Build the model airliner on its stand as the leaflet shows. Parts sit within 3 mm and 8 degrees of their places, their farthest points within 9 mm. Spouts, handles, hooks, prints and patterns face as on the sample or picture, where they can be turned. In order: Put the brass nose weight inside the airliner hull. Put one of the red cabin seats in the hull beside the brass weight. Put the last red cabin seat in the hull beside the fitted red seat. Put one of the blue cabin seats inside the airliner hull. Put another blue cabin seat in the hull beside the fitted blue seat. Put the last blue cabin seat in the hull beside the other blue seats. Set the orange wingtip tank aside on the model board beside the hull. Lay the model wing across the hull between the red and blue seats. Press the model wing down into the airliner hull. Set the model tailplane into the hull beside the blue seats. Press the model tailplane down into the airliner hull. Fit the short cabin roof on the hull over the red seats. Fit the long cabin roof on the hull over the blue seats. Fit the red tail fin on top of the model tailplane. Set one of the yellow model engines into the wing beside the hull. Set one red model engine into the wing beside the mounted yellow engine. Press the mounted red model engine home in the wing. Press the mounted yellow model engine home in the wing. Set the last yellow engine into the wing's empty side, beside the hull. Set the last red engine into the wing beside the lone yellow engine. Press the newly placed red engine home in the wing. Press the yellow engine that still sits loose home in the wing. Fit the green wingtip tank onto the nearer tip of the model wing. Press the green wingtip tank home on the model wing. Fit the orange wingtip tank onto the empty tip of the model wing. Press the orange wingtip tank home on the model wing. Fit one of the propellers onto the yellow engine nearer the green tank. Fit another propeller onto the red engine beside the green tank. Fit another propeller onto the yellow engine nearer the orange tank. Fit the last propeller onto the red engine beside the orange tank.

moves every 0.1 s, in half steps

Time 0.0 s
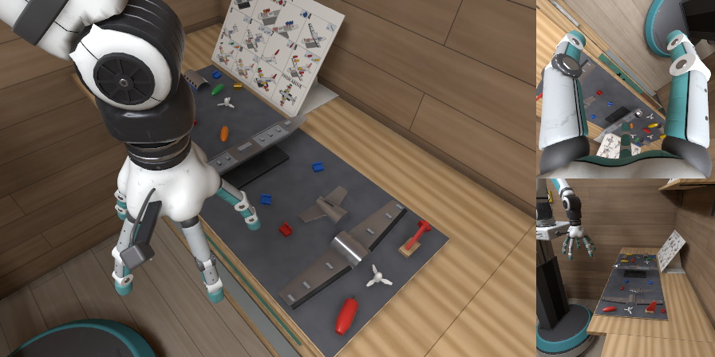C548 R475598312500600500447500585158t500410647i585472647m553573647r447573647l415472647e399467307

R498498498
Ri502499499l498499499
Ri510497495l490497495
Ri519494489l481494489
Ri518494489l482494489
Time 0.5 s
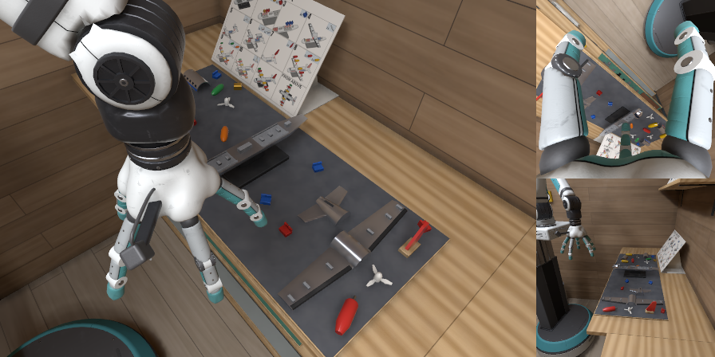C548 R475598312500600500447500585158t500410647i594469642m553573647r447573647l406469642e399467307

Ri516495489l484495489
Ri512496491l488496491
hold
hold
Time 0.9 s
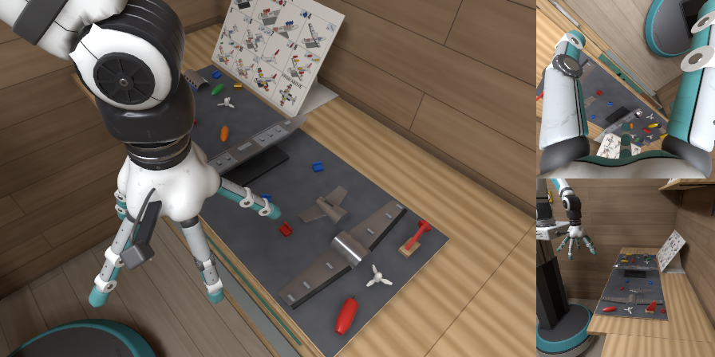C548 R475598312500600500447500585158t500410647i612464630m553573647r447573647l388464630e399467306

hold
B503500502
B510499505
B521499511
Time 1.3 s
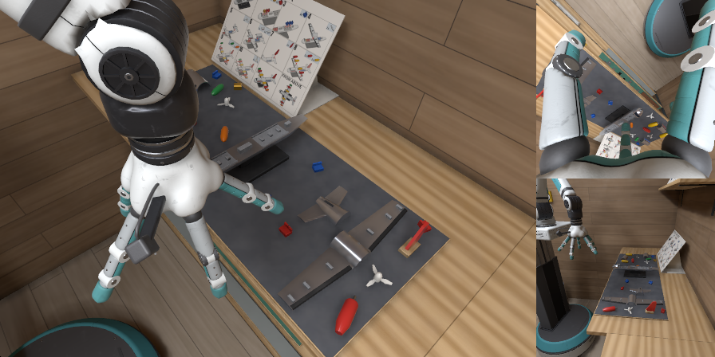C548 R477597314500600500446500584158t500410647i613463629m553573647r447573647l387463629e401467308

B531498516
B538498520
B543498522
B546498524
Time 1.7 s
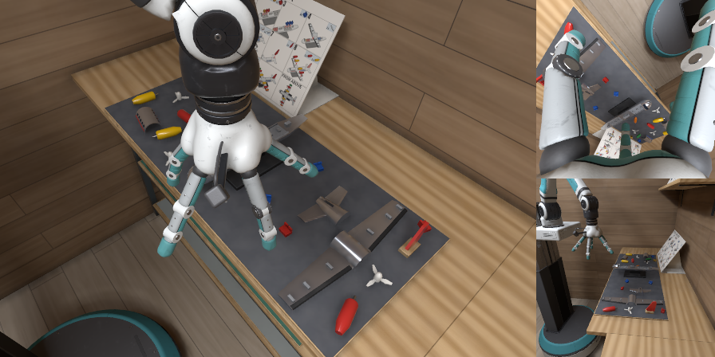C548 R489598328500600500442500581158t500410647i613463629m553573647r447573647l387463629e414467318

B546497524
B543498523
B539498521
B533498518
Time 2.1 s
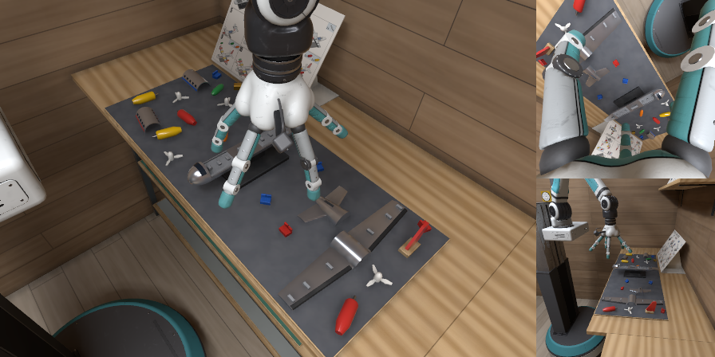C548 R505598350500600500436500577158t500410647i613463629m553573647r447573647l387463629e429467332

B524499513
B514499507
hold
hold
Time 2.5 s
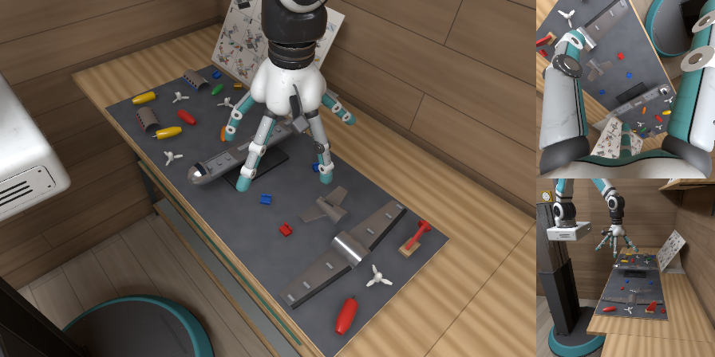C548 R508598355500600500434500575158t500410647i613463629m553573647r447573647l387463629e434467338

hold
hold
hold
hold
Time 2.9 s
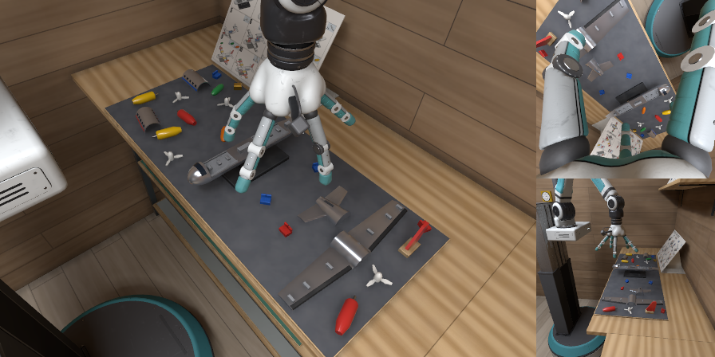C548 R508598355500600500434500575158t500410647i613463629m553573647r447573647l387463629e434467338

hold
hold
hold
R498502498
R498514498e500514500
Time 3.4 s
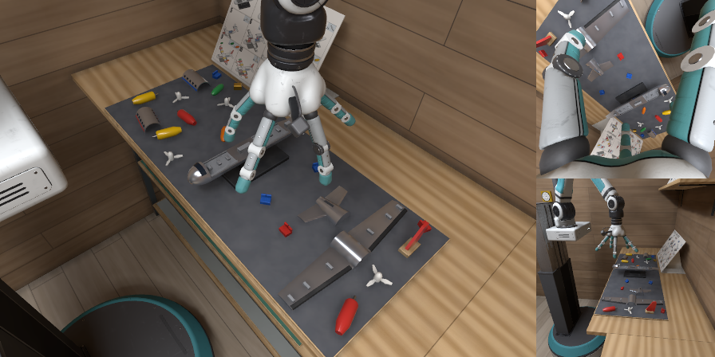C548 R508598355500600500434500575158t500410647i613463629m553573647r447573647l387463629e434467338

R498528498e498530500
R500538498e500540500
R500546498e504542502
R498548498e506544502
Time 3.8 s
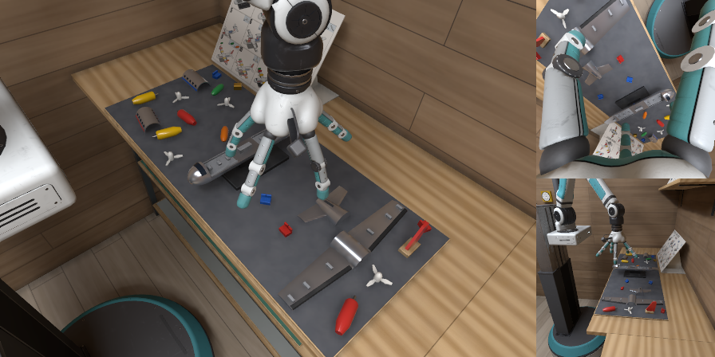C548 R508608355500600500434500575158t500410647i613463629m553573647r447573647l387463629e435475338

R498544498e502542500
R498538500e500540500
R498538498e500540500
R498538498e500540500
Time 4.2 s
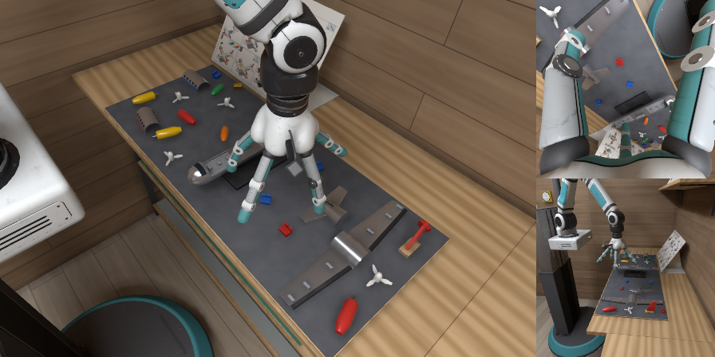C548 R508616355500600500434500575158t500410647i613463629m553573647r447573647l387463629e435484338

R498536498e498540500
R500538498e500540500
R500538498e500540500
R498538498e500540500
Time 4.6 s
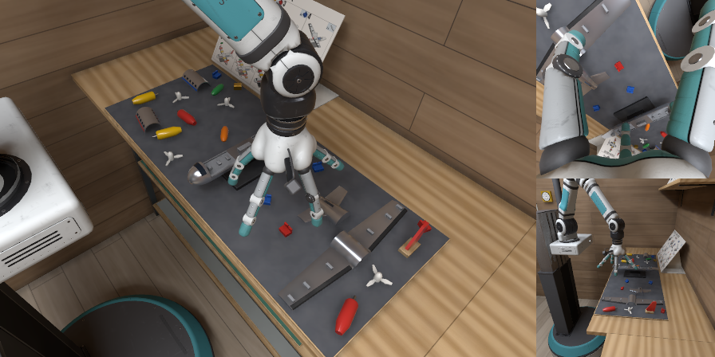C548 R508626355500600500434500575158t500410647i613463629m553573647r447573647l387463629e435493338

R498536498e498540500
R498538498e500540500
R498536500e498538500
R498526500e492536499
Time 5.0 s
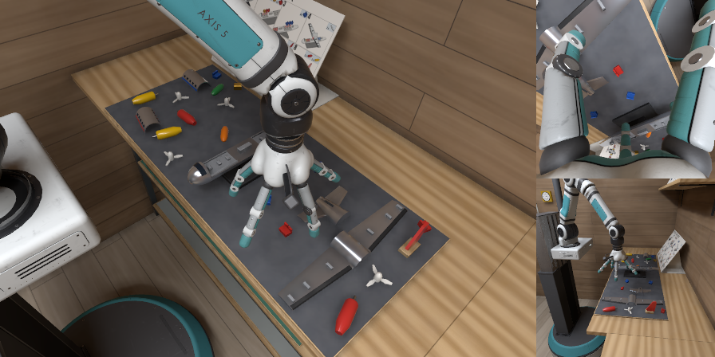C548 R508634355500600500434500575158t500410647i613463629m553573647r447573647l387463629e435502338

R500512498e492522499
hold
hold
R498500498
hold
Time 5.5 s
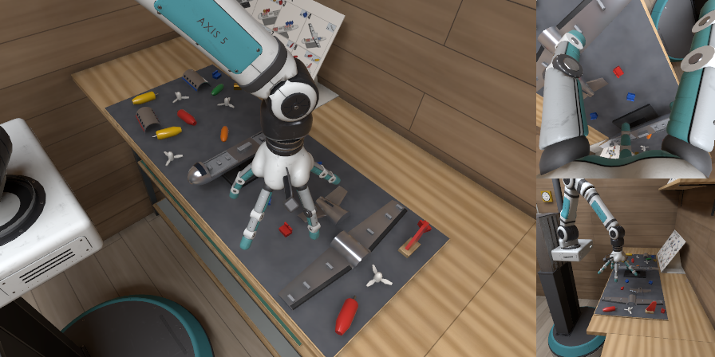C548 R508635355500600500434500575158t500410647i613463629m553573647r447573647l387463629e434504338

hold
R497498508500504500500
R492496525500512500500
R487494545500520500500
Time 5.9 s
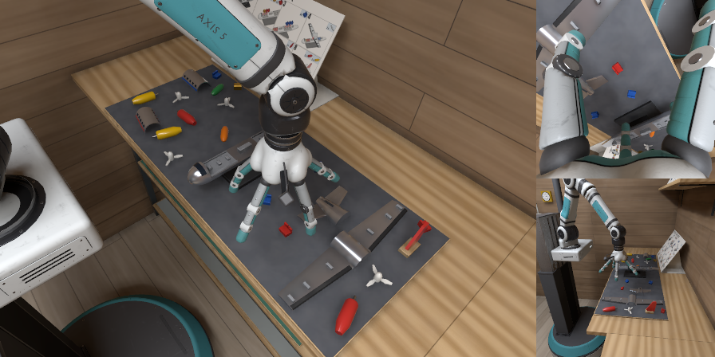C548 R507635358500600500439500579158t500410647i613463629m553573647r447573647l387463629e434504338

R484492561500526500500
R483490573500530500500
R481490579500534500500
R479492582502534500500
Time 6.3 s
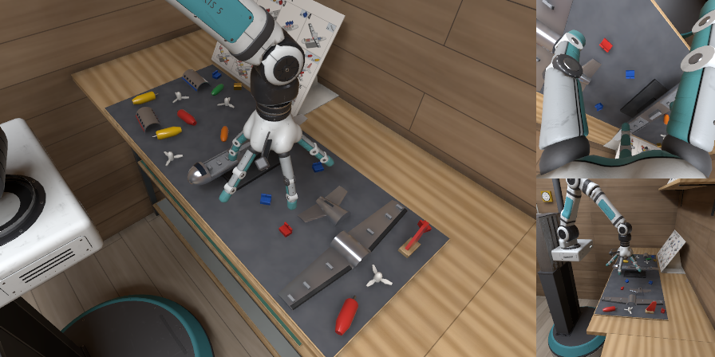C548 R504633373500600499457501590158t500410647i613463629m553573647r447573647l387463629e432504343

R479494580502534500500
R479496580502536500500
R479500582502536500500
R479504582500536500500t500504500m498497500r502497500
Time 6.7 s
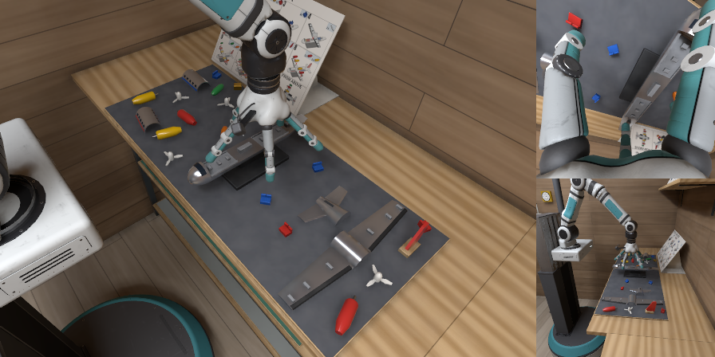C548 R499633391500600500482500598158t500410647i613463629m553573647r447573647l387463629e432506350

R479508580500536500500t500507500m496494500r504494500
R479510580502536500500t500510500m494492500r506492500
R481510579502536500500t500510500m494492500r506492500
R481512579502534500500t500509500m494492500r506492500
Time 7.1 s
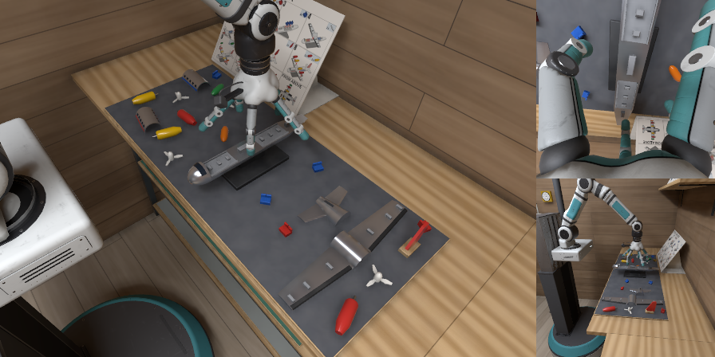C548 R494635412500600499513501599139t500422647i613463629m546563647r454563647l387463629e433509358

R479514580502534500500t500507500m494492500r506492500
R479512582502536500500t500505500m494491500r506491500
R481512581502536500500t500505500m494491500r506491500
R481512579502534500500t500506500m494491500r506491500
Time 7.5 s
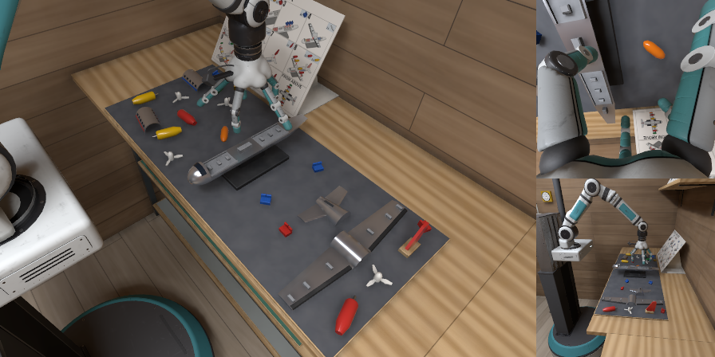C548 R491638428500600499536500593120t500429647i613463629m539554647r461554647l387463629e435514368

R481512579502534500500t500507500m493491500r507491500
R479512580502536500500t500508500m493491500r507491500
R479512580502536500500t500508500m493491500r507491500
R481510579502536500500t500508500m493491500r507491500
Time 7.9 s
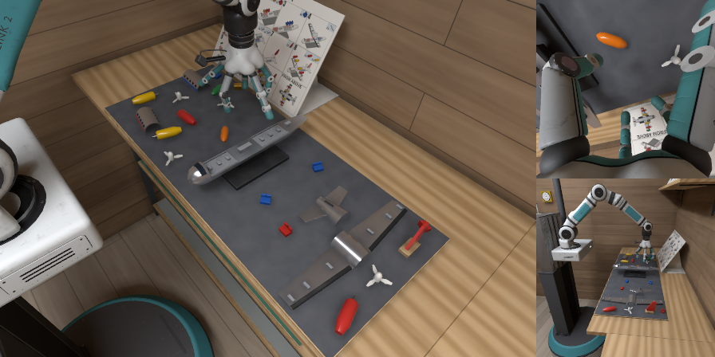C548 R486641446500600500560500580096t500438647i613463629m531543647r469543647l387463629e435521379

R481510579502536500500t500508500m493491500r507491500
R481510579502534500500t500509500m493490500r507490500
R481508579500534500500t500510500m493490500r507490500
R481508579500536500500t500510500m493490500r507490500
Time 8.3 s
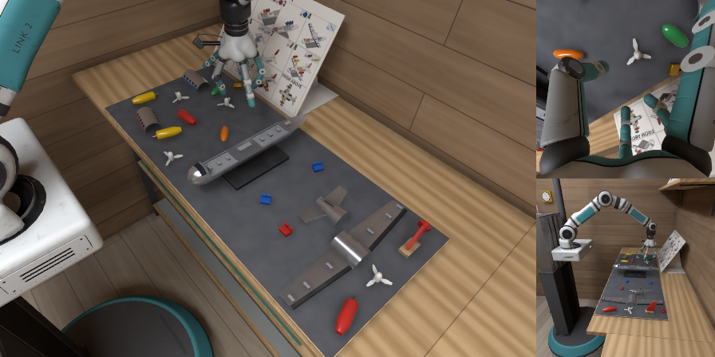C548 R482644464500600499579500561070t500449647i613463629m523532647r477532647l387463629e435531389

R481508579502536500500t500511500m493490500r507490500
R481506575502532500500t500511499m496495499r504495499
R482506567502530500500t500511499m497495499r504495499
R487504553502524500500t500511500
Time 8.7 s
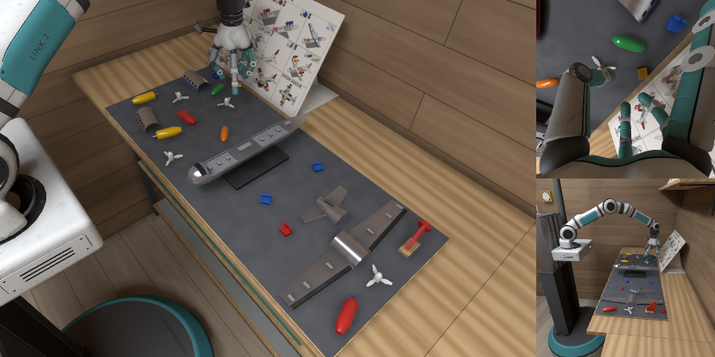C548 R478646481500600499592500539047t500463646i613463629m517524647r483524647l387463629e434542398

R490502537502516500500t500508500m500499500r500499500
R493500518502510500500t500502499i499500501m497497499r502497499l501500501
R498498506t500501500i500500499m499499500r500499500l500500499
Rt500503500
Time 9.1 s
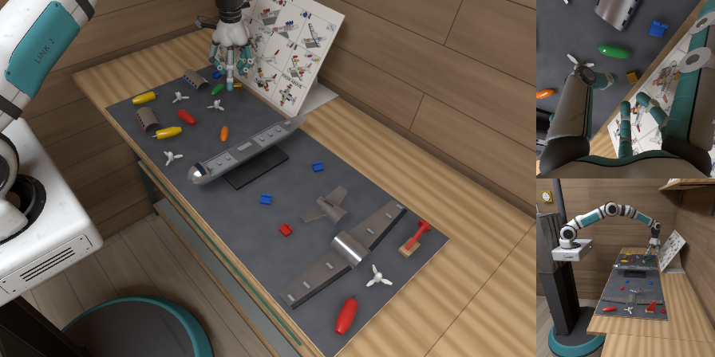C548 R477646487500600500595500531039t500470646i612464630m515521646r485521646l388464630e434547401

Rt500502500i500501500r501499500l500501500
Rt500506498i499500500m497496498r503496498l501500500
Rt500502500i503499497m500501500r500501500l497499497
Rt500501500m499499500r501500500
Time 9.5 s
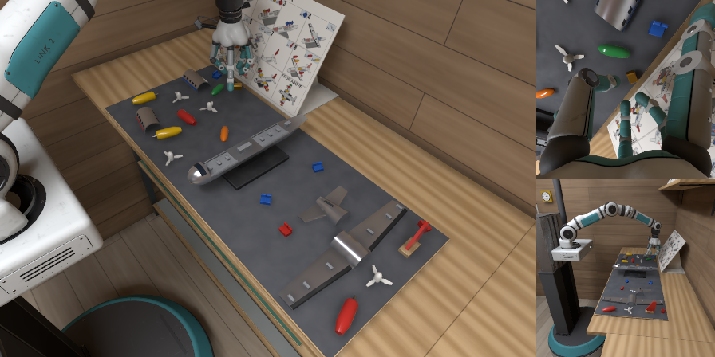C548 R477646487500600500595500531033t500475645i608465634m514519645r486519645l392465634e434547401

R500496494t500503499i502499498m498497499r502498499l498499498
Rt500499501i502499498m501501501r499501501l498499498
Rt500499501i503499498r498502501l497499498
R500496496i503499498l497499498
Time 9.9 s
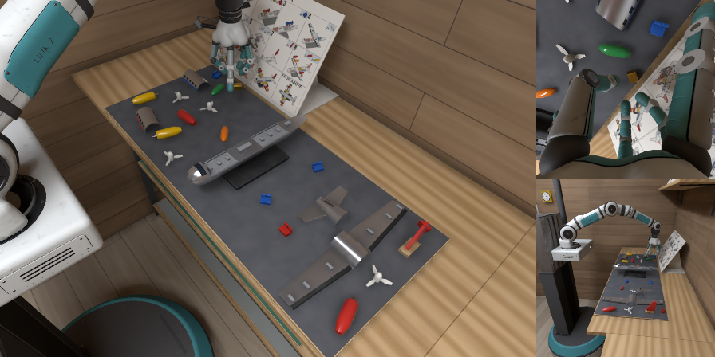C548 R477646487500600500595500531035t500474646i609464633m515520646r485520646l391464633e434547401

Ri504499496l496499496
R500502498
R500518506500498500500i503499497l497499497
R501536514500496500500i503499498l497499498
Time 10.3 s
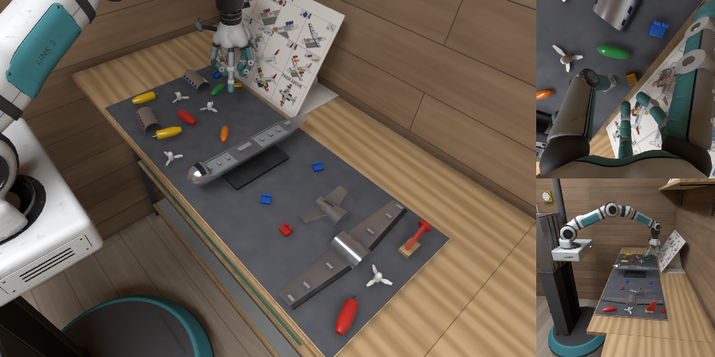C548 R477649488500600500595500532036t500474646i610464632m515521647r485521646l390464632e434549402

R501548516500496500500
R501548514500496500500
R500538506
R500524500i501500499l499500499
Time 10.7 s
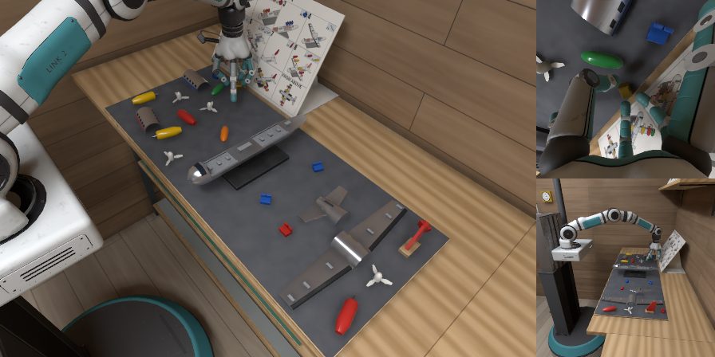C548 R477658491500600499594500534036t500474646i612463630m515521647r485521646l388463630e435558405

R500510496502500500500
hold
hold
Rt500502500m499498500r501499500
Rt500505500m497496500r503496500
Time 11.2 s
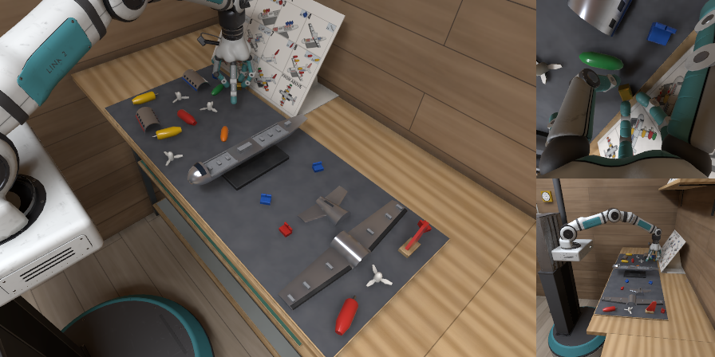C548 R477660491500600500594500534036t500474646i613464629m515521647r485521646l387464629e436558405

Rm497496500
Rt500505500m497496500r500499500
Rt500505500m497496500r499501500
Rt500505500m497496500
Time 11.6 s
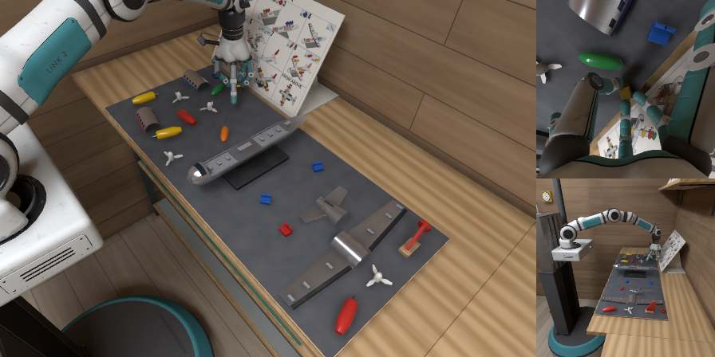C548 R477660491500600500594500534027t500480646i613464629m512517647r486519647l387464629e436558405

Rt500505500m497495500
Rt500505500m497495500
Rt500505500m496495500
Rt500505500m500500499
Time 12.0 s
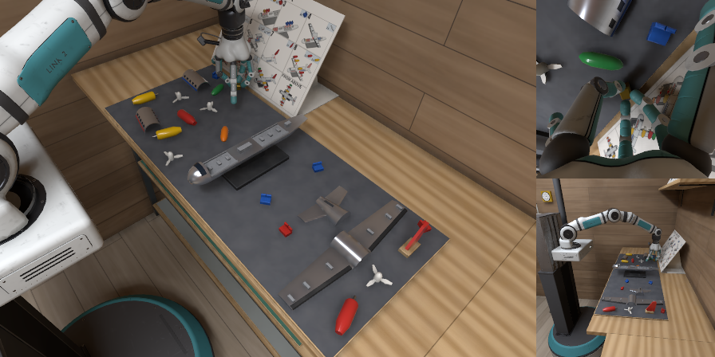C548 R477660491500600500594500534020t500486647i613464629m509512648r485520647l387464629e436558405

Rt500502499m497497498r502498499
Rt500504497i497501503m496495496r504495498l503501503
Rt500503497i495502504l505502504
R500498498t500504498i494502505m497496498l506502505
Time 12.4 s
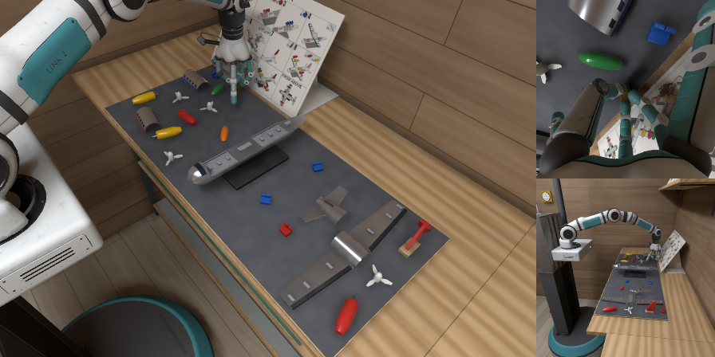C548 R477660491500600500594500534013t500489645i610464631m507509645r487517646l390464631e436558405

Ri494502505l506502505
Ri494502504l506502504
Ri494502504l506502504
Rt500501499i497501502m499499499l503501502
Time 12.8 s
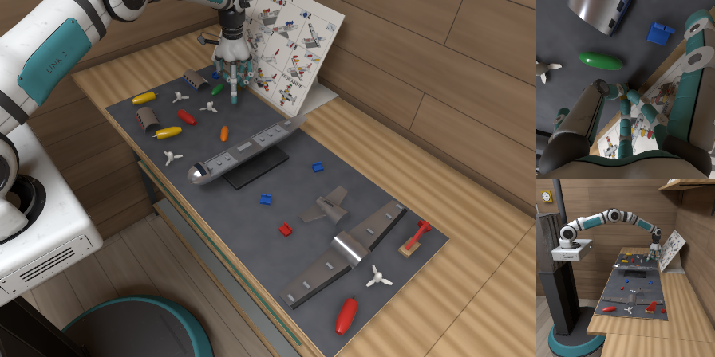C548 R477660491500600500594500534011t500491645i602467637m506508645r488517646l398467637e436559405

Rt500500499i502499499m499500500r500499500l498499499
Rt500499500i504499497m500501500r500501500l496499497
Rm501501500r500501500
Rt500499500r499501500
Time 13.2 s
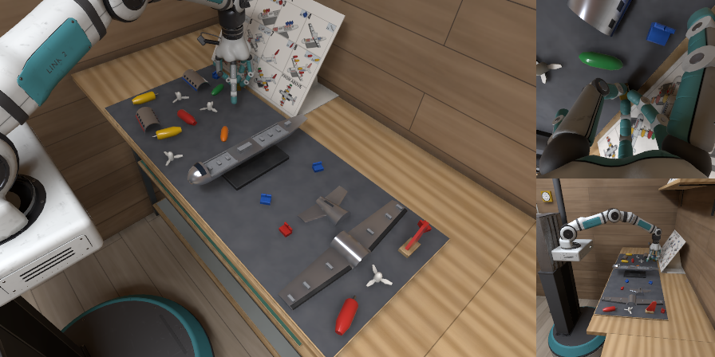C548 R477660491500600500594500534012t500490645i605466635m507508645r487518646l395466635e436559405

Rt500498500m501502500r499502500
Rt500495500m502503500r497504500
Rt500487501i503499498m506509500r494508500l497499498
Rt500486502m508511501r493509501
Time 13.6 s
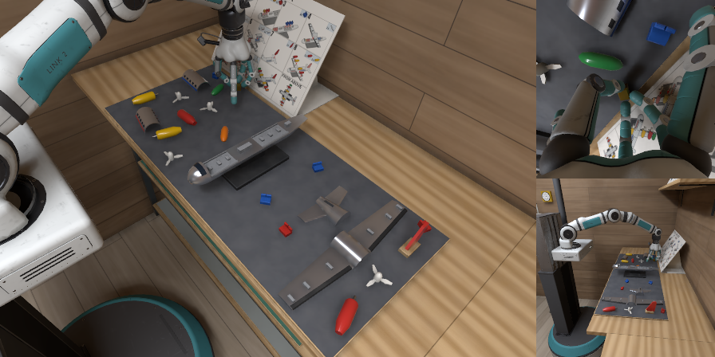C548 R477660491500600500594500534027t500481645i607466634m510514645r484523646l393466634e436559406

Ri504498497r496506501l496498497
Ri504498497r499502501l496498497
Ri504499497m502503501r501499500l496499497
R500494496i502499498r501498500l498499498
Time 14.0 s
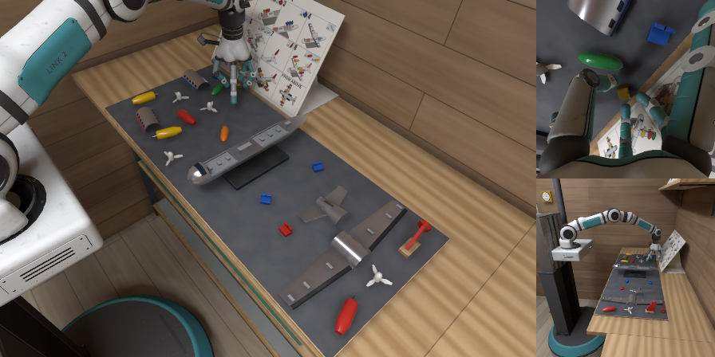C548 R477660491500600500594500534040t500474647i612464630m515521646r481526647l388464630e436559405

R500482496r502498500
R500470496r502497500
R502460494
R503458492r502497500
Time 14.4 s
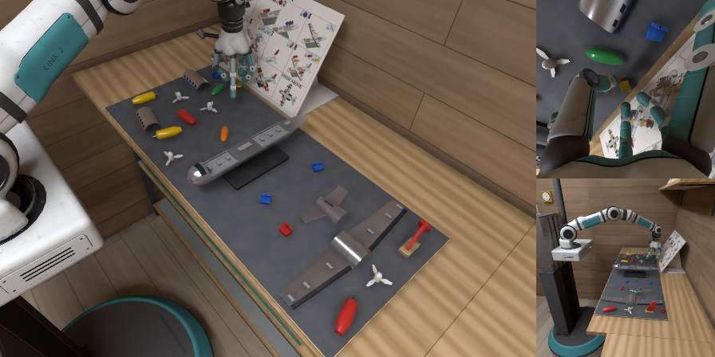C548 R477654491500600500594500534038t500474647i612463629m516521647r483524647l388463629e435555404

R503464488
R503478484
R503488490
hold
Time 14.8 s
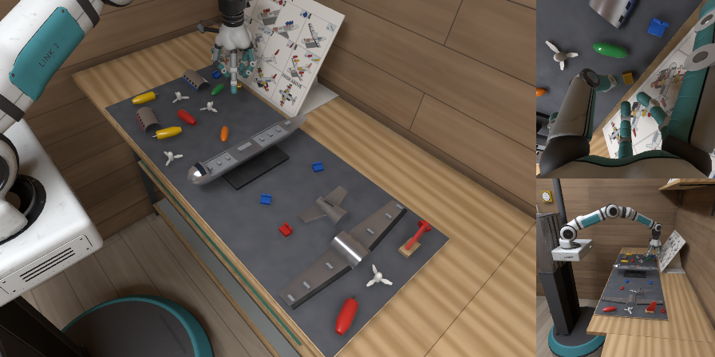C548 R478649489500600500594500534037t500474647i612463629m516521647r484522647l388463629e435551403

hold
R498498496
hold
hold
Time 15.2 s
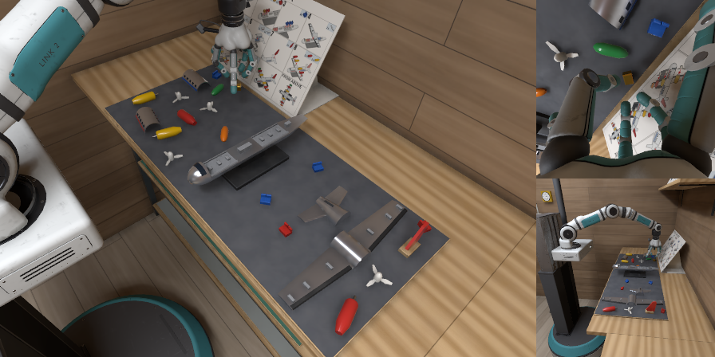C548 R478649489500600500594500534037t500474647i612463629m516521647r484522647l388463629e435551403

R498512502500504500500
R496528504500510500500
R494536504500510500500
R494534504502508500500
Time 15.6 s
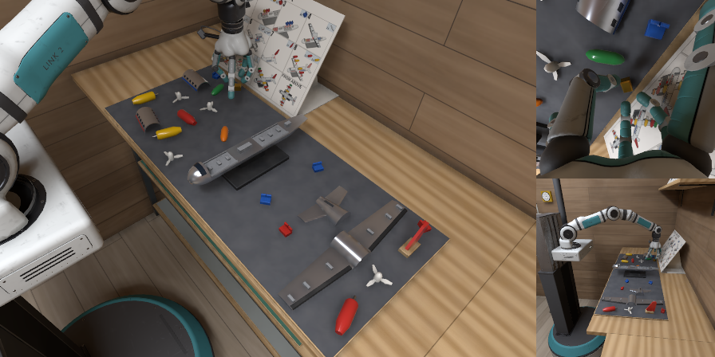C548 R477655490500600500596500529037t500474647i612463629m516521647r484522647l388463629e435555404

R496526502
R498520498500502500500
hold
R500502496
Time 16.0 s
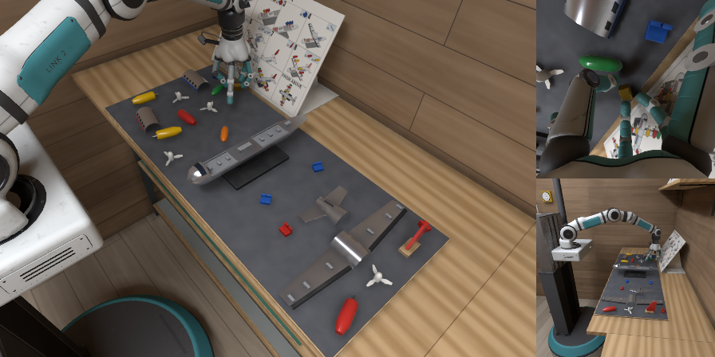C548 R477660490500600500596500527037t500474647i612463629m516521647r484522647l388463629e435558405

Rt500502500m499499500r501499500
Rt500505500m497496500r503496500
Rt500505500
Rt500505500m497496500r503496500
Rt500505500m497496500r499501500
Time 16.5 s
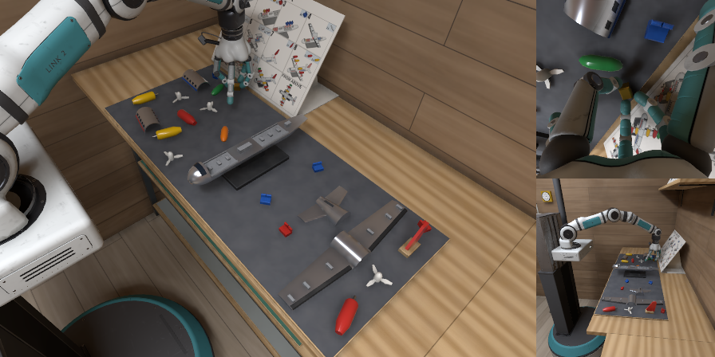C548 R477660490500600500596500527029t500478647i612463629m513518647r486519647l388463629e435558405

Rt500505500m497496500
Rt500505500m497496500
Rt500505500m497495500
Rt500505500m496495500
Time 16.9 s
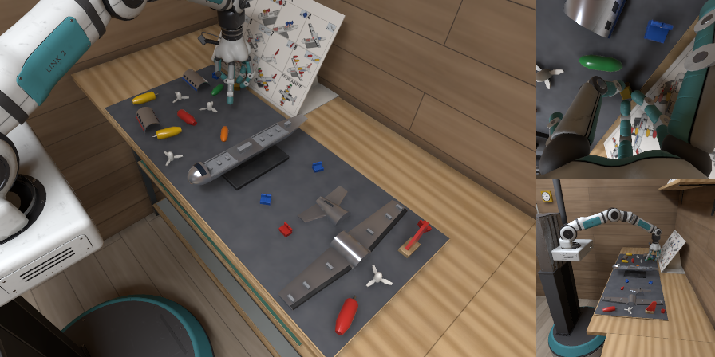C548 R477660490500600500596500527022t500485647i612463629m510514647r485520647l388463629e435558405

Rt500501500m499498499r501499500
Rt500504497i499501501m497497497r503496498l501501501
Rt500505496i495502504m496496496r503495498l505502504
Ri494502505l506502505
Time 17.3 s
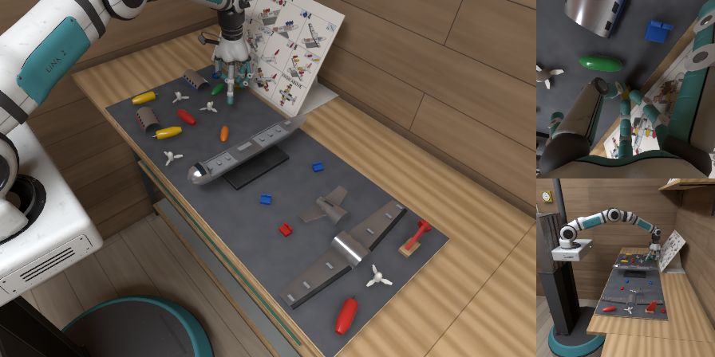C548 R477660490500600500596500527015t500489645i611464631m508511646r487518646l389464631e435558405

Rt500502499i494502505m498498499l506502505
Rt500502500i495502504m498498499r502498499l505502504
Ri494502504l506502504
Ri494502504r502498499l506502504
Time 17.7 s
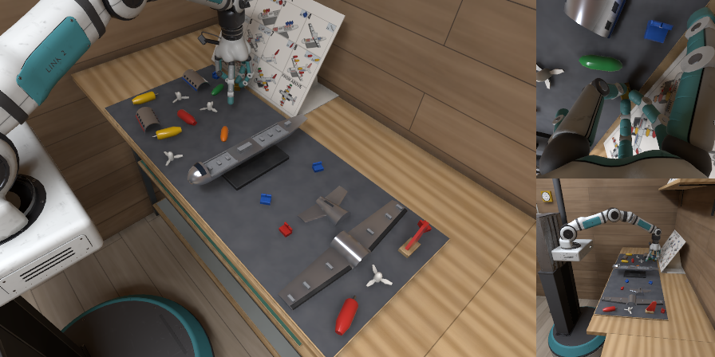C548 R477660490500600500596500527013t500490645i604466636m508510646r488517645l396466636e435558405

R500496494m497498499
R499488484500502500500
R496476468500506500500i498501502r502497499l502501502
R494464446500512500500t500503498i497501502m498497498l503501502
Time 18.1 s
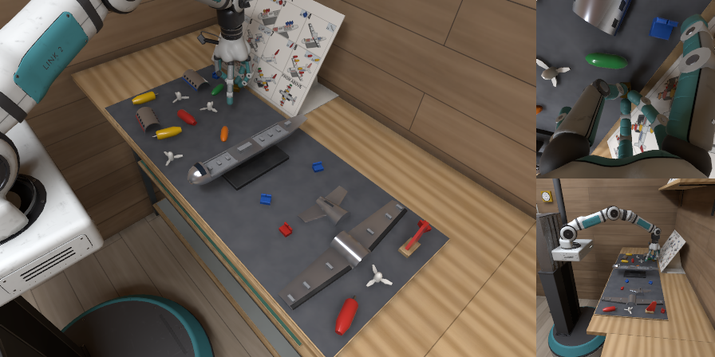C548 R477658488500600500597500526011t500491645i600468639m506509645r489516645l400468639e435553403

R495458426500518500500t500503498i496501503m498497498r501498499l504501503
R494456414500520500500t500503498i494502504m498497498r501498499l506502504
R492458406500520500500t500495503i515495489m502502502r498502502l485495489
R492462402500522500500t500498504m501500503r500500503
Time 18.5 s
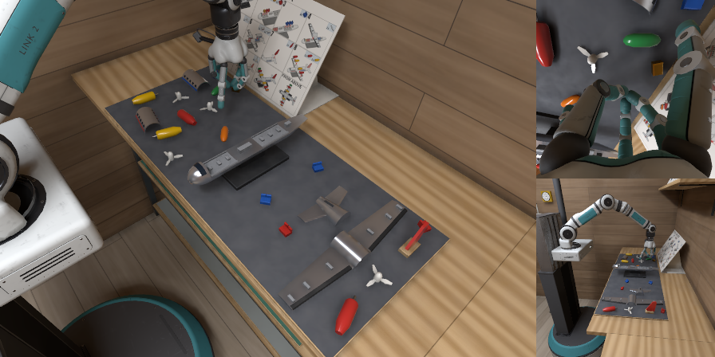C548 R475649470500600500599500511006t500492644i599468640m505507644r490514644l401468640e433533392

R492464402500524500500t500499503m500500502
R491468400498522500500t500503501m498497501r502497501
R491472398498522502500t500505500m497495502r503495500
R492478412498520502500m497495502r504495499
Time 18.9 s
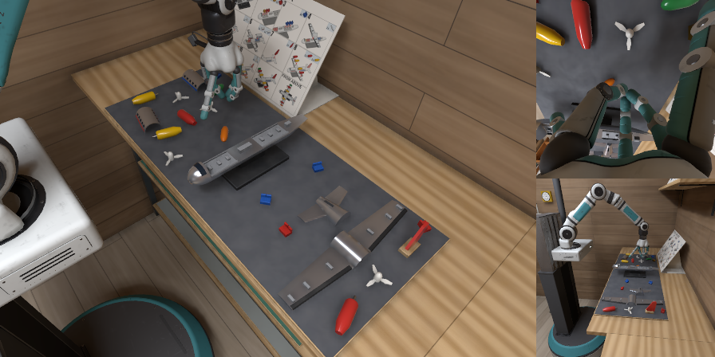C548 R474643451500600500600500496006t500492647i612464630m505507647r490513647l388464630e430518379

R497488452m497496501r504495499
R499496486t500503499r504495499
R500500498500500500500r504495500
Rr505494501
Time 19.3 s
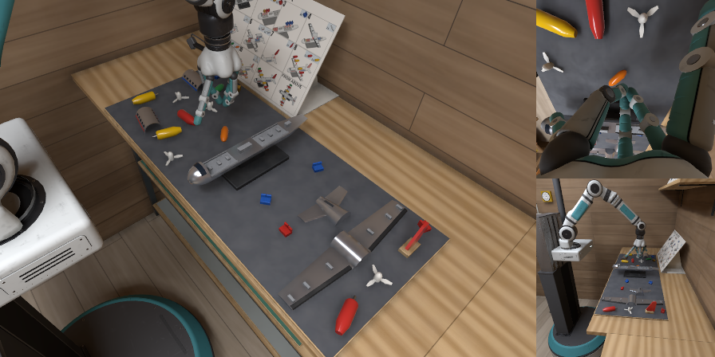C548 R473641442500600500599500489001t500493648i612464630m505505650r492509648l388464630e429515375

Rt500504498m497497498r506494501
Rt500506497i499500501m495495497r504496496l501500501
Ri498500501l502500501
Rt500505497i498501502m495496497l502501502
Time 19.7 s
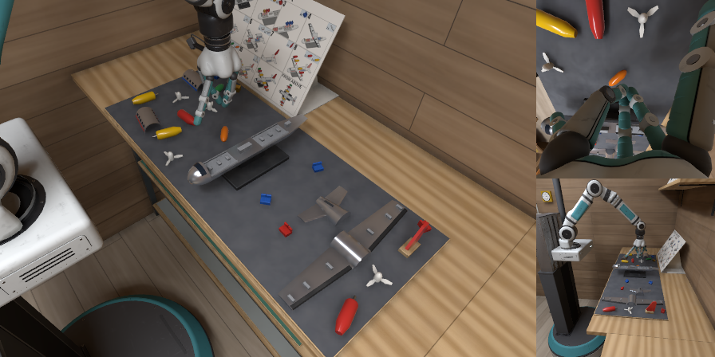C548 R473641442500600500599500489000t500494648i612464630m506505651r493506650l388464630e429515375

hold
Rt500505497i497501503m495495497l503501503
Rt500506497i497501502m494495497l503501502
R500496502
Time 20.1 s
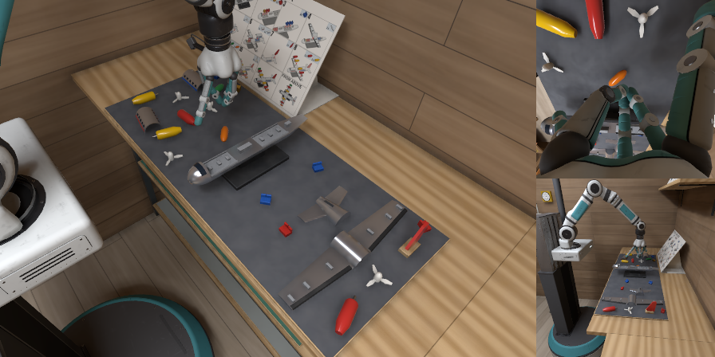C548 R473641442500600500599500489000t500494647i609465633m505505651r493506648l391465633e429515375

R501492520500498500500i498500501l501500501
R503490540500496500500t500505497m495495496l499500499
R504492560500494500500m495495497
R507498574500492500500t500503497i502500498m496496497
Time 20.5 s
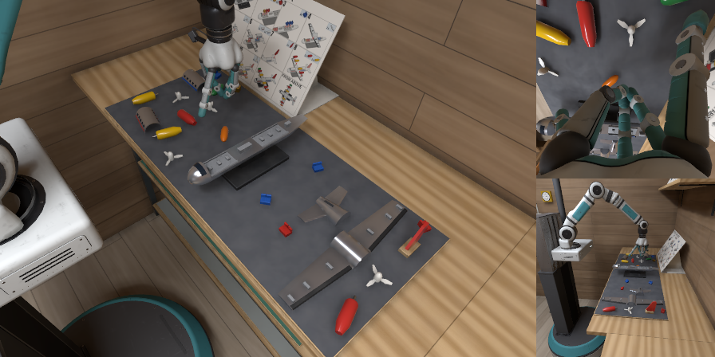C548 R473640451500600500600500491000t500494647i603466638m505505651r493506648l394466635e429519379

R507510584500492500500t500495500i506498495m501503500r499504499l497499497
R508520588502492500500t500485500m508512498r494511499l495498496
R508528588502492500500t500482500i506498495m511517498r490517501l494498495
R507528582502492500500t500484499i505499496m510516497r493512500
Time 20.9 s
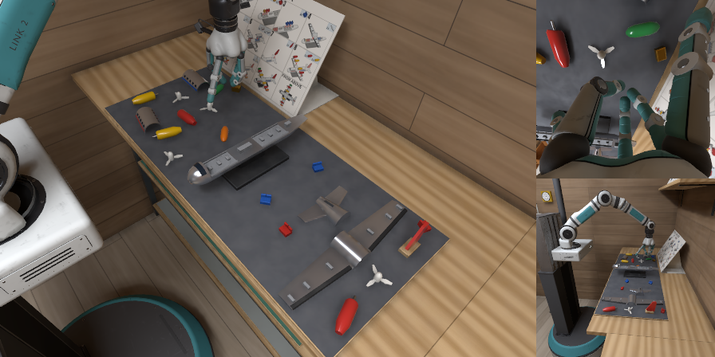C548 R475643468500600500600500497011t500485647i605466636m506508650r490512646l390464632e433532392

R505526572502494498500m509513499
R504520560502494498500t500497500m503505499
R503514544i504499497r500501500
R504508526502498500500i504499497m500500499
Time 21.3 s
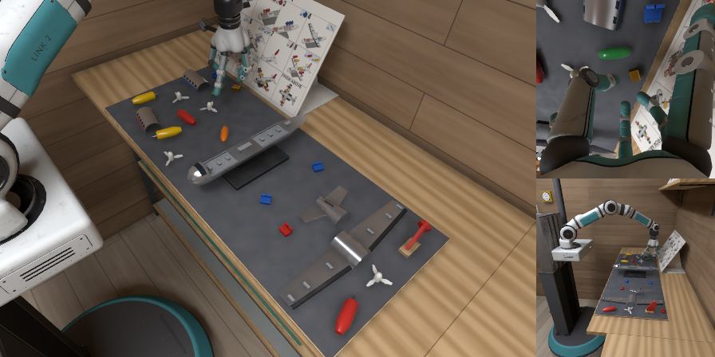C548 R476649484500600500600500502037t500473647i608465634m515521647r484521647l387463629e434546400

R503502510i504498496
Ri503499497
Ri503499497
hold
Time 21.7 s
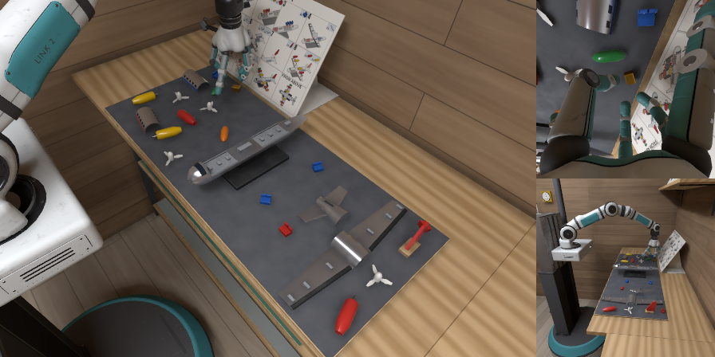C548 R477650486500600500600500502037t500473647i611464631m516521647r484521647l387463629e434547401

R500502498i503499497
R500516504
R499530510
R499534512
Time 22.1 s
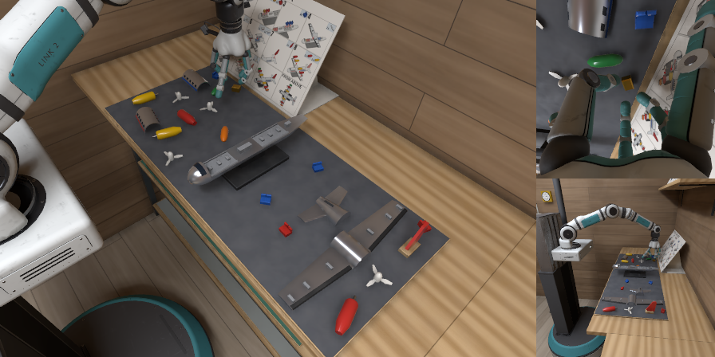C548 R477653488500600500600500502037t500473647i611464631m516521647r484521647l387463629e435551403

R498532506
R500526502500500500500
R500516498
hold
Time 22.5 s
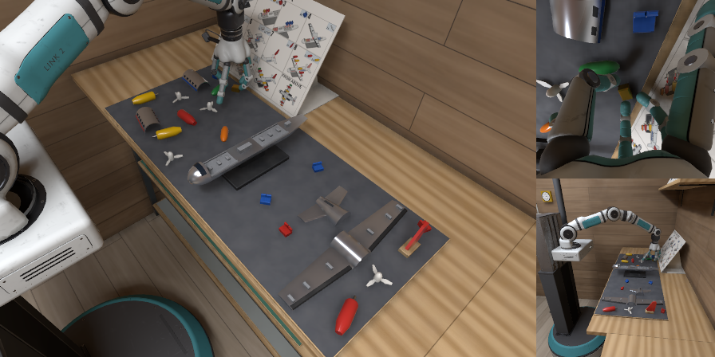C548 R477660489500600500600500502037t500473647i611464631m516521647r484521647l387463629e435556405

hold
hold
R500498498t500504500i502499498m498498500r502498500
Rt500506500m497496500r503496500
Rt500506500m497496500r503496500
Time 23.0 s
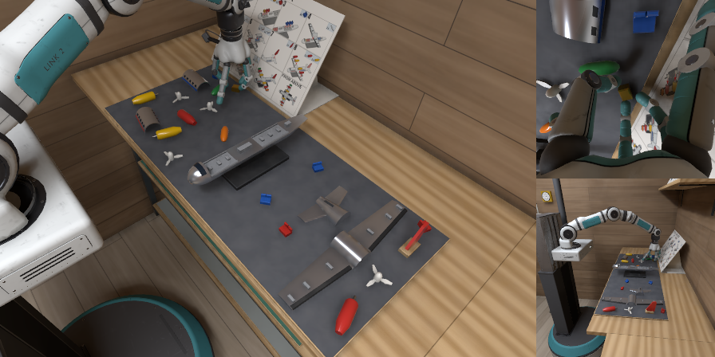C548 R477660489500600500600500502033t500476647i612464630m514520647r485520647l387463629e435556405

Rt500506500m497495500r500500499
Rt500506500m497495500r499501500
Rt500506500m497495500
Rt500506499m496495499
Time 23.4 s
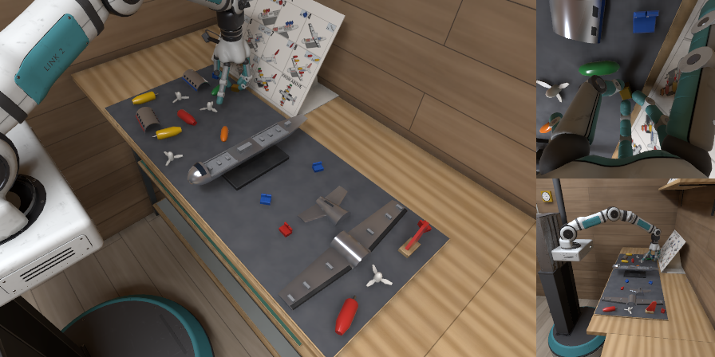C548 R477660489500600500600500502023t500484647i613463629m511514647r486520647l387463629e435556405

Rt500506500m496495500
Rt500502499m499499499r501499499
Rt500503498i499501501m498498498r502497499l501500501
Rt500504497i496502504m497497497r503496498l505501504
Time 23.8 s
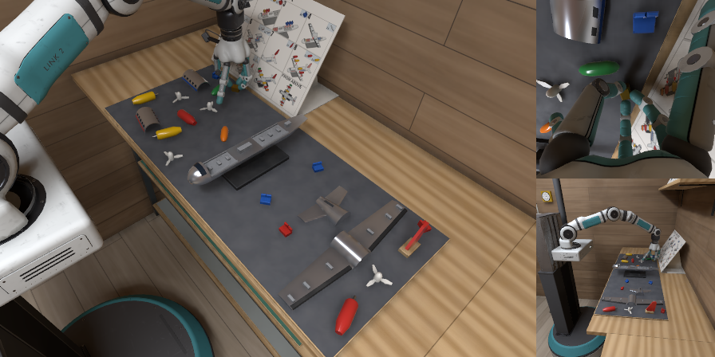C548 R476660489500600500600500502019t500487647i613463629m509512647r486519646l387463629e435556405

Ri494502505l506502506
Ri495501504r502497499l506502505
Rt500503499i496501504m498498499r502497499l506502505
Ri494502504l506502505
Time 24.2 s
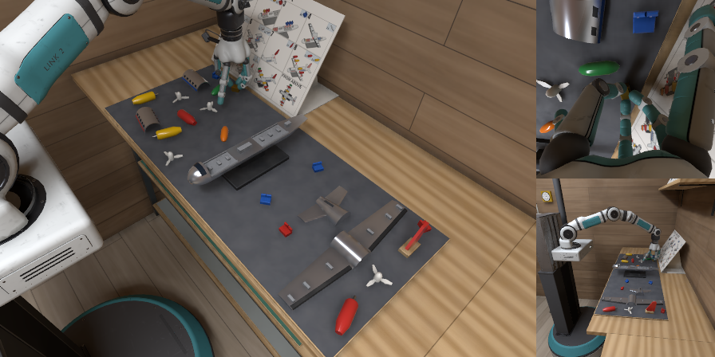C548 R477660489500600500600500502014t500489646i606465635m508511646r487518646l394466635e435556405

R499494490i495502503l506502504
R498482476500504500500t500503498i498501501l503501502
R497470456500508500500m498497499r502497499
R494458432500510500500t500502499m498498499l502501501
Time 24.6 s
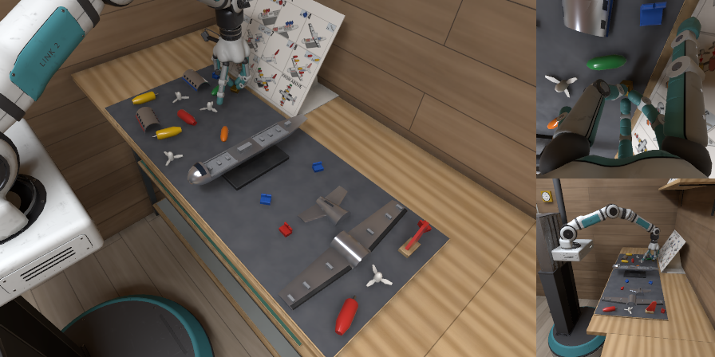C548 R476657484500600500600500499009t500492644i598468641m507509645r489515645l399467639e435549402

R492454412500514500500t500502499i504498497m498498499r501498499l503501502
R494454402500516500500t500495503i510497492m501502502r498502502l494498496
R493458396500516502500t500498503i514495488m500500502r500500502l486495489
R491462394500516502500t500500503m499499502r501499502
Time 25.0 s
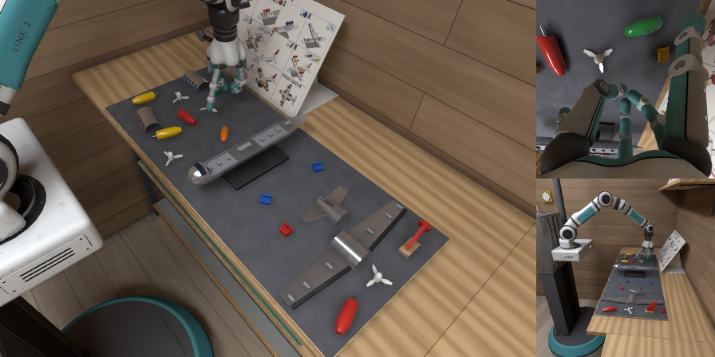C548 R475648467500600500599500490010t500491645i601467639m506509646r489515646l397467638e432529389

R491466392498516500500t500504500m497497500r502497500
R491470390498518500500t500505500m496495502r503496500
R492476404498516500500t500504500m496495502r503496500l499500499
R496486446r503496500
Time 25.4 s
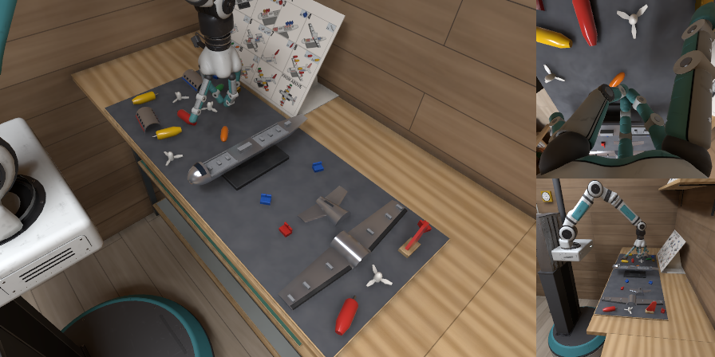C548 R473642444500600501597500477004t500493647i608465634m505507649r491513647l387463629e429515375

Rr504495499
Rr504495499
R500498500500500500500r505495499
R501492512502500500500r505494501
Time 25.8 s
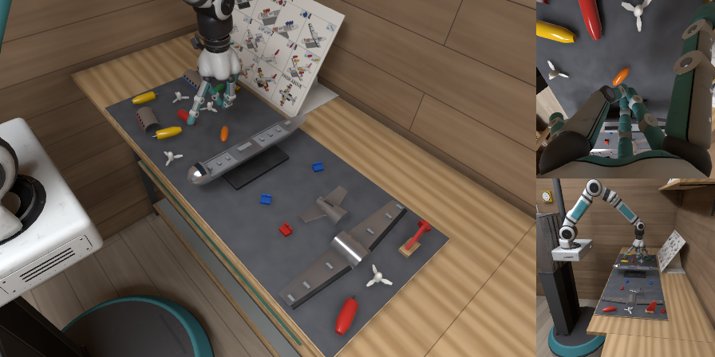C548 R473641440500600500597500475001t500493648i608465633m505505651r492509648l387463629e428514374

R502488532504500502500t500504498m497497498r505494501
R504490556506498504500t500505497i504499497m495495497r504497496l502501502
R505496574506498504500m495496497r504498495l503501502
R506508586508498503500t500499498m498500499r499505498l502501502
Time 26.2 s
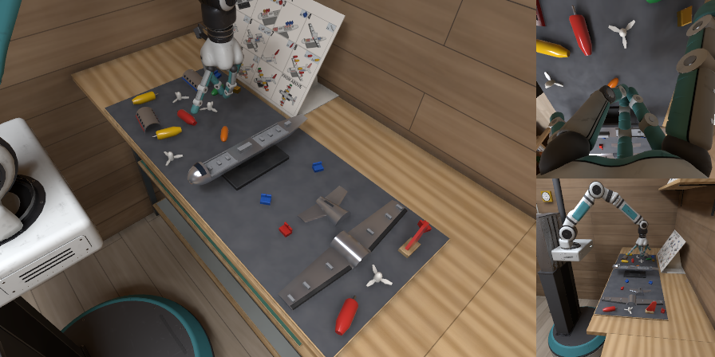C548 R474639452498600503597503476000t500494648i610464632m505505651r493507649l389464631e430518379

R508520590508498503500t500488500i502499498m503506499r495510499l499500499
R508528590510498503500t500483500m511516497r493514499
R506530586510498501500t500483500i501500499m510516498r492513500l498499498
R505528578508498501500t500490499i501500499m510515500r495507499
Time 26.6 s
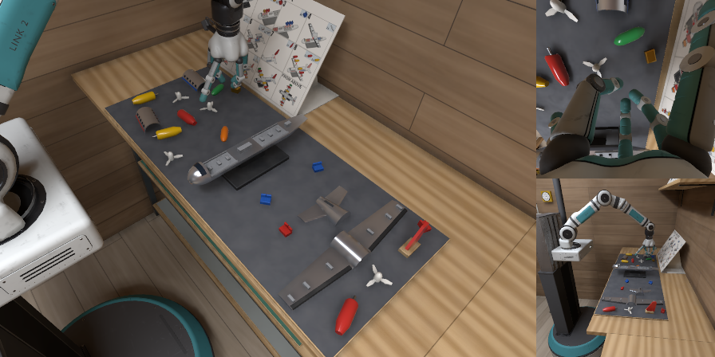C548 R475645472496599509597506477025t500478647i612463630m510514647r487518647l388464630e434531390

R506522568508498501500m505508499
R505516550508498501500
R502510532
R501504514
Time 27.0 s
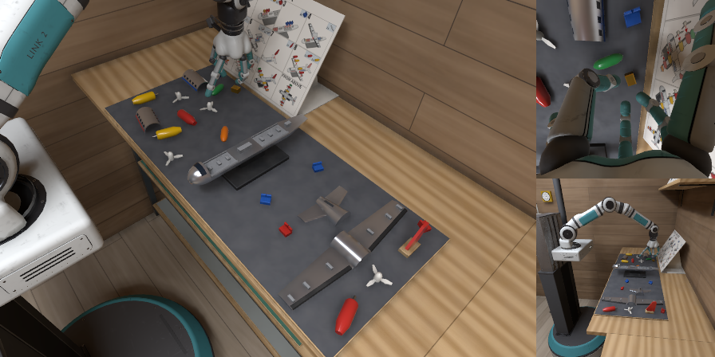C548 R476650485494599513597508479036t500474646i613463629m515521647r484521646l387463629e436540396

hold
R500496498
hold
R500500498
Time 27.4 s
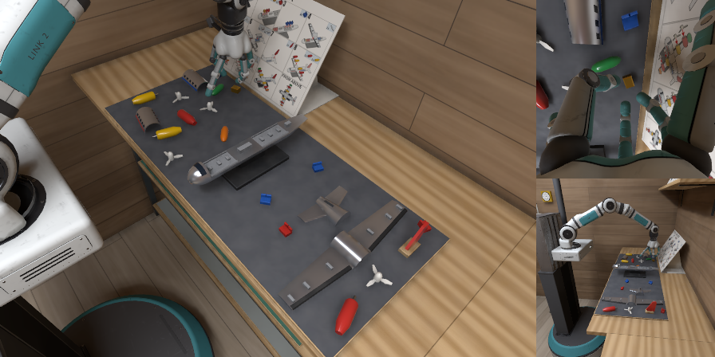C548 R476650485494599513597508479037t500474646i613463629m515521647r484521646l387463629e436541397

R502512502
R503524508502498502500
R503532510
R503532508
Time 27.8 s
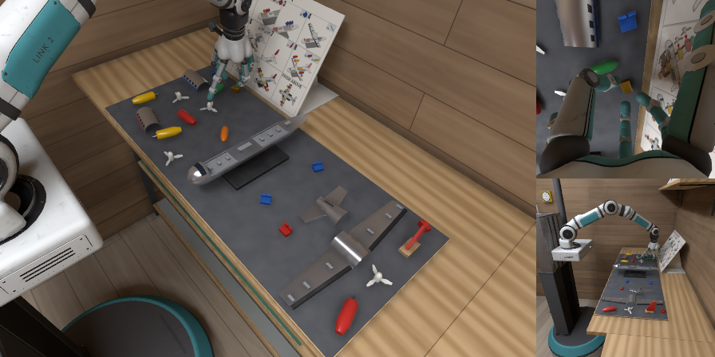C548 R477655487494599514598509480037t500474646i613463629m515521647r484521646l387463629e437545399

R500526502
R500518498
R500510496
hold
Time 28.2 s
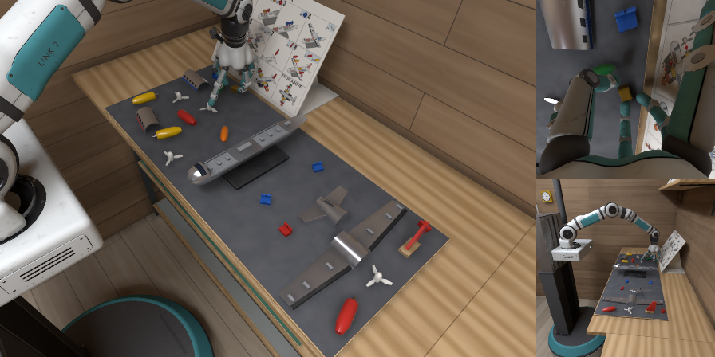C548 R477660488494599514598509480037t500474646i613463629m515521647r484521647l387463629e437548400

hold
Rt500501500m499499500r501499500
Rt500505500m497496500r503496500
hold
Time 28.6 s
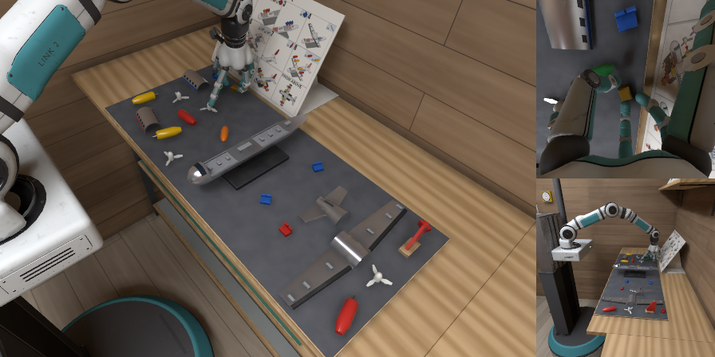C548 R477660488494599514598509480034t500475646i613463629m515520647r485521647l387463629e437548400

Rt500505500m497496500r500501500
Rt500505500m497496500
Rt500504500m497496500
Rt500505500m497496500r499501500
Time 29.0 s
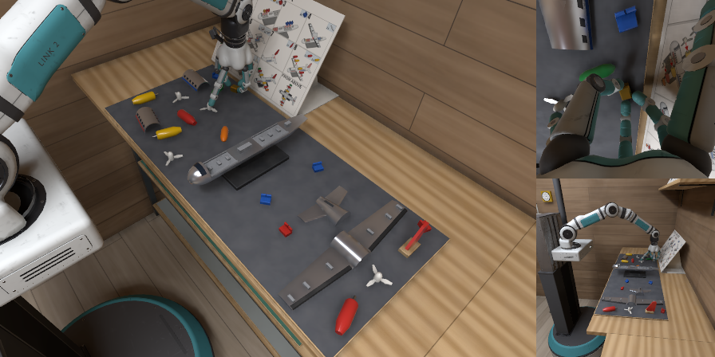C548 R477660488494599514598509480026t500482646i613463629m511516647r485521647l387463629e437548400

Rt500505500m497495500
Rt500505500m497495500
Rt500505500m497495500
Rt500502500m499499499r500499500
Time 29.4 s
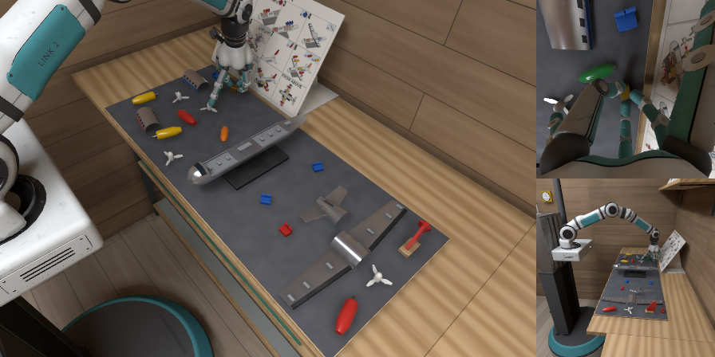C548 R477659488494599514598509480019t500487647i613463629m509511648r485521647l387463629e437548400

Rt500503498i498501501m497497497r502497499l501500501
Rt500505496i494502505m496496496r503495498l506502505
Rt500504497i494502505r503496498
Ri495502504m497497499l506502505
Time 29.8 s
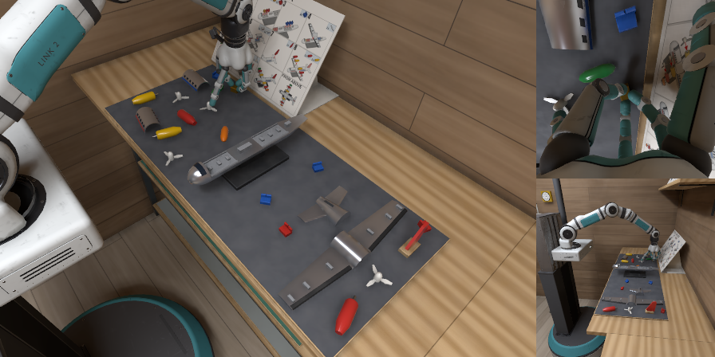C548 R477660488494599514598509480013t500490644i608465633m507509645r487518646l392465633e437548400

Rt500502499i494502505m497497498r502497499l506502505
Rt500503499i494502505l506502505
Rt500504498i494502504m497496497l506502504
Rt500503499i494502504m497497498l506502504
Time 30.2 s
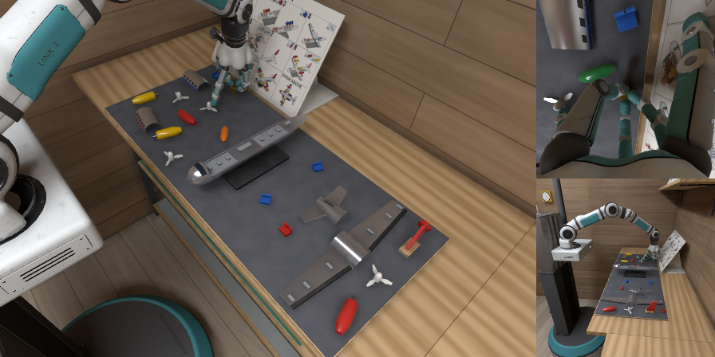C548 R477659488494599514598509480012t500491645i602467638m507509646r487518646l398467638e437548400

R500498496t500504498i493502504m496496497r503497498l506502504
R499488484t500503498i493502504m497497498r502497498l507502504
R498476468500502500500i493502504l507502504
R496464446500506500500t500502499i494502503
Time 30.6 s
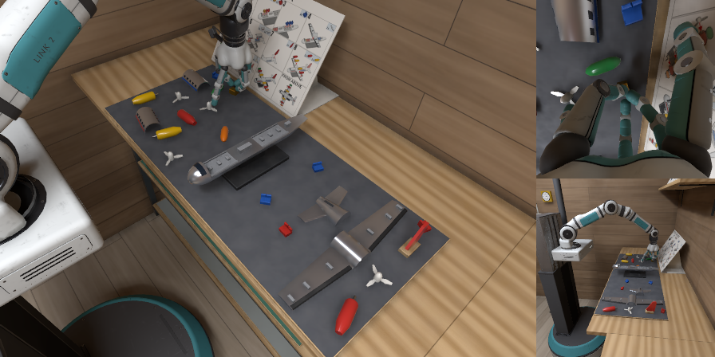C548 R476656483494599514597509479007t500493643i593470643m505507644r488516644l407469643e437544398

R493456424500508500500t500500501i498501501m499500500r500500501
R492454406500508500500t500501500m499499500r500500501l501500500
R493454398500510500500t500497503i522493485m501502503r498502503l479494485
R493460396498510500500t500500502m500499502r501499501
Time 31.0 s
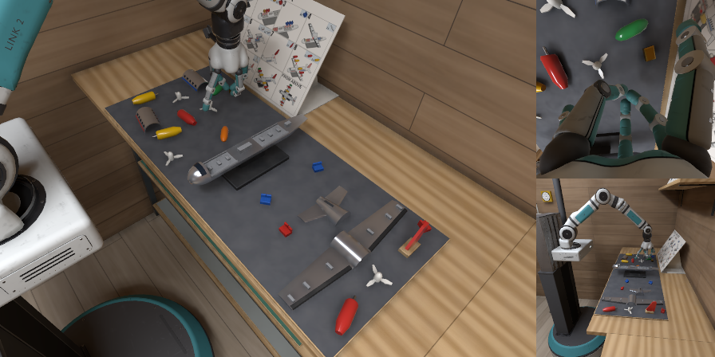C548 R475647463495599515596509472010t500491646i602467638m505508646r488517646l398467638e434527386

R491464394498510500500t500501502m499498501r502498501
R491468394498510500500t500504500m497495502r503496500
R494476408498510500500t500504500m497496502r503496500l498499498
R497488452m497496501r503496500
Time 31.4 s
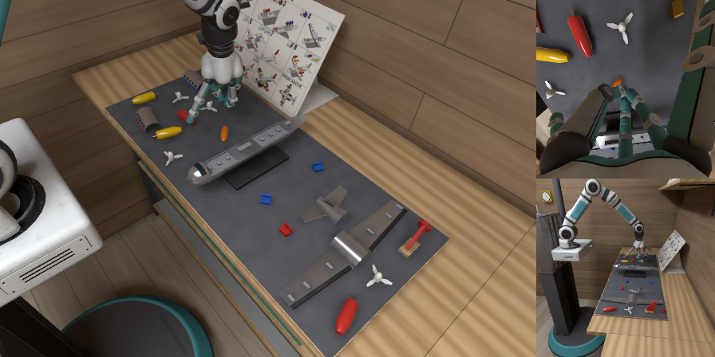C548 R473641443496599515593509465004t500493647i613464629m504506650r491513647l387464629e430514372

Rr503496500
Rr503496500
R500496502500500500500r504495500
R499490518500500498500r504495499
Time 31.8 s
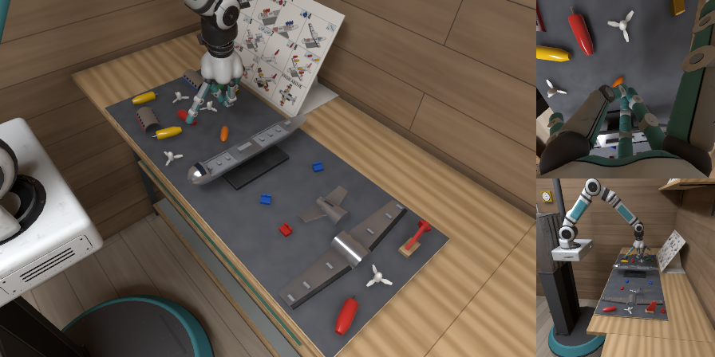C548 R474641443496599514593509465002t500493648i613464629m504505650r492510648l387464629e429513371

R501488542498498498500r505494500
R502494568496496496500t500504498m497497498r505493500
R504502586496496496500i499500500m496496498r504495499l501500501
R502518596496494496500t500498499m499501500r501501498
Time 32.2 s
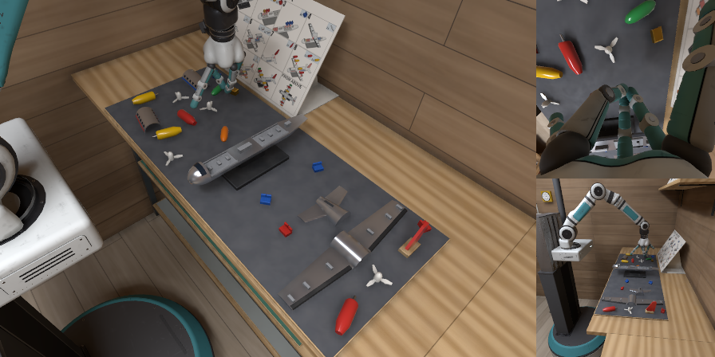C548 R474641460498599511594505467000t500493648i612464630m505504650r493506650l387463629e430519380

R502530596496494494500t500487501i500499500m503507498r495511499l500500501
R502532590496496494500t500482499m510516498r492514499
R503528578498496496500t500484499i501500500m510516498r493513498
R502522556498496496500m510515500
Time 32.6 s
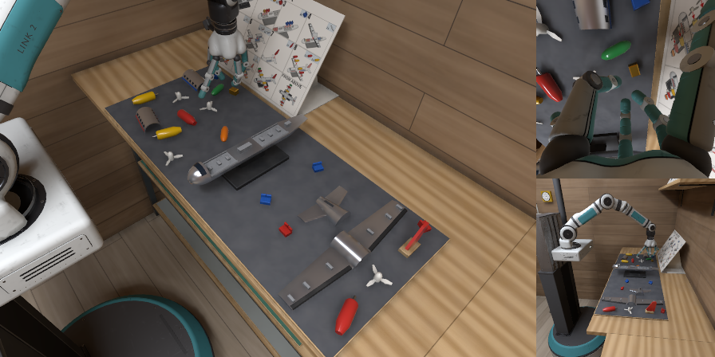C548 R475648479501600507596501471030t500475647i613463629m512516648r486519648l388464630e432535394

R500512536m505507499l499500499
R499504516
hold
Rl498499498
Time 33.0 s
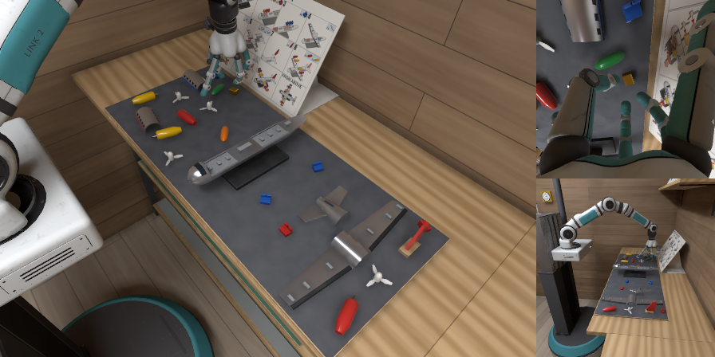C548 R475650483502600507596500471037t500473647i612464630m516521647r485522647l389464631e433540397

hold
R500500500
R502512504
R503526508
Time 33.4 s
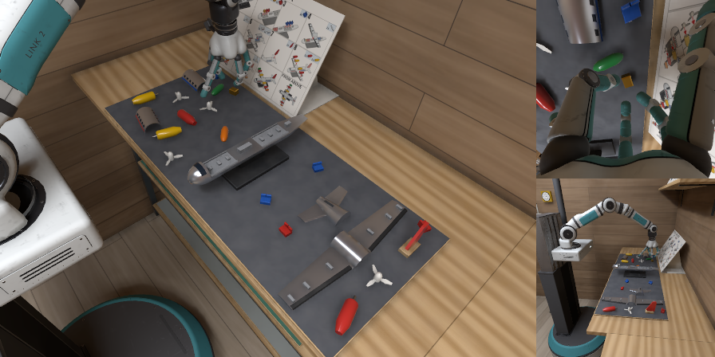C548 R475652484502600507596500471037t500473647i612464630m516521647r485522647l387463629e433541398

R505534510
R503534508
R500526502
R500518498
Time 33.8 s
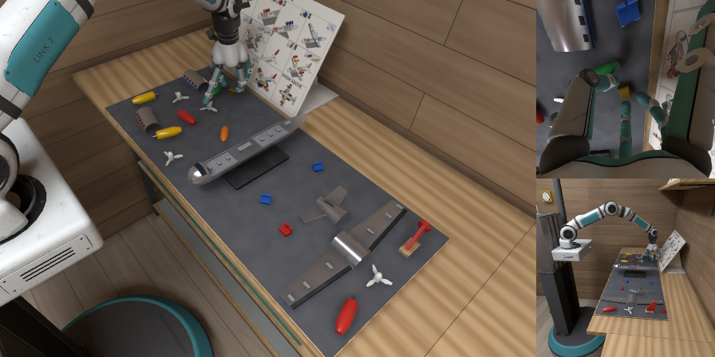C548 R475659486502600507596500471037t500473647i612464630m516521647r485522647l387463629e434546401

R500508496
hold
hold
R500496498t500503500m498498500r501497500
Rt500506500m496495500r503495500
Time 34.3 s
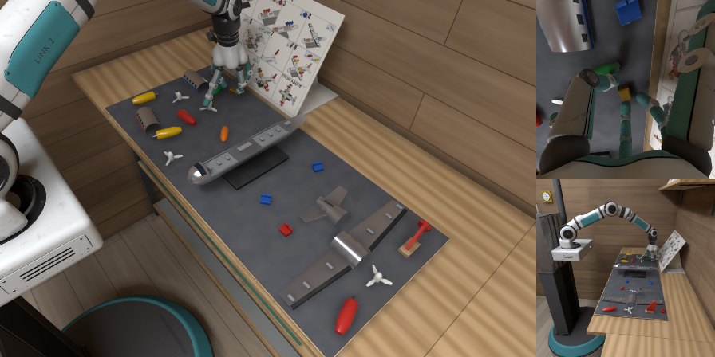C548 R475660485502600507596500471037t500474647i612464630m515521647r485522647l387463629e434547401

hold
Rt500506499m496495499r504495499
Rt500506499m496495499r500500499
Rt500505500m497495500
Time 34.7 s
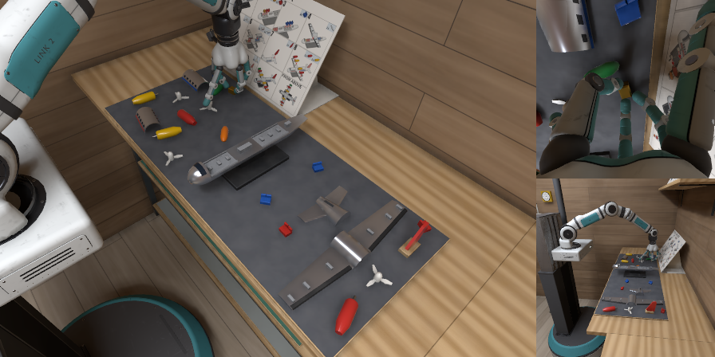C548 R475660485502600507596500471024t500480646i612464630m511516647r488517647l387463629e434547401

Rt500504500m497496500
Rt500504500m497496500
Rt500501500m499499500
Rt500503498i500500499m498497498r502497499l501500501
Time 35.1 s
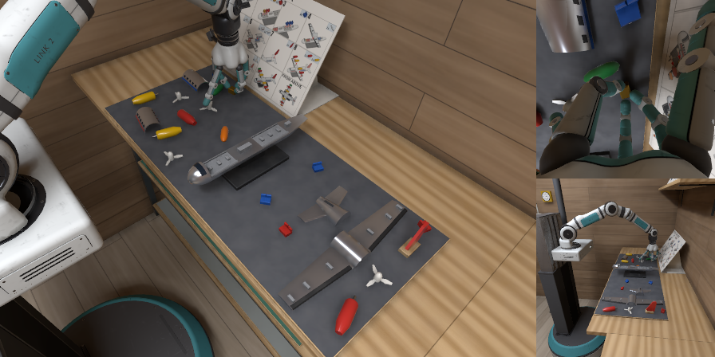C548 R475660486502600507596500471019t500485647i612464630m509512647r487519646l387463629e434547401

Rt500504497i497501502m497497497r503496498l504501504
Rt500505497i495501504m497496497r503496498l506502506
Rt500503499i496501503l507502506
Ri498501502l506502505
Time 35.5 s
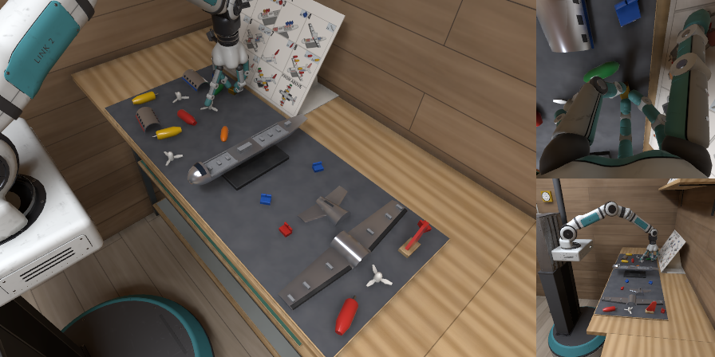C548 R475660486502600507596500471013t500488645i603466638m508510646r489516645l394465635e434547401

hold
hold
hold
R499480490
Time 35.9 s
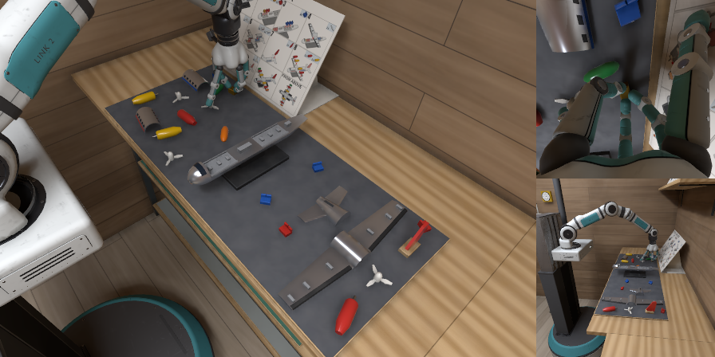C548 R475659485502600507596500471013t500488645i604467637m507509645r489515645l398466638e434547401

R499462478
R497458450500502500500t500502499m498498499r501498500l499500499
R495464420500506500500t500503498i499500501r501498499l500501500
R494466402500508500500t500497502i509497492m502503502r498502502l489497490
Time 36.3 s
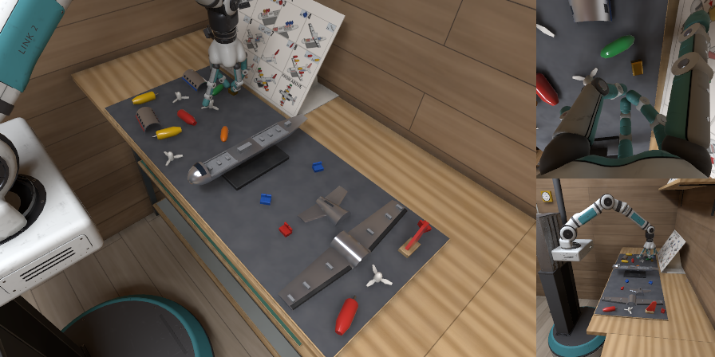C548 R475651473502600507595500468007t500491644i603467638m505507644r490513644l400468640e433535394

R493468396500508500500t500500503m500500503r500500502
R493468394498508500500
R491468394498508502500t500504501m498497501r502497501
R493470392500508502500t500505500m496494502r503496500
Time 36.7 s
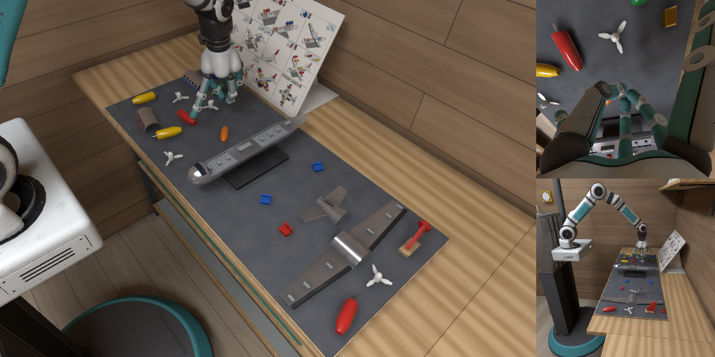C548 R473645450502600507593500463007t500491647i612464630m505507648r490513647l392465634e430519380

R494474410500506500500t500505500r503496500
R497486452498504500500t500504500r503496500
R499496488m497496498r503496499
Rr504495499
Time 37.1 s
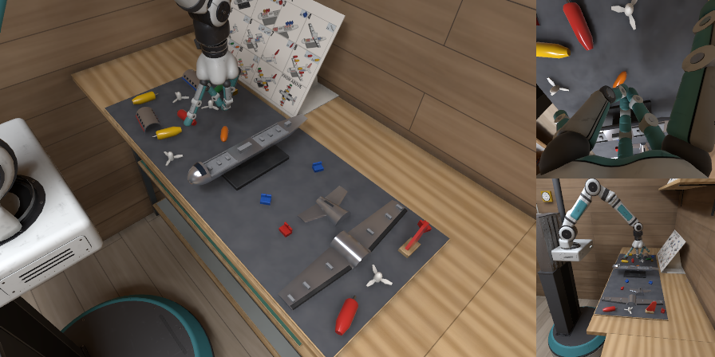C548 R473642441503600507592500460001t500494648i613464629m505505651r492510647l392465633e428513373

Rr504495499
Rr505495500
R500498496500498500500t500503498r505494501
R500498500500492500500t500505497i498500501m494495497r503497497l497499497
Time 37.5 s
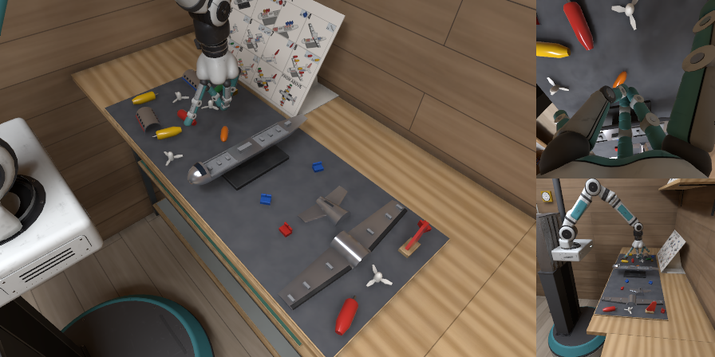C548 R473642441502600506592500462000t500494648i612464630m506506651r493507650l392465633e428513373

R500496504500484498500i497501503m494495497l498499498
R501494508500476498500i496501503
R501494510500468498500i496501503r504498497l498499498
R499494510498464498500t500505497i496501503m495494496r505497497l499500499
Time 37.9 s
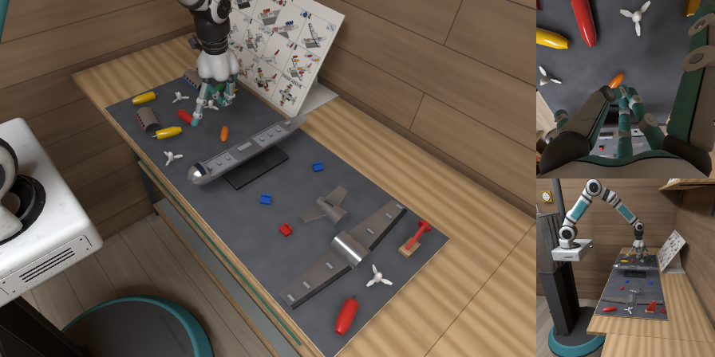C548 R473642443503600506598499481000t500495647i607465633m505505651r492507648l393465634e428514374

R499494510498464498500i496501503l500500499
R499494510500464498500i496501503l500499500
R501492510500462498500t500505497i496502503m495496497l499499499
R501492510498462498500t500505497
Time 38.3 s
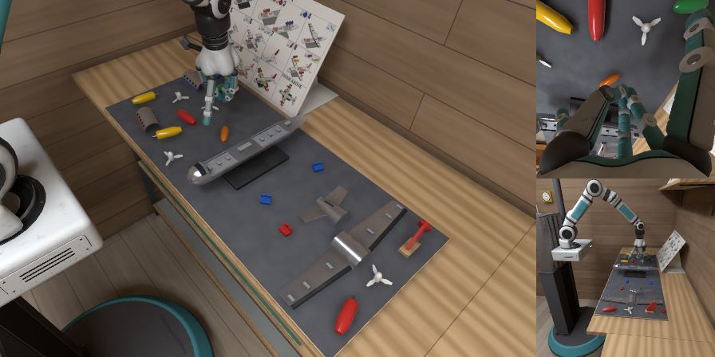C548 R473641446502600506599497510000t500494647i603466637m505504650r492506647l394465635e428515375

R499494512498464498500t500504497i498501502r504498497l499500499
R499494512500464498500
R501494510500462498500m496497498r504498498l501501501
R501494510500462498500l502501502
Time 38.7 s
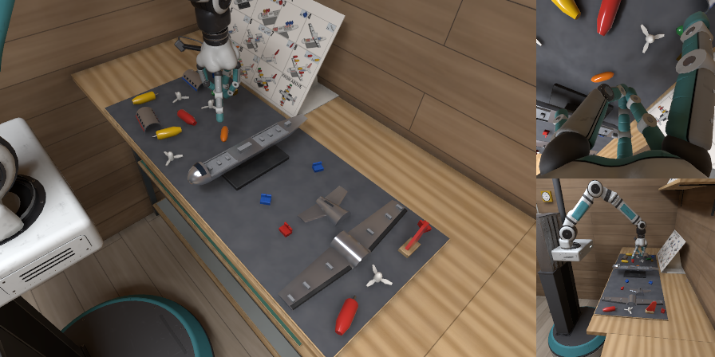C548 R472640449502600505593496537000t500493647i602467638m504504650r492506647l394465635e428516376

R501494510500464498500t500504497m496498498
R499494510498464498500l501500500
R499494510498464500500m496498498l499500499
R501496512500464500500t500504498
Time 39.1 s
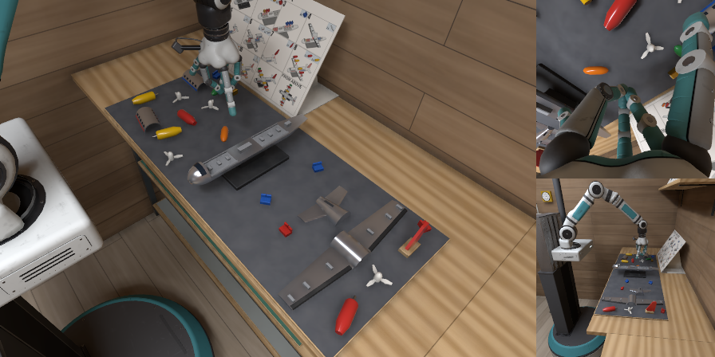C548 R472639452502600505581496559000t500493647i602467638m504503650r492505647l397466638e428517378

R501498510500462498500t500503498m497499499r504499498l496499497
R499500510498462498500t500496499i503499498m501505500r500504499
R499500512498464498500t500485500i508497494m506513500r494511500
R499502512500464498500t500482501i510497492m511519499r490516502l496499497
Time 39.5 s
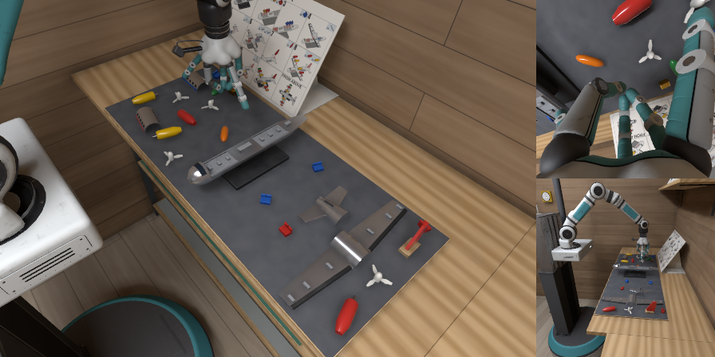C548 R472639455502600504561496579006t500488646i605466636m505506650r491509646l394466635e428519380

R501502510500462498500t500483501m511518498r492513501l496499496
R501502510500462498500t500491500m508512498r496508500
R501502510500464500500t500497499i502499498r499503499l496498497
R501502510500464500500m502502499
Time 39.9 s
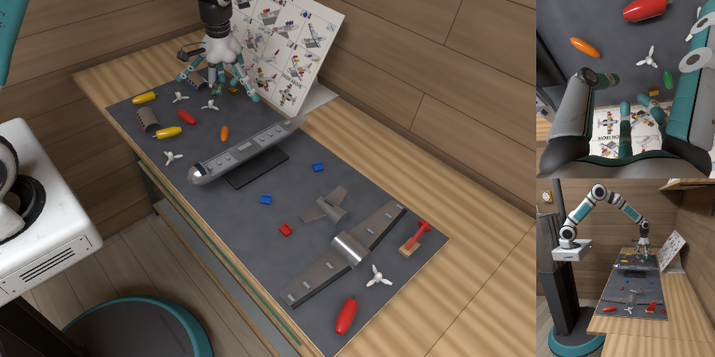C548 R472640458501600504532496594039t500472646i612464630m516523647r484521647l392465633e429520382

R501502510500464498500m501500500
R499502510498464498500m500499500l496499496
R499502512498462498500t500501500
R499502512500462498500
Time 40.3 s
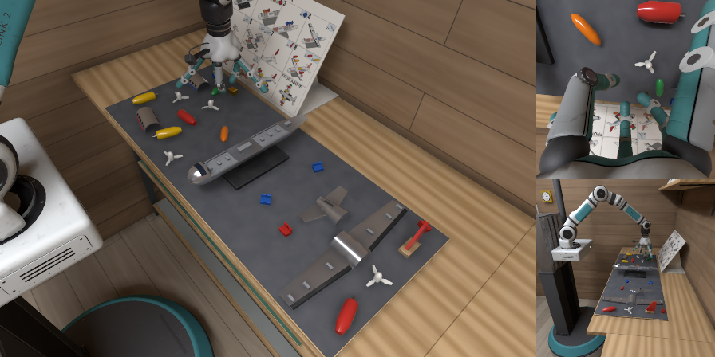C548 R472641461502600503508497600039t500472646i613463629m516523647r484521646l388464630e429523384

R499502510500464500500r501500500
R501502510500464500500m500499499
R501502510500462498500
R499502510500462498500m500499500
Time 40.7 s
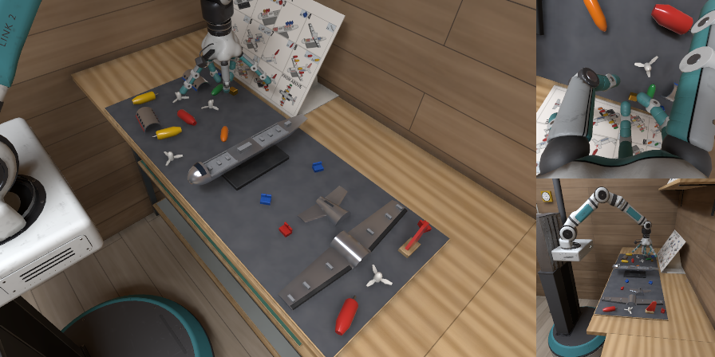C548 R472642464501600503475497597038t500473646i613463629m516522646r484522646l387463629e430525386

R499502512500464500500
R499502510500464500500
R501500510500464498500
R501502510500464498500
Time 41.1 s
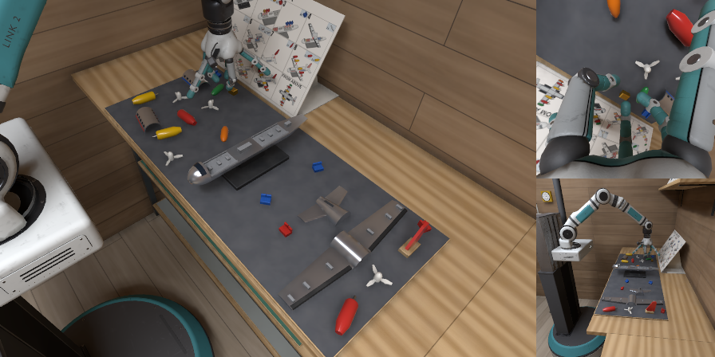C548 R472643467501600503450498586037t500473646i613463629m516522647r485521646l387463629e430527388

R501502510498462500500
R501502512500462500500
R499502510500464498500
R499502510500464498500
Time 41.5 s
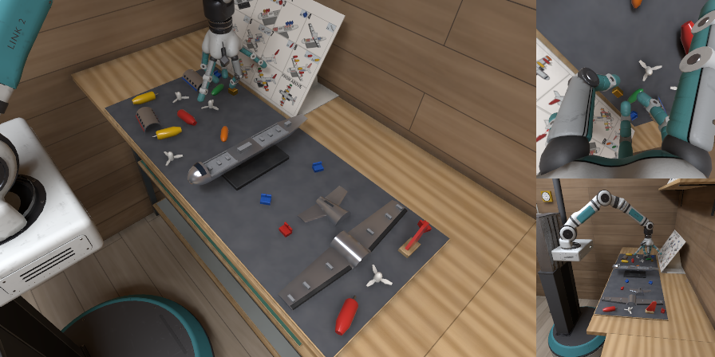C548 R472644470501600502427499569037t500473646i613463629m516522647r485521646l387463629e431529390

R499502510500464500500
R499502512500464500500
R501500512500462498500
R501502510500462498500
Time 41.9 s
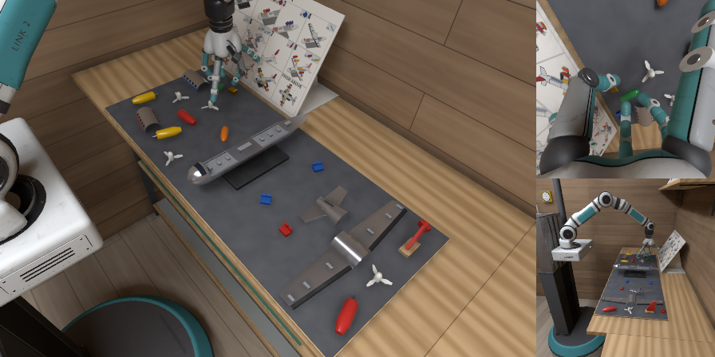C548 R472645473501600502411500545037t500473646i613463629m516522647r485521646l387463629e431532392

R499502510500464500500
R499502510498464500500
R501502510500462500500
R501502510500462500500
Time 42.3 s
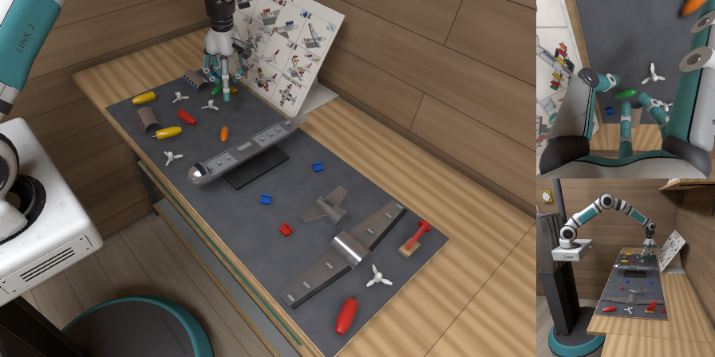C548 R472646476500600502402500518037t500473646i613463629m516522647r485521646l387463629e431534394

R501500510500464500500
R499502512500464500500
R499502512500464500500
R501502510500464498500
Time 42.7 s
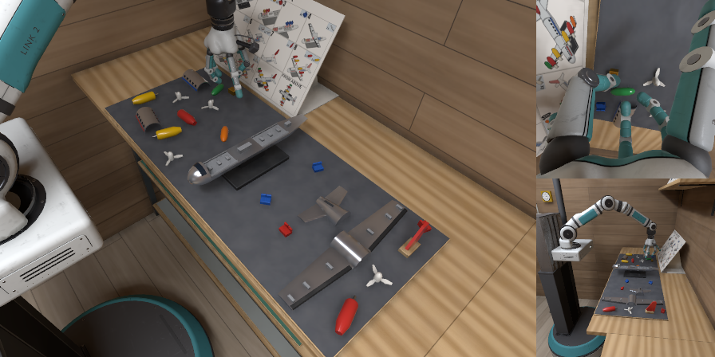C548 R472647479500600501400500493037t500473646i613463629m516522647r485521646l387463629e432537396

R501502510500462498500
R499502510500462500500
R499502510500464500500
R499502510500464500500
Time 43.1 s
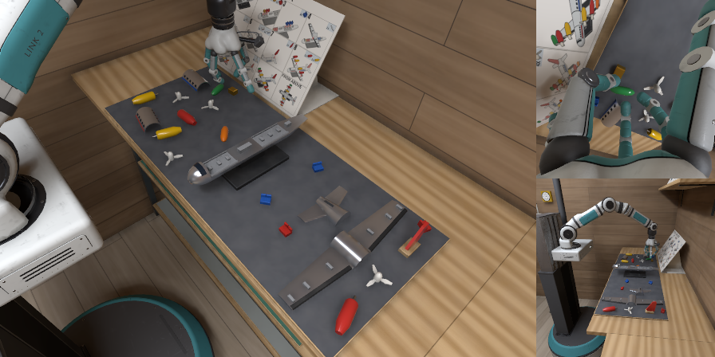C548 R472648482500600501408501462037t500473646i613463629m516522647r485521646l387463629e432540398

R499502510500464500500
R501502512500462500500
R501502510500464500500
R499502510500466500500
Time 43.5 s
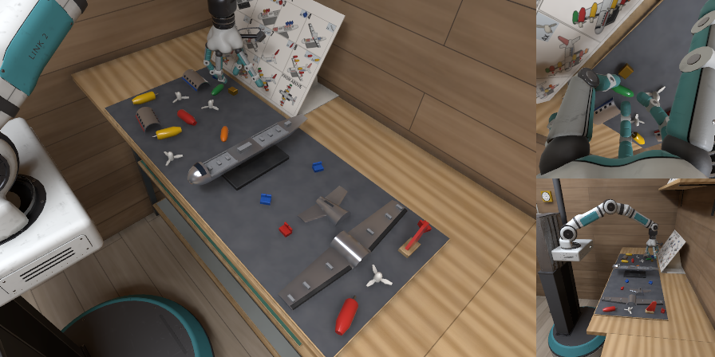C548 R472649485500600500422500438037t500473646i613463629m516522647r485521646l387463629e432544400

R499500508500470500500
R500500504500478500500
R500500502500486500500
R500498500
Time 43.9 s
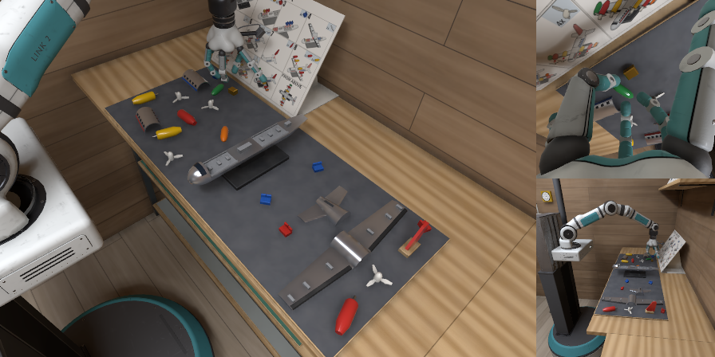C548 R472650486500600500432500427037t500473646i613463629m516522647r485521646l387463629e432546401

hold
hold
R510510493502500502500
R519526489504500506500
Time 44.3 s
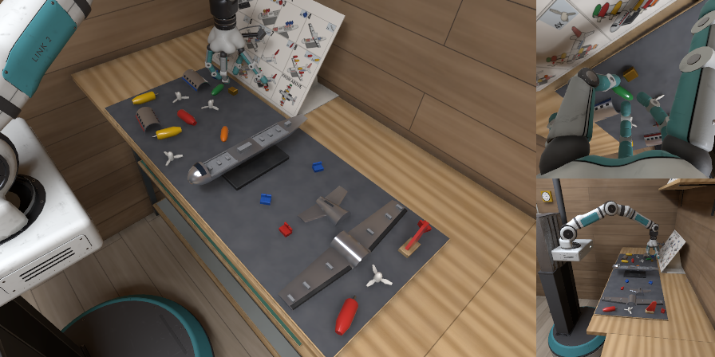C548 R473651486499600501432500427037t500473646i613463629m516522647r485521646l387463629e433546401

R523534488506500506500
R519536489506500504500
R511530491
R504520496
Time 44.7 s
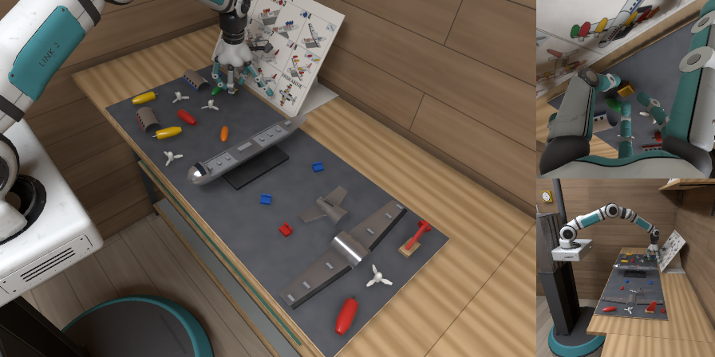C548 R477658485496600504432500427037t500473646i613463629m516522647r485521646l387463629e436550401

R500510498
hold
hold
Rm499498500r501499500
Rt500504501m497496500r503496500
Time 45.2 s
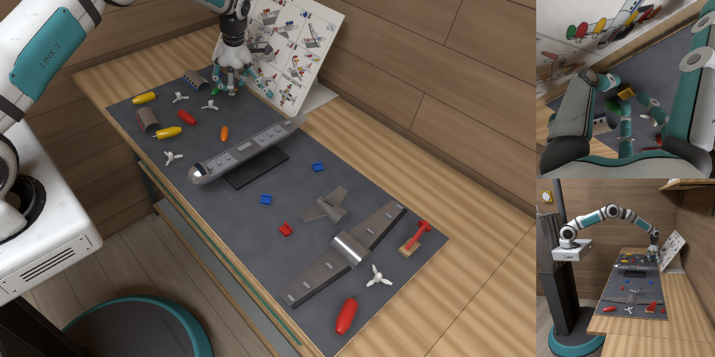C548 R477660485497600504432500427036t500473646i613463629m515521647r485521646l387463629e437550402

Rm497496500
Rt500504500m497496500r503496500
Rt500506500m497495500r503496500
Rm496495500r503496500
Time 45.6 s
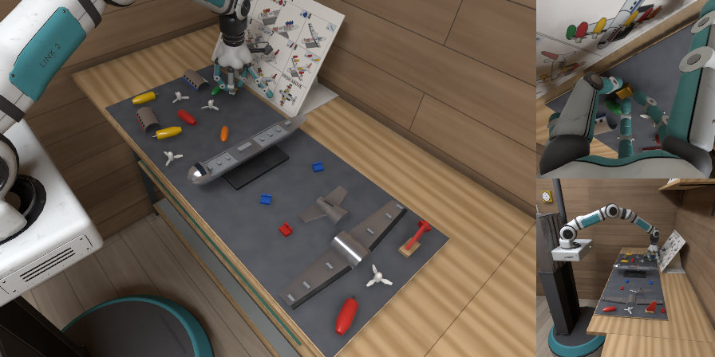C548 R477660485497600504432500427026t500478647i613463629m513517647r488517647l387463629e437550402

Rt500505500m496495500r503496500
Rt500506500m499499499r503495500
Rt500506500m500501499r503495500
Rt500504500r502497500
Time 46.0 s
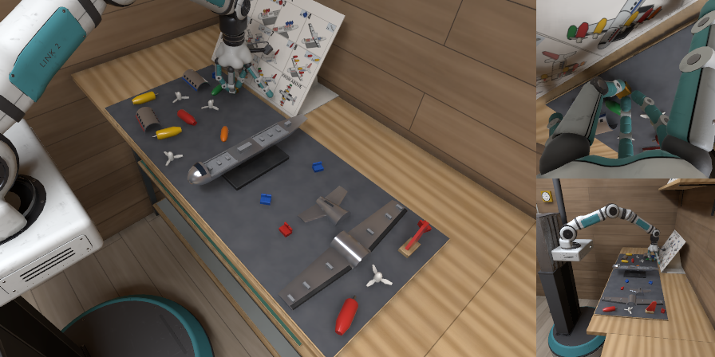C548 R477660485497600504432501427017t500485648i613463629m510514647r491513648l387463629e437550402

Rt500503497m497496498r502497497l501500501
R498498496500500502500t500505496i497501502m495494498r503495496l503501503
Ri495502504m496494498l505501504
Rt500505498i495502505l506502505
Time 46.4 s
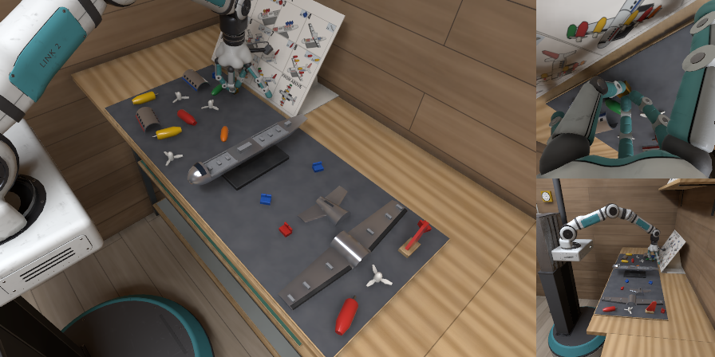C548 R477660485496600504432500427011t500487646i609465632m508511646r492511646l391464632e437550402

R500500498t500504498i494502505l506502505
Ri494502505l505502504
Rl505502504
Rt500502499m499498499r501497499
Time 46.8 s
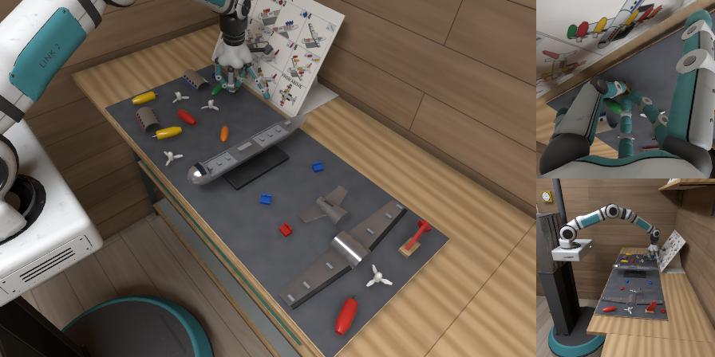C548 R477660485496600504432500427010t500487645i603467637m508511646r493511646l397467637e437551402

Rt500501500i501500499m500499500r500499500l499500500
Rt500499500i503499498m500501500r500501500l497499498
Rt500499500r499501500
Rt500498500m501501500
Rm501501500r499501500
Rt500496500m503503500r498503500
Rt500491500i502499498m506507500r495506500l498499498
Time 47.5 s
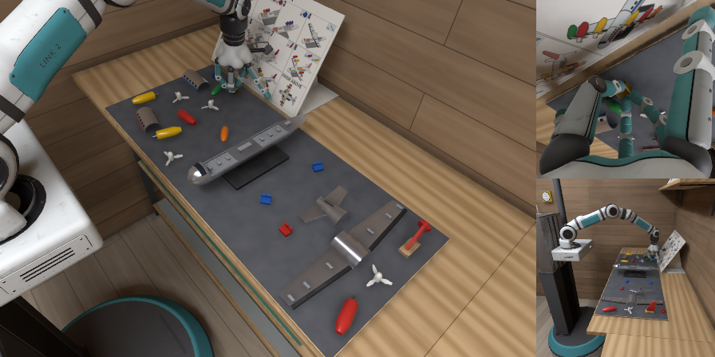C548 R477660485496600504432500427013t500485646i606466635m508512645r492512646l394466635e437551402

Rt500487501i504499497m509511501r493508501l495498496
Rt500491501m506509501l494498495
Rt500496501i504499497m503504501
Ri504498496l498499498
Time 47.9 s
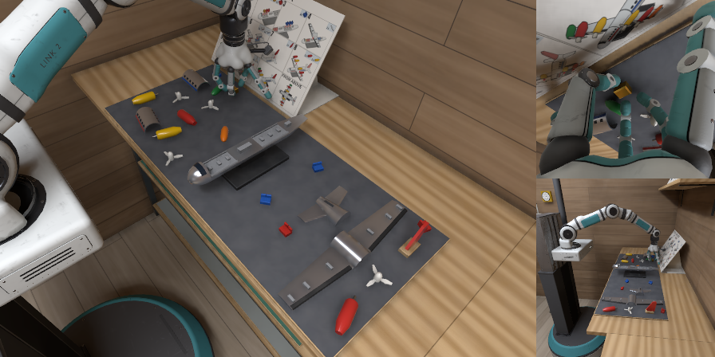C548 R477660485496600504432500427037t500473646i610465632m516522646r485520647l389464631e437551402

R500494498r499501500
R500484498i503499497l498499498
R500470498i503499497
R498460498l499500499
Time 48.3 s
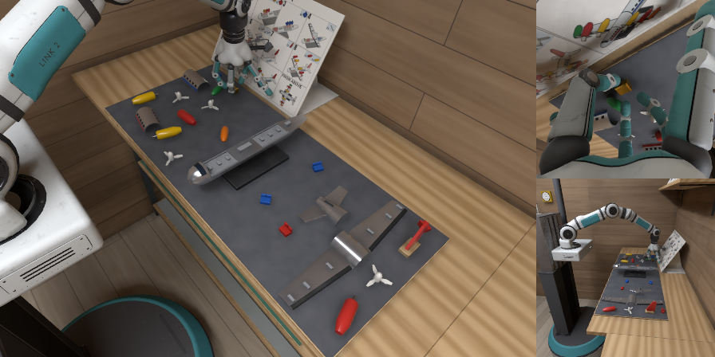C548 R477657485496600504432500427037t500473647i611464631m516521646r484521647l388463630e436549401

R494458500
R490466505
R490476505
R494486502
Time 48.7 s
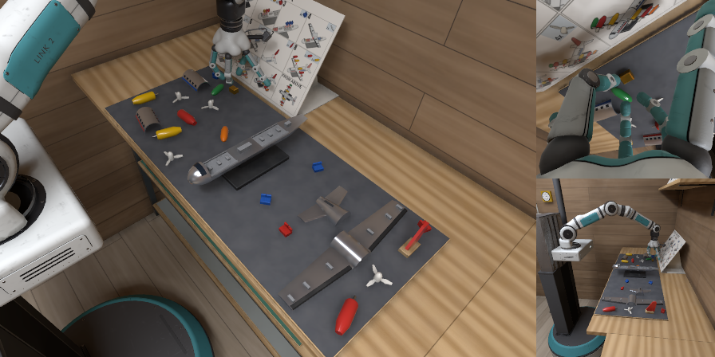C548 R475650486496600504432500427037t500473647i611464631m516521646r484521647l387463629e435546400

R498494500
hold
hold
R504512498498502496500
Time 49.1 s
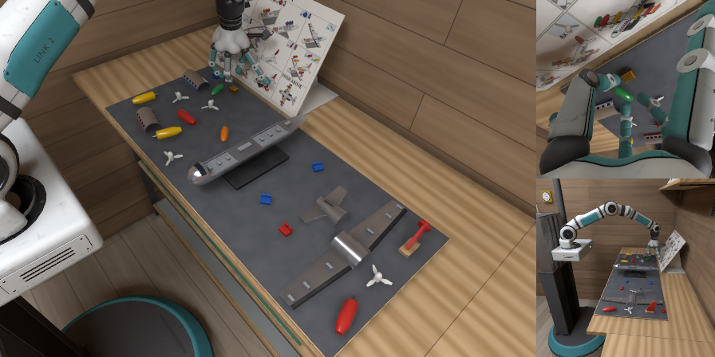C548 R475650486496600504432500427037t500473647i611464631m516521646r484521647l387463629e435546400

R510528497496506494500
R510536497496506494500
R510534497496504496500
R506528498
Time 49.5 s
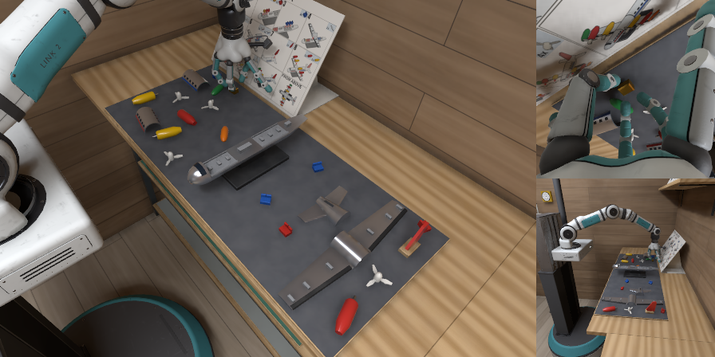C548 R477658486500600500429500429037t500473647i611464631m516521646r484521647l387463629e436552403

R502520498
R500510496
hold
hold
Rt500502500m499499500r501499500
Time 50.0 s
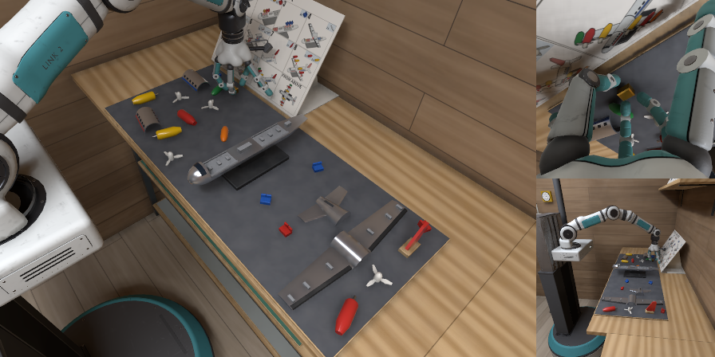C548 R477660486500600500429500429037t500473647i611464631m516521646r484521647l387463629e436554403

Rt500505500m497497500r503496500
Rt500505500
Rt500505500m497496500r503496500
Rt500505500m498496500r503496500
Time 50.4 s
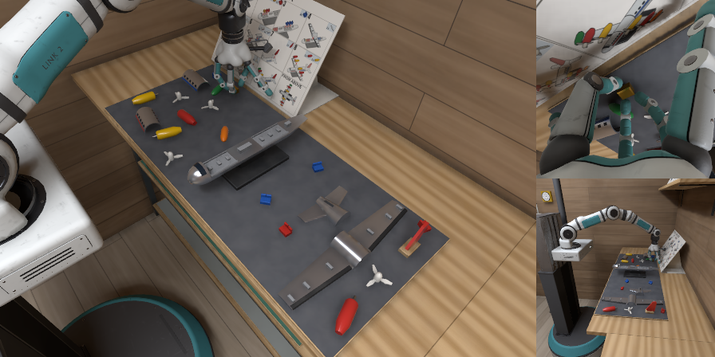C548 R477660486500600500429500429027t500479647i611464631m513518647r487518647l387463629e436554403

Rt500505500m498496500r503496500
Rt500505500m497496500r504495500
Rt500505500m497496500r504495500
Rt500505500m497496500r504495499
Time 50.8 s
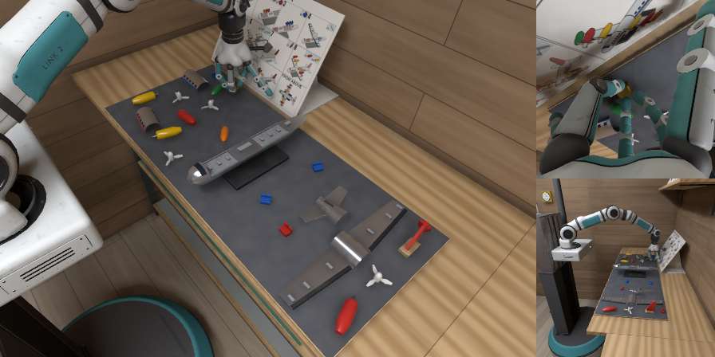C548 R477660486500600500429500429018t500485647i611464631m511515647r490514648l387463629e436554403

Rt500502499m499499499r502497498
Rt500505496i500500499m497496497r503495496l502501502
Rt500506496i498501502l505502504
Ri497501503m496495497r503495497l506502505
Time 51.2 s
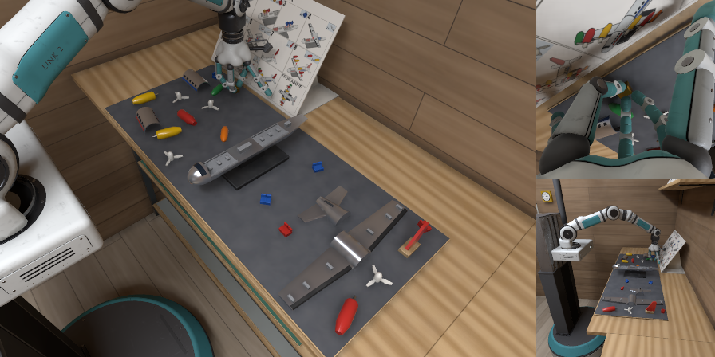C548 R477660486500600500429500429015t500486646i609465633m510514647r492512646l389464631e436554403

Ri498501502l506502505
Ri498501502r502496499l506502504
Rl506502504
Rm498497499l505501504
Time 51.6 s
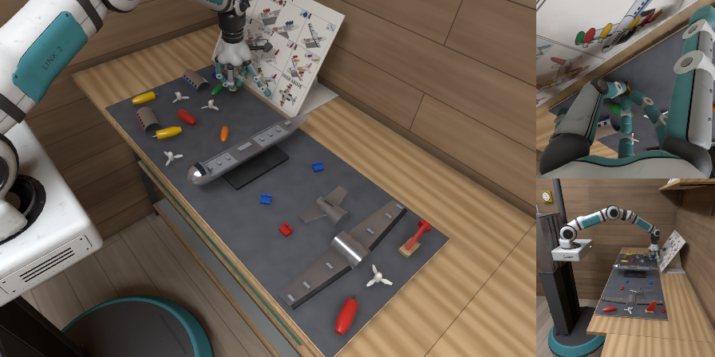C548 R477660486500600500429500429011t500488645i607466635m509512645r492511646l397467637e436554403

Rt500502499m499498499r501497499l502500502
Rt500501500m500499500r500499500l499500499
Rt500499500i501500500m500501500r500501500l498500498
Rm501501500r499501500
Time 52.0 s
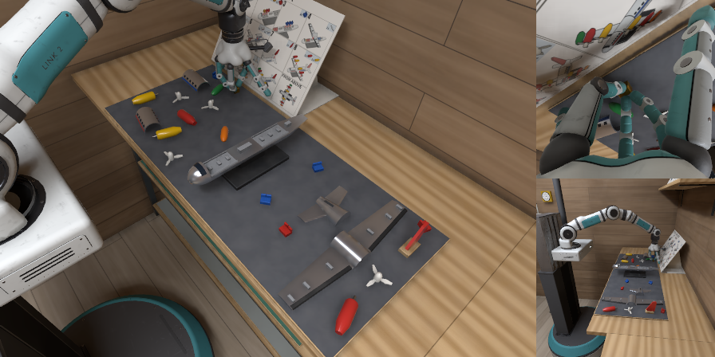C548 R477660486500600500429500429012t500487645i606466635m509513646r492512647l398467637e436554403

Rt500498500m501501500
Rm501502500r499501500
Rt500496500m503503500r497503500
Rt500491501i503499497m506507501r494508500l497499498
Rt500488501i505498496m508511501r491511500l494498496
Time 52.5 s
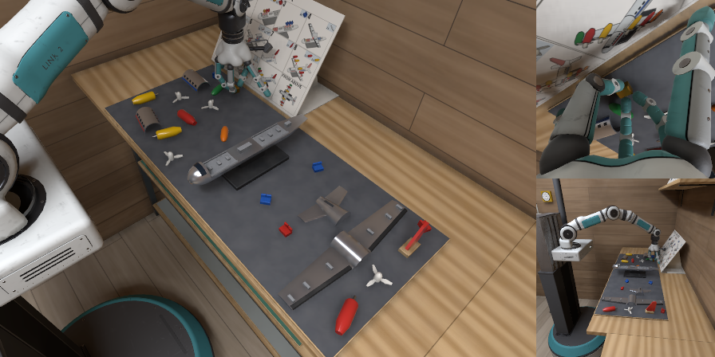C548 R477660486500600500429500429025t500480646i606466636m513517646r489517646l395466636e436554403

Rt500491501i504498497m506508501r493508500l494498495
Ri507497494m502503501r497503501l494498495
Ri504498496
R500494498i503499497
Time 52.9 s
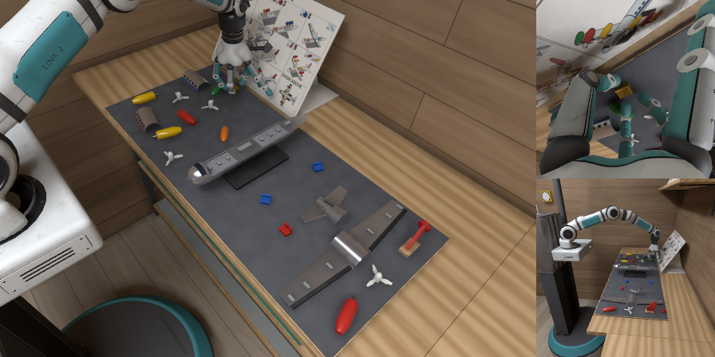C548 R477660486500600500429500429038t500474647i611464631m517523647r484522647l389464630e436554403

R498480498502502500500i502499498m499499500
R498466498502506500500i503499497
R498466496504512502500
R498476498504514504500l499499499
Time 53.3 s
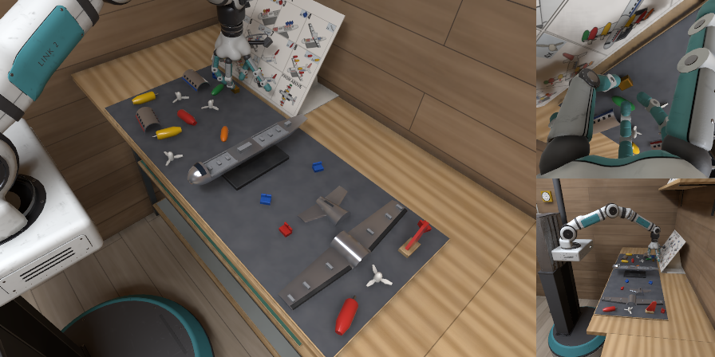C548 R477655487499600502426501433037t500474647i611463630m516522647r484522647l388464630e435550402

R498496498504512504500
R496514498502510504500
R498512498502506502500
hold
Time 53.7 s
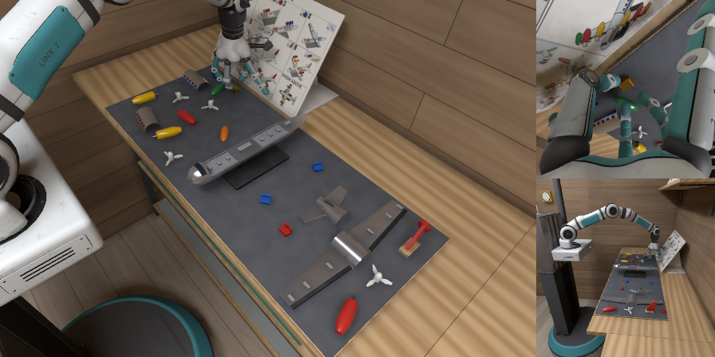C548 R477656487497600504421500438037t500474647i611464631m516522647r484522647l387463629e436550402

hold
R500506496496500498500
R502514496492500495500
R500522498
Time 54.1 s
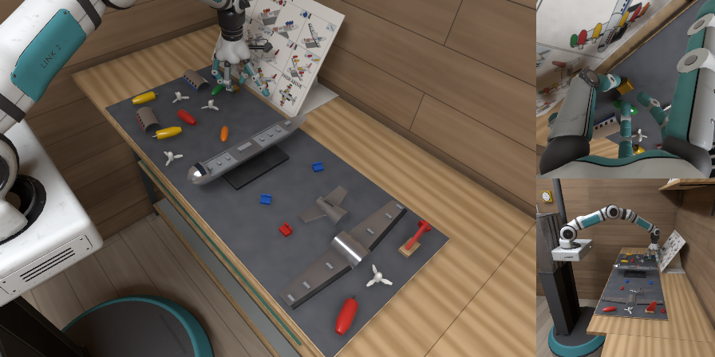C548 R477658487499600501421500438037t500474647i611464631m516522647r484522647l387463629e436552403

R500520498498500498500
R500512496
hold
hold
Rt500503500m498497500r502497500
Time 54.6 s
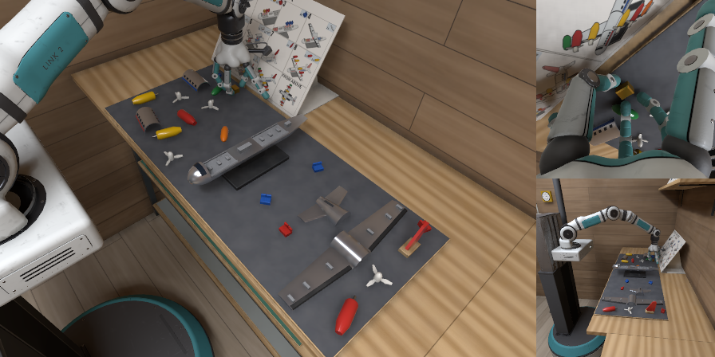C548 R477661487500600500421500438037t500474647i611464631m516522647r484522647l387463629e436554404

Rt500505500m497496500r503495500
Rt500505500m497496500r503495500
Rt500505500m497495500r504495500
R500498496t500505500m497495500r504495500
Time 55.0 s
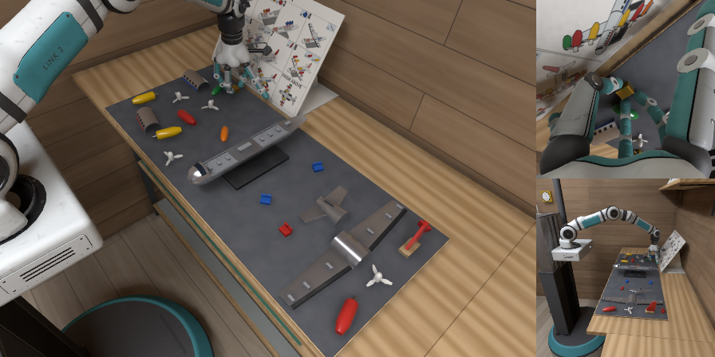C548 R477661487500600500421500438026t500479647i611464631m513517647r488517647l387463629e436554404

Rt500505500m497495500r504495500
Rt500505500m496495499r504495499
Rt500501500m496495499r501499499
Rt500503498i501500499m498497498r502496498l501501501
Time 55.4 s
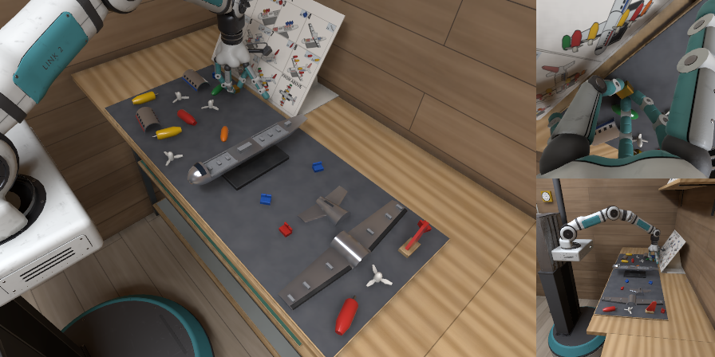C548 R477661487500600500421500438018t500482648i611464631m510513647r491514648l387463629e436554404

Rt500507496i499501501m497496497r503494496l503501503
Rt500510494i496502504m497494495r505492495l506502505
Ri494502505m497494496r504493496l506502505
Ri494502505l506502505
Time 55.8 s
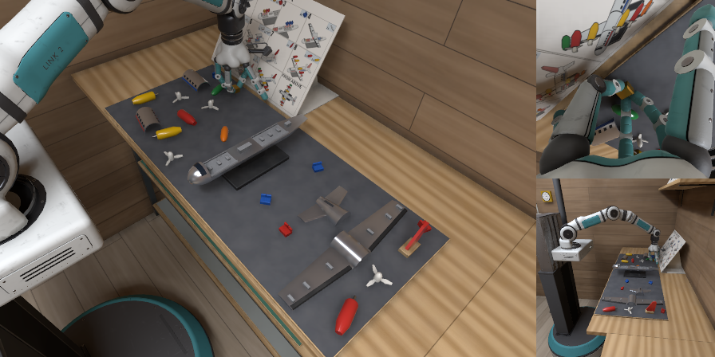C548 R477661487500600500421500438016t500483646i606466636m509513646r492513646l393465634e436554404

Ri494502504l506502505
Ri495501503r503492496l506502505
Ri496501503m498494497l506502504
Ri494502504l506502504
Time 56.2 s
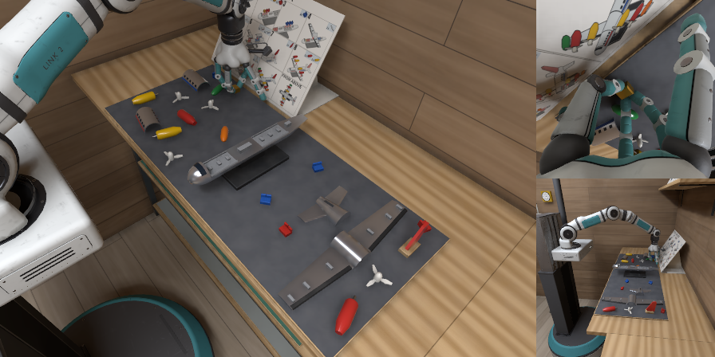C548 R477661487500600500421500438016t500483646i601467639m509513646r492513646l399467639e436554404

R497488490
R495474478i498501501r502492496l505502503
R489464459i499500500m498493497
R482464435i499500501l504501502
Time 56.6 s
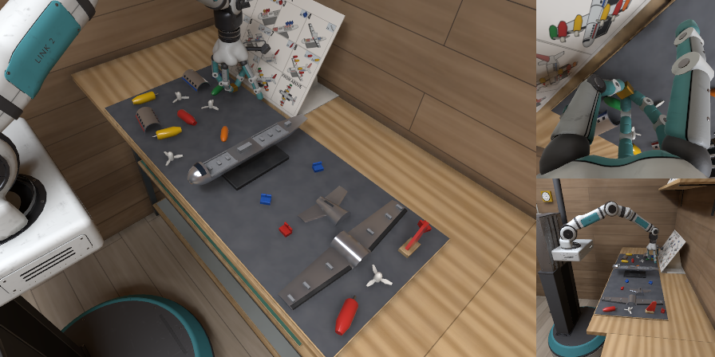C548 R475656480500600500421500438016t500483646i596469642m509513646r491512646l405469643e435547401

R479482431i497501501m499493497l503501502
R484514447
R492534468i501500499l502501501
R497530486i498501501r502492497l501500500
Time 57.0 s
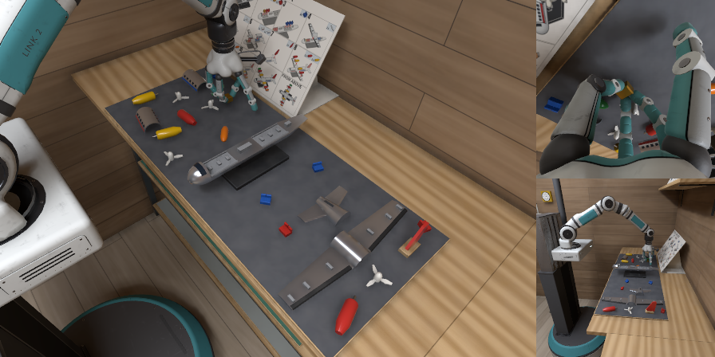C548 R472659471500600500421500439016t500483646i594469643m509512646r491512646l408470644e433538396

R498516496i496501502
Ri496501502l501500500
R500498498
Ri498501501l503501501
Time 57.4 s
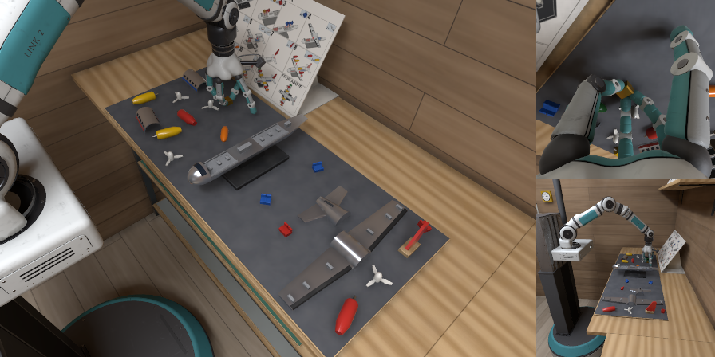C548 R472661471500600500421500438016t500483646i591471645m509512646r491512647l409470644e434539397

hold
Rt500505498i499500500m500497499r501496498l501500500
Rt500501500i501499499m499500500r500499500l498499499
Rt500499500m500501500r500501500
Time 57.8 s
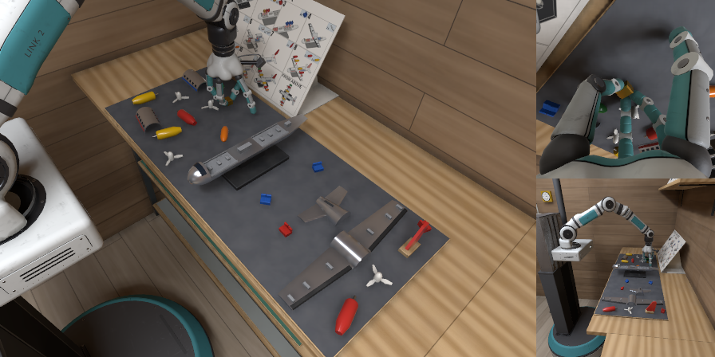C548 R472661471500600500421500438017t500482647i589471645m509513646r491512647l411471645e434539397

Rm501501500r499501500
Rt500499499
Rm502501500r499501500
Rt500495500i502500500m503504500r497504500l499500500
Rt500492500i512497494m505507500r494508500l489497494
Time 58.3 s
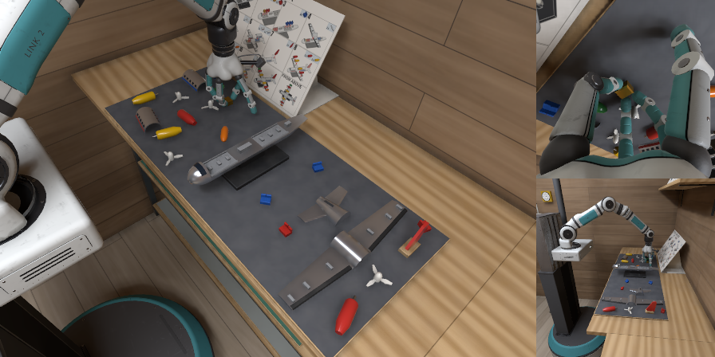C548 R472661471500600500421500438022t500479646i591470644m511515646r490515647l409470644e434539397

Ri515495491l487496492
Rt500497500i511496492r496505500l487496491
Ri506498495l488496491
Ri506498495m501501500l491497493
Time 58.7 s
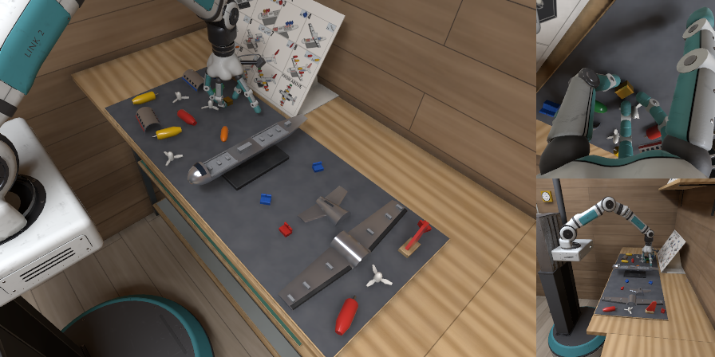C548 R472661471500600500421500438036t500473646i605466636m515521646r485521647l394465635e434539397

R500490498500502500500i508498493l494498495
R500474498500504500500
R500468498500512500500
R500478496500524500500i504499496l499500499
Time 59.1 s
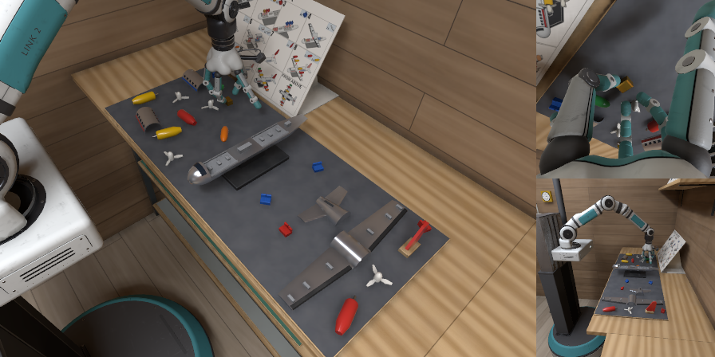C548 R472656471500600500417500444037t500473647i610465632m516521646r485522647l388464630e433537396

R502488498500532500500i504499496
R502488500500536500500
R502486498500538500500l498499498
R502488498500538500500
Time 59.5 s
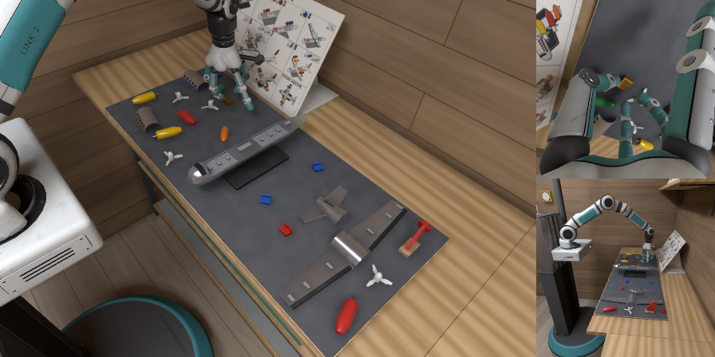C548 R473654471500600500405500469037t500473647i611465631m516521646r485522647l388464630e433536395

R502488498500536500500
R502488498500536500500l500500499
R502488498502536500500
R502488498502536500500
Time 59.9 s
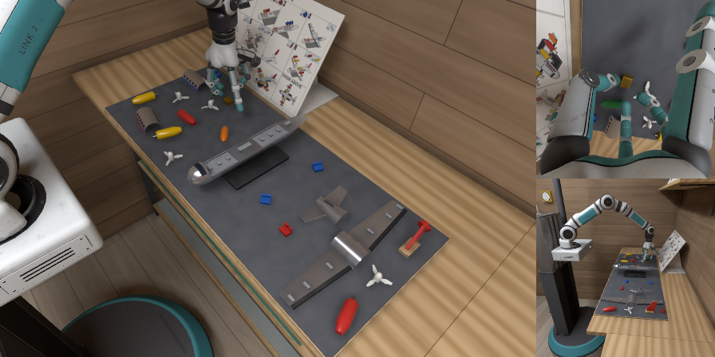C548 R473652471500600501400500497037t500473647i611465631m516521646r485522647l388464629e433535394

R502488498500538500500
R502490498500538500500l500500501
R502490498500536500500
R502490498500536500500l500500501
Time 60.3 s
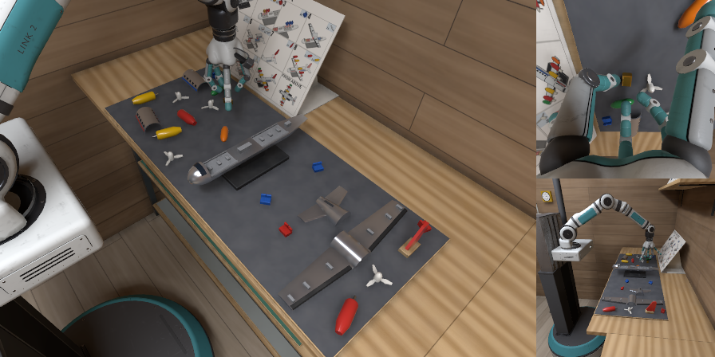C548 R474650472500600500403500525037t500473647i611465631m516521646r485522647l387463629e433535394

R502488498500536500500
R502488498500536500500
R502488498500536500500l499500499
R502490500500536500500
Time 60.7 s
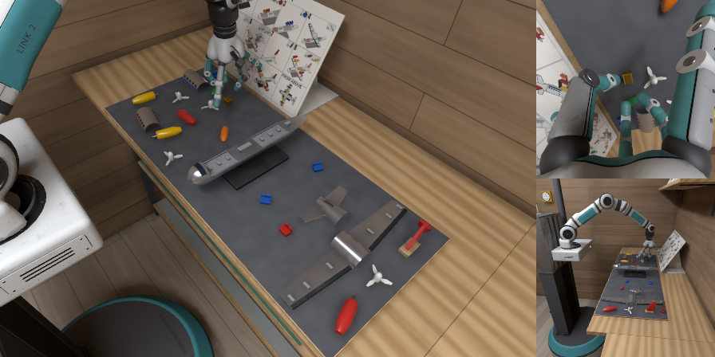C548 R474649472500600500412500548037t500473647i611465631m516521646r485522647l389464631e433534393

R502492500500538500500
R502494498500538500500l498499498
R502496498500536500500
R502500498500536500500
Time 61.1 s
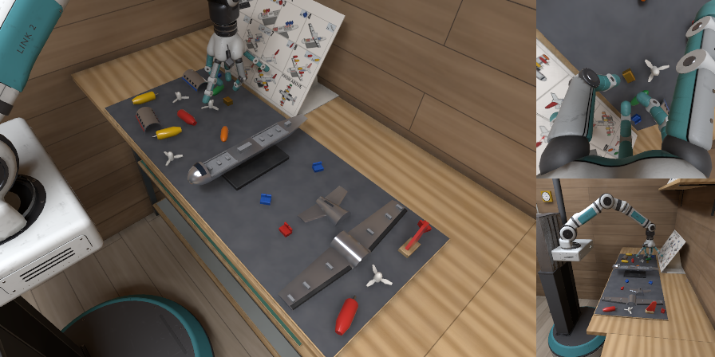C548 R475648472500600500432500573037t500473647i611465631m516521646r485522647l387463629e433534393

R502504498500536500500
R502506498500536500500
R502506498502534500500
R502508498502532500500
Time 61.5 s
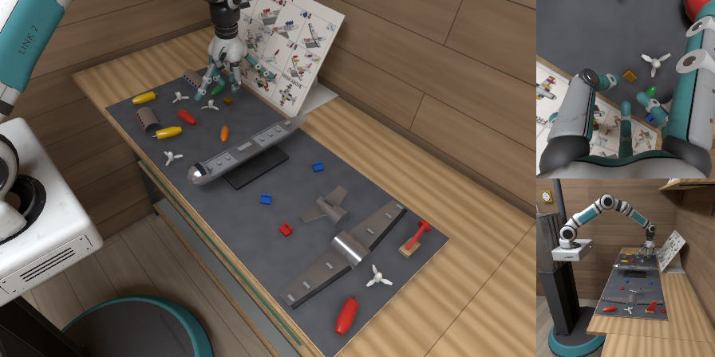C548 R475649472500600500451500587037t500473647i611465631m516521646r485522647l387463629e433535394

R502506498500528500500
R502504498500520500500
R500500498500510500500
R500498496500504500500
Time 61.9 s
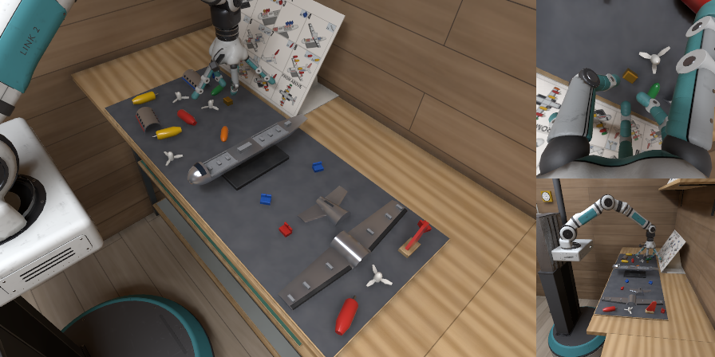C548 R475651472500600500466500594037t500473647i611465631m516521646r485522647l387463629e434536394

hold
hold
hold
R494512496
R490526495
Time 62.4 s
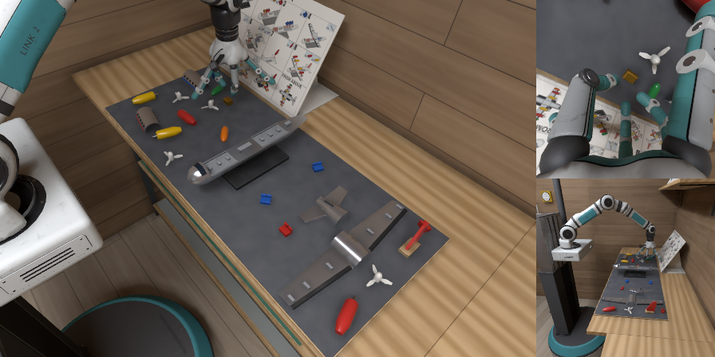C548 R475652472500600500466500594037t500473647i611465631m516521646r485522647l387463629e433536395

R490534495
R492534497
R494528496
R498520496
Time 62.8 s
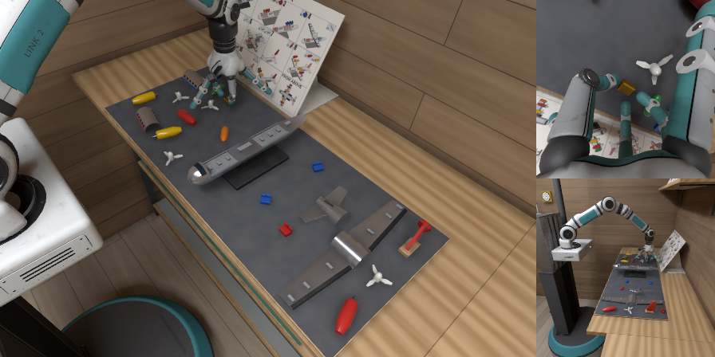C548 R473659472500600500466500594037t500473647i611465631m516521646r485522647l387463629e434539397

hold
R500502496
R500498498t500502500i502499498m499499500r501498500
Rt500505500m497496500r503495500
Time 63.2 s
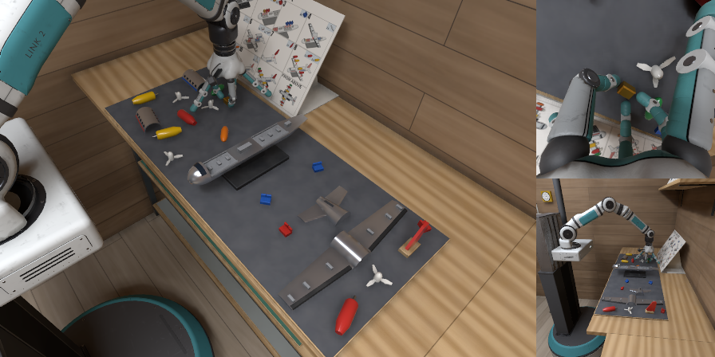C548 R473661472500600500466500594037t500474647i611465631m515521646r485522647l387463629e434540397

Rt500505500
Rt500505500m497496500r504495499
Rt500505500m497496500r504495499
Rt500505500i502499498m497496500r503495500
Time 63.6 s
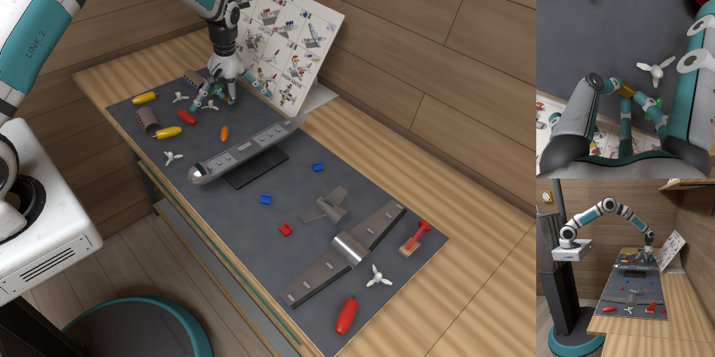C548 R473661472500600500466500594024t500480647i611464631m512517647r489516647l387463629e434540397

Rt500503500m497496500r503496500
Rt500502499m499498499r501499499
Rt500505497i500500499m497496497r502498497l501501501
Rt500508495i497501503m496494495r504496496l504502504
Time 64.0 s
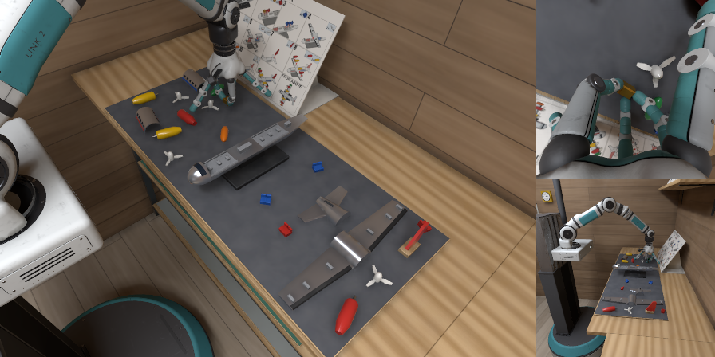C548 R473661472500600500466500594021t500481647i611464631m512516647r490514646l388464630e434540397

Rt500509495i494502505m495493495r505495496l507502506
Ri493502505
Ri494502505m494492496r504496498l506502505
Ri494502504l506502505
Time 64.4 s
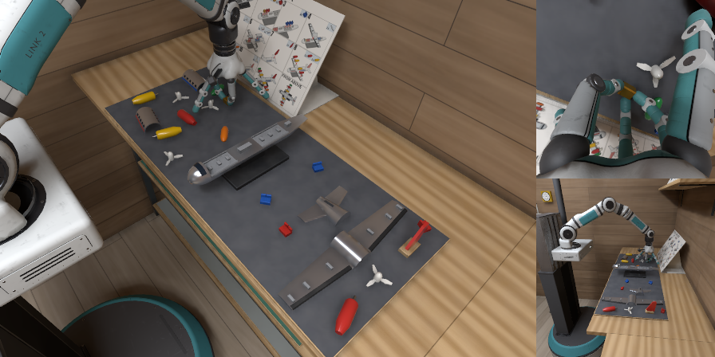C548 R473661472500600500466500594020t500482646i604466637m512516646r491513645l394465635e434540397

Ri494502504l506502505
R500494494l506502504
R499484484i494502503l503501502
R498472468
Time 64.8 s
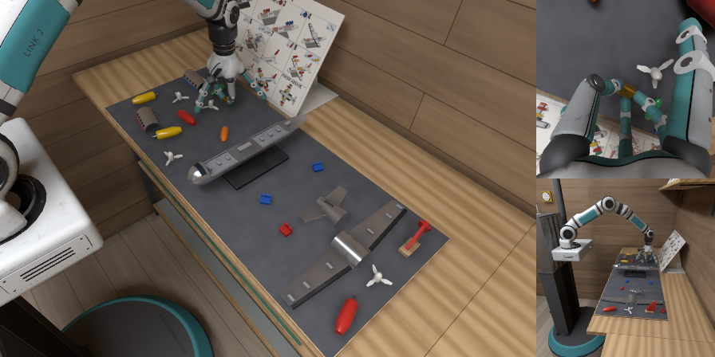C548 R473659470500600500466500594020t500482646i596469642m512516647r491513646l401468640e434538396

R498458446i494502503l503501502
R499452424500498500500i494502503
R498450410
R496454404500498502500
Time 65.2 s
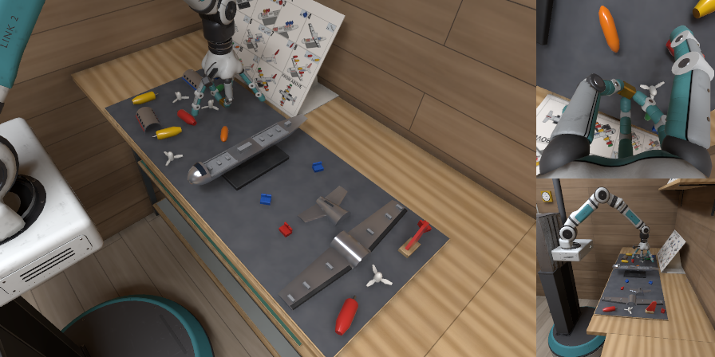C548 R473651456500600501465500594020t500482646i590471645m512516647r491513646l403469642e432525386

R495458400
R497462398498498500500
R497466396
R497470396498498500500
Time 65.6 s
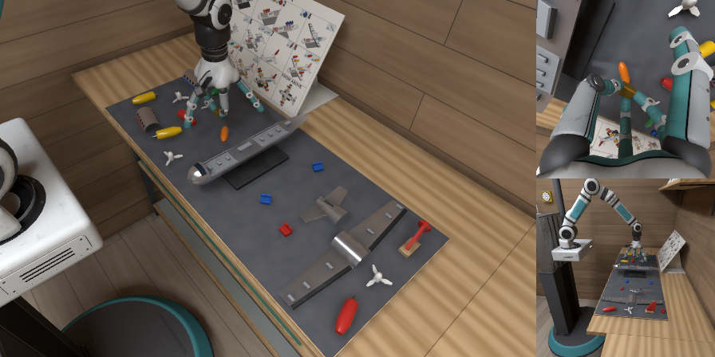C548 R472642434500600501464499593020t500482646i589471645m512516647r491513646l404469642e428512371

R495474394t500507497m494491495r505497498
R495478394500498500500
R497486392
R497494394498498500500
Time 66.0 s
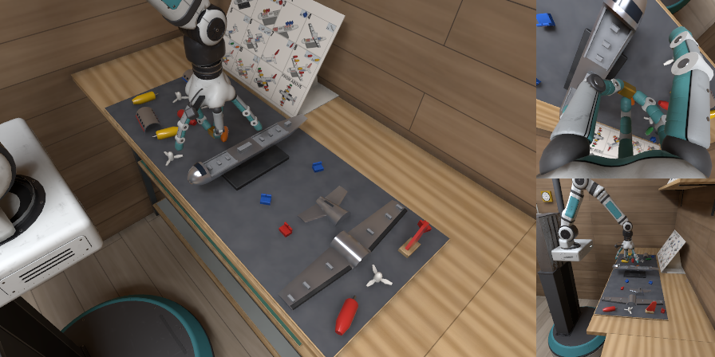C548 R471638408500600501463499593019t500482646i589471645m512515647r491513646l404469642e423504356

R496502402498496500500
R496506414
R498506434
R499504456
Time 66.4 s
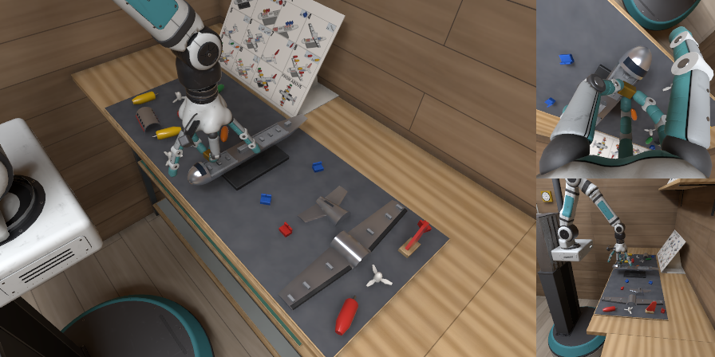C548 R471639391500600501461499592019t500482646i589471645m512515647r491513646l404469642e419501347

R499502478
R499500492
hold
hold
hold
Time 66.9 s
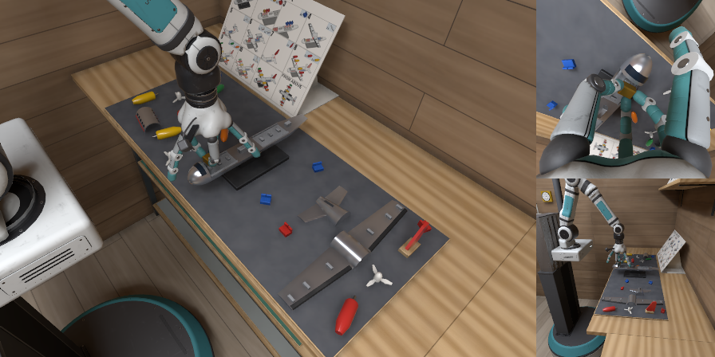C548 R470640390500600500461500592019t500482646i589471645m512515647r491513646l404469642e419500346

R500508498500504502500
R500516498500508502500
R500516498500508502500
R500514498500506502500
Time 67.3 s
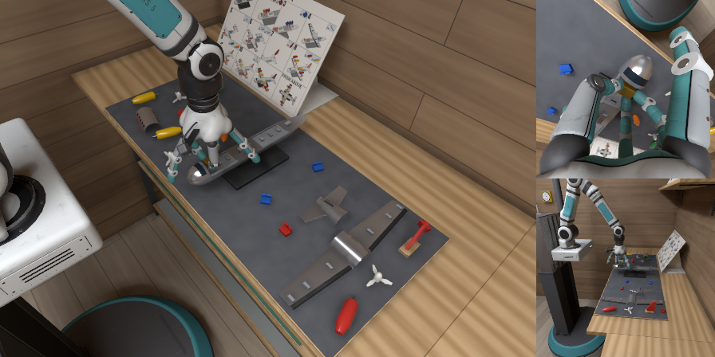C548 R470643390499600500465500594019t500482646i589471645m512515647r491513646l404469642e421501348

R500512498
R500510498
R500504498
Rt501507496m493491494r503498497
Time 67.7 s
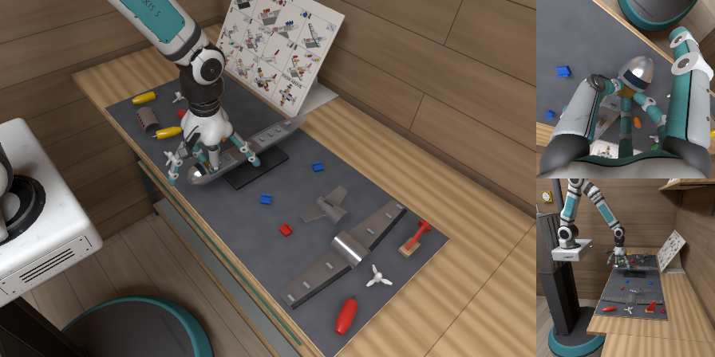C548 R470645390498600500466499594019t500482646i589471645m512515647r491513646l404469642e423502350

hold
hold
Rt501506498m494493496r503498499
Rt500502499m498498499r501499500
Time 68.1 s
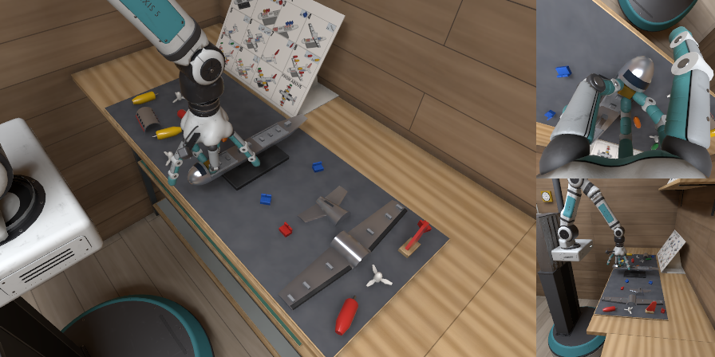C548 R470645390498600500466499594020t500482646i589471645m512515647r491513645l404469642e423502350

Rt500499500m501500500r500500501
Rm501501500r500501500
hold
Rt500499499m500501499r499501499
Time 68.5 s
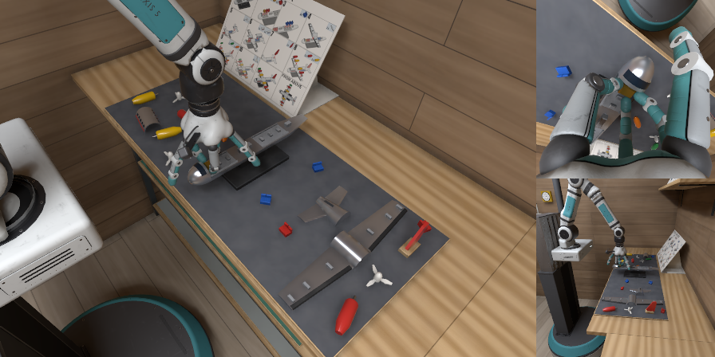C548 R470645390498600500466499594023t500480647i589471645m513517647r491514646l404469642e423502350

Rt500497500m501502500r498503500
Rt500496500m502503500r497504500
Ri506498497r497504500l496499497
Rt500498500i513496493m501501500r497503501l491497494
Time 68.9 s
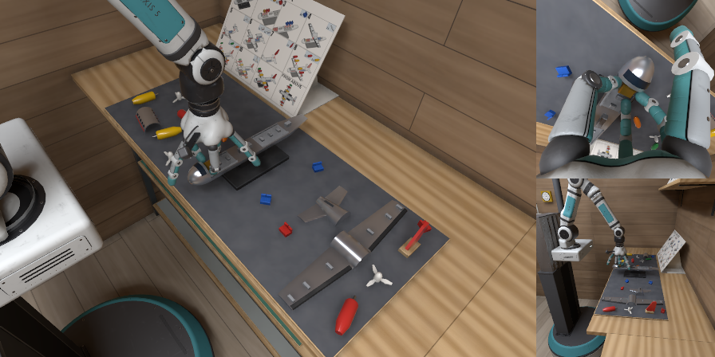C548 R470645390498600500466499594030t500477646i590471645m515519647r488517646l403469642e423502350

R500496498i513496492m500501500r498502501l487496490
R500480496i513496491
R506464494i512496491r499501500l492497493
R532470476i509497493
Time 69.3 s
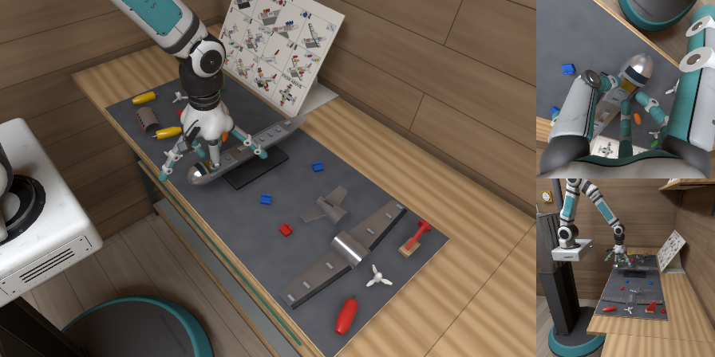C548 R471641389498600500466499594032t500476646i607465634m515520647r486519646l391465632e421501347

R561488458t500499500i506498495r499502500l497499497
R579502449500502500500
R587508444500502498500t500499500l499500499
R586512442
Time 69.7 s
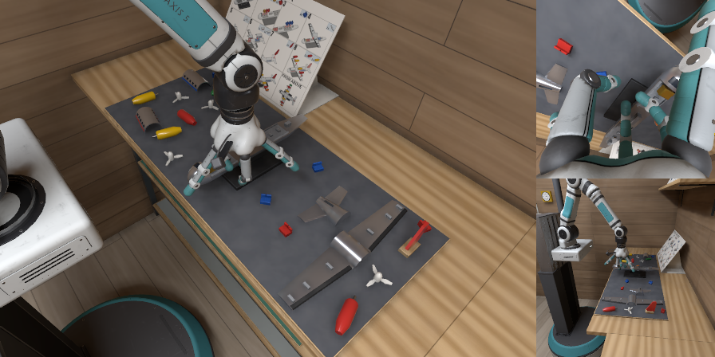C548 R489641378498600500467499594034t500475646i612464630m515520647r485521646l388464630e428503346

R585514444
R585518446500502498500
R583524446
R573526451
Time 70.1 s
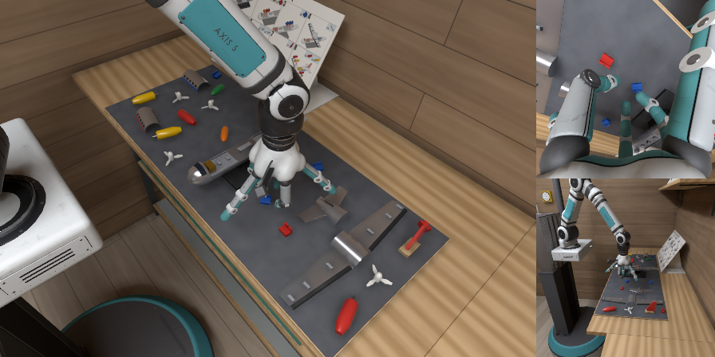C548 R506645368498600501468499595034t500475646i613464629m515520647r485521646l388464629e441508344

R561526458500500496500
R546522469
R531516480
R513508489
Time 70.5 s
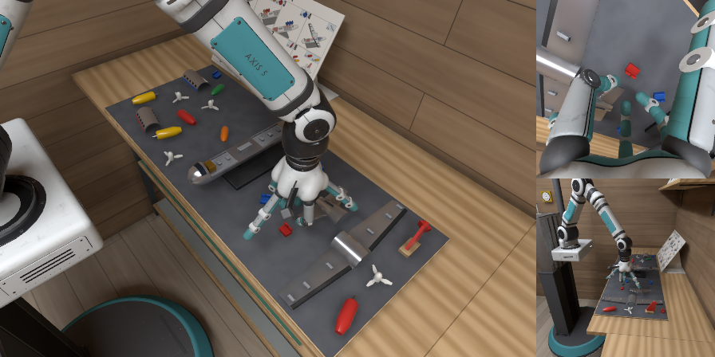C548 R517650361500600501468499595034t500475646i613463629m515520647r485521646l388464629e449513343

hold
hold
R498498500
hold
hold
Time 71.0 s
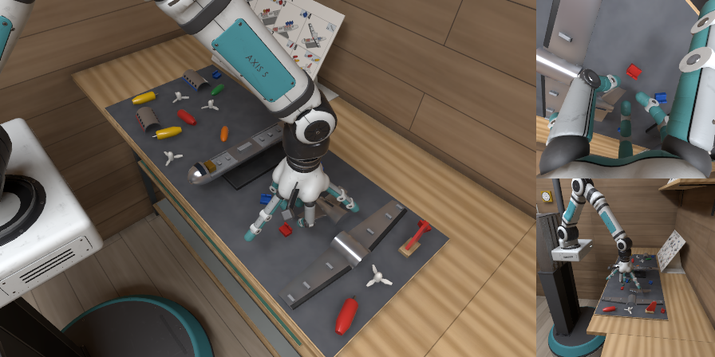C548 R517651361500600500468500595034t500475646i613463629m515520647r485521646l388464629e450514343

R498498500
hold
R498500500
hold
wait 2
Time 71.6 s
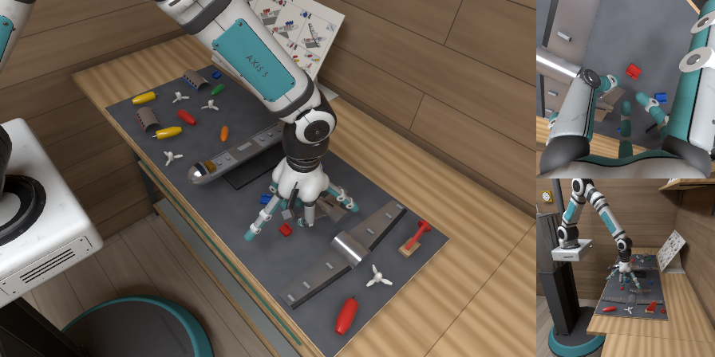C548 R517651361500600500468500595034t500475646i613463629m515520647r485521646l388464629e450514343

R492512497
R488526495
R488534493
R490534495
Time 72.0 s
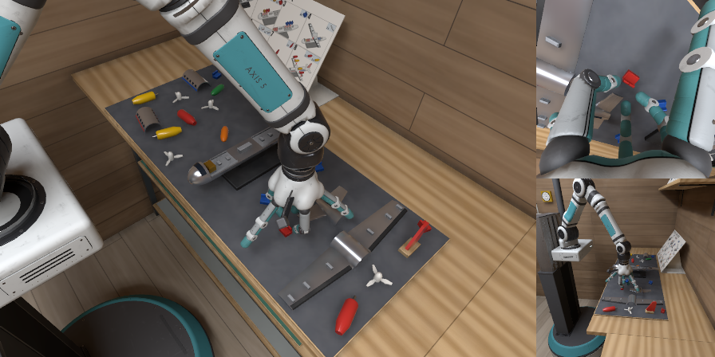C548 R516656360500600500468500595034t500475646i613463629m515520647r485521646l388464629e452515343

R492528497
R496520498
R498510498
hold
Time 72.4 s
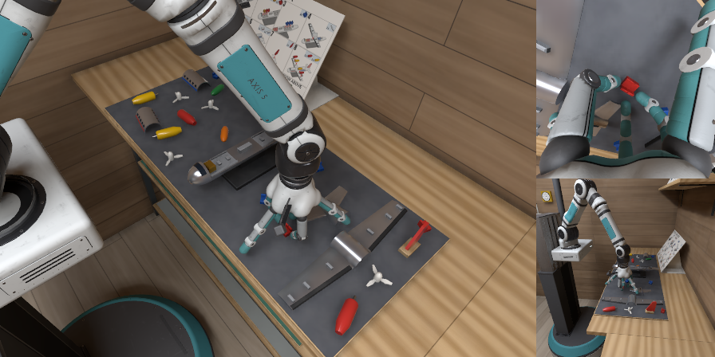C548 R515661360500600501468500595034t500475646i613463629m515520647r485521646l388464629e454517344

hold
Rt500503500m497497500r501497500
Rt500505500m496496500r502496500
Rm497495500
Rt500505500m497495499r503496500
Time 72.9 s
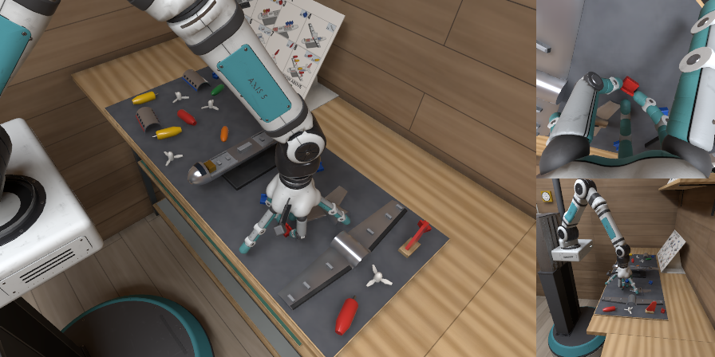C548 R515661360500600500468500595026t500479647i613463629m512516647r487517646l388464629e454517344

Rt500505500r503496500
Rt500499500m499499499r503496500
Rt500502498m498497498r501499499l501500501
Rt500503498i498501502l504501504
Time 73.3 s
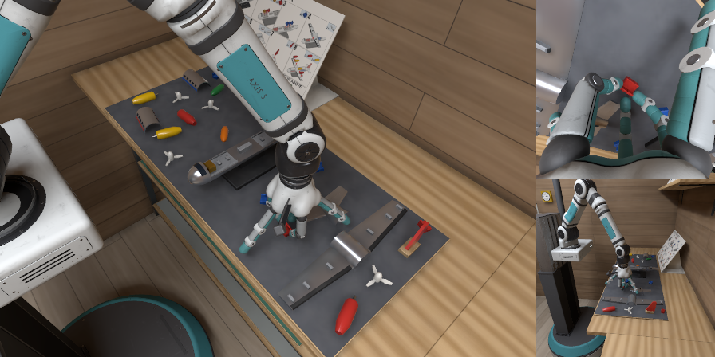C548 R515661360500600500468500595021t500480646i613464629m511516647r490514646l388464630e454517344

Rt500505498i497501503m498496499r500500499l505502505
Rt500504499i496501503
Rt500503499i497501503l502501501
hold
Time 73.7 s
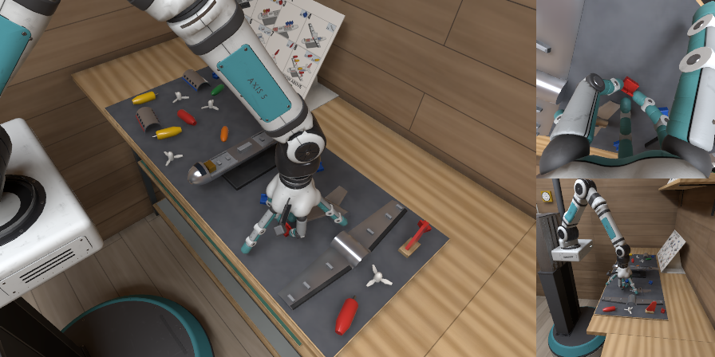C548 R515661360500600500468500595021t500481646i609465633m511516647r490514646l392465634e454517344

Ri497501503
R494492504i498500501l498499498
R487482513
R472470524
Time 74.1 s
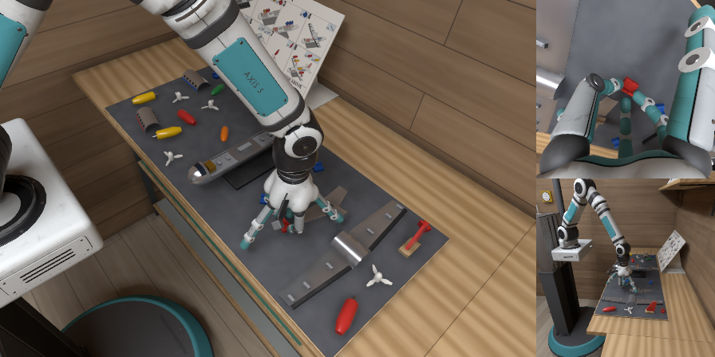C548 R514659361500600500468500595021t500481646i606465635m511516648r490514646l396466637e452516344

R456462537498498500500i498501502
R445454550500496500500
R442450556500496500500
R438448556i500501500m498495498
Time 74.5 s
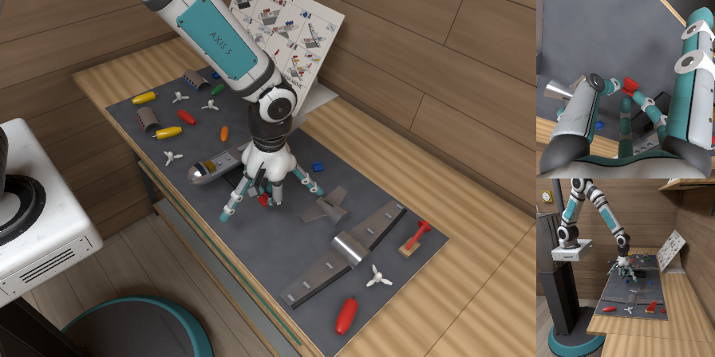C548 R503650371501600500466500594021t500481646i605466636m511516648r490514646l396466637e441509347

R438448556500496502500i502500499
R436454558
R432464561502496502500i500499500
R434476558502496500500i500499500
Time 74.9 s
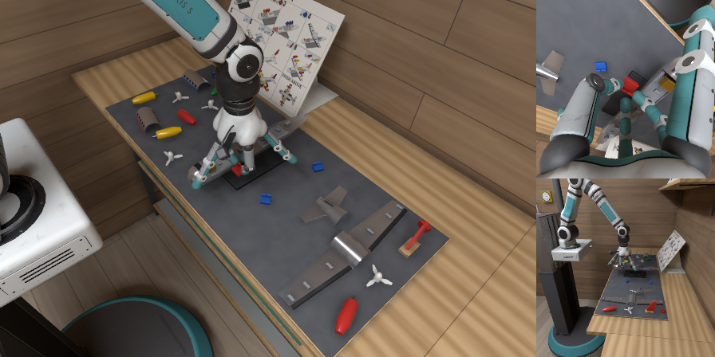C548 R488640385500600500463500593021t500481647i606466635m511516648r490514646l396466637e428504348

R441490554500496500500i501499499
R453500543
R466506530502498502500
R479504517
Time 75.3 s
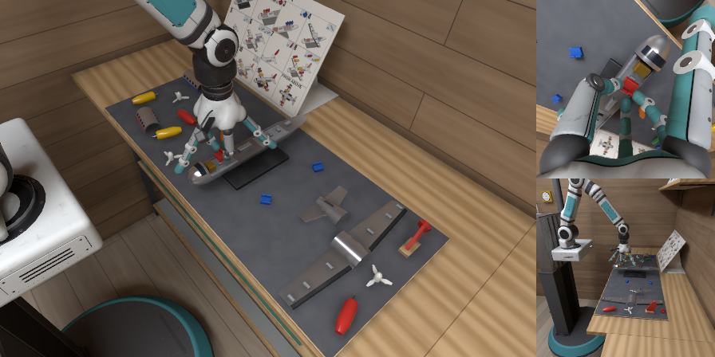C548 R477640395500600500461500592021t500481647i606465635m511516648r490514646l396466637e424503350

hold
hold
hold
hold
hold
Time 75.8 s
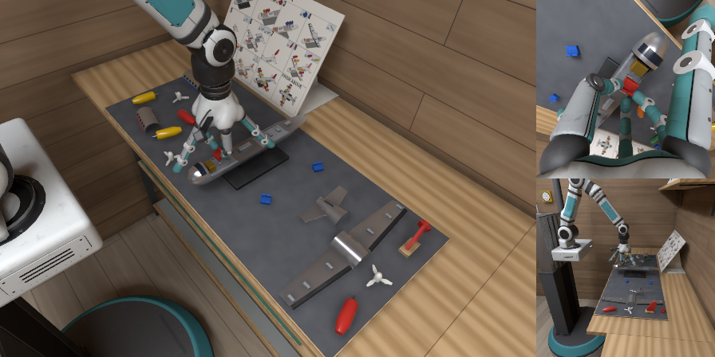C548 R477640396500600500461500592021t500481647i606465635m511516648r490514646l396466637e423503350

R500498496
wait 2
R500510496500498504500
R500518496500498506500
R502518498502498506500
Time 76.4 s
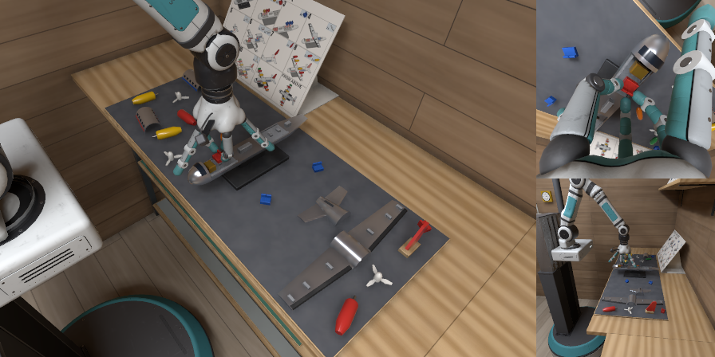C548 R477642395498600500461499592021t500481647i606465635m511516648r490514646l396466637e425504352

R500514498
R498510496
R498508496
R500504498
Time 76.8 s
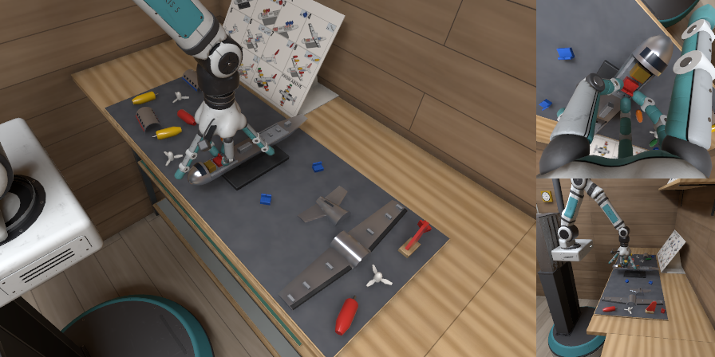C548 R477644395496600501460497592021t500481647i606465635m511516648r490514646l396466637e427505353

hold
hold
hold
Rt500501500m499497499l498499499
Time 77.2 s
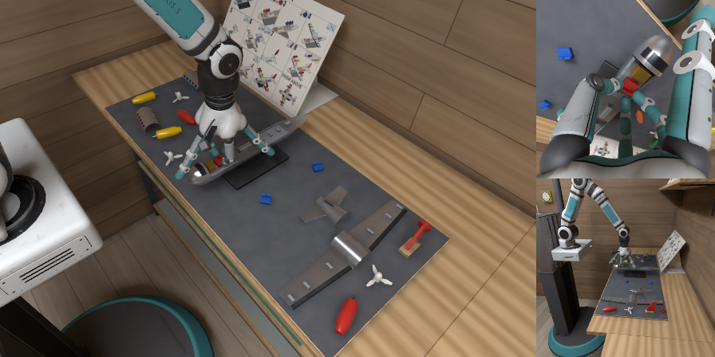C548 R477645395496600501460497592021t500481647i606465635m511516648r490514646l396466637e428505353

Rt500499500i501500500m500499500l499500500
Rm500501500r500501500
Rm501501500r499501500
Rt500499500i500500501r499502500
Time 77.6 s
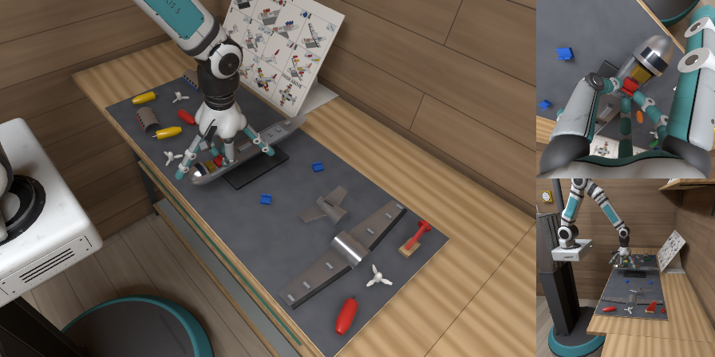C548 R477645395496600501460497592023t500480647i606465635m511517648r490514646l396466637e428505353

Ri498500502m501501500r498502500
Rt500498500i499500501m501502500
Ri502499498m502502499l496499497
Ri505499496r499501501l494498495
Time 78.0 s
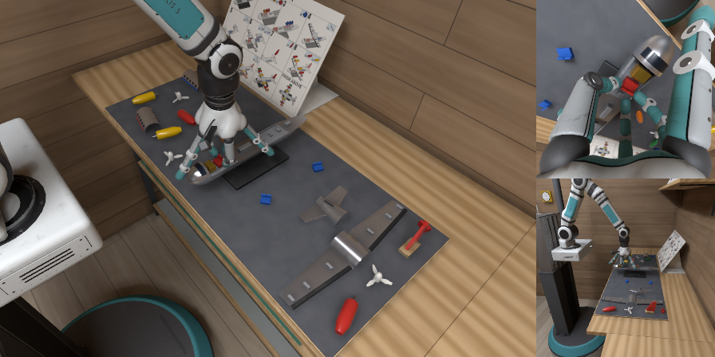C548 R477645395496600501460497592027t500478647i606465635m512518648r488516646l396467637e428505353

Rm501500499r499501501l495498496
R500488496r499501501l496498496
R502468496i504499496l496498496
R521462491500498500500r500501500l495498496
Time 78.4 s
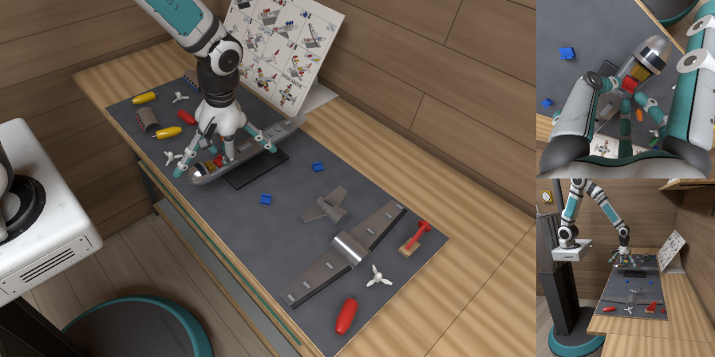C548 R477642395496600501460497592029t500478647i610464632m513518647r487517646l391464633e426504351

R557474480500496498500
R588490470500496498500t500497500i504499496m502502500r498503500
R600500465502494498500i502499498
R602502465502494498500l499500499
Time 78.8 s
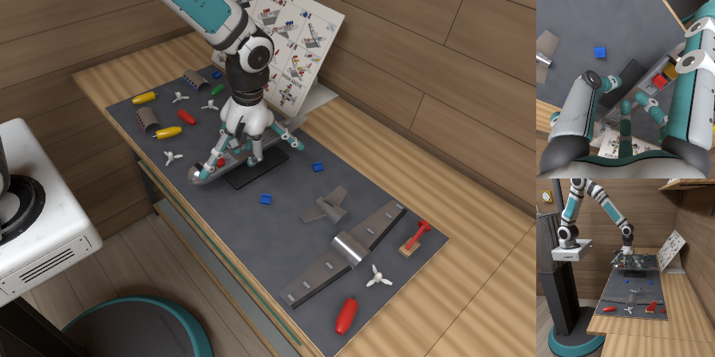C548 R491639391497600501457498590031t500476647i610465632m514519647r486519646l388463630e433506350

R602502465500494496500i503499497
R602502465500494496500
R600504465502494496500
R602504465502494496500i504499496l498499498
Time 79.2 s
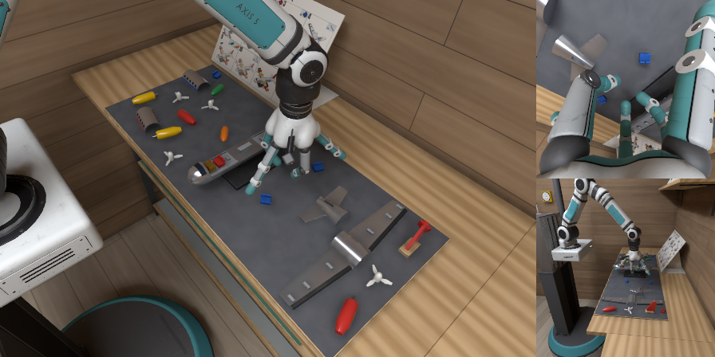C548 R516640383499600502452497588035t500475647i610464632m515520647r485520647l389464631e445512350

R602502465502494496500
R602502467500494496500
R600504467500494494500l499500499
R600504467502494494500
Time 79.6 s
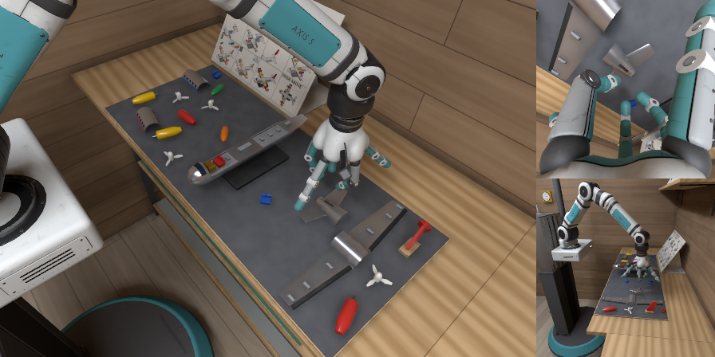C548 R539641376501600503448498585035t500475647i610464632m515520647r485520647l387463629e458522348

R600502465502494496500
R600502465500494496500
R600504467500494496500
R598502470502494496500l498499498
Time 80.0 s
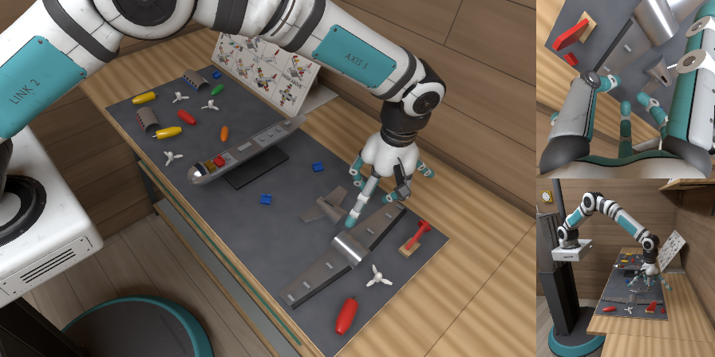C548 R559642369503600503445499583035t500475647i610464632m515520647r485520647l389464631e470536346

R592502470502494496500
R586504472502494496500
R577514475500496496500l499500499
R563524480500496496500
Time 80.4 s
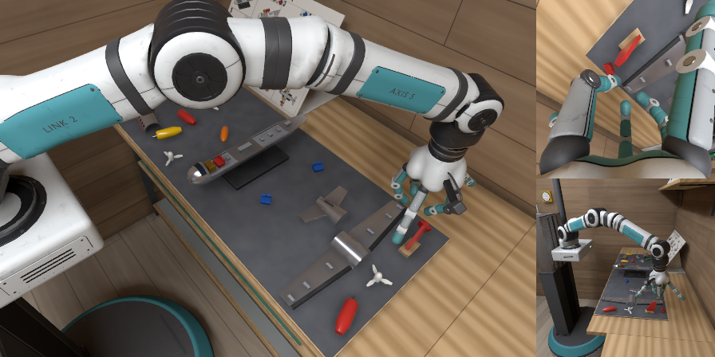C548 R581644363504600504441499580035t500475647i610464632m515520647r485520647l387463629e481556343

R537530488
R514530495
R502516500
R498504500
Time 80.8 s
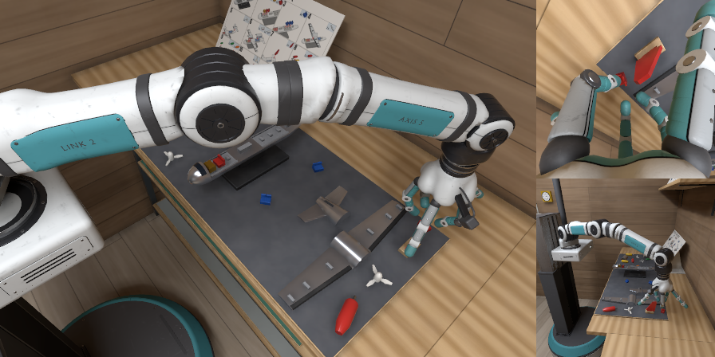C548 R586651361504600504440499580035t500475647i610464632m515520647r485520647l389464631e484568343

R498498500500500498500
hold
R498498500
R496512500
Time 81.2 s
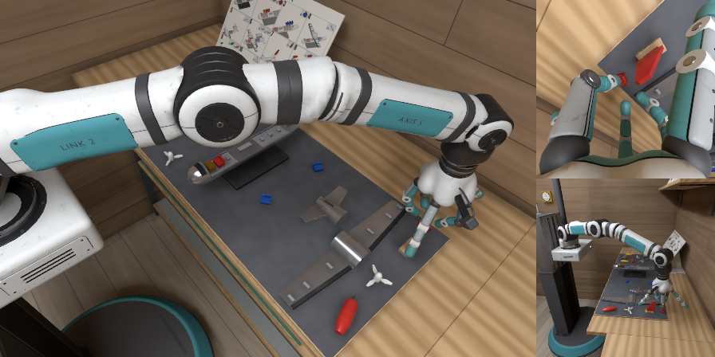C548 R587651361505600504440500580035t500475647i610464632m515520647r485520647l389464631e484568343

R496526500
R496534500500498498500
R498534500
R498526498
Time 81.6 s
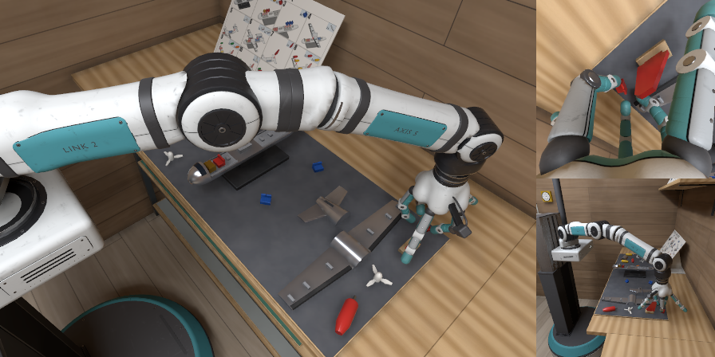C548 R587657361506600504439500579035t500475647i610464632m515520647r485520647l389464631e485570343

R498518498
hold
R496500500
Rt500502500i502499497m499499500r501499500
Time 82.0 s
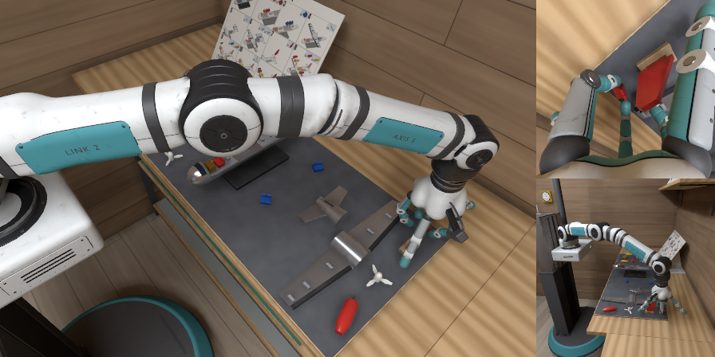C548 R587661361506600504439500579035t500475647i610464632m515520647r485520647l389464631e485572343

Rt500505500m497496500r503496500
Rt500505500
Rt500505500m497496500r503496500
Rt500505500m496496500r503496500
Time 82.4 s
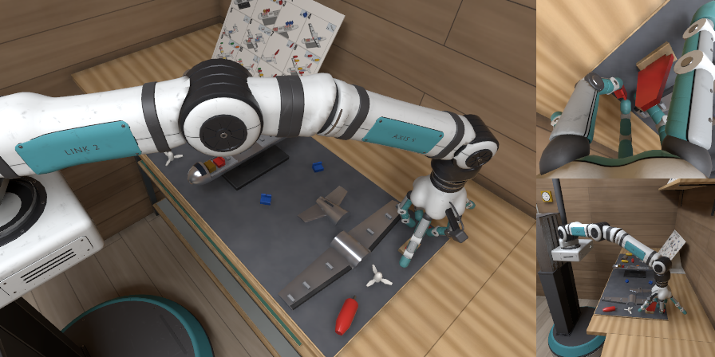C548 R587661361506600504439500579025t500480647i609465633m513517647r488517647l389464631e485572343

Rt500501499m499499499r501499499
Rt500502498i503499498m499498498r501498498l501500500
Ri501500499l502500501
Rt500504499m499498500r502496499l502501502
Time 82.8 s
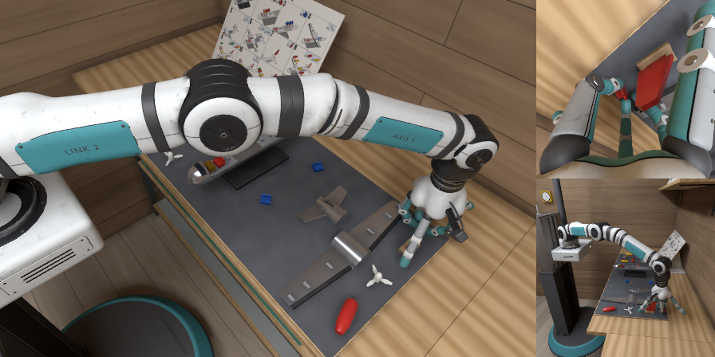C548 R587661361506600504439500579022t500481646i610464632m511514645r488517646l392465633e485572343

Ri498501502
Ri496501503m499499500
Rl499500499
Ri498500501
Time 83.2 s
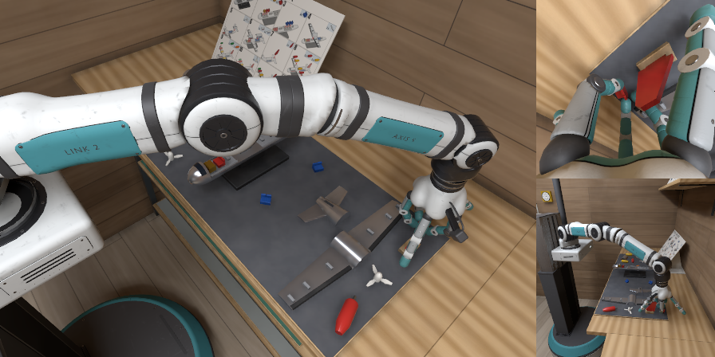C548 R587661361506600504439500579020t500482647i606466635m510513645r489516647l392465634e485572343

R496498500i498501502
R494498502l502500501
hold
Ri501500499l503501502
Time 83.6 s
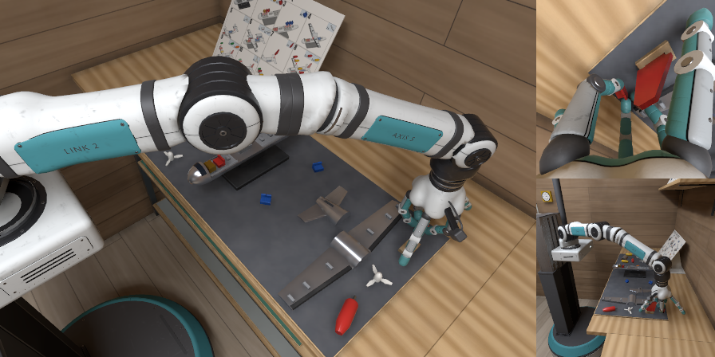C548 R586661361506600504439500579020t500482647i604466637m510513645r489516647l394465635e485571343

hold
hold
R498476500i499500500l501500501
R496452500500502500500
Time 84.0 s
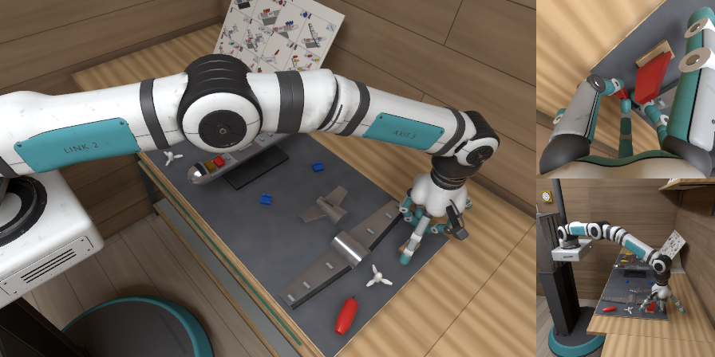C548 R586658361506600504439500579020t500482647i605466636m510513645r489516647l396466636e485570343

R484430503500510500500
R470424508500518502500
R461434515500526502500
R453456517500534504500
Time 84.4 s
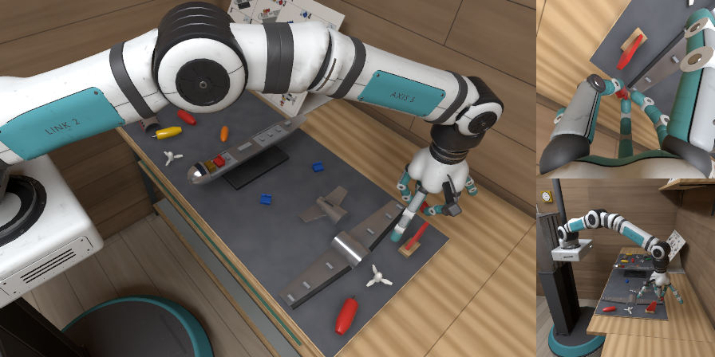C548 R580644363506600504453500588020t500482647i604466636m510513645r489516647l396466637e481555344

R449466517500536504500
R449470517500536502500
R449472517500536502500
R449472517500536504500
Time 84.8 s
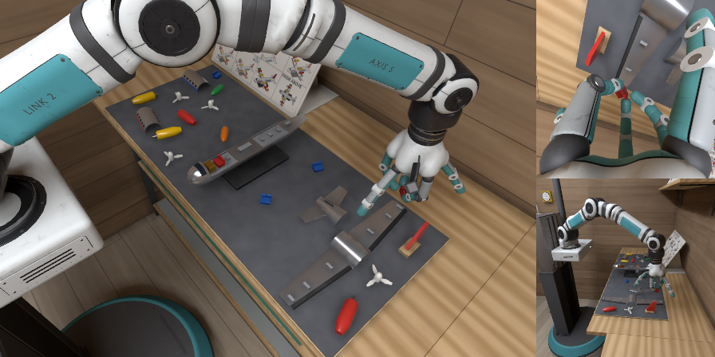C548 R571639367505600502476499597020t500482647i604466636m510513645r489516647l396466637e474541345

R451472517500536504500
R451472517500536502500
R451472517500536502500
R449472517500536502500
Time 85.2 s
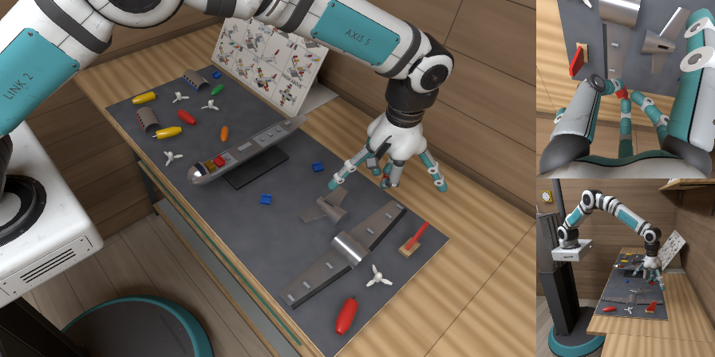C548 R559632371504600501507498600020t500482647i604466636m510513645r489516647l396466637e466530347

R449472517500536502500
R451472517500536502500
R451472517500536502500
R451472517500536502500
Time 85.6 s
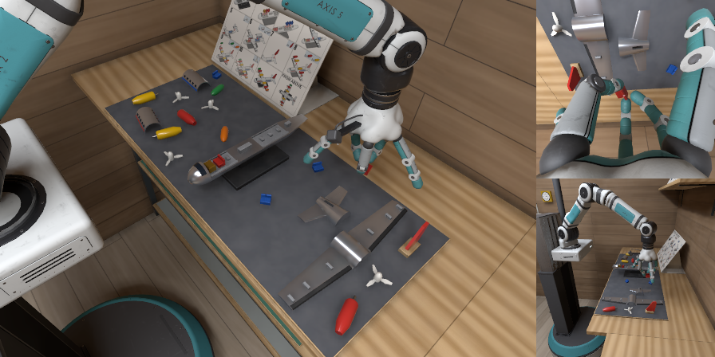C548 R549627375503600500531499595020t500482647i604466636m510513645r489516647l396466637e458522347

R451472515500536502500
R451472515500536504500
R451472517500536502500
R451472517500536502500t500502499i499500501r502495498
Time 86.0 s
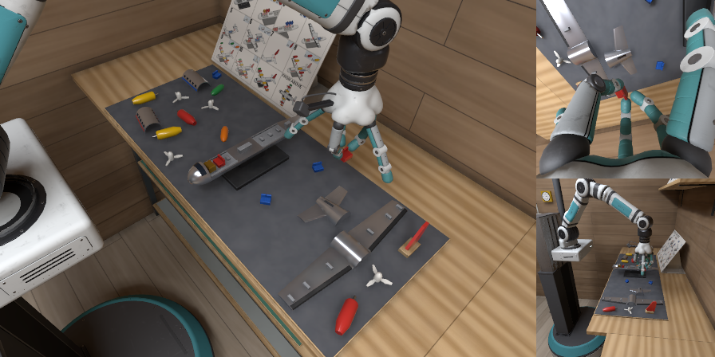C548 R537621379502600500559499581020t500482647i604466636m510513645r489516647l396466637e450515348

R451472517500536502500
R451474515498536502500
R451474515498536502500
R451472515500536502500
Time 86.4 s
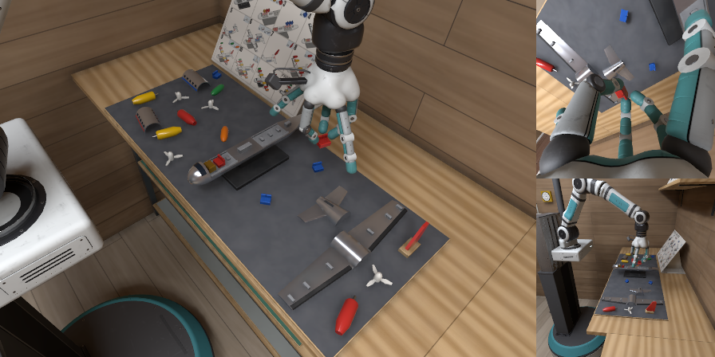C548 R527615383501600498579500562020t500481647i603466637m510513645r489516647l396466637e442510348

R451472515500536502500
R451472517498536500500
R451474517498536500500
R451476515500538502500
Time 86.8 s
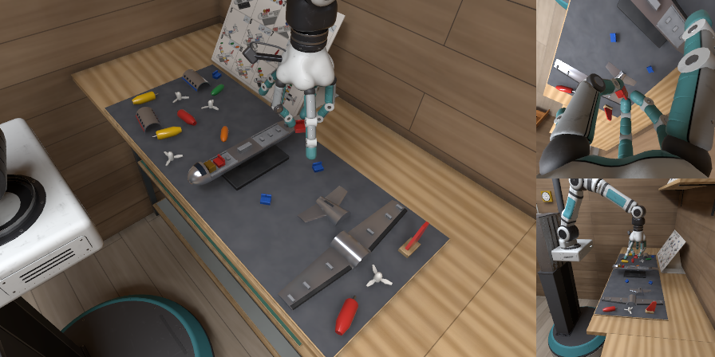C548 R517610386500600497591501541020t500481647i603466637m510513645r489516647l396466637e434506347

R451484515500538502500
R451492515498536500500
R453508515498536500500
R451522515498536500500
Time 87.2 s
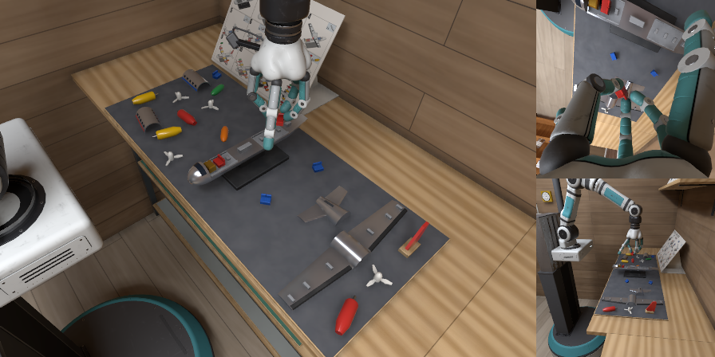C548 R505610391499600496600501510020t500481647i603466637m510513645r489516647l396466637e427503346

R451538517498536502500
R453550517500536500500
R453560515500536500500
R451562513498536500500
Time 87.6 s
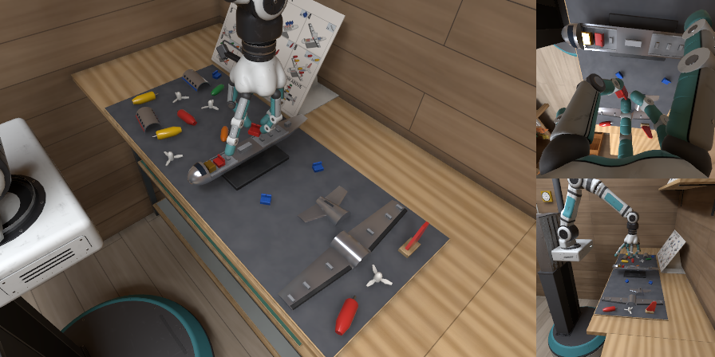C548 R496620394498600495599501486020t500481647i603466637m510513645r489516647l396466637e426503348

R451562515498536500500
R451560515498536500500
R455556513500534500500
R461550511500530498500
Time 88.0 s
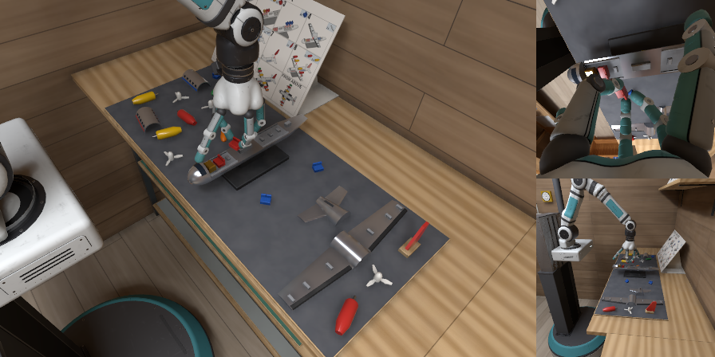C548 R485635398497600494590500457020t500481647i603466637m510513645r489516647l396466637e428505353

R470538508500522498500
R480524505500514500500
R490510501
R496502498500502500500
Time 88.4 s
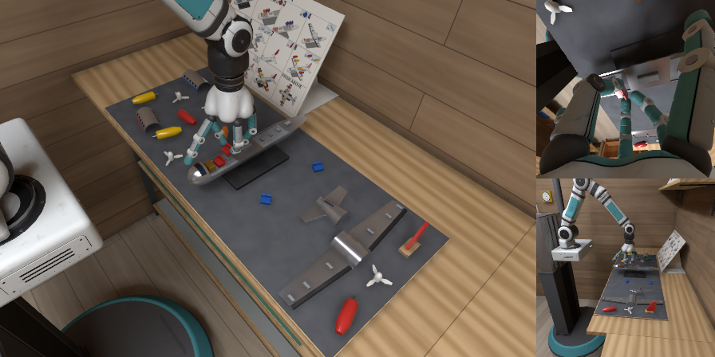C548 R481640400497600494586500449020t500481647i603466637m510513645r489516647l396466637e428506355

hold
R500498498
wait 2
R502498496
R504498496
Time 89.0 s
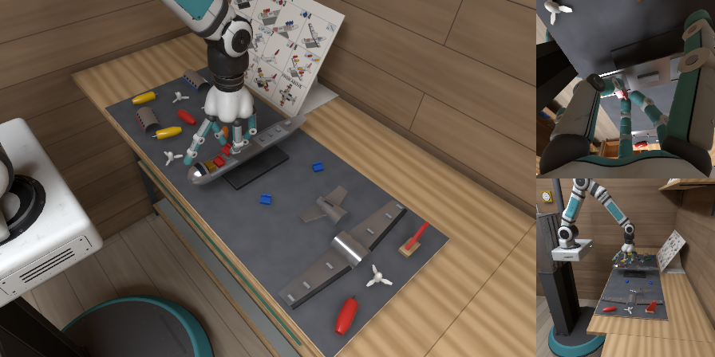C548 R481640399497600494586500449020t500481647i603466637m510513645r489516647l396466637e428506355

hold
hold
Rt500503499r500496498
hold
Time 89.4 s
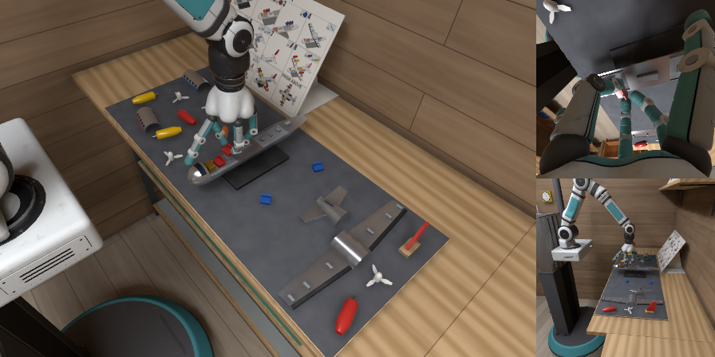C548 R482640399497600494586500449020t500481647i603466637m510513645r489516647l396466637e429506355

R498504498500502500500
R498510498500506502500
R498514498498508502500
R500514496498508502500
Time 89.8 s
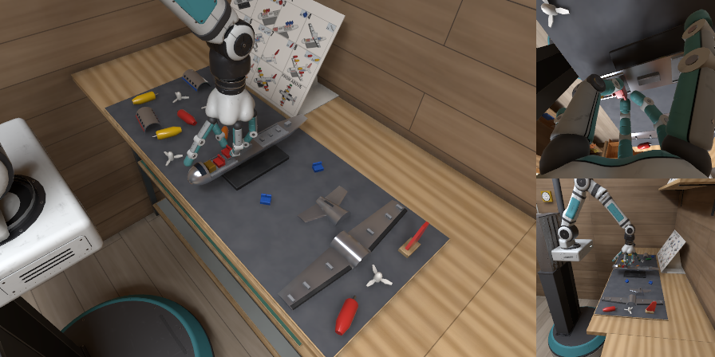C548 R481642399495600493584500445020t500481647i603466637m510513645r488516647l396466637e430507357

R498512496
R498510498500502500500
R498506498
hold
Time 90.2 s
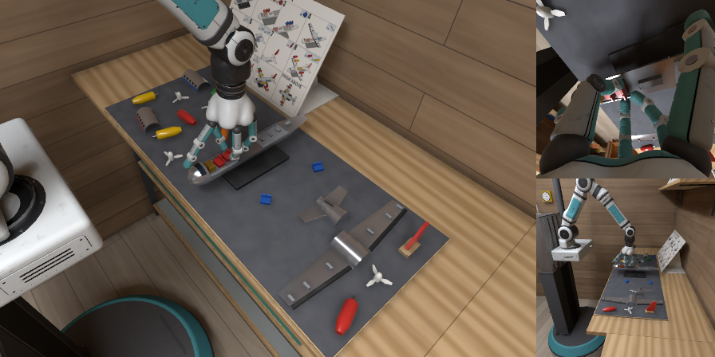C548 R481644399495600493582500443020t500481647i603466637m510513645r488516647l396466637e431508358

hold
Rr502497499
Rt500501500r501499500
Rt500499500r499500500
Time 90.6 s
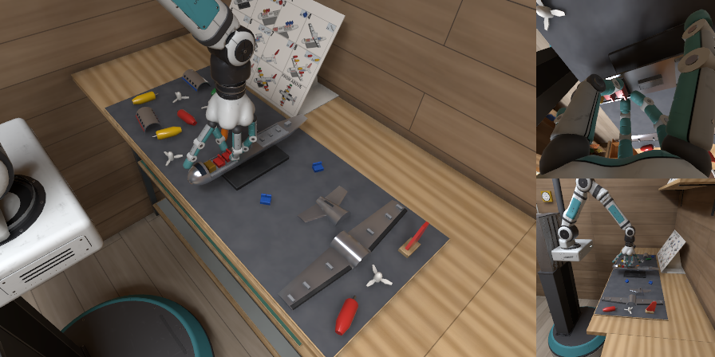C548 R481644399495600493582500443021t500481647i603466637m510513645r488516647l396466637e431508358

Rm501501500r499500500
Rt500499499r499501499
Rt500499500m501502500
Rt500497500m502503500r498502500
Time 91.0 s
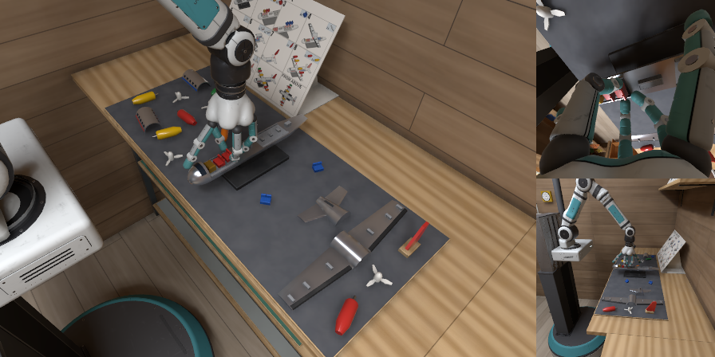C548 R481644399495600493582500443023t500480647i603466637m510514645r487517647l396466637e431508358

Ri501500500l499500500
Ri505498496m502503501r500501500l496499496
Ri506498495l494498495
R500496498m501502501l494498494
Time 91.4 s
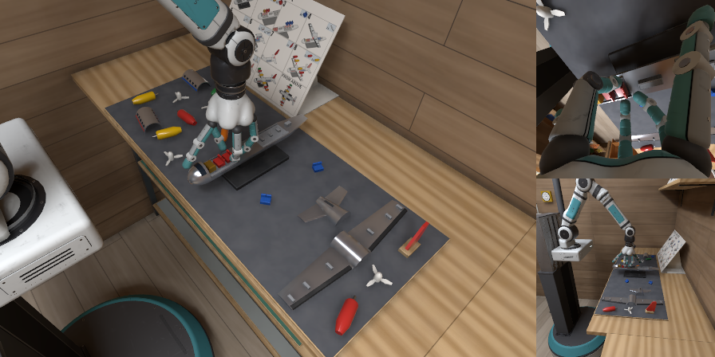C548 R481644399495600493582500443029t500477647i606465635m512517646r486518647l393465634e431508358

R502484496500496500500l495498496
R502472496502490500500l497499497
R504468494502482502500
R505470492502472502500i504499496
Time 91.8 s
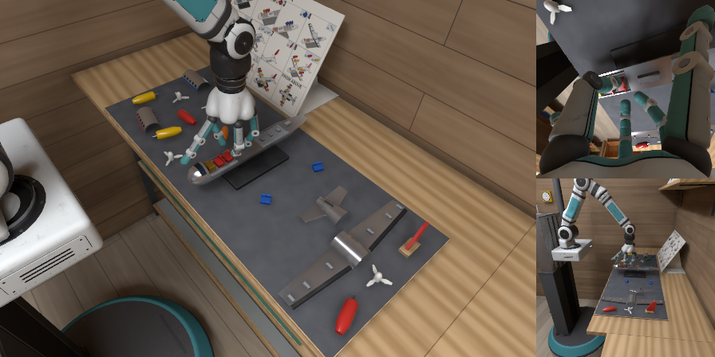C548 R481641399495600493585501448029t500477647i606465635m513518646r486518647l388463630e429506356

R509472491502466502500l496499497
R509470491502464502500l496499496
R509470491500464502500
R507470491500464502500
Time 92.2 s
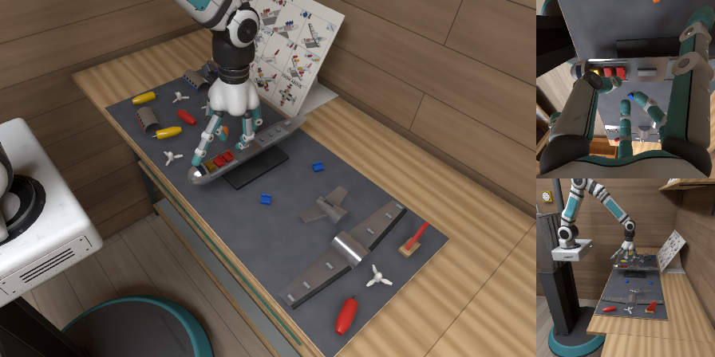C548 R484634398495600493597503475029t500477647i606466635m513518646r486518647l388464629e427504353

R508470493502464504500
R508468493502464504500
R507472491502464502500
R509476491502464502500
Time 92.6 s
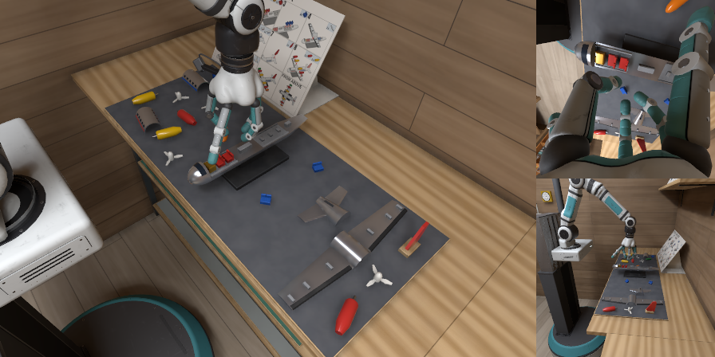C548 R485627397495600493600505503029t500477647i606466635m513518646r486518647l387463629e425503350

R509482491502464502500
R509488491502464502500t500499499m501502500r500501500
R507496491502464502500t500497499m502503500r499502500
R507504491502464502500
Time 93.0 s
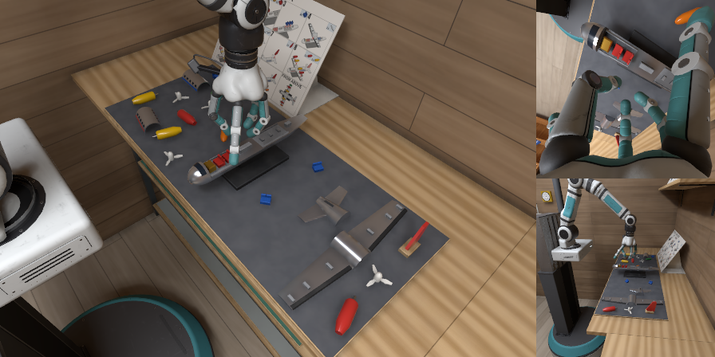C548 R487625395495600494596506527030t500477647i606466635m513519646r486519647l387463629e424503349

R507512491500464502500
R507516491500464502500r499501500
R507516491502464502500
R507516491502464502500
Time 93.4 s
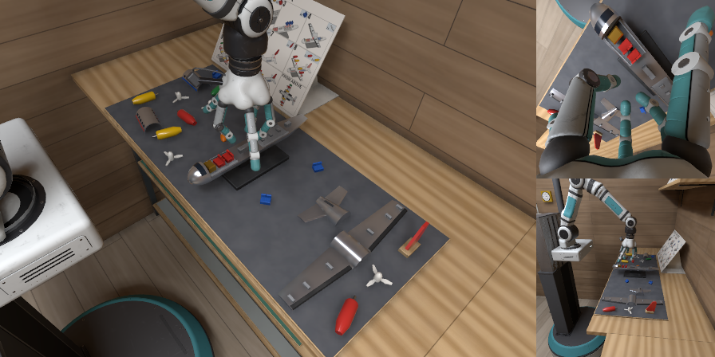C548 R489628394496600493585507552035t500474646i606466635m515521646r485520647l387463629e427504350

R507518491502464502500
R509518491502464502500
R507516491502464502500
R507516491502464502500
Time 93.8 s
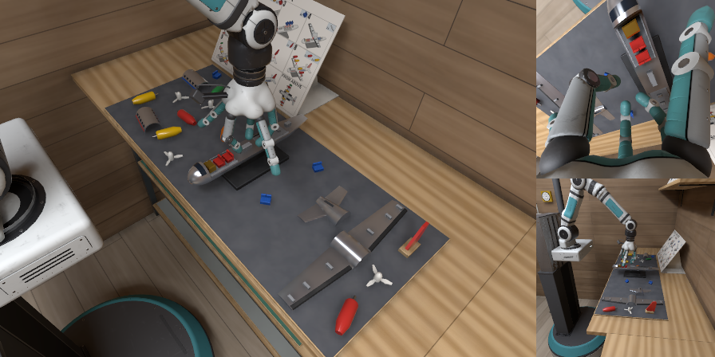C548 R491632393496600493564508576035t500474646i606466635m515521646r485521647l387463629e429505351

R507518491502464502500
R507518491502466502500
R507516491502466502500
R509516491502464502500
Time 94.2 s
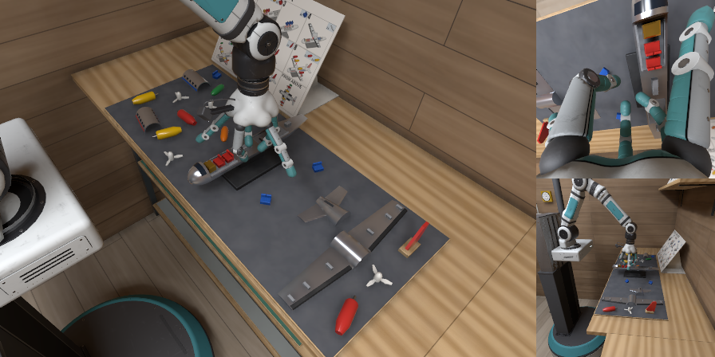C548 R493636391496600494541508591035t500474646i606466635m515521646r485521647l387463629e432506352

R509516491502464502500
R507516491500464502500
R507518491500464502500
R508518493502464502500
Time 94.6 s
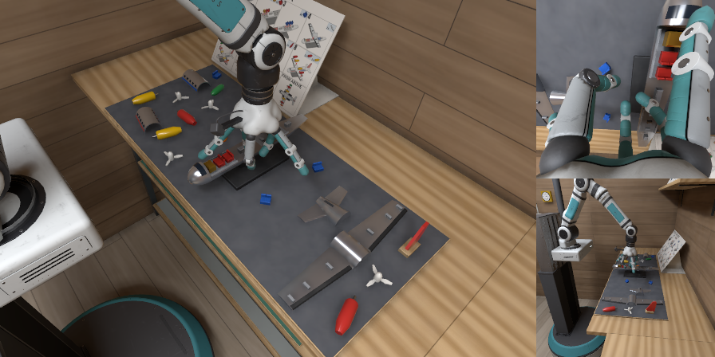C548 R495641390496600493514507599035t500474646i606466635m515521646r485521647l387463629e436508353

R507516491502464502500
R507516491502464502500
R507516491502464502500
R507514491502464500500
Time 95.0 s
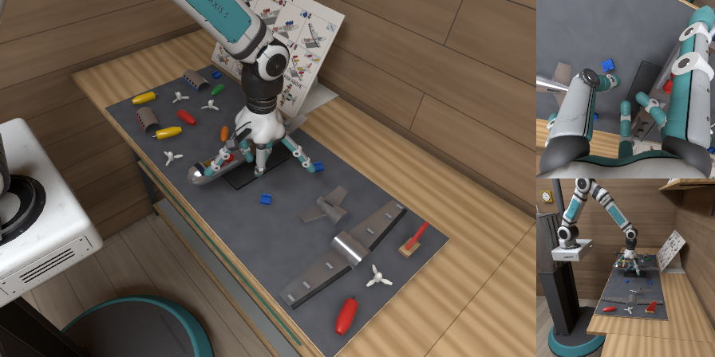C548 R497644389496600494490506599035t500474646i606466635m515521646r485521647l387463629e438510354

R508512493502464500500
R508510493502464502500
R509508491502464502500
R509506491500464502500
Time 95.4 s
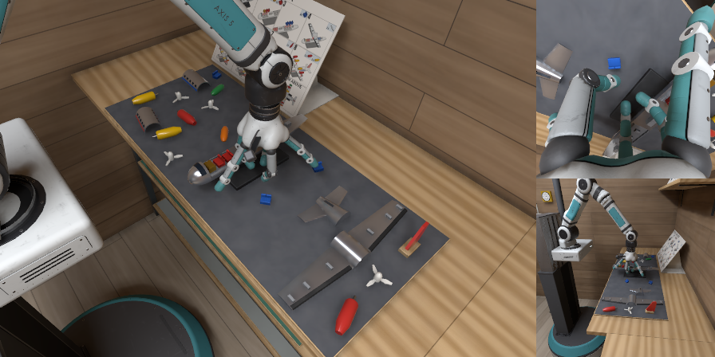C548 R499647387496600494460504591035t500474646i606466635m515521646r485521647l387463629e441511355

R507504491500464502500
R507504491502464502500
R507504491502464502500
R507504491502464502500
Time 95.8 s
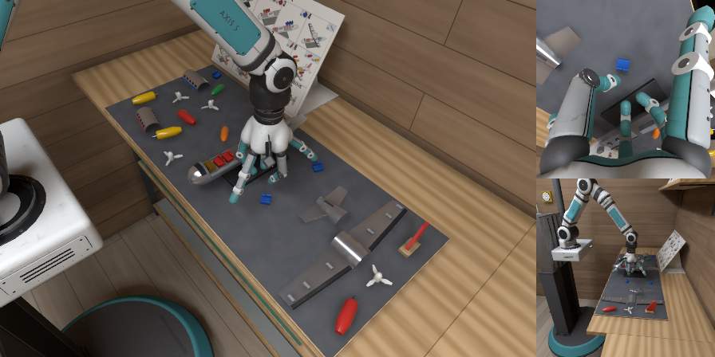C548 R501648386496600494439503579035t500474646i606466635m515521646r485521647l387463629e442512355

R508504493502464502500
R508504493502466502500
R505504492500468502500
R505504492500470502500
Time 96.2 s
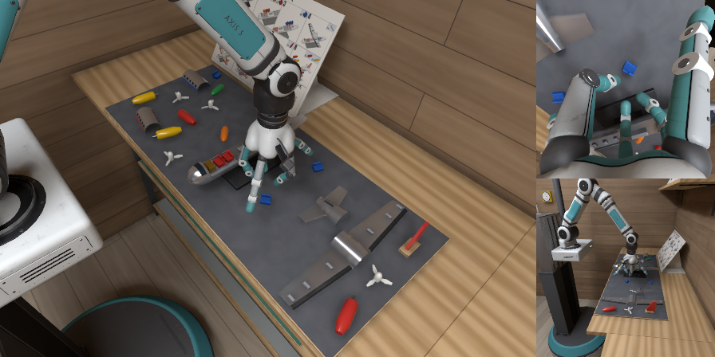C548 R502650385496600494420501560035t500474646i606466635m515521646r485521647l387463629e444513354

R504502494502478500500
R504500496502486500500
R502500498500492500500
hold
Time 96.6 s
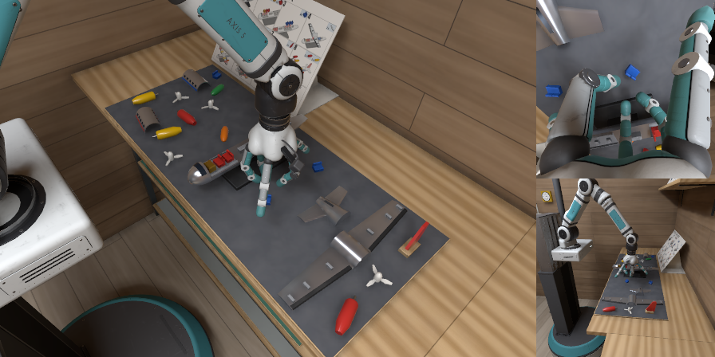C548 R503650384497600494412500547035t500474646i606466635m515521646r485521647l387463629e444513354

R498498498
hold
hold
hold
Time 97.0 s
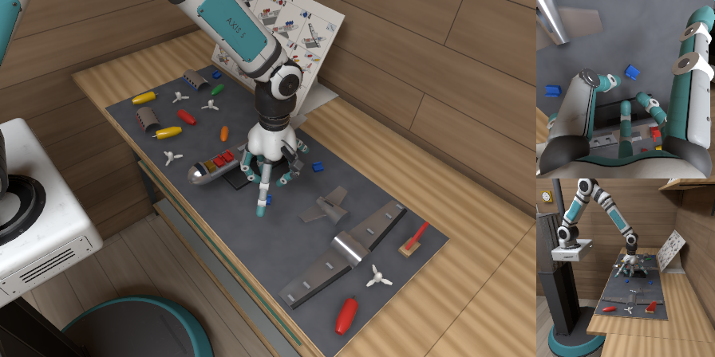C548 R503650384497600494411500546035t500474646i606466635m515521646r485521647l387463629e444513354

R498514494
R493528488
R493536486500502500500
R495534488
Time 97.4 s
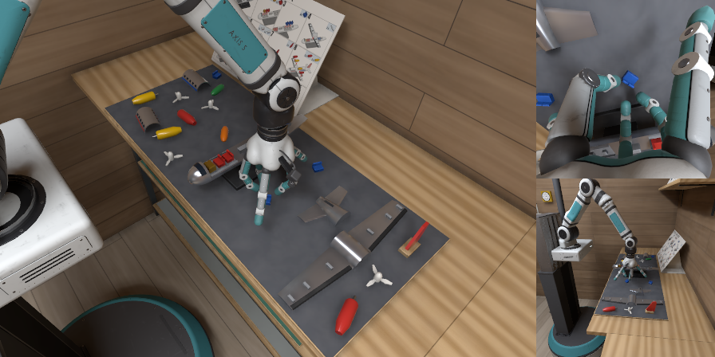C548 R503656382497600494412500547035t500474646i606466635m515521646r485521647l387463629e447515355

R495530492
R498520496
R500510498
hold
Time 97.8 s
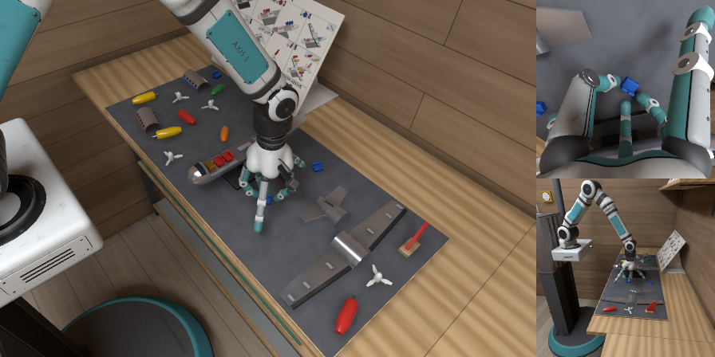C548 R502661382497600494412500547035t500474646i606466635m515521646r485521647l387463629e449517356

hold
R498498498t500501500i507498494m500499500r501499500
Rt500504500m498496500r503496500
Rt500508500
Rt500504500i503499497m497496500r503496500
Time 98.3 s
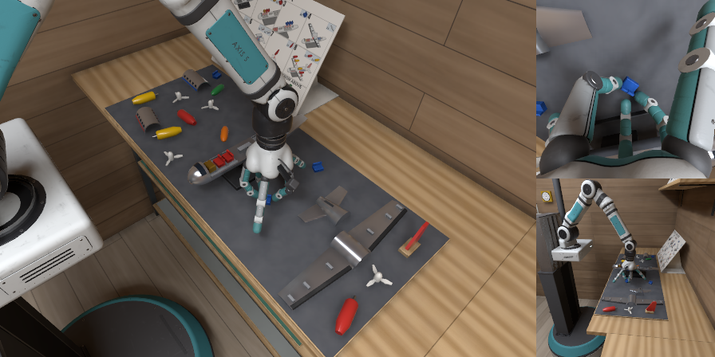C548 R502661381497600494412500547027t500480646i612464630m513518646r487518647l387463629e449517356

Rt500504500m497496500r503496500
Rt500504500m497496500r503496500
Rt500501499m499499499r501499499l500500501
Rt500501498i499500500m499498498r501499498l503501503
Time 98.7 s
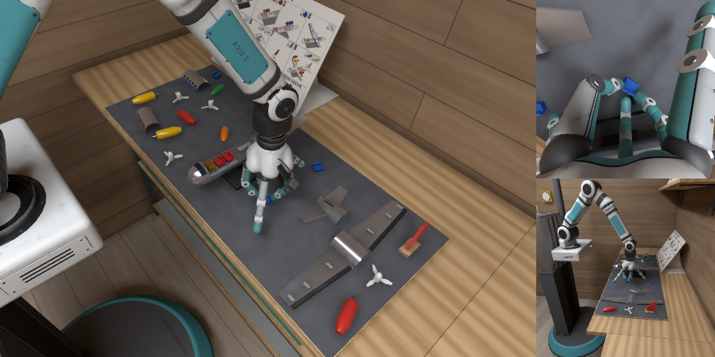C548 R502661381497600494412500547022t500481646i611464631m512516647r490514646l386463628e449517356

Rt500503499i499500501m498496498r501498499l506502505
Ri499500501l504501504
Rm498497499
Ri499500500l498499498
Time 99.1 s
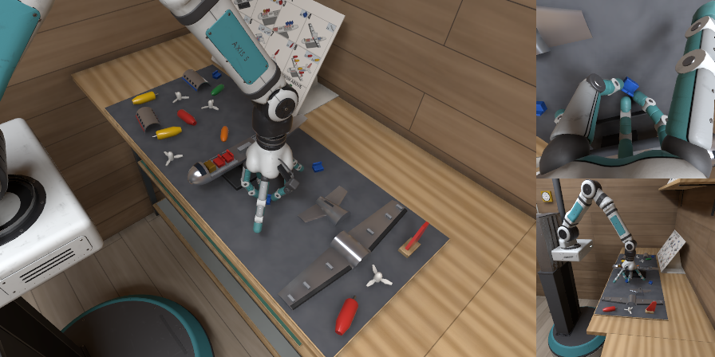C548 R502661382497600494412500547020t500481647i609465633m511516647r491513646l393465635e449517356

Rl499500499
R500496500
R499486508500504500500i497501503m499496499
R499474516500510500500
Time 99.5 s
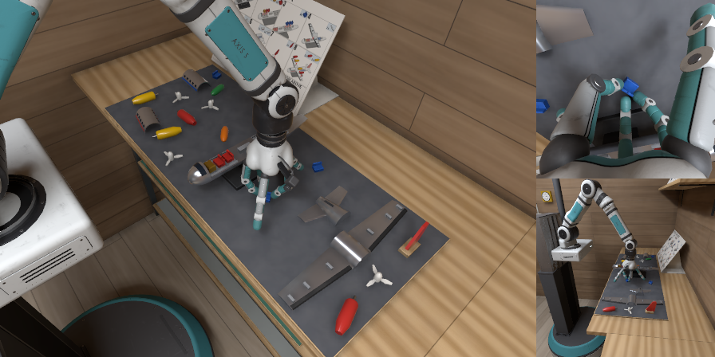C548 R502659383497600494413500549020t500481647i607465635m511516647r491512646l395466636e449517356

R498464530502518500500
R497456544502526500500t500503498i501500499
R498450554500530500500
R498446556500532500500
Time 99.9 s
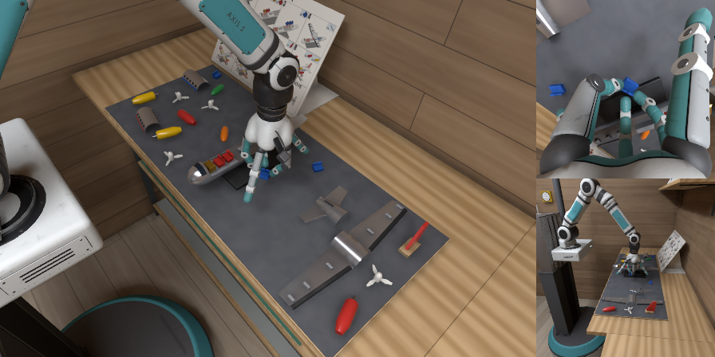C548 R502649393496600495424500565020t500482646i604466637m512516647r491512646l395466636e444515358

R498446558500534500500
R498450558500534500500
R498460558500534500500
R498472556502532502500
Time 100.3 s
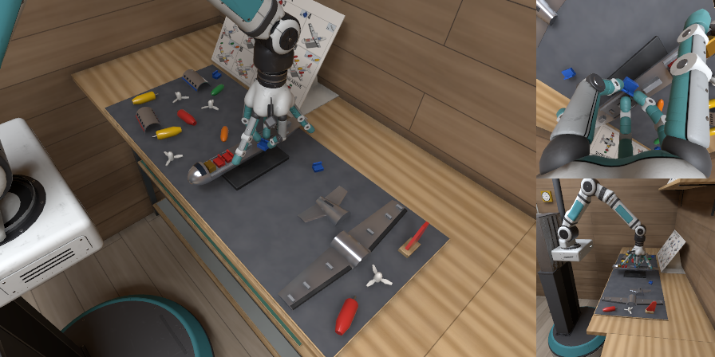C548 R501639407495600496444501583020t500482646i604466637m512516647r491512646l395466636e441514361

R497488550502530502500
R499498542500526500500
R498502532500520500500
R497504520502512500500
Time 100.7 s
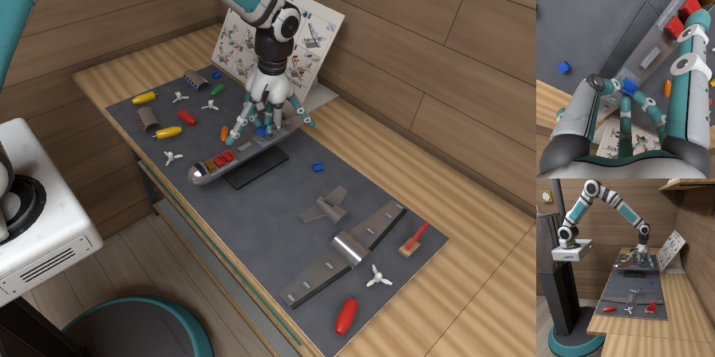C548 R501639416494600497459500591020t500482646i604466637m512516647r491512646l395466636e441516365

R499502508502506500500
R500500500
hold
hold
R500510496502500504500
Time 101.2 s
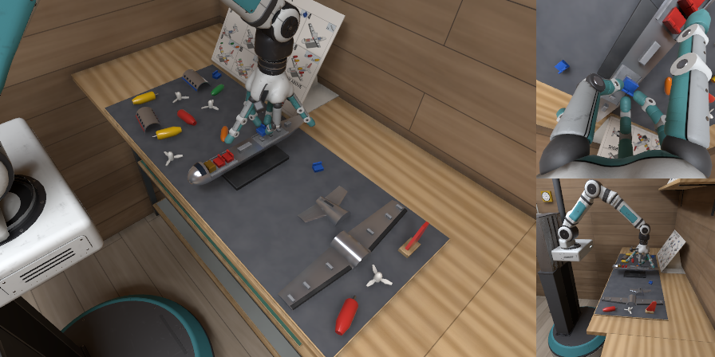C548 R501640417494600497461500592020t500482646i604466637m512516647r491512646l395466636e442517365

R502520494502500506500
R502520496502498506500
R500512498
R498508496
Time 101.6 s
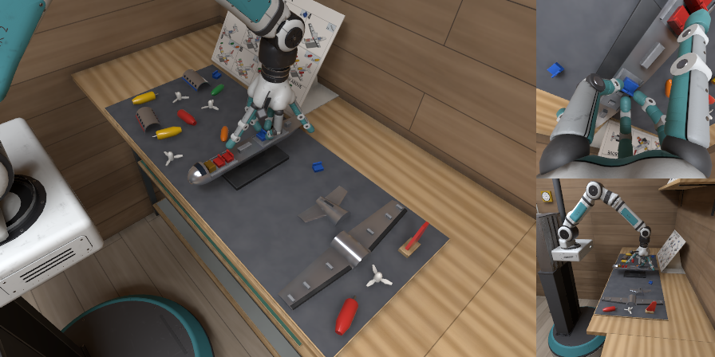C548 R501644416490599499460497592020t500482646i604466637m512516647r491512646l395466636e444519366

R500508496t500502500m498495498
hold
hold
hold
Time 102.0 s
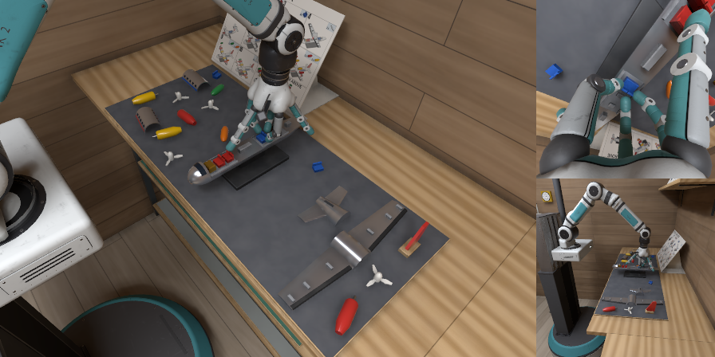C548 R501645416490599499460497592020t500481647i604466637m511516647r491512646l395466636e445519367

hold
Rt500502499i502499498m499498499l498499499
Rt500501500i501500500m500501500l499500500
Rt500499500r500501500
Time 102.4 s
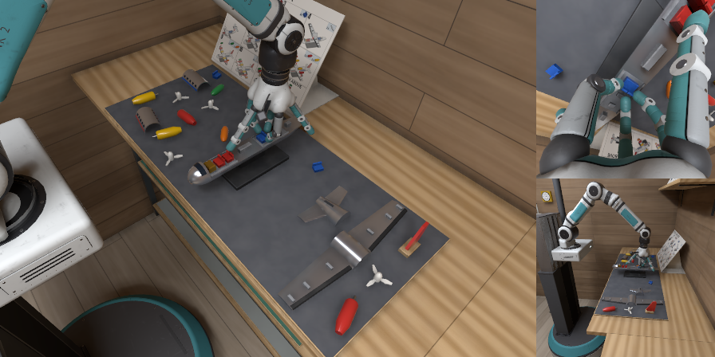C548 R501645416490599499460497592020t500481647i603466638m511517647r491512646l395466636e445519367

Ri501500499m501500500r499501500
Rt500498500m501500500r499502500
Rt500498500m501501500r498502500
Rt500496500m502503500r498503500
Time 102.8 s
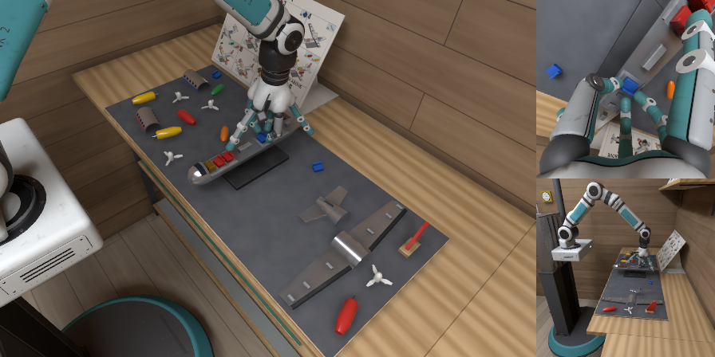C548 R501645416490599499460497592024t500479647i604466637m512517648r490514646l396467637e445519367

Ri501499499r498503500
Rt500499499i505498496m501501499l495498496
Ri507498495m500499499r498502501
R500488498500498500500i506498495r499502501l493497494
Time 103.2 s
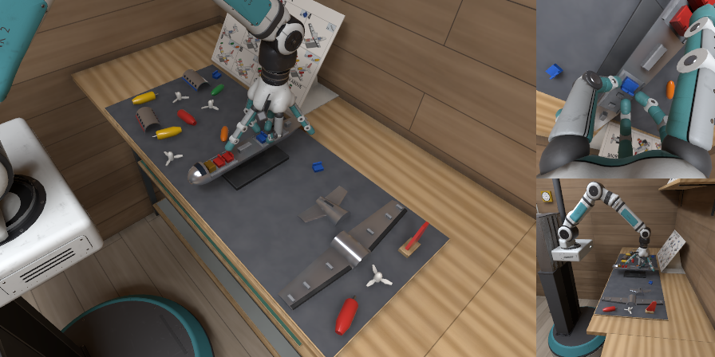C548 R501645416490599499460497592029t500477647i608465633m514519647r488517646l393466635e445519367

R504468498500494500500i504499496l496499496
R512448495502486498500l496499496
R522436493504476498500i503499497l497499497
R529438490504470498500
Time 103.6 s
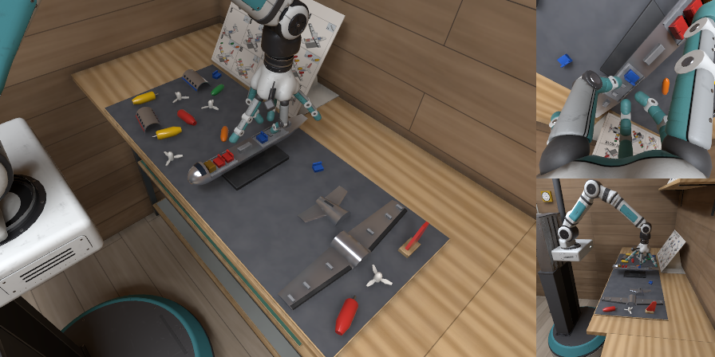C548 R504635416491600499450496587029t500477646i609465632m514519647r487518646l389464630e442516364

R533452490502466498500
R536472492502462498500t500497500m501502500r498503500
R536494492504462498500
R534516492504464498500
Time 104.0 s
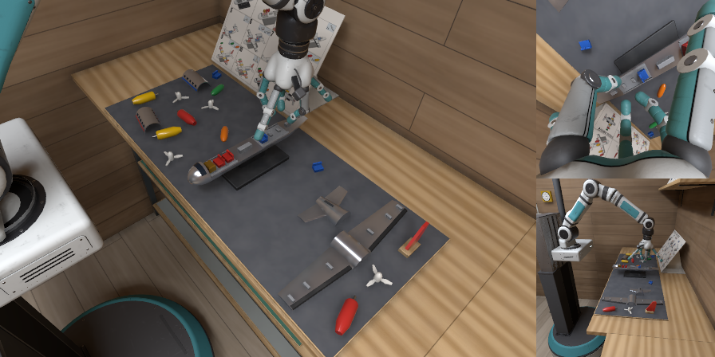C548 R512629414493600499429496570033t500475646i611464631m514520647r486520646l388463629e444516362

R534534492504464496500
R534546492502462496500
R534548492502462496500
R534546492504464496500
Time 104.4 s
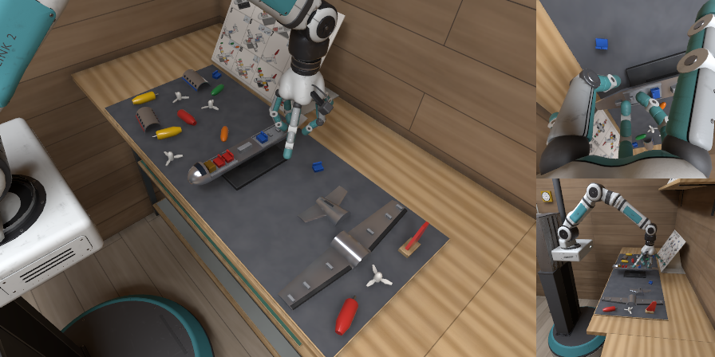C548 R519638413495600499412496547035t500474646i611464631m515520647r485521646l388463629e450522364

R533542490502464496500
R534538492502464496500
R534532492502464496500
R534524492502466496500
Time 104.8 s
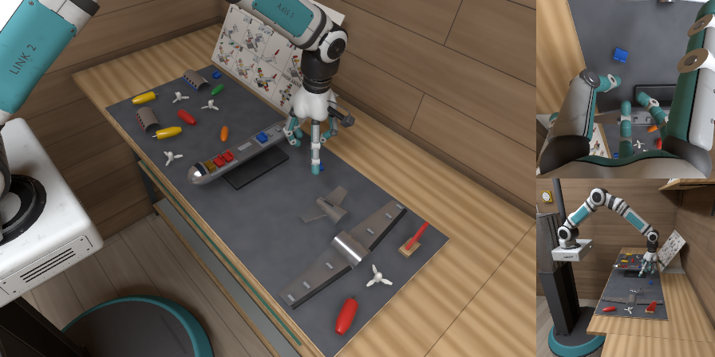C548 R527647412498600500402498520035t500474646i611464631m515520647r485521646l388463629e456528366

R530516492502468496500
R524512494502472498500
R516508495500480498500
R510502495500490498500
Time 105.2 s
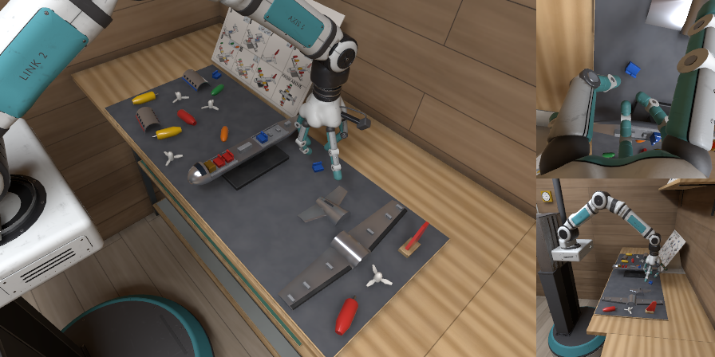C548 R532650411499600500400499501035t500474646i611464631m515520647r485521646l388463629e459532366

hold
hold
R498498498500500500500
hold
R500508496
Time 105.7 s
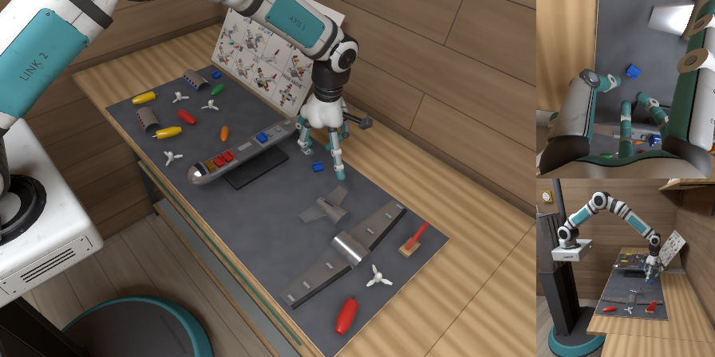C548 R533650410500600500400500498035t500474646i611464631m515520647r485521646l388463629e460532366

R499522490
R499532486
R499534488
R499530492500498500500
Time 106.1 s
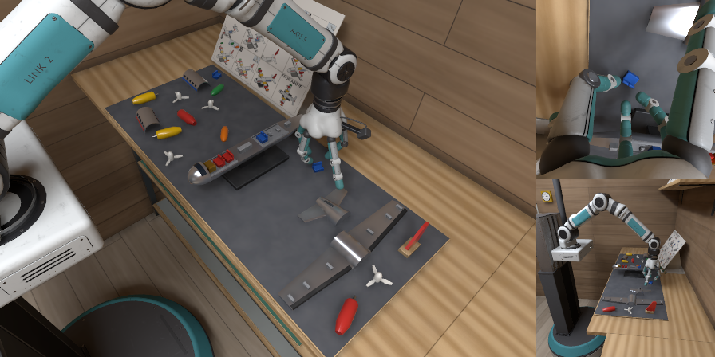C548 R533657408500600500400500498035t500474646i611464631m515520647r485521646l388463629e462535366

R498524496
R498516496
hold
hold
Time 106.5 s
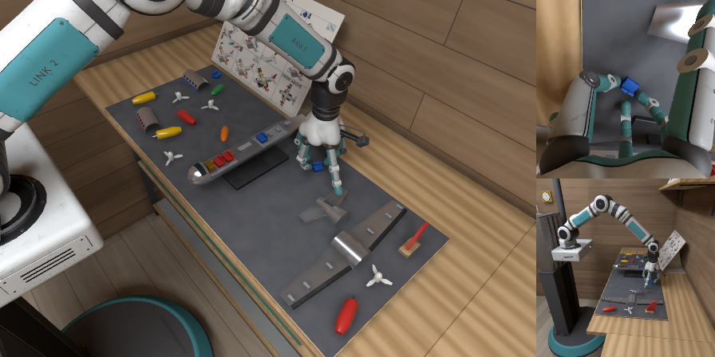C548 R533661408500600500400500497035t500474646i611464631m515520647r485521646l388463629e463537367

Rt500501500m499498500r501499500
Rt500505500m497496500r502496500
Rm497496500
Rt500505500m497495500r503496500
Rt500505500m497495500r503496500
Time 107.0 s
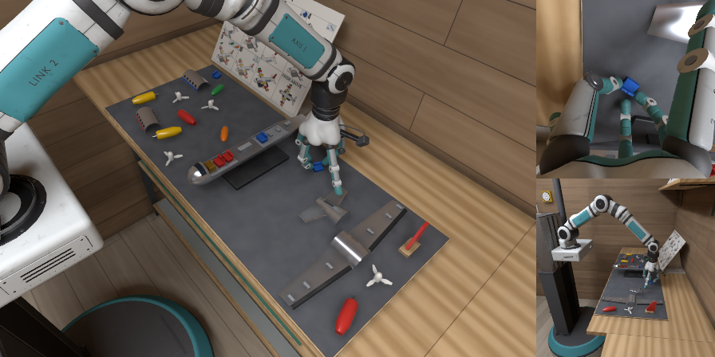C548 R533661408500600500400500497027t500479646i611464631m512517647r487518646l388463629e463537367

Rt500505500r503496500
Rt500501499i501500499m498498498r501499499
Rt500502498i499500501m498497497r500500499l503501503
Ri498501502l506502505
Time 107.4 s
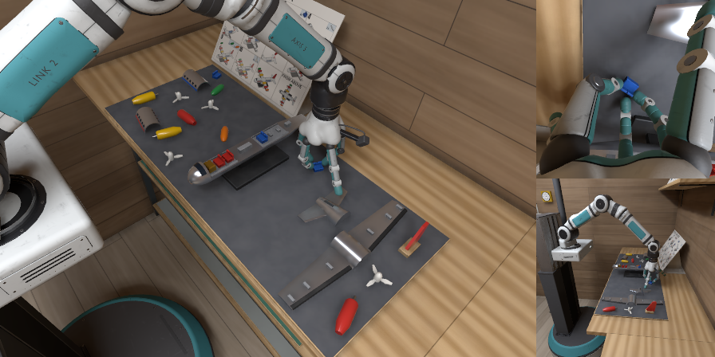C548 R533661408500600500400500497022t500480647i611464631m511516647r490514646l388463629e463537367

Rt500504499m498496499r501499500
Rt500504499i498500501l504501503
Ri498500501l503501503
hold
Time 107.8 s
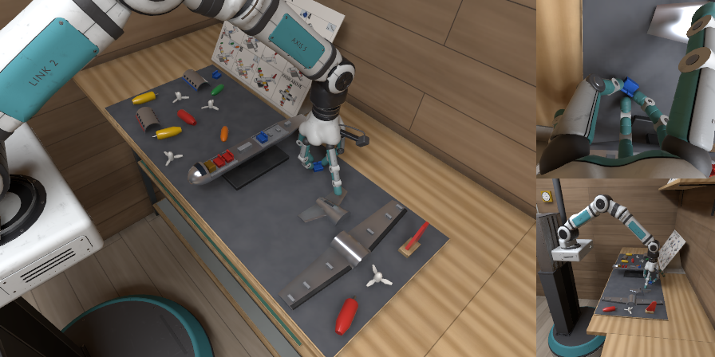C548 R533661408500600500400500497021t500481647i608465634m511516648r490514646l394465635e463537367

R498498500500502500500i496501503m498495498l503501502
R494490500500506500500l499500499
R490480503500512500500
R482470507502522500500l501500500
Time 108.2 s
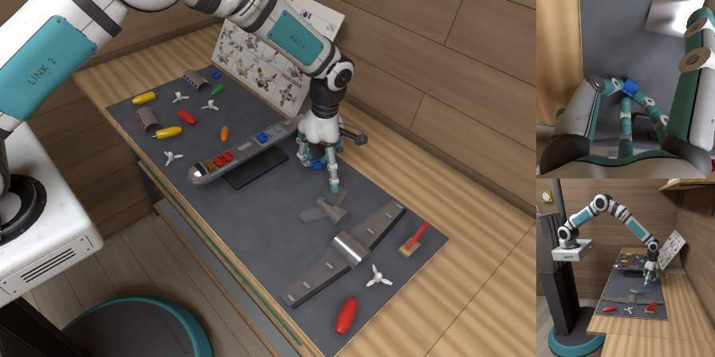C548 R533660408500600500400500501020t500481647i605466636m511516648r490513646l395466636e462535367

R475470510500530500500
R471468510500534500500
R471466512500536500500
R471464512500536500500
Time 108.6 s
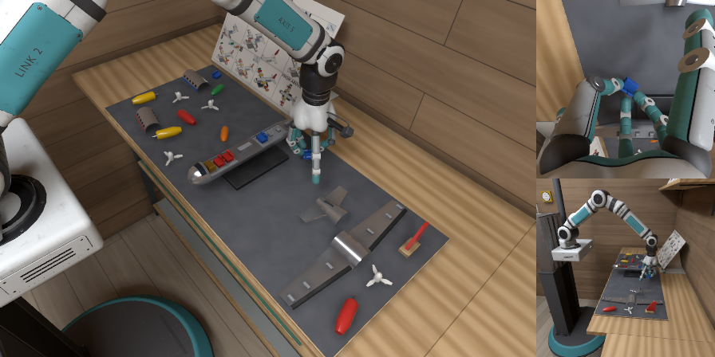C548 R527652411500600500404500527020t500481647i604466636m511516648r490513646l397466637e457529366

R471464512500536500500
R471464512500538502500
R469464512500538502500
R471464512500536500500
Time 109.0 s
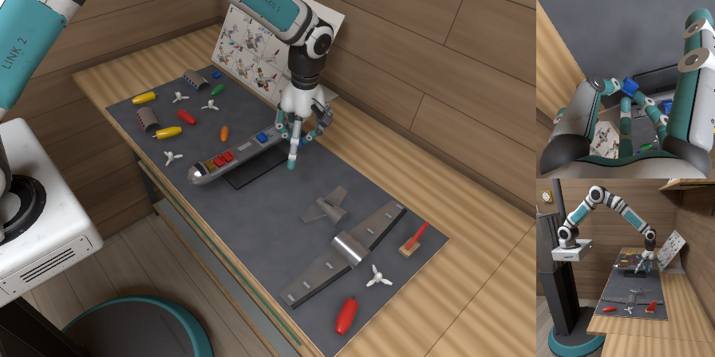C548 R520644414500600500415500553020t500481647i604466636m511516648r490513646l397466637e451524366

R471466510500536500500
R471472512500536500500
R471478512500536500500m499494498
R469488512500538502500
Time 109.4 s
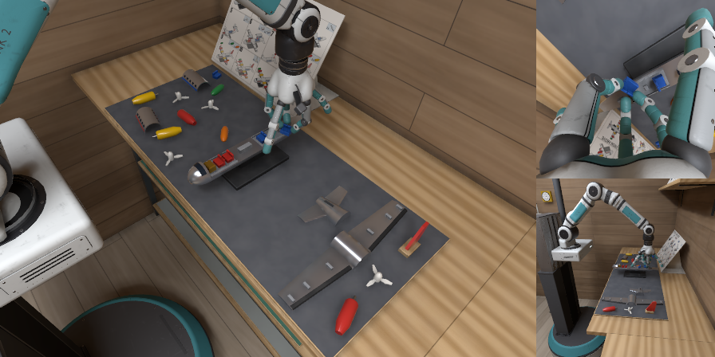C548 R514639417500600500433500574020t500481647i604466636m511516648r490513646l397466637e446519365

R471494512500536502500
R473502510500534500500
R476506508500530500500
R480506507500522500500
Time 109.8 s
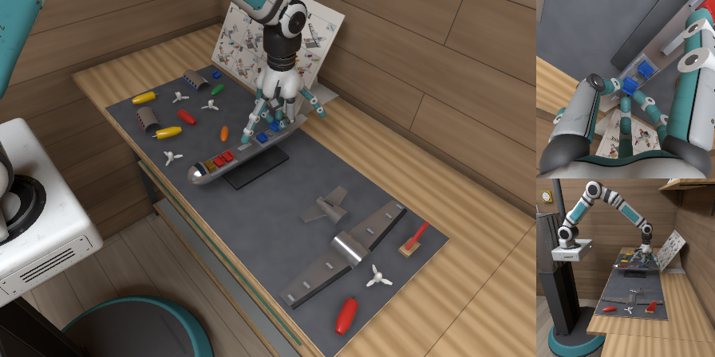C548 R508639420500600500455500589020t500481647i604466636m512515648r490513646l397466637e443518366

R488506503500516500500
R494502500
hold
hold
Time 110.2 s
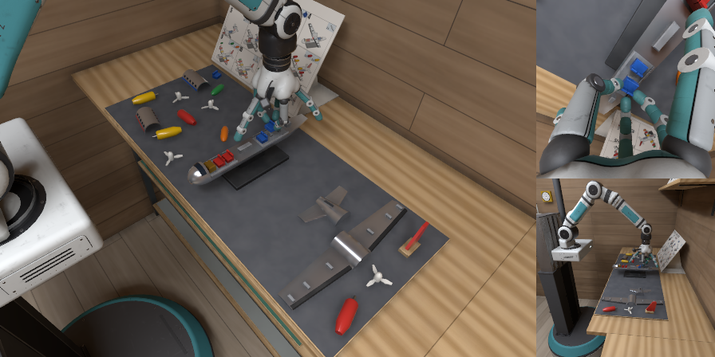C548 R506640421500600500461500592020t500481647i604466636m512515648r490513646l397466637e443518367

hold
R500508496502500502500m497495497
R500518496504500506500
R500518496
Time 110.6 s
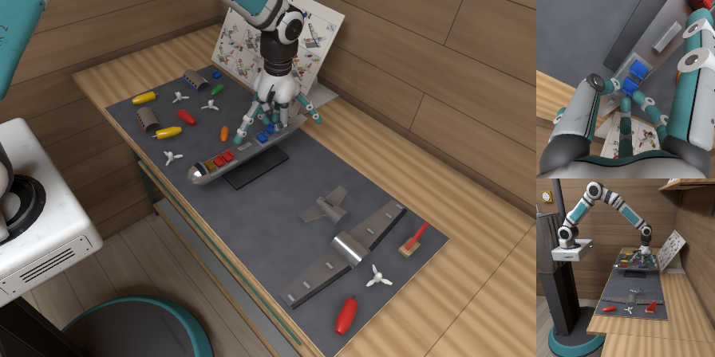C548 R506643421497600501461498592020t500481647i604466636m511515648r490513646l397466637e444519367

R502512498
R500510498
R498508498
hold
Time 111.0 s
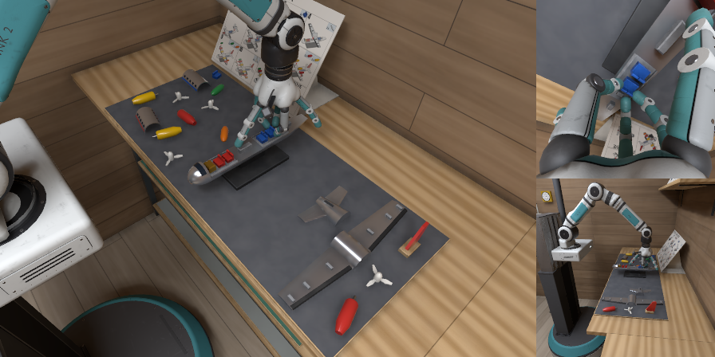C548 R506645421497600501461498592020t500481647i604466636m511515647r490513646l397466637e445520368

hold
hold
Rt500502499m499497499
Rt500499500m500499500
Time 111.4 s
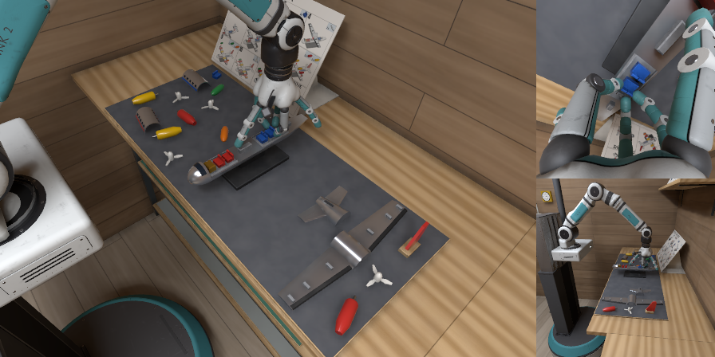C548 R506645421497600501461498592020t500481647i604466636m511515648r490513646l397466637e445520368

Rm500501500r500501500
Rm501501500r499501500
Rt500499500r499502500
Rm501501500r498502500
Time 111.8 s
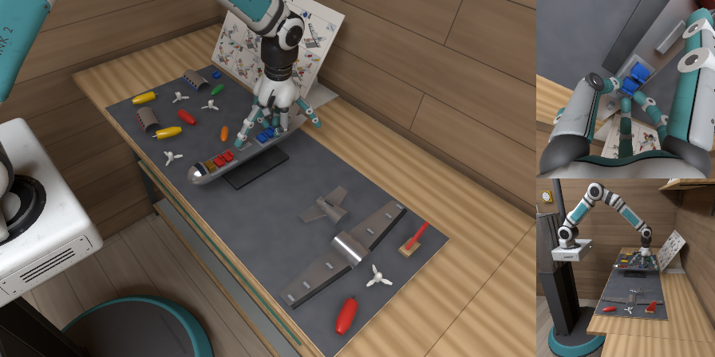C548 R506645421497600501461498592023t500479647i604466636m512517648r490514646l397466637e445520368

Rt500497500m502502500r498503500
Ri502499498m502503499l497499498
Rt500499499i506498496m501502499l494498496
Ri507498494m500500499r499501500l493498495
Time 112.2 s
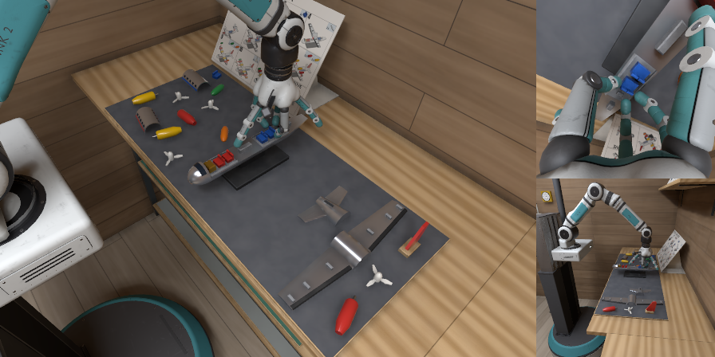C548 R506645421497600501461498592029t500477647i607465634m513519647r488517646l392465634e445520368

R500488496i506499495r499501501l494498495
R500470498i504499497
R491464515500506500500
R477472546500516500500i501500499l498500499
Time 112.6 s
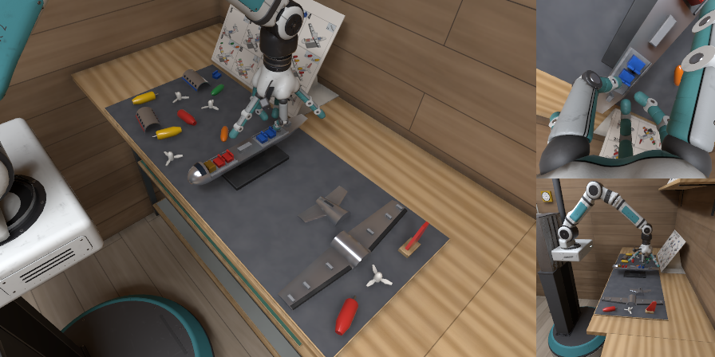C548 R505639423498600502464498593029t500477646i612463629m513518647r487518647l388463630e443518367

R467486570500522500500t500497500m502502500r498503500l499500499
R461496585500526500500
R461504583500526498500r498502500l499500499
R465510572500524498500l497499497
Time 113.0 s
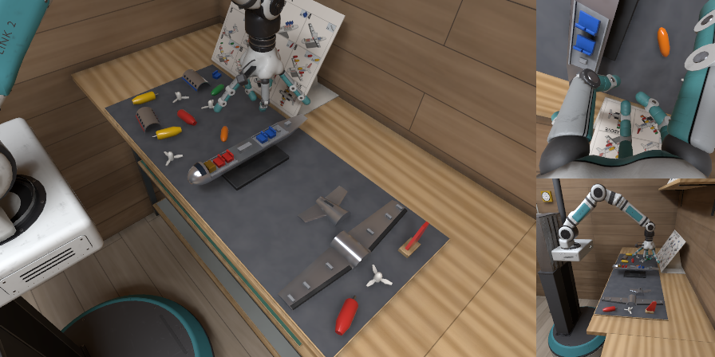C548 R498639439499600501481499598034t500474646i612464629m515520647r485520647l389464631e440521375

R474512556500520500500l497499497
R483512539500514500500
R489508523
R494502506502502500500
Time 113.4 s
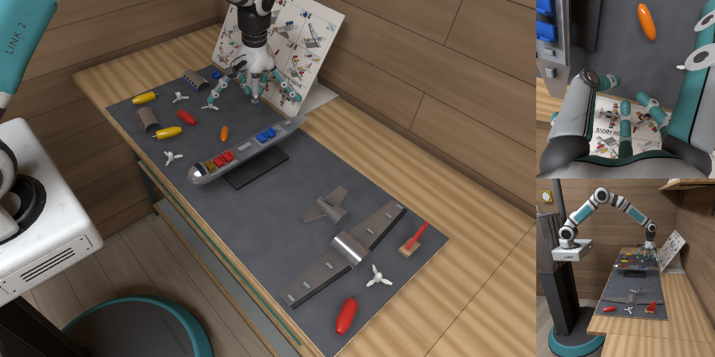C548 R493642449499600500491500600035t500474646i612464629m515520647r485520647l388464630e439526381

hold
hold
hold
B500504500
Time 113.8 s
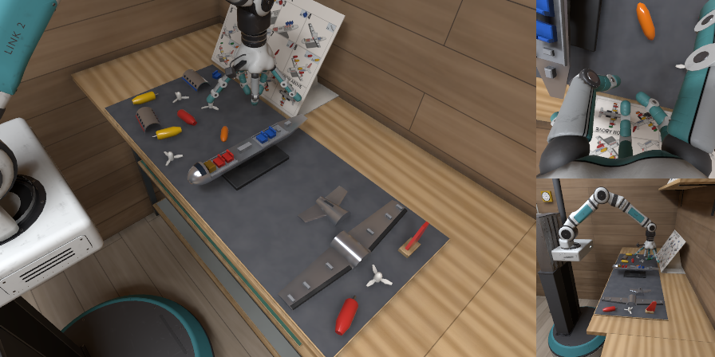C548 R493642449499600501492499600035t500474646i612464629m515520647r485520647l388464630e439525381

R500498498 B501515500
B502530500
B503543500
B504552501
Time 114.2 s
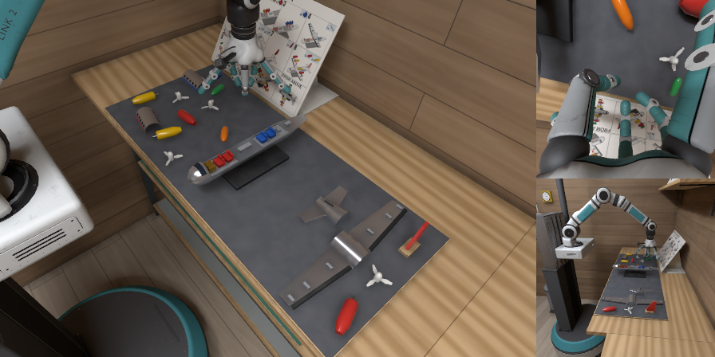C548 R484642461499600501492498600035t500474646i612464629m515520647r485520647l388464630e432525390

B504555501
B504551500
B503542500
B502530500
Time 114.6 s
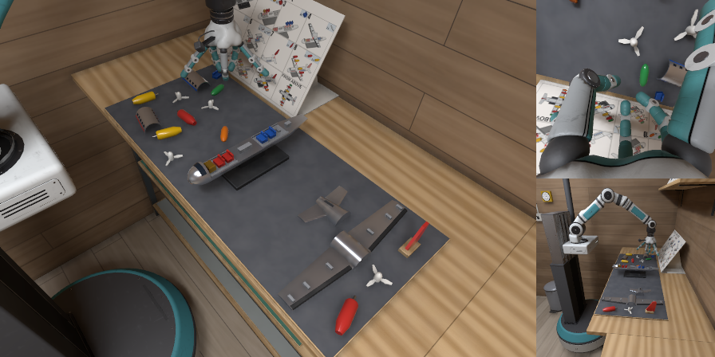C548 R471642479499600501491499600035t500474646i612464629m515520647r485520647l388464630e419525408

B501514500
hold
hold
R491502519500506500500 B500501500
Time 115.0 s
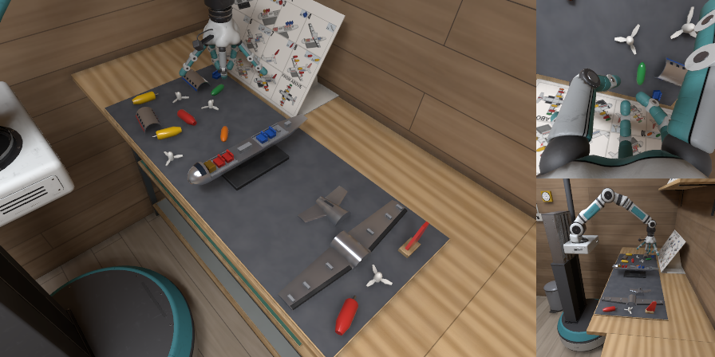C548 R471642479499600501492498600035t500474646i612464629m515520647r485520647l388464630e417525410

R481508545500514500500
R472516568498522498500
R473520576498528498500
R473522576500528500500
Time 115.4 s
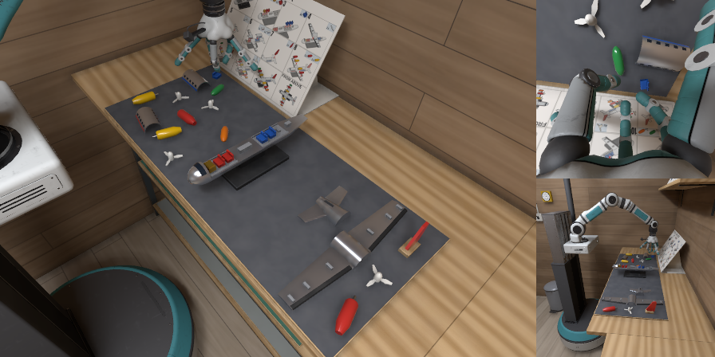C548 R464646495500600500510500600035t500474646i612464629m515520647r485520647l388464630e416533419

R477522572502526500500
R482520555502520500500
R486516535500512500500
R493506516500506500500
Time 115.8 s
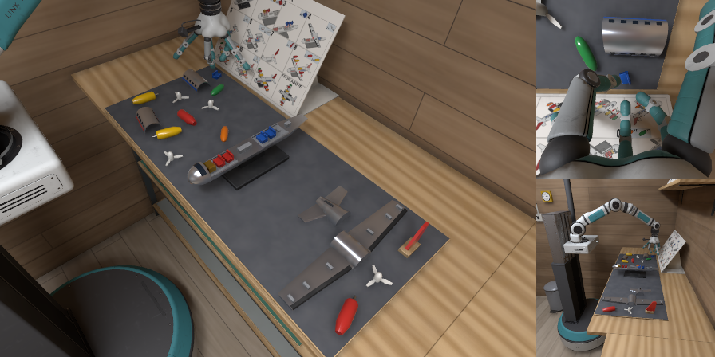C548 R461650507500600500523500597035t500474646i612464629m515520647r485520647l388464630e415542427

hold
R500498496502500500500
R500498496
hold
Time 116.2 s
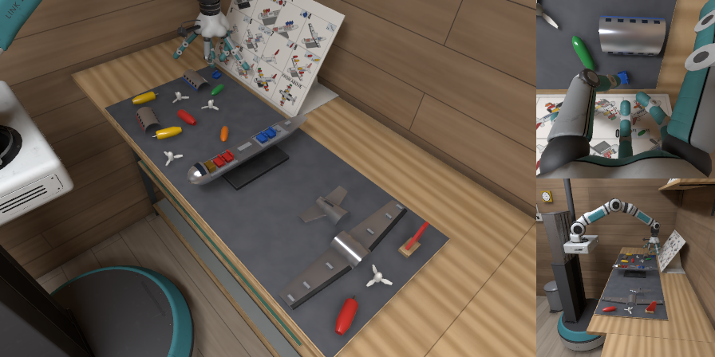C548 R461650507500600500523500597035t500474646i612464629m515520647r485520647l388464630e415543427

R500500498
R496512498
R490526501
R488534501
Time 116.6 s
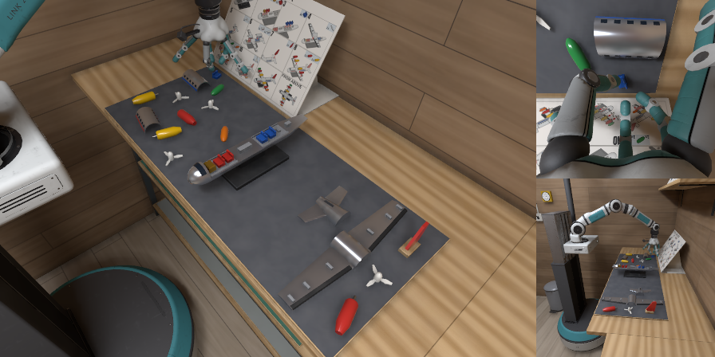C548 R460654507500600500523500597035t500474646i612464629m515520647r485520647l388464630e415544428

R492534501500502500500
R496530498
R498520498
R498508498
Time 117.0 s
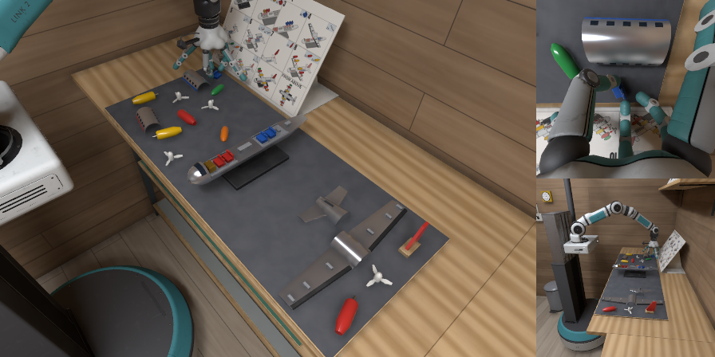C548 R459661508500600500524500597035t500474646i612464629m515520647r485520647l388464630e415547430

hold
R500498496
Rt500503500m498497500r502497500l499499499
Rt500506500m497496500r503496500
Rt500507500m497496500r503496500
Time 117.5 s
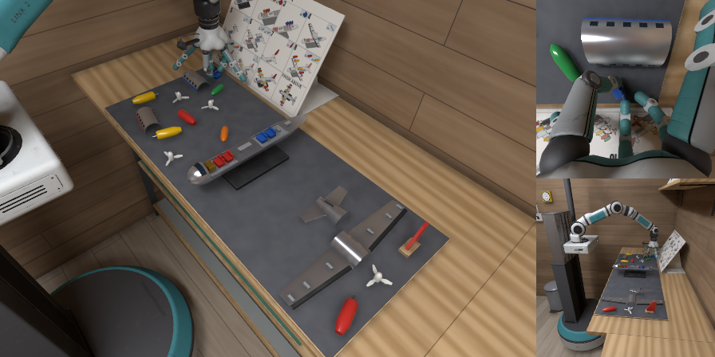C548 R459661507500600500524500597030t500477646i612464629m514519647r486519647l388463630e415547430

Rt500504500m497496500r503496500l499500499
Rt500504500m497496500r503496500
Rt500502499i499500501m498498499r502498499l500501500
Ri497501503r501498498l502501501
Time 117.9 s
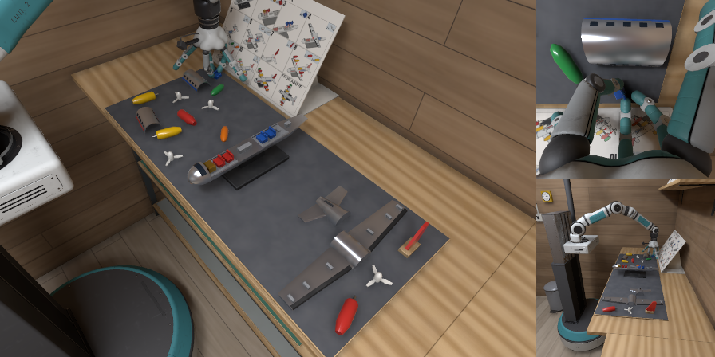C548 R459661507500600500524500597022t500481647i612464629m511514647r488516648l389464631e415547430

Rt500504499i496501504m498498499r502496498l502501502
Rt500504499i494502505l501500501
hold
hold
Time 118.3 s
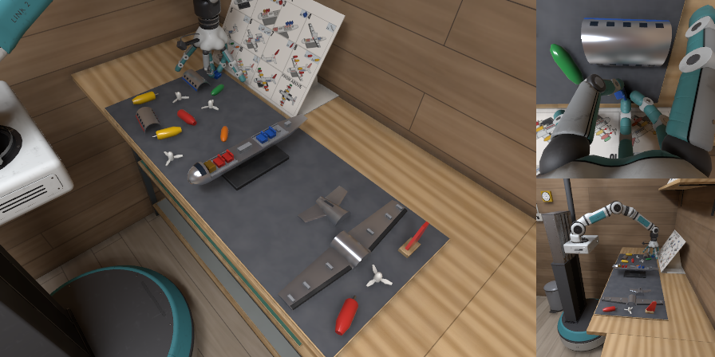C548 R459661507500600500524500597020t500482647i606466635m509513646r489516647l392465634e415547430

R505484490500504500500i498501502
R513472479500512500500
R522460465500522500500
R529454452500530500500
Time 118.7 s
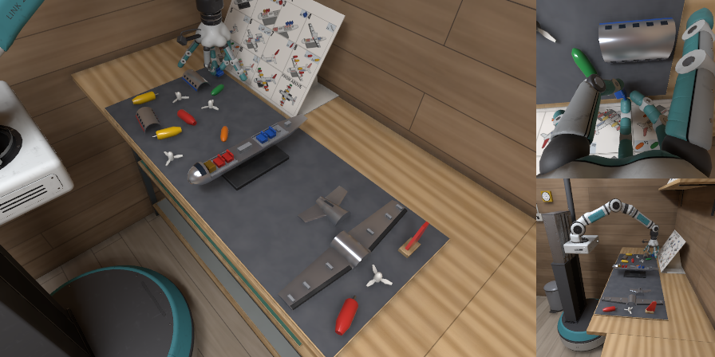C548 R462655502500600500535500594020t500482647i605466636m509512646r488517647l392465633e416543427

R532450444500534500500i501499499l501500500
R534450442500536500500
R534454442500536500500
R536460442500536500500r502495498l503501502
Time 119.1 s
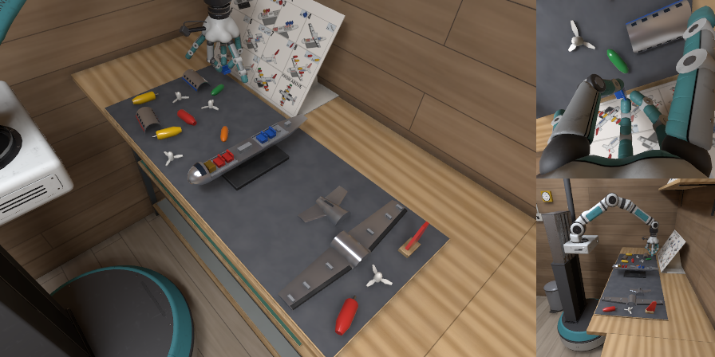C548 R470645490500600501559500580020t500482647i606466635m509512646r488517647l393465634e417533418

R536466443500536500500
R534472444500536500500
R534482442498536500500
R536488442498536500500
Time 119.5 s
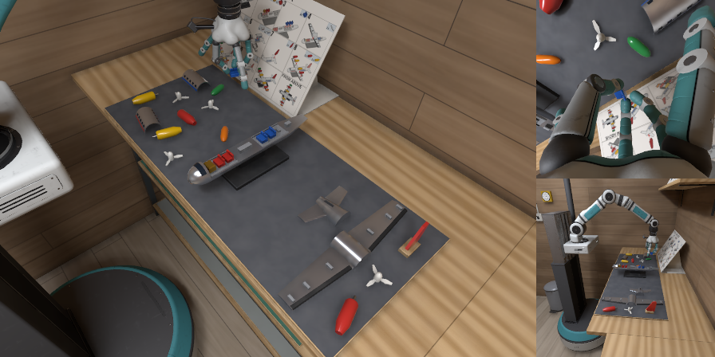C548 R477640479500600500577500564019t500482647i606465635m509512646r489516647l396466636e419527411

R536490442500536500500
R536490442500536500500
R534492442500536500500
R534492442500536500500
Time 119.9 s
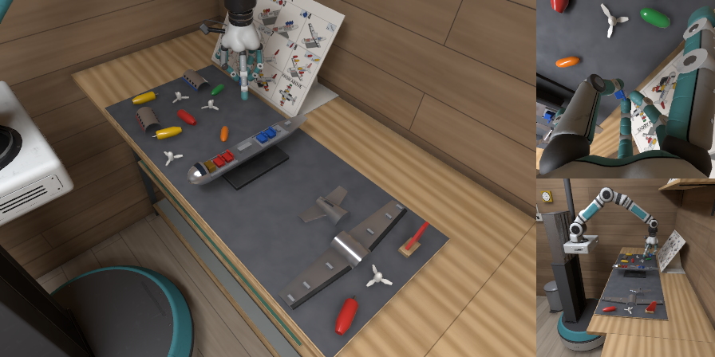C548 R486638466500600500593500537019t500482647i606465635m509512646r489516647l396466636e422524405

R534492442500536500500
R536492442500536500500
R534492442500536500500
R534494442498536500500
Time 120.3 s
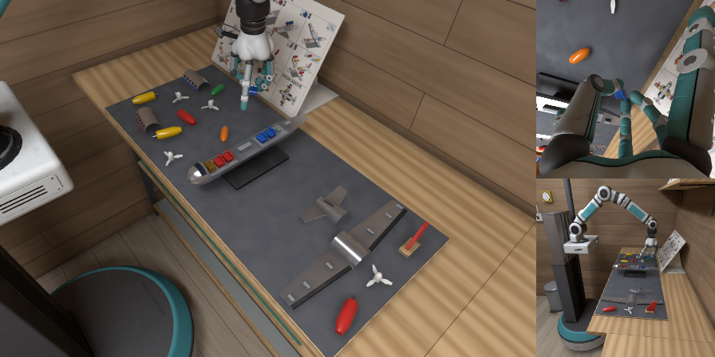C548 R493637453500600500600500510019t500482647i606465635m509512646r489516647l396466636e424522399

R534496442498536500500
R536498443500536500500
R536500443500536498500
R534502442500536498500
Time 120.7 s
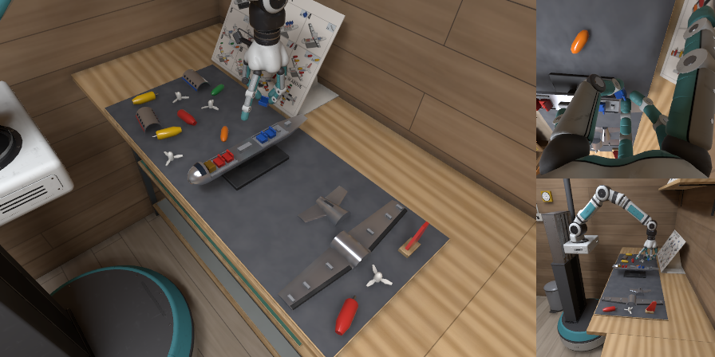C548 R502637441500600500598500482019t500482647i606465635m509512646r489516647l396466636e428522394

R534506442500536500500
R534508444500536500500
R531508448500532500500
R527506454500528500500
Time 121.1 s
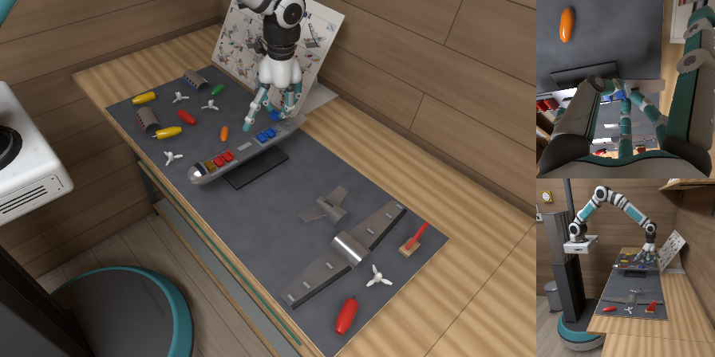C548 R509639429500600500590500457019t500482647i606465635m509512646r489516647l396466636e431523389

R522504465500522500500
R514502475500516498500
R505500488
hold
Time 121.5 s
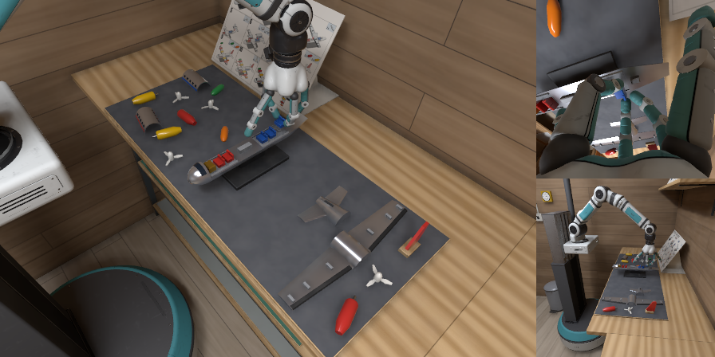C548 R512640425500600500586500449019t500482647i606465635m509512646r489516647l396466636e433523387

R500498498500500500500
hold
R498500498
R496506498
R494514500498500500500
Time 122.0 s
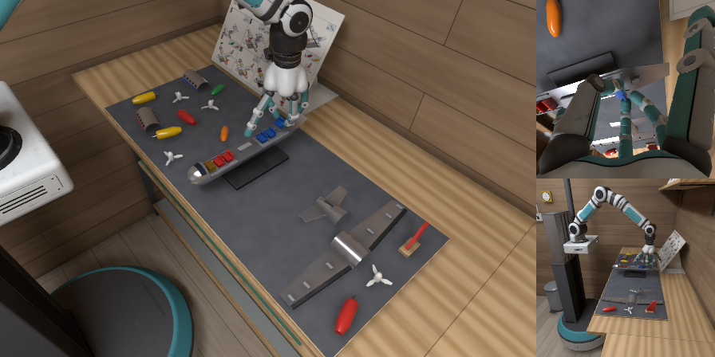C548 R512641425500600500586500449019t500482647i606465635m509512646r489516647l396466636e433524387

R494516500
R496512498
R498508498
R500506498
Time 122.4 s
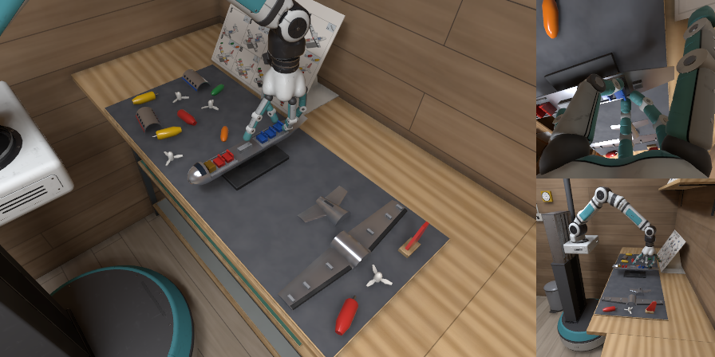C548 R511644425500600499586500449019t500482647i606465635m509512646r489516647l396466636e434525388

hold
hold
R498498498
hold
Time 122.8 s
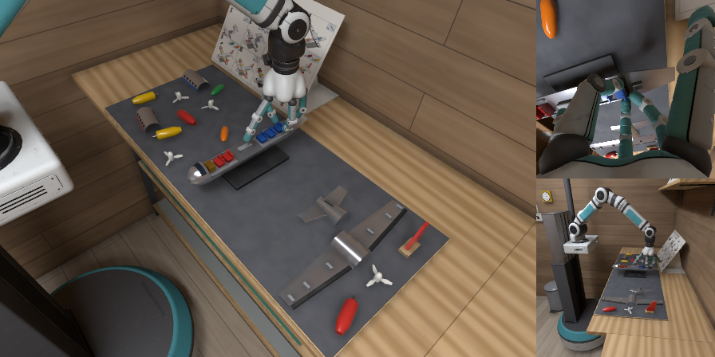C548 R511644425500600499586500449019t500482647i606465635m508512646r489516647l396466636e434525388

hold
hold
Rt500501499r500497499
Rt500499500r500499500
Rr500501500
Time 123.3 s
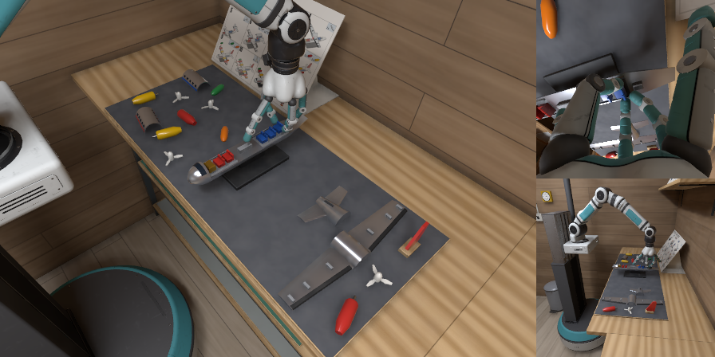C548 R511644425500600499586500449020t500481647i606465635m508512646r488516648l396466636e434525388

Rm501501500r500501500
Rt500499500m501502500r499501500
Rm502502500r499501500
Rt500497500m503503501r498503500
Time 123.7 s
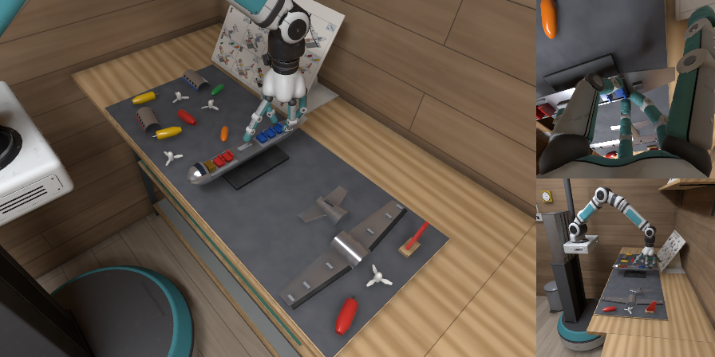C548 R511644425500600499586500449023t500480647i606465635m509514645r487518648l396466636e434525388

Rm502503501r498502500
Ri503499498m502503500r499501499l497499498
Ri505499496m502503500l494498496
R496488498500500502500i505499496r501499499l493498495
R490470501500498502500i504499497l495499496
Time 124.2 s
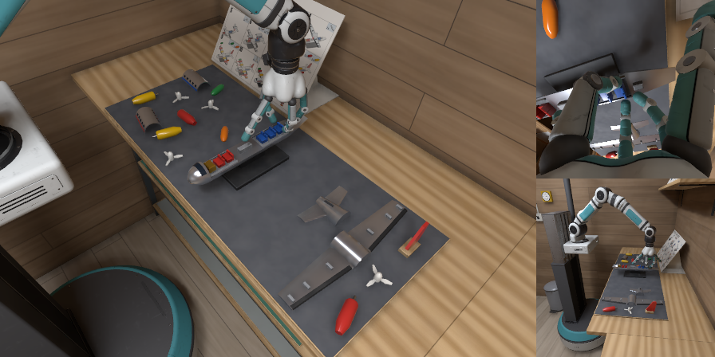C548 R511644425500600499586500449029t500477647i609465633m512517646r486519647l391465633e434525388

R474452504500490500500
R452444509500480500500i502499498l499499499
R433460514500472500500
R421496517500468500500
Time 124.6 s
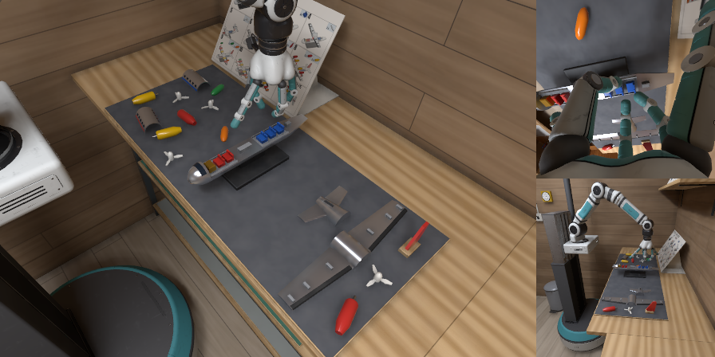C548 R501634427500600499592500461029t500477647i613463629m513518646r487519647l388463630e425517387

R417530517500466500500t500499500m501501501r499500500l499500499
R417552517502464500500
R421558517502466502500
R429554515500470502500
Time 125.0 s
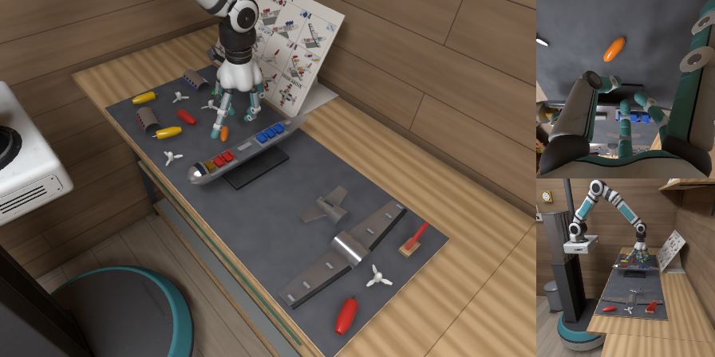C548 R485642431500600500599500483030t500477647i613463629m513519647r486519647l388464630e419514389

R443546510500476500500
R456532507502484500500
R474518504502490500500
hold
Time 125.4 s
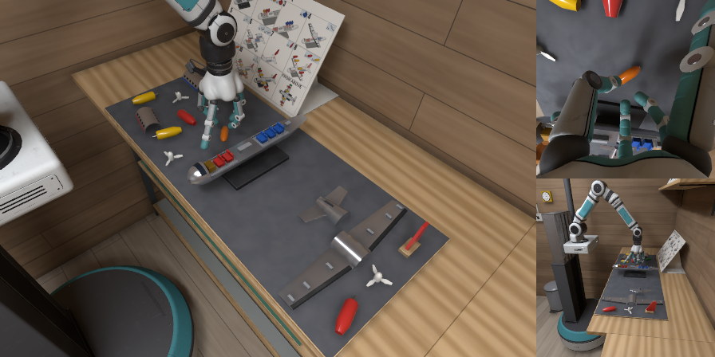C548 R474651434500600500600500500031t500476647i613463629m513519647r486519647l389464631e418514392

R498500498
hold
hold
R498512500
R498528504
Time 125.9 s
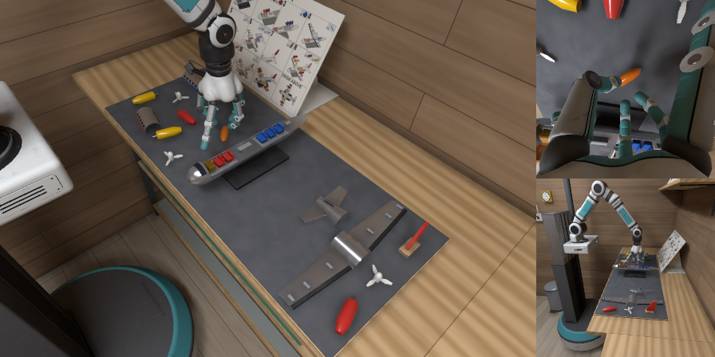C548 R473653434500600500600500500031t500476647i613463629m513519647r486519647l389464631e419515392

R500536504
R500536502
R498528500
R498518500
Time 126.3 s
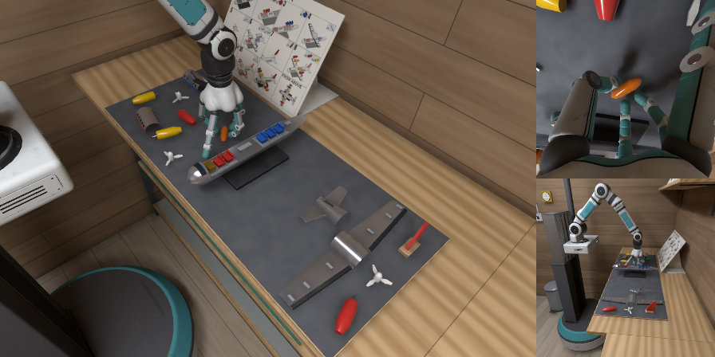C548 R473660435500600500600500500031t500476647i613463629m513519647r486519647l389464631e422519396

R500510498
hold
R500498498
Rt500503500m499498500r501499500
Rt500506500m497495500r503496500
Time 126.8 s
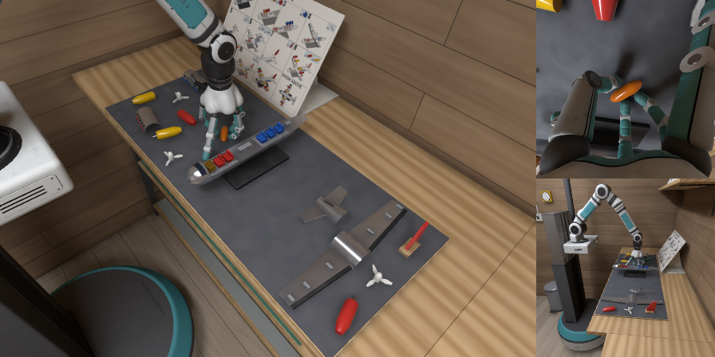C548 R473662435500600500600500500030t500477647i613463629m513519647r486518647l389464631e423519396

hold
Rt500506500m496495500r503496500
Rt500506500m496495500r504496500
Rt500502499m498498499r501499499
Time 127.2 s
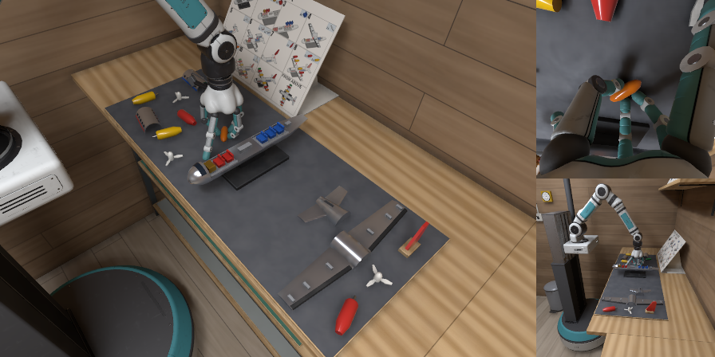C548 R473662435500600500600500500021t500482648i613463629m511515648r489515647l389464631e423519396

Rt500505497i499500501m497496497r502497498l499500499
Rt500506496i496501504m497495496r502496497l502501502
Rt500507497i494502505m496494497l504501503
Rt500506497i494502505r502496498l504501504
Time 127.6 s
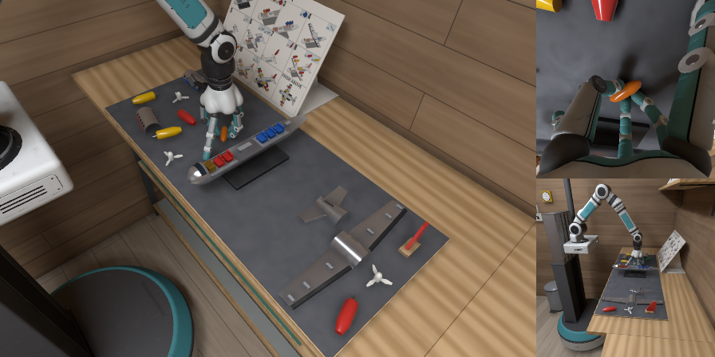C548 R473662435500600500600500500019t500483647i611464631m510514647r490515647l390465632e423519396

Ri495502504m497495497l504501503
Ri494502504l505502504
hold
R502496498i495502504l504501503
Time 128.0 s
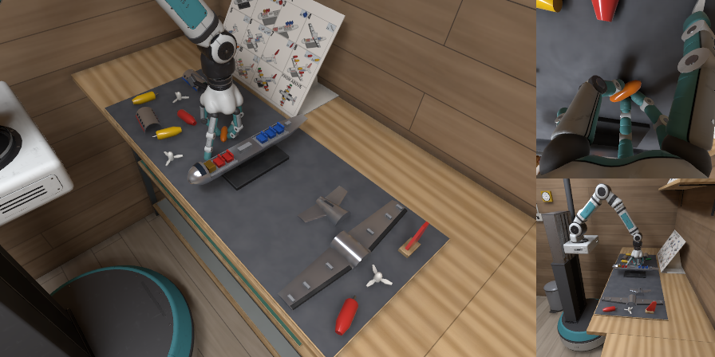C548 R473662435500600500600500500019t500483647i602467638m510514647r490515646l397467637e423519396

R510486505i496501503
R525474516
R544470531
R563472542
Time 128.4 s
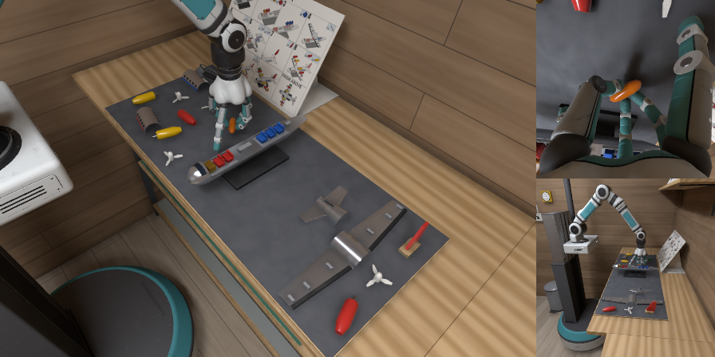C548 R481657440500600500600500500019t500483647i599468640m510514647r490514646l399467639e424520397

R573482549r501496498
R573494549m498494497
R555514539
R534528522
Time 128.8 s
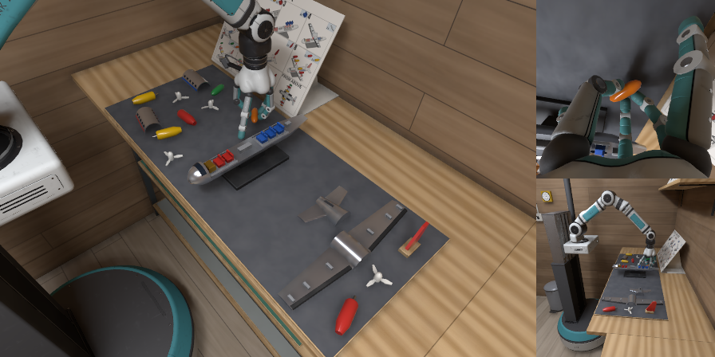C548 R494657450500600500600500500019t500483647i599468640m510514647r489514646l399467639e431530402

R515528509
R504520502
R500510498
hold
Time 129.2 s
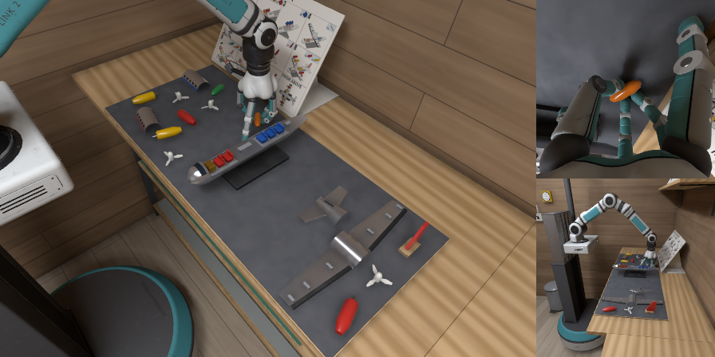C548 R496662451500600500600500500019t500483647i599468640m510514647r489514646l399467639e433534403

hold
Rt500505498m499496499r501497499
Rt500502500m500499500r500499500
Rt500499500m500500499r500501500
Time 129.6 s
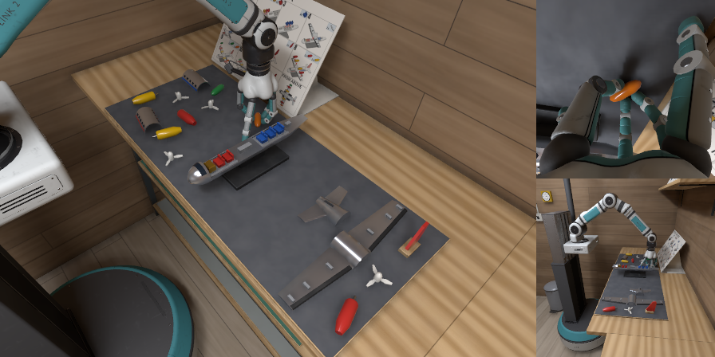C548 R496662451500600500600500500020t500483648i599468640m510515647r489515647l399467639e433534403

Rm500500499
Rt500499499m501501499r499501499
Rt500499500m501501500r499501500
Rt500497500m502503500r497502500
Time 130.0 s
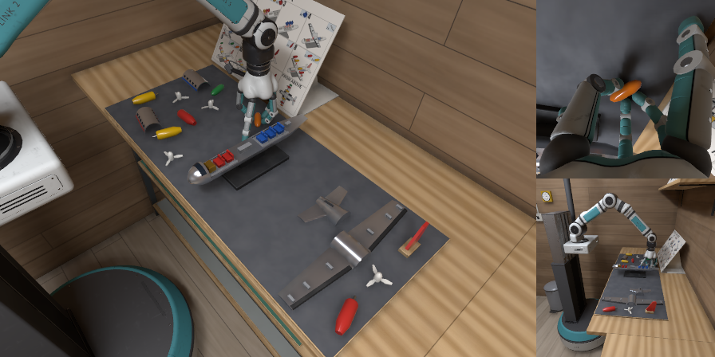C548 R496662451500600500600500500022t500481647i599468640m511516647r489516646l399467639e433534403

Rt500493499i505499497m503504500r496504500l496499497
Ri509497493r497504500l493498494
Rt500497499i510497492r499502500l491497493
R498494498i509497493l492498494
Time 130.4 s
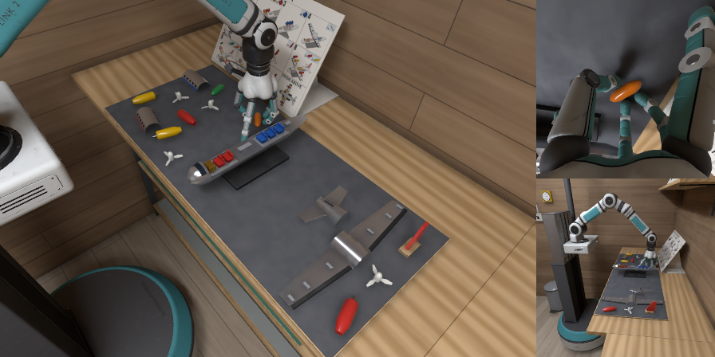C548 R496662451500600500600500500032t500475646i607465634m514519647r486519646l391465633e433534403

R500476498t500501500i506498495l495498496
R500454498i504499497l498499498
R502430494
R505414486500504500500i501500499l499500499
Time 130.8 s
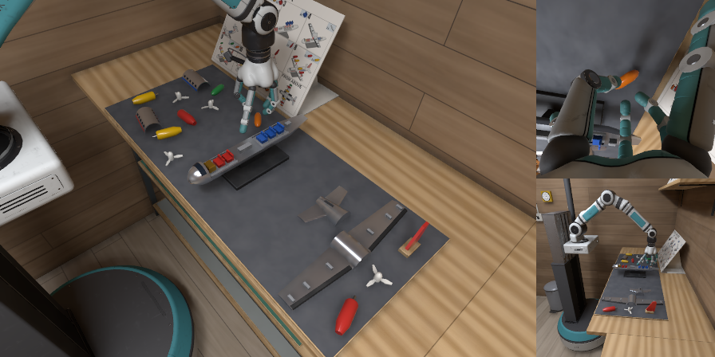C548 R496650450500600500600500500032t500476646i612464630m514520647r486519646l388463630e430529401

R517420459500510502500
R529438430500516502500t500498500m502502500r499502500
R540464411502520502500t500494500i502499498m504505500r497505500
R544484403502522502500t500491500i503499497m506507500r495508500
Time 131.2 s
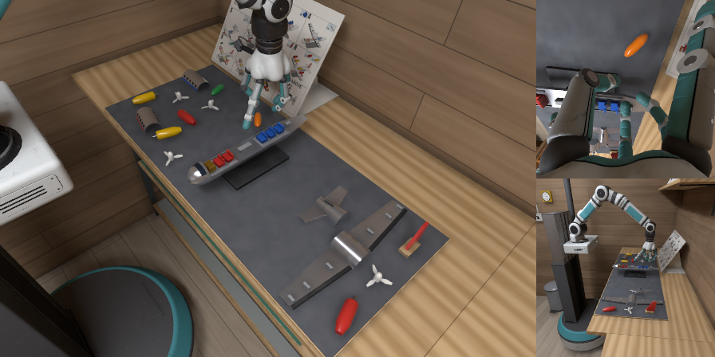C548 R503639435499600501599501487039t500472646i611464631m516522647r484522646l388464630e429522392

R545494399500522504500t500489500m506509500r493509500
R545496399500522502500t500489500m507509500r493510500
R543496399502522502500t500489500m507510500r493510500
R544496401502522502500t500489500m507510500r493510500
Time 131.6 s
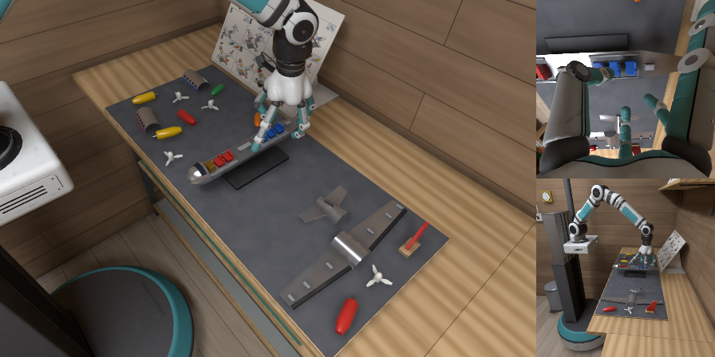C548 R513639413497600503595504470066t500458646i612464630m524533647r476533646l388464629e433521382

R544496401500522502500t500489500m507510500r493509500
R544498401500522502500r495507500
R543498399500522502500
R543496399500522502500
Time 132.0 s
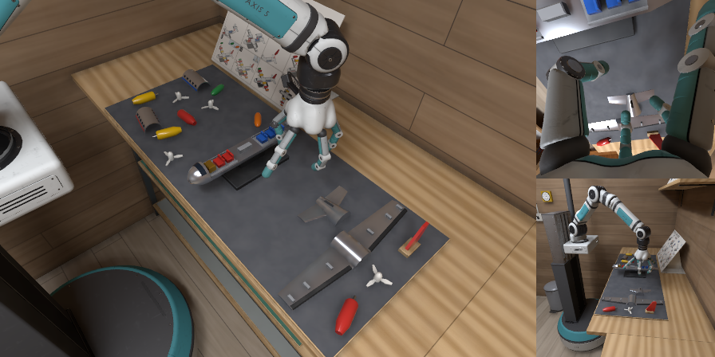C548 R523638391496600504589506455085t500449646i612464630m530541647r471541646l388464629e438524373

R542498401500522502500
R542504403500522502500
R544510403500522502500
R544518403500522502500
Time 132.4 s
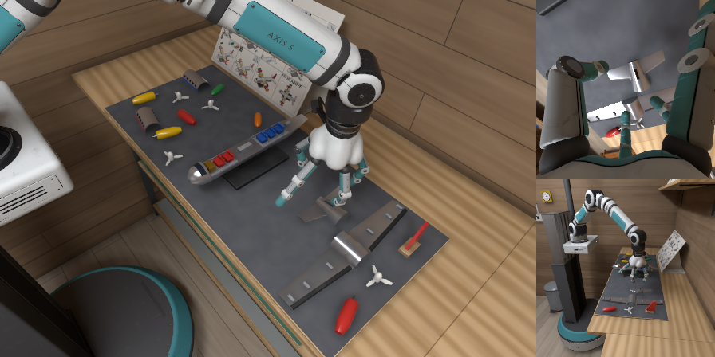C548 R533640370494600506580508440086t500449646i612464630m530541647r470541646l388464629e445530364

R542526405500522502500
R538532407498522502500
R535532416498520500500
R531530426500516500500
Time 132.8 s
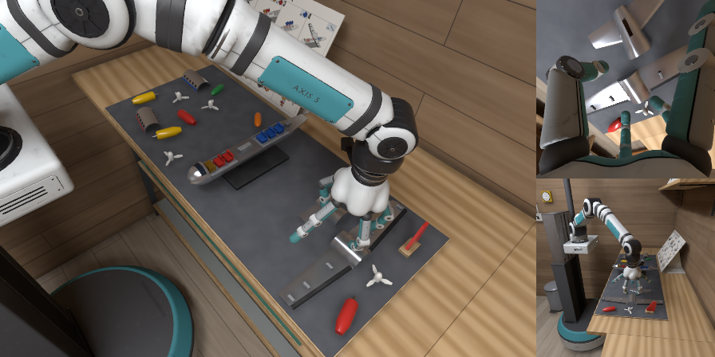C548 R542647350494600507569509429086t500449646i612464630m530541647r470541646l388464629e452541355

R522524444500512500500
R514516463500508500500
R507506484500504500500
hold
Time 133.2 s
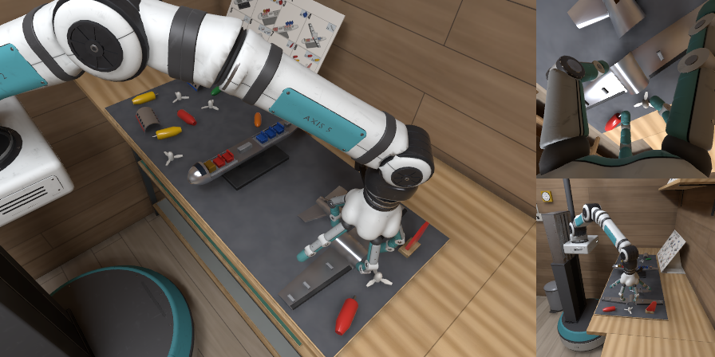C548 R545651344493599508565510425086t500449646i612464630m530541647r470541646l388464629e456548350

hold
hold
hold
R496496500
hold
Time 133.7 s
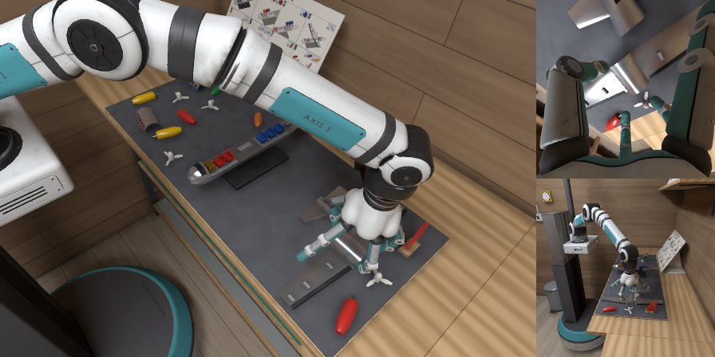C548 R545651344493599508565510425086t500449646i612464630m530541647r470541646l388464629e456548350

R496496500
hold
hold
R503512508
R507526514
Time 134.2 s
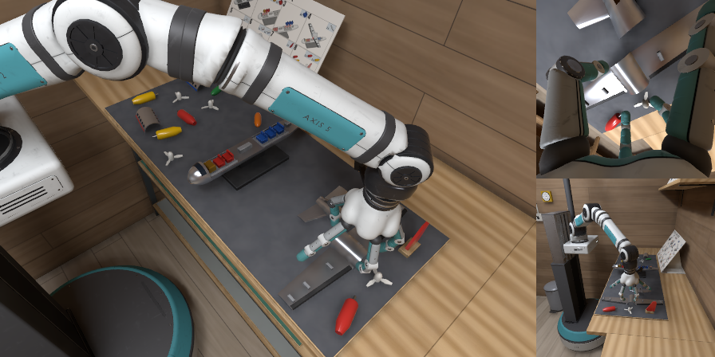C548 R545651344493599508565510425086t500449646i612464630m530541647r470541646l388464629e456549350

R505534512498502500500
R503534508
R500528504
R498520502
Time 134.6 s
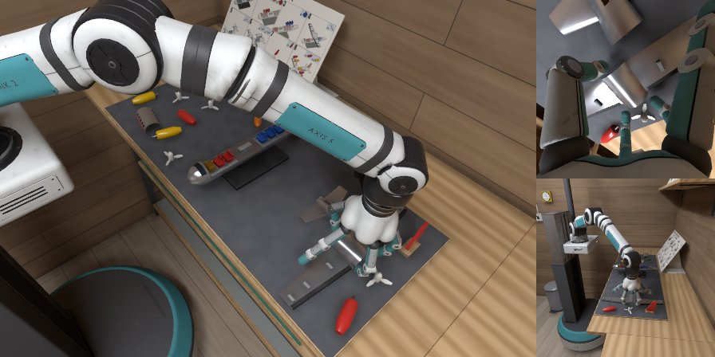C548 R547659346493600507565510424086t500449646i612464630m530541647r470541646l388464629e458554351

R496508500
hold
R498498500
Rt500501500i501500499m499499500r500499500
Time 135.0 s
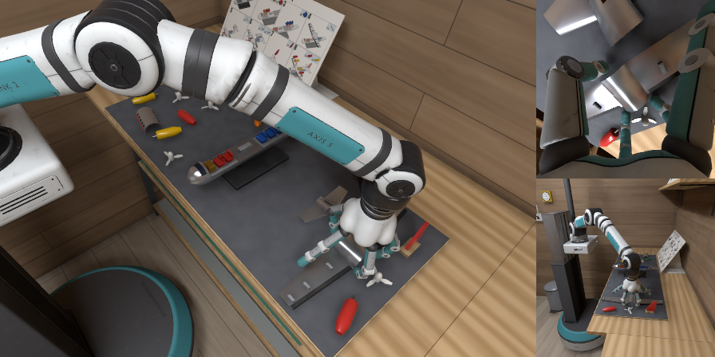C548 R546661346493600507565510424086t500449646i612464630m530541647r470541646l388464629e459555351

Rt500505500m497496500r503496500
Rt500508500m495493500r505493500
Rt500510500i502499498m494491500r506491500
Rt500501500i502499498m499499500r500499500
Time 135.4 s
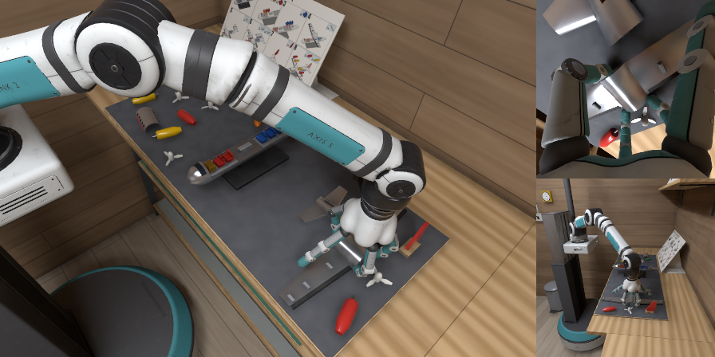C548 R547661346493600507565510424074t500455647i611464631m526537647r474537646l388464629e459555351

Rt500504499i500499500m498497499r501498500l503501503
Rt500505498i496501504r502498499l506502505
Rt500507499i494502505m497495499r503496499l506502505
Rt500506499i493502506l506502505
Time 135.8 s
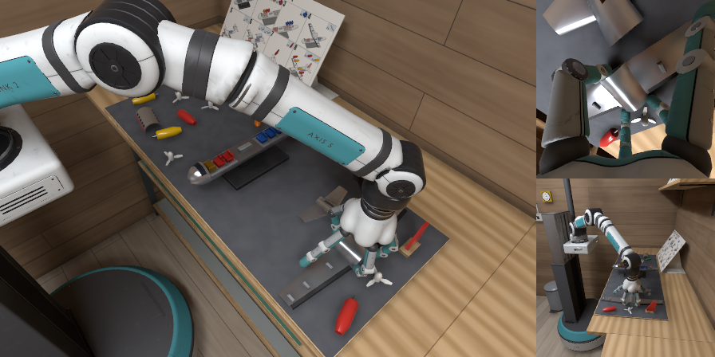C548 R547661346493600507565510424074t500455646i607465634m526536647r473537646l393465634e459555351

Ri496502503r503496499l506502505
Ri498501501l506502505
R496494502l505502504
R490480507500504500500i496501503l502501501
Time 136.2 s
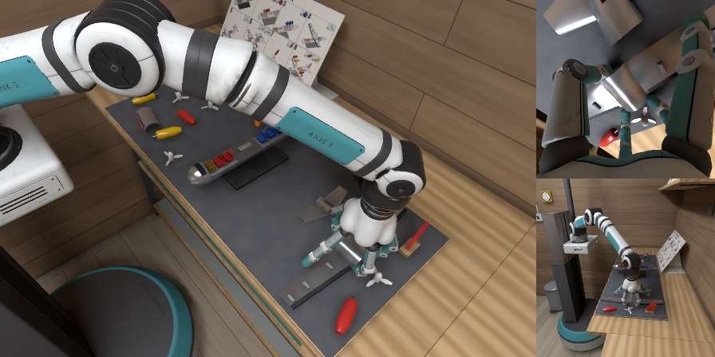C548 R546660346493600507565510424074t500456647i602467638m526536647r474537646l399467639e459555351

R483460515500512498500i494502504l499500499
R470440528500522498500l500500499
R458426537498528500500i498501501l503501502
R453422543498532500500i499500501l505501503
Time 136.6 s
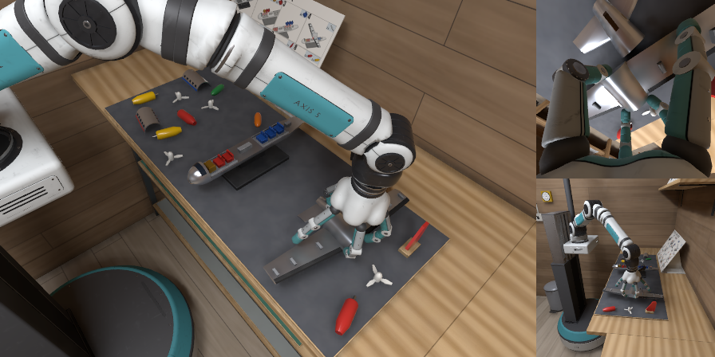C548 R541649352495600507553508416074t500456647i597469642m526536647r474537646l400468639e453541354

R451426545498534500500i498500501l505501503
R451438547498536500500i499500501
R451450547500536500500i501500499
R451466547500536500500i501500499l502501501
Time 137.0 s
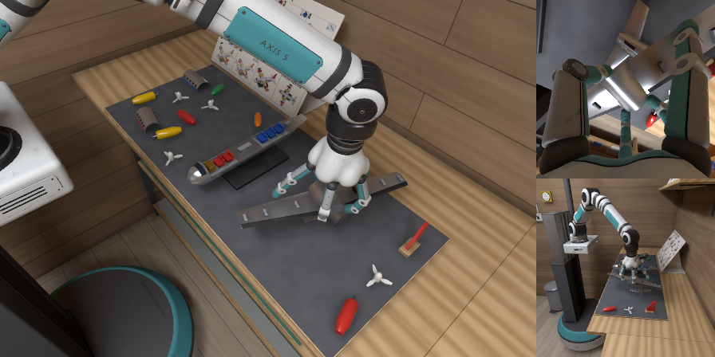C548 R532637361497600507532507405074t500456647i596468642m526536647r474537646l404469642e442526359

R451478545500536500500
R451490547500536500500i499500500l502501501
R451496547500536500500i498501501
R451500545500536500500
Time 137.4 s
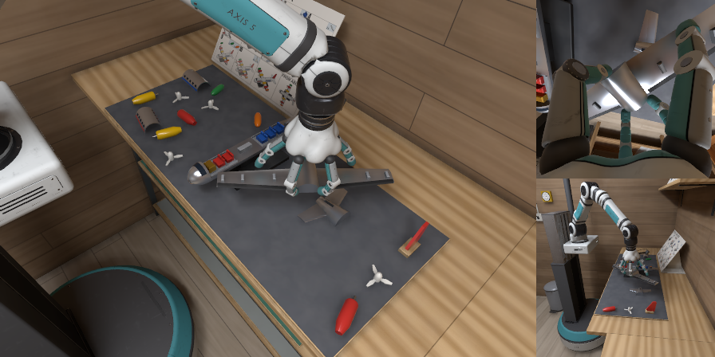C548 R522634371500600507504507400074t500456647i596469642m526536647r474537646l406470643e433518363

R451500545500536500500i498501501
R451500545500536500500
R451500547500534500500
R451502547502534500500
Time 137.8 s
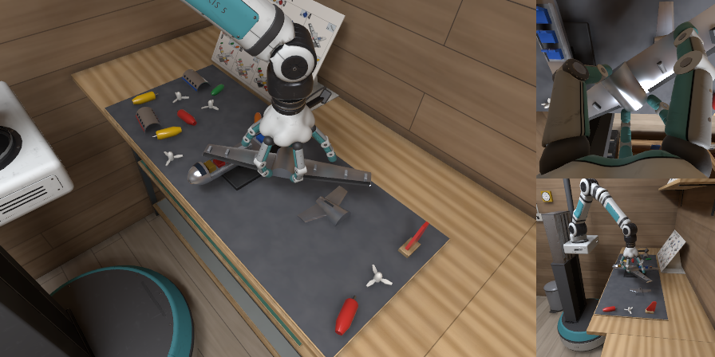C548 R510634383502600506474506404074t500456647i594470643m526536647r474537646l407470643e426513367

R451504545502536500500
R451504545502536500500
R451504545502536500500
R451506545502536500500
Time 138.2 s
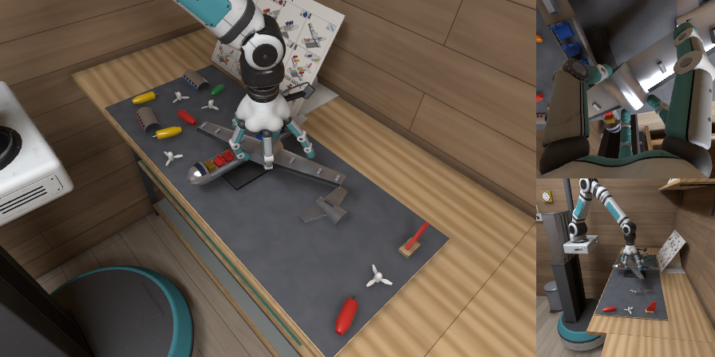C548 R499636393504600506449508414074t500456647i594470643m526536647r474537646l407470643e420509370

R453508545502536500500
R455508541502532500500
R460506537502528500500
R470504528502522500500
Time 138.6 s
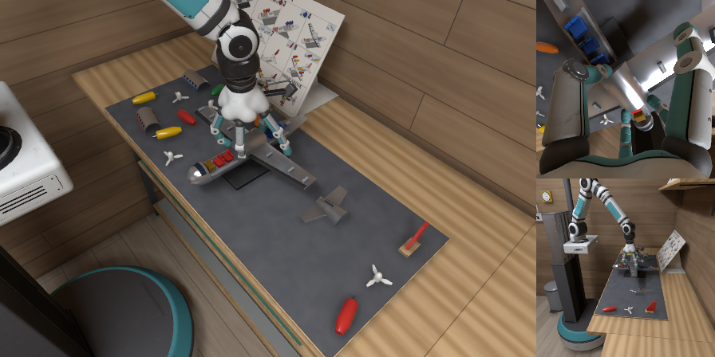C548 R490638403506600506429509430074t500456647i594470643m526536647r474537646l407470643e415507373

R479502517502514500500
R490500507502508500500
hold
hold
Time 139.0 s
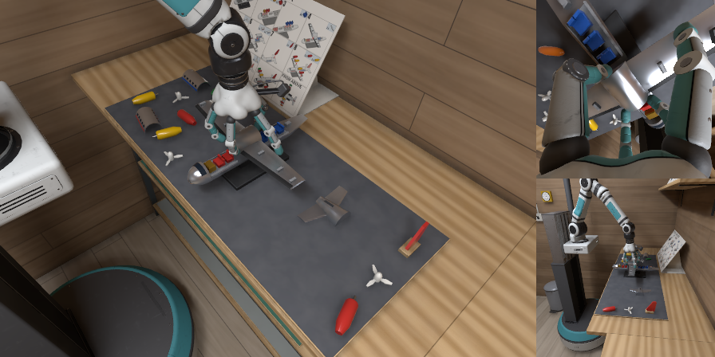C548 R487638405507600506424509435074t500456647i594470643m526536647r474537646l407470643e414506374

hold
hold
hold
R500500498
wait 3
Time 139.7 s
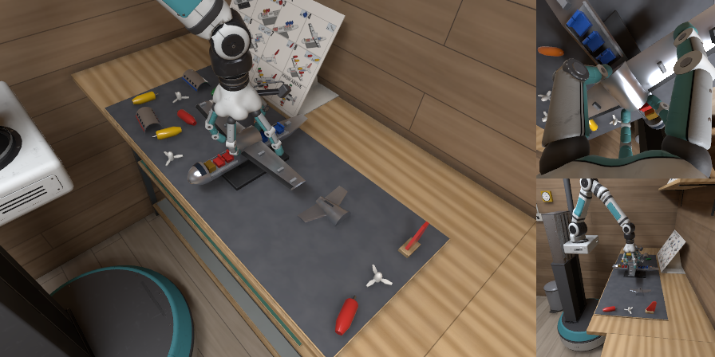C548 R487639405507600506424509435074t500456647i594470643m526536647r474537646l407470643e414506374

R500506498t500507498i499500501m496495498r503495499l501500500
R502514498i498501501l502501501
R502514498i497501502l503501501
R500510498i497501501
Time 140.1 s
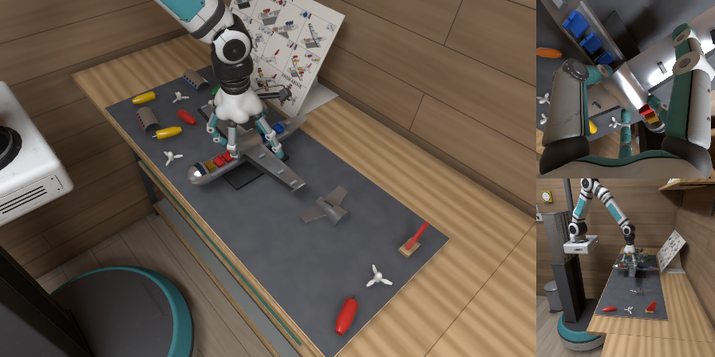C548 R488641405507600506424509435073t500456646i592470644m526537646r474536646l408470644e416507375

R498506498
R498504498
R498502498
hold
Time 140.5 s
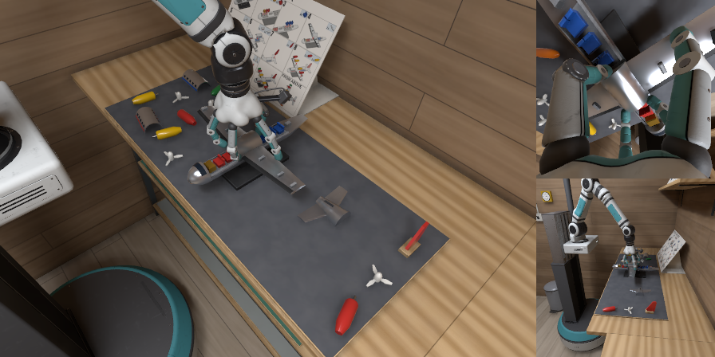C548 R488643405507600506424509435075t500455647i590471644m526537647r473537647l410471644e416508375

hold
Rt500503500m498497500r502497500
Rt500501500m500500501r500500501
Rt500499500m500501500r500501500
Rm500501500r499501500
Rt500499499m501501499
R500500498t500499500i501500499r499501500l499500499
Rt500497500m502502500r498502500
hold
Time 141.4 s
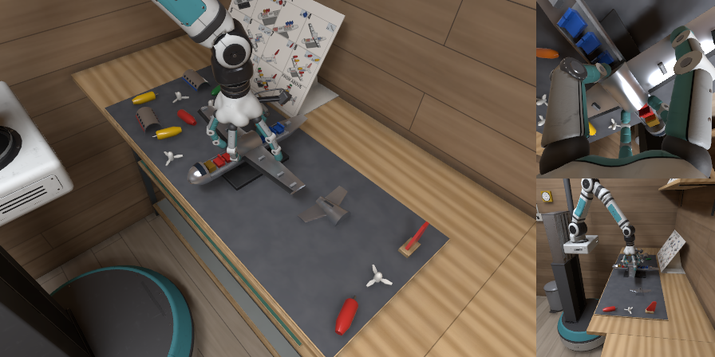C548 R488643405507600506424509435078t500453646i590471644m527538646r472538647l410471644e417508375

Ri507497496l493497497
Ri513495493l488496494
R498488498t500499500i517494490l484495490
R498468498i513496491m501500500l486495490
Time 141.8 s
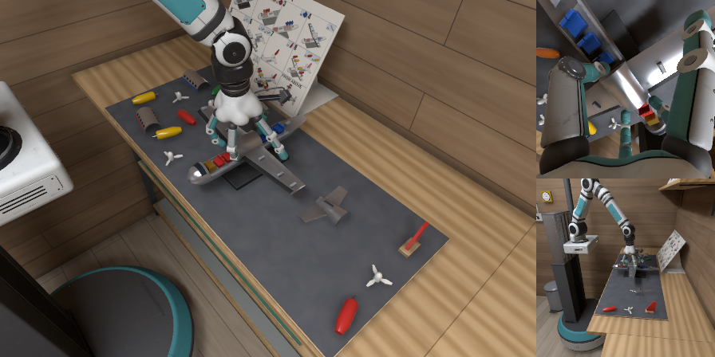C548 R488641405507600506424509435082t500451646i606465635m528540647r471539647l396466636e416508375

R485454489498500502500i509497493l490497492
R466454470493500509500i504499496l494498495
R457476463491500511500
R466508470493500509500i504499496l498499498
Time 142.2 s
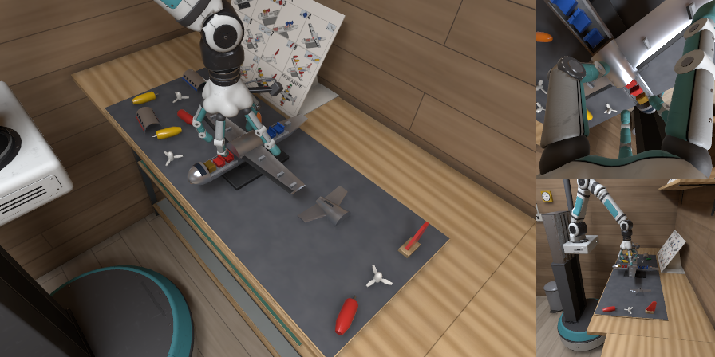C548 R481635399502600502424502435082t500451646i609465633m529540647r471540647l388464630e409504372

R479526481494500506500
R491526491i504499496
R498522496
R498524498
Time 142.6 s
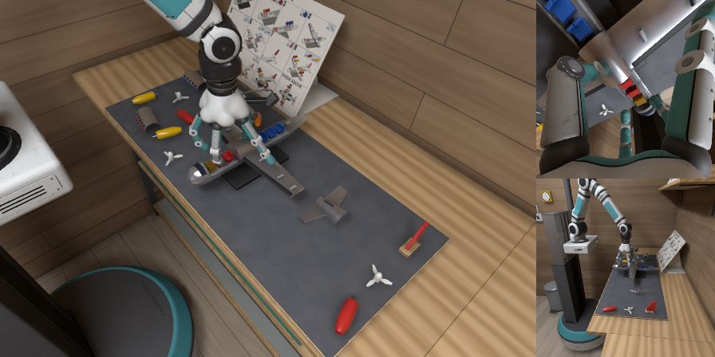C548 R480639398500600500424501435083t500450646i609465633m529540647r471540647l387463629e411505373

R496522498t500500501
hold
R498502496
R498492498
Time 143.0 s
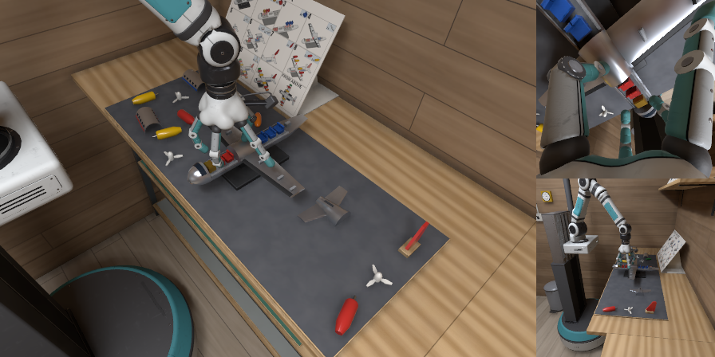C548 R479640398501600501424501435083t500450647i609465633m529540647r471540647l387463629e412505373

R500482498
R500476498
R498480498
hold
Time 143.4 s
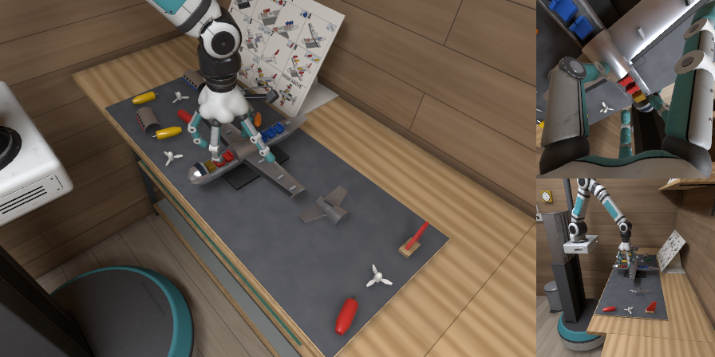C548 R479637398500600500424500435082t500450647i609465633m529540647r471540647l387463629e410504372

hold
hold
R510496493500494500500
R519494489500486500500
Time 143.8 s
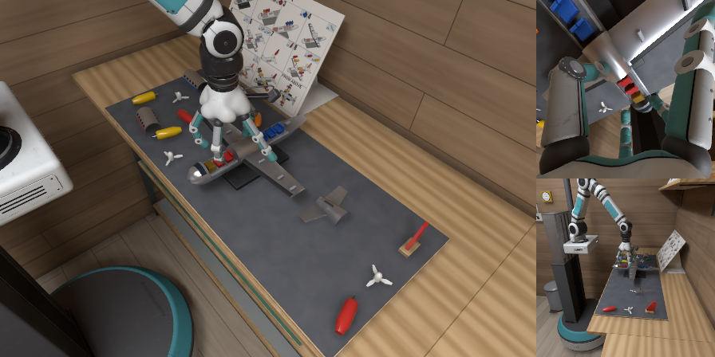C548 R481636397499600500426499432082t500450647i609465633m529540647r471540647l387463629e410504372

R529490484500478500500
R535488482500472500500
R541490477500466500500
R545492477500464498500
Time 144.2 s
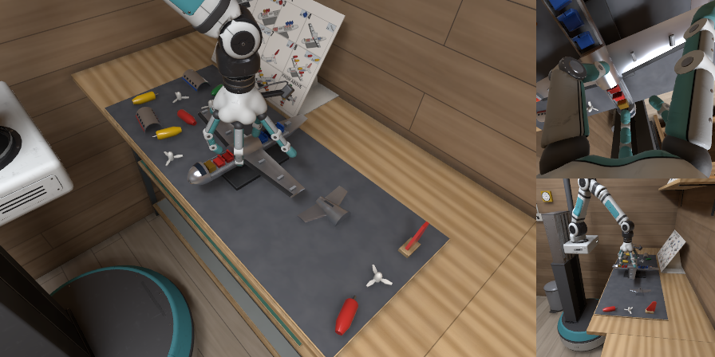C548 R488634394499600500441499419082t500450647i609465633m529540647r471540647l387463629e414506371

R545496477500466498500
R545500477500466500500t500499500m501501500r499502500
R545506477500464500500t500497500m502503500r498503500
R545510477500464500500r498503500
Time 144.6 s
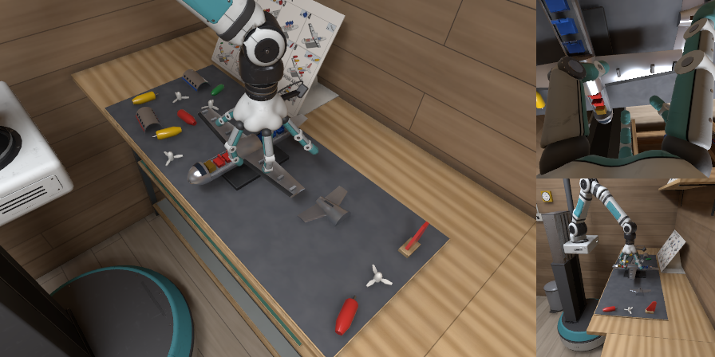C548 R499635388499600500468499405086t500449647i609465633m530541646r470541647l387463629e420509370

R543512477500466500500
R545514477502466498500
R545516477502464498500
R545516477500464500500
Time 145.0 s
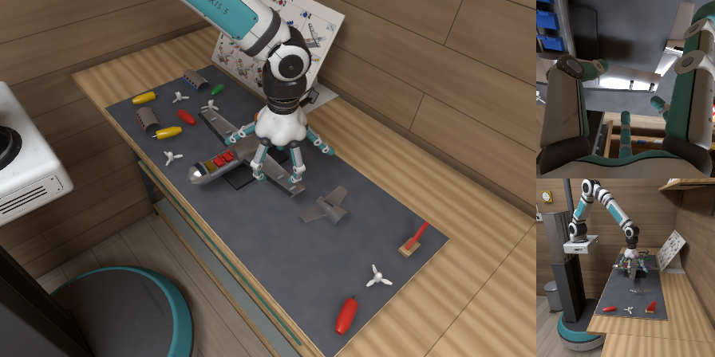C548 R508638384500600500491500400089t500448647i609465633m531542646r469542647l387463629e428514369

R545516477500466500500
R543518477500466498500
R543518477500464498500
R545516477500464500500
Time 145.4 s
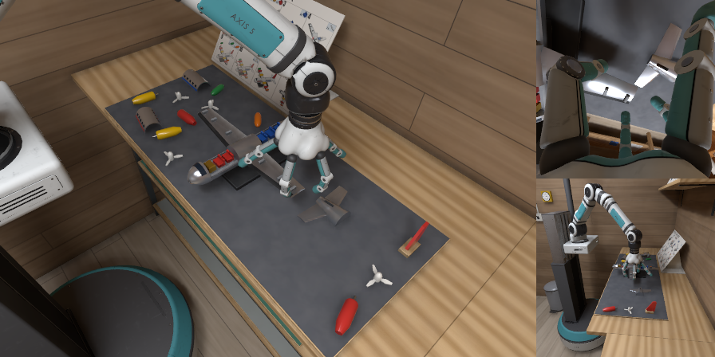C548 R519643379499600500522500402089t500448647i609465633m531542646r469542647l387463629e436521368

R545518477500466500500
R543520477500466498500
R543520479500464498500
R543520479500466498500
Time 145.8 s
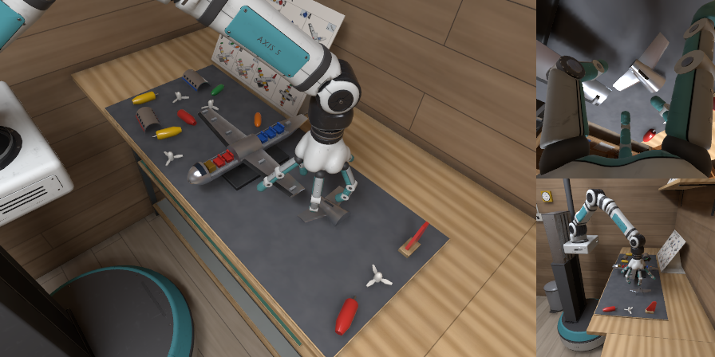C548 R530648374499600500547500412089t500448647i609465633m531542646r469542647l387463629e444528366

R541518479500468500500
R535516482500472500500
R525512486500480498500
R515508491500486498500
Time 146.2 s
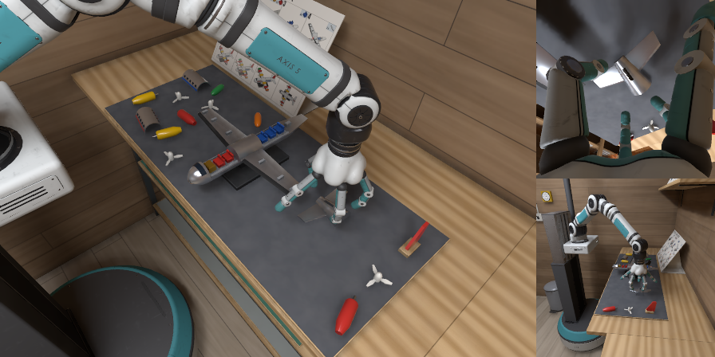C548 R536651371499600500561500421089t500448647i609465633m531542646r469542647l387463629e449536365

hold
R500498500
hold
R498498500
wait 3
R496496500
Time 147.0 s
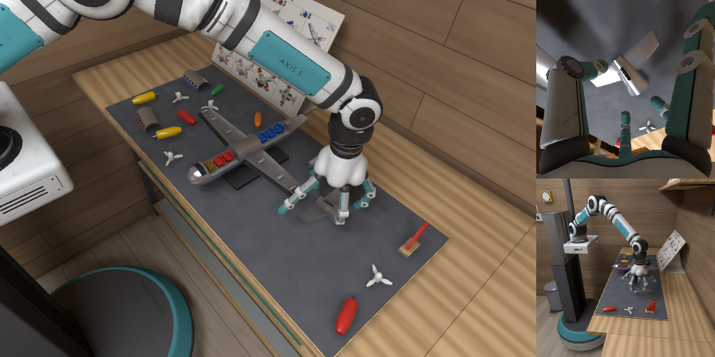C548 R538652370500600500564500423089t500448647i609465633m531542646r469542647l387463629e450537365

hold
hold
hold
R504512506500498500500
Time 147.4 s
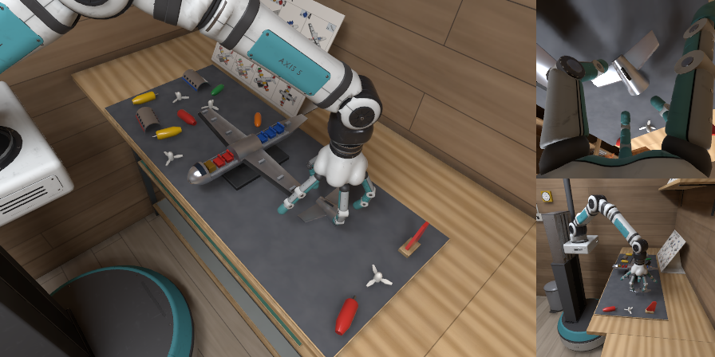C548 R538652370500600500564500423089t500448647i609465633m531542646r469542647l387463629e450537365

R511526511
R509536509500498500500
R502534504
R498528502
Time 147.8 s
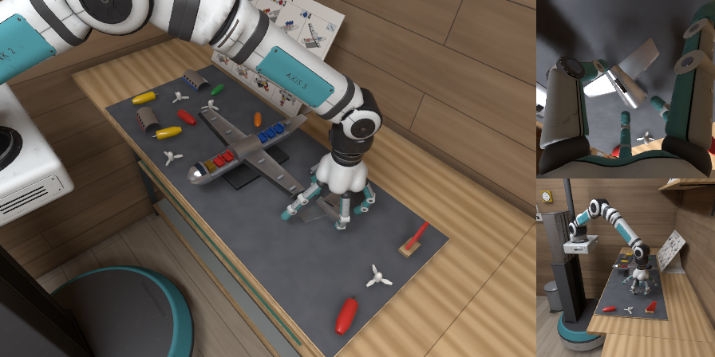C548 R539660372499600500565500424089t500448647i609465633m531542646r469542647l387463629e453542366

R496520500
R496510500
R498502500
hold
Rt500504500m498497500r502497500
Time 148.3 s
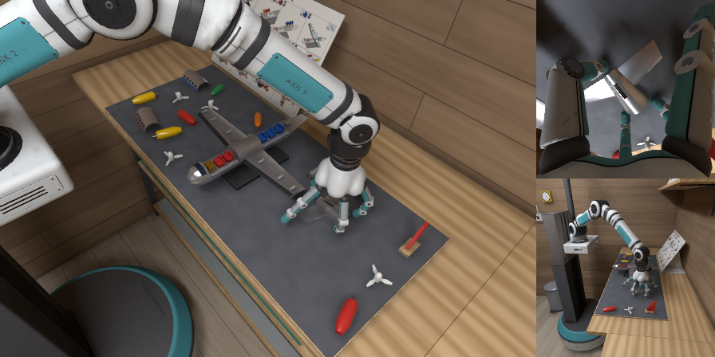C548 R539662372500600500565500424089t500448647i609465633m531542646r469542647l387463629e454544366

Rt500507500m496494500r504494500
Rt500510500m494492500r506492500
Rt500506500m497496500r504495500
Rt500503499m499499500r501499500
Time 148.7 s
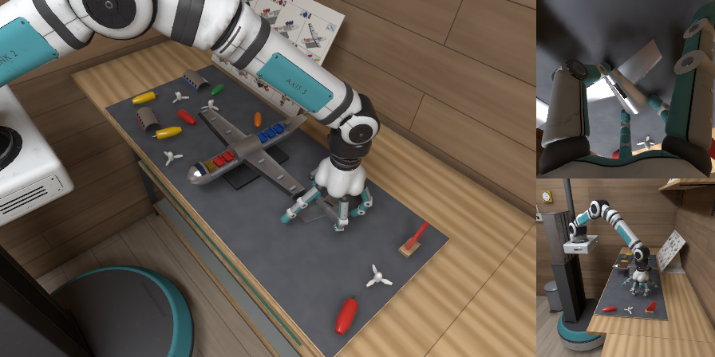C548 R539662372500600500565500424080t500453648i609465633m528539647r471539647l387463629e454544366

Rt500505498i501499499m498497499r503497499l505502504
Ri499500501l506502505
Ri497501502l506502505
Ri497501502l505502504
Ri498501502l505502504
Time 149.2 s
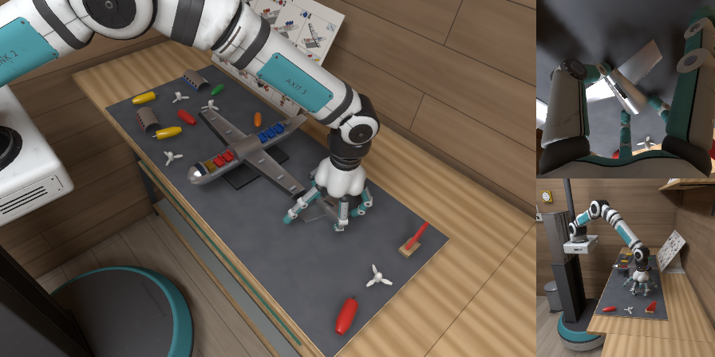C548 R539662372500600500565500424080t500453647i606465635m528539647r471539647l393465634e454544366

Ri495502504l505502504
R498486498l505501503
R498464498i498500501m497497499l505502503
R498438500i499500500l504501503
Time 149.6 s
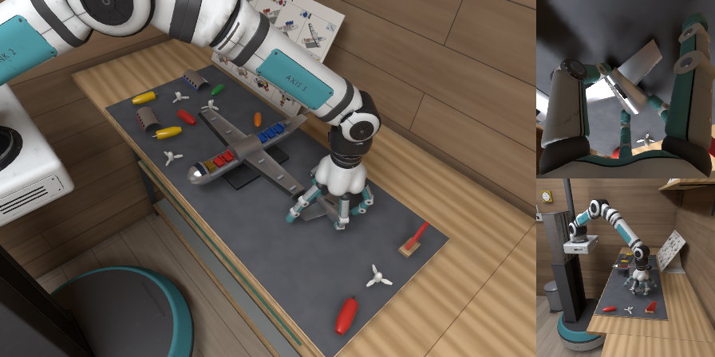C548 R539659372500600500565500424080t500453647i602467639m528539647r472539647l400467639e453542366

R496416502i499500500r502496499
R495402510500508500500i497501502
R491400523500518500500i496501502
R486422535500526500500
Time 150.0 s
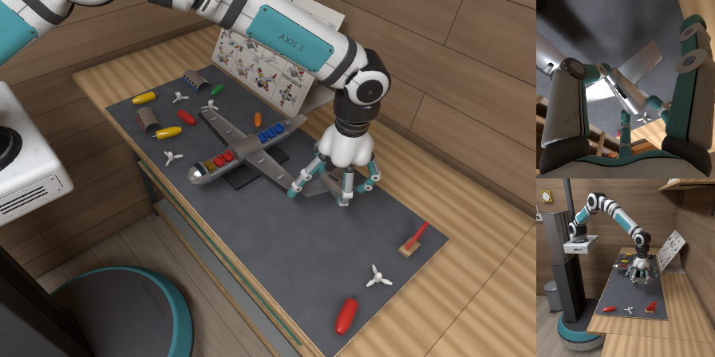C548 R539642374500600500561500421080t500453647i600467639m528539647r471539647l402468641e447532366

R481454545500532500500
R481478549500536500500
R481486549500538500500
R481490547500538502500
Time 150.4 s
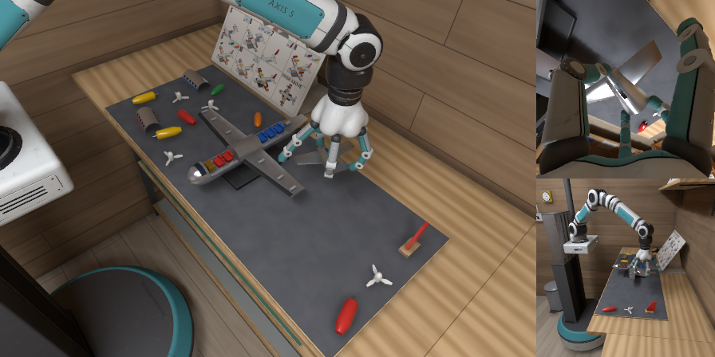C548 R535633385500600500536500407080t500453647i597468641m528539647r471539647l402468641e443528370

R481492549500538502500
R481492549500538500500
R479492549500536500500
R481490547502536500500
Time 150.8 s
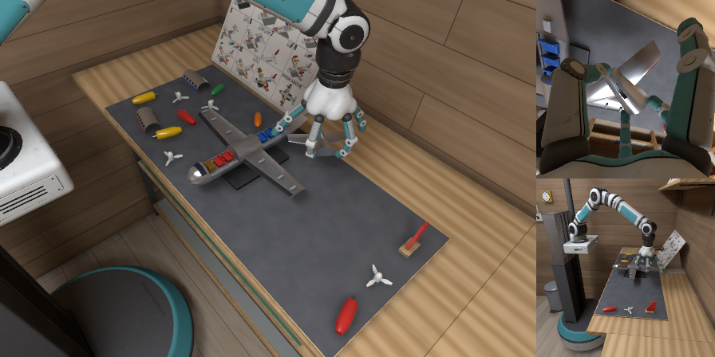C548 R531631396499600500509500400080t500453647i597468641m528539647r471539647l402468641e441527375

R481492547502536500500
R481492547500538500500
R481492549500538500500
R481492549500536500500
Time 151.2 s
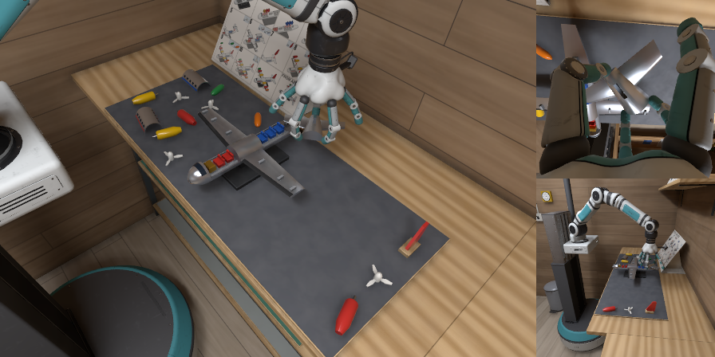C548 R527630407499600500480500402080t500453647i597468641m528539647r471539647l402468641e438526379

R481496547500536500500
R481502547500538500500m498496499r504497499
R481510547500538500500
R481520547500536500500
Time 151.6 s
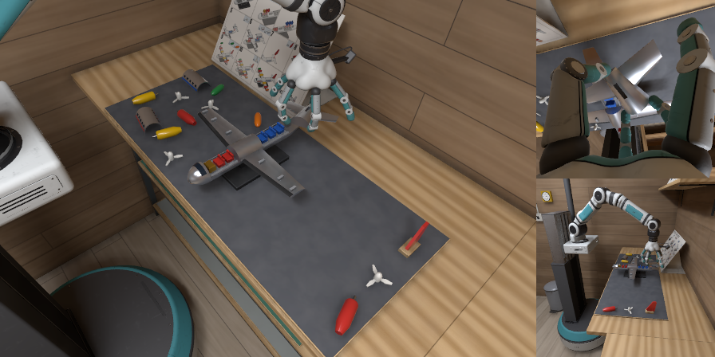C548 R524630416499600500456500410080t500453647i597468641m528539646r472539647l402468641e437526384

R481528549500536500500
R481532545500536500500
R483532541502532498500
R486526533502526498500
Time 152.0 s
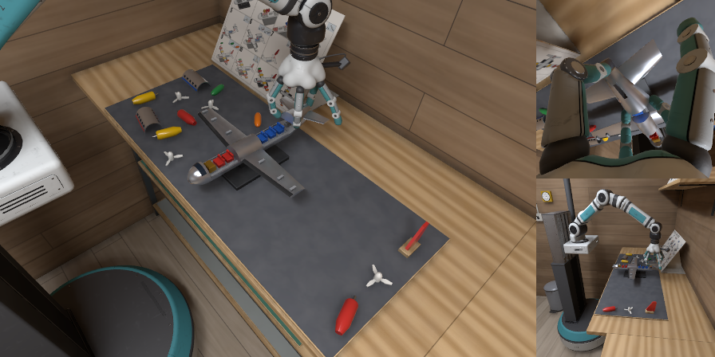C548 R520638428500600500431500427080t500453647i597468641m529539646r472539647l402468641e437529389

R490518525500520500500
R495510514500512500500
hold
hold
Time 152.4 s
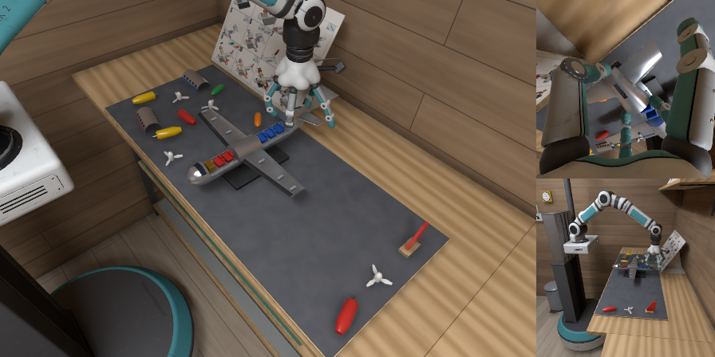C548 R519641432500600500424500434080t500453647i597468641m529539646r472539647l402468641e438530391

R498498498m497497499r502496499
hold
R500504498t500505499i500500501m496496499l501501501
R500514498500502502500i498501501r503495499l502501501
R500518498i497501502
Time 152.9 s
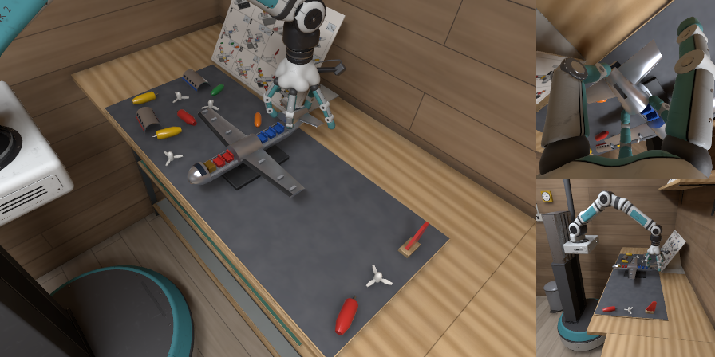C548 R518642432499600500424499435080t500453647i597468641m528539646r471539647l403469641e439531391

R500514498
R500506498i498501501l502501501
Rr504496499
hold
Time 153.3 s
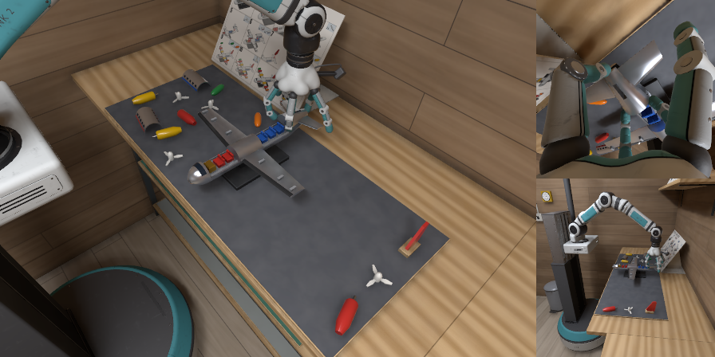C548 R519644432499600500424499435079t500453647i593470643m528539646r471539646l406470643e439532392

hold
R500498498
R500496498
R500496498502498500500
R498498496504496500500
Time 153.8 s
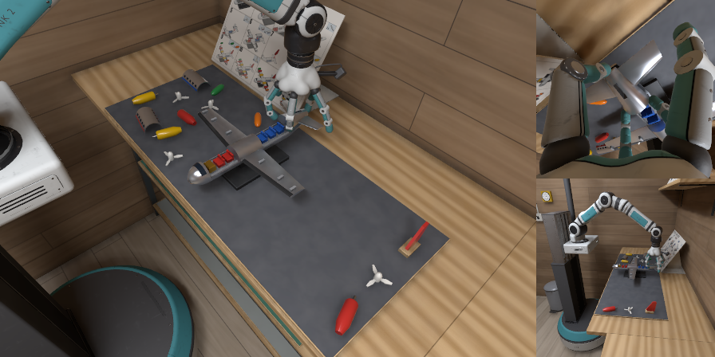C548 R519644432499600500424499435079t500453647i593470643m528539646r471539646l406470643e439532392

R498502496
R498504498
R498504498
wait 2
Rt500503500m499498500r501498500
Rt500501500m500500501r500500501
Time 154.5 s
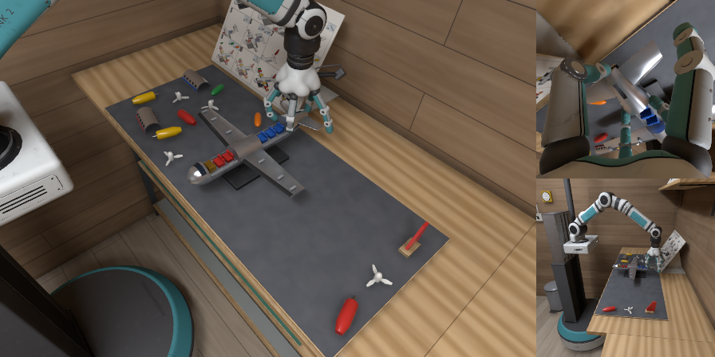C548 R519645432499600501425500434080t500453647i593470643m528539646r472539646l406470643e439532391

Rt500499500m500501500r500501500
Rm500501500r500501500
Rt500499500m500501500r499501500
Rt500499500m501501500r499501500
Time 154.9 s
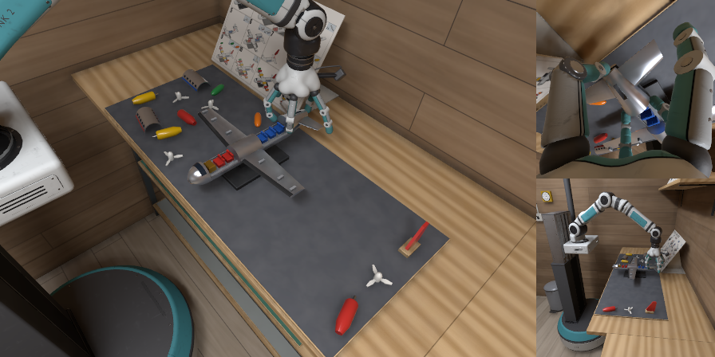C548 R519645432499600501425500434083t500451647i593470643m529540646r471540647l406470643e439532391

Rt500498500m502502500r499502500
Rm501501500r499501500
Rt500498500i502499499l498499499
Ri510497494l490496494
R500488498i515495490l487496491
R500472498i514495490l488496491
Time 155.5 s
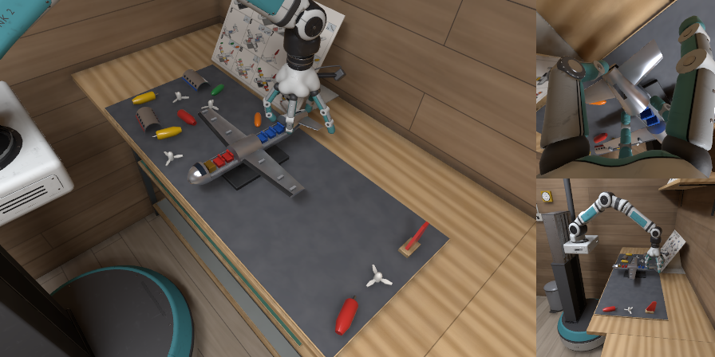C548 R519644432499600501425500434086t500449647i602467638m530541646r470542647l398467638e439532391

R489460491i510497493l491497492
R468456474i506498495l494498494
R453462459498500498500l496499496
R447476451l497499498
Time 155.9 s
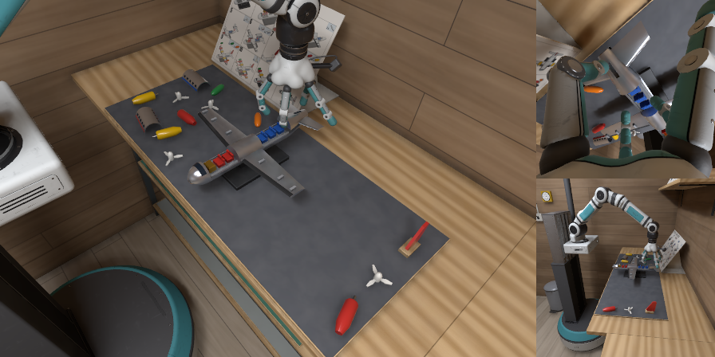C548 R513636427500600501425500434087t500449647i611464631m530541646r470542647l389464630e433523387

R453498459i502499498l499500500
R468516472l499500500
R483524485498500500500
R494524494i501500499
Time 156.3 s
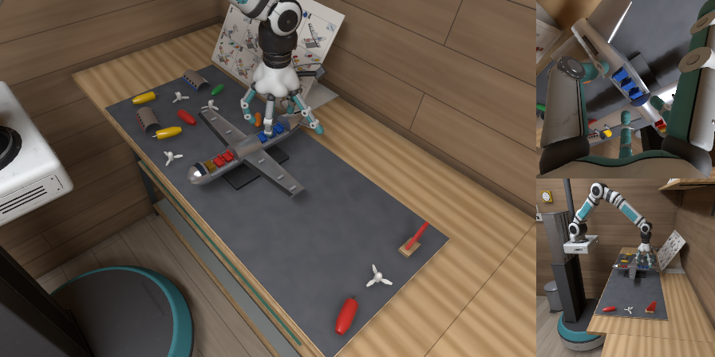C548 R506638420500600500425500434087t500449647i612463630m530541646r470542647l387464629e429519384

R498520498
R496520498
R496520496i502500498
hold
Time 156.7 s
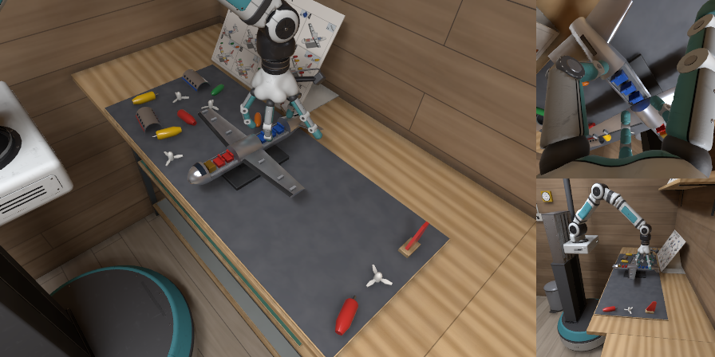C548 R506641420501600501425501434086t500449646i611464631m530541646r470542647l388464630e430519385

R498502498
R498490498i503499497
R498482498
R498474500
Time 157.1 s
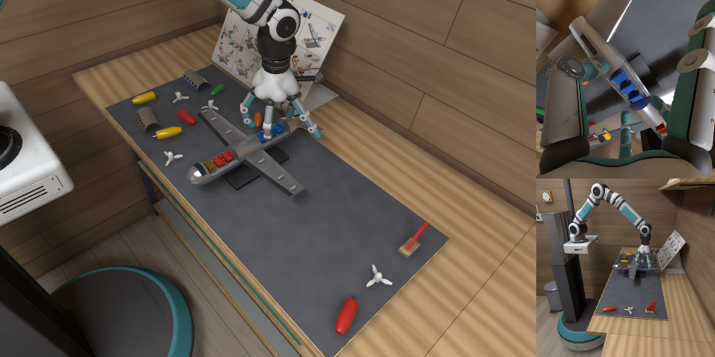C548 R506640420500600500425500434087t500448647i612464630m530541646r470542647l388464630e429519385

R498478500i502499498
hold
Ri501499499
hold
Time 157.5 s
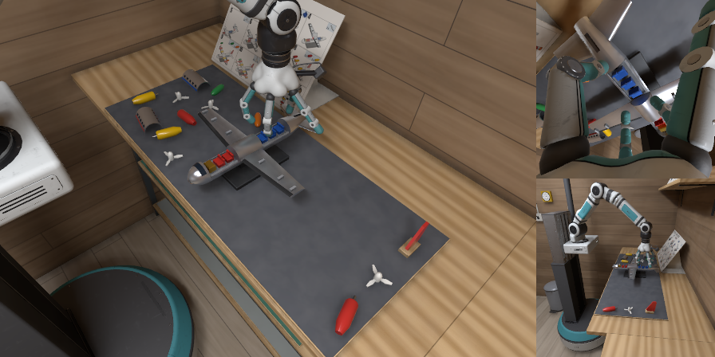C548 R506637420500600500425500434087t500448647i613463629m530541646r470542647l388464630e428518384

hold
hold
hold
R500498496
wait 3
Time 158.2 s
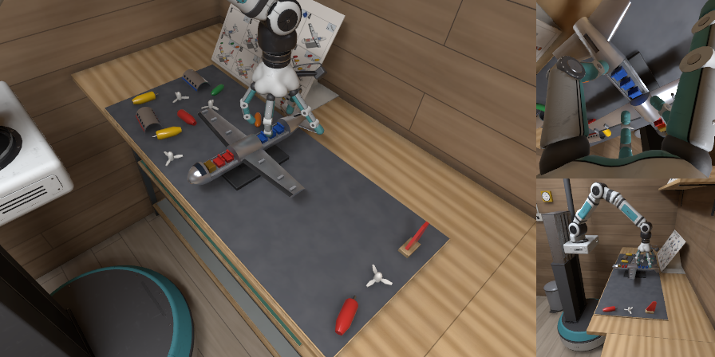C548 R506637420500600500425500434087t500448647i613463629m530541646r470542647l388464630e428518384

R492498501500494500500
R482496503500484500500
R474494506500476500500
R468492508500470500500
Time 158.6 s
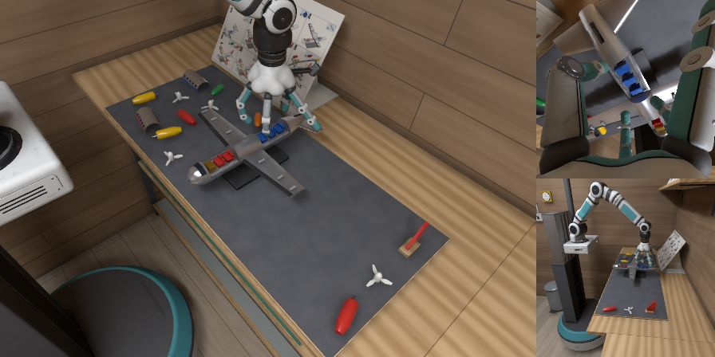C548 R503637421500600500433500426087t500448647i613463629m530541646r470542647l388464630e427517384

R464492508500464500500
R463490510500462500500
R461490511500464500500l499499499
R460492509500464502500
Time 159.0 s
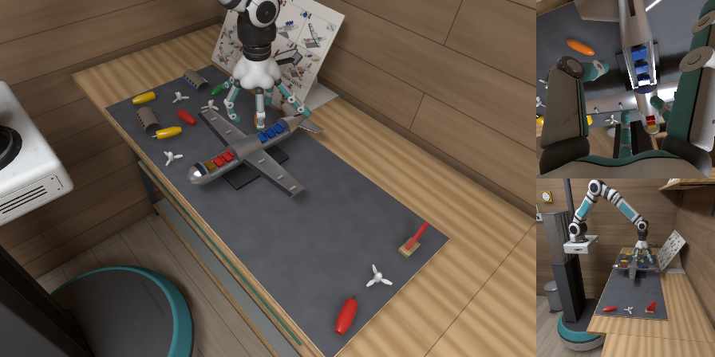C548 R496636423500600499453500412087t500448647i613463629m530541646r470542647l388464630e421513384

R462494508500462502500
R463494510502462500500
R462494508502464500500
R460494509500464500500t500502500m499499500r501499500
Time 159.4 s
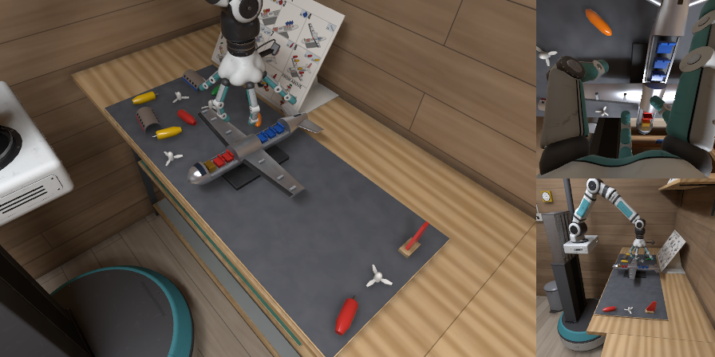C548 R486634426500600500483500401087t500448647i613463629m530541646r470542647l387463629e416510384

R462498508500464500500t500505500m497496500r503496500
R463500510500462502500t500509500m495493500r505493500
R462502508500462502500t500507500m494492500r506491500
R462504508500464500500t500504499i499501501m498497499r502497499l501500501
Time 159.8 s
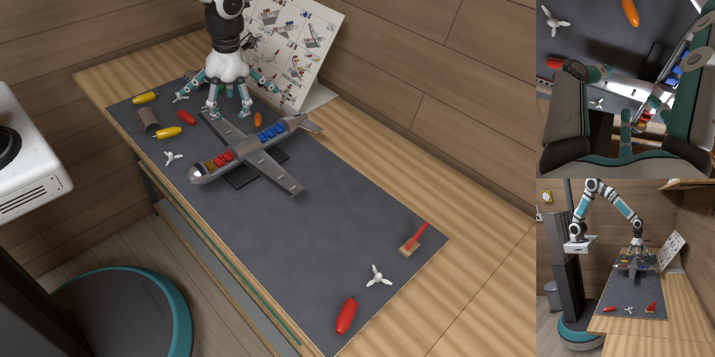C548 R478634428500600500512500401072t500456647i613463629m526536647r474536647l387463629e412508384

R462504508500464500500t500501500i500501500m500499500r500499500l500501500
R462502508500464500500t500503500m499498500r501498500l500501500
R463502510500462500500t500502500m499499500r501498500
R462504508500462502500t500505499i497500503m497496499r504496499l501500500
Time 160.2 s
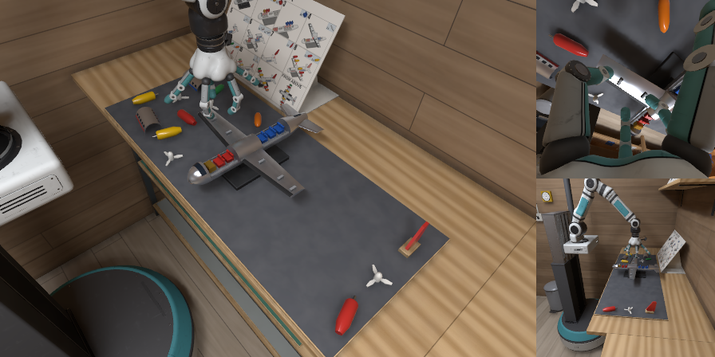C548 R470635431500600499539499408066t500459647i613464629m524533646r475533647l390465632e408506384

R462504508502464502500t500501500i500499500m499499500r501499500l498499497
R462504508502464500500t500502500m499499500r501499500l497498497
R462502508500462500500t500499501r500500501
R463502510500462500500l497499497
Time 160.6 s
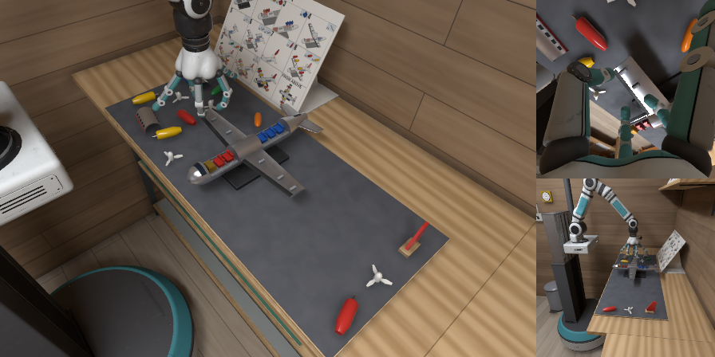C548 R462637433500600500564500423062t500461646i613463629m523532646r477532646l390464632e405505384

R463504510500464500500l498499497
R462504508500464502500
R462504508500464502500
R462504508500464500500l498500498
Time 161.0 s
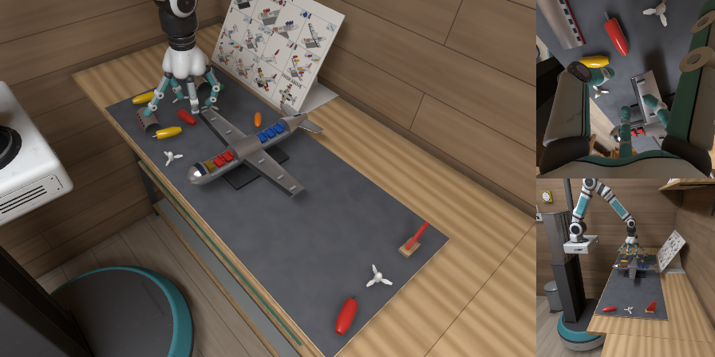C548 R453638436500600499583500444063t500460647i613463629m523532646r477532647l391464633e401504385

R462502508502462500500
R462504508502462500500l498500498
R462506508500464500500l495498495
R462508508500464502500
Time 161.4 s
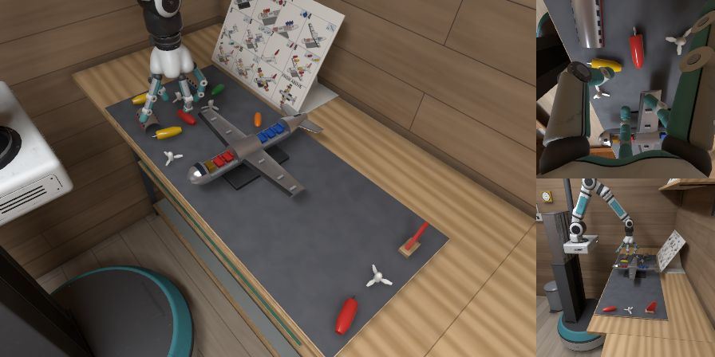C548 R445639438500600500595499469063t500460647i613463629m523532646r477532647l393465635e398503385

R462510508500462502500
R464514508500462500500
R462516508500464500500l498499498
R462518508502464500500
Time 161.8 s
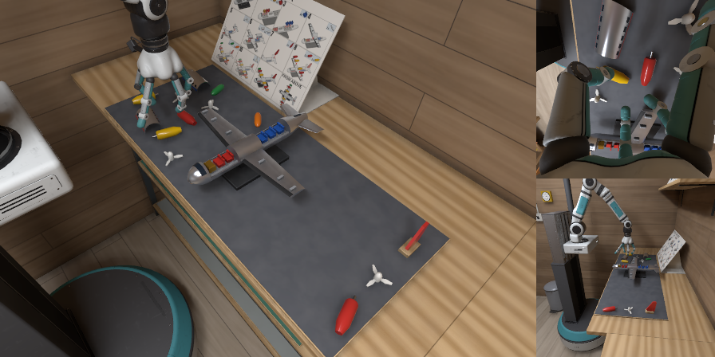C548 R438642441500600499600500494063t500460647i613463629m523532646r477532647l391465633e396503387

R462520508502464502500
R462520506500462502500
R464520508500462500500
R464520508500464500500
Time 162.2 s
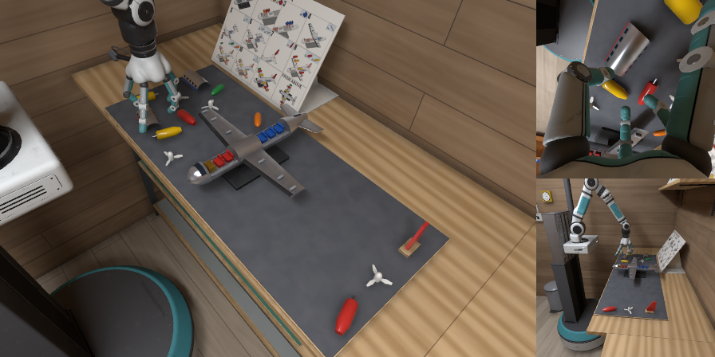C548 R430647443500600500597500523063t500460647i613463629m523532646r477532647l392465634e395504390

R464518506500466500500
R468516504502470500500
R476512504502478502500
R484508503500484502500
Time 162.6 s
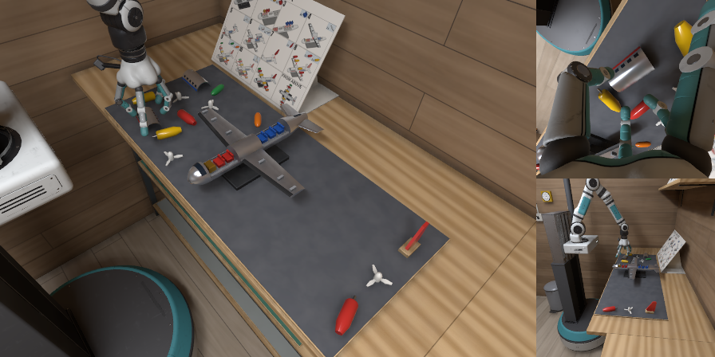C548 R422651445500600500588500547063t500460647i613463629m523532646r477532647l392465634e394505393

hold
hold
hold
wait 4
R502498498
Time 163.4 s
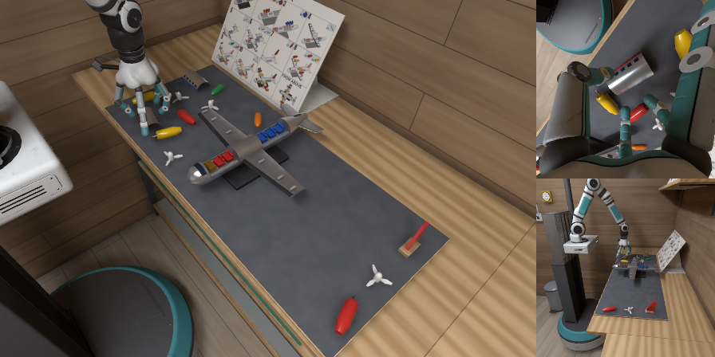C548 R421652446500600500587501550063t500460647i613463629m523532646r477532647l392465634e394505394

hold
hold
hold
R494512504
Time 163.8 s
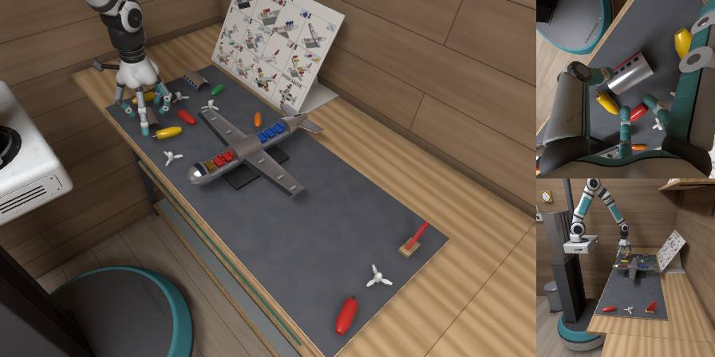C548 R421652446500600500587501550063t500460647i613463629m523532646r477532647l392465634e394505394

R489526513
R491534511500498498500
R496536502
R500530498502500500500
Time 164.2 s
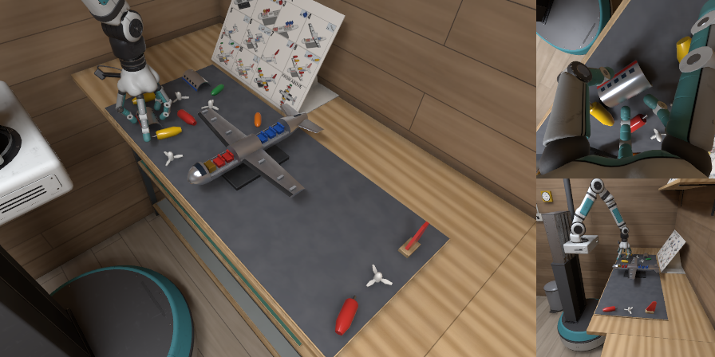C548 R420660448500600499586500551063t500460647i613463629m523532646r477532647l392465634e396509401

R500522496
R500510496
R500502498
hold
Rt500504500m499498501r503497500l495499495
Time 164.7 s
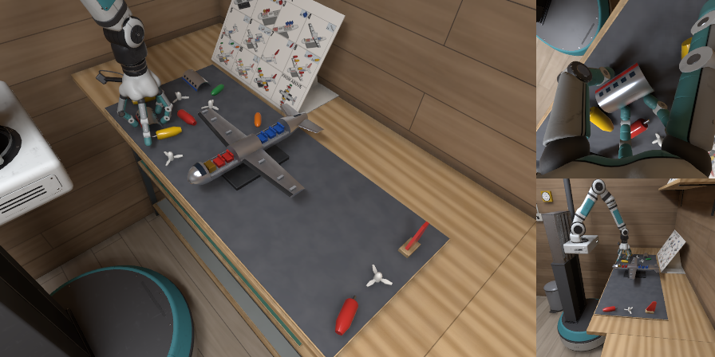C548 R420662448500600500586500551063t500460647i613463629m523532646r477531647l392465634e397511403

Rt500506500m498497501r504495500
Rt500506500
Rt500506500m497496500r504495500
Rt500501500m496495500r501499500
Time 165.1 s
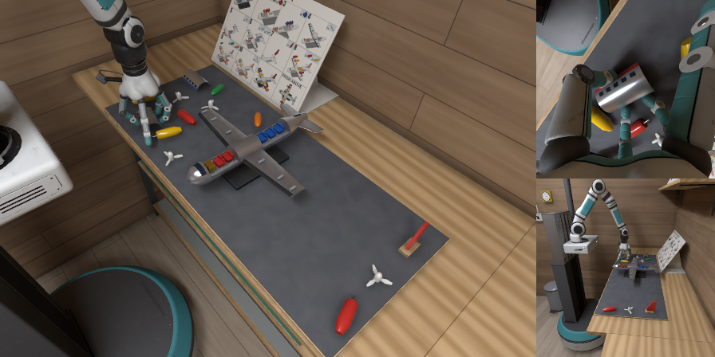C548 R420662448500600500586500551055t500465647i613463629m522530647r479528647l391465633e397511403

Rt500502499m499499499r501498499
Rt500506498i499501501m498497499r503495498l497499497
Ri497501503l499500499
Ri496502504m499497499l501500500
Ri496501504
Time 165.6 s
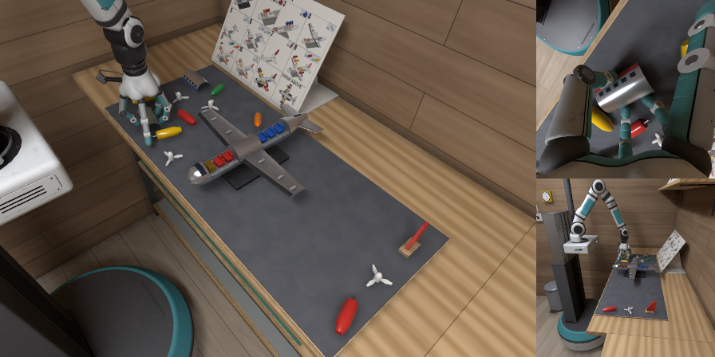C548 R420662448500600500586500551052t500467647i610464632m520529647r480528647l395466636e397511403

hold
Rl498499498
hold
R502488496500502500500i499501501
R505472492500504500500
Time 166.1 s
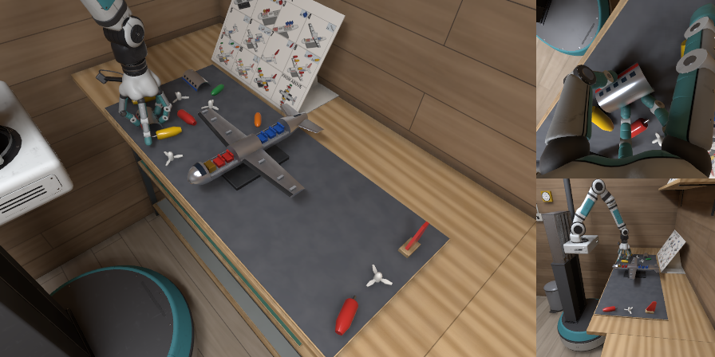C548 R420661448500600500587500550052t500467647i607465634m520529647r480528647l397466638e397510402

R515458481500510500500
R530452466500522500500
R541454455502530500500
R547456451502534500500
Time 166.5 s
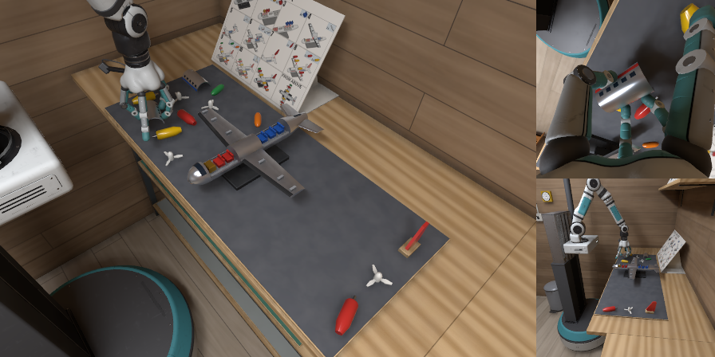C548 R426652442500600501593499537052t500467647i607466635m521529647r480528647l397466638e396505392

R549456449500536500500
R551456451500536498500
R549458449500536498500
R549458449500536498500
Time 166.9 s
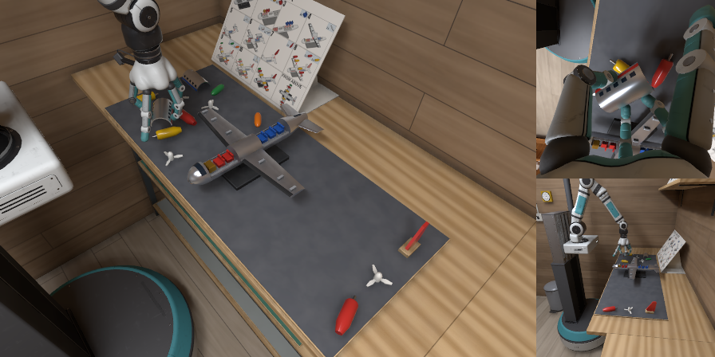C548 R436644433501600501599499514052t500467647i607466635m521529647r480528647l397466638e394501381

R549458449500534500500
R549458449500534500500
R549458449500536498500
R549456449500536498500
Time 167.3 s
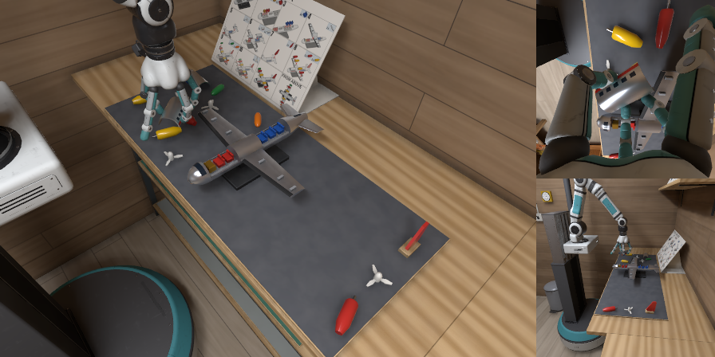C548 R448633420502600502599499483052t500467647i607466635m521529647r480528647l397466638e392499373

R549460451500536500500t500505498m499496499r501495499
R549468451500536500500
R549480451500534500500
R549496449502534498500
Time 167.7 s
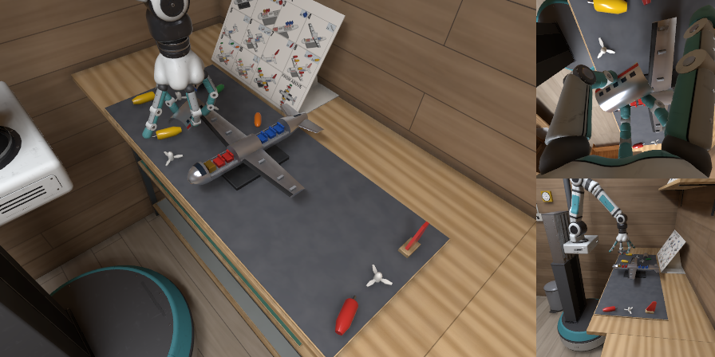C548 R459627410502600502590499457052t500466647i607466635m521528647r480527647l397466638e391498369

R549514449502536498500
R549532449500536500500
R547544453500532500500
R543548457502530500500
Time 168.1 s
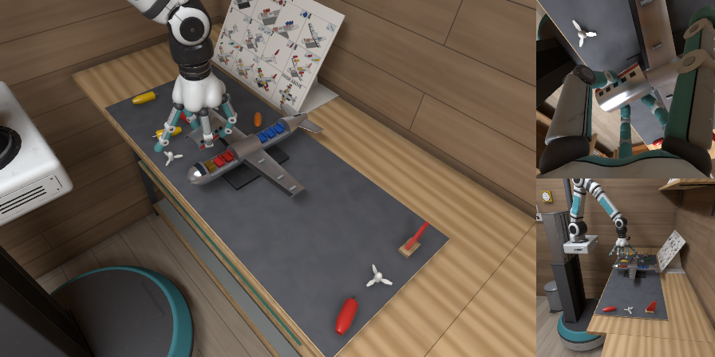C548 R470633399502600503576500435052t500466647i607466635m521528647r480527647l397466638e400500369

R534544466502526498500
R522532474500518498500
R513518483500510498500
hold
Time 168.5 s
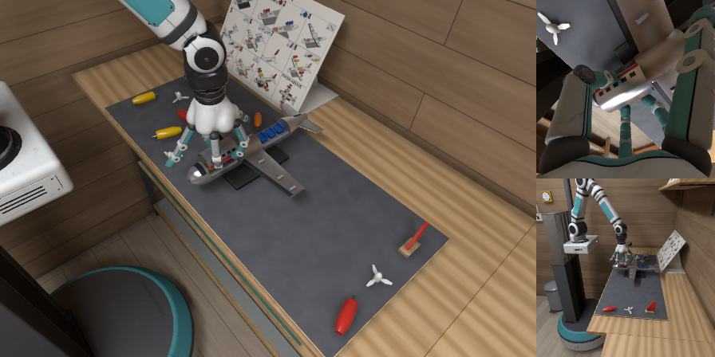C548 R475641393503600503565500424052t500466647i607466635m521528647r480527647l397466638e408503370

hold
hold
hold
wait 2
R498498500
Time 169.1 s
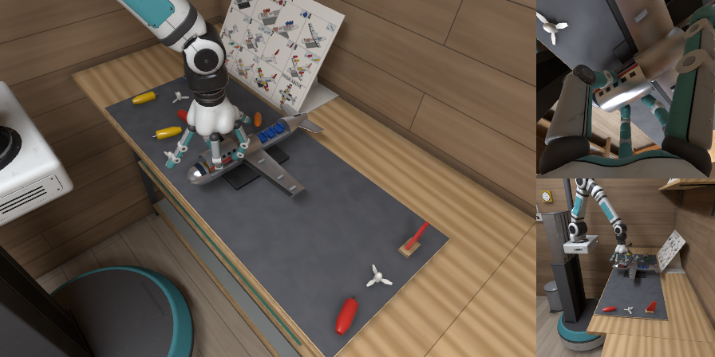C548 R475641393503600503565500424052t500466647i607466635m521528647r480527647l397466638e408503370

hold
hold
hold
R498506496498498500500t500506498i499500501r502495498l497499498
R498514496i498500501
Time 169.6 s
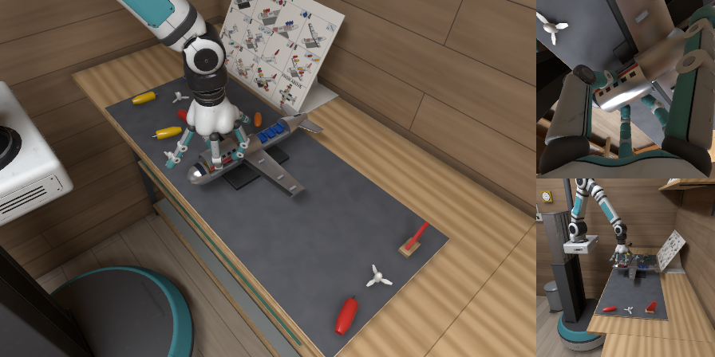C548 R475641393504600503566500424052t500466647i607466635m521528647r480527647l397466638e408503370

R498514498500498500500m499496498l498500498
R498508498i498500501
R496504496i496501503l501500501
R496500494i495502504m499496499l504501503
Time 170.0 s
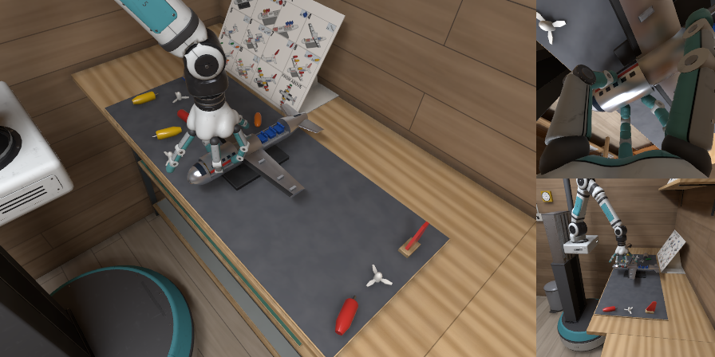C548 R475644393503600502566500425052t500466647i604466637m521528646r480527647l395466636e409504371

R498500496498500502500
Ri498501501l501501501
R498502498498500502500l501500500
R498502498498500502500
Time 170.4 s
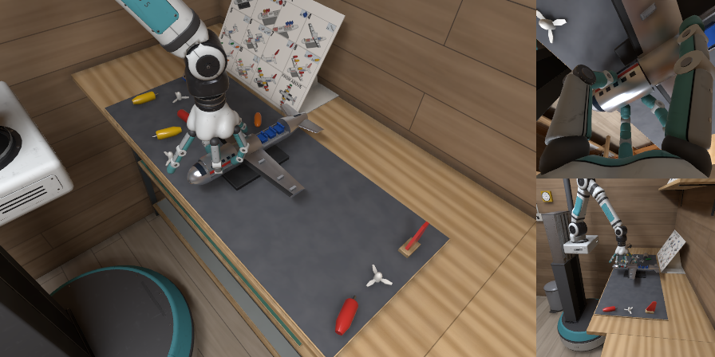C548 R475644393502600501566499425052t500466647i599468640m521528646r480527647l398467639e410504371

R500502498498500502500i498501501
R500500498498500502500l503501502
R500500500498500502500
R500502500
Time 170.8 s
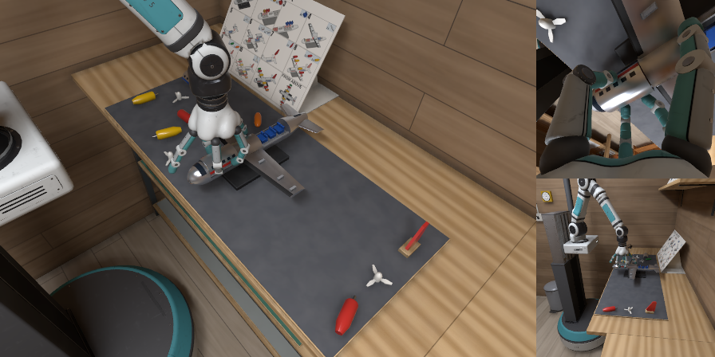C548 R475645393500600499566499425052t500466647i598469641m521528646r480527647l401468640e411505372

R500506498
R498508498
R498508498
R500508498
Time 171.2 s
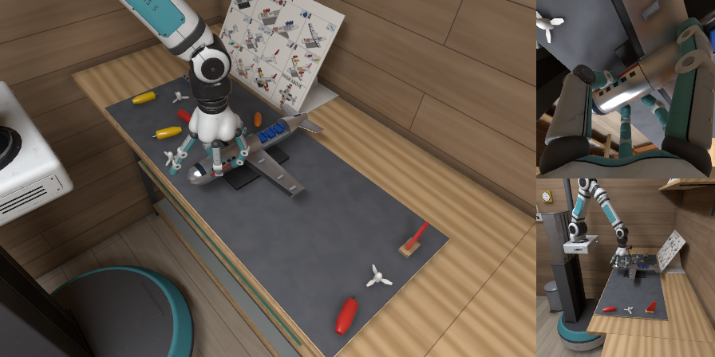C548 R475646393500600499566499425052t500466647i597469641m521528646r480527647l402468641e413506372

hold
hold
R500500498
R500498498
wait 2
Rt500503499m500498500r500498500
Rt500501500m500500501r501500500
Rt500499500m500501500r500501500
Rm501501500r499501500
Rt500499500
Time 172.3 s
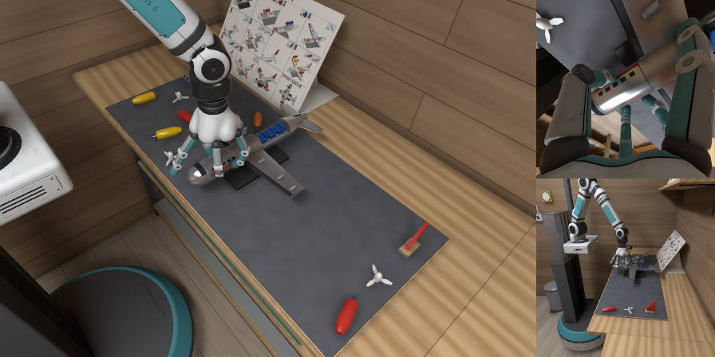C548 R475646393500600499566499425054t500464647i597469641m521529647r480528647l402468641e413506372

Rt500499500m501501500r499501500
Rt500496500m502503500r498503500
Rm502502500
R498498498m501501500
hold
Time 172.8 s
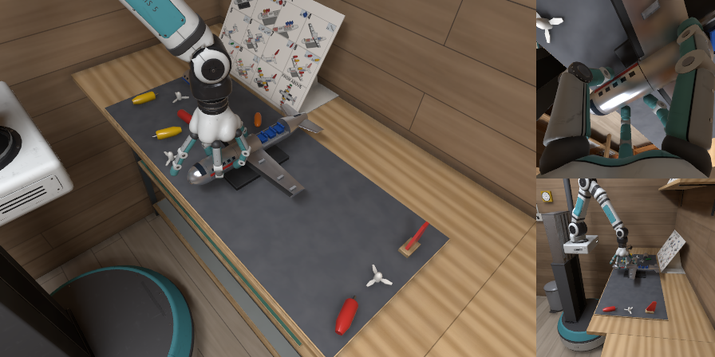C548 R475646393500600499566499425062t500460647i597468641m523531647r478531647l402468641e413506372

R498486498
R500466498
R495454512500494500500i506498496r499501500l494498496
R488454535500484502500i510496493l490497493
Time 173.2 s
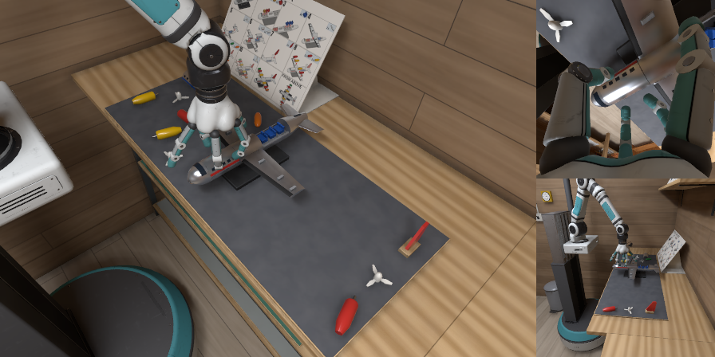C548 R474639395500600499569499428062t500460647i600468639m523531647r477532647l400467639e409504371

R484466559500474502500i511496492m500501500l489497491
R479486576500468500500i509497493l491497493
R477500584500464500500i506498495l494498495
R477504584500464500500l496499497
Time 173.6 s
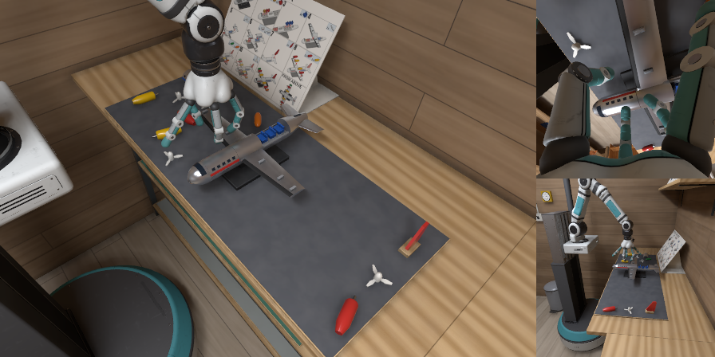C548 R470637412500600499585499447063t500460647i611464631m523532647r477532647l388464630e406503376

R477502584502464500500i502499498
R475502582502464502500l499500499
R475502582502464502500i501500499
R475502584502464500500
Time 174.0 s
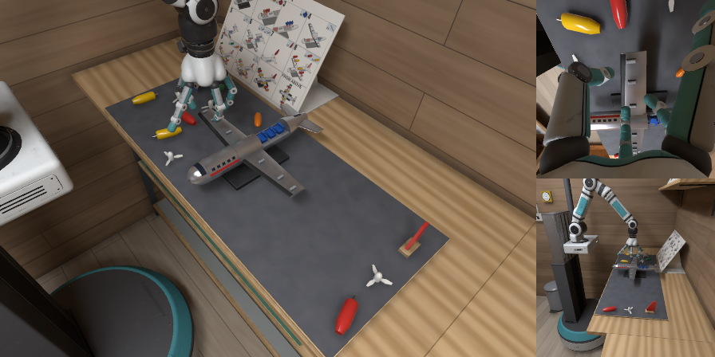C548 R465638429500600499595500469063t500460647i612463630m523532647r477532647l388464630e406505383

R477502584502464500500
R477502582502464500500l498499498
R477502582502464500500
R477502582502464502500
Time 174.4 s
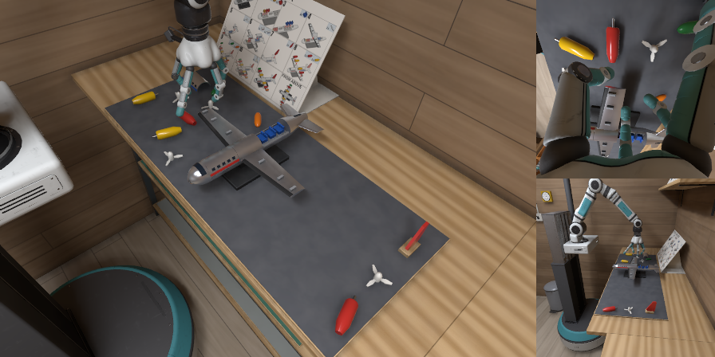C548 R460638450500600499600500500063t500460647i613463629m523532647r477532647l387463629e407509392

R477502582502464502500
R477502582502464500500
R477508582502464500500
R477516582500464500500
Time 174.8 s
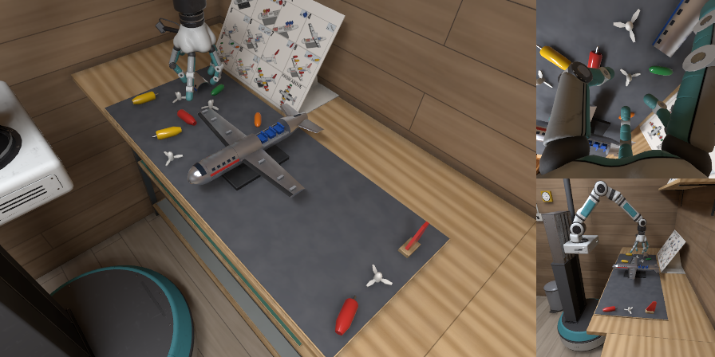C548 R455640466500600500597500524063t500460647i613463629m523532647r477532647l387463629e407514402

R477524582500464500500
R477534584502464500500
R479536578502464500500
R481534569502468500500
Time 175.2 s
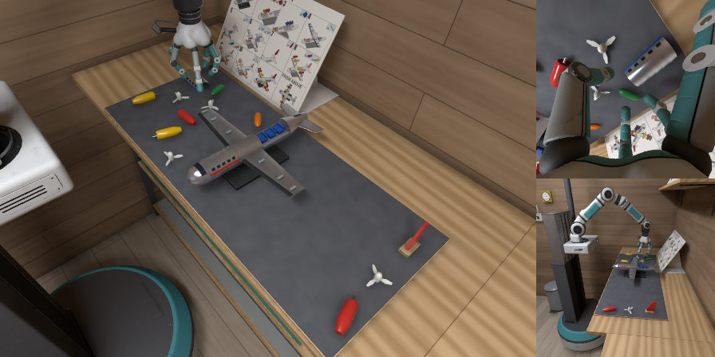C548 R450648487500600499585500552063t500460647i613463629m523532647r477532647l387463629e408523415

R484528557502474500500
R489520541502482500500
R492510525502490500500
R497502508502496500500
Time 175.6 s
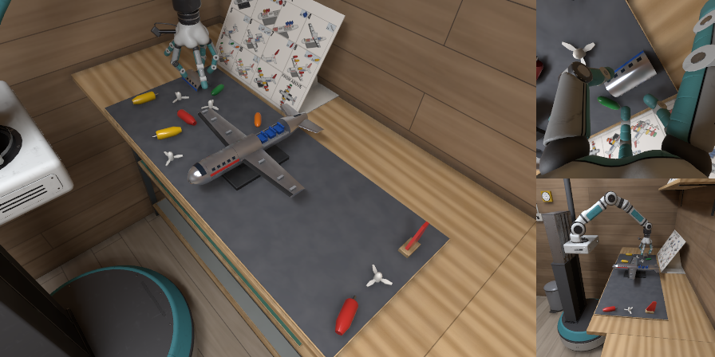C548 R447652495500600499578500562063t500460647i613463629m523532647r477532647l387463629e408530421

hold
hold
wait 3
R502498496
hold
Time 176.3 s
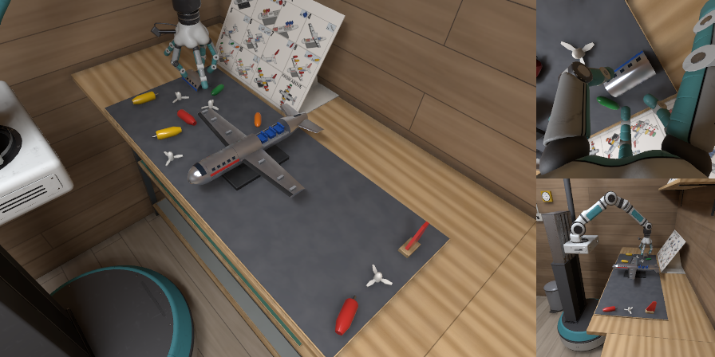C548 R448652495500600500578500562063t500460647i613463629m523532647r477532647l387463629e408530421

hold
R500496496
hold
R498500498
R494512504
R491524511
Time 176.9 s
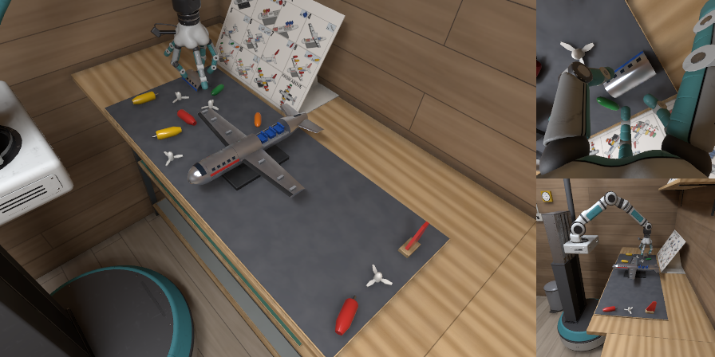C548 R447653496500600500578500562063t500460647i613463629m523532647r477532647l387463629e408531422

R493532509500498502500
R496534504
R500530498
R500520496
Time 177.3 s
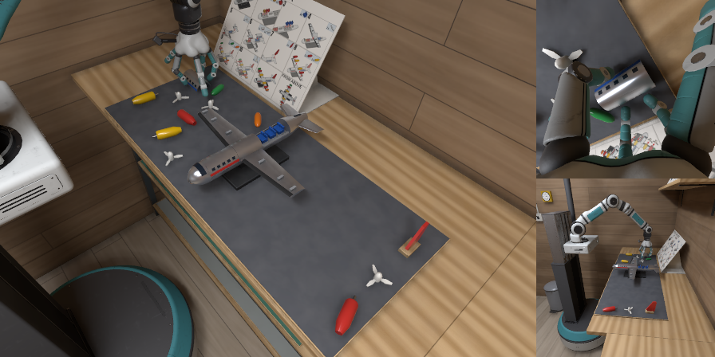C548 R446661497499600500578501563063t500460647i613463629m523532647r477532647l387463629e409536425

R500510496
hold
hold
Rt500504499m499498500r501498500
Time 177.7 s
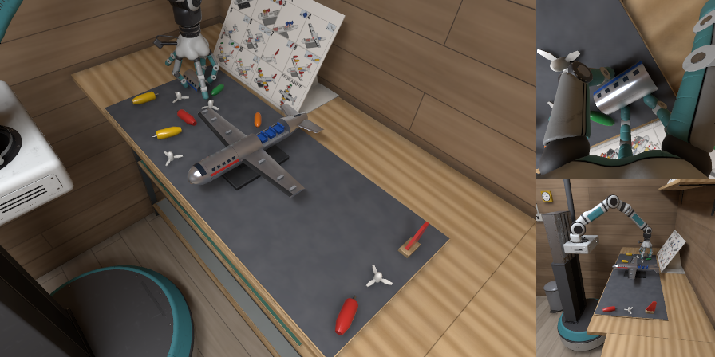C548 R446662497500600500578500563063t500460647i613463629m523532647r477532647l387463629e410536425

Rt500507499m497496500r503495500
Rm497496500
Rt500505500m497496500r504495500
R498498498500500500500t500499500m499499499r504495499
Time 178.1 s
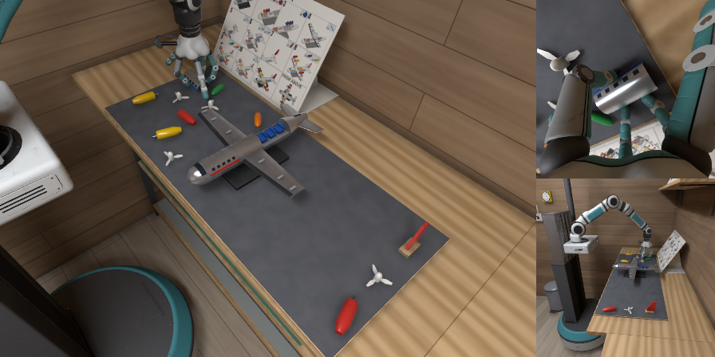C548 R446662497500600500578500563055t500466647i613463629m521529647r479530647l387463629e410536425

Rt500499500r504495499
Rt500504499m498497499r501498499l501500501
Rt500507498i496501504m498496499r501498499l503501503
Rt500506498i494502505l504502504
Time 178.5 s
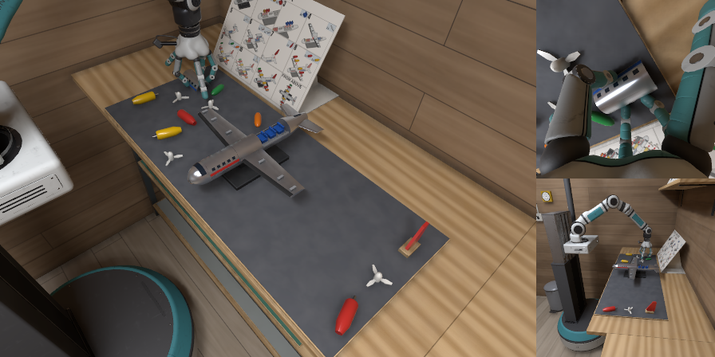C548 R446662497500600500578500563052t500466647i612464630m520528646r480528647l388463630e409536425

Rl505502504
Rt500504499i496501503l504501503
Ri495502504r500497499
Rl505501504
R502496496
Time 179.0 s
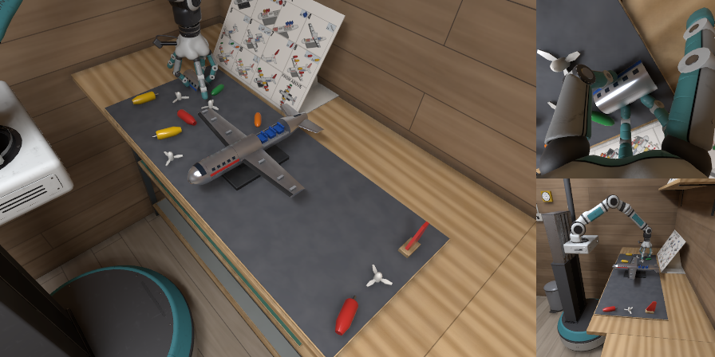C548 R446662497500600500578500563052t500466647i605466636m520528646r480528647l393465634e409536425

R503480492500504500500
R509462485500508500500
R522454466502516500500
R535456450502526500500i499500500m500497499l499500499
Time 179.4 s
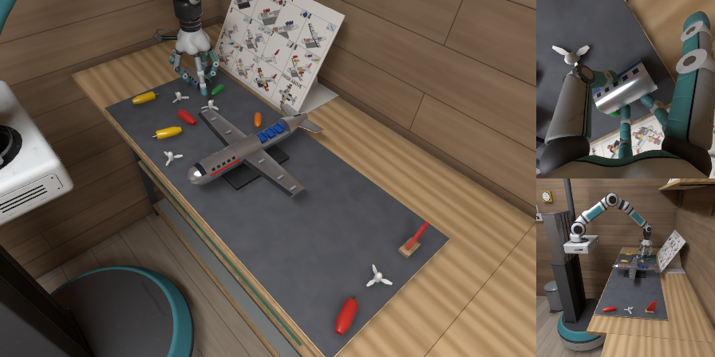C548 R448657495500600500580500560052t500466647i602467638m520528646r480528647l397466638e410531422

R544458439500532500500
R546460435500536498500
R546460433500536498500l501501501
R546460433500536500500
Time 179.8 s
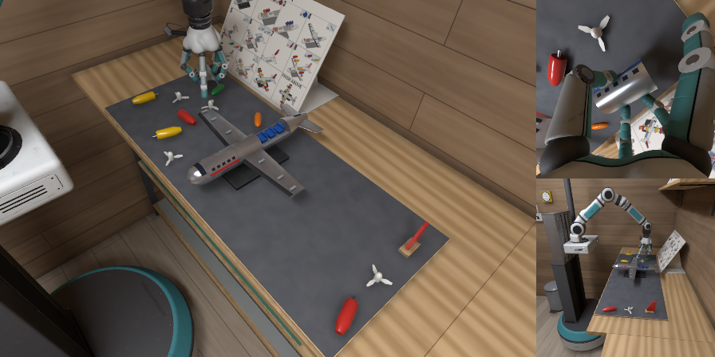C548 R459647480501600501594499534052t500466647i601467638m520527646r480528647l397466637e412523412

R548460433500536500500
R548460435500536500500
R546460435500536500500
R546462433500536500500
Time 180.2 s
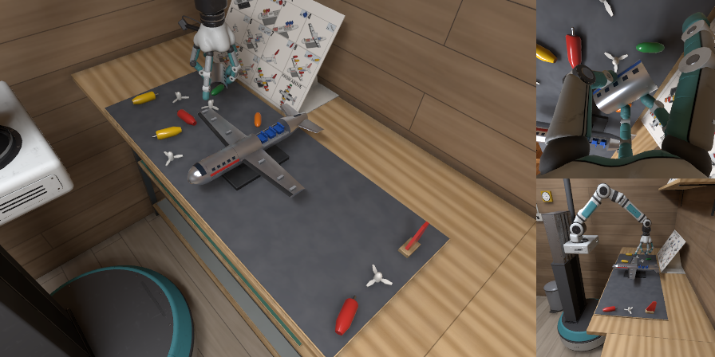C548 R469639466501600501600499507052t500466647i601467638m520527646r480528647l398467638e413517403

R548460433500534498500
R548460433500534498500
R546462435502536500500
R546462435502536500500
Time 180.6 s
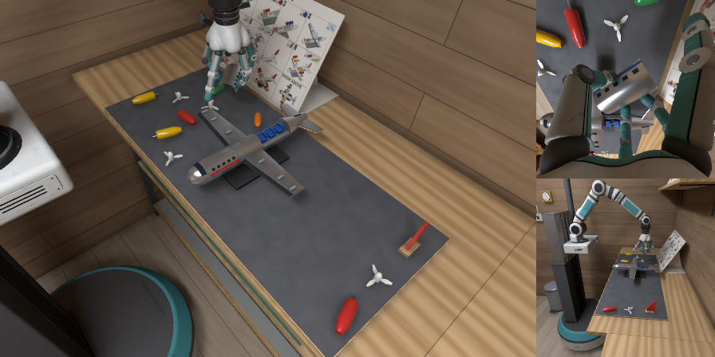C548 R478631454502600502599499484052t500466647i601467638m520527646r480528647l398467638e414513394

R546470433500536500500
R548480433500536500500
R548496435500536500500
R546512435500536500500
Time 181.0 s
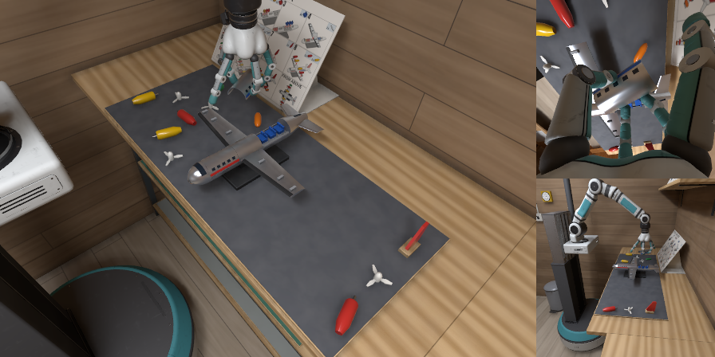C548 R490626438502600502589499454052t500466647i601467638m520527646r480528647l398467638e416511387

R546530433502534500500
R546542435502534498500
R542546439500532498500
R535544448500528500500
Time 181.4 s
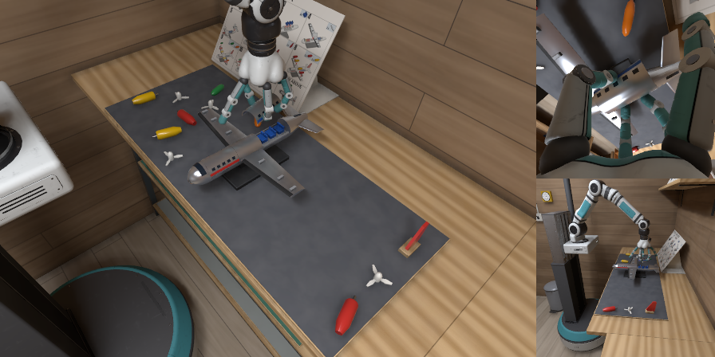C548 R499634426503600503576500435052t500466647i601467638m520527646r480528647l398467638e424515384

R527534460502522500500
R518522473502514498500
R507510486500508498500
hold
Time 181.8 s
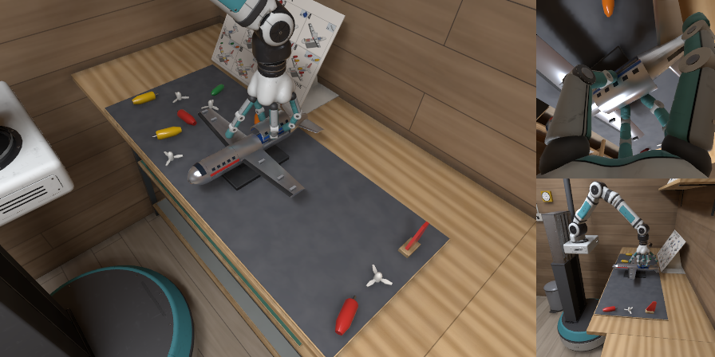C548 R504641418503600503565500424052t500466647i601467638m520527646r480528647l398467638e428517383

hold
hold
R500498498
hold
R500502498502500500500t500506497i499500501m500496499
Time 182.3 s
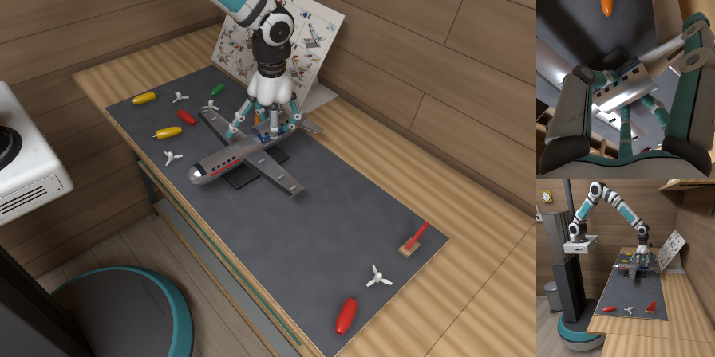C548 R505641418503600503565500424052t500466647i601467638m520527646r480528647l398467638e428517383

R498508496504500502500i498501502m500495499l501500500
R498510496504500502500t500506498i497501502l501500501
R498508498r500497499l502500501
R498506498
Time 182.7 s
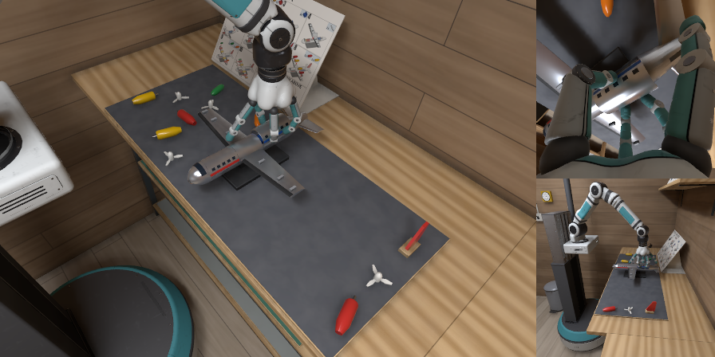C548 R505643418502600505565502424052t500466646i599468640m520527646r480528647l398467639e429518383

R496504496i499500501m499496499l500500499
R496500496500500502500l501501501
R498500498
R498502498498500502500
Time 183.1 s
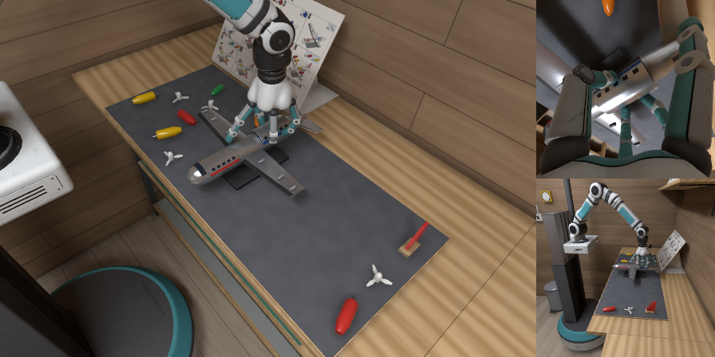C548 R504644418502600505565503424052t500467647i598468640m520527646r480528647l400468639e429518383

hold
R500500498498500502500l500500499
R500500498
R500502500498500502500l501500500
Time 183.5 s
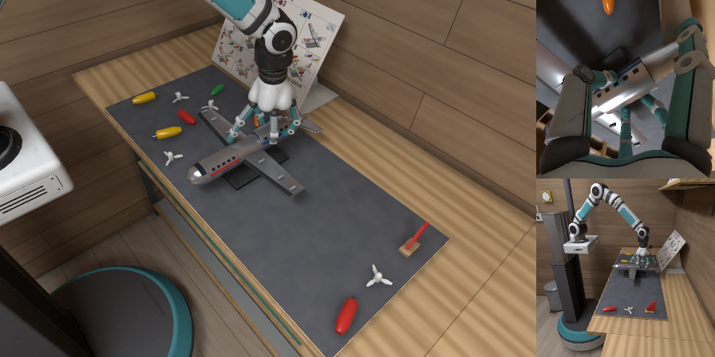C548 R504644418500600504565503424052t500467647i598468641m520527646r480528646l402468640e430519383

hold
R500502500498500502500
R500504498
R498508498
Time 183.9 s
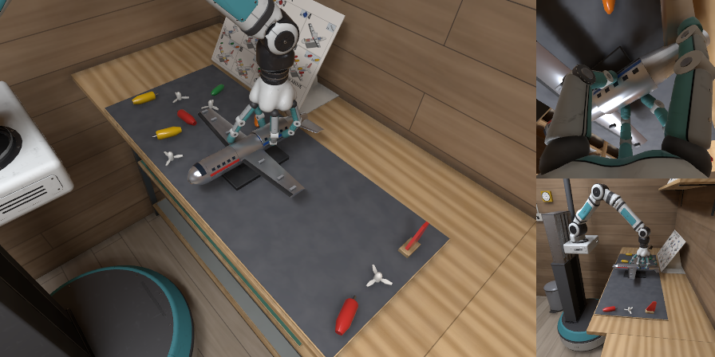C548 R504645418499600502565503424052t500467647i598468641m520527646r480528647l402468640e431520384

R498510498
R498508498
hold
R500502498
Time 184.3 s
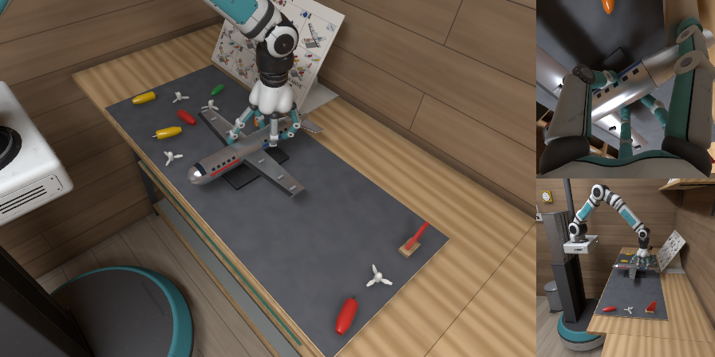C548 R504647418499600502565503424052t500466647i598468641m520527646r480528646l402468640e432521384

R500498498
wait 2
Rt500504499r500498500
Rt500501500m500499500r500499500
Rt500499500m500501500r500501500
Rm501501500
Rm501501500r499501500
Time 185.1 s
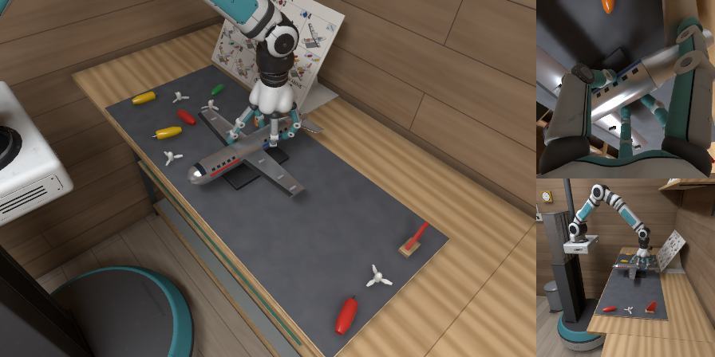C548 R504646418499600502565503424054t500465647i598468641m520528646r480529647l402468640e432521384

Rt500499500m501501500r499501500
Rt500497500m502503500r498503500
Rr498502500
hold
hold
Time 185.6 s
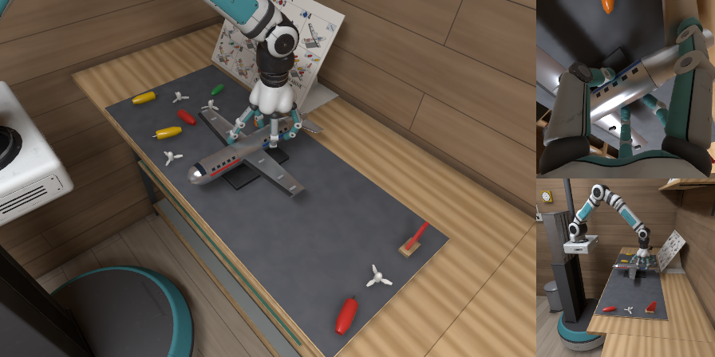C548 R504647418499600502565503424061t500462647i598468641m522531646r477531647l402468640e432521384

R500494498
R502480496
R505464492
R519450481i506498496l495498496
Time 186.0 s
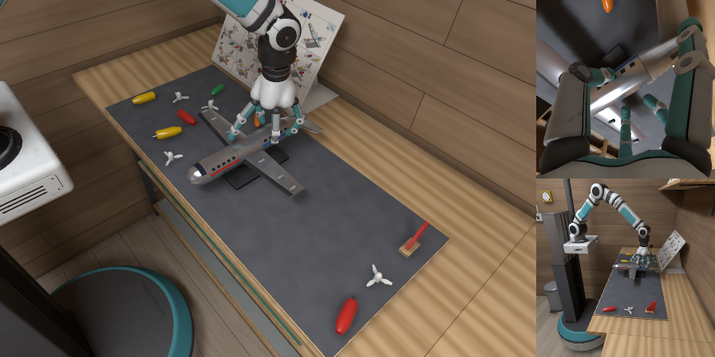C548 R505643417499600502565503424061t500462647i598468641m523531646r477531647l402468640e430519383

R534444468i510497493l490497493
R549454455i511497492l488496492
R560470444t500503500i510497491m499499500r501499500l489497492
R566494438t500506500m497496500r503496500
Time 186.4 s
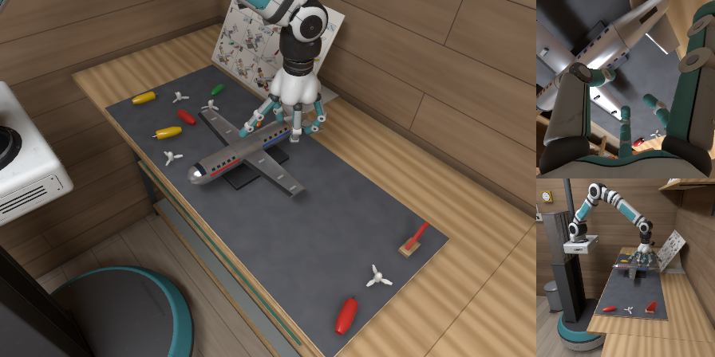C548 R515633408499600502565503424060t500462647i609465633m522531646r477531647l390464632e432520379

R566512438t500509500m495493500r505493500
R561520446t500510500i502499498m494492500r507491500
R549518455t500511500m493491500r507490500
R536514466t500506500m493491500r507490500
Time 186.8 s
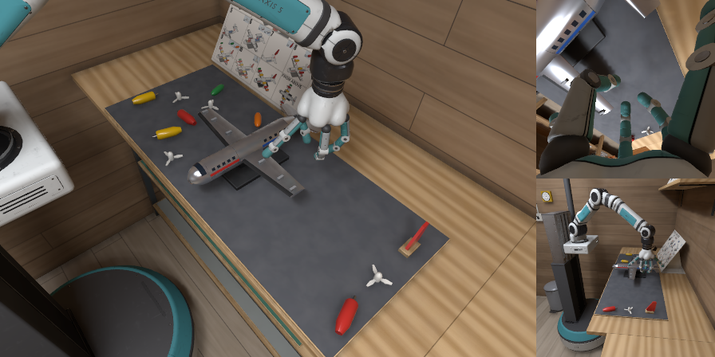C548 R530637395498600502565503424035t500476647i613463629m515522647r485521647l387464629e441527375

R525510476t500506500m497496500r503495500
R511506487t500504500m497496500r503496500
Rt500504499i499500501m499498499r502498499
Rt500506497i497501503m497495498r504495497l502500502
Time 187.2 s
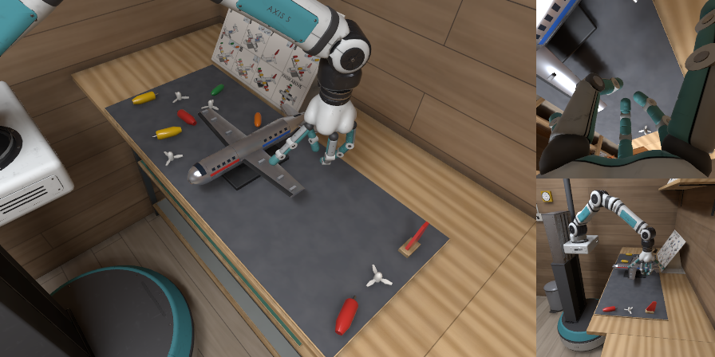C548 R532639393498600502565503424024t500481647i612463629m512517646r489516647l387464629e444530373

Rt500501500i501500500m499498500r501499500l500499500
Ri501500499
Rl499500499
R496498500
R496498502
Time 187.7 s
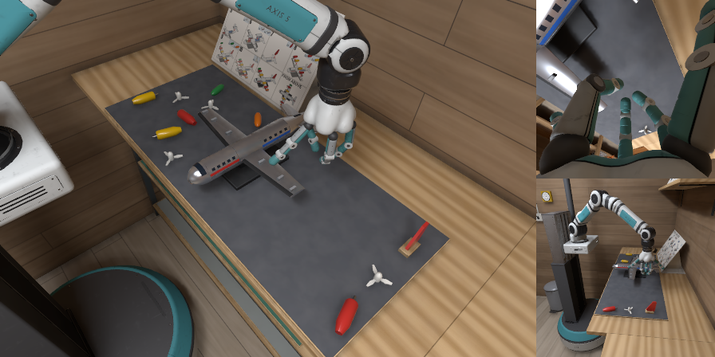C548 R532639393499600502565503424022t500481647i613463629m511515647r489515647l388464630e444530373

hold
hold
hold
B500495500
B500483500
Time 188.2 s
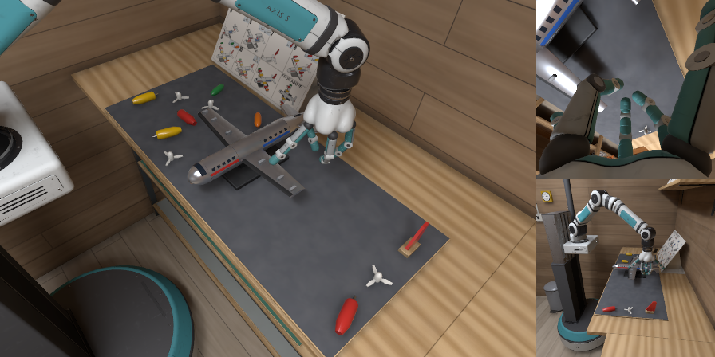C548 R532639393499600502565502424022t500481647i613463629m511515647r489515647l389464631e444530373

B500468500
B500456500
B500451500
B500454500
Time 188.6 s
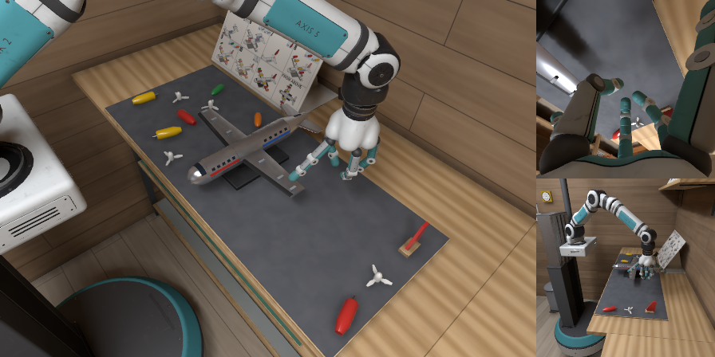C548 R544639380499600502565503424022t500481647i613463629m511515647r489515647l389464631e456530360

B500466500
B500484500
hold
hold
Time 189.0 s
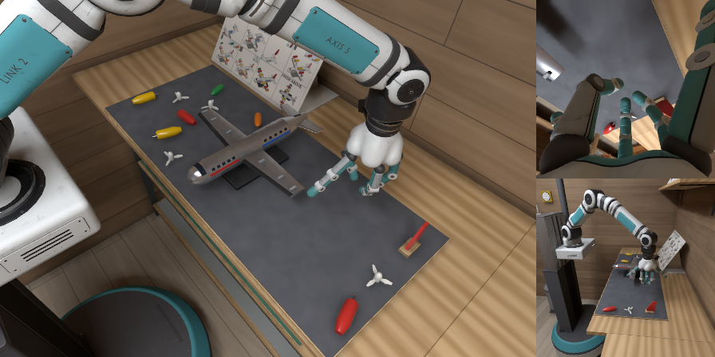C548 R550639373498600502565503424022t500481647i613463629m511515647r489515647l389464631e461530353

hold
R502500494
hold
hold
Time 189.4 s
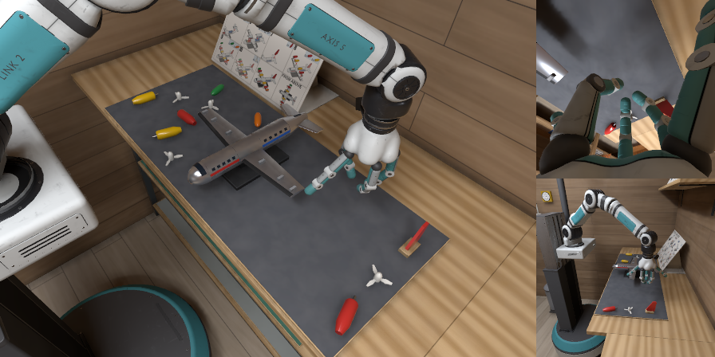C548 R550639373499600502565503424022t500481647i613463629m511515647r489515647l389464631e461530353

hold
hold
R511492487
R526486470
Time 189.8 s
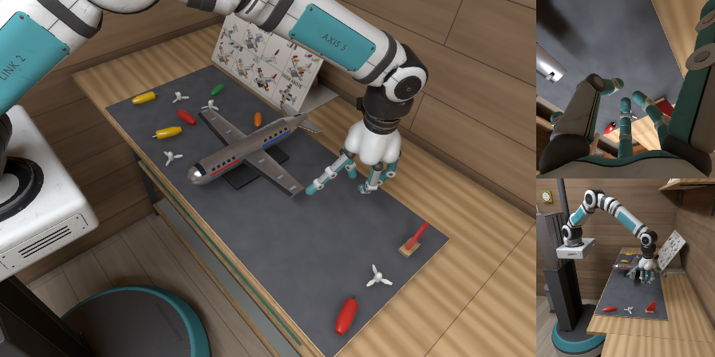C548 R550638373499600502565503424022t500481647i613463629m511515647r489515647l389464631e462530353

R541486453
R552490444498498498500
R562500436
R566510434498498498500
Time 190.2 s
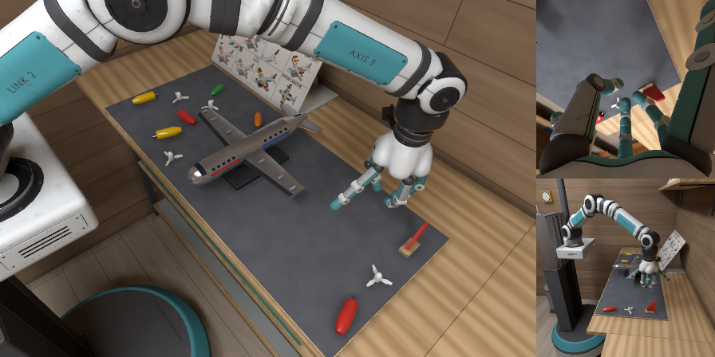C548 R562636361499600501566502425022t500481647i613463629m511515647r489515647l389464631e468538348

R560516436
R551518447498498498500
R538516461
R524512474
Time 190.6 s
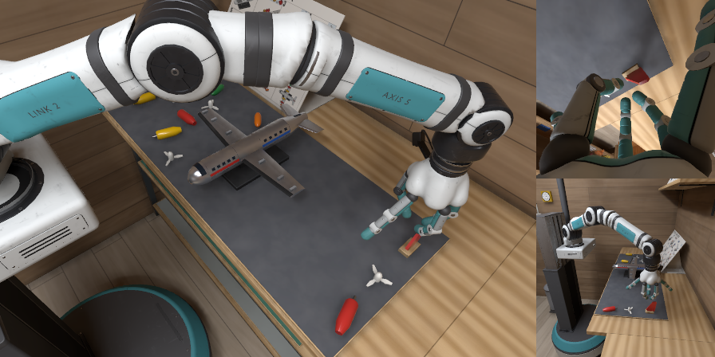C548 R573640350499600500567501425022t500481647i613463629m511515647r489515647l389464631e476552344

R509504487
hold
hold
R498498500
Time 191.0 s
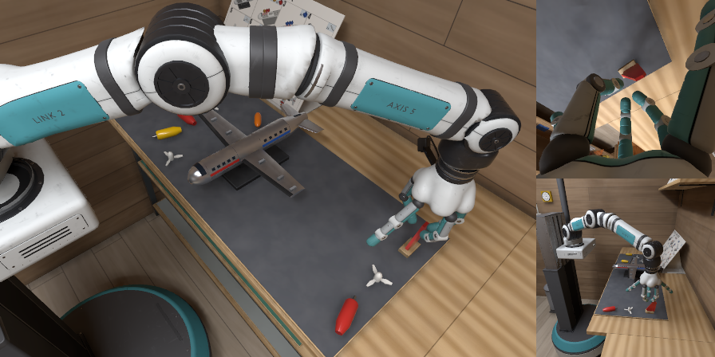C548 R576641347500600500567500425022t500481647i613463629m511515647r489515647l389464631e477555343

hold
hold
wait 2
R496496500
hold
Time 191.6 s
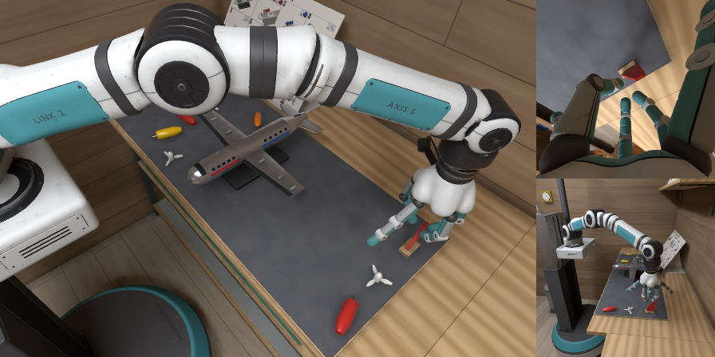C548 R576642347500600500567500425022t500481647i613463629m511515647r489515647l389464631e477555343

hold
hold
R502510506500502500500
R509526511
R507538508
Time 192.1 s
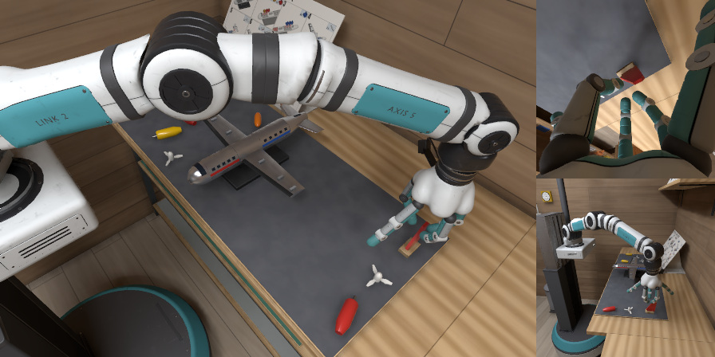C548 R577644348500600500566500425022t500481647i613463629m511515647r489515647l389464631e478559344

R500542502
R498542500
R498538500
R498530500
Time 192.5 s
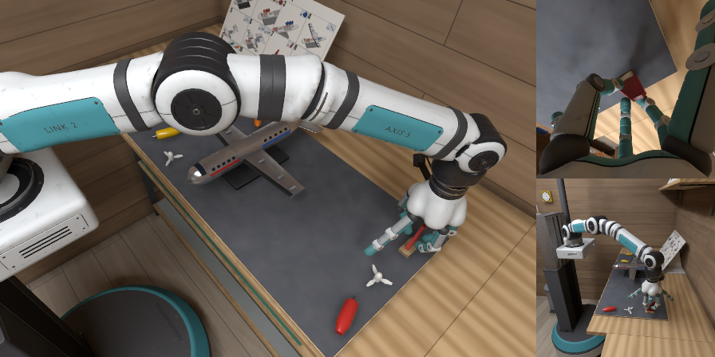C548 R578654349500600500566500425022t500481647i613463629m511515647r489515647l389464631e479564344

R496520500
R496508500
hold
hold
Rt500504500m498497500r502497500
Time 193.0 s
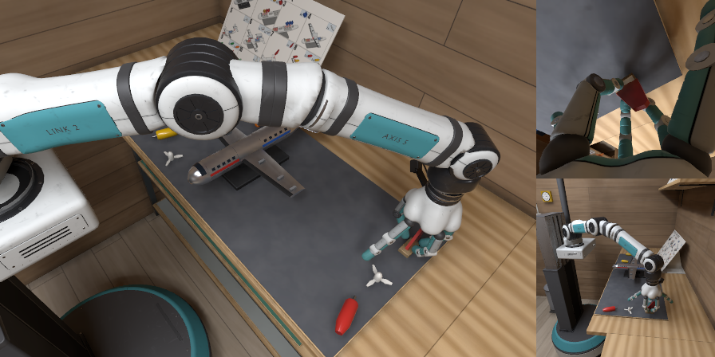C548 R577657349500600500566500425022t500481647i613463629m511515647r489515647l389464631e480565344

Rt500506500m497496500r503495500
Rm497496500r503495500
Rt500506500m497496500r504495500
Rt500506500m497496500r504495500
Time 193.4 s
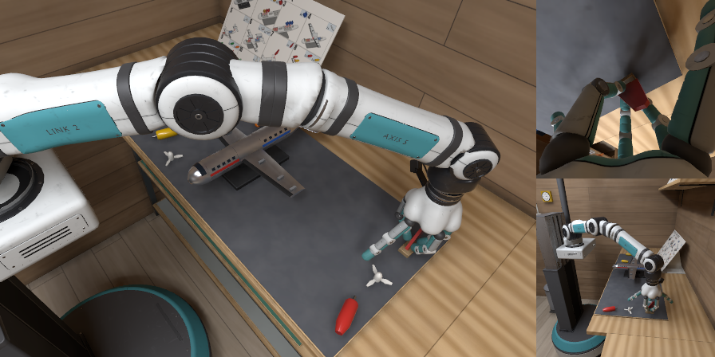C548 R577657349500600500566500425012t500487647i613463629m509512647r492511647l389464631e480565344

Rt500506499m497495499r504495499
R498498500t500501499m496495499r503496500
Rt500504498i500500501m497497498r503496497
Rt500510494i497501503m495494495r506492494l501500501
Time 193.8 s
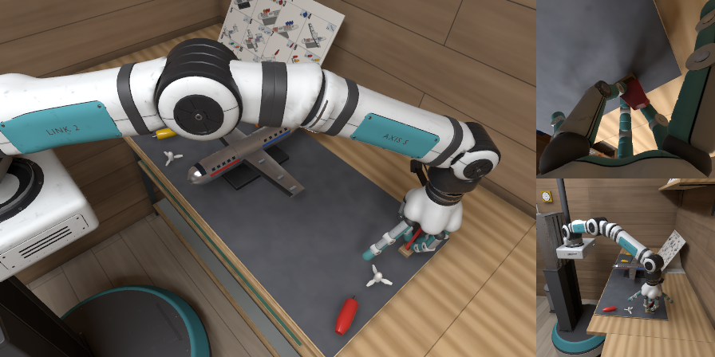C548 R578657349500600500566500425006t500489647i613463629m507509648r493508649l389464631e480566344

Rt500516490i494502505m492490491r509489490l504501503
Rt500517489i494502505m491489491r510487490l507502506
Rt500516490i494502505l506502505
Ri494502505m492489492l506502505
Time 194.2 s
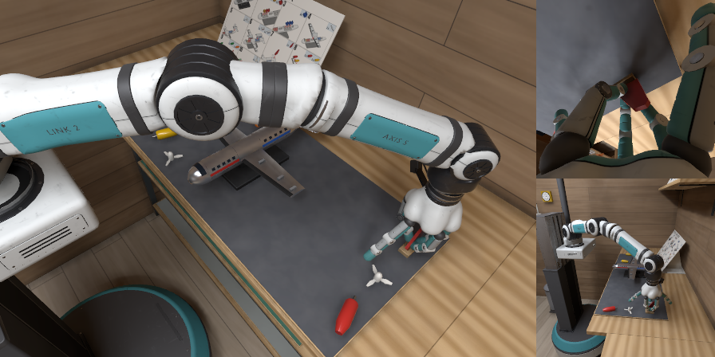C548 R578657349500600500566500425003t500491646i608465633m506508646r494508647l393465635e480566344

Ri494502505l506502504
Ri494502504
R496486500i494502504l503501502
R496470500i493502504l505502503
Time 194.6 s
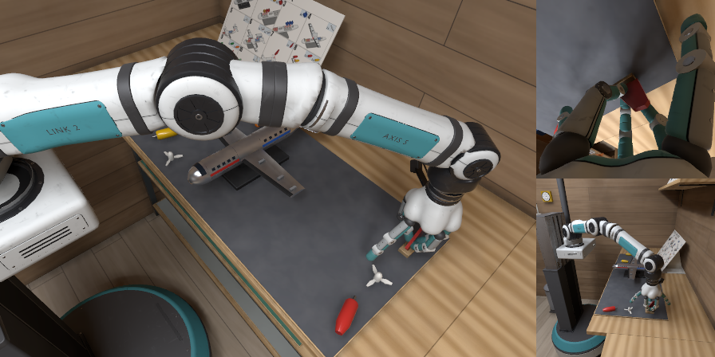C548 R578656349500600500566500425003t500491646i599468640m506508646r494508647l400468640e480565344

R491458513i493502504l506502503
R476456532i493502504
R461460555i494502503l504501502
R449464574498500500500l505502502
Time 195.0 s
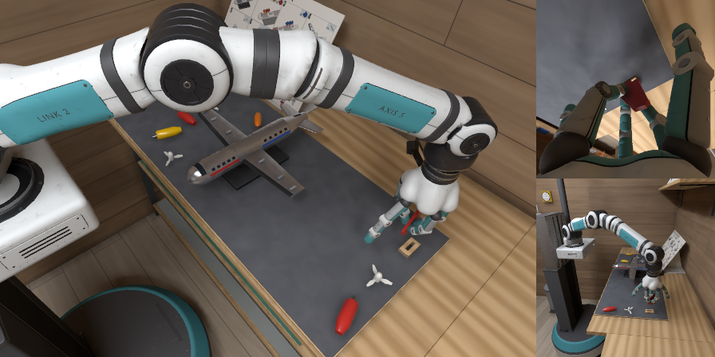C548 R574649353500600500566500425003t500491646i593470644m506508646r494508647l406470643e476554347

R442470586
R440472588
R440472588
R440470588
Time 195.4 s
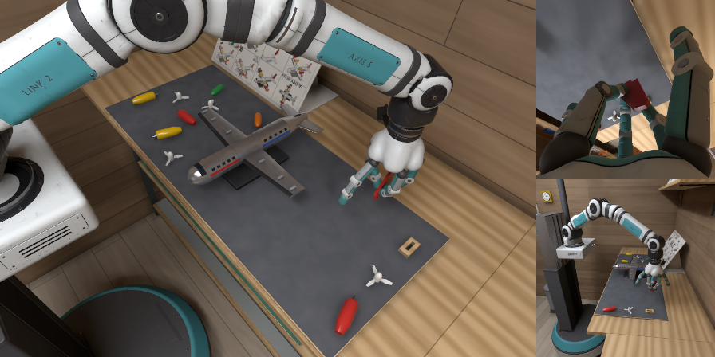C548 R561642375500600499566499425003t500491646i590471645m506508646r494508647l411471645e468540355

R440470586
R442472586
R442474586
R442474588
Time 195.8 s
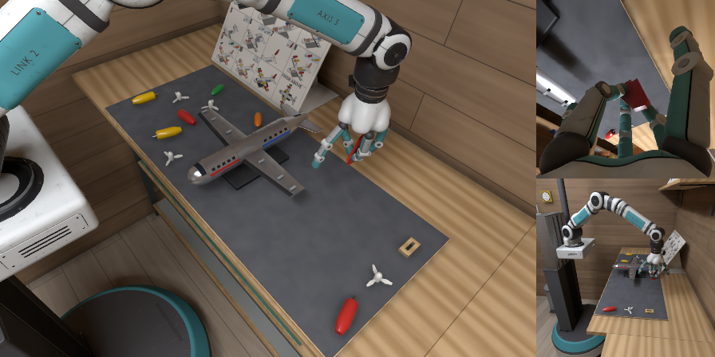C548 R548636394500600499566499425003t500491646i590471645m506508646r494508647l411471645e460532363

R440476588
R440480588
R440486588502502500500
R440496588
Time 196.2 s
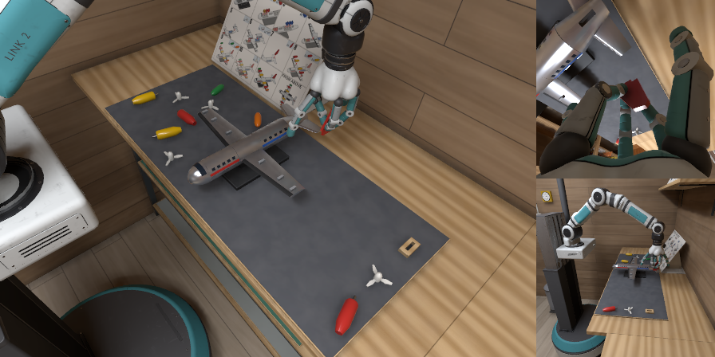C548 R535633414500600499565499424003t500491646i590471645m506508646r494508647l411471645e453527371

R443502584
R447506578
R456508563
R469506544
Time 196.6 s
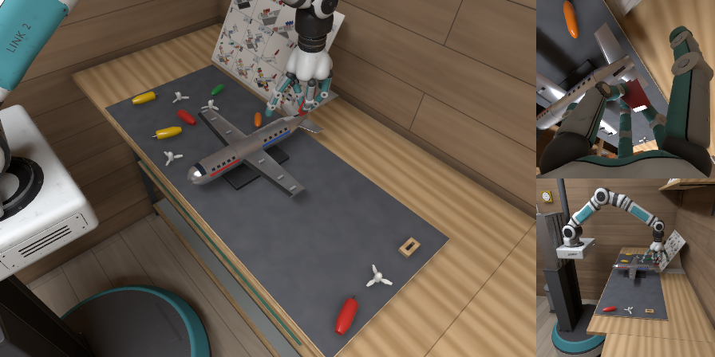C548 R523634431500600499565499424003t500491646i590471645m506508646r494508647l411471645e448527378

R481502523
hold
R500498498
hold
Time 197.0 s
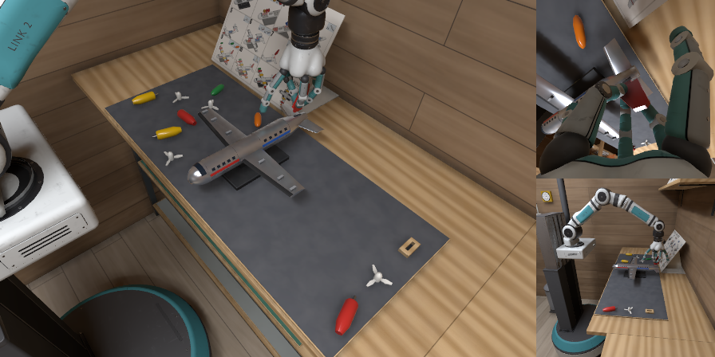C548 R521635434500600500565500424003t500491646i590471645m506508646r494508647l411471645e447527380

R500498498
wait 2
R502498496
hold
R500500496
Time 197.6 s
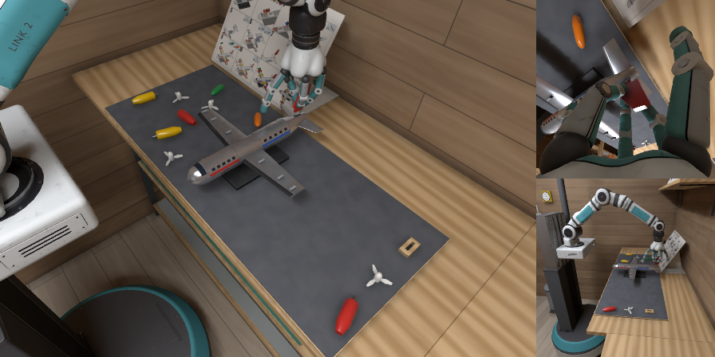C548 R521635434500600500565500424003t500491646i590471645m506508646r494508647l411471645e447527380

hold
Rm493489493
hold
R498506494502498502500
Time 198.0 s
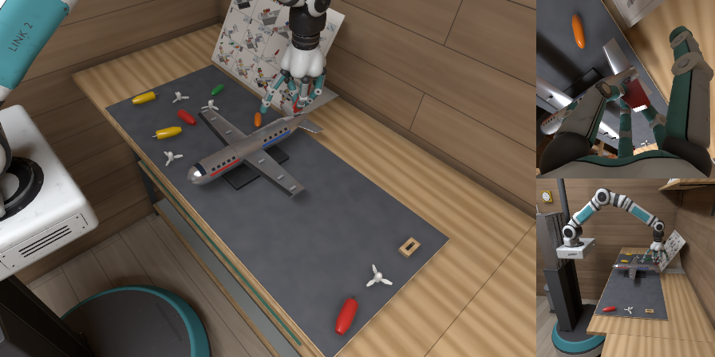C548 R521635434500600500565500424003t500491646i590471645m507508646r494508647l411471645e447527379

R497512492
R498514494502498500500
R500512498502498500500
R498514498
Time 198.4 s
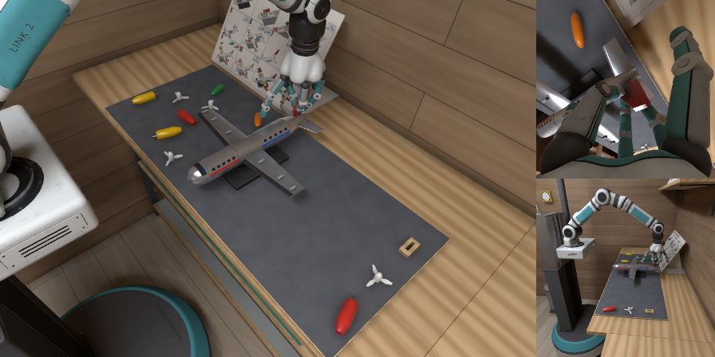C548 R521638434499600501566501425003t500491646i590471645m507508647r494508647l411471645e448528379

R498518496
R498520496
R498522498
R498516498
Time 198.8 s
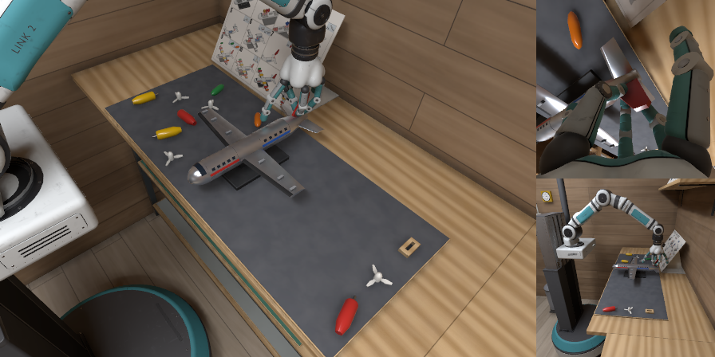C548 R521640434499600502566502425003t500492646i590471645m507508647r494508647l411471645e449529380

hold
R498504498
R498500498
R498498498
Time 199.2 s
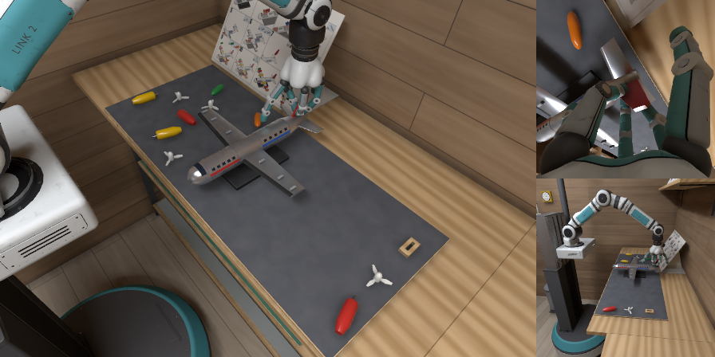C548 R521641434499600501566502425003t500492646i590471645m507508647r494508647l411471645e449529380

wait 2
Rt500508496m496494496r505493495
Rt500501500m499500500r500499500
Rt500499500m500501500r500501500
Rm500501500r500501500
Rt500499499m501500499r500501499
Rt500499499i502500499m501501499r499501499l498499499
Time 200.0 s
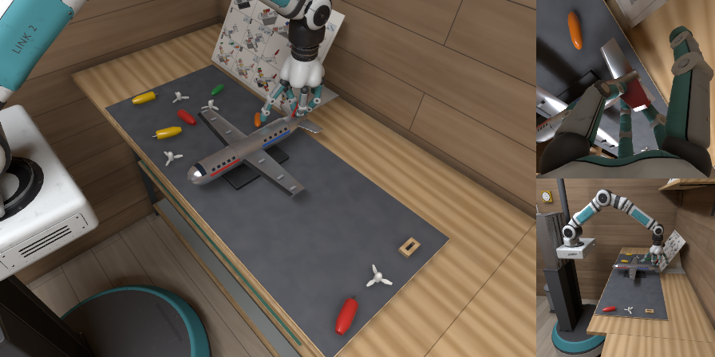C548 R521641434499600501566502425007t500489647i590471645m508510647r493510648l411471645e449529380

Rt500495499i503499499m502503499r497504499l497499499
Rt500492500i512496493m503505500r496505500l487496493
Rt500494500i513496492m502504500r497504500l484495490
Ri513496491l485495490
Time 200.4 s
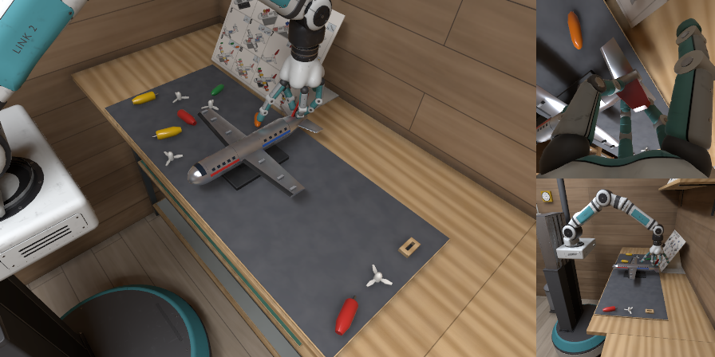C548 R521641434499600501566502425018t500482646i599468640m510514646r490514647l400468639e449529380

R500486496i511496491l488496491
R500466496i509497493
R498440498i506498495l496498496
R496418500i504499497l498499498
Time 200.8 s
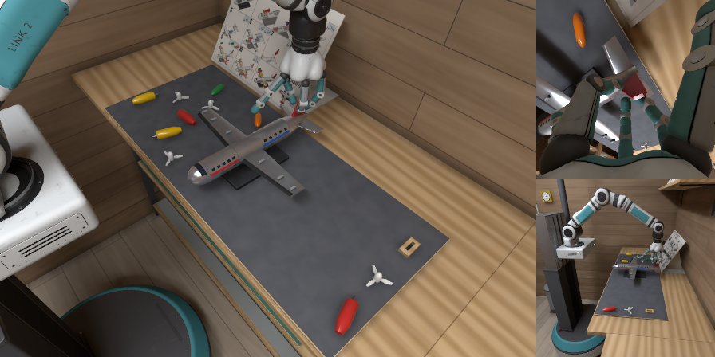C548 R521634433499600501566502425020t500482646i611464631m510515646r490515647l389464631e447526378

R472426508
R435462518500502500500
R410496526498504500500t500496501m502503501r497503500
R400518529t500492501m505506501r495506500
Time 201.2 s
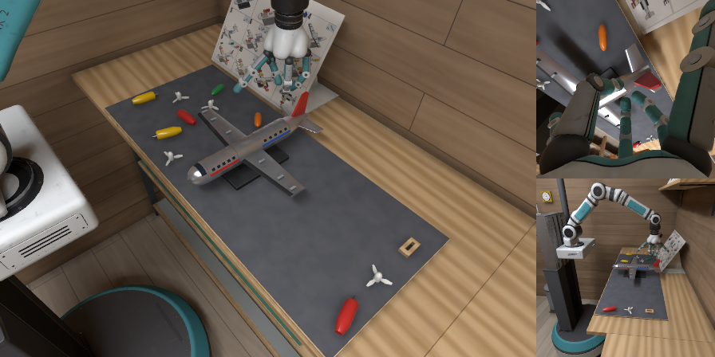C548 R509625437500600501565501424021t500481646i613464629m511515646r489515647l388463629e438519377

R400528529500502500500t500492500m505507500r495507500
R400528529500504500500
R400528529500504502500
R400528529500504502500
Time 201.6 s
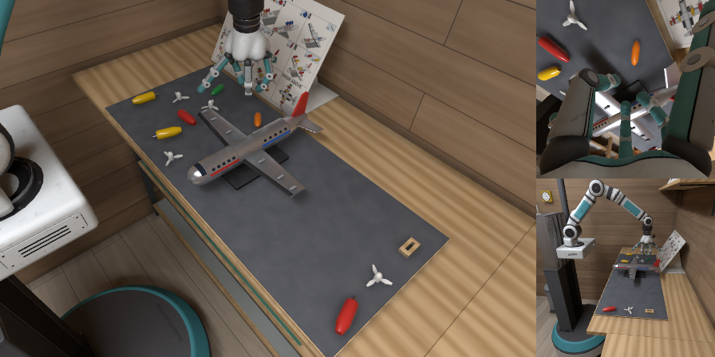C548 R487631444500600500563500423037t500473646i613464629m516521646r484521647l388463629e429514379

R400530529
R400528529502502500500
R400528529500504500500
R400528529
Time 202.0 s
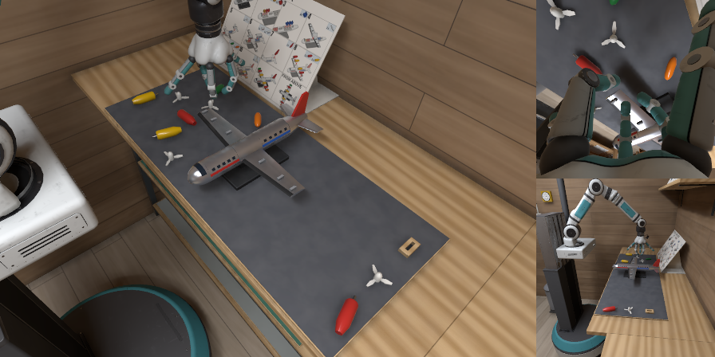C548 R467637450500600500562500421038t500473646i613464629m516522646r484522647l388463629e421513383

R400530529500502502500
R400530529502504502500
R400526529
R400524529500502500500
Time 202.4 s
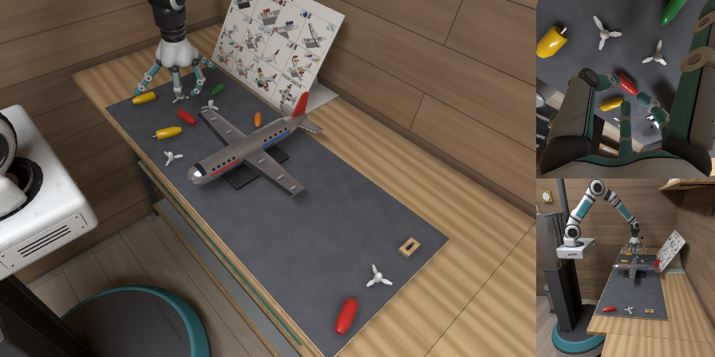C548 R442645458500600500560500420038t500473646i613464629m516522646r484522647l388463629e413513388

R400520529500504500500
R398516529
R402512528500504502500
R410510526
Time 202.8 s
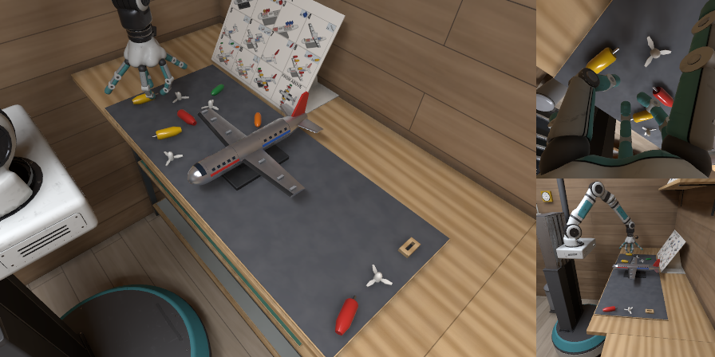C548 R423649464500600500558500418038t500473646i613464629m516522646r484522647l388463629e405515393

R427508521
R447504516502502500500
R468502506
R486500501
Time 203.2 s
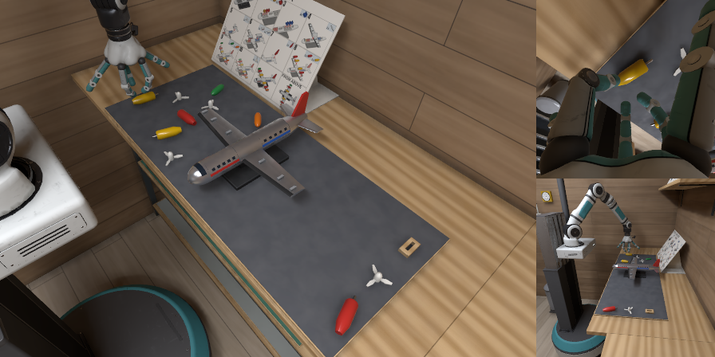C548 R408651469501600500556500417038t500473646i613464629m516522646r484522647l388463629e399517396

R498498498
hold
hold
hold
R508512501
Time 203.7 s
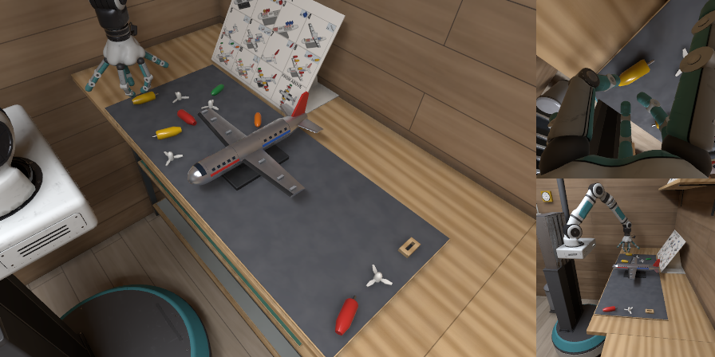C548 R407651469500600500556500417038t500473646i613464629m516522646r484522647l388463629e399517396

R514526507
R512534507
R506536504500498500500
R502530500
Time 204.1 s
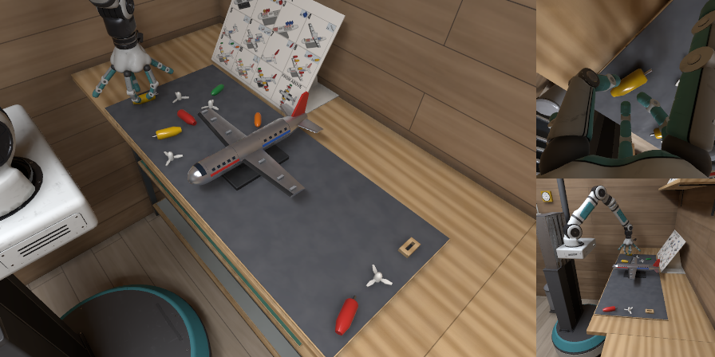C548 R410658471500600500557500418038t500473646i613464629m516522646r484522647l388463629e401521401

R500520498
R500510496
hold
hold
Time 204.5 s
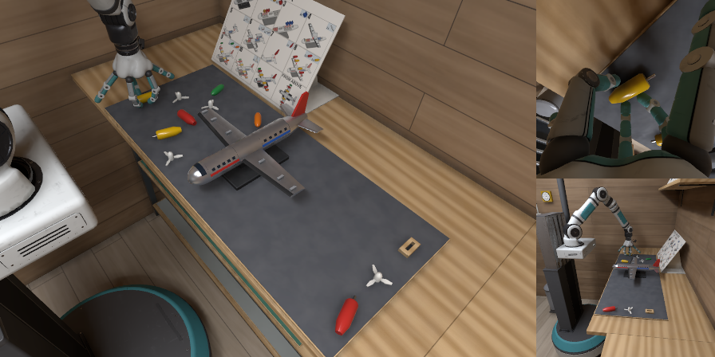C548 R410661471500600500557500418038t500473646i613464629m516522646r484522647l388463629e401523402

Rt500501500m499499500r501498500
Rt500504500m497496500r503496500
Rr503496500
Rt500504500m497496500r503495500
Rt500504500m497496500r503495500
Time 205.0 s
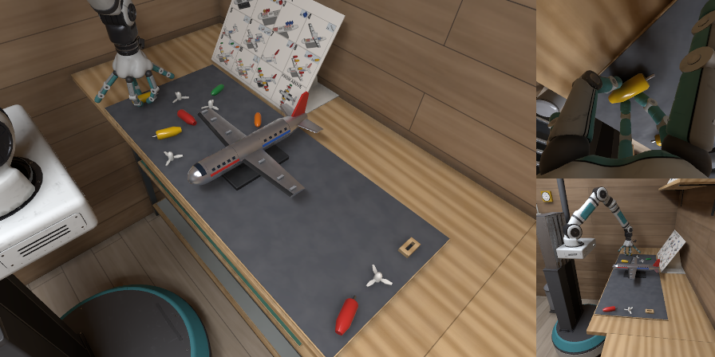C548 R410661471500600500557500418028t500478646i613464629m513518647r487517647l388463629e401523402

Rt500504500m497496500r503495500
Rt500499500m498498500r501499499
Rt500503498i499500501m499498498r503497497l501500501
Rt500507496i496501503m497496497r504495496l506502505
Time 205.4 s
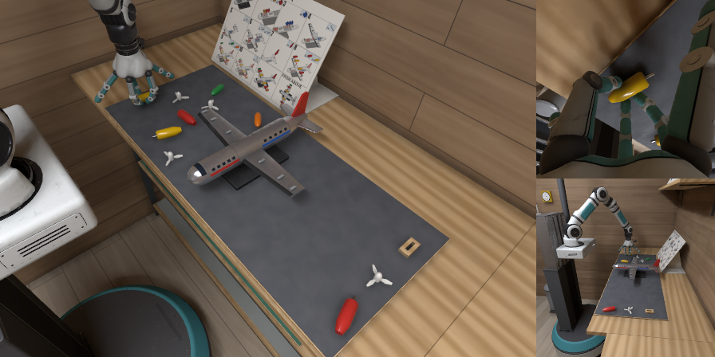C548 R410661471500600500557500418025t500478647i612464630m511516646r489516647l388463630e401523402

Rt500508496i493502506m498496497
Rr502495498l506502505
Ri494502505r502494498l506502505
Ri494502505l506502505
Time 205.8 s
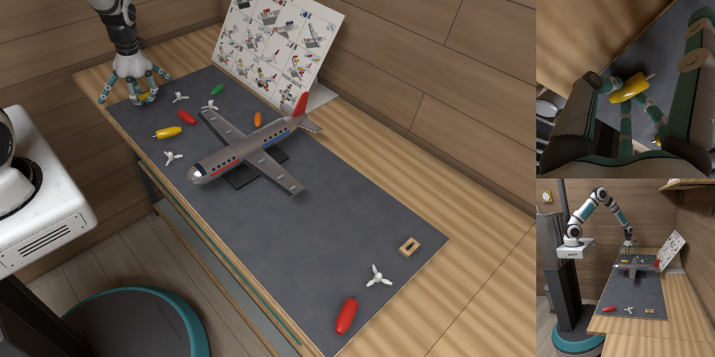C548 R410661471500600500557500418024t500479646i606466635m511516646r489516647l395466635e401523402

Ri494502505l506502504
Ri494502504r502494497l506502504
R502494498i497501502r501494497l506502504
R506484494500496500500l507502504
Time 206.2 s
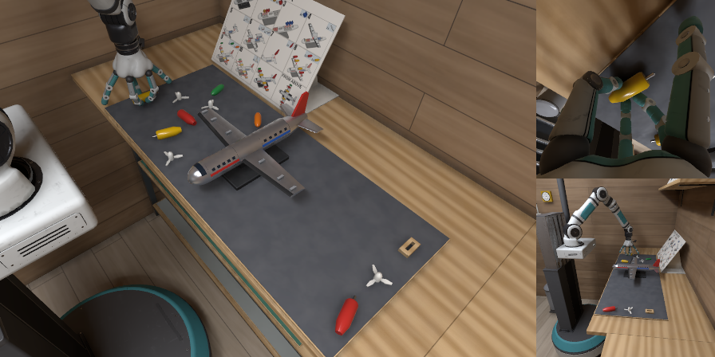C548 R410661471500600500557500418024t500478646i599468641m511516646r489516647l402468641e401523402

R511472487500488500500i497501502
R519460479500478500500
R526452472500472500500m500496499l504501502
R532448470500468500500
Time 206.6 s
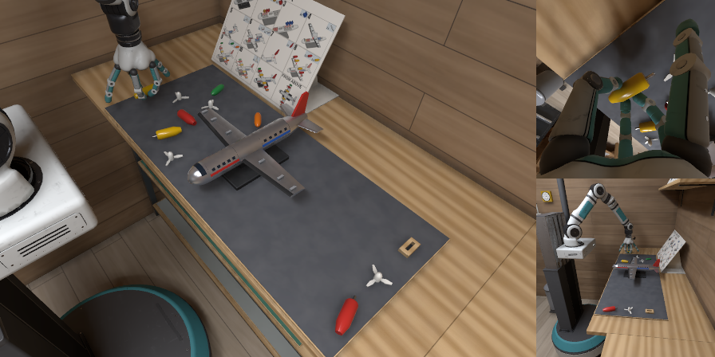C548 R414653467500600500568500427024t500478646i596469642m511516646r489516646l407470644e402518396

R534446470500464500500
R534444468500464500500
R534444468500464500500
R534444468498464500500l501501500
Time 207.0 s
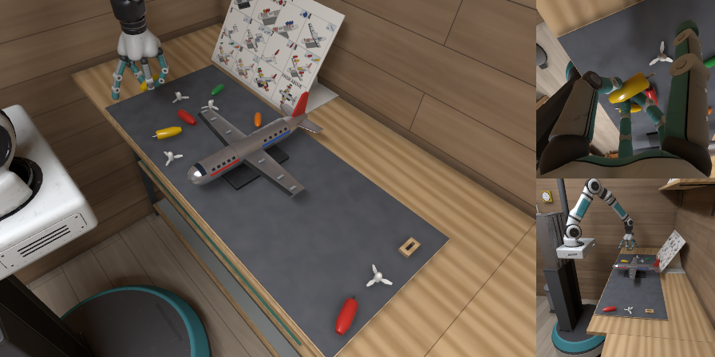C548 R422640460500600500587500451024t500478646i596469642m511516646r489516646l410470645e404511386

R534444468498464500500
R534446468500464500500
R534450468500464500500
R534458468500464500500r500493497
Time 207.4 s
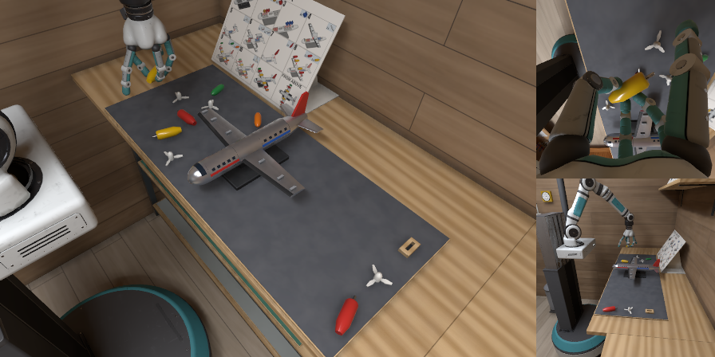C548 R429630454500600500597500474024t500478646i596469642m511516646r489516646l411471645e405505376

R534468468498464500500
R534480468498464500500
R534486468500464500500
R534494468500464500500
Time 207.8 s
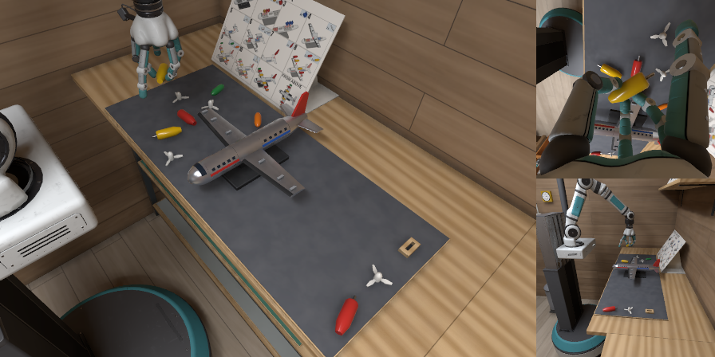C548 R437625447499600500600501505024t500478646i596469642m511516646r488515646l411471645e406503371

R534498468500464500500
R534500468500464500500
R534500468500464498500
R534500468500464498500
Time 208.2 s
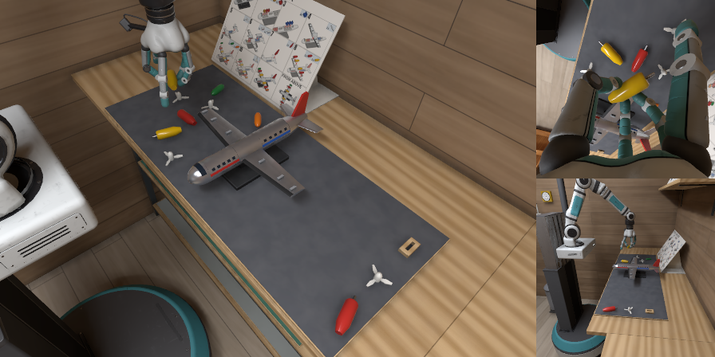C548 R445626440500600500595500532024t500478646i596469642m511516646r488515646l411471645e408502368

R532500468500464500500
R532500468500464500500
R534498468500464500500
R534498468500464500500
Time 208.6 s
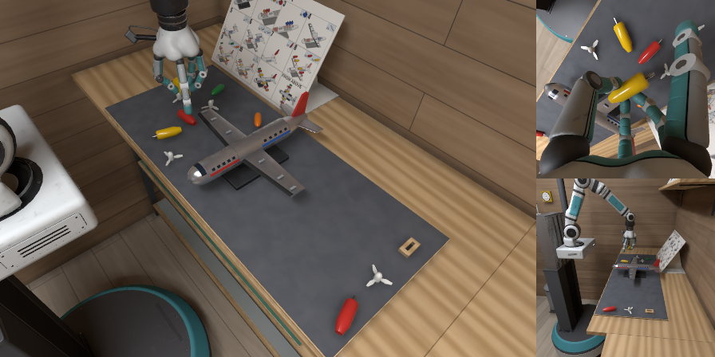C548 R451626434499600500584501554024t500478646i596469642m511516646r488515646l411471645e409502365

R534500466500464500500
R534502466500464500500
R534500468500464500500
R534500470500464500500
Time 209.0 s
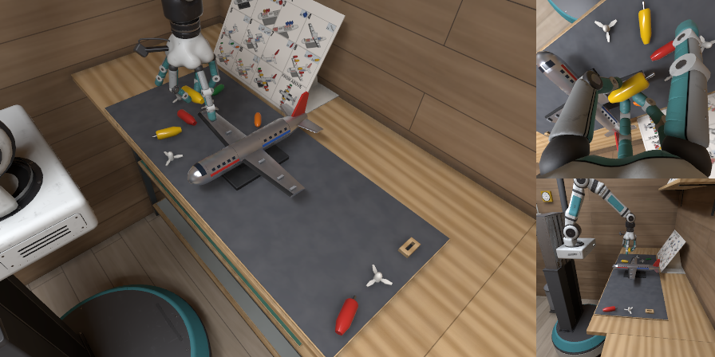C548 R460626427499600500563501577024t500478646i596469642m511516646r488515646l411471645e411501363

R534500468500464498500m501496498r501494498
R534500468500464498500
R534500468500464500500
R534500468500464500500
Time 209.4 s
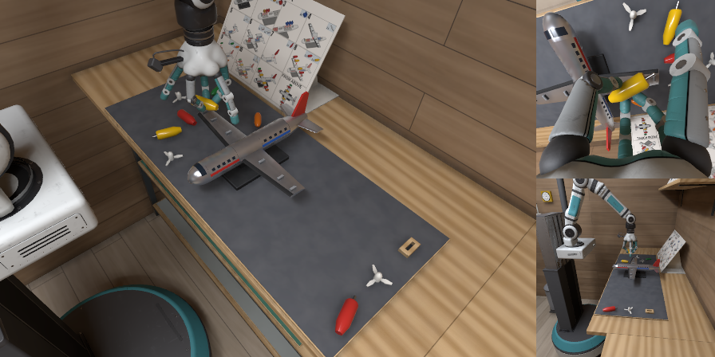C548 R467627421499600500543501590024t500478646i596469642m512516646r488515647l411471645e413502362

R534500466500464500500
R532500466500464500500
R532502468500464500500
R534506468500464500500
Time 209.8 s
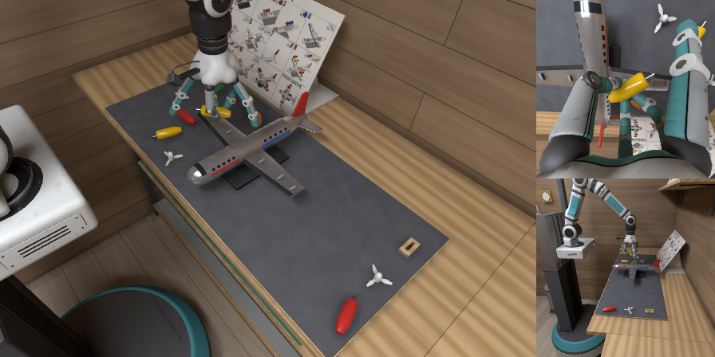C548 R475628414499600500513501599024t500478646i596469642m512516646r488515647l411471645e416502360

R534510468500464500500
R534512468500464500500
R532514468500464498500
R532516468500464498500
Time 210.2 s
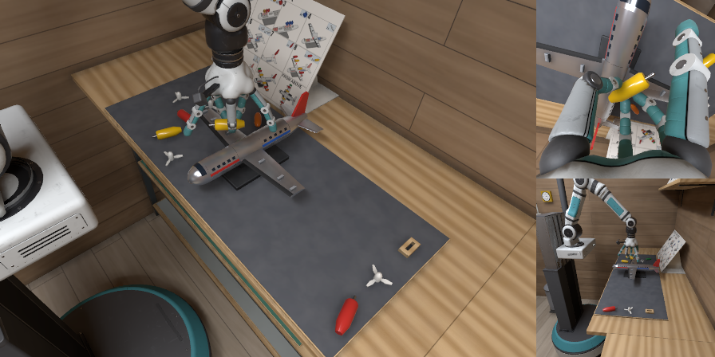C548 R482631408499600499489500599024t500478646i596469642m512516646r488515647l411471645e420503360

R534518468500464500500
R534518468500464500500
R532518468500466500500
R532516468500466500500
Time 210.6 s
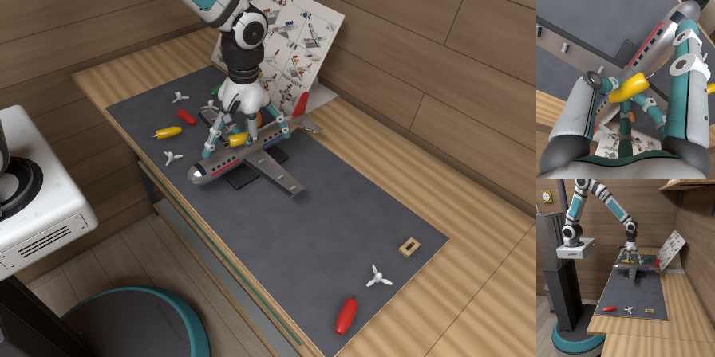C548 R490635401499600499459500591024t500478646i596469642m512516646r488515647l411471645e425505360

R532516468500464500500m501497500r500494498
R530516470500466498500
R526514474500472498500
R521510481500478500500
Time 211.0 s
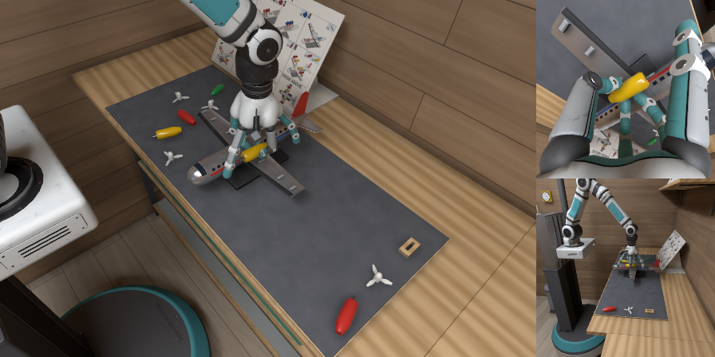C548 R497639395499600499439500579025t500478646i596469642m512516646r488515647l411471645e430507360

R513506485500484500500t500508497m501496499
R505502492
hold
hold
R498506498
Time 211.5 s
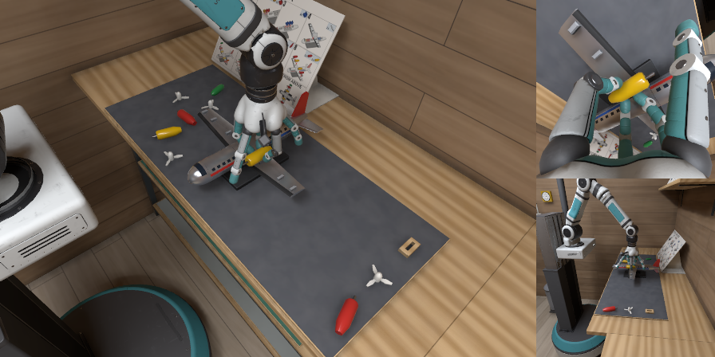C548 R498640394499600499435500576025t500479647i596469642m512516646r488516647l411471645e432508360

R498514498
R498514498500502500500
R498508498
R498506496
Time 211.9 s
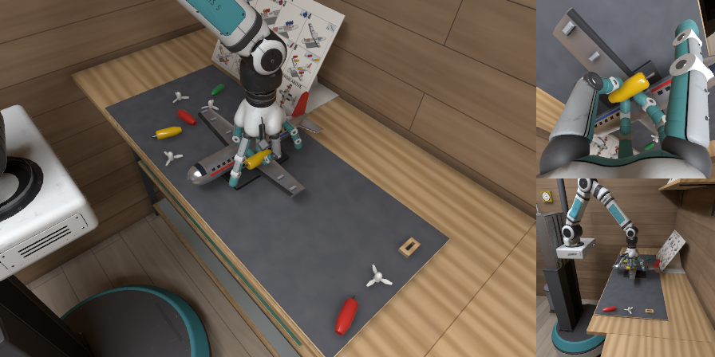C548 R498643394499600499436500577025t500479647i596469642m512516646r488516647l411471645e433509360

R498506498
hold
R500502498
hold
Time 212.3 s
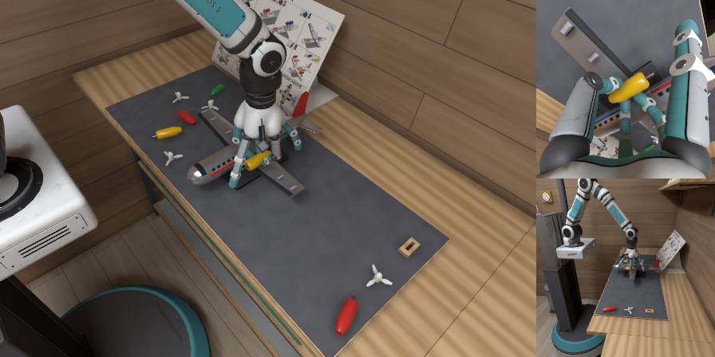C548 R498643394499600499436500577025t500479646i596469642m512516646r488516647l411471645e434509361

hold
Rt500506497m501497499r500495498
Rt500502499m500499500r500498500
Rt500499500m500501500r500501500
Rm501501500r499501500
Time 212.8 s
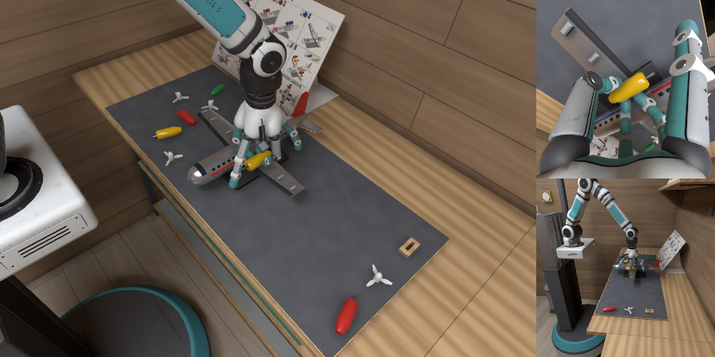C548 R498643394499600499436500577026t500477647i596469642m512517647r488517647l411471645e434509361

Rt500499500
Rt500499500m501501500r499501500
Rt500497500m503503500r498502500
Rt500496500m503503500r497503500
Rt500498500i504499497r497503500l494498497
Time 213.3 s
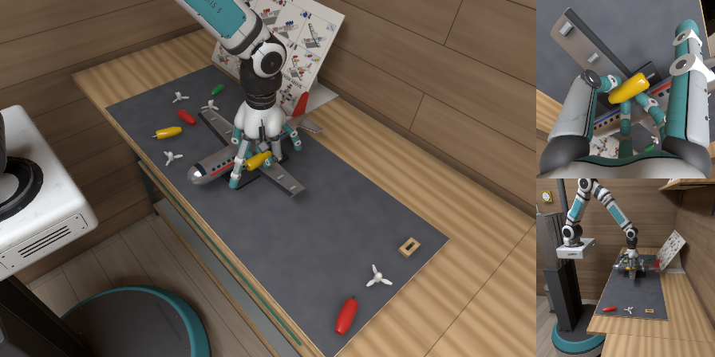C548 R498644394499600499436500577033t500474647i596469642m514519646r486519647l411471645e434509361

Ri509497494l488496493
R498494498i513496490l487496492
R498476498i511496491m500501500r500501500l487496491
R502458494i507498493l490497493
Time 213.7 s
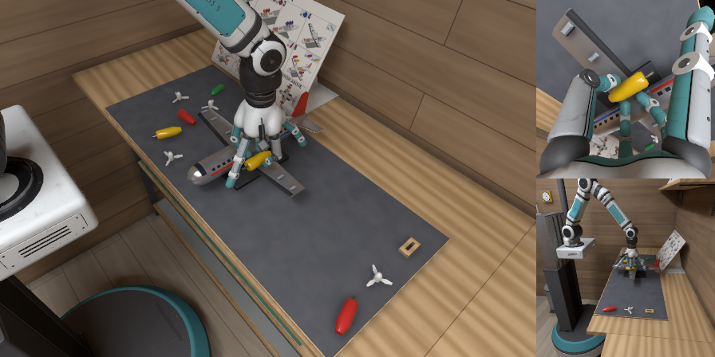C548 R498642394499600499436500577036t500474647i606466635m515521647r484521647l398467637e433508360

R514454469500498502500i507498494
R528460442500496502500t500499500i506498495m501501500r499501500l495498496
R539480419500494500500t500498500i506498494m502502500r499502500l495498496
R546498407500492498500i502499497
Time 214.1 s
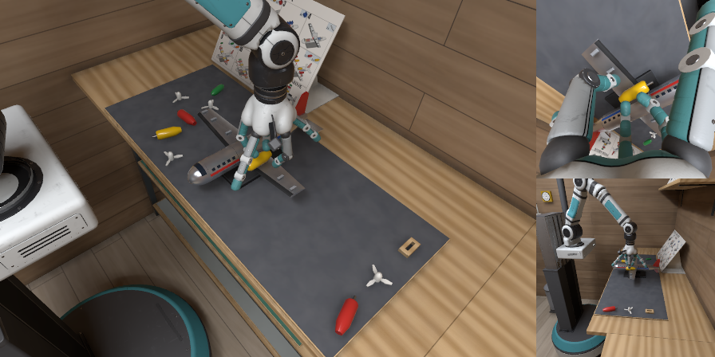C548 R502634385499600499434500575037t500473647i611464631m515521647r484521647l391465632e431506354

R550508403500492500500m501501500
R550508401500494500500
R548508401500494498500i501500500
R546506401500494498500i500500501
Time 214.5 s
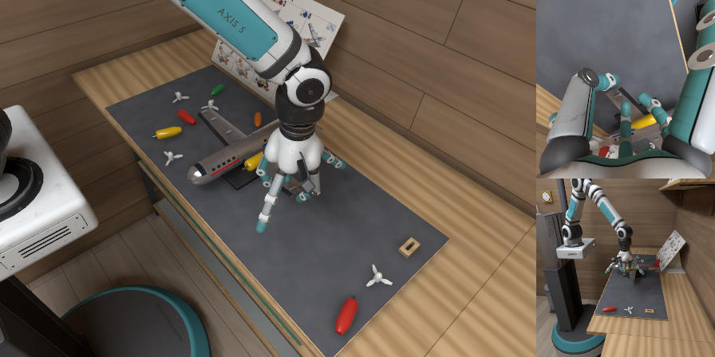C548 R513636364499600500430499572040t500472647i612464629m517523647r483523647l387463629e437508347

R548506401500494498500i500500501
R548508403500492500500
R548510403498492500500
R546514403498494498500i501500499
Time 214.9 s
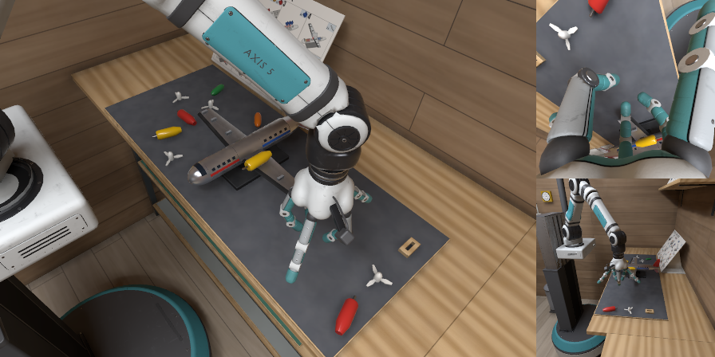C548 R525638340499600500426499567040t500472647i612464630m517523647r483523647l387463629e445513339

R544526407500494498500
R542538411500494498500
R539542419500494498500i502499498
R533538430
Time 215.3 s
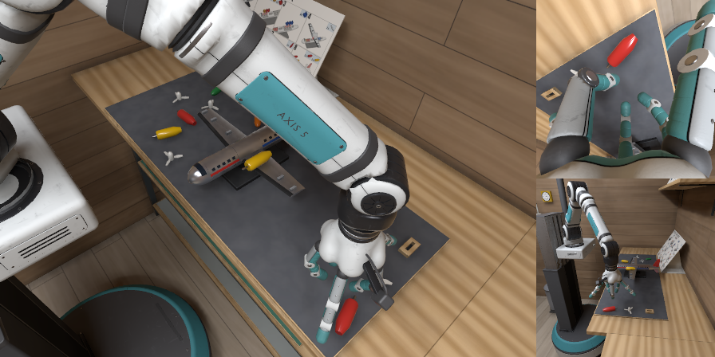C548 R534645322499600501423499564040t500472647i611464631m517523647r483523647l387463629e455522331

R523530448498496498500
R514520465i500500499
R507508484
Ri501500499
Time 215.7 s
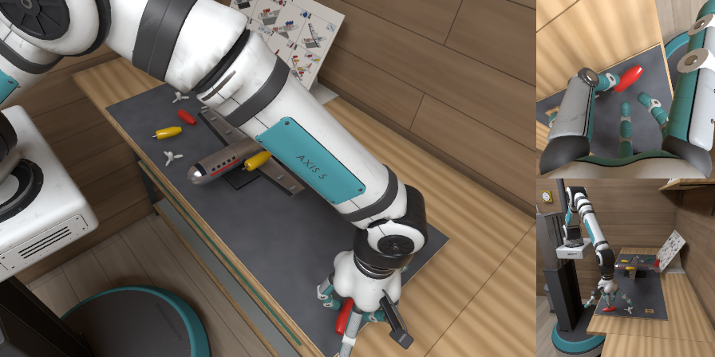C548 R539651312500600500422500562040t500472647i611464631m517523647r483523647l387463629e459527327

Ri502499498
hold
Ri503499497
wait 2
R496496502
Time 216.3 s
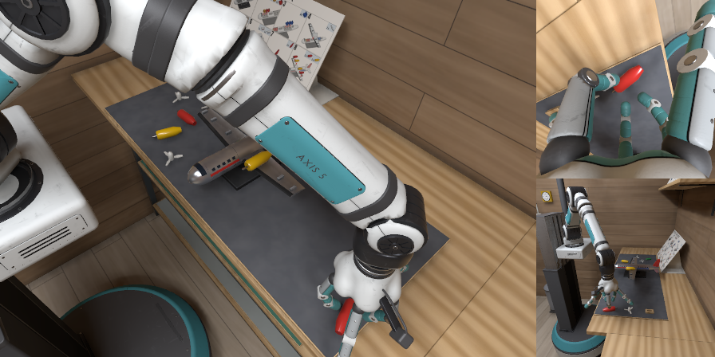C548 R539651312500600500422500562040t500472647i611464631m517523647r483523647l387463629e459527327

hold
R496498500
hold
hold
R492512495
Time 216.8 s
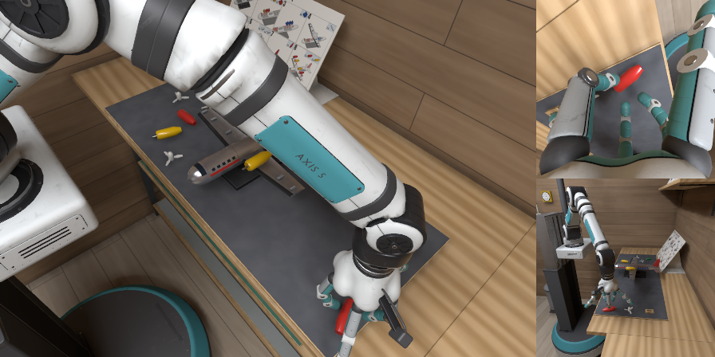C548 R539651312500600500422500562040t500472647i611464631m517523647r483523647l387463629e459527327

R487526491500498500500
R487534491
R492536495
R496530498
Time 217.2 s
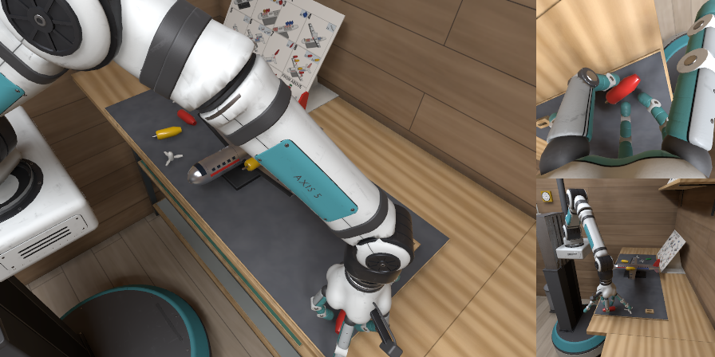C548 R537658310500600500421500561040t500472647i611464631m517523647r483523647l387463629e461530326

R498520500
R498510500
hold
hold
Rt500502500m499499500r501498500
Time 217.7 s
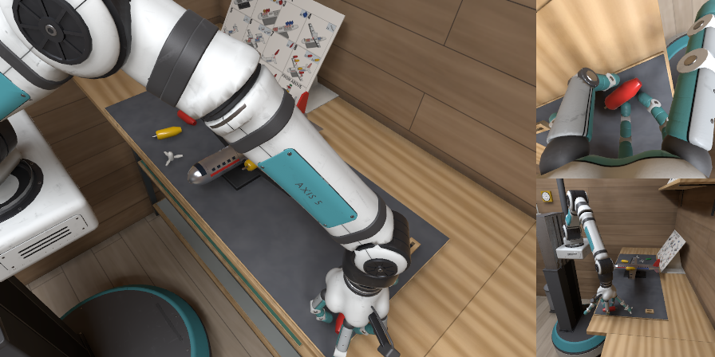C548 R538661310500600500421500561040t500472647i611464631m517523647r483523647l387463629e462531326

Rt500505500m497496500r503495500
Rt500505500
Rt500505500m497496500r504495500
Rt500505500m497496500r504495500
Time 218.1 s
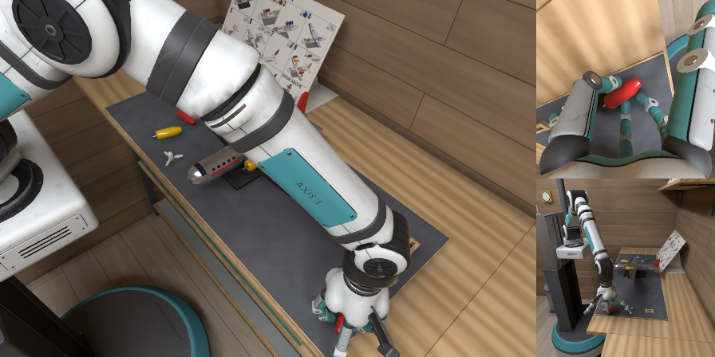C548 R538661310500600500421500561030t500477647i611464631m514519647r487519648l387463629e462531326

Rt500501500m497496500r501499499
Rm497496500
Rm497495500
Rt500506498i501500499m499498499r503495499
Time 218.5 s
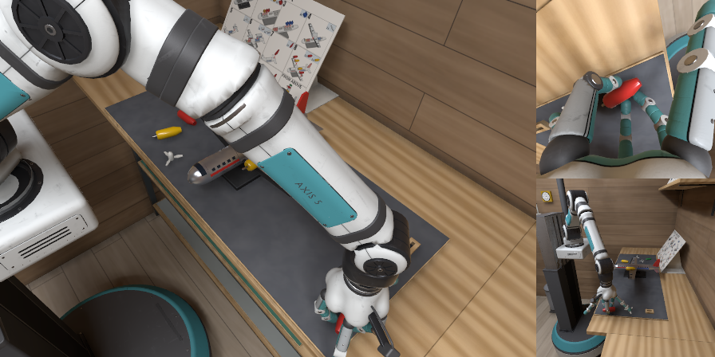C548 R538661310500600500421500561027t500477647i611464631m511515648r487518647l387463629e462531326

Rt500510496i498501501m498497497r505493497l503501503
Ri495502505m498496497l507502506
Ri494502505m497495497l507502506
Ri495502504r503494497l507502505
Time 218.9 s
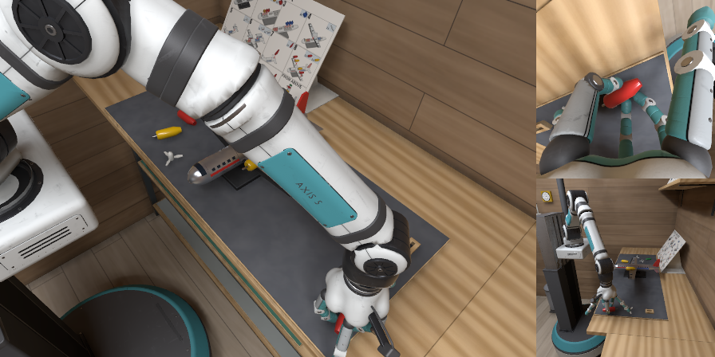C548 R538661310500600500421500561025t500479647i605466636m511516647r489517647l393465635e462531326

Ri495501503m498495497l506502505
Ri495501503l506502504
R496496502i495501503l506502504
R494486504500506500500i493502504r502493497l505502503
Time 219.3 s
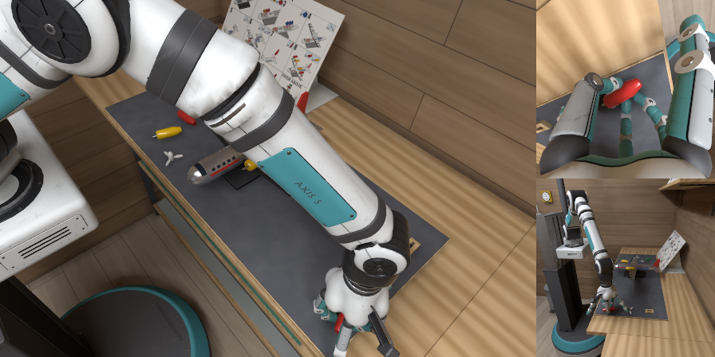C548 R537661310500600500421500562024t500479647i599468640m511516646r489517647l401468640e462531326

R495474510500514500500l506502504
R491466517500522500500i495502503m499495498l506502503
R489462523500528500500i495502502
R488460525500534500500
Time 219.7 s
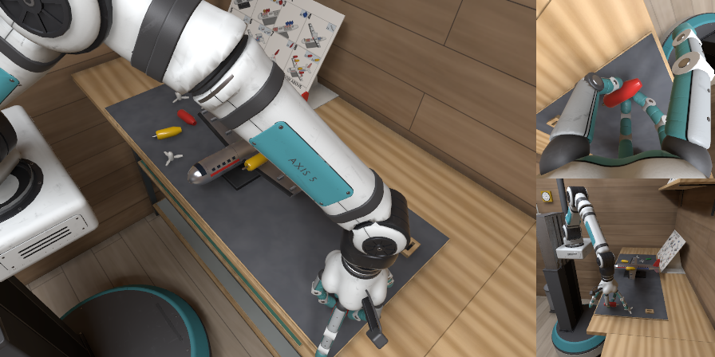C548 R536655314500600500432500573024t500479647i593470643m511516646r489517647l407470643e459527328

R486458525500536500500i497501502l504501502
R486456527500538500500
R486456527500538500500
R488456527500536500500
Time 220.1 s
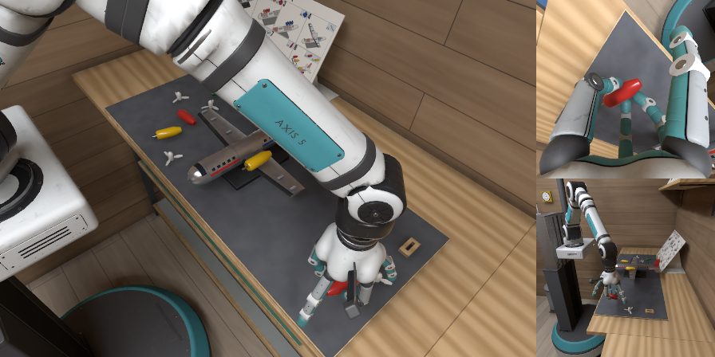C548 R533645320500600500458500591024t500479647i590471645m511516646r489517647l411471645e454521331

R486458527502536500500i500500499m500495498r502493497
R488460527502536500500
R486464527500536500500
R486468527500538500500i499500500
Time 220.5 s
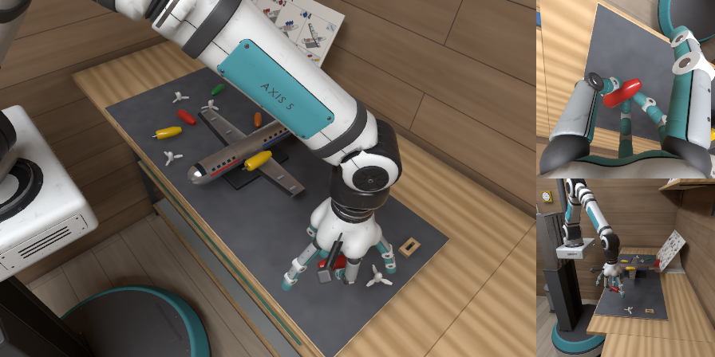C548 R531637326500600500485500599025t500479647i590471644m512516646r489517647l411471645e448516334

R488474527500538500500
R488484527500536502500
R488490527500536502500
R486496527500536500500
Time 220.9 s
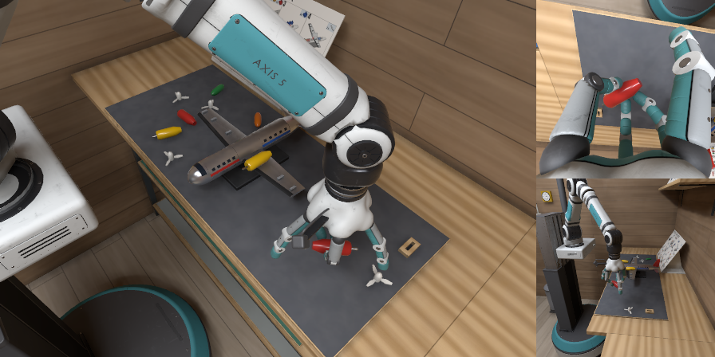C548 R529634332499600500510500599025t500479647i589471645m512516646r489517647l411471645e445513337

R486498525500536500500
R486500525500538500500
R488500527500538500500
R488500527502536500500
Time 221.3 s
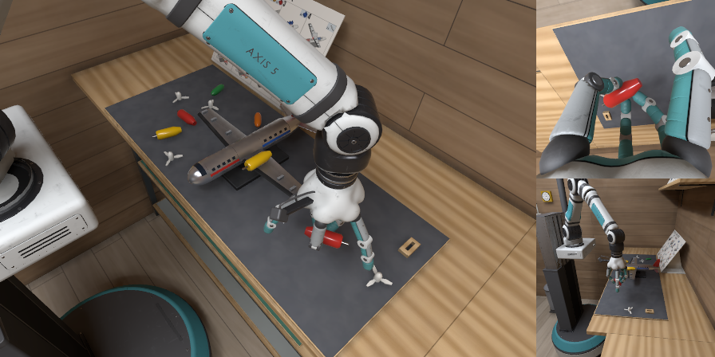C548 R526634338499600500538501593025t500479647i589471645m512516646r489517647l411471645e444512339

R488500527502536500500r502492496
R486500527500536500500
R486500525500538500500
R486500525500538500500
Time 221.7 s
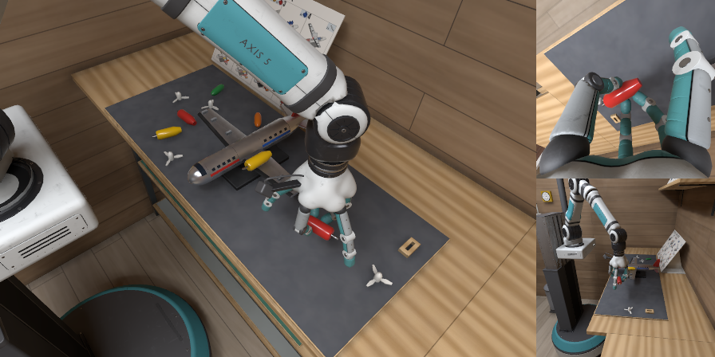C548 R524635344499600500562500578024t500479647i589471645m512516646r489516646l411471645e442511341

R488500527500536500500
R488498527500536500500
R488498527500536500500
R486500525500538500500
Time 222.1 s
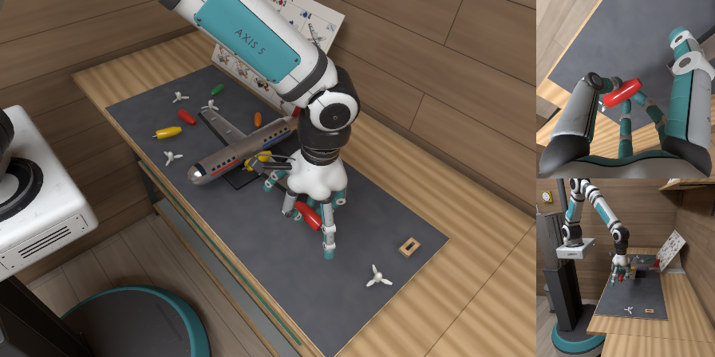C548 R521635350499600500584501555024t500479647i589471645m512516646r489516646l411471645e441510343

R486500525500538500500m501495499r501492497
R488500527500536500500
R488500525500536500500
R486500525500536500500
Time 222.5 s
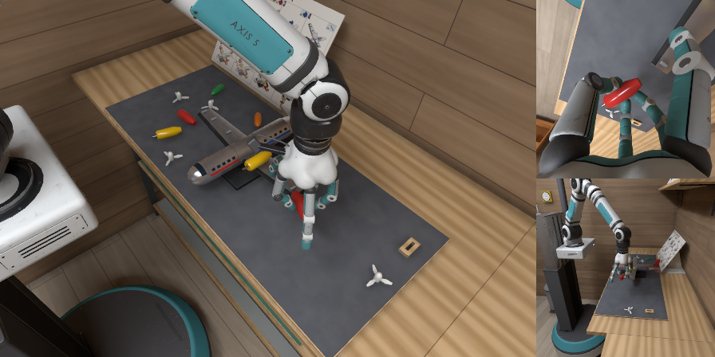C548 R519636356499600500596501529025t500479647i589471645m512516647r488516646l411471645e440510345

R486500525500536500500
R488500527502538500500
R488500527502538498500
R488500525500536500500
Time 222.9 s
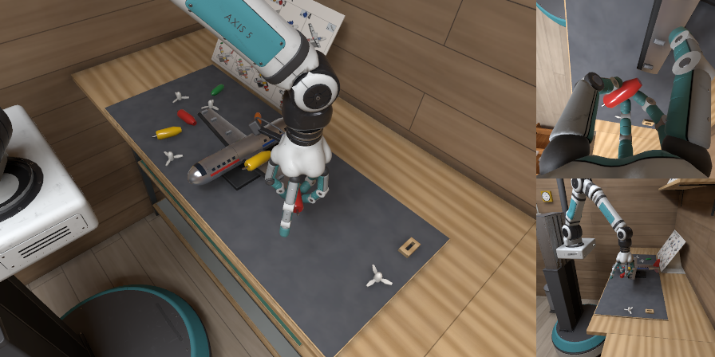C548 R516636362500600500600500501025t500479647i589471645m512516647r488516646l411471645e438509348

R488502525500536500500
R488504527500538500500
R488504527500538500500
R488504525500536500500
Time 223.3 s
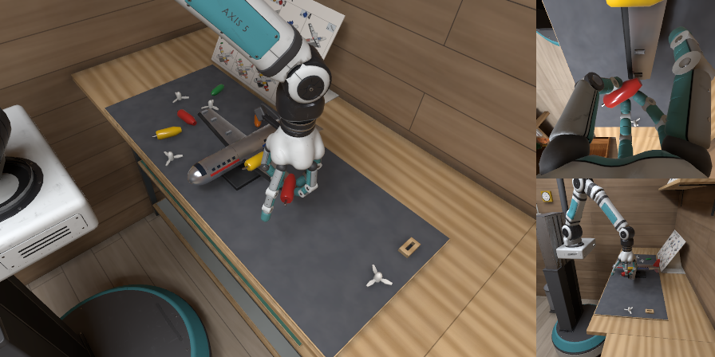C548 R514637368500600500597500476025t500479647i589471645m512516647r488516646l411471645e438509350

R488504525500536500500
R486504527500536500500
R488504527500538500500
R488504525500538500500
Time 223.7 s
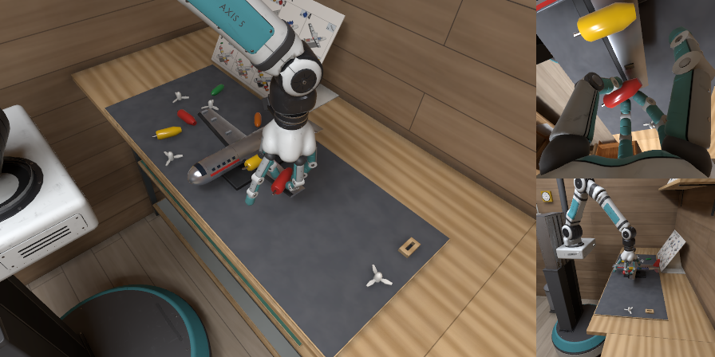C548 R511639374499600499584500446025t500479647i589471645m512516647r488516646l411471645e437509352

R488504525502536500500
R487502523502534500500
R489502521500530500500
R493502514500522500500
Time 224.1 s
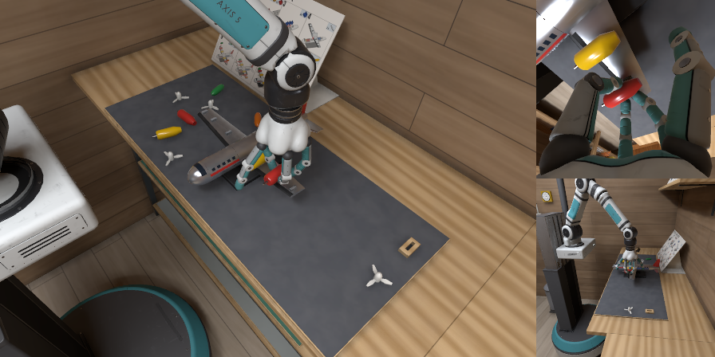C548 R509640380499600500569500428025t500479647i589471645m512516647r488516646l411471645e437509354

R495502508500514500500
R496500504500508500500
hold
hold
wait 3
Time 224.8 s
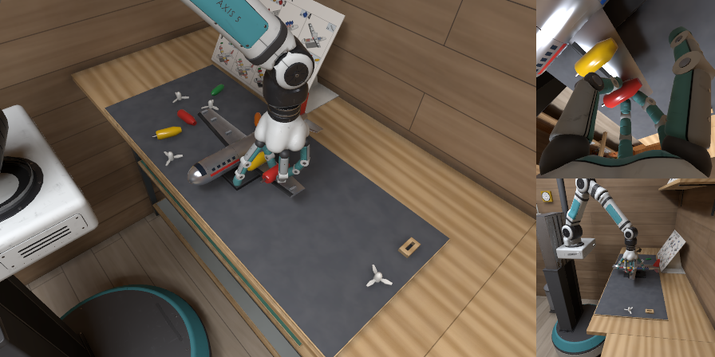C548 R508640381499600500565500424025t500479647i589471645m512516647r488516646l411471645e437510355

R500498496
hold
hold
hold
R500504498500504500500
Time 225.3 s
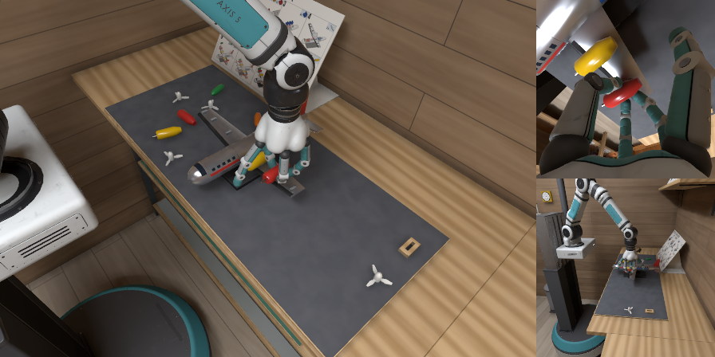C548 R509640380499600500565500424025t500479647i589471645m512516647r488516646l411471645e437510355

R502508498500508500500
R502510498
R500510498500504500500
R500508498
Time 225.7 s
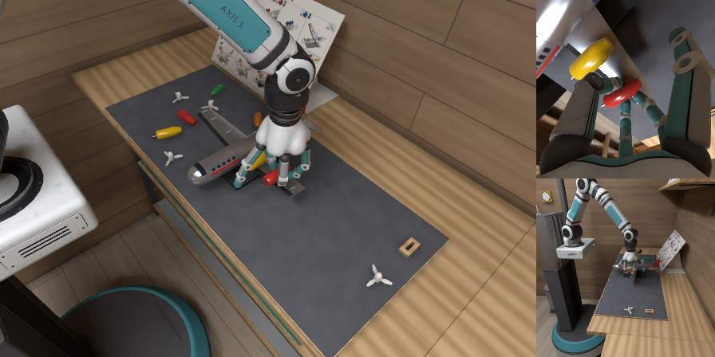C548 R509642380499600500562500422025t500479647i589471645m512516647r488516646l411471645e439511355

R500506500
hold
hold
R498500498
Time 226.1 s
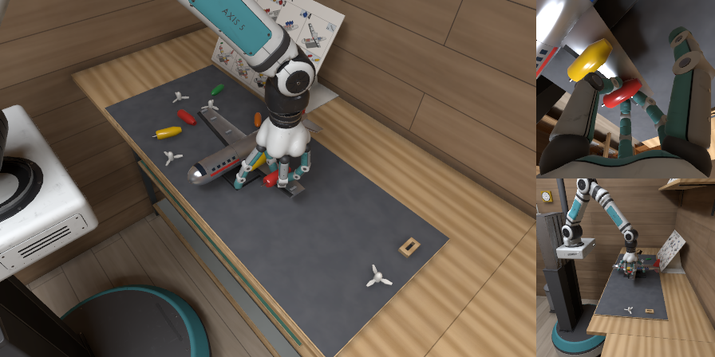C548 R509643380499600500562500421025t500479647i589471645m512515647r488516646l411471645e439511356

hold
Rt500506497m500497499r501494498
Rt500502499m500499499r500498499
Rt500499500m501500500r500501500
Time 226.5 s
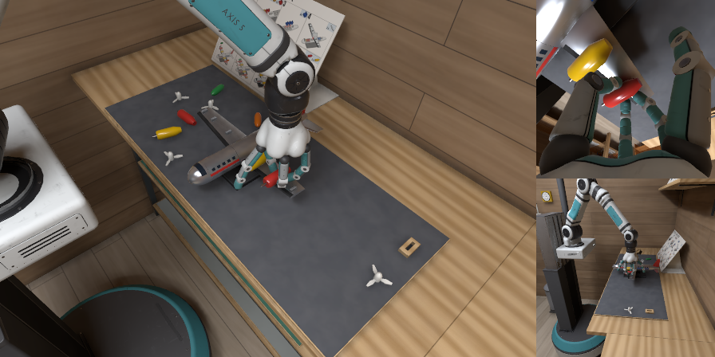C548 R509643380499600500562500421026t500478647i589471645m512516646r488516647l411471645e439511356

Rm501501500
Rt500499500r499501500
Rm501501500
Rt500497500i502500499m503503500r497502500l498500499
Rt500496500m503504500r496504500
Rr497503500
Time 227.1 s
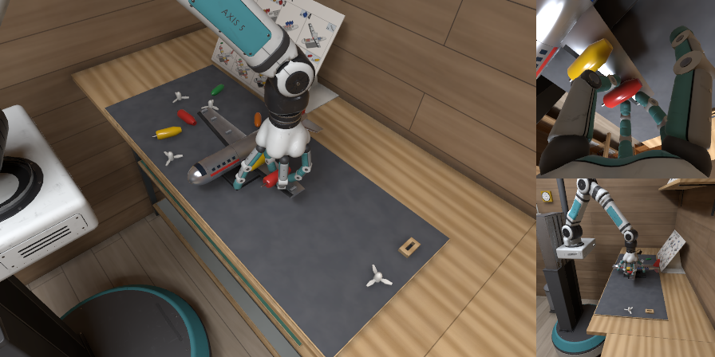C548 R509643380499600500562500421035t500474648i590471644m515520647r485520646l410471645e439511356

Rt500499499i510497495r499502500l490496494
R500496498i515495491l487495492
R500482498504502498500l487496492
R498468496508506495500t500501500i511496492l488496491
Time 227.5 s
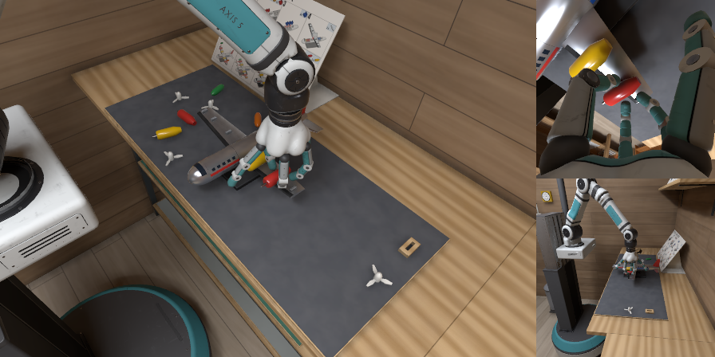C548 R509641380500600502561501420036t500473647i604466636m516521647r485521646l397466637e438510355

R495462490516512495500i508497494l490497492
R495462486522518495500i507498495
R495464484526522494500i504499496l496499496
R495468482528524494500l498499498
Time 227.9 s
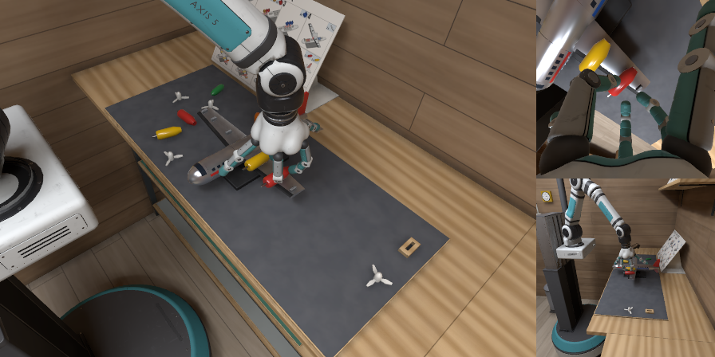C548 R508633378506598518549513414036t500474647i611464631m516521647r485521646l389464630e431505349

R493476480530522496500i501499498
R493488478530522496500t500498500i504499496m501502500r499501500
R490502475530522498500t500495500i504499496m503504500r497504500
R488512471530522498500t500492500m504506500r495506500
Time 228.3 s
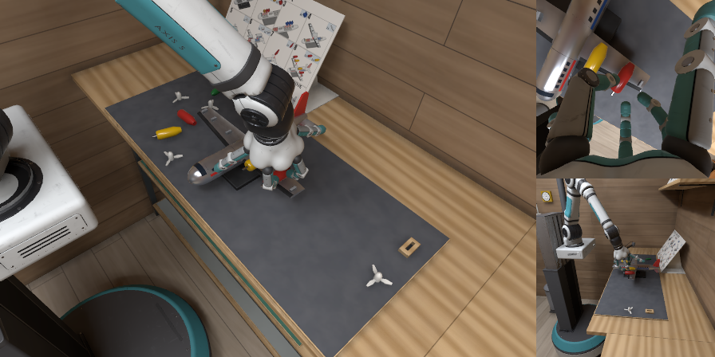C548 R507632374513592538535532412042t500471647i610465632m517523647r483523646l387463629e427503343

R488520469532520500500
R488526467532520502500
R490530467532520502500m501502500
R488532469532520502500
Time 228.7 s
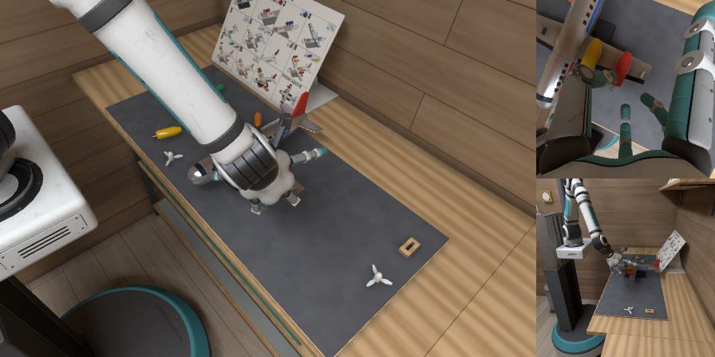C548 R505638367519580556521553418052t500466647i609465633m520527647r480527647l387463629e431505337

R488530469532518504500
R490528469532516506500
R490528473532516506500
R491526479532516506500
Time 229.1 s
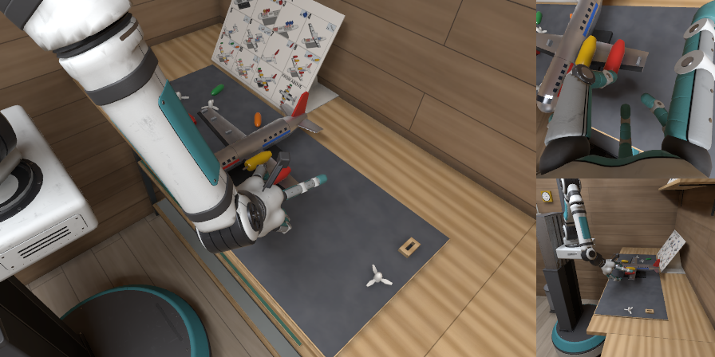C548 R503643362524567570510570429052t500466647i609465633m520528647r480527647l387463629e441511329

R493522488533514508500
R498516498533514508500
R503510508535514508500
R505506518535512510500
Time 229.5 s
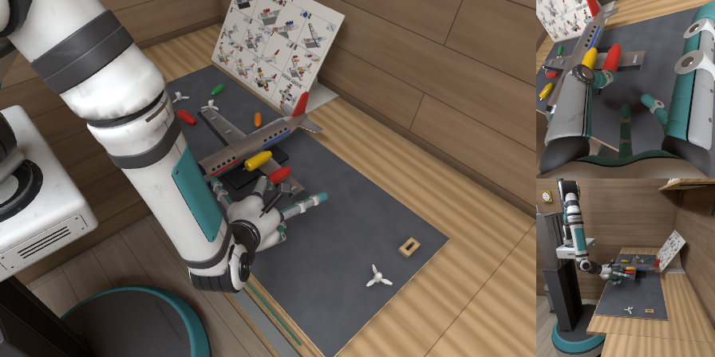C548 R503646362529549582498586449052t500466647i609465633m520528647r480527647l387463629e451520321

R505502520531508510500
R505500520527506508500
R503500516522506507500
R501500512516504503500
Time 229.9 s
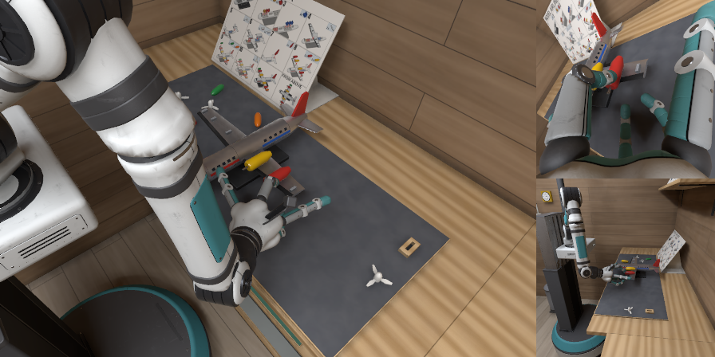C548 R505647366531532590489595470052t500466647i609465633m520528647r480527647l387463629e458528319

R500498506508502501500
hold
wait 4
R498500502
hold
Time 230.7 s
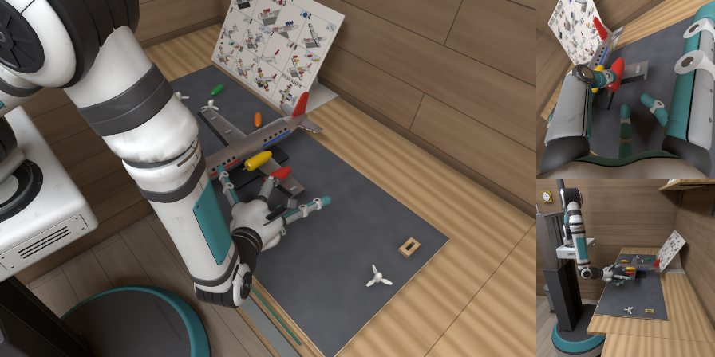C548 R505646367531531590488595472052t500466647i609465633m520528647r480527647l387463629e459529319

hold
hold
R503498516
R508498534
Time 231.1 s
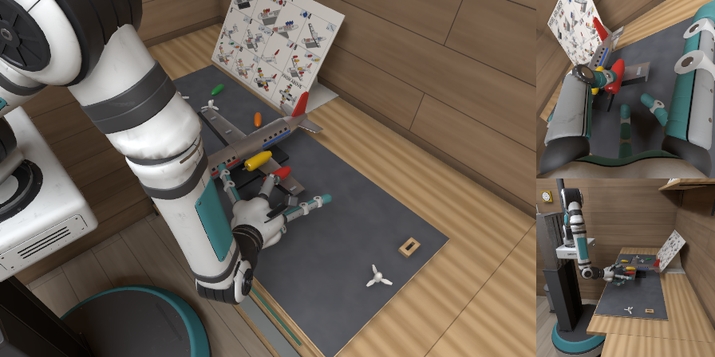C548 R505647368531531590488595472052t500466647i609465633m520528647r480527647l387463629e459529320

R511498543
R513498541t500502500m499499500r501499500
R510500533t500505500m497496500r503496500
R506500526t500505500
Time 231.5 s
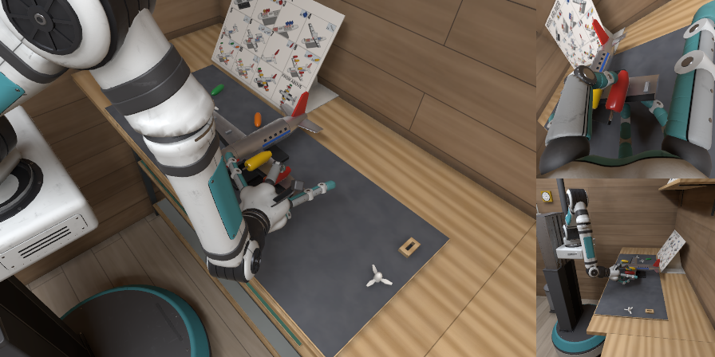C548 R508647378531531590488595472047t500469647i609465633m519526647r481525647l387463629e461530326

Rt500505500m497496500r503496500
R498498504t500505500m497496500r503496500
Rt500500499m497496500r503496500
Rt500499500m497496500r503496500
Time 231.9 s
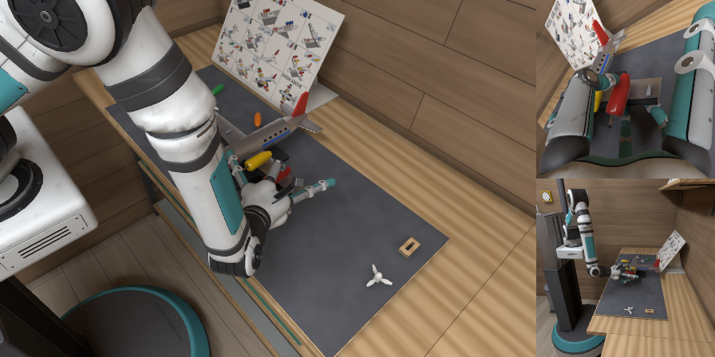C548 R509647379531531590488595472039t500471647i609465633m516522647r484522647l387463629e461530327

Rt500505498i503499497m498497498r502498498
Rt500515494i501499499m495492495r505493495l504502504
Rt500524488i499500501m491486491r509486491l506502505
Rt500526485i496501503m488482488r512481488l506502505
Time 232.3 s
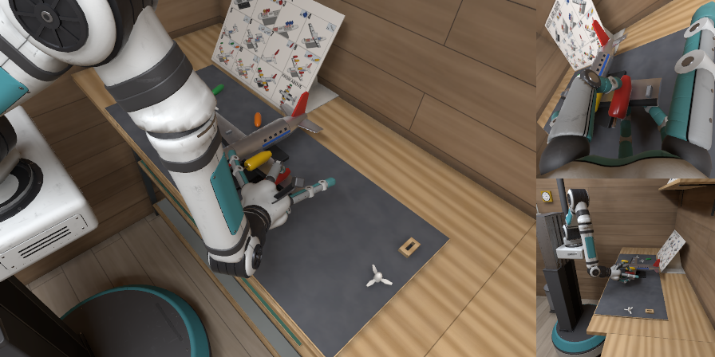C548 R509647379531530590488595472030t500478644i608465634m513519645r486520645l392465633e462530327

Rt500521488i494502504m489482489r512482489l506502505
Rt500516492i496501503m493487493r509486492
Rt500505498i502499499m498496498r503496498l499500500
Rt500499500i502499499m501501500r499501500l497499497
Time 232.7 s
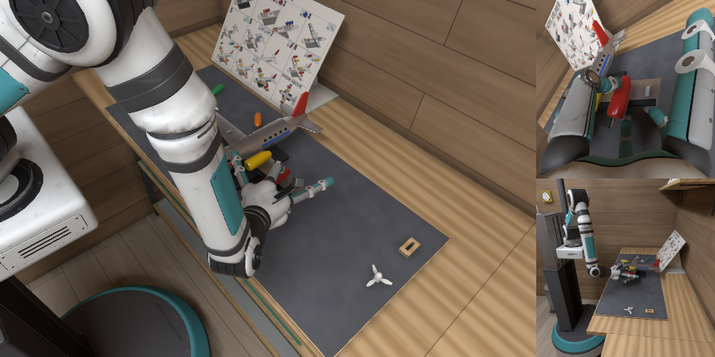C548 R509647379531530590488595472030t500477645i606465636m512519645r487520645l394465635e462530327

Ri503499497m501501500
Rt500500499m501501500r499501500l497499497
Rt500500499r499501500l496499497
Rt500498500m502502500r497502500l496499497
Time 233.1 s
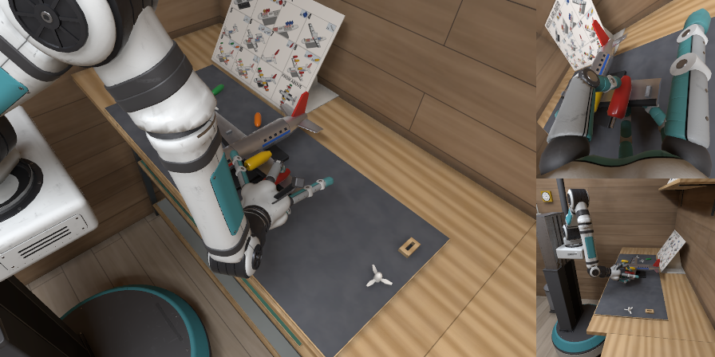C548 R509647379531531590488595472034t500475645i604466637m513521645r485521645l393465634e462530327

Rt500497500m502503500l496499496
Rm502502500r499501500l497499497
Rt500497500m502502500r499502500l496499496
Rt500497501i504499497m502502501r499502501l496499496
Rt500497501i510497492m503502501r498502501
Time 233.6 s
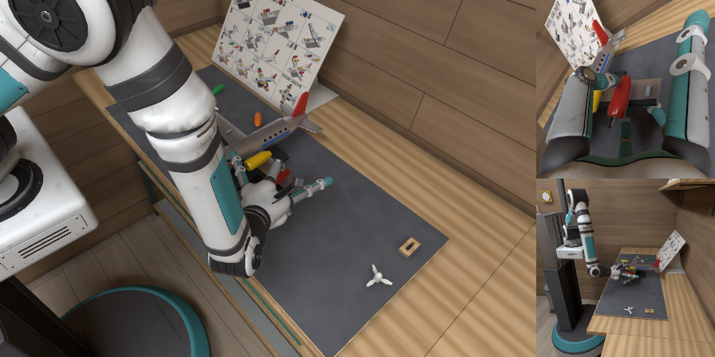C548 R509647379531531590488595472042t500471645i604466637m516524645r483524646l392465633e461530327

Rt500498501i509497492
Rt500498501l494498494
hold
R498498496i504499497
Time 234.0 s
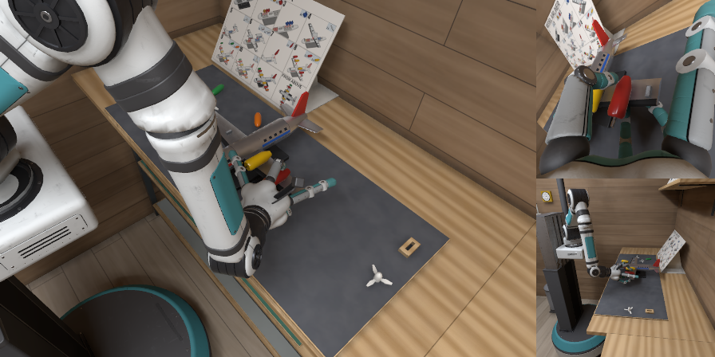C548 R509647379531531590488595472045t500469646i610464632m518525646r482525646l391465633e461530327

R493498482r500501500l496498496
R486498465
R475498448500496500500i501500499l496499496
R466498442500494500500
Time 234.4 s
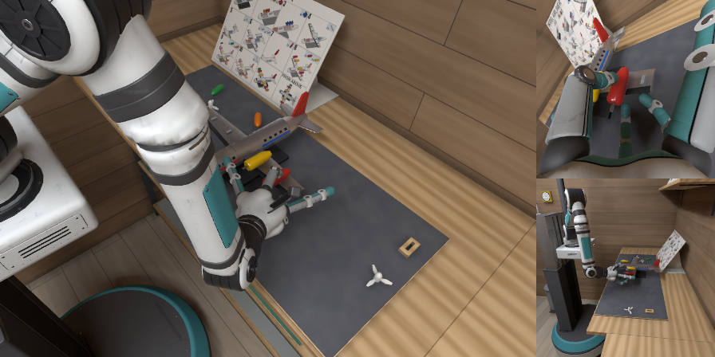C548 R506647372530531590489595471046t500469646i613463629m518525646r482525646l390464631e460529322

R462496464500488498500
R462496496498484498500t500497500m502502500r498502500l498499498
R470496530498484500500
R479496551498486500500l497499497
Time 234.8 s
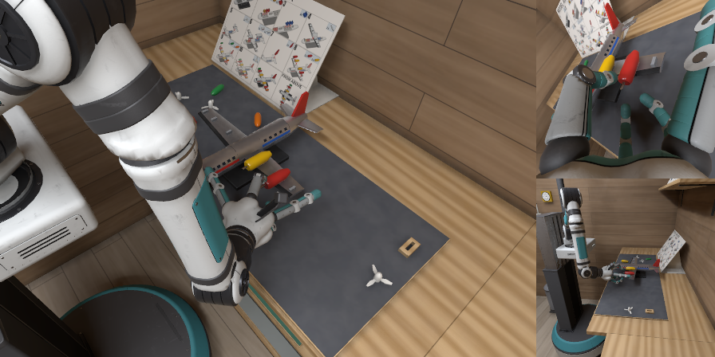C548 R499646368523531592492595470049t500467646i613464629m519526646r481526646l389464631e459528320

R487498551500490500500
R492498537500494500500
R497498518500496500500
hold
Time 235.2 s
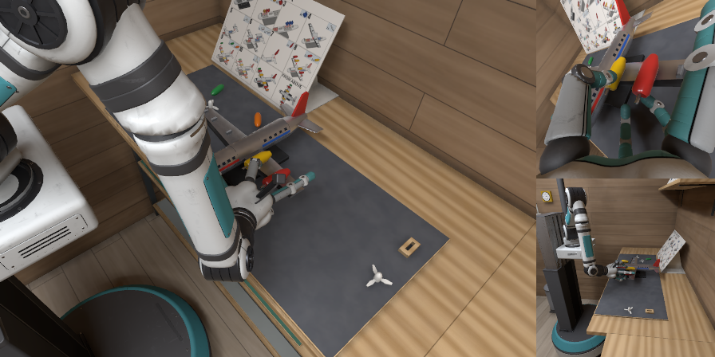C548 R496646378516532593494595469052t500466646i613464629m520527646r480527646l389464631e460528325

hold
hold
R501500518
R504500536
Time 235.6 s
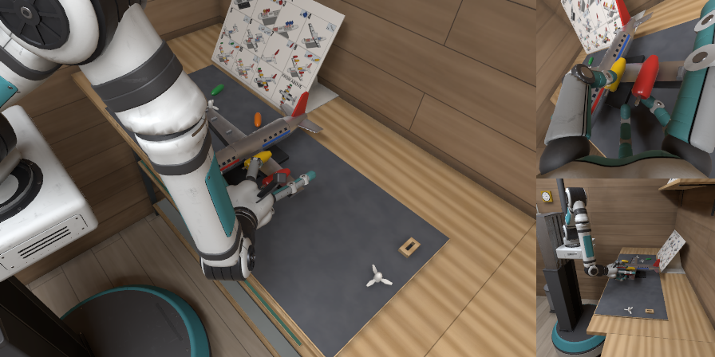C548 R497646379516531594494595469052t500466646i613464629m520527646r480527646l389464631e460528326

R505498544
R505498544t500501500r501499500l498499498
R504498536t500505500m498497500r503496500
R502500526
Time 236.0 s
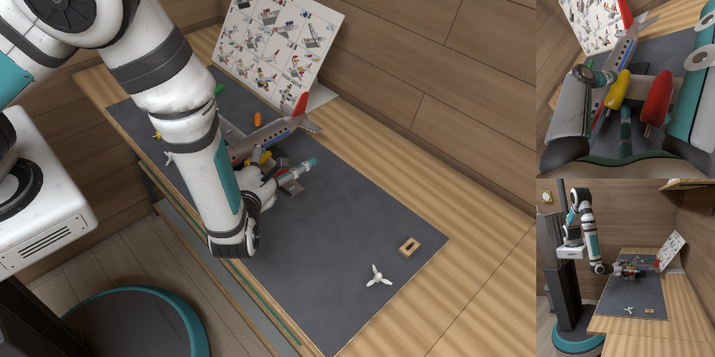C548 R498646389516532594494595469050t500467646i613464629m520527646r481526646l388464630e461528333

R501500514t500504500r503496500
Rt500504500m498497500r503496500
Rt500504500m498497500r503496500
Rt500499500m498497500r503496500
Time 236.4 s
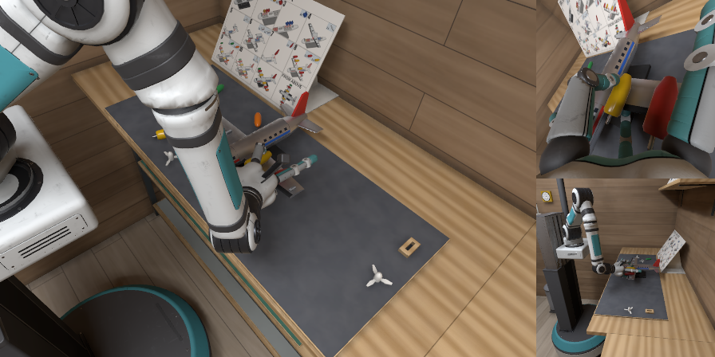C548 R499646391516532594494595469040t500472647i613464629m517523646r484522647l387463629e461528334

Rt500499500m497497501r500499500
Rt500504499m499499500r501497499
Rt500513495i496501503m495493496r506491495l502501502
Rt500521490i494502505m491487492r511485491l505502504
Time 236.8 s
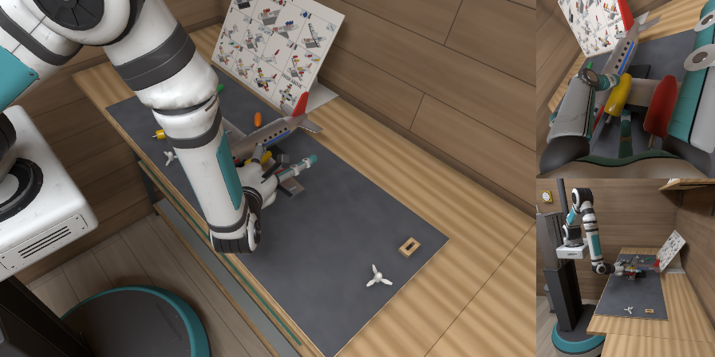C548 R499646391516532594494595469037t500474646i612464630m515522647r485521647l388463630e461529334

Rt500525485i494502505m487482487r514480486l507502506
Rt500517491m491487492r510485491
Rt500504498i501500499m498497499r502496498l497499497
Rt500498501i504499497m502502501r498501501l493498494
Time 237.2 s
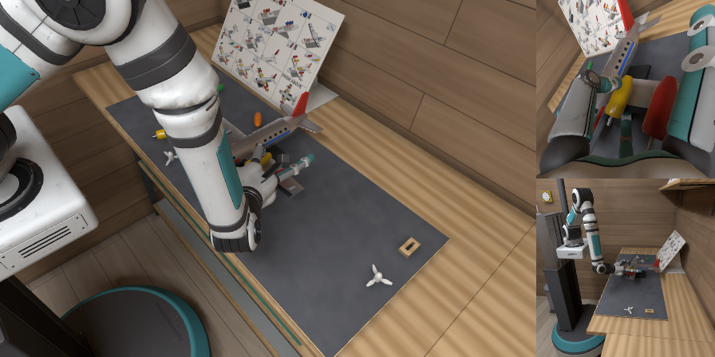C548 R499647391516531594494595469031t500478645i607465634m513520645r487520645l396466637e462529334

Rt500497501m503502501r497502501l493498494
Ri502499498l494498494
Rt500498500m502501500r498501500
Rt500497500m502503500r497503500
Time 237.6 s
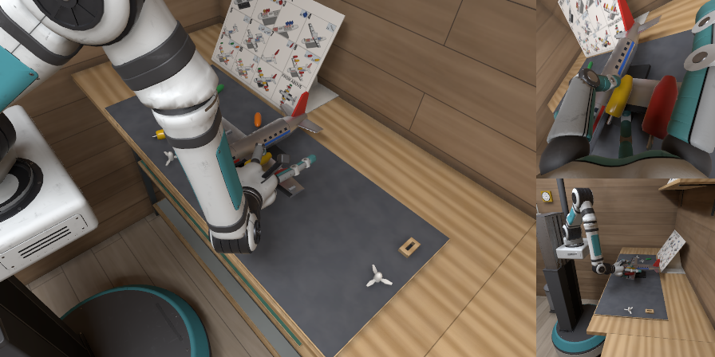C548 R499646391516532594494595469038t500474646i610464631m516523646r485522646l393465634e461529334

Rt500497500m502503500
Rt500497500r498503500
Rt500497500i502499499r498502500
Rt500498501m501500501r499501500l496499497
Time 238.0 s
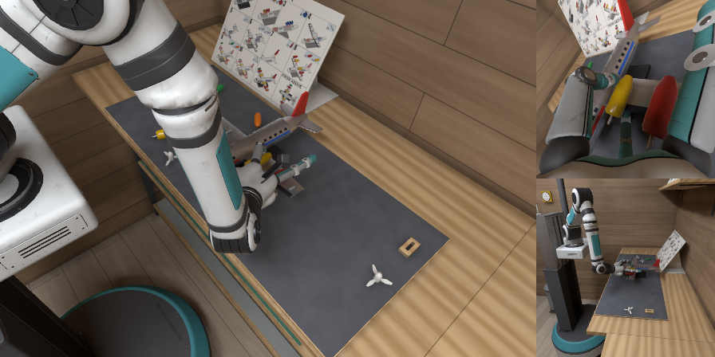C548 R499646391516532594494595469045t500470646i612464630m518525646r482525646l393465634e461528334

Rt500498501m501500501l493498494
Rl496499497
Rl497499497
hold
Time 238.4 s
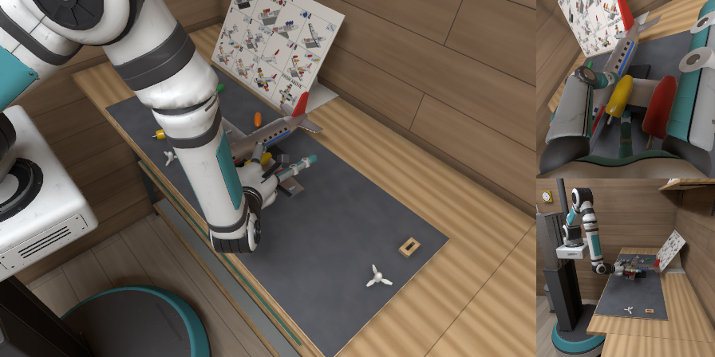C548 R499646391516532594494595469047t500469647i612463630m518525647r482526646l388464630e461528334

R498498496i500500499
R495498478
R489498455i501500499
R486498433
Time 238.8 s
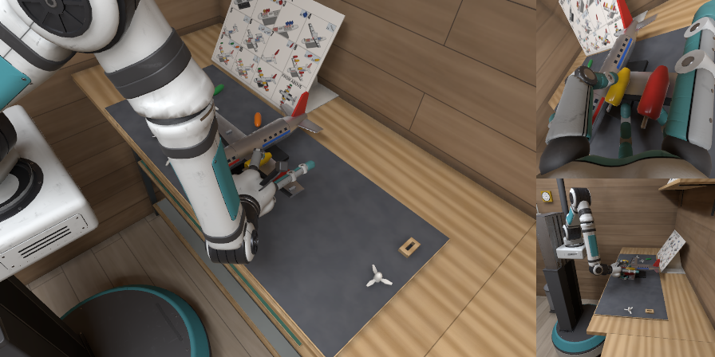C548 R497646384516532594494595469047t500469647i610464632m518525647r482526646l387464629e461528330

R485496419i502499498
R480492415498500500500i504499496
R475484425494498498500
R466462470486496497500
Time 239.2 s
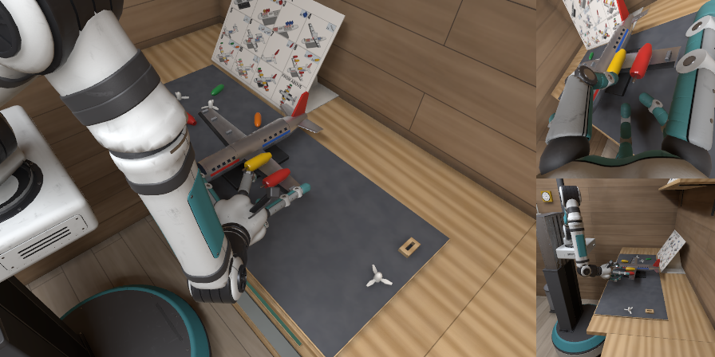C548 R493644367516534593495594466047t500469647i611464631m518525647r482526646l387464629e456526319

R459440517478496493500
R455430543474494494500
R455432549472494496500
R457440551472492496500
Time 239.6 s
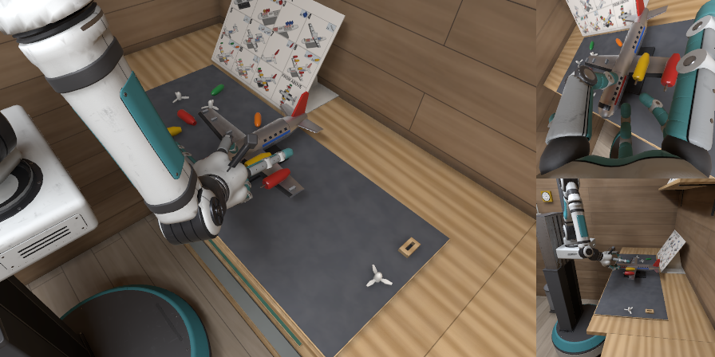C548 R484630376514552584500585448047t500469647i611464631m518525647r482526646l387464629e435508330

R458454559472488498500
R460472569470484502500t500502500i502499498m498498500r501498500
R465496572472484504500t500501500m499499500r500499500
R467514574472484506500t500504499i501499499m498497499r502497499l502500502
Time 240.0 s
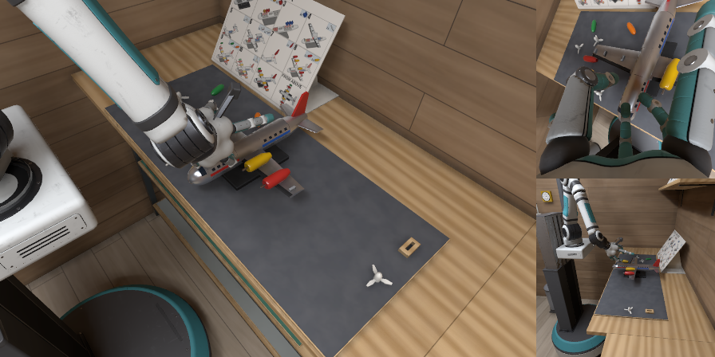C548 R475627391505569572506572430044t500470647i611464631m517524647r482525646l387463629e416499340

R465526574472482508500t500502500i502499498m499498500r501499500l501500500
R461534573472482504500t500501500m499499500
R450536567470484498500t500503499i500500499m498497499r502498499l501500501
R442536562467486492500t500501500i501500499m499499500r500499500l497499498
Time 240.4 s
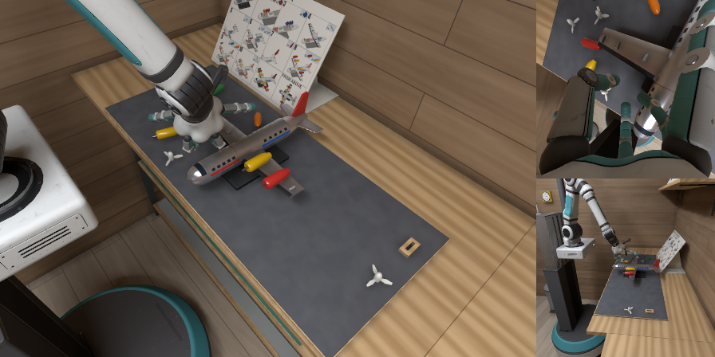C548 R466634404496583556514556418040t500472646i612463630m516522646r483523646l391464633e414499347

R435534554469488486500t500501500i501500499r500499500
R435532546471490484500t500504499i501500499m498497499r502497499l499500499
R444526540473490488500t500499500i502499498m499500500r500501500l498500498
R454520537475490492500t500499501i503499497m500501501r500500501
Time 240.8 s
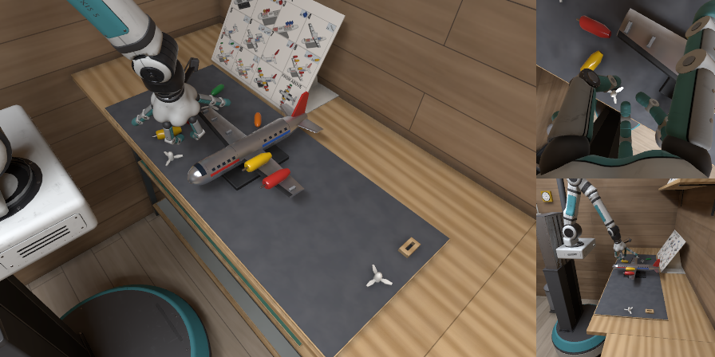C548 R452642416502594533527532409036t500474646i610464632m515521646r484522646l390464632e410499354

R456520537478492493500t500498501m501502501l497499497
R456520537478490495500l496499496
R456520539476490498500
R457520541474490502500
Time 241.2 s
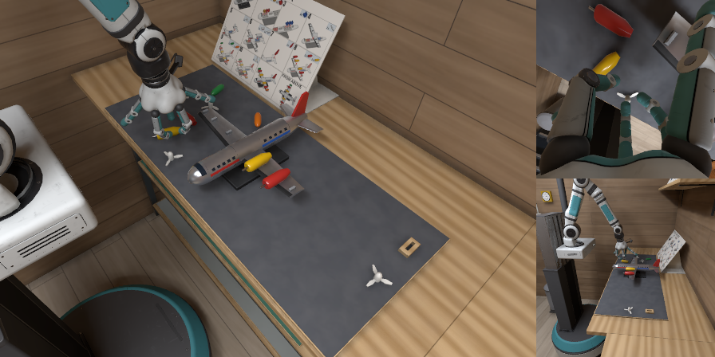C548 R442647425503599516535514407038t500473647i611464631m516522647r484522647l389464631e409501364

R457520545474488504500
R463518541478488503500
R472512530484492503500
R483506515490496503500
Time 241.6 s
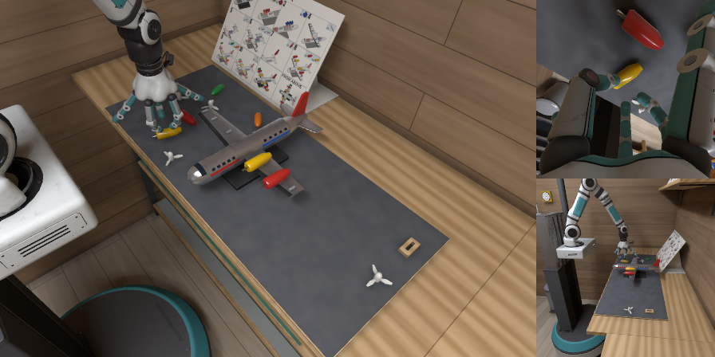C548 R435651432501600501541501409038t500473647i611464631m516522647r484522647l389464631e410506376

hold
hold
hold
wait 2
R502498498
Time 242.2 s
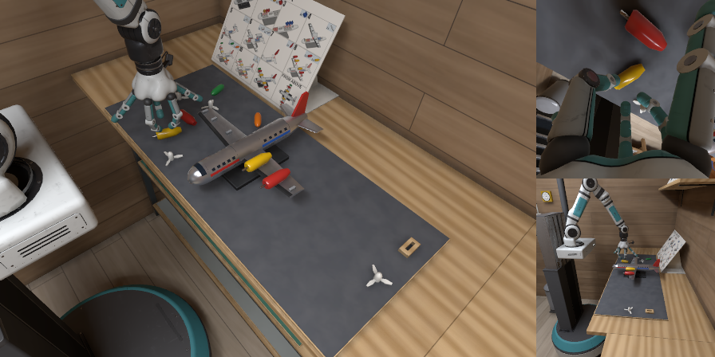C548 R434651433500600500542500409038t500473647i611464631m516522647r484522647l389464631e410507377

hold
hold
hold
R506512502
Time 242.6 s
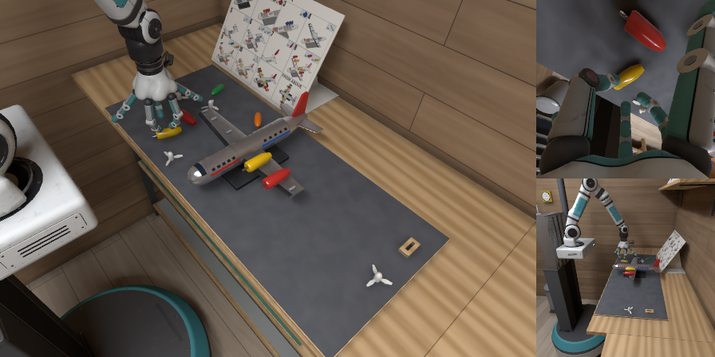C548 R435651433500600500542500409038t500473647i611464631m516522647r484522647l389464631e410507377

R512526507
R512534507
R508534501
R504530498
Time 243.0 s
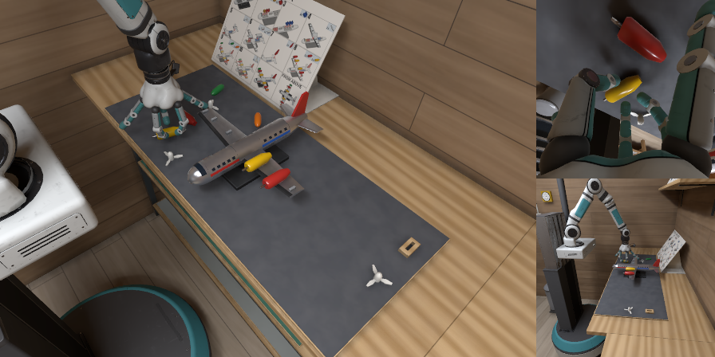C548 R437658434500600500542500409038t500473647i611464631m516522647r484522647l389464631e413511383

R502520498
R500510498
hold
hold
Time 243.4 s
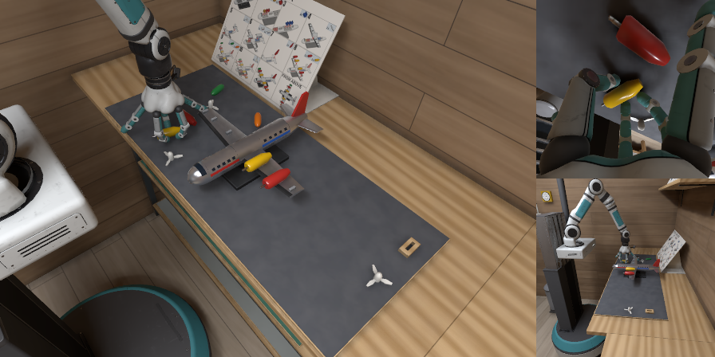C548 R437661434500600500542500409038t500473647i611464631m516522647r484522647l389464631e415512385

Rt500502500m499498500r501498500l498499498
Rt500505500m497495500r503495500
Rt500505500r503495500
Rt500505500m497495500r504495500
Rt500505500m496495500r504495500
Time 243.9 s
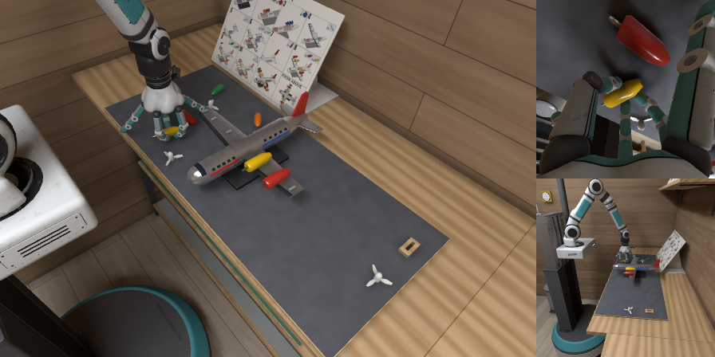C548 R437661434500600500542500409028t500478647i611464631m513518647r487518647l389464631e415512385

Rt500500499m498497499r501499499
Rt500504498i501500499m498497498r502497498l499500499
Rt500507496i498501502m497495496r504495496l502500502
Rt500508496i495502505r503495497l506502505
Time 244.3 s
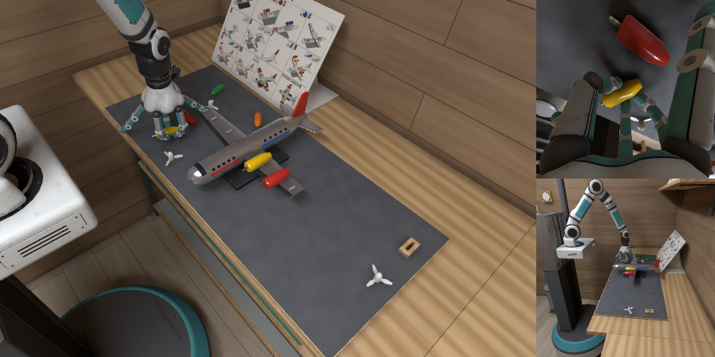C548 R437661434500600500542500409025t500478647i610464632m512517647r488516647l389464631e415512385

Ri493502506m497495497l508502506
Ri493502506l506502505
Rt500507497i494502504m498494497l506502505
Ri496501503r502495498l506502504
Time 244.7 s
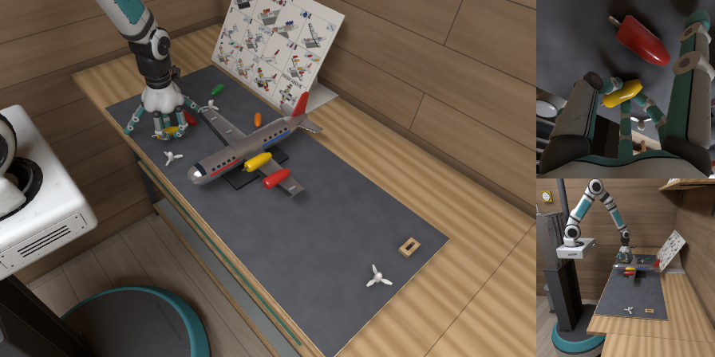C548 R437661434500600500542500409025t500479646i602467638m511517646r489516646l397466637e415512385

R502494498i496501502l504501502
R508478493500498500500i496501503m498494498r501495498l502501501
R517458489500496500500i497501502l504501502
R533436484502494500500i497501502l506502504
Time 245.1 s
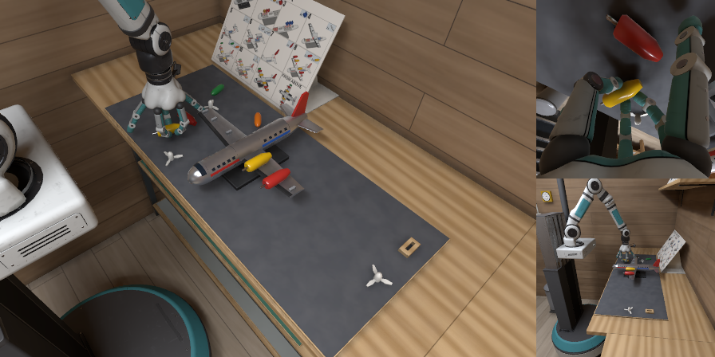C548 R439657434500600500543500410025t500479647i599468641m512516647r488516646l402468641e414510382

R547422477500492500500i501500499
R562424470500488500500
R578434465500486500500
R590452460500484500500
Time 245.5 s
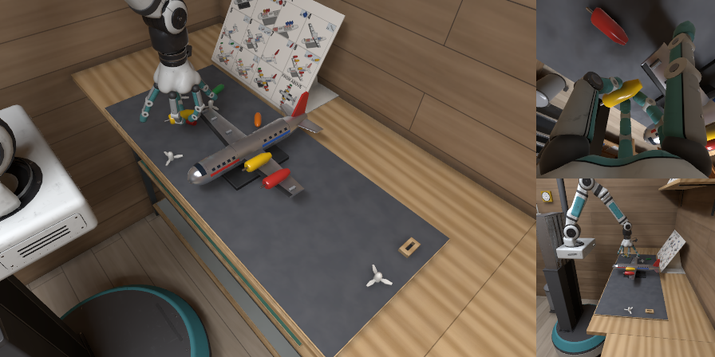C548 R452641428500600501551501414025t500479647i595469643m512516647r488516646l407470644e414504369

R595472458498482500500l499500499
R592490460498482500500
R582502463500484498500
R562508470500488498500m499494497l502500501
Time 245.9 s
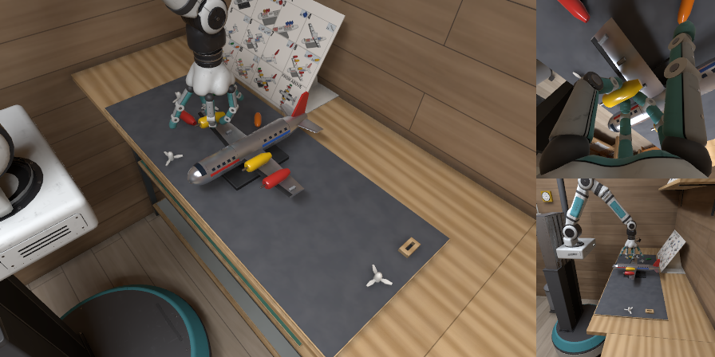C548 R472638420499600500562501421025t500479647i595469643m512516647r488516646l406470643e421505367

R541508477500492500500
R519506487
hold
R500498498500500498500
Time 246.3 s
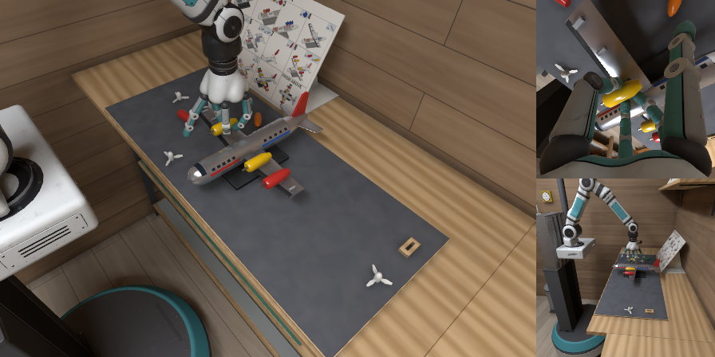C548 R478640417499600500564501424025t500479647i595469643m512516646r488516646l409470644e424507367

hold
Rr500495499
R500504500498498502500
R502512500496496502500
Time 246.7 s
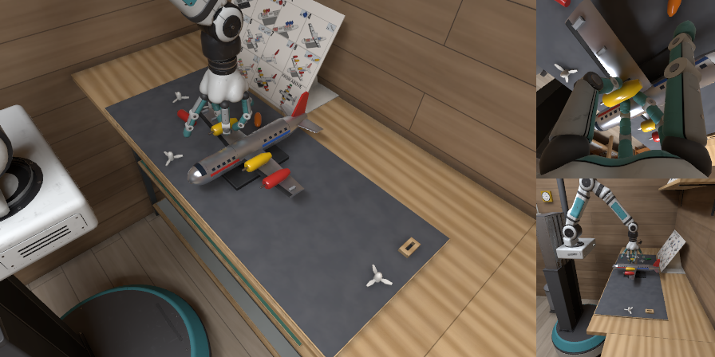C548 R478640417499600499565500424025t500479647i595469643m512516646r488516647l409470645e424507368

R502512498496498502500
R500510496
R500506498
R500506498
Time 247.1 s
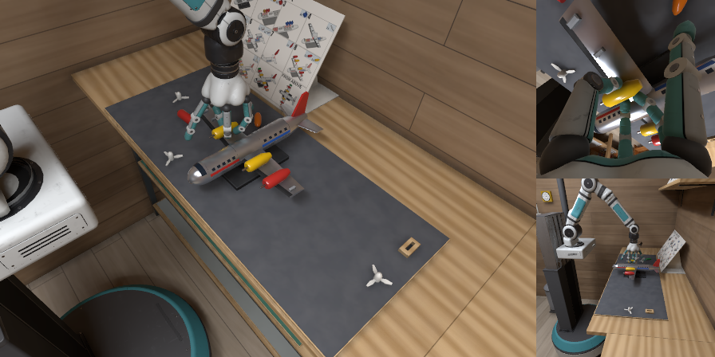C548 R478643417498600498566500425025t500479647i595469643m512516646r488516647l409470645e426508369

hold
R500502498m500494498
hold
hold
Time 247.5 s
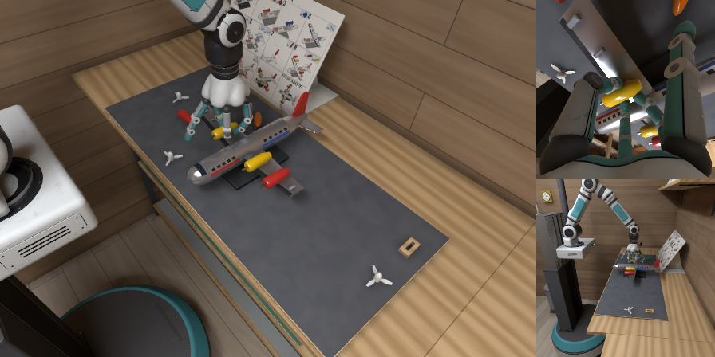C548 R478643417498600498566500425025t500479647i595469643m512516646r488515647l409470645e426509370

Rt500506497i504499498m500495498r501497498
Rt500502499i501500499m500498499r500499499
Rt500499500i499500500m500501500r499500500
Rr499501500
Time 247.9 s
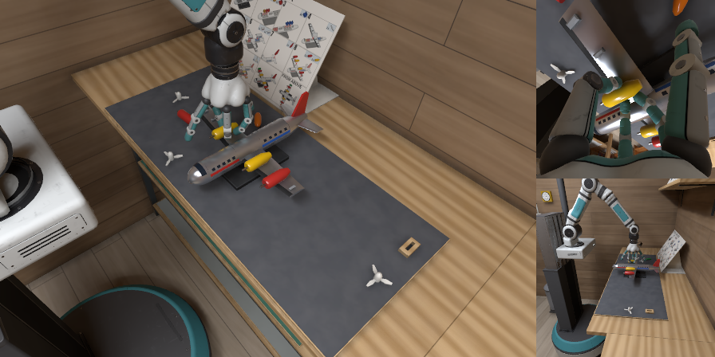C548 R478643417498600498566500425026t500478647i595469643m512517646r487516647l409470645e426509370

Rt500499500m501501500
Rt500499500i501500500r499501500
Rt500497500i504499498m503503500r497503500l496499498
Rt500496500r497504500
Rt500498500i504499497l494498496
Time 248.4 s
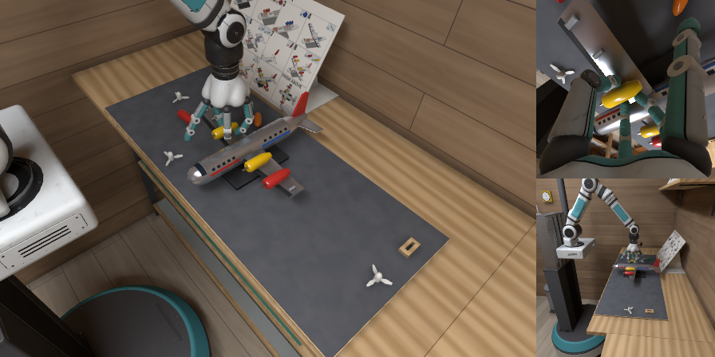C548 R478644417498600498566500425033t500474647i598468641m514519646r485519647l406469643e426509370

Ri509497493r499502500l489497493
R498494498i508497494m501501500r500501500l488496492
R496480500500496500500i513496489l488496491
R494462502502492500500i509497492
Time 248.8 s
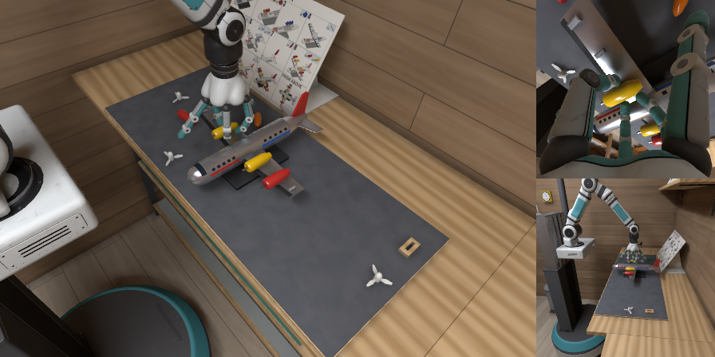C548 R478642417498600497567500425036t500473647i605466637m515521646r484521647l394465635e425508369

R489444509502482500500i507498494l496499496
R483434515500472500500i506498495l496499496
R479428519500468500500i506498495
R477430522502466502500l493498494
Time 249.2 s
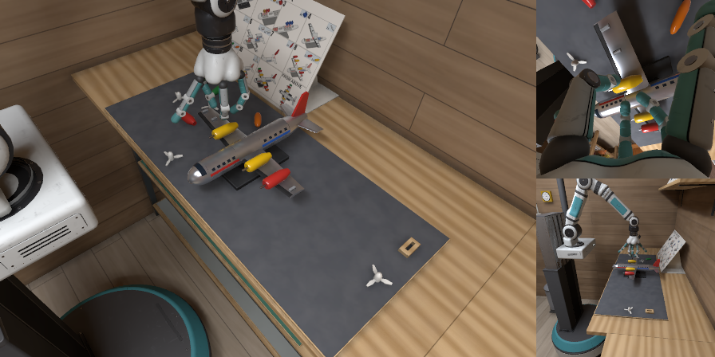C548 R475630420499600498577500436036t500473647i610464632m515521646r484521647l392465634e418504364

R477442522502464502500
R477456520500466500500t500499500m501501500r500501500l496499496
R477476522500466500500i502499498l497499497
R477494522502464502500
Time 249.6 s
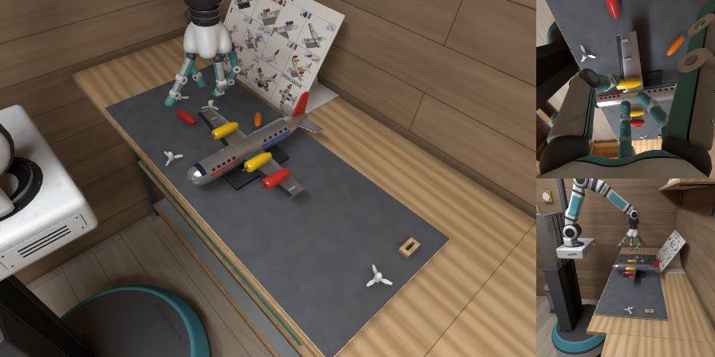C548 R470619425499600498591500459037t500473647i611464631m515521646r484521647l389464631e413502362

R477512522502464502500
R477524520502466500500
R477532520500466500500
R477534520500464500500
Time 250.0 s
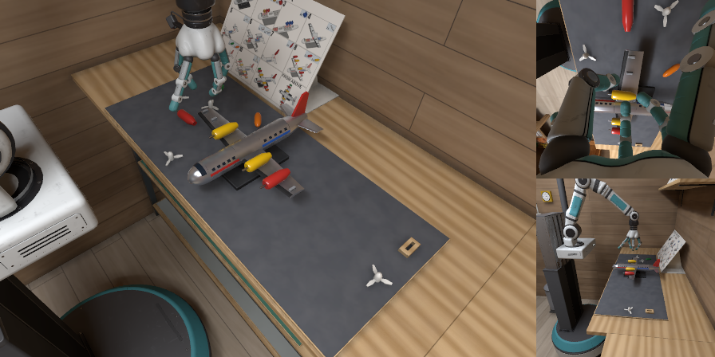C548 R464624431499600498599501488038t500473647i613463629m516522646r484522647l388464630e414503366

R477534522502464500500
R477532522502466500500
R477534522502466500500
R477534520502464500500
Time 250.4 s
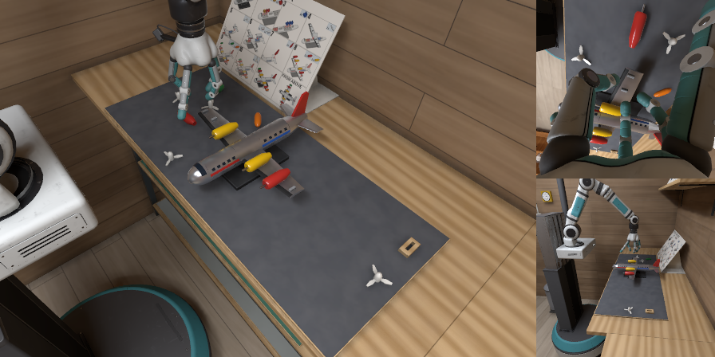C548 R460631436499600499599501512038t500473647i613463629m516522646r484522647l388464630e415505371

R477534520502464500500
R477534522502466500500
R477534522502466500500
R477534522502466500500
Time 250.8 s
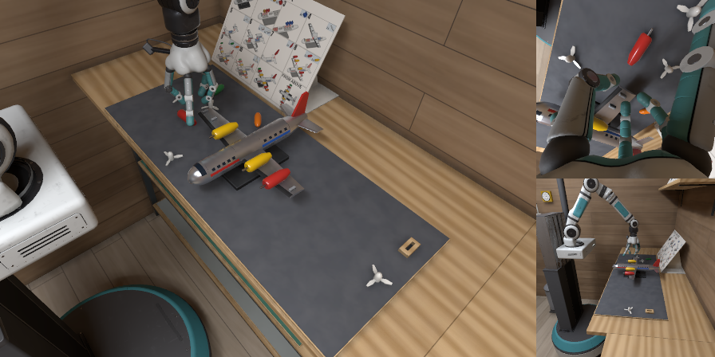C548 R454640442500600499591500541038t500473647i613463629m516522646r484522647l388464630e416508377

R477534520500466500500
R477534520500466500500
R479530519502468500500
R483526515502472500500
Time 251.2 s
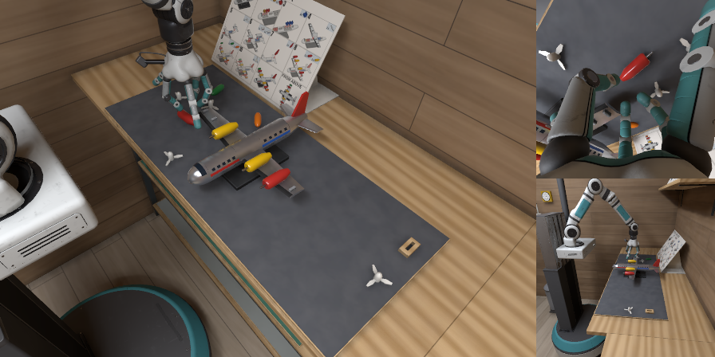C548 R450647447500600499577500563038t500473647i613463629m516522646r484522647l388464630e416512384

R487520511502478500500
R490514507502486500500
R496506502500494500500
R498500498500498500500
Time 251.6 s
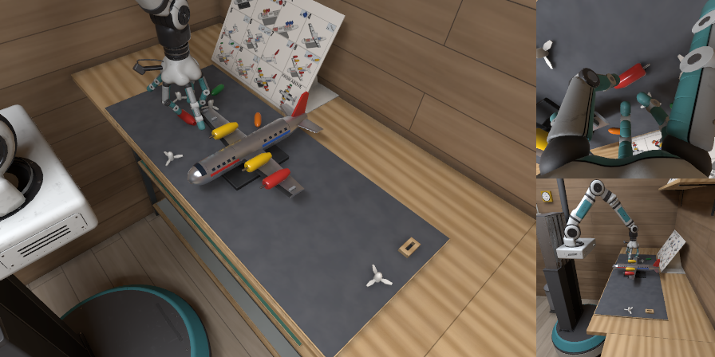C548 R447651449500600500569500572038t500473647i613463629m516522646r484522647l388464630e417514387

hold
hold
R500508498506500496500
R498518498511500491500
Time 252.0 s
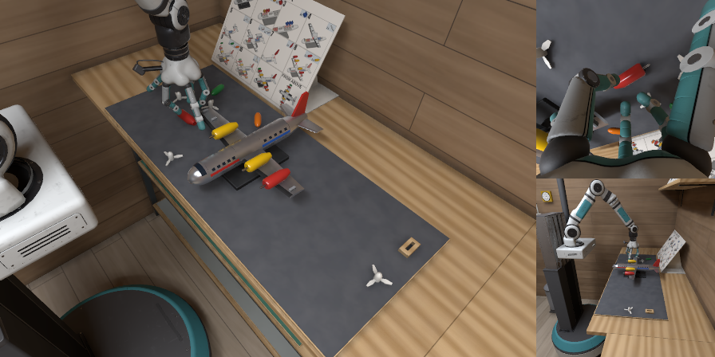C548 R447652449502600502569498572038t500473647i613463629m516522646r484522647l388464630e416513386

R496528498511500489500
R496534498511500489500
R498534498
R500526498
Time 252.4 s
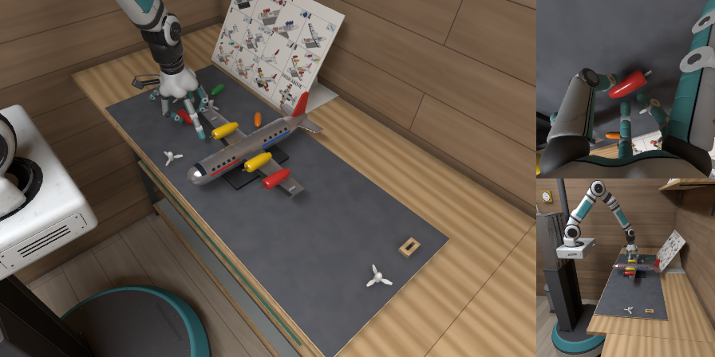C548 R447659450508599509569488572038t500473647i613463629m516522646r484522647l388464630e416515389

R500514496
hold
R500498496
Rt500502500m499499500r501498500l499500499
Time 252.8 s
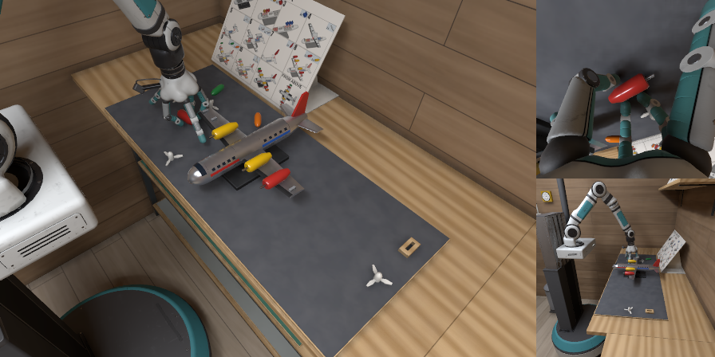C548 R447661449508599509569488572038t500473647i613463629m516522646r484522647l388464630e417516390

Rt500506500m497496500r503496500
Rr503496500
Rt500506500m497496500r503496500
Rt500506500m497496500r503496500l498499498
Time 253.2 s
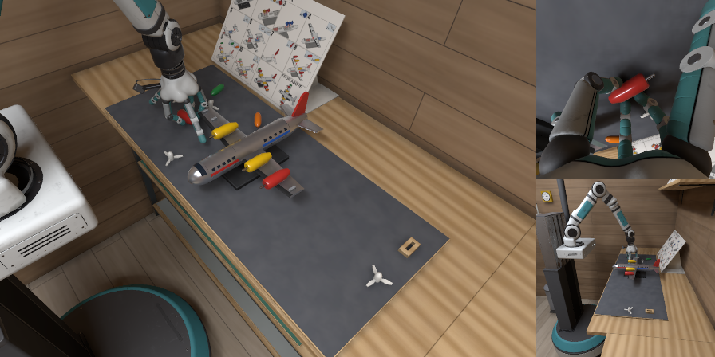C548 R447661449508599509569488572028t500479647i613463629m513518647r487518647l389464631e417516390

Rt500501500m497496500r502498500
R500498498t500503498i499500501m498498498r502497498
Rt500507495i496501503m497496496r503494496l502500502
Rt500508496i493503507l506502505
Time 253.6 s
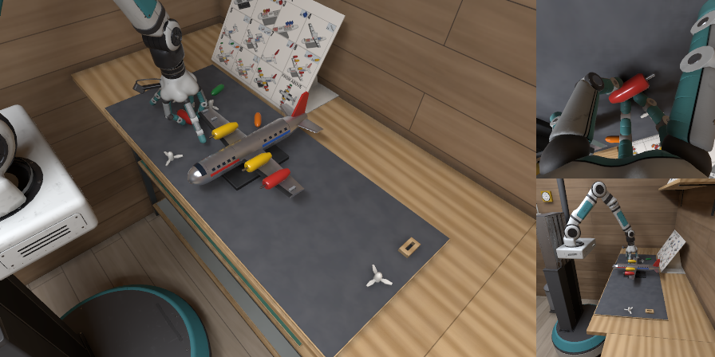C548 R447661449508599509569488572025t500479647i610464631m512517646r488517646l389464631e417516390

Rt500508496i494502505m498496498l508502506
Ri494502505l506502505
Ri494502505l506502505
Ri494502505l506502504
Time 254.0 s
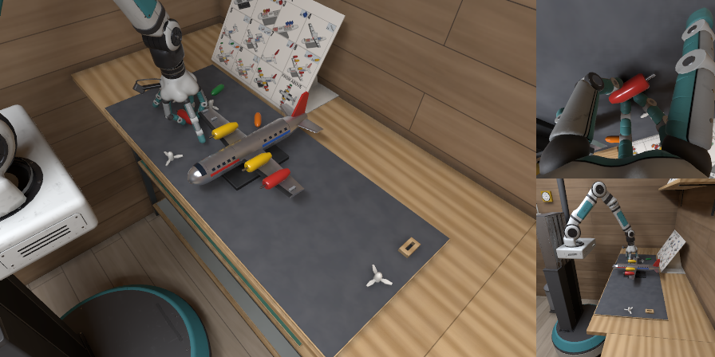C548 R447661449508599509569488572025t500480647i604466637m512517646r488517646l397466638e417516390

R500494498i494502504l506502504
R500476498i497501502
R500454496i498501501r503494498l505502503
R502428494500496500500i497501502l505502503
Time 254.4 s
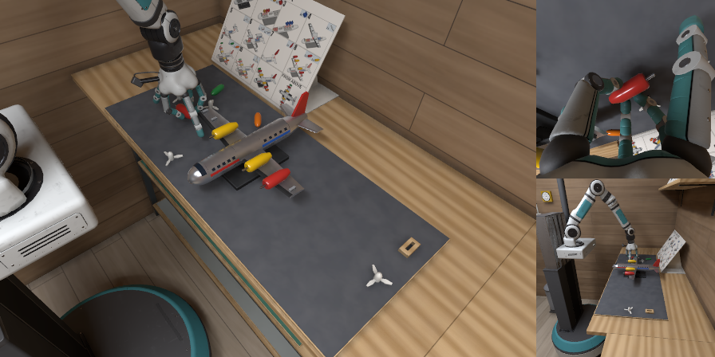C548 R447654449508599509568488572025t500480647i599468640m512517646r488517647l403469642e415513387

R506414494500492500500
R511426489498480500500i496501502m499495498l504501502
R515448483496468500500
R517472483498464500500
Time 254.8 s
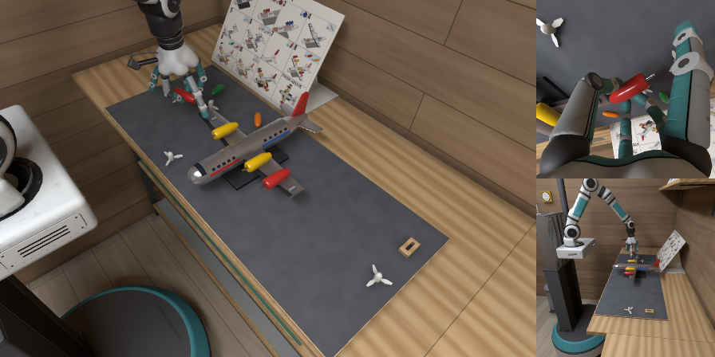C548 R449641447507599509557489581025t500480647i595469643m512517646r488517647l407470644e412507377

R519486483498464500500i497501501r502493497l502501501
R519492481498464500500
R519492481498464502500i496501502l502501501
R517492479498464502500
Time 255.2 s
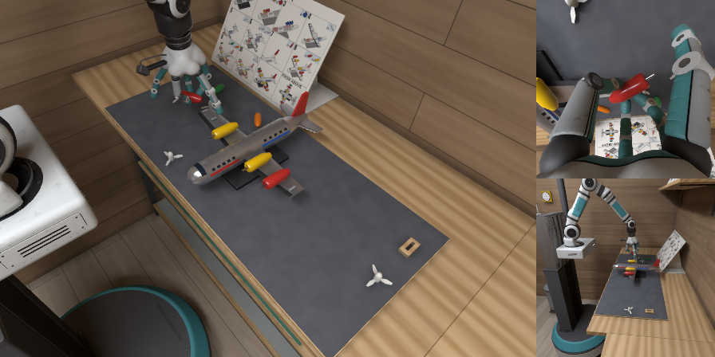C548 R453639443503600509530491595025t500480647i591470644m512517646r488517647l409471645e414506374

R517492481498462500500
R517494481498462500500
R517494481500464500500
R517492481500464500500
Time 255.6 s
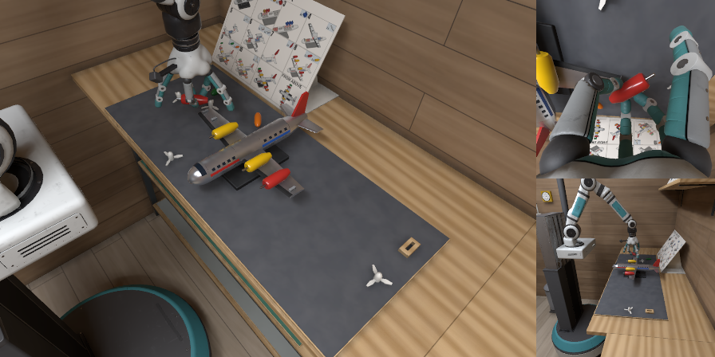C548 R457638440500600509502491600025t500480647i590470645m512517646r488517647l410471645e415506373

R517492481500464500500
R519492481500464502500
R519494481500464502500
R519498481502464500500
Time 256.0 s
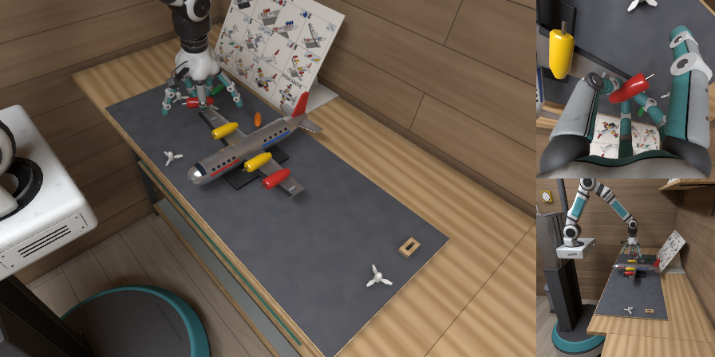C548 R461637436497600508474491596025t500480647i590470645m512517646r488517647l410471645e417506371

R517502479502462500500
R517504479500464500500
R517506481500464500500i499501500m499496499r501492497l501500500
R517508483502466502500
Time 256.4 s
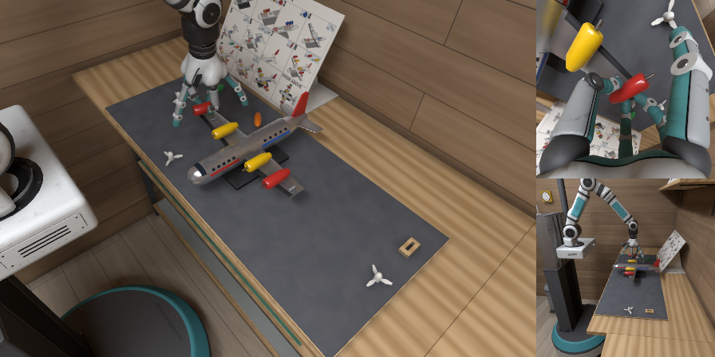C548 R465638432494600508449490585025t500480647i589471645m512517646r488517647l411471645e419506370

R513508483502470502500
R511506485502478500500
R507504489502486500500
R504502494500492500500
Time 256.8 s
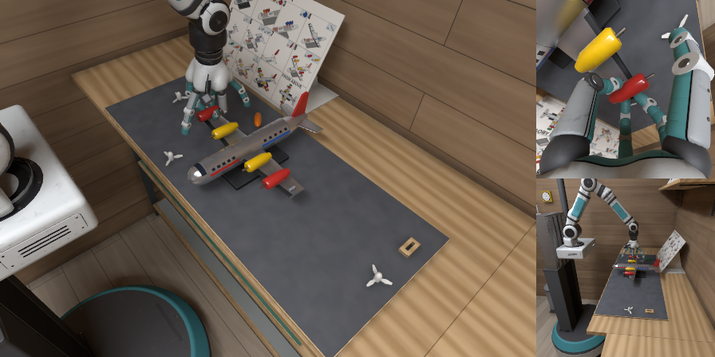C548 R467640430493599508437489577025t500480647i589471645m512517646r488516647l411471645e422507370

hold
hold
R500504496502502500500
R500512496504504500500
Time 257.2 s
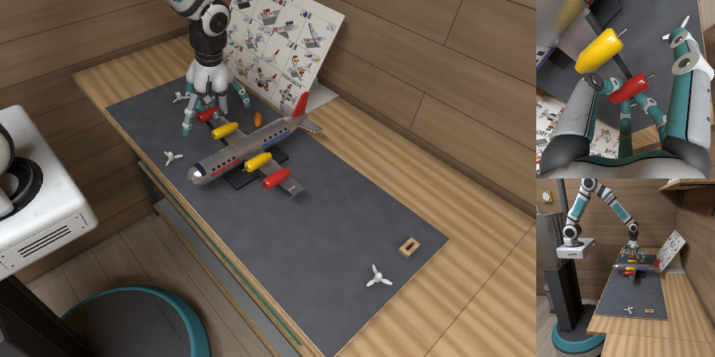C548 R467641430493599509437489577025t500480647i589471645m512517646r488516647l411471645e422507371

R500514496
R500510496
hold
hold
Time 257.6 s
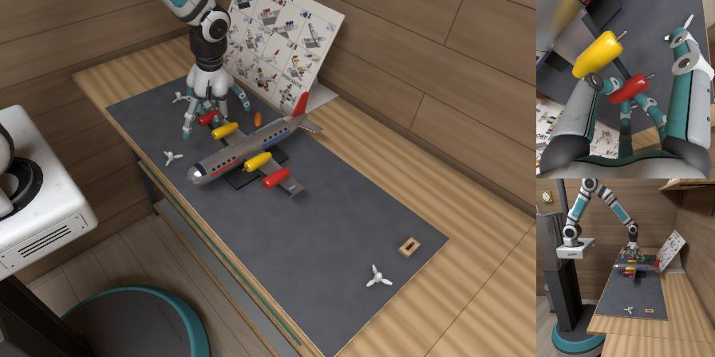C548 R467643430493599509437488577025t500480647i589471645m512517646r488516647l411471645e423508371

hold
R500502498
R500504498498500500500
hold
hold
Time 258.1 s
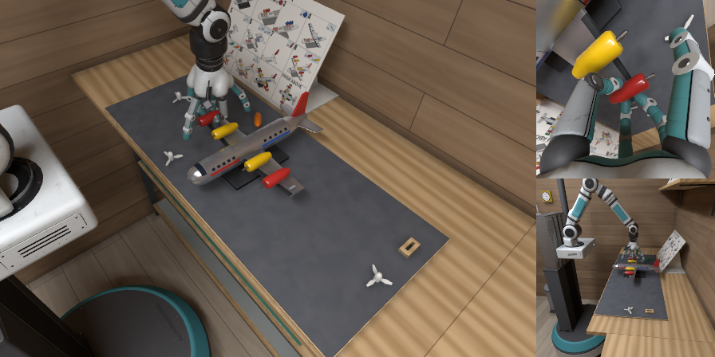C548 R467643430493599509437489577025t500480647i589471645m512517646r488516647l411471645e423508372

hold
Rt500504499m500497499r501496498
Rt500499500m500499500r500499500
Rm500501500r500501500
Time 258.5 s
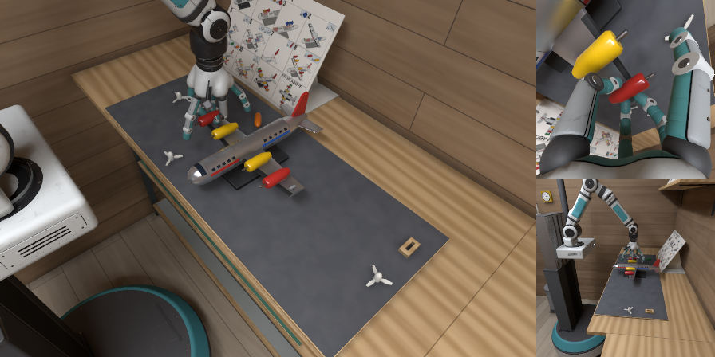C548 R467643430493599509437489577027t500478647i589471645m512517647r488517647l411471645e423508372

Rm501501500r499501500
Rt500500499m501501500r499501500
Rt500499500m501501500r499501500
Rt500496500m503503500r497503500
hold
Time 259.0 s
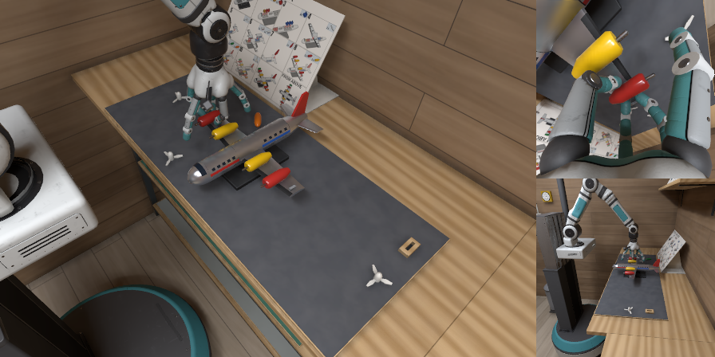C548 R467644430493599508437489577033t500476647i589471645m514520647r486519647l411471645e423508372

Ri508497496m502502500l492497496
Ri516495491l485495491
R500488498500500498500i516495491l484495490
R498468498500498494500i514495490l486496490
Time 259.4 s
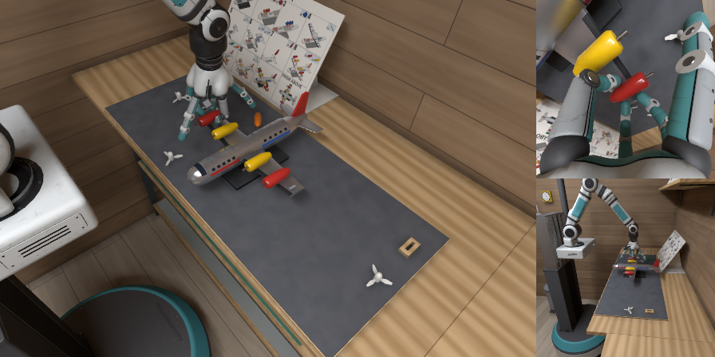C548 R467642430494599508437490577036t500474647i605466636m515521647r484521647l397466637e423508372

R494446498499492488500i509497492l490497493
R488432499499486480500i504498496l493498494
R486426497498484472500i504499497
R484426497498482468500
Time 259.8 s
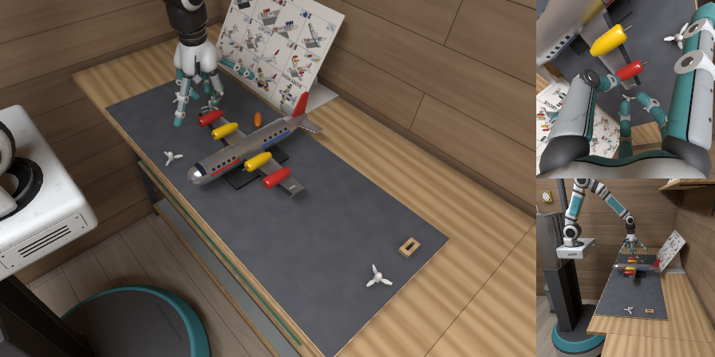C548 R465627430510599507429502570036t500474647i609465633m515521647r484521647l388464630e412502363

R484438499496480468500
R482458499494480468500i503499497
R480482499492482468500t500497500m502503500r499503500
R478506497490482469500t500493500m504506500r496506500
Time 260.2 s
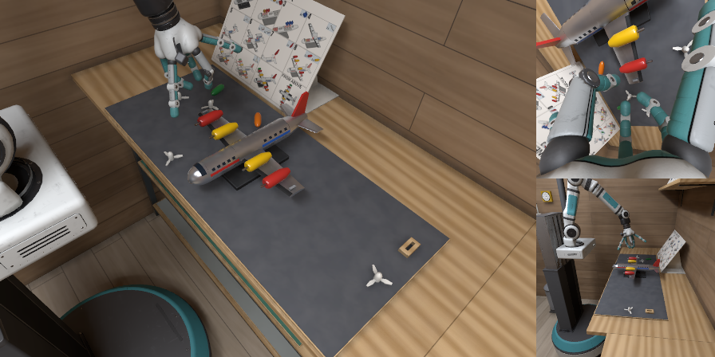C548 R461620430533594506422524558039t500472647i612464630m516522647r484522647l388464629e403498356

R478526497490482469500t500493500m504506500r496506500
R476542498490484469500t500495500
R474550498488484469500
R476550500488484469500
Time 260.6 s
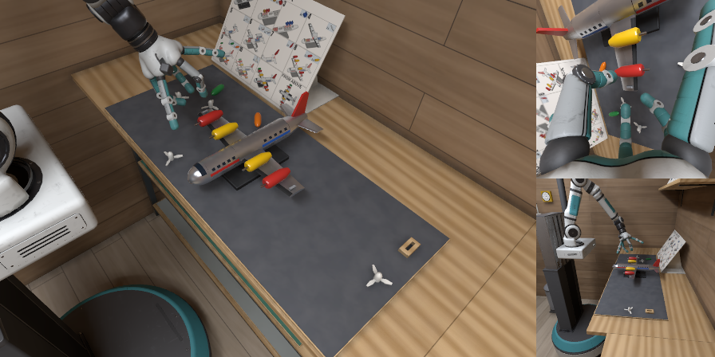C548 R456629430554584503424547545051t500466647i613464629m520527647r480527647l388464629e402500362

R476550500488484469500
R474552498486484467500
R476548500486484467500
R480544499484486469500
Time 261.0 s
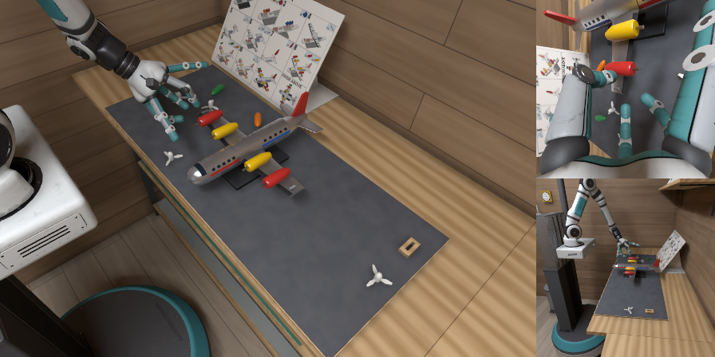C548 R452639431570571503432566532052t500466647i613464629m520527647r480527647l388464629e400506379

R486538497484488469500
R490530499482488469500
R496520498482490469500
R502512498482490469500
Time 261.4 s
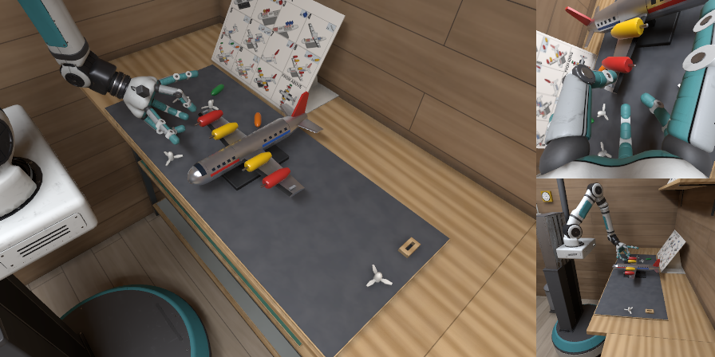C548 R450646431587550501450586514052t500466647i613464629m520527647r480527647l388464629e396516396

R506508498482492471500
R510504497482494473500
R508500497484496477500
R506498498489496485500
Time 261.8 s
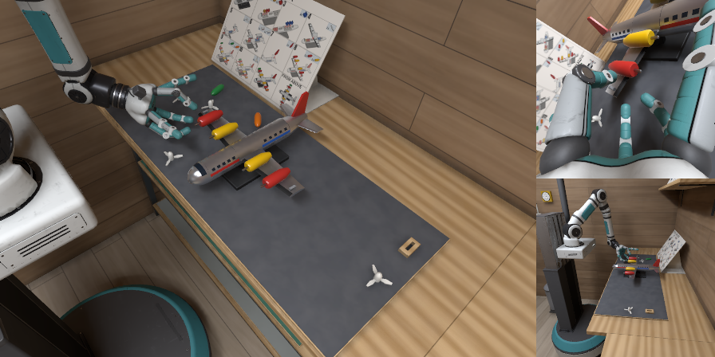C548 R452646431594533500467594501052t500466647i613464629m520527647r480527647l388464629e393526405

R504498498493498490500
hold
hold
hold
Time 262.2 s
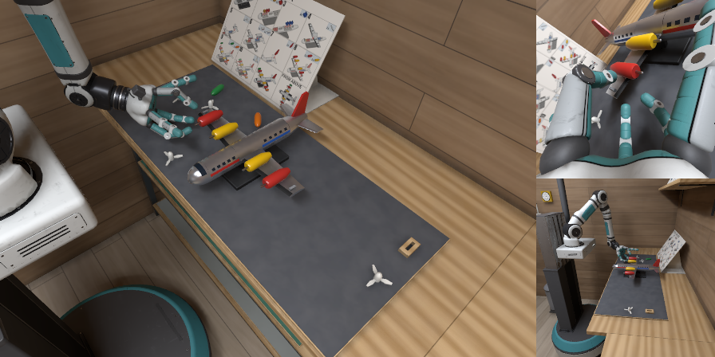C548 R453646431595530499470595499052t500466647i613464629m520527647r480527647l388464629e393528407

R518500495
R536500496
R544500497
R544498497500498500500t500502500m499499500r502498500
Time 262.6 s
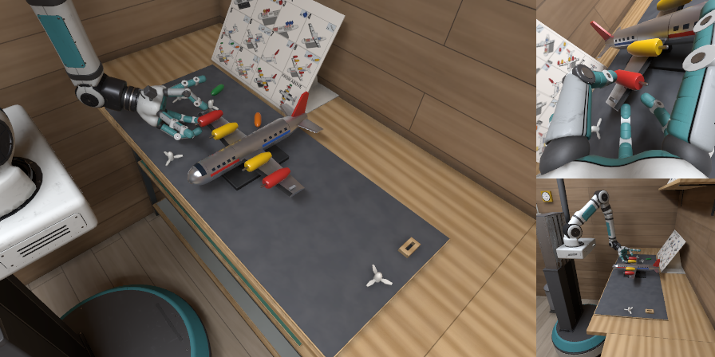C548 R459646431595531499469595499052t500466647i613464629m520527647r480527647l388464629e398528407

R536498496t500505500m497496500r504495500
R526500496t500505500
R514500497t500505500m497496500r503495500
Rt500505500m497496500r504495500
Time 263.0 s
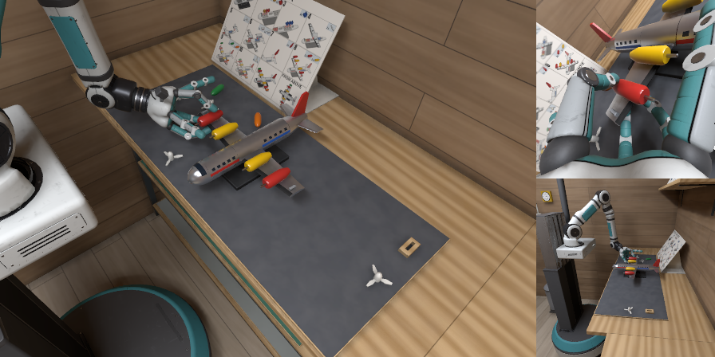C548 R465647431595531500469595498041t500471647i613464629m517524647r484523647l388464629e402528407

Rt500501500m497496500r504495500
Rm497496500r501499499
Rt500504498m498498499r502496498
Rt500514494i497501503m495493495r506490494l503501503
Rt500523488i494502505m491486491r511484490l505502504
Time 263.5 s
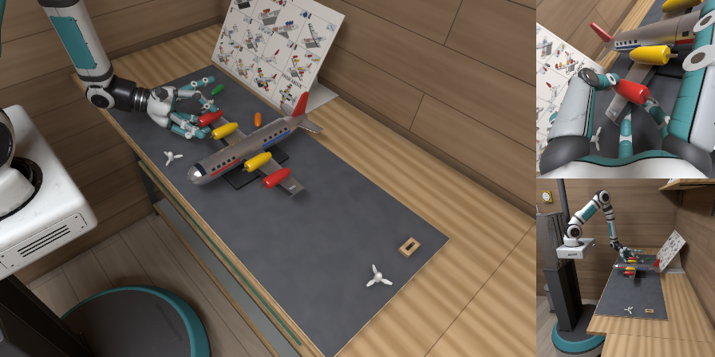C548 R465647430595531500469595498035t500473646i612464630m514521646r486520647l388464630e402528407

Rt500527484i494502505m487481487r514479486l506502505
Rt500523487i494502505m488482489r512481488l506502505
Rt500517491m491487492r508486492l504501503
Rt500505498i501500500m497496498r503495498l499500499
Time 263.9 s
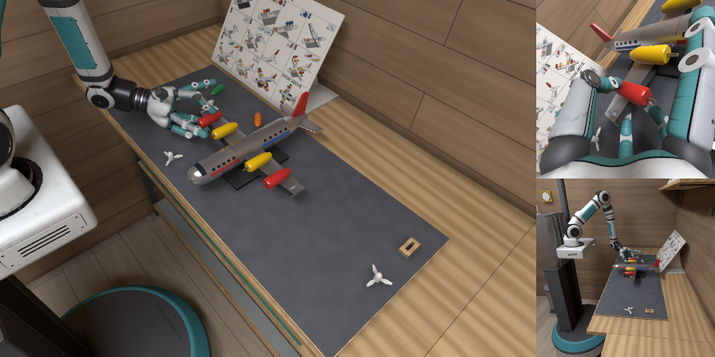C548 R465647430595530500470595498028t500478645i606466635m513519645r489518645l394466635e402528407

Rt500499500i503499497m501501500r499501500l497499497
Rt500499500
Rt500499500i502499498m501501500r499501500
Rt500499500m501501500r499501500
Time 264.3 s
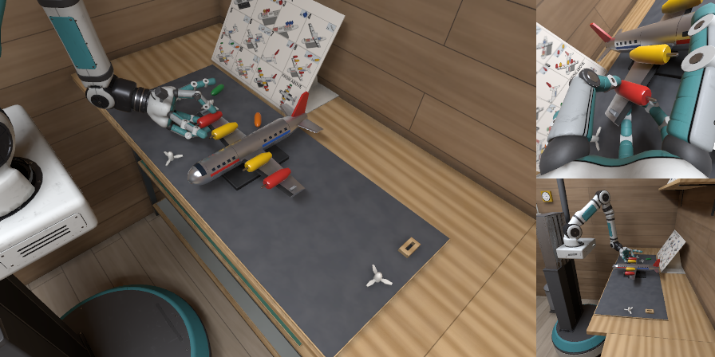C548 R465647430595530500470595498033t500475645i608465634m514520645r488520646l392465633e402528407

Rt500497500m502502500r498502500l499500500
Rt500496500m503503500r497503500
Rm502502500
Ri502499498m502502500r497504500l498499499
Rt500498501i503499498m502502501r497503501l497499498
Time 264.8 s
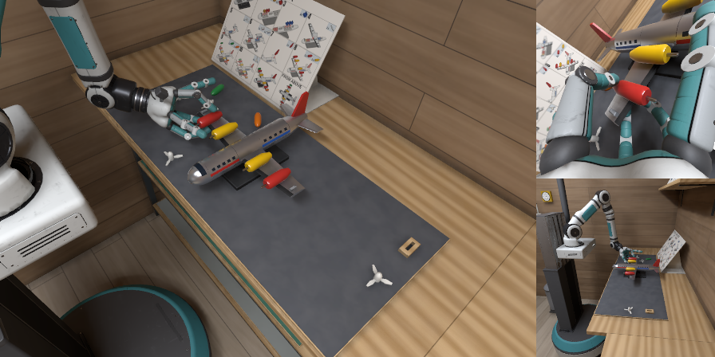C548 R465647431595531500469595498041t500471645i609465632m517523645r484523646l391465632e402528407

Rt500498501i503499497l497499497
hold
Ri501500499l498499498
Rt500499500r499500500
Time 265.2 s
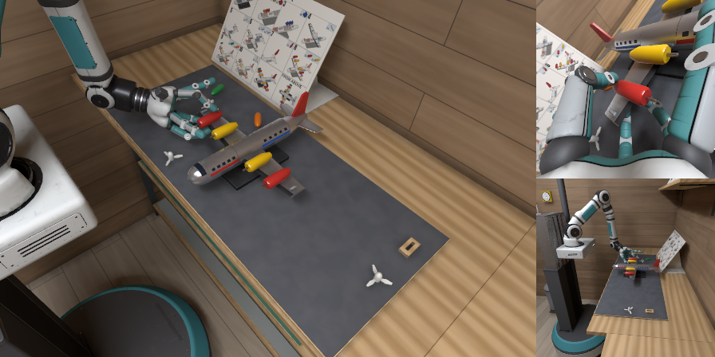C548 R465647430595531500469595498045t500469646i611464630m518525646r482525647l390465632e402528407

R496498498i501500499
R480498497l499499498
R460498499
R438496498l499500499
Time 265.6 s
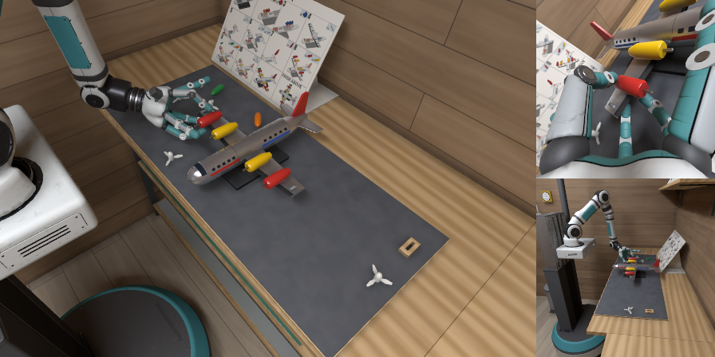C548 R460647431595531500469595498046t500469646i612464629m518525646r482525647l389464631e399528407

R430490499l498500498
R462458498
R508424497l496499496
R548416495l498499498
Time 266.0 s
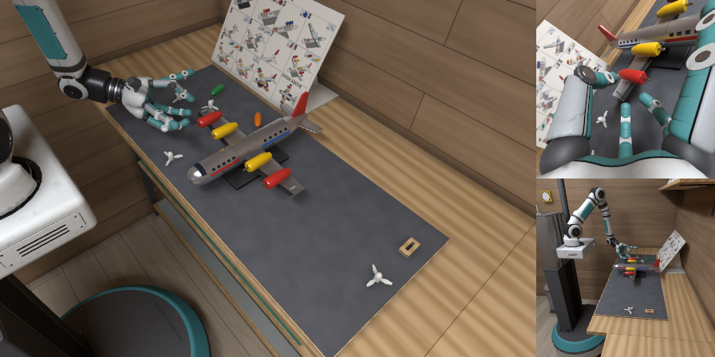C548 R452638431595531500469595498046t500469646i613464629m518525646r482525647l390465632e393521401

R568426498
R572442499l496499496
R564452500l496499496
R550464499
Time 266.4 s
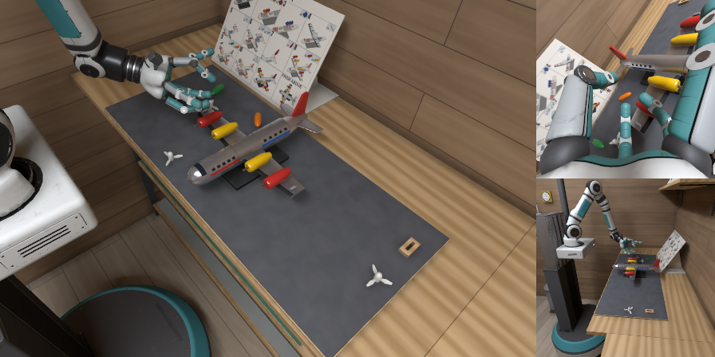C548 R467625431595531500469595498046t500469646i613464629m518525646r482525647l390464631e401512389

R534474498
R516486497
hold
hold
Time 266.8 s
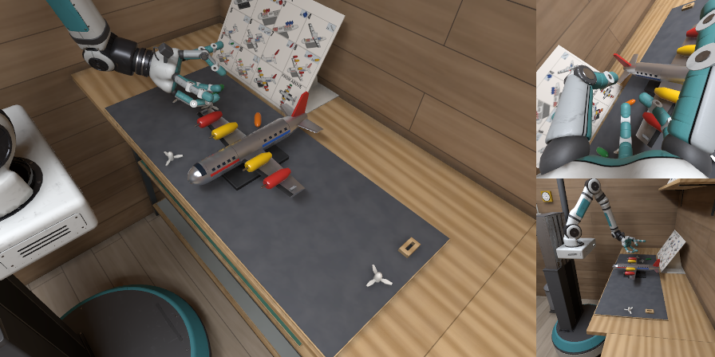C548 R472621431595531500469595498046t500469646i613464629m518525646r482525647l389464631e403511387

R500500498
B499500500
B490500500
B475500500
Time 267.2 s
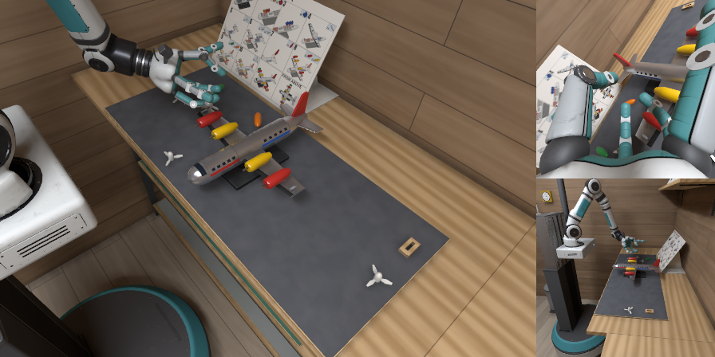C548 R472622431595531500469595498046t500469646i613464629m518525646r482525647l389464631e402511386

B462500500
B457500500
B463500501
B478500501
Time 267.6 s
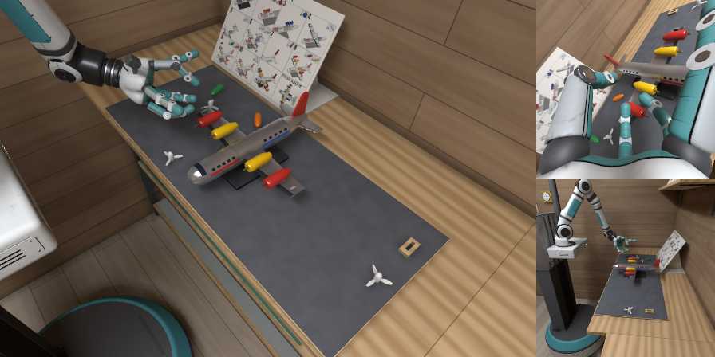C548 R459621419595530500470595499046t500469646i613464629m518525646r482525647l389464631e389511375

hold
hold
hold
hold
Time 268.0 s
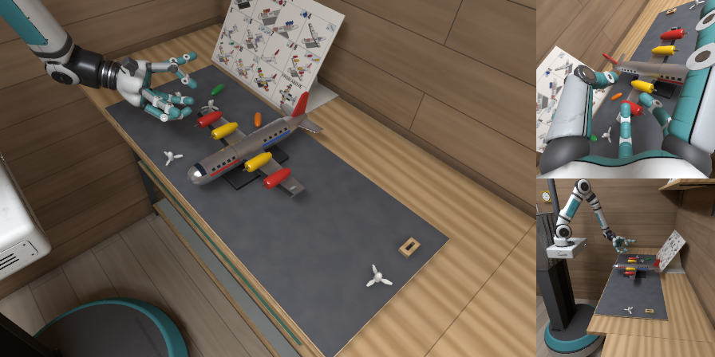C548 R457622419595531500469595498046t500469646i613464629m518525646r482525647l389464631e388511374

hold
hold
hold
hold
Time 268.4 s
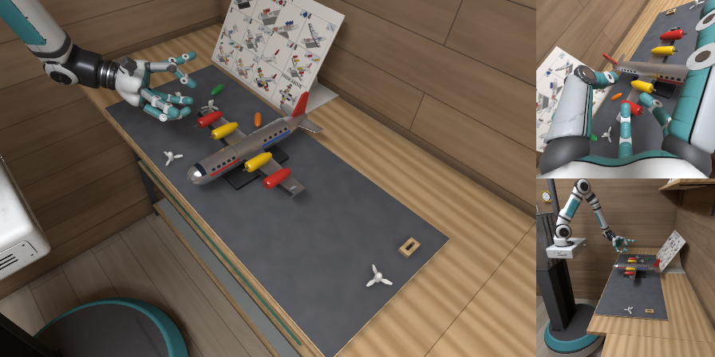C548 R457622418595531500469595498046t500469646i613464629m518525646r482525647l389464631e388511374

R486510497500500498500
R474524496502500496500t500498500m502502500r499502500
R472546498502498496500
R480568497502500496500
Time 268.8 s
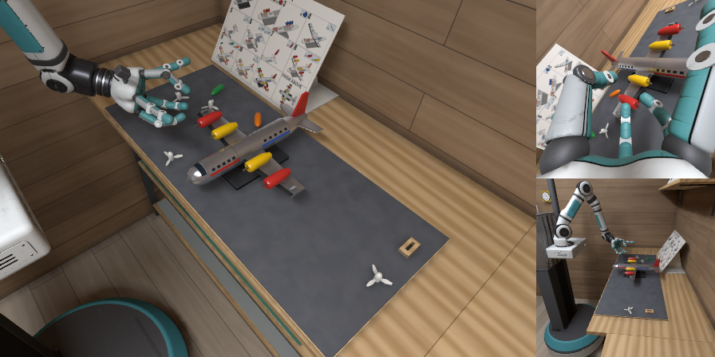C548 R453625418596529501471596499048t500468646i613464629m519526646r481526647l389464631e387515380

R492584497502500494500
R508586495
R534562496500498498500
R554532496
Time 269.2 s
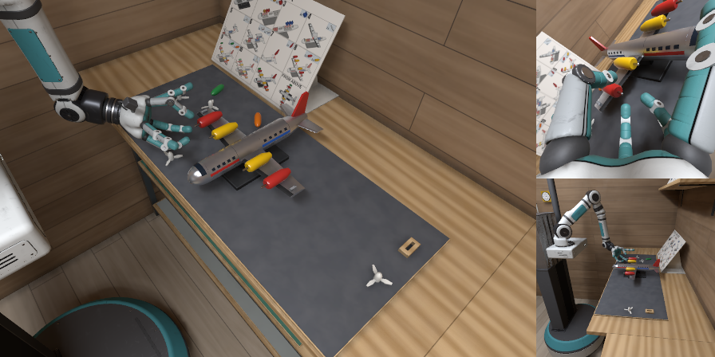C548 R455644418597525501475597499051t500467646i613464629m520527646r481527647l389464631e390529394

R552512497502500500500
R536502498
R518498499
hold
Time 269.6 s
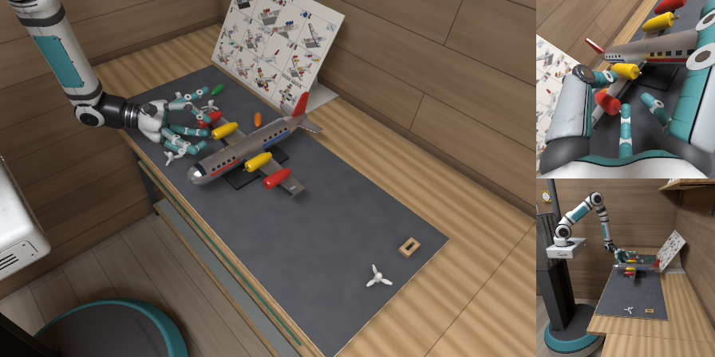C548 R463646418597525501475597500051t500467646i613464629m520527646r481527647l389464631e396531395

hold
hold
R516498497
R536498498498500500500
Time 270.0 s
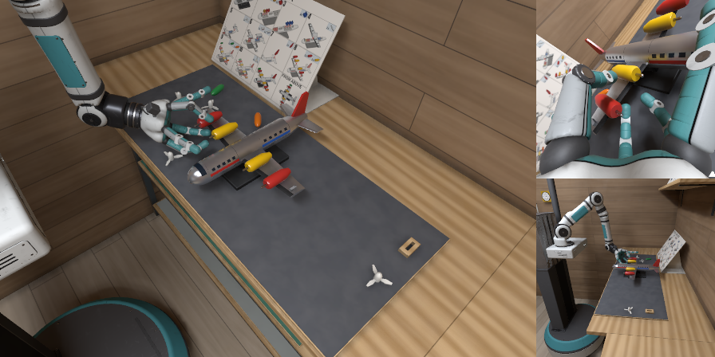C548 R465646418597525501475597500051t500467646i613464629m520527646r481527647l389464631e397531394

R546498497
R544498497t500501500m499499500r501498500l498499498
R536500498t500504500m497497500r503495500
R526500496
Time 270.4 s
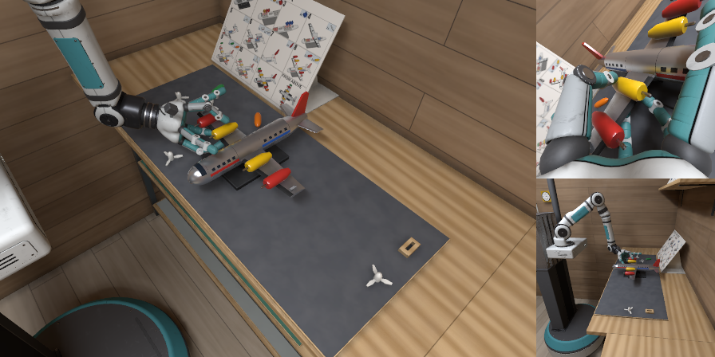C548 R474646418597525501475597499046t500469646i613464629m518525646r482524647l389464631e404532393

R512498497t500504500m497496500r503495499
R504498498t500504500m497496500r504495499
Rt500504500m497496500r503496500
Rt500502500m497496500r500501500
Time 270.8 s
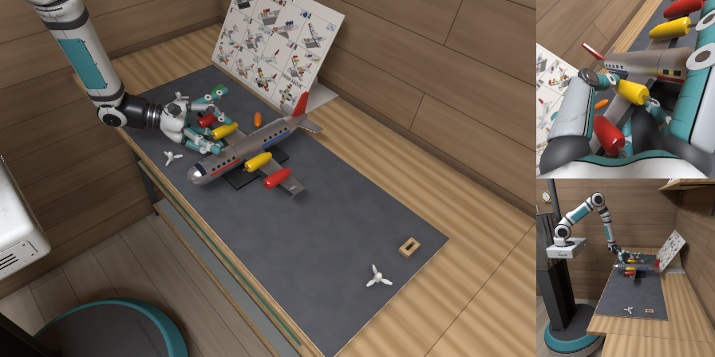C548 R475646418597525501475597499037t500472647i613464629m516522647r485521647l389464631e405532393

Rm500499500r501499500
Rt500507497i499500502m497495497r504494497l499500499
Rt500516492i497501503m492488493r509486493l502501502
Rt500524486i494502505m487482488r513481487l505501504
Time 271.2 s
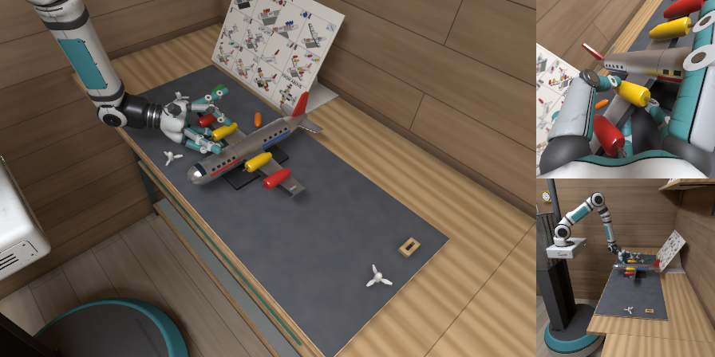C548 R476646418597525501475597499031t500477645i611464631m514520646r487519646l391465632e405532393

Rt500522487i494502505m487481488r513481487l506502505
Rt500515492i497501503m491487492r509486492
Rt500505498i502499499m498496498r502496498l499500499
Rt500499501i504499497m502501501r499501501l496499497
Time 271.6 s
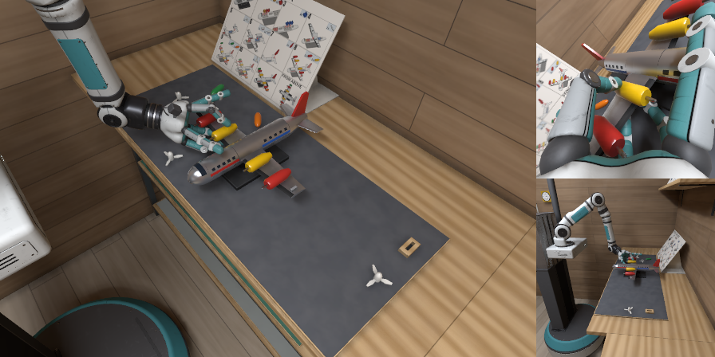C548 R476646418597525501475597499029t500477645i609465633m512519645r488519645l394466636e405532393

Rt500499501m502501501r499501501
Rt500499499m502501500r499501500
Rt500499499i501499498m502501500r498501500
Rt500497500m503503500r497503500
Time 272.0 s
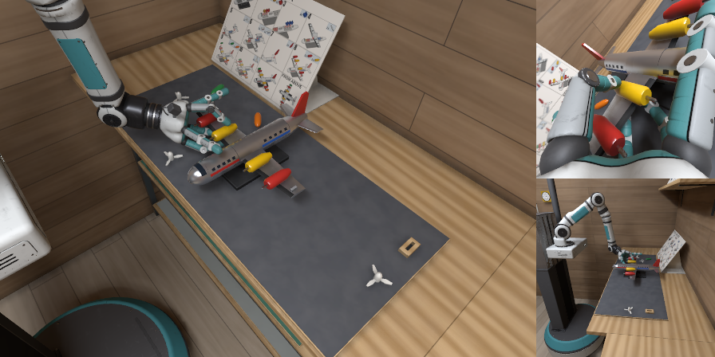C548 R475646418597525501475597499033t500476645i611464631m514521646r487520646l391465633e405532393

Rt500496500i502499498m503503500
Rr498503500l499500499
Rt500498501m502502500r498503500l498499498
Rt500498501r498502500l497499497
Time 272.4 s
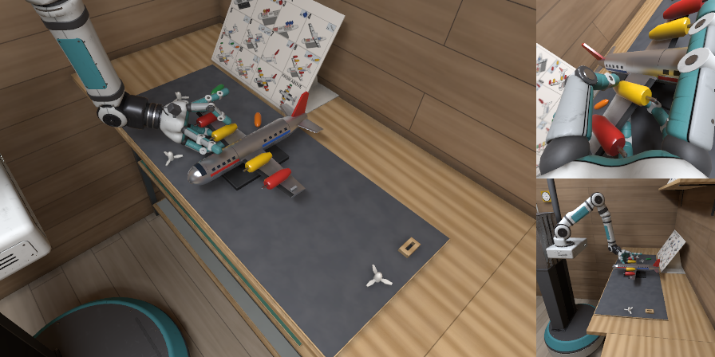C548 R475646418597525501475597499043t500471646i612463630m517524646r483524646l391465633e405532392

Rt500498502
Rt500498501m501501501
Rl496499496
hold
R496498498
R478498497l498499498
R454498497
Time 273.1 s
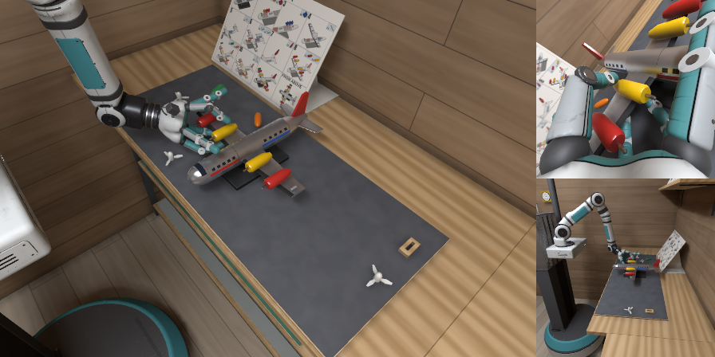C548 R473646418597525501475597499046t500469647i612463630m518526647r482525646l390465632e403532393

R432498496
R418498495l496499496
R412496498504500502500
R418494501508502503500
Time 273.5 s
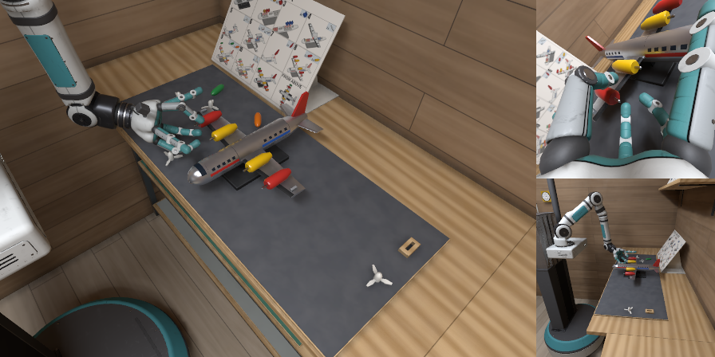C548 R456646418597525502475597500046t500469647i612463630m518526647r482525646l390465632e392531395

R448490507518506507500
R481484515529510510500l496498496
R499480518533512514500
R503480518533512514500
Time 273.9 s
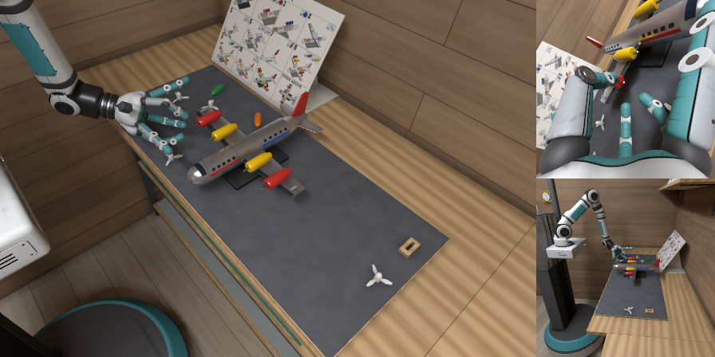C548 R449643421595532501468593520046t500469647i612463630m518526647r482525646l389464631e386526392

R503480520533512514500l498499498
R503480520533512514500l499500499
R503480520533512512500
R503482520531514512500
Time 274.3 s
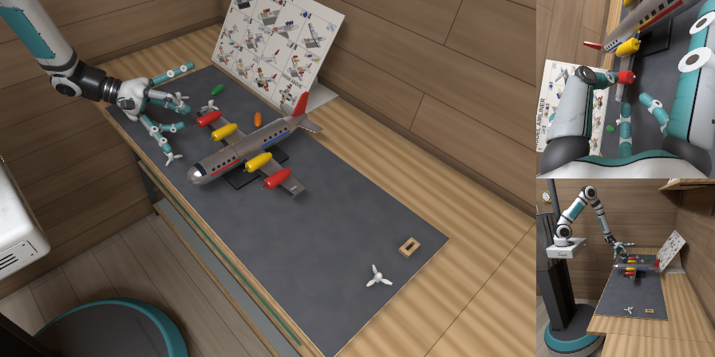C548 R450640426591541502463581545046t500469647i612463630m518526647r482525646l387463629e387520386

R503482520531516514500
R503480520531516514500
R503480518531516512500
R505482518531518512500
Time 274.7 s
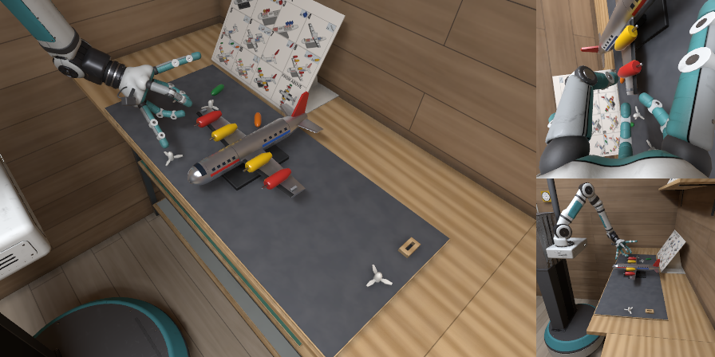C548 R451636431587550501463564567046t500469647i612463630m518526647r482525646l387463629e388516381

R505486518531518514500
R505488520529518514500t500502500m499498500r500499500
R505492518529520512500t500505500m497495500r502497500
R505496520529520512500
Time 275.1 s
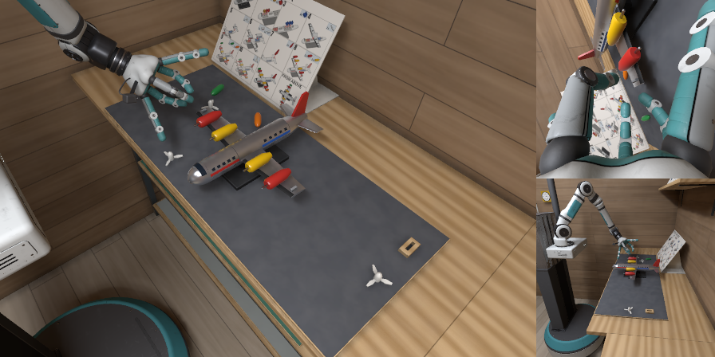C548 R451634435582557501467546582044t500470647i612463630m517525647r482524646l387463629e389514378

R505498520529520512500t500505500m497495499r502497500
R507498520527522514500r502497500
R507500518527522514500t500502499r501499500l501500501
R507500520527522512500t500505497i499501501m497496498r503496498l504501503
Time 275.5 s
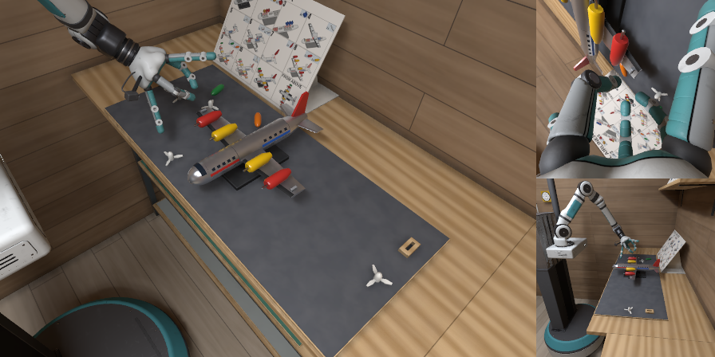C548 R453635441575566501480521596033t500476646i612463630m514519646r485521646l387463629e391514378

R507502518527524512500t500501500i501500499m500500501r501498500l501500500
R507502518525524512500t500501500i501500499m500499500r501499500l500500499
R507500520525524512500t500503499i499500500m498498499r502498499l502501502
R507500520525526512500t500499501i502499498m500501500r500500501l498500499
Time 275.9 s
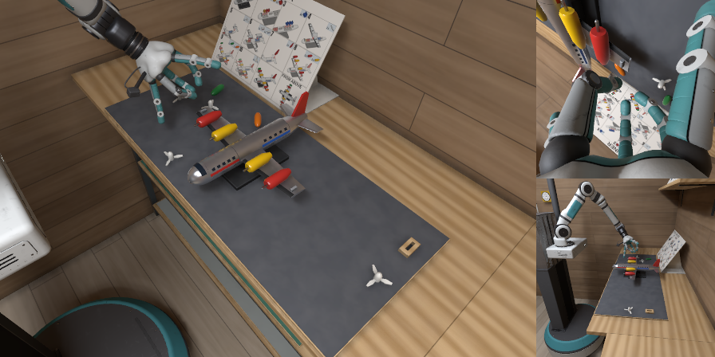C548 R454636445569572501498501600028t500479645i610464632m513518646r487519646l389464630e393515379

R507500518523526513500i504499496l499500500
R507500518523526515500i504499496l498499498
R507500518523526515500i504499496m501501501
R507500520523526513500
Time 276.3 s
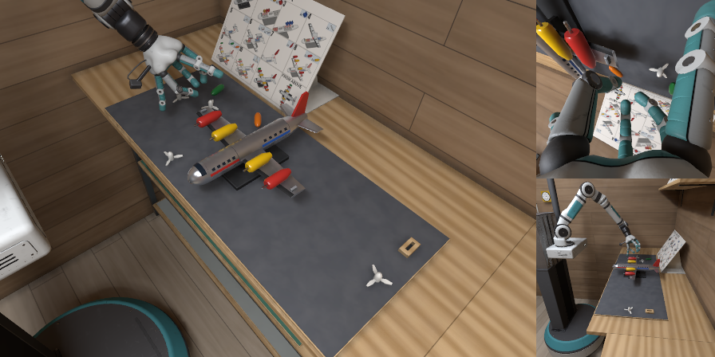C548 R456636450561579501519485597031t500477646i610465632m514519646r486519647l388464630e395516379

R507500520521528513500
R505502518519528513500
R505502518519528513500
R507500520519530513500
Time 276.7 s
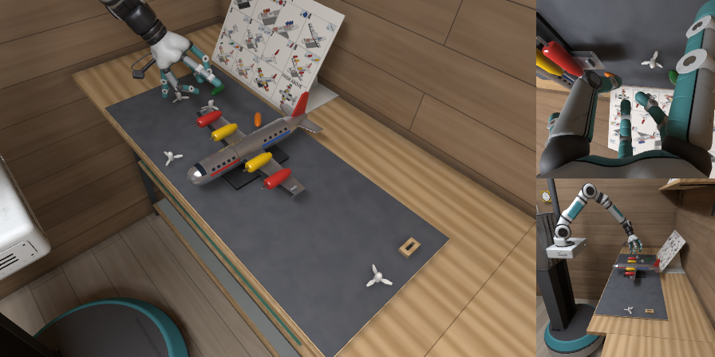C548 R457637455554584500541473587031t500477646i611464631m514519647r486519647l387463629e398518381

R509500519519530513500
R507502518519530513500
R507500518517530513500
R507500518515532511500
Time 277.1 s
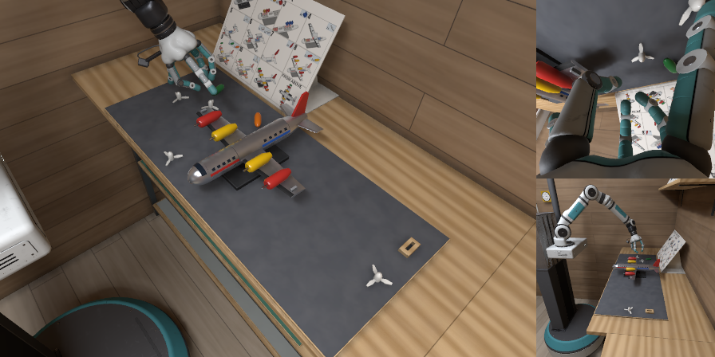C548 R458638460545589500563468571031t500477646i611464631m514519647r486519647l387463629e400521383

R507500520515532511500
R507500520515532513500
R507502518515532513500
R505504520515532513500
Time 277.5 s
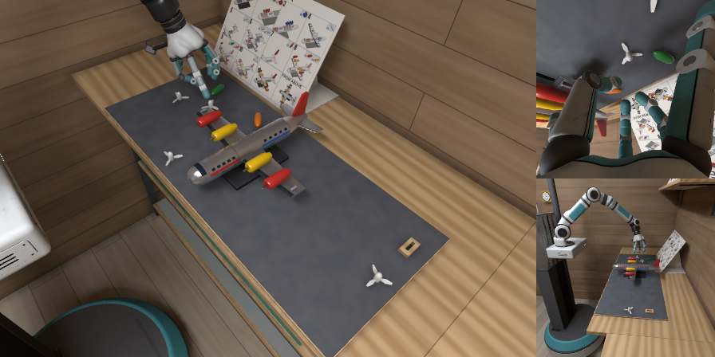C548 R460639464537593500581468549031t500477646i611464631m514519647r486519647l387463629e403524386

R505506520513532513500
R505508518511532513500
R505510518511534511500
R505510520511534511500
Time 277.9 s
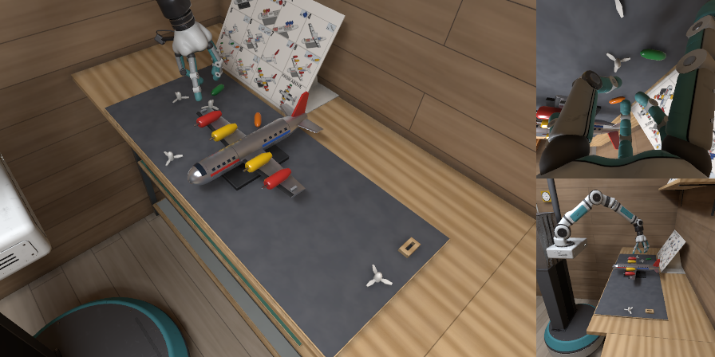C548 R461641469528596500593473524031t500477646i611464631m514519647r486519647l387463629e407529389

R505512520509534513500
R505514518509534513500
R503514518507534512500
R503514518507534512500
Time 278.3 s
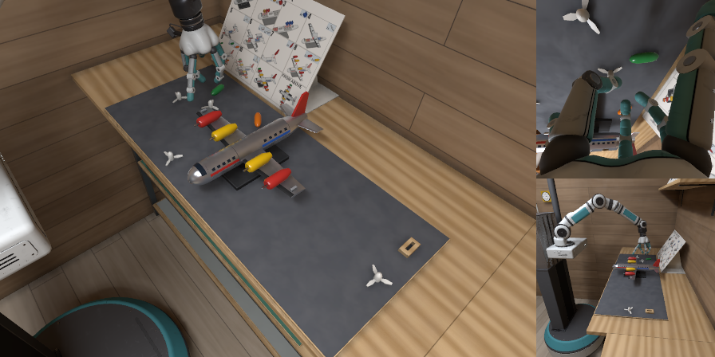C548 R461645474518598499598482497031t500477646i611464631m514519647r486519647l387463629e410535393

R503514520507534512500
R503514518505534512500
R503514518505534514500
R505514518505534514500
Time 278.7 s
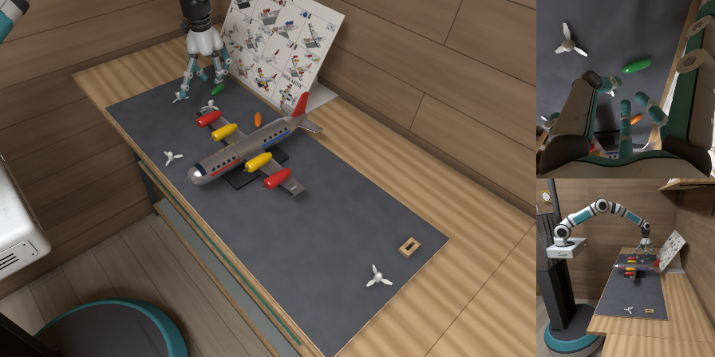C548 R462648478510599499596490474031t500477646i611464631m514519647r486519647l387463629e414543396

R505512518503532512500
R503510516501528510500
R501508510500522506500
R500506506502516504500
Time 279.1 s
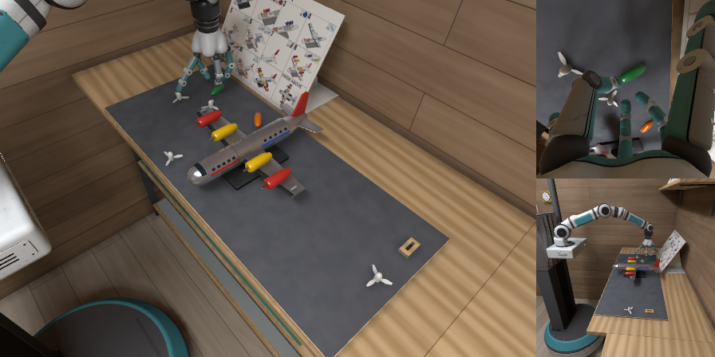C548 R462651483501600499587499451031t500477646i611464631m514519647r486519647l387463629e417551399

hold
hold
hold
R504512504500500502500
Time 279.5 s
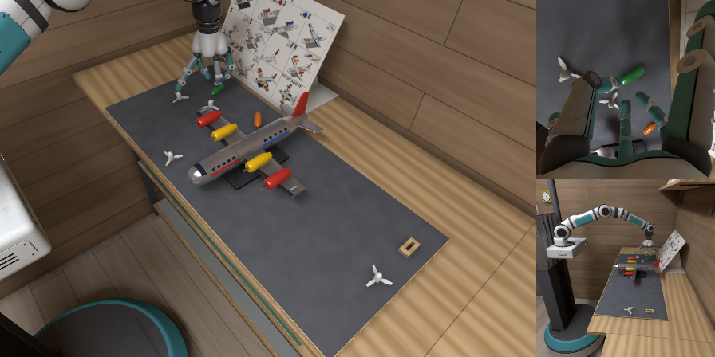C548 R462652483500600500585500448031t500477646i611464631m514519647r486519647l387463629e417552399

R509526509
R509534509
R504532506
R502528500
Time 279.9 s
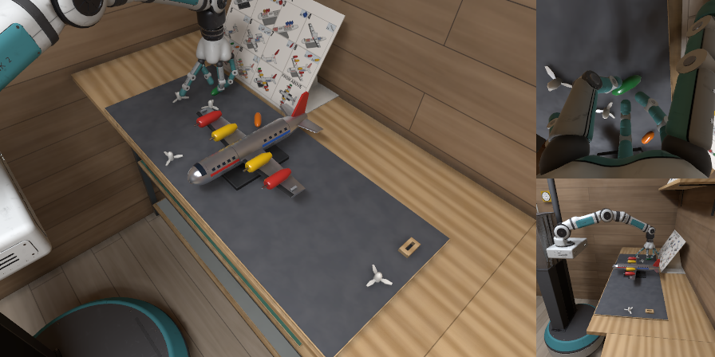C548 R464658486499600500585500448031t500477646i611464631m514519647r486519647l387463629e419560401

R500520498
R500510498
R500500498
hold
Rt500501500i502499498m499498500r501498500
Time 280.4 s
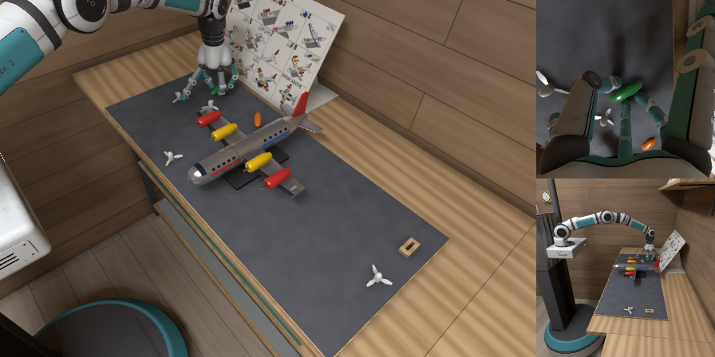C548 R464662486499600500585500448031t500477646i611464631m514519647r486519647l387463629e419562402

Rt500505500m497496500r503496500
Rm497496500r503495500
Rt500505500m497495500r503495500
Rt500505500m497495500r504495500
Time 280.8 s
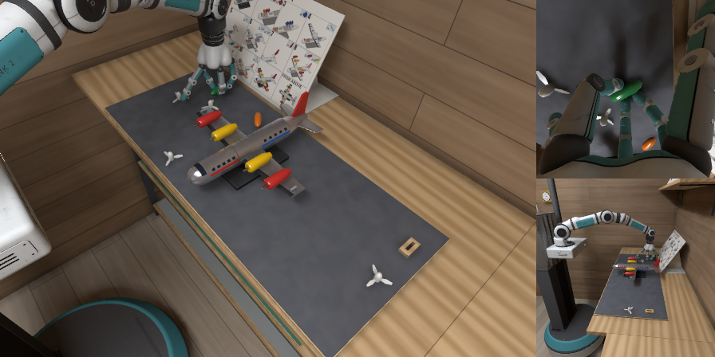C548 R464662486499600500585500448022t500482647i611464631m511516647r489515647l387463629e419562402

Rt500500499m497495500r502497500
Rt500503498m498498498r502497498l501500501
Rt500505497i499500501m497497497r503496497l504501503
Ri496501503m498498497l505502505
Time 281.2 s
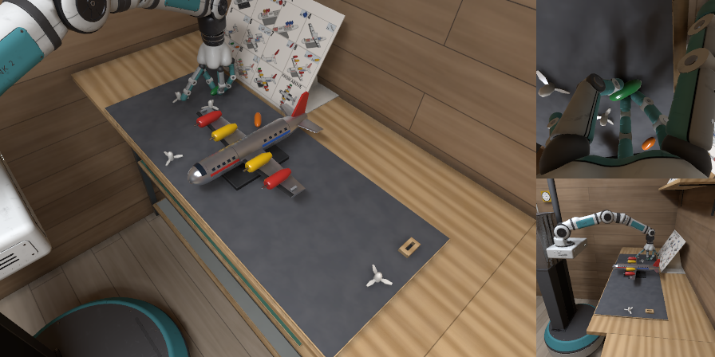C548 R464662486499600500585500448018t500482647i611464631m510514647r490513647l388463630e419562402

Rt500506498i495502504m499497498l506502505
Ri496502504l506502505
Ri494502505m499496499r501496498l506502505
Ri494502504l506502504
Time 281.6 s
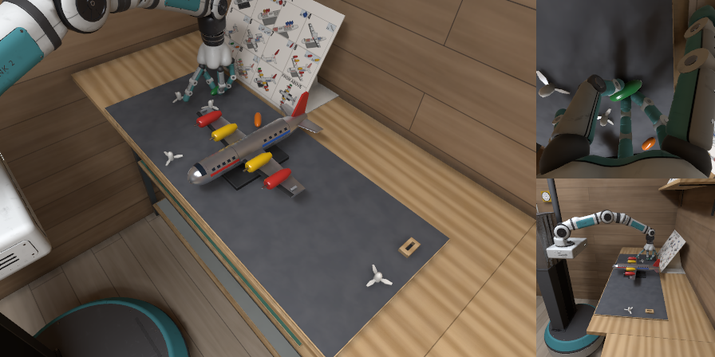C548 R464662486499600500585500448018t500483647i606466636m509514646r491514647l395466636e419562402

R500496494i497501502m499496499r501495498l506502504
R499484482500504500500i499500501
R498468464500506500500i497501502m500496498l503501502
R496454440500510500500i498501501
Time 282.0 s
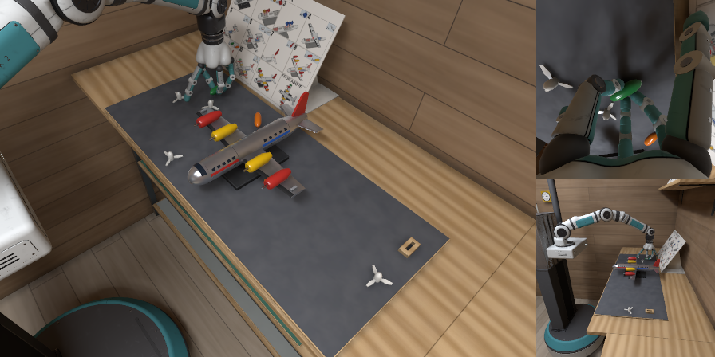C548 R464659482499600500584500446018t500482647i602467639m509514647r490513647l401468640e419556400

R495444420502514500500i500500499
R494438410502514502500i499500500
R494436406500516502500i498500501r501495498
R494440402498516502500
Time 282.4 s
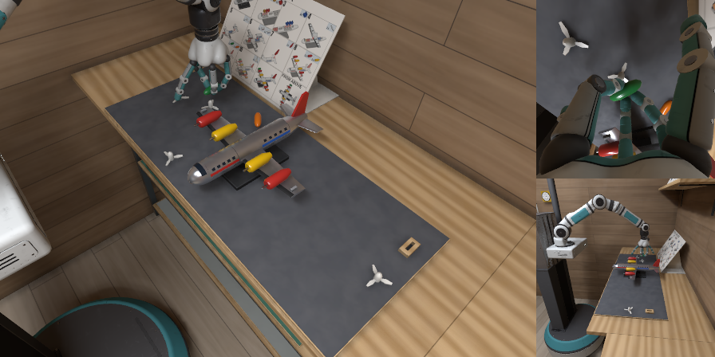C548 R463648467499600501579502438018t500482647i600468639m510513646r490513647l402468640e416533387

R493446400498516502500
R494464402498516502500
R496482408500516502500
R495498428500512502500
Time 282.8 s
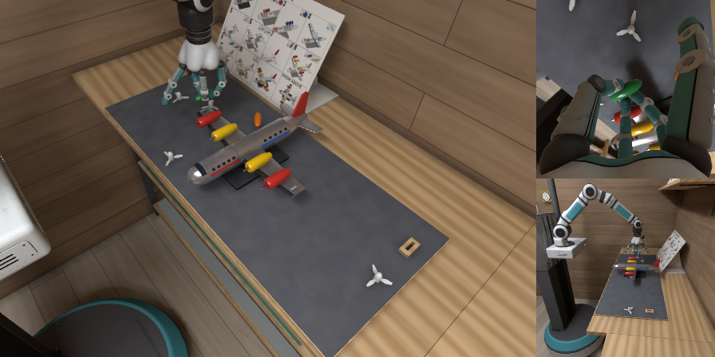C548 R461638443498600502569503428018t500482647i598468640m510513646r490513647l402468640e413518374

R497504450498508500500
R498504476498504500500t500506497m501497499r500495498
R499500490
R500498496
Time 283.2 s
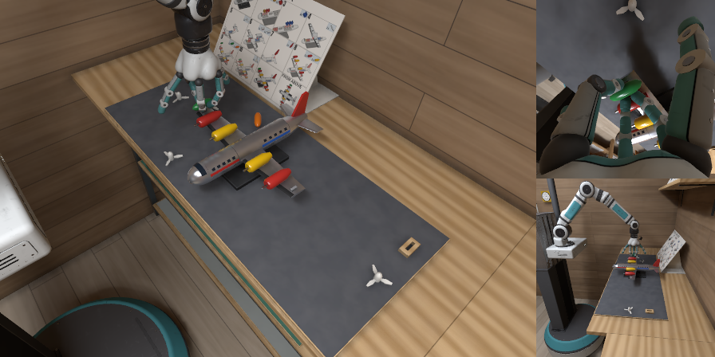C548 R461639437498600502566502425018t500482647i598468640m510514646r490513647l402468640e412516371

hold
R500498498
R500506498
R502514496498500502500
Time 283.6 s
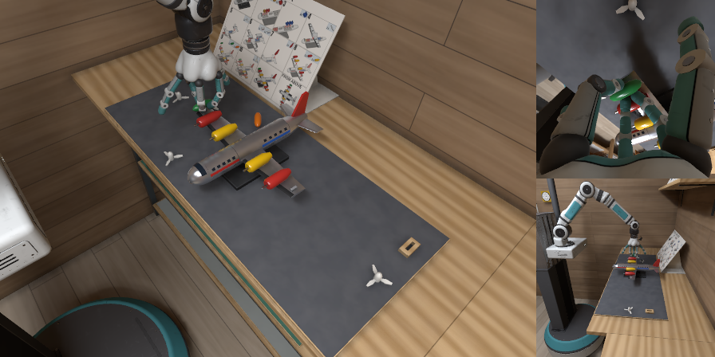C548 R461640437498600501566502425018t500482647i598468640m510514646r490513647l402468640e413516371

R502514496
R502510498
hold
hold
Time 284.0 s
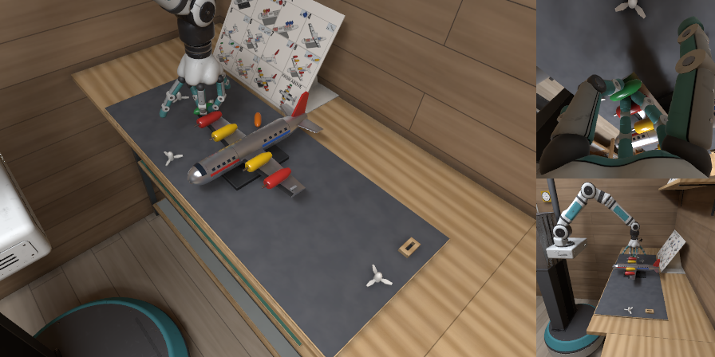C548 R461643437497600500566502425018t500482647i598468640m510514646r490513647l402468640e414518372

hold
R500502498
R500504498498500500500
hold
hold
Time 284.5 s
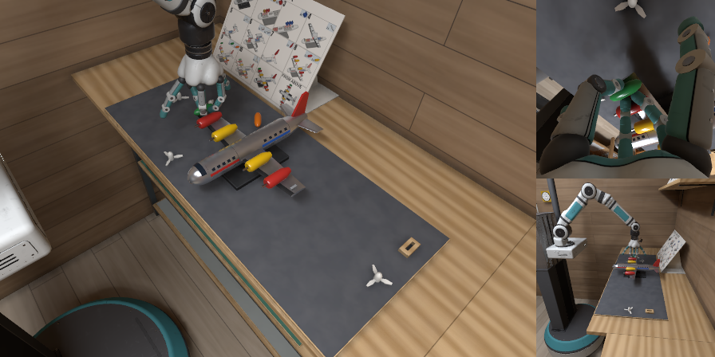C548 R461643437497600499566502425018t500482647i598468640m510514646r490513647l402468640e414518373

hold
hold
R500500498500500498500
R500502498
R500502498498500498500
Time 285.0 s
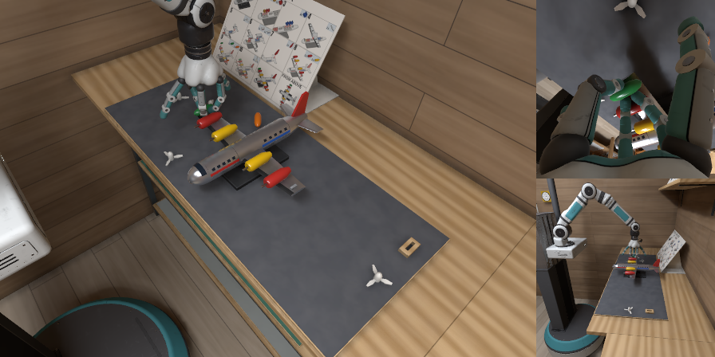C548 R461644437498600499566501425018t500482647i598468640m510514646r490513647l402468640e414519373

R500502496
hold
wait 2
Rt500503498m500499500r500498499
Rt500501500m499500500r500500501
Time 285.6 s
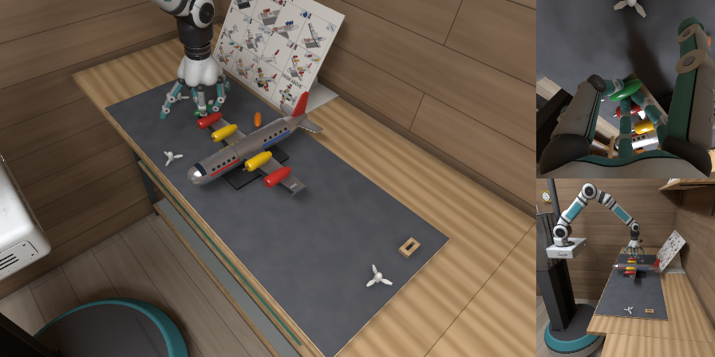C548 R461644437498600498566500425018t500482647i598468640m510514646r490513647l402468640e414519373

Rt500499500m500501500r500501500
Rm501501500r499501500
Rt500499500
Rt500499500m502501500r498501500
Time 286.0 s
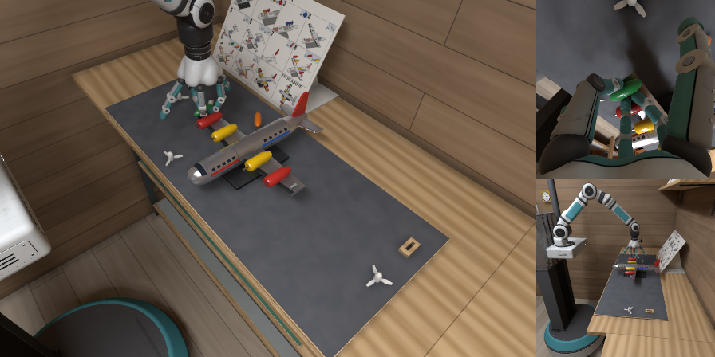C548 R461644437498600498566500425021t500480647i598468640m510515647r490514647l402468640e414519373

Rt500496500m502502500r497503500
Rr496504500
Rt500498500
Rr497504501
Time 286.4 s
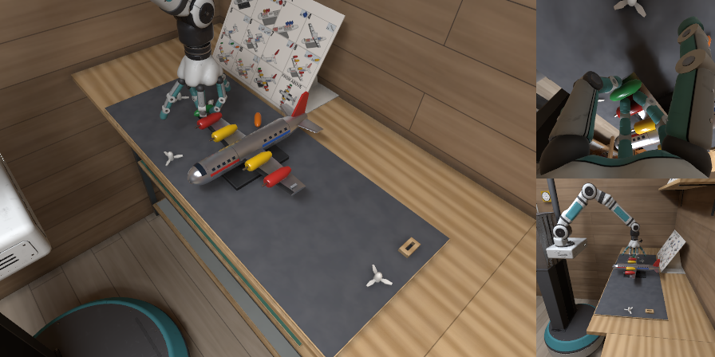C548 R461644437498600498566500425026t500477647i598468640m512516647r488515646l402468640e414519374

R500488498r498504501
R500468496502502500500
R499458492508506499500t500501500i503499498l497499498
R497464484516514501500t500501499i509497494r501500500l491497494
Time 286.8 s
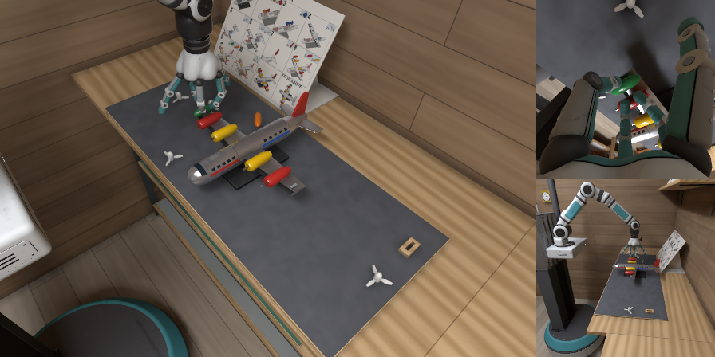C548 R461639437498600501565501424029t500477647i598468640m512517647r486519647l402468640e412516370

R496476476522518505500t500498499i511497492m502503500r499502500l489497492
R496482474526520506500t500494500i510497492m504506500r497504500l490497492
R496484474528522506500t500492500i507498494m505507500r496505500l493498494
R496486474529522508500t500495500
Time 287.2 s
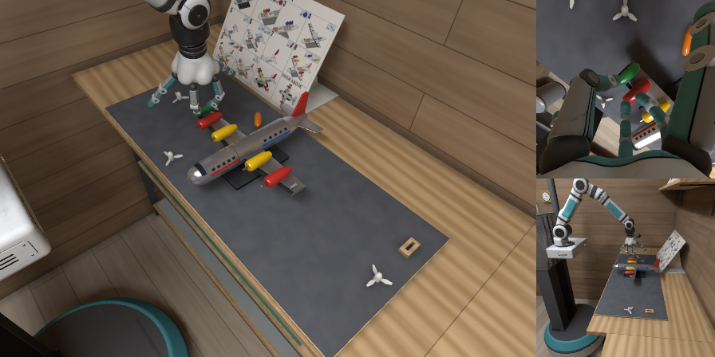C548 R460635432496598520552519417038t500472647i610464631m515521647r484522647l390464631e409509361

R496488474529522508500
R496488474527522508500
R496486472527522510500i501500499
R496486472529522510500
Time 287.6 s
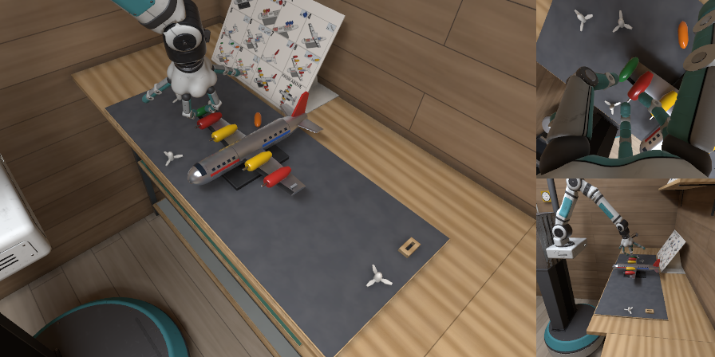C548 R460632428495591540536539415043t500470647i612464630m517524647r482524647l388464630e407505352

R496486474529522508500
R494488474526522506500
R492488476524522502500
R495488478524522496500l499500499
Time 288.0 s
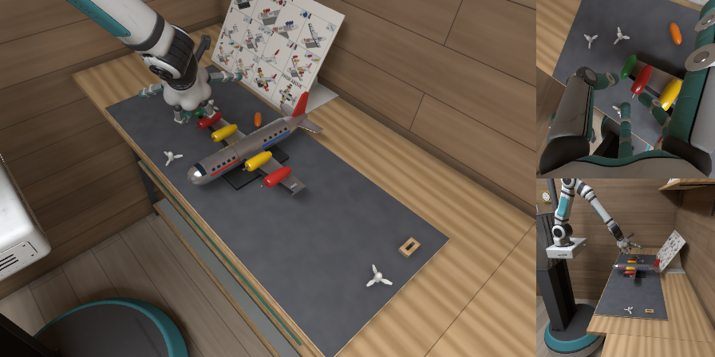C548 R459629423500581558520557420043t500470647i613464629m518524647r482524647l388464630e404502346

R493494480524522494500
R491504483524520494500
R491514485524518496500
R491524487526518498500
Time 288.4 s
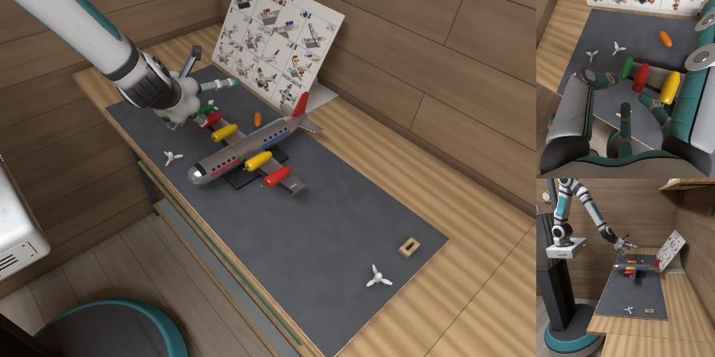C548 R457630420512569571511570429043t500470647i613464629m518524647r482524647l387464629e403502343

R489532487528518502500
R489538489530516506500
R489542493532514506500
R490544495532514506500
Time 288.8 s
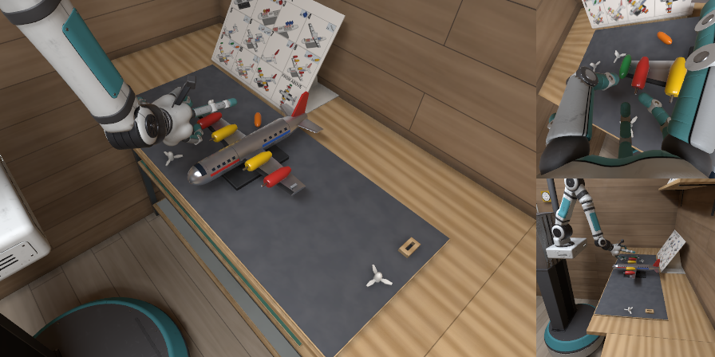C548 R455638418519553583500584446043t500470647i613464629m518524647r482524647l387464629e416508350

R494542498532512504500
R501540508528512498500
R505532516520510493500
R507518520511506487500
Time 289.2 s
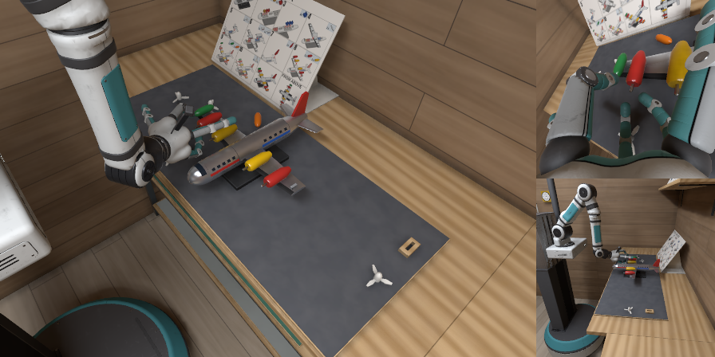C548 R455646420527536589497593464043t500470647i613464629m518524647r482524647l387464629e431522360

R507508516503504490500
hold
R500498500500500498500
hold
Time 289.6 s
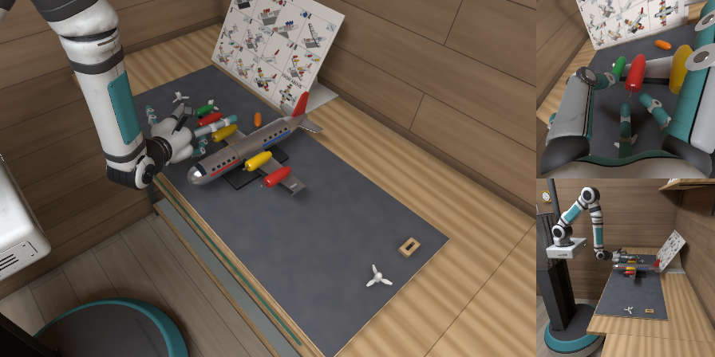C548 R456647423531533589501594465043t500470647i613464629m518524647r482524647l387464629e432525363

hold
R505500516
R512500531502500500500
R515500539
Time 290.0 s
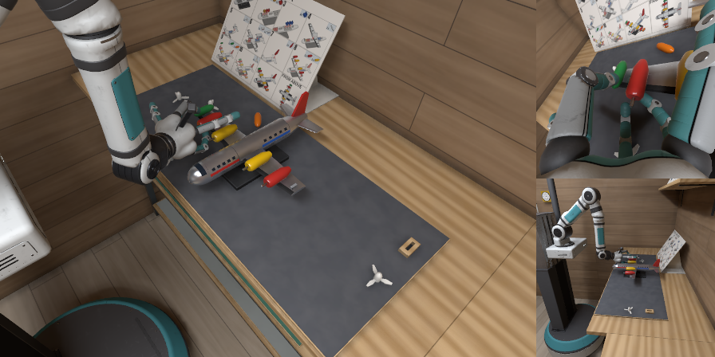C548 R458648426531532589501594466043t500470647i613464629m518524647r482524647l387464629e432526365

R513498539t500502500m499498500r502498500
R510498531t500505500m497496500r504496500
R507500522t500505500m497496500r503496500
R505498510t500505500m497496500r503495500
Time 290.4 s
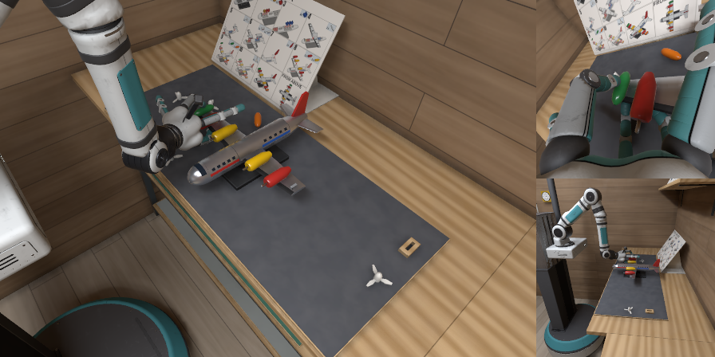C548 R460648434531532590501594466036t500474647i613464629m516521647r485521647l387464629e430527369

R500498502t500500499m497496500r503495500
Rt500499500m500499500r503495500
Rr504495499
Rm499498499r501499499
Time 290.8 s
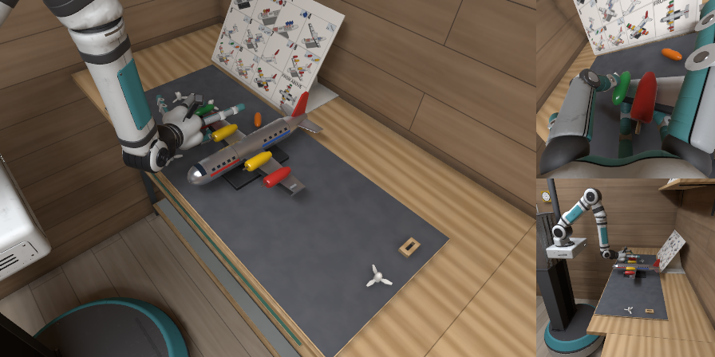C548 R460648434531532590501594466032t500474647i613464629m515520647r488516647l387464629e430527369

Rt500508497i498500502m495493497r504495497l502500502
Rt500517492i496501504m490487493r508489493l505501504
Rt500524486i494502505m487481488r512482488l506502505
Rt500523486i494502505m487480487r513481486l506502505
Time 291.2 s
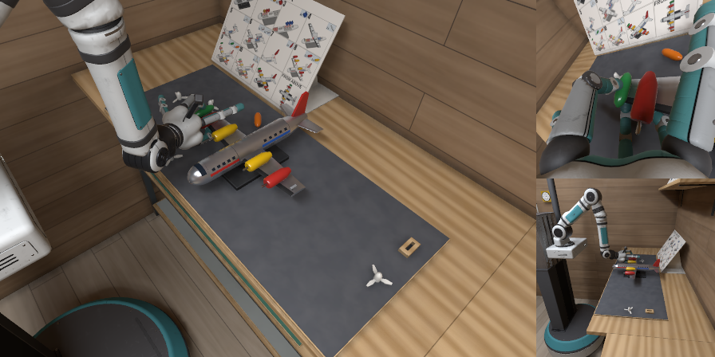C548 R460648435531532590501594466020t500480644i608465633m509515645r490513645l392465633e430527369

Rt500515491i497501503m492486491r509487490
Rt500505498i502499499m499497499r502497499l499500499
Rt500499500i504499497m503503501r499502501l497499497
Rt500499500m503503501r498503501
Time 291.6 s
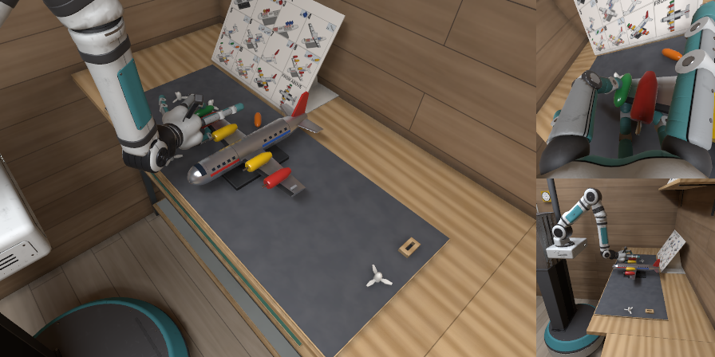C548 R460648435531532590501594466023t500478645i609465633m510517645r490514646l392465633e430527369

Rt500499500
Rm502502500r499502500
Rt500497500m503503500r498503500
hold
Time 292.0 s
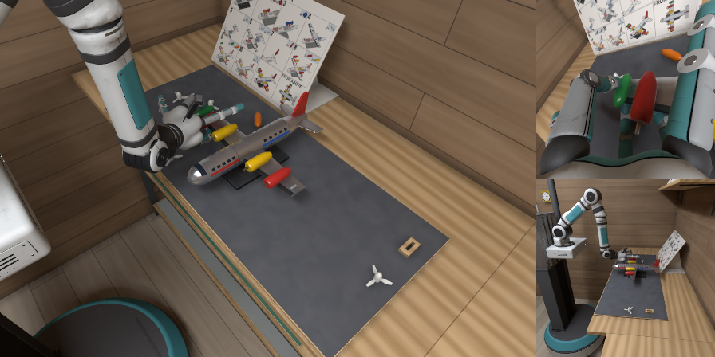C548 R460648434531532590501594466029t500476645i610464632m513520646r488517646l391465632e430527369

Rt500497500m503503500r497503500l499499499
Rt500498501i501499498m502502501r497505501l498499499
Ri502499498m502501501r497504501
Rt500499501i503499497l498500499
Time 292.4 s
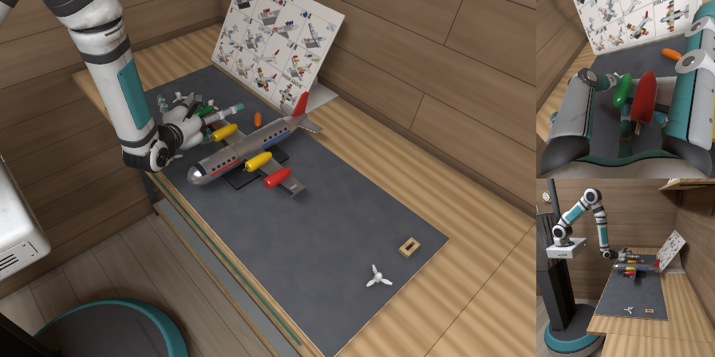C548 R460648434531532590501594466037t500473646i610464632m515522646r485521646l388463630e430527369

Rl499500499
hold
hold
R492498476l497499497
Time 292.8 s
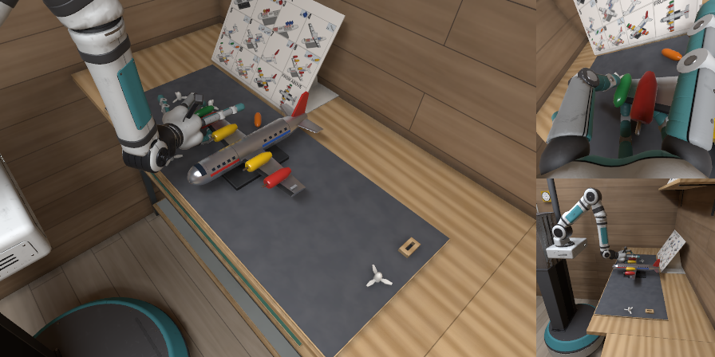C548 R460648434531532590501594466038t500473646i611464631m516522647r484522647l390464632e430527369

R485498455
R480498435
R475496427500498502500l498499498
R476476435507494510500
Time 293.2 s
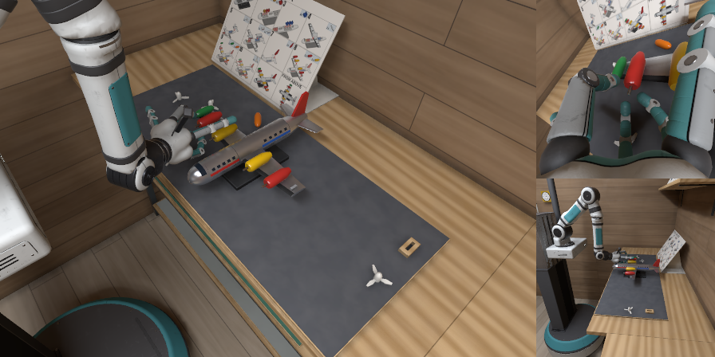C548 R455647420529532590500594466038t500473646i611464631m516522647r484522647l388463630e433526363

R481456453509492515500
R494454476498490506500t500499500
R508460497483486491500
R514466505475486484500
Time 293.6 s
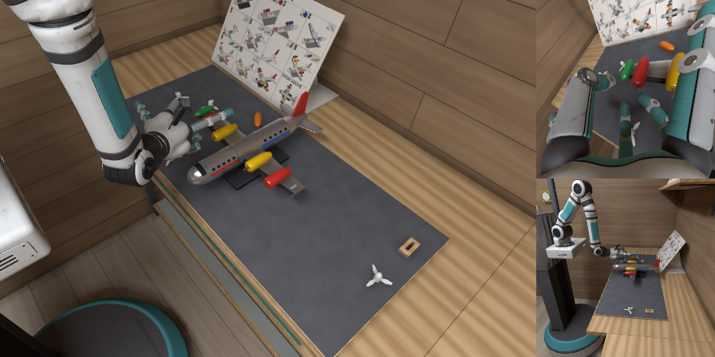C548 R455638417522537590503592461038t500472646i611464631m516522647r484522647l387463629e428516353

R514468505473486480500
R514470505475486480500
R519470509475486482500
R529472518473486482500
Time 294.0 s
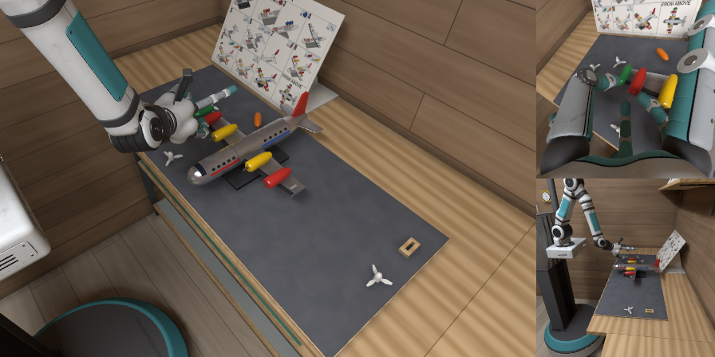C548 R458633418519550585518583447038t500472646i611464631m516522647r484522647l387463629e415507347

R540474529473484480500t500501500m499499500r501499500
R553476541473484482500t500504500m498497500r502497500
R561474546473484482500t500502500m500499500r500499500
R561474548473484482500t500503499i501500499m498497499r502497499l501501501
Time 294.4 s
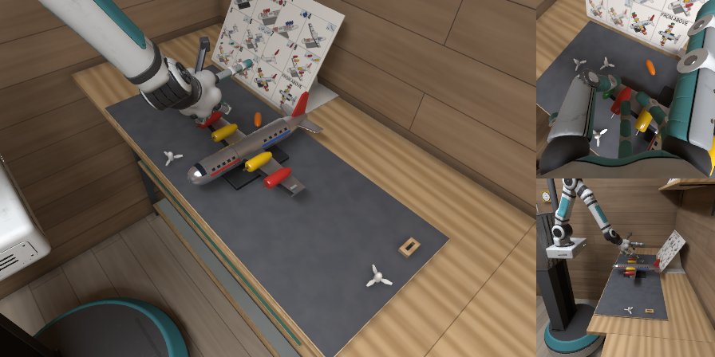C548 R471628428517566573539564434034t500475646i611464631m515520647r485520647l387463629e409505347

R559476546473482484500t500500501i502499498m499499500r501499500l500501500
R555476542475482486500t500501500m499499500r501499500
R551478539477484485500t500504499i501500499m498497499r502497499l500499500
R546478535477482485500t500501500i501500499m500499500r501500500l498499497
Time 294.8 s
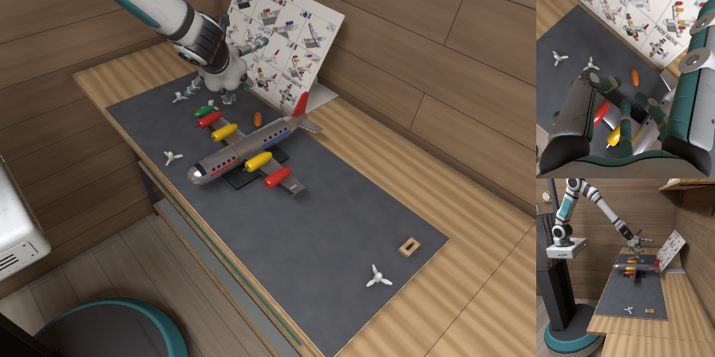C548 R483624437517577562554545429029t500477646i611464631m513518646r487518646l390464632e412507352

R542478533477482487500i501500499m501500500r500501500l497498497
R540478531475482490500m501501501l498499498
R542478529473480488500i503499497
R540478527473476488500
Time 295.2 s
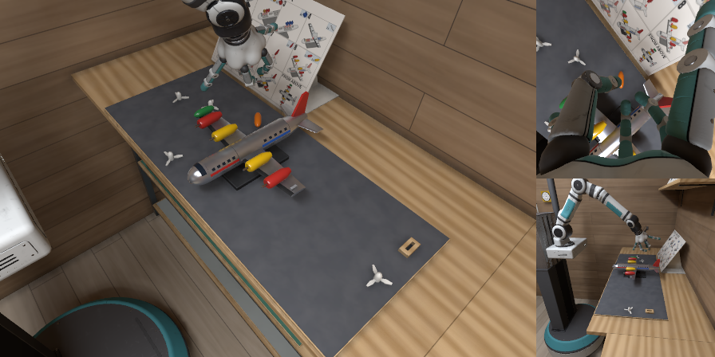C548 R491620444516585551566529431031t500477646i611464631m514519647r486519646l387463629e416511357

R538476526473476490500
R538478524473476492500
R534486522473476492500
R523500521476476494500
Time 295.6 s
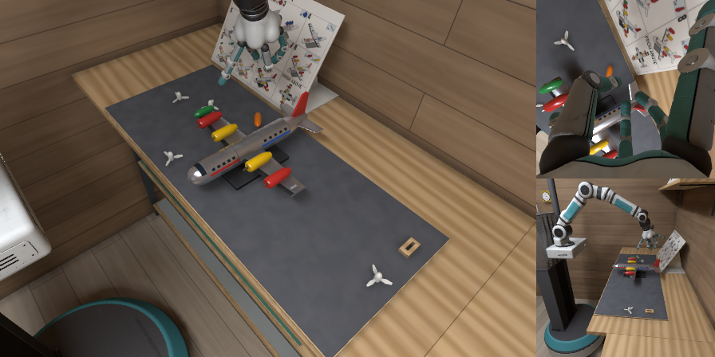C548 R500616450513593533581509442031t500477646i612464630m514519647r486519646l387463629e421517365

R511520515476474496500
R503536512476472498500
R499546510478472499500
R497548510480472501500
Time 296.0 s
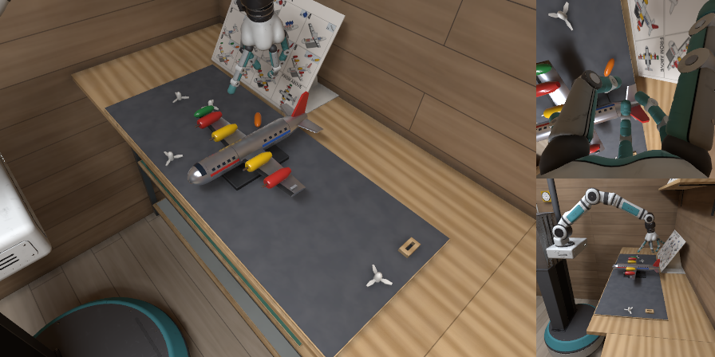C548 R500623453509598520591500458031t500477646i612464630m514519647r486519646l387463629e426526373

R495550508478470501500
R495550508478470501500
R495552508480472503500
R492556503484472505500
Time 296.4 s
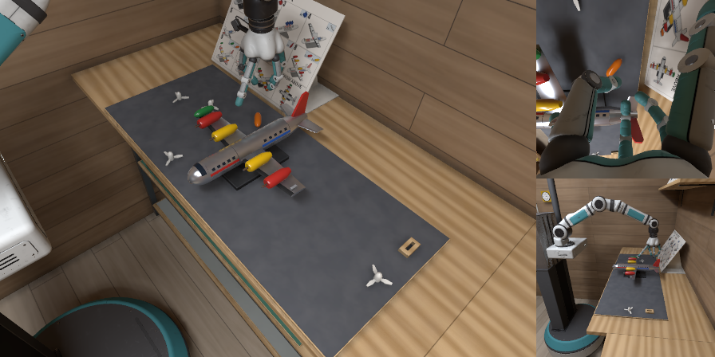C548 R499637455504600504598497482031t500477646i612464630m514519647r486519646l387463629e430538381

R485564491490472507500
R485562483494476506500
R487548483498484504500
R491528487500490502500
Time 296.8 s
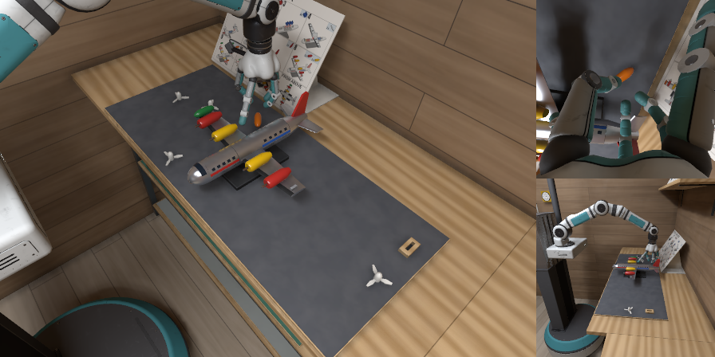C548 R496649452500600500600500498031t500477646i612464630m514519647r486519646l387463629e432544384

R495510492
hold
R498498498500500500500
hold
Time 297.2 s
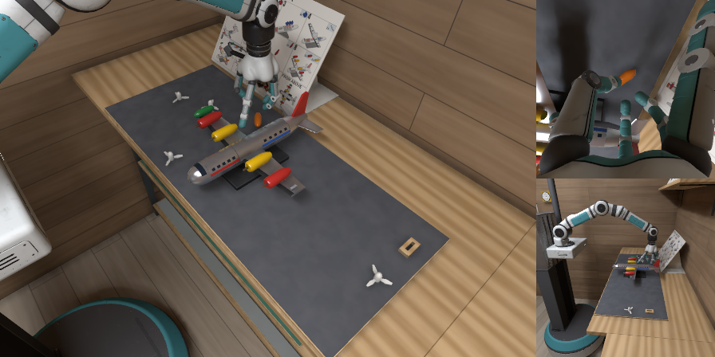C548 R496650452500600500600500499031t500477646i612464630m514519647r486519646l387463629e432544384

R500498498
R500500496
R500514494500498500500
R499530492
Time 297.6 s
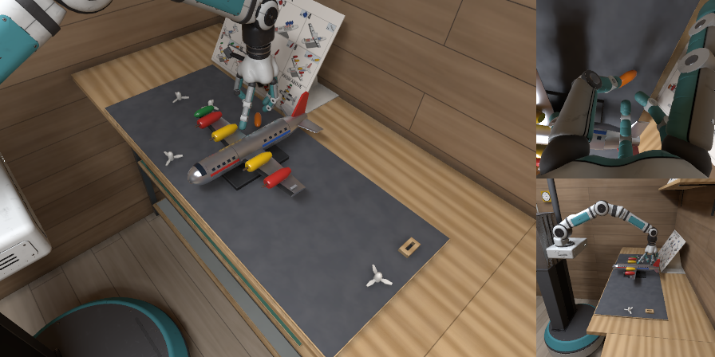C548 R496652452500600500600500500031t500477646i612464630m514519647r486519646l387463629e433545384

R501540492500498500500
R499544492
R497548490
R497544488t500501500i501500499m498498500r500499500
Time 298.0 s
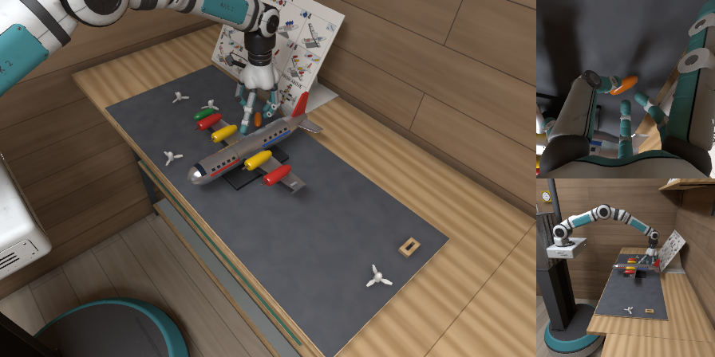C548 R496658452499600494600502501031t500477646i612464630m514519647r486519646l379461620e434551387

R495536488512500497500t500505500m496496499r502496500
R495528488m496495499
Rt500505500m497496500r503496500
Rt500505500i502499498m498496500r503496500
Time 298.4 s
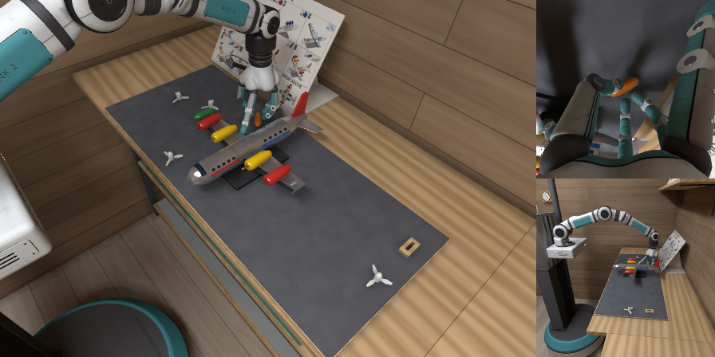C548 R496659452498600492600502501020t500482647i611464631m510514647r489515647l378460619e435554388

Rt500505500m497496500r503496500
Rt500505500m497496500r503496500
Rt500505500m497496500r503496500
Rt500505500m497496500r503496500
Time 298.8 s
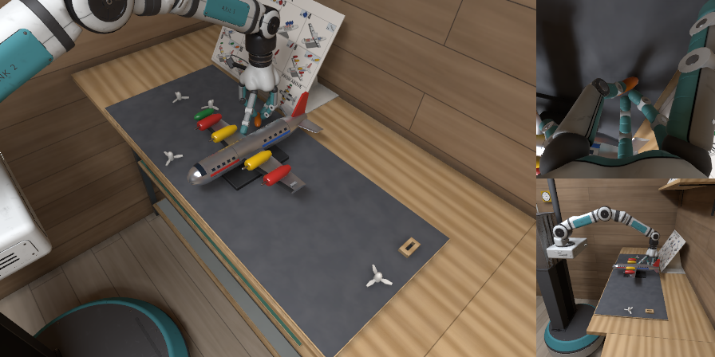C548 R496659452498600492600502501009t500488647i612464630m507510647r492511647l378460619e435554388

Rt500505500m497496500r503496500
Rt500505500m496495501r504495500
Rt500505500m498498500r504495500
R495524486t500500499m499499498r506494501
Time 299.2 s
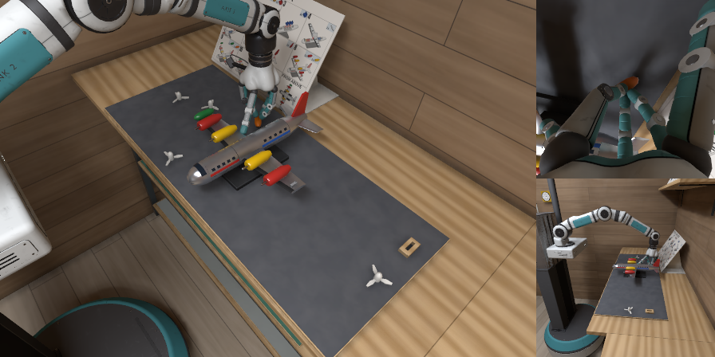C548 R496659452498600492600502501004t500492648i612464630m506509649r493508649l378461619e434554388

Rt500504497i499500500m496494495r504497496
Rt500505496i497501503m494493495r504496494
Ri496501504
Ri496501503
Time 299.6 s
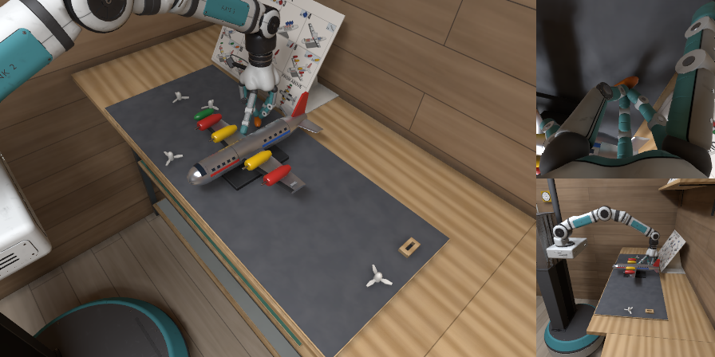C548 R496659452498600492600502501000t500493646i608465633m506507647r494506647l379460619e434554388

Rm495495497r504498498
Ri497501502
Ri496501503l507502508
Rt500499500i499500501m498499498r502501499
Rt500491501i505499496m503506499r497507500
Rt500486501i509497493m507511499r493512500
Rt500485501i508498493m507511499r493512500l509503511
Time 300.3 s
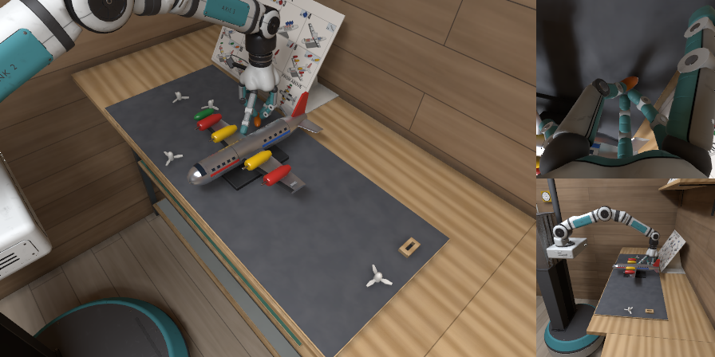C548 R496659452498600492600502501012t500486646i608465634m508511646r491511646l378460618e435554388

Rt500490500l509503510
Rl510503511
Rl512504513
R495522486l514504514
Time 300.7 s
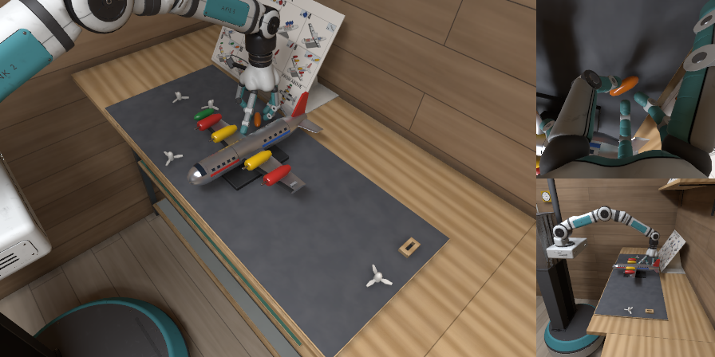C548 R496659452499600492600502501031t500476646i612464629m514518646r486519646l379461619e435554388

R495508488l515505515
R495492488l517506516
R497472492l516505514
R500458496l514504512
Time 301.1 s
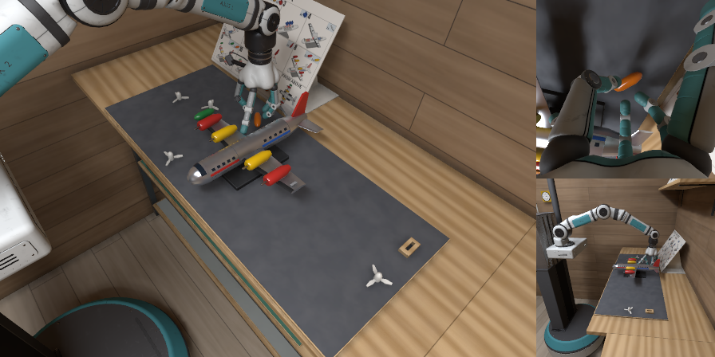C548 R496655450498600494600502501031t500476646i613464629m514518646r486519646l390464632e434550386

R500456500l514504510
R500460500l494498495
R500476498l489496491
Rl486496489
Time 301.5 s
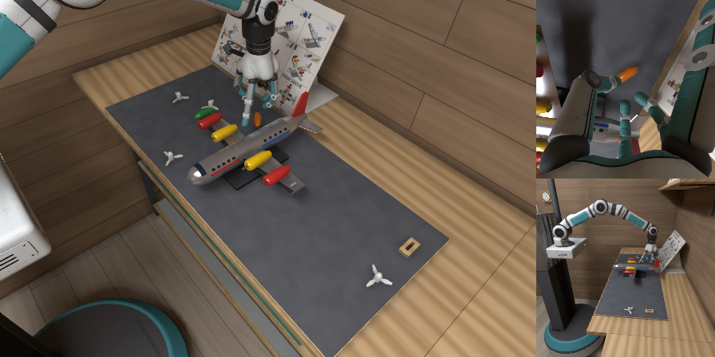C548 R496648451500600499600500501031t500476646i613464629m514518646r486519646l401468641e432543383

R500498498
hold
R500500498
R498518498
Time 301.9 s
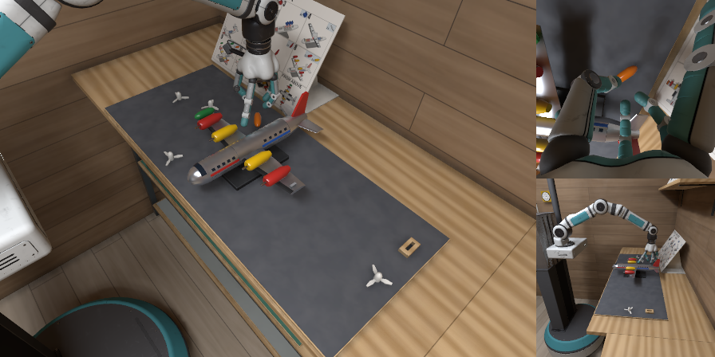C548 R496648451500600500600500501031t500476646i613464629m514518646r486519646l393466635e432542383

R498538498500498500500l497499497
R498550498
R500550498
R500542498l496498496
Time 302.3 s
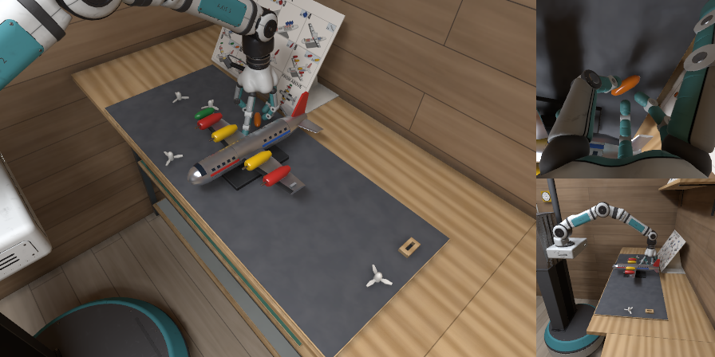C548 R496659451500600500600500502031t500476646i613464629m514518646r486519646l394466636e433548385

R500530498
R500514498
hold
hold
Rt500503500m499499500r502498500l493498494
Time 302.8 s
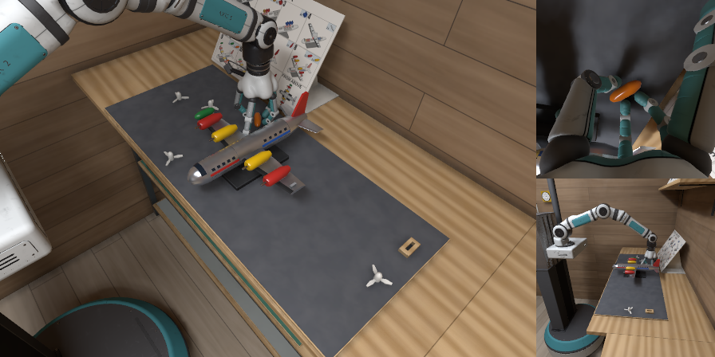C548 R496662451500600500600500502031t500476646i613464629m514518646r486519646l394465635e434550386

Rt500504500m498497500r503497500
Rt500504500r503497500
Rt500505500m498497500r503496500l497499497
Rt500504500m497497500r503496500
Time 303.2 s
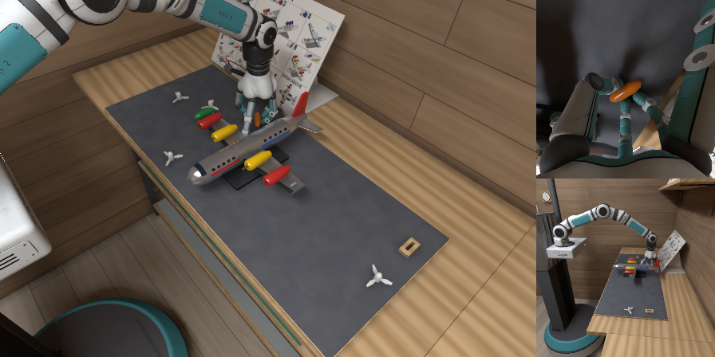C548 R496662451500600500600500502023t500481646i613464629m512516646r489516647l388463630e434550386

Rt500505500m497497500r503496500
Rt500499500m499499500r500500499
Rt500503498i499500501m499498499r502497498l499500499
Rt500505497i494502505m499497498r502496497l502501501
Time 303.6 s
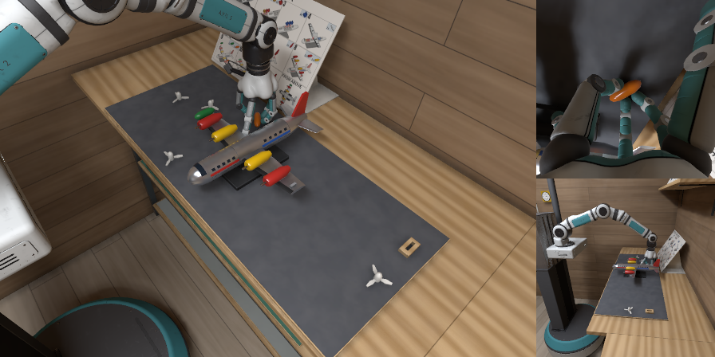C548 R496662451500600500600500502020t500482647i613464629m510515647r490515646l390464631e434550386

Rr502496498l503501503
Ri494502505l503501503
Ri494502505l502501501
Ri494502504
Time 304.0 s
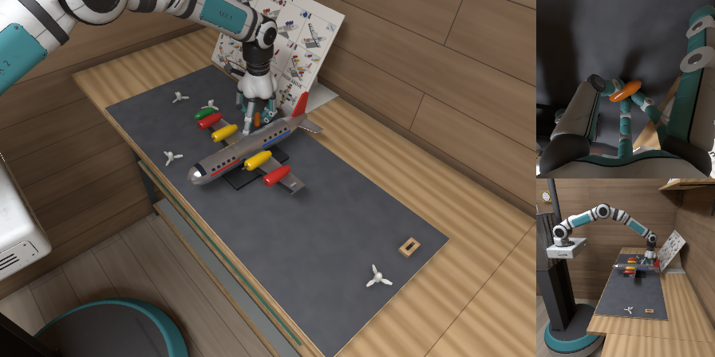C548 R496662451500600500600500502019t500483646i606466635m510514646r490514646l395466636e434550386

Ri494502504r501497499l501500500
Ri494502504
R500488496
R500470496
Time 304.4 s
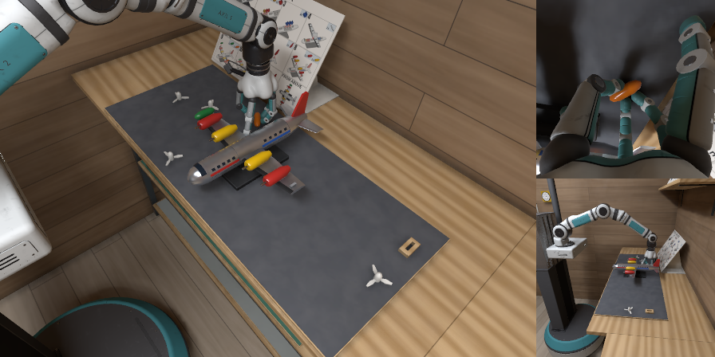C548 R496661451500600500600500502019t500483646i599468640m510514646r490514646l400467640e434549386

R500444496500498500500
R502420494500496500500
R503414484500488500500
R508424467500476500500
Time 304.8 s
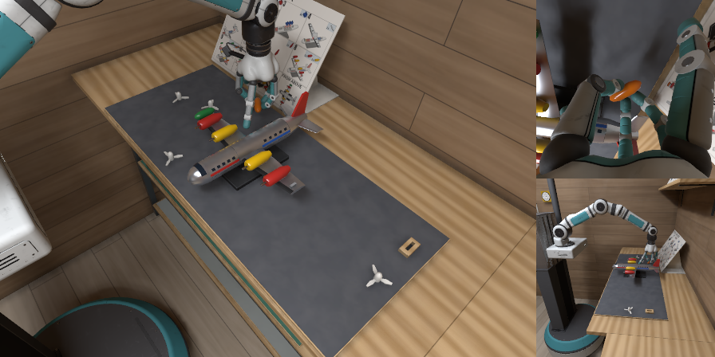C548 R496646450500600500600500507019t500483646i598469641m510514646r490514646l400467640e432541382

R511442457500468502500
R511460455500464502500
R511474455500464500500
R511478455500464500500
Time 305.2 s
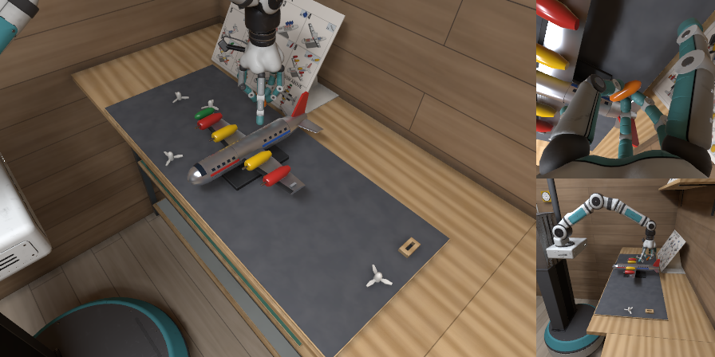C548 R498637441500600500595500532019t500483646i598469641m510514646r490514646l400467640e431533376

R511478455500464500500
R509478455500464500500
R511476455500464500500m500496499r501496499l496499497
R511476455500464500500
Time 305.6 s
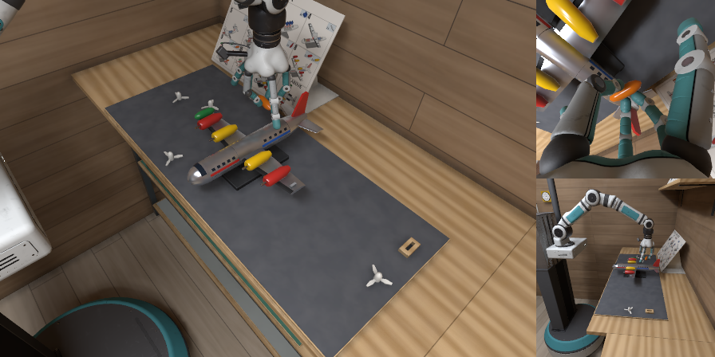C548 R500633433500600500584500554019t500483646i598469641m510514646r490514646l400467640e430528370

R511478455498464500500
R511478455498464500500
R511478455500464500500
R511478455500464500500
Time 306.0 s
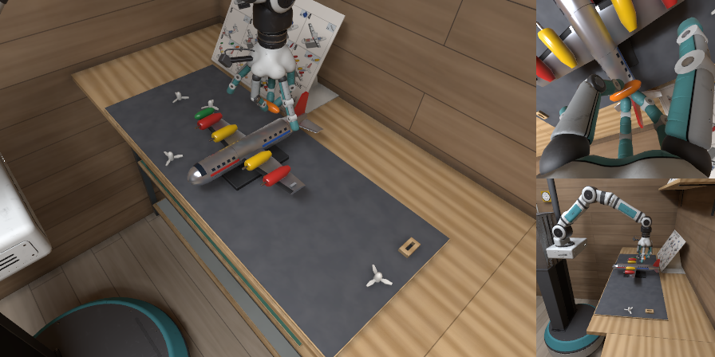C548 R504628422500600500563500577019t500483646i598469641m511514646r490514647l399467639e429524365

R509478455500464500500
R511478455500464500500
R511478455500464500500
R511478455498464500500
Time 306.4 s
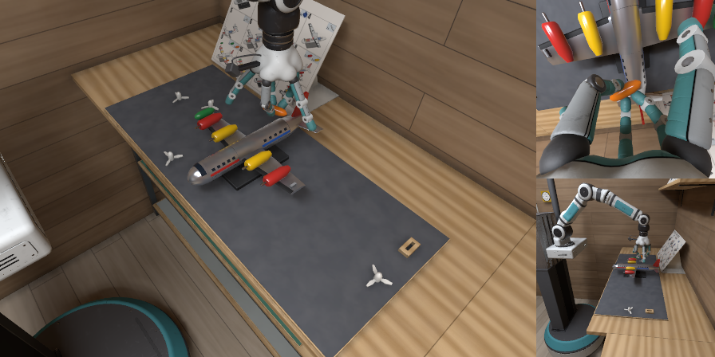C548 R506623413500600500539500592019t500483646i598469641m511514646r490514647l399467639e428520360

R511476455498464500500
R511476455500464500500
R509478455500464500500
R509480457500464500500
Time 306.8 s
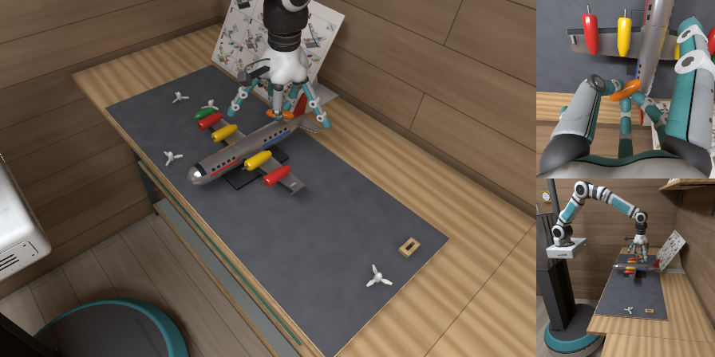C548 R509619403500600500513500599019t500483646i598469641m511514646r490514647l399467639e427517355

R511484457500464500500
R511494455500464500500
R509504455500464500500
R509518455500464500500
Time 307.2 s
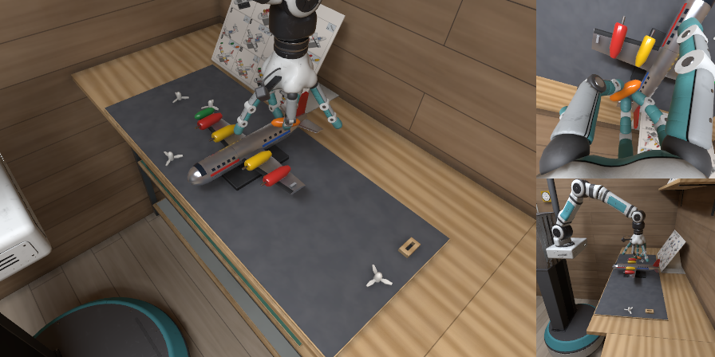C548 R511618394500600500485500599019t500483646i598469641m511514646r490514647l399467639e427515351

R511532455500464500500
R511544455500464500500
R511550457500464500500
R509554455500464500500m499497498r500496498
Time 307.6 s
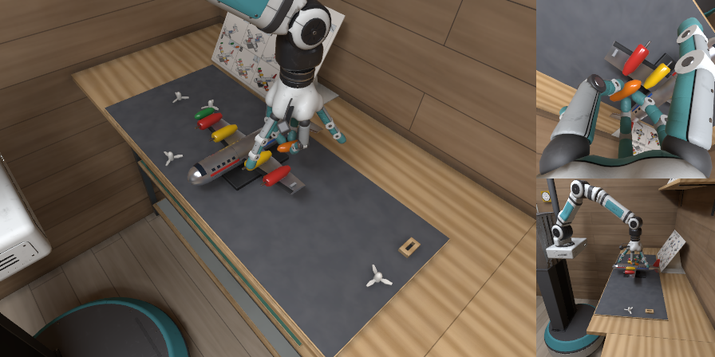C548 R514627384499600500458500591019t500483646i598469641m511514646r490514647l399467639e431517349

R509554457500466498500
R507548461500470498500
R506542468500474500500
R504530476500480500500
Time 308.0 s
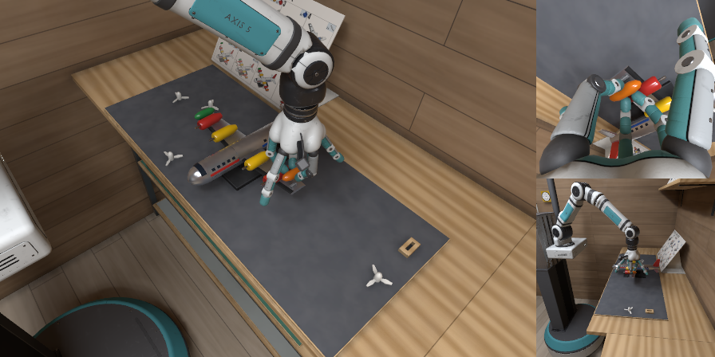C548 R516638376500600500438500578019t500483647i597469641m510514646r490514646l399467639e435520347

R501516484500488500500
R500506494
hold
hold
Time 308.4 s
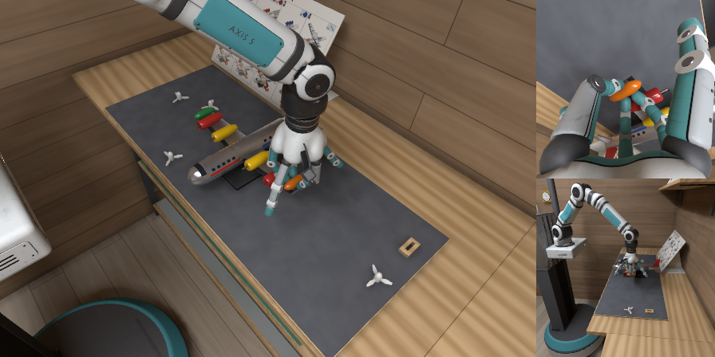C548 R516641374499600500434500575019t500483647i597469641m510514646r490514646l399467639e436521347

hold
hold
R498492498
R498490498500500498500
R496494498498500496500
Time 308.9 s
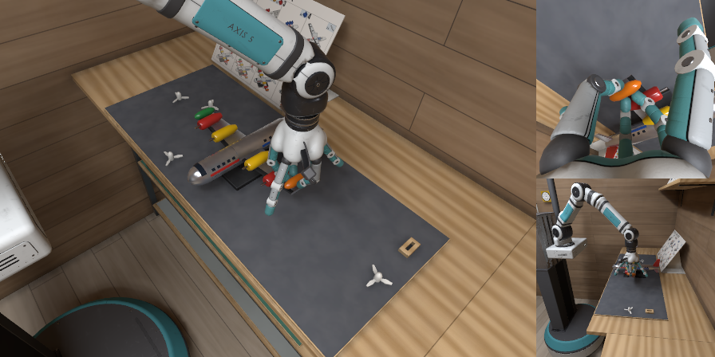C548 R516640374500600500434500575019t500483647i597469641m510514646r490514646l399467639e436520346

R492500499498498494500
R492502499498498494500
R496504498498500494500
R498506498
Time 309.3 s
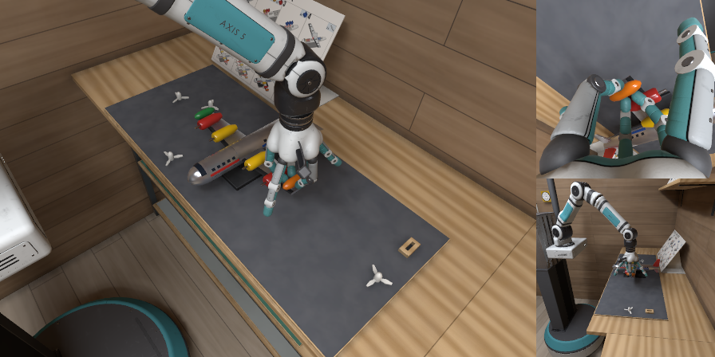C548 R515640374504600498433504575019t500483647i597469641m510514646r490514646l399467639e434519347

R498506498
hold
hold
hold
Rt500502499m500498499r500498499l498499499
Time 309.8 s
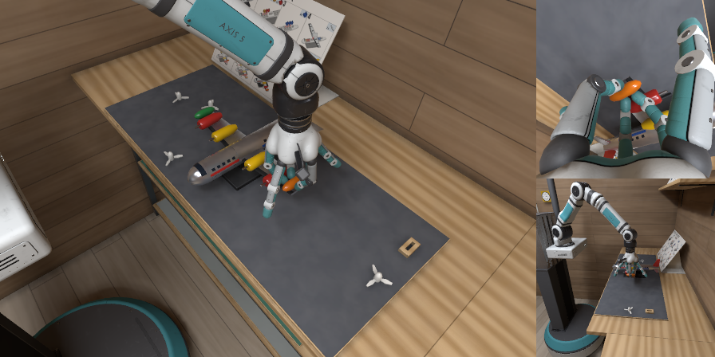C548 R515641374504600498434505575019t500483647i597469641m510514646r490514646l399467639e434519347

Rt500501500m500499500r501500500l499500500
Rt500499500m500501500r500501500
Rm501501500r499501500
Rt500499500m501501500
Rt500499500m501501500r498501500
Rt500498500m501502500r498502500
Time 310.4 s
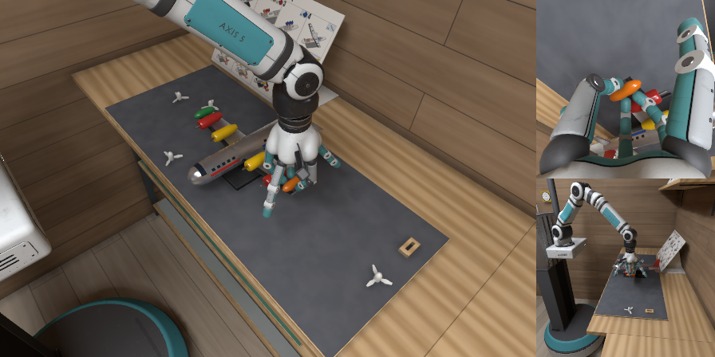C548 R515641374504600498434505575023t500480647i597469641m511515646r489515647l400468640e434519347

Rm501501500
Ri507498495l494498495
hold
R498488500i506498496
R498468502
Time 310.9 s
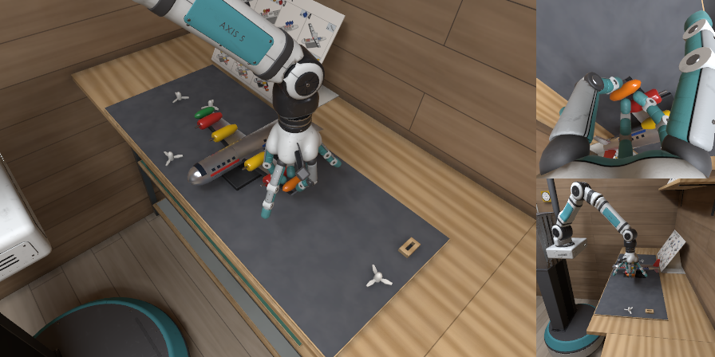C548 R515641374504600498434505575025t500479647i603467637m512516646r488517647l399467639e434519347

R491454515501494492500i504498497l492497494
R478456535503486484500i506498496m500501501l493498495
R467460554502480476500i506498495
R466466562502478472500i505498496l496499496
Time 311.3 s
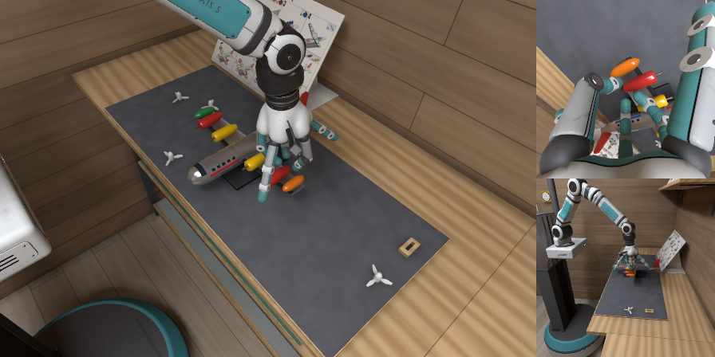C548 R512632382516599500428511568026t500479647i609465632m512517647r488517647l393466635e425512347

R466468564502478472500i503499497l495498495
R466470562500480472500l495498495
R466472562498480472500i501500499
R466474562498478470500l498499498
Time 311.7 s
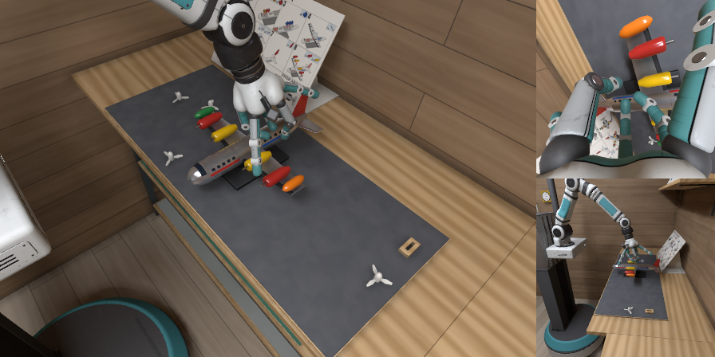C548 R505625396536593504422528556026t500479647i612464630m512517647r488517647l388464630e413507349

R468480562498480470500
R468488560496480472500
R470496558496482472500
R471502552496484474500
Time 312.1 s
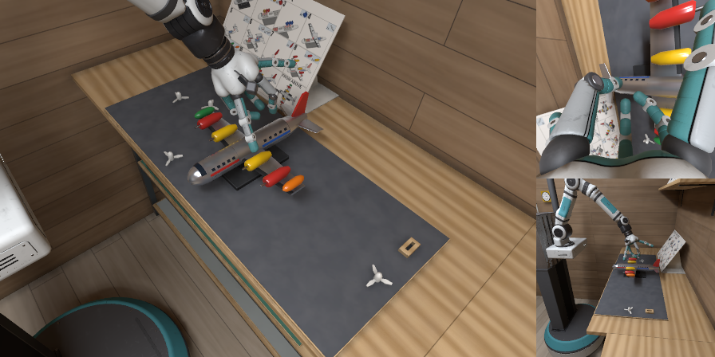C548 R499622410555583508423547543026t500479647i613464629m512517647r488517647l388463629e406505352

R477506544497486478500
R484506531497490482500
R489504519497494488500
R496500506
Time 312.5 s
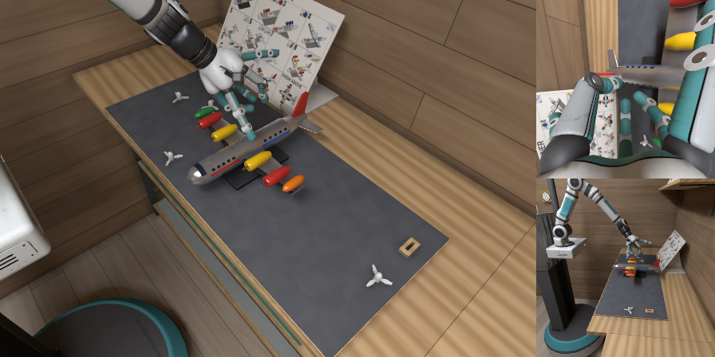C548 R495623418565575511427558536026t500479647i613464629m512517647r488517647l388463629e405506356

R500498498
hold
hold
B499498500
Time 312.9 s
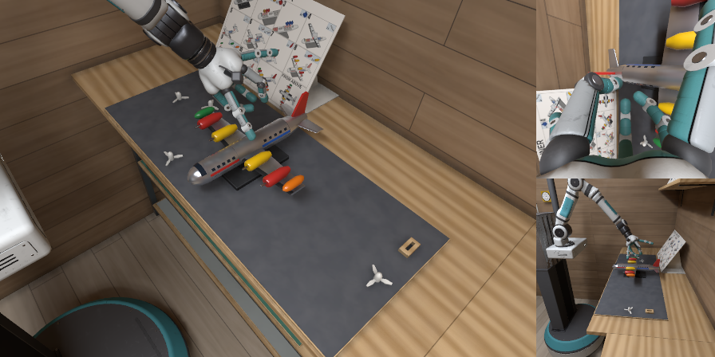C548 R495623418565575511427558535026t500479647i613464629m512517647r488517647l388463629e405506356

B496492500
B492482500
B488472500
B484463500
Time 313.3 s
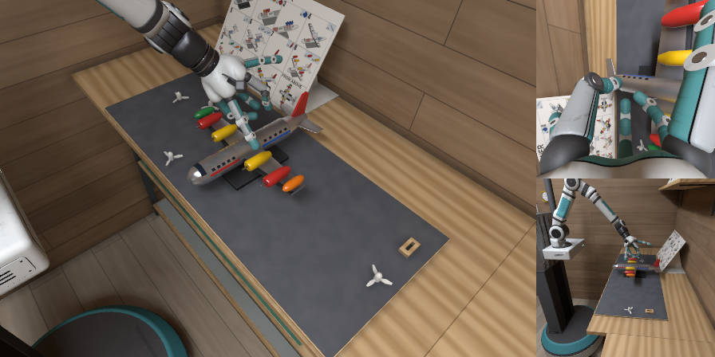C548 R498623409565575511427558535026t500479647i613464629m512517647r488517647l388463629e407506349

B480456500
B478451500
B476447501
B475446501
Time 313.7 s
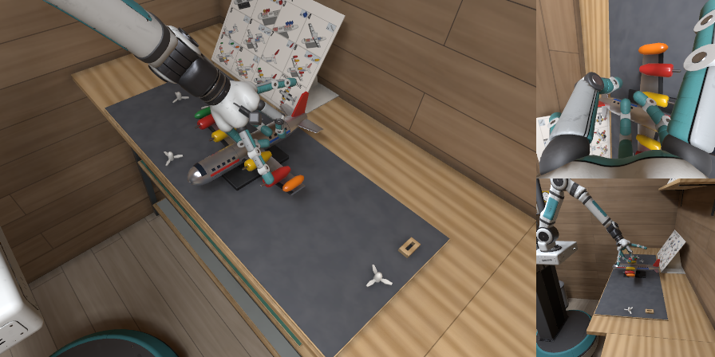C548 R505623386565575511427558535026t500479647i613464629m512517647r488517647l388463629e414506327

B476446500
B477449500
R500500500 B479453500
B481458500
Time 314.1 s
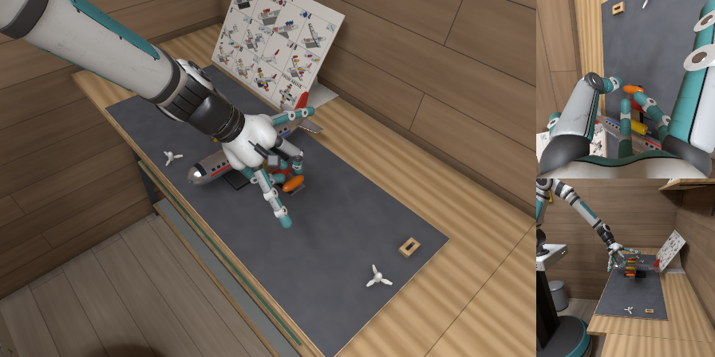C548 R512623363565575511427558535026t500479647i613464629m512517647r488517647l388463629e421506303

B484465500
B488474500
B493484500
hold
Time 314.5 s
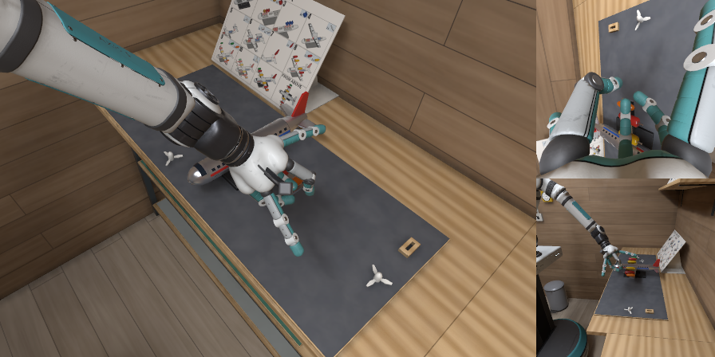C548 R515623352565575511427558535026t500479647i613464629m512517647r488517647l388463629e425506290

R498500504500500500500
hold
R498498498
hold
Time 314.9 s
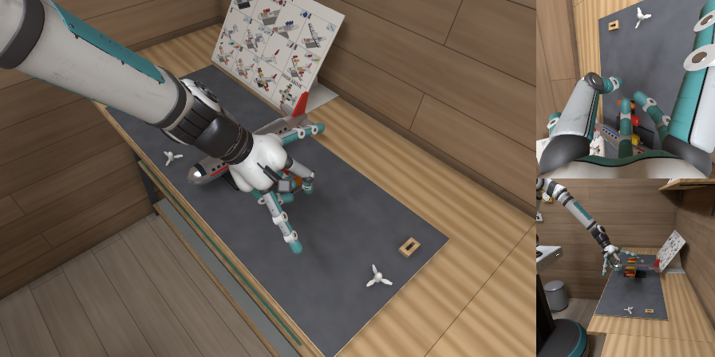C548 R515624353565575511427558535026t500479647i613464629m512517647r488517647l388463629e425506291

hold
hold
hold
R494496502498496494500
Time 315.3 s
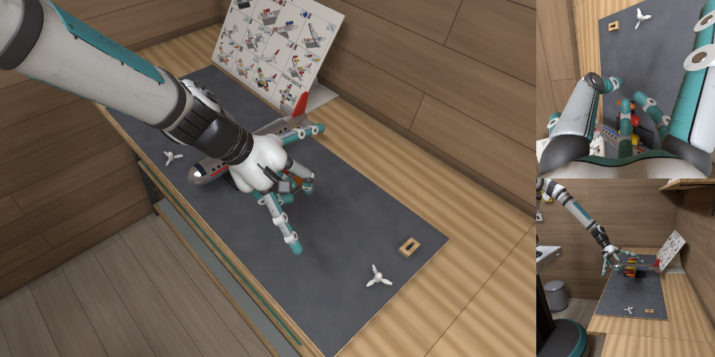C548 R515623353565575511427558535026t500479647i613464629m512517647r488517647l388463629e425506290

R486494507495494488500
R479496511495490480500
R473502516492488474500
R463516518490488473500
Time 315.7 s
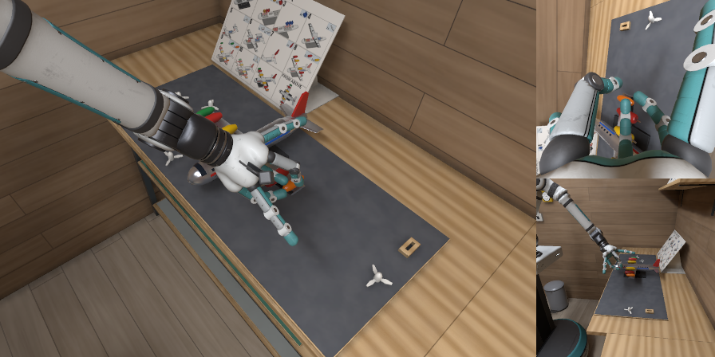C548 R510623356575565513435571526026t500479647i613464629m512517647r488517647l388463629e423506293

R455528519490486471500t500499500m501501500r499501500
R449544519490486469500t500495500m503504500r497504500
R447556518488488469500t500492500m505506500r495507500
R449562519486490469500r496506500
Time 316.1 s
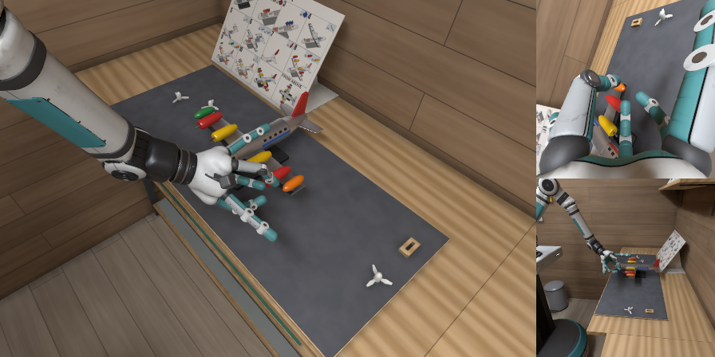C548 R499634361587547515451586513037t500473647i613464629m515521647r484521646l388463629e423513306

R455560519486490469500
R471550520486490469500m501502500
R487538523486492469500
R504526524488494471500
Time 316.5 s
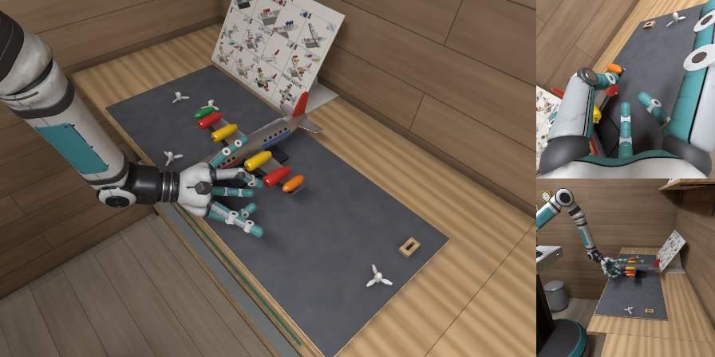C548 R494644367595527517472596500042t500471647i613464629m517524647r483524647l388463629e423528324

R511516521488496475500
R515508517491496481500
R515502511495498486500
R508498503498500494500
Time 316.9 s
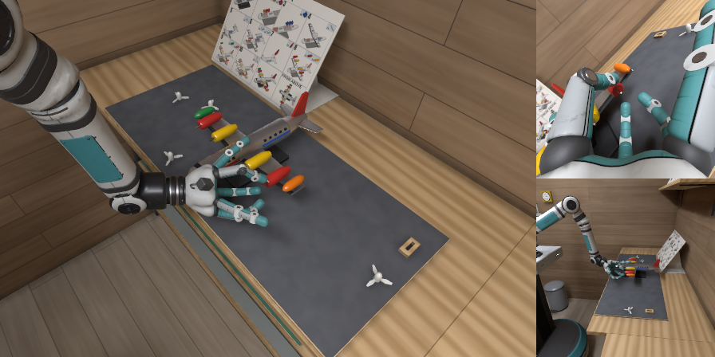C548 R497645371597516518485599494043t500471647i613464629m517524647r483524647l388463629e425538331

R502498500
hold
hold
R524500498
R546500503502498500500
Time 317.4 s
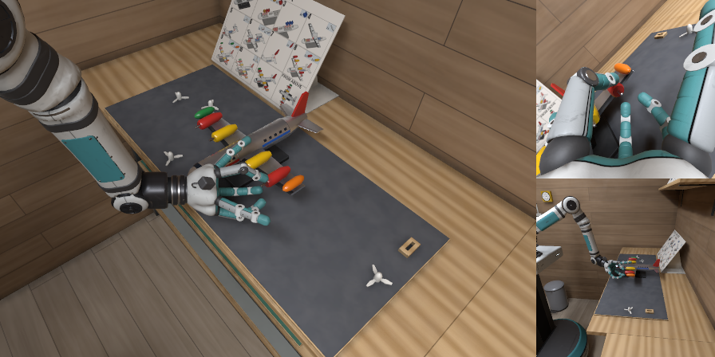C548 R498645371597516518485599494043t500471647i613464629m517524647r483524647l388463629e427538330

R559500506
R559498506t500503500m499498500r501499500
R546498505t500506500m497495500r503496500
R532500504
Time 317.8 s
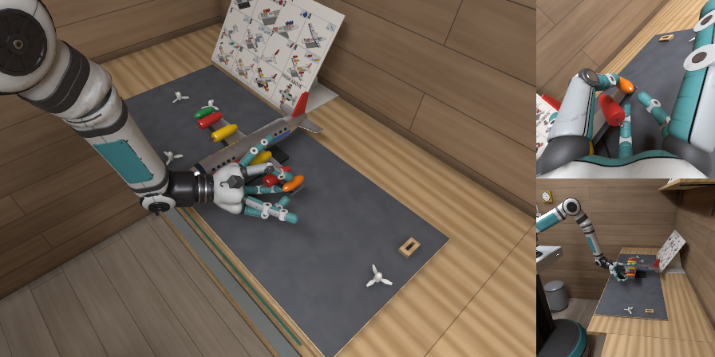C548 R511645373597516519485599495041t500472647i613464629m517523647r483523647l388463629e434540329

R516498501t500506500m497495500r503496500
Rt500506500m496495500r503496500
Rt500501500m499499500r503496500
Rt500504497m497496497r502497498
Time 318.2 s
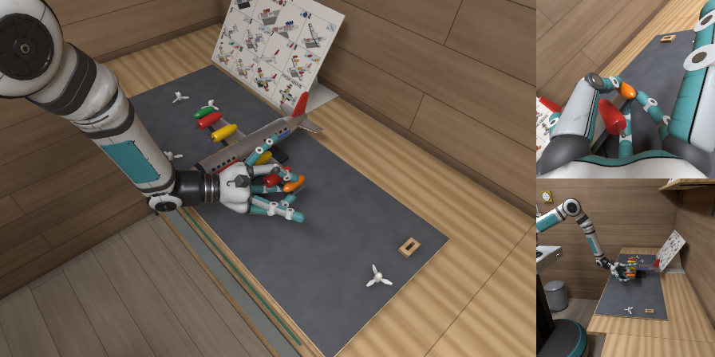C548 R513646373597516519485599494031t500478648i613464629m514519648r486520648l388463629e435541328

Rt500513493i496501503m493490494r506491495l503501503
Rt500522487i494502505m489484489r510486490l505502505
Rt500526483i494502505m487480486r513481486l506502505
R500498498t500521487i494502505l506502505
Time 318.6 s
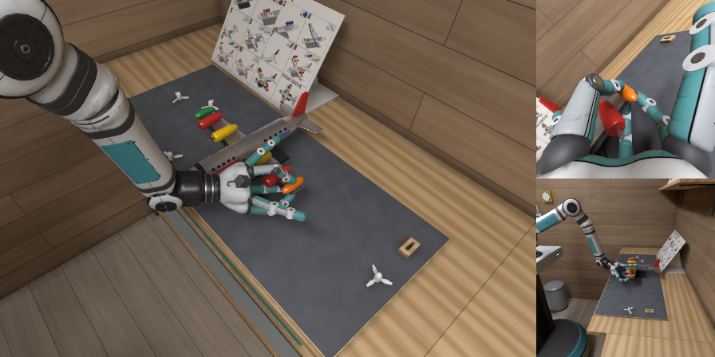C548 R514646373597516519485599494022t500483644i608465633m511516645r489517645l391464632e435541328

Ri494502505m488482488r511483489l506502505
Rt500515491i496501503m491486491r508487492l504501503
Rt500505497i501500499m497495498r502496498l500500499
Rt500500499i504499497m501500500r499500500l497499497
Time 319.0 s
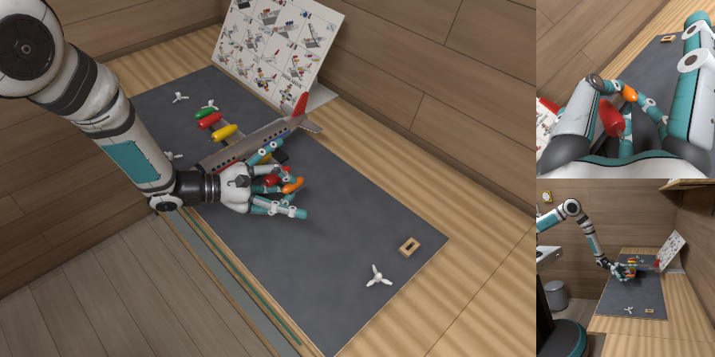C548 R514646373597515519485599494021t500483644i603467637m511516645r490516645l397466637e435541328

Rt500500499m501501500r499501500
Rt500500499
Rt500500499m501500500r499500500
Rt500498500m502502500r498502500
Rt500498500
hold
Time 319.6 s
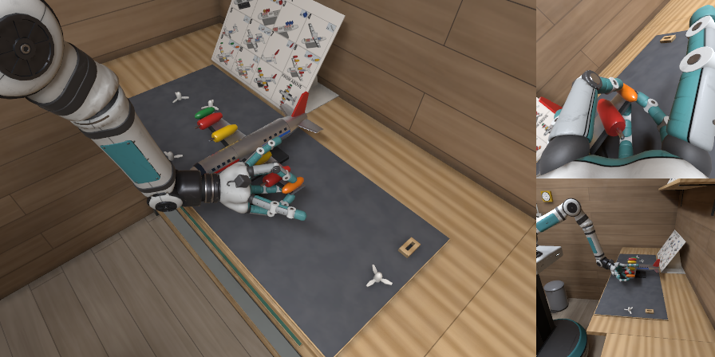C548 R514646373597516519485599494029t500479644i607466635m513519646r487520645l394465634e435541328

Rt500497501i503499498m502501500r499501500l497499498
Rt500496502i504498496m502502501r498501501l496499497
Rt500495502i504498496r498501501l495499496
Ri502499498r498501501
Ri504499496r499501501l497499498
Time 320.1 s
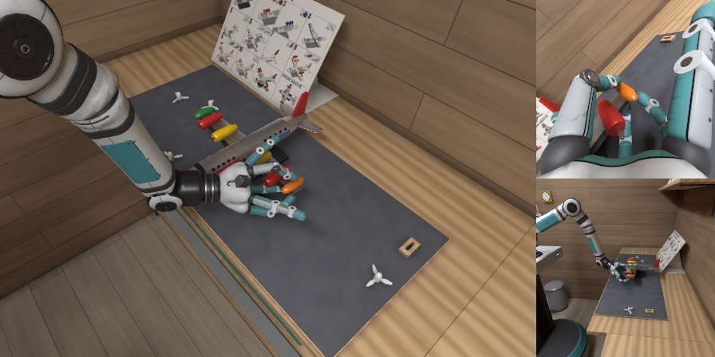C548 R514646373597516519485599494035t500475646i608465633m515521646r485521646l389464631e435541328

Ri504499496m501501500
Rt500501500m499499500r500500501
R502498498498500500500t500504500m497496500r503496500
R504500498
Rt500504500m497496500r503495500
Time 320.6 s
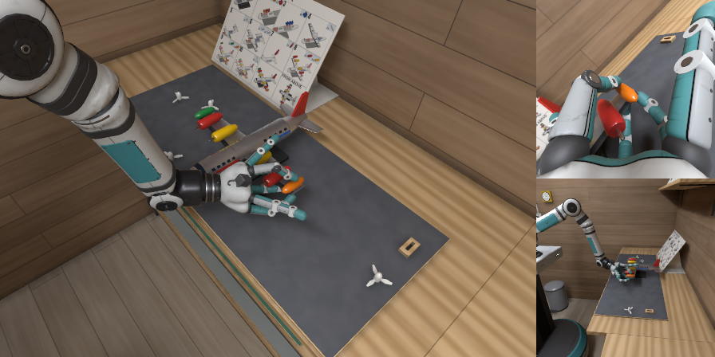C548 R514646374597516519485599493032t500476646i609465633m514519647r486520647l387463629e435541328

Rt500504500m497496500r503496500
Rt500504500m497496500r503496500
Rt500504500m497496500r504495500
Rt500503498m498497498r502497498
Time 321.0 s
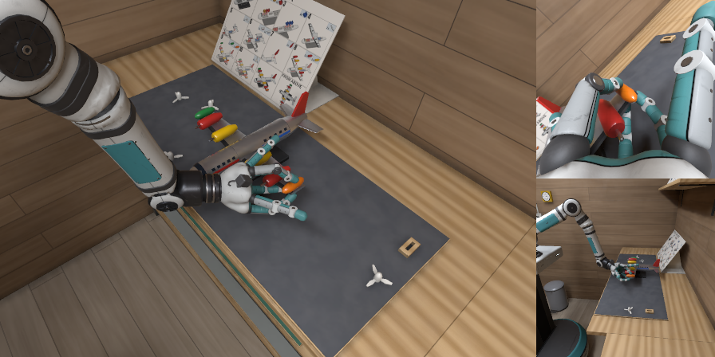C548 R514646373597516519485599493023t500480647i609465633m511516647r489516647l387464629e435541328

Rt500511494i502499498m495491494r506491494l503501503
Rt500520488i499500501m490485489r510485489l506502505
Rt500525483i496501503m487482486r513481485l506502505
Rt500524484i495502504m488482487l506502505
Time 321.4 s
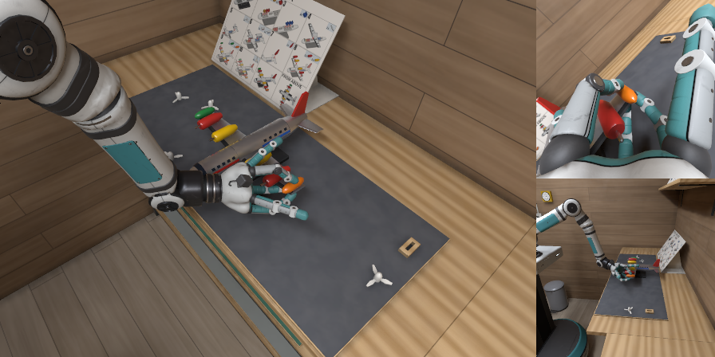C548 R514646373597516519485599494019t500482645i606465636m509515646r491515646l393465634e435541328

Rt500518489i497501503m491485491r509485490
Rt500506497i501500499m497495497r503495497l499500500
Rt500499500i503499497m501500500r499500500l497499498
Rt500499500m501500500r499500500
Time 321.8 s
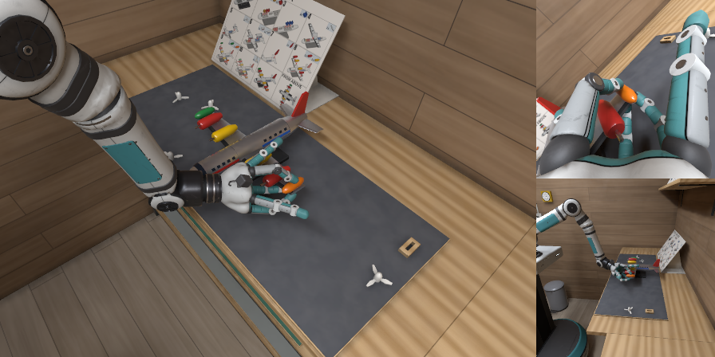C548 R514646373597516519485599494021t500481646i603466638m509516646r490515646l393465634e435541328

Rt500499500m501500500r499500500
Rm501500500r499500500
Rt500498500m502502500r498502500
Rt500493500i505498496m505506500r494506500l498499498
Rt500493500i504499497m505505500l497499497
Rt500496500i504499497r496504500l496499497
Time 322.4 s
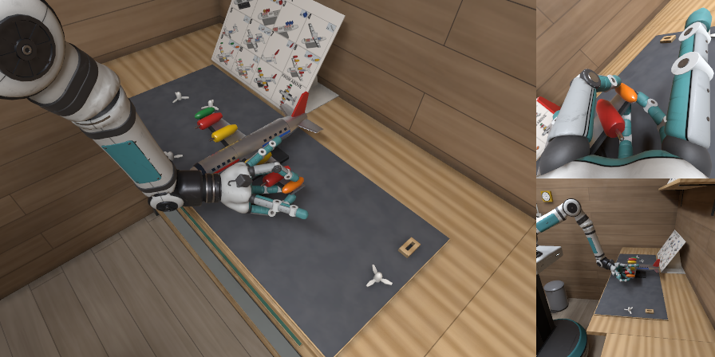C548 R514646374597516519485599493032t500475646i604466637m513519646r487519647l391465633e435541328

Ri504499496l497499497
Ri504499496
Ri506498494l499499498
Ri508497493l497499497
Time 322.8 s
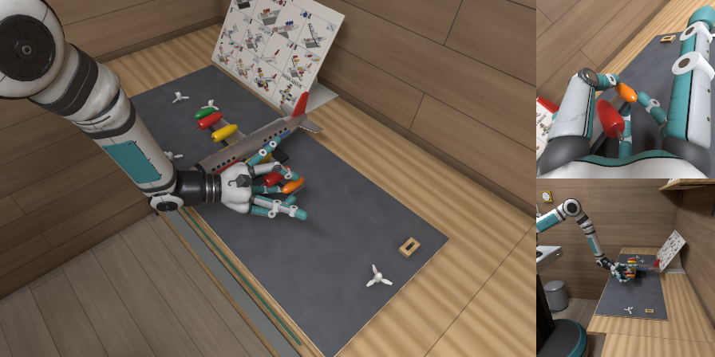C548 R514646374597516519485599493038t500473646i606465635m515522647r484522647l390464632e435541328

hold
R496498496
R480498493i503499497
R459496489l497499497
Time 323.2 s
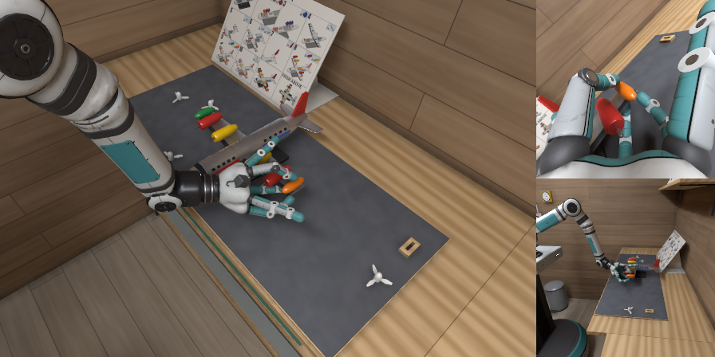C548 R513646373597516519485599493038t500473646i612463630m515522647r484522647l389464631e434541329

R439496486i501500499
R425496485
R425492485495500508500
R433482488491500517500
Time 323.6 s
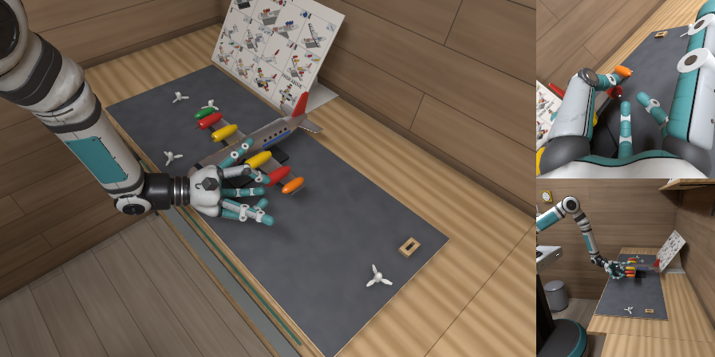C548 R497645370596519519483598492038t500473646i611464631m515522647r484522647l389464631e426536330

R449474491488498525500
R464472496484498529500
R476472504482496531500
R481474511482494531500
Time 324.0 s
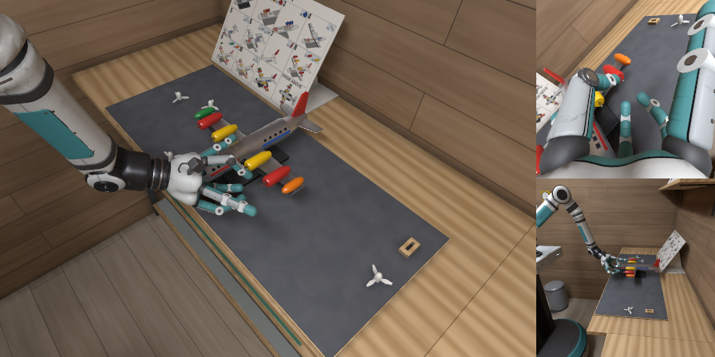C548 R488640370590540517464591480038t500473646i611464631m515522647r484522647l389464631e419522320

R487476519484494531500
R494476526484494531500t500501500m499499500r501499500l499499498
R502478532484494531500t500504500m497496500r503496500
R508478538486494533500t500508500m495493500r505493500
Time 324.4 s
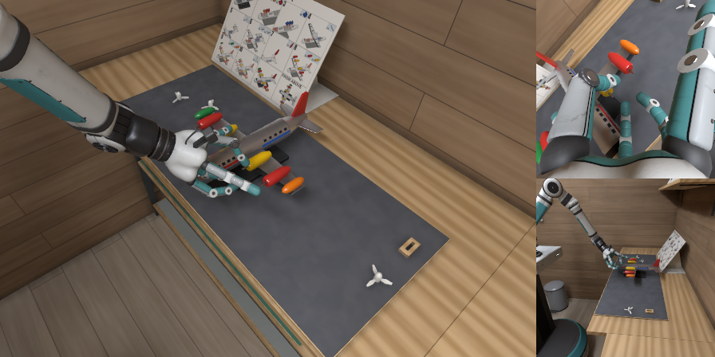C548 R486636376578561515445577468035t500474646i611464631m515521647r485521647l390464632e417515311

R511480541486492533500t500510500m494491500r506491500l497499497
R511480543486490531500t500504501m497495500r503496500
R511480543488490531500t500504501m497496500r503496500
R511482541488490533500t500502499i501500499m498497499r502497499
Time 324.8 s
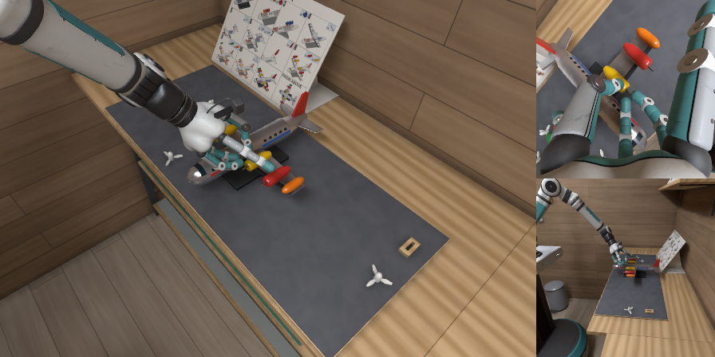C548 R488633385562577512433561458019t500482647i611464631m510514647r489514647l391464632e420514309

R511484541488488533500t500507497i499500501m496495497r504495497l499500499
R509490540488488533500t500502499i502499498m499499499r501499499l497499497
R504496536490488533500t500500501m501501501r500500501l496499496
R502502534490488533500l496499496
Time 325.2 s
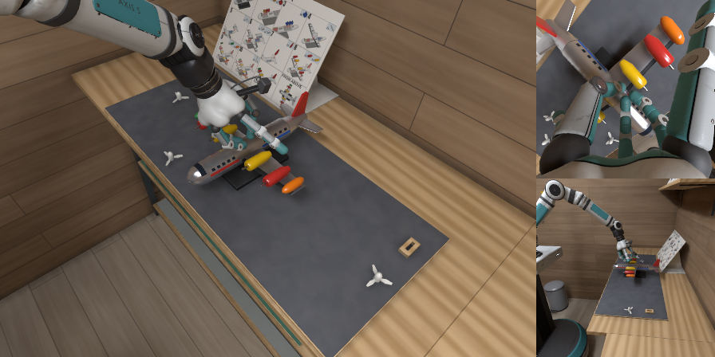C548 R490631395538592508424536447012t500486646i612463630m508511646r492511646l391464632e426519313

R502508532490488533500i501500499m501501501
R500516530492488533500
R498518526494488530500
R497516522496490526500i502500498
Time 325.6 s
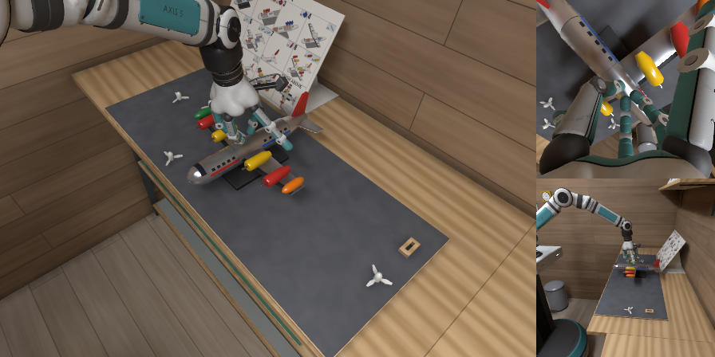C548 R489635403514599504423514438014t500485647i611464631m509512647r491512647l391464632e433529320

R497512514497492518500i502499498
R497510508499494512500
R498512502
R502518498500500502500i501500499
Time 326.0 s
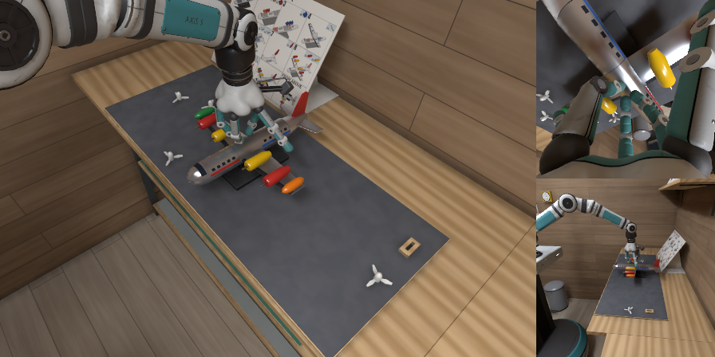C548 R488638405504600503425505434014t500485647i612463629m509512647r491512647l391464632e437535323

R502520496
R500518498
hold
Ri502499498r498501501
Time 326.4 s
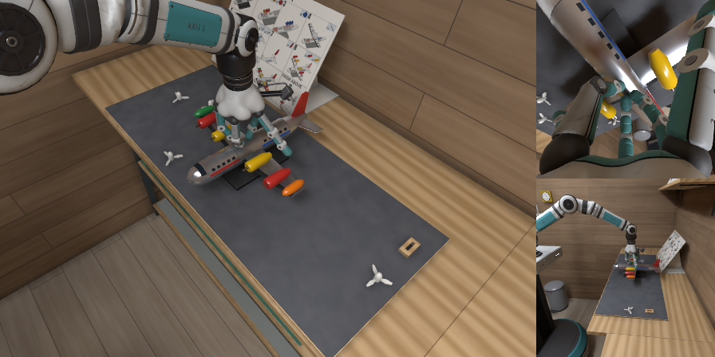C548 R488640405503600503425504434012t500485647i611464631m509511646r493511646l391464632e437536324

R502500498500500500500m500502501r498502501
R502492496
R500490496i501500499r498502501
hold
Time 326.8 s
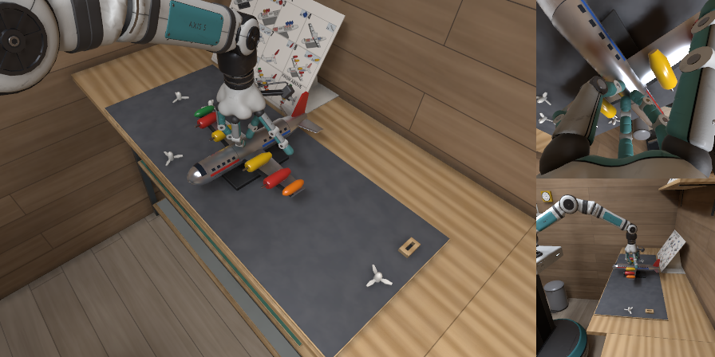C548 R488640405503600502425504434014t500485647i613463629m509512647r491512647l391464632e437536324

Rr500499500
Rr500499500
R498496498m500499500
R488486497500506502500
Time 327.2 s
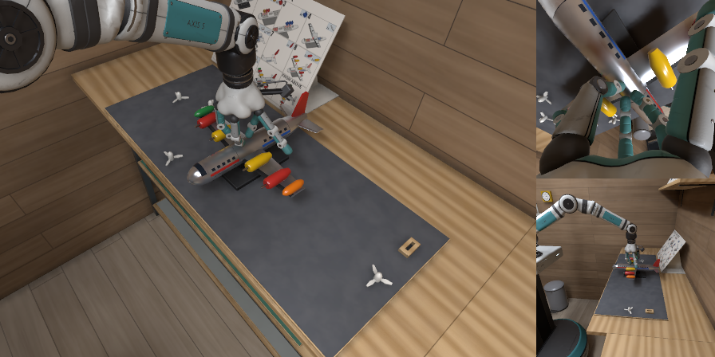C548 R488639405503600503424504435014t500485647i611464631m509512647r491512647l391464632e437536323

R476474498500514504500
R464460498498524504500
R452452499498530504500i502499498
R444458498498532506500
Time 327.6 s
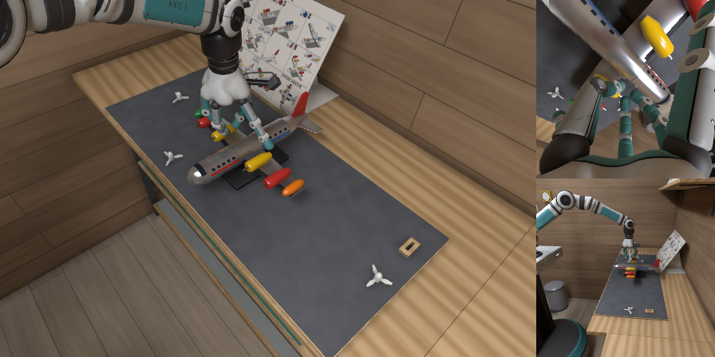C548 R480632406501600501415502448014t500485647i612464631m509512647r491512647l391464632e433531322

R442470498498534506500t500499500m501501500r500501500
R442490498496534506500t500495500m503504500r498504500
R442506498497534508500t500494500m504506500r497505500
R442514498497536508500t500495500m503505500
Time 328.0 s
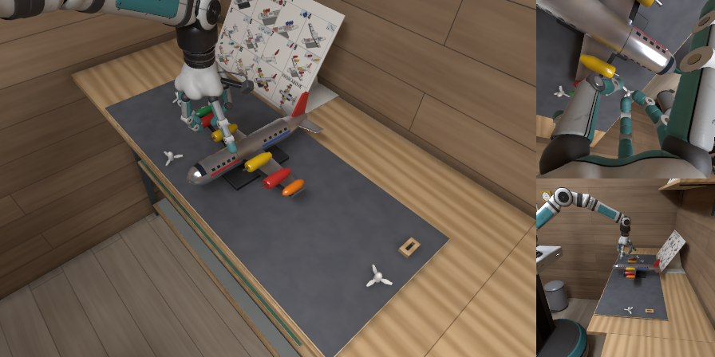C548 R467629406496600500404496471021t500481647i613463629m511515647r489515647l391464632e428527321

R442516498496536506500r498503500
R442516498494534506500
R442514498494534506500
R442516498494534504500
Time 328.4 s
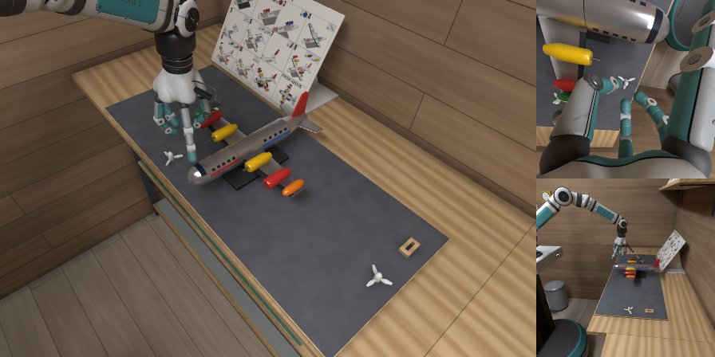C548 R454633406491600498400491499027t500479647i613463629m513517647r488517647l391464632e424526322

R442516498494534504500
R442518498494536506500
R444522498494534506500
R458544497496524504500
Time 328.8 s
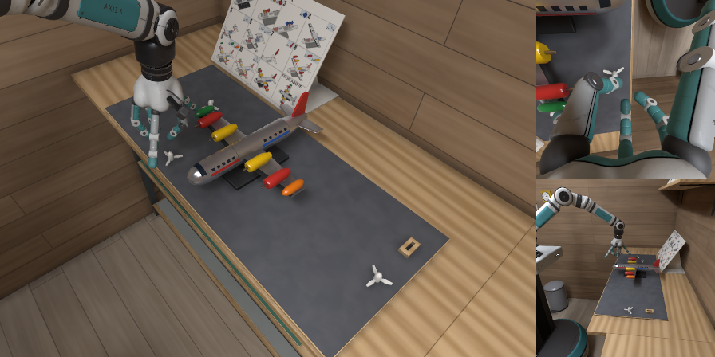C548 R440639406487599496405488527027t500479647i613463629m513517647r487517647l391464632e421526323

R474562498498514502500
R488558499498508500500
R496540498500502500500
R500518496
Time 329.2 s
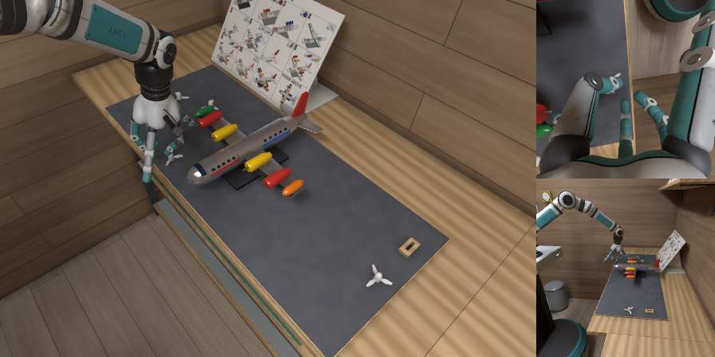C548 R438650406486599495406488532027t500479647i613463629m513517647r487517647l391464632e420531327

hold
hold
hold
R506516506
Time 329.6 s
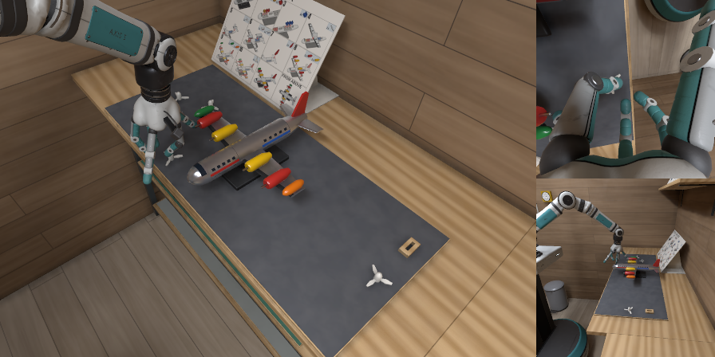C548 R438651406486599496406488532027t500479647i613463629m513518647r487517647l391464632e421531328

R511532513
R513536519
R511530521
R509524517
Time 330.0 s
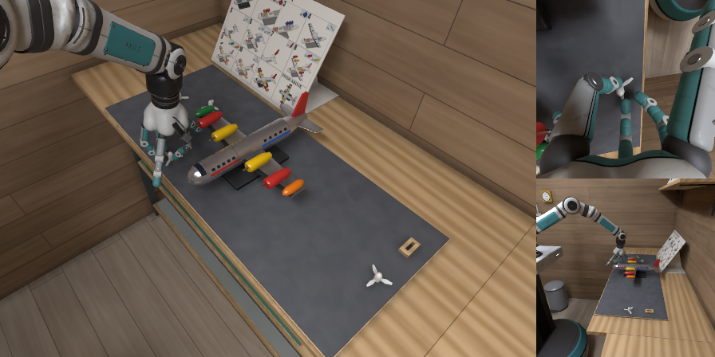C548 R441659411486599495406488532027t500479647i613463629m513518647r487517647l391464632e423539332

R507518512
R504508504
R502500500
hold
Rt500504500m498497500r502497500
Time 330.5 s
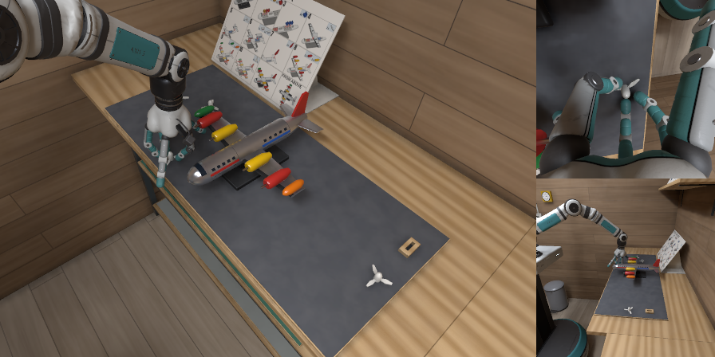C548 R442661412486599496406488532027t500479647i613463629m513518647r487517647l391464632e423542334

Rt500505500m497496500r503496500
Rt500505500m497495500r503496500
Rt500505500m496495500r503495500
Rt500505500m496495500r503495500
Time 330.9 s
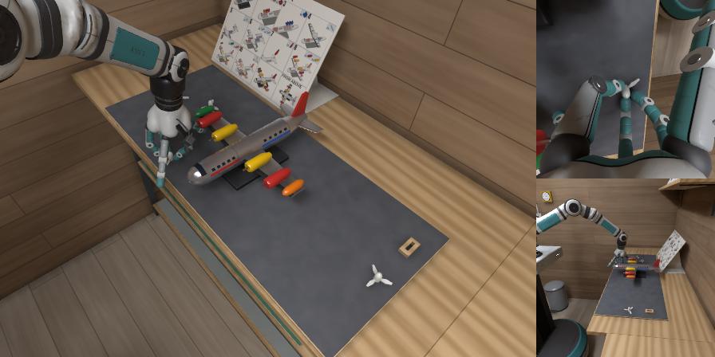C548 R442661412486599496406488532016t500484647i613463629m510513647r490513647l391464632e423542334

Rt500505500m496495500r503495500
Rr504495499
Rt500503498i499500501m497496497r502497498l497499497
Rt500505496i496501504m497495495r503496496l499500500
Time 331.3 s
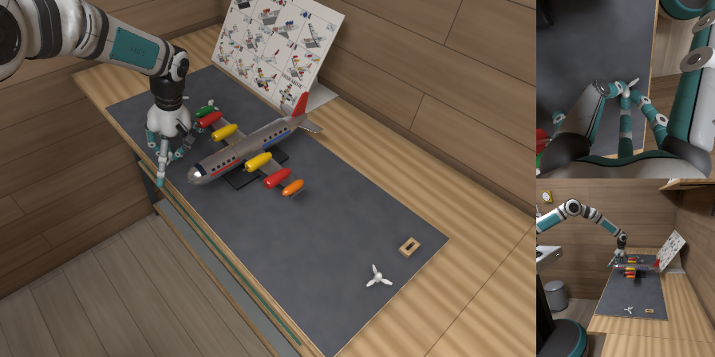C548 R441661412486599496406488532011t500487648i613463629m508511648r492511648l391464632e423542334

Ri494502505m497496496l502501502
Ri494502505l503501503
Ri495502504m497497498r503497498l504501503
Ri494502505
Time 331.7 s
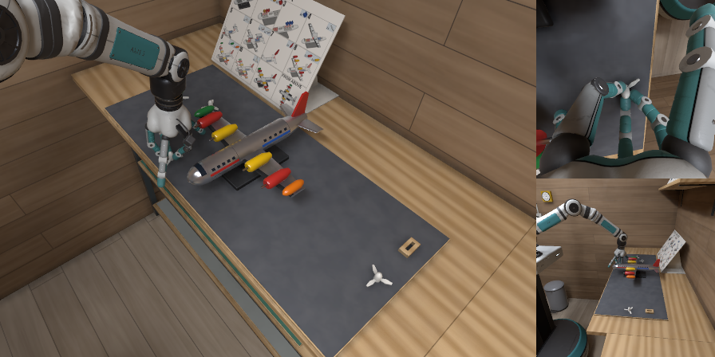C548 R442661412486599496406488532010t500487646i606465635m508510647r492510647l394465635e423542334

Ri494502505l503501502
Rt500504498l504501503
R497488490i499500501l504502503
R491472479i502500499l504501503
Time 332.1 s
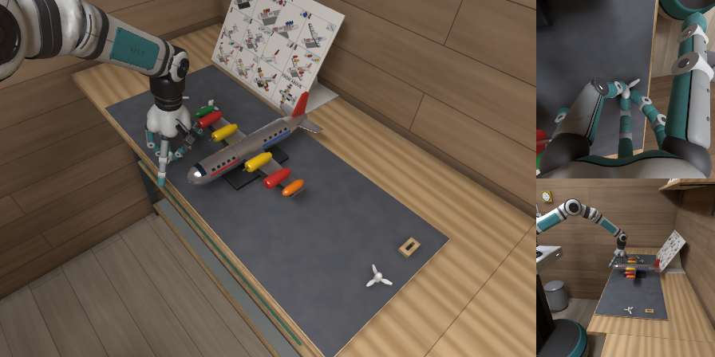C548 R441660411486599496406488532010t500487646i601467639m508510647r492511647l398467638e423541333

R484458467
R479450459
R488448467504498496500
R501450482511492487500
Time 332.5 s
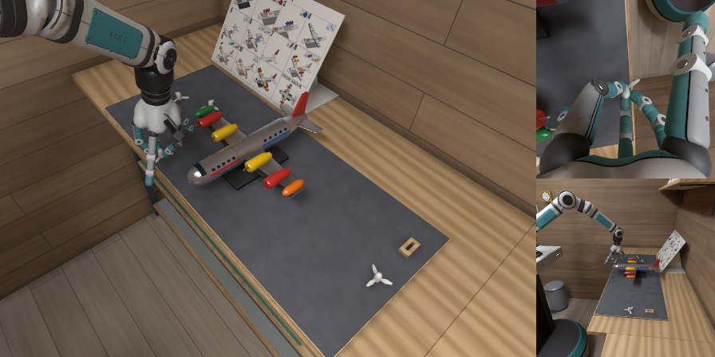C548 R438650405487599497406489531010t500487646i603467638m508510647r492511647l400467640e420530326

R509450491515486479500
R514448495516484475500
R514448495518482471500
R512454495516482469500
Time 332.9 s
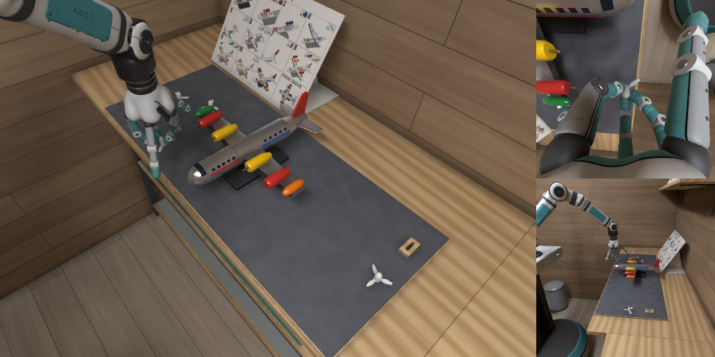C548 R441640404505599509402503519010t500487646i603467638m508510647r492511647l400467640e415519317

R509464491512484467500
R507476489508484467500
R501488488504486466500
R499502484502488464500
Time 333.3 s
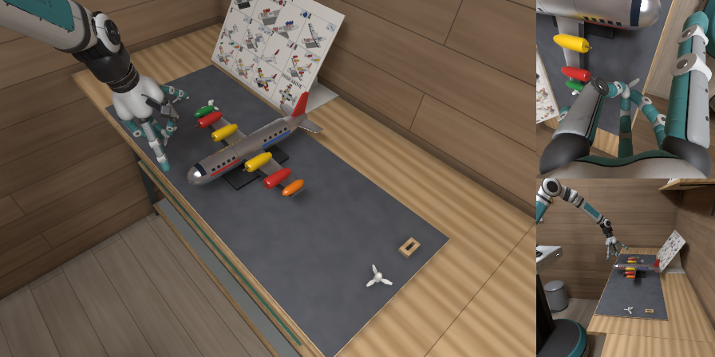C548 R443634403528594518404527508010t500487646i603467638m508510647r492511647l400467640e409513312

R497512482502486462500
R495516480502486464500
R495518480506486466500
R497520478510484467500
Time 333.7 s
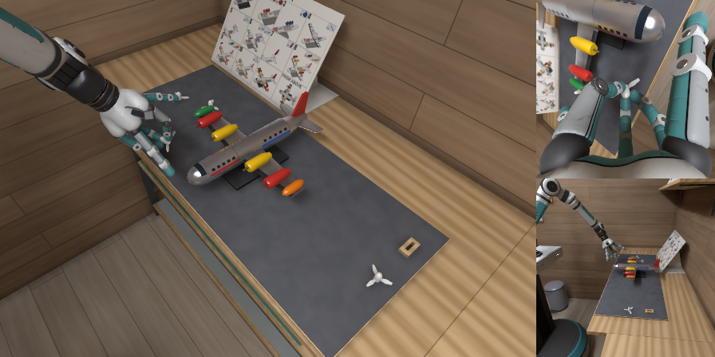C548 R443638399550583524414551500010t500487646i603467638m508510647r492511647l400467640e404513312

R497520478512482469500
R497518478514482471500
R497518480516482473500
R497518480516484473500
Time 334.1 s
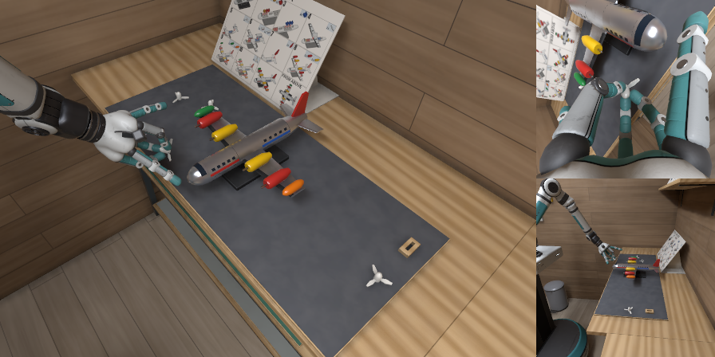C548 R443642396561570537426567495010t500487646i603467638m508510647r492511647l400467640e401514314

R503518486516484471500
R509516491516484471500
R518512501514486469500
R529508510512490467500
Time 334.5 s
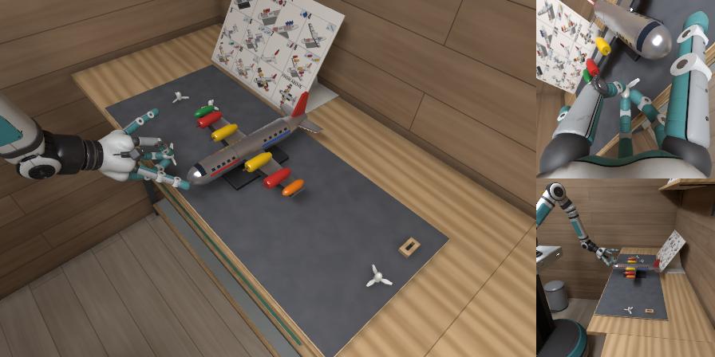C548 R444645394569551552443582496010t500487646i603467638m508510647r492511647l400467640e400521322

R539506517510492465500
R550504525508492463500
R552502527506494464500
R550500527506498466500
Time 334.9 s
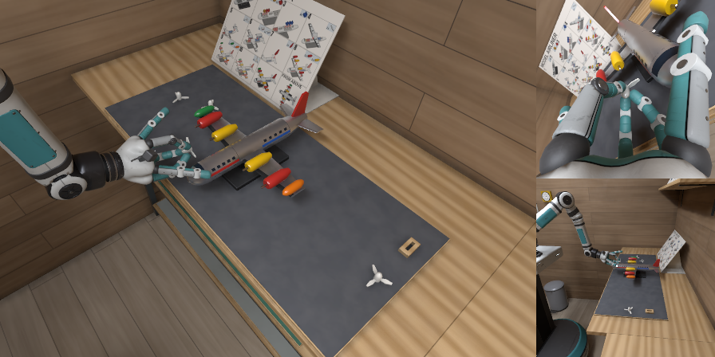C548 R455646400576525559470595498010t500487646i603467638m508510647r492511647l400467640e405533332

R541498521504498472500
R529500514503498480500
R518500507503500488500
R508498501502500494500
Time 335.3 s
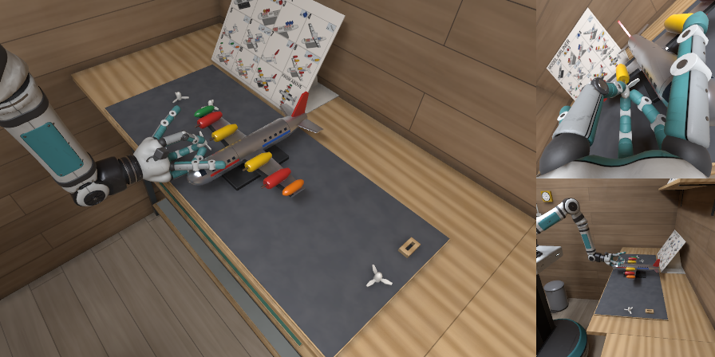C548 R462646404579511560485599501010t500487646i603467638m508510647r492511647l400467640e409541337

hold
hold
hold
R502498500500498500500t500506497m497495497r503495497
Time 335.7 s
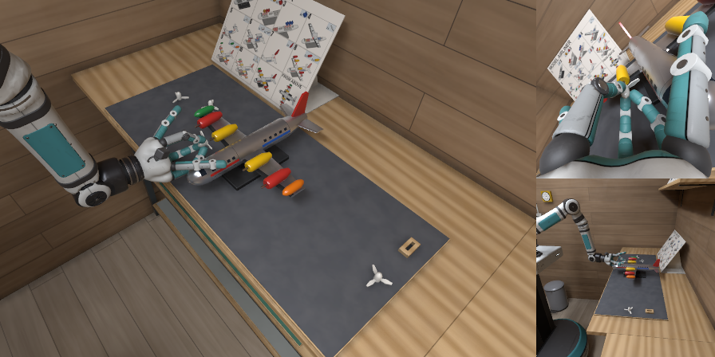C548 R462646404579510560486599500010t500487646i603467638m508510647r492511647l400467640e409542337

R504498500500496500500t500507497i499500500m496495497l501501501
R504500500498494498500i498500501r504495497l502501501
R504500500498494498500
R506498502l502501501
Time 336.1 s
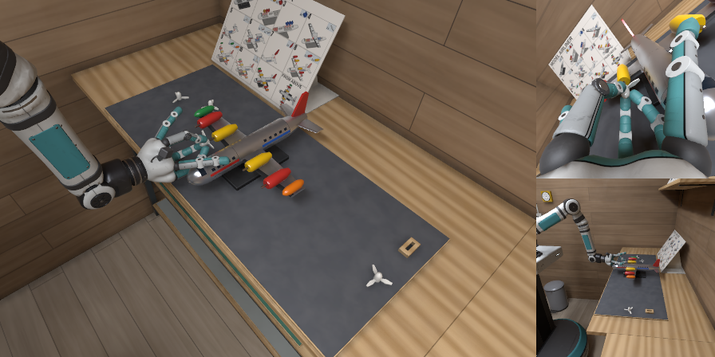C548 R463646405577511563487599499010t500488647i597468642m508511647r492511647l403468641e411542337

R508498503i502499498l504501502
R511498507l505502503
R511498507
R513498509498500498500
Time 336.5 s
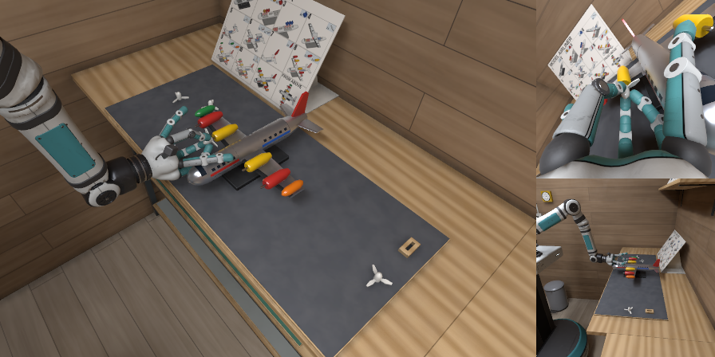C548 R465646407576511564488599499010t500488647i595469643m508511647r492511647l407470644e412542337

R513498509
R510498505
hold
R500498496
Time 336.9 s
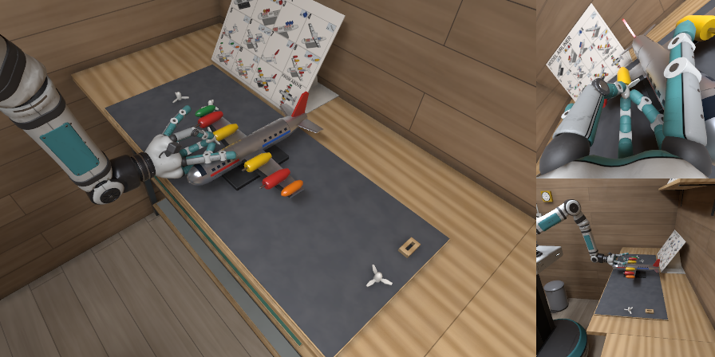C548 R467646408577511563488599498010t500488647i595469643m508511647r492511647l408470644e413543337

hold
R500498496
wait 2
Rt500503498i502499499m498498498r502497498l501500500
Rt500499500i501500500m500499500r500499500l499500500
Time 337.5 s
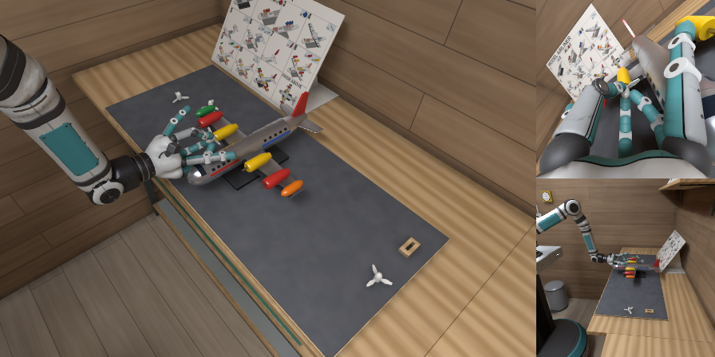C548 R467646408577511563488599498010t500487647i595469643m508511647r492511647l408470644e413543337

Rm500501500r500501500l499500500
Rm501501500r499501500
Rt500499500r499501500l501500500
Ri502499499m501501500r499501500l500500499
Rt500495500i505498496m503504500r498504500l496498497
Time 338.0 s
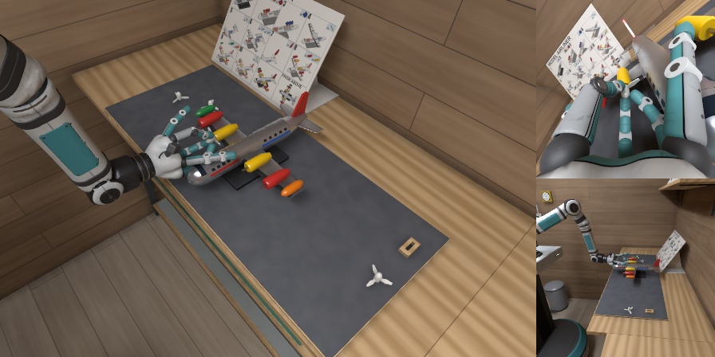C548 R467646408577511563488599498014t500485647i595469643m509512647r490512647l408470644e413543337

Ri510497493l488496492
Ri514496490m502503500l487496492
Ri513496490l487496491
R489496491l490497492
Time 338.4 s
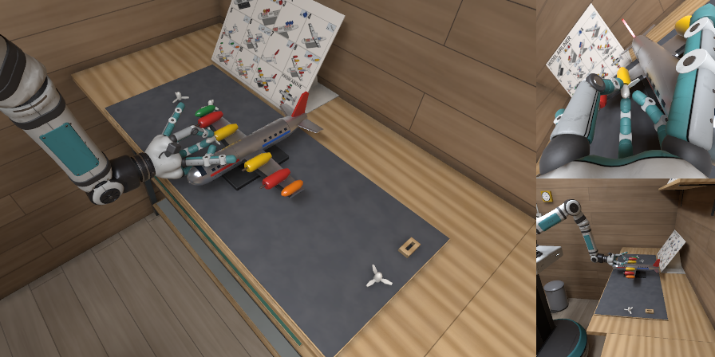C548 R467646408577511563488599498022t500481647i607465634m511515647r489515647l394466635e413543337

R475494482i505498495
R456482477i503499497l496499496
R438466478500500502500l498499498
R450456477498504506500i504499496
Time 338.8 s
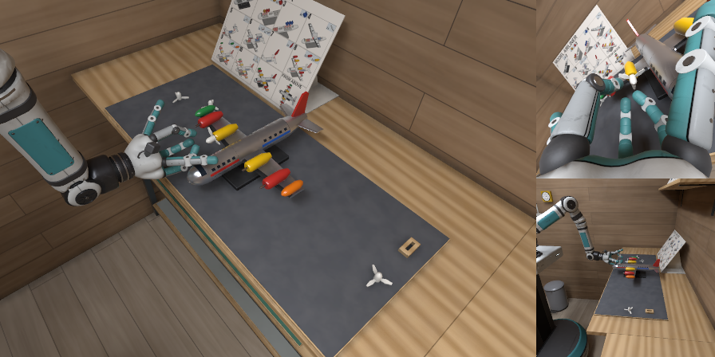C548 R456642404577512563487599497023t500481647i610464632m512515647r489516647l388464630e407538335

R486454471497510514500
R520460467495514520500t500498500m501502500r499502500
R540468467495516522500
R548472469495516520500
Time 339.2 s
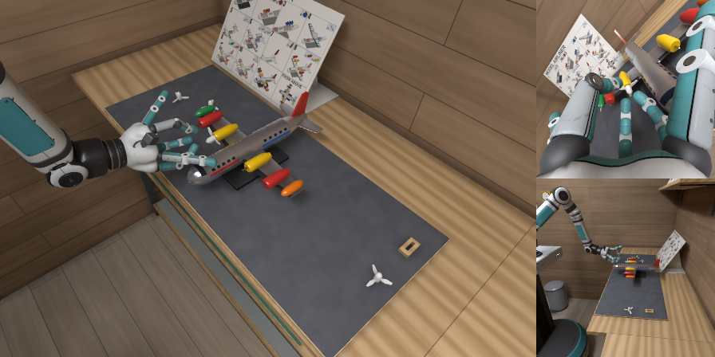C548 R461634397580525554472596496026t500479647i611464631m512517647r488517647l387463629e406525326

R548474467495518518500
R548474467497518518500
R550476467497520518500
R550476467497520516500
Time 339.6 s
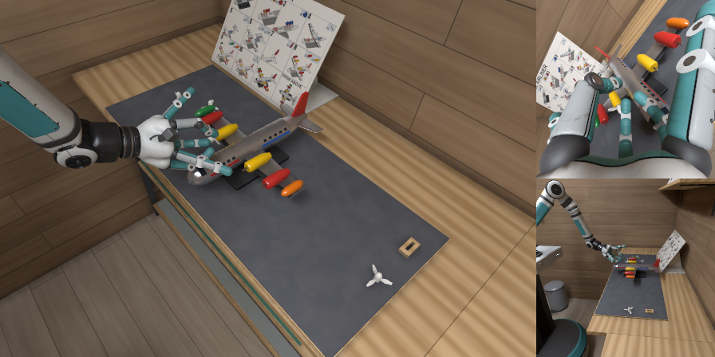C548 R471630391582536544460592498027t500479647i611464631m513517647r488517647l387463629e410517316

R548474469497520516500
R550474469495522514500
R550476469495522512500
R550476467497522514500
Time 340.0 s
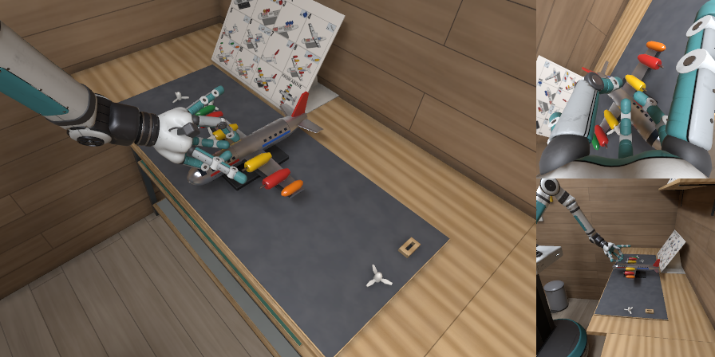C548 R482626384583547529451587502027t500479647i611464631m513517647r488517647l388463629e413512309

R552474465499522514500
R554474464501522514500
R558472464503522516500
R560472462505522518500
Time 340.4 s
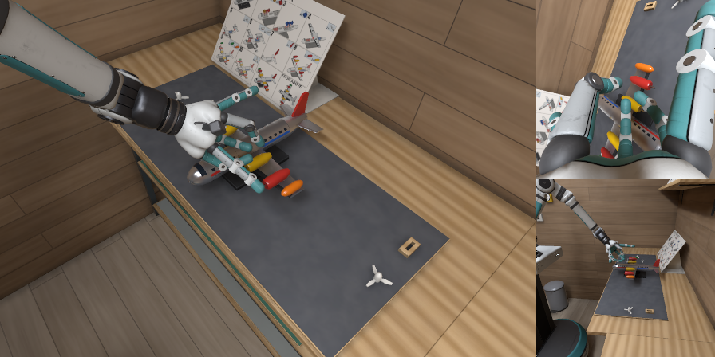C548 R495620375580558515441579513027t500479647i611464631m513517647r488517647l388463629e417509303

R560472460509520521500
R560472460514520523500
R560472460516518525500
R556474462518516527500
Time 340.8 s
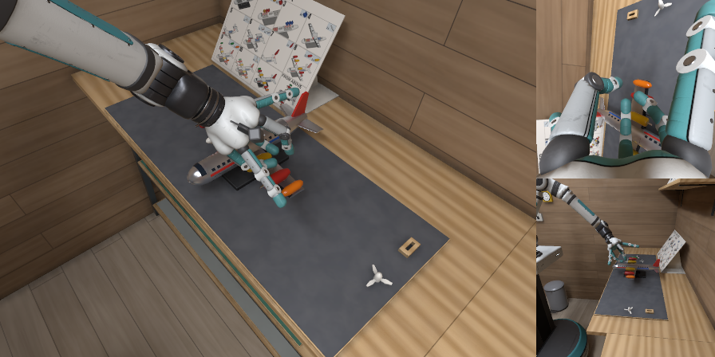C548 R508615367570570510430565530027t500479647i611464631m513517647r488517647l388463629e420506295

R552474465520514527500
R548476465520512527500
R544478469520510527500
R540480471520508527500
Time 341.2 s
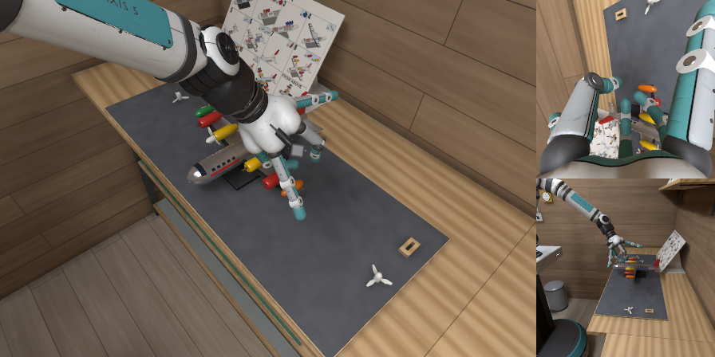C548 R518610361556581516422544545027t500479647i611464631m513517647r488517647l388463629e424505288

R540482471520508527500
R540480471520510529500
R542480471520510529500
R542484471520510531500
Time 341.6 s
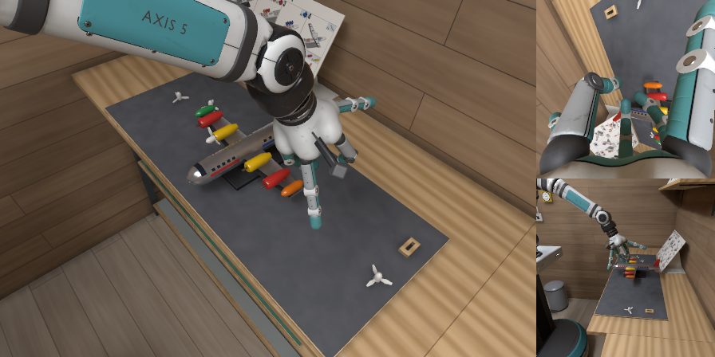C548 R527607355539588525419520556027t500479647i611464631m513517647r488517647l388463629e429505284

R544492469518512531500
R546500467516514531500
R548522465512516531500
R552542463508518532500
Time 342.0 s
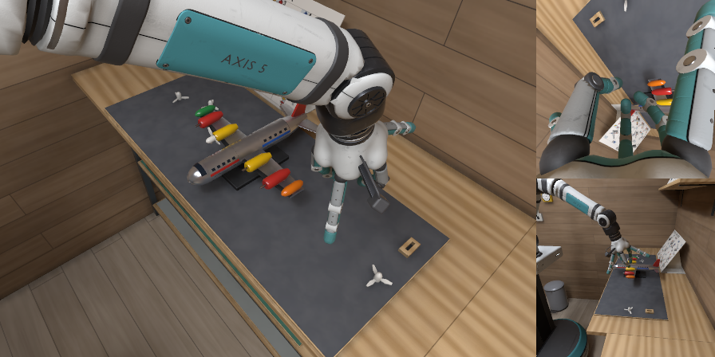C548 R536608349523592531423497564027t500479647i611464631m513517647r488517647l388463629e440510284

R552564463502520528500
R548576463496522526500
R544582465494522524500
R544584465491520521500
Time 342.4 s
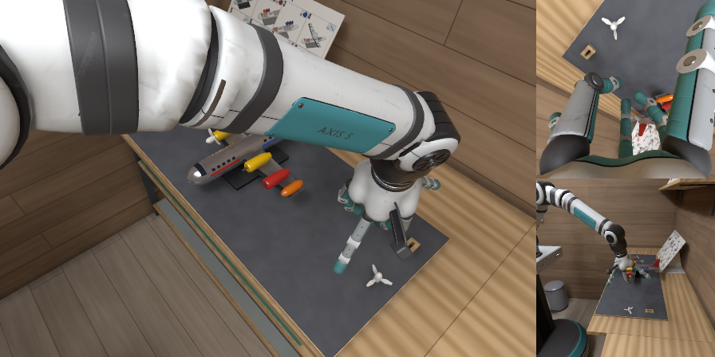C548 R547624342508596528437483576027t500479647i611464631m513517647r488517647l388463629e456523286

R544584465491520521500
R544582467491520519500
R540576469491518517500
R532564474491516515500
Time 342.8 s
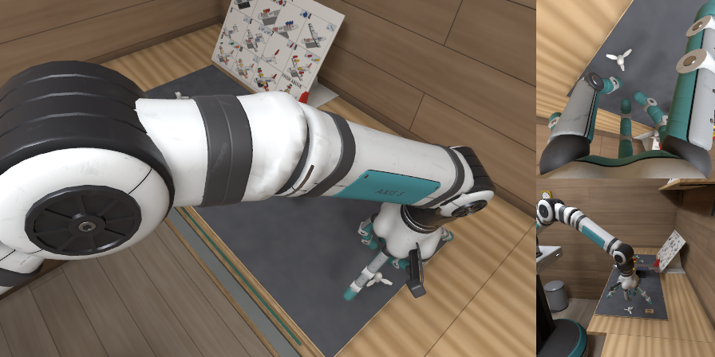C548 R556643334496598521451480585027t500479647i611464631m513517647r488517647l388463629e471541288

R523546480493512511500
R515530487496508506500
R506514494498504502500
hold
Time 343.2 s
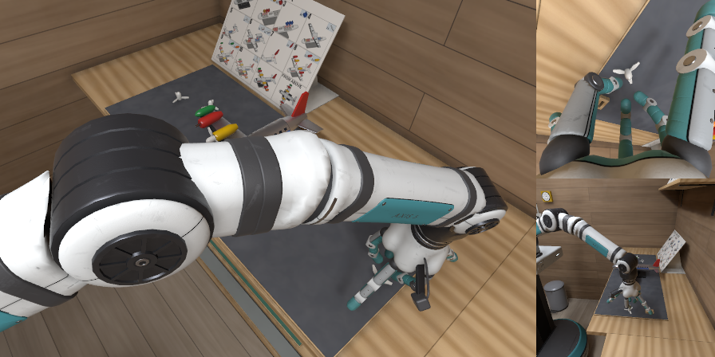C548 R560651331492598517458481589027t500479647i611464631m513517647r488517647l388463629e476551288

R498496500
R498496500500500500500
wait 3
R498498498
hold
R498498500
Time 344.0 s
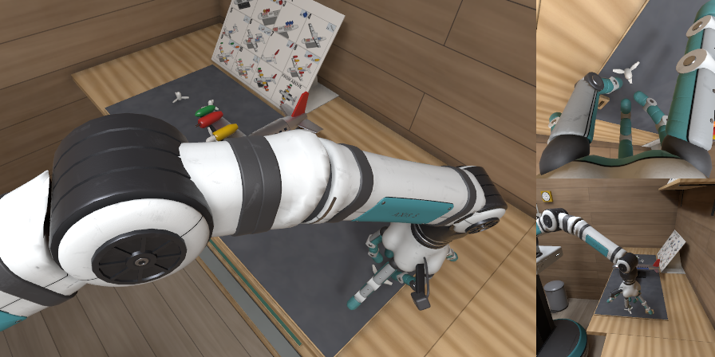C548 R560651331492598517458481589027t500479647i611464631m513517647r488517647l388463629e476551288

hold
hold
R496500498
R490510495
R484524493
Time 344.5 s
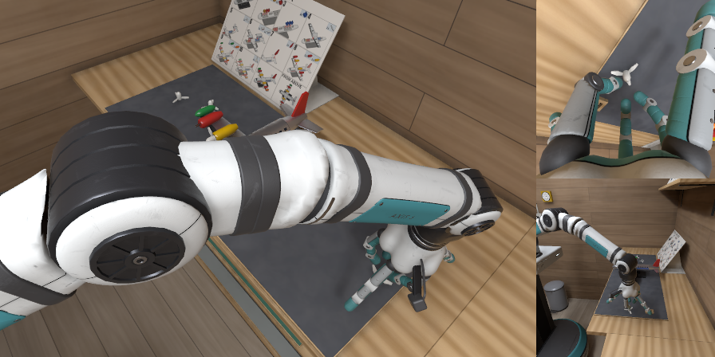C548 R559652331492598517458481589027t500479647i611464631m513517647r488517647l388463629e476550288

R486532495
R490536497500498500500
R496530498
R498520498
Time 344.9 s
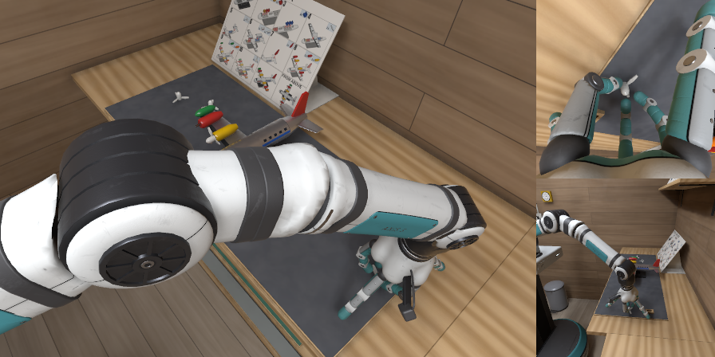C548 R557660331491598517458481589027t500479647i611464631m513517647r488517647l388463629e476552289

R498510498
hold
hold
Rt500503500i502499498m498498500r501498500
Rt500506500m497495500r503495500
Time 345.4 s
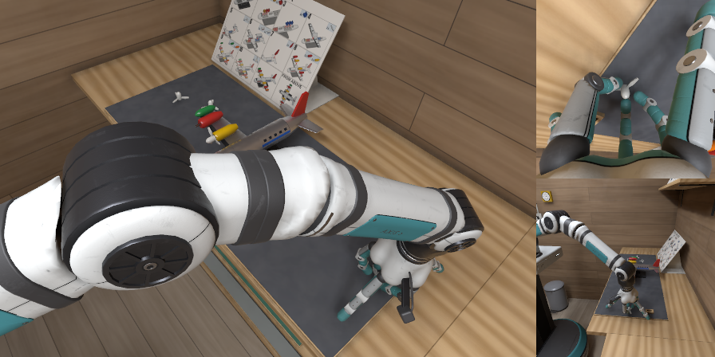C548 R557661330491598517458481589026t500479647i611464631m512517647r488517647l388463629e477553289

Rt500506500m497495500
Rt500506499m496495499r504495499
Rt500506499m496495499r504495499
Rt500505500m496495500r504495500
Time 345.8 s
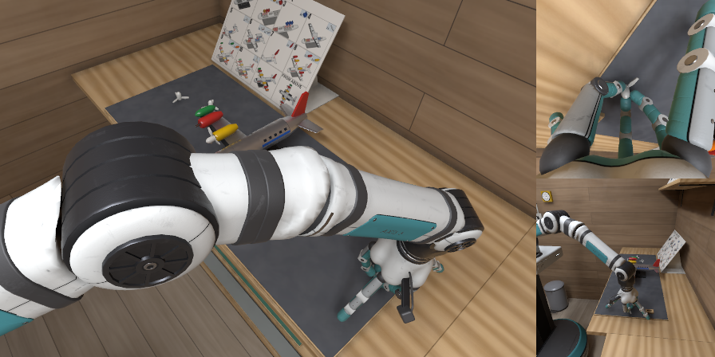C548 R557661330491598517458481589012t500487647i611464631m508512647r492512647l388463629e477553289

Rt500501499m499499499r501499499
Rt500504497i500500499m498497497r502496497l502501502
Ri497501502l505502505
Rt500506498i496501504m497496498r503496498l506502505
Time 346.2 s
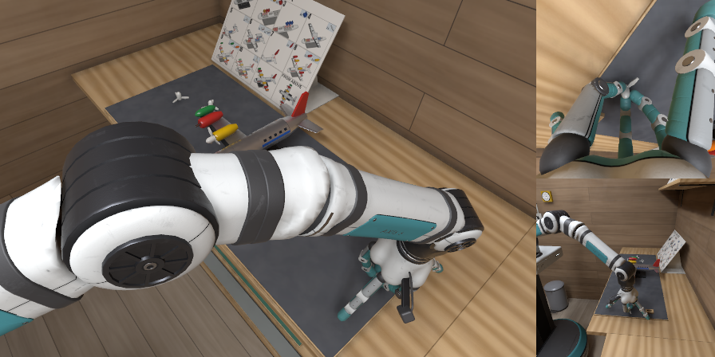C548 R557661330491598517458481589011t500487647i610464632m508511647r492511647l388464630e477553289

Rt500505498i497501502r503496498l506502505
Ri499500501
Rt500505497i498501501l505501504
R496496500502500498500i496501503l505501503
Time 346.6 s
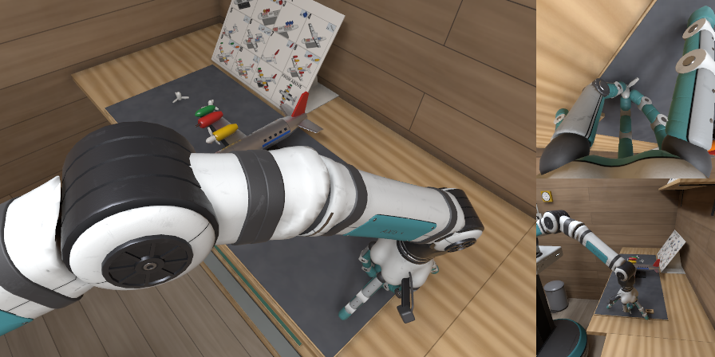C548 R557661330491598517458481589011t500487647i606466636m508511647r492511647l395466636e477553289

R490482505504496496500i497501502l503501502
R481464513504492494500i496501502
R466446524507488488500l503501502
R452436535511482481500i497501502
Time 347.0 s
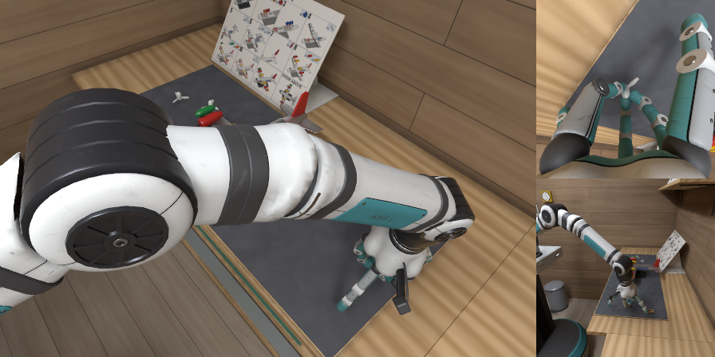C548 R554656333495598519453480586011t500487647i600467639m508511647r492511647l399467638e472543289

R442428540511478479500
R441424542511476477500
R441422544510476475500
R441424544510478475500
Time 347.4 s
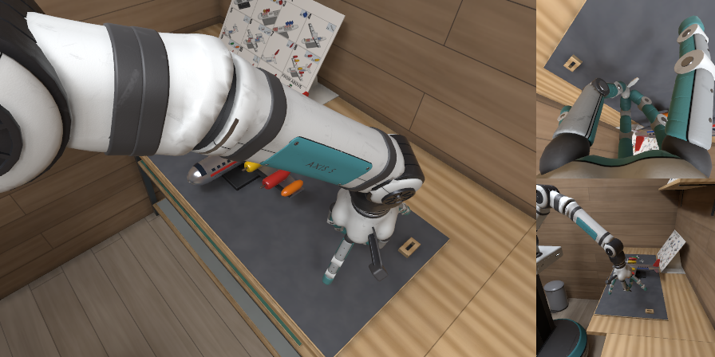C548 R543640342507596528436483575011t500487647i599468640m508511647r492511647l401468640e457524288

R441426544508478475500
R445430544504478476500
R457452543494484472500
R471476542486490471500
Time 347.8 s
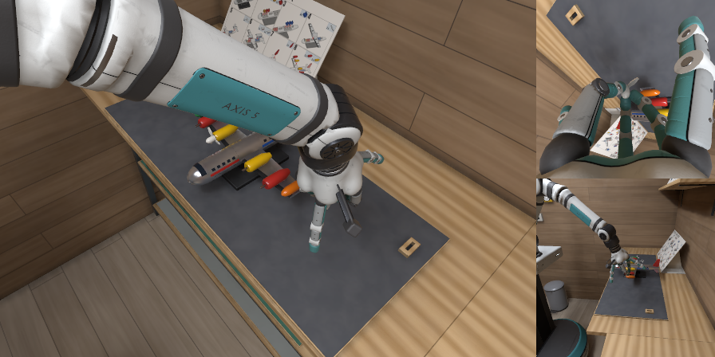C548 R530624353524592533422498563011t500487647i598468640m508511647r492511647l402468640e442512287

R477488542482492471500
R478492537480492471500
R478490537480492471500
R478490535480492471500
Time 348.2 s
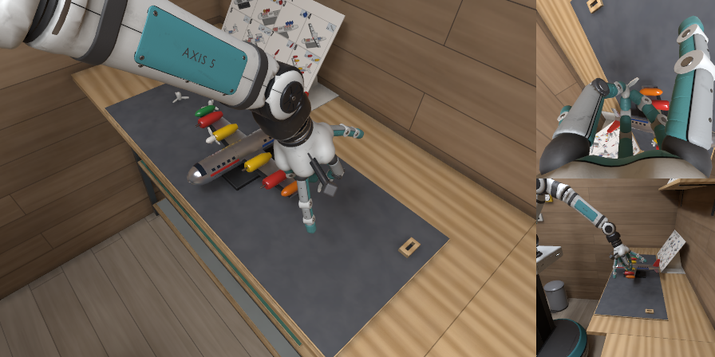C548 R526622362542588522421524556011t500487647i598468640m508511647r492511647l402468640e435511292

R478490535478494471500
R480490537478494471500
R481490541476494472500
R481492539476494472500
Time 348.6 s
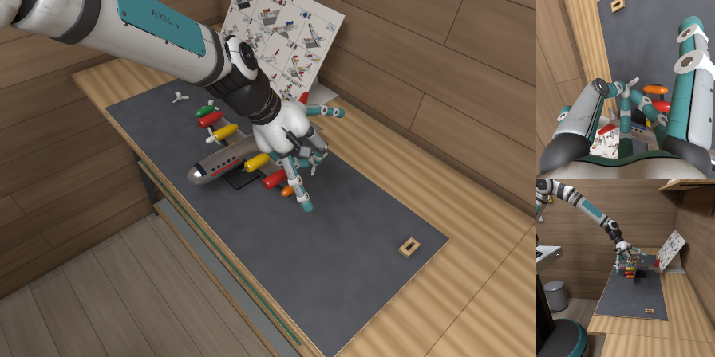C548 R522620370557582511425546547011t500487647i598468640m508511647r492511647l402468640e431512300

R479492539476494470500
R477490540474494470500
R471488540476492472500
R463488541476490473500
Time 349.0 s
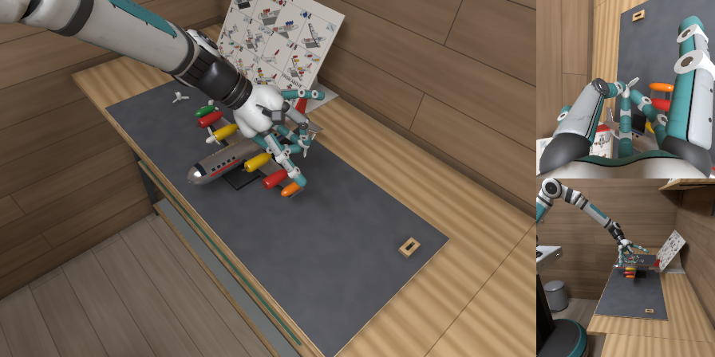C548 R517619379573568500436569532011t500487647i598468640m508511647r492511647l402468640e427517309

R450486537482486477500
R438486534489482481500
R433486522497478488500
R437488510506476498500
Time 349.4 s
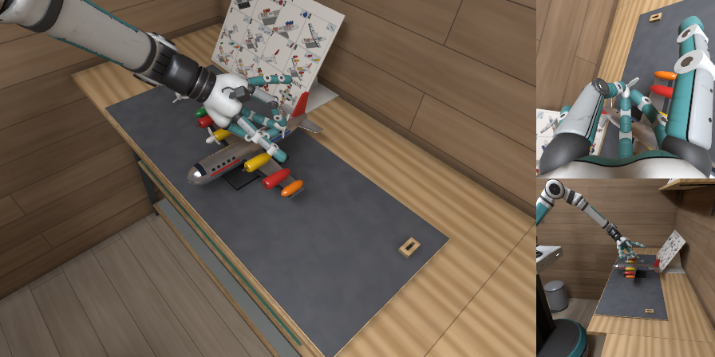C548 R506616388583555502445582517011t500487647i598468640m508511647r492511647l402468640e421516312

R442488500512476503500
R446490496514478505500
R449492493516478507500
R451492493518478507500
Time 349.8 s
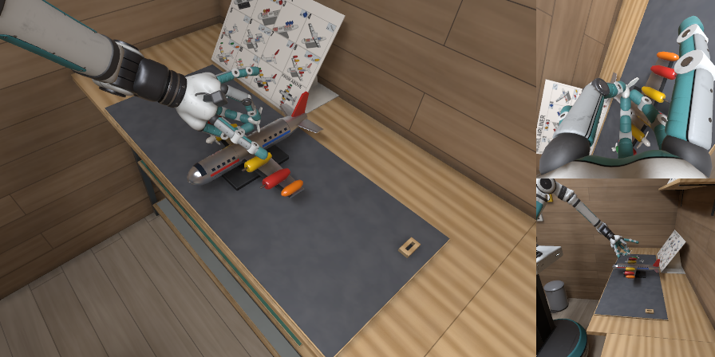C548 R493614389580556522441580514011t500487647i598468640m508511647r492511647l402468640e415509303

R451492491520480507500
R451492491518480507500
R451492491518478505500
R451494491520478503500
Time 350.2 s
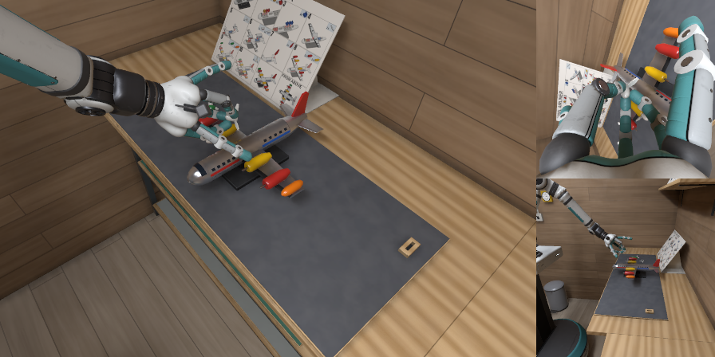C548 R481612388572554544435574515011t500487647i598468640m508511647r492511647l402468640e411504294

R451494491520478503500
R449496493520480503500
R446518508514482493500
R444548528505484478500
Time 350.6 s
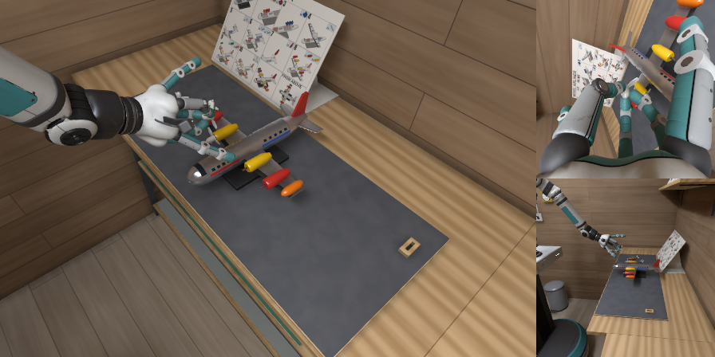C548 R471612388564548560432572516010t500487647i598468640m508511647r492511647l402468640e409503292

R443570542498488468500
R443576546496492466500
R443574544496492466500
R445574542496494466500
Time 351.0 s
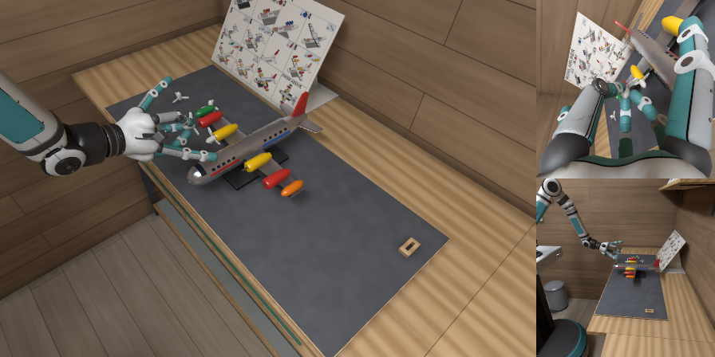C548 R458627398568534565449586509010t500487647i598468640m508511647r492511647l402468640e407516315

R445574542496494466500
R445574542496494466500
R471558544496496474500
R507534550497498484500
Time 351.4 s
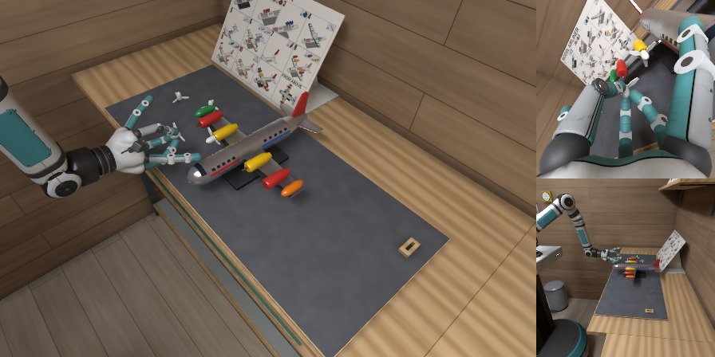C548 R446644409572517567474596503010t500487647i598468640m508511647r492511647l402468640e400536334

R531512542499500492500
R532502528
R519498515
hold
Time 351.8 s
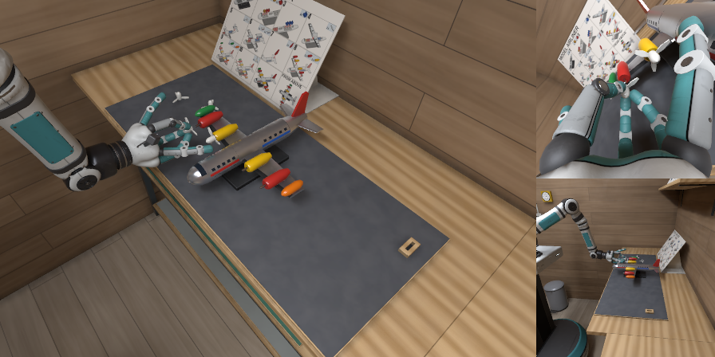C548 R452646416573515567477597503010t500487647i598468640m508511647r492511647l402468640e404541337

hold
hold
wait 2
R502496496
hold
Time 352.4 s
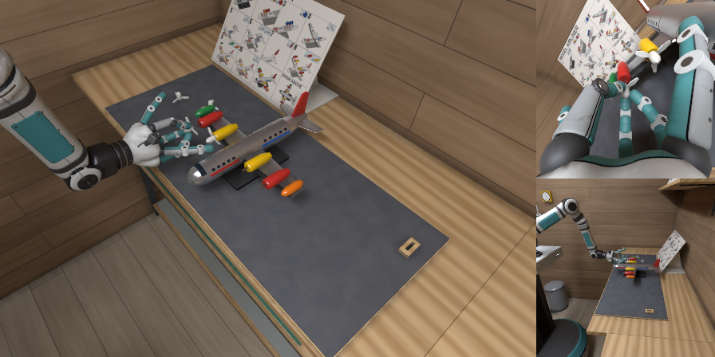C548 R452646416573515567477597503010t500487647i598468640m508511647r492511647l402468640e404541337

hold
R504500502502500498500i499501500m496497498r504497498l501500500
R510502505504500498500t500507497i498501501m495495497r505495497l502501501
R510502505i496501502m495495496l504501502
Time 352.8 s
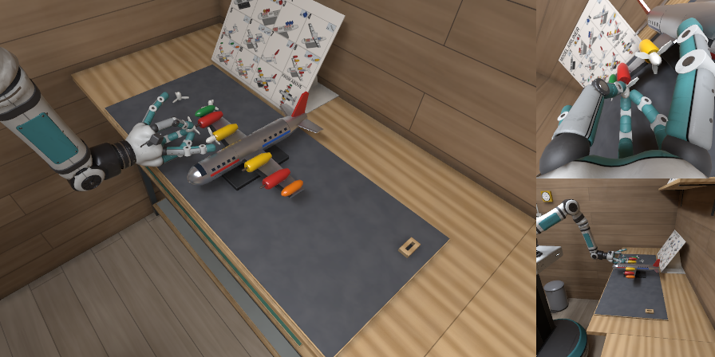C548 R454646417573513567478598504010t500488647i597469641m508511647r492511647l403468641e405542338

R508498505i495502503r505494496l505502503
R510496505t500507496i494502503l506502503
R512498507
R513498509
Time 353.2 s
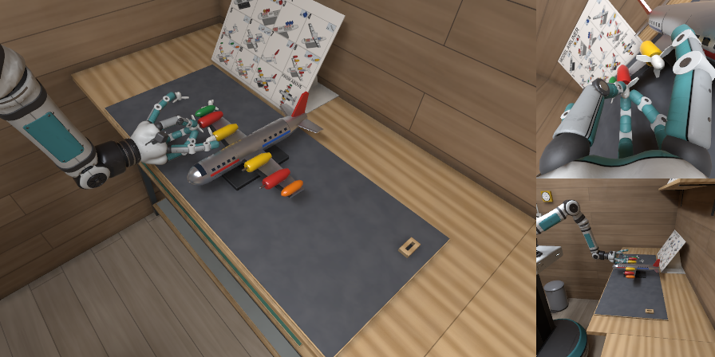C548 R456646419573513567478598504010t500487647i591471644m507511646r493511647l409470644e406543338

R511498509i498501501r504495497l502501501
hold
hold
R498496496500500498500
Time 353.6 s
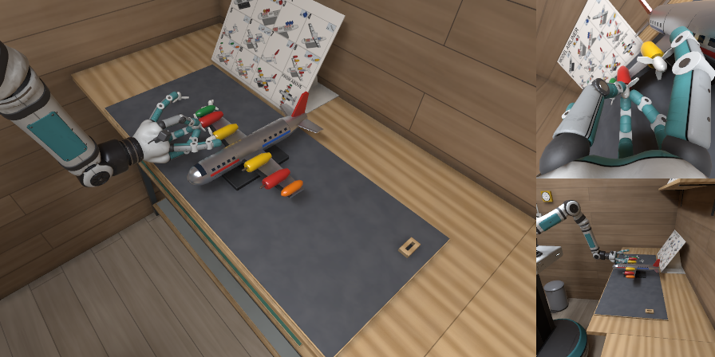C548 R457646420573513567478598504010t500487647i590471645m507511646r492511647l410471645e407544339

R495496492
hold
hold
R498496496
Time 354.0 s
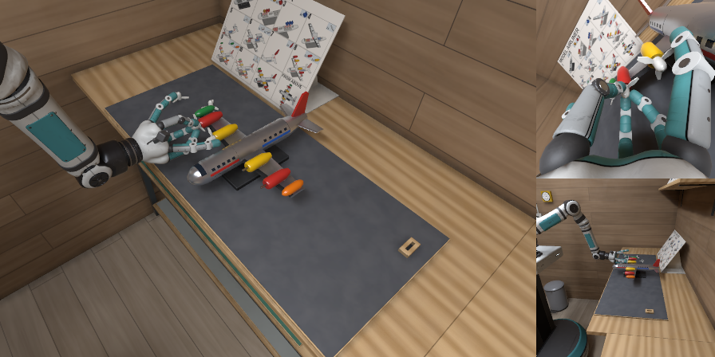C548 R456646420573513567479598504010t500487647i590471645m507511647r492511647l410471645e407544339

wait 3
Rt500504498m498497498r502497498
Rt500499500m500499500r500499500
Rm500501500r500501500
Rm500501500r500501500
R500498498t500499500r499501500
Rm501501500r499501500
Rt500495500i502499499m503504500r497504500l498500499
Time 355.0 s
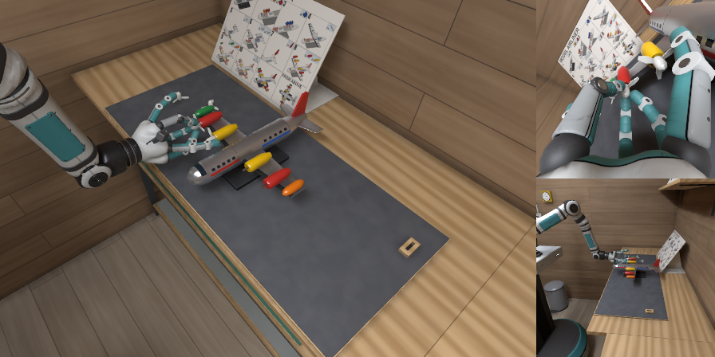C548 R456646420573513567479598504014t500485647i590471645m509512647r491512647l410471645e406544339

Ri511496494r497503499l489496494
Ri516495491l487496492
Ri515495490m501501500r499501500l487496492
R493496488i511496491l488496491
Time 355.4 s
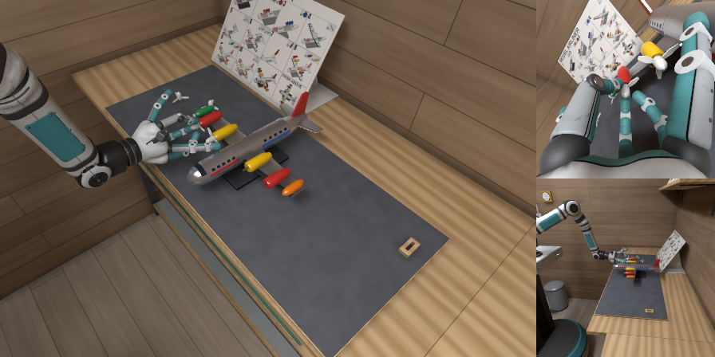C548 R456646420573513567479598504022t500481647i604466637m511516647r489515646l398467638e406544339

R480492473i508497493l491497493
R473480452502500502500i506498495l493497494
R477464429502502504500
R489458431505504512500l497499498
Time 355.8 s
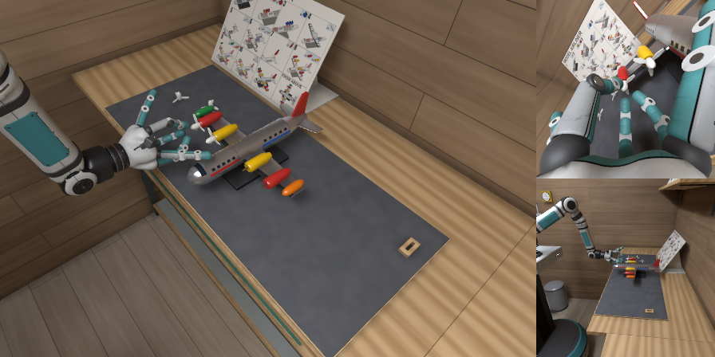C548 R451642410573513567478597505023t500481647i612463630m511515647r489516647l389464630e403537335

R505464448511506521500
R518474465514508527500t500498500m501502500r499502500
R523480480514510529500
R523484488516512529500l499500499
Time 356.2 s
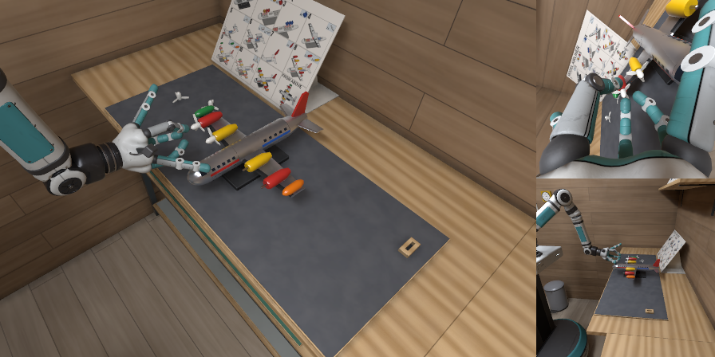C548 R454636402573521564460590515025t500479647i613463629m512517647r488517647l388464630e405527327

R523486488516512529500m501501500
R521486489514512527500
R523486488514514527500l498499498
R523486488514514527500
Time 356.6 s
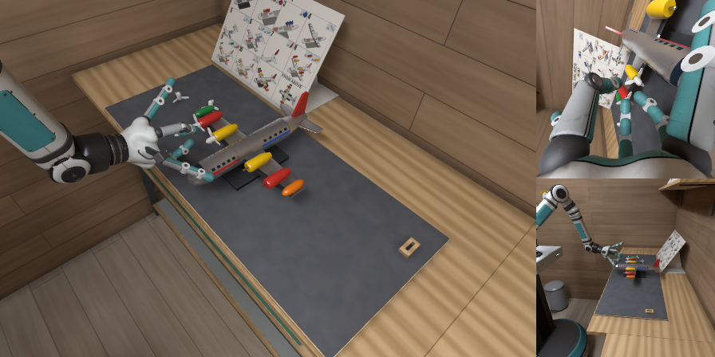C548 R459634400574530560444578530027t500479647i612463629m513517647r488517647l389464631e407522322

R523486488514514527500
R523486490516514527500
R521486491516516527500
R521486489514518525500
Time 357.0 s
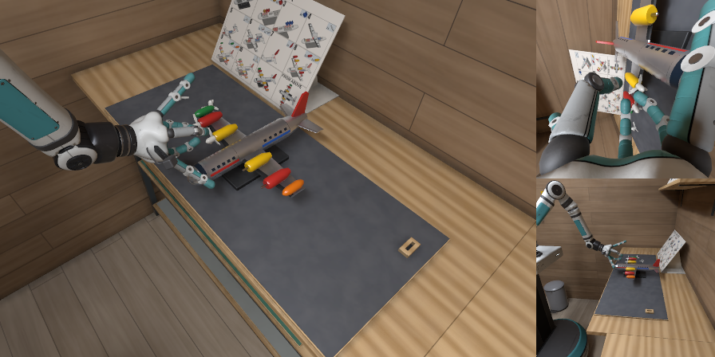C548 R463632398573538557435563543027t500479647i612463629m513518647r488517647l387463629e409517317

R521486489514518525500
R523488488514518525500
R523486490514518523500
R523486490514518523500
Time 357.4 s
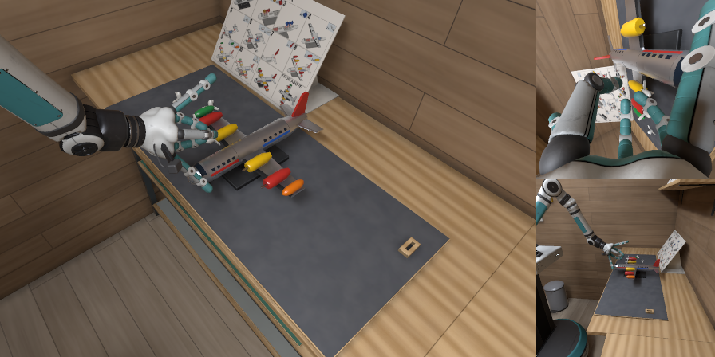C548 R469630396573547550432542559027t500479647i612463629m513518647r488517647l387463629e411514312

R523486488516520523500
R523486488514522523500
R521486491513522521500
R523486490513522521500
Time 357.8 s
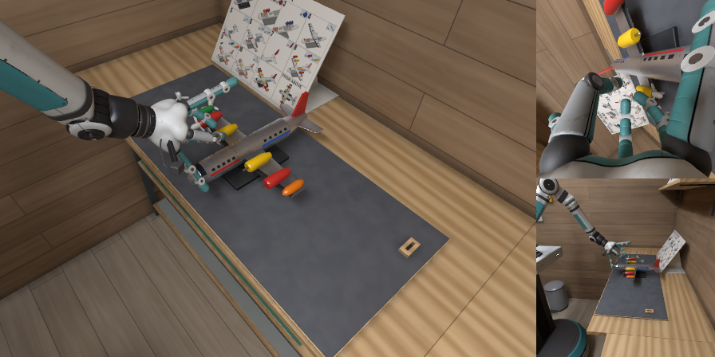C548 R474627394571554544437523574027t500479647i612463629m513518647r488517647l387463629e413511308

R523486488513522521500
R523486488513522521500
R523486488513524519500
R521486489513524519500
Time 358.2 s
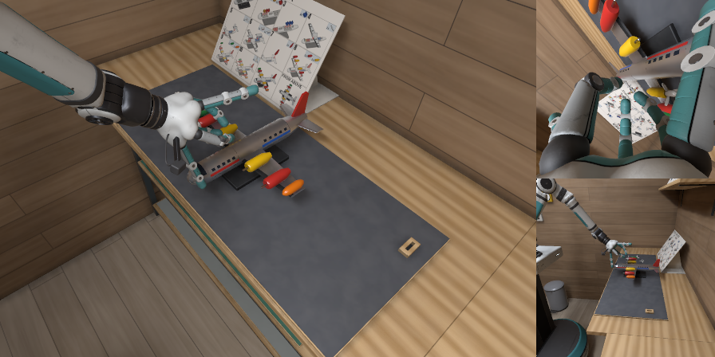C548 R479625393569561539446508584027t500479647i612463630m513518647r488517647l387463629e414510305

R521488489513524519500
R523486490513526519500
R523486490513526519500
R523486488513526519500
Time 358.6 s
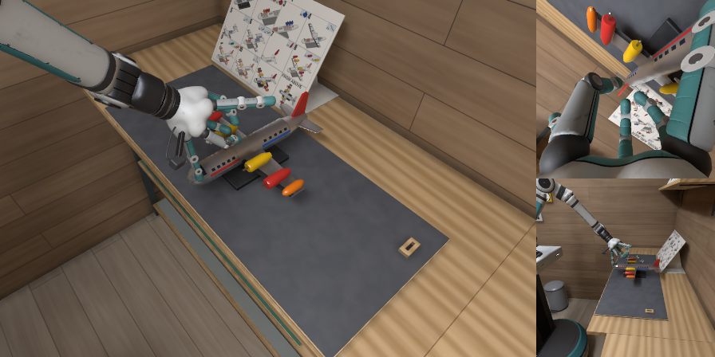C548 R483623391567567532463492593027t500479647i612463630m513518647r488517647l387463629e416509303

R523488488513526519500
R523486488515526521500
R523486488515526521500
R523486488513526519500
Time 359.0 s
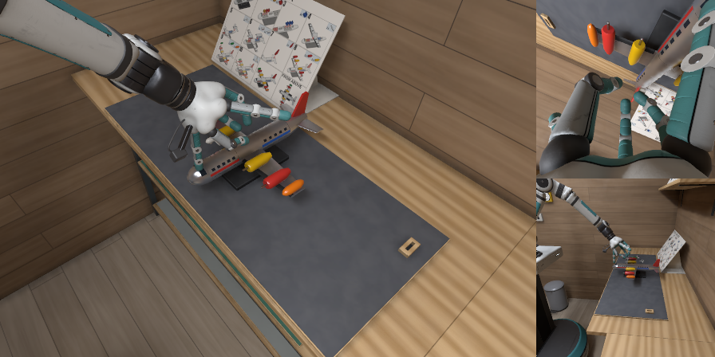C548 R489621389562574527485478596027t500479647i612463630m513518647r488517647l387463629e418508301

R523488488513526519500
R523488488513526521500
R523486488513526521500
R523486488513528521500
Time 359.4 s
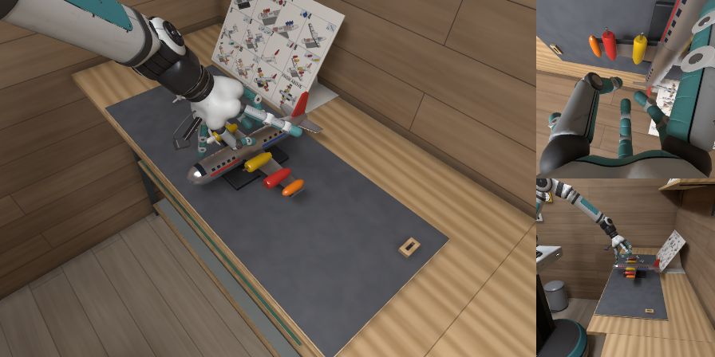C548 R494619387554581523509467594027t500479647i612463630m513518647r488517647l387463629e420508299

R523486488513528521500
R523488488511528521500
R523488490511528521500
R525488488509530519500
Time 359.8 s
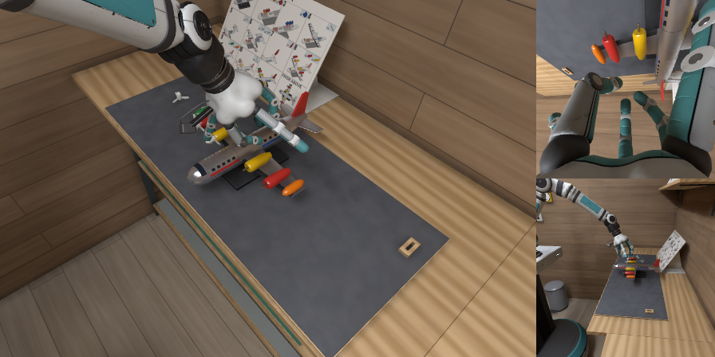C548 R499616385545587520534462586027t500479647i612463630m513518647r488517647l387463629e424509299

R523488488509530519500
R523490488509530519500
R523494488507532518500
R523498486505532516500
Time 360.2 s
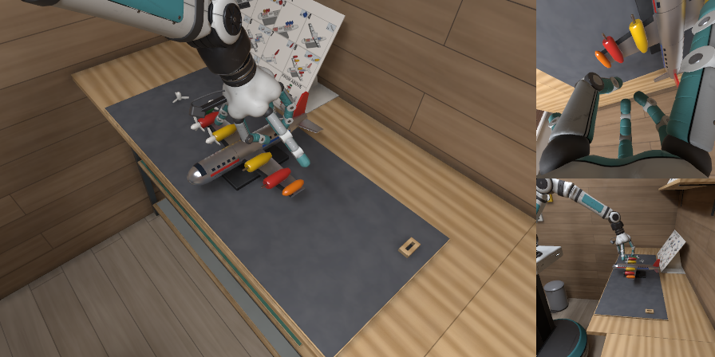C548 R504615383536592517558464573027t500479647i612463630m513518647r488517647l387463629e428511299

R523502486503532516500
R523506484503532514500
R523512484501534512500
R523512484501534512500
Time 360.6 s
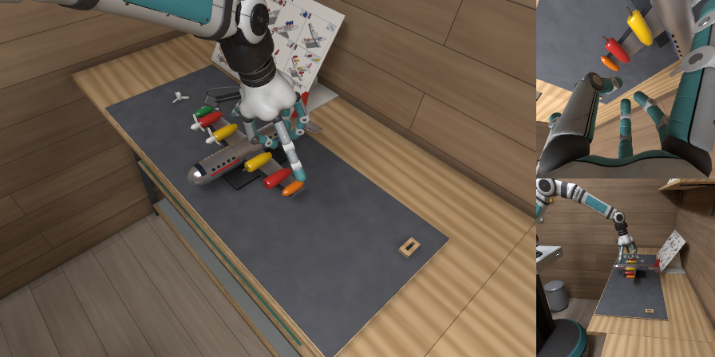C548 R508616380529595511578470555027t500479647i612463630m513518647r488517647l387463629e433514302

R523514484501534512500
R521514483499534510500
R521512483499534508500
R523512484499534508500
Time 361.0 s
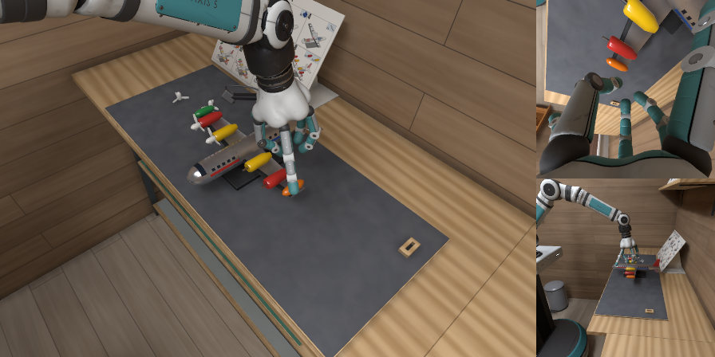C548 R514620377522597502593478529027t500479647i612463630m513518647r488517647l387463629e438519305

R523514484499534508500
R523514484497536508500
R523512484497536508500
R521512485496532506500
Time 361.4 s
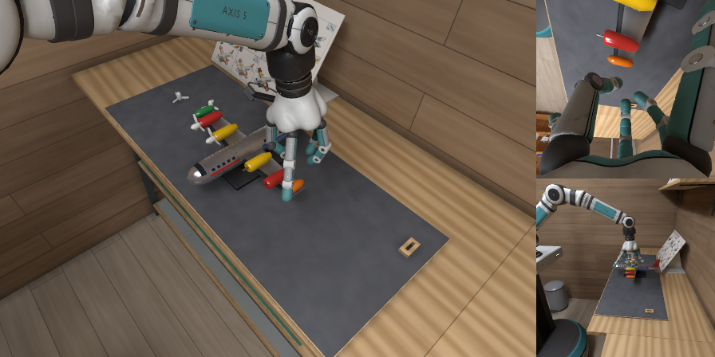C548 R518623374516599496599484506027t500479647i612463630m513518647r488517647l387463629e444525308

R519512485496530504500
R515510487496526504500
R511506491498518502500
R508502493498510500500
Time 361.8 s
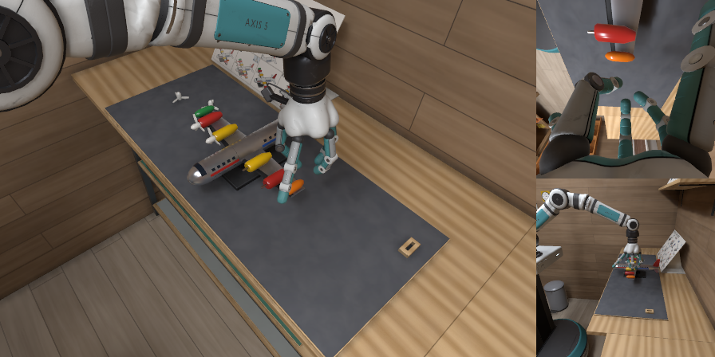C548 R522626372511599490598488485027t500479647i612463630m513518647r488517647l387463629e448529309

hold
hold
hold
B500502500
B501508500
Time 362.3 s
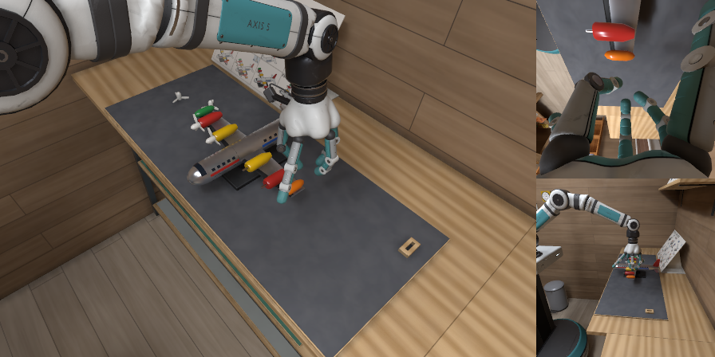C548 R523626371511599489598488483027t500479647i612463630m513518647r488517647l387463629e448530310

B503518500
B504527500
R496500504500500500500 B505536500
R496498500 B506544500
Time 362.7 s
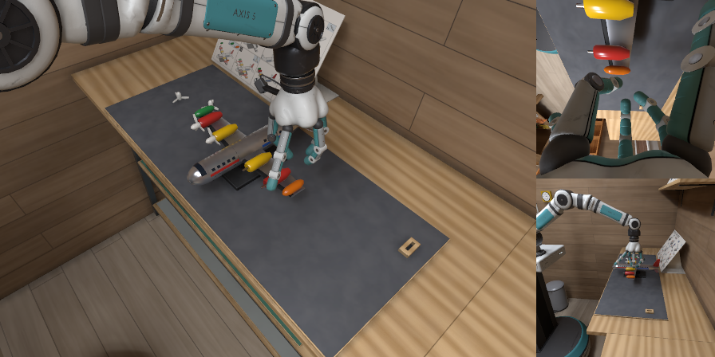C548 R517626381510599489598488483027t500479647i612463630m513518647r488517647l387463629e442530319

B508550501
R496498500 B508555501
B509560500
B509564500
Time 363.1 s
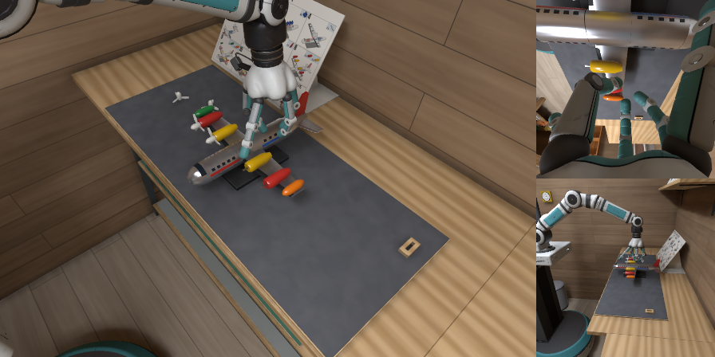C548 R505626398510599489598488483027t500479647i612463630m513518647r488517647l387463629e428530340

B510567501
B510568501
B510568500
B509566500
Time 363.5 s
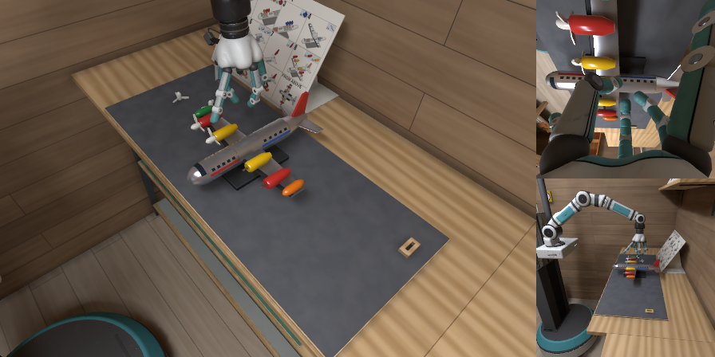C548 R486626427511599489598488483027t500479647i612463630m513518647r488517647l387463629e412530365

B509563501
B509559501
B508554500
B507548500
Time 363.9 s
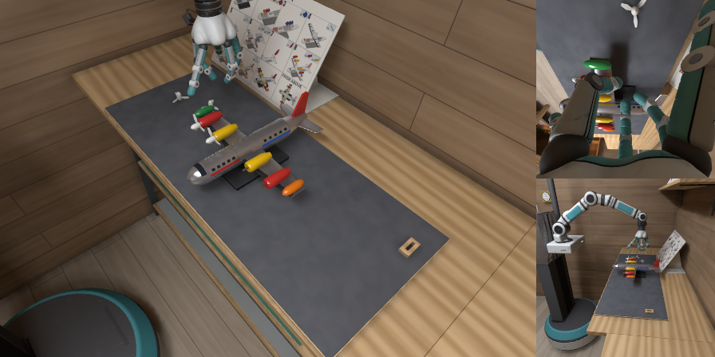C548 R471626449511599489598488484027t500479647i612463630m513518647r488517647l387463629e397530387

B506541500
B505533500
B503525500
B502516500
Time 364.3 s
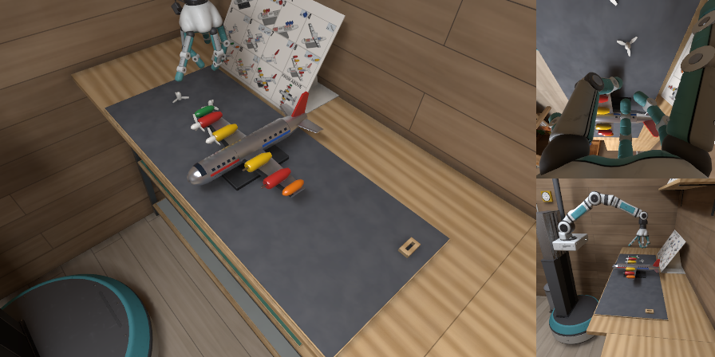C548 R463626462511599489598488484027t500479647i612463630m513518647r488517647l387463629e389530400

hold
hold
hold
hold
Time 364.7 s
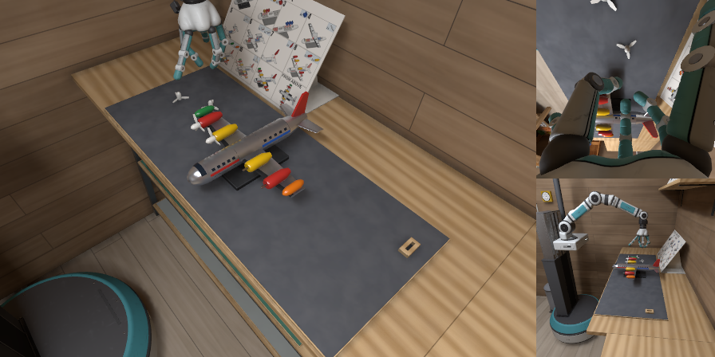C548 R463626463510599489598488484027t500479647i612463630m513518647r488517647l387463629e388530401

hold
hold
hold
hold
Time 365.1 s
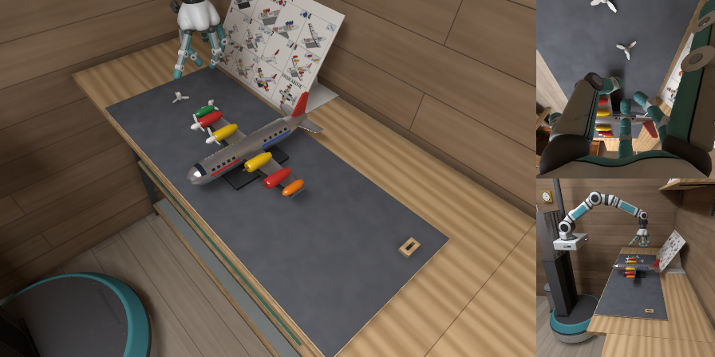C548 R462626463511599489598488484027t500479647i612463630m513518647r488517647l387463629e388530401

hold
R500506498e502512502
R500522498e502526502
R500538496e502540502
R500548496e502546502
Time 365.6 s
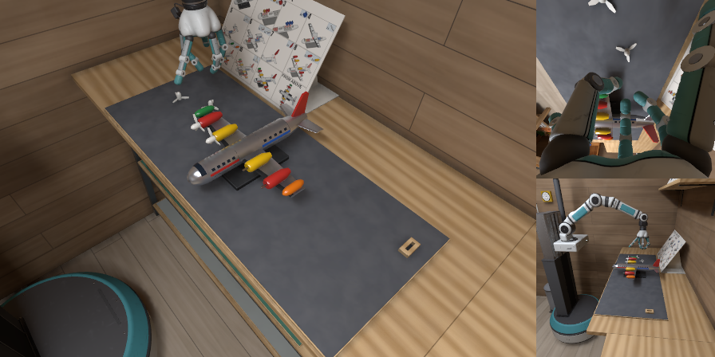C548 R462631463511599489598488484027t500479647i612463630m513518647r488517647l387463629e388535401

R500548496e502546502
R500542498e502544502
R498536498e502542502
R498530498e500540500
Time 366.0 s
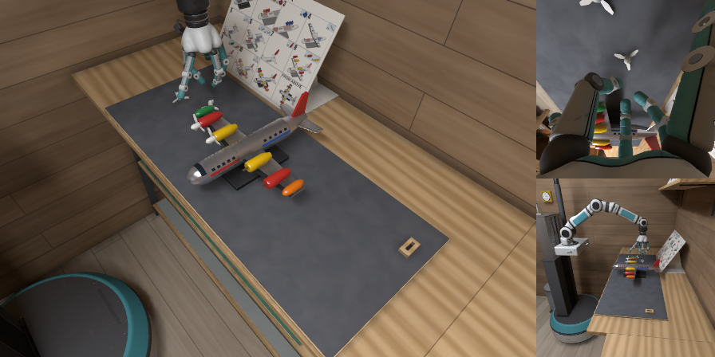C548 R462641463511599489598488484027t500479647i612463630m513518647r488517647l387463629e388544402

R500518496e498534498
hold
hold
hold
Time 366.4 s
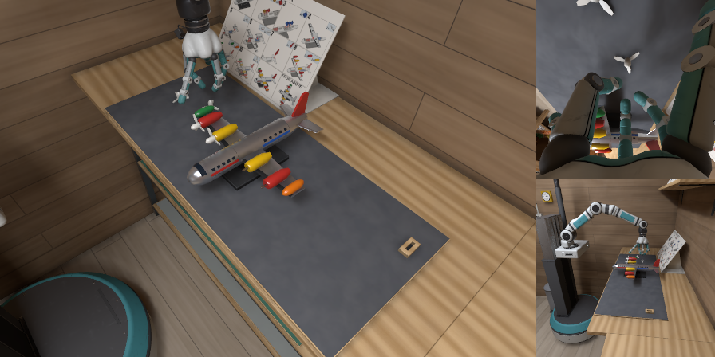C548 R462644463511599489598488484027t500479647i612463630m513518647r488517647l387463629e388548401

hold
hold
R490512501
R480526501
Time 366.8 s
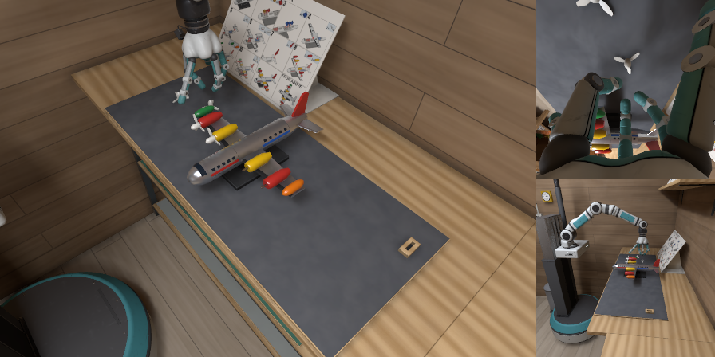C548 R461645464511599489598488484027t500479647i612463630m513518647r488517647l387463629e387548401

R480530501
R486526501
R492516499
hold
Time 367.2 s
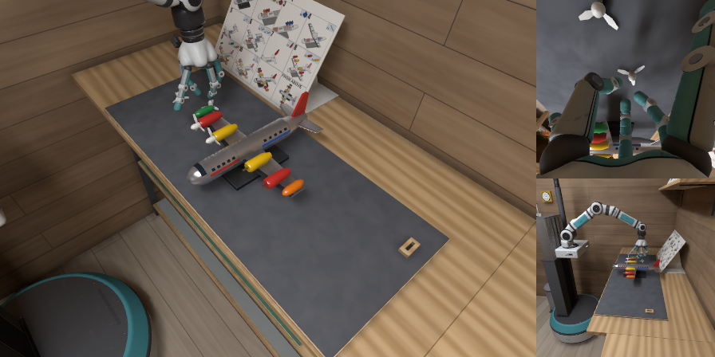C548 R458650464511599489598488484027t500479647i612463630m513518647r488517647l387463629e387548403

hold
hold
R506510506
R513524511502502500500
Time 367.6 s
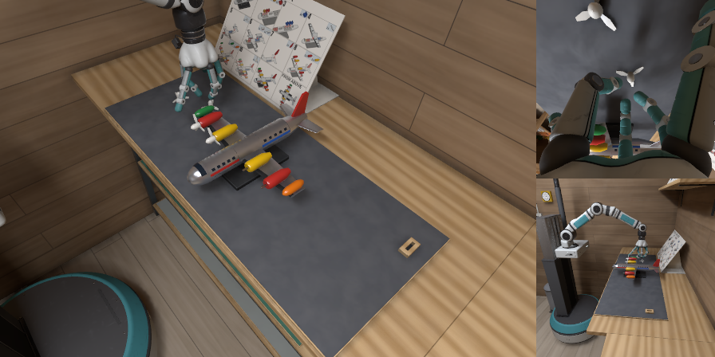C548 R459653465511599489598488483027t500479647i612463630m513518647r488517647l387463629e387549403

R511534509
R506534506
R502528502
R500520498
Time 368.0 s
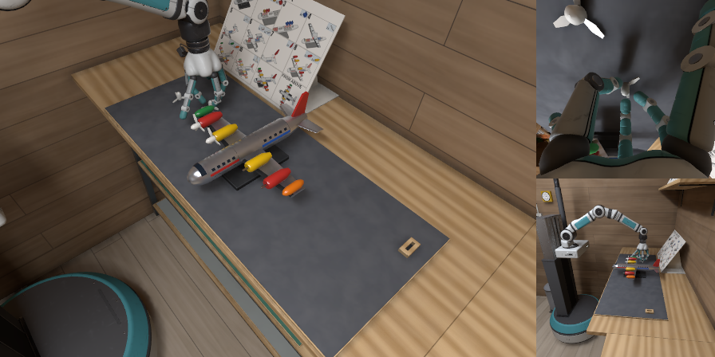C548 R460660467510599490598488483027t500479647i612463630m513518647r488517647l387463629e390554406

R500510498
hold
hold
Rt500503500m499498500r501498500
Rt500506500m497496500r503495500
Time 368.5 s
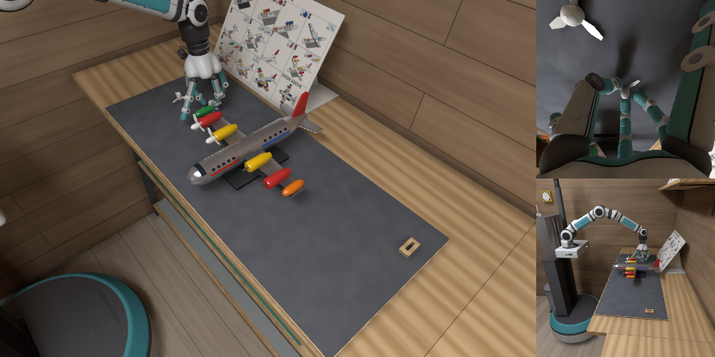C548 R460661467511599490598488483026t500479647i612463630m513517647r488517647l387463629e390555406

Rt500506500m497496500
Rt500506499m497495499r504495499
Rt500506499m496495499r504495499
Rt500506500m497496500r504495500
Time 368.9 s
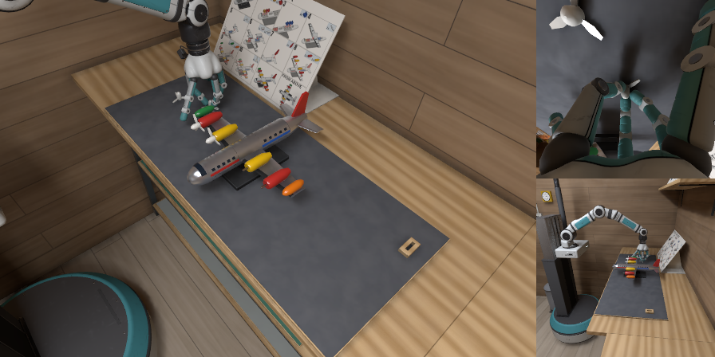C548 R460661467511599490598488483012t500487647i612463630m508511646r492512647l387463629e390555406

Rt500500499m497496500r500499500
R500498496t500502498m499499499r502497498l501500500
Rt500506496i498501502m498497497r503495496l503501502
Ri495501504m499498498l505502504
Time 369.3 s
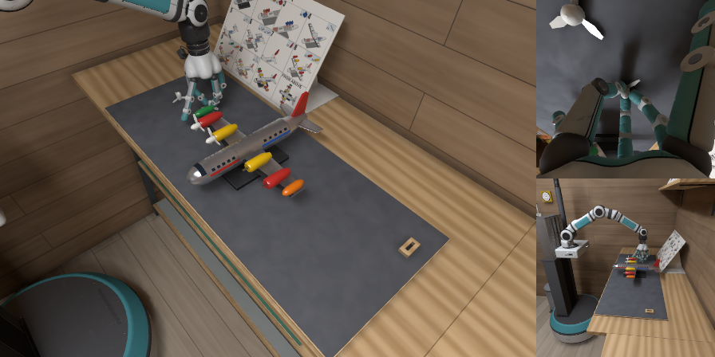C548 R460661467511599490598488483011t500487647i612464630m508510646r492511647l390464632e390555406

Ri494502505l504501503
Rt500505498i494502505l502501501
Ri494502505
Ri494502505l498499498
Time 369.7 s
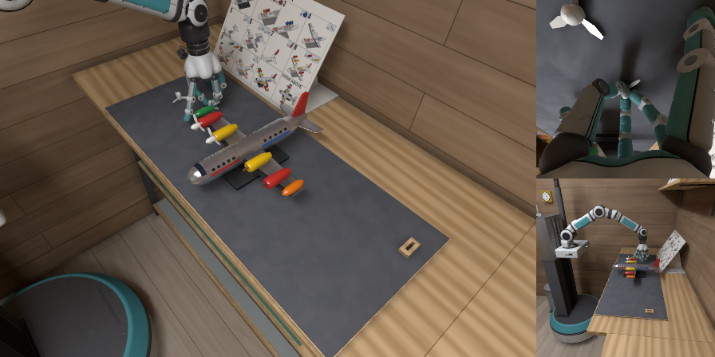C548 R460661467511599490598488483010t500487647i604466637m508510646r492511647l399467639e390555406

hold
R500496496i498501501m498498498l497499497
R501486492502504498500i501500499
R503474484506510496500i501500499
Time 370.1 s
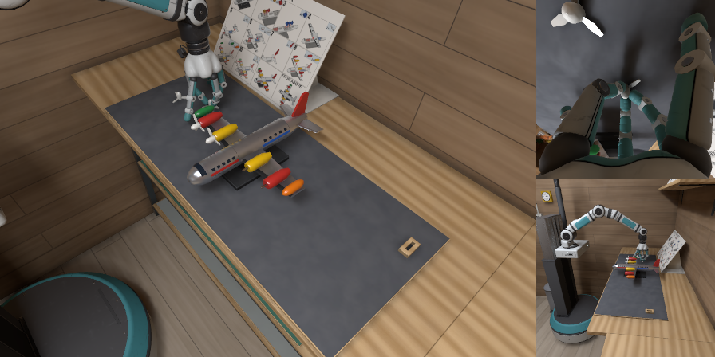C548 R461659466511599491597487480010t500487647i602467638m508511646r492511647l400467640e390554405

R504462472511518491500i498501501m498498499
R508456463517524489500
R509452457519526489500
R509450455521528489500i498500501r502496498
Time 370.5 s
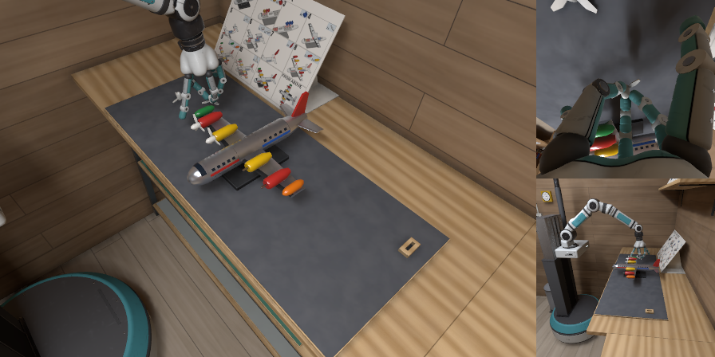C548 R462650459519598501591483461010t500488647i599468640m508511646r492511647l400468640e386543397

R509448455521528489500
R509450455521528489500
R509452455523528490500
R507454455526528492500
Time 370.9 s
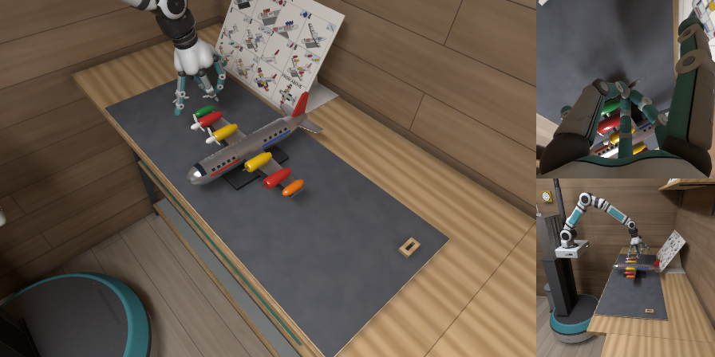C548 R465639450528595513579485440011t500488647i598468640m508511646r492511647l400468640e379532386

R507456451526526494500
R505462450526526496500
R503468450528524500500
R501474448530524502500
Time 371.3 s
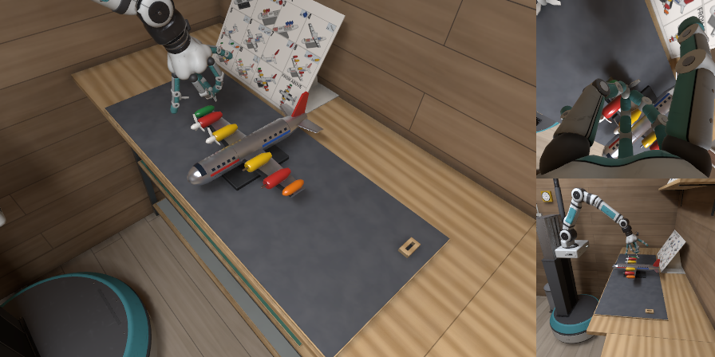C548 R466631440533591527565498424011t500488647i598468640m508511646r492511647l400468640e372524375

R499476448530524504500
R496478446530522506500
R496480446530522506500
R496480446530522506500
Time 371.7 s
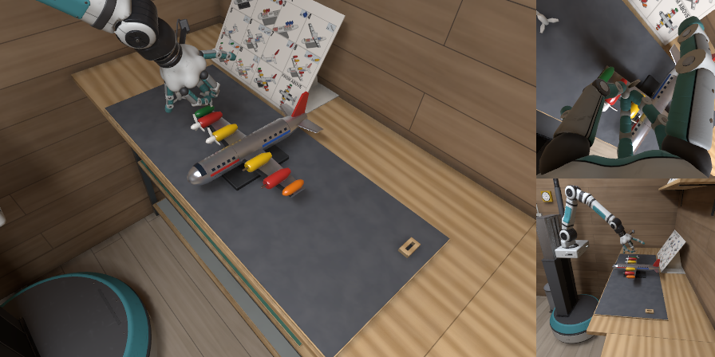C548 R465627428536584541550520416011t500488647i598468640m508511646r492511647l400468640e366520366

R496480446530522504500
R496480446530524504500
R496480446528524504500
R496480446528522502500
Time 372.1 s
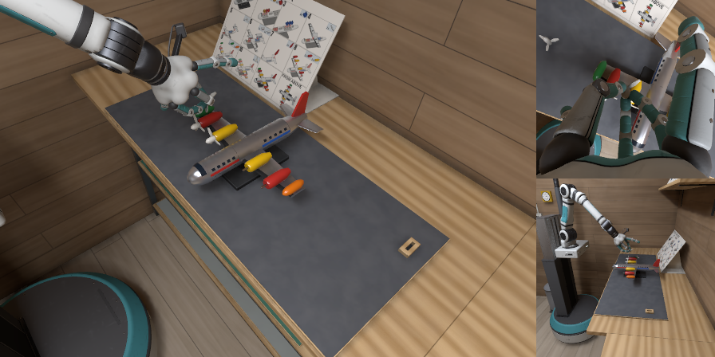C548 R465622417542575552535540415011t500488647i598468640m508511646r492511647l400468640e360517359

R494480446528522502500
R494480446526524502500
R496480446526522500500
R497480448526522498500
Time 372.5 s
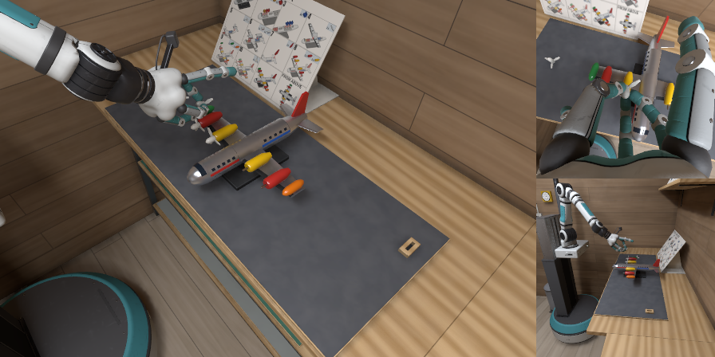C548 R465618407549565558522555419011t500488647i598468640m508511646r492511647l400468640e354516355

R497480448526522498500
R497482448526522500500
R497488448528520500500
R499494450528518500500
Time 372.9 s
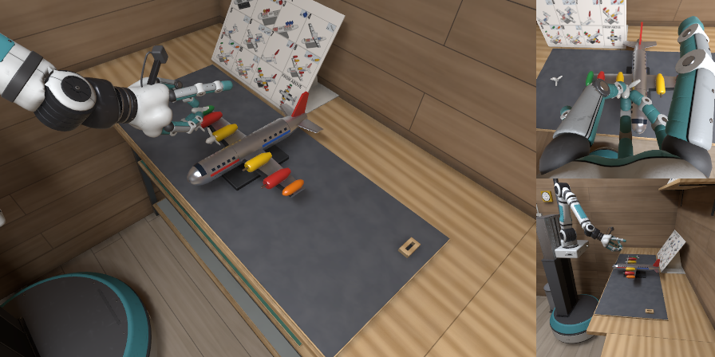C548 R464614396559552561510571430011t500488647i598468640m508511646r492511647l400468640e350515353

R501508452530516502500t500506497m499498499
R503522454532514502500
R507536455532514504500
R509548455532512506500
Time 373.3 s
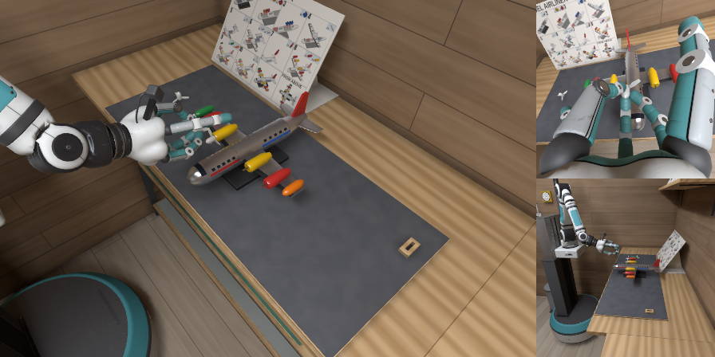C548 R465620385566537565500587451010t500488647i598468640m508511646r492511647l400468640e358517350

R509560457534510506500
R509566457536508506500
R509566459537508508500
R511566461537506508500
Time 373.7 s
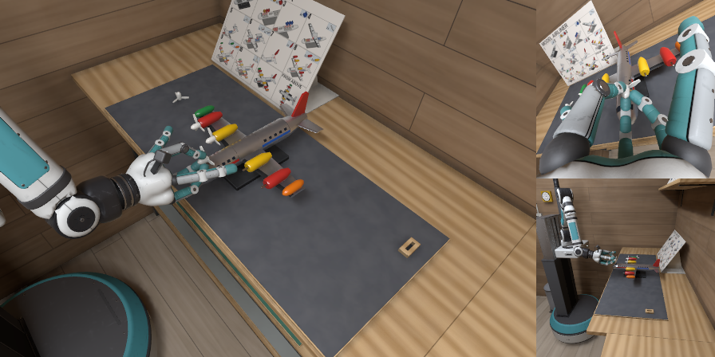C548 R468632377568524569493596473010t500488647i598468640m508511646r492511647l400468640e381525343

R522566472537504508500
R537564486535504508500
R553546513524502506500
R560526534514502505500
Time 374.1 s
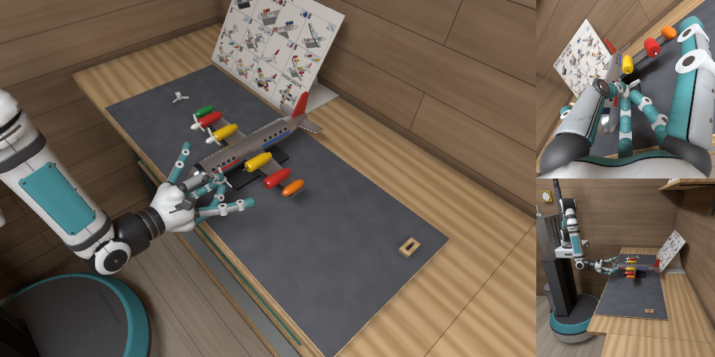C548 R476645374569511571487599497010t500488647i598468640m508511646r492511647l400468640e401541337

R549510539508502501500
R532502530
R515496515500500500500
hold
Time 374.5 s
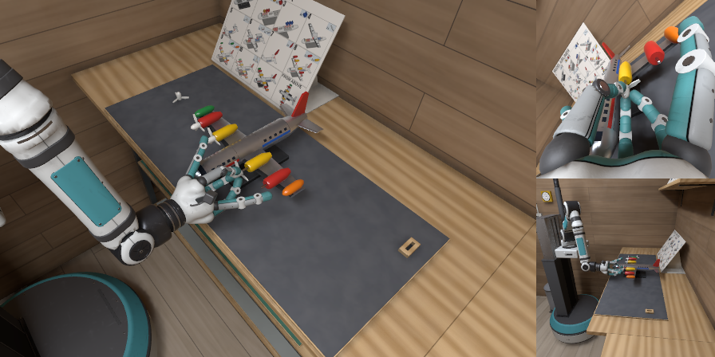C548 R484646380569509572486599501010t500488647i598468640m508511646r492511647l400468640e405545341

hold
hold
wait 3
R496500502
hold
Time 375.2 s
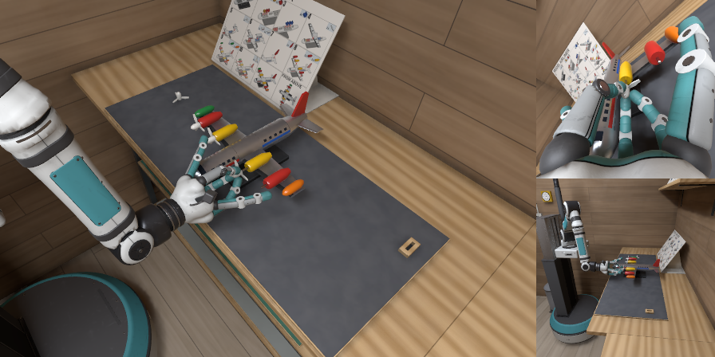C548 R484646381569509571486599501010t500488647i598468640m508511646r492511647l400468640e405545341

hold
hold
R500496498502500496500t500507496i498501501m498496498r504495497l496499497
R502496498502500494500t500508496i495502503m497496498l498499498
R504498502502500496500i494502503l499500499
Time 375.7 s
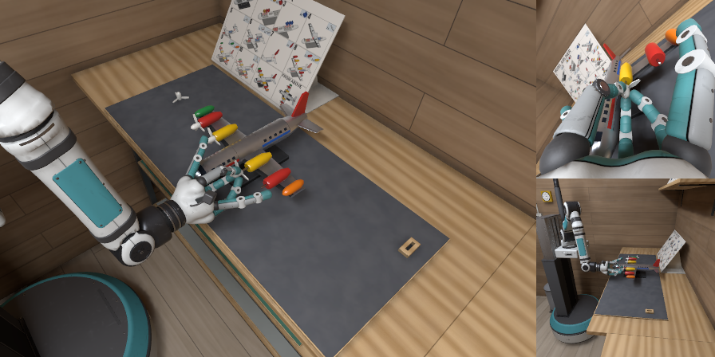C548 R484646380570507571489599502010t500488647i595469642m508511646r492512647l401468641e406546341

R506498506i494502503r503494497
R509498509
R509498509
R511498511i498501501l496499498
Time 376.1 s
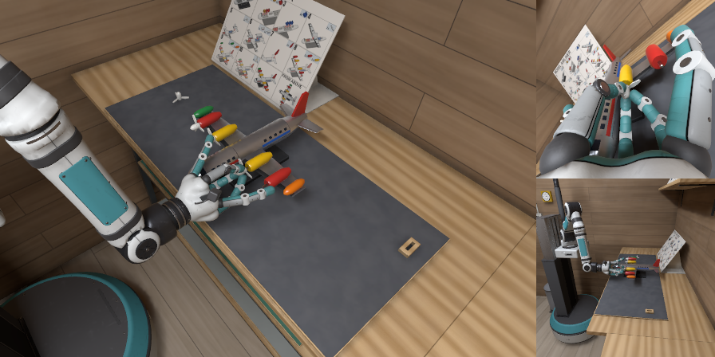C548 R486646382570506572489599502010t500489647i591470644m508511646r492512647l404469643e407547342

R511498511
R507498508
hold
R498498500l501500500
hold
R496498500l503501502
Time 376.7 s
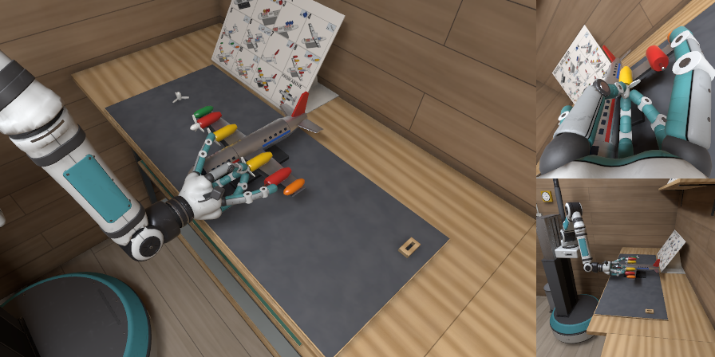C548 R488646383570506571489599502010t500488647i590471645m508511646r492512647l402468641e407547343

Rl505501503
hold
Rm497496497l502501501
Rt500505497m498497498r503496498
Rt500502499m499499499r501498499l499500499
Rt500499500m500501500r499500500
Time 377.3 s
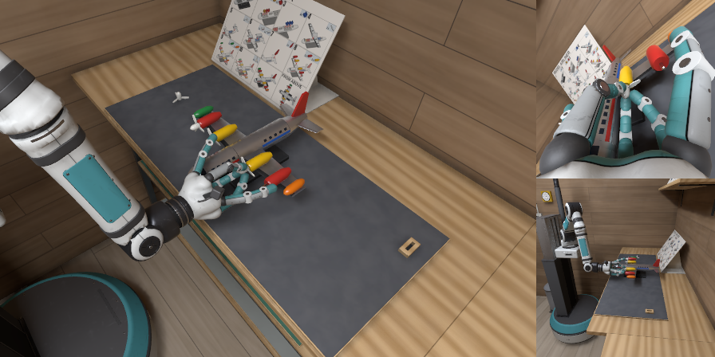C548 R487646383570506571489599502011t500488647i590471645m508511646r492512647l406470643e407547343

Rr499501500
Rt500499500m501501500
Rm501501500r499501500
Rt500497500m502502500r498502500
Rt500494499i508497496m503504500r497504499l494498496
Ri515495491m502503500r498502499l489496493
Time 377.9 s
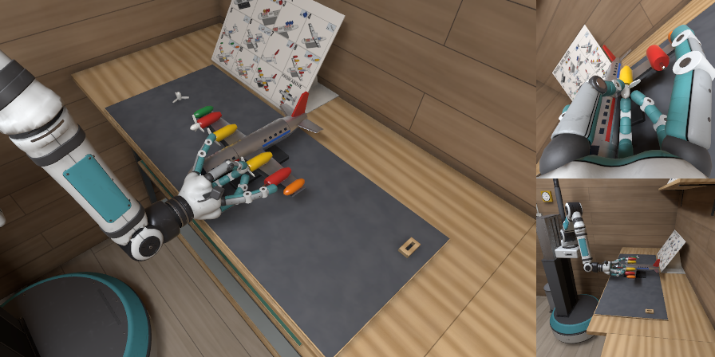C548 R487646383570506572489599502020t500483647i593470643m510514646r489515647l403469641e407547343

Rt500497500i516495490l486495490
R496498496i514495490l489496491
R483498485i510497492l493498494
R472492468l495499496
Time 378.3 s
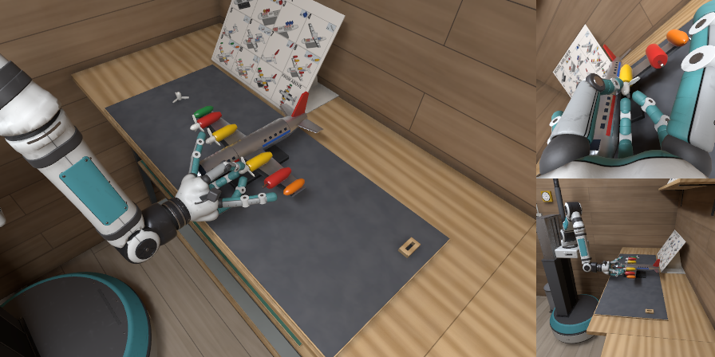C548 R485646381570506572489599502023t500481647i610464632m511515647r488516646l389464631e407547342

R472474446i504499497
R476458439496498500500
R472448478486496507500
R468446526479494515500t500498500m501501500r499501500
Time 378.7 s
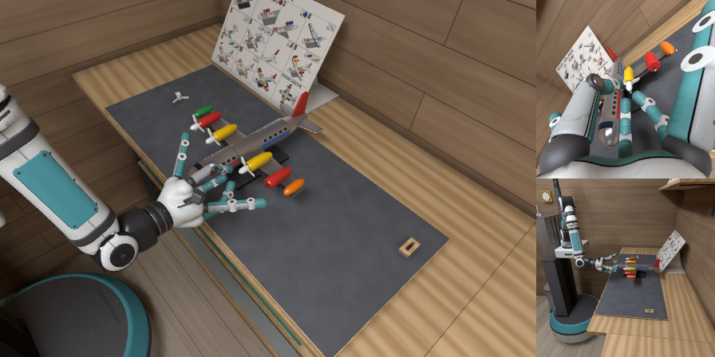C548 R480637374568514572485599495023t500481647i613463629m511516647r488516646l387464629e398538337

R464452560473492518500m501502500r499502500
R465460574471492518500
R465462580471492518500m501501500
R465462580471490518500
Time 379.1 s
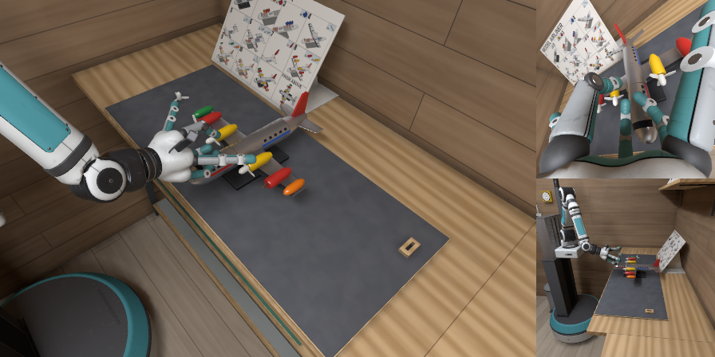C548 R473630388561535571474594476026t500479647i613464629m512517646r488517646l387464629e378524348

R465462580473490518500
R465462580473488518500
R465462580471488518500
R467462578471490516500
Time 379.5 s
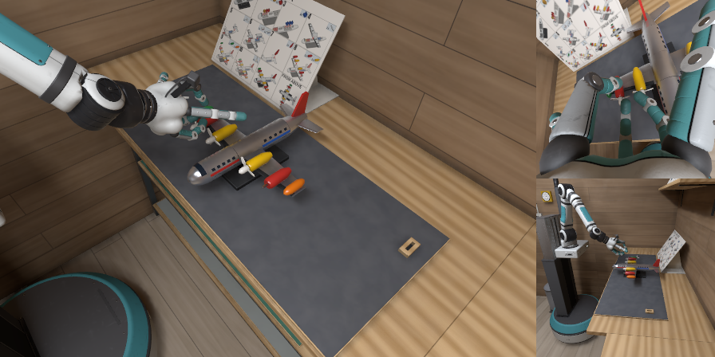C548 R464622408548560564465580452027t500479647i613464629m513517646r487517646l387464629e361517355

R471464572475490514500
R474468564477492514500
R476472560477492512500
R476474558477492510500
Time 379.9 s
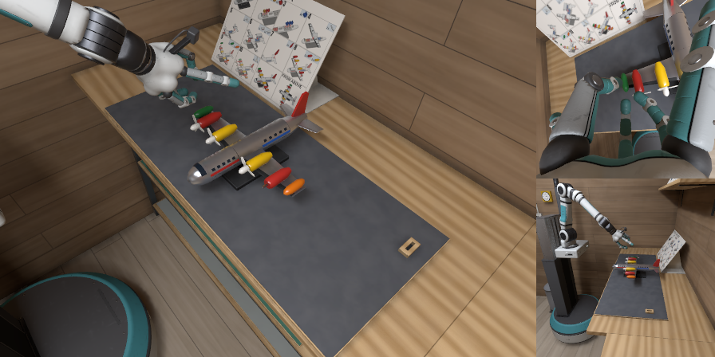C548 R458616422539574555462567436027t500479647i613464629m513517646r487517646l387464629e353516357

R476474556477494510500
R476472558477494510500
R474472562472494508500
R472472564470492508500
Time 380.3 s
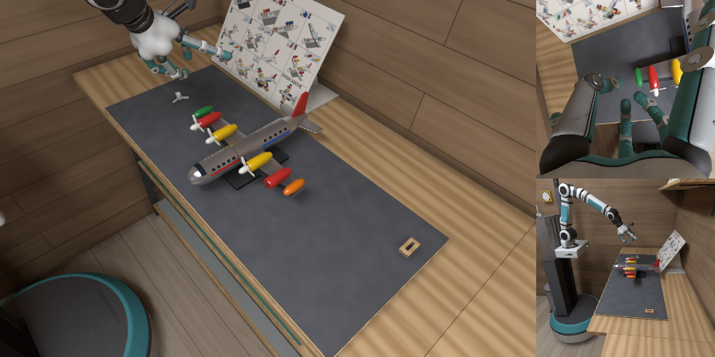C548 R452610436532586540462550422027t500479647i613464629m513517646r487517646l387464629e353516360

R470468568468492508500
R471472572466494508500
R469492574467492510500
R469520570469490512500
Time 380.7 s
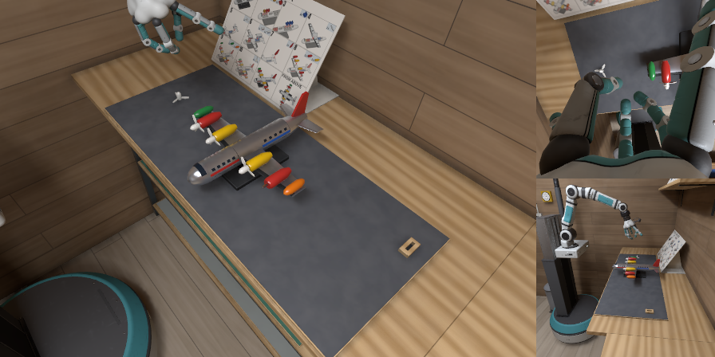C548 R445607452523595519465526410027t500479647i613464629m513517646r487517646l387464629e359519370

R472556560475492514500
R475580550479492515500
R477590546483492515500
R477590546485492515500
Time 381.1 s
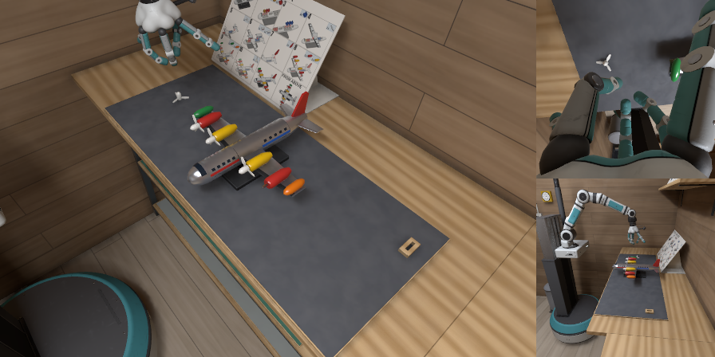C548 R440625463512599504468507405027t500479647i613464629m513517646r487517646l387464629e369527386

R477590546483492515500
R479588543483492515500
R479582539487492513500
R482572533489494513500
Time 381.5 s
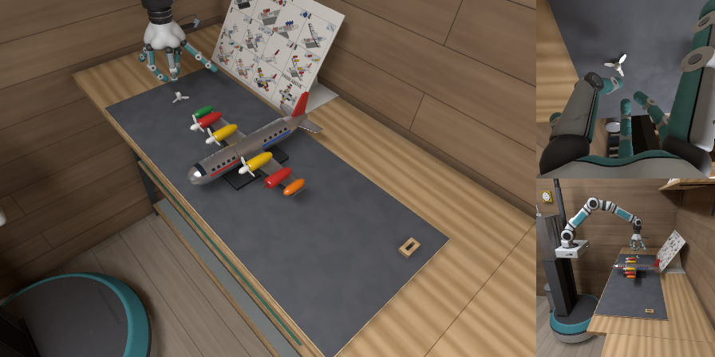C548 R434644473501600492474492404027t500479647i613464629m513517646r487517646l387464629e377540401

R486552525491496509500
R491534517494496506500
R494514506
hold
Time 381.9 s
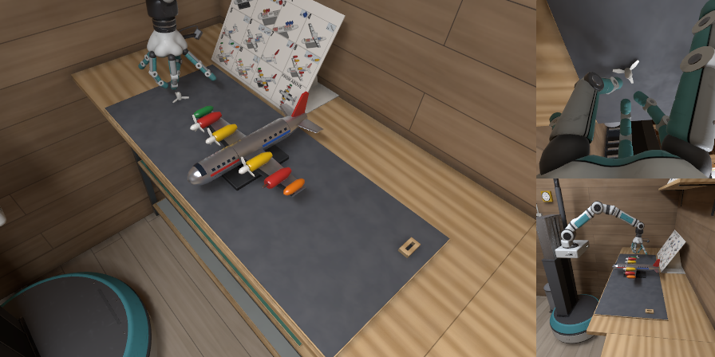C548 R433651476497599487476487404027t500479647i613464629m513517646r487517646l387464629e380548408

hold
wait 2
R502498496
R504498496
hold
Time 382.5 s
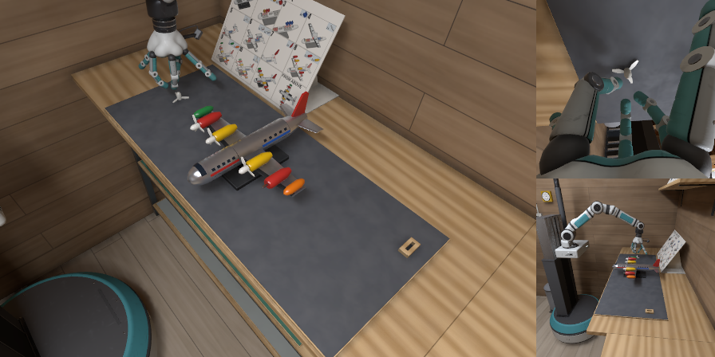C548 R433651476497599488476487404027t500479647i613464629m513517646r487517646l387464629e380547408

hold
R500500498
R508510497
R514524497
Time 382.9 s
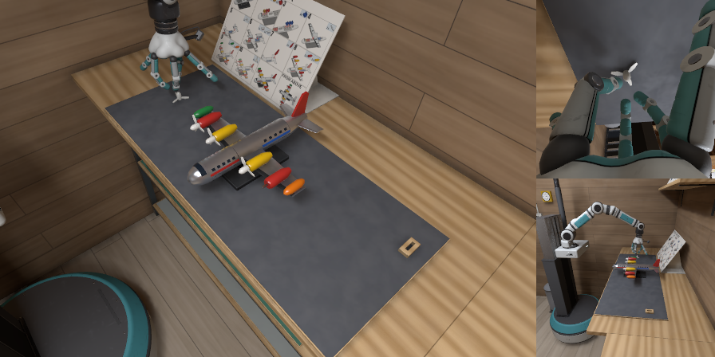C548 R434653476497599488477487404027t500479647i613464629m513517646r487517646l387464629e380548408

R514532497
R508534499
R504528498
R500520496
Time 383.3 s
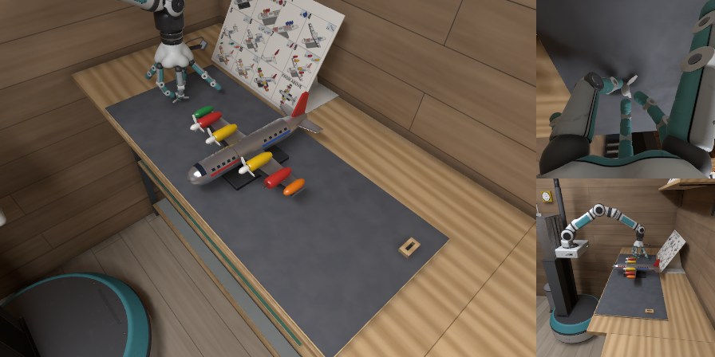C548 R436660476497599488477487404027t500479647i613464629m513517646r487517646l387464629e382552410

R500508496
R500502498
hold
Rt500504500m498497500r502497500
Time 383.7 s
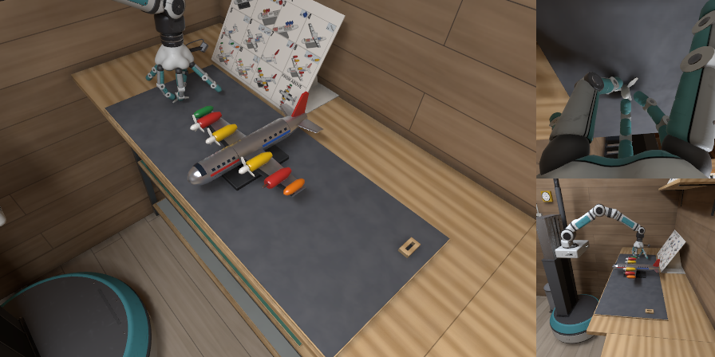C548 R436661476497599488476488404027t500479647i613464629m513517646r487517646l387464629e383553410

Rt500506500m497496500r503496500
Rt500506500
Rt500506500m497496500r503496500
Rt500506500m497496500r503496500
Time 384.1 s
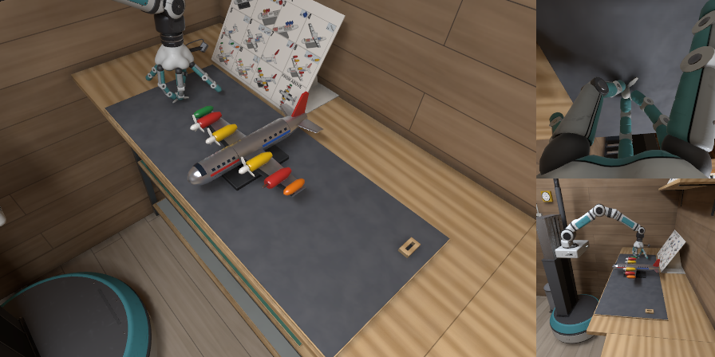C548 R436661476497599488476488404016t500486647i613464629m510513647r490514647l387464629e383553410

Rt500506500m497496500r503496500
Rt500501500r501499500
Rt500504497i499500501m498497498r502497498l501500501
Rt500506496i496501503m497496497r503496497l504501503
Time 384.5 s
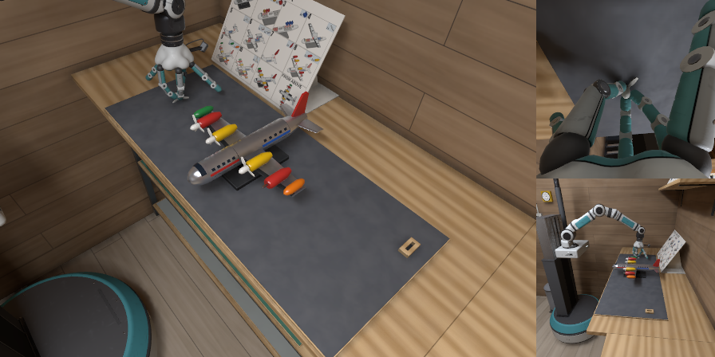C548 R436661476497599488476488404011t500488647i612464630m508511647r491512647l388464630e383553410

Ri494502505l505501505
Rt500505497i494502505l505501505
Ri494502505l506502505
Ri494502505
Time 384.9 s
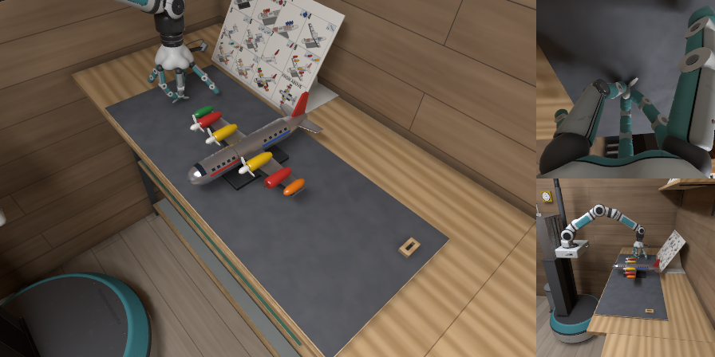C548 R436661476497599488476487404011t500488647i606466635m508511647r492512647l393465635e383553410

Ri494502504r502497498l502501502
hold
R503488492502502498500
R507474482506504496500i497501502
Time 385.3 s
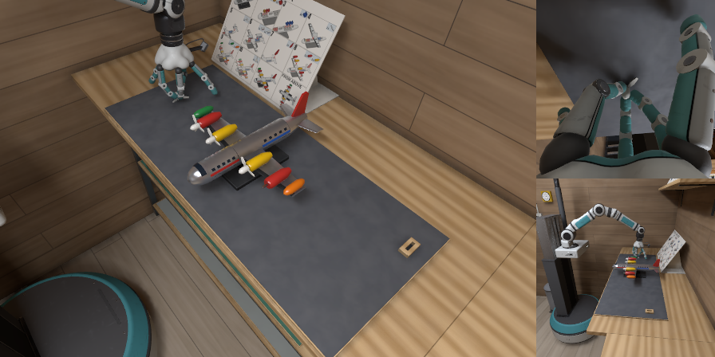C548 R436659475498599489475489404011t500488647i600468639m508511647r491512647l397467638e383552410

R516458465511506489500
R525446446515510485500
R530436434519512483500
R535434428521514481500
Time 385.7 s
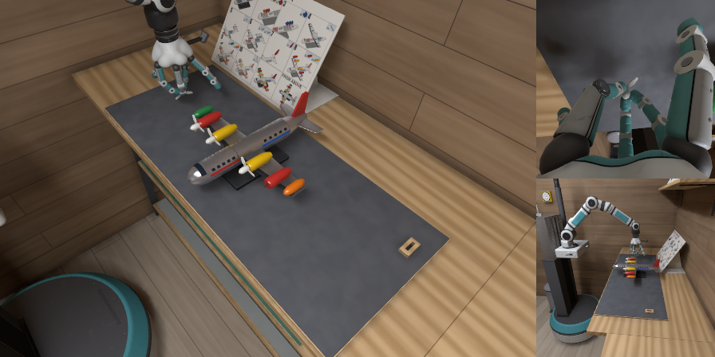C548 R442648464509600501468504406011t500488647i597468641m508511647r491512647l396467637e378538398

R535434426523516480500
R535436424525516482500
R535444422529514486500
R535456422531512490500
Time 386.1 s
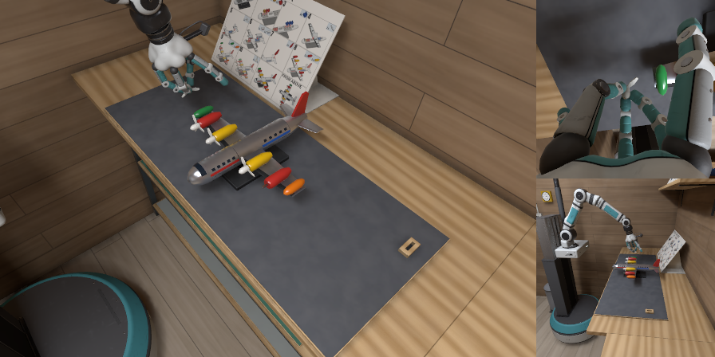C548 R451635448522595520459528413011t500488647i597468641m508511647r491512647l396467637e370525380

R533466426534512494500
R529476428534510496500
R529482430534510498500
R529486430534510500500
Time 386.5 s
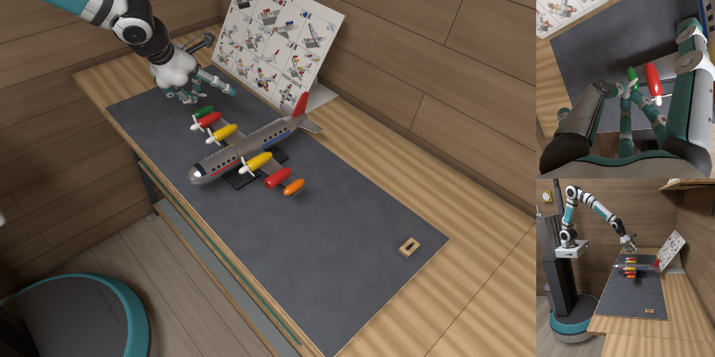C548 R457630435527588539454547425011t500488647i597468641m508511647r491512647l396467637e366520367

R529486428534510498500
R529486424534510496500
R531484422532512492500
R533482422527516488500
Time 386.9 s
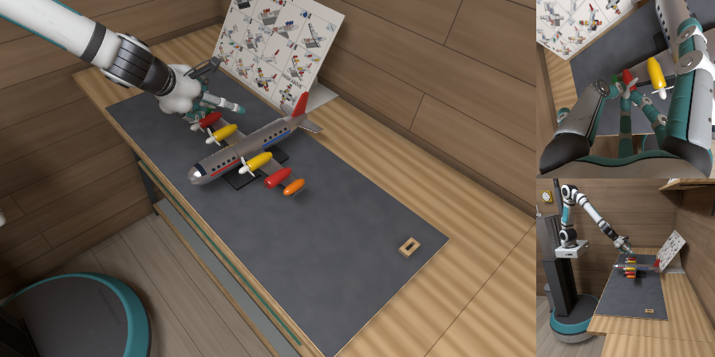C548 R464627419533575557450565443011t500488647i597468641m508511647r491512647l396467637e365519360

R531484424523516484500
R529486428519518481500
R526488434515518477500
R524490436513518477500
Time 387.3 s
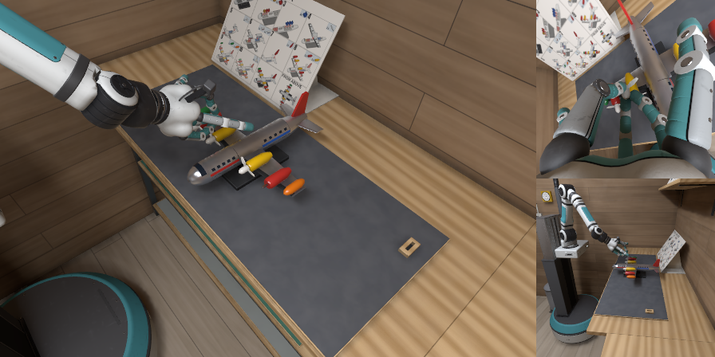C548 R471624403550560562454579460011t500488647i597468641m508511647r491512647l396467637e364518355

R526498436513518479500
R530512432517516479500
R533528430523514480500
R537542425527512482500
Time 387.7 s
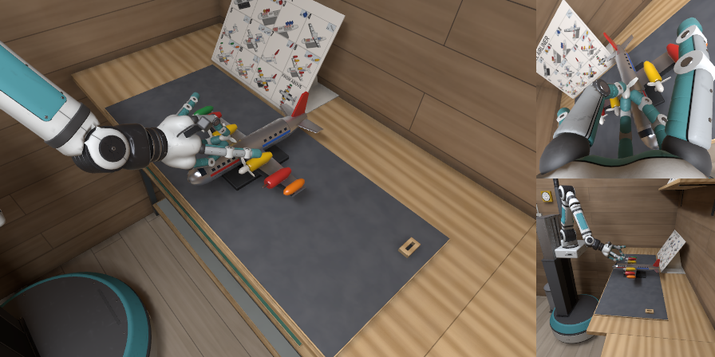C548 R478626389566543562462590477011t500488647i597468641m508511647r491512647l396467637e372521351

R539554425529510484500
R537562425531506486500
R538564431531504488500
R540560441529502490500
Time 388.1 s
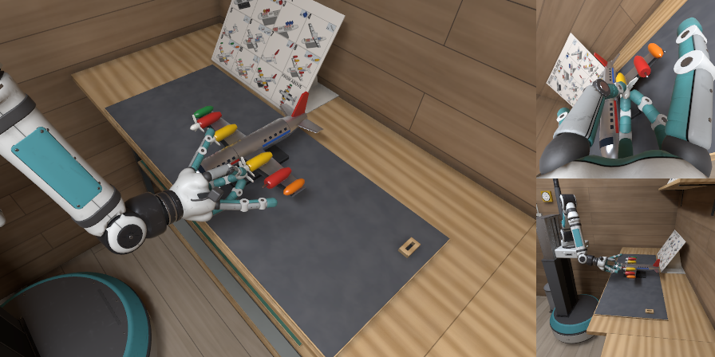C548 R487638373572522566471596500011t500488647i597468641m508511647r491512647l396467637e395535341

R538548461524502492500
R531530484516502495500
R522514499508502495500
hold
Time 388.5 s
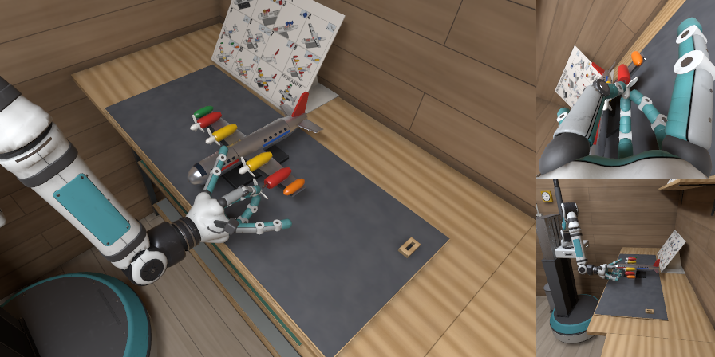C548 R495646368574509567476596513011t500488647i597468641m508511647r491512647l396467637e406548336

R500498502500500500500
hold
hold
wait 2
R494498502
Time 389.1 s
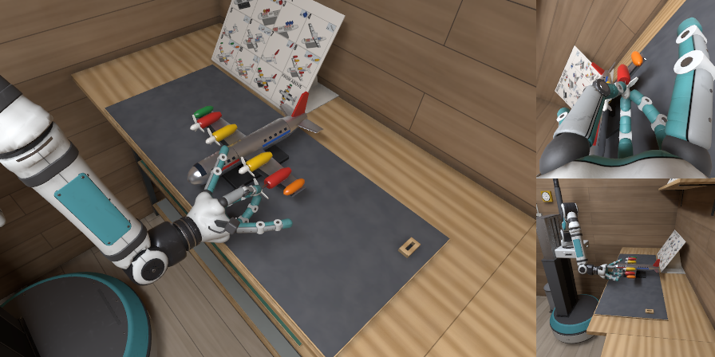C548 R495646368574510567476596513011t500488647i597468641m508511647r491512647l396467637e406548336

hold
hold
hold
R502496502m497495496r503496497
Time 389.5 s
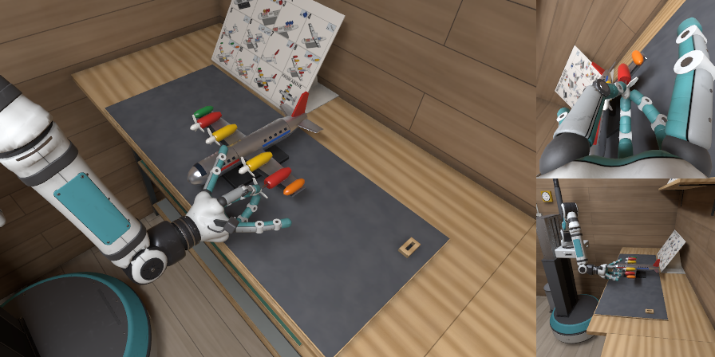C548 R495646368574510567476596513011t500488647i597468641m508511647r491512647l396467637e406548336

R506496506500502502500t500506497i497501501m496495496r503495497l501500501
R507496508i496501502l502500501
R507496508i495502503l503501502
R507498508t500507496i496501502
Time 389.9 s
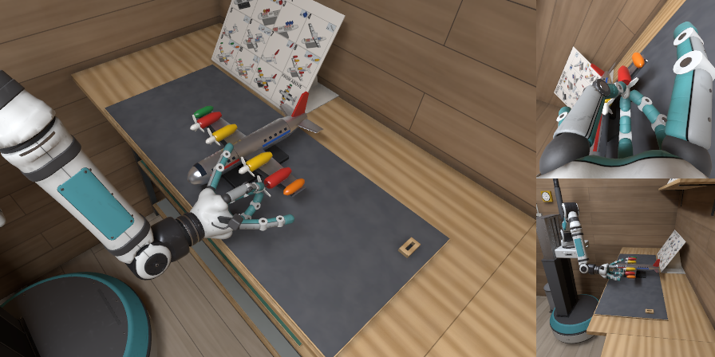C548 R497646370574511566475596513010t500488647i593470643m508511646r491511646l399467639e406547337

R507498510i496501502l504501503
R509498511
R509498511
R507498508l499500500
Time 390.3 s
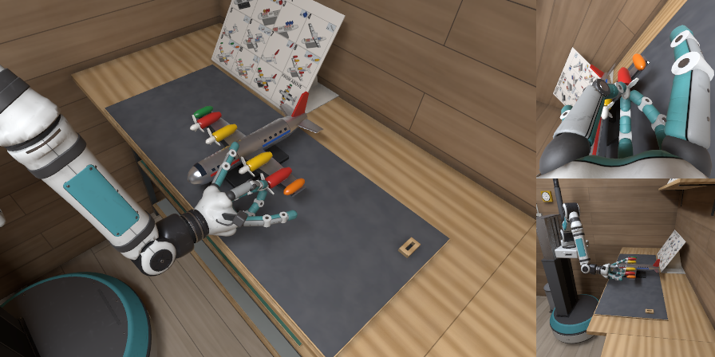C548 R498646372574511566475596513010t500488647i590471645m508511646r492511646l402468641e407548339

hold
R496496500
R492496497
R492496497
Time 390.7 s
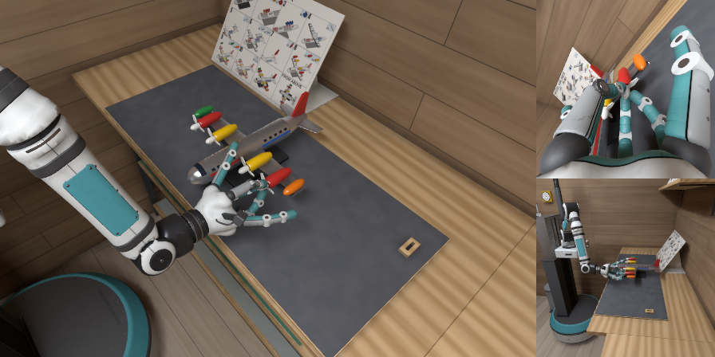C548 R498646371574511566475596513010t500488647i590471645m508511646r491511646l402468641e407548339

hold
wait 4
R496498496
hold
hold
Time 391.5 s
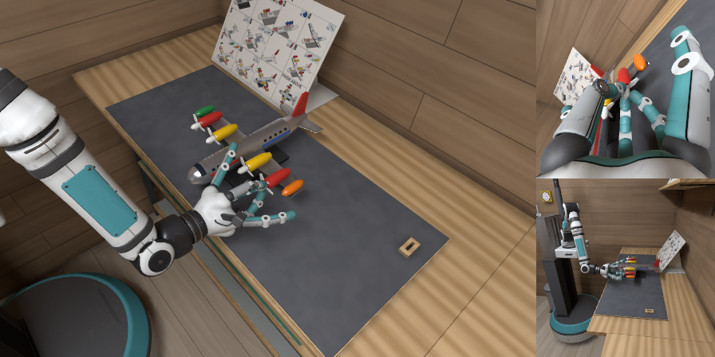C548 R498646371574511566475596513010t500488647i590471645m508511646r491511646l402468641e407548338

hold
Rt500503499m499497499r502498499l499500500
Rt500501500m500499500r501500500
Rt500499500m500501500r500501500
Rr499501499
Rt500499499m500501499r499501499l501500501
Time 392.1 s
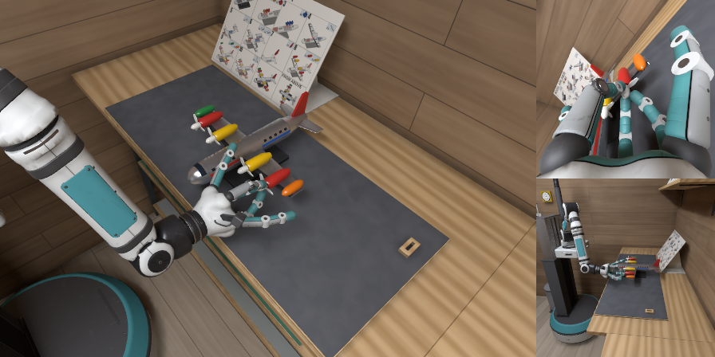C548 R498646371574511566475596513013t500487647i590471645m508512646r491512647l401468641e407548338

Rm501501500r499501500l500500501
Rt500496500m503504500r498503501
Rm502503500r498502500
Rt500496500i511497494l494498495
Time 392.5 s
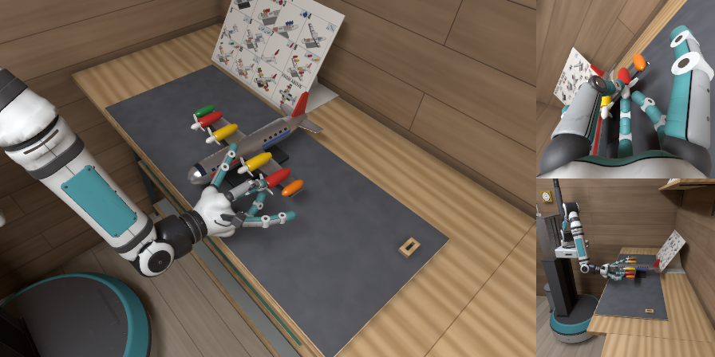C548 R498646371574511566475596513020t500483647i590470645m511515646r489515646l402468642e407548338

Ri515495491r500501500l494498496
R489494493i515495490l489496492
R475490482t500499500i512496491l492497493
R464474468i509497493l495498496
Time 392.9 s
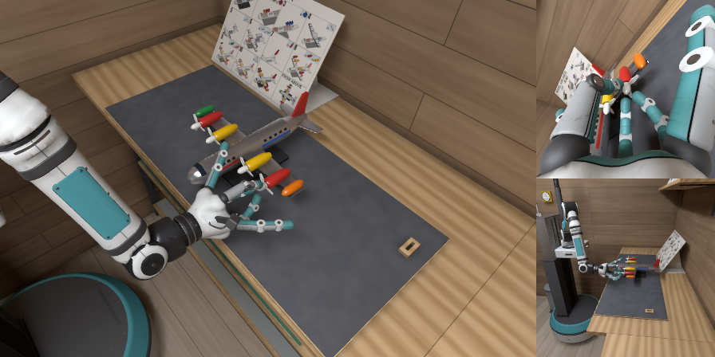C548 R495645369574511566475596513022t500481647i606465635m511515646r489516647l395466636e405546337

R457448463i506498495l496499497
R455426463i503499497
R453416463l496499497
R455416463t500496500m503503501r498503500l496499497
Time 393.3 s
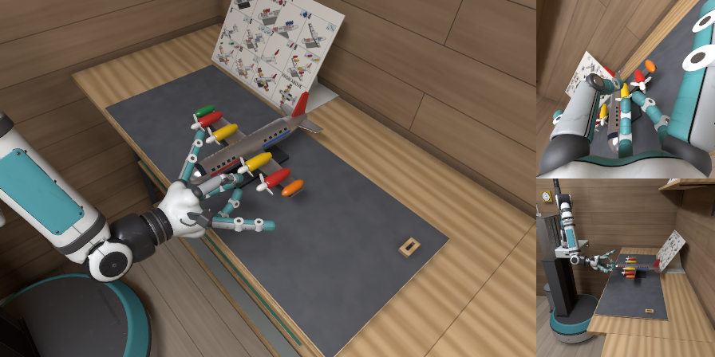C548 R485628360574511566475596513022t500481647i612464630m511516646r489516647l391465633e393535334

R460422467t500493500m505506501r496506500l496499496
R468436474t500490500m506508500r494508500l497499497
R477452481t500489500m507509500r493509500l496499496
R485472489l496499496
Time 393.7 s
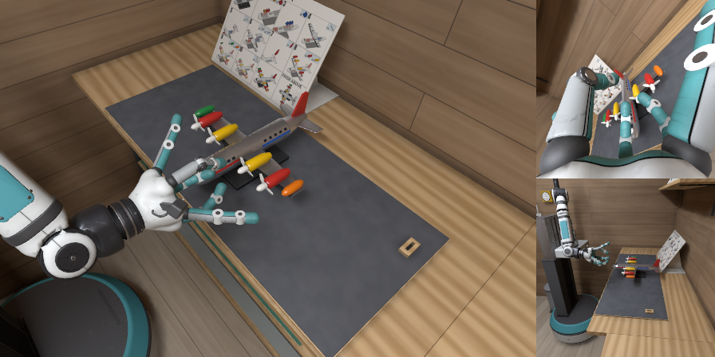C548 R479617355574511566475596513041t500471647i612463629m517523646r484523646l390465632e379526335

R494488494t500496500m503504500
Rl496498496
hold
Rl497499497
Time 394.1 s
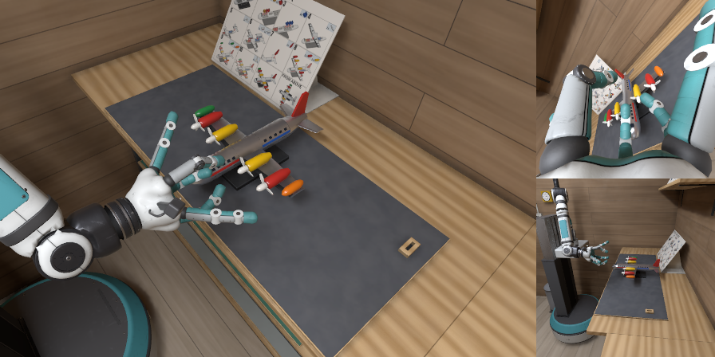C548 R478615354574511566475596513050t500467647i612463629m519527646r481527646l387463629e378525335

Rl500500499
hold
R500500502
hold
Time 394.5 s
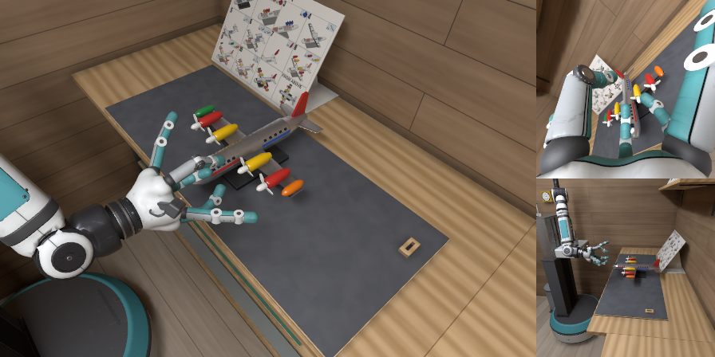C548 R479615354574510566475596513050t500467647i612463629m519527646r481527646l388464629e378525335

Rl500500501
hold
Rl500500501
hold
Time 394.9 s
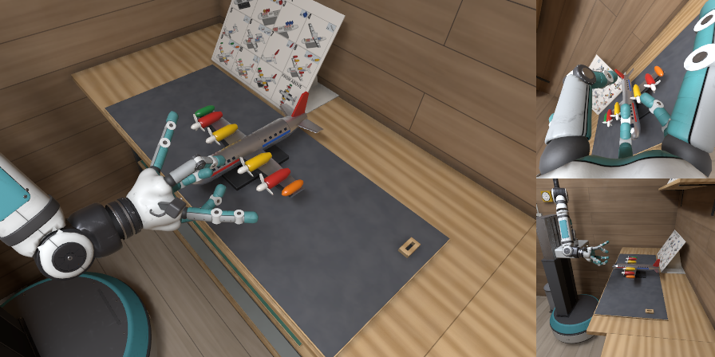C548 R479616354574510566475596513050t500467647i612463629m519527646r481527646l387463629e378525335

hold
Rl499500499
hold
hold
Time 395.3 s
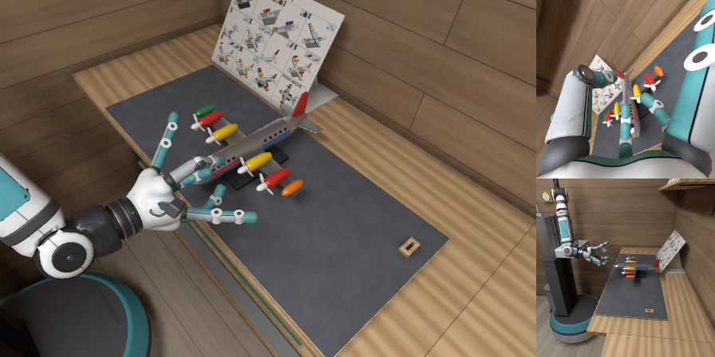C548 R479616354574510566475596513050t500467647i612463629m519527646r481527646l389464631e378525335

Rl498499498
hold
hold
hold
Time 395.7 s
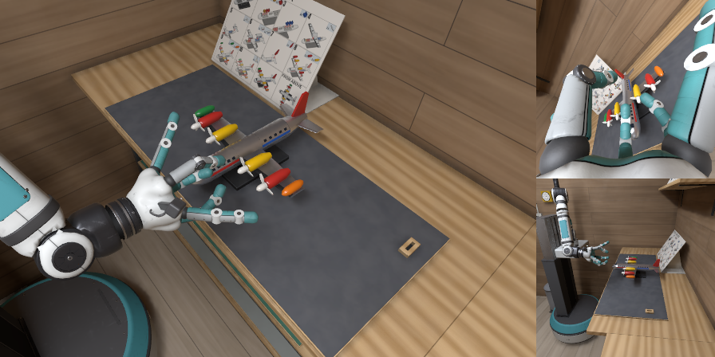C548 R479616354574510566475596513050t500467647i612463629m519527646r481527646l388464630e378525335

done
